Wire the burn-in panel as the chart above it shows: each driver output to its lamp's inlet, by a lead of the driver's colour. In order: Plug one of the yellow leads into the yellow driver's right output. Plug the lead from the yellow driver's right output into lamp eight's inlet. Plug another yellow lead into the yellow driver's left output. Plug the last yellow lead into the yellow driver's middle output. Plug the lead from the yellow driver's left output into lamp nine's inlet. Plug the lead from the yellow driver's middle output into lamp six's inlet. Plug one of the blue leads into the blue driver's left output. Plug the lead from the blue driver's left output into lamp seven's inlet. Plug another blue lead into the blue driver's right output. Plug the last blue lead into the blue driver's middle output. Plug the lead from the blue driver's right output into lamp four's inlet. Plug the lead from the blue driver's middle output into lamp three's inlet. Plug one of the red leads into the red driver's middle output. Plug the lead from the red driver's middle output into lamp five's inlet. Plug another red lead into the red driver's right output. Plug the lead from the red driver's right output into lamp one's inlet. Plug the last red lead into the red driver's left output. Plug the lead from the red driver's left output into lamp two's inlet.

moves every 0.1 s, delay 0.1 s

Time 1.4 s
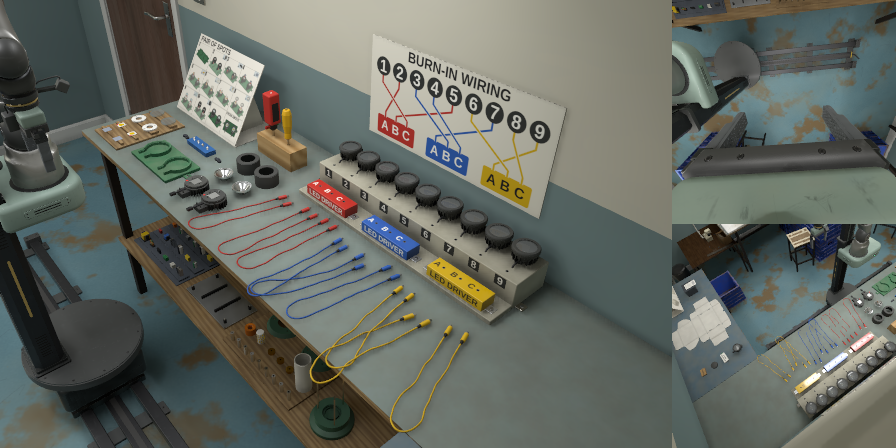C537 R333674542500600500565500424110e285608618

hold
B500499500
B500495500
B500489500
B500483500
B500478500
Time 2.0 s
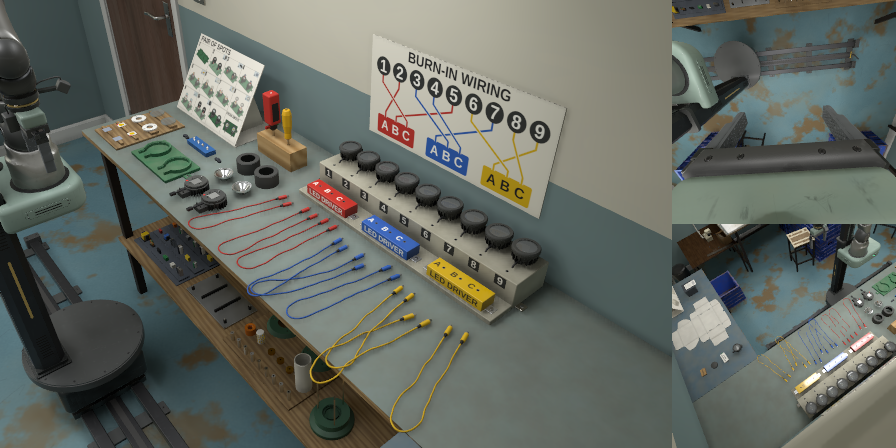C537 R334674540500600500565500424110e286608616

B500473500
B500469500
B501464501
B501459501
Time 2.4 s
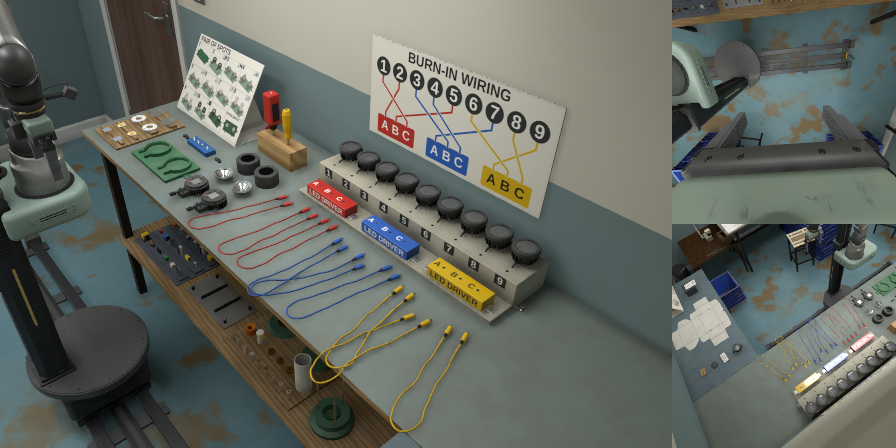C537 R342674531500600500565500424110e294608608

B500455500
B500451500
B500447500
B500443501
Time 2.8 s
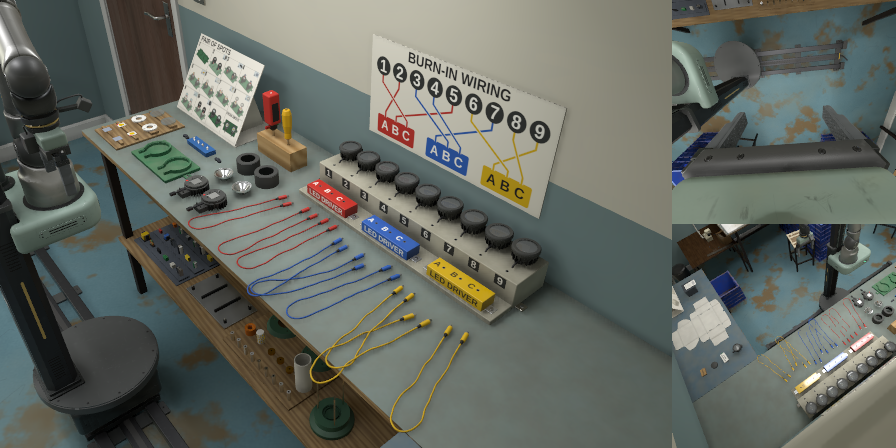C537 R355674517500600500565500424110e306608593

B500440501
B500437500
B501434500
B501432501
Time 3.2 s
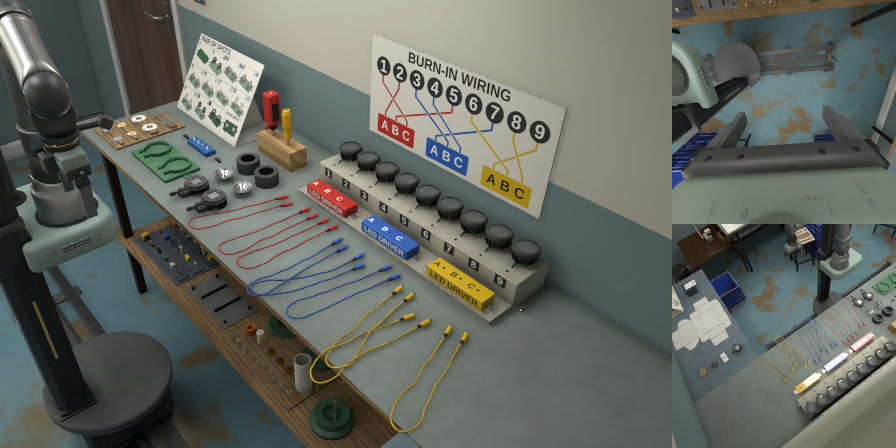C537 R372674497500600500565500424110e323608573

B500431501
B500429500
B500428500
B500427501
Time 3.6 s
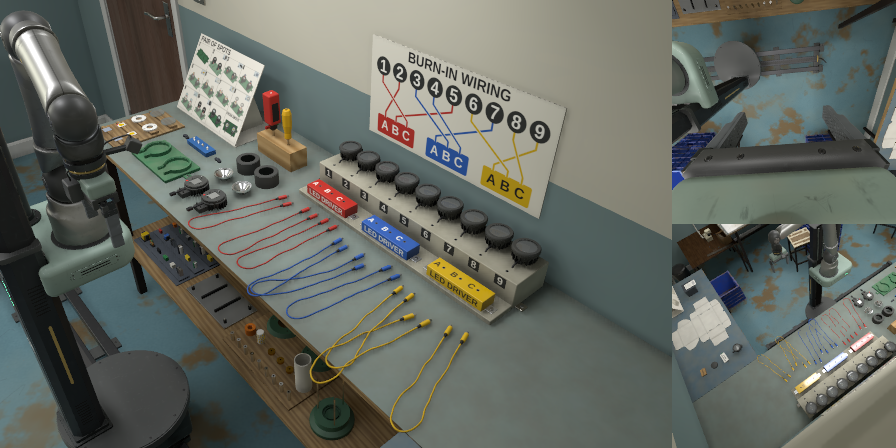C537 R395674471500600500565500424110e349608543

B500426501
B500426500
B500427500
B500428501
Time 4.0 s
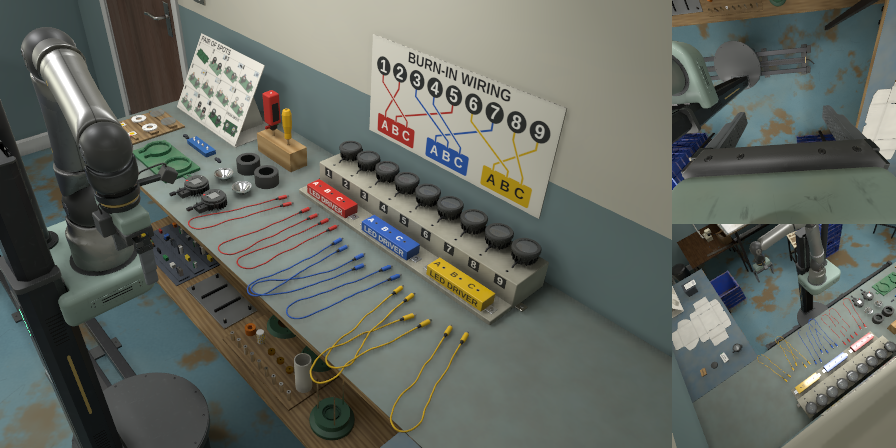C537 R416674446500600500565500424110e370608519

B500429501
B500431501
B500433500
B500435500
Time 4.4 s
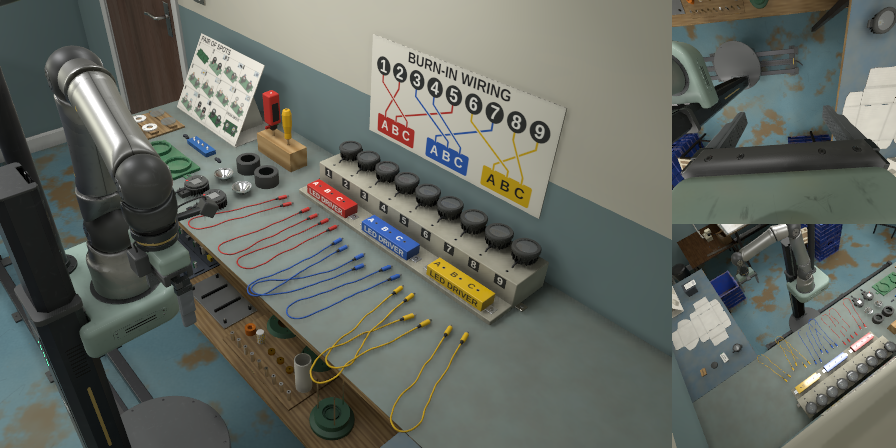C537 R436674422500600500565500424110e390608496

B500437500
B500440501
B500443501
B500447500
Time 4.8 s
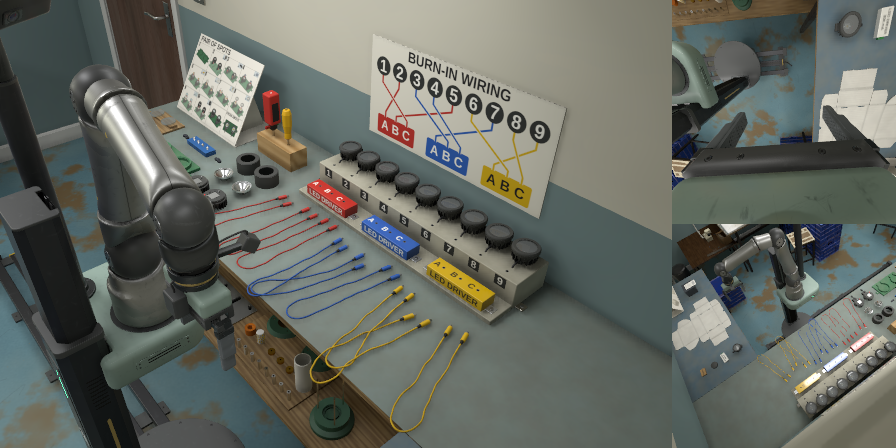C537 R454674402500600500565500424110e407608475

B500452500
B499456500
B499460501
B500464501
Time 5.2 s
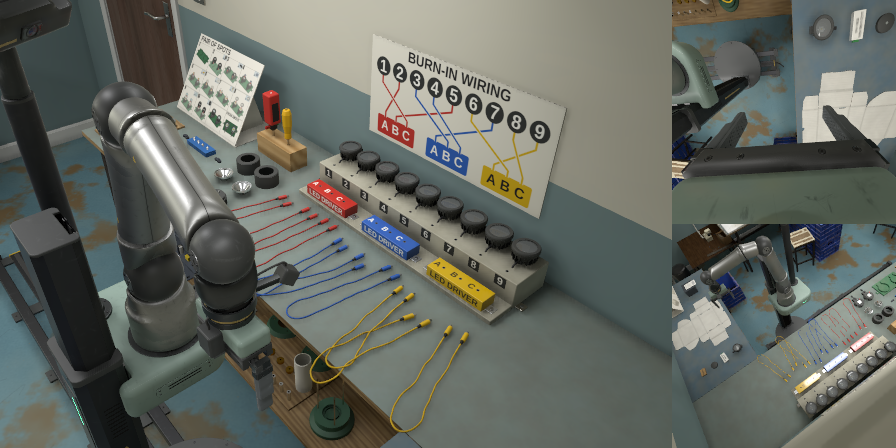C537 R468674386500600500565500424110e420608460

B500469500
B500474500
B500480500
B500485500
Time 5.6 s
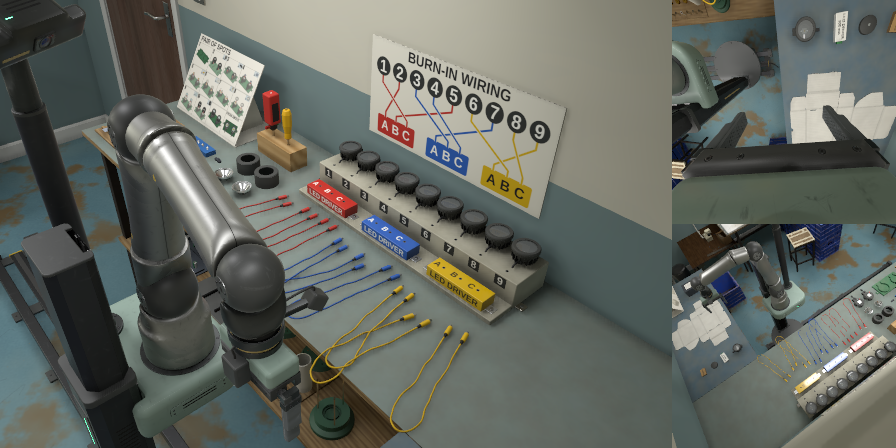C537 R476675377500600500565500424110e426608453

B500490500
B500495500
hold
hold
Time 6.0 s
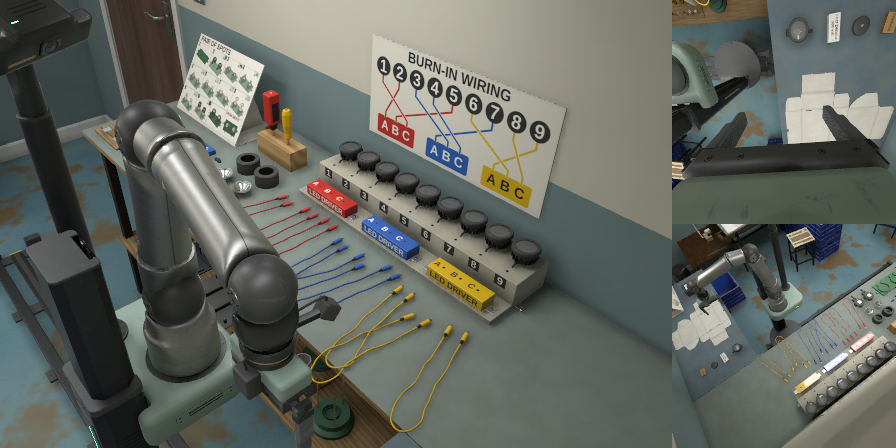C537 R479675373500600500565500424110e430608449

hold
hold
R500501500
R500505500e500505500
R500511500e500511500
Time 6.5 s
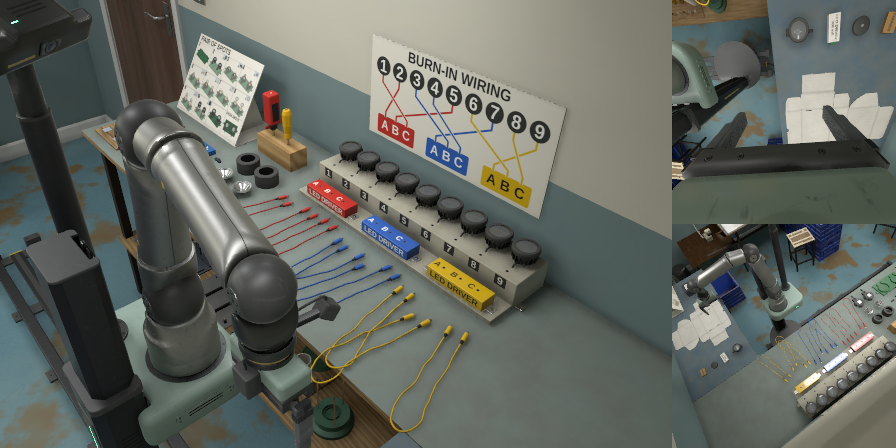C537 R479675373500600500565500424110e430608449

R500517500e500517500
R500522500e500520500
R500525500e500521500
R500524500e500521500
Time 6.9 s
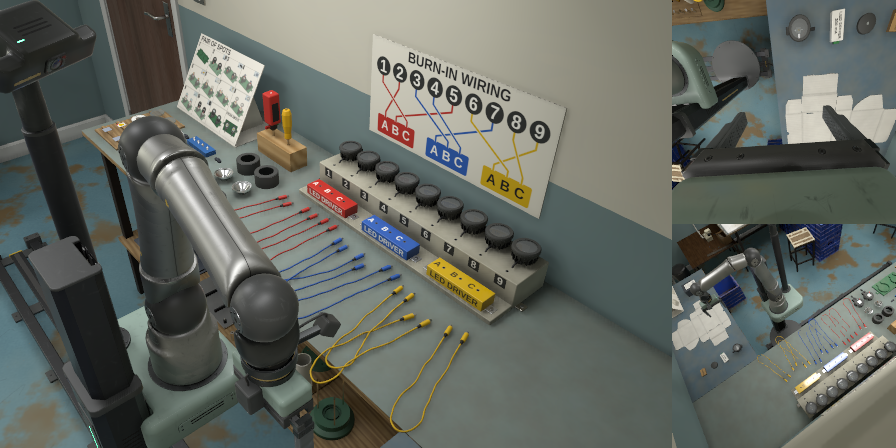C537 R479683373500600500565500424110e430615449

R500522500e500521500
R500520500e500521500
R500520500e500521500
R500521500e500521500
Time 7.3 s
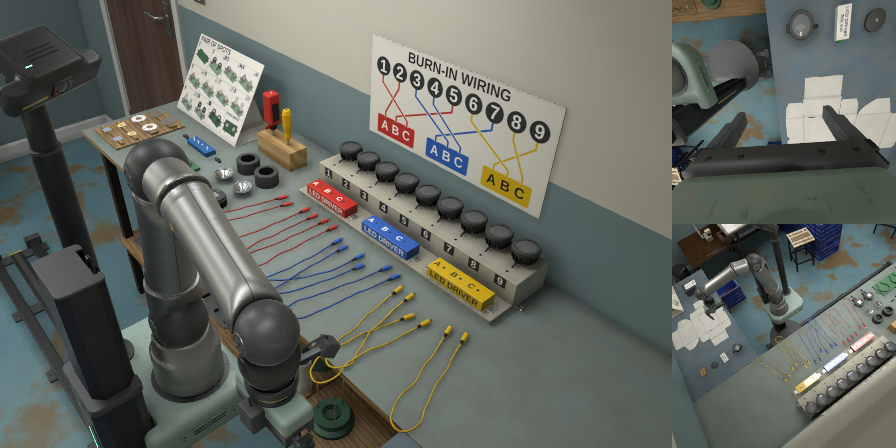C537 R479693373500600500565500424110e430624449

R500521500e500521500
R500520500e500521500
R500520500e500521500
R500520500e500521500
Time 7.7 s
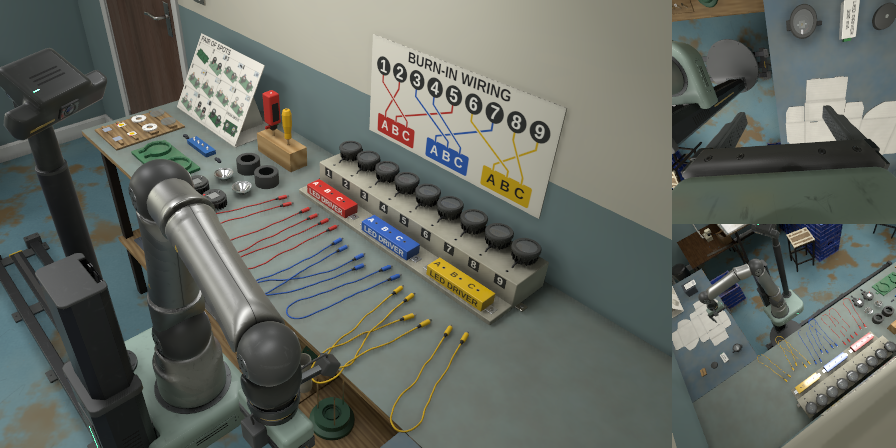C537 R479703373500600500565500424110e430636449

R500519500e500521500
R500515500e500520501
R500508500e500513501
hold
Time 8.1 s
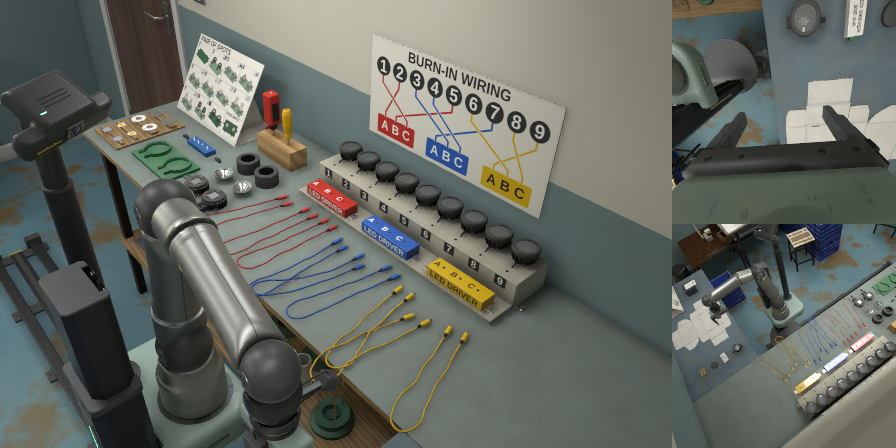C537 R479710373500600500565500424110e430644449

hold
hold
hold
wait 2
R503502502501502500500
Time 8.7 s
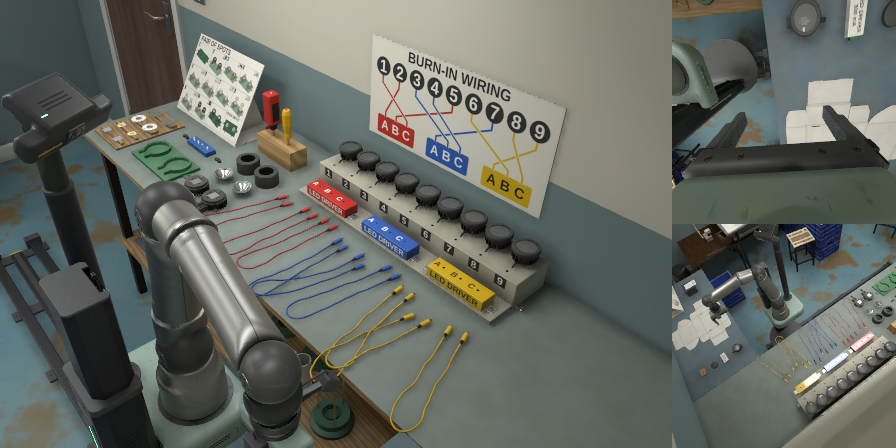C537 R479710373500600500565500424110e430644449

R508505504502504499500
R514508507503506498500
R518510510505510497500
R524513514507513497500
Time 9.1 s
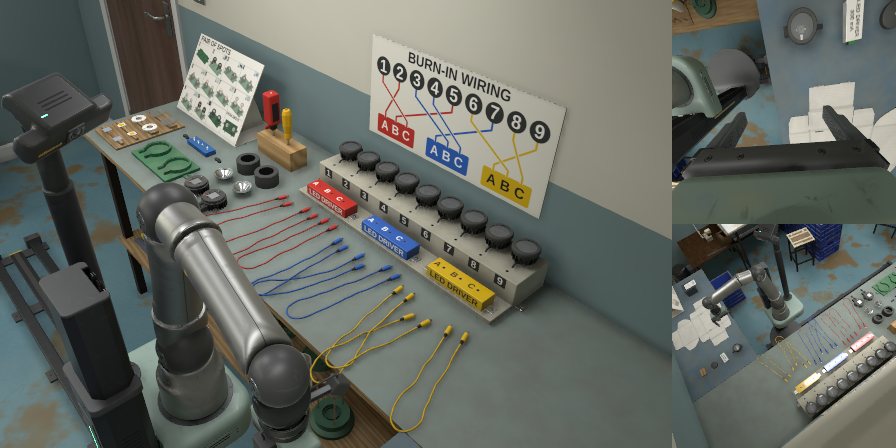C537 R483712376502600504559502420110e431644448

R529515517509515497500
R533517521510518497500e516503494
R536519525511521498500e519504496
R540520530513523500500e521505496
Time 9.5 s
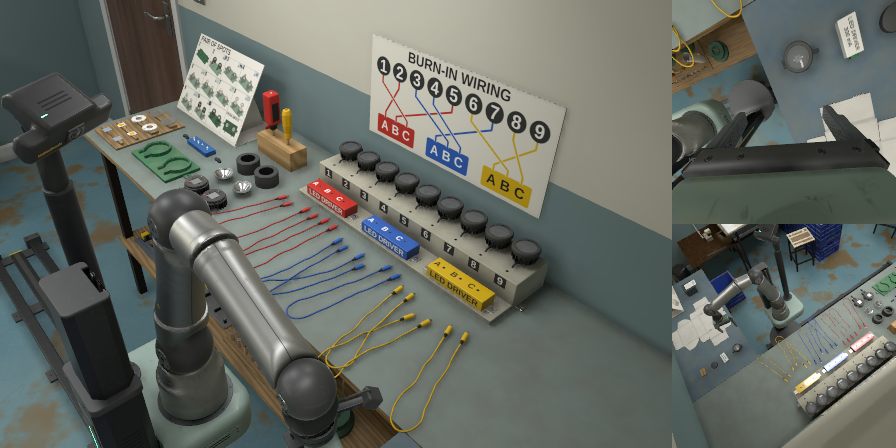C537 R498720386509598518534514407110e438646445

R541520532514525501500e523506497
R543520536515527503500e525506499
R544521540516529505500e527507502
R544521543517530507500e528508505
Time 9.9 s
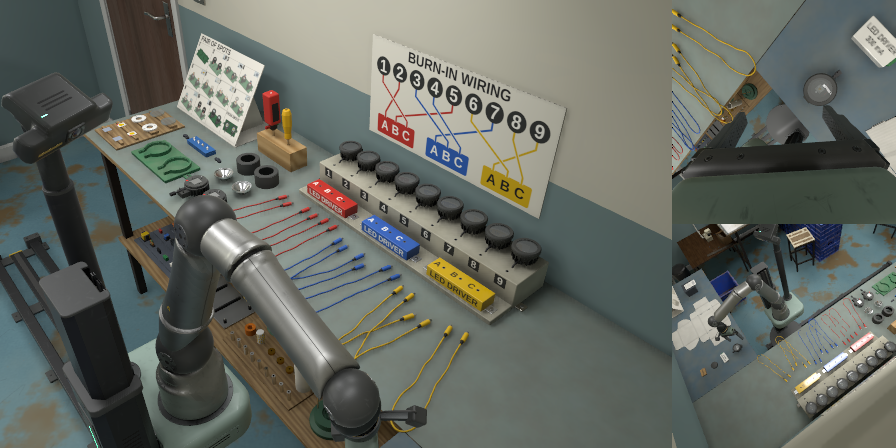C537 R517729402515593534493536407110e449648445

R543520546517531509500e529509509
R542520547517531511500e529510514
R540519549517531512500e529511517
R538518550516532514500e528511521
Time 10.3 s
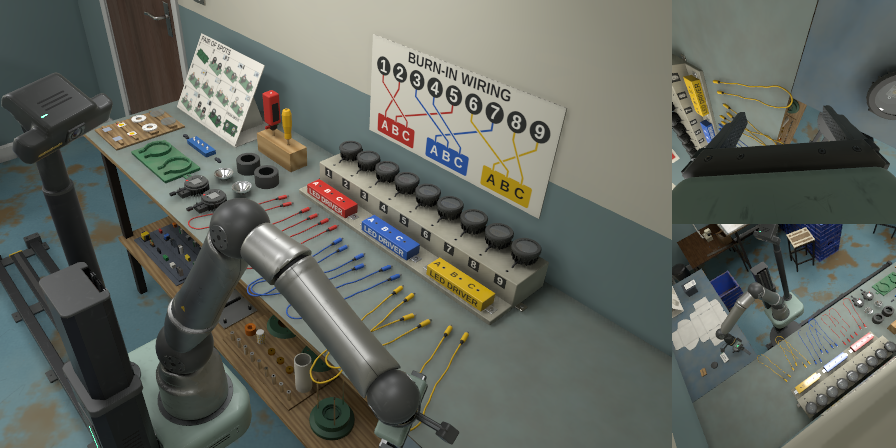C537 R535738423520585549446551433110e462653451

R536517550515531515500e526511525
R534516549515530515500e524512527
R530515548514529515500e521512529
R527513547513528516500e518511531
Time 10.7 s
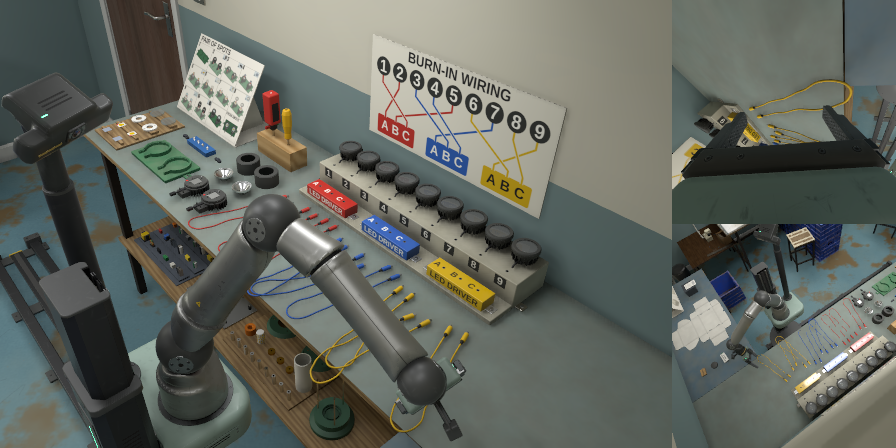C537 R550745445525579557413544478110e473658463

R525512545512527515500e515511532
R523510543512525513500e511512532
R519508541511522512500e508512532
R516507537510520512500e506510530
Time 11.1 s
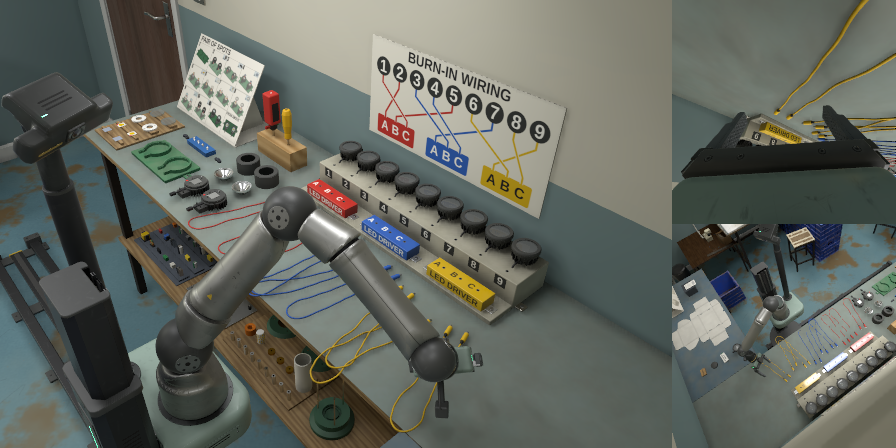C537 R559749462530575559405527515110e477662473

R514505533509518510500e504509528
R512504529508516508500e501508525
R509503526506514507500e500507522
R507501521505511506500e499506518
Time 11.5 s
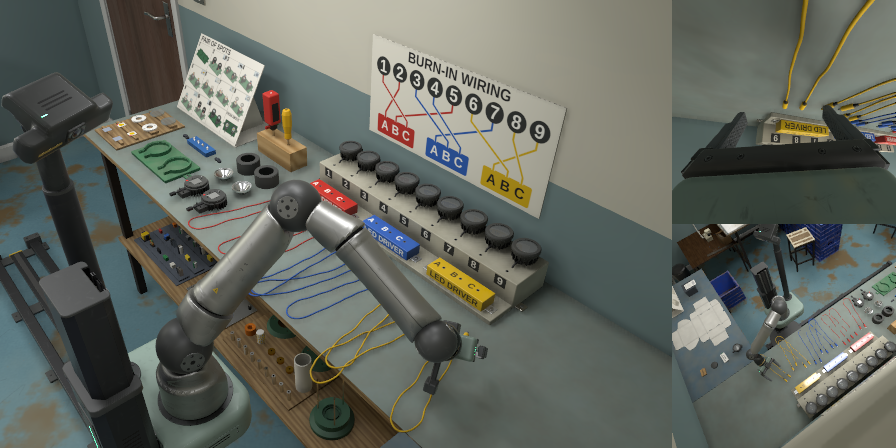C537 R565752476535572560410509542110e479666486

R506501517505508504500e500505514
R504501512504506503500e500504510
R502500506
hold
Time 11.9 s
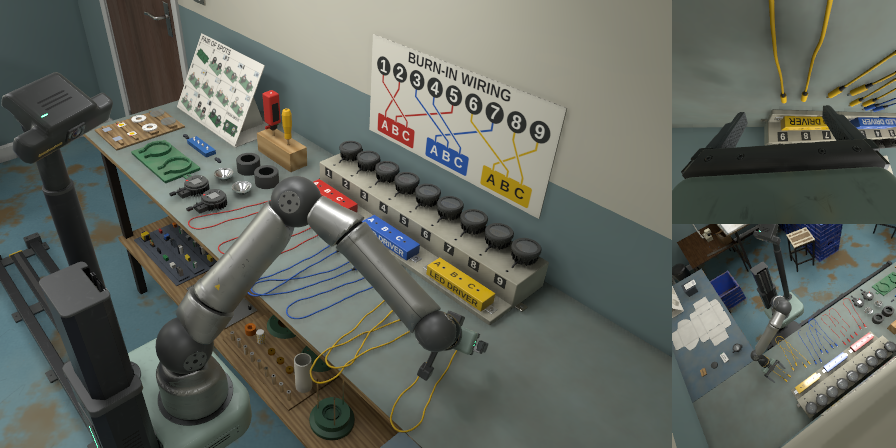C537 R567752483537571560415500553110e479669493

R500500500500500500500
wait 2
R500501500500500500460
R500500500500500500460
R500500500500500500460
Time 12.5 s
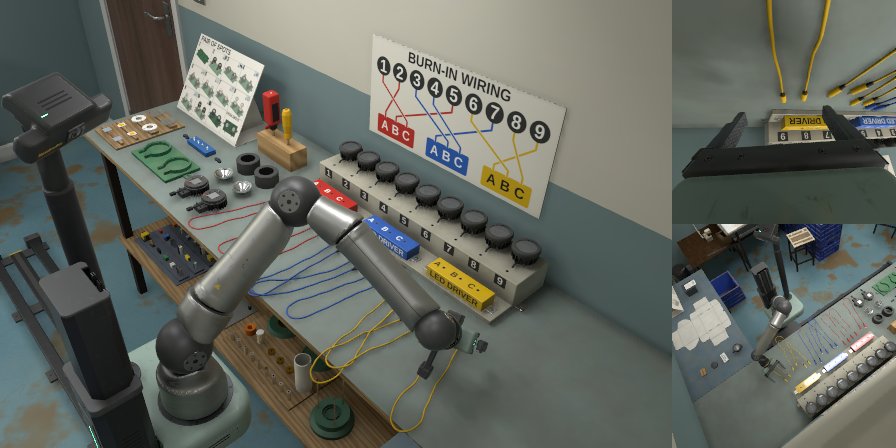C537 R567752483537571560415500553095e479669493

R500500500500500500460
R500500500500500500470
hold
R500500500
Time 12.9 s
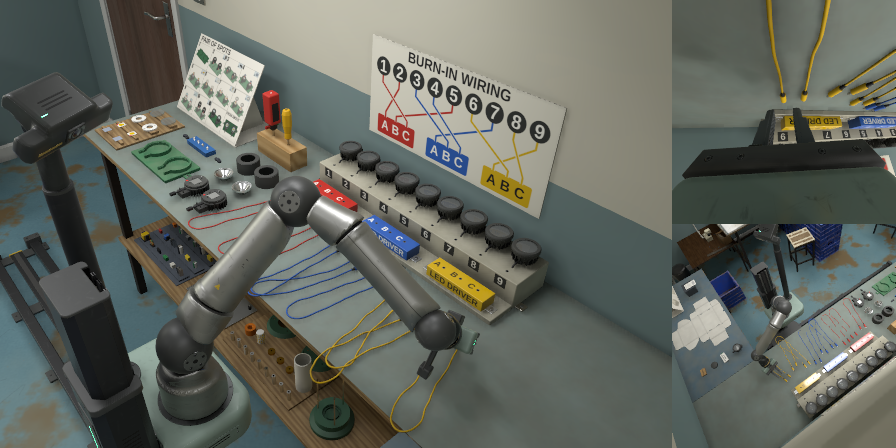C537 R567752483537571560415500553025e479669493

R503504504
R506508510
R510513516500501500500
R513516519
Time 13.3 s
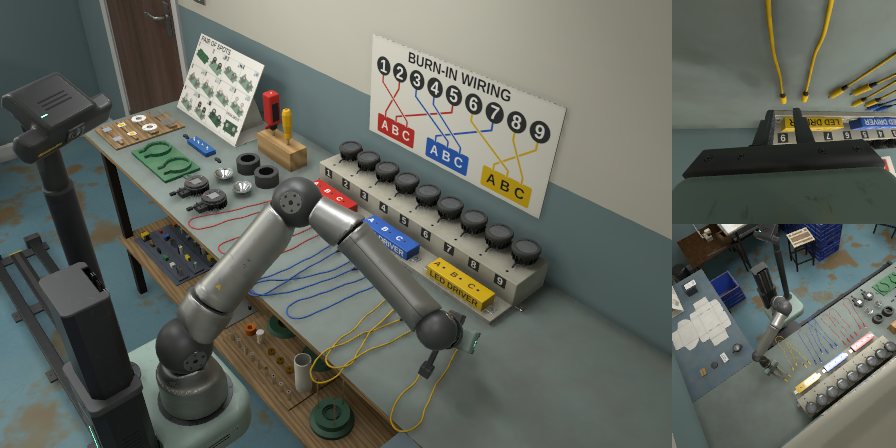C537 R568754485537571560415500553025e480670494

R511519517
R508519512
R504514506e506510507
R502509502
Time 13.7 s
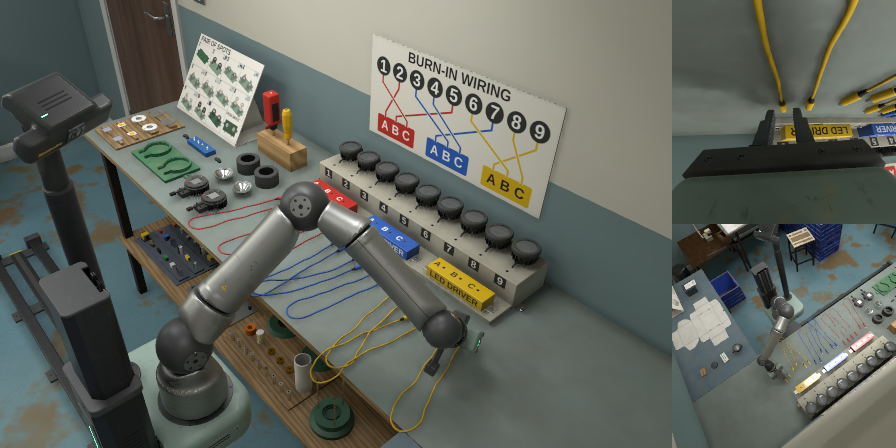C537 R573761492538571560415500553025e483675497

hold
R500501500
hold
hold
R500500500500500500475
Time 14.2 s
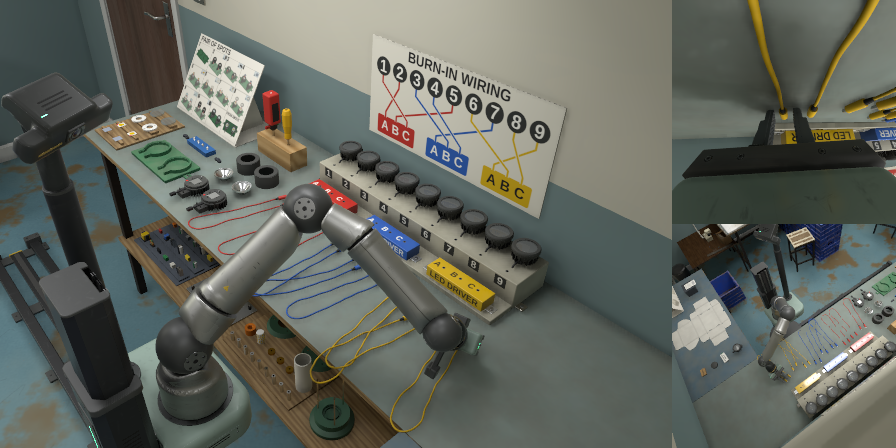C537 R573764492538571560415500553025e484676498

hold
hold
hold
R501496502
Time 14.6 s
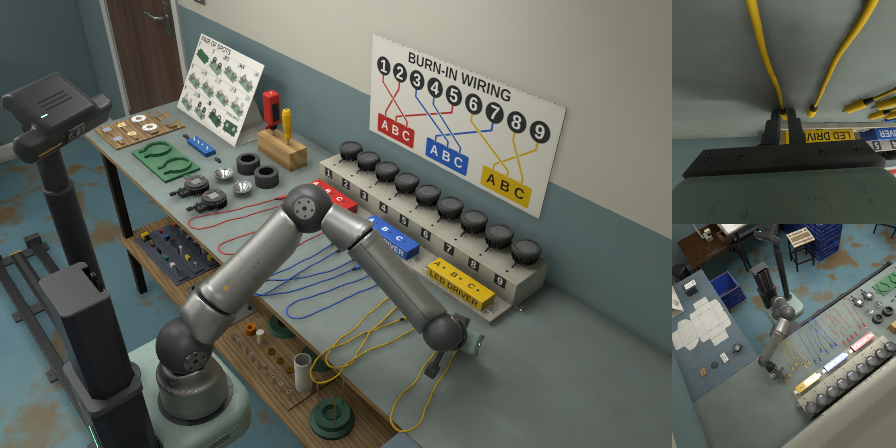C537 R573764492538571560415500553011e484676498

R501486504
R502477506496497494500
R503473507488490485500
R504474508482485478500
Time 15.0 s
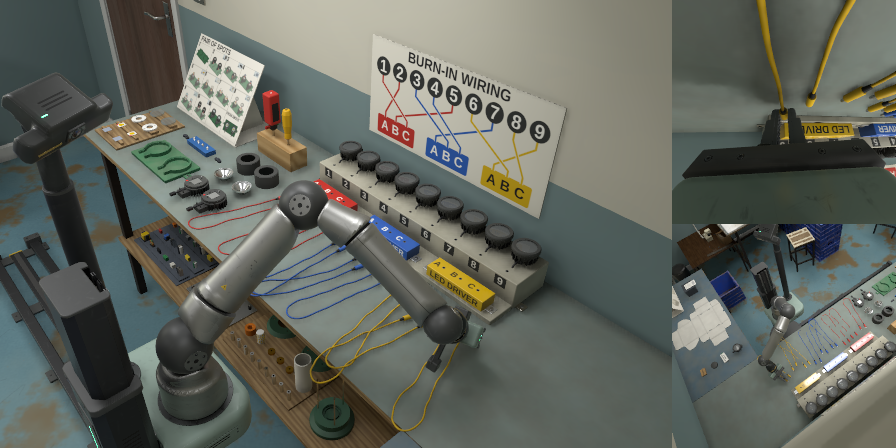C537 R574757494540571558414508550011e479672499

R504476508478483475500e475487513
R504479509475482474500e475490516
R505482510473481476500e476492516
R505484510471481478500e478494515
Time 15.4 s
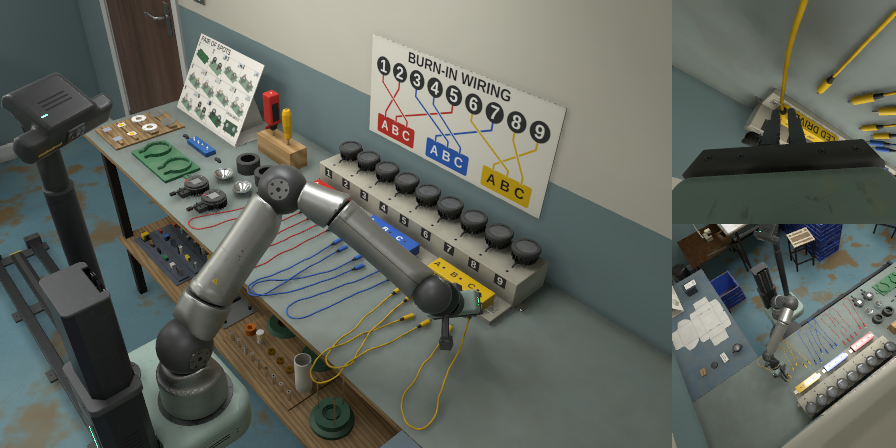C537 R575748498552571548415548521011e470668503

R505487511469481480500e479497517
R505489512468481482500e481500519
R505491513467481484500e483504521
R505493514467481486500e484508523
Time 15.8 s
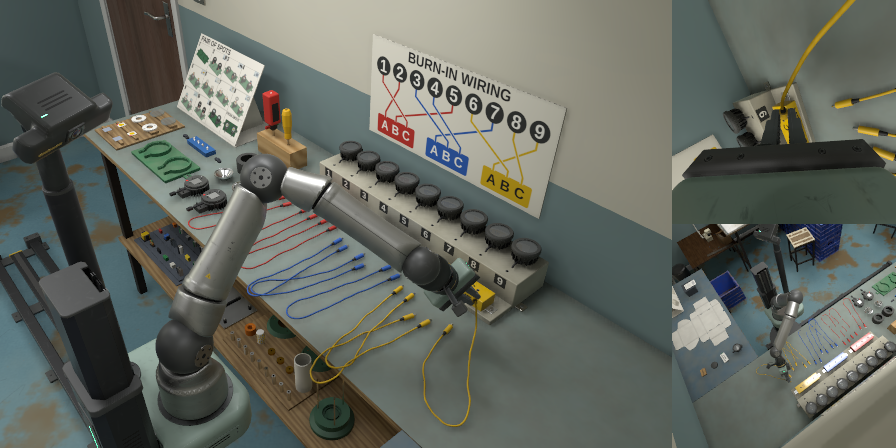C537 R578741502562571532436570469011e461666510

R505495515466481489500
R506497517465482491500
R506498518464482493500
R506500520464482496500
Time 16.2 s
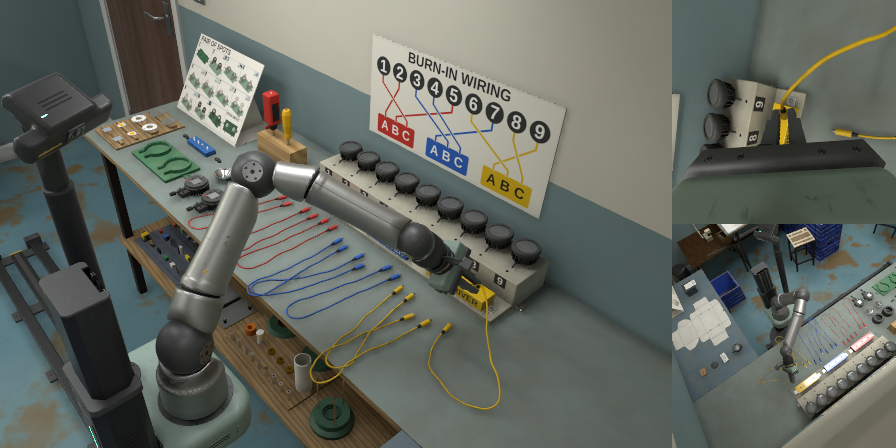C537 R580739509569571514463550422011e455671521

R507503522466482499500e496532532
R508508522473486500500
R508515518484492500500
R506516511493496500500
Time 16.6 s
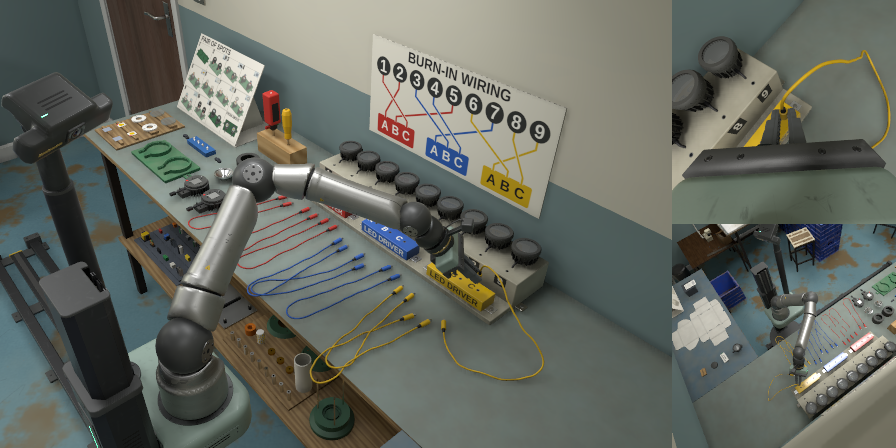C537 R583740518570571496489506401010e453683533

R503511505
R501504501500500500500
hold
hold
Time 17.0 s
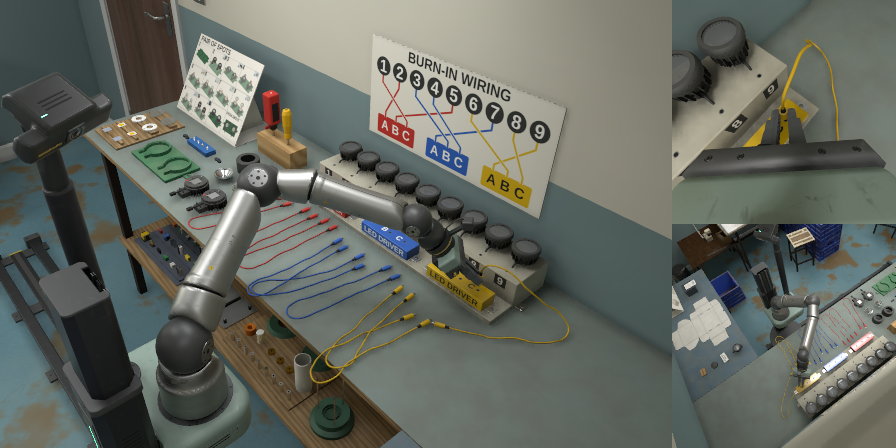C537 R584745521570571494492500400010e455687536

hold
hold
hold
R499503500500500499500
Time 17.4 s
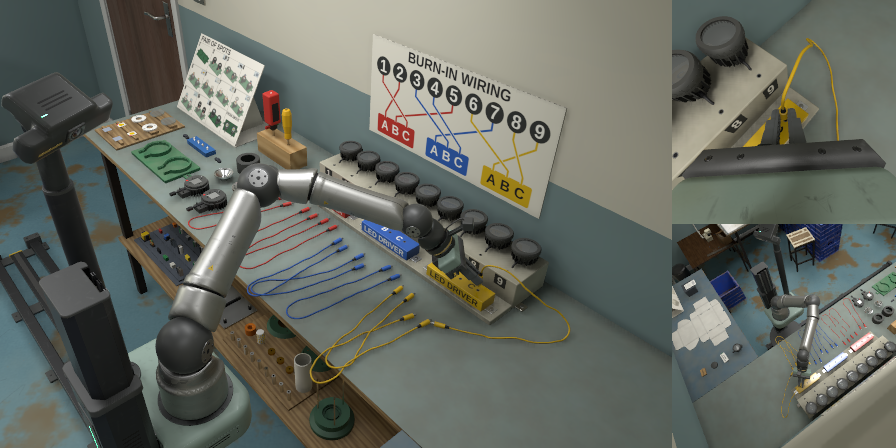C537 R584745521570571494492500400010e455687536

R499506499500500497500
R499507499
R500507500
R500508500
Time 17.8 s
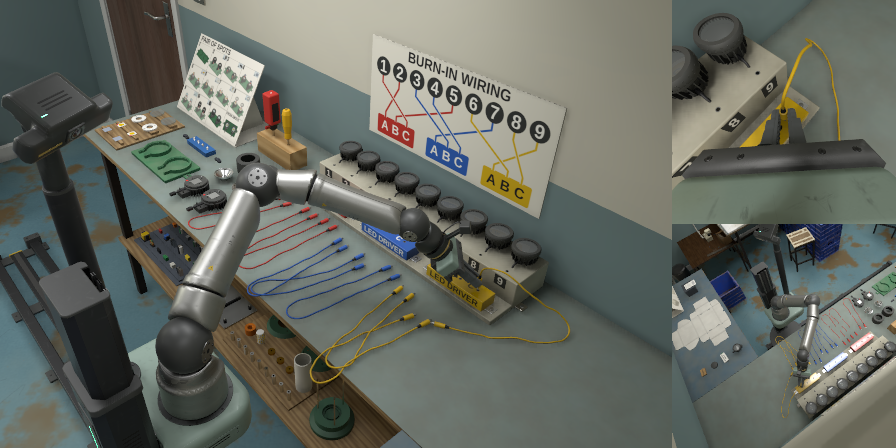C537 R584747521572569494492500400010e454687536

R500509500
R500511500
R500513500
R500512500
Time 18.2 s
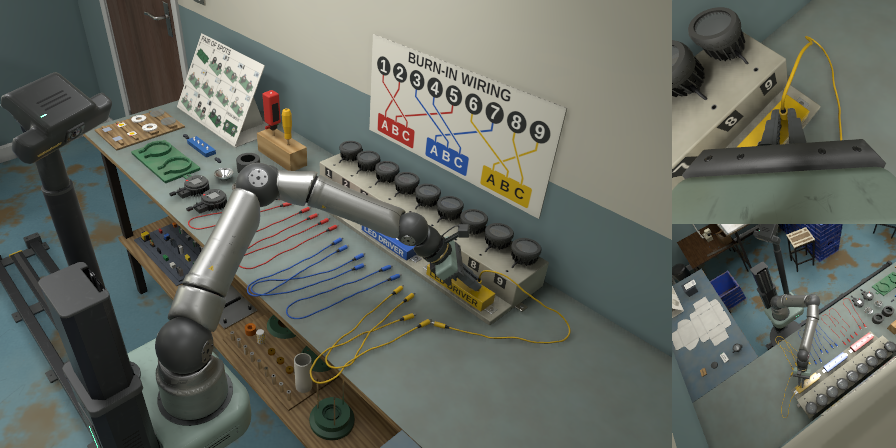C537 R584749521573568494492500400010e454687536

hold
hold
R500505500
R500503500
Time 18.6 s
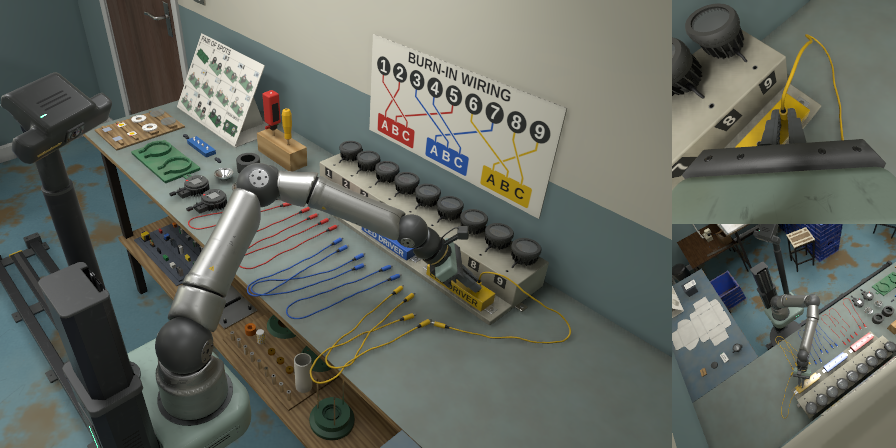C537 R584751521573568494492500400010e455687536

R499501500
R499499500
hold
hold
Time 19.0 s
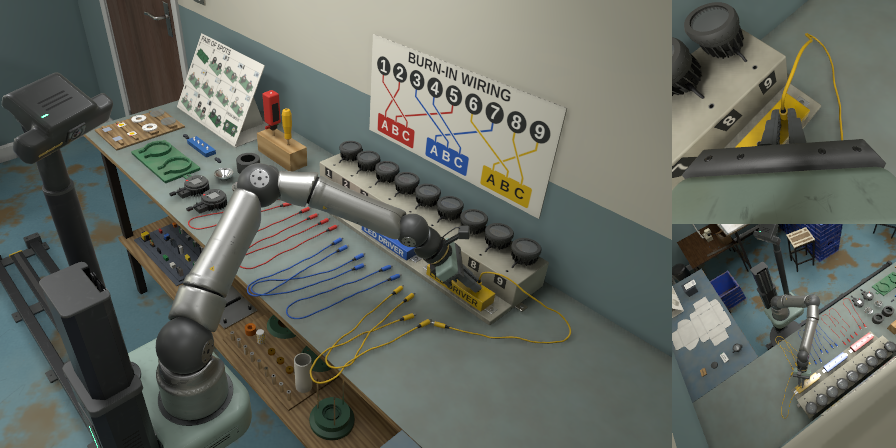C537 R584750521572569494492500400010e455687536

R499499500500500500514
hold
hold
hold
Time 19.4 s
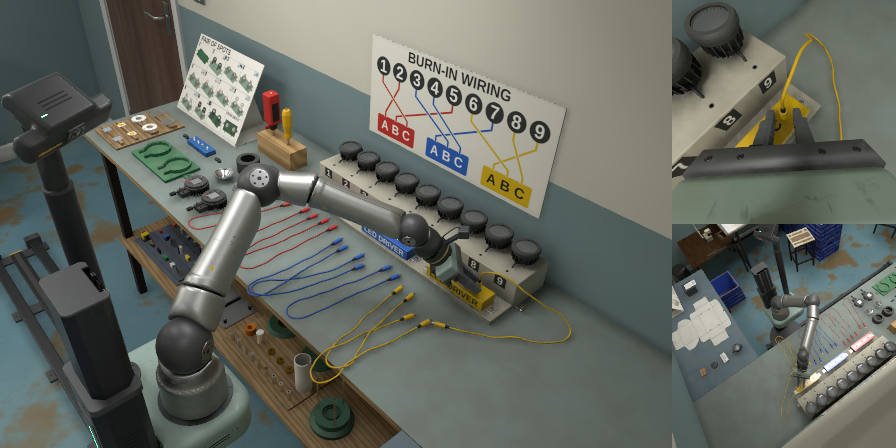C537 R584750521572569494492500400024e455687536

R496496501e496501503
R489489501
R481482501503500501500
R474475499510500501500
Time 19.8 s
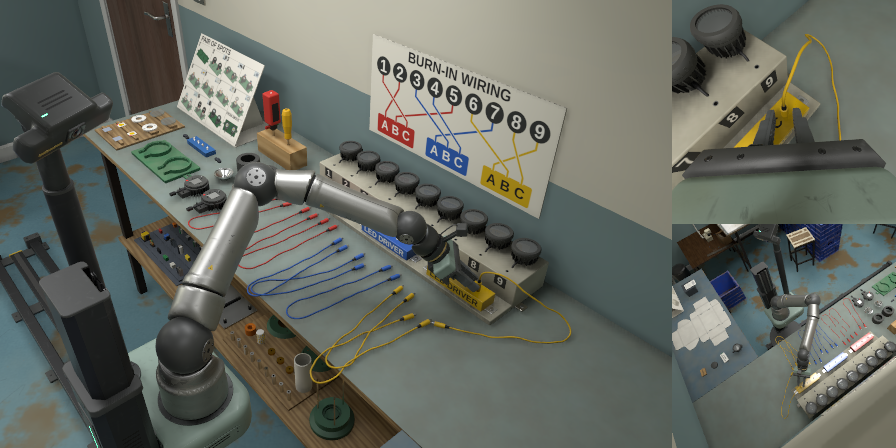C537 R581747522572569495492501400024e450684536

R474475494519500504500
R480481489529500509500e500450449
R488488485534501514500e515461446
R492492484534502519500e526477453
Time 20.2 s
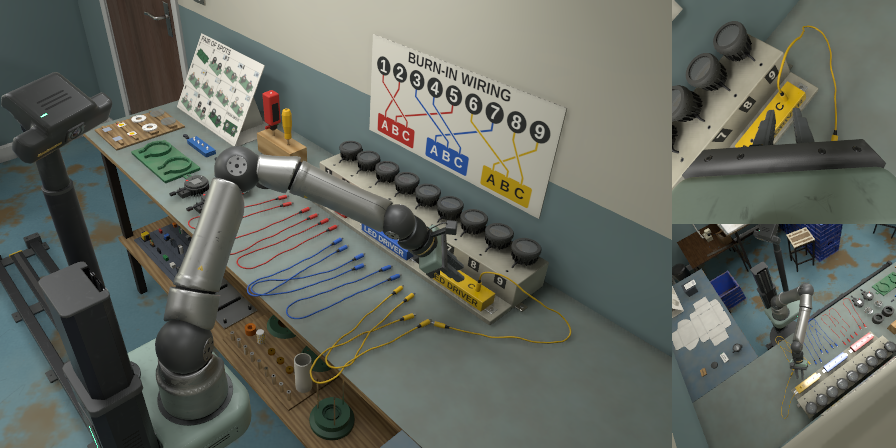C537 R572738519567573514491527404024e447668522

R495496483531503524500e535492465
R497499482527503529500e543505474
R497501481522504533500e549515479
R498503479516505537500e552523480
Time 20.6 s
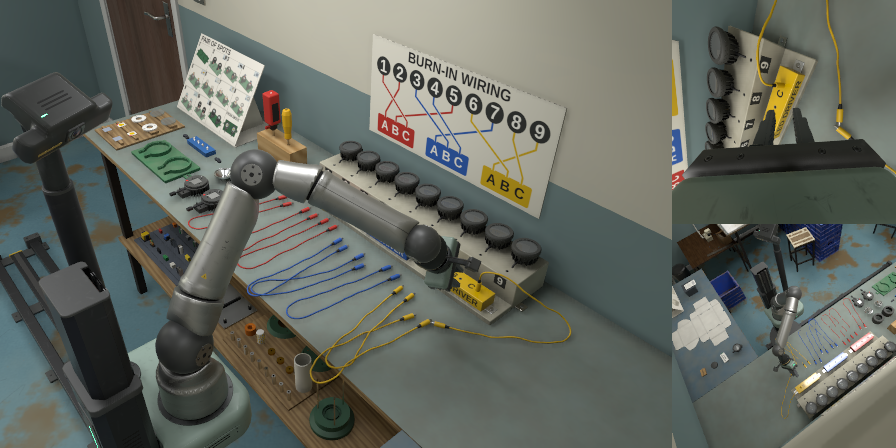C537 R569736512542578546470560426024e460663506

R497505477509506539500e553530481
R497508474501508540500e551535481
R497514474495509537500e547537484
R496521477489509533500e539537487
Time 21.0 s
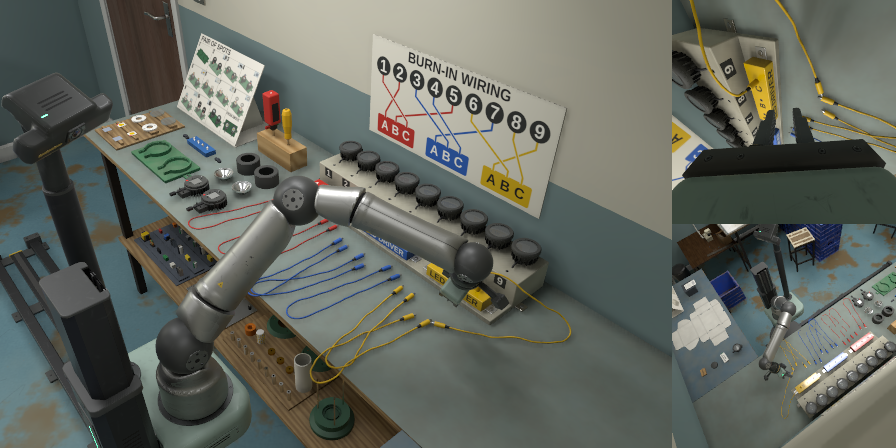C537 R567738501497584554429536439024e487679497

R494525485488507526500e527528489
R494525496491505516500e514517496
R495519502495502507500
R498511503498501502500
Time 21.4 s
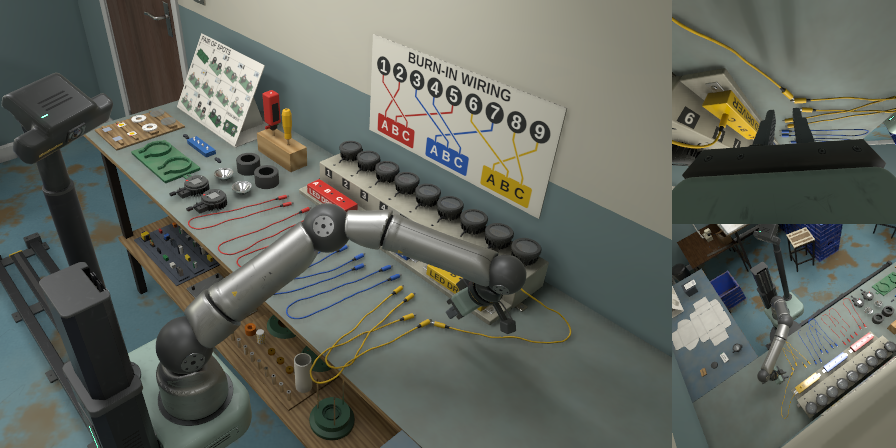C537 R565747496474586543417503444024e494686494

R499504501
R500501500500500500500
hold
R500500500
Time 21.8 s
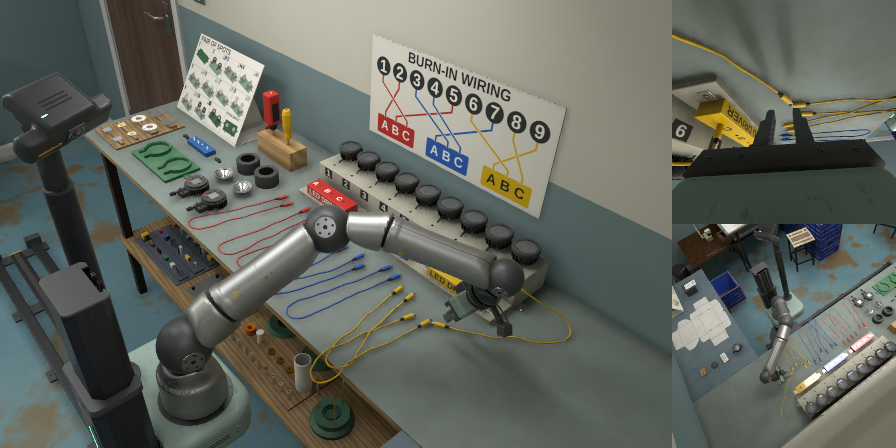C537 R565750497473587542417500445024e494687495

hold
hold
R498505503501495501500
R495511507502490502500
R492517511503483503500e508511498
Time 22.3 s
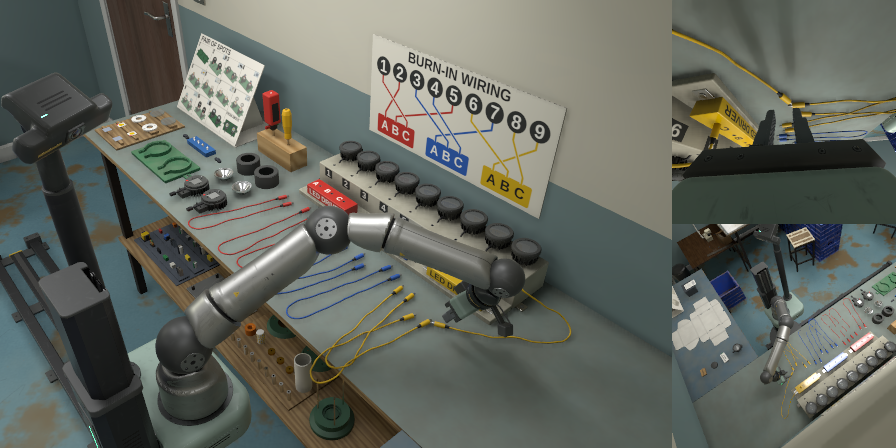C537 R564753498468586541421500439024e496689496

R491520512504477503500e511514495
R492522510503481503500
R493521507502489502500
R495515504
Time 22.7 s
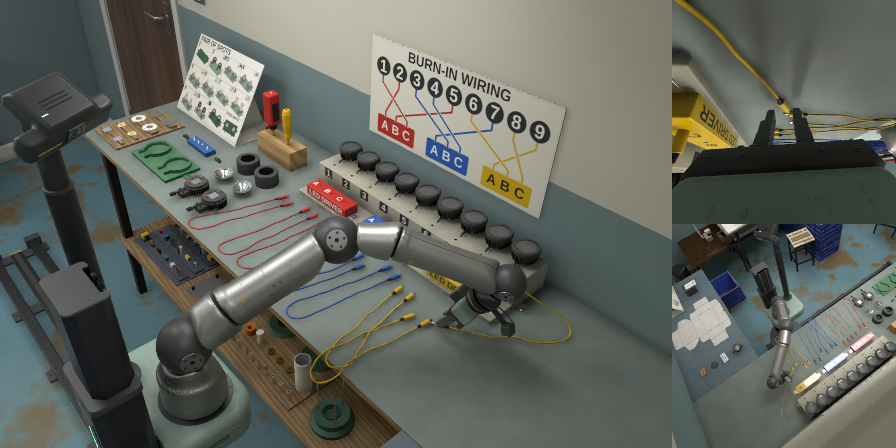C537 R560762502455582534440500420024e499695495

R498509502500499501500
hold
R500501500500500500500
hold
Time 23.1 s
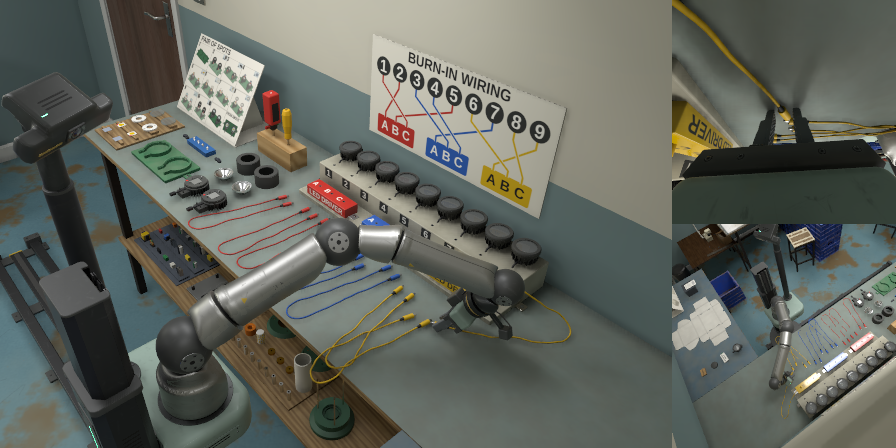C537 R559764503454582534441500420024e499696496

hold
R501500500500500500475
hold
hold
hold
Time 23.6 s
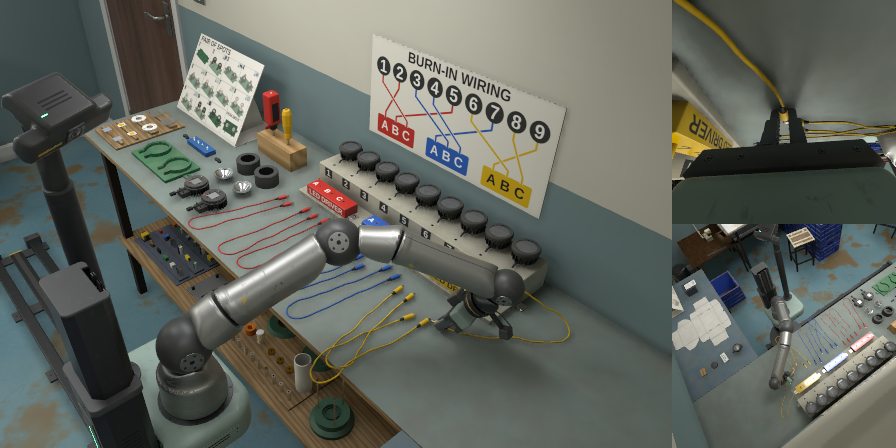C537 R560764503454582534441500420011e499696496

R500499500
R501490502
R502479505502499499500
R504468509510495494500
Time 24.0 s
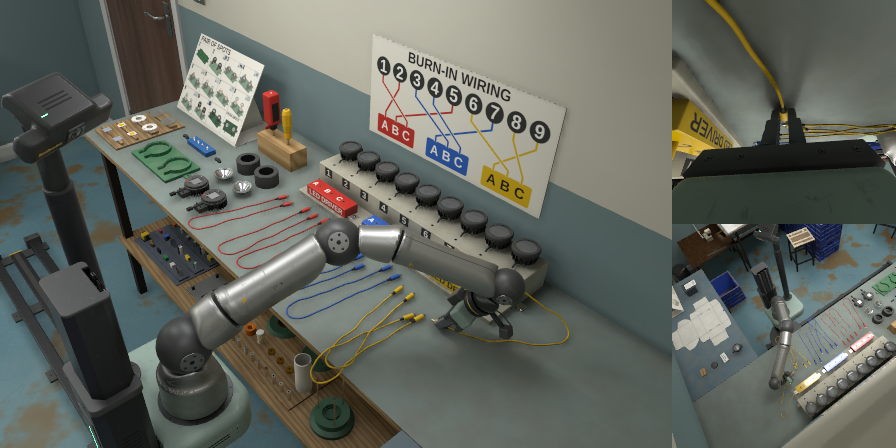C537 R560761504454582534441500419011e499695495

R506461512518491488500e492474482
R508459513522488482500
R509462515524487477500
R510467518523487473500
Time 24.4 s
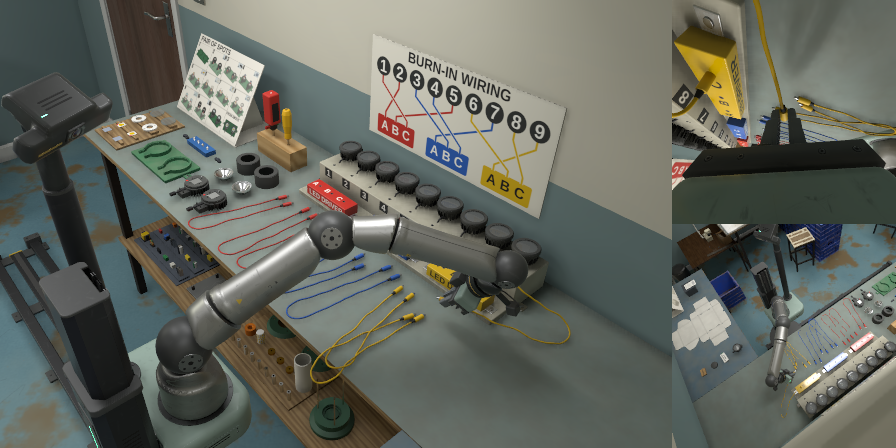C537 R562746508462580547453528416011e496686489

R512471519520488470500
R515476521517489467500
R516481523513490464500
R517485524508491462500
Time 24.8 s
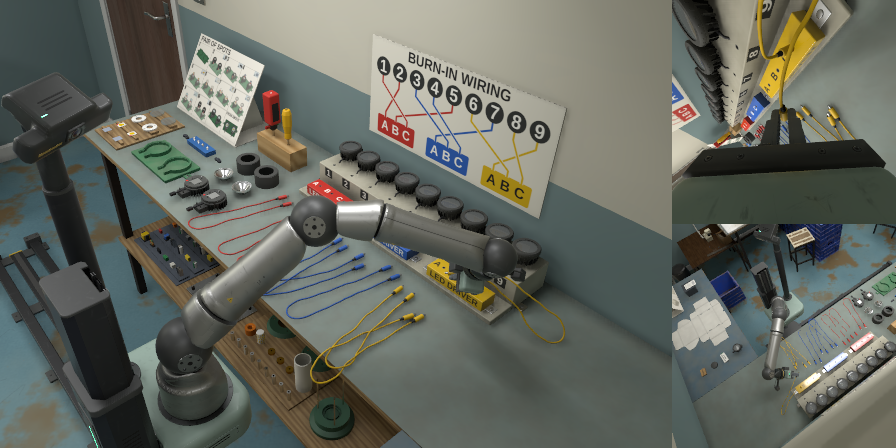C537 R568734516486573567491566426011e487674485

R517487524504492461500e477481507
R518491525499492461500
R519494526495494461500
R521496526491495462500
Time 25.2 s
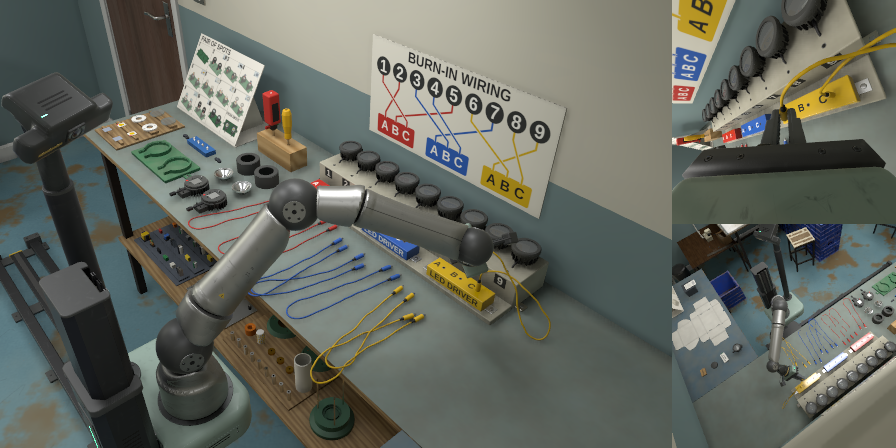C537 R576728529521566572546558433011e475664488

R521500526488496464500
R521507527485497467500
R521514526484498472500
R516521519488499482500
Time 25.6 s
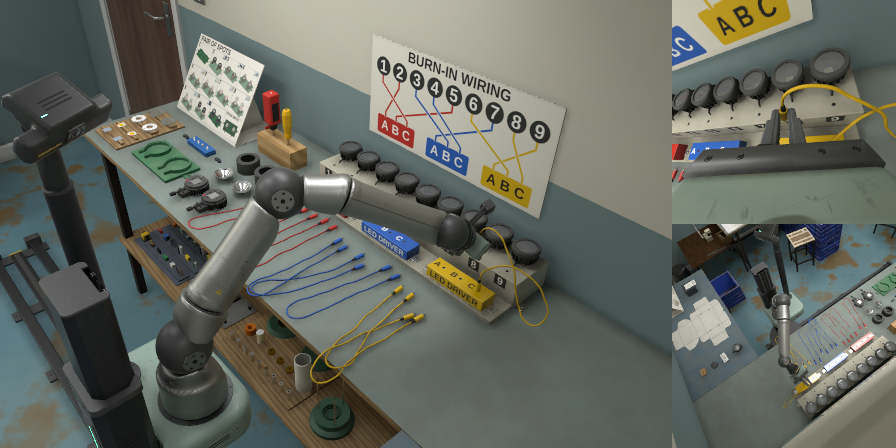C537 R584728539547560564569520431011e472663492

R510524511494500491500
R505517504
R502508502
hold
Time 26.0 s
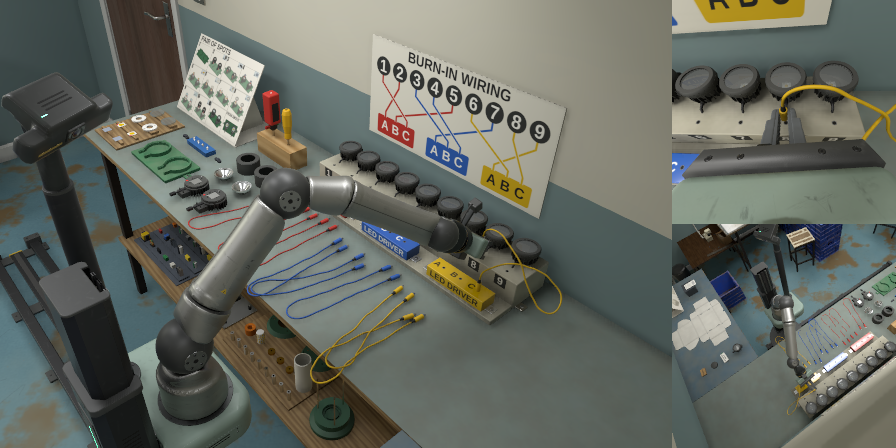C537 R589737545557558558571500430011e474666496

R500501500
hold
hold
hold
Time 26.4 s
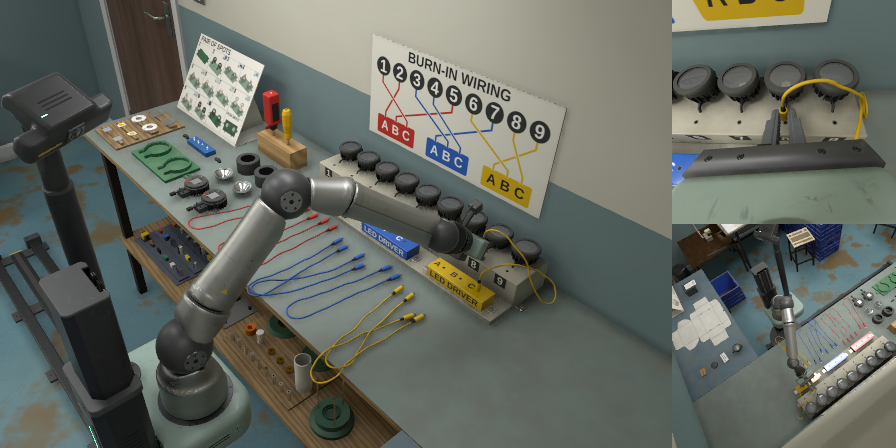C537 R589737545557558558571500430011e474666496

Re499502506
Re496504515
Re495507521
Re494509524
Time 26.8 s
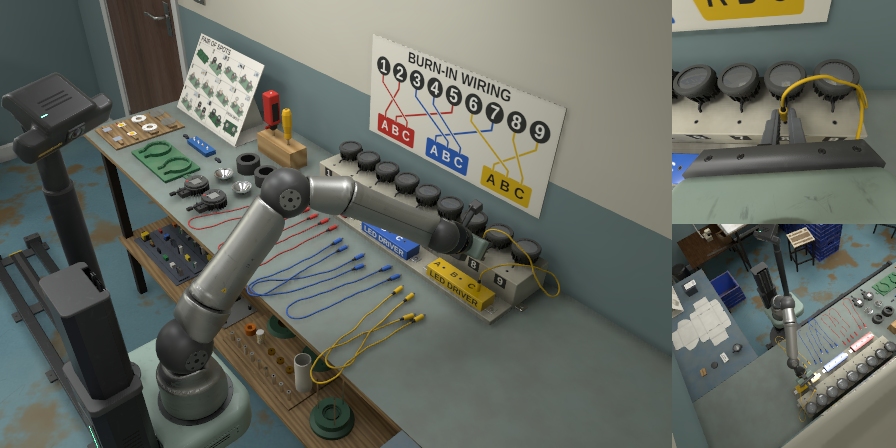C537 R589737545557558558571500430011e473667499

Re494511525
Re495513525
Re495515526
Re496517526
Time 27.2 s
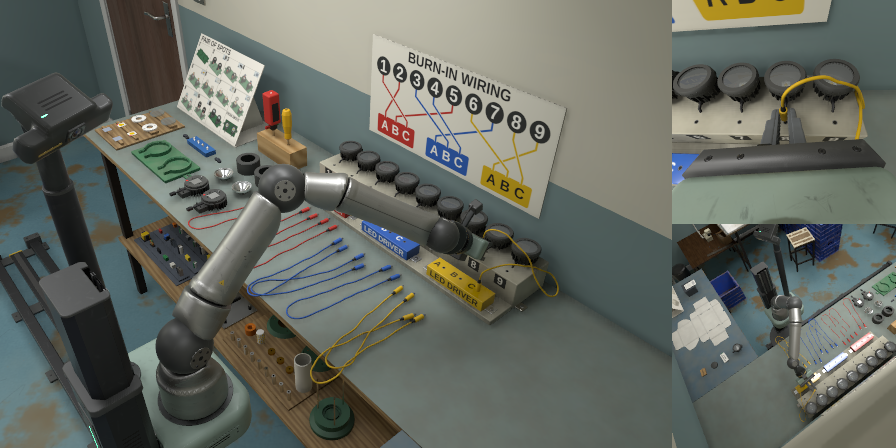C537 R589737545557558558571500430011e470674512

Re496519526
Re497521526
Re498523525
Re498524523
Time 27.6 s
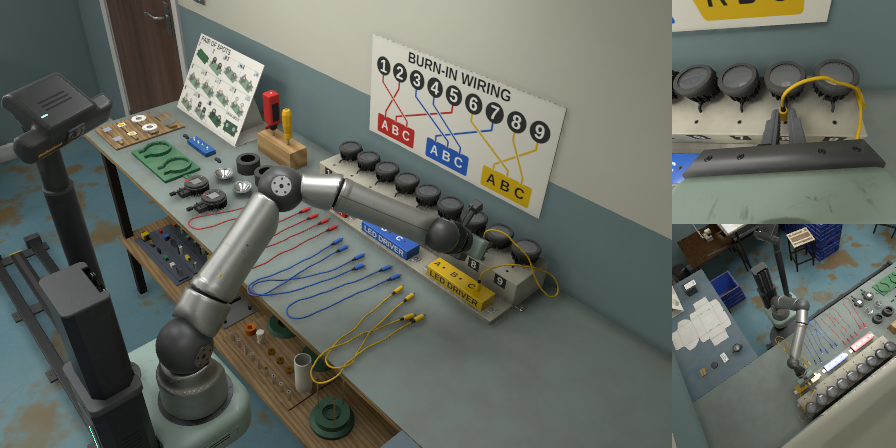C537 R589737545557558558571500430011e468683524

Re499517515
hold
hold
hold
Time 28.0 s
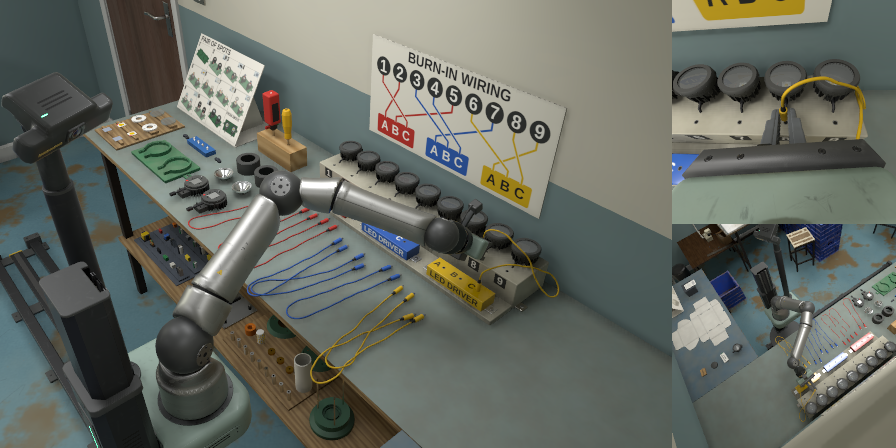C537 R589737545557558558571500430011e468687528

R501502500
R501505500
R500507500
R500507500
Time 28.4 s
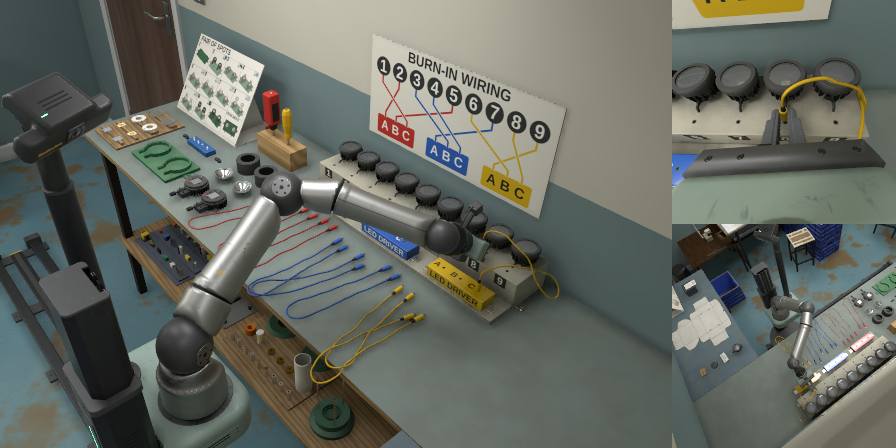C537 R589738545557558558571500430011e469687528

R500508500
R500509500
R500512500500500500500
R500513500
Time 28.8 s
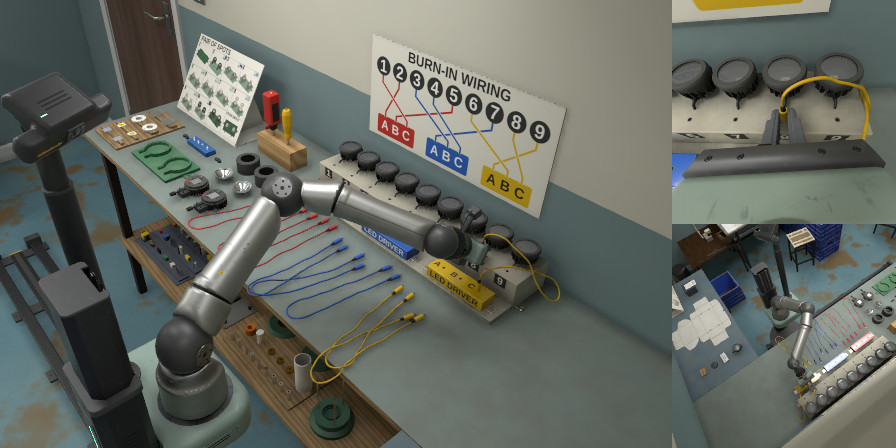C537 R589741545558557559571500430011e469688528

R500512500
hold
hold
R500505500
R500503500
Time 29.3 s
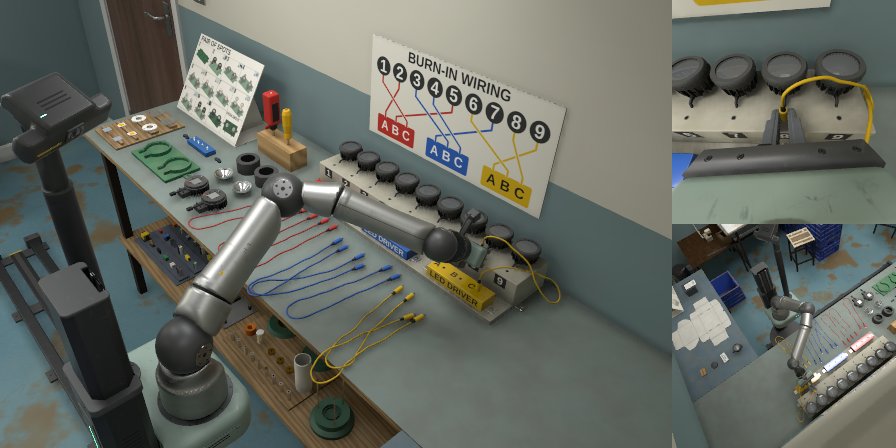C537 R589742545558556559571500430011e469689528

R500501500
R500499500
hold
hold
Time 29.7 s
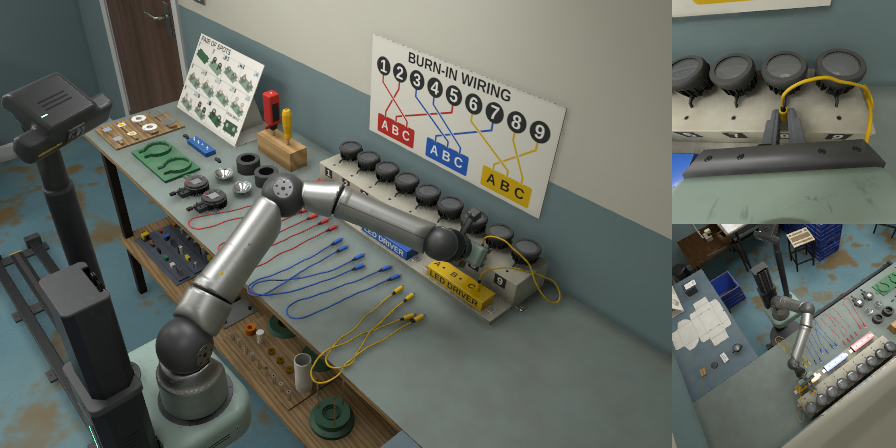C537 R589742545557557558571500430011e469688528

R500499500500500500510
R500499500500500500507
hold
hold
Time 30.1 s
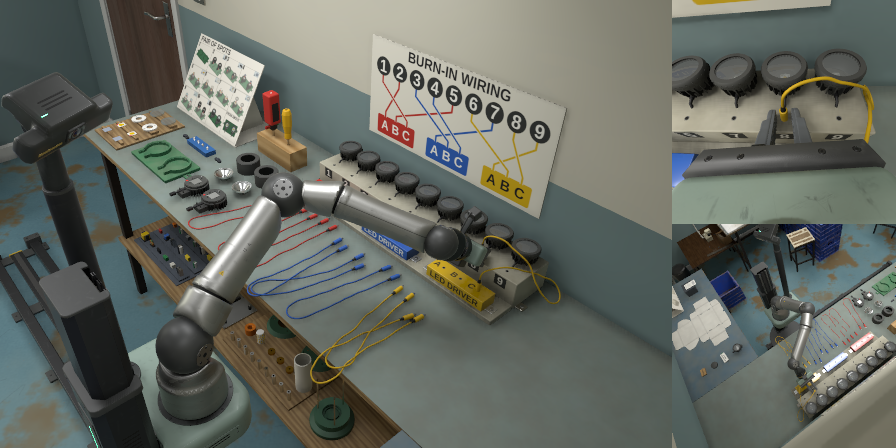C537 R589742545557558558571500430018e469688528

R497497497
R491491491e492493500
R482484483502502502500e486485498
R474480476505505506500e480475493
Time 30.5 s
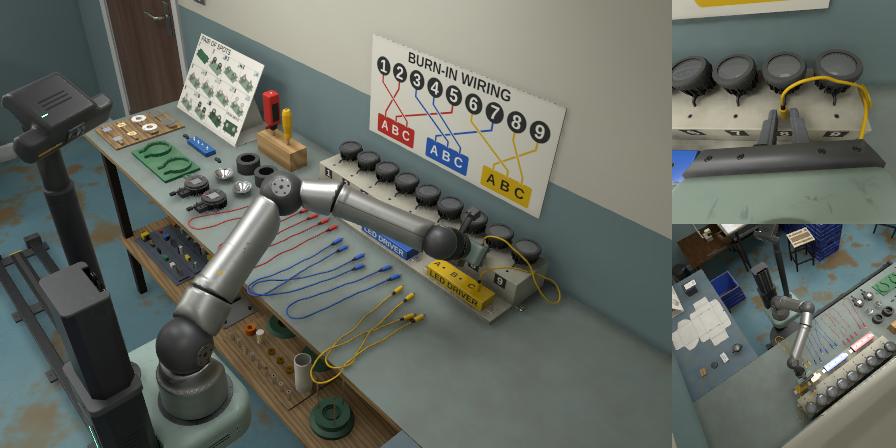C537 R587739542557558558571500430018e466685527

R471480472510511511500e477470489
R470485473515518517500e477471487
R472491475519522522500e479474486
R474495477521523524500e482477486
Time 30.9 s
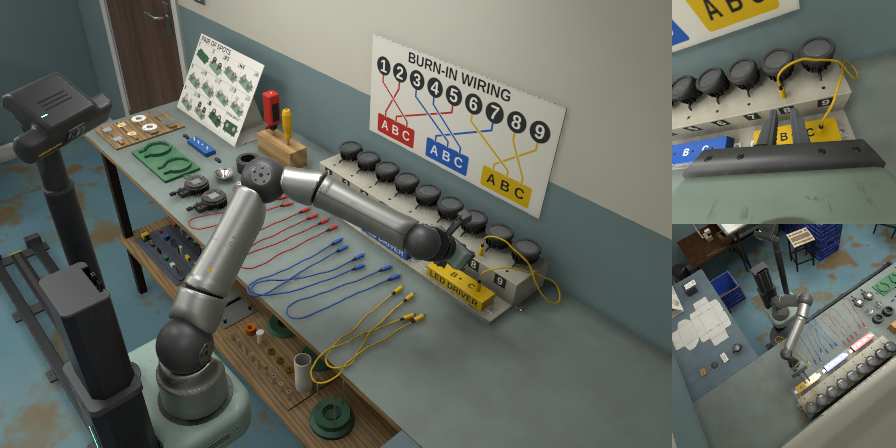C537 R576732532558558557557521421018e458675524

R476499479521524524500e483480486
R477500481521525523500e483482487
R478502482521525523500e484484487
R478503483521525523500e486485487
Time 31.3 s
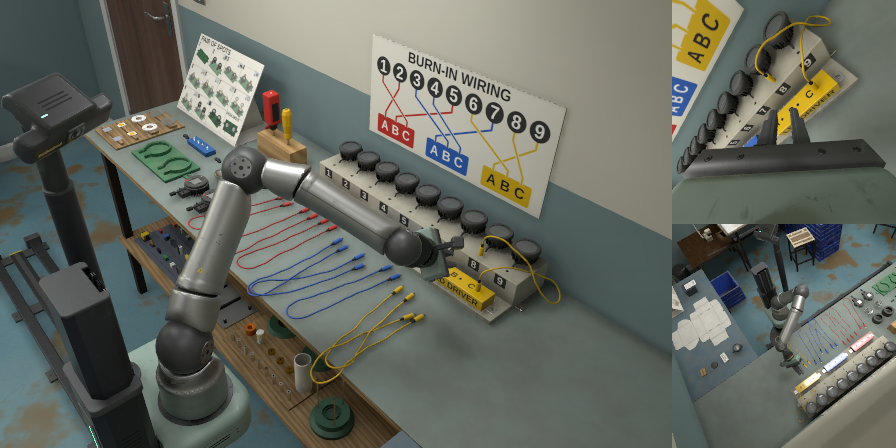C537 R565731522557561555512560421018e450666517

R479503483521526523500e486486488
R479503484521526523500e486487488
R480503484521526523500e487488487
R480503483521526522500e487489487
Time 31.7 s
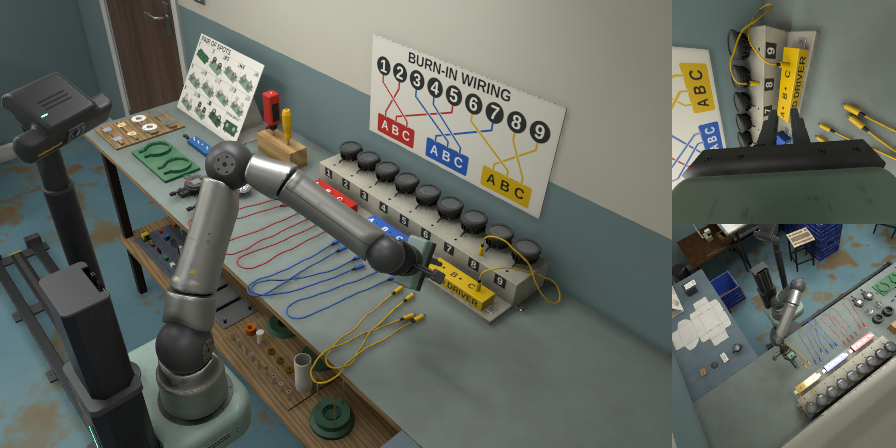C537 R554732513556564552455577455018e442658510

R480503484521527522500e486489487
R479503484521527522500e485490488
R479504483520527522500e485491489
R478505482520528521500e486492489
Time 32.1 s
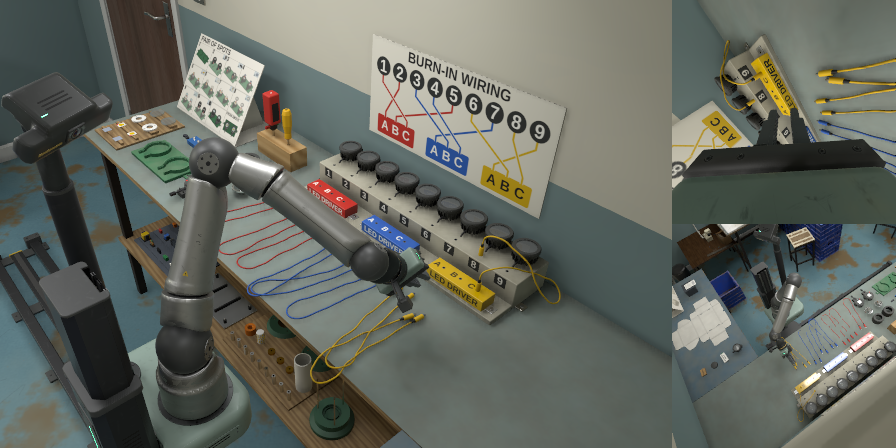C537 R546733507556566551425566497018e438655506

R478507482520528520500e487493491
R477512482520527520500e491496494
R481520485519526520500
R488528490518525518500
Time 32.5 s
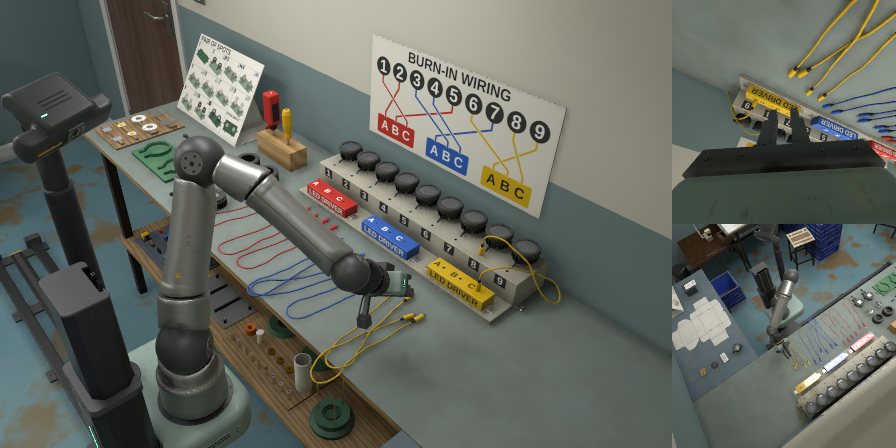C537 R535738498555569548419528552018e432652502

R495532495515521514500
R501530501510514510500
R503521503505507505500
R503511502501503502500
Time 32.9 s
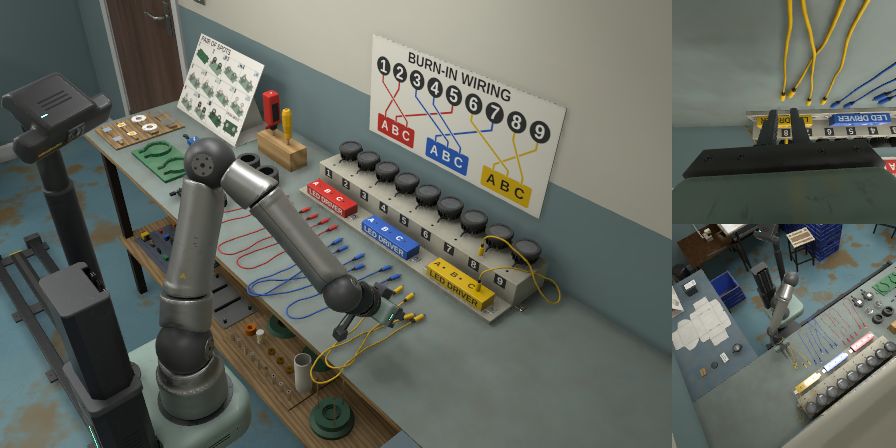C537 R534751497554570546434501575018e440654504

R501504501
hold
hold
hold
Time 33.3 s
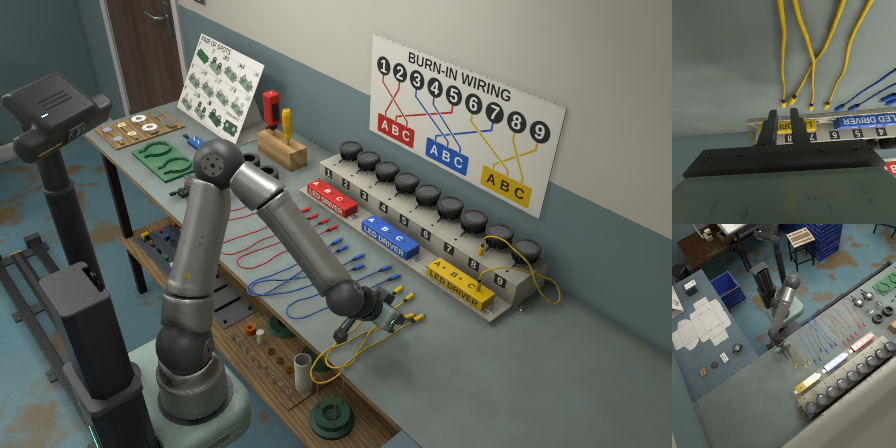C537 R534752497554571546435500576018e441655504

R504503503
R508508507
R512514511e516514517
R514518512500499500500e520518520
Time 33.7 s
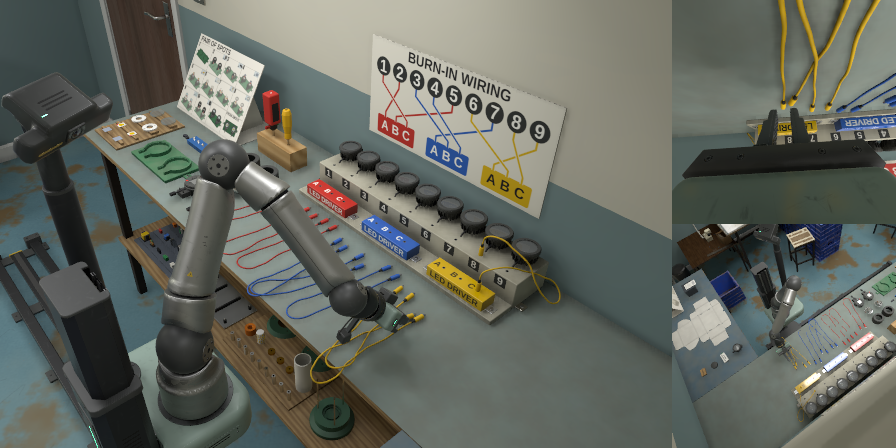C537 R537755499554571546435500576018e443656506

R512519510e519517517
R508517506
R504512504
R502507502
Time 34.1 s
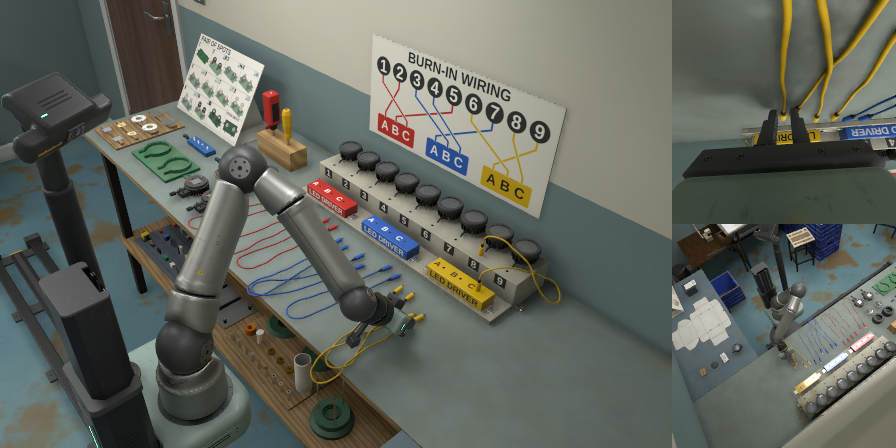C537 R541763503553571546435500576018e451663514

R500503500
hold
hold
hold
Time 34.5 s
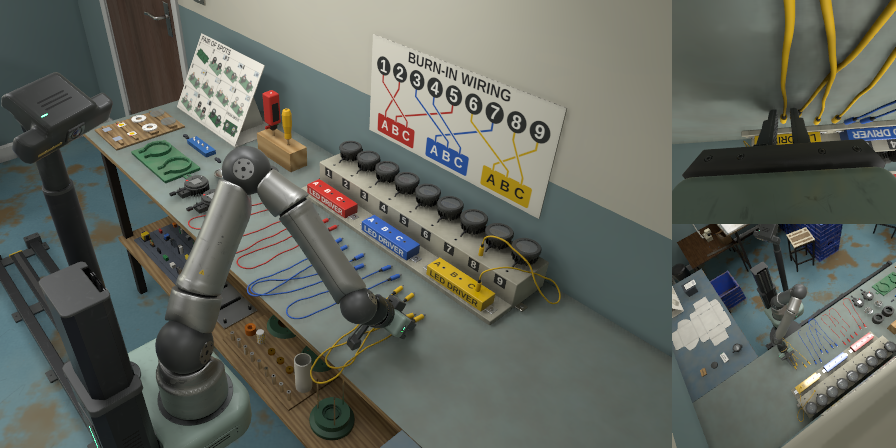C537 R542763503554570546435500576018e452664515

R500501501500500500482
hold
hold
hold
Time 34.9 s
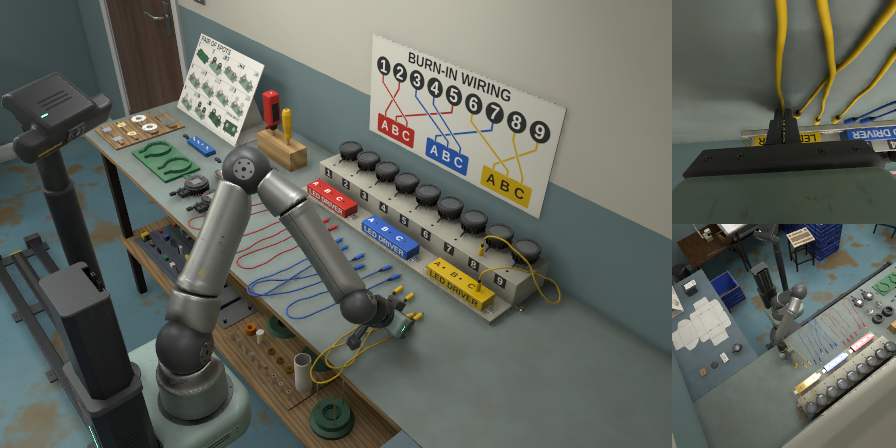C537 R542764503554570546435500576002e452665515

R501500498
R503499494
R506498489
R508498485
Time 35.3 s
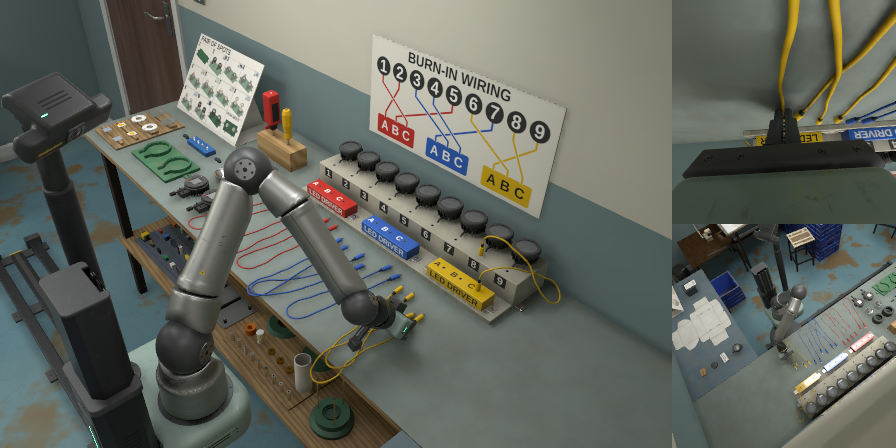C537 R543763501554570546435500576002e453665514

R508499486
R506500490
R503500494
hold
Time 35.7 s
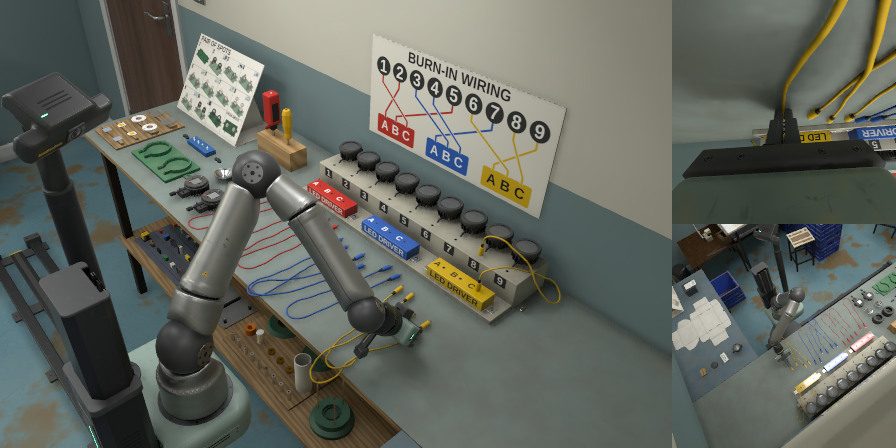C537 R546763496554570547435500576002e458665512

hold
hold
R500500500500500500523
hold
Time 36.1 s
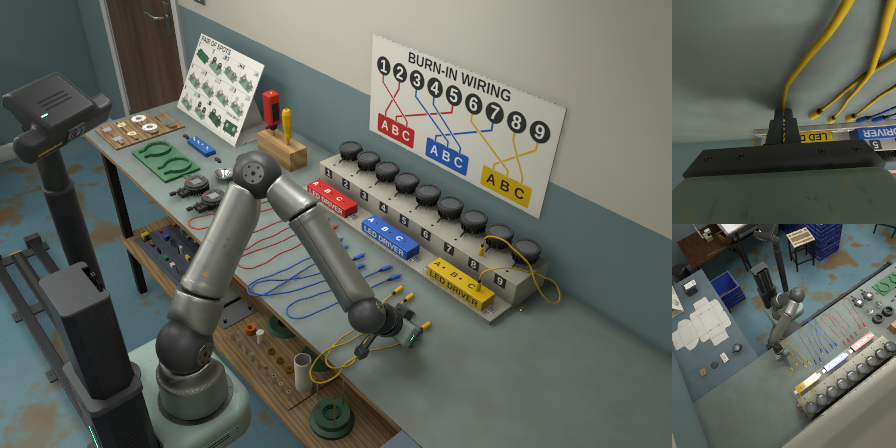C537 R546763496554570546435500576013e458665512

hold
hold
R502499502
R506498506e500504505
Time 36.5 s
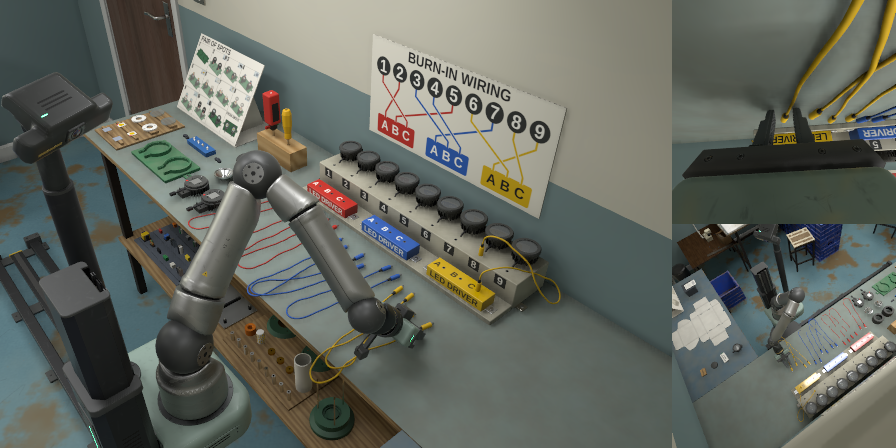C537 R546763496554570547435500576025e458665512

R510499509
R513502512500499500500
R512503510
R509502507
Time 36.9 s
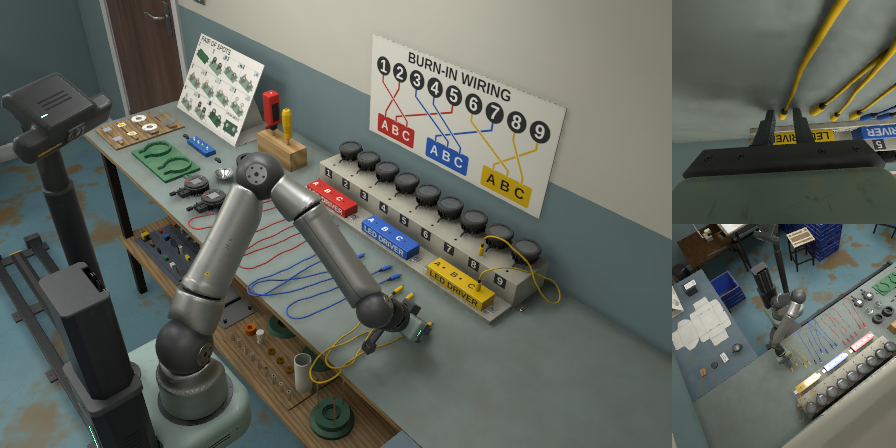C537 R551763501553570547434500575025e460668514

R504501504
hold
hold
hold
R500500500500499500475
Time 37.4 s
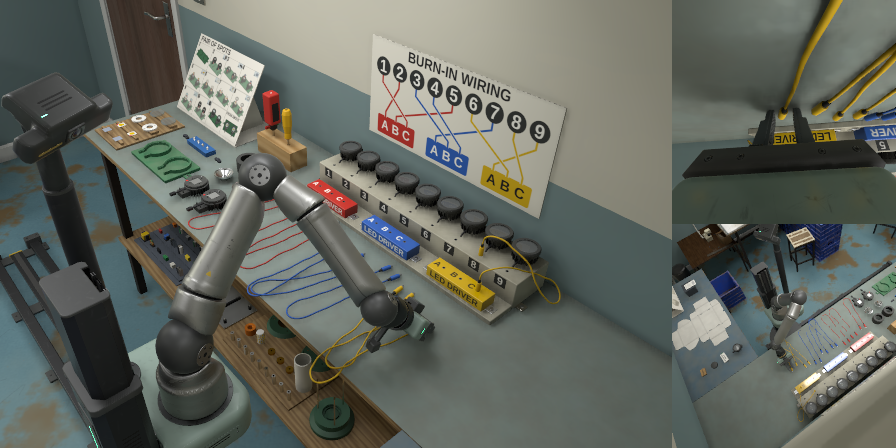C537 R552764502553570547434500575025e460669515

hold
hold
hold
hold
hold
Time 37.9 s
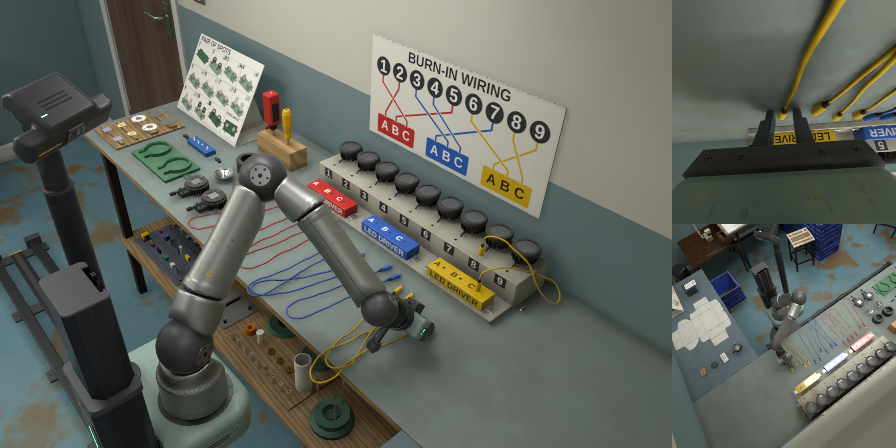C537 R552764502553570547433500574025e460669515

hold
hold
R500495502
R501486505499500500500
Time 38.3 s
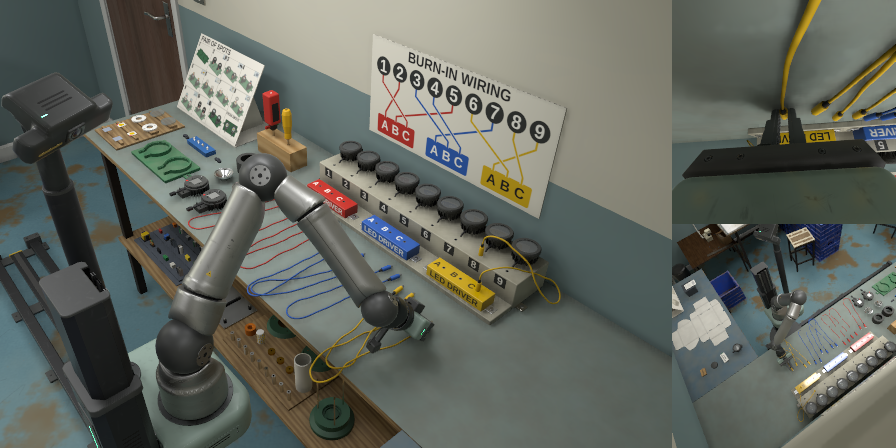C537 R552763502553570547433500574011e460668514

R503477508495496496500e482491501
R504473510487490489500e476492506
R504472512480484485500e473494509
R505474512475481483500e474499513
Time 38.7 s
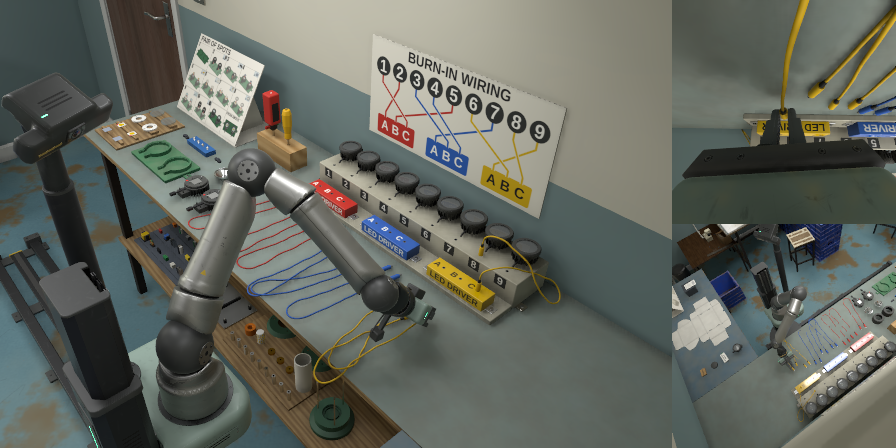C537 R553755505555571545428512569011e453665515

R506479513473479482500e476503516
R506482515472479483500e478507518
R506485515471479484500e480511520
R505487516470479485500e483513521
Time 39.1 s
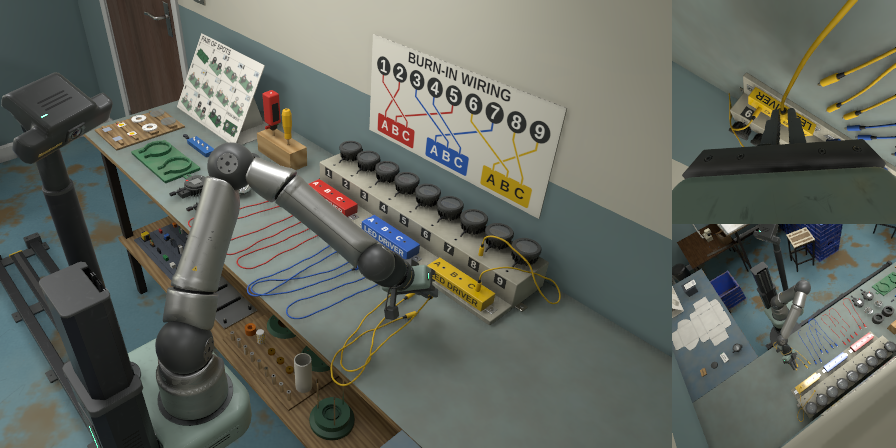C537 R555745511562571534421553531011e442666521

R506490516470479487500e485515522
R506492516469479489500e487518521
R506494517468479490500e489520521
R506495518468479491500e490521520
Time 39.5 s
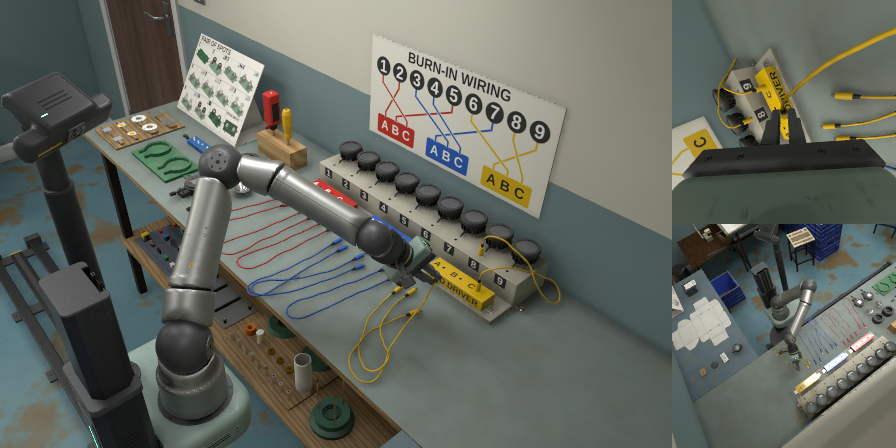C537 R558740519567571521435570470011e434675533

R506497519468479493500e492522519
R506498519468479495500e494523518
R507499521468479496500e496523518
R508500522468479497500e498524517
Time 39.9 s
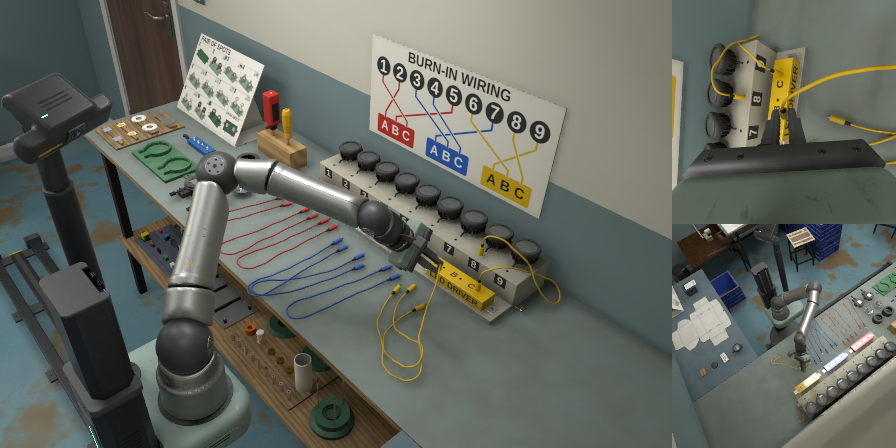C537 R560738527570571508460548422011e432685541

R508502524469480499500e501525516
R509504527470481500500e505526514
R509509525477485501500e506524512
R508515518488492500500
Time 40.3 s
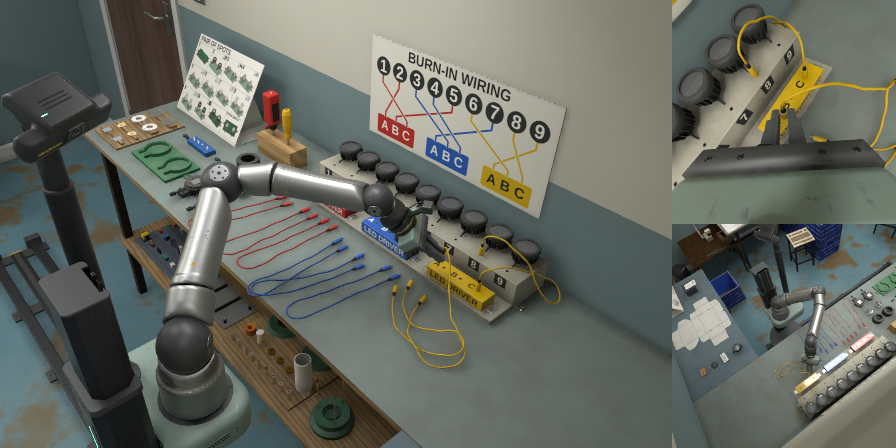C537 R564740538570571496488507401011e433696547

R506515510
R503509505
R501503502500500500500
hold
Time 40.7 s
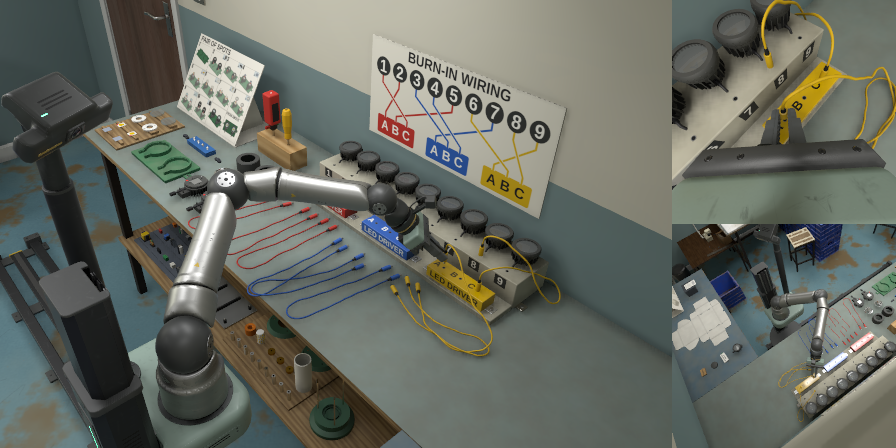C537 R566745542571570495492500400011e434699549

hold
hold
R500503499
R500507499
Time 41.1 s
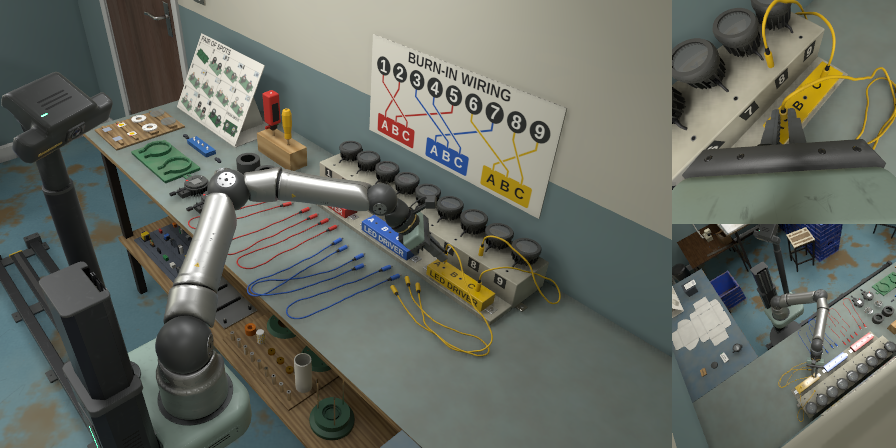C537 R566745542571570495492500400011e434699549

R500508500
R500507500
R500508500
R500509500
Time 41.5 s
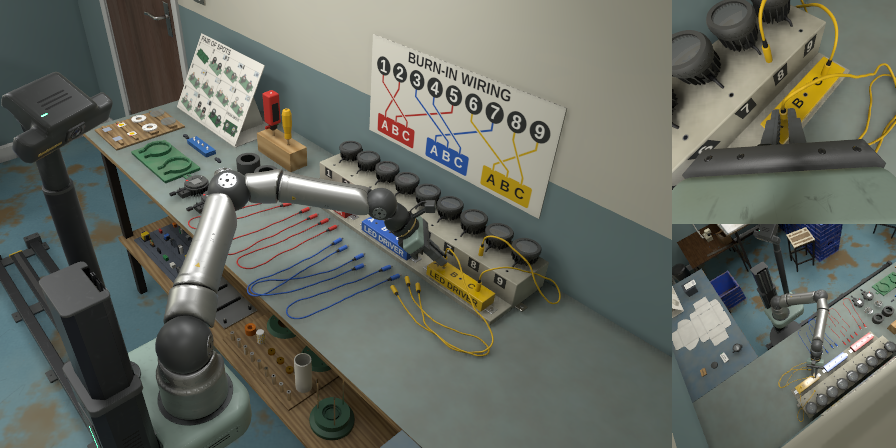C537 R566748542571570495492500400011e435700549

R500512500
R500513500
R500512500
hold
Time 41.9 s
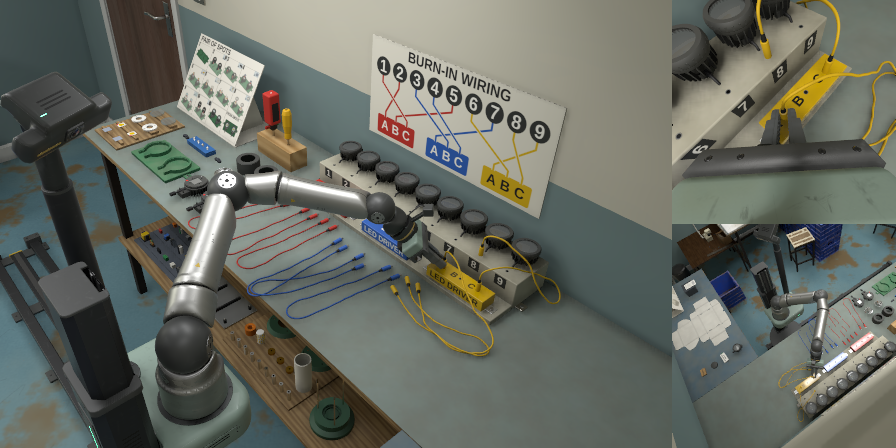C537 R566750542572569495492500400011e434700549

hold
R499505500
R499502500
R499500500
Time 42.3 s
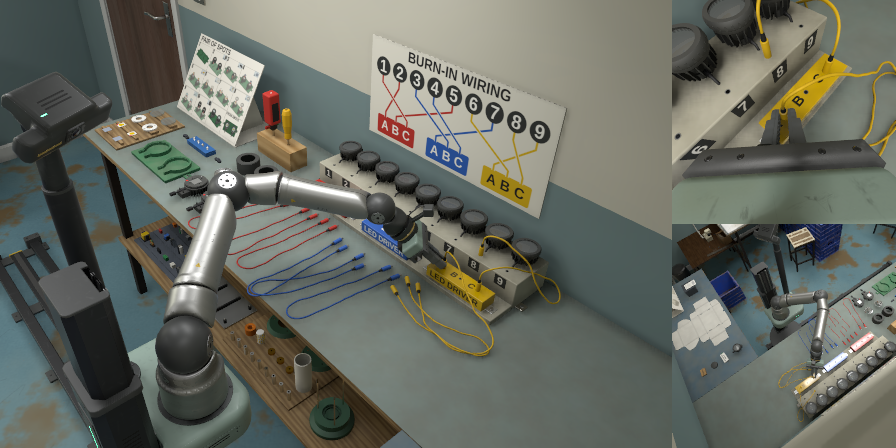C537 R566750542572570495492500400011e434700549

R499499500
hold
hold
R499499500500500500514
hold
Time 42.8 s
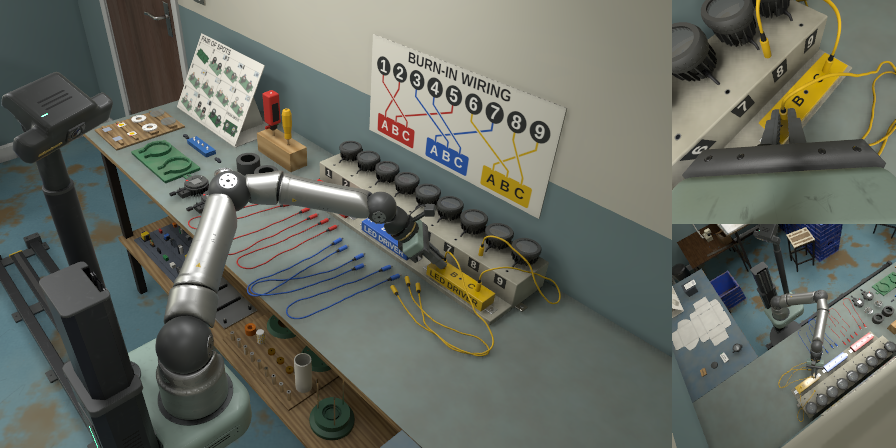C537 R566750542571570494492500400011e435700549

hold
hold
R496496500e497501501
R490489500e490498500
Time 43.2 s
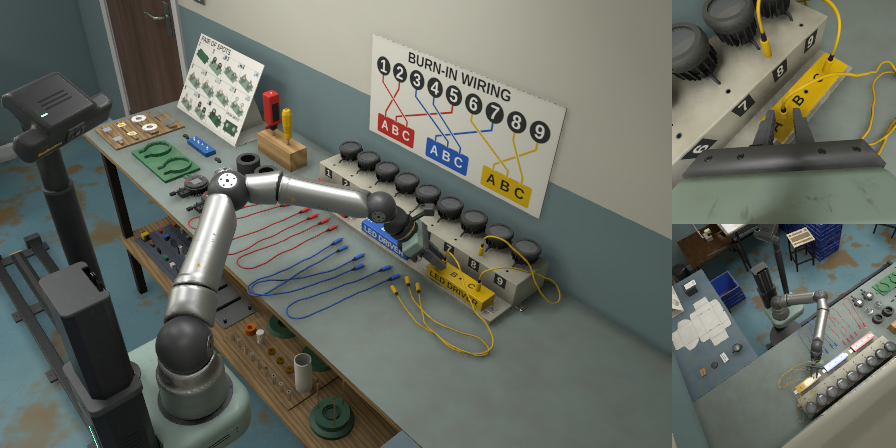C537 R566750542571570494492500400025e434700549

R482482501503501500500e482489497
R475475501509502500500e475478492
R474475499519504501500e477465484
R479482496529506503500e486454474
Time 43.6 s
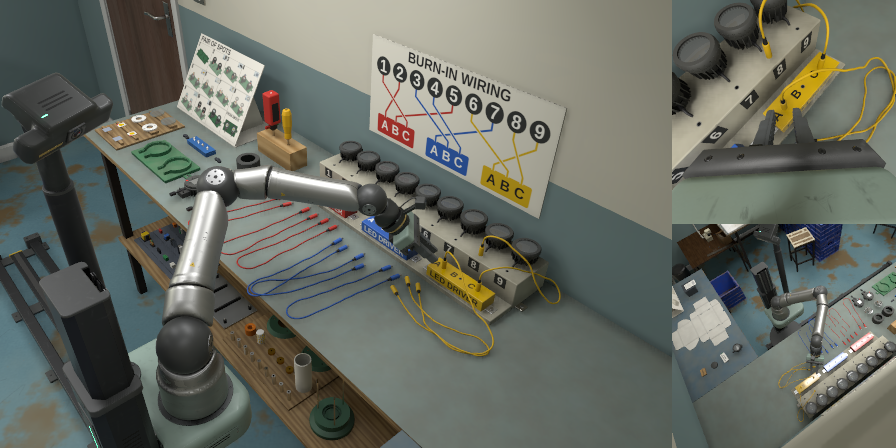C537 R559742542571570498491506401025e427695548

R485489493535508506500e498450466
R489493491536509510500e509453463
R492497489535509514500e518460463
R495500488534509518500e526467464
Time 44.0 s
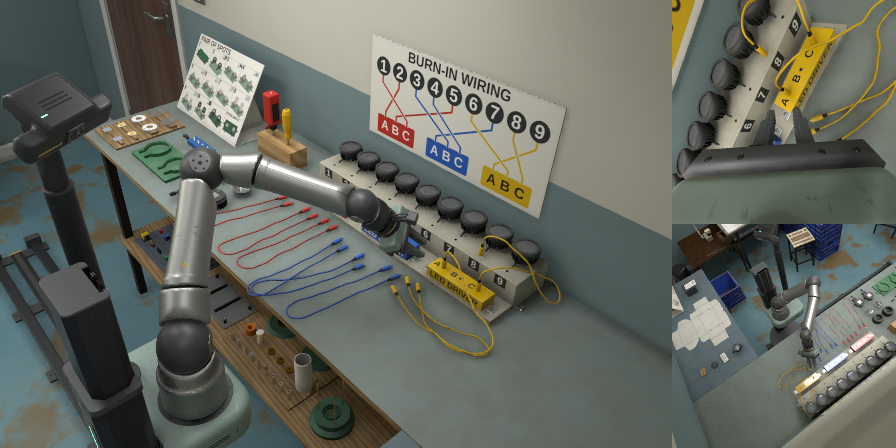C537 R551736539564571529474555421025e427671530

R496502489532508522500e532476467
R496503488529508526500e536484471
R496505488525509529500e538491476
R496506488522509531500e540498482
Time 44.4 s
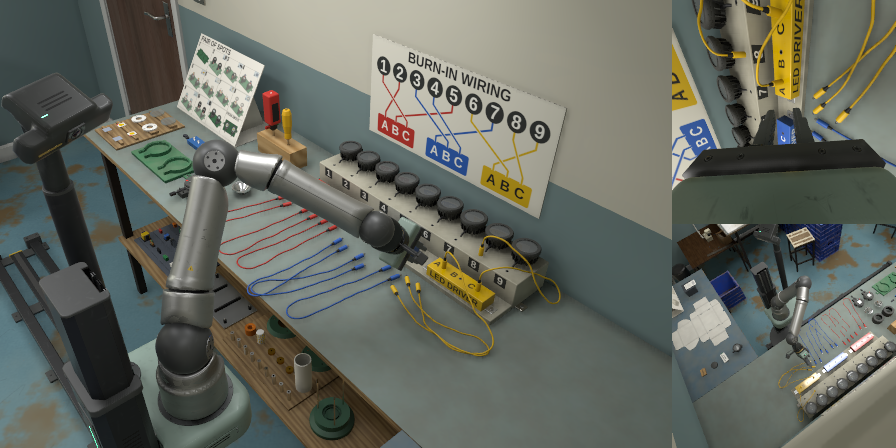C537 R549737534545571555442569457025e442663517

R496509488518508534500e542506487
R496513489514508536500e543513491
R495518493510508536500e541517495
R495521498506508535500e537521499
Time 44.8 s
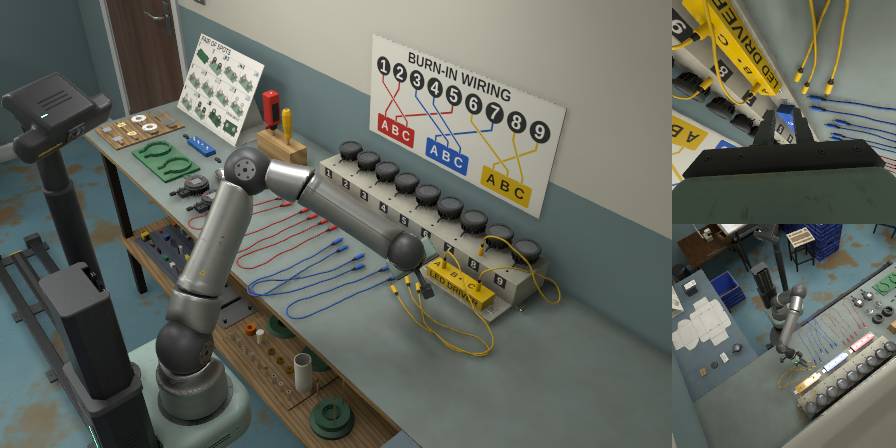C537 R547742529516571568409537482025e460667513

R496521502503507529500e530521502
R497520505501504519500
R497515505500502510500
R499509503
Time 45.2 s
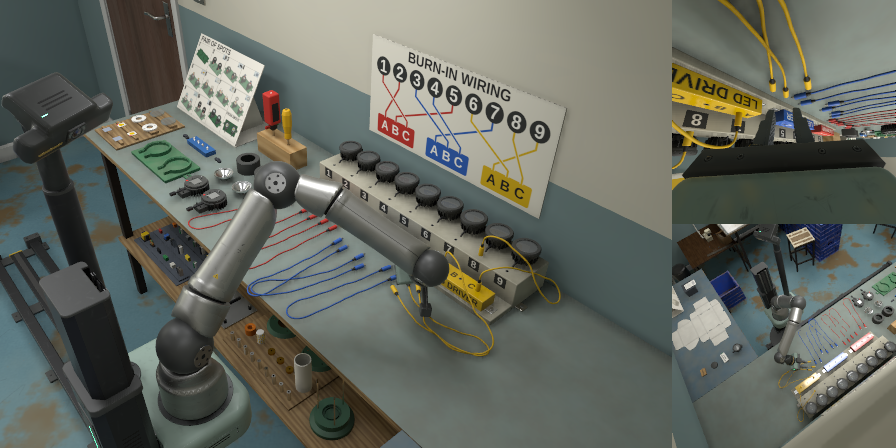C537 R546750530496571571400503491025e469674514

hold
R500501500
hold
hold
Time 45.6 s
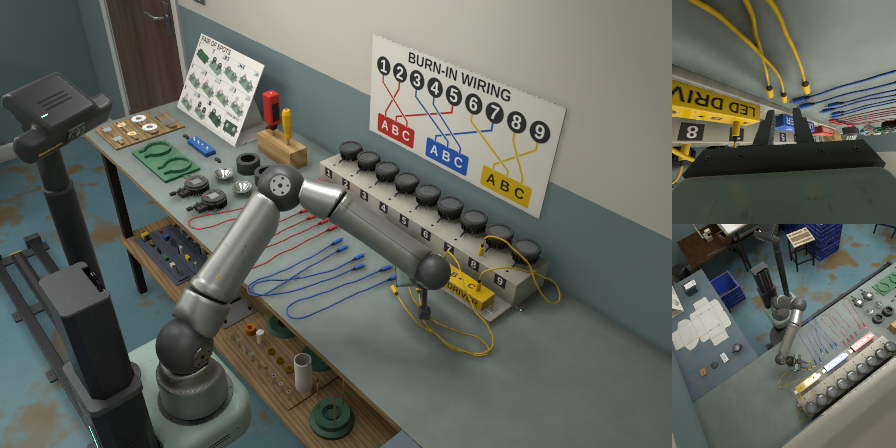C537 R545752531494571571400500491025e470675515

R499504506500500500496
R498508513
R497513520
R497517523500501500500
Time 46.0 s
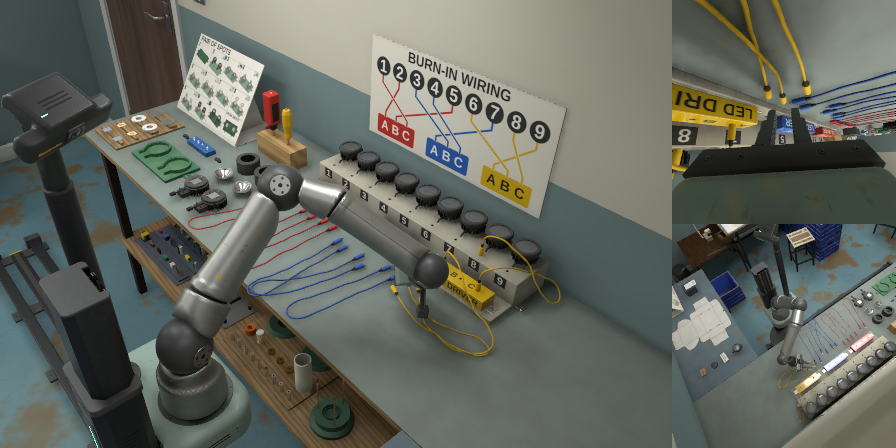C537 R544755536494571571400500491021e469676517

R498519520
R499518513e500511511
R499513506
R499508503
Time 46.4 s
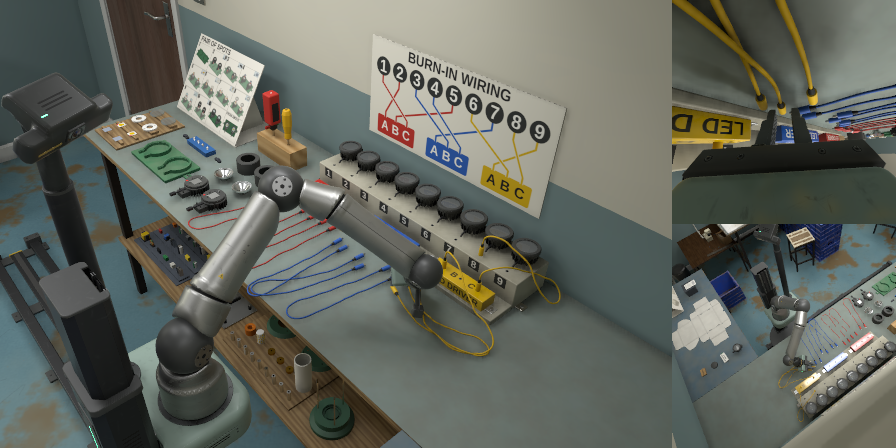C537 R543763542494571571400500492021e469680521

hold
hold
R500500500
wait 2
R501500499
R501500498
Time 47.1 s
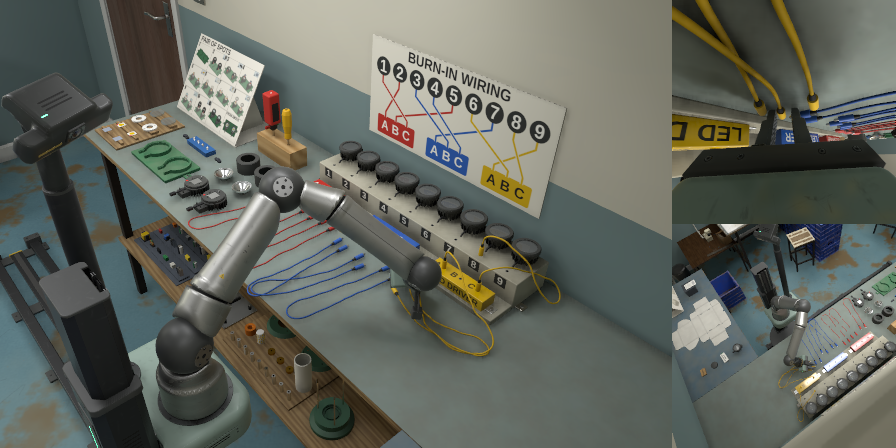C537 R544764542494571571400500492021e469681521

hold
hold
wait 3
R500500500500500500479
hold
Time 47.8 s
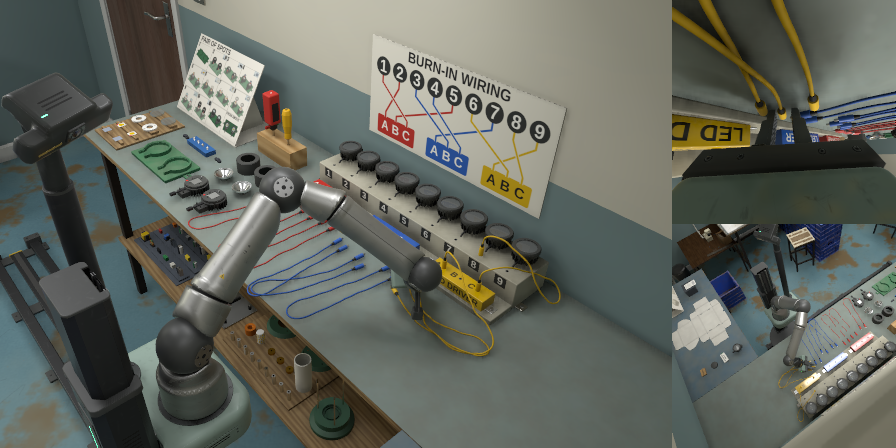C537 R544764542494571571400500492021e469681521

hold
hold
R500495500
R502485499
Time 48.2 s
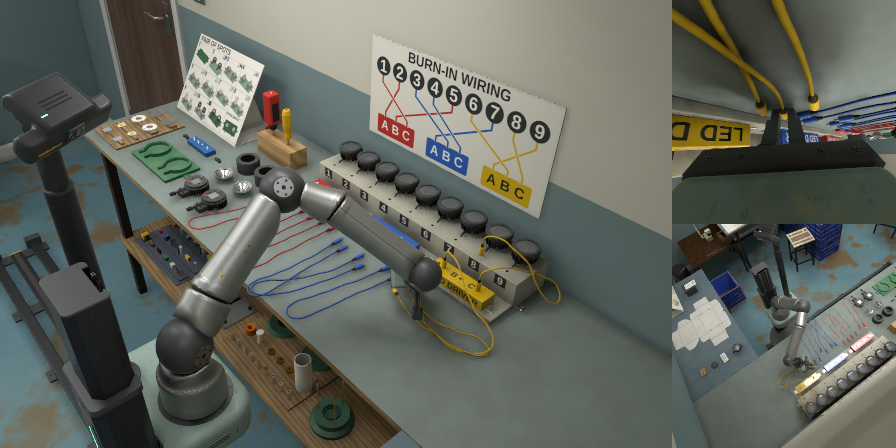C537 R544764542494571571400500492010e469681521

R505475499499499493500
R508468499499496482500
R508464499498493472500e471478498
R510466498495492467500e466479500
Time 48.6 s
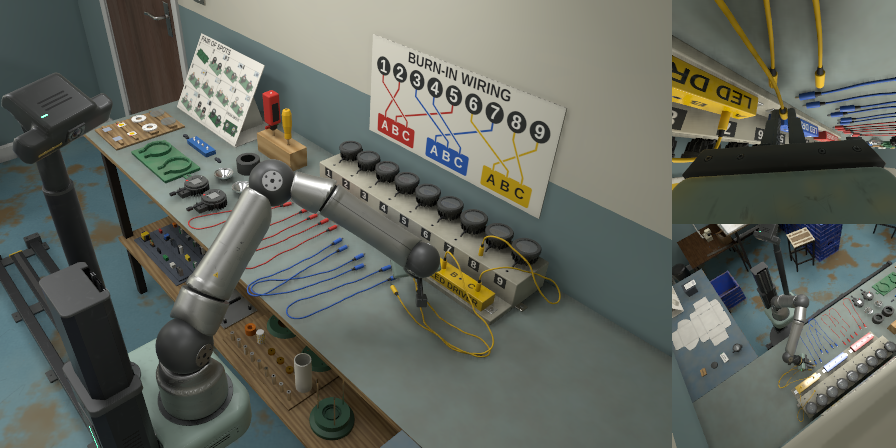C537 R546752541505571570402518488010e464675519

R511469499491492465500e464481501
R512472497487491465500e465485502
R513474496483491467500e468491505
R516476495479491469500e471497509
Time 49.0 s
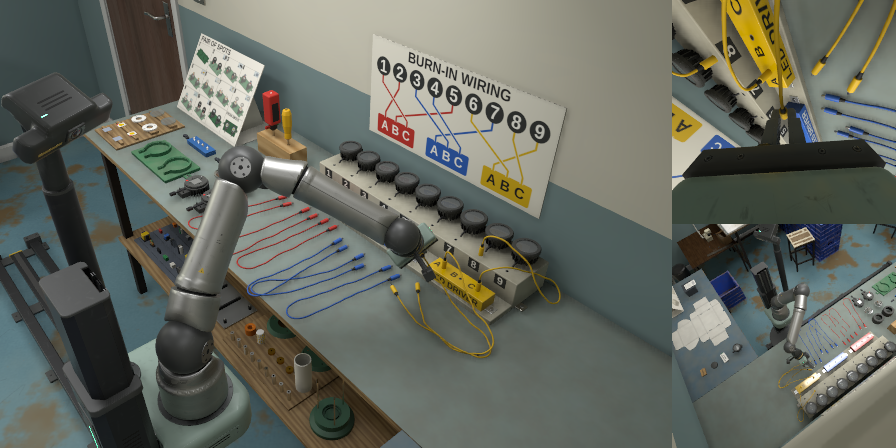C537 R552737540537571560431564466010e446666519

R519479494476491471500e476504514
R521482494473491474500e482511519
R524487493470492477500e490517523
R527491492467492480500e498524526
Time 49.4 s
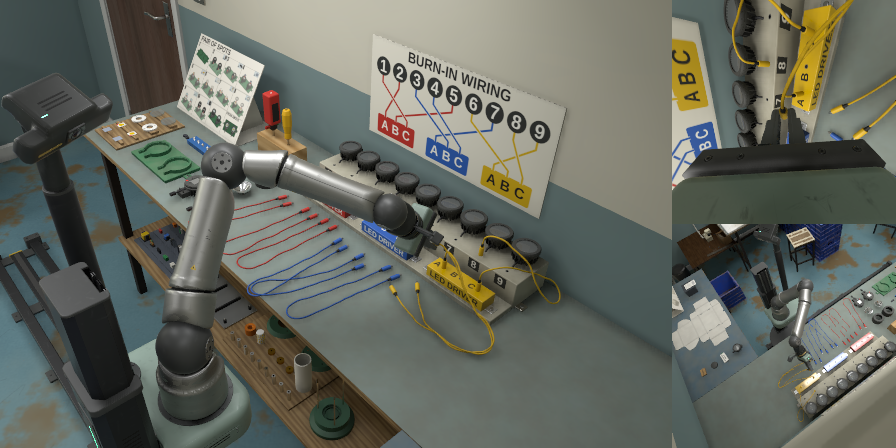C537 R561729537559572537466564431010e438670527

R529499491465491484500e505531528
R528508490465491489500e512537528
R524518491466492493500
R516529493467493496500
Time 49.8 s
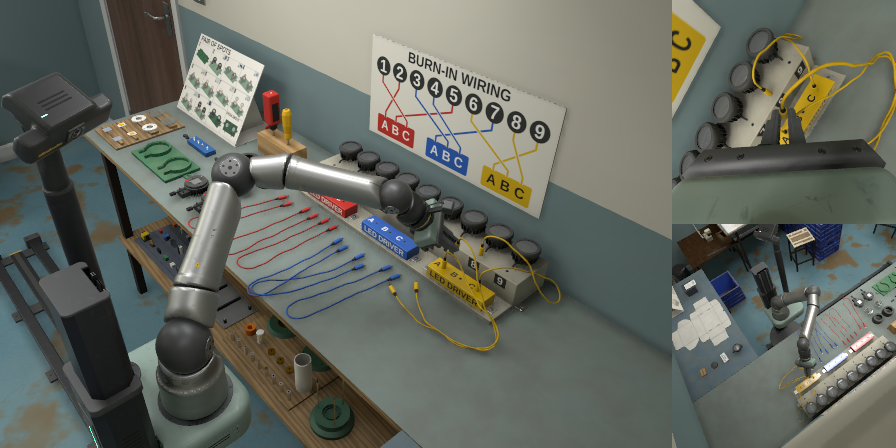C537 R573732533569572508486524404010e443685539

R508533495475494498500
R503530498487497500500
R500521498495499500500e502514507
R500512500
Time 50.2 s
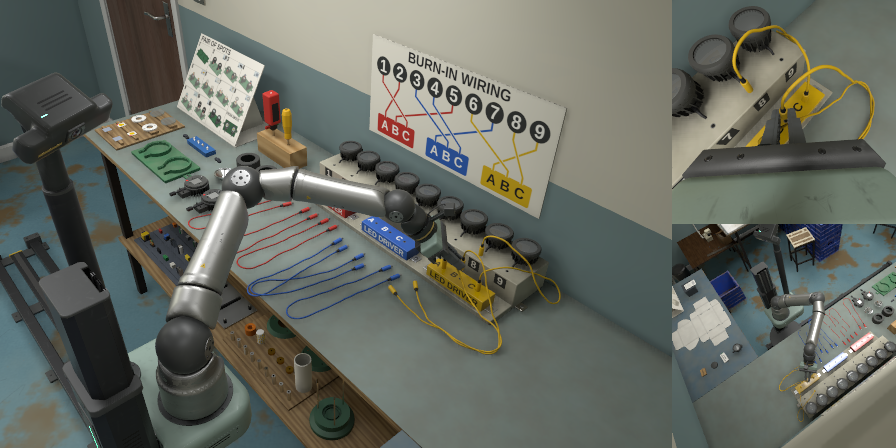C537 R575744532570571494492500400010e444696545

hold
R500502500
hold
hold
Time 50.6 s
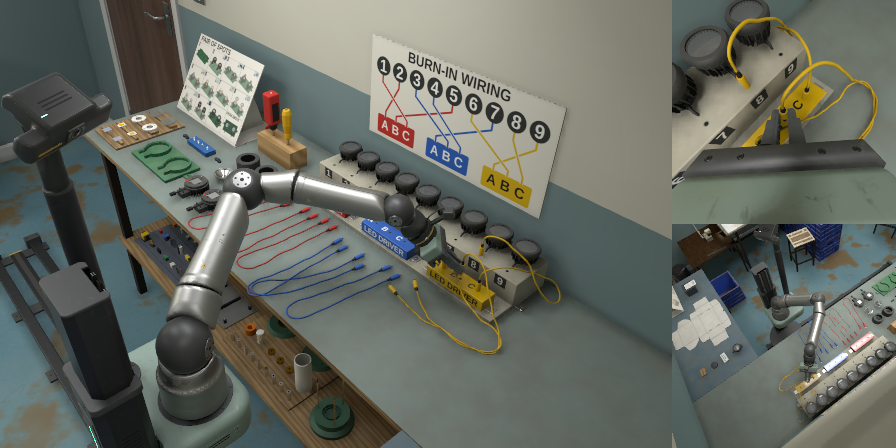C537 R575745532571571494492500400010e444696545

hold
R500503501
R500507501
R500508500
R500508500
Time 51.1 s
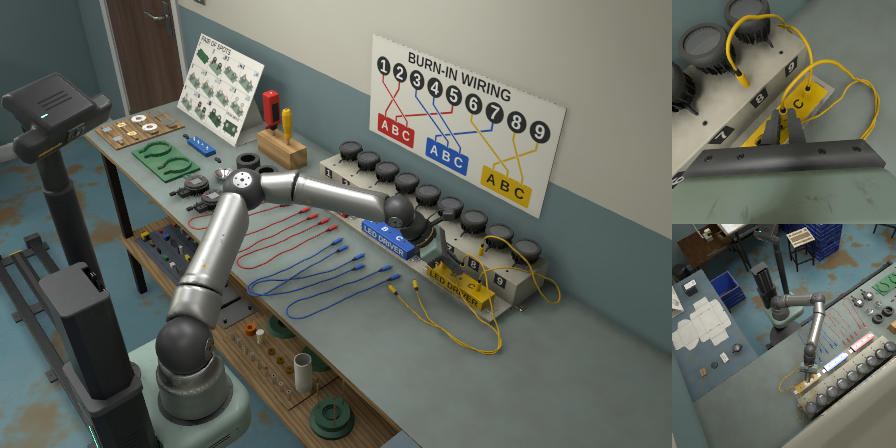C537 R575747532571571494492500400010e444696545

R500509500
R500510500
R499512500501500501500
R499514500
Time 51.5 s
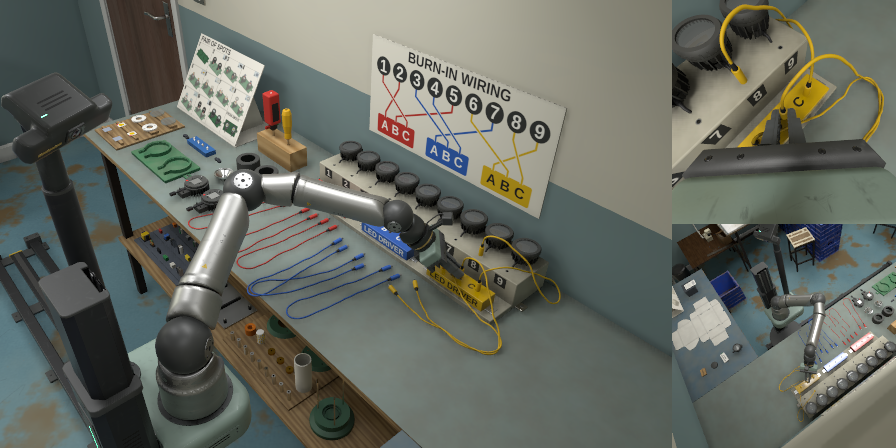C537 R575749532571570494492500400010e444697545

hold
hold
R499508501
hold
hold
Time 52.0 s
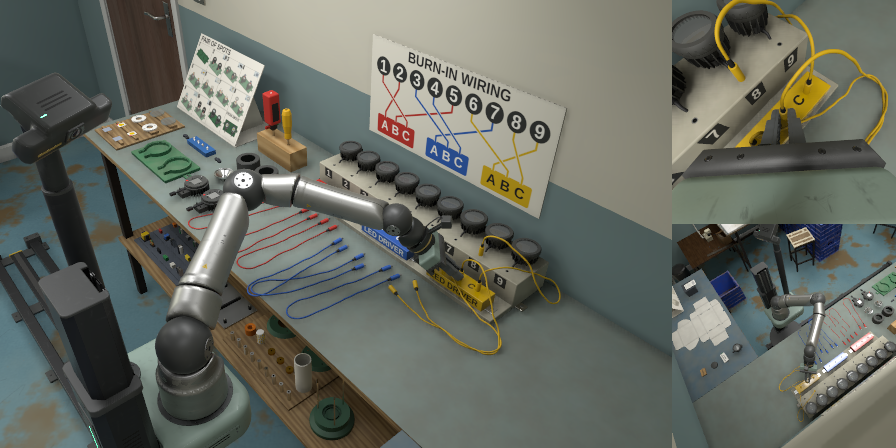C537 R575751532572569495492501400010e444697545

R499505500
R499503500
R499501500
R499499500499500502500
hold
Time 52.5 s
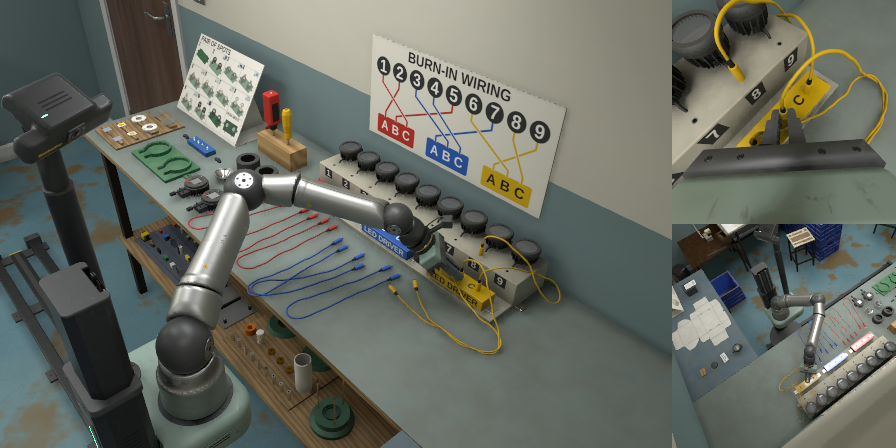C537 R575751532571570495492501400010e445697545

hold
R499499500500500500515
hold
hold
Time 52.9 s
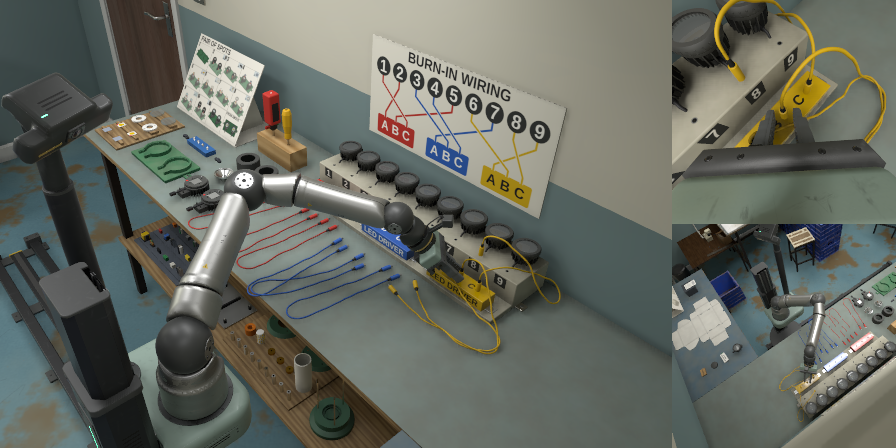C537 R575751532570571495492500400025e445697545

hold
R499499500
R493493501
R486486502501501500500e485494501
R478478502506502500500e478484497
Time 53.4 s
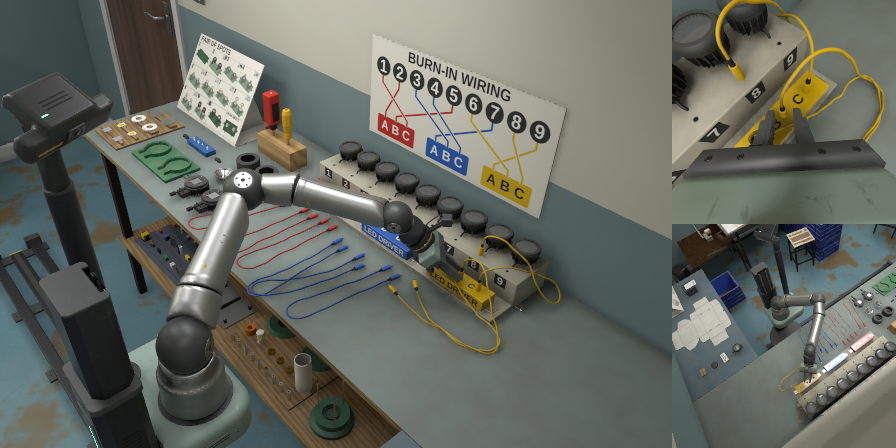C537 R574749532570571494492500400025e443696545

R474475501513503500500e475472490
R476478500524505502500e482461480
R482486500533508504500e492455470
R485491497537510508500e502456465
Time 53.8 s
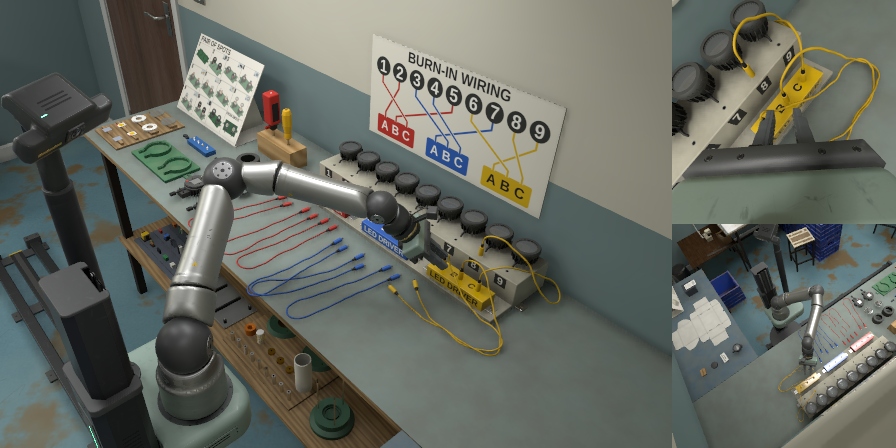C537 R563739532569572510485527405025e434680537

R486494495537509512500e509462463
R489497493534509516500
R491500492532509520500
R492502491530509523500e528484471
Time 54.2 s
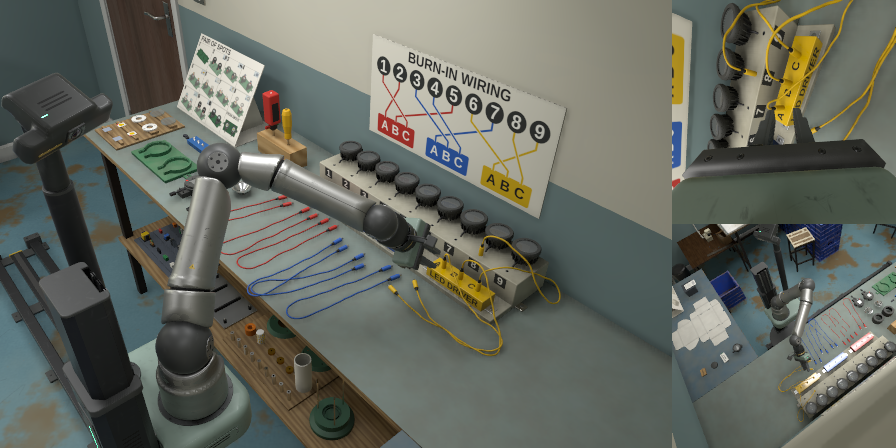C537 R558737530560572536466563430025e437668525

R492504490528509526500e531492476
R492507491524509530500e534499481
R493509491521509533500e536505485
R493513493517509534500e537510490
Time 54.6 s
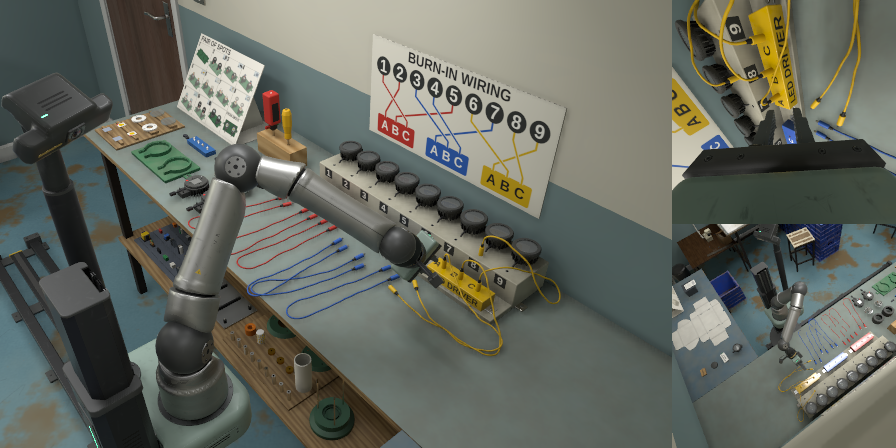C537 R554739526535571561427562469025e454664513

R492516495513509535500e537515493
R493518499509508536500e535519496
R494519503505507533500e532521499
R496519505502506524500e523518502
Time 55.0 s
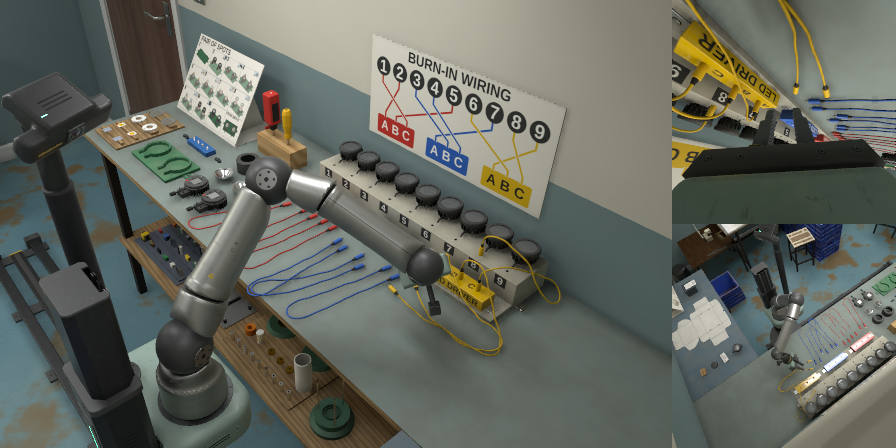C537 R551745524509571570404525488025e466670511

R497517506500504514500
R499512504500501507500
R500506502500500502500
hold
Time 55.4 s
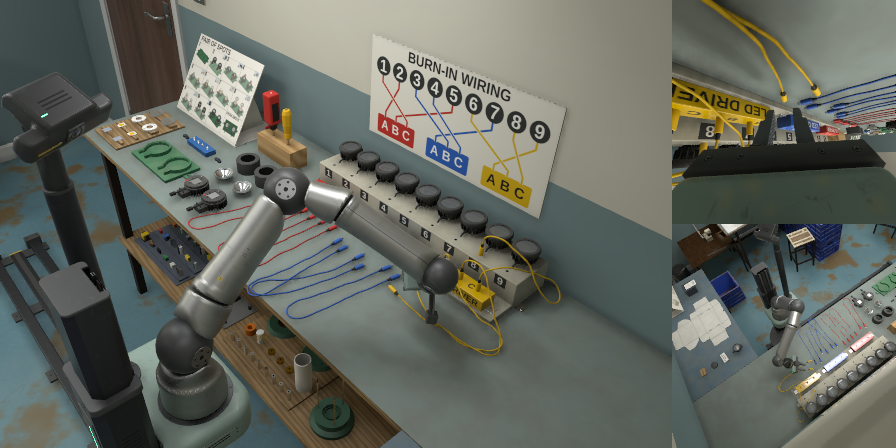C537 R550752527495571571400500494025e473676512

hold
hold
R499503506
R499507512
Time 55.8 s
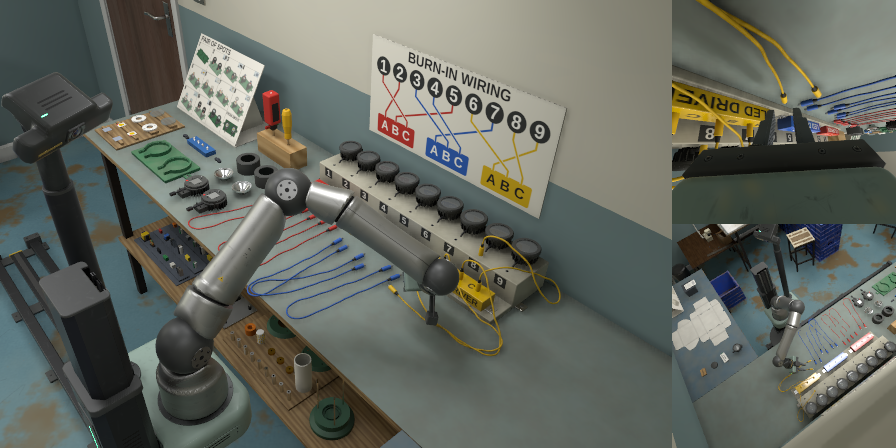C537 R550752527495571571400500494025e473676512

R498513519500499500500
R499517522
R499519519500499500500
R499518513e502511510
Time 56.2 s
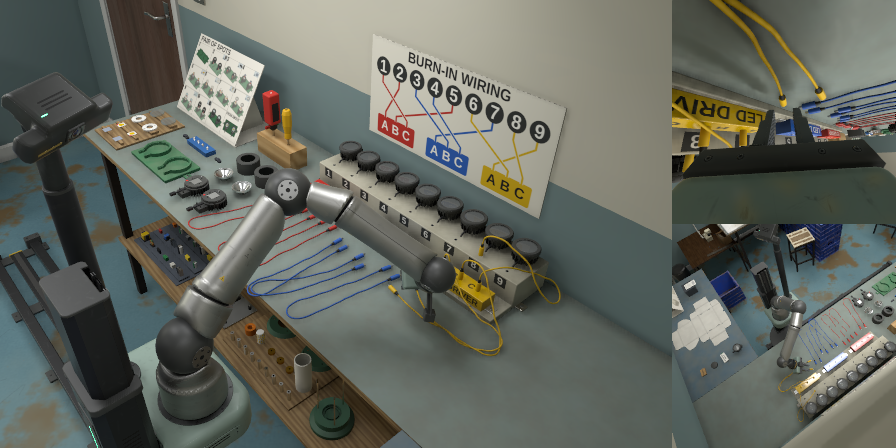C537 R549759535494571571400500492025e473679516

R500513507
R499508503
R500503500
hold
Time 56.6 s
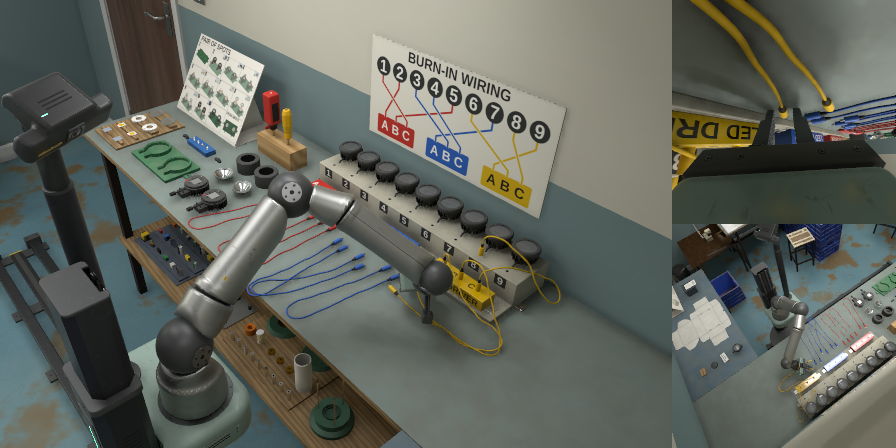C537 R549763538494571571400500492025e474682518

hold
hold
R500500500500500500475
hold
hold
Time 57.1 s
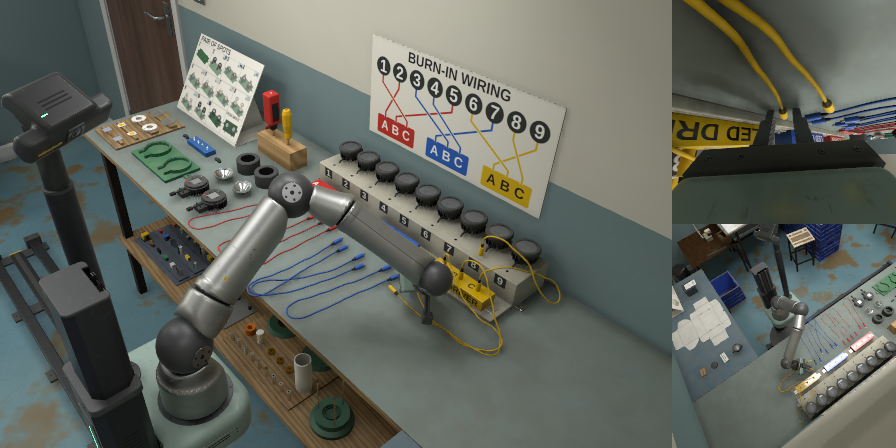C537 R549764538494571571400500492010e474682518

hold
R501494500
R504484500500500499500
R508471499500498492500
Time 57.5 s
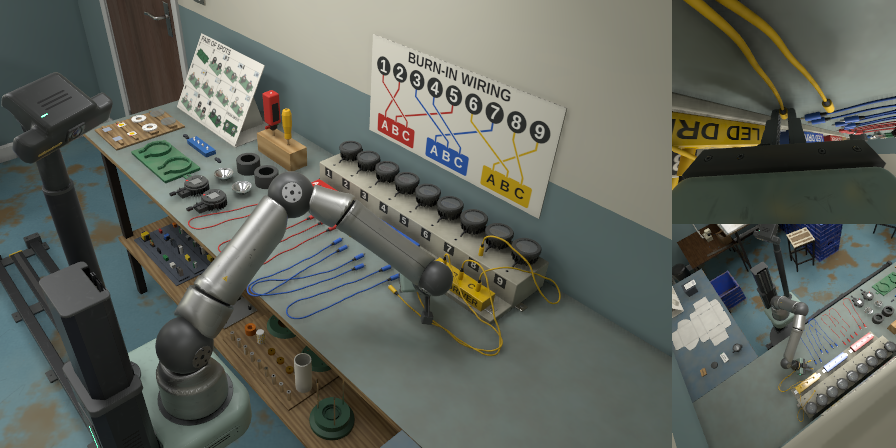C537 R549763538494571571400500492011e474681518

R512460498500494482500e483481495
R514454498498492474500e477478496
R515455499496490468500e472477496
R516458498493489465500e472480497
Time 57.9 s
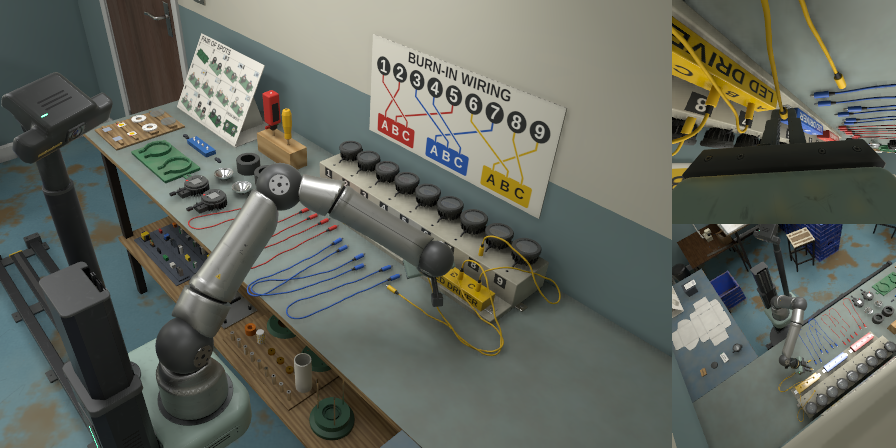C537 R554747538506571570404524484011e467674515

R519462497489489465500e474485500
R523467497485489466500e479491503
R528472496481488467500e486497506
R532477494478488468500e493503510
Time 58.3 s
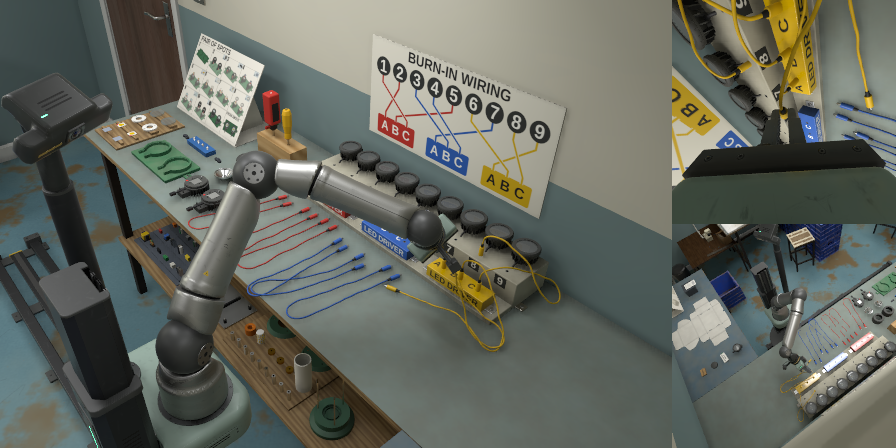C537 R564728536535571561438566458011e455667516

R535482494475488471500e499510514
R538488493472488474500e506516516
R540492493470489477500e511522517
R542496492468489480500e517527517
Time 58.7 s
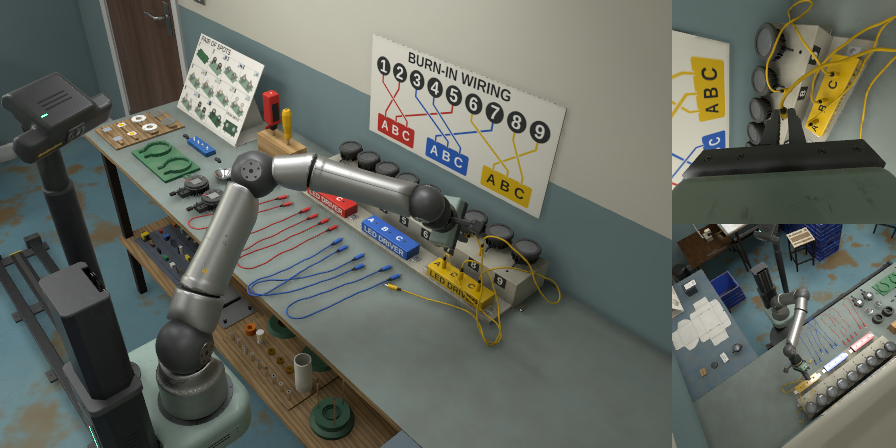C537 R577721534554572544474564428011e456671520

R543501492467488483500e524532515
R542511492467489487500
R536526493469491491500
R525535494476493495500
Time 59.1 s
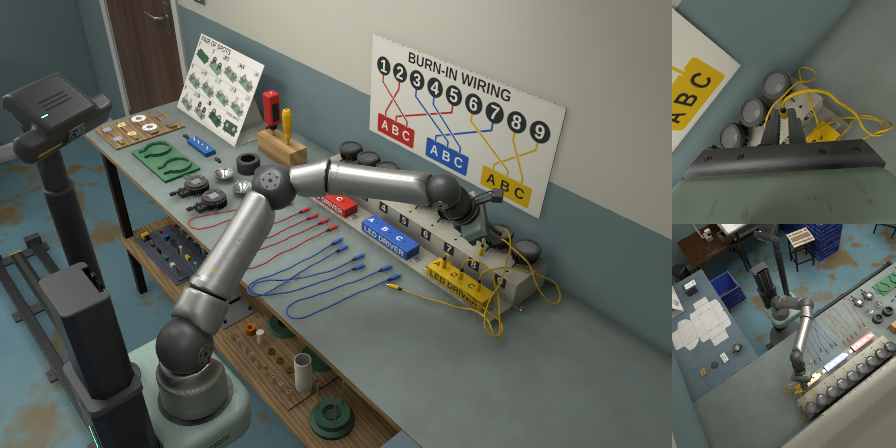C537 R596722530567571520501525403011e466684527

R511536496486496497500
R502526498494498499500
R500515500
R500506499
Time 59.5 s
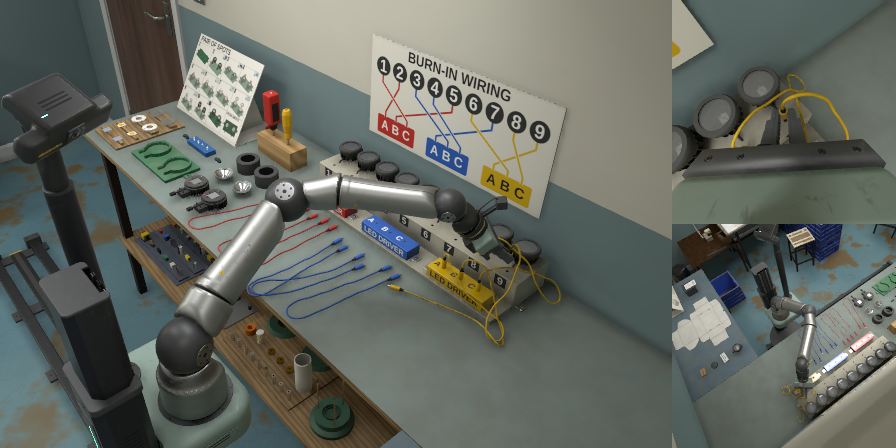C537 R602736529570571507510500400011e471694531

hold
hold
hold
hold
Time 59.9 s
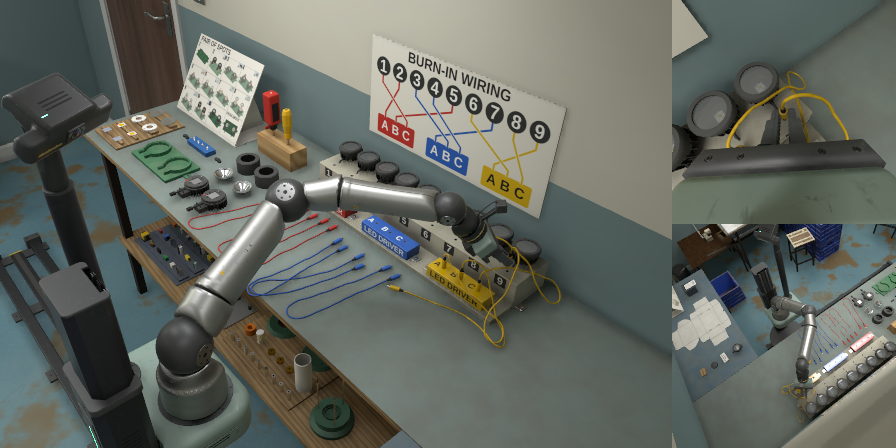C537 R602737529570571507510500400011e471694531

hold
hold
R500503501
R500507501e500506504
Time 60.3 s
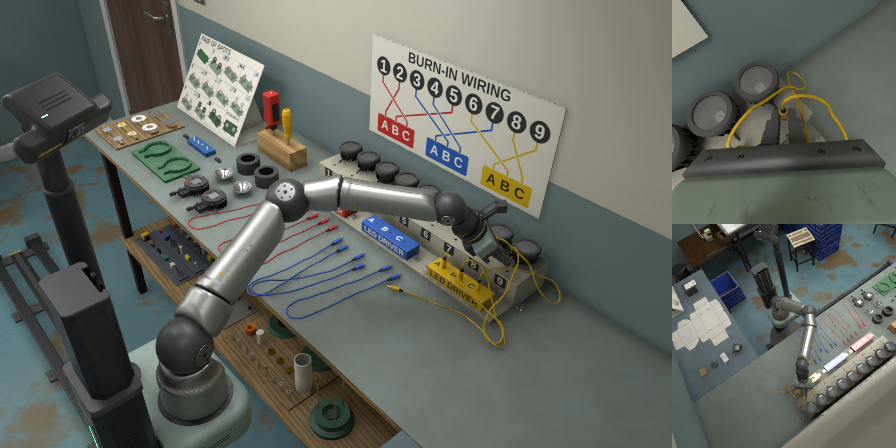C537 R602737529570571507510500400011e471694530

R500508501
R500508500
R500509500
R500510500
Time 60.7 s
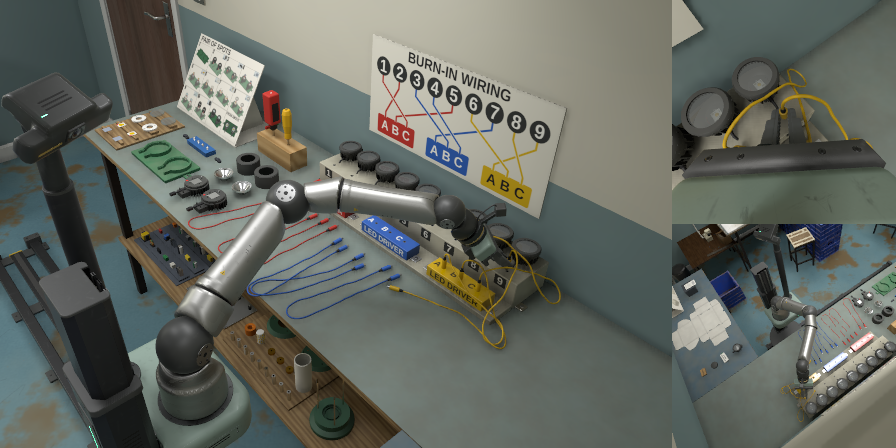C537 R602740529570571507510500400011e471696532

R500511500
R500513500499500501500
hold
R500511500
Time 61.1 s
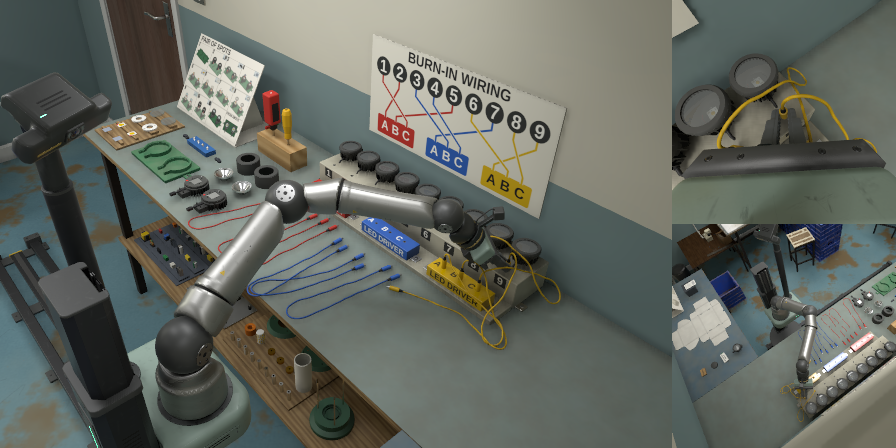C537 R602742529572569507510500400011e470696532

hold
hold
R500505500
R500503500
R500501500
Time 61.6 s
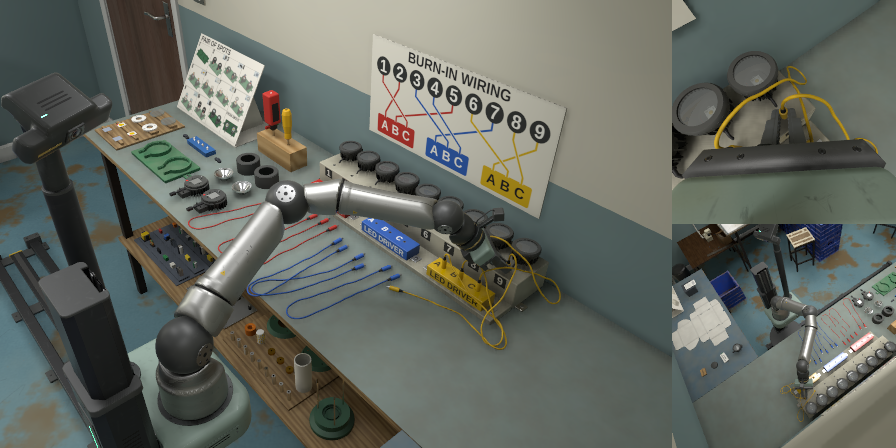C537 R602742529571570507510500400011e471696532

R500499500
hold
hold
R500499500500500500514
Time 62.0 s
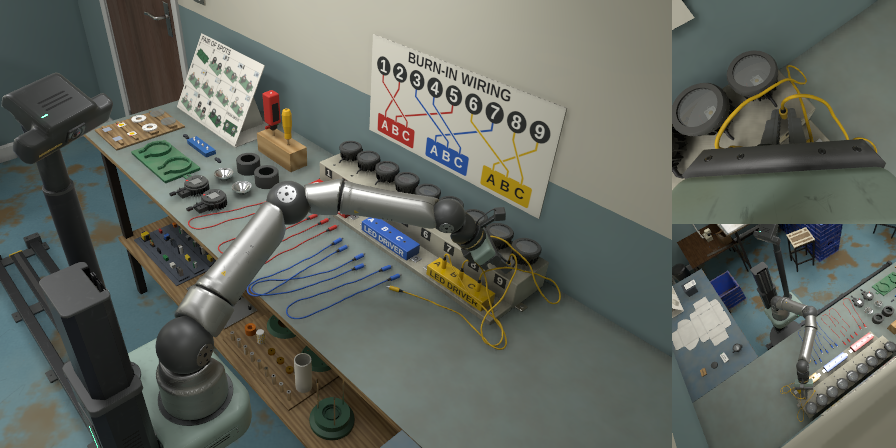C537 R602742529570571507510500400011e471696532

hold
hold
hold
R496496500
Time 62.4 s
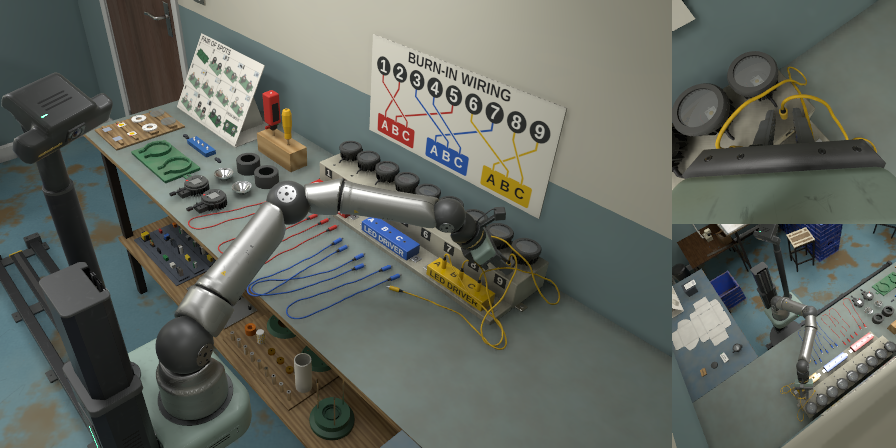C537 R602742529570571507510500400025e471696532

R489489499
R478481499503501500500
R469475498509501501500e472471499
R463476497517502504500
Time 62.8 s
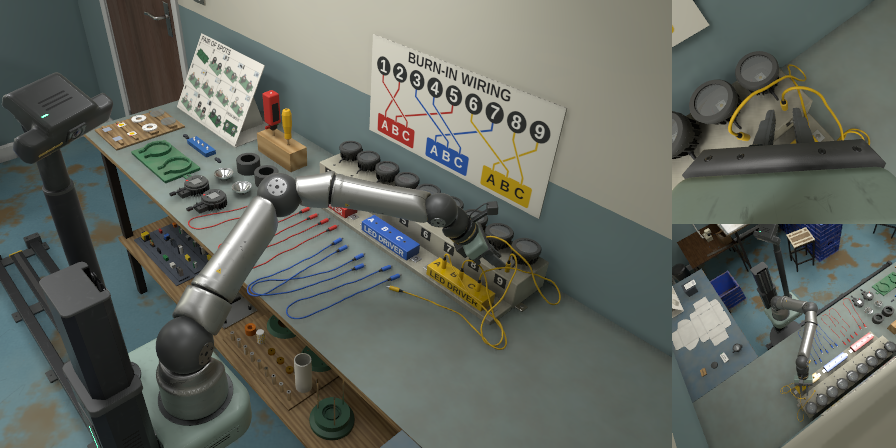C537 R595736529570571509509504400025e466692532

R462483498527503508500
R464491499533503513500
R466496498534503518500e497466466
R467501498532504523500e505478470
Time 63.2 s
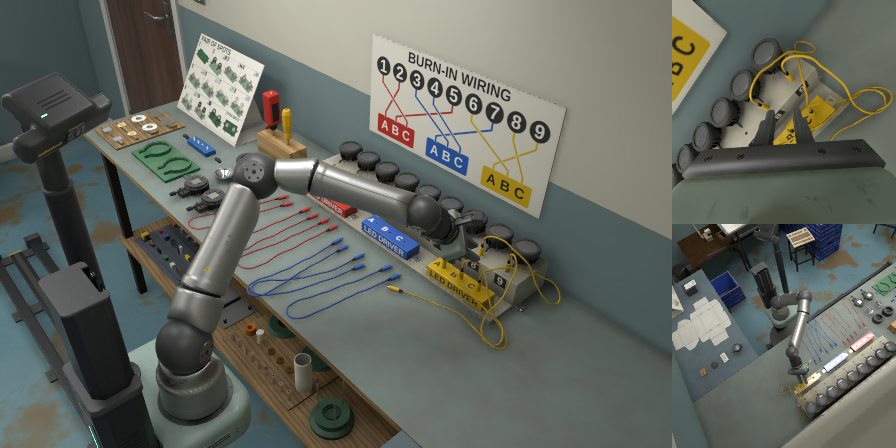C537 R579729528561571536501544410025e456673523

R468504498529504527500e511485473
R469505497525504531500e516492476
R469507497521503535500e521498480
R468509497516503537500e523504485
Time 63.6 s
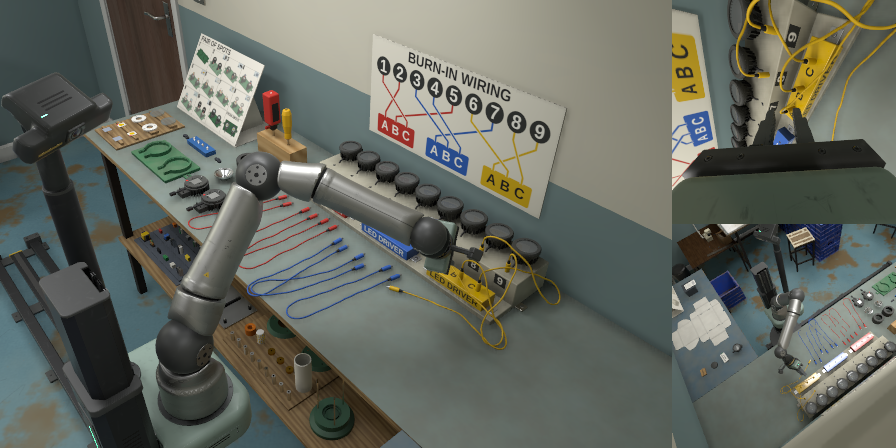C537 R563731526529571564465570438025e462666510

R469510496511504539500e523508490
R469514495505504540500e524513494
R470518495500503540500e524517498
R472523497495503538500e524521504
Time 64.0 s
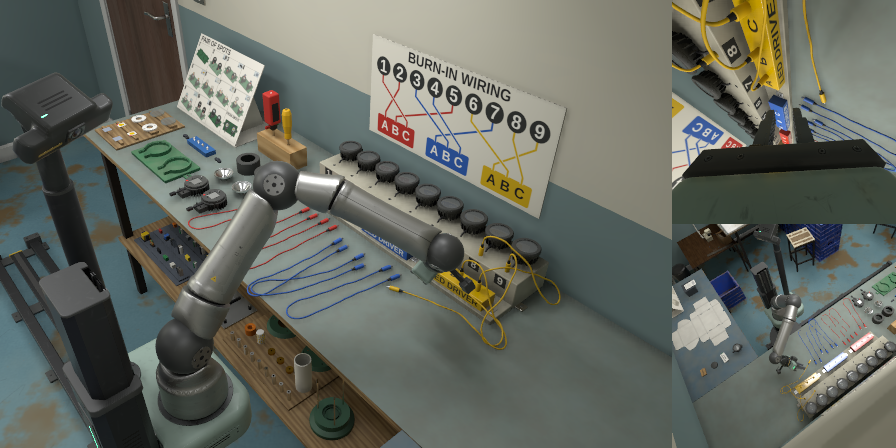C537 R550737524491571570427543447025e471671507

R476529500491503535500e523520503
R482531503490503528500e519517500
R489527503492502517500
R494520503496500509500
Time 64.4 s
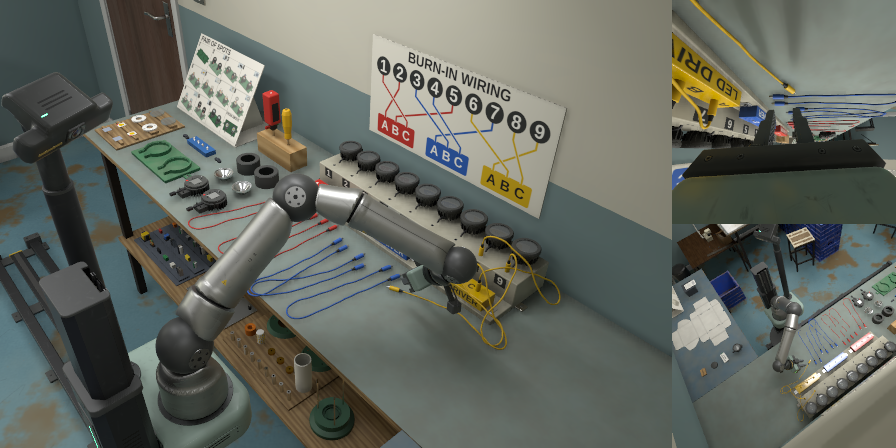C537 R542748525466571562415505447025e478676508

R497511503
R500504501
hold
hold
hold
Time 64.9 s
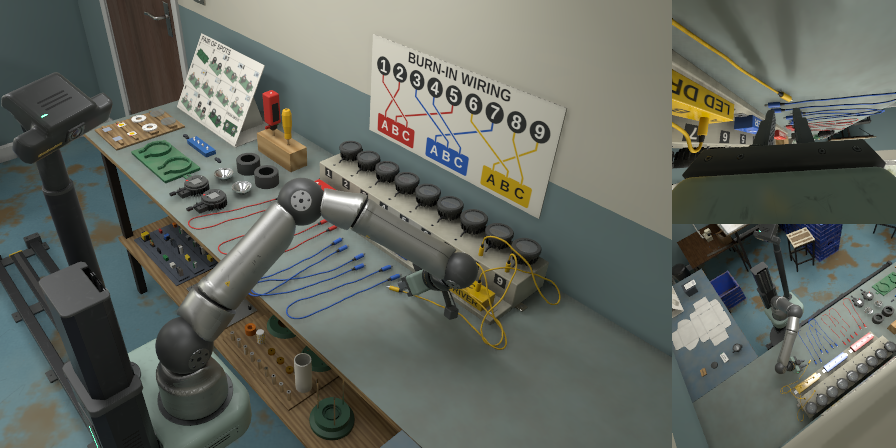C537 R541752526462570560415500447025e480680509

R497503504499495500500e502500498
R494507509499488500500e505503497
R491512514500479500500e510509496
R489515515500472500500e514515499
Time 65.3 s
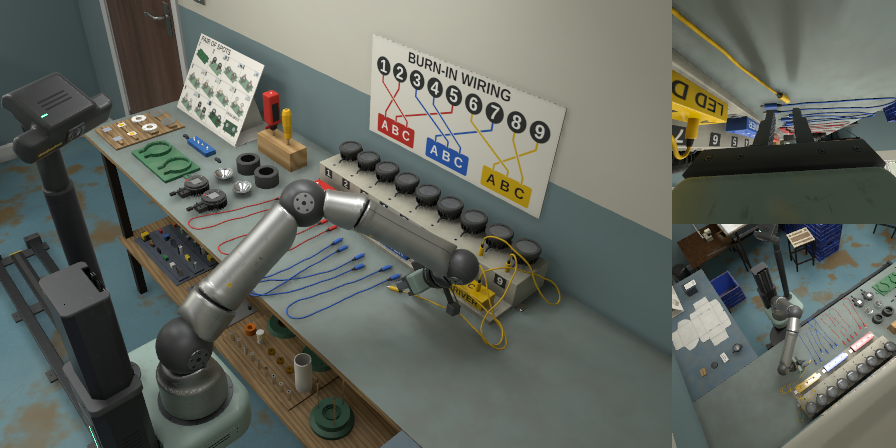C537 R539754528455571554423500437025e481680508

R491517513500476500500
R492518510500485500500
R494516506500493500500
R497510502
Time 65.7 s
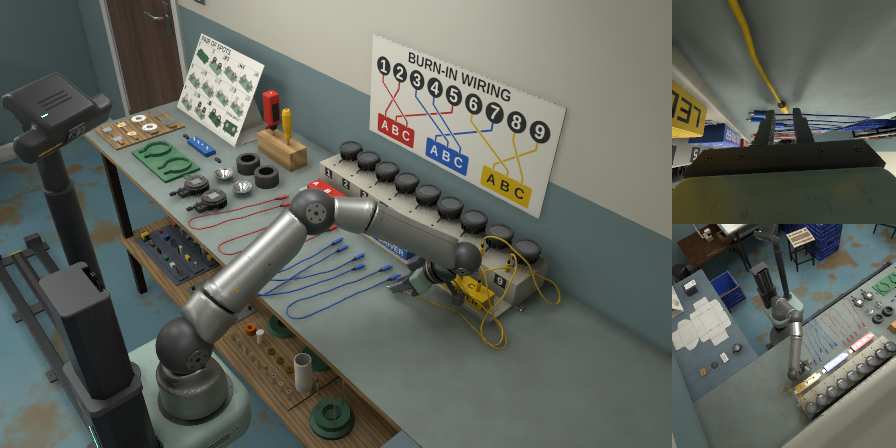C537 R535763534441571538446499416025e486688510

hold
R500501501
hold
hold
R500500500500500500475
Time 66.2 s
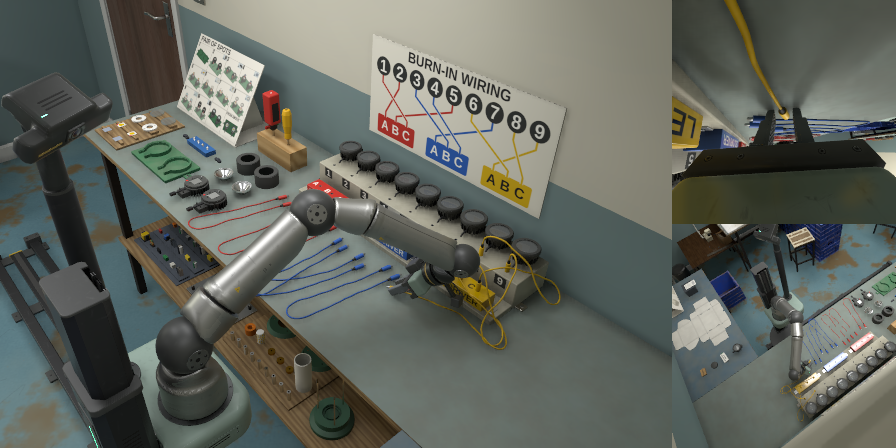C537 R535764534441571538446500416024e486688510

hold
hold
hold
R500499500
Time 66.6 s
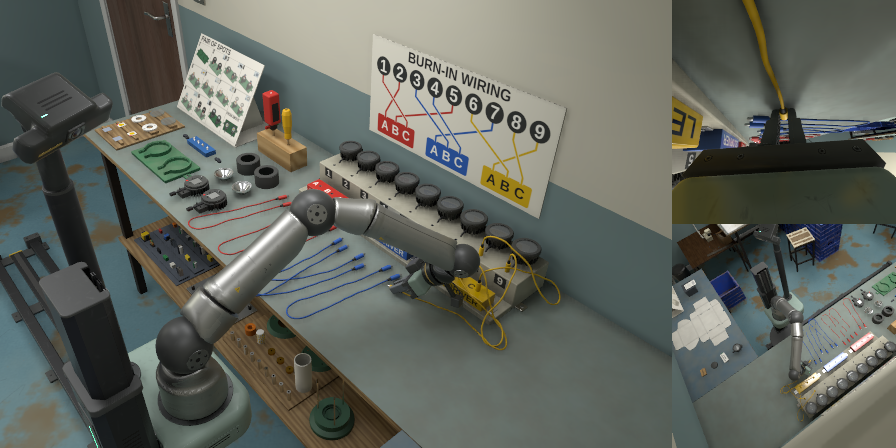C537 R535764534441571538446500416011e486688511

R501490502
R502479506502500498500
R504469510509501492500
R506462513517503485500
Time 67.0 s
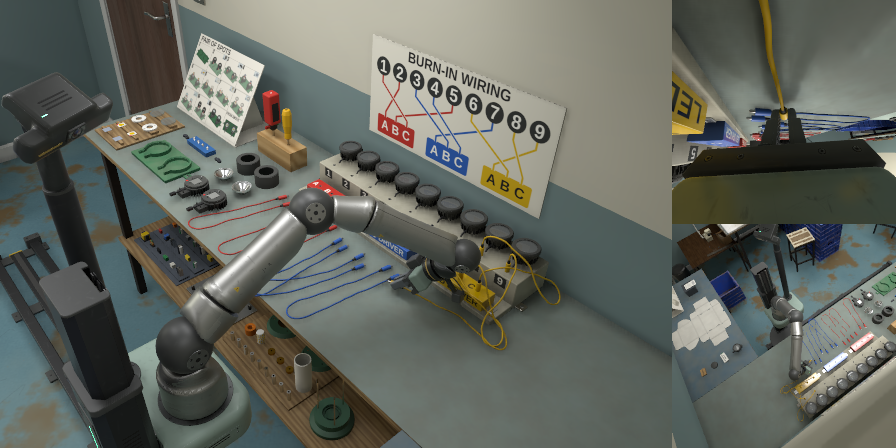C537 R535759535441571539446501416011e485686510

R508460514521503478500e472461486
R510463515520503472500e465461487
R512467517516504467500e460462487
R513470517511504464500e457464487
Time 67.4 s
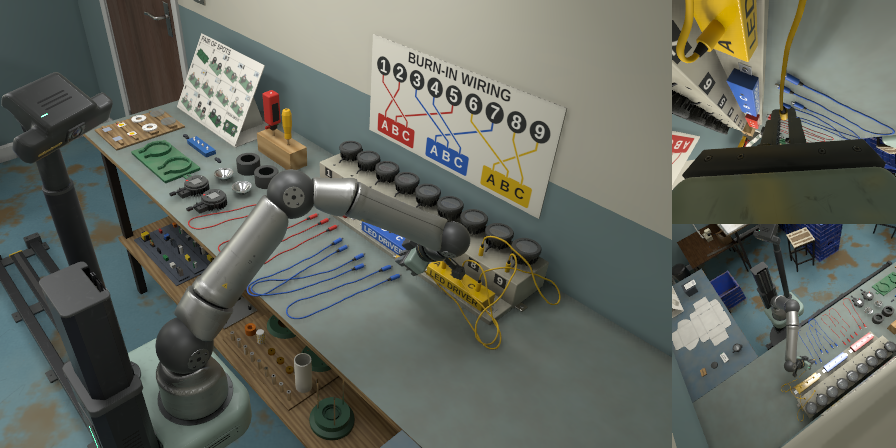C537 R540741542471571564452547426011e469666502

R515475520505504462500e456469490
R516479521499504462500e457475493
R517483523492504462500
R517487524487504464500
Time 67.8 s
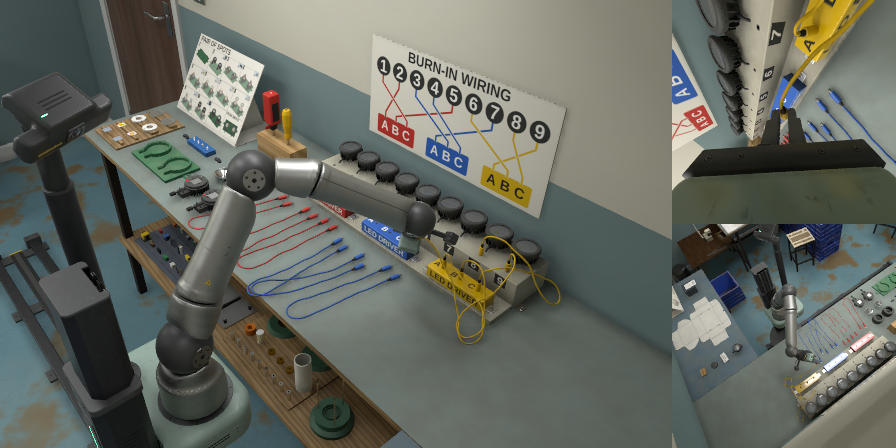C537 R545731550510571569478570431011e455657499

R517491524481504467500
R518494525476504470500e472508532
R519497528471504474500e472525557
R518500530468504479500e473543574
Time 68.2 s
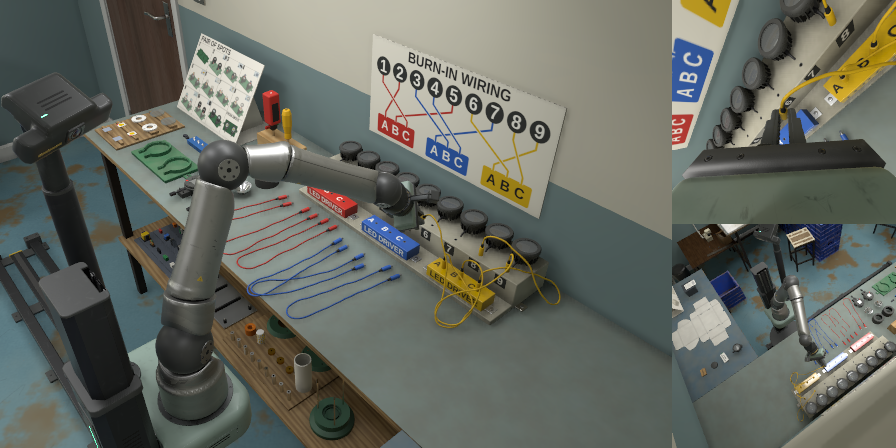C537 R554727562553572544508548413011e439659512

R518505531469504484500e482559577
R517514529472503489500e494566566
R513522521481502494500e503551542
R508524511491501498500
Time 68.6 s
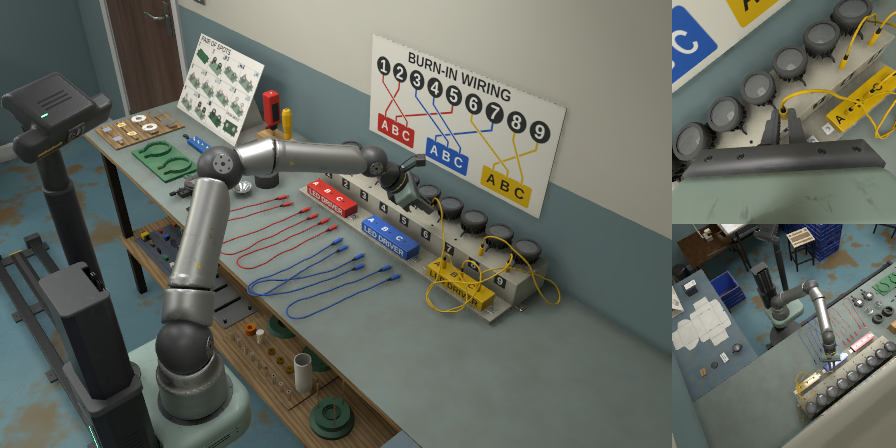C537 R560729573569571513510508401011e435678535

R504516503
R502508502499500500500
hold
R500501500
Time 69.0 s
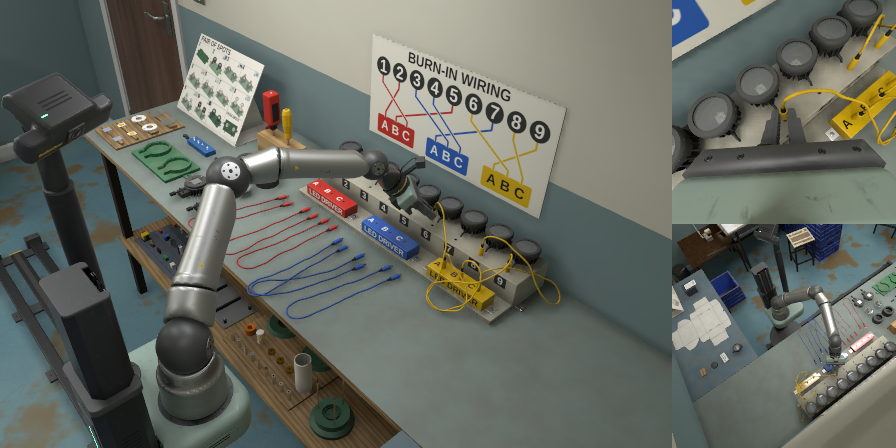C537 R562736576571570507510500400011e437686541

hold
hold
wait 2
R500503500500500498500
R500507500500500497500
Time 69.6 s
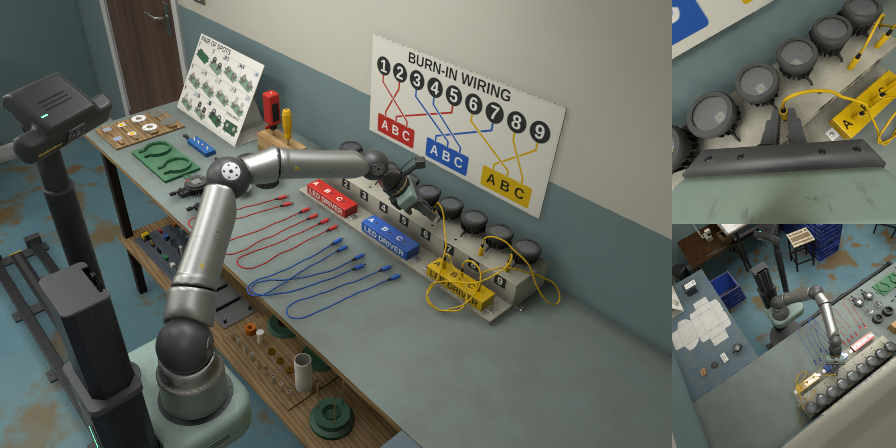C537 R563737576571570507509500400011e436686541

R500508500
R500507500
R500508500
R500509500
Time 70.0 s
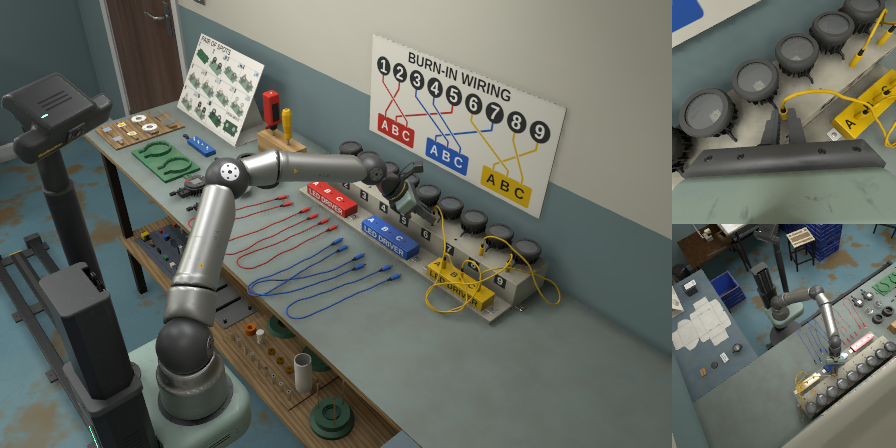C537 R563740576573568507509500400011e436687542

R499512500
R500513500
R500512500
hold
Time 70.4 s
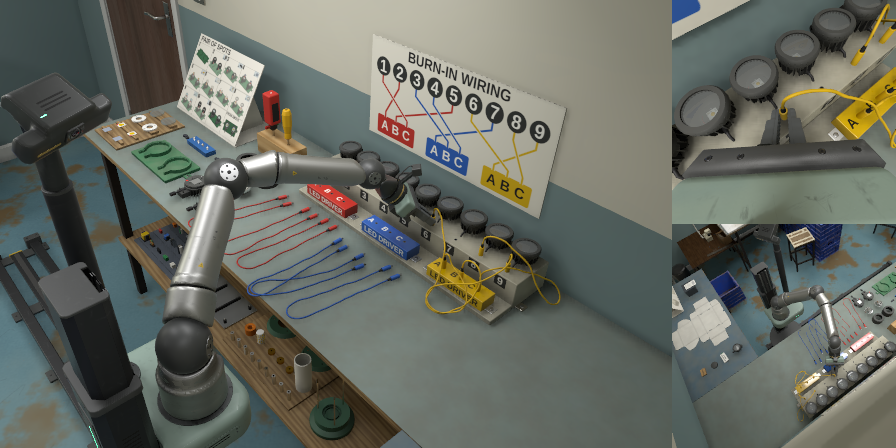C537 R563742576574567507510500400011e435688542

hold
R500505500
R500503500
R500501500
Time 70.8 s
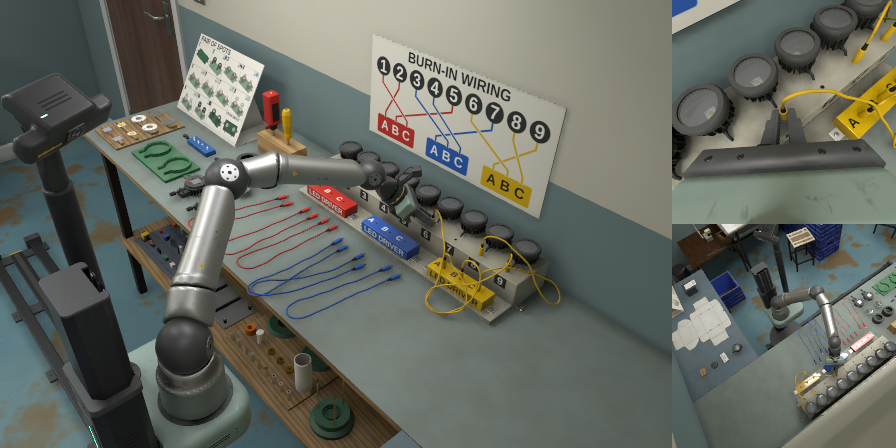C537 R563742576573568507510500400011e435688542

R500500500
R500499500
hold
hold
hold
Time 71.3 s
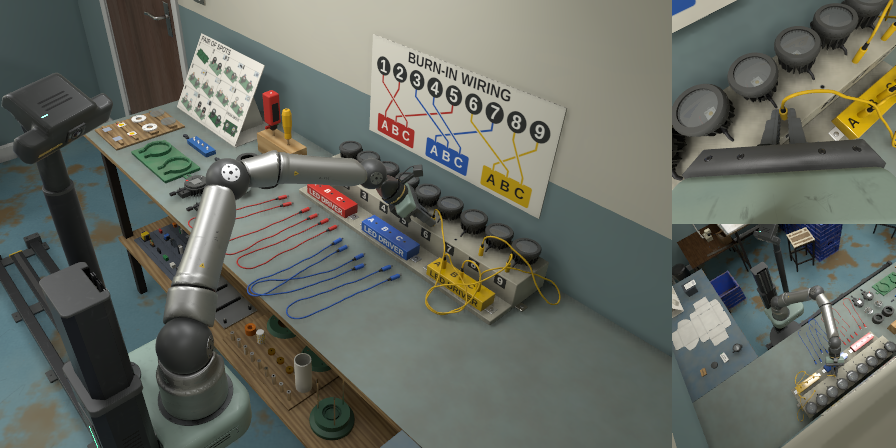C537 R563742576572569507509500400011e436688542

R500499500500500500514
hold
hold
hold
R498500500
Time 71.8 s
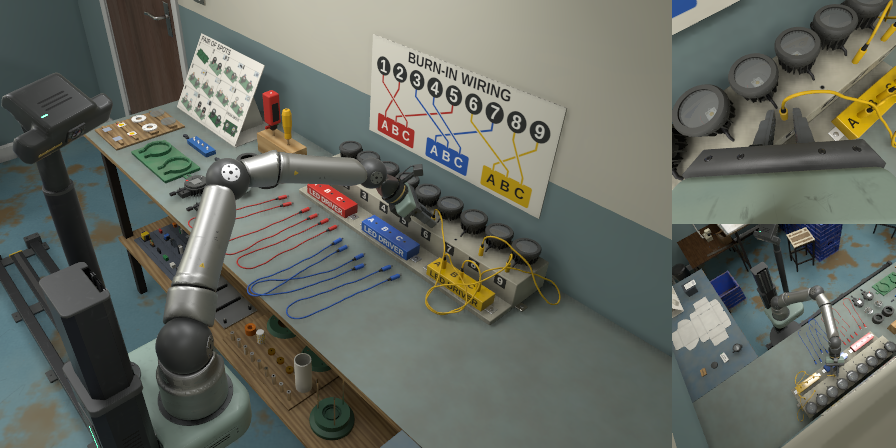C537 R563742576572569507509500400025e436688542

R492494499
R485486498501501500500
R476478496505504500500
R470475493511508501500
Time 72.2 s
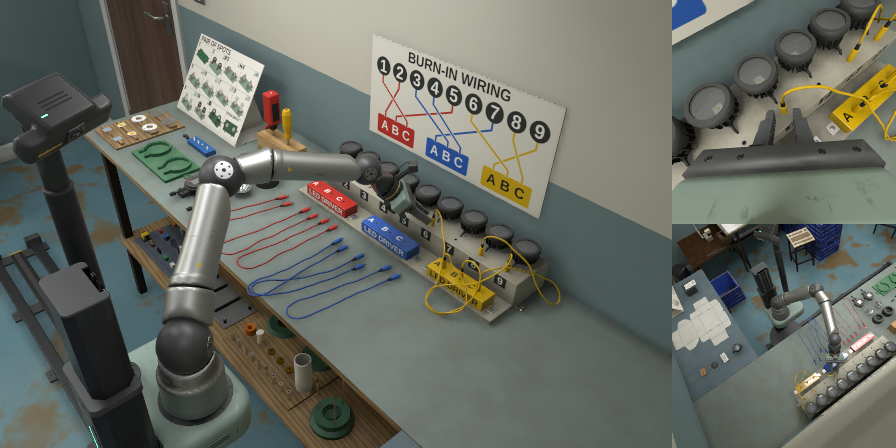C537 R556736575573568507507503400025e429684540

R471478490520515503500
R477485488527521504500e474490494
R481491487530524505500
R483493486531525506500
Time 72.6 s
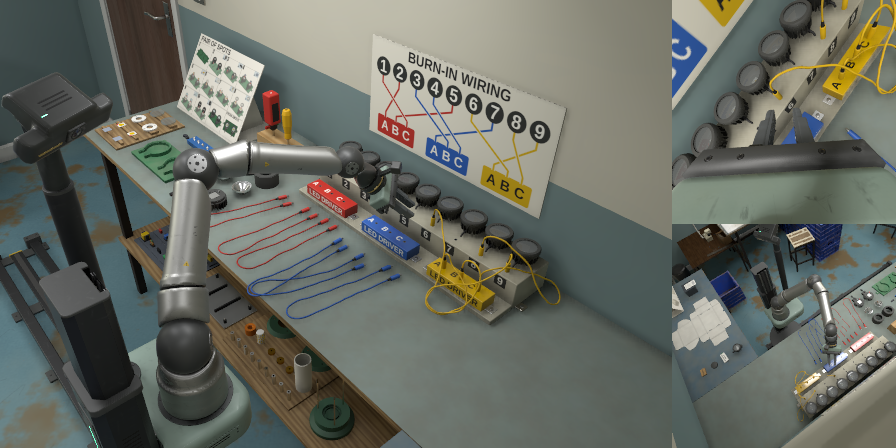C537 R545729570571569512478539410025e417678537

R486495485531525506500
R487497486530524507500
R488498486530524508500
R490499485530524508500
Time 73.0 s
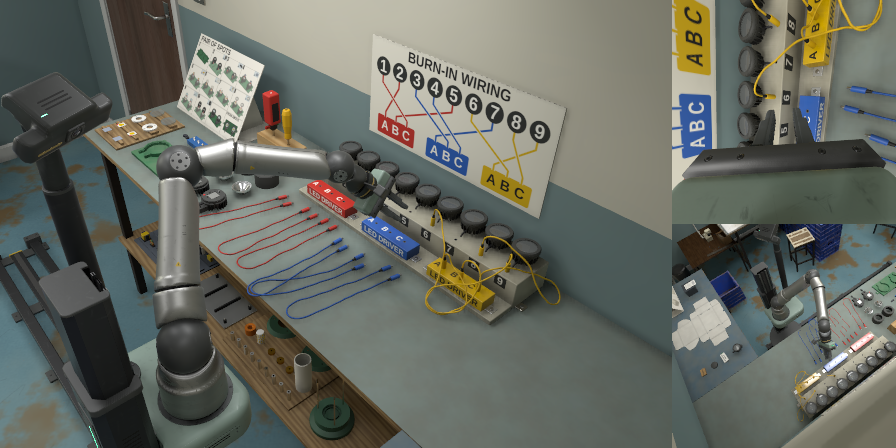C537 R539727563569570519445568452025e411674533

R490500485530525509500
R490501484530525510500e491495494
R490501484529525511500e492496494
R490501484529525511500e492494492
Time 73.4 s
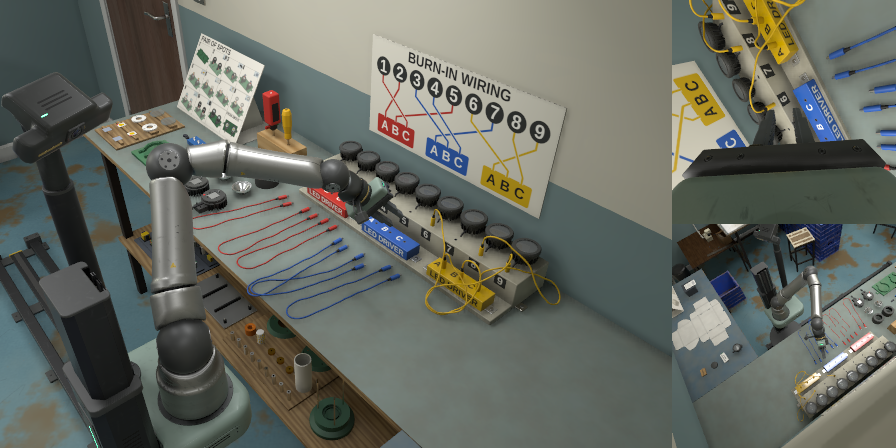C537 R535727556567570524426567509025e407671529

R489501483529524511500e493493491
R489501483529524512500
R488501482528525513500
R488501480527525514500
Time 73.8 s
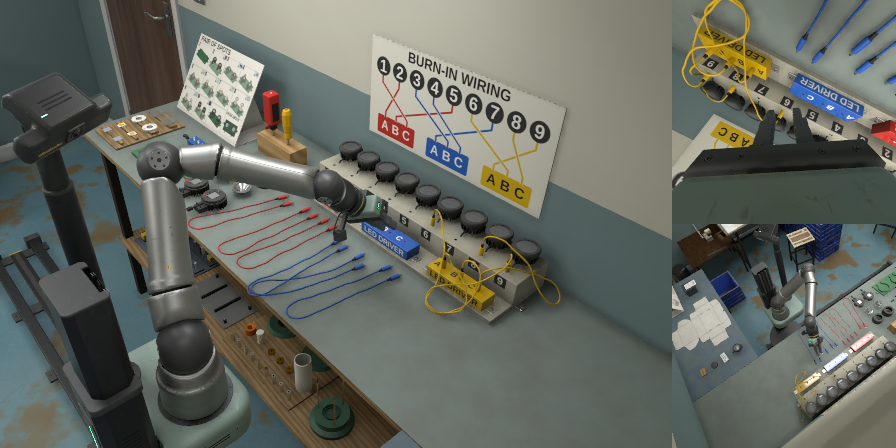C537 R531728550565570530428542556025e405668526

R487501480524522513500
R488501480520518511500
R490501484514513508500
R494501488508508505500
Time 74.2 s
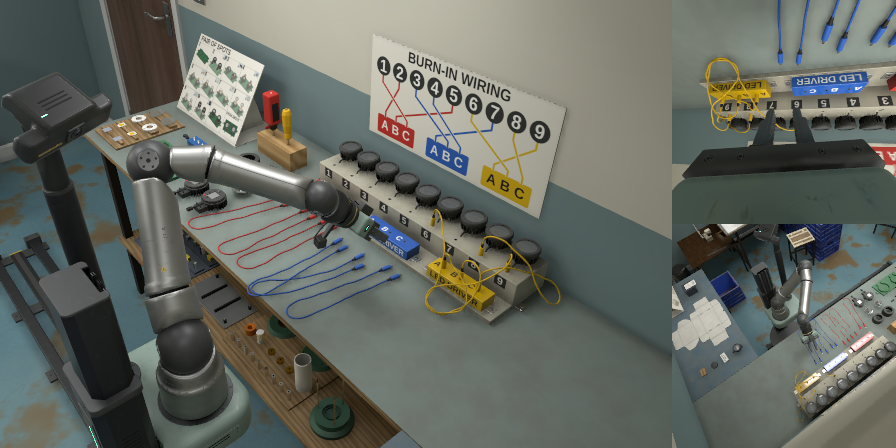C537 R525728541562571535446506584025e402665521

R497500494
hold
R500500500500500500500
hold
B500501500
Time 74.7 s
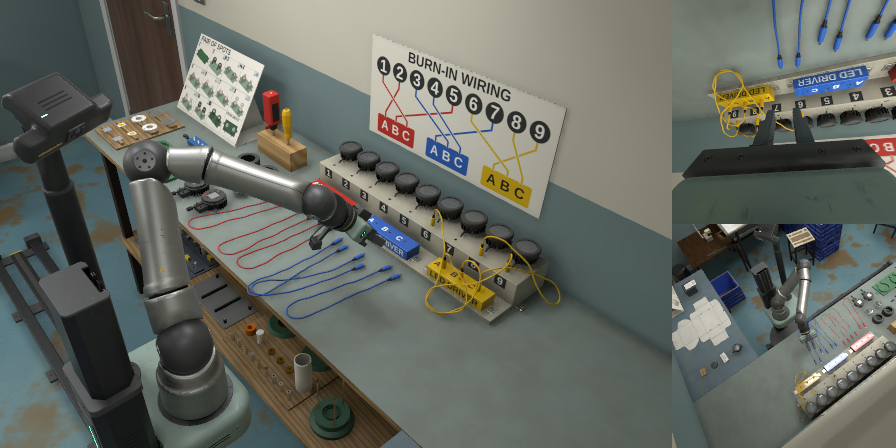C537 R524728539561571535450500587025e401663519

B500506500
B500515500
B500526500
B500536500
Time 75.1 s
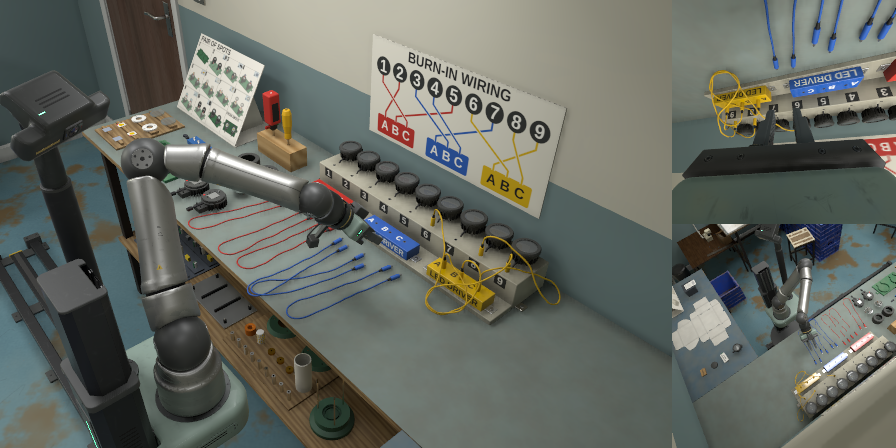C537 R520728543561571535450500587025e397663524

B500545500
B501552500
B501558500
B500563500
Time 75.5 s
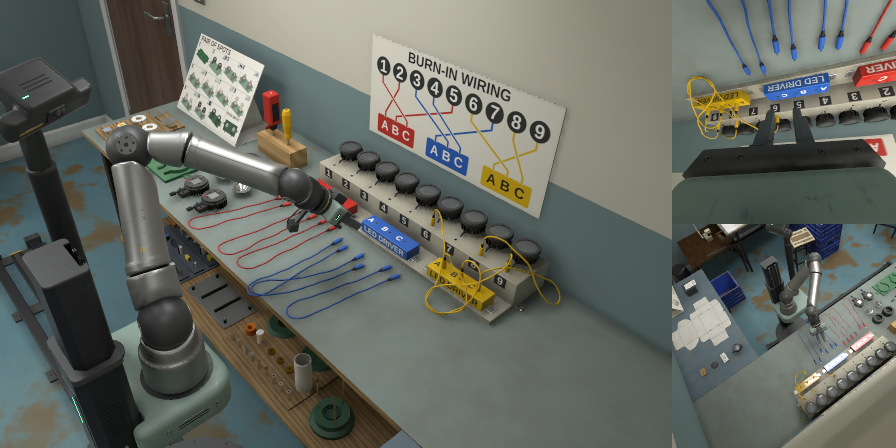C537 R506728560561571535450500587025e382663541

B500566500
B500566500
R500500500 B500565500
B501562500
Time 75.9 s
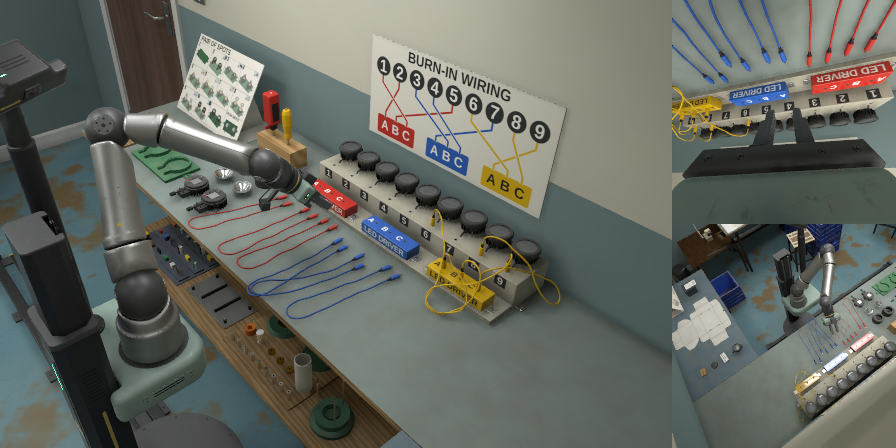C537 R487728582561571535450500587025e363663563

B501558500
B500552500
B500545500
B500536500
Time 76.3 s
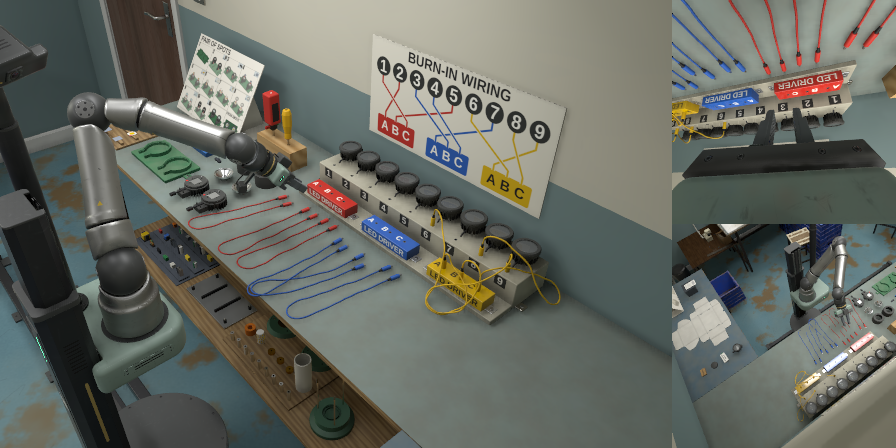C537 R473728599561571535450500587025e351664577

B500526500
B500516500
hold
hold
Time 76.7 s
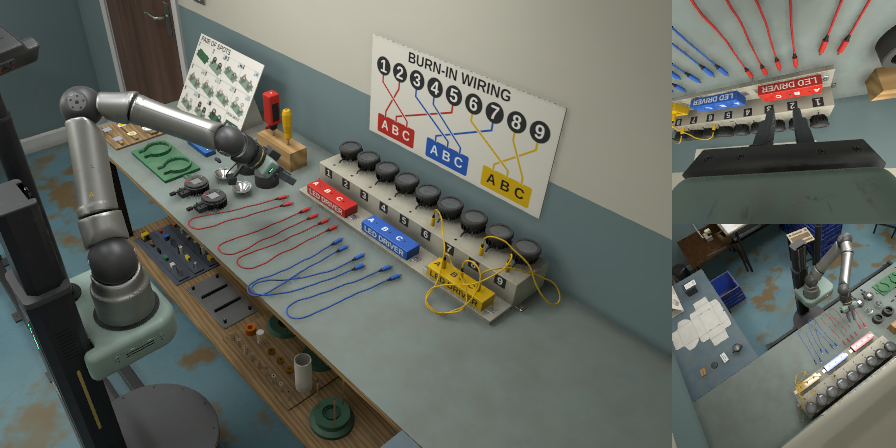C537 R466728606561571535450500587025e343664587

hold
hold
hold
R501500499
R507501491
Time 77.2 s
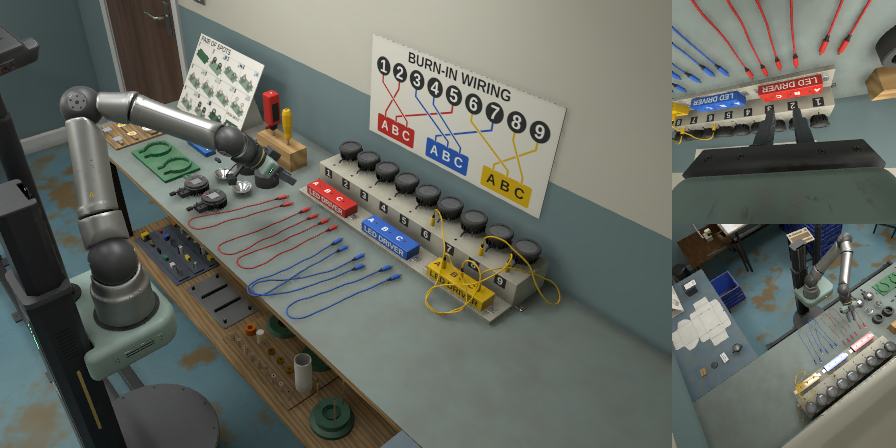C537 R467728606561571535450500587025e343663586

R515503481
R525506468
R533508458
R538508452e550487484
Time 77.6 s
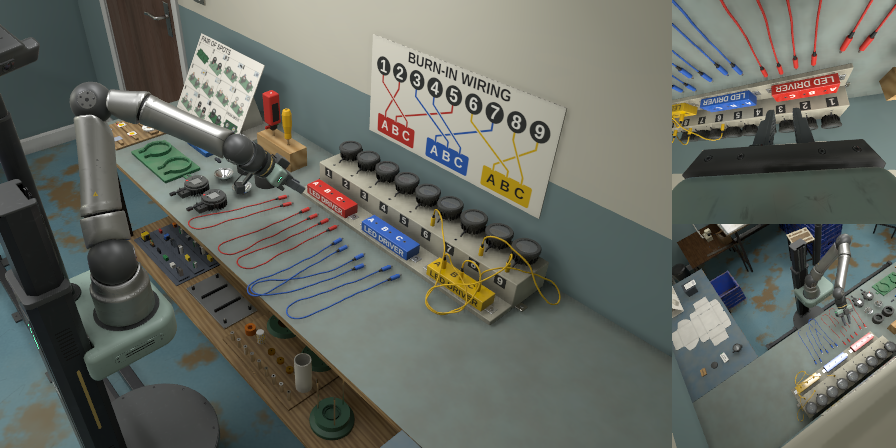C537 R477730593561571535450500587025e357658581

R539508450e552492485
R540508449e554497486
R541508448e555502489
R540508448e556508492
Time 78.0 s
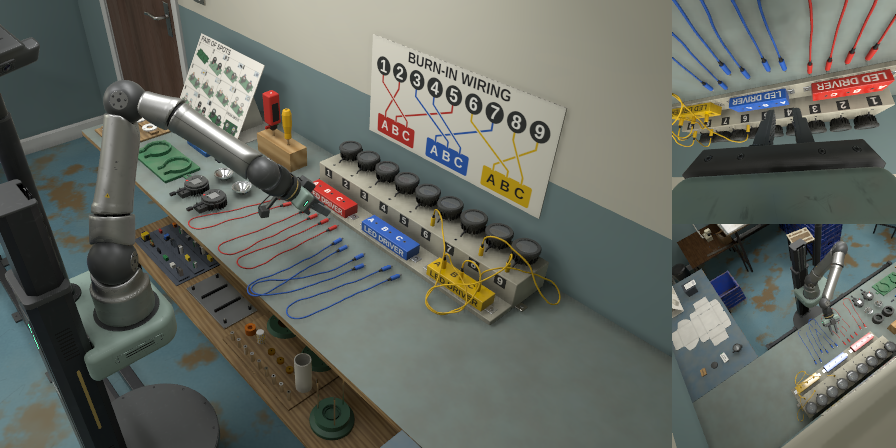C537 R495734571561571535450500586025e380656576

R540509448e556513492
R541509448e557518490
R541511449e557521488
R540518454e555525486
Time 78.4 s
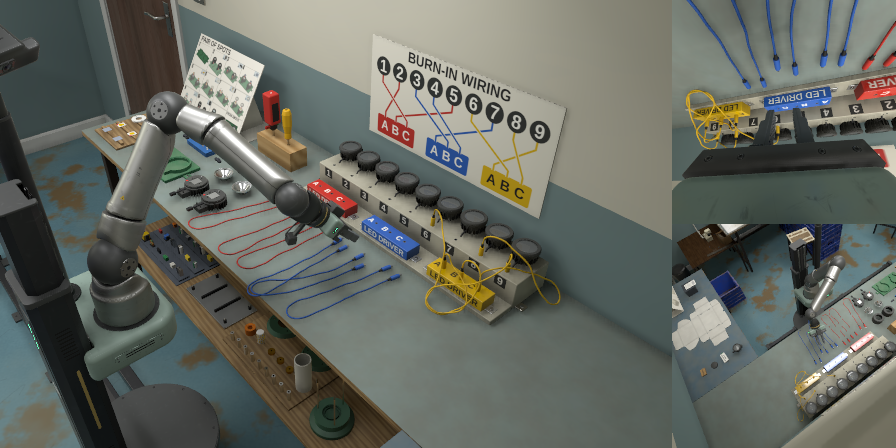C537 R511737552561571535450500586025e399661573

R537525463e551529486
R528529479e538526492
R517528495e523520499
R508519502
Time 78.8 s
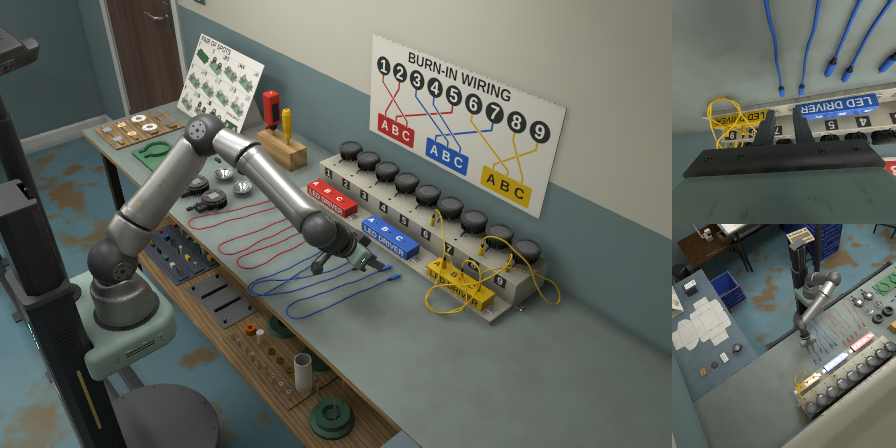C537 R525749539561571536450500586025e421673568

R503508501
R500502500
R500501501
hold
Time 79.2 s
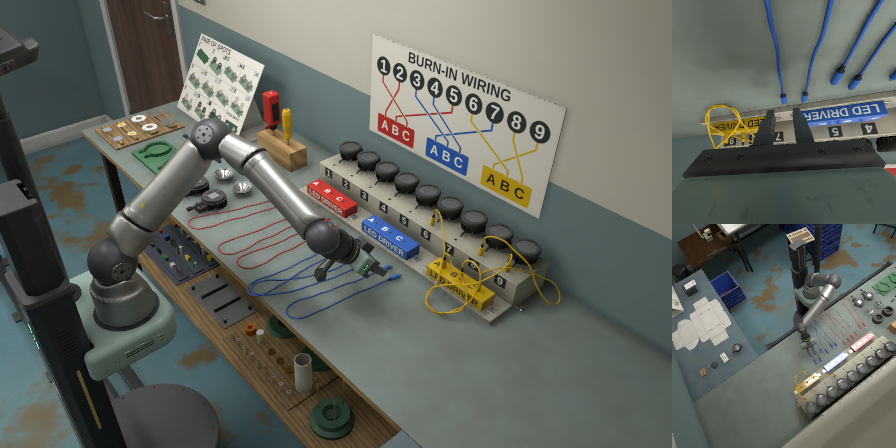C537 R527752539561571535450500587025e424676568

hold
R505503503
R511507506
R517513510
R520517511
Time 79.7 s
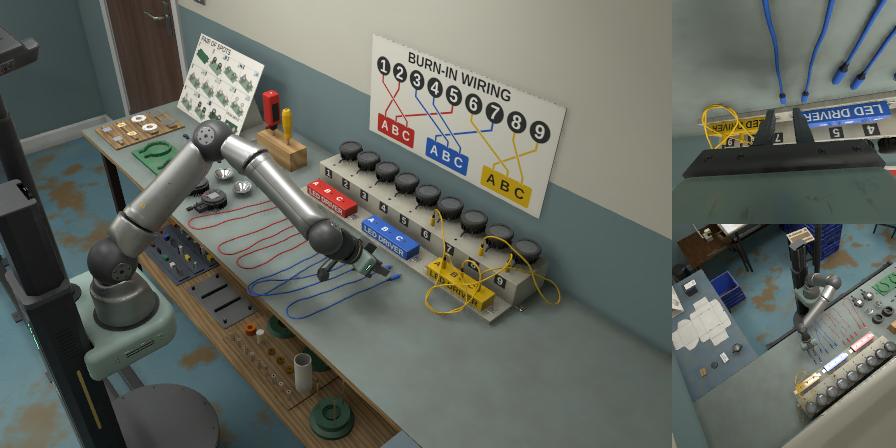C537 R530754541561571535450500587025e427679569

R517519509
R511518506e511515504
R506513504
R503508501
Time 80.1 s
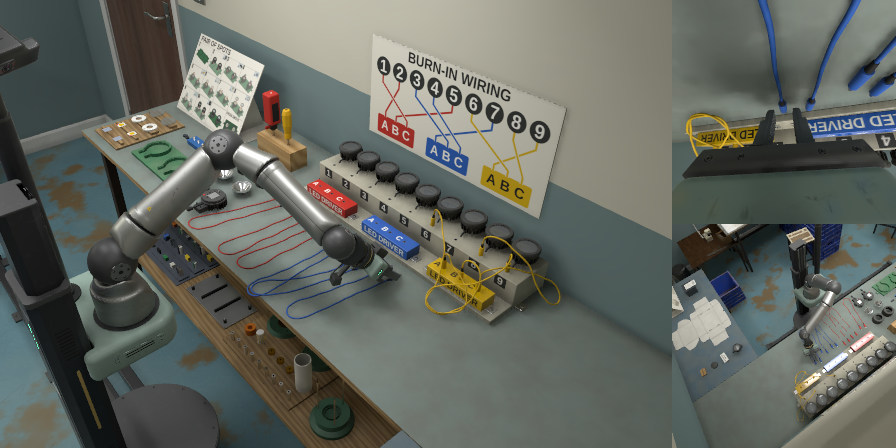C537 R536762545561571535450500587025e431685570

R500503499
hold
hold
R500500500500500500475
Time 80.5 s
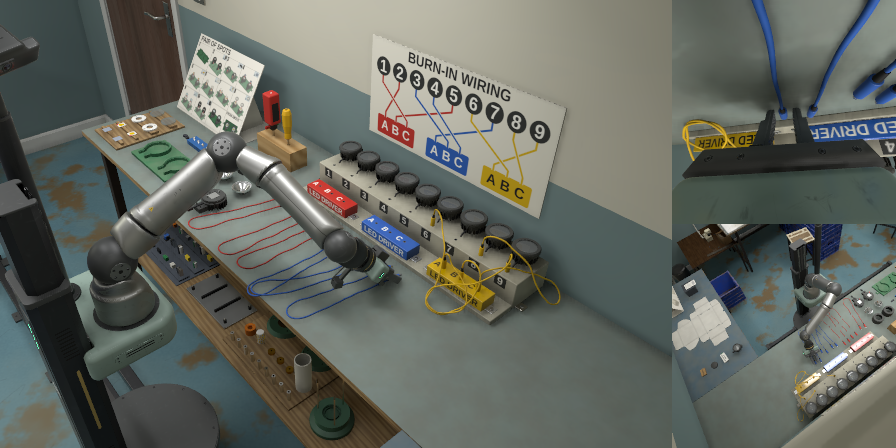C537 R537764545561571535450500587025e432686570

hold
hold
hold
R500495502
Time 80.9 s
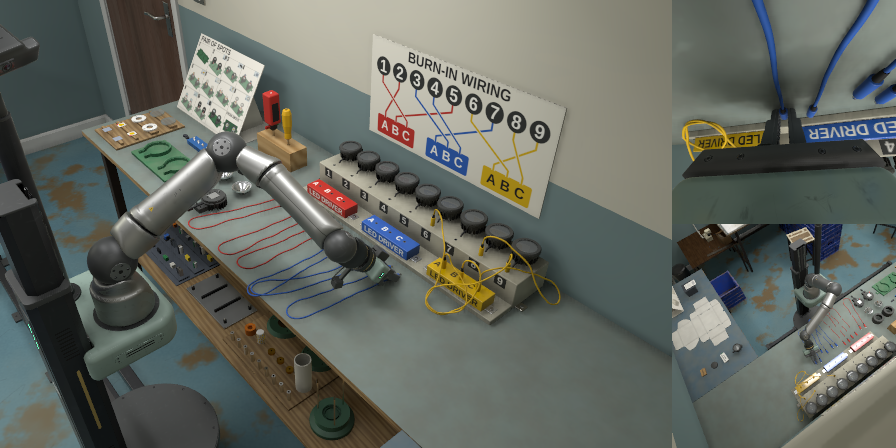C537 R537764545561571535450500587010e432686570

R499485506
R497476510494495497500
R496472512485487492500e482489513
R496472514477481488500e480492517
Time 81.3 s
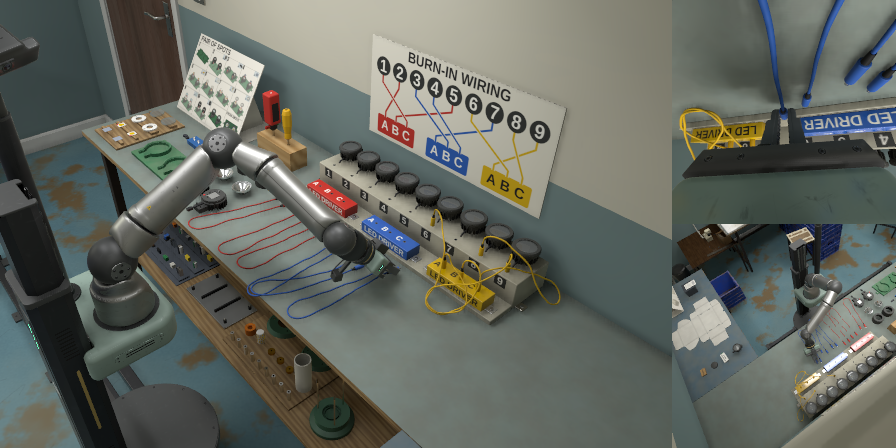C537 R536756548562571534445508583010e426681573

R497475515473478487500e480493519
R496478515471477488500e480495519
R496482516470477488500e481497519
R496486517469476489500e481499519
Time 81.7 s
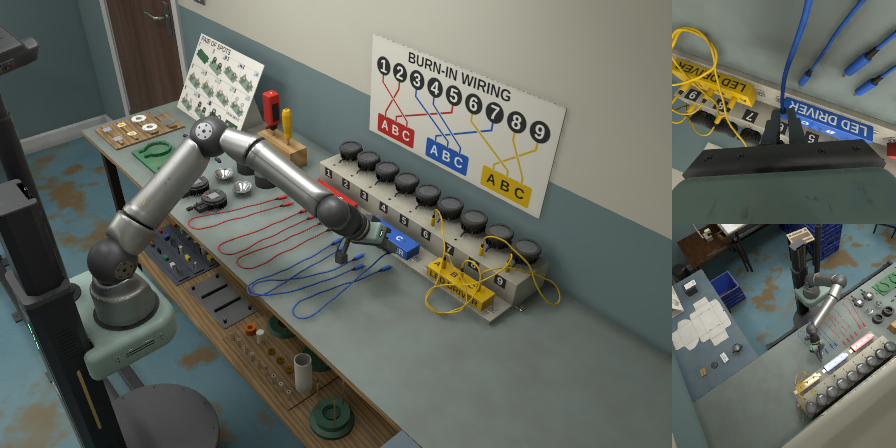C537 R534746554565571527429544555010e420679579

R496489518469476490500e482501519
R495491518469476491500e483504520
R495492518468476492500
R495494519467476493500
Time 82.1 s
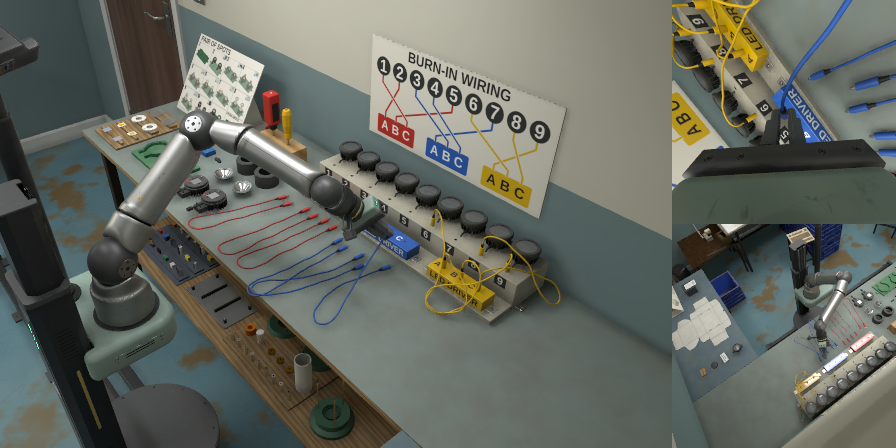C537 R532741562569571517429570492011e410680589

R495497519467476494500
R494498520468476496500e485510519
R494498520468477497500e485512520
R494499522467477498500e485513519
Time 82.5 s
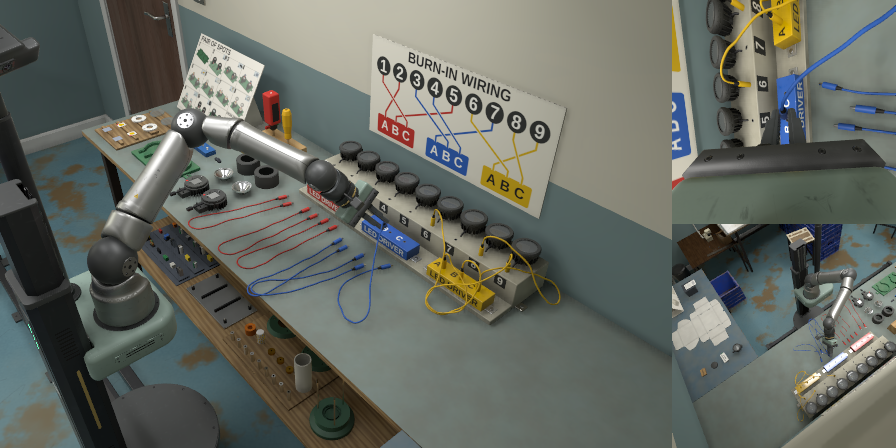C537 R530739570570571509446561442011e405683595

R494499524468476499500e485513518
R493501527469477500500
R493504529470479500500
R496509527477483501500
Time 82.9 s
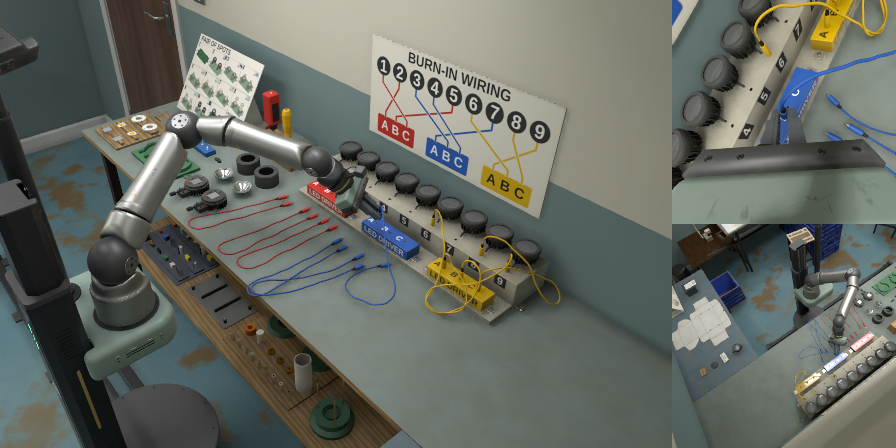C537 R527739580570571499475523406011e398688603

R499515520487490501500
R501516512495496500500
R502510507
R501504502
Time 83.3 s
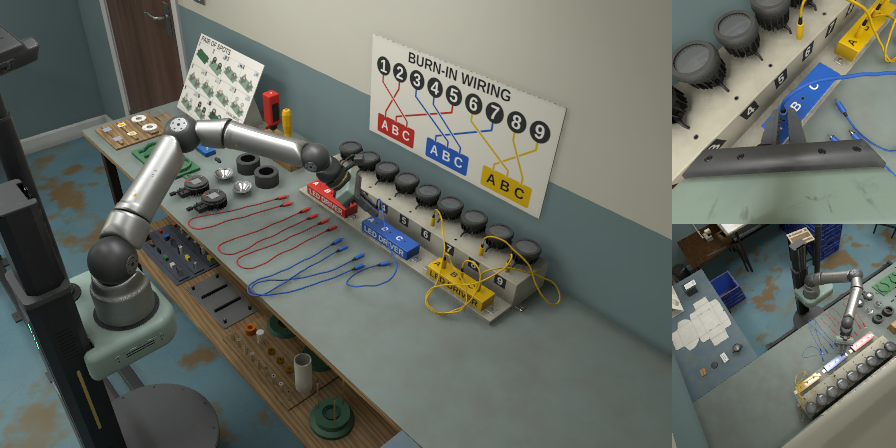C537 R526745590571570494492500400011e395694608

hold
hold
hold
hold
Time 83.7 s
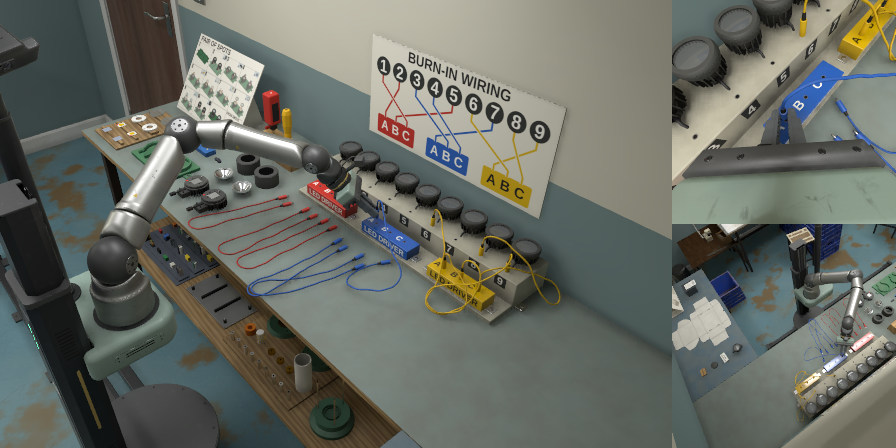C537 R526745590571570495492501400011e396694608

hold
hold
hold
R500503499499500500500
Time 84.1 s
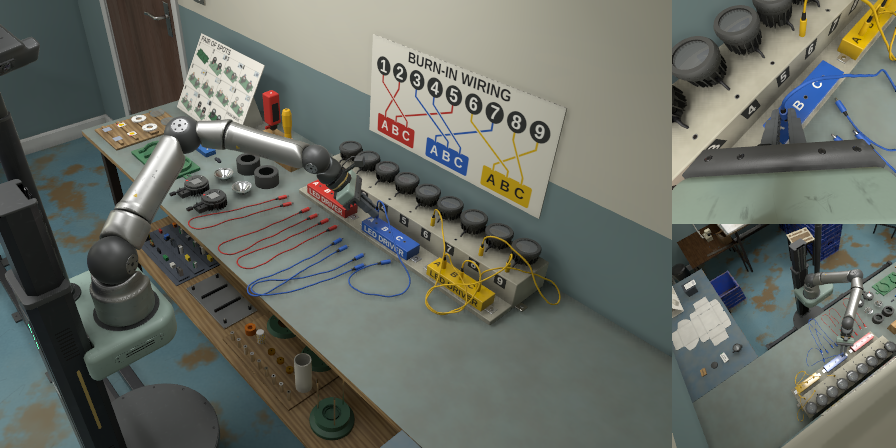C537 R526745590571570495492501400011e396694608

R499505499499500499500
R499507499e499505503
R499507500
R500509500
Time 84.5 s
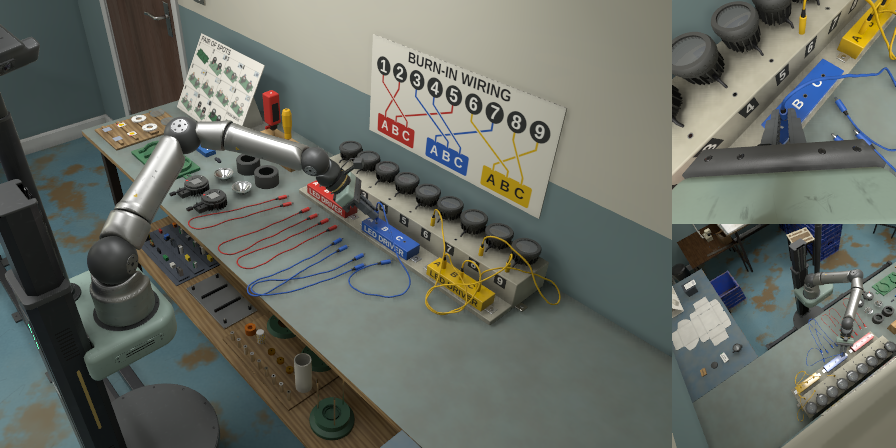C537 R526748590571570494492500400011e395696609

R500509499
R500511500
R500512500
R500512500
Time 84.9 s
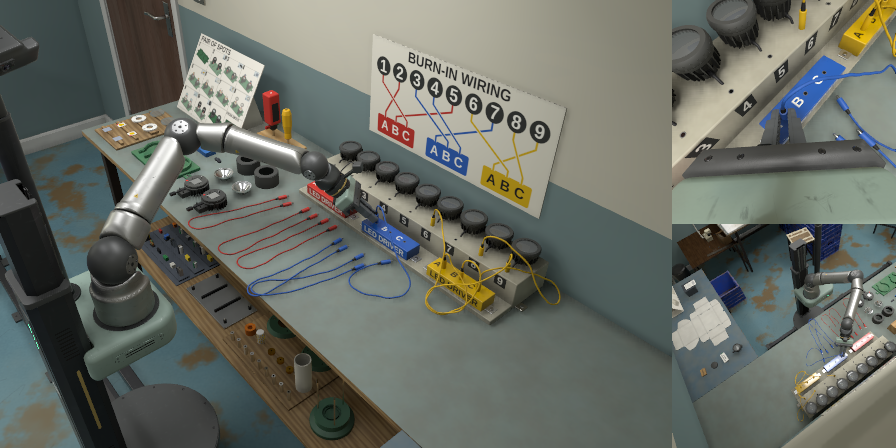C537 R526750589573568494492500400011e395696609

hold
hold
R500505500
R500502500
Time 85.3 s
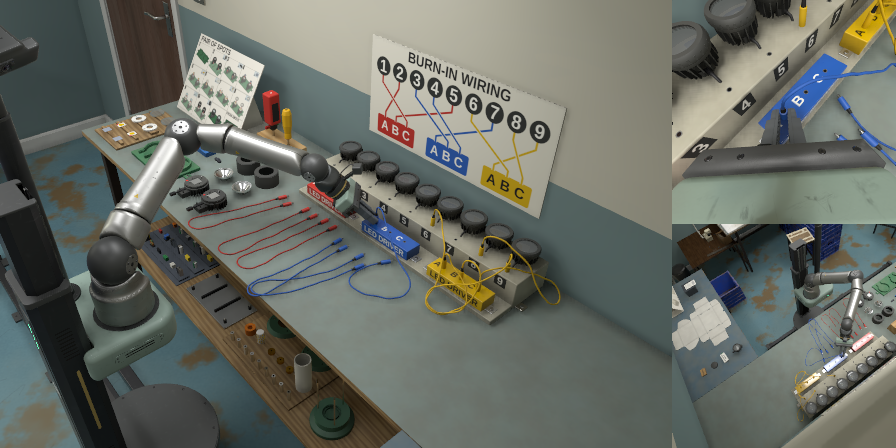C537 R526751589573569494492500400011e395696609

R500500500
R500499500
hold
hold
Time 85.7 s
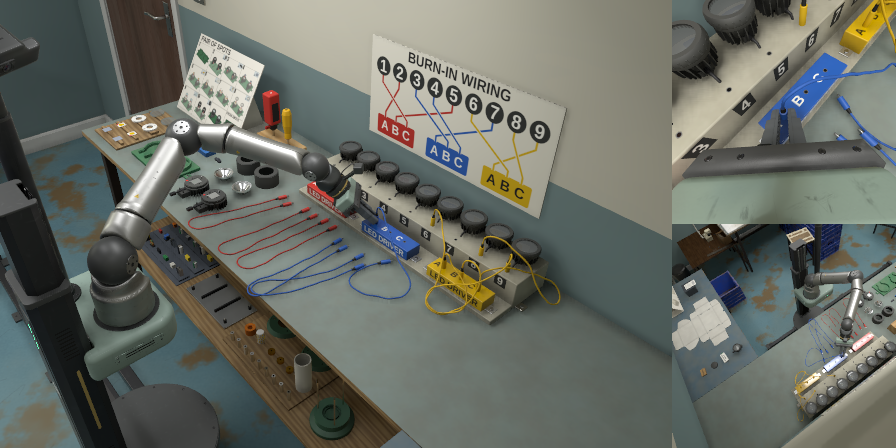C537 R526751590571570494492500400011e396696609

hold
R499498500500500500514
hold
hold
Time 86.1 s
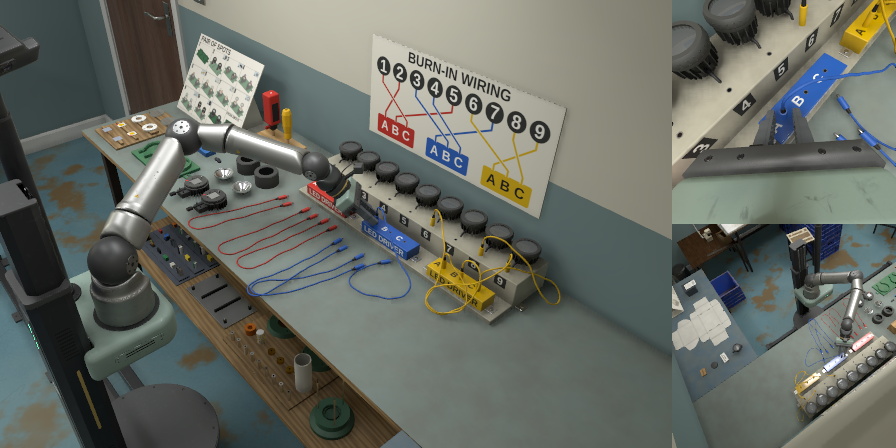C537 R526750590571570494492500400025e396696609

hold
R499499500
R493494500
R486486501501501500500
R477478500505504500500e477488502
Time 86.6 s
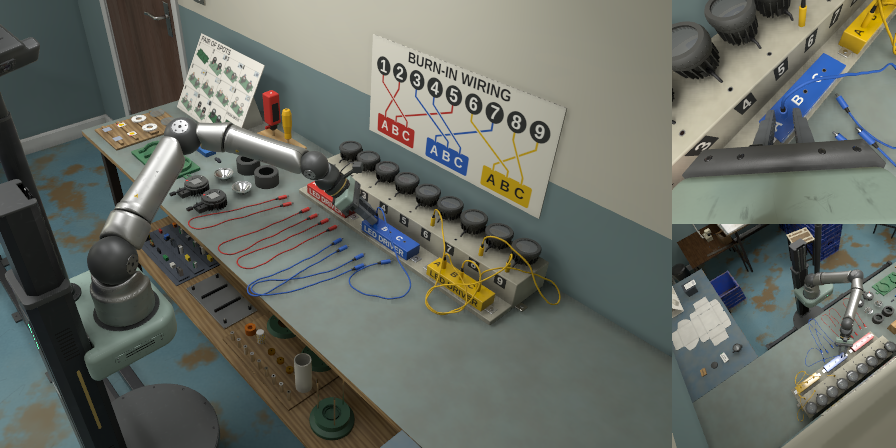C537 R524749589571570494492500400025e394695609

R473474496510509499500e473486501
R477477490519516499500e479484497
R485485484527522499500e489486494
R492492480530525499500
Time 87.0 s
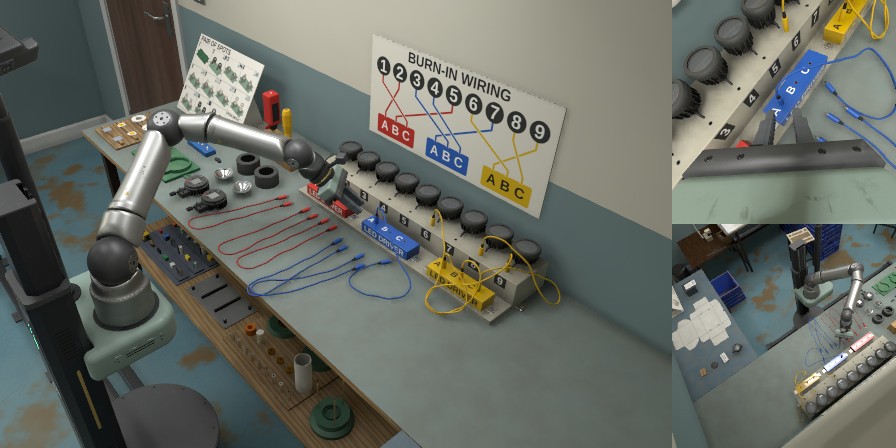C537 R514739588571570496478516404025e384689609

R496496481530525499500
R500498481530525500500
R501500482531525501500
R502502482531525501500e510493492
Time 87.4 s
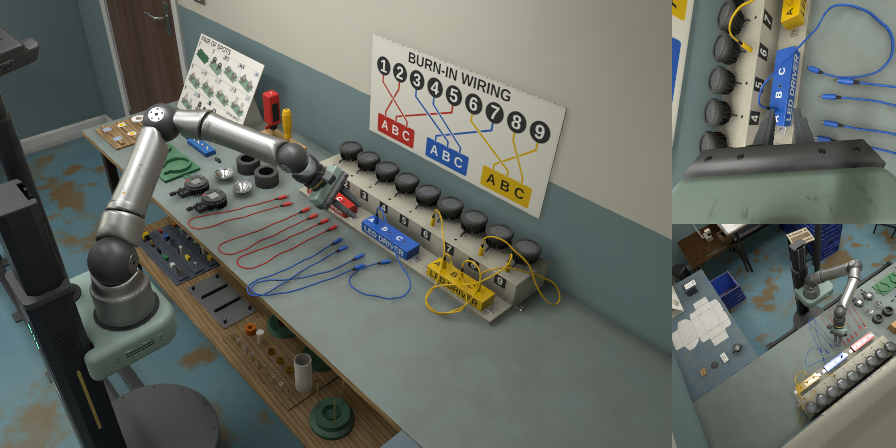C537 R512736578571570502444558442025e385682604

R502502483530525501500
R503503483530525502500
R503503484531525503500
R503503484530525504500e512492489
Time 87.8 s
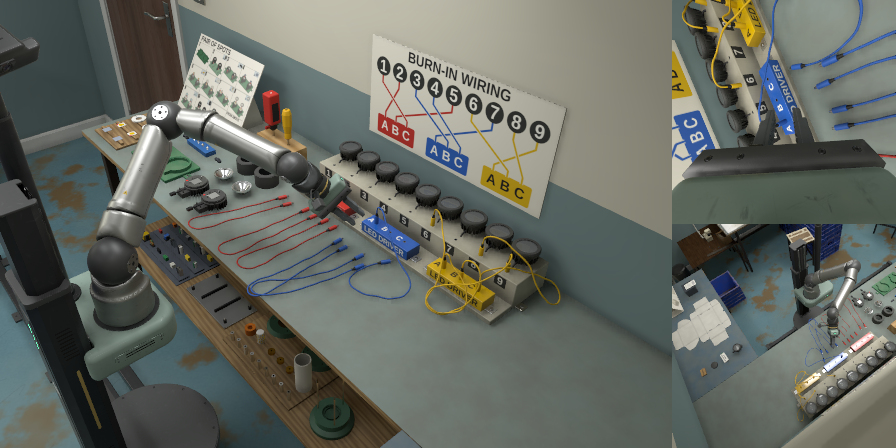C537 R513738571571570507430571499025e390678599

R503504484530525504500e512494490
R504505484530526505500e513493487
R504506483530526505500e514493486
R505508484530525505500e515494486
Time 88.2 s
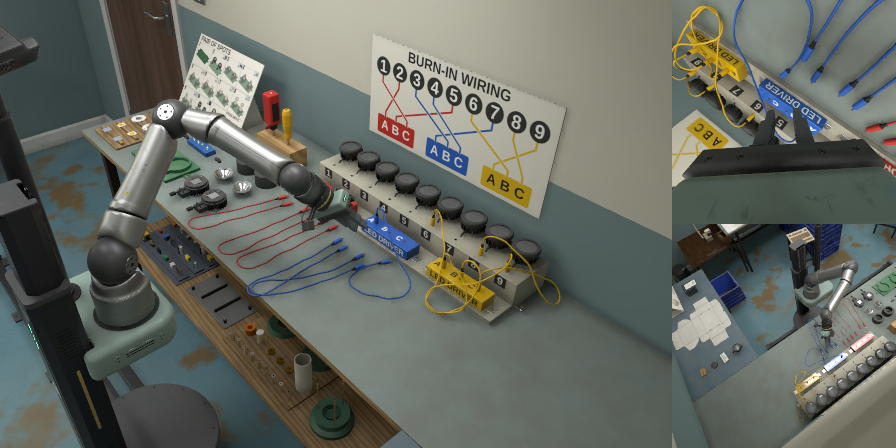C537 R515739563570571512436553556025e396676594

R506511484529525506500e517496485
R508516486528524507500e519499487
R509519491525522506500e520502490
R508520496518516505500e517505494
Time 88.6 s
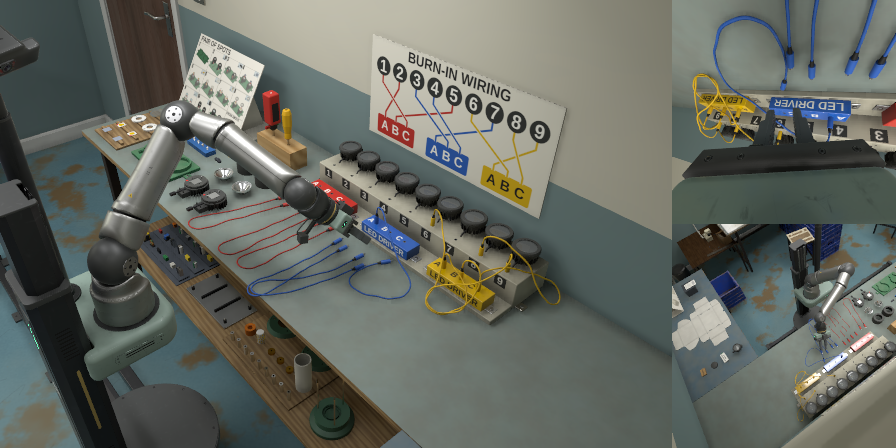C537 R518745557568571518461515591025e404675588

R506519500511509503500e513508498
R505513501505504501500
R502505500
R500501500
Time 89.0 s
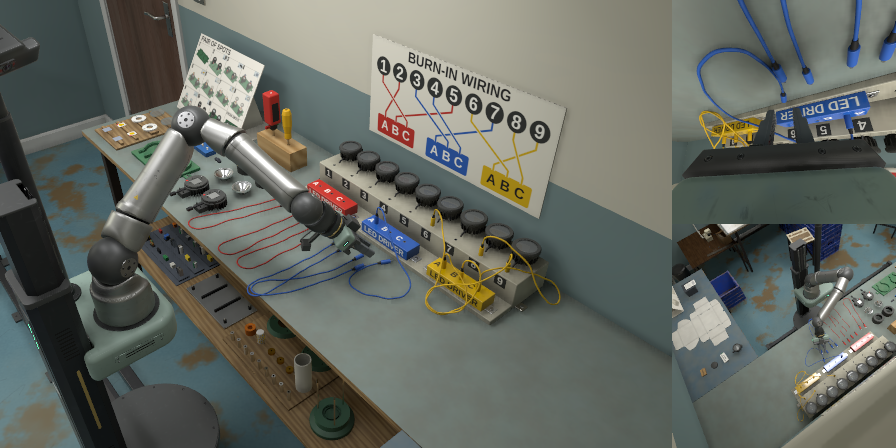C537 R521752557568571520473500596025e408677588

hold
hold
hold
R506503501
R512508503
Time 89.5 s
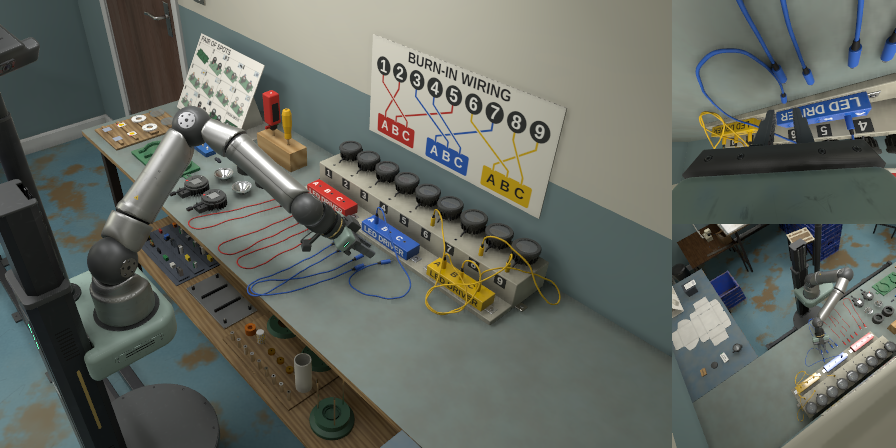C537 R521752557568571520472500596025e409678588

R519513505500501500500
R522517506
R518519506
R512518504e512516504
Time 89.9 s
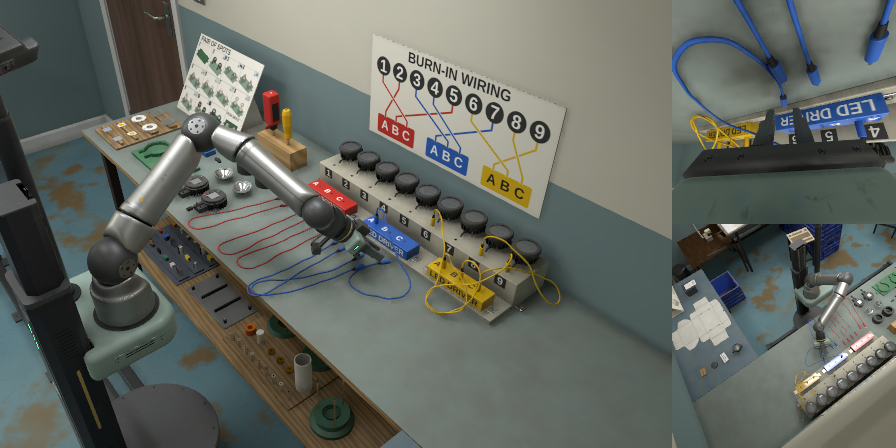C537 R529759559568571519473500596025e416685588

R506513501
R502508501
R500502500
R500501500
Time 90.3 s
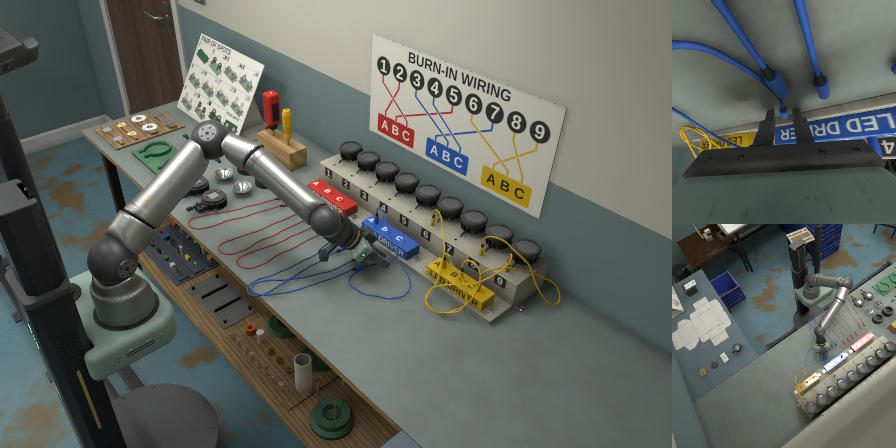C537 R531763560568571519473500596025e418688589

hold
hold
R500500501500501500475
hold
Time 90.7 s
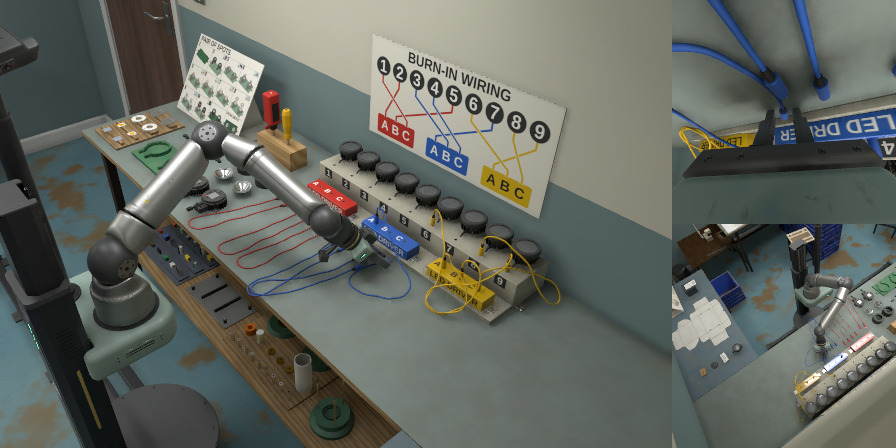C537 R531764560568571519474500596011e418688589

R500500500
hold
R499498499
R493492498
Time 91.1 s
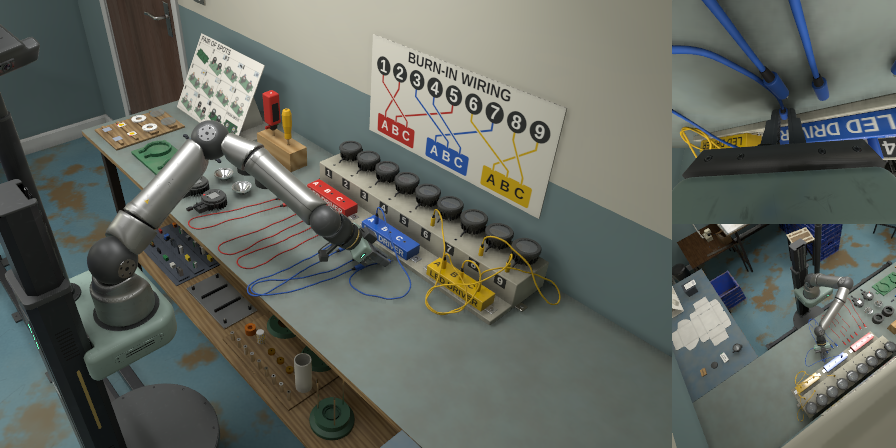C537 R531763560568571518474500597010e418688590

R486482497
R483465496e479477496
R485451496499498500500e476473494
R491445497493493499500e478476494
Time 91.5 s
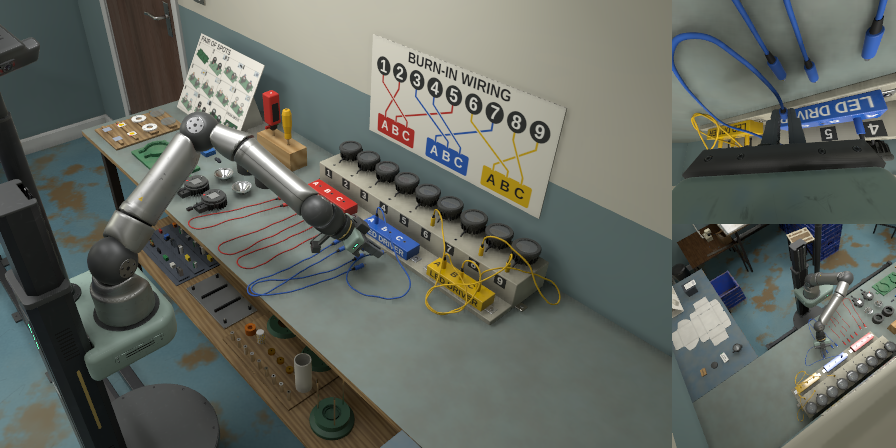C537 R525749559568571519473501596010e409678588

R499446498486487497500e483482494
R507454500479481495500e492491495
R513462500474476494500e501498496
R520472501472473493500e510503496
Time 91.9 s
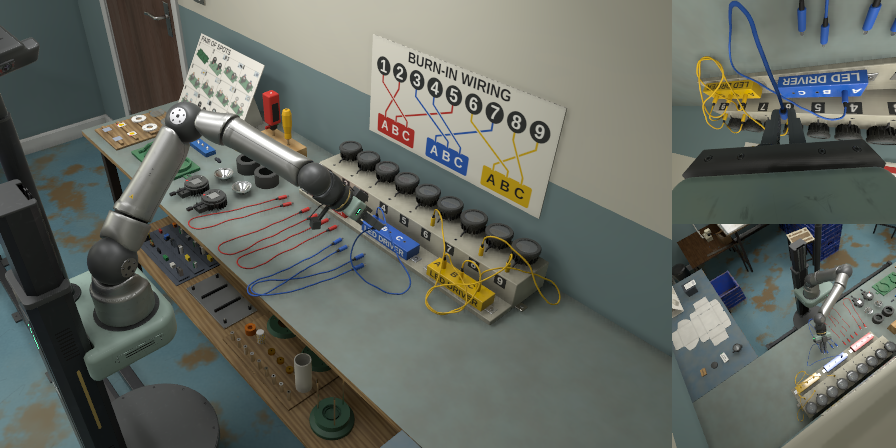C537 R526730558568571517453525585010e405674586

R524479501471472493500e516506495
R526486501471472493500e519508493
R527491501471472494500e520510492
R528494501470472494500e522511492
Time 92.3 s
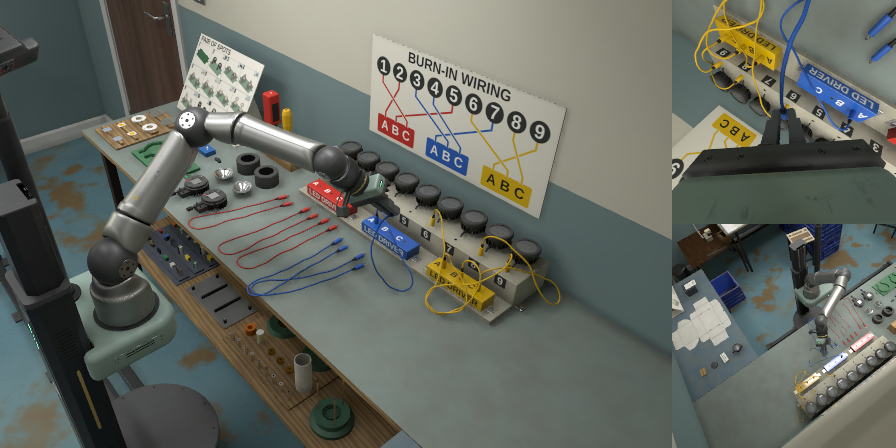C537 R537722559569571515430560539010e411676584

R527496501470471494500e521512492
R527498501470471494500
R527498500470472495500
R527497501470472495500
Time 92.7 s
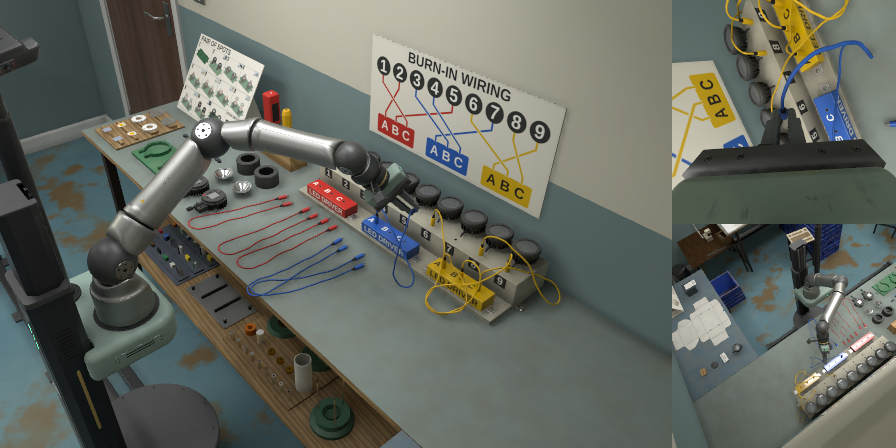C537 R550720559569571511434569469010e423683579

R527497501470471495500
R529498501470471495500
R530499501471472496500e525521482
R531503501471473496500
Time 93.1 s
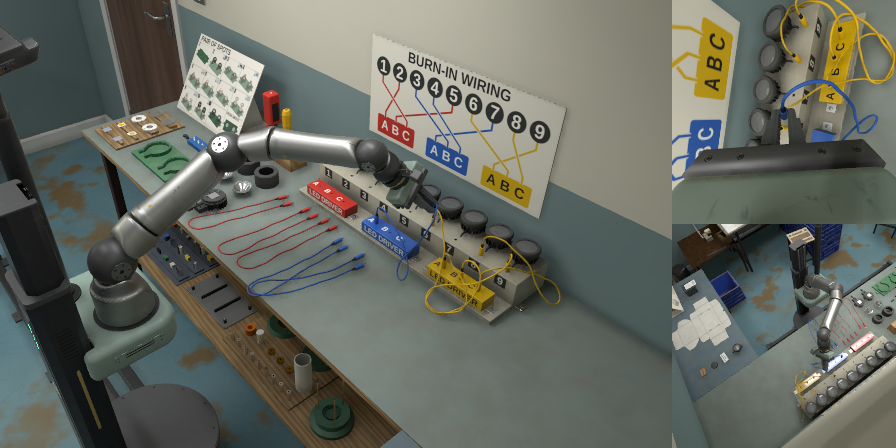C537 R561719560570571510460550423010e431687573

R531509501471473496500
R527519500472474496500
R521529500475476497500
R513532501483484498500
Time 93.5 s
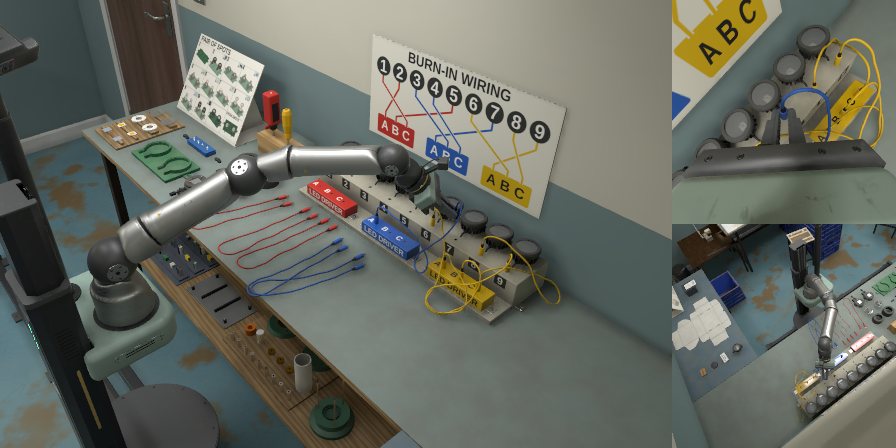C537 R575728560570571507502507400010e444701562

R504530500492492499500
R500519501497497500500
R500508500
R500502500
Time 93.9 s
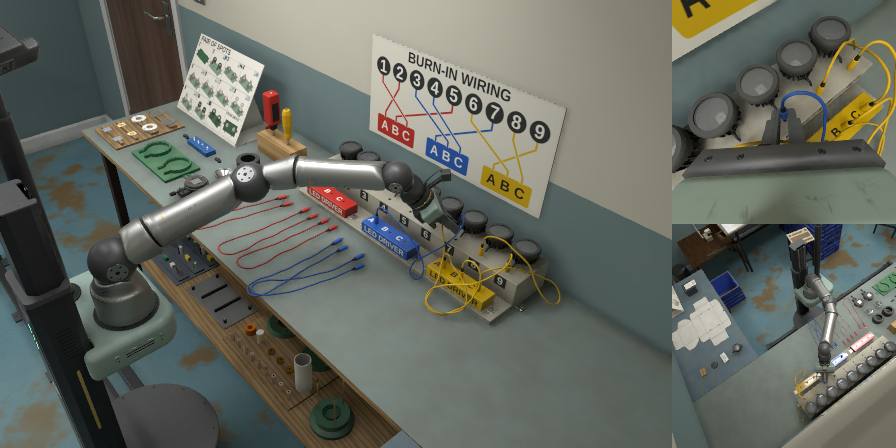C537 R576736560570571506509500400010e445704564

hold
hold
R499503500500500498500
R499507500501500496500e494499513
R499508500
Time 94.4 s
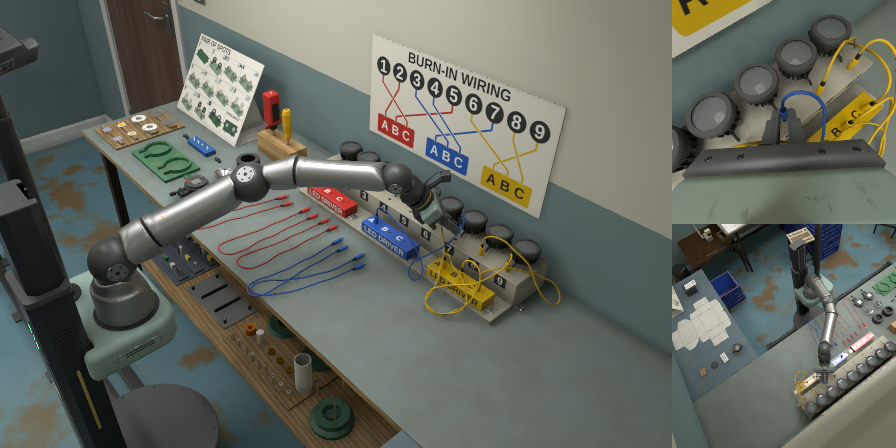C537 R576737560572570507510500400010e444703567

R500508500500500499500
R500508500
R500510500
R499512500
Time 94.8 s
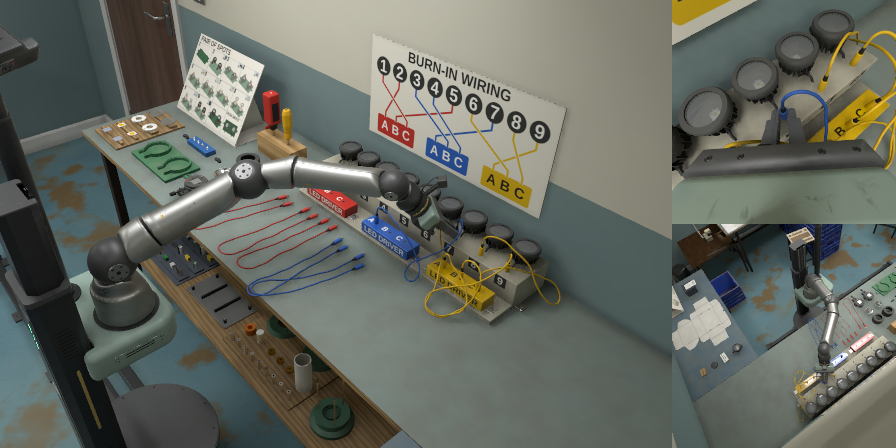C537 R576740560573568507509500400010e443704568

R499513500
R500513500
hold
hold
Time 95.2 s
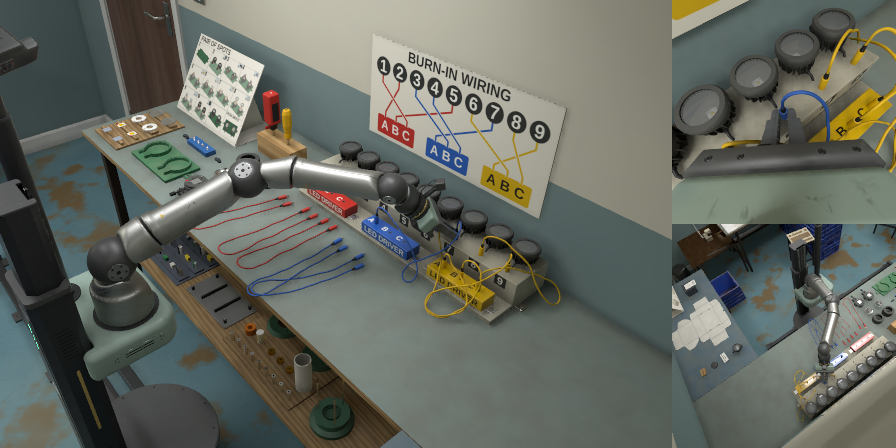C537 R576742560574567507509500400010e443704569

R499505500
R499503500
R499501500
R499499500
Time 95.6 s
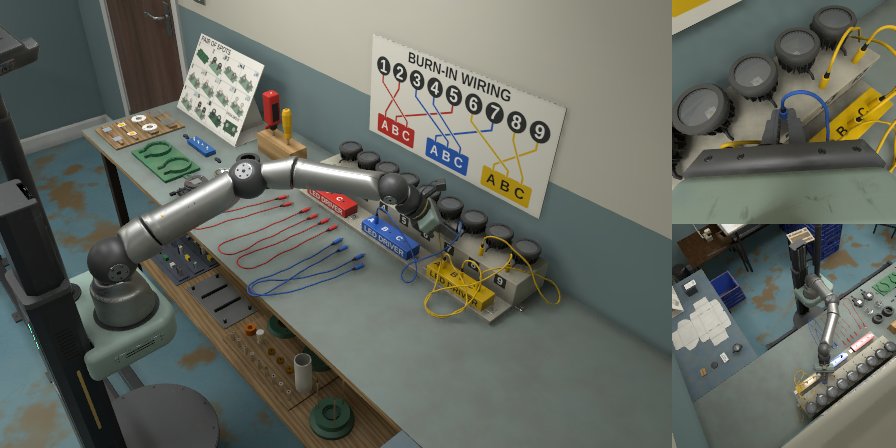C537 R576742560574567507509500400010e443704569

hold
hold
R499499500500500500515
hold
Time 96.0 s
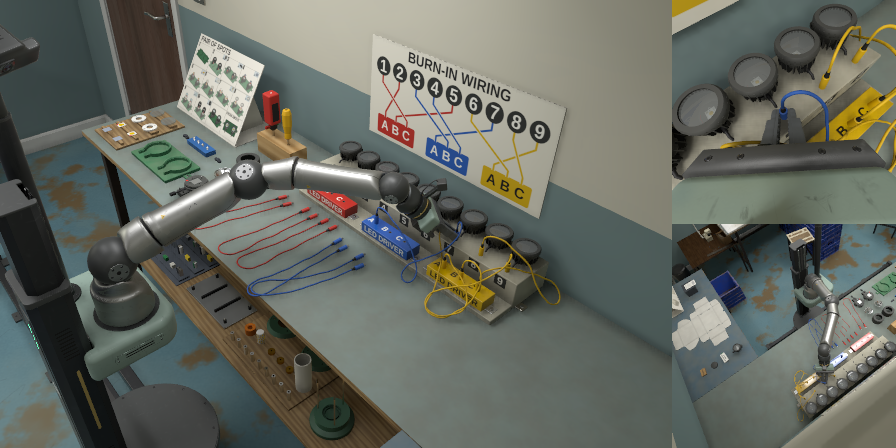C537 R576742560573568507509500400010e443704568

hold
hold
R496495500
R489488499
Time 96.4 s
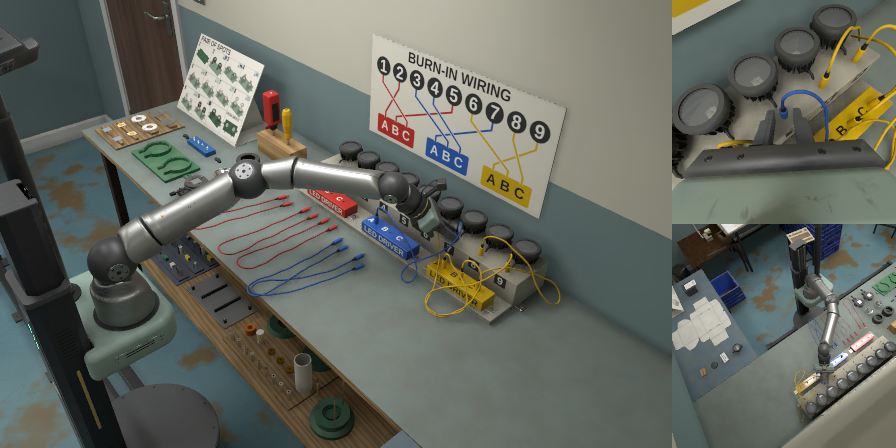C537 R576742560573568507509500400025e443704568

R478481498502502501500
R466476497507505501500
R460475496514511502500e467464518
R458482494522517504500e468467514
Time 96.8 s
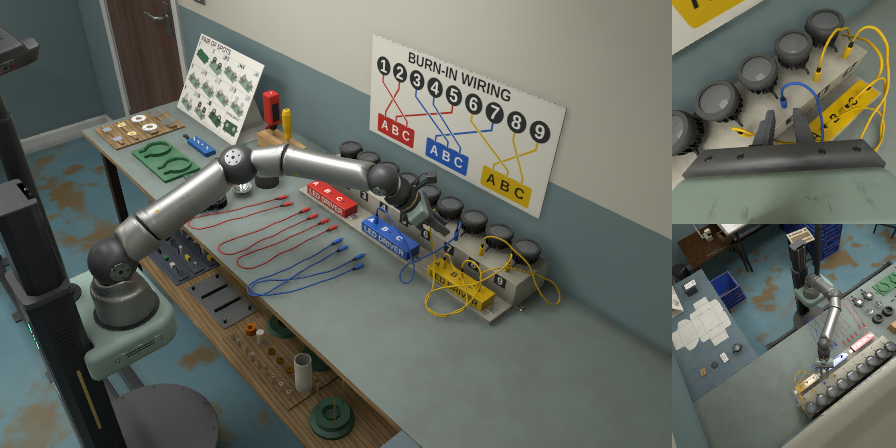C537 R564733559573568508504508400025e431689575

R461491494528521505500e470470508
R463495493531523505500e473473503
R466500494531524507500e476477501
R468503494531524508500e479480499
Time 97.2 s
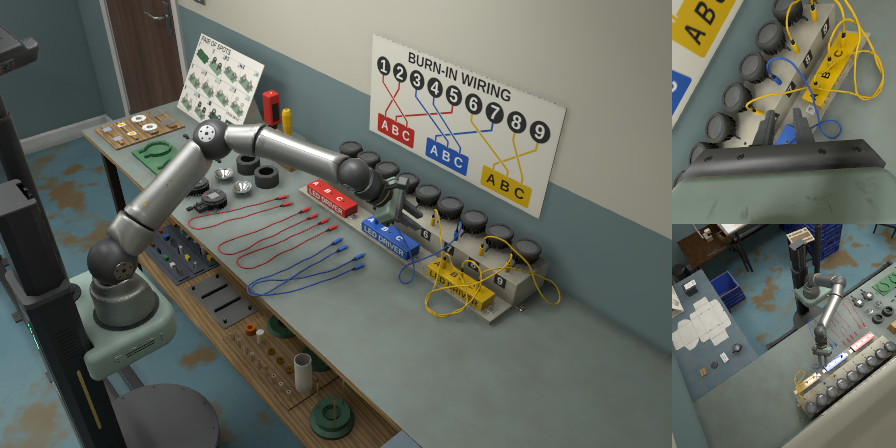C537 R549729557572568514476542412025e421679577

R469504494531524508500e481482498
R470505494531524509500e482483497
R470504494530524510500e483484495
R471505495530524510500e483484494
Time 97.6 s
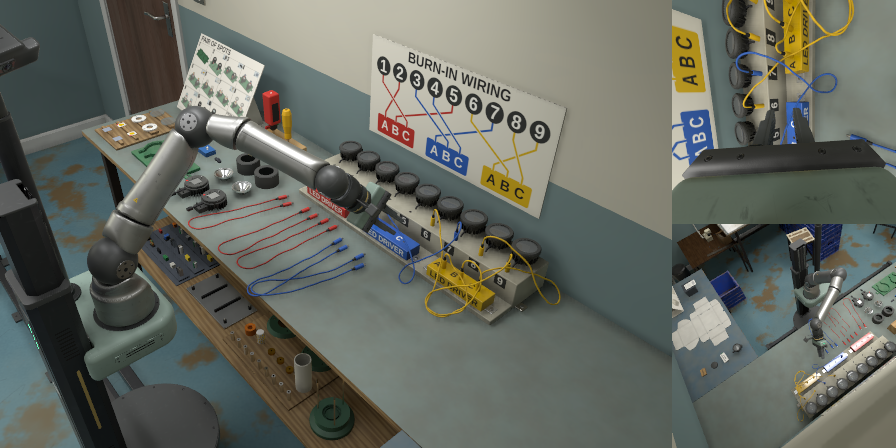C537 R535730554570569520444570455025e412671576

R471505495530524511500e483485493
R471504494529524512500e484485492
R470505494529524512500e483485491
R469506494529525513500e483485490
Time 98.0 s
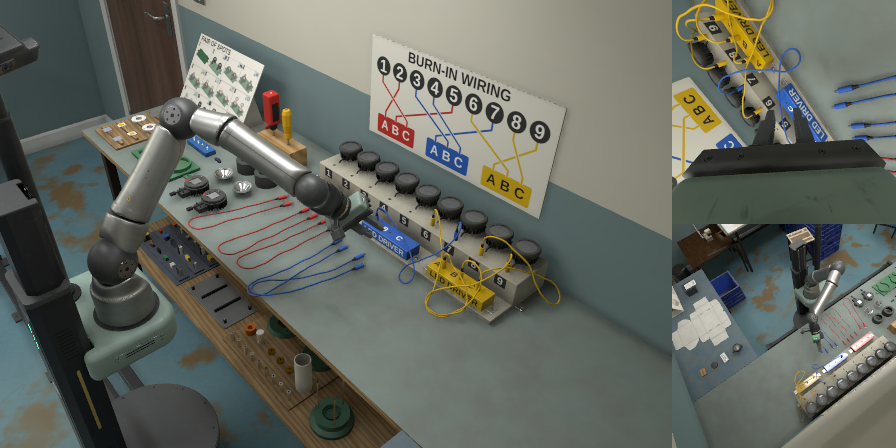C537 R520732551566570527425564519025e403662572

R469508494528525514500e484487490
R468512494527524514500e486488490
R472521497526522514500e493493492
R480530499524521513500e505501497
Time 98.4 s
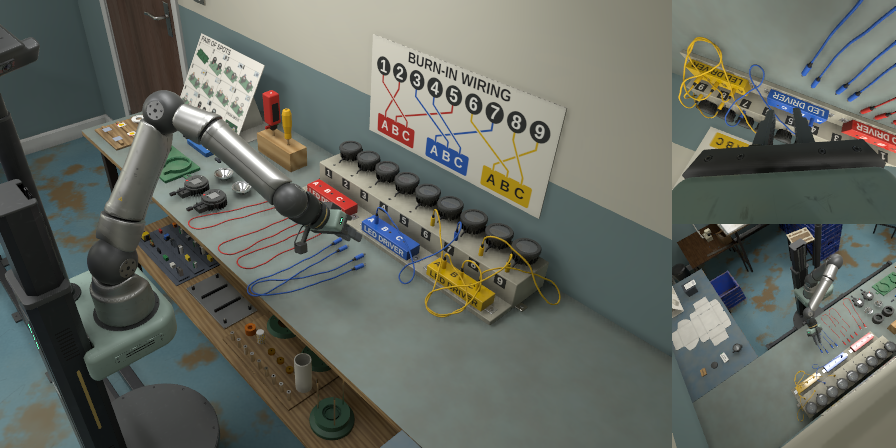C537 R506737548563570533432529567025e397657568

R491534501519518511500
R500531503512511508500
R504523503506505504500
R503511502502502501500
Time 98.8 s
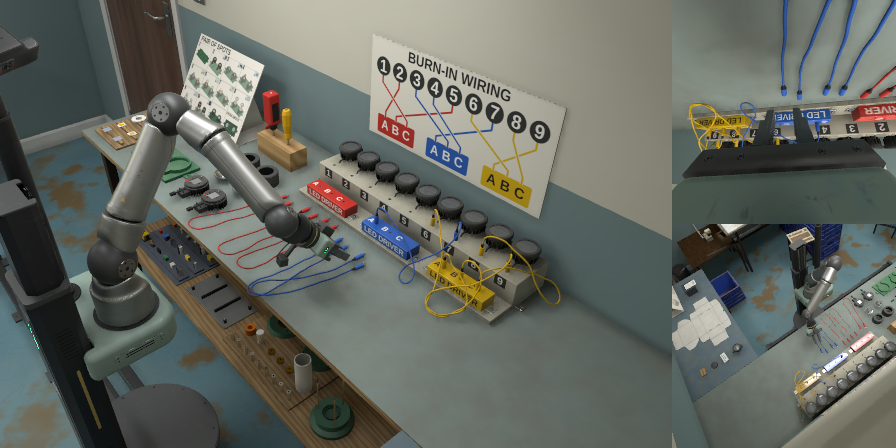C537 R503750549560571537447501585025e404661569

R500504500
R500501500
hold
hold
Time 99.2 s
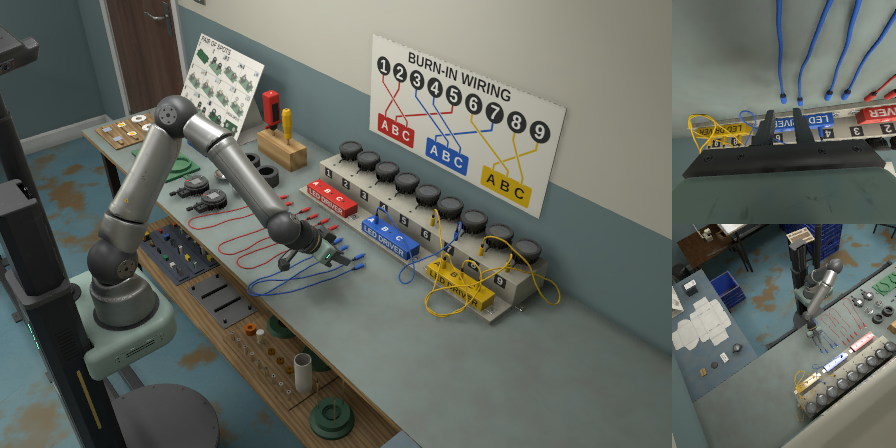C537 R504752549561570537448500585025e405662569

R505503503
R511507506
R517514510
R520517511e519519512
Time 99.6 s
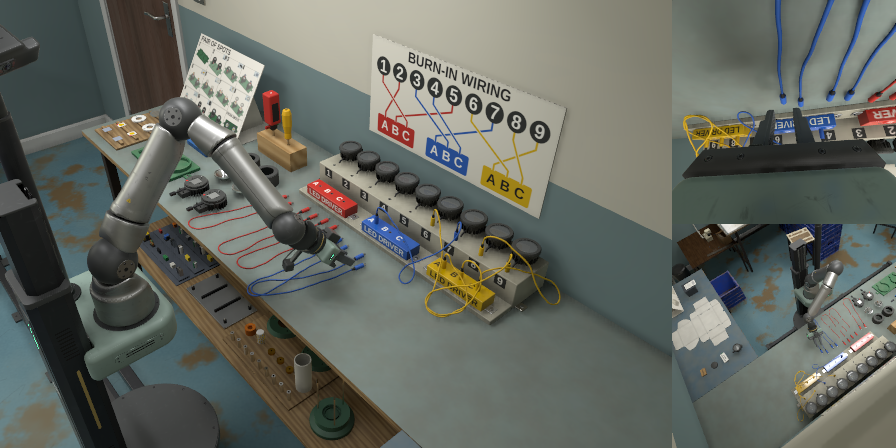C537 R508755552560571537448500585025e409665571

R517519509e518519511
R511518507e514515507
R505513503e509510504
R502508502
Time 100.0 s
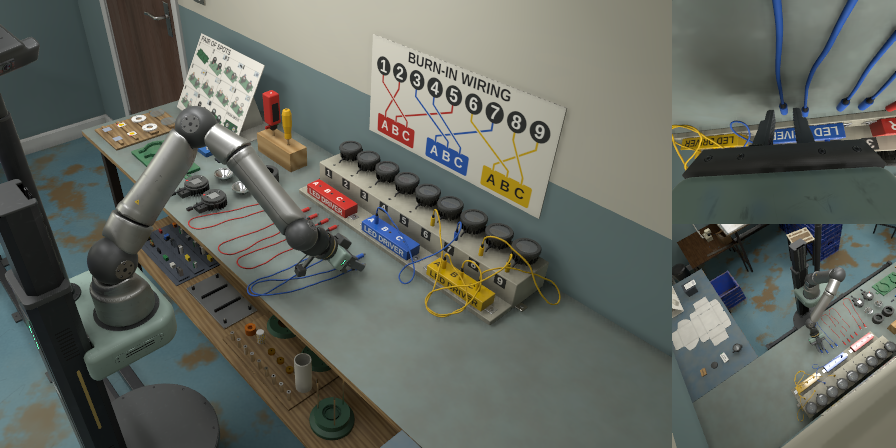C537 R513762555560571537448500585025e414671574

hold
hold
hold
R500500500500500501475
hold
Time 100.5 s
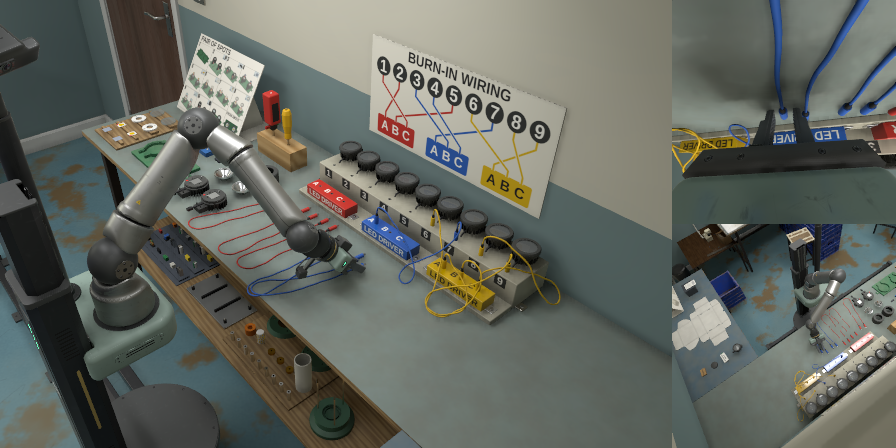C537 R514764555560571537448500585017e415672575

R500500500500500500500
hold
R501495500
R503485501
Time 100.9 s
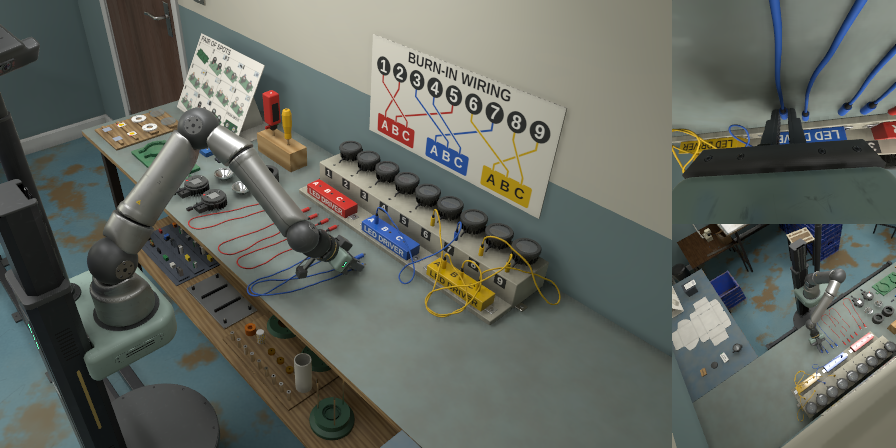C537 R514763555560571537448500585011e415672575

R505475502494495496500
R506469503485487491500
R507468503478482488500e483494508
R507470502473479487500
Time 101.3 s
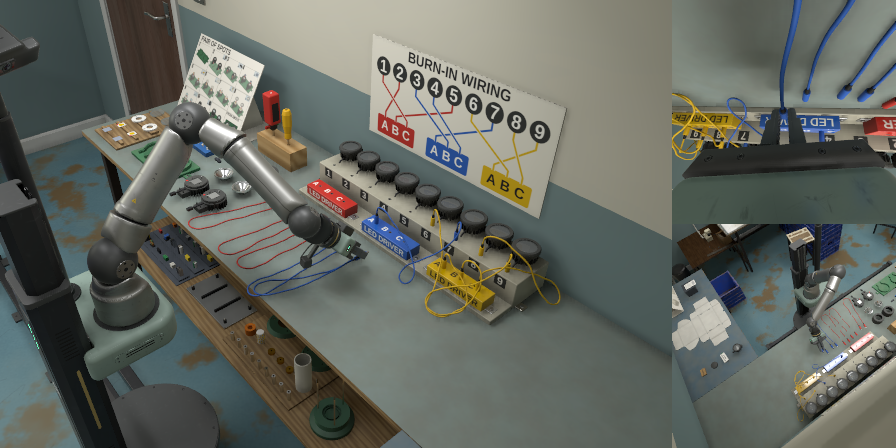C537 R516750556562571533436522573011e409668576

R508474503471477487500
R509476503470477487500
R511479504469476488500e493504512
R512481505469476489500e496507513
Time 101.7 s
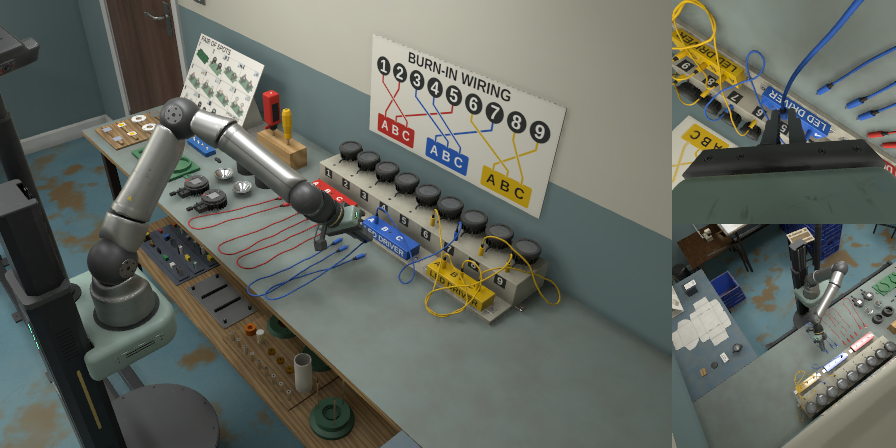C537 R520740558566571524425561527011e404668580

R514484506469477491500e498508512
R515485507469477492500e501509511
R517488507468476493500e503511511
R518491508468476493500e505512511
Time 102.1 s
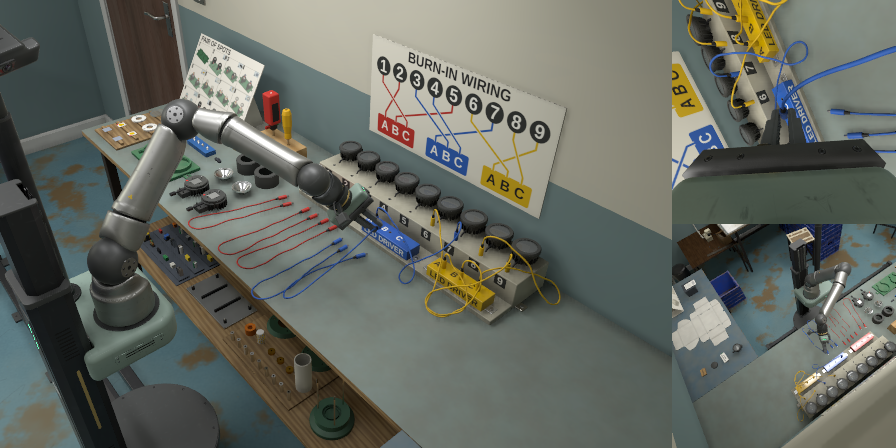C537 R526734560568571515433570476011e404671584

R519494509468476495500e508514511
R520496510468477496500e510516510
R521500510468477497500e512518509
R522503511468477498500e514520508
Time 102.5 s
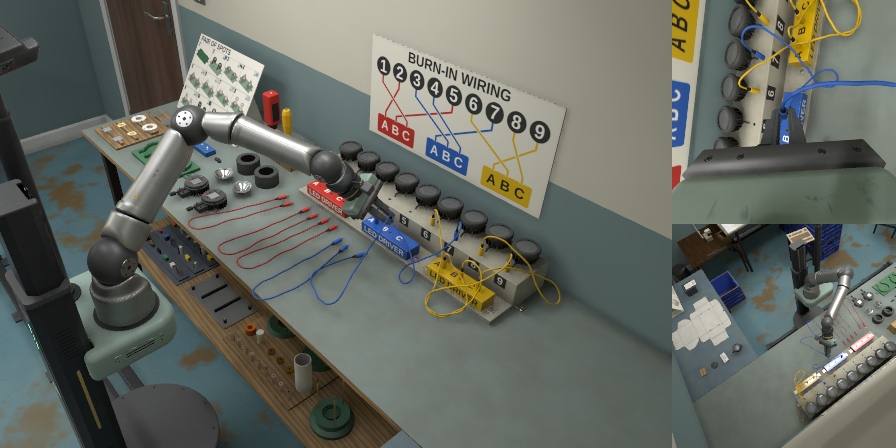C537 R534731564570571505456549425011e407677588

R522510510469477500500e515521507
R519519509470478501500
R513525505477484501500
R505528502487491500500
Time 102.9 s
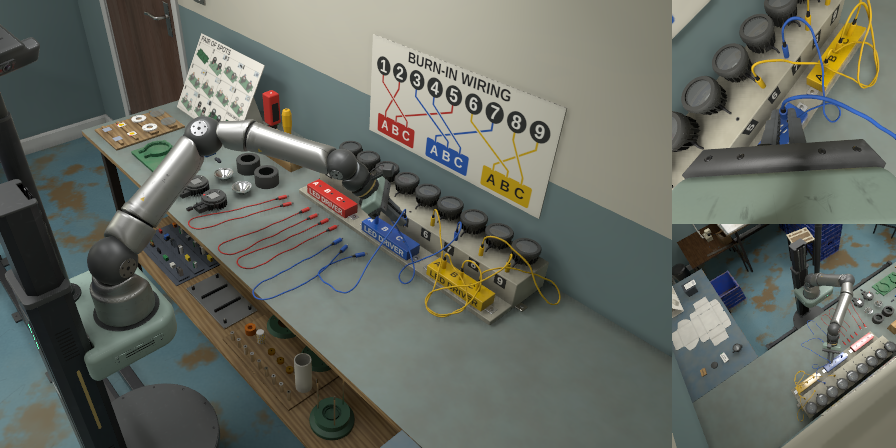C537 R543737569570571496486508401010e414686592

R500522500495496500500
R499512500
R499504500500500500500
hold
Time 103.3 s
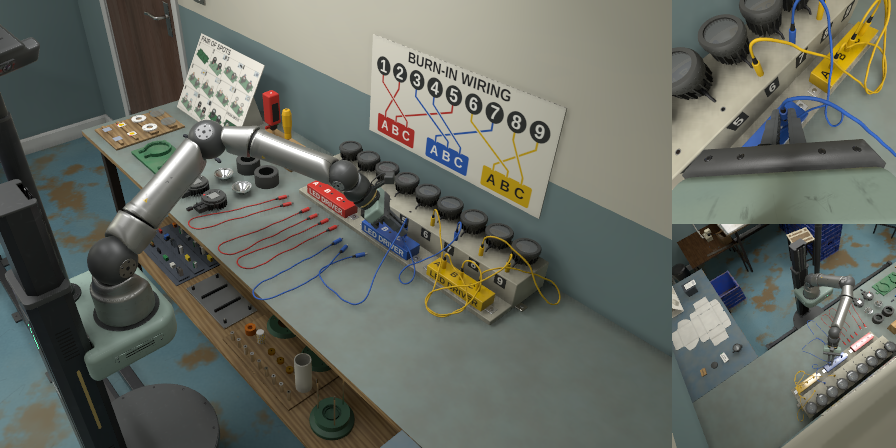C537 R543745569570571494492500400010e415689593

hold
hold
hold
R500503500500500499500
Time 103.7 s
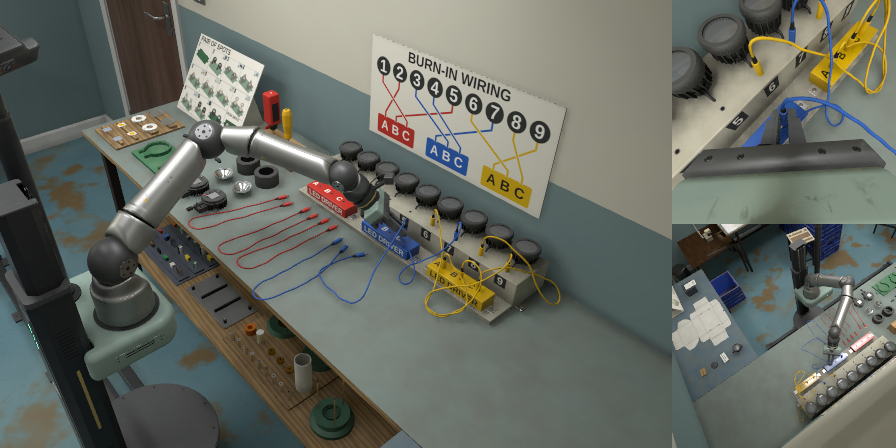C537 R543745569570571494492500400010e415689593

R500506499500500498500
R500507499500500498500
R500507500
R500508501e501504503
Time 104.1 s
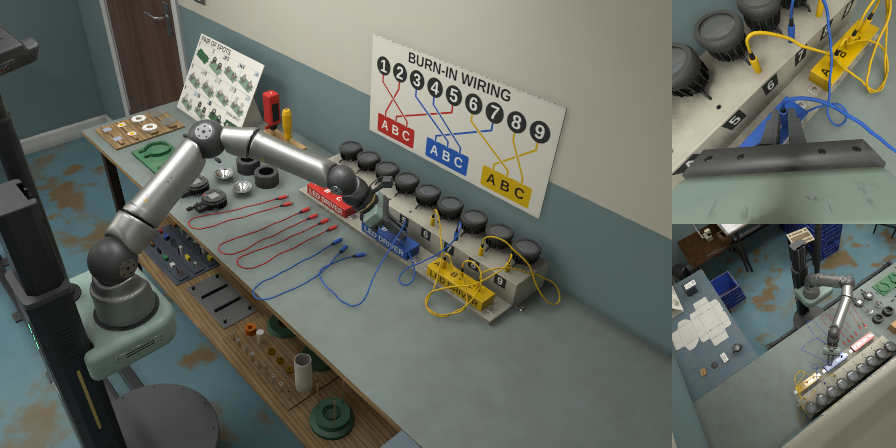C537 R543748569572569494492500400010e415689593

R500509500e501505503
R499511500
R499513500
R499512500
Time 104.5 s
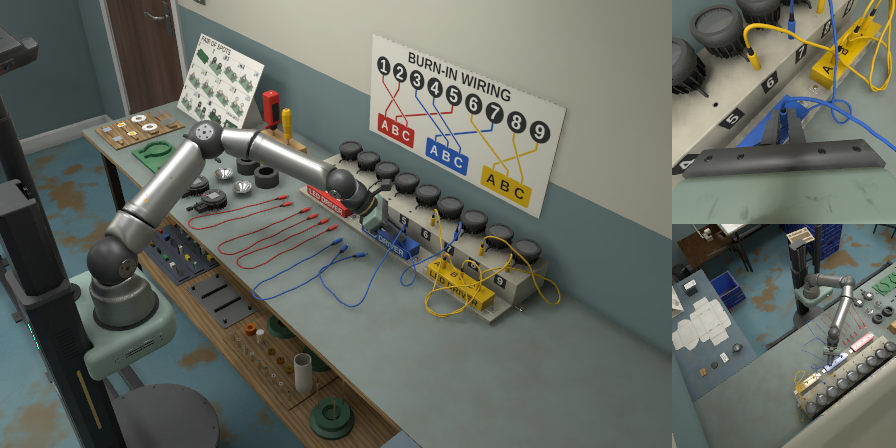C537 R543750569573568494492500400010e415690593

hold
hold
R500505500
R500502500
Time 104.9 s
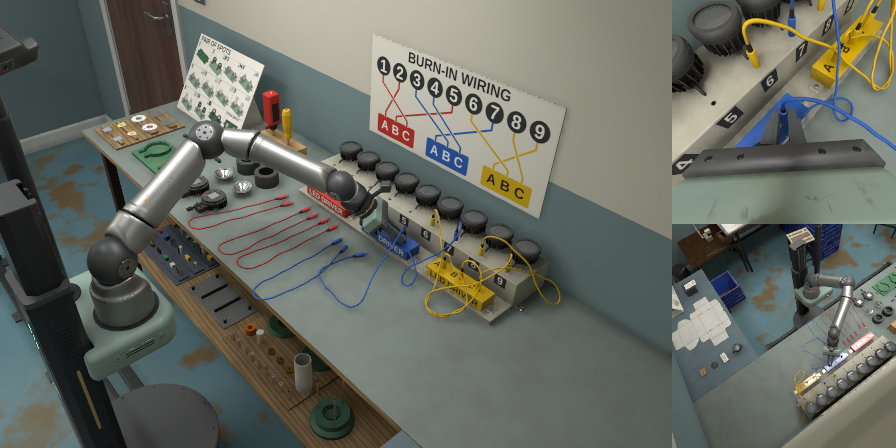C537 R544751569573568494492500400011e415690593

R500500500
R500499500
hold
hold
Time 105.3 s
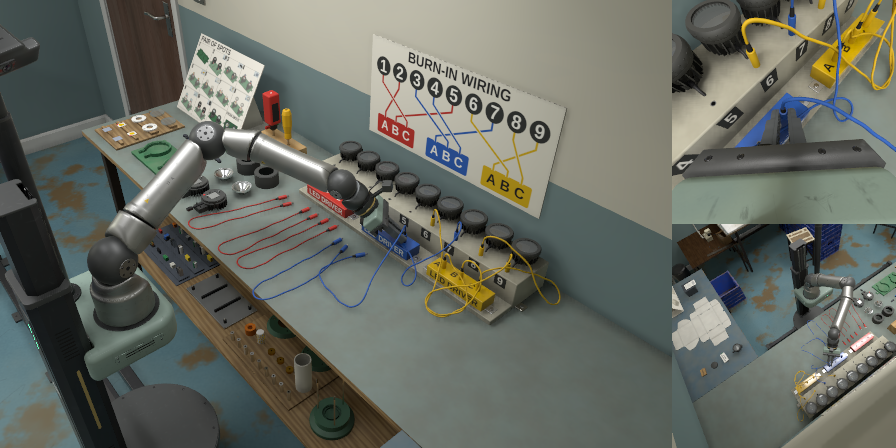C537 R544751569572569494492500400011e416690593

hold
R500498500500500500514
hold
hold
hold
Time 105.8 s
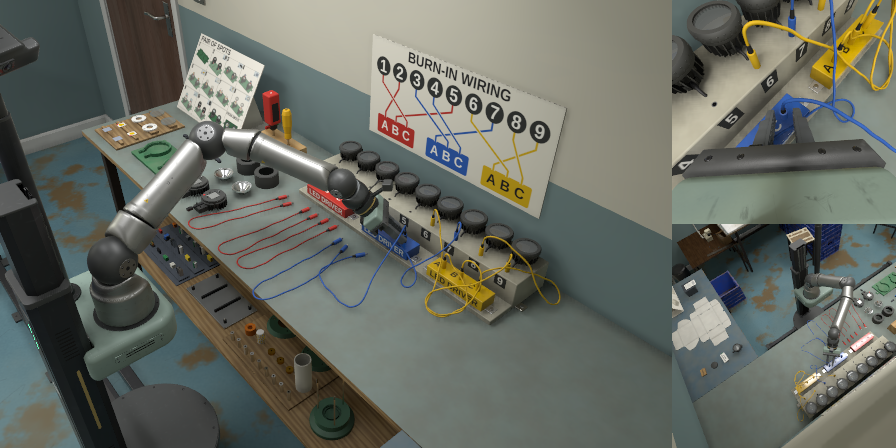C537 R544750569572569494492500400025e416690593

R498500500
R491493501
R483484502501501500500
R473477502508504499500
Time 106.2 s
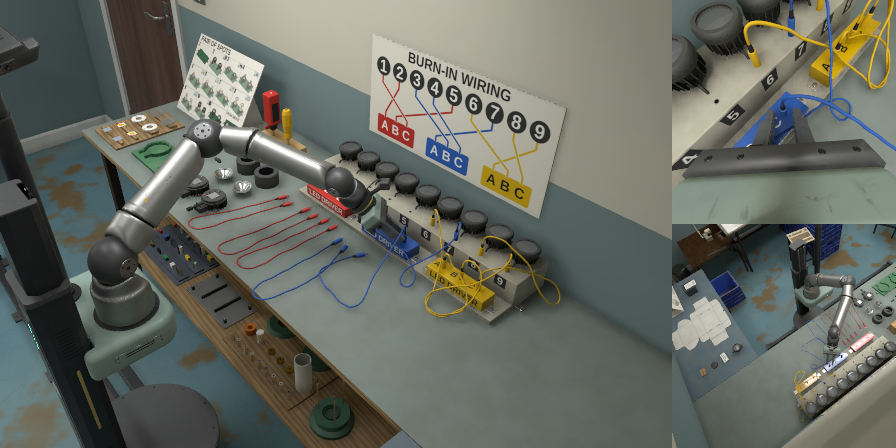C537 R541748569572569494492500400025e414689594

R467476501516507499500e470469495
R467479499526512501500e473467488
R472487499533516503500
R475492497537519504500
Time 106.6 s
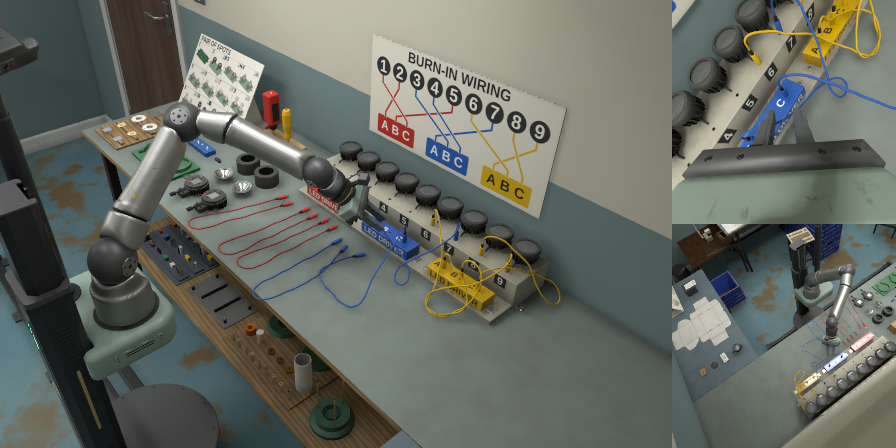C537 R527739569572570505478530407025e402676591

R476496498537519507500
R477498497537519510500e493480477
R478500495536519512500e496484478
R479501495534518514500e499486478
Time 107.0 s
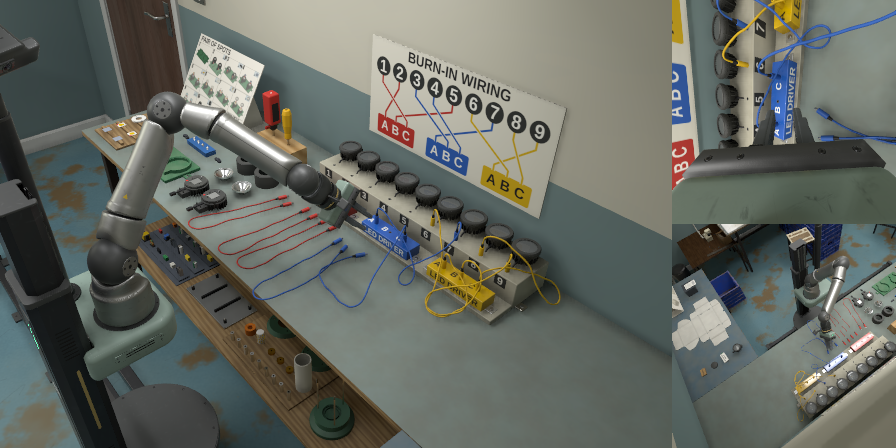C537 R516737567567570526445570453025e397663578

R479502494534518517500e501488478
R479504494533519520500e503490480
R479505494531519522500e504493483
R478507494529519523500e506495485
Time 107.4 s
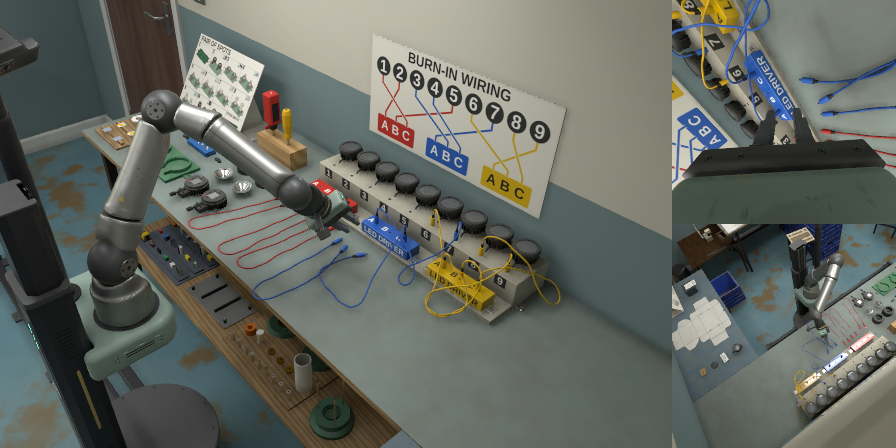C537 R507738565556570543420559507025e397658569

R477511495528519525500e508498488
R480516498525518526500e513502493
R484522500522517526500e517507497
R492524504516513521500e520511502
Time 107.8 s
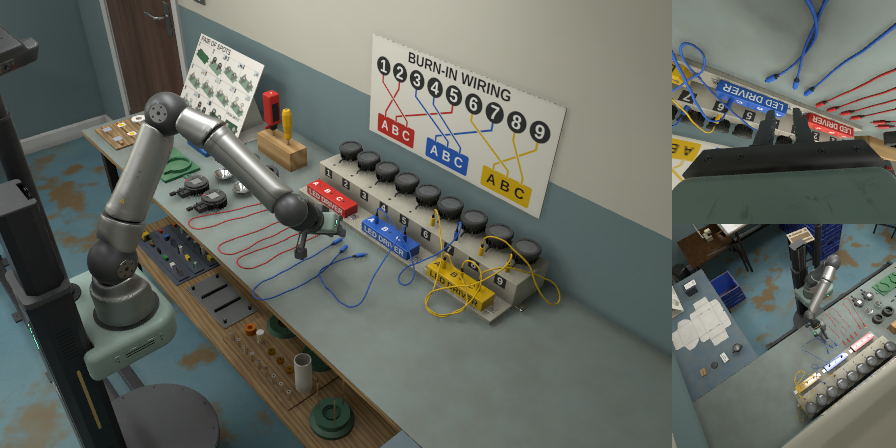C537 R498745563543570557413515546025e403659566

R499523505509508514500e519513505
R502515505504504506500e512509505
R501507502
R500502501500500500500
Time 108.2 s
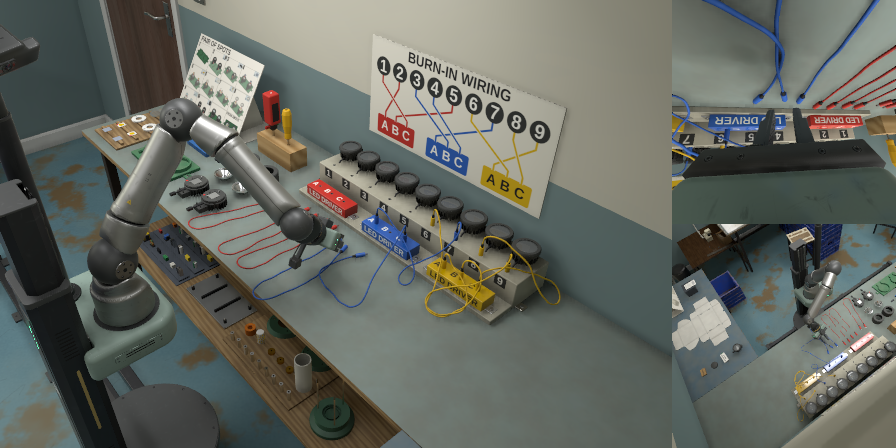C537 R498752565538570560416500554025e408663567

hold
hold
hold
R503504505500499500500
R507508510
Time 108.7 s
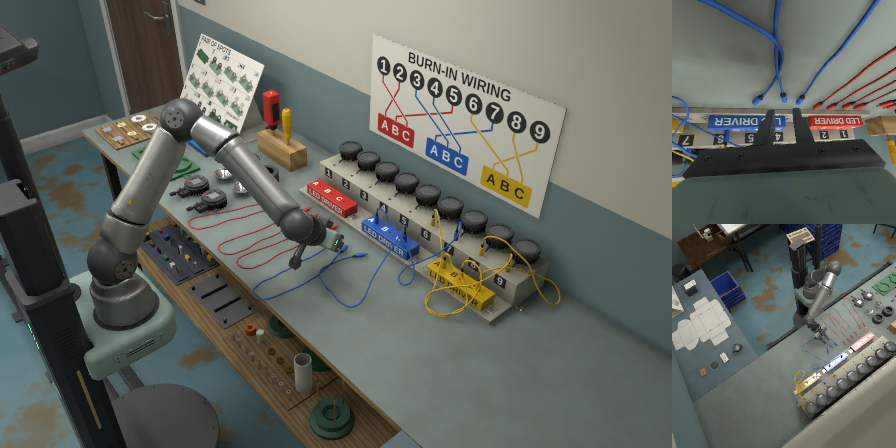C537 R498752565538571560416500554025e408663568

R510513515500498500500
R511517518500497500500
R510520516
R506519510
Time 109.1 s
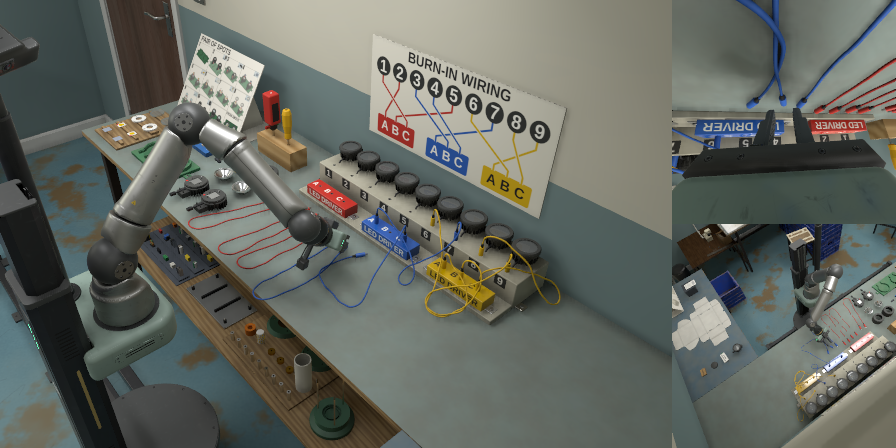C537 R502757571536571561414500551025e413667570

R504513505
R502507502
R500503500
hold
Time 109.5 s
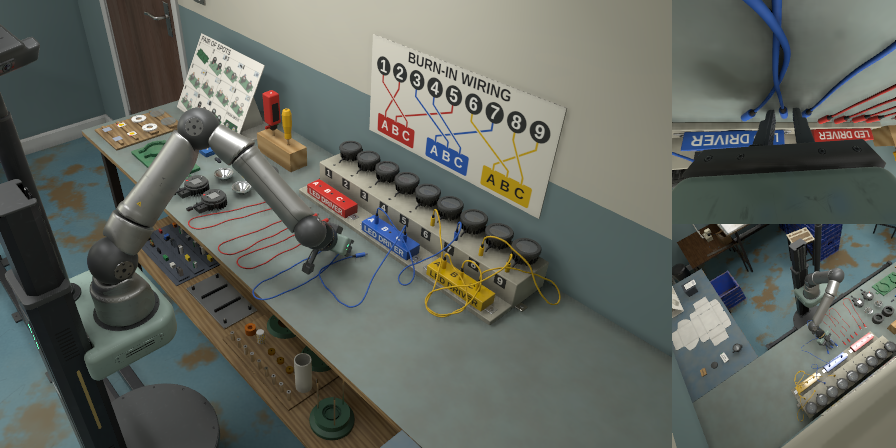C537 R504764574536571561414500551025e416671572

hold
R500500500500500500475
hold
hold
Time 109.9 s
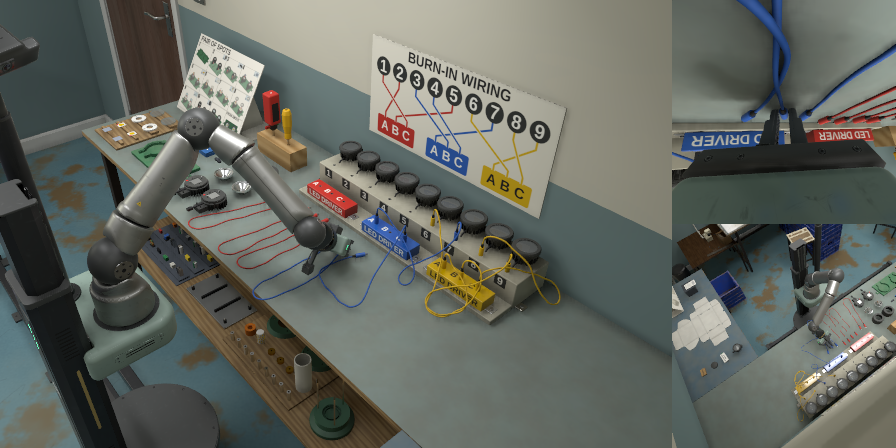C537 R504764574536570561414500551011e416671572

hold
R500499500
R502490500499499500500e496498501
R504480500498498497500e491494501
R505477501492493488500
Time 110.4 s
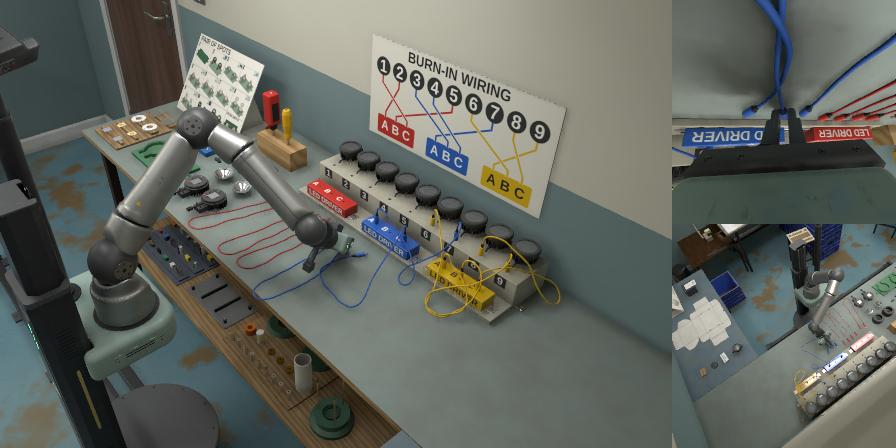C537 R504759574536571561413502550011e414670573

R507478500485487479500
R508480500479483474500
R508482499476482473500e479493510
R508485499474482474500e480497513
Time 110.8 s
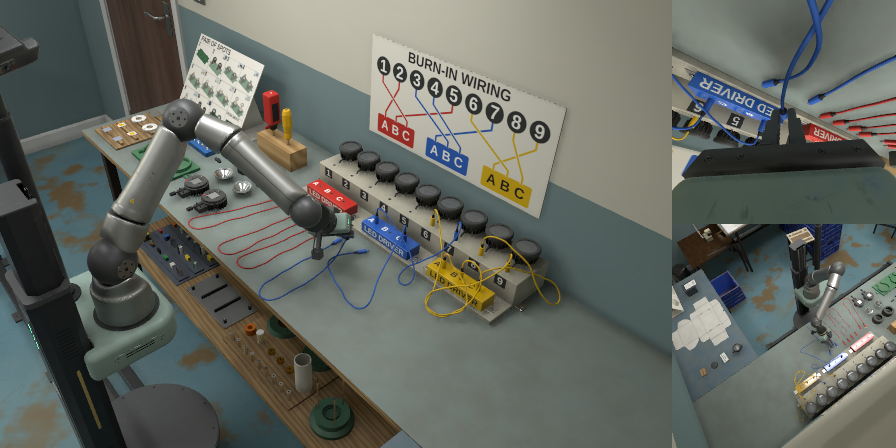C537 R507751574547571552412540526011e408666573

R510487499472482476500e483499513
R511489499470481478500e485501514
R512491500468481481500e488505517
R513493500467482483500e491510520
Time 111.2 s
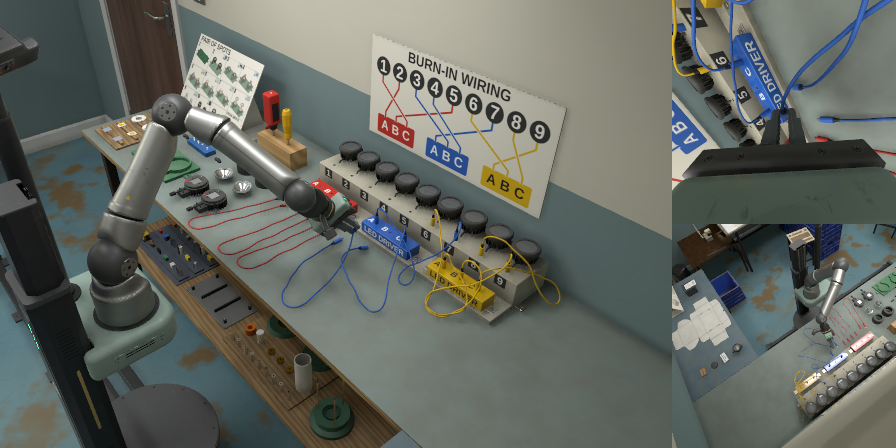C537 R512745574561571534435570471011e399666581

R514496500467482485500e494514522
R515500500465481487500
R516501501464481490500
R516502501464482493500
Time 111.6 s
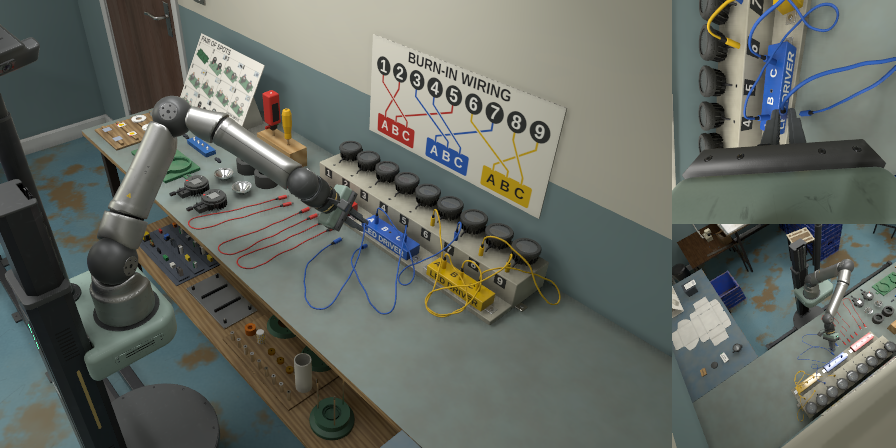C537 R519745574568571515463552423011e397673591

R517502502464482495500e504527524
R519503504465482498500e508532524
R522503506469484500500e511533520
R525502508481491500500e516528512
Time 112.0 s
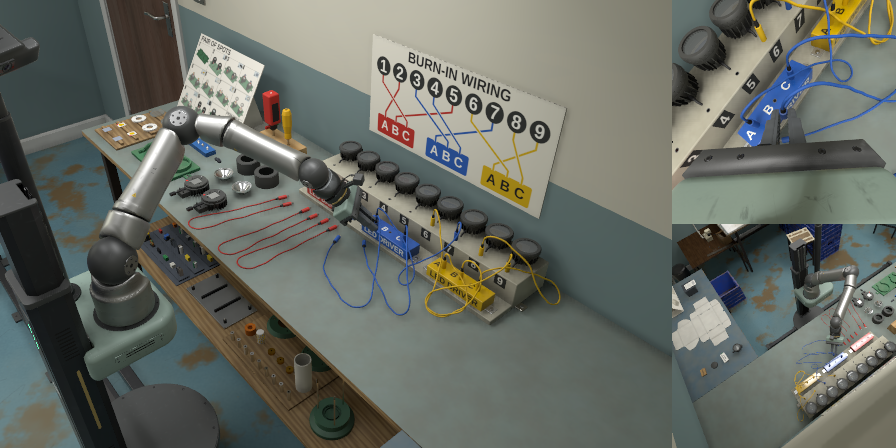C537 R527746576570571497490505401011e400686600

R524502510494497500500e518521505
R516501508e512512501
R507500504e505504499
R502499502
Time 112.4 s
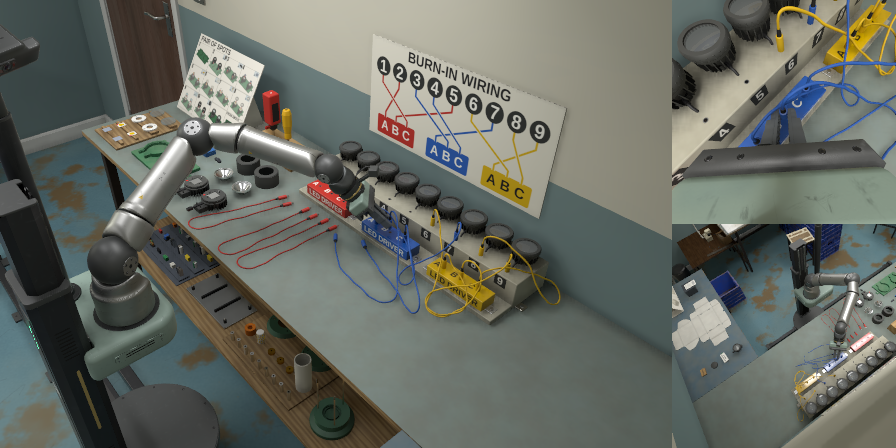C537 R534746579570571495492500400011e406692602

hold
hold
hold
hold
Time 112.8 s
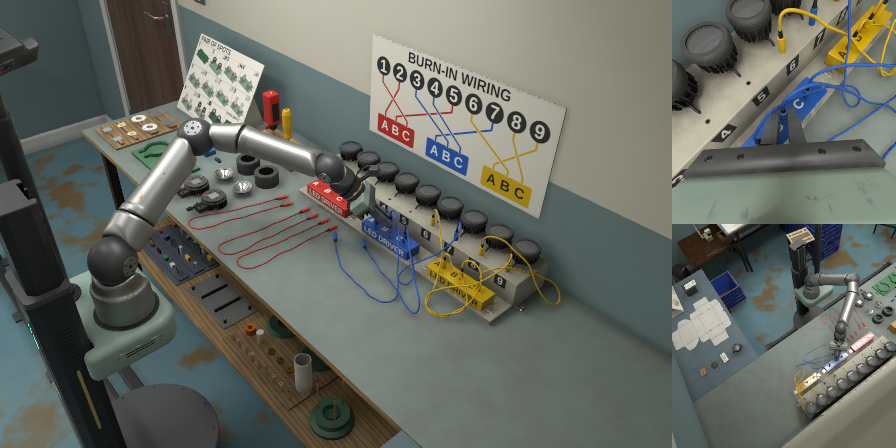C537 R535746579570571495492500400011e406692602

hold
R500502499
R500503499
R500505500500500499500
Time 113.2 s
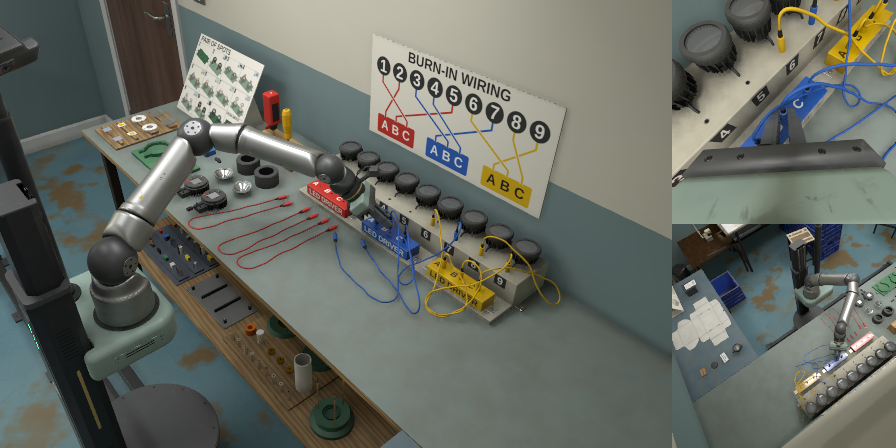C537 R535747579570571495492500400011e406692602

R500507500
R500509500
R500509499
R500512500
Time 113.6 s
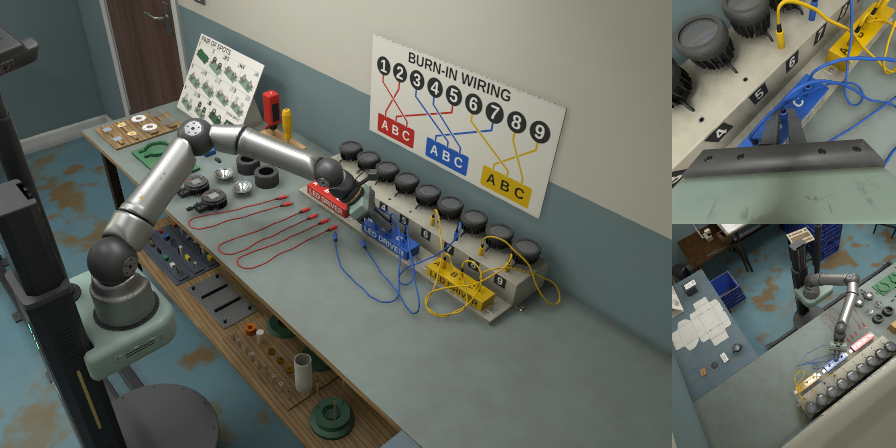C537 R535749579571570495492500400011e406692602

R500513500
R500512500
hold
hold
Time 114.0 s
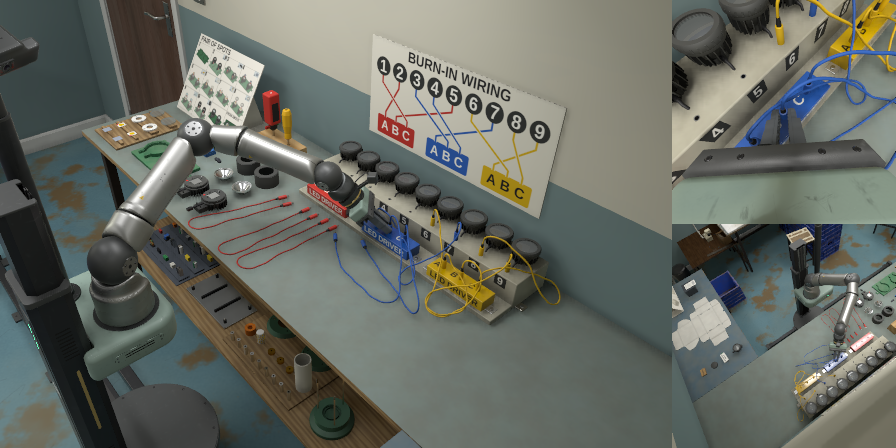C537 R535751579572569495492501400011e406693602

R499505500
R499503500
R500501500
R500499500
hold
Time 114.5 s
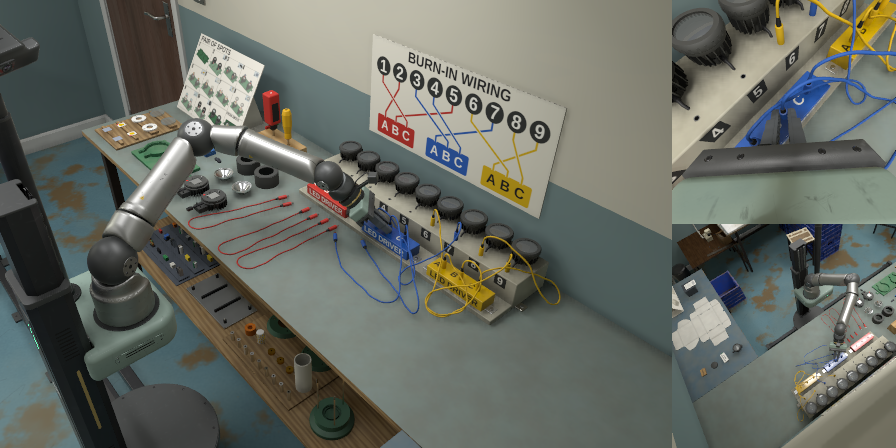C537 R535751579571570495492500400011e406693602

hold
R499499500500500500514
hold
hold
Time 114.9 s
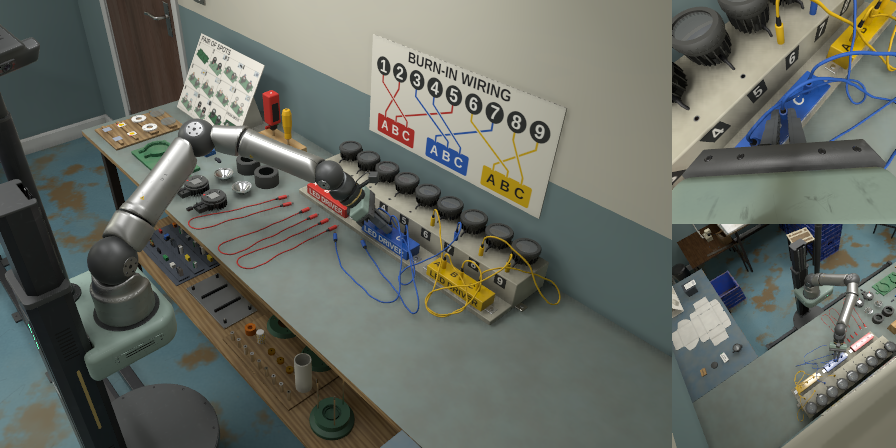C537 R535751579571571495492500400025e406693602

hold
R497496500
R490489501
R482482501503501500500
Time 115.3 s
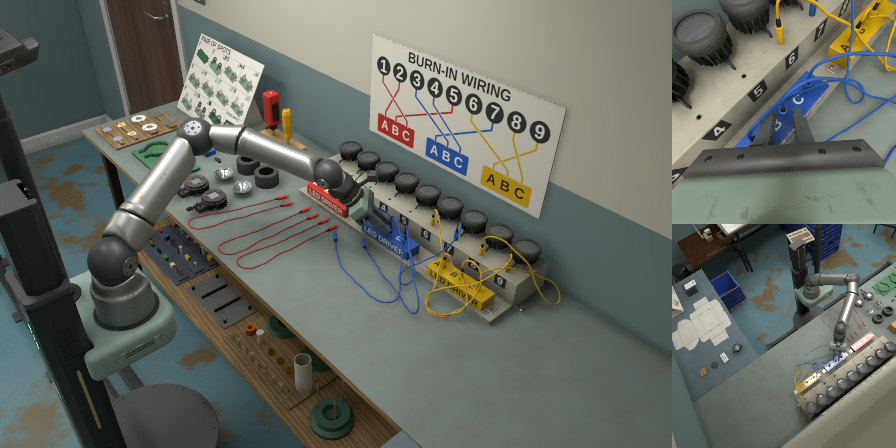C537 R533749579571571495492500400025e406692602

R475476501509502500500e476476496
R475475499518504501500
R481481497529506503500
R488488492536508506500
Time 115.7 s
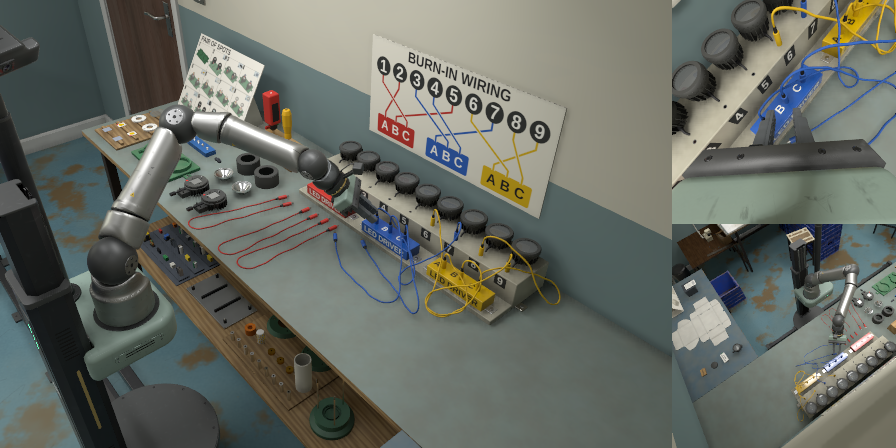C537 R523739579570571510486527405025e396677595

R492493490537509510500e513472462
R496497490535509514500e521484467
R499500490534508518500e528492468
R500502489532508522500e533499469
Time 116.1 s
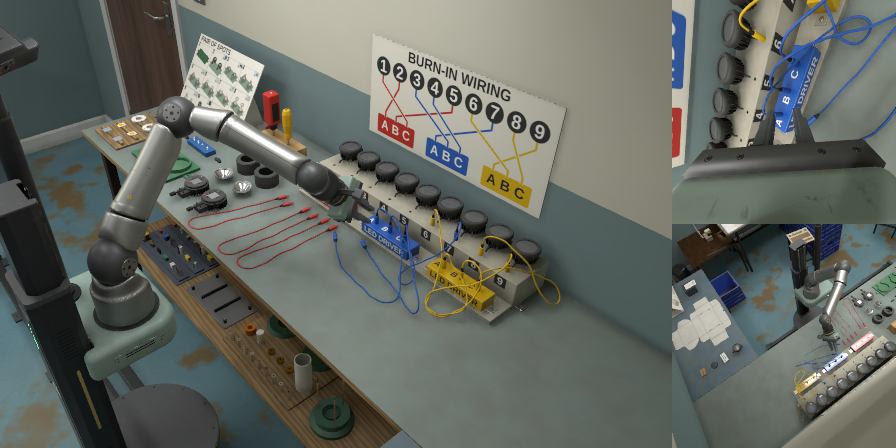C537 R520737574558571539464566434025e405668579

R500504489529508526500e536506472
R500506489525508529500e538512475
R499507488522508532500e539517475
R499510489518508534500e539522476
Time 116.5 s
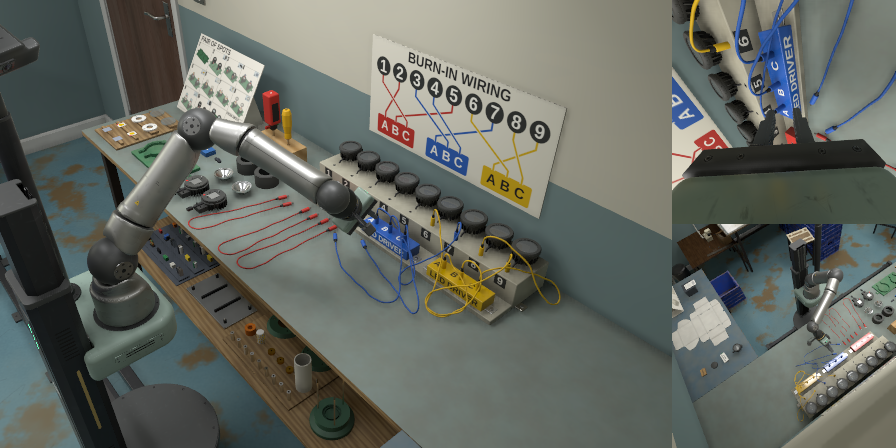C537 R520738570537571559433565464025e416670571

R499513491514508536500e538526477
R498517495510508536500e535529481
R496519498506508534500e531530484
R496520502503506528500
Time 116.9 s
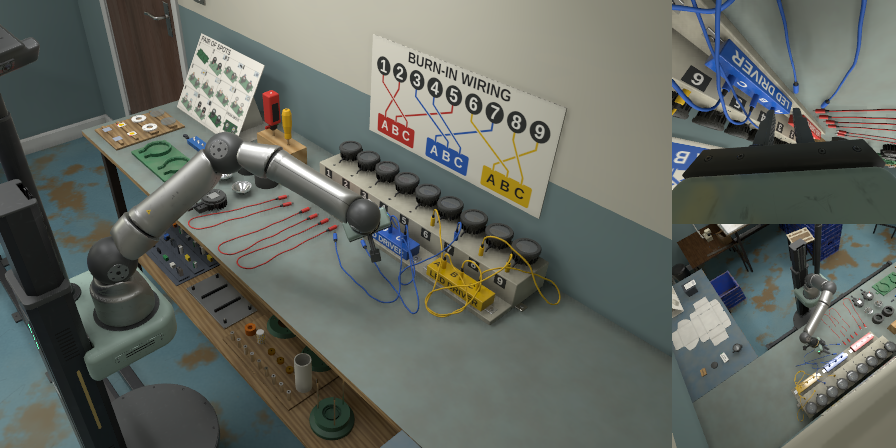C537 R519746567503571570403519485025e436684560

R497519505501504519500
R498515506500503511500
R499508503
R500503501
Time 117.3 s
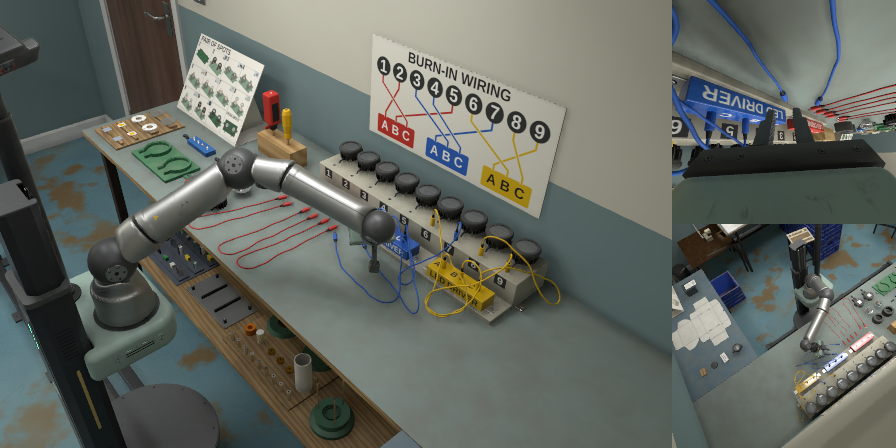C537 R518752569492571570401500489025e440690559

hold
hold
hold
R500504506500499500494
R499509513
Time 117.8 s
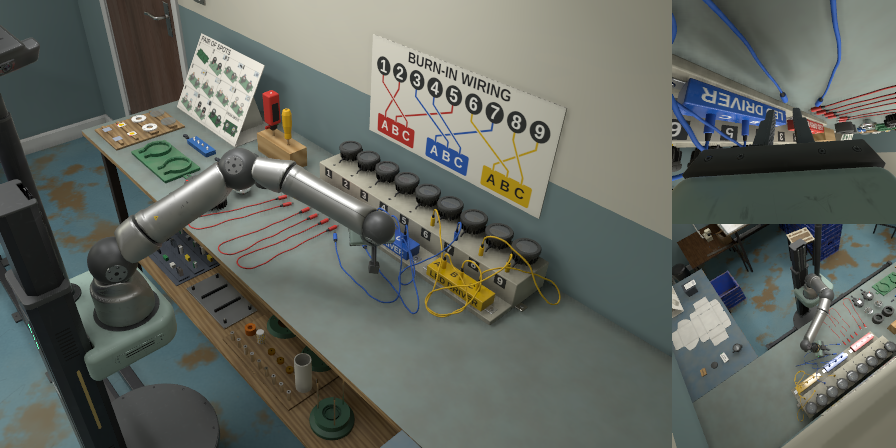C537 R518752569493571570401500489024e440691559

R498515519500498500500
R497518521500498500500
R498518516
R498515509
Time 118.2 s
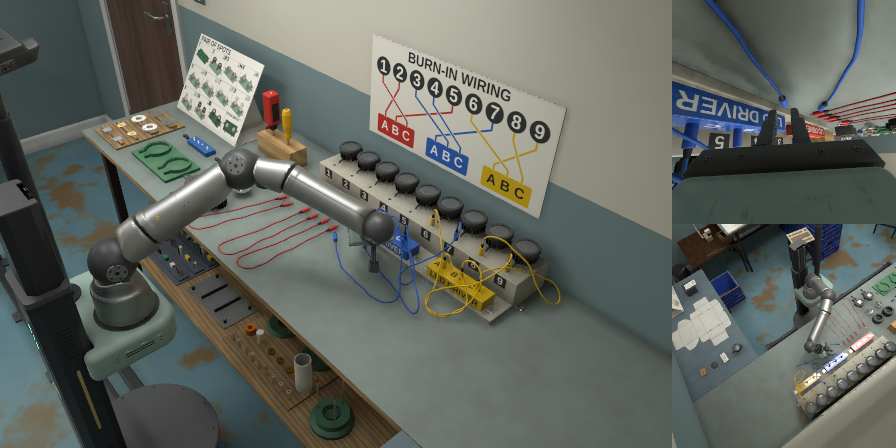C537 R517759577491571570401500487019e440693563

R499512505e501507507
R500508503
R500504501
hold
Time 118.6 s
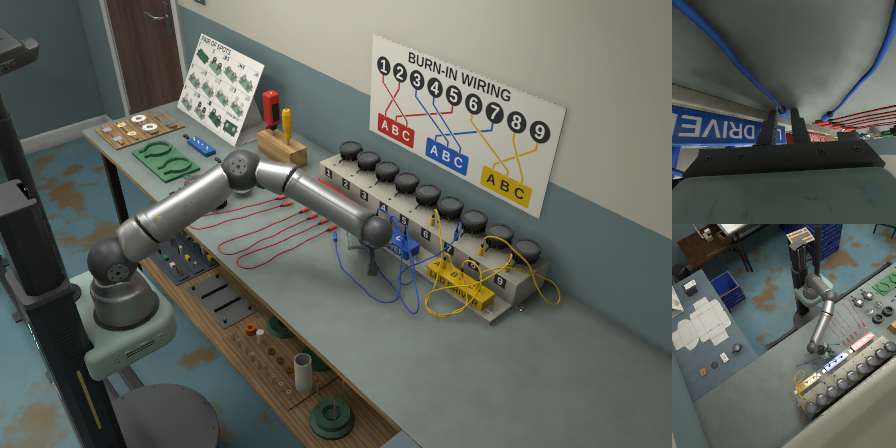C537 R517764579490571570401500487019e440695565

hold
R500500499499499500481
hold
R500500500500500500500
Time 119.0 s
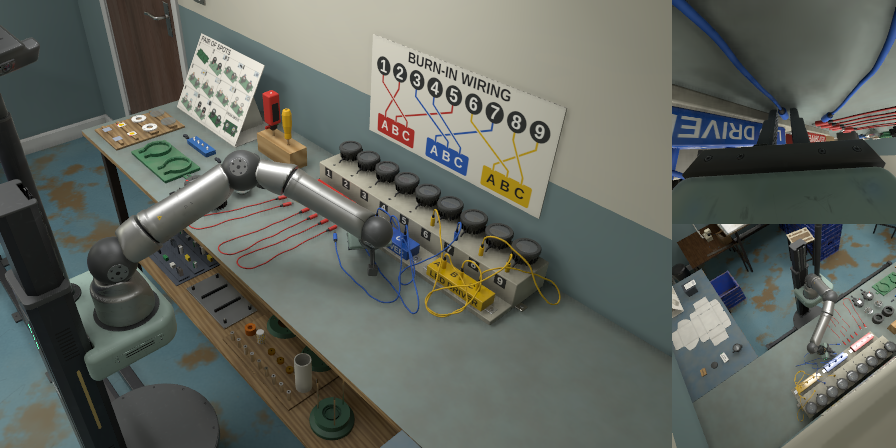C537 R517764579490571570401500486011e440695565

hold
R500495500
R500484500
R501472500500499494500
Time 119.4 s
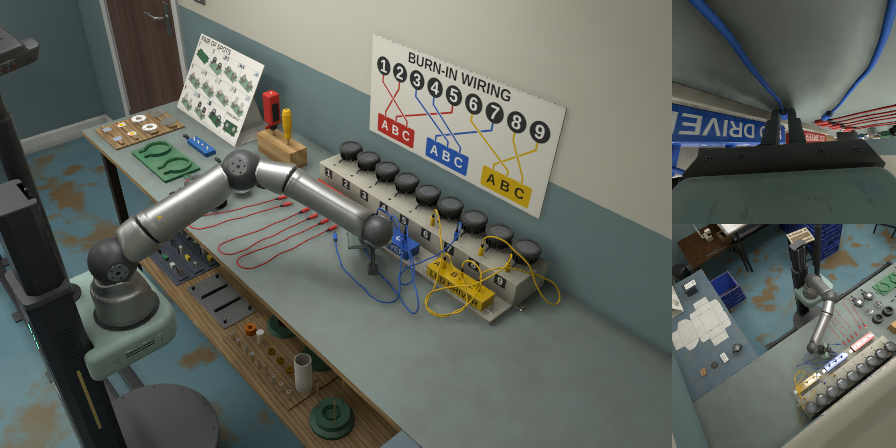C537 R517761579490571570401500486011e440694564

R502463500501496485500
R503460501500493476500e477470506
R505461501498490468500e472469510
R506466504494489464500
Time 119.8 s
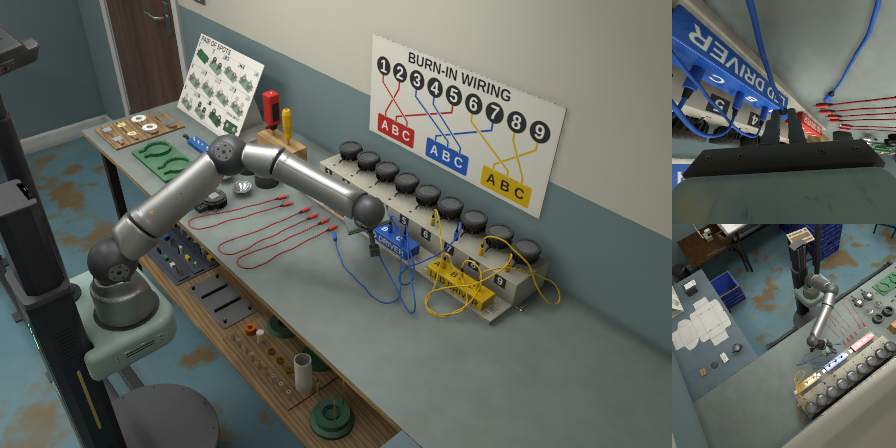C537 R518746579505571570406527479011e434685565

R507470505491489464500
R508474509487489465500
R509477511483489466500e467483518
R510480515479489468500e469489522
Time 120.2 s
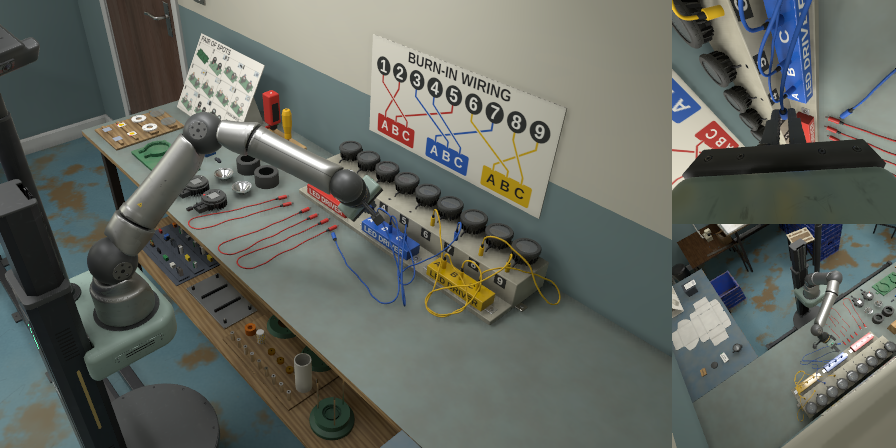C537 R522732583536571560443568453011e416671572

R511484518476489470500e471494523
R512489520473489473500e474500526
R512493522470490476500e478507529
R512496524468489479500e482514532
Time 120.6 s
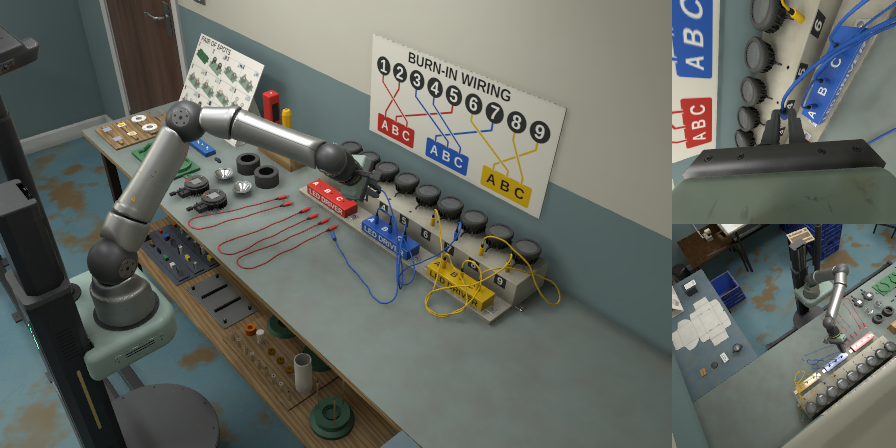C537 R527727591557572540482558421011e405671583

R513498525466489482500e487523535
R514504526466490486500e493531536
R514512528468491491500e500538534
R513519523474493494500e505537527
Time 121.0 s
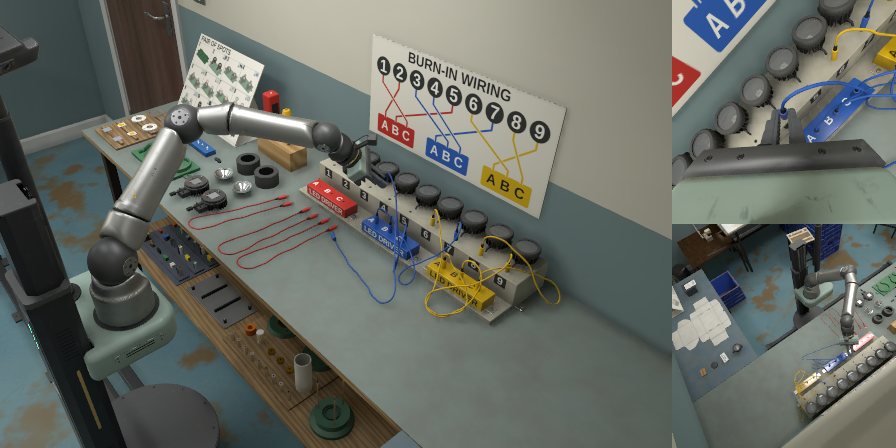C537 R533728603569572514505514401011e402683598

R510524514486496497500e506527516
R507520506495498499500
R504511503
R501504501
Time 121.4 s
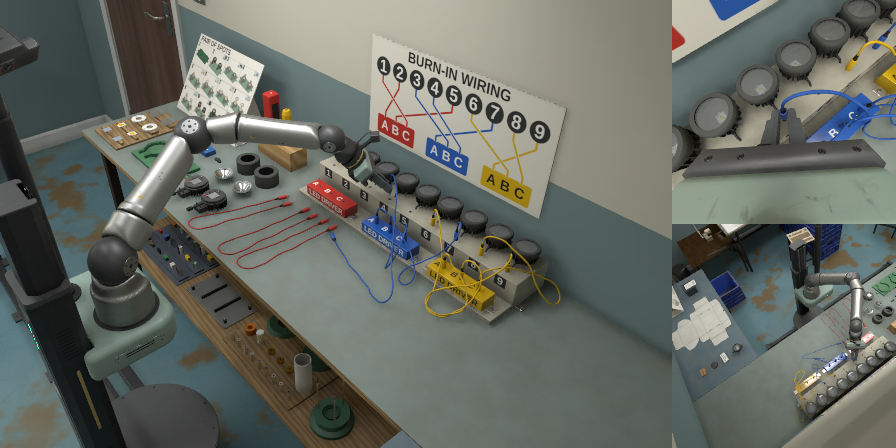C537 R536736607570571507510500400011e404691602

R499501500500500500500
hold
hold
hold
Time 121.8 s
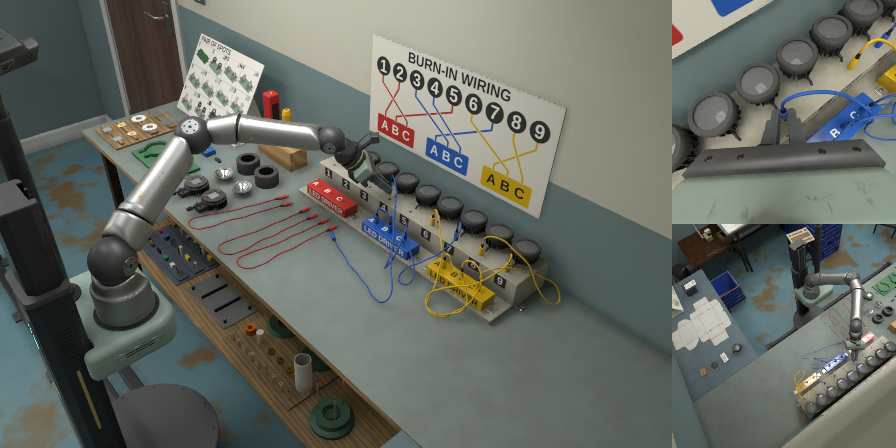C537 R536736607570571507510500400011e404691602

R500503500
R500507500500500499500
R500508500
R500508500
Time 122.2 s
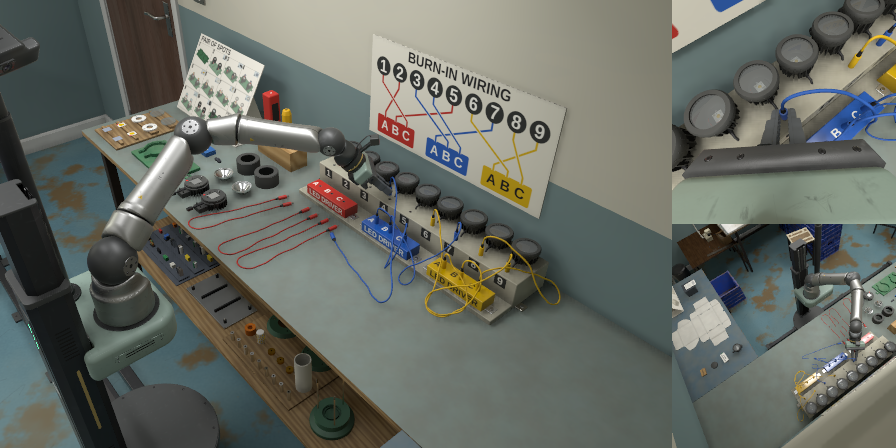C537 R536738607571570507510500400011e404692602

R500508500
R500509500
R500512500
R500513500
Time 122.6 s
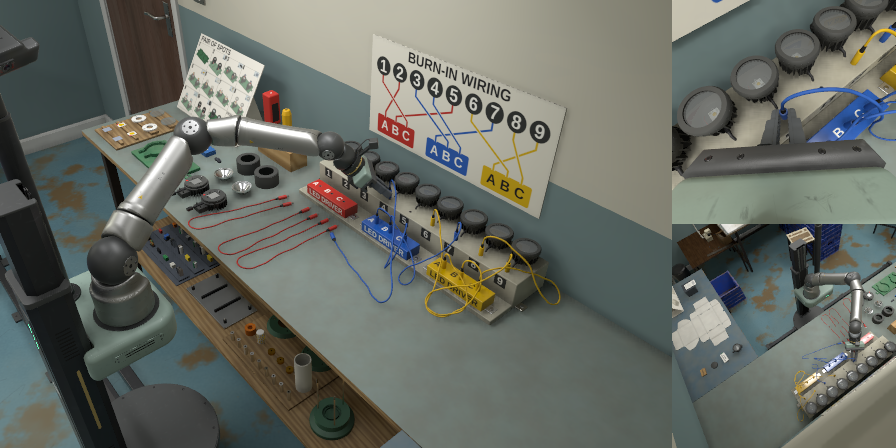C537 R536741607572569507510500400011e404692603

R500512500
R500511500
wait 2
R500505500
R500503500
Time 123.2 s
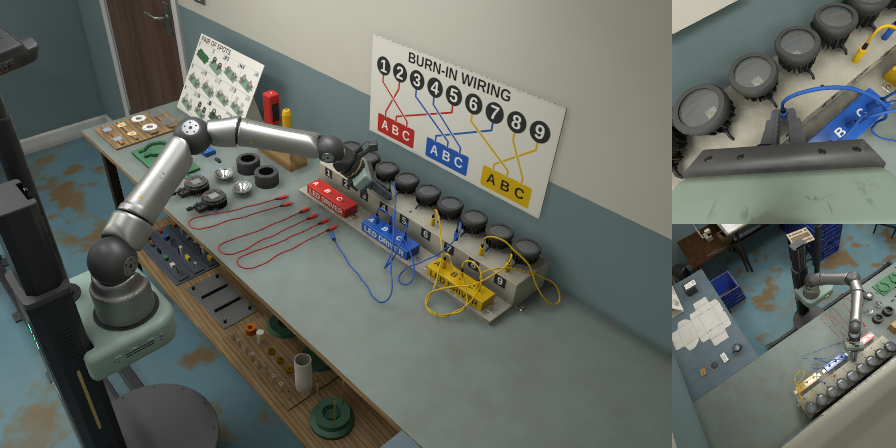C537 R536742607572569507510500400011e404692603

R500501500
R500499500
hold
hold
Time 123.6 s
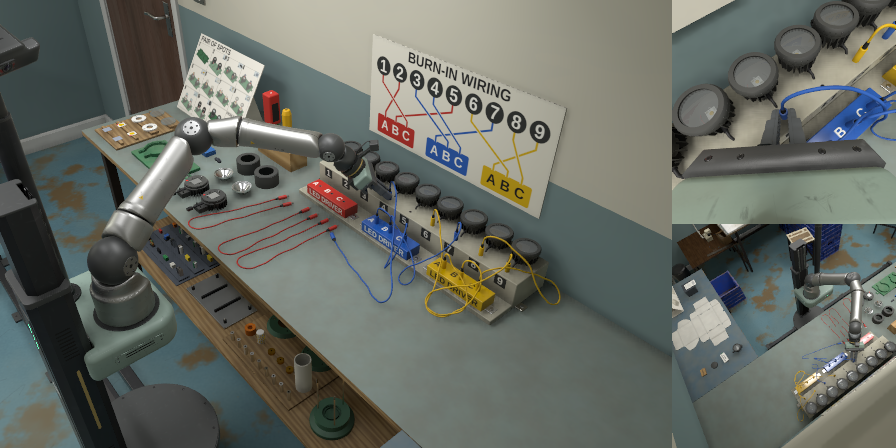C537 R536742607571570507510500400011e404692603

hold
R499499500500500500514
hold
hold
hold
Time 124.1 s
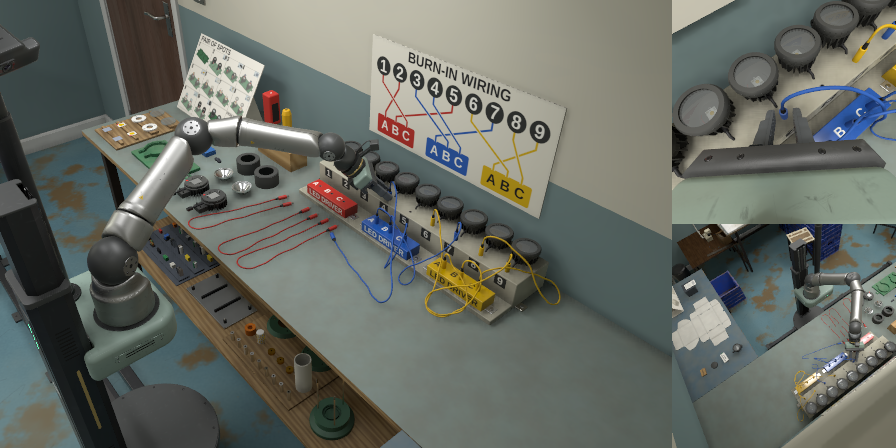C537 R536742607571570507510500400025e404692603

R499499500
R493493499
R485485498501500500500e484489502
R474477495506501500500e475477497
R468474492513503502500e471465488
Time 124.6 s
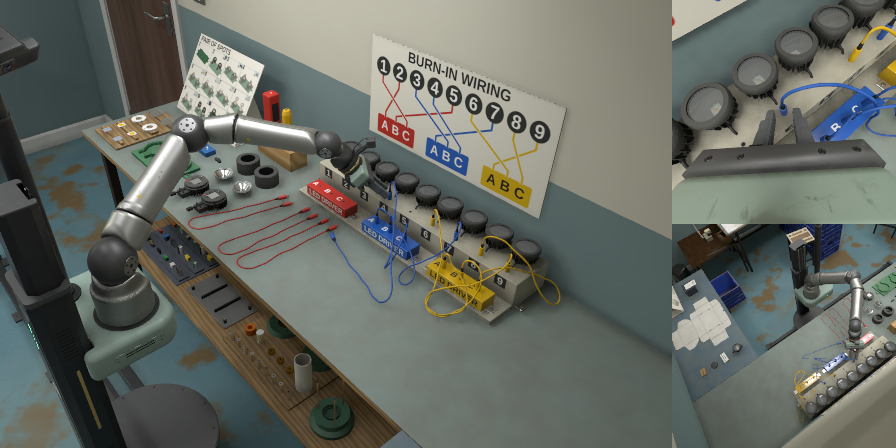C537 R531737606571570508510502400025e397686602

R468478485523505506500e479456474
R473487481531507510500e490454462
R478495479534508515500e502462458
R482500479534508519500e512473461
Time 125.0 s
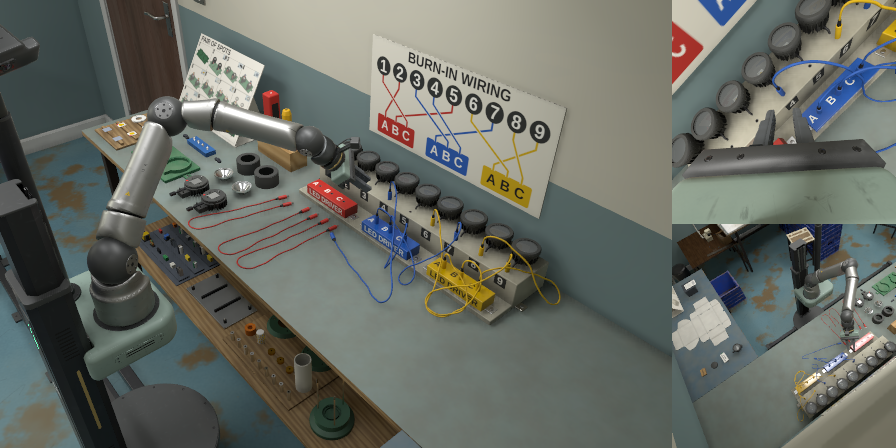C537 R519729601566571525501533406025e391672592

R485504479532508523500e520484467
R487505479529508526500e525492471
R487506479526508530500e529499476
R487507478523508533500e532505479
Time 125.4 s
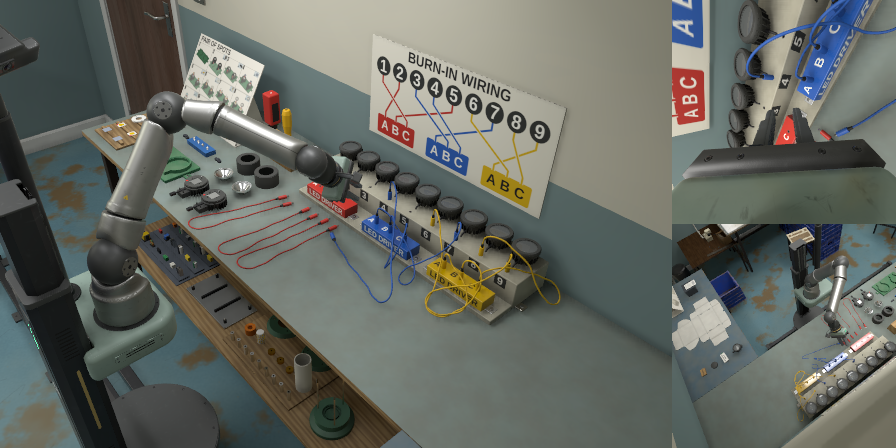C537 R511731590544571555468570436025e402664575

R487509477518509535500e534510482
R486512477514508537500e535515484
R485515478509508538500e536519486
R486520479505508539500e536523489
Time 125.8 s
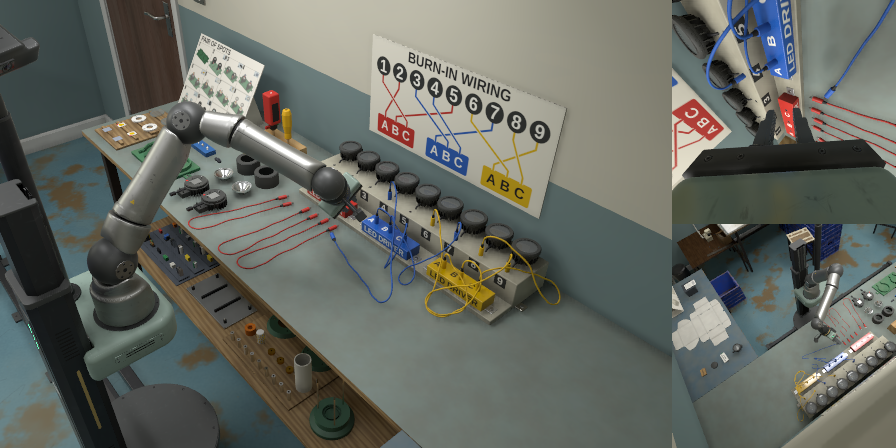C537 R506734582519571568431559458025e413667570

R486527486501508537500e534526494
R488533493498507533500
R491531500497505524500
R496525503497502514500
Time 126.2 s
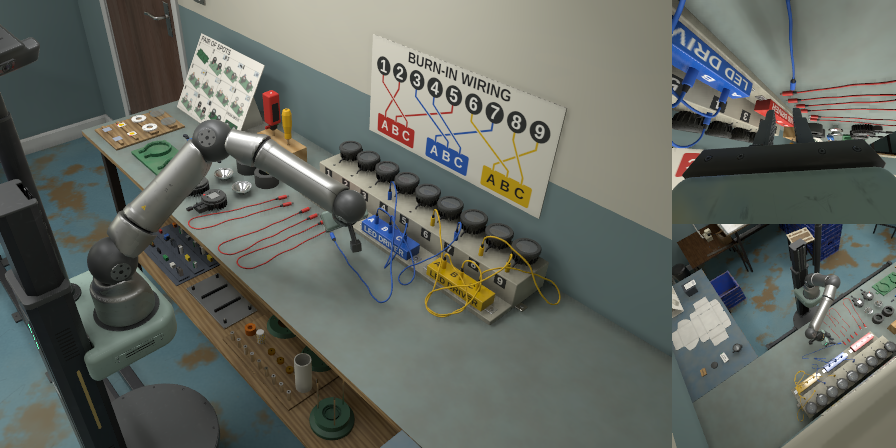C537 R500745576488571569406514469025e426677567

R498515504498501506500
R499507502
R499502501500500500500
hold
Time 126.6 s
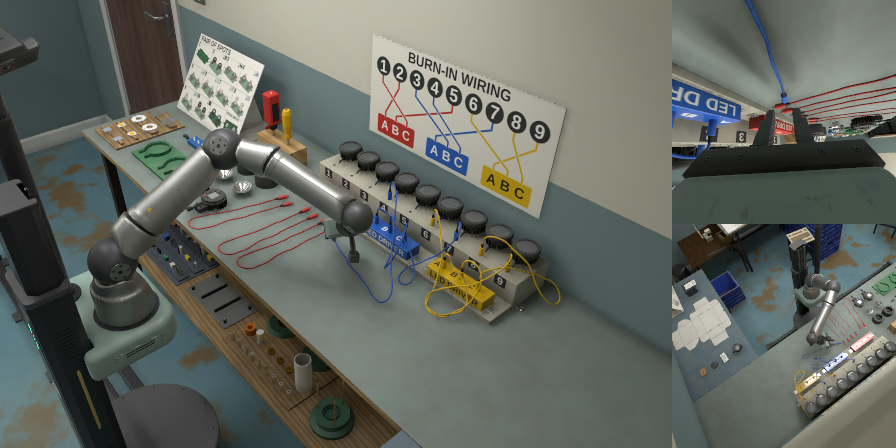C537 R499752577480571568404500472025e430682568

hold
hold
R499503505
R497507512
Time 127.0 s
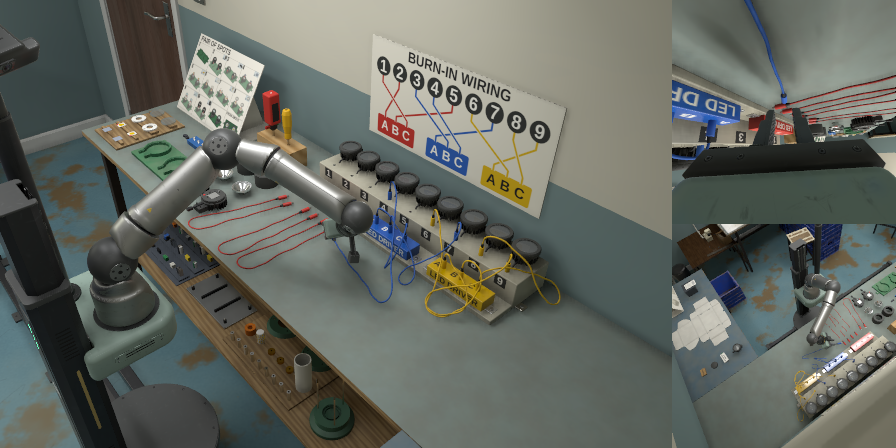C537 R499753578480571568404500471025e430682568

R494513519
R493517522e495505515
R494519519500501500500e497507514
R497519512e500507509
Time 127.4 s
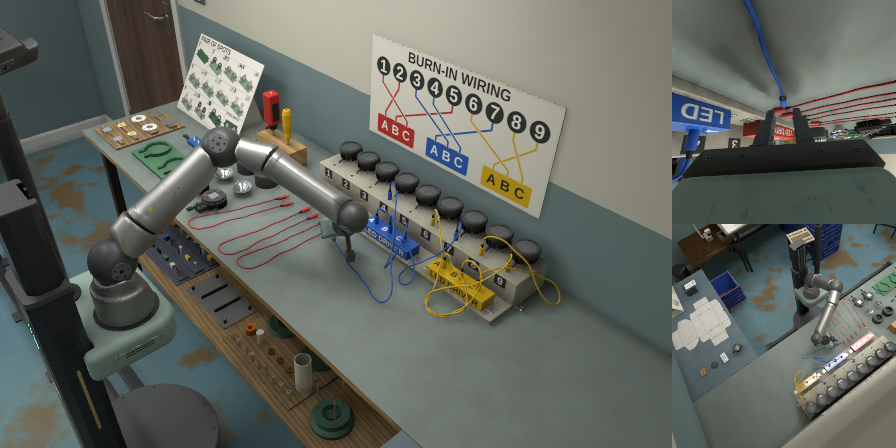C537 R496758586480571568404500471025e428683572

R498513506
R499508502
hold
R501501500
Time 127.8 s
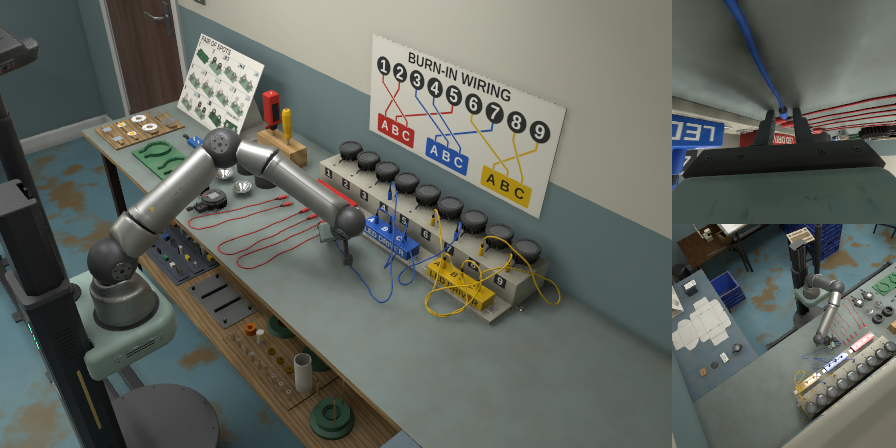C537 R495764588480571568404500472025e428685575

hold
R500500500
R500500500500500500475
hold
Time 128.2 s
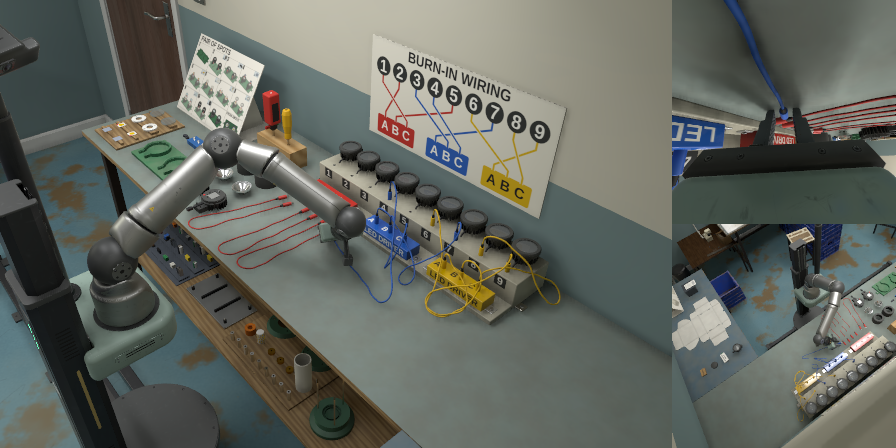C537 R495764588480571568404500472011e429686575

hold
hold
R500498500
R501490498
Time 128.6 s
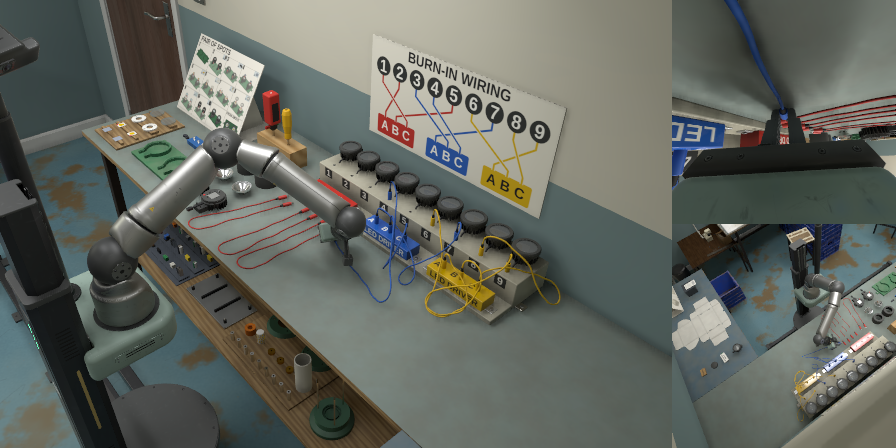C537 R495764588480571568404500472010e429686575

R503480496501499498500
R506470499502497488500
R509462505504495477500e476474499
R509460509503493469500e469471502
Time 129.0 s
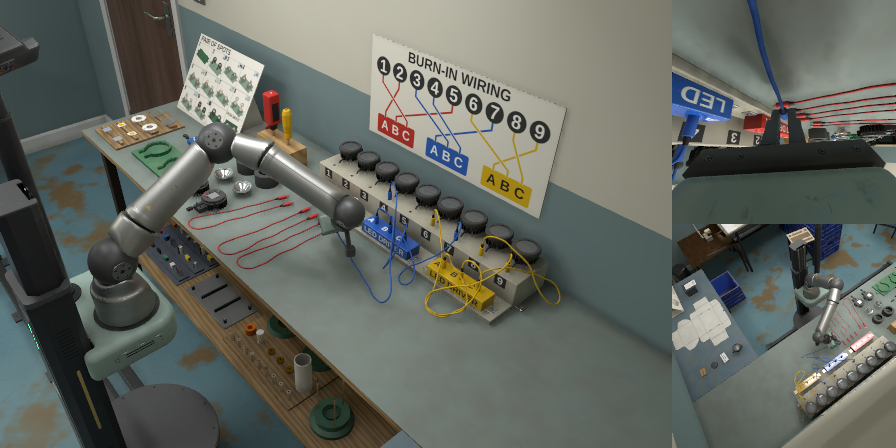C537 R498751588490571570407518468010e423678573

R510463510500492465500e464470503
R510467512496492464500e462472504
R511471514492492464500e462477505
R513475516488492464500e463483508
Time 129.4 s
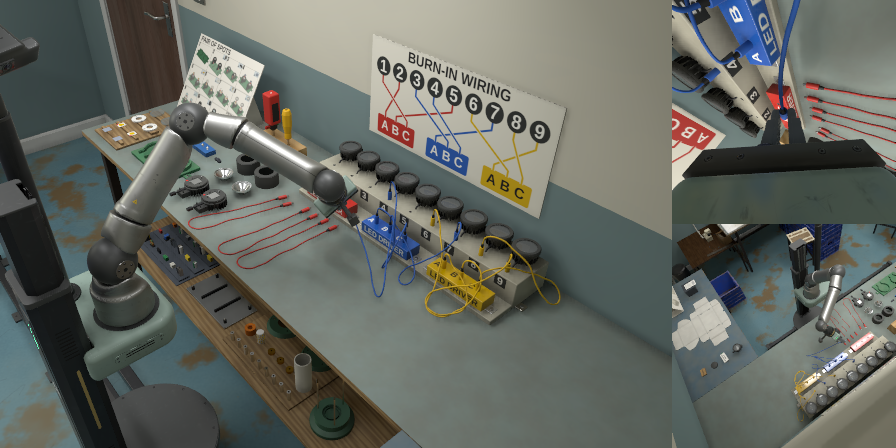C537 R502738593517571568429557458010e411668574

R514478517484492465500e465488512
R515483520479492468500
R515487522476492470500
R516491523473492473500e476509527
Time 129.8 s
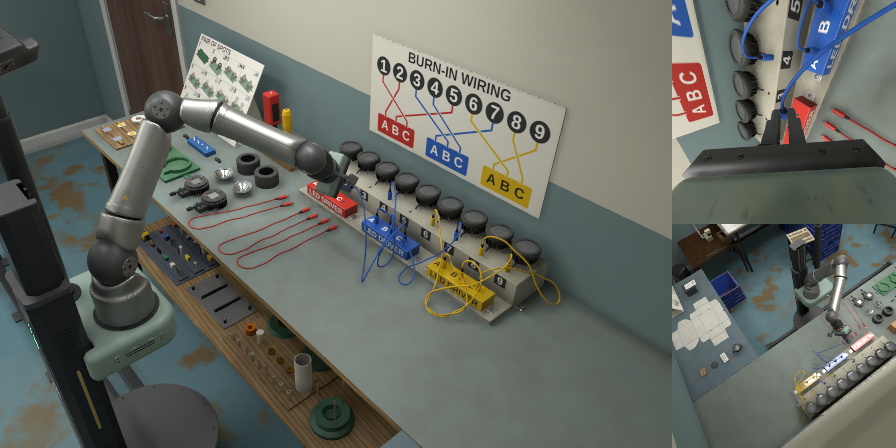C537 R509729602548571551475567430010e393663581

R516493524470492476500e481519534
R517496528467492480500e487529540
R518499529466492484500e493538543
R518508530468493489500e501546542
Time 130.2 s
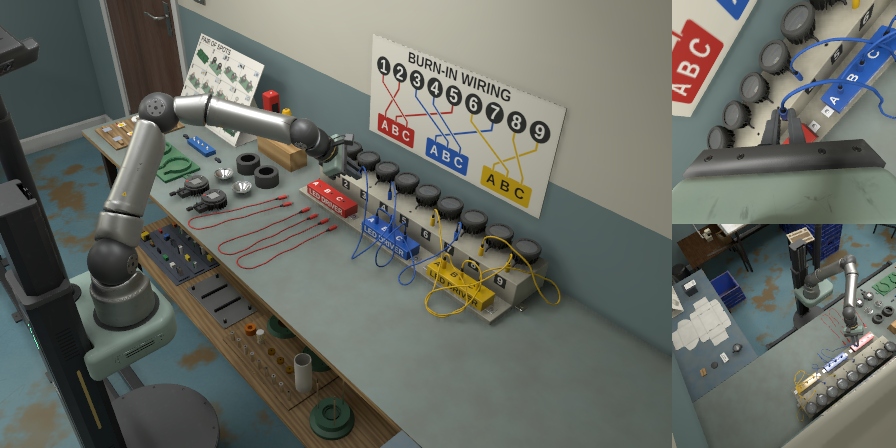C537 R515726612565571528500536407010e388670592

R518516529471494492500e507549537
R514522520481496496500e509538524
R509524510492498498500e508523512
R505516503498499499500
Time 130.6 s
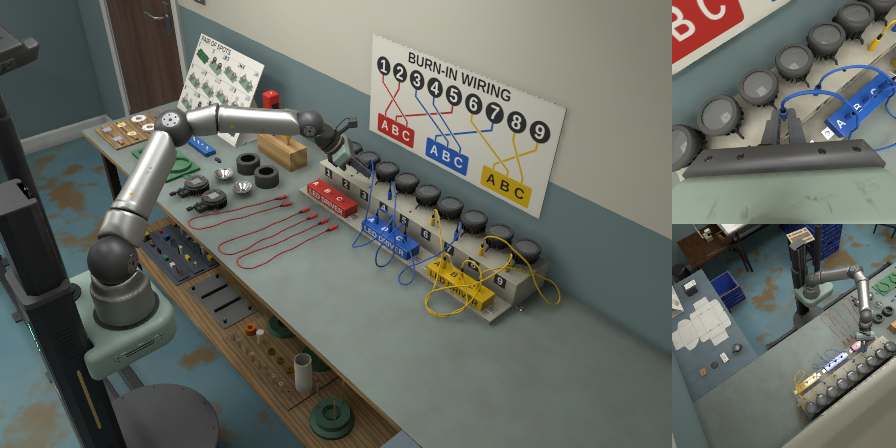C537 R522733622570571507509501400010e390689607

R501508502
hold
hold
hold
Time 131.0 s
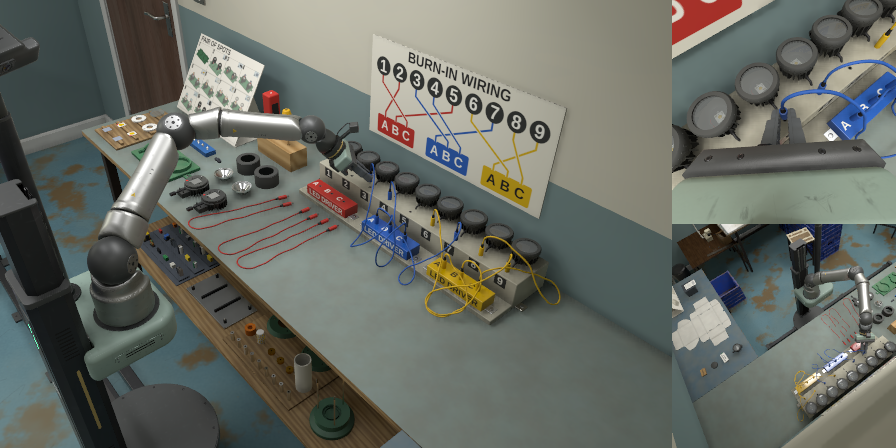C537 R522737623571570507510500400010e391692608

R500503500
R500507500500500499500
R500509500
R499508501
R499509500
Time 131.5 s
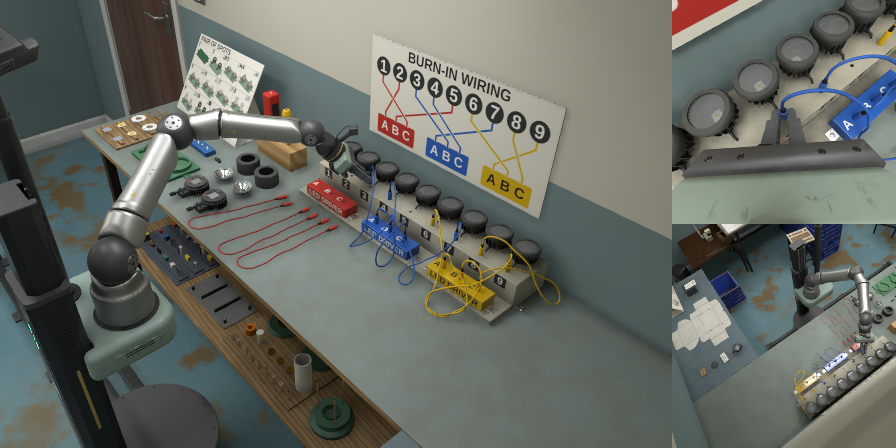C537 R522739623571570507510500400010e391693609

R500509500
R499512500
R499513500
R499513500
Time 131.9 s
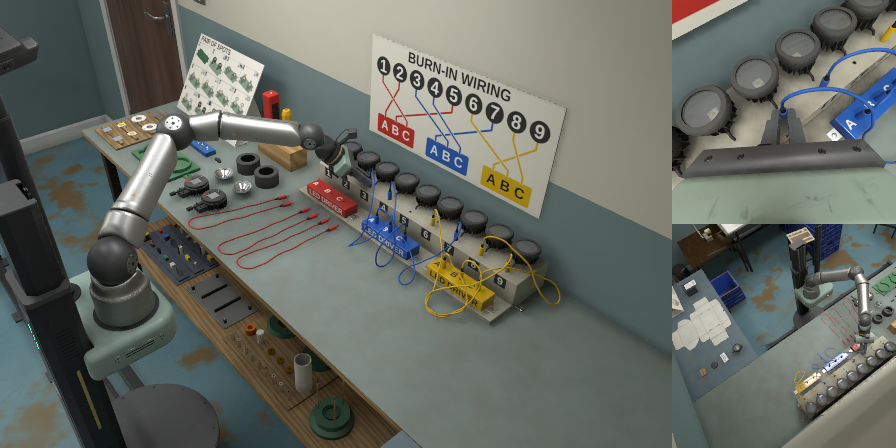C537 R522741623573568507510500400010e390693609

hold
R499508500
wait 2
R499505500
R499503500
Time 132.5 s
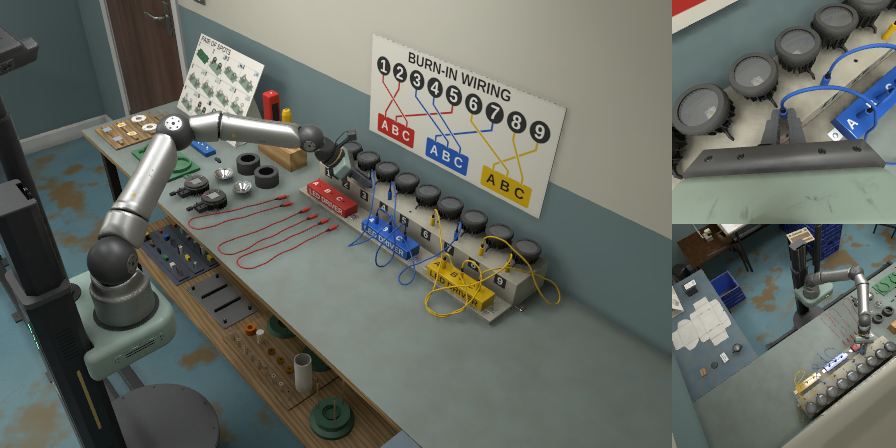C537 R522742623573568507510500400010e390693609

R499501500
R499499500
hold
hold
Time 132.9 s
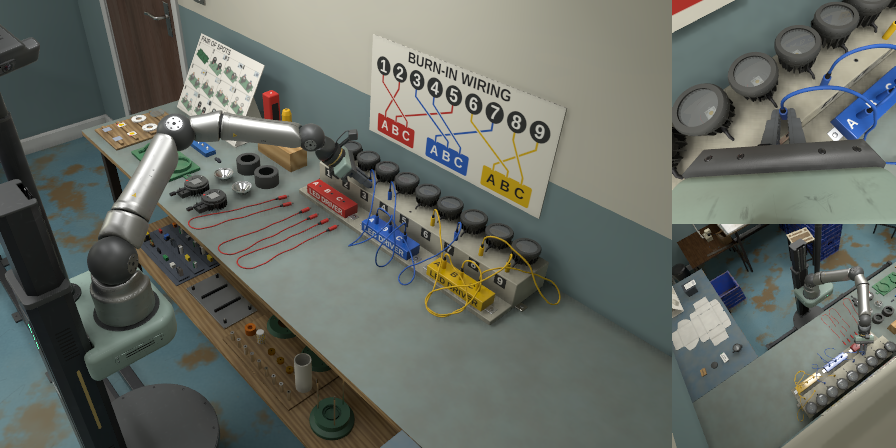C537 R522742623572569507510500400010e391693609

R499499500500500500515
hold
hold
hold
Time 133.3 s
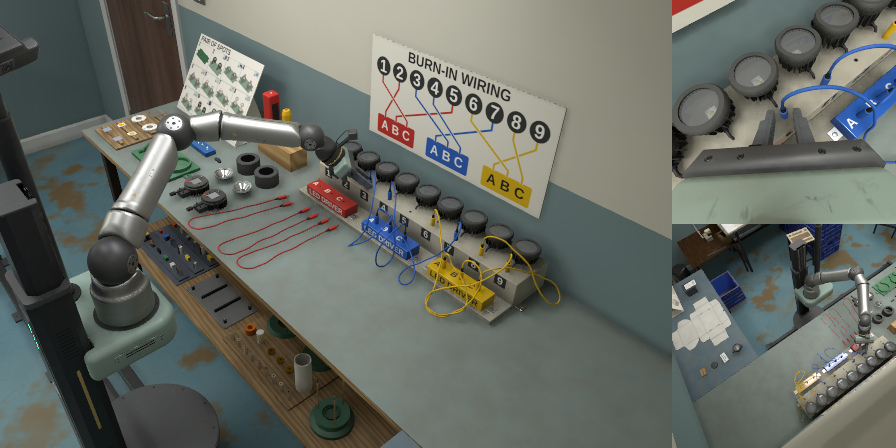C537 R522742623572569507510500400025e390693609

R496495499
R488488499
R478480496503503501500e478488500
R469475493509507501500e469483498
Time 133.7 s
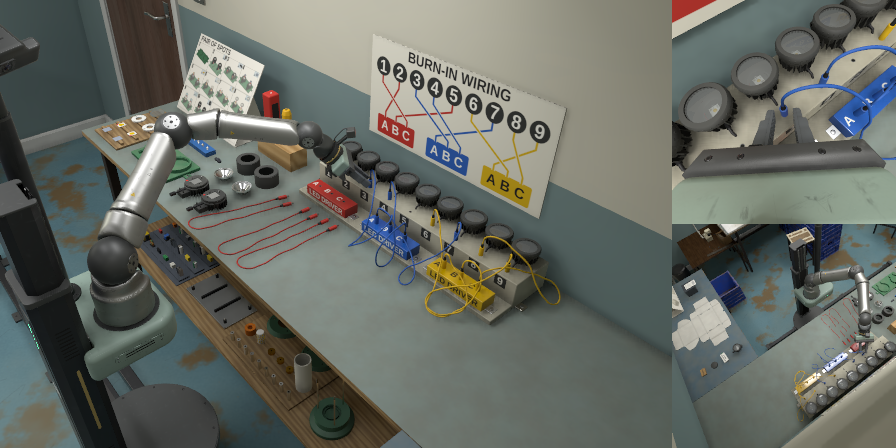C537 R520739622572569507510500400025e388691609

R467476489518513502500e467478494
R470483485526519504500e472478491
R475491482531523506500e478480489
R478497481533525507500
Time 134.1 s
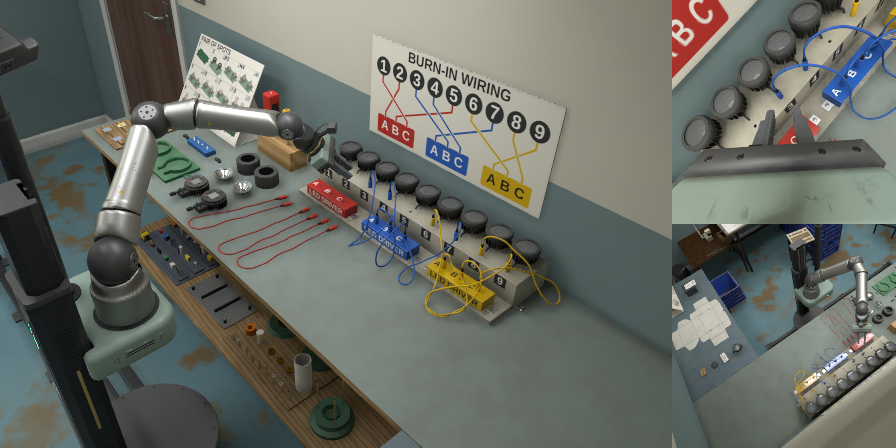C537 R505729617571570513486531406025e372680605

R482500481533525508500
R484503481532525509500
R486505481532525510500e493486488
R486505481532525511500e495487488
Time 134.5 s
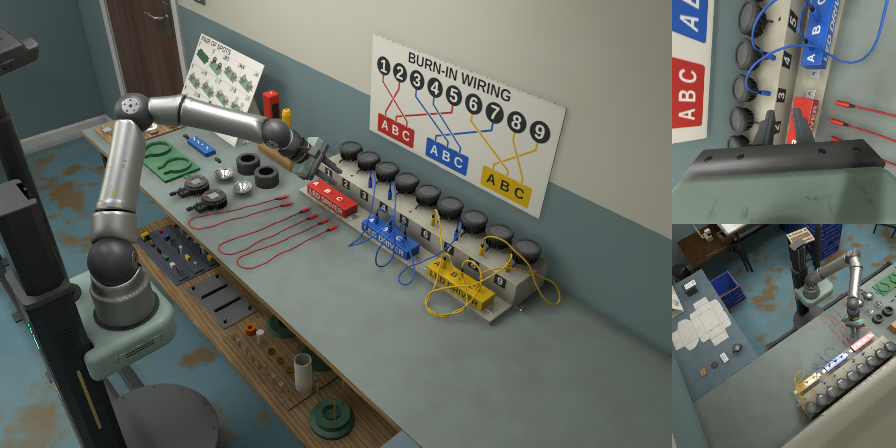C537 R497730608568570521450566444025e368673599

R487505481531524512500e497486487
R487505481531524513500
R487506482530525514500
R486508482530525515500
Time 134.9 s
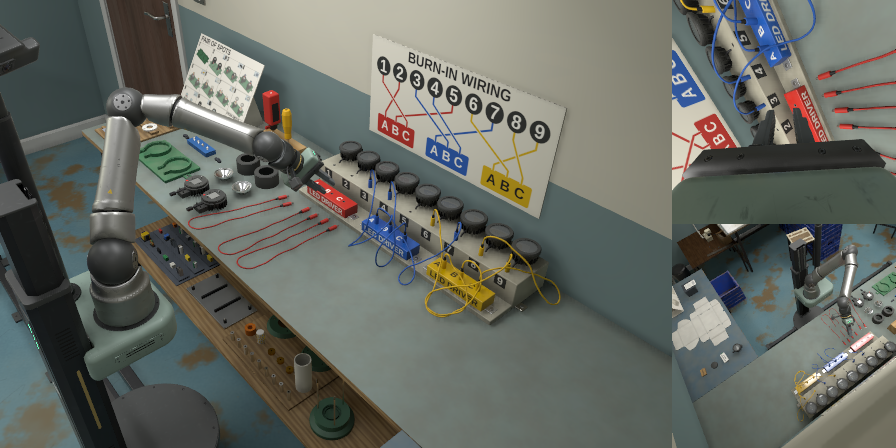C537 R492732601565570529428569495025e367667594

R487512482529525516500e503488485
R488515481528525517500e507490487
R491521485527524517500e512492488
R495528489526523517500e519497492
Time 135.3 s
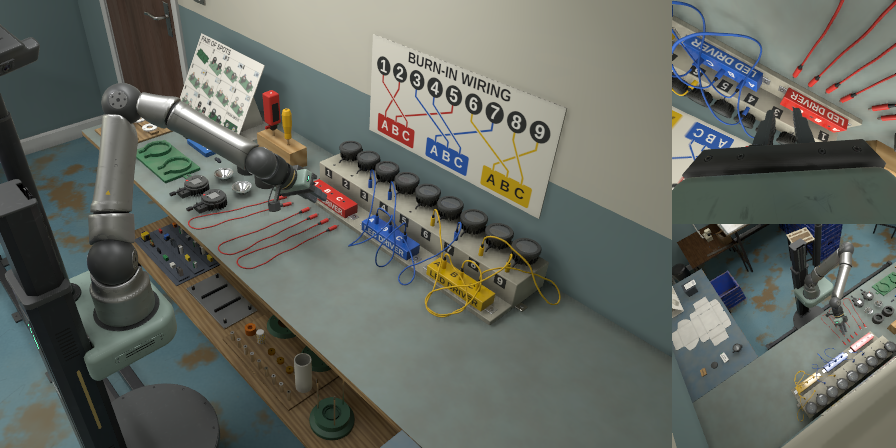C537 R486737593560571537423540550025e368662587

R500530496521519515500e522503499
R503528501514513511500e521507505
R504522503508508506500
R502512502
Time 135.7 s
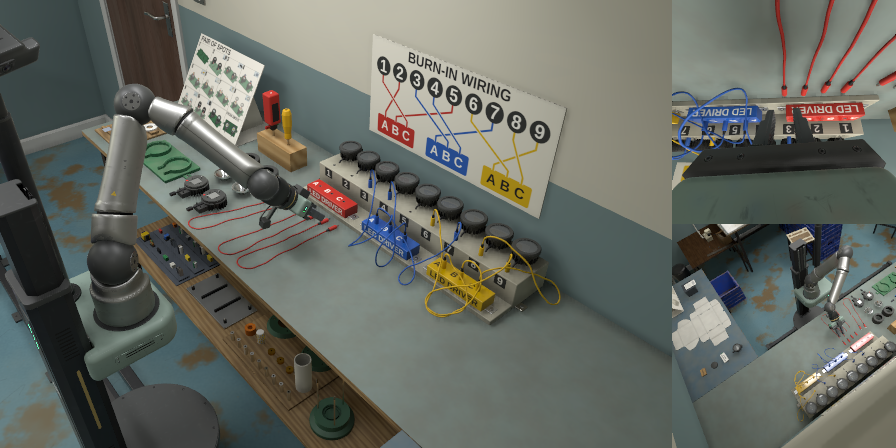C537 R486750591556571543438501578025e379663587

R500504501
hold
hold
hold
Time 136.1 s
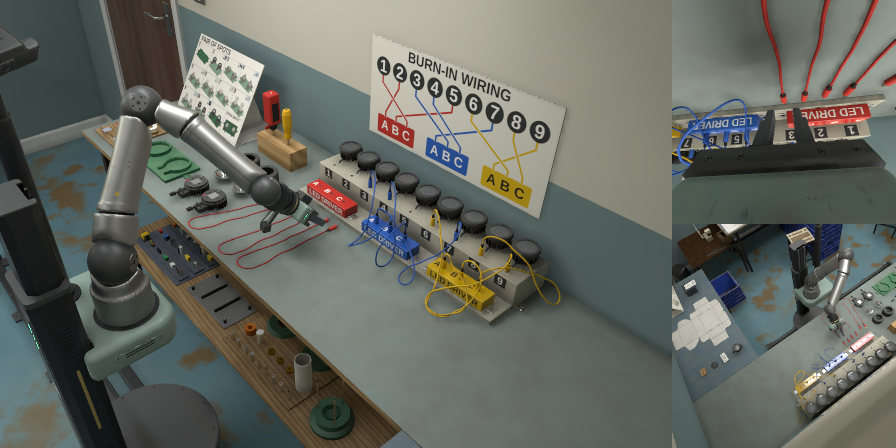C537 R486752591556571543439500579025e379664588

hold
R505503503
R510508507
R516514512
R518517514
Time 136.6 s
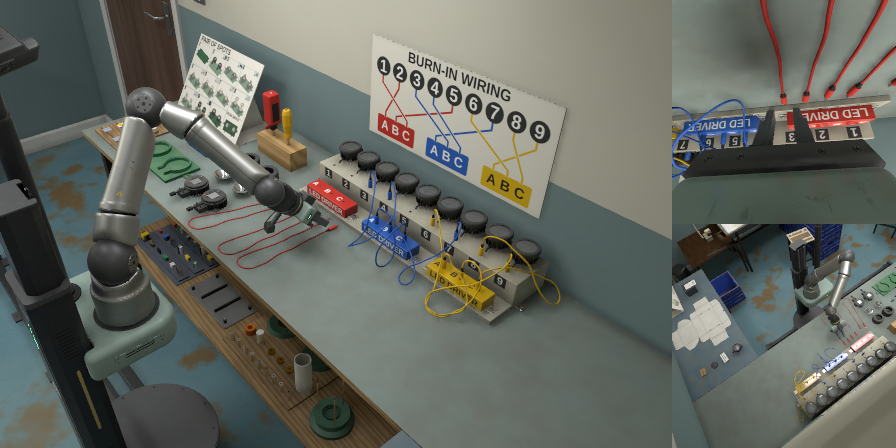C537 R490755594556571543439500579025e383667591

R515519511500501500500e515519515
R510518507e512517513
R505513504e508511508
R502507502e504506504
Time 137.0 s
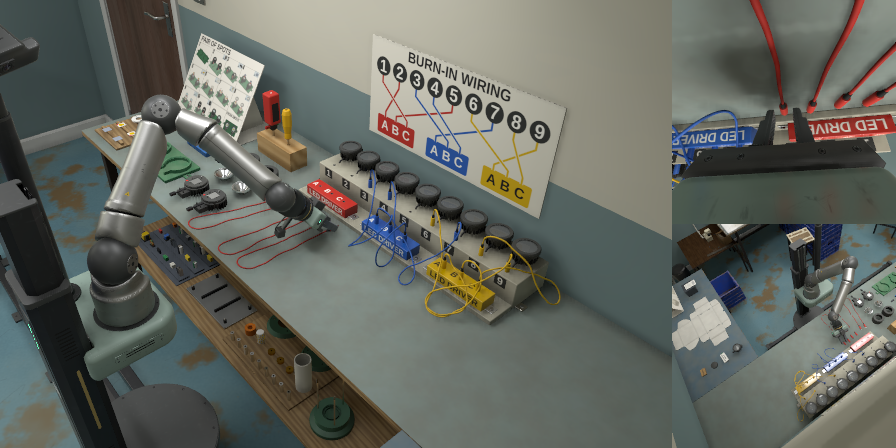C537 R495763598556571543440500580025e389674596

R500503500
hold
R500500500
hold
R500500500500500500475
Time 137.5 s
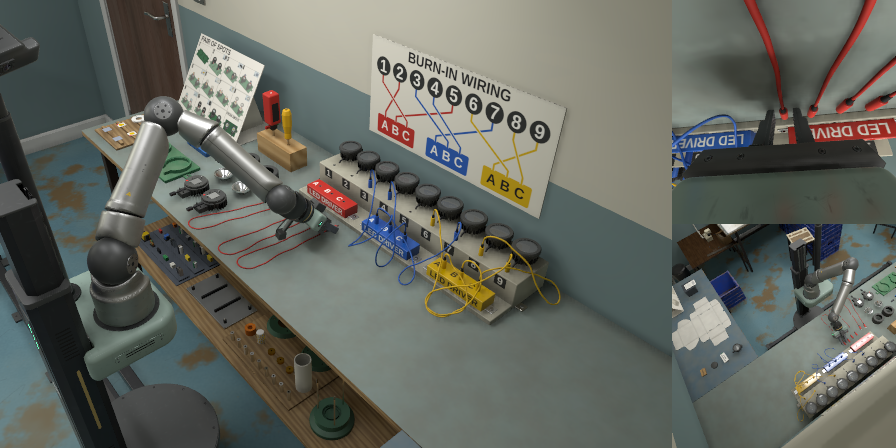C537 R495764598556571543440500580025e389675597

hold
hold
hold
R500498500
R500490503
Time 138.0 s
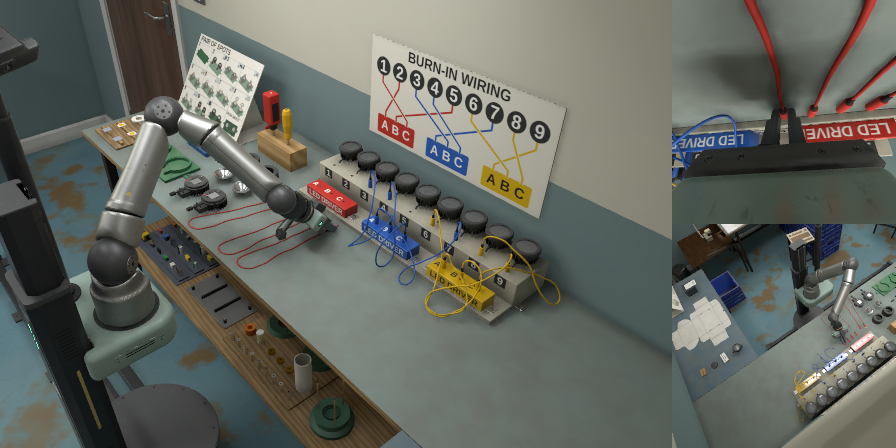C537 R495764598556571543440500580010e389675596

R499481505498498499500
R499477506490492493500
R500475507482485487500e479499506
R500477507476480484500e477504511
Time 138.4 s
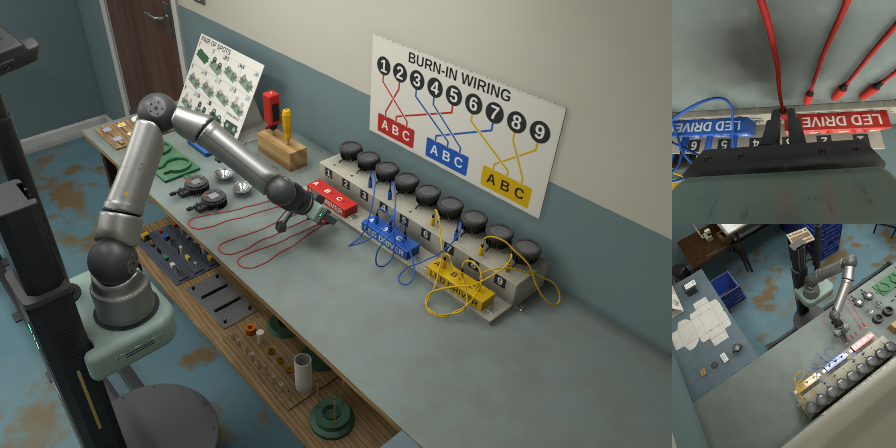C537 R495755600558571540433512574010e382672596

R500480507473479484500e478507512
R500482507472478485500e480509513
R500484508471478485500
R500486509470478486500
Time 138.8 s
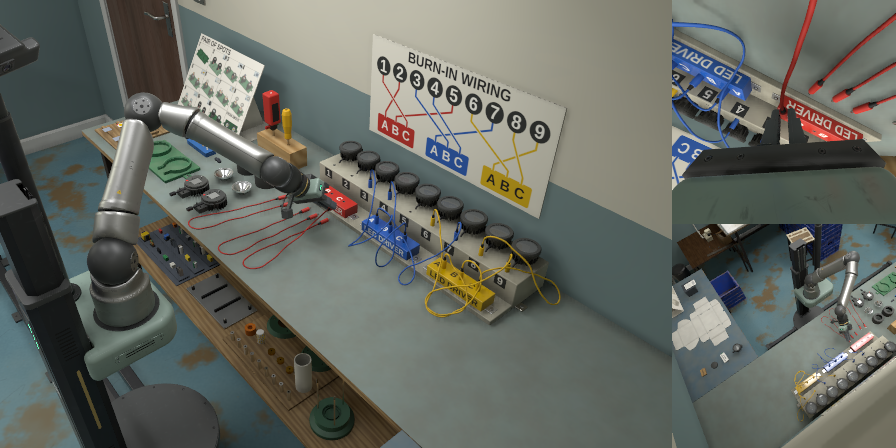C537 R495747603562571532423549541010e375674600

R499488510469478488500
R499490510469478490500e486516514
R499491511469478491500e487518514
R499492513469478492500e488517513
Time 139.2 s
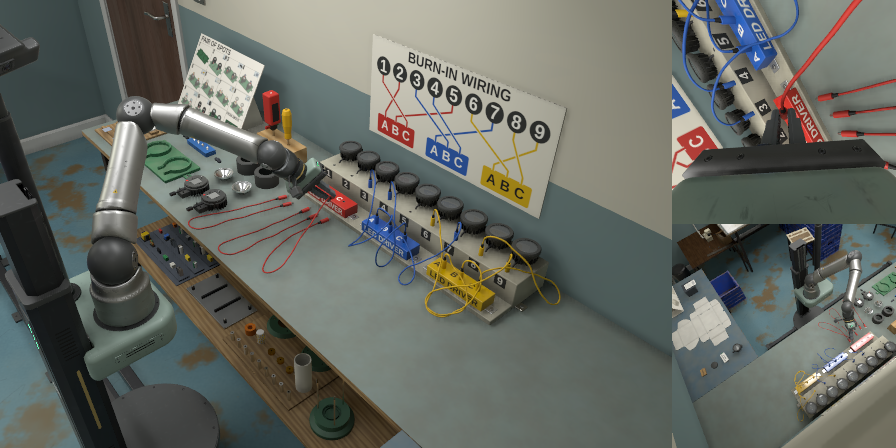C537 R495741607567571520432570479010e366681607

R499494513468478493500e489516512
R498496515468478494500e491517512
R498497515468478495500
R498498517468478497500
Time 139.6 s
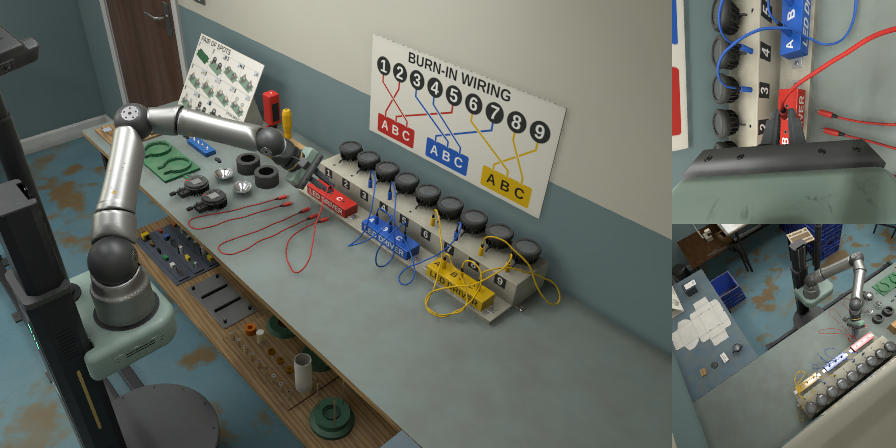C537 R494739613570571510452557433010e363687611

R498500518468479499500
R499503520469480500500
R499506522473482501500e500520510
R501512518483488501500e503519509
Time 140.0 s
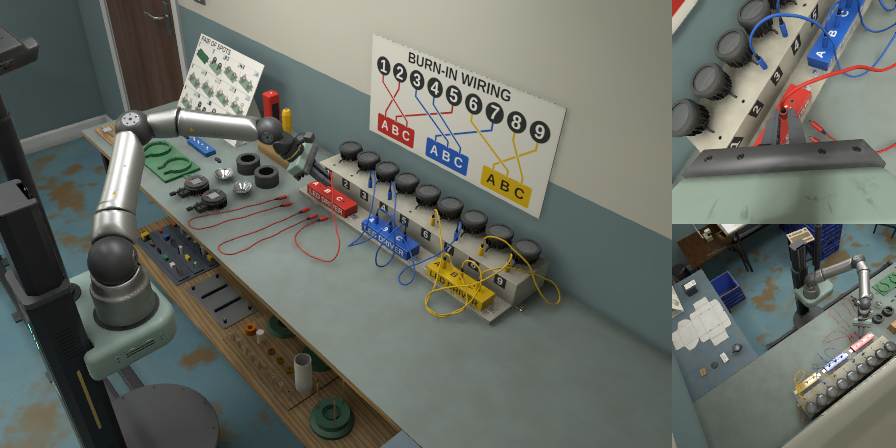C537 R493739622571571497484512402010e362697616

R503517512492494500500e504514506
R503513507
R501506503
hold
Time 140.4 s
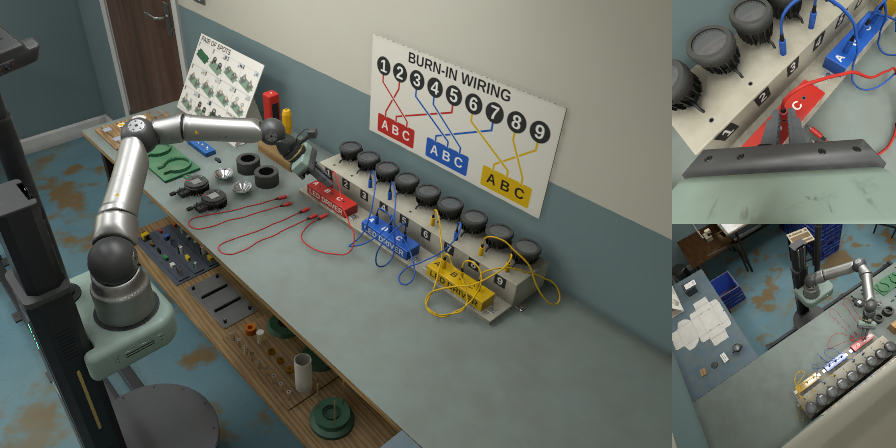C537 R494745627571570494492500400010e363701618

hold
hold
hold
hold
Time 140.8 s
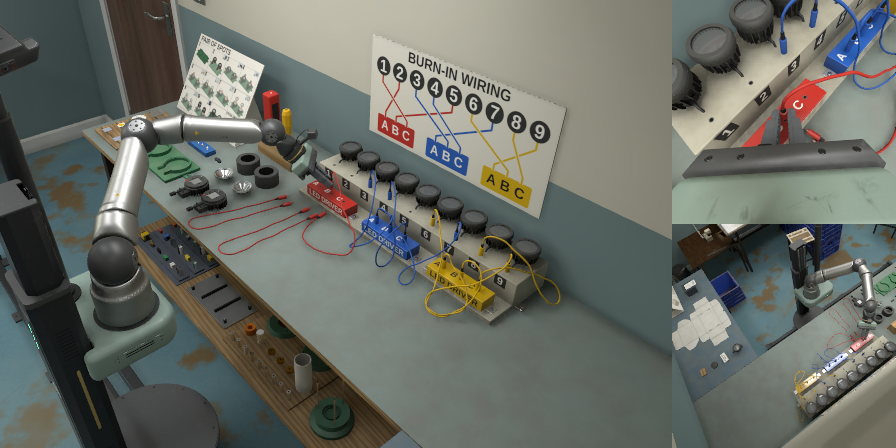C537 R494745627571570495492500400010e363701618

hold
hold
R500503500500500499500
R500506500500500498500
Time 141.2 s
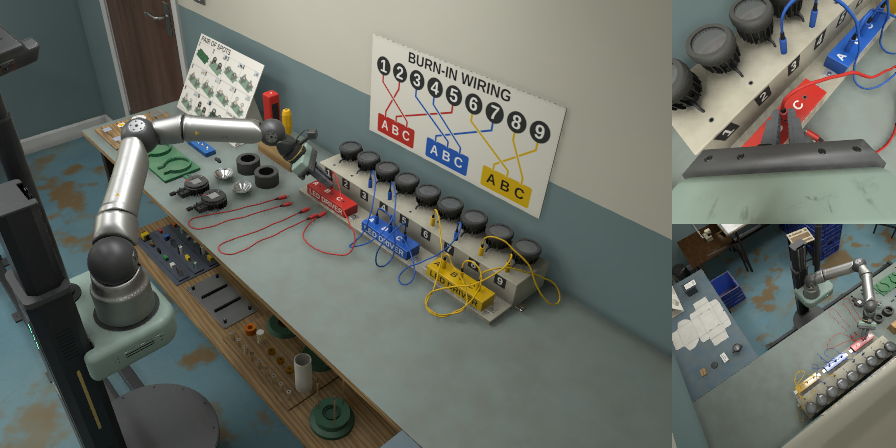C537 R494745627571570495492500400010e362701618

R500507500
R499507500
R500508500
R500509500
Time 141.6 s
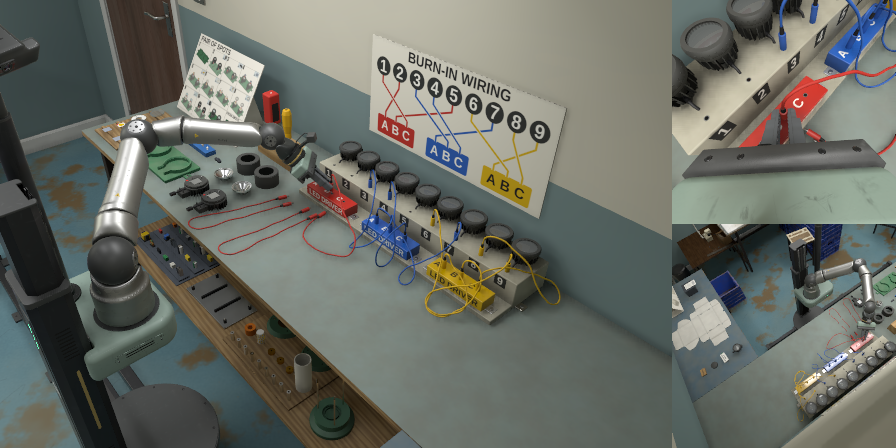C537 R494748627572569495492500400010e362702618

R500511500
R500513500
R500512500
hold
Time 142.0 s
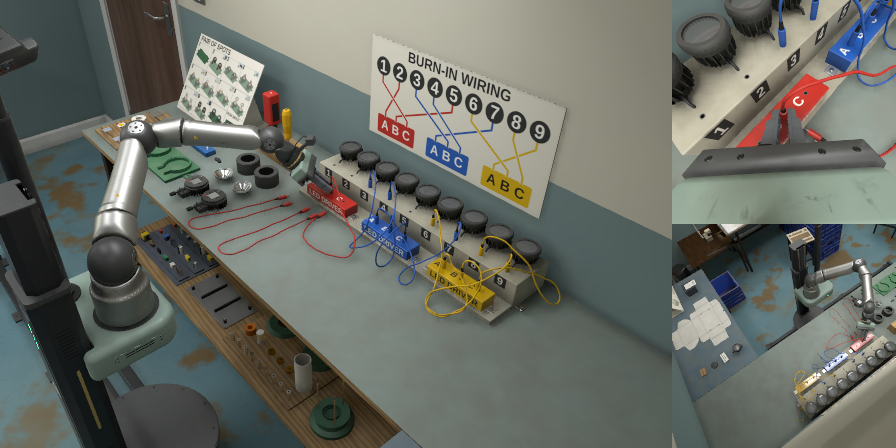C537 R494751627573568495492501400010e362703619

hold
R500505500
R500502500
R500500500
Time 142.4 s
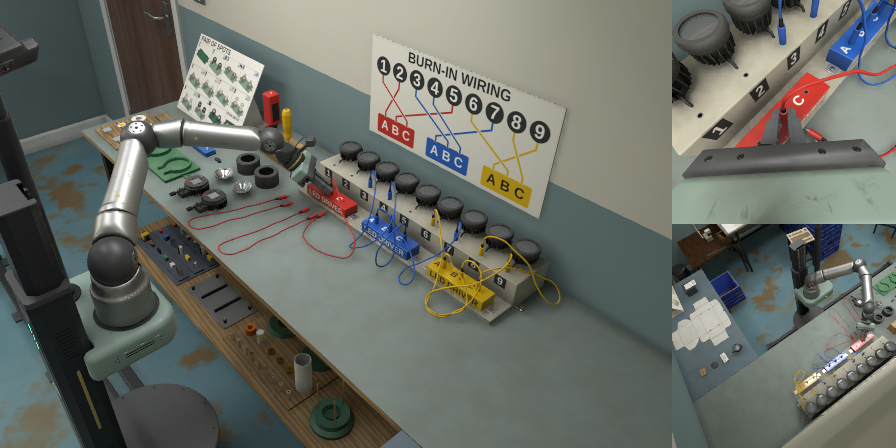C537 R494751627573568495492500400010e362703618

R500499500
hold
R499498500
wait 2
R499498500500500500510
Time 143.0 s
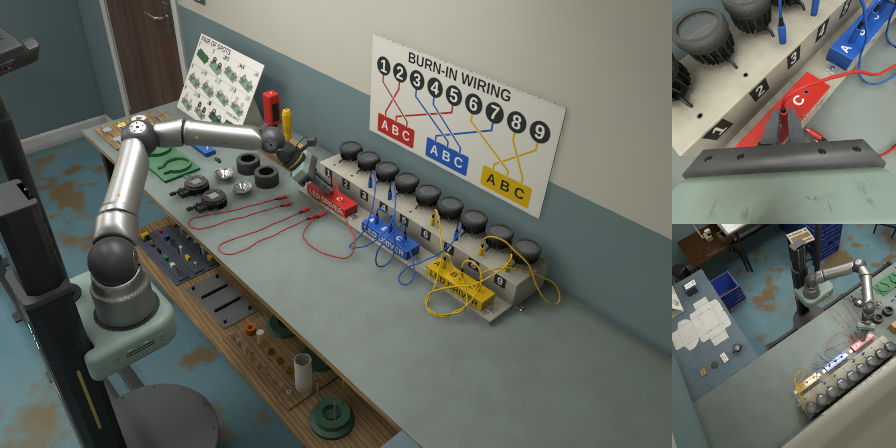C537 R494751627572569495492500400010e362702618

R499498500500500500508
hold
R500501500
R496497500
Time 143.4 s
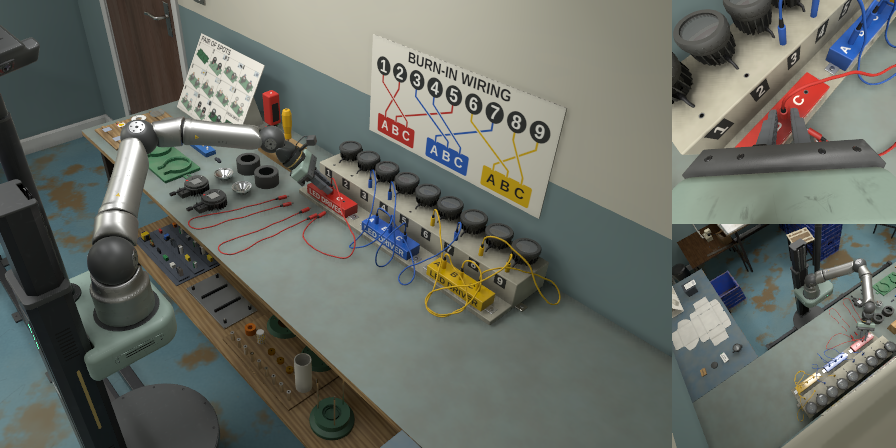C537 R494750627572569495492500400018e362702618

R488489501
R479480500504502500500e479494497
R473475498511506499500e472489494
R474476495520511500500
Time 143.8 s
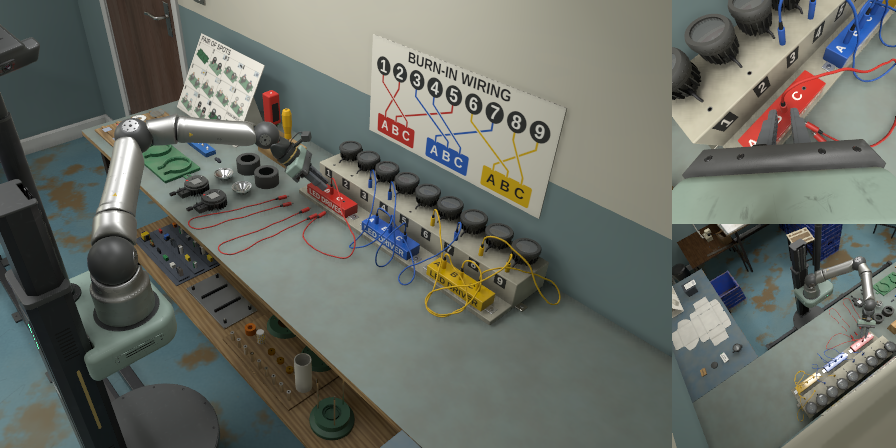C537 R489745627572569496491503400018e357700617

R481483490529516501500
R489491486535518503500
R493495484537519505500e497469481
R497499483536520507500
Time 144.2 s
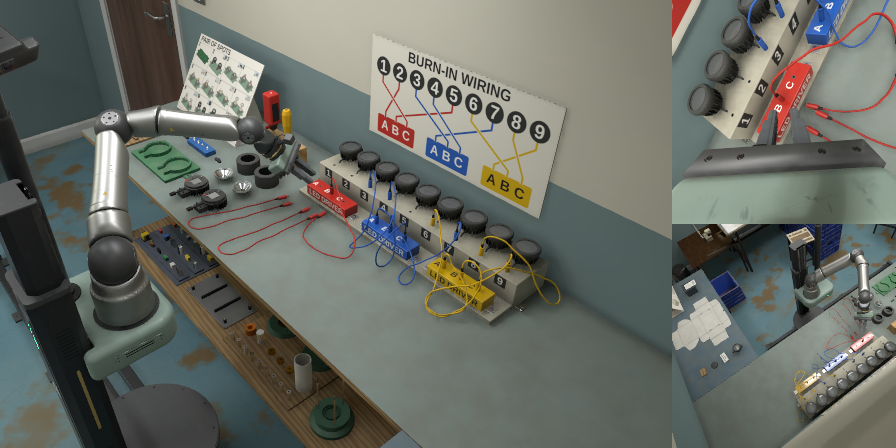C537 R480737622571570511467547418018e348686609

R499502485535520509500
R500503485535519512500
R500504485534519515500e519472478
R501506486533519517500e521477480
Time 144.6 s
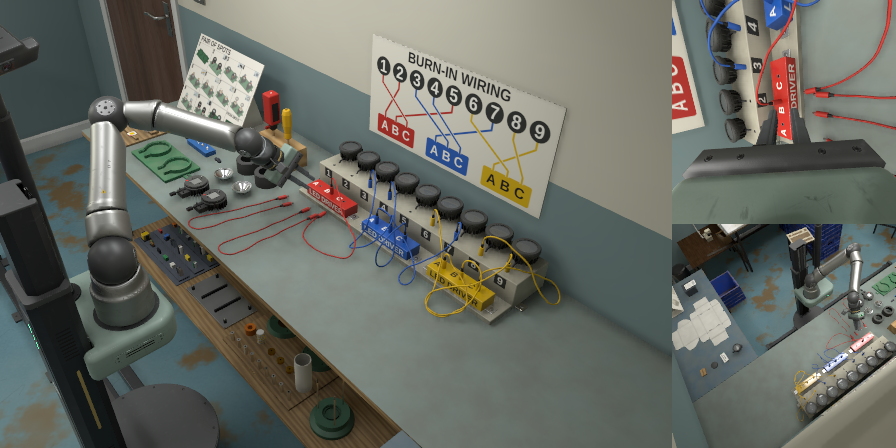C537 R479738615565570529438571466018e354673600

R501507487532520518500e524478480
R500509486530520520500e526480479
R500512487529519522500e528483480
R500515488528519524500e531487483
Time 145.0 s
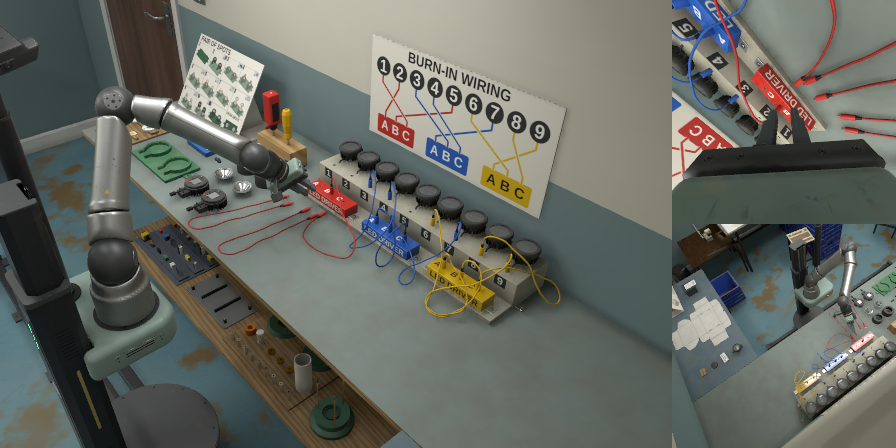C537 R479742609555571544417552520018e366665591

R499518489526519526500e533492486
R499526491521517524500e533500494
R500535493514512518500e531509504
R500536496508507511500e525514509
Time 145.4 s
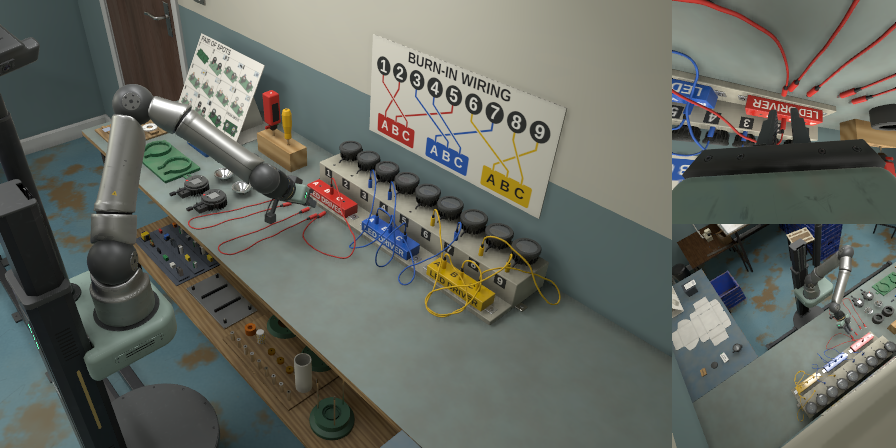C537 R479752605543571556417508554018e380665589

R500530498e517514510
R499520499e509510509
R499510500
R500504500500500500500
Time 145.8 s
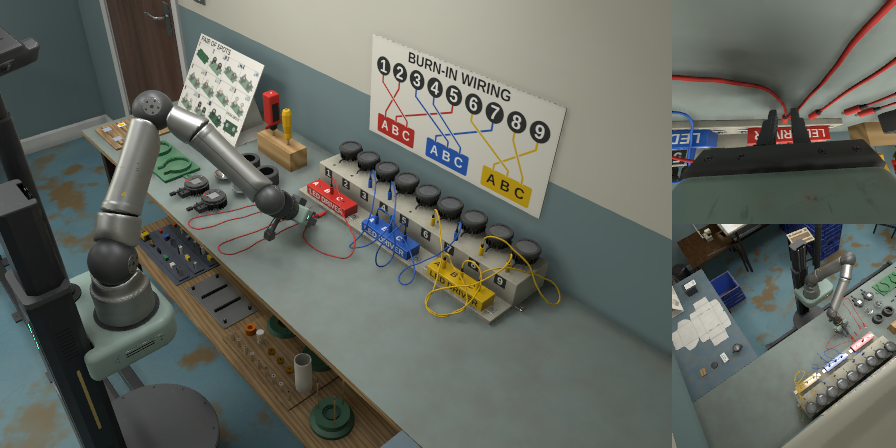C537 R479763604541571558419500558018e385669592

R500501500
hold
hold
hold
R500500500500500500482
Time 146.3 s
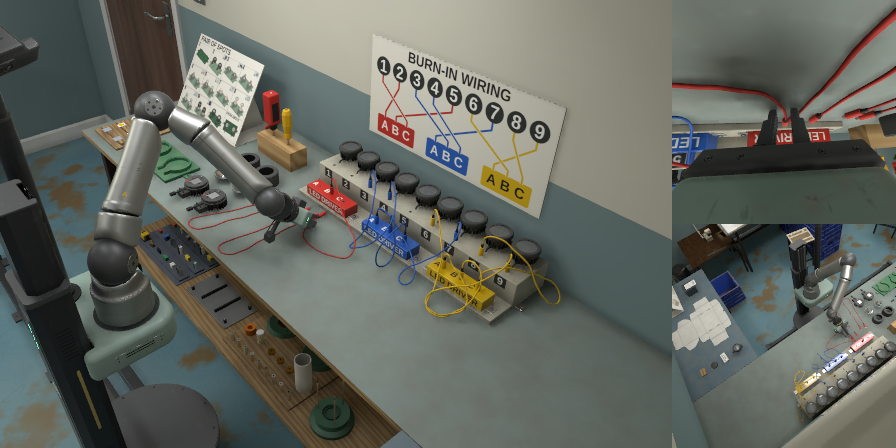C537 R479764604541571558419500558018e385669592

hold
hold
hold
R502500497
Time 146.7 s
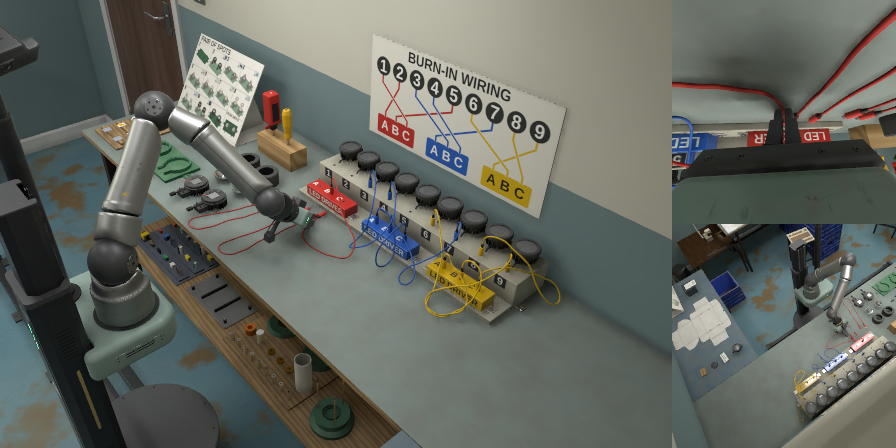C537 R479764604541571558419500558003e385669592

R505499491
R506498484
R505499478
R504499477
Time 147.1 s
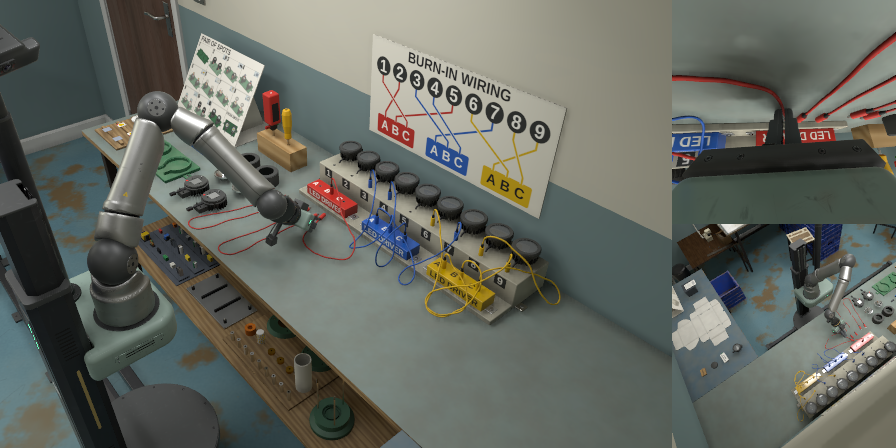C537 R481763599541571558419500558003e387669591

R502500483e507501498
R500500490
hold
hold
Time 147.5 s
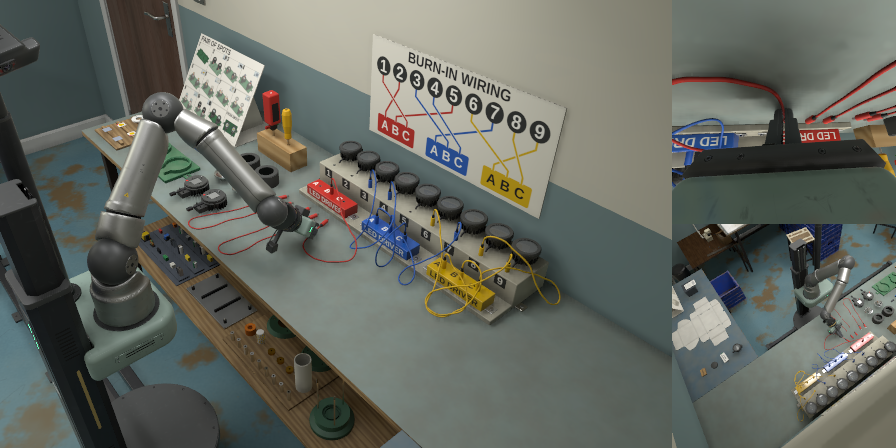C537 R482763592541571558419500558003e391669589

hold
hold
R500500500500500500522
hold
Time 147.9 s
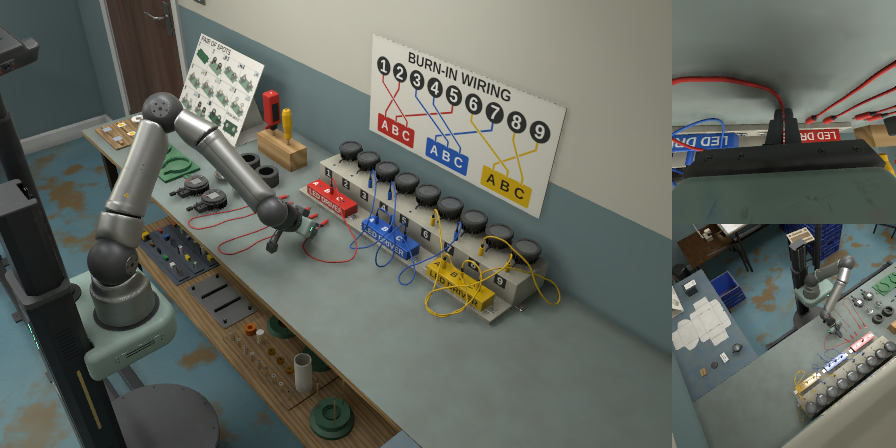C537 R482763592541571558419500558011e391669589

hold
hold
hold
R502500503
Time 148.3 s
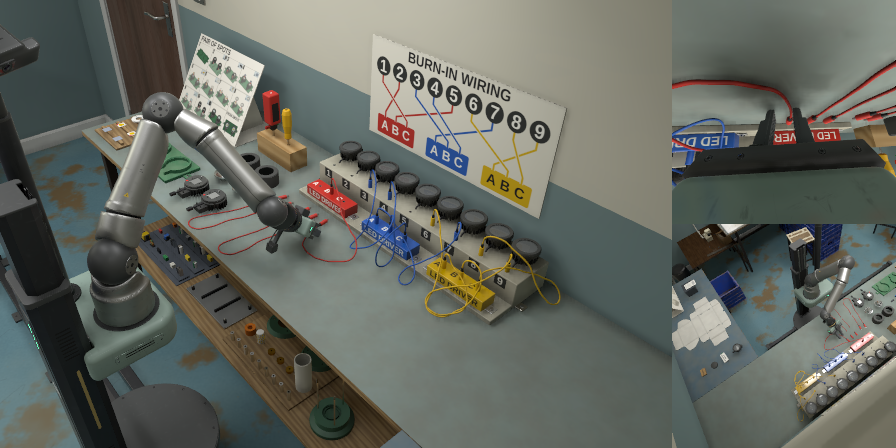C537 R482763592541571558419500558025e391669589

R506500508
R507500509
R505500507
R502500504
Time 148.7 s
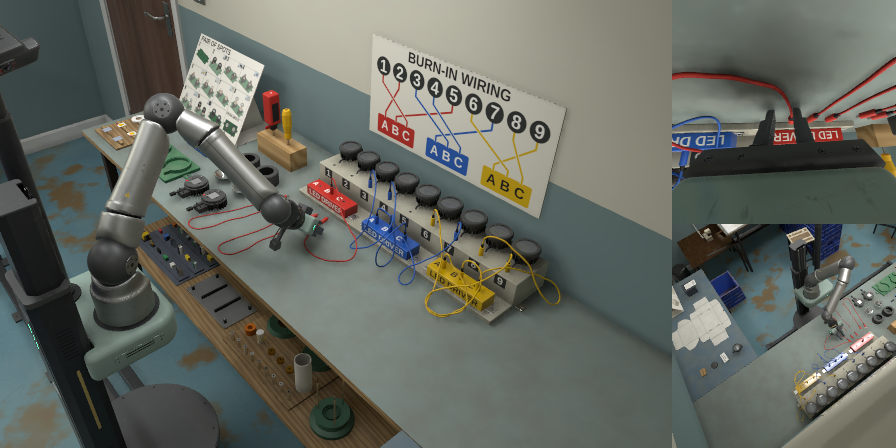C537 R484763595541571558419500558025e391670590

hold
hold
hold
hold
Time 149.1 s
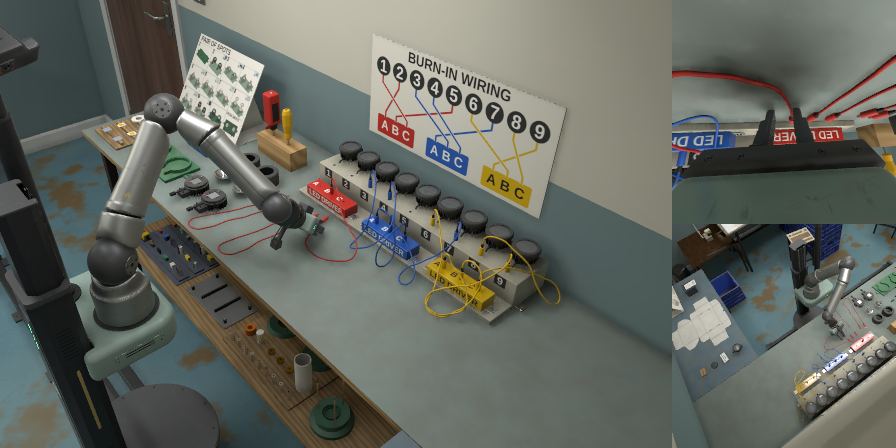C537 R484763596541571558419500558025e391670590

R498501502
R497501505
R498501510
R500501513
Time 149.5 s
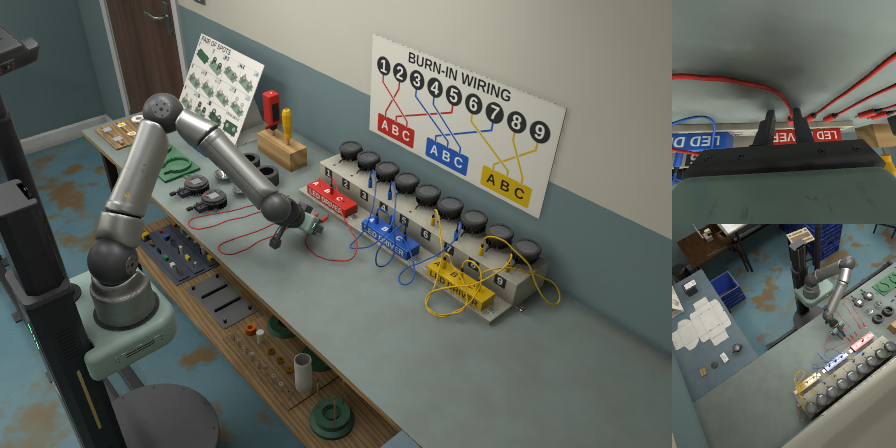C537 R484763598541571558419500558025e390670591

R503501513
R505500511
R505500507
R503500504e500504505
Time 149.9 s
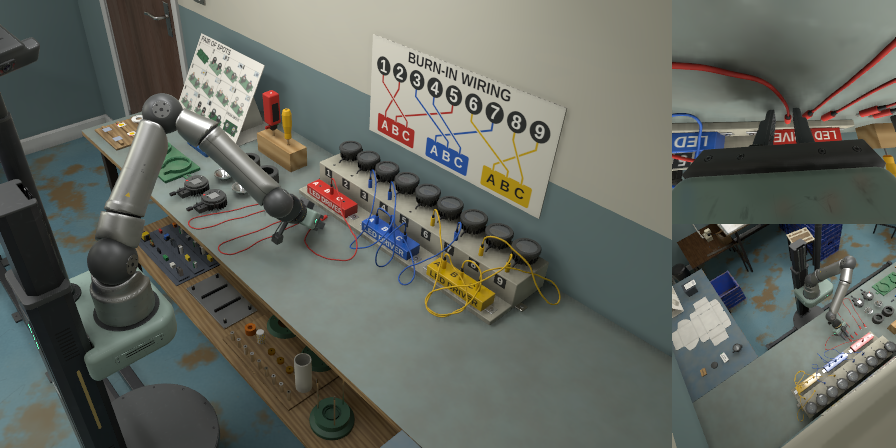C537 R485764603541571558419500558025e390671592

R501500502
hold
hold
hold
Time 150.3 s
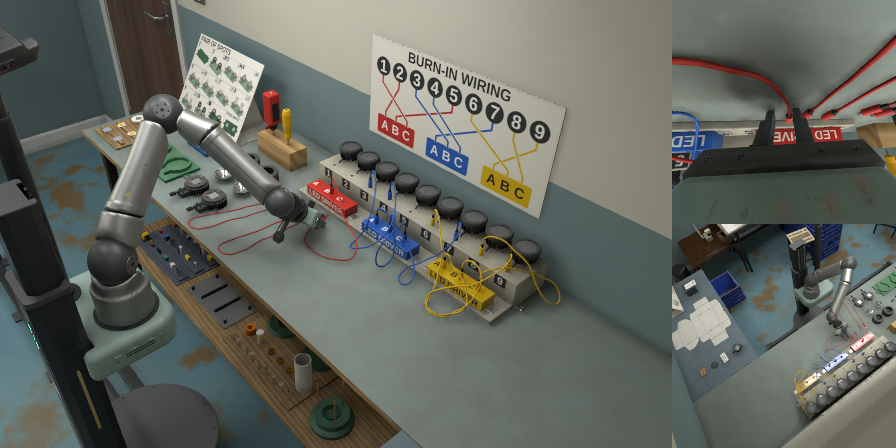C537 R485764604541571558419500558025e390672593

hold
hold
hold
hold
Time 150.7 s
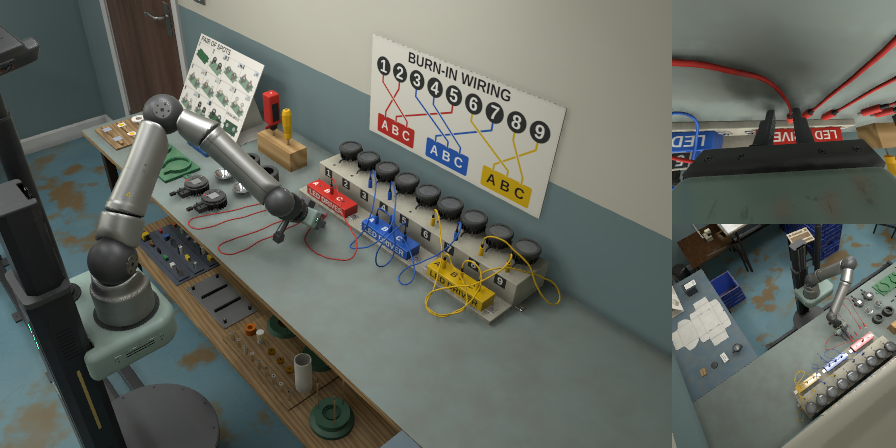C537 R485764604541571558419500558025e390672593

hold
R501496502500501500495
R502491505500502500500
R505491511500503500500
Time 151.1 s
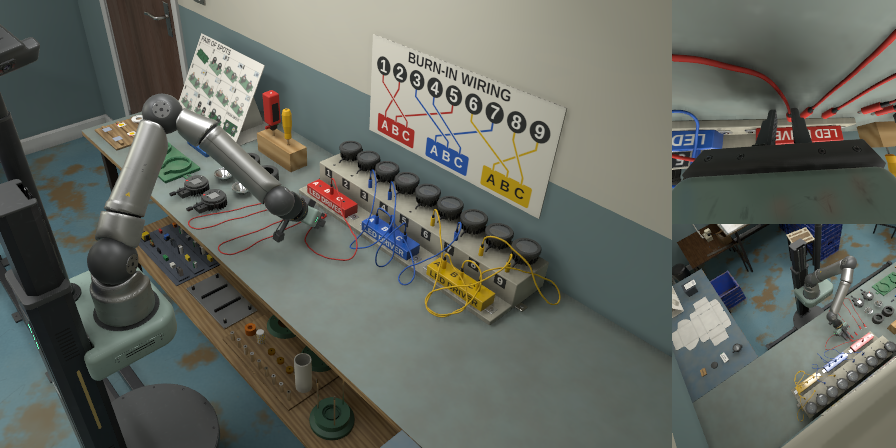C537 R486762604542571557419500559020e389671593

R507494516500503500500
R505502515500502500500
R503508509
R503509505
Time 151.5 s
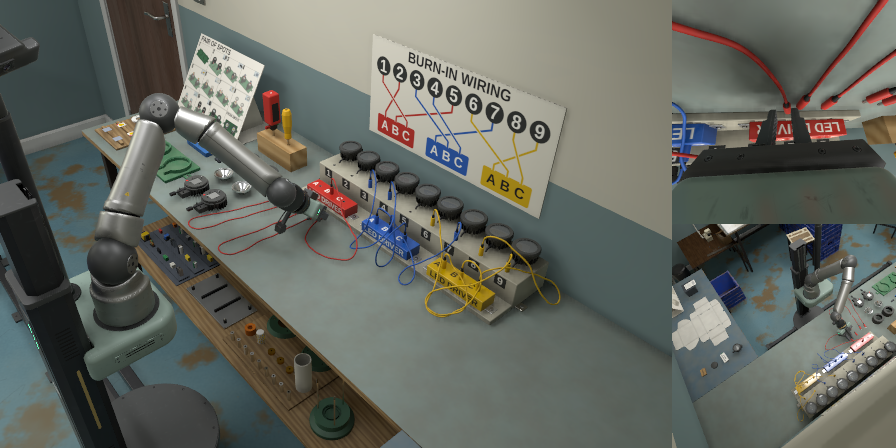C537 R488761610543571556421499562020e387672594

R501506502
R500502500
hold
hold
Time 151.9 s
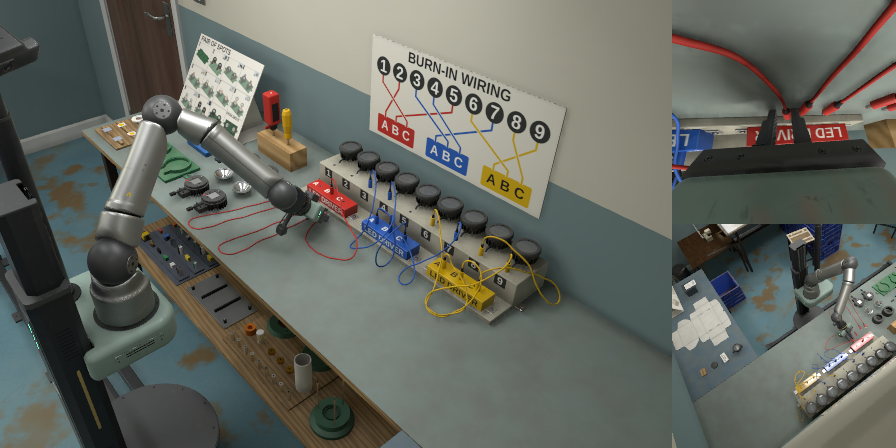C537 R488764611543571556421500562020e388673595

hold
hold
hold
R501500501
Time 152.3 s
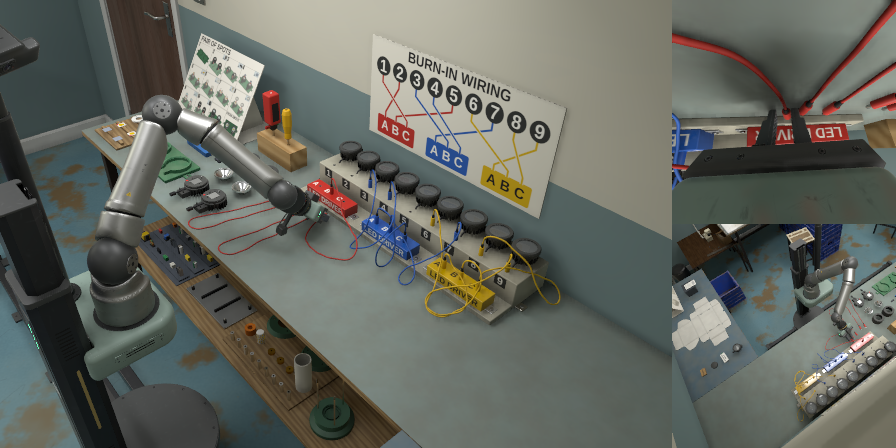C537 R488763611543571556421500562020e388673595

R502500503
R502500503
hold
R501500500
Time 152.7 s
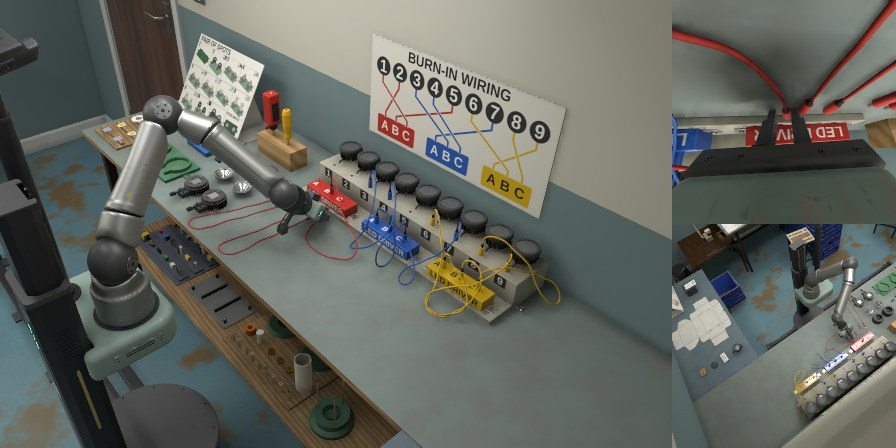C537 R489763612543571556421499562020e389674595

hold
hold
hold
R500500501500500500480
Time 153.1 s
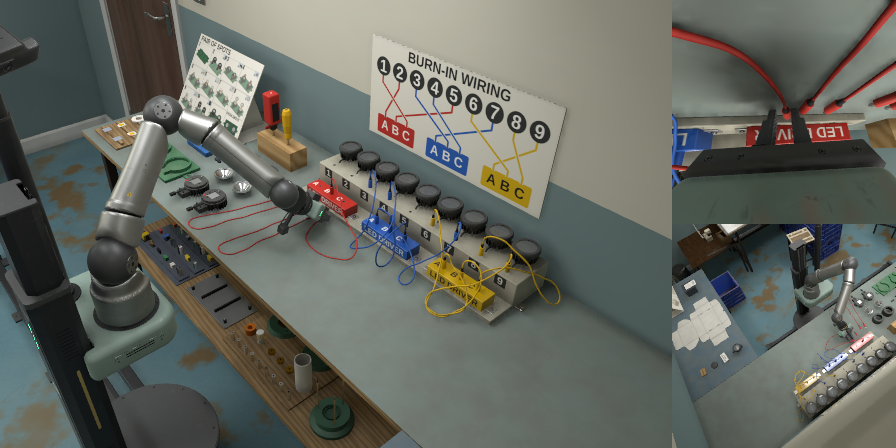C537 R489763611543571556421499562020e389674595

hold
hold
hold
R500494500e496499501
R500484500
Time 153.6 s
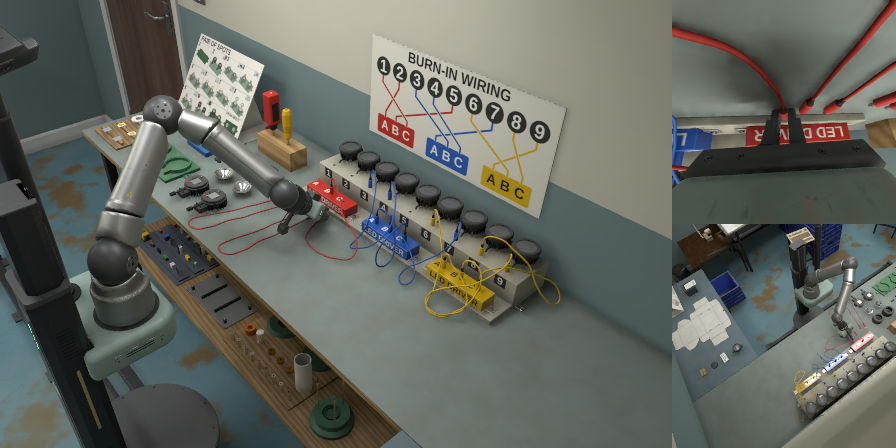C537 R489763612543571556421499562011e388674596

R500469500499500499500
R500455500498498497500e482479484
R501447499494494493500e478480484
R503447498487488486500e477484487
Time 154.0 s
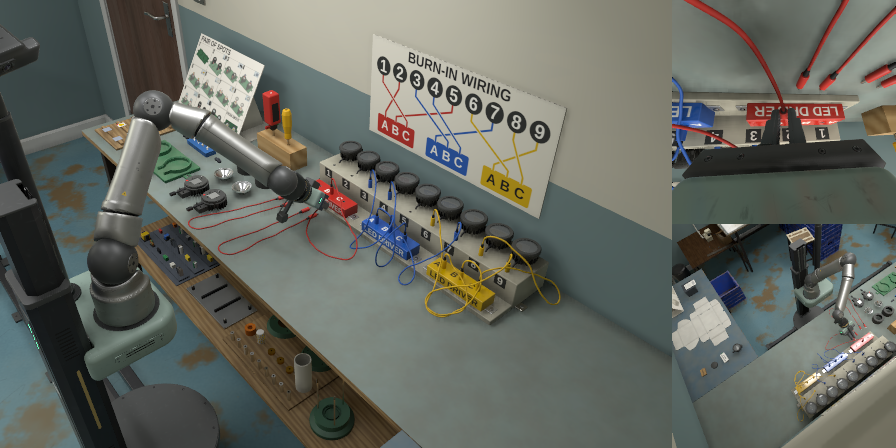C537 R489748612544571555420504560011e381666590

R508451497482483481500e481490493
R514457496479481479500e490496498
R523466493477480479500e500501502
R529475490476479479500e511506504
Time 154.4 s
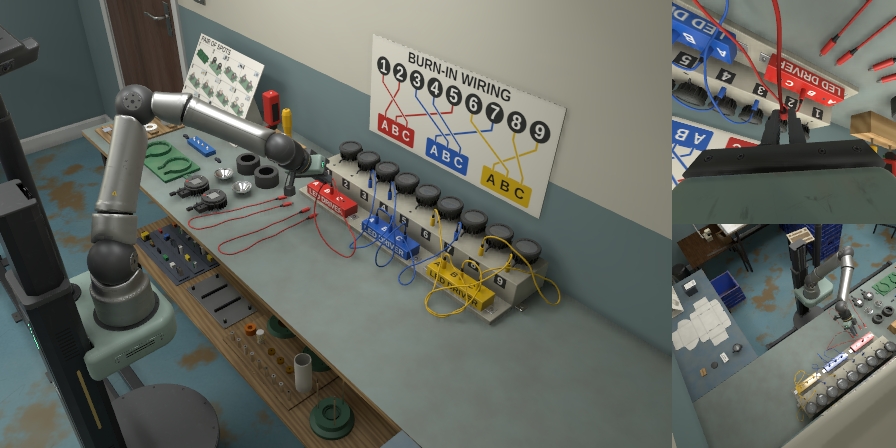C537 R494727610552571547414541531011e376663588

R533484488475479480500e517509506
R535490488473479480500e521511507
R536495489472479482500e523512507
R535497488471479483500e525513506
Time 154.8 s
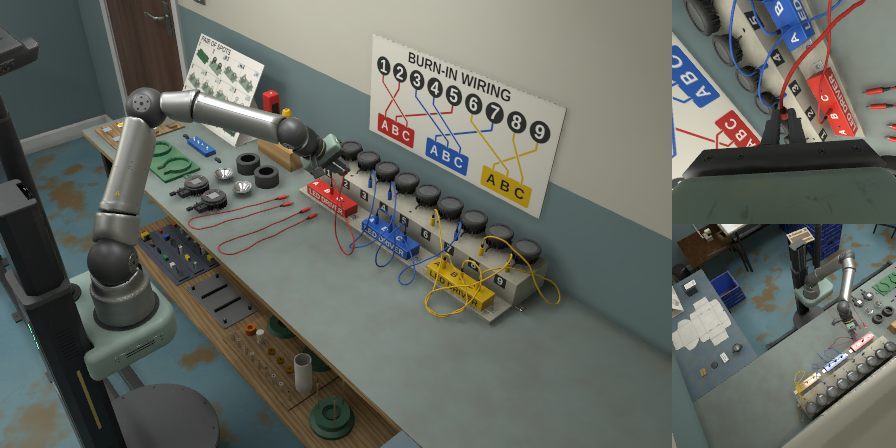C537 R506721606559571539427567489011e383667590

R535497488471478485500e525514504
R535497488470478486500e526515503
R536498487470479488500e528516502
R536497487470479489500e529517500
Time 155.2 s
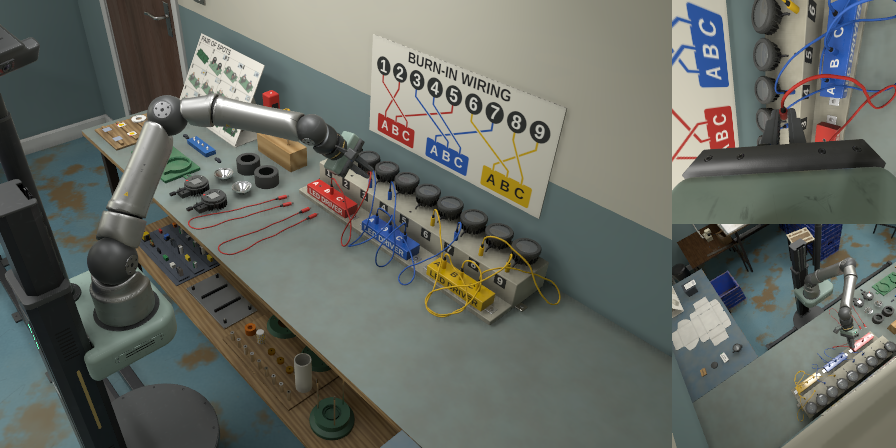C537 R524719600565571526460561432011e397675592

R538499487469479490500
R540502486469480492500
R538512487471481494500
R532527489474483495500
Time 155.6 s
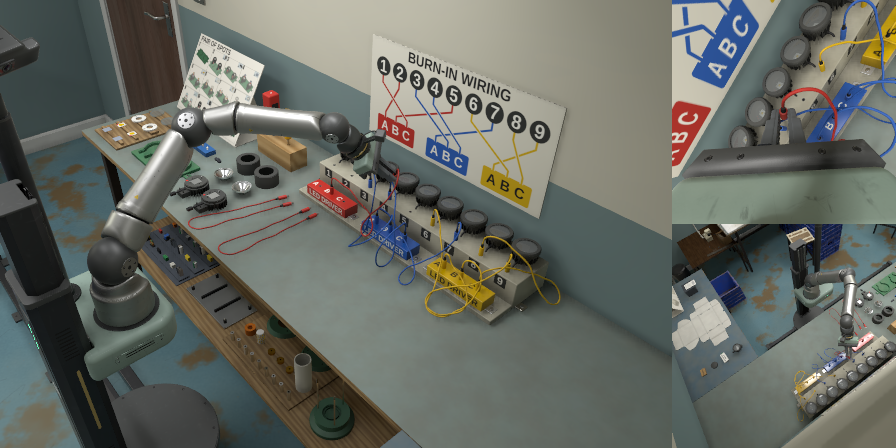C537 R541720594569571513492525404011e412684591

R521534492480487496500e517521503
R509534496489493498500e507515506
R501525499496497499500e501508506
R499513501
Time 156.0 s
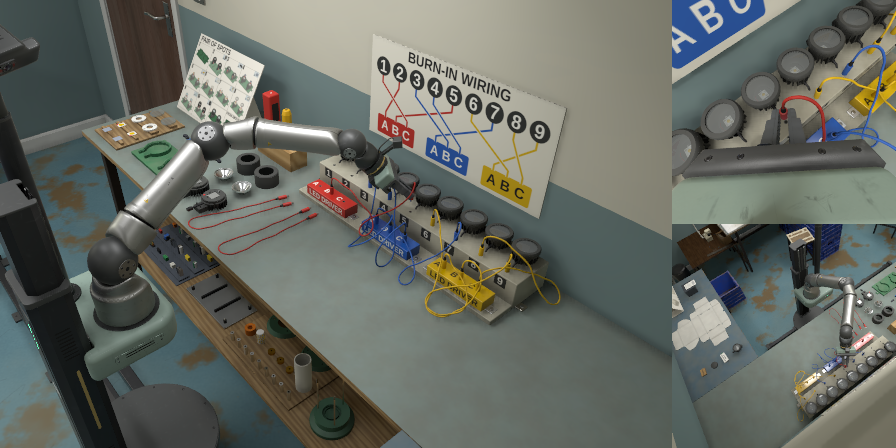C537 R549732591570571507509501400011e417690592

R499505501
hold
R500500500
hold
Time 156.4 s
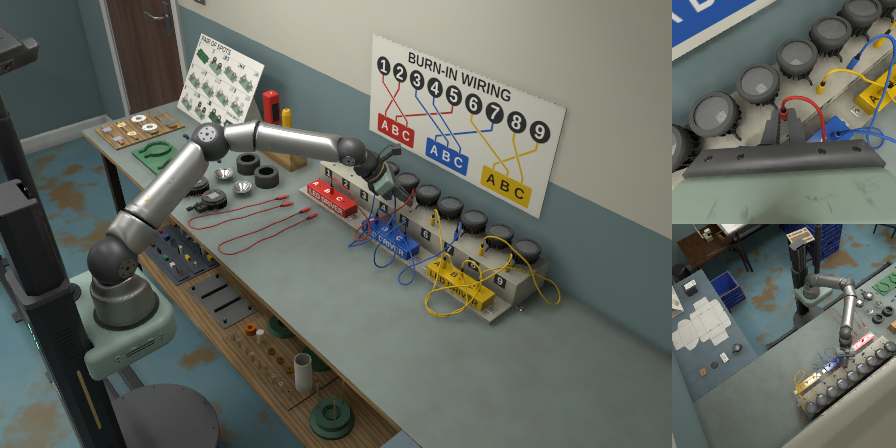C537 R549736591571571507510500400011e417691593

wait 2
R500503499500500499500
R500507499
R500508500500500499500
R500508500
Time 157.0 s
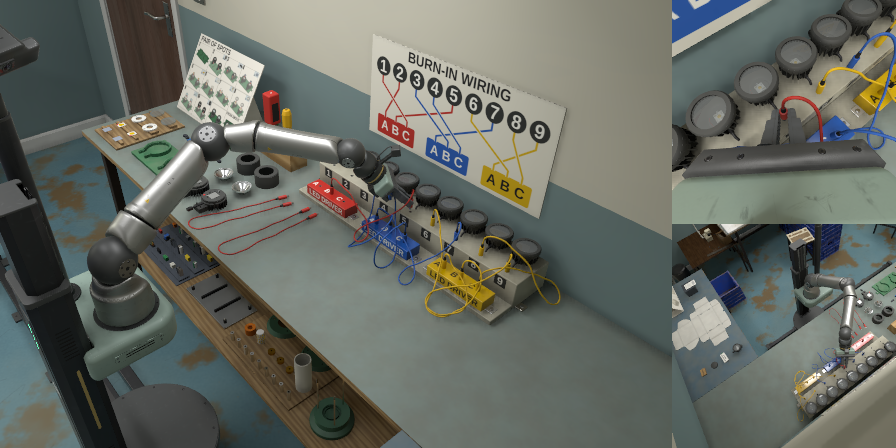C537 R549737591571570507510500400011e417691593

R500509500
R500509500
R500511500
R500513500
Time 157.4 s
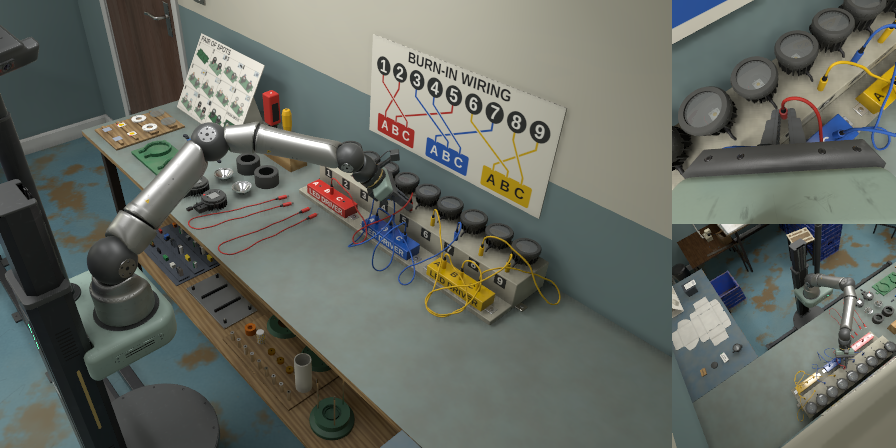C537 R549740591572569507510500400011e417691593

R500512500
hold
hold
R500505500
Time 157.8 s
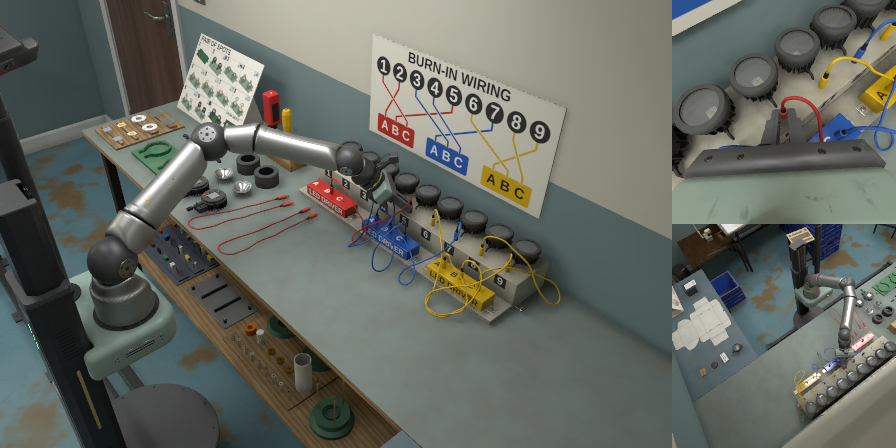C537 R549742591573568507510500400011e417691593

R500503500
R500501500
R499499500
hold
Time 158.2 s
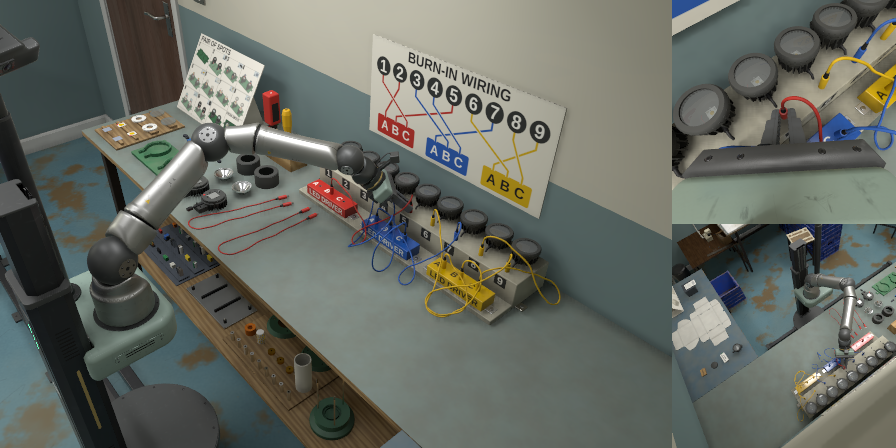C537 R549742591572569507509500400011e417692593

hold
R499499500500500500514
hold
hold
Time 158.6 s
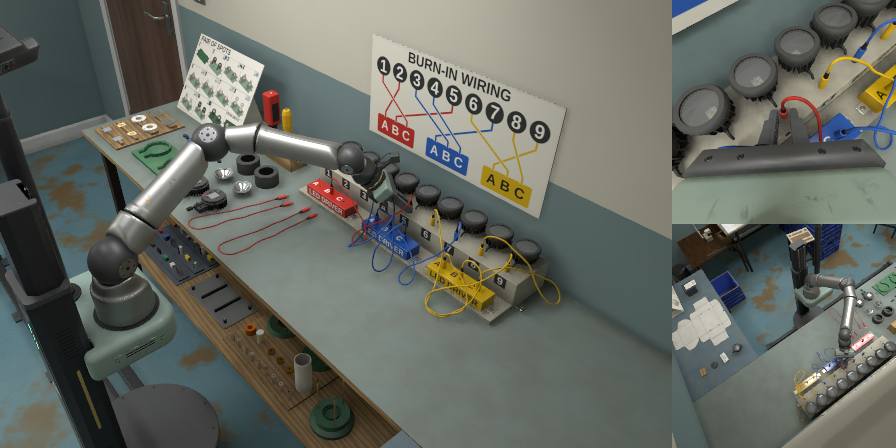C537 R549741591572569507510500400024e417691593

hold
R496496499
R489489499
R478480499502502500500
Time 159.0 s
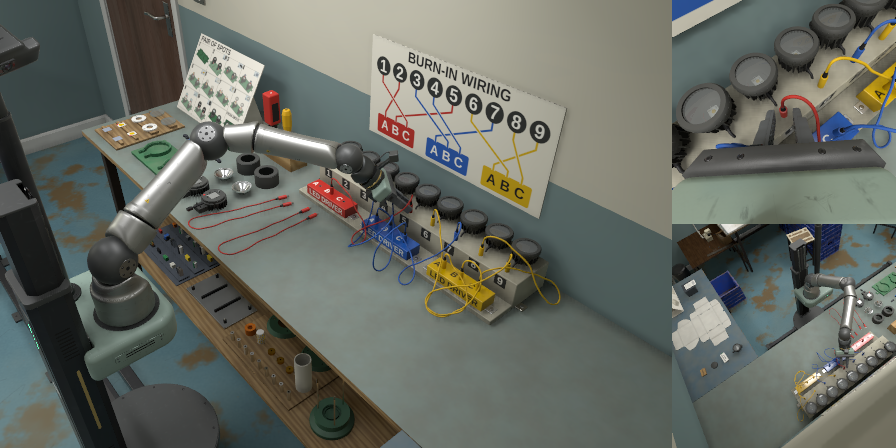C537 R546739591572569507510500400024e414689593

R468474499506504501500e469476504
R460474500513509502500e463473503
R457481502522515503500e461473501
R458489505527519505500
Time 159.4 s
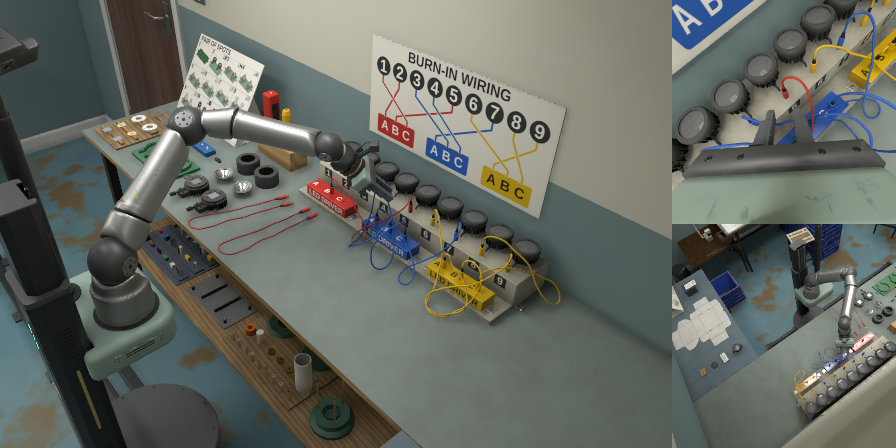C537 R530729591571569511496520402025e399678594

R461496506529521506500
R463501506531522508500
R465503506531522509500
R467504507530522510500e475487495
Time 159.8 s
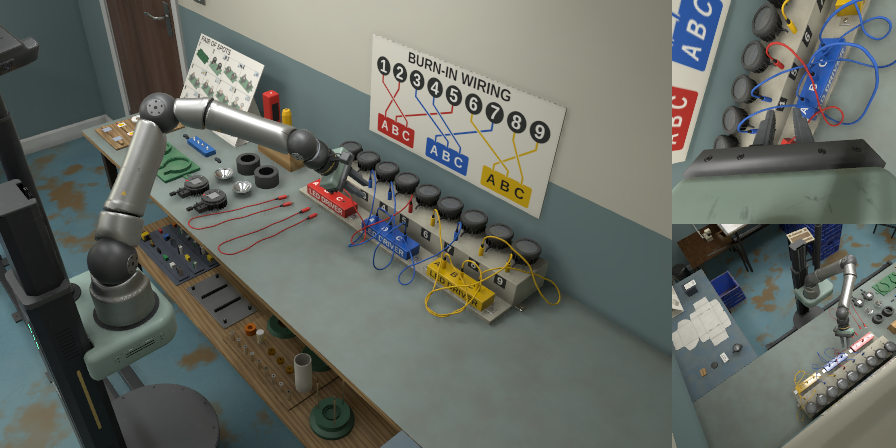C537 R515728593569570519467554423025e388671593

R467505507530522510500e476489495
R468505507530522511500
R469505507529522513500
R469505506529522514500
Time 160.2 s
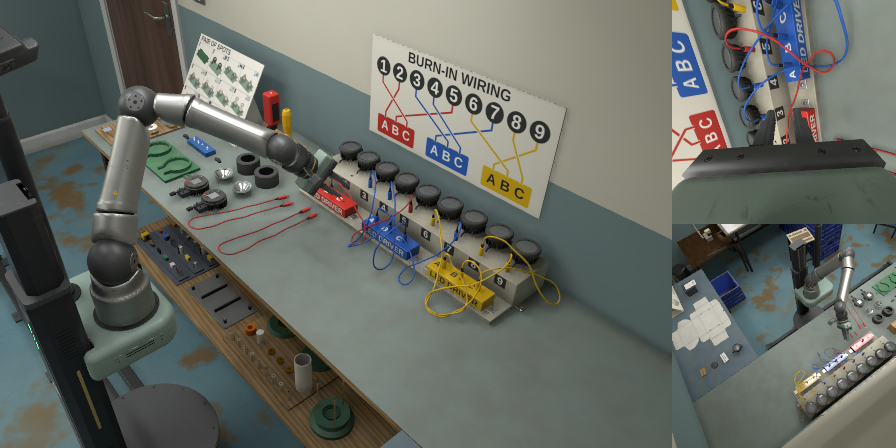C537 R499730596565570530434571476025e375663588

R468505506528523515500e479490490
R467505507528523516500e479491491
R466506508527522516500e479490488
R466509507526522517500e480491487
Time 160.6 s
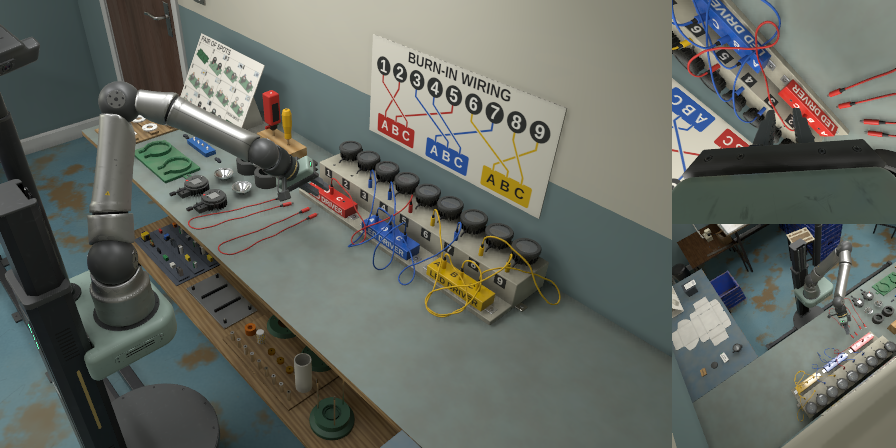C537 R486732599560570537420556523025e368660585

R466514509525521518500e483492488
R471521510523520518500e491495492
R479530510521519517500e502500499
R490534510516515514500e511505507
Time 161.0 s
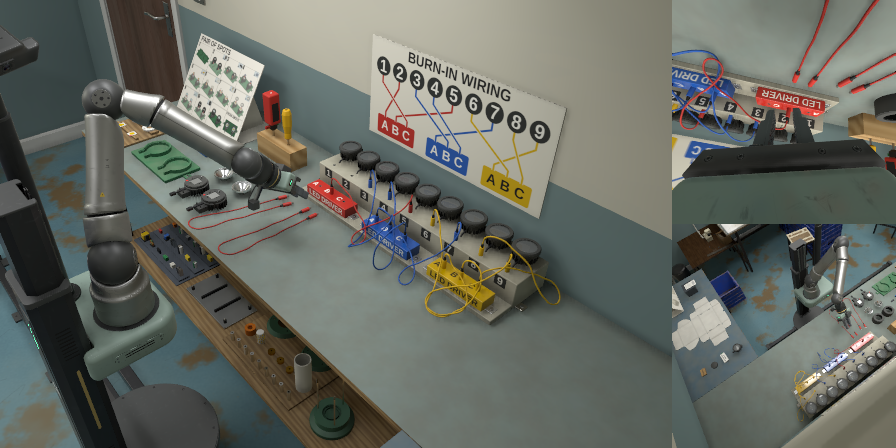C537 R473740603555571545424518563025e361656580

R499531507510510509500e516509514
R503522504505505505500e514509514
R502511502
R500504501
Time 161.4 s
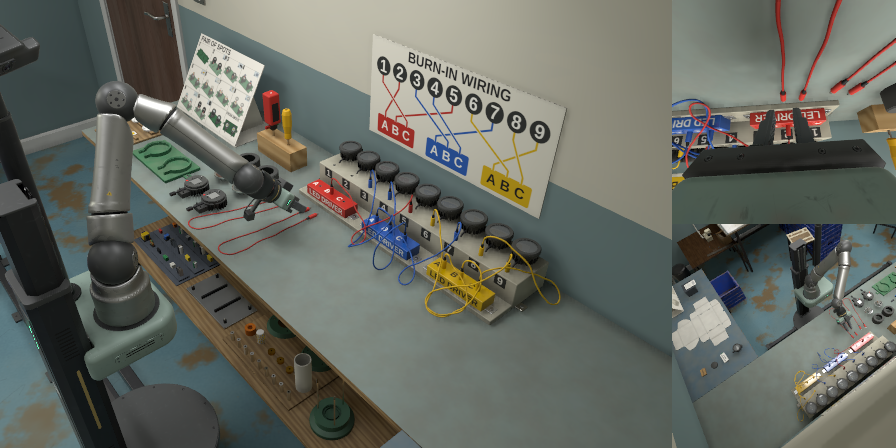C537 R472752605552571547433500574025e367660585

hold
hold
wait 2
R505503504500501500500
R510507508500502500500
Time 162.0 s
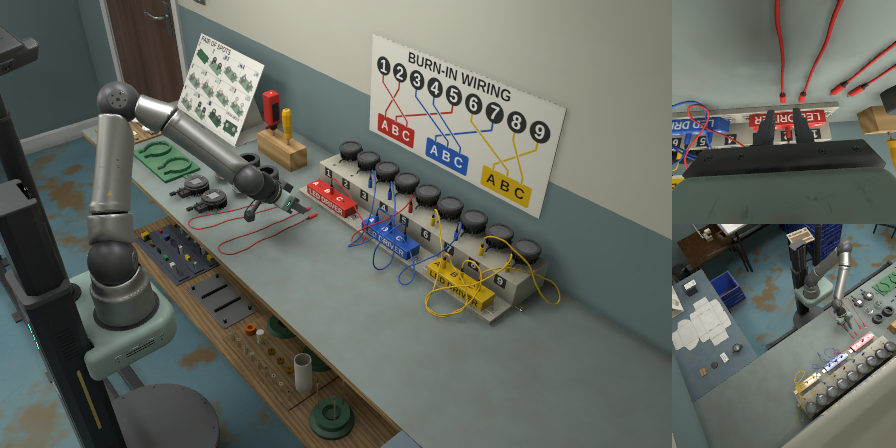C537 R472752606552571547433500574025e367661586

R514513512500503500500
R516518513501504500500
R514520512
R509518507500501499500
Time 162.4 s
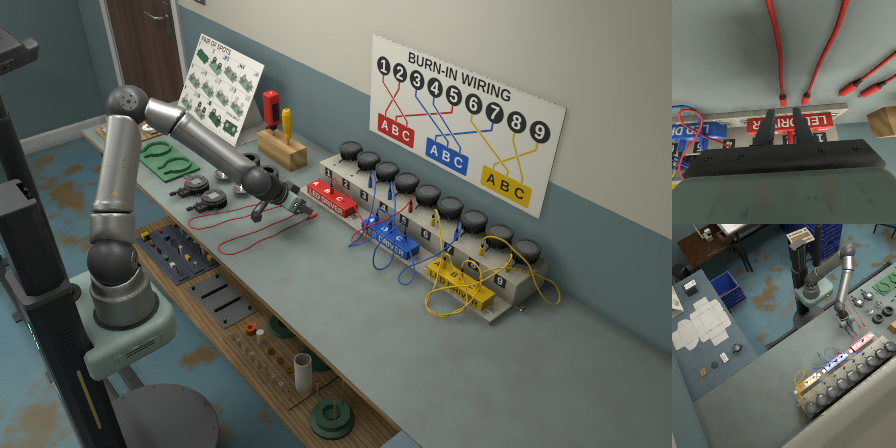C537 R479759611554571545436499577025e373668594

R505512503e504513513
R502507502
hold
R500501500
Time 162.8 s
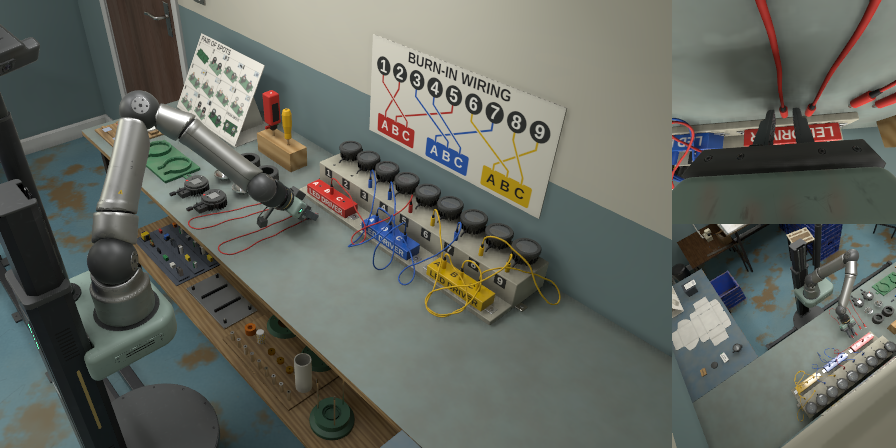C537 R480763613555571545436500577025e374672598

hold
hold
R500500500500501500475
hold
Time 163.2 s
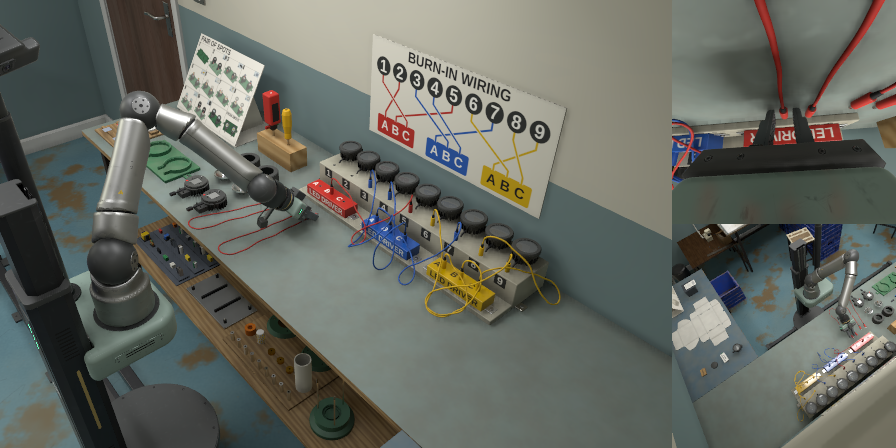C537 R481763612555570545437500577019e374672598

hold
hold
R500498500
R501490500
R502482500498498499500
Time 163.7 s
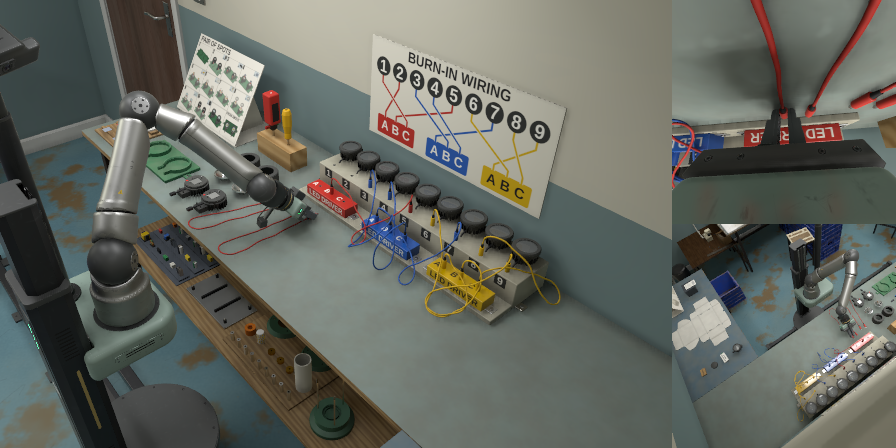C537 R481763613555571545437500578010e373670597

R503480499490491493500
R503482499481484486500e484503505
R503484499476481483500e481509512
R504486499473479483500e482512513
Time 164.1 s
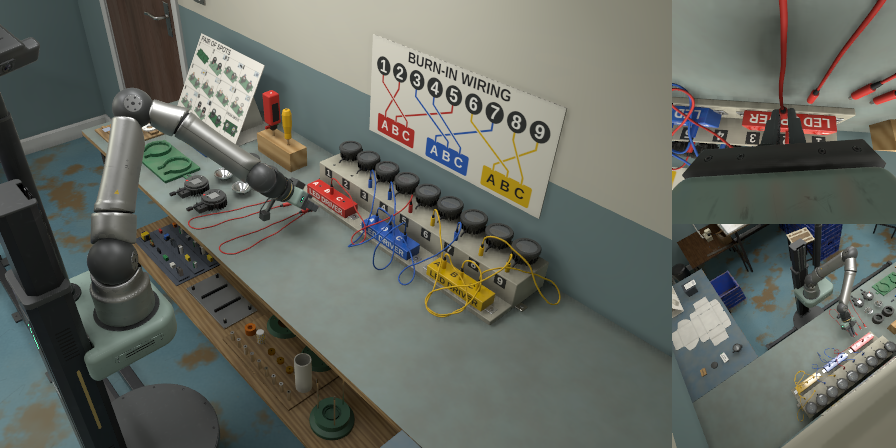C537 R482754612558571540427524564010e367670597

R504487498471478484500e484513513
R504489498470478485500e485514513
R505489498470478486500e487514513
R505490498470478487500e489514512
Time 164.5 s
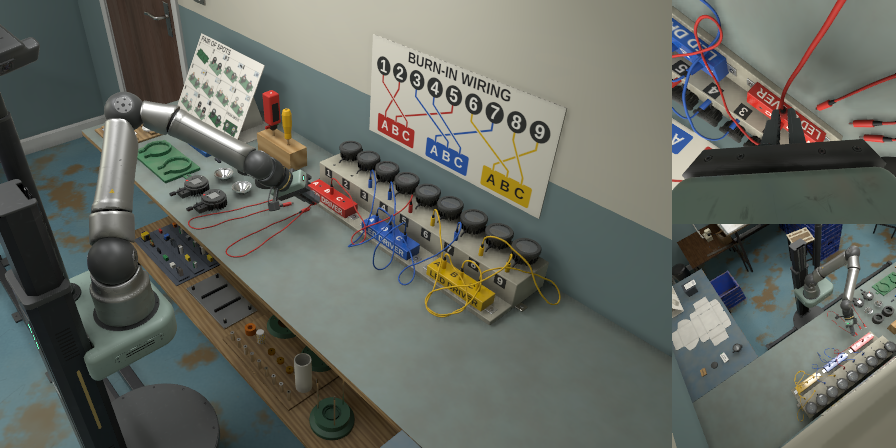C537 R484749611564571529423561518010e361676603

R505491498469478489500e491514511
R507492498468478490500e494515511
R508493498468479491500
R509494498468479493500
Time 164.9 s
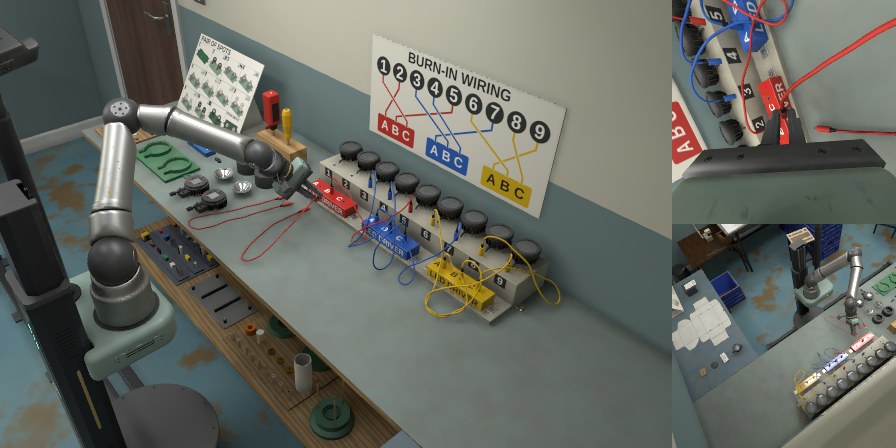C537 R486745610568571517438569461010e358682607

R510498498468478495500
R512501499468478496500e507515510
R512502500467478497500e508517511
R513503501467479498500e510516510
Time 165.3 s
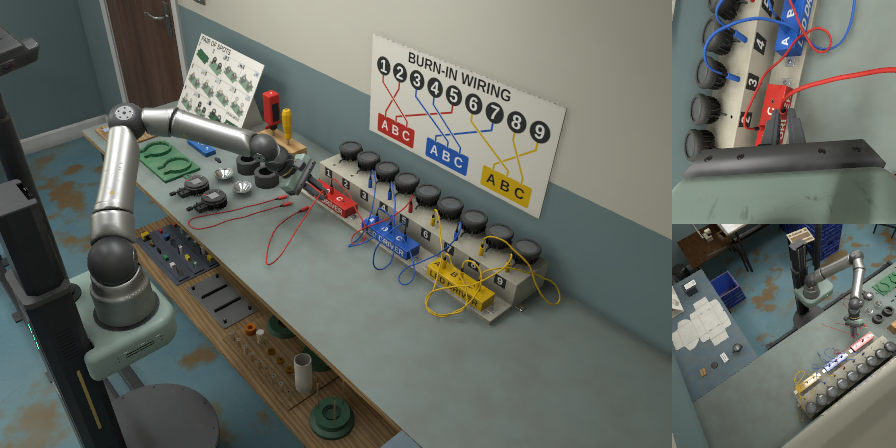C537 R491744610570571505464541416010e361688611

R516503504470480500500e513516509
R518503508474483501500
R519502512485490501500
R519501514495496500500
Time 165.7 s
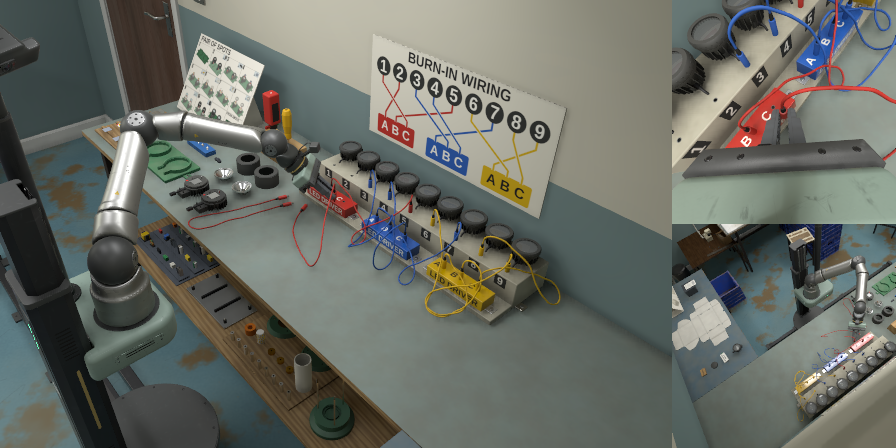C537 R497745612570571495489505401010e366694614

R513501510
R506500505
hold
hold
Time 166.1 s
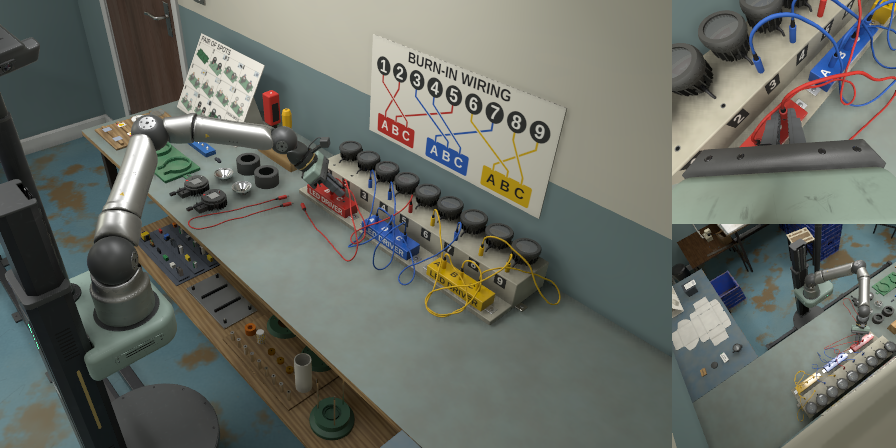C537 R503746616570571494492500400010e371697616

hold
hold
R500502500
R499504500
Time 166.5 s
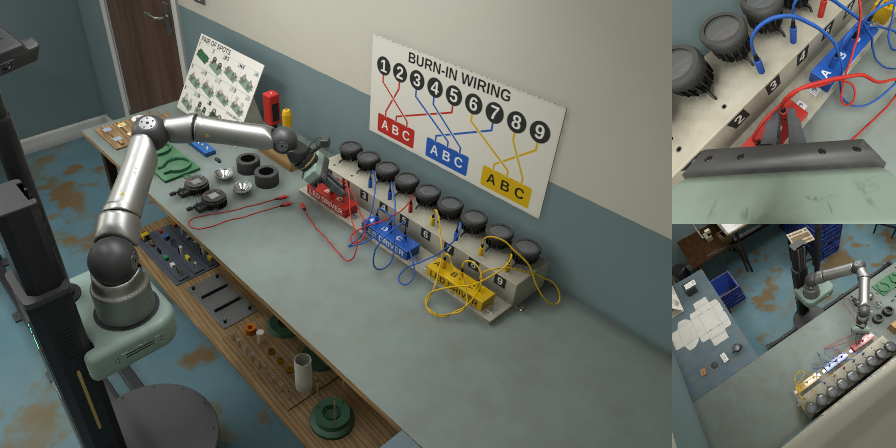C537 R503746616571571495492500400010e371697615

R499506500
R500507501
R501509500
R500509500
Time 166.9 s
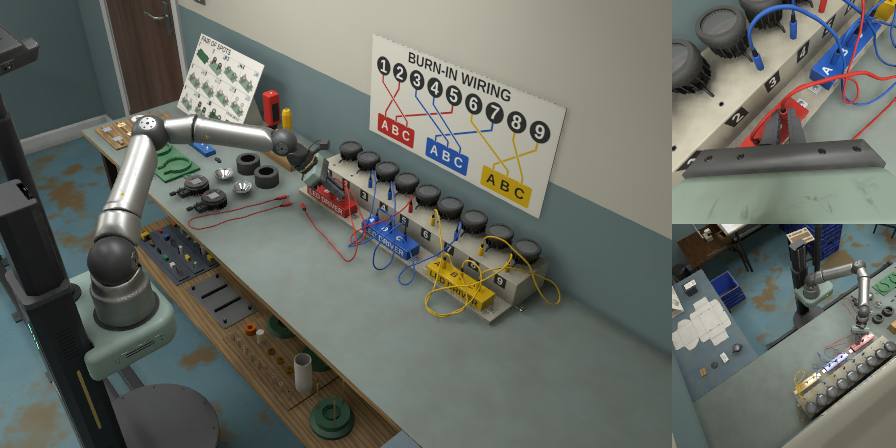C537 R503748616571571495492500400010e371698616

R500511500499500500500
R500513500
R500512500e501507503
hold
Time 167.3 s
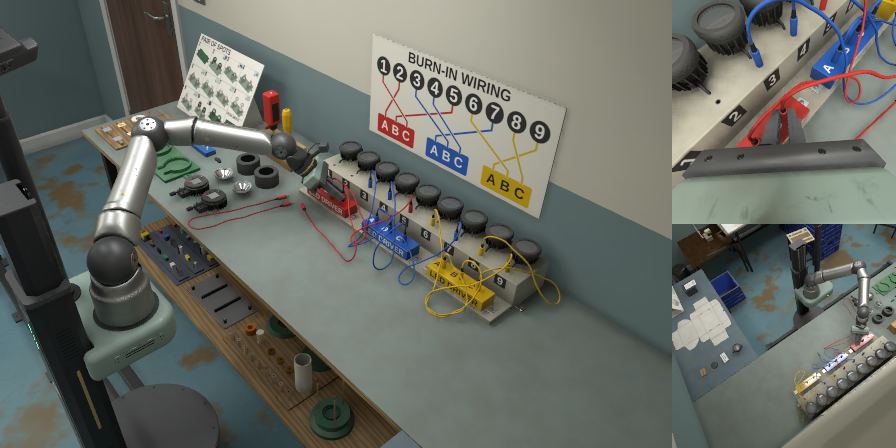C537 R503751616572569494492500400010e371699617

hold
R500505500
R500502500
R500500500
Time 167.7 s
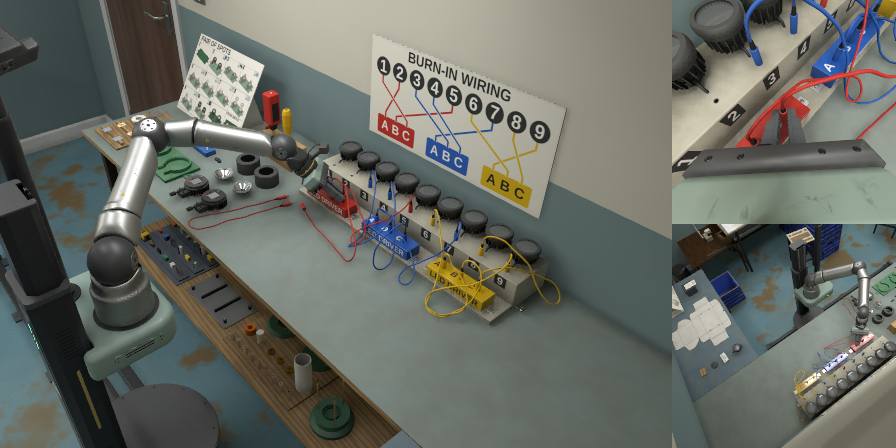C537 R503751616572570494492500400010e371700617

R499499500
hold
R499498500
hold
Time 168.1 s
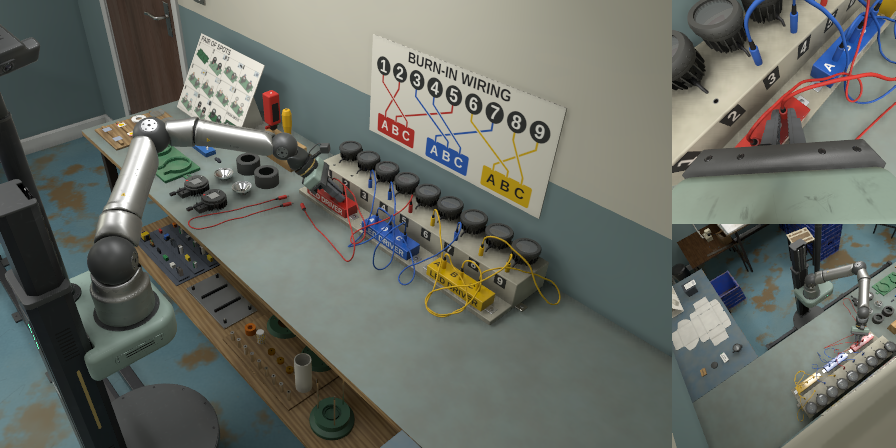C537 R503751616571570494492500400010e371699617

hold
hold
hold
R499498500500500500515
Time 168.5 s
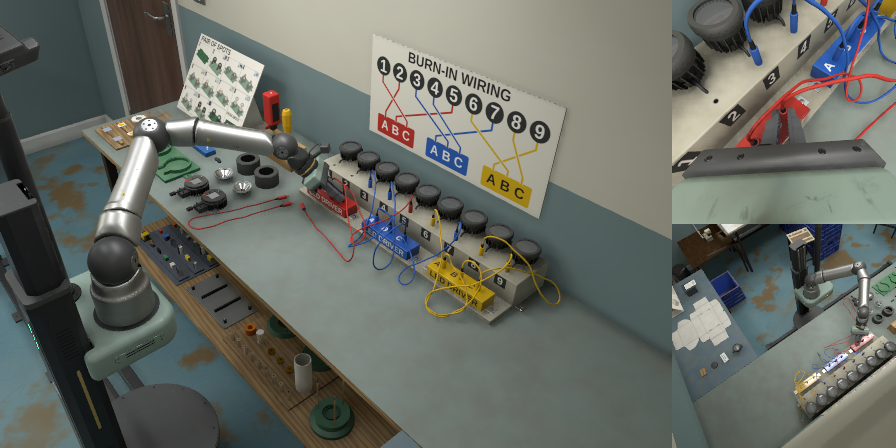C537 R503751616571571494492500400010e371699617

hold
hold
hold
R497498500
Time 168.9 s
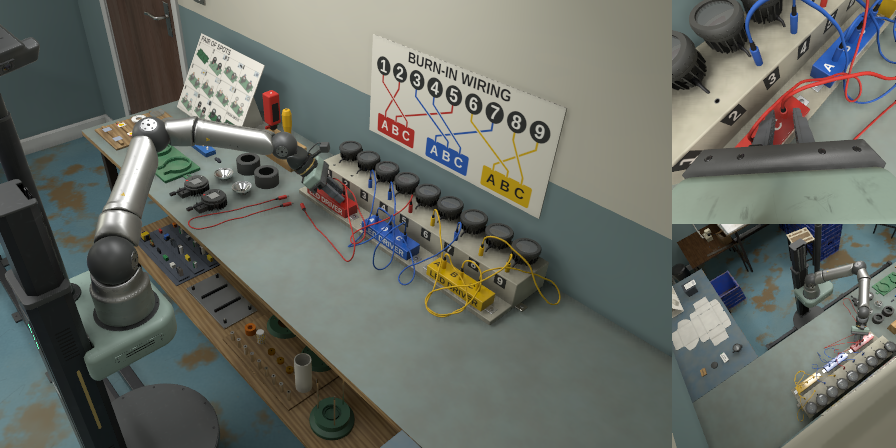C537 R503750616571571494492500400025e371699617

R490490501
R482482502504501500500
R475476503512502499500
R474476502522503501500e476459478
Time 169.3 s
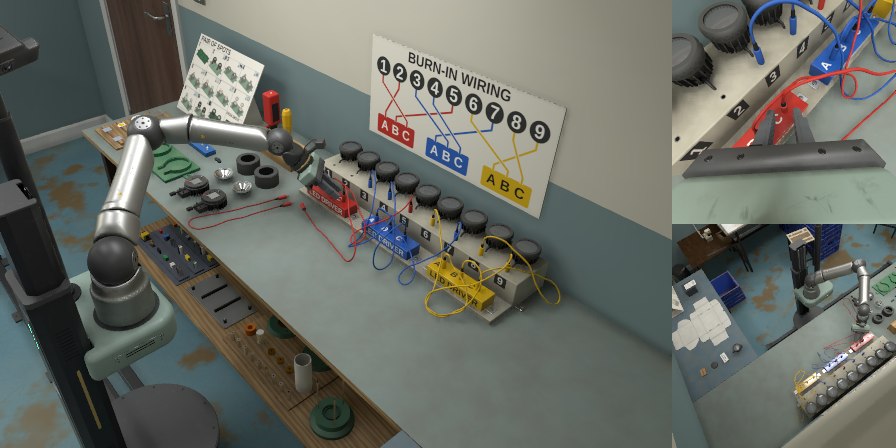C537 R497745617571571497491505400025e364693614

R478481502532504505500e489445464
R483488500538505509500e504439453
R484493498539505515500e515445450
R486496496537506520500e524457453
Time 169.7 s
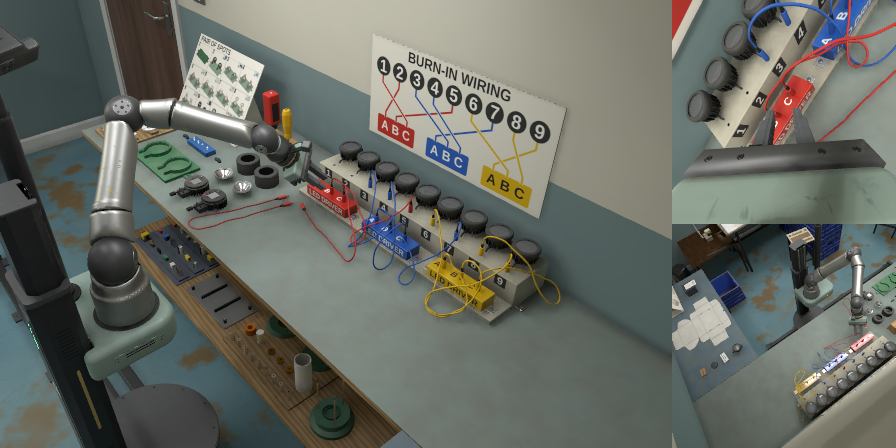C537 R487737617564571528481550415025e364669595

R489500494534506525500e532470461
R490503492530505530500e538482471
R491507492526505534500e542494481
R491510493520505537500e544504490
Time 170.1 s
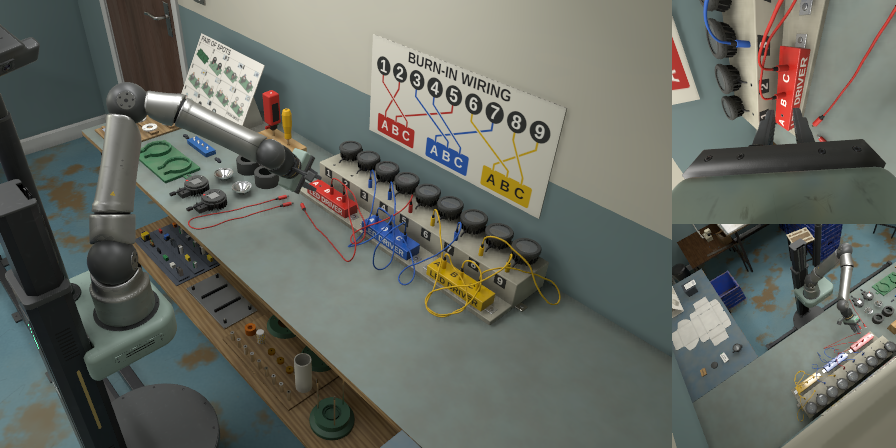C537 R483738615543571555454570445025e374660584

R491514495514505540500e546512498
R491516496509505542500e546519504
R490519499503506542500e544524508
R491521502499505538500e538526509
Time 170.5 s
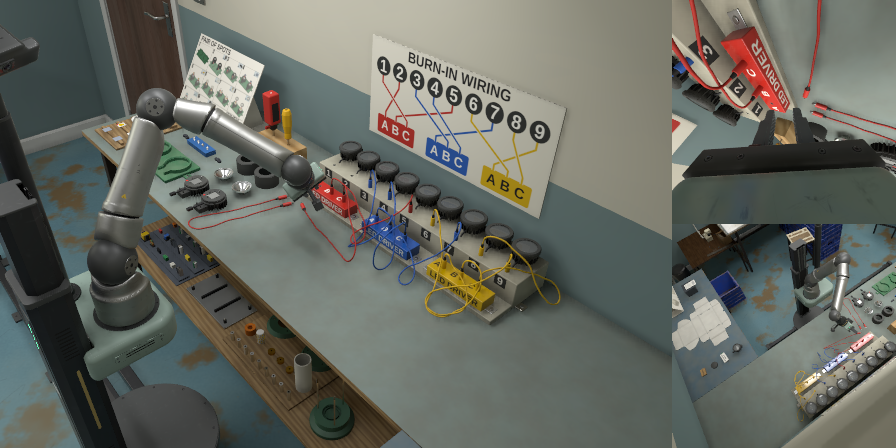C537 R479742613507571570416542465025e393664582

R493521504497503527500
R496518504497501517500
R497511504
R499506502499500502500
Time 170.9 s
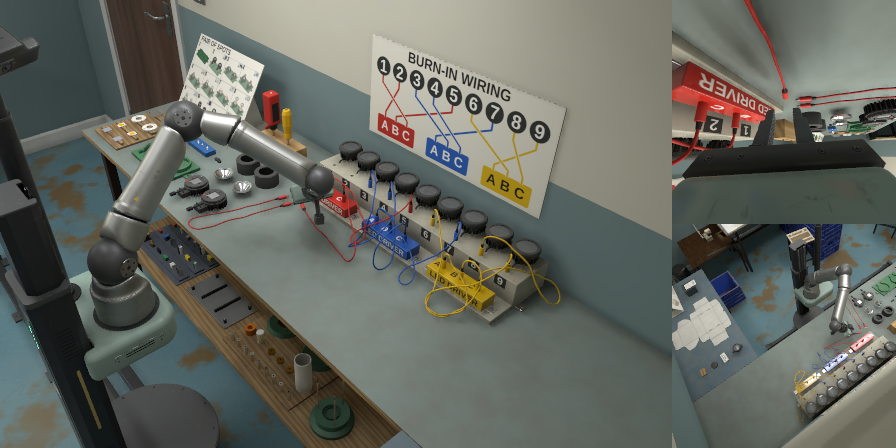C537 R476751614480570568405502470025e406673586

hold
hold
hold
R499503505
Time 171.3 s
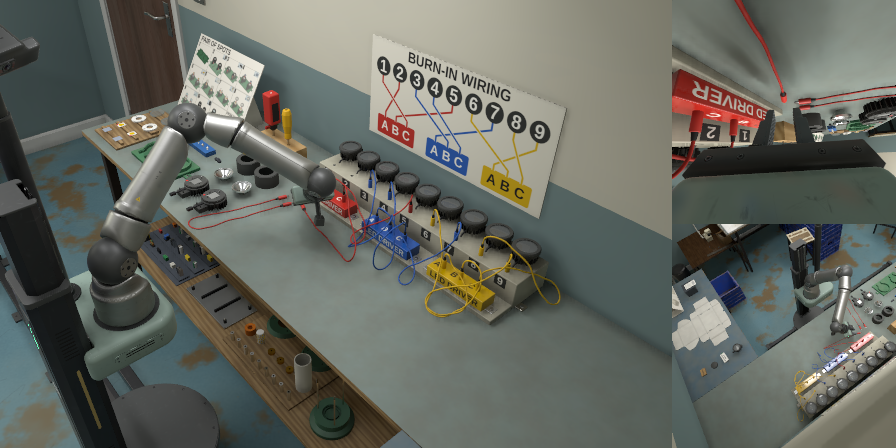C537 R476752615478571567405499470025e406674586

R497508511
R494514517500500499500
R493517520
R495519517e498510512
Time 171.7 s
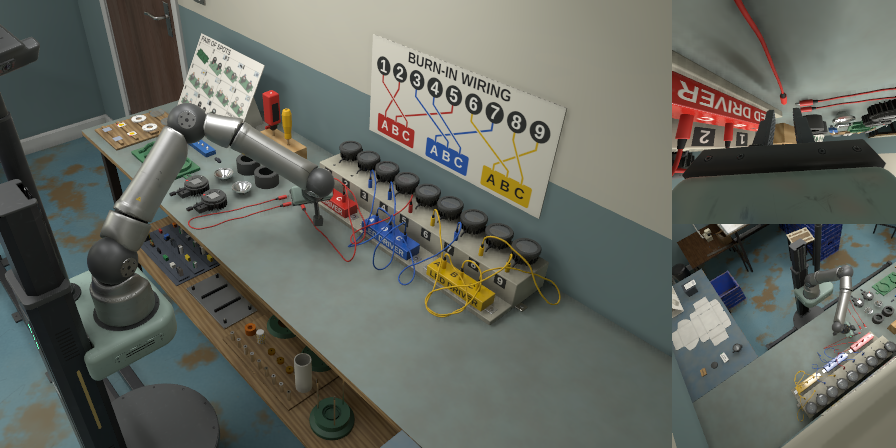C537 R474756620479571567405500470025e405676589

R497518512
R499513506
R499507502
R500503500
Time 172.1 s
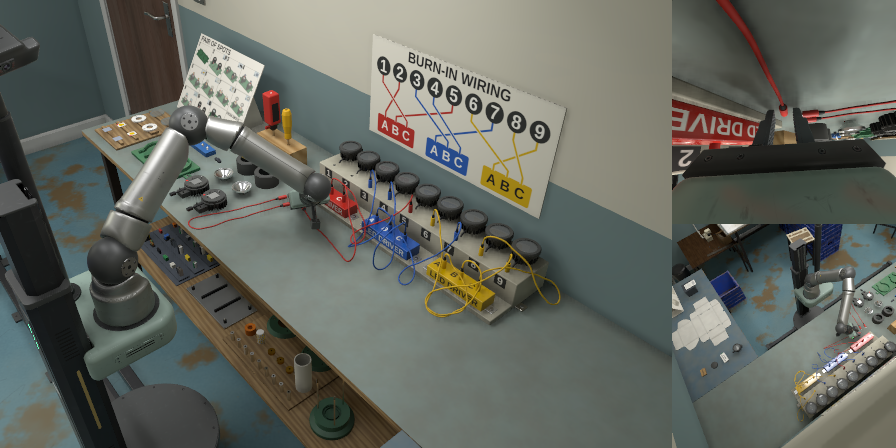C537 R472763625479571567405500470025e405679592

hold
hold
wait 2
R500500500500500500475
hold
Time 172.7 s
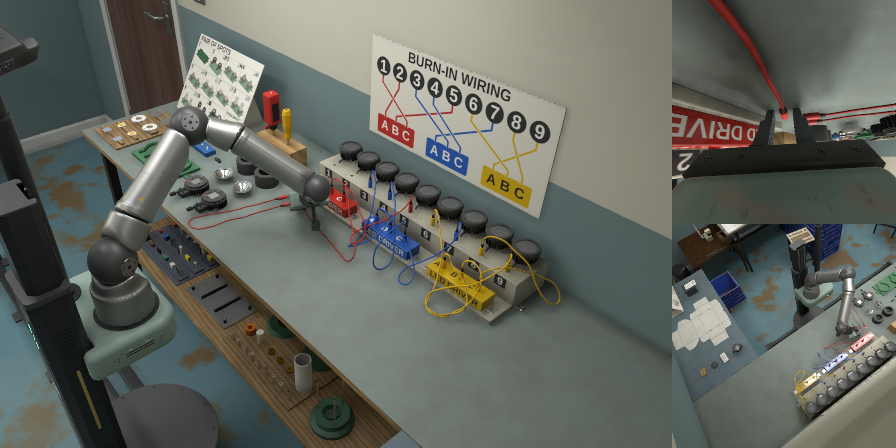C537 R472764625479571567405500470025e405679592

hold
hold
R500499500
R501490502
R502480504500500498500
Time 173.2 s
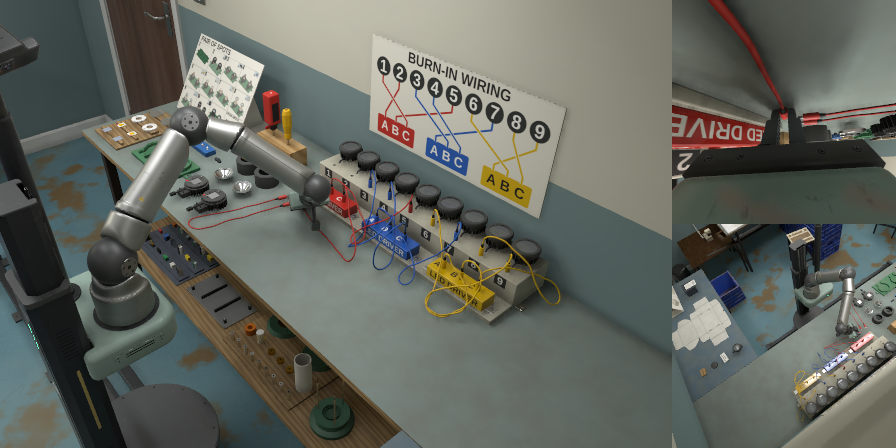C537 R472763625479571567405500470011e405679592

R504470505503497488500
R506465507505495477500e473478493
R507464507503494469500e465476494
R508466508500493465500e462476492
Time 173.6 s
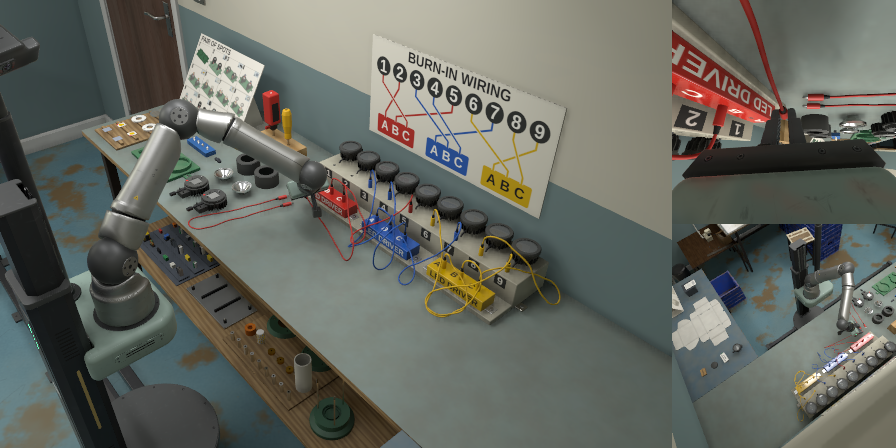C537 R475750627493571570409524466011e394670589

R509469507497492464500e462479493
R509473508493492463500e462484496
R510476510488492464500e463490500
R511478512484493466500e465498506
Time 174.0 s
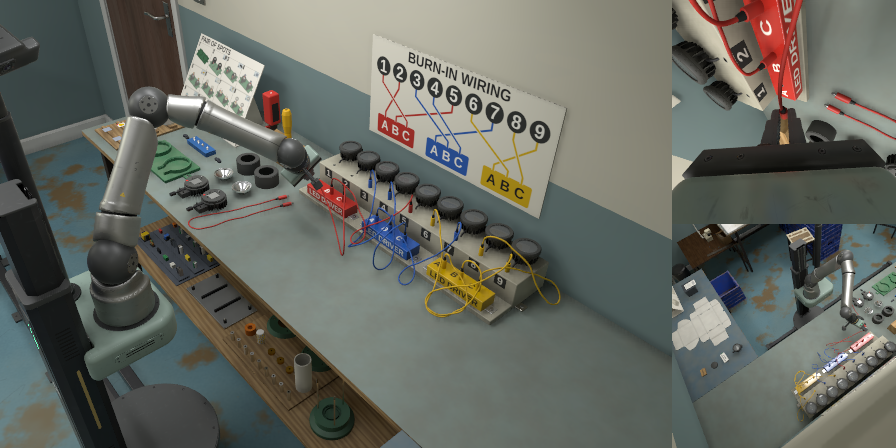C537 R478738630520571568435561455011e382663586

R513480515480493468500e468506514
R513483516476492470500e472514522
R514488518473492473500e476525530
R515491521471492476500e481535537
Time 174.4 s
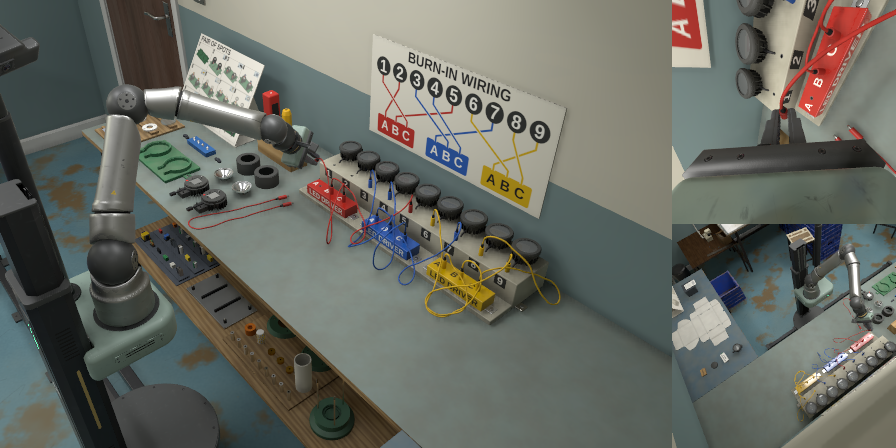C537 R483729636548572551475567430011e368665592

R516495524468492480500
R516499524467493483500
R516508524468494488500
R516516522471494492500
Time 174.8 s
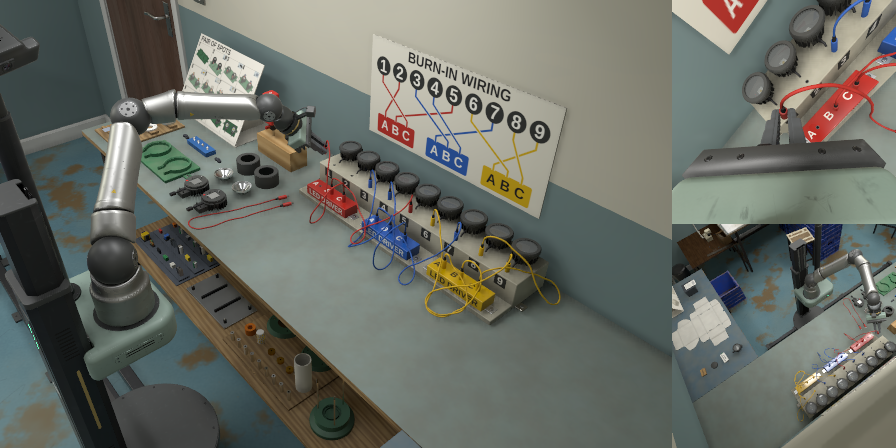C537 R491727647568571520504524403011e365689612

R514523515481496496500e516537518
R509523508492499499500e510524510
R504515503e503511504
R501506501500499500500
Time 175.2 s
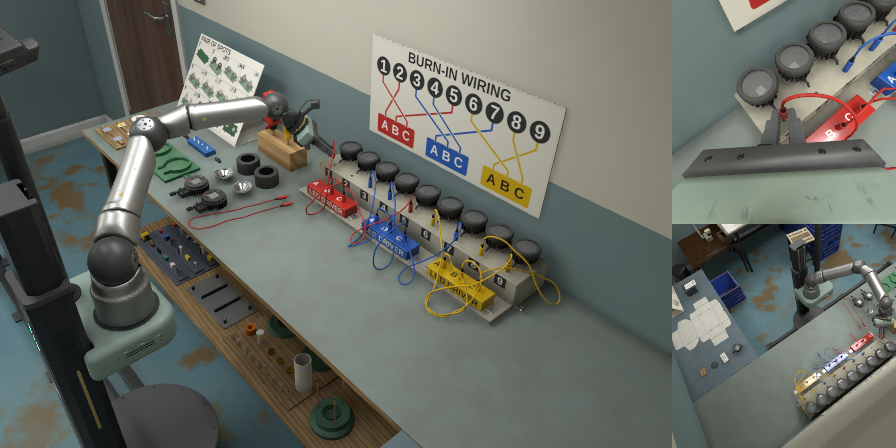C537 R495735653571570506509500400011e370699617

R500502500
hold
hold
hold
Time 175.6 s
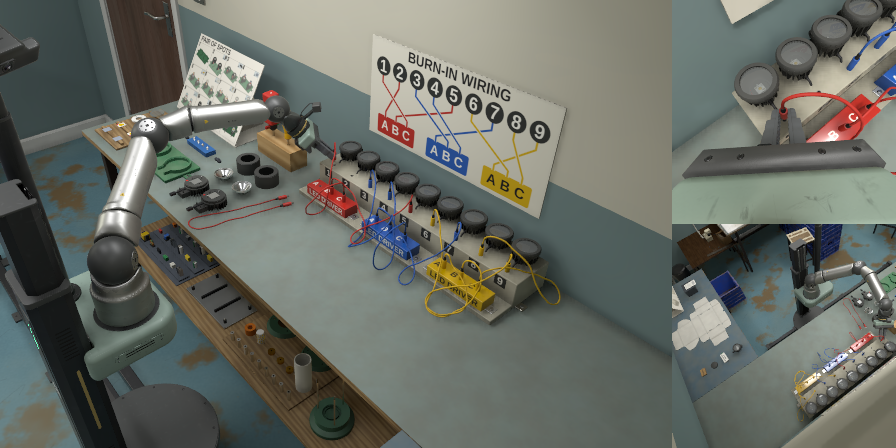C537 R496737653571570507510500400011e370700617

R499503501500500499500
R499506501
R500508501
R501508499
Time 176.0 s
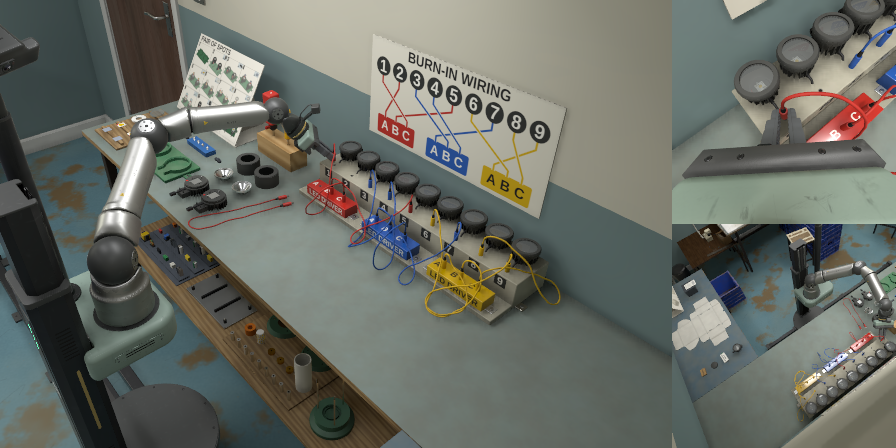C537 R495738654571570507510500400011e369701617

R500509499
R499509500
R500511500500501500500
R500513500
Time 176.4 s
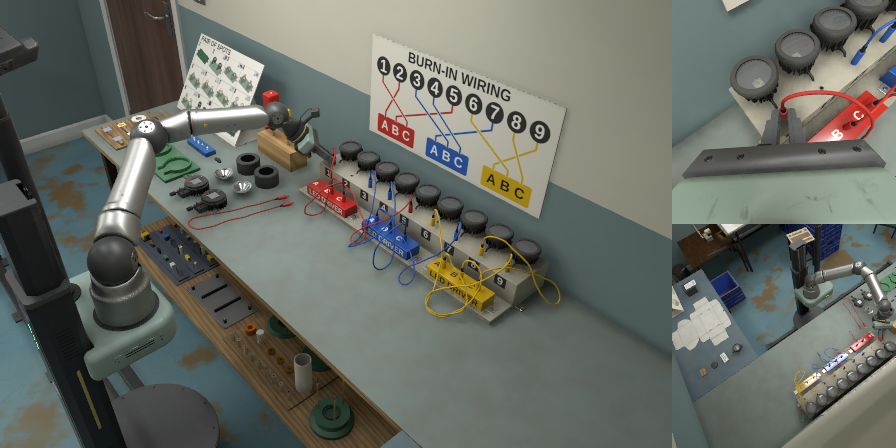C537 R496741654572569507509500400011e368702618

R500512500
hold
hold
R500505500
R500502500
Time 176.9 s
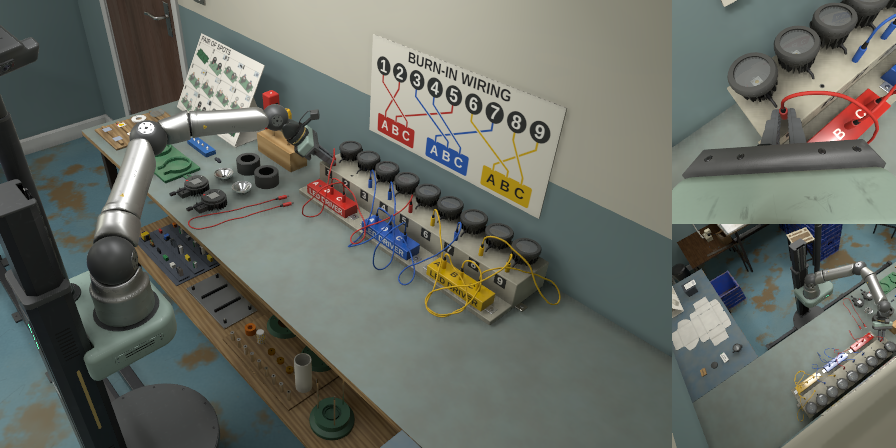C537 R496742654573568507509500400011e368703618

R499500500
R499499500
R499498500
hold
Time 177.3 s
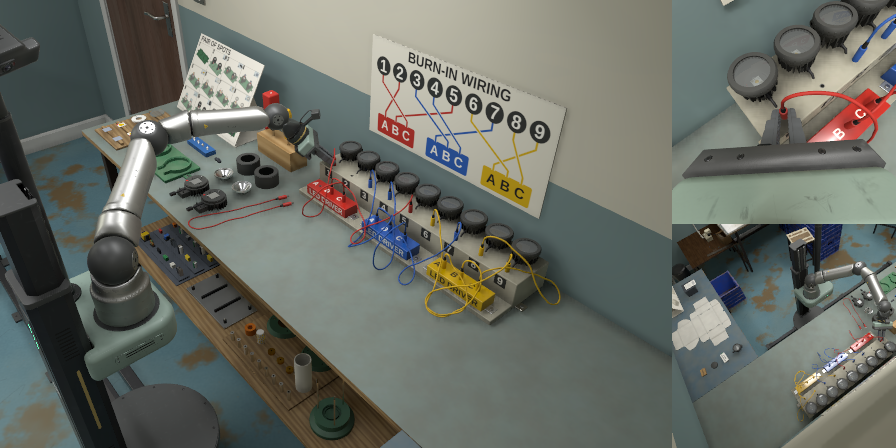C537 R496742654572569506509500400011e369702618

hold
R499498500500500500514
hold
hold
hold
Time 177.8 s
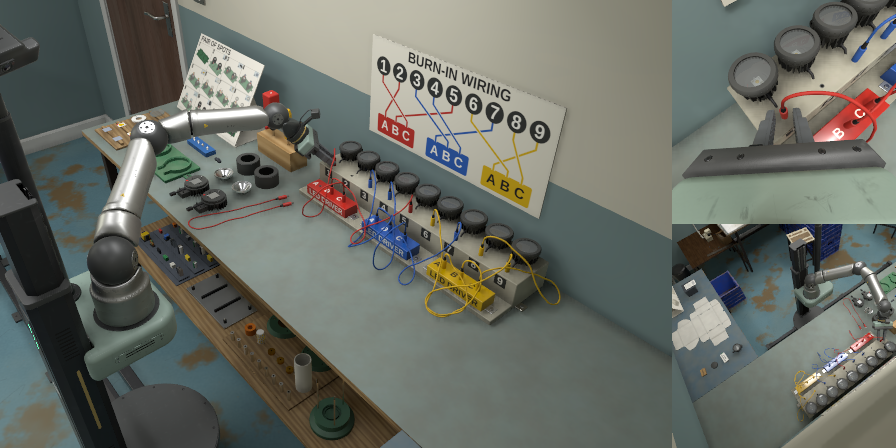C537 R495742654572569507509500400025e369702618

R496496499
R489489499
R479481497503502500500e480491497
R470476495507506501500e470489495
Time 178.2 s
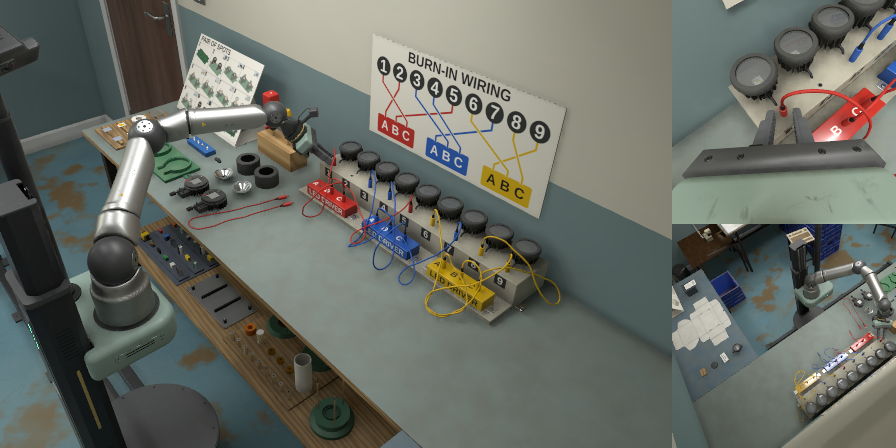C537 R492738653572569507509501400025e364700617

R465476491514512502500e466489494
R467482488523519503500e465491494
R471490486528524504500e467495494
R474496485530526504500e471499495
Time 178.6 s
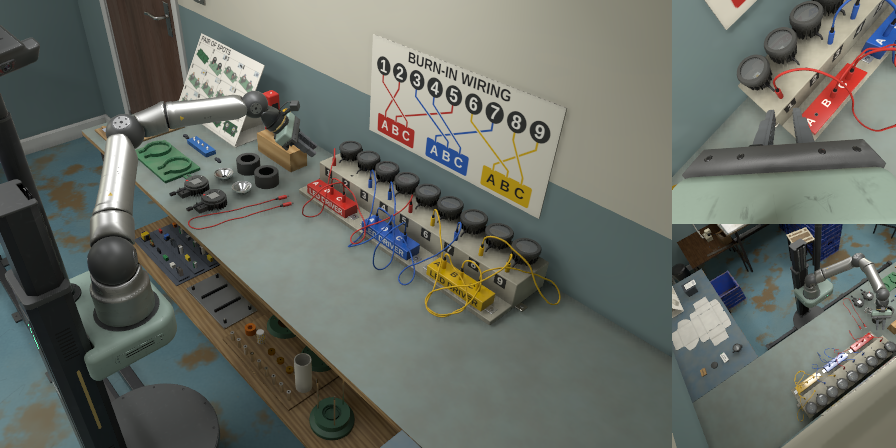C537 R478729649571570510487527405025e349695614

R477499484530526505500e474502496
R480501484530525506500
R482503484530526506500
R482504484530526506500
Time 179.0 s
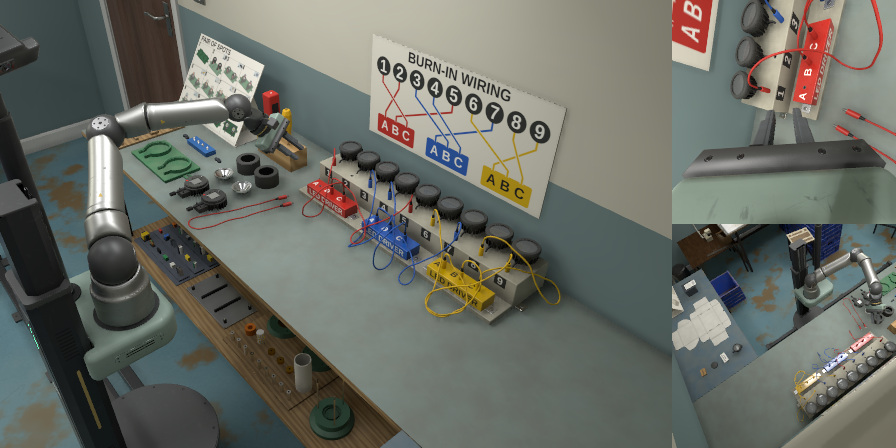C537 R468729642570570515451562439025e338696612

R482505485530526507500
R483505484530526508500e482505496
R483506485529526508500
R483505485529526508500
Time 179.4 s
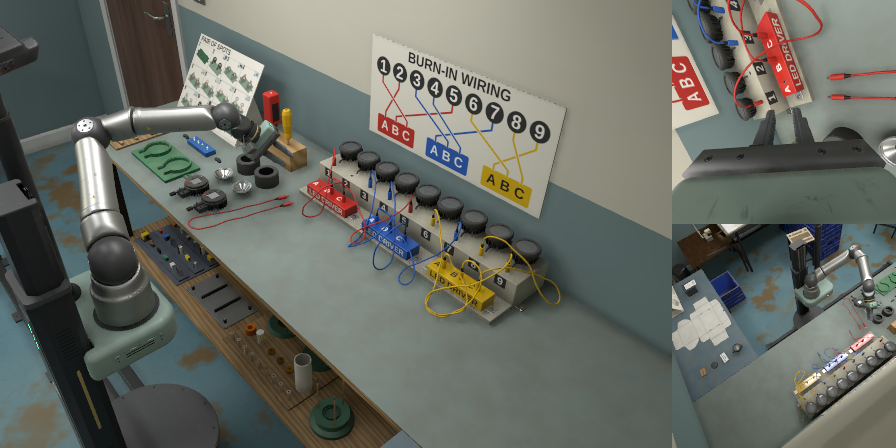C537 R461731635569570519431571488025e332697610

R483506484529526509500
R483508484529526510500
R483511484529526510500e485505495
R484515484528526511500
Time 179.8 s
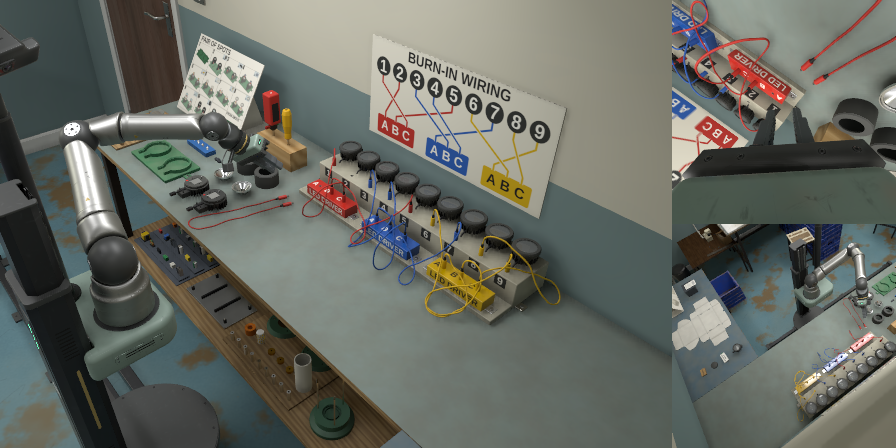C537 R453734628567570524430549552025e322698607

R488522487527525511500
R494529491525523510500
R499530496520519508500
R503527500514513506500e506508507
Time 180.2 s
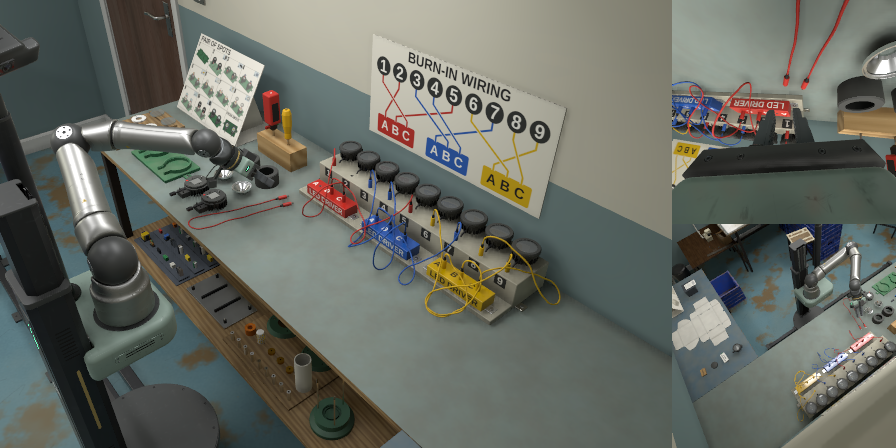C537 R449745623565570528451511587025e320699606

R504520502507507504500
R503511501
R501504501501500500500
hold
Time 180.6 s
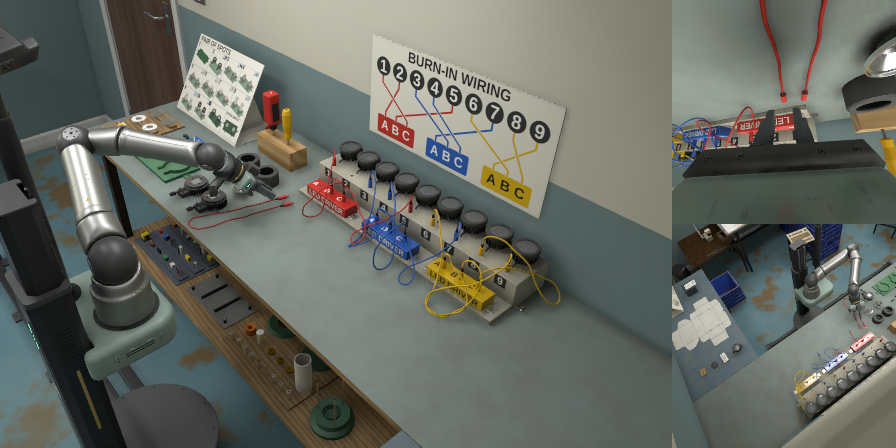C537 R450752623565571528460500591025e322701608

R500500500
hold
hold
R506503502
R512508505
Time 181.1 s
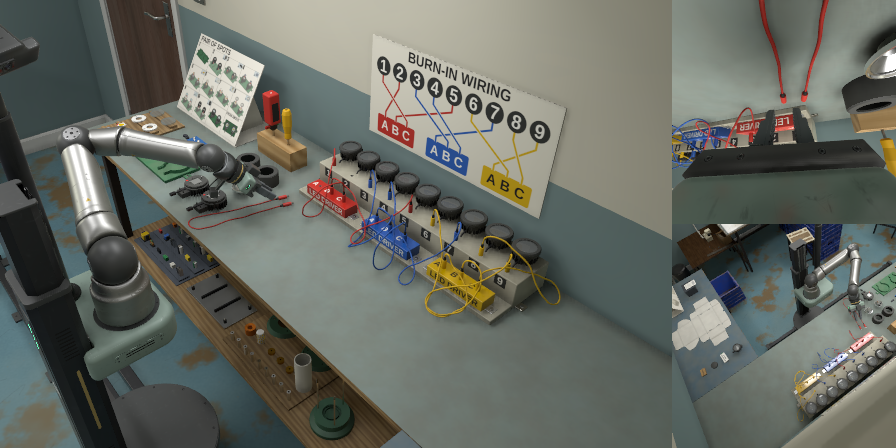C537 R450752623565571529459500591025e322701608

R518513507499500500500
R520517509
R518519507e519514513
R512518505
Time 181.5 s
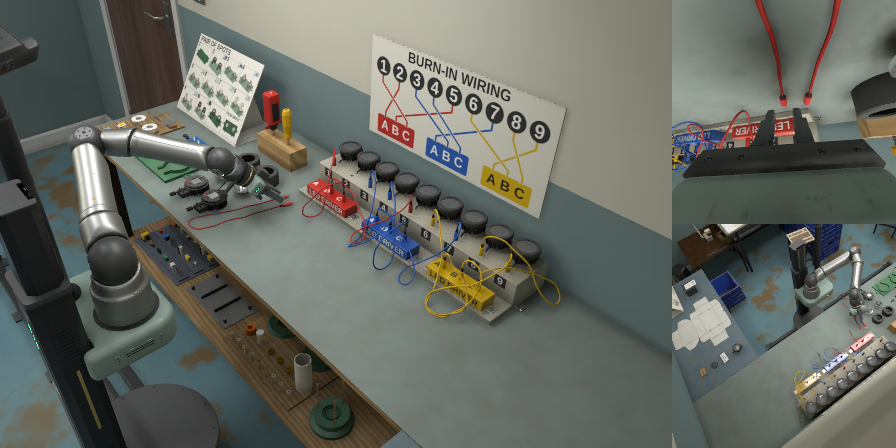C537 R457758626565571528459500591025e330704613

R506513503
R502508501
hold
hold
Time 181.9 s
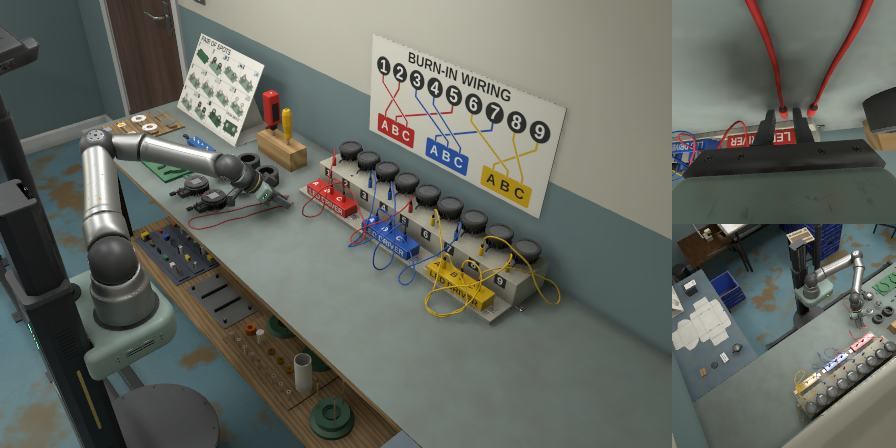C537 R460764628565571529459500591025e333708616

hold
R500500500500500500475
hold
hold
hold
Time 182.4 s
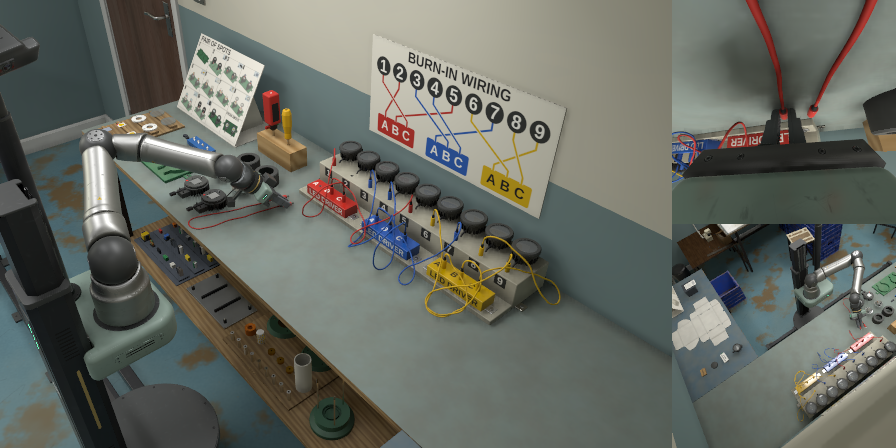C537 R460764628565571529459500591010e333708616

R501495501
R503485502499499500500
R504478502494494497500e501494498
R505476501484486493500e500502500
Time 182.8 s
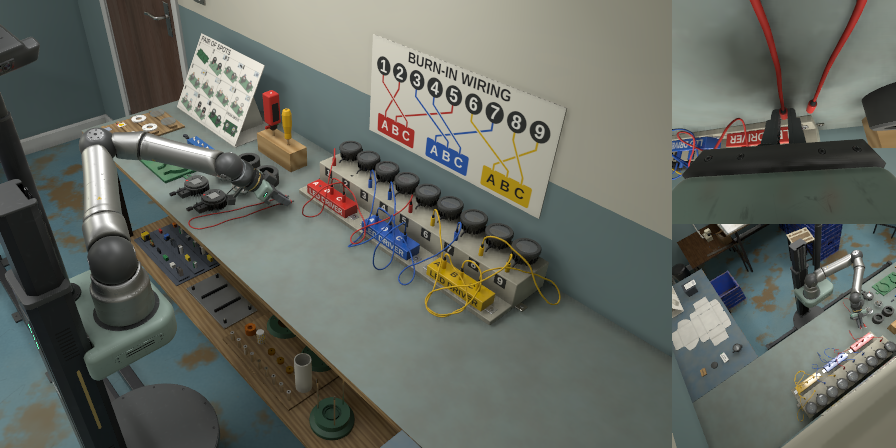C537 R461759628565571529458502591010e334706615

R505478502475480490500e500507502
R506480501471477490500e501507503
R506483501470475490500e503506503
R507485501470475490500e503506503
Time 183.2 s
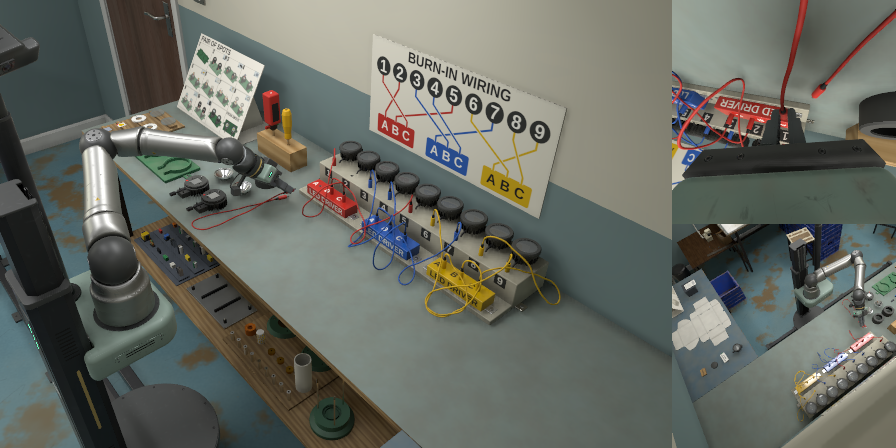C537 R464750629567571522436540565010e334708616

R507486502469475491500e504505503
R507487502468475492500e506504503
R508488502468475493500e507500502
R509490502469475494500e509499502
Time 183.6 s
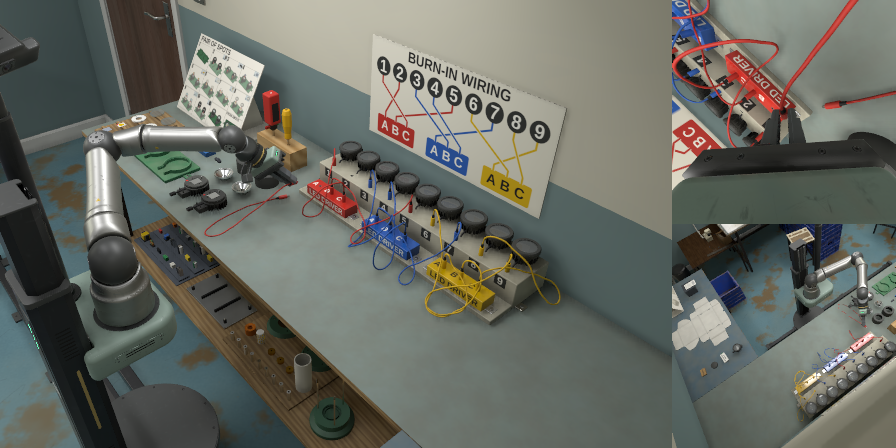C537 R466745629569571516428567518010e335710617

R510491503469475495500e510501503
R511491504468475496500e511500503
R512493504468475497500e513497502
R512495504468475498500e513497502
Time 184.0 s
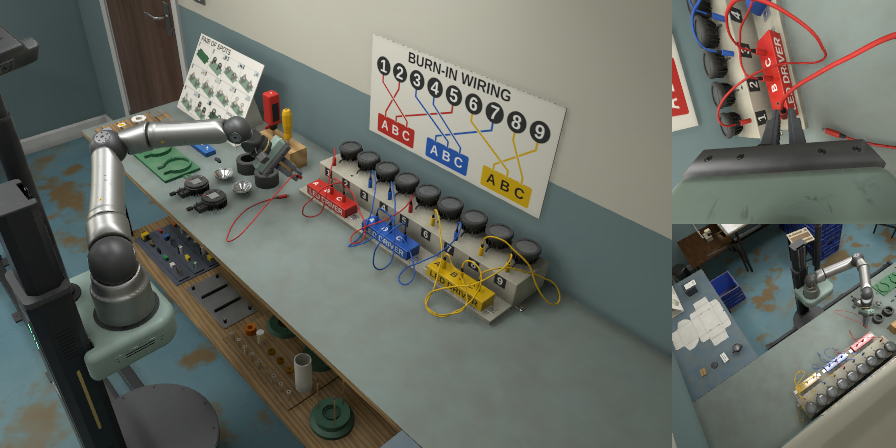C537 R471740631570571507441564451010e341709618

R514497505468475499500e515499503
R515498506468475499500
R517501507469475500500
R518503508470476501500
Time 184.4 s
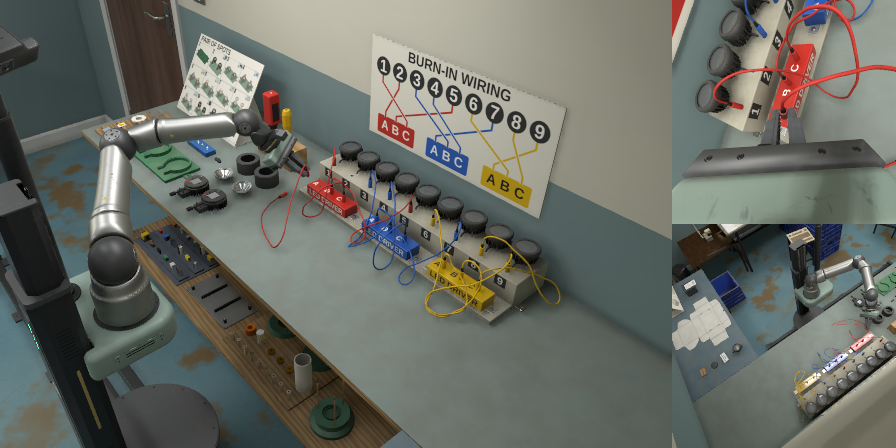C537 R478739633571571499470530409010e348708619

R517509508476481501500
R514515507486489501500
R510515505494496500500
R505510503
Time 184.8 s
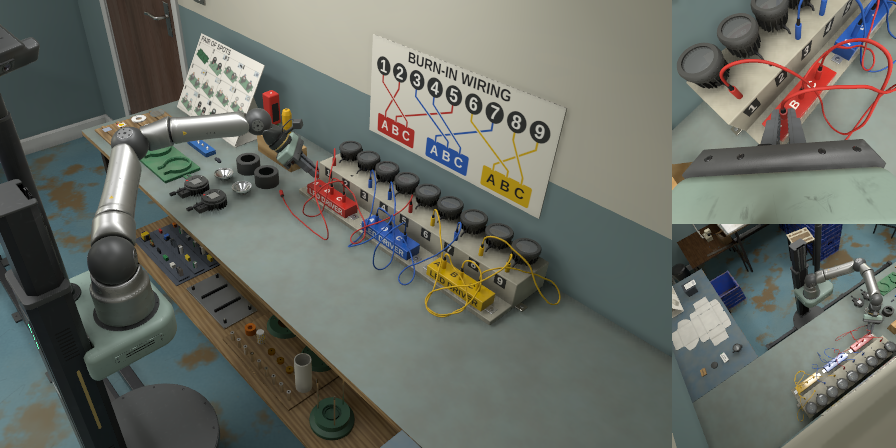C537 R484744637570571494492500400010e355710621

hold
hold
hold
hold
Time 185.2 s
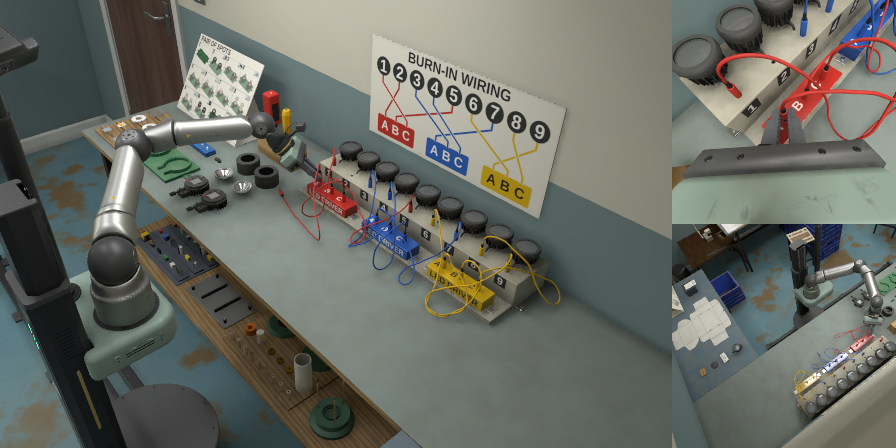C537 R485745637571570494492500400010e355710621

hold
hold
hold
R500500500500499500500
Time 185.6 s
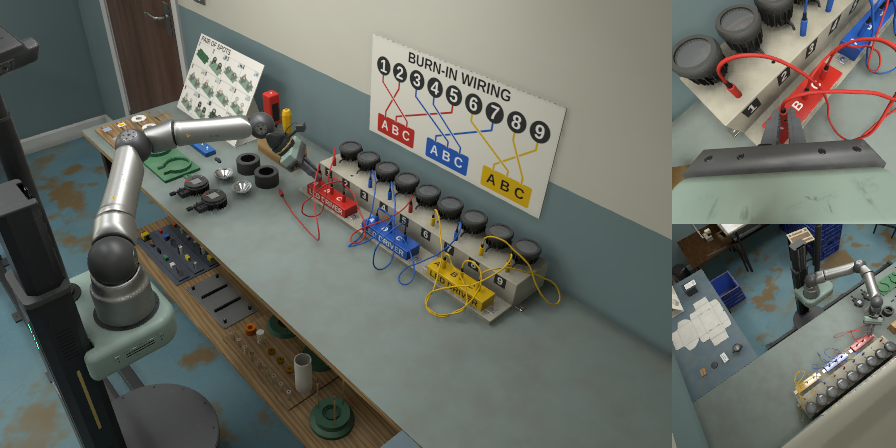C537 R485745637571570494492500400010e355710621

Re500503501
R500501500
R499503500
R499505500500500499500
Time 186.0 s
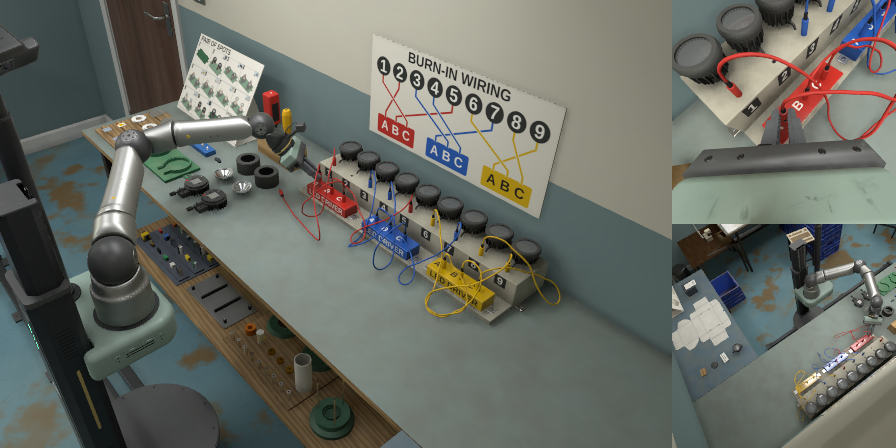C537 R485745637571570495493500400010e355711621

R499507501
R500508500
R500508499
R500509500
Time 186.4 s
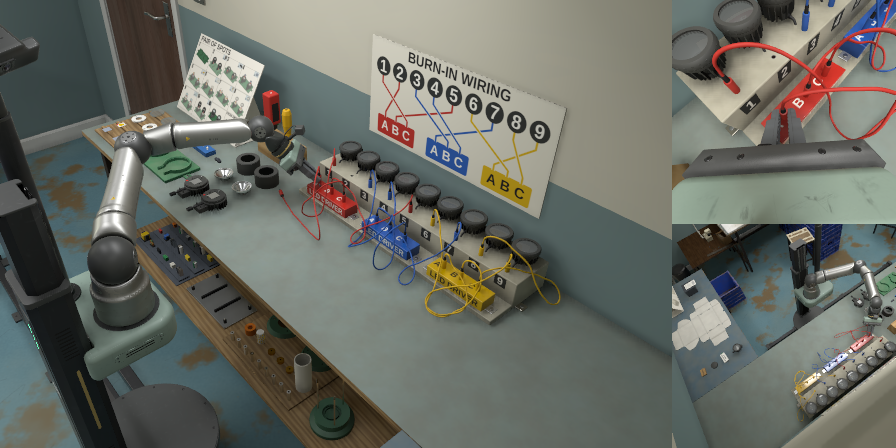C537 R485748637571570495493500400010e354713621

R500512500
R500513500
hold
hold
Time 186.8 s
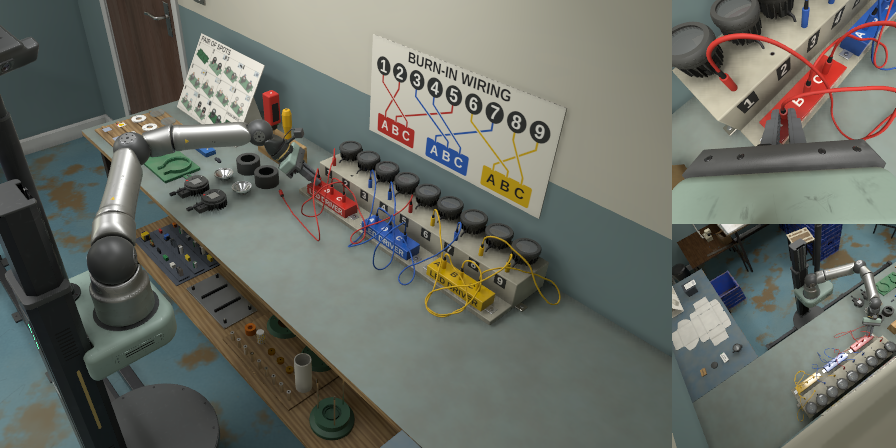C537 R485750637573568495493500400011e353714622

R500506500
R499502500
hold
hold
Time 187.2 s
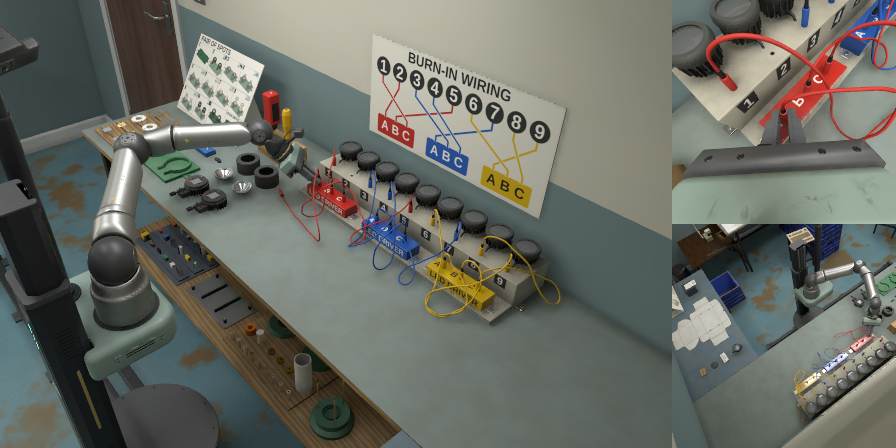C537 R485750637572569495493500400011e354713621

R500501500500500502500
R500500500500500504500
R500500500500500506500
R500500500501500506500
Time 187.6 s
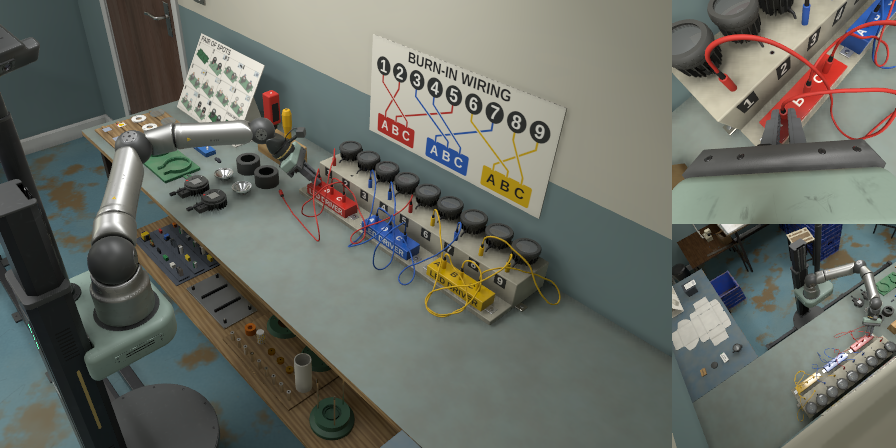C537 R485750637569573495493500400011e356711621

R500500500501500505500
R500500500500500503500
R500502500
R500505500
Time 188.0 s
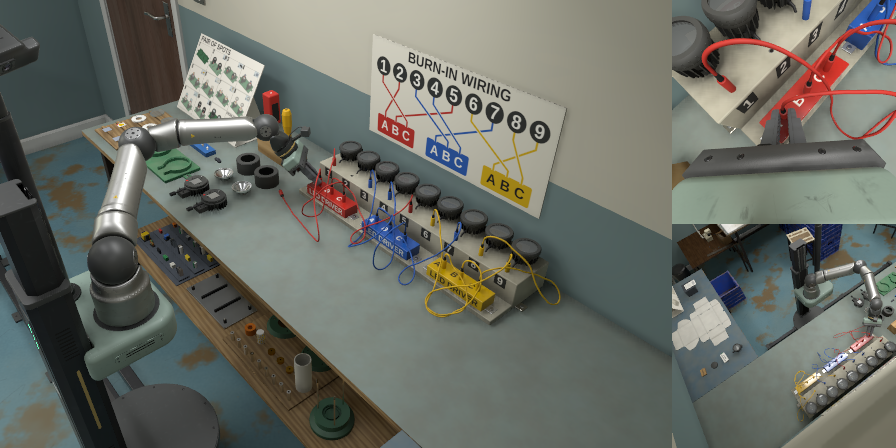C537 R485750637565576495493500400011e358709621

R499508501
R499511501
R500512501
R500509500
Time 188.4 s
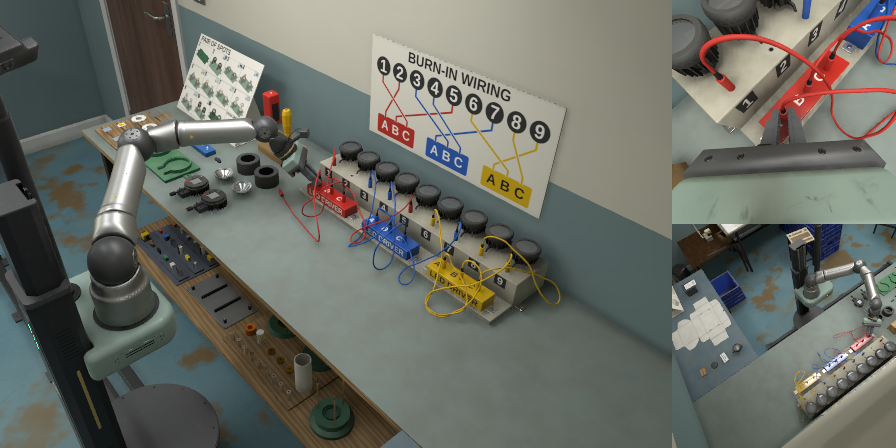C537 R485751637566575495493500400011e358710621

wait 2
R499505500
R499503500e501501500
R499501500e502500500
R499499500e503499500
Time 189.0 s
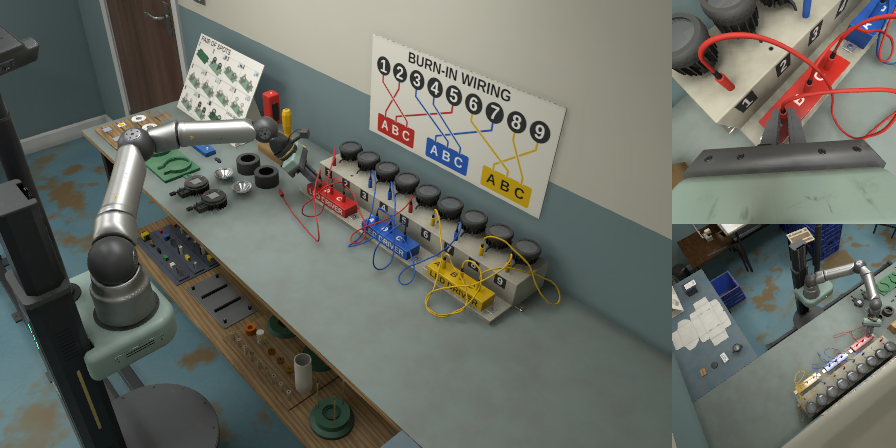C537 R485751637566575496493500400011e358710621

hold
hold
R499499500500500501514
hold
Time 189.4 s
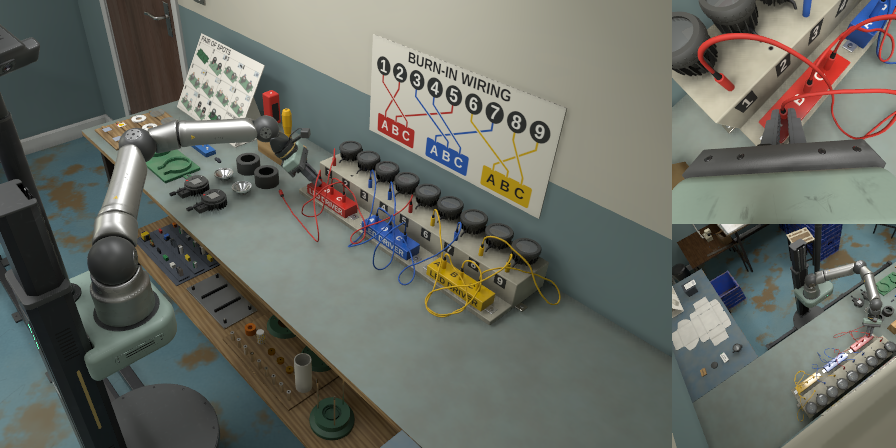C537 R485751637565576495493500400011e358710621

R499499500500500500500
hold
R499498500
R493491500
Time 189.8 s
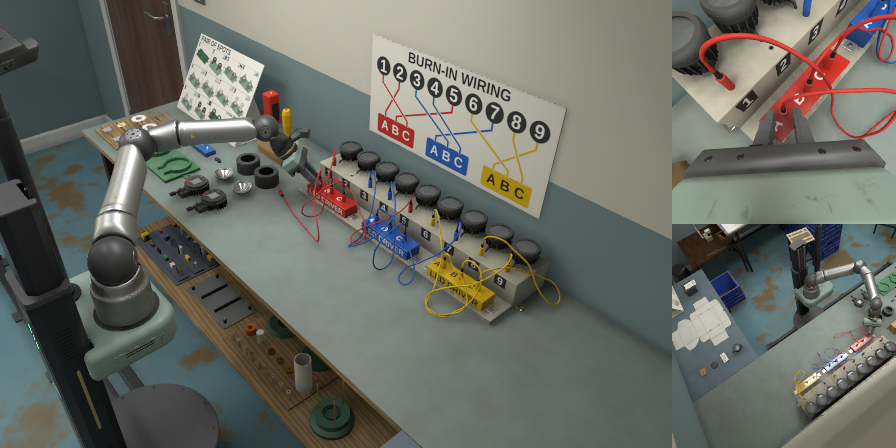C537 R485750637565576495493500400025e358710621

R486483501501500500500
R478476502508502500500
R474472502517504500500e473476488
R476476500528506502500e475466482
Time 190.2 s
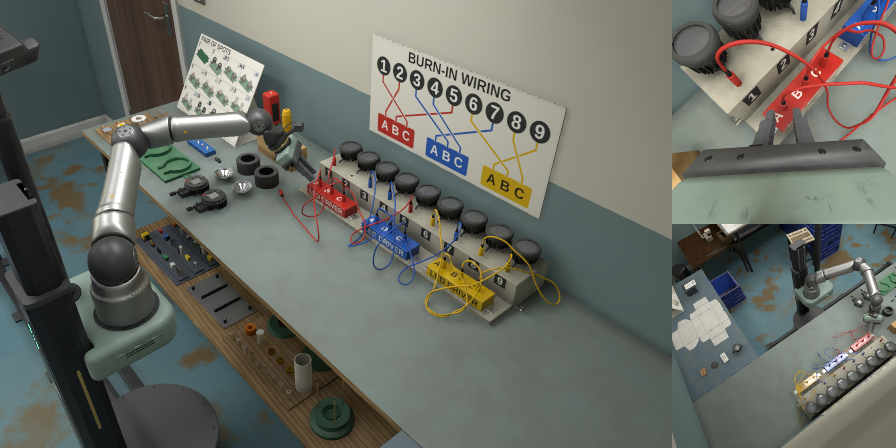C537 R477742638565576501491509401025e349702617

R481484498536508506500e484456476
R484491495538508512500e496450471
R486496493536508517500e508449468
R488500491533508522500e521453468
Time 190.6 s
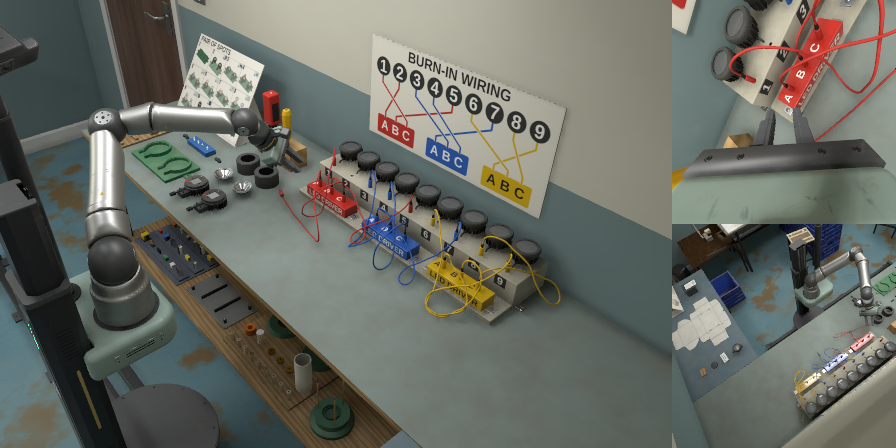C537 R470736637559575530478550416025e345687609

R489504490531508527500e531459470
R490507490526507532500e540468474
R490509490521507535500e545477479
R490513493516507538500e547489486
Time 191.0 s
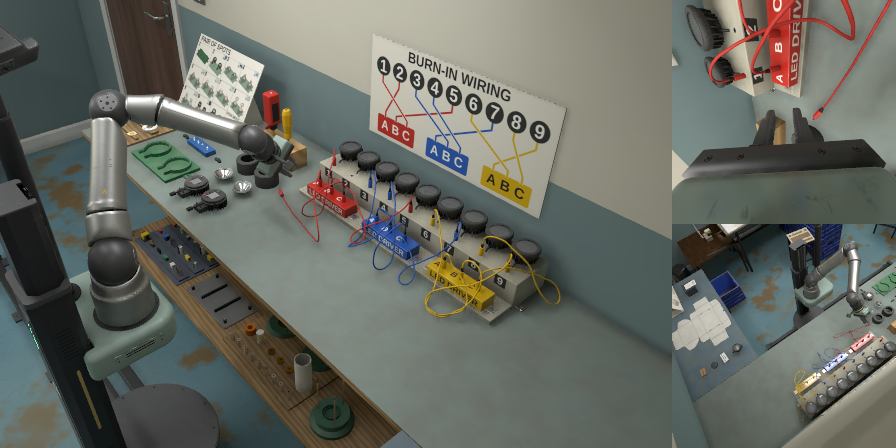C537 R464738632530573561440564452025e362667594

R489516496511506540500e548499494
R490519499505505540500e547509502
R491521501500505537500e543516507
R493522503497503529500e533518509
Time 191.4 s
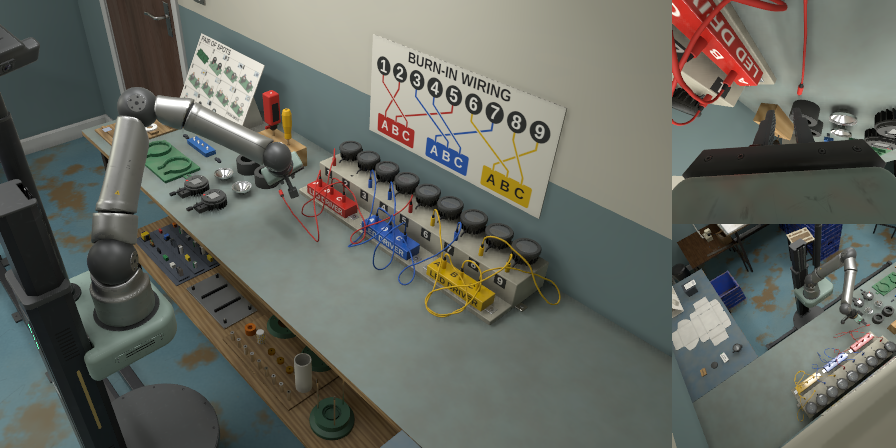C537 R460745631493572570409524467025e382670594

R495520504497502518500e522516509
R497513504498501509500
R499506502
hold
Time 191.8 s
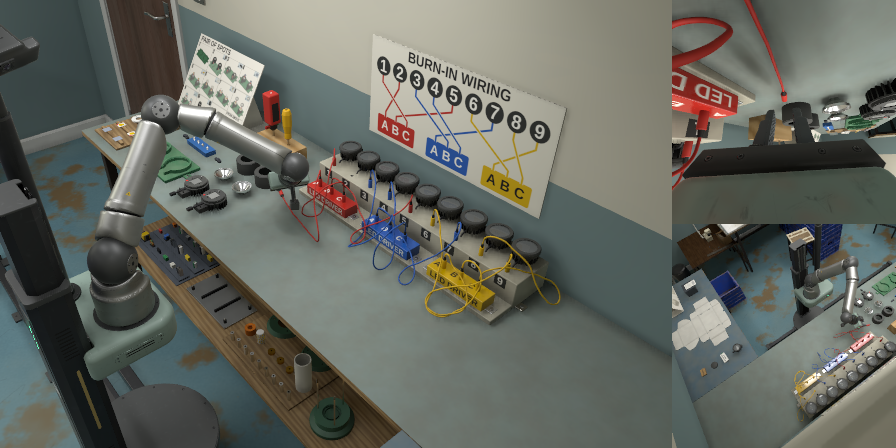C537 R458751632478571567405500469025e388674596

R500502500
R500501500
hold
hold
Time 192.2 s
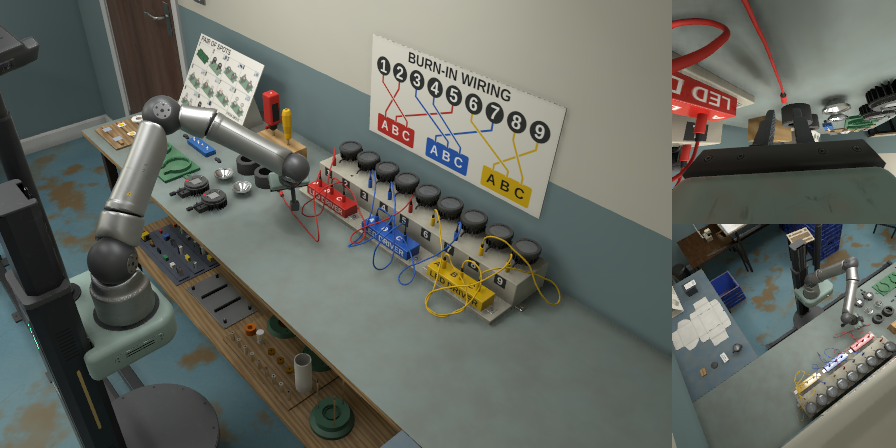C537 R458752632478571567405500469025e388674597

hold
R498503506
R496508512
R494513518
R493517522500501500500
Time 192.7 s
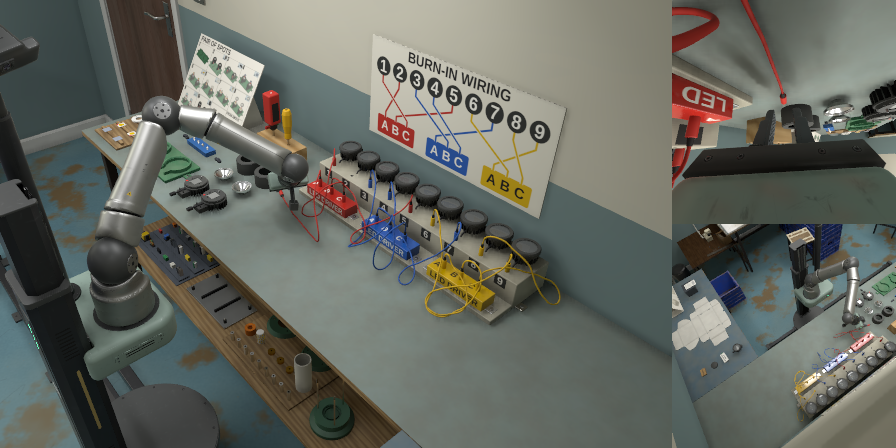C537 R456755637478571567405500469025e387676598

R494519519e496512511
R496518512e498512510
R498513506
R499508503
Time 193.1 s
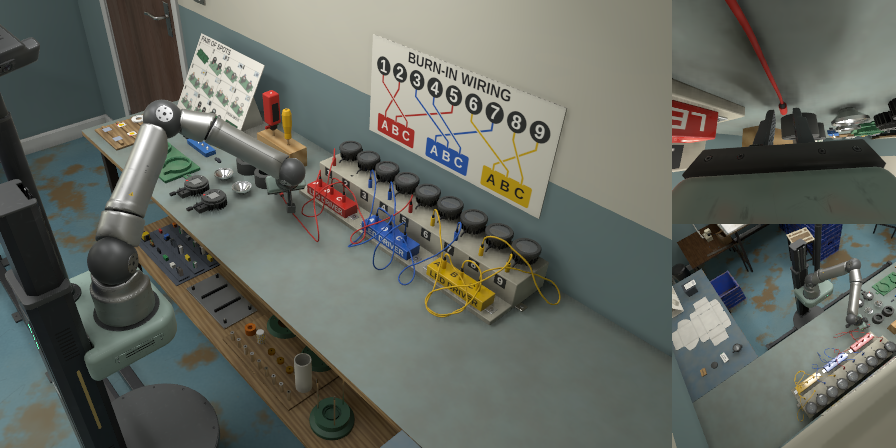C537 R454763643478571567405500470025e386680602

hold
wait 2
R500500500500500500475
hold
hold
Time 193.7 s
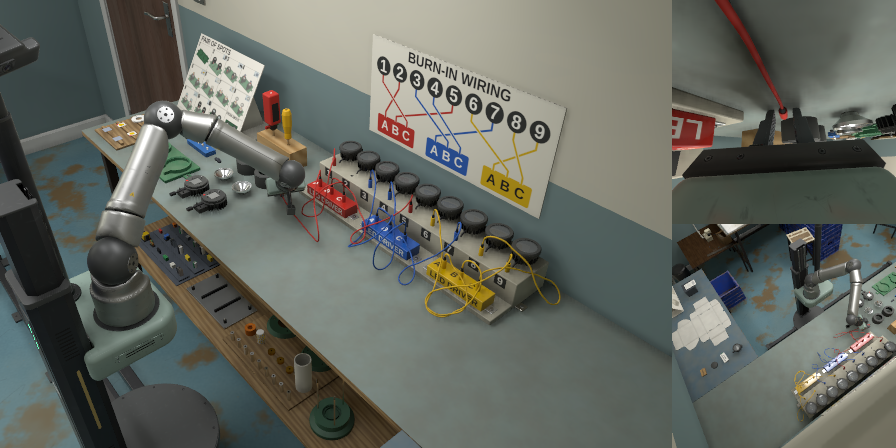C537 R454764643479571567405500470012e386681602

hold
R501494500
R504484500501500499500
R508471500502499493500
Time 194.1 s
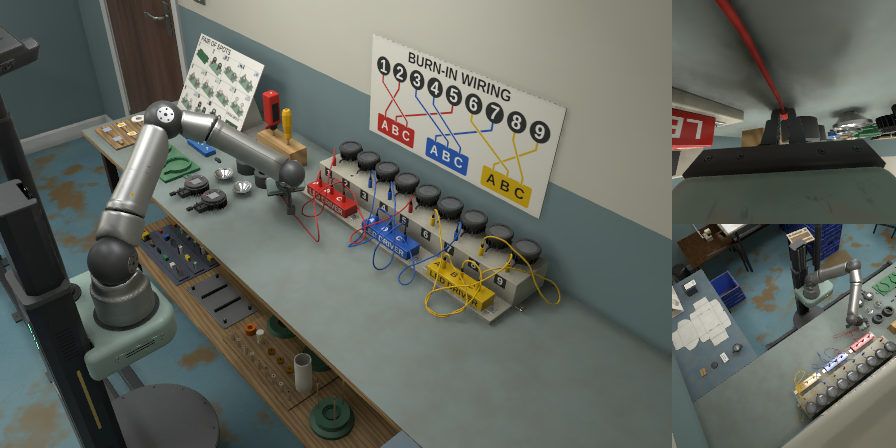C537 R454763643479571567405500470010e386680602

R512460500503496483500e483482490
R514455500504494474500e474480489
R515455500503493468500e469480488
R518458500499493464500e467484490
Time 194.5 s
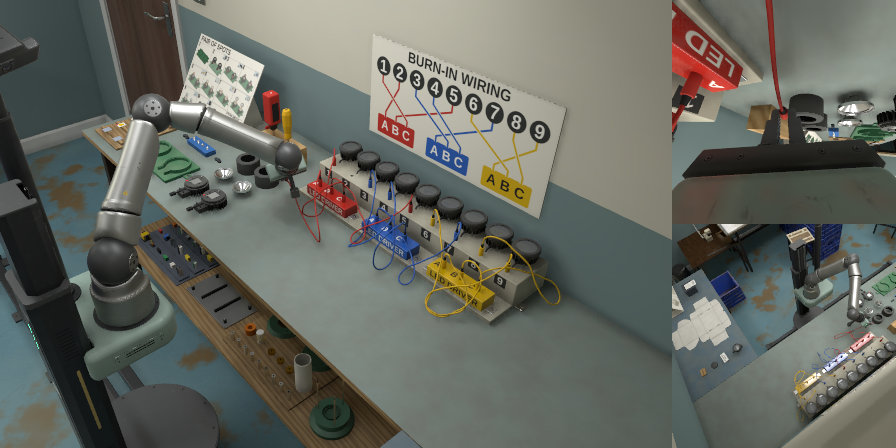C537 R460744643495571570411529464010e376671596

R521462499495493463500e469490495
R525467498491492463500e474498501
R529471498486492464500e480506508
R533477498482492466500e487514514
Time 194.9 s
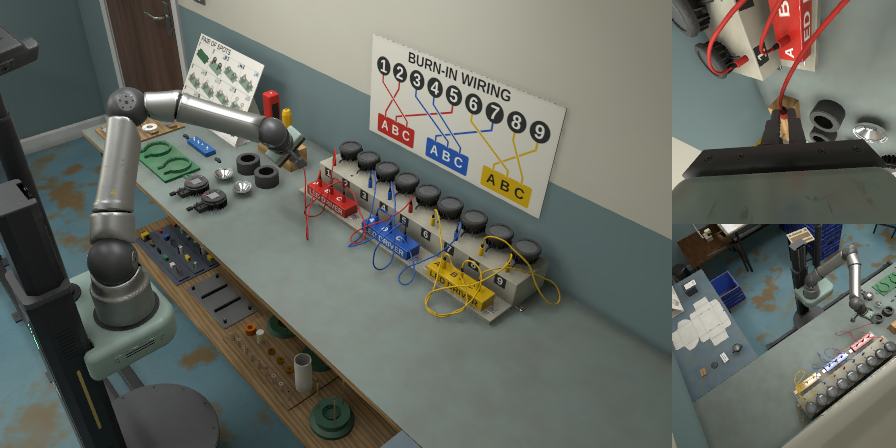C537 R468730643523571567439564453011e367668595

R536483497478492468500e494520519
R539488496475492471500e502525523
R541492496472492474500e509530525
R543497495469492478500e518534525
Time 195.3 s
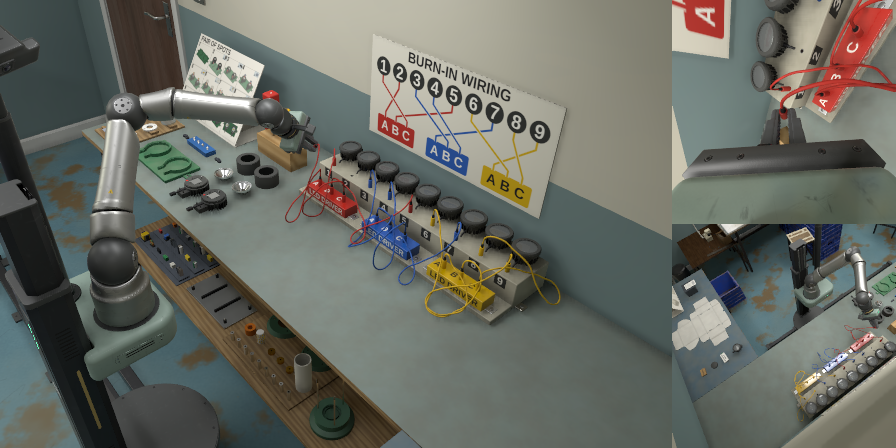C537 R484721641551571548480564426011e364676603

R544500494467493482500e526536522
R542511494468493486500e529537519
R536526495470493490500e527540518
R524534496477495494500
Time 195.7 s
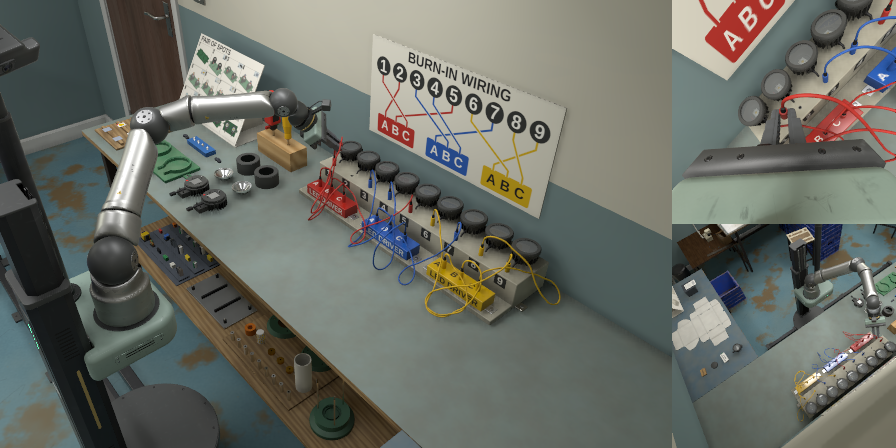C537 R505724639568571517506518402011e378696614

R510533498487498497500
R502524499495499499500
R500514500
hold
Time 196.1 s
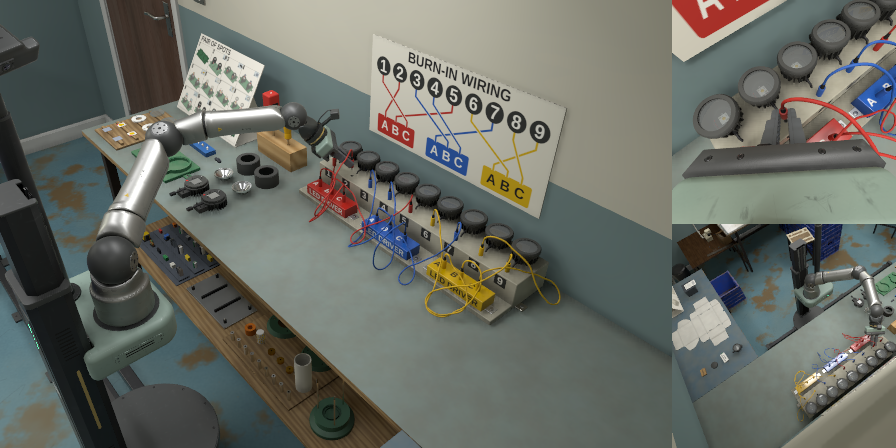C537 R509736638571570507510500401011e379703617

R499501500
hold
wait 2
R500503500499500499500
R500506500
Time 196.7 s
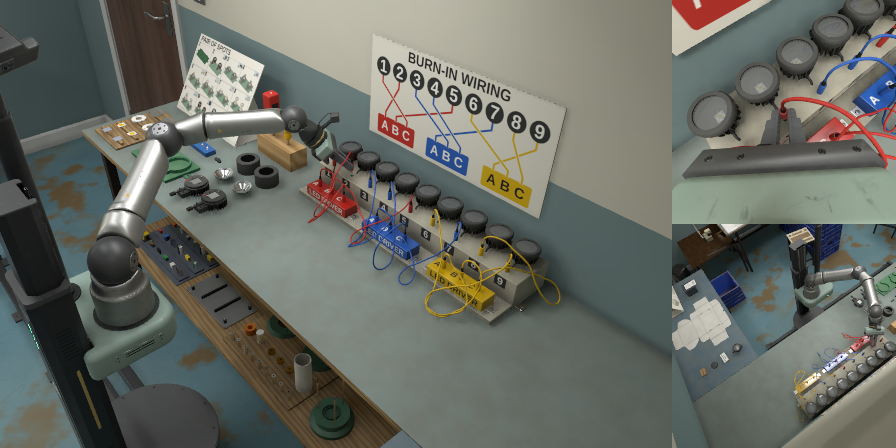C537 R509737638571571507510500400011e379703617

R500508500
R500508500
R500509500
R500509500
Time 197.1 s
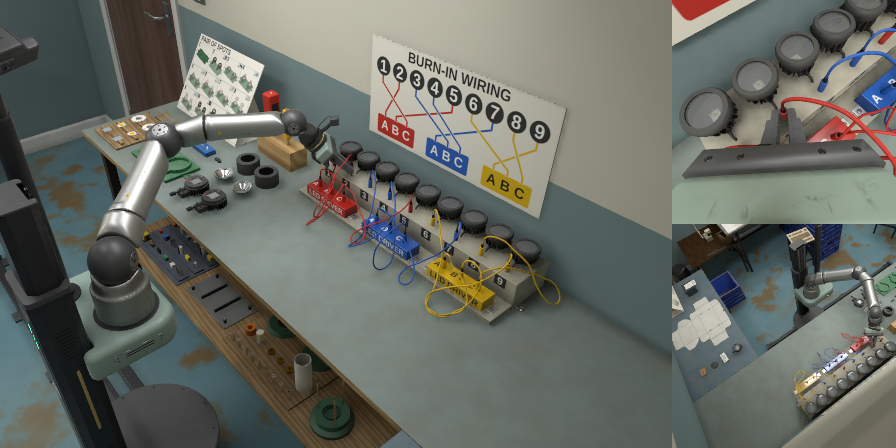C537 R509740638571570507510500400011e378704618

R500511500e500509503
R500513500e500507502
R500512500e501504501
R500510500
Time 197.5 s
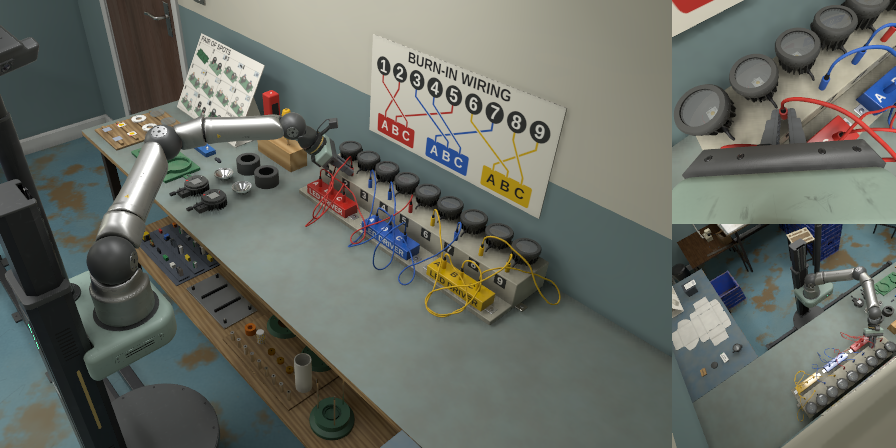C537 R509742638572569507510500401011e378706618

hold
hold
R500505500
R500502500
R500500500
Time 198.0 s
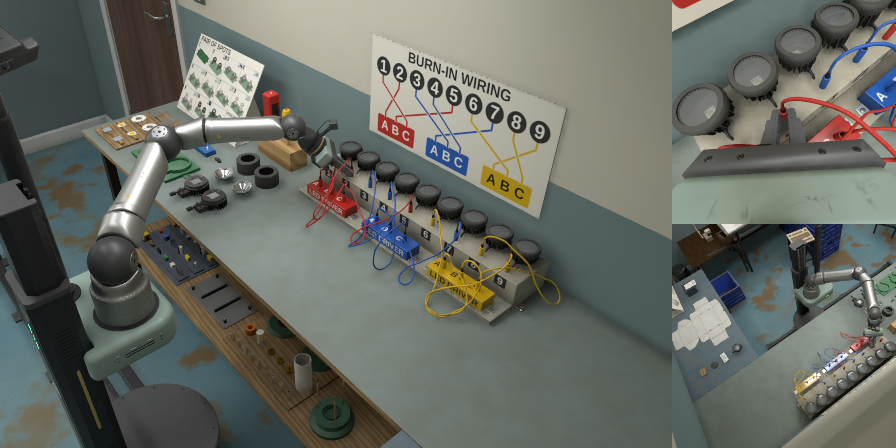C537 R509742638572569507510500401011e378706619

R500499500
hold
hold
hold
R499499500500500500519
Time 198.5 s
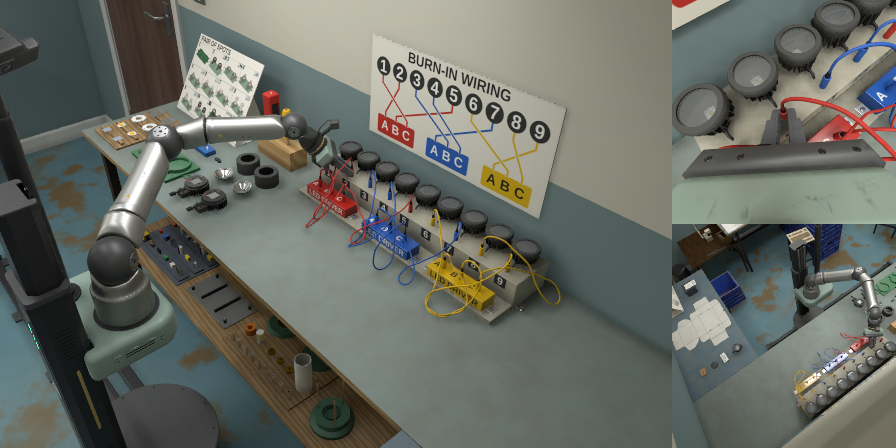C537 R509742638571570507510500400011e379706618

hold
R500499500
hold
R499499500
R492493500
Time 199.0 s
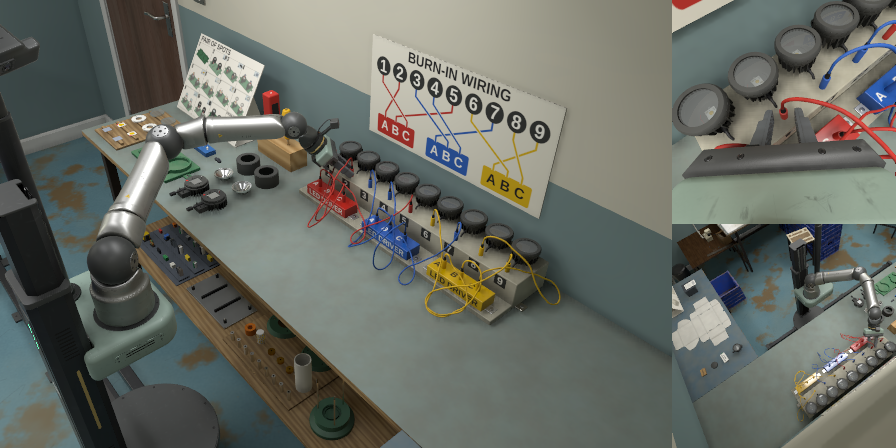C537 R509742638571570507510500400030e378706618

R484484498
R472473495
R463467492e464483496
R457464485e458481493
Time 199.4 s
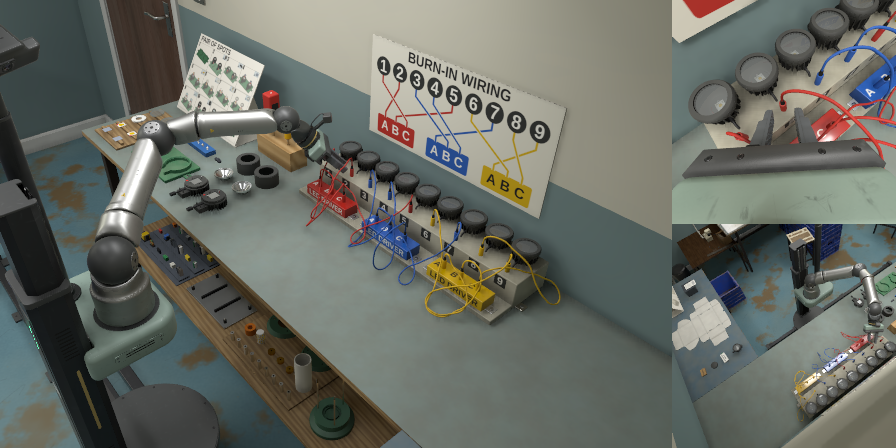C537 R500733637571570507510500401030e367699617

R456464478500501500500e456478489
R455466471e455478486
R457471467e457480484
R461474467e461483483
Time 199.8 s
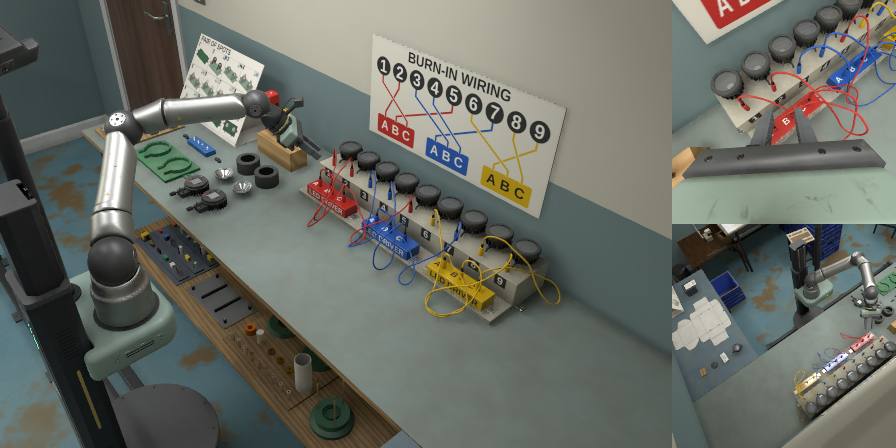C537 R480718626571570507510500400030e347689611

R466478471e467488485
R475484479e477493489
R484490487e486496493
R493496494e494499497
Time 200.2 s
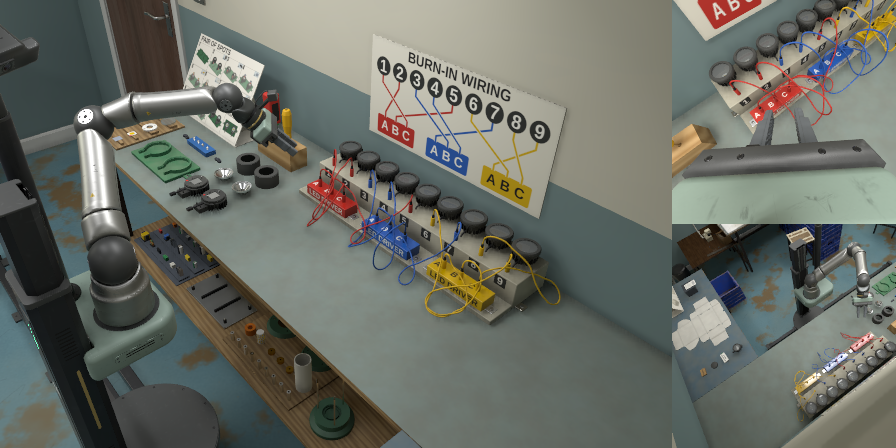C537 R468710616571570507510500400030e338686606

R498499498e499501500
hold
hold
hold
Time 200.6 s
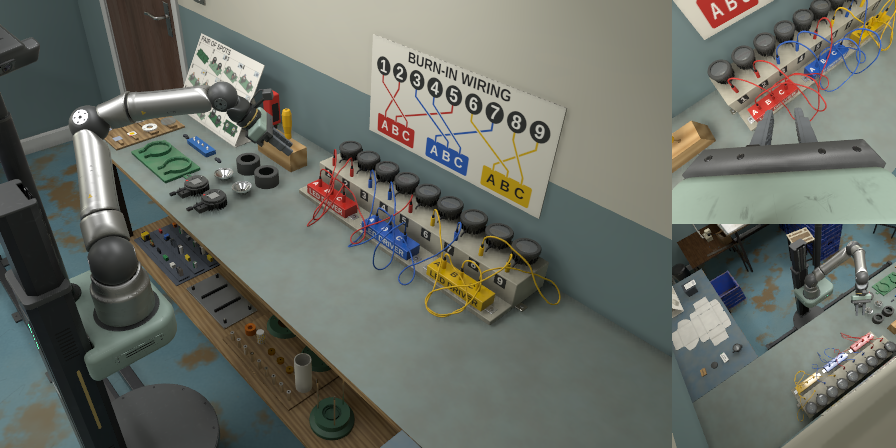C537 R466709614571570507509500400030e336685605

hold
hold
hold
hold
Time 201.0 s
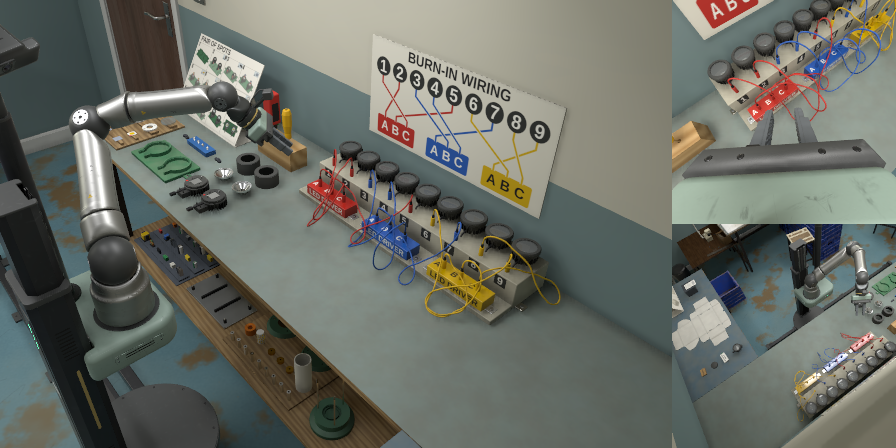C537 R466709614571570507509500400030e336685605

hold
hold
hold
hold
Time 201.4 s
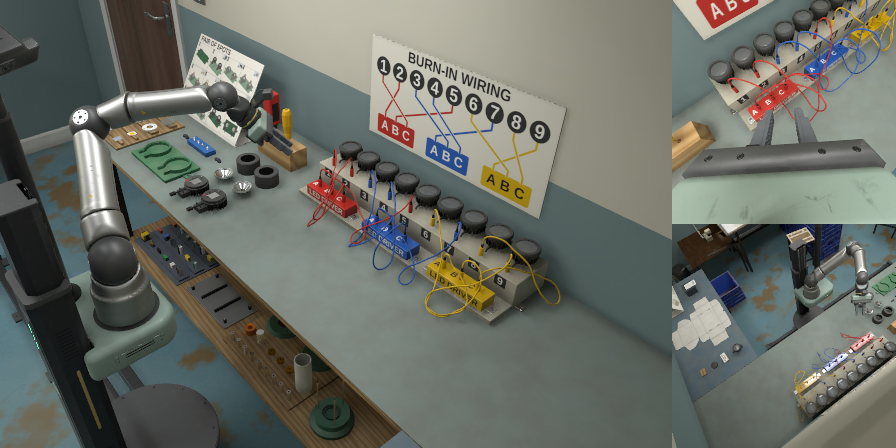C537 R466709614571570507509500400030e336685605

done
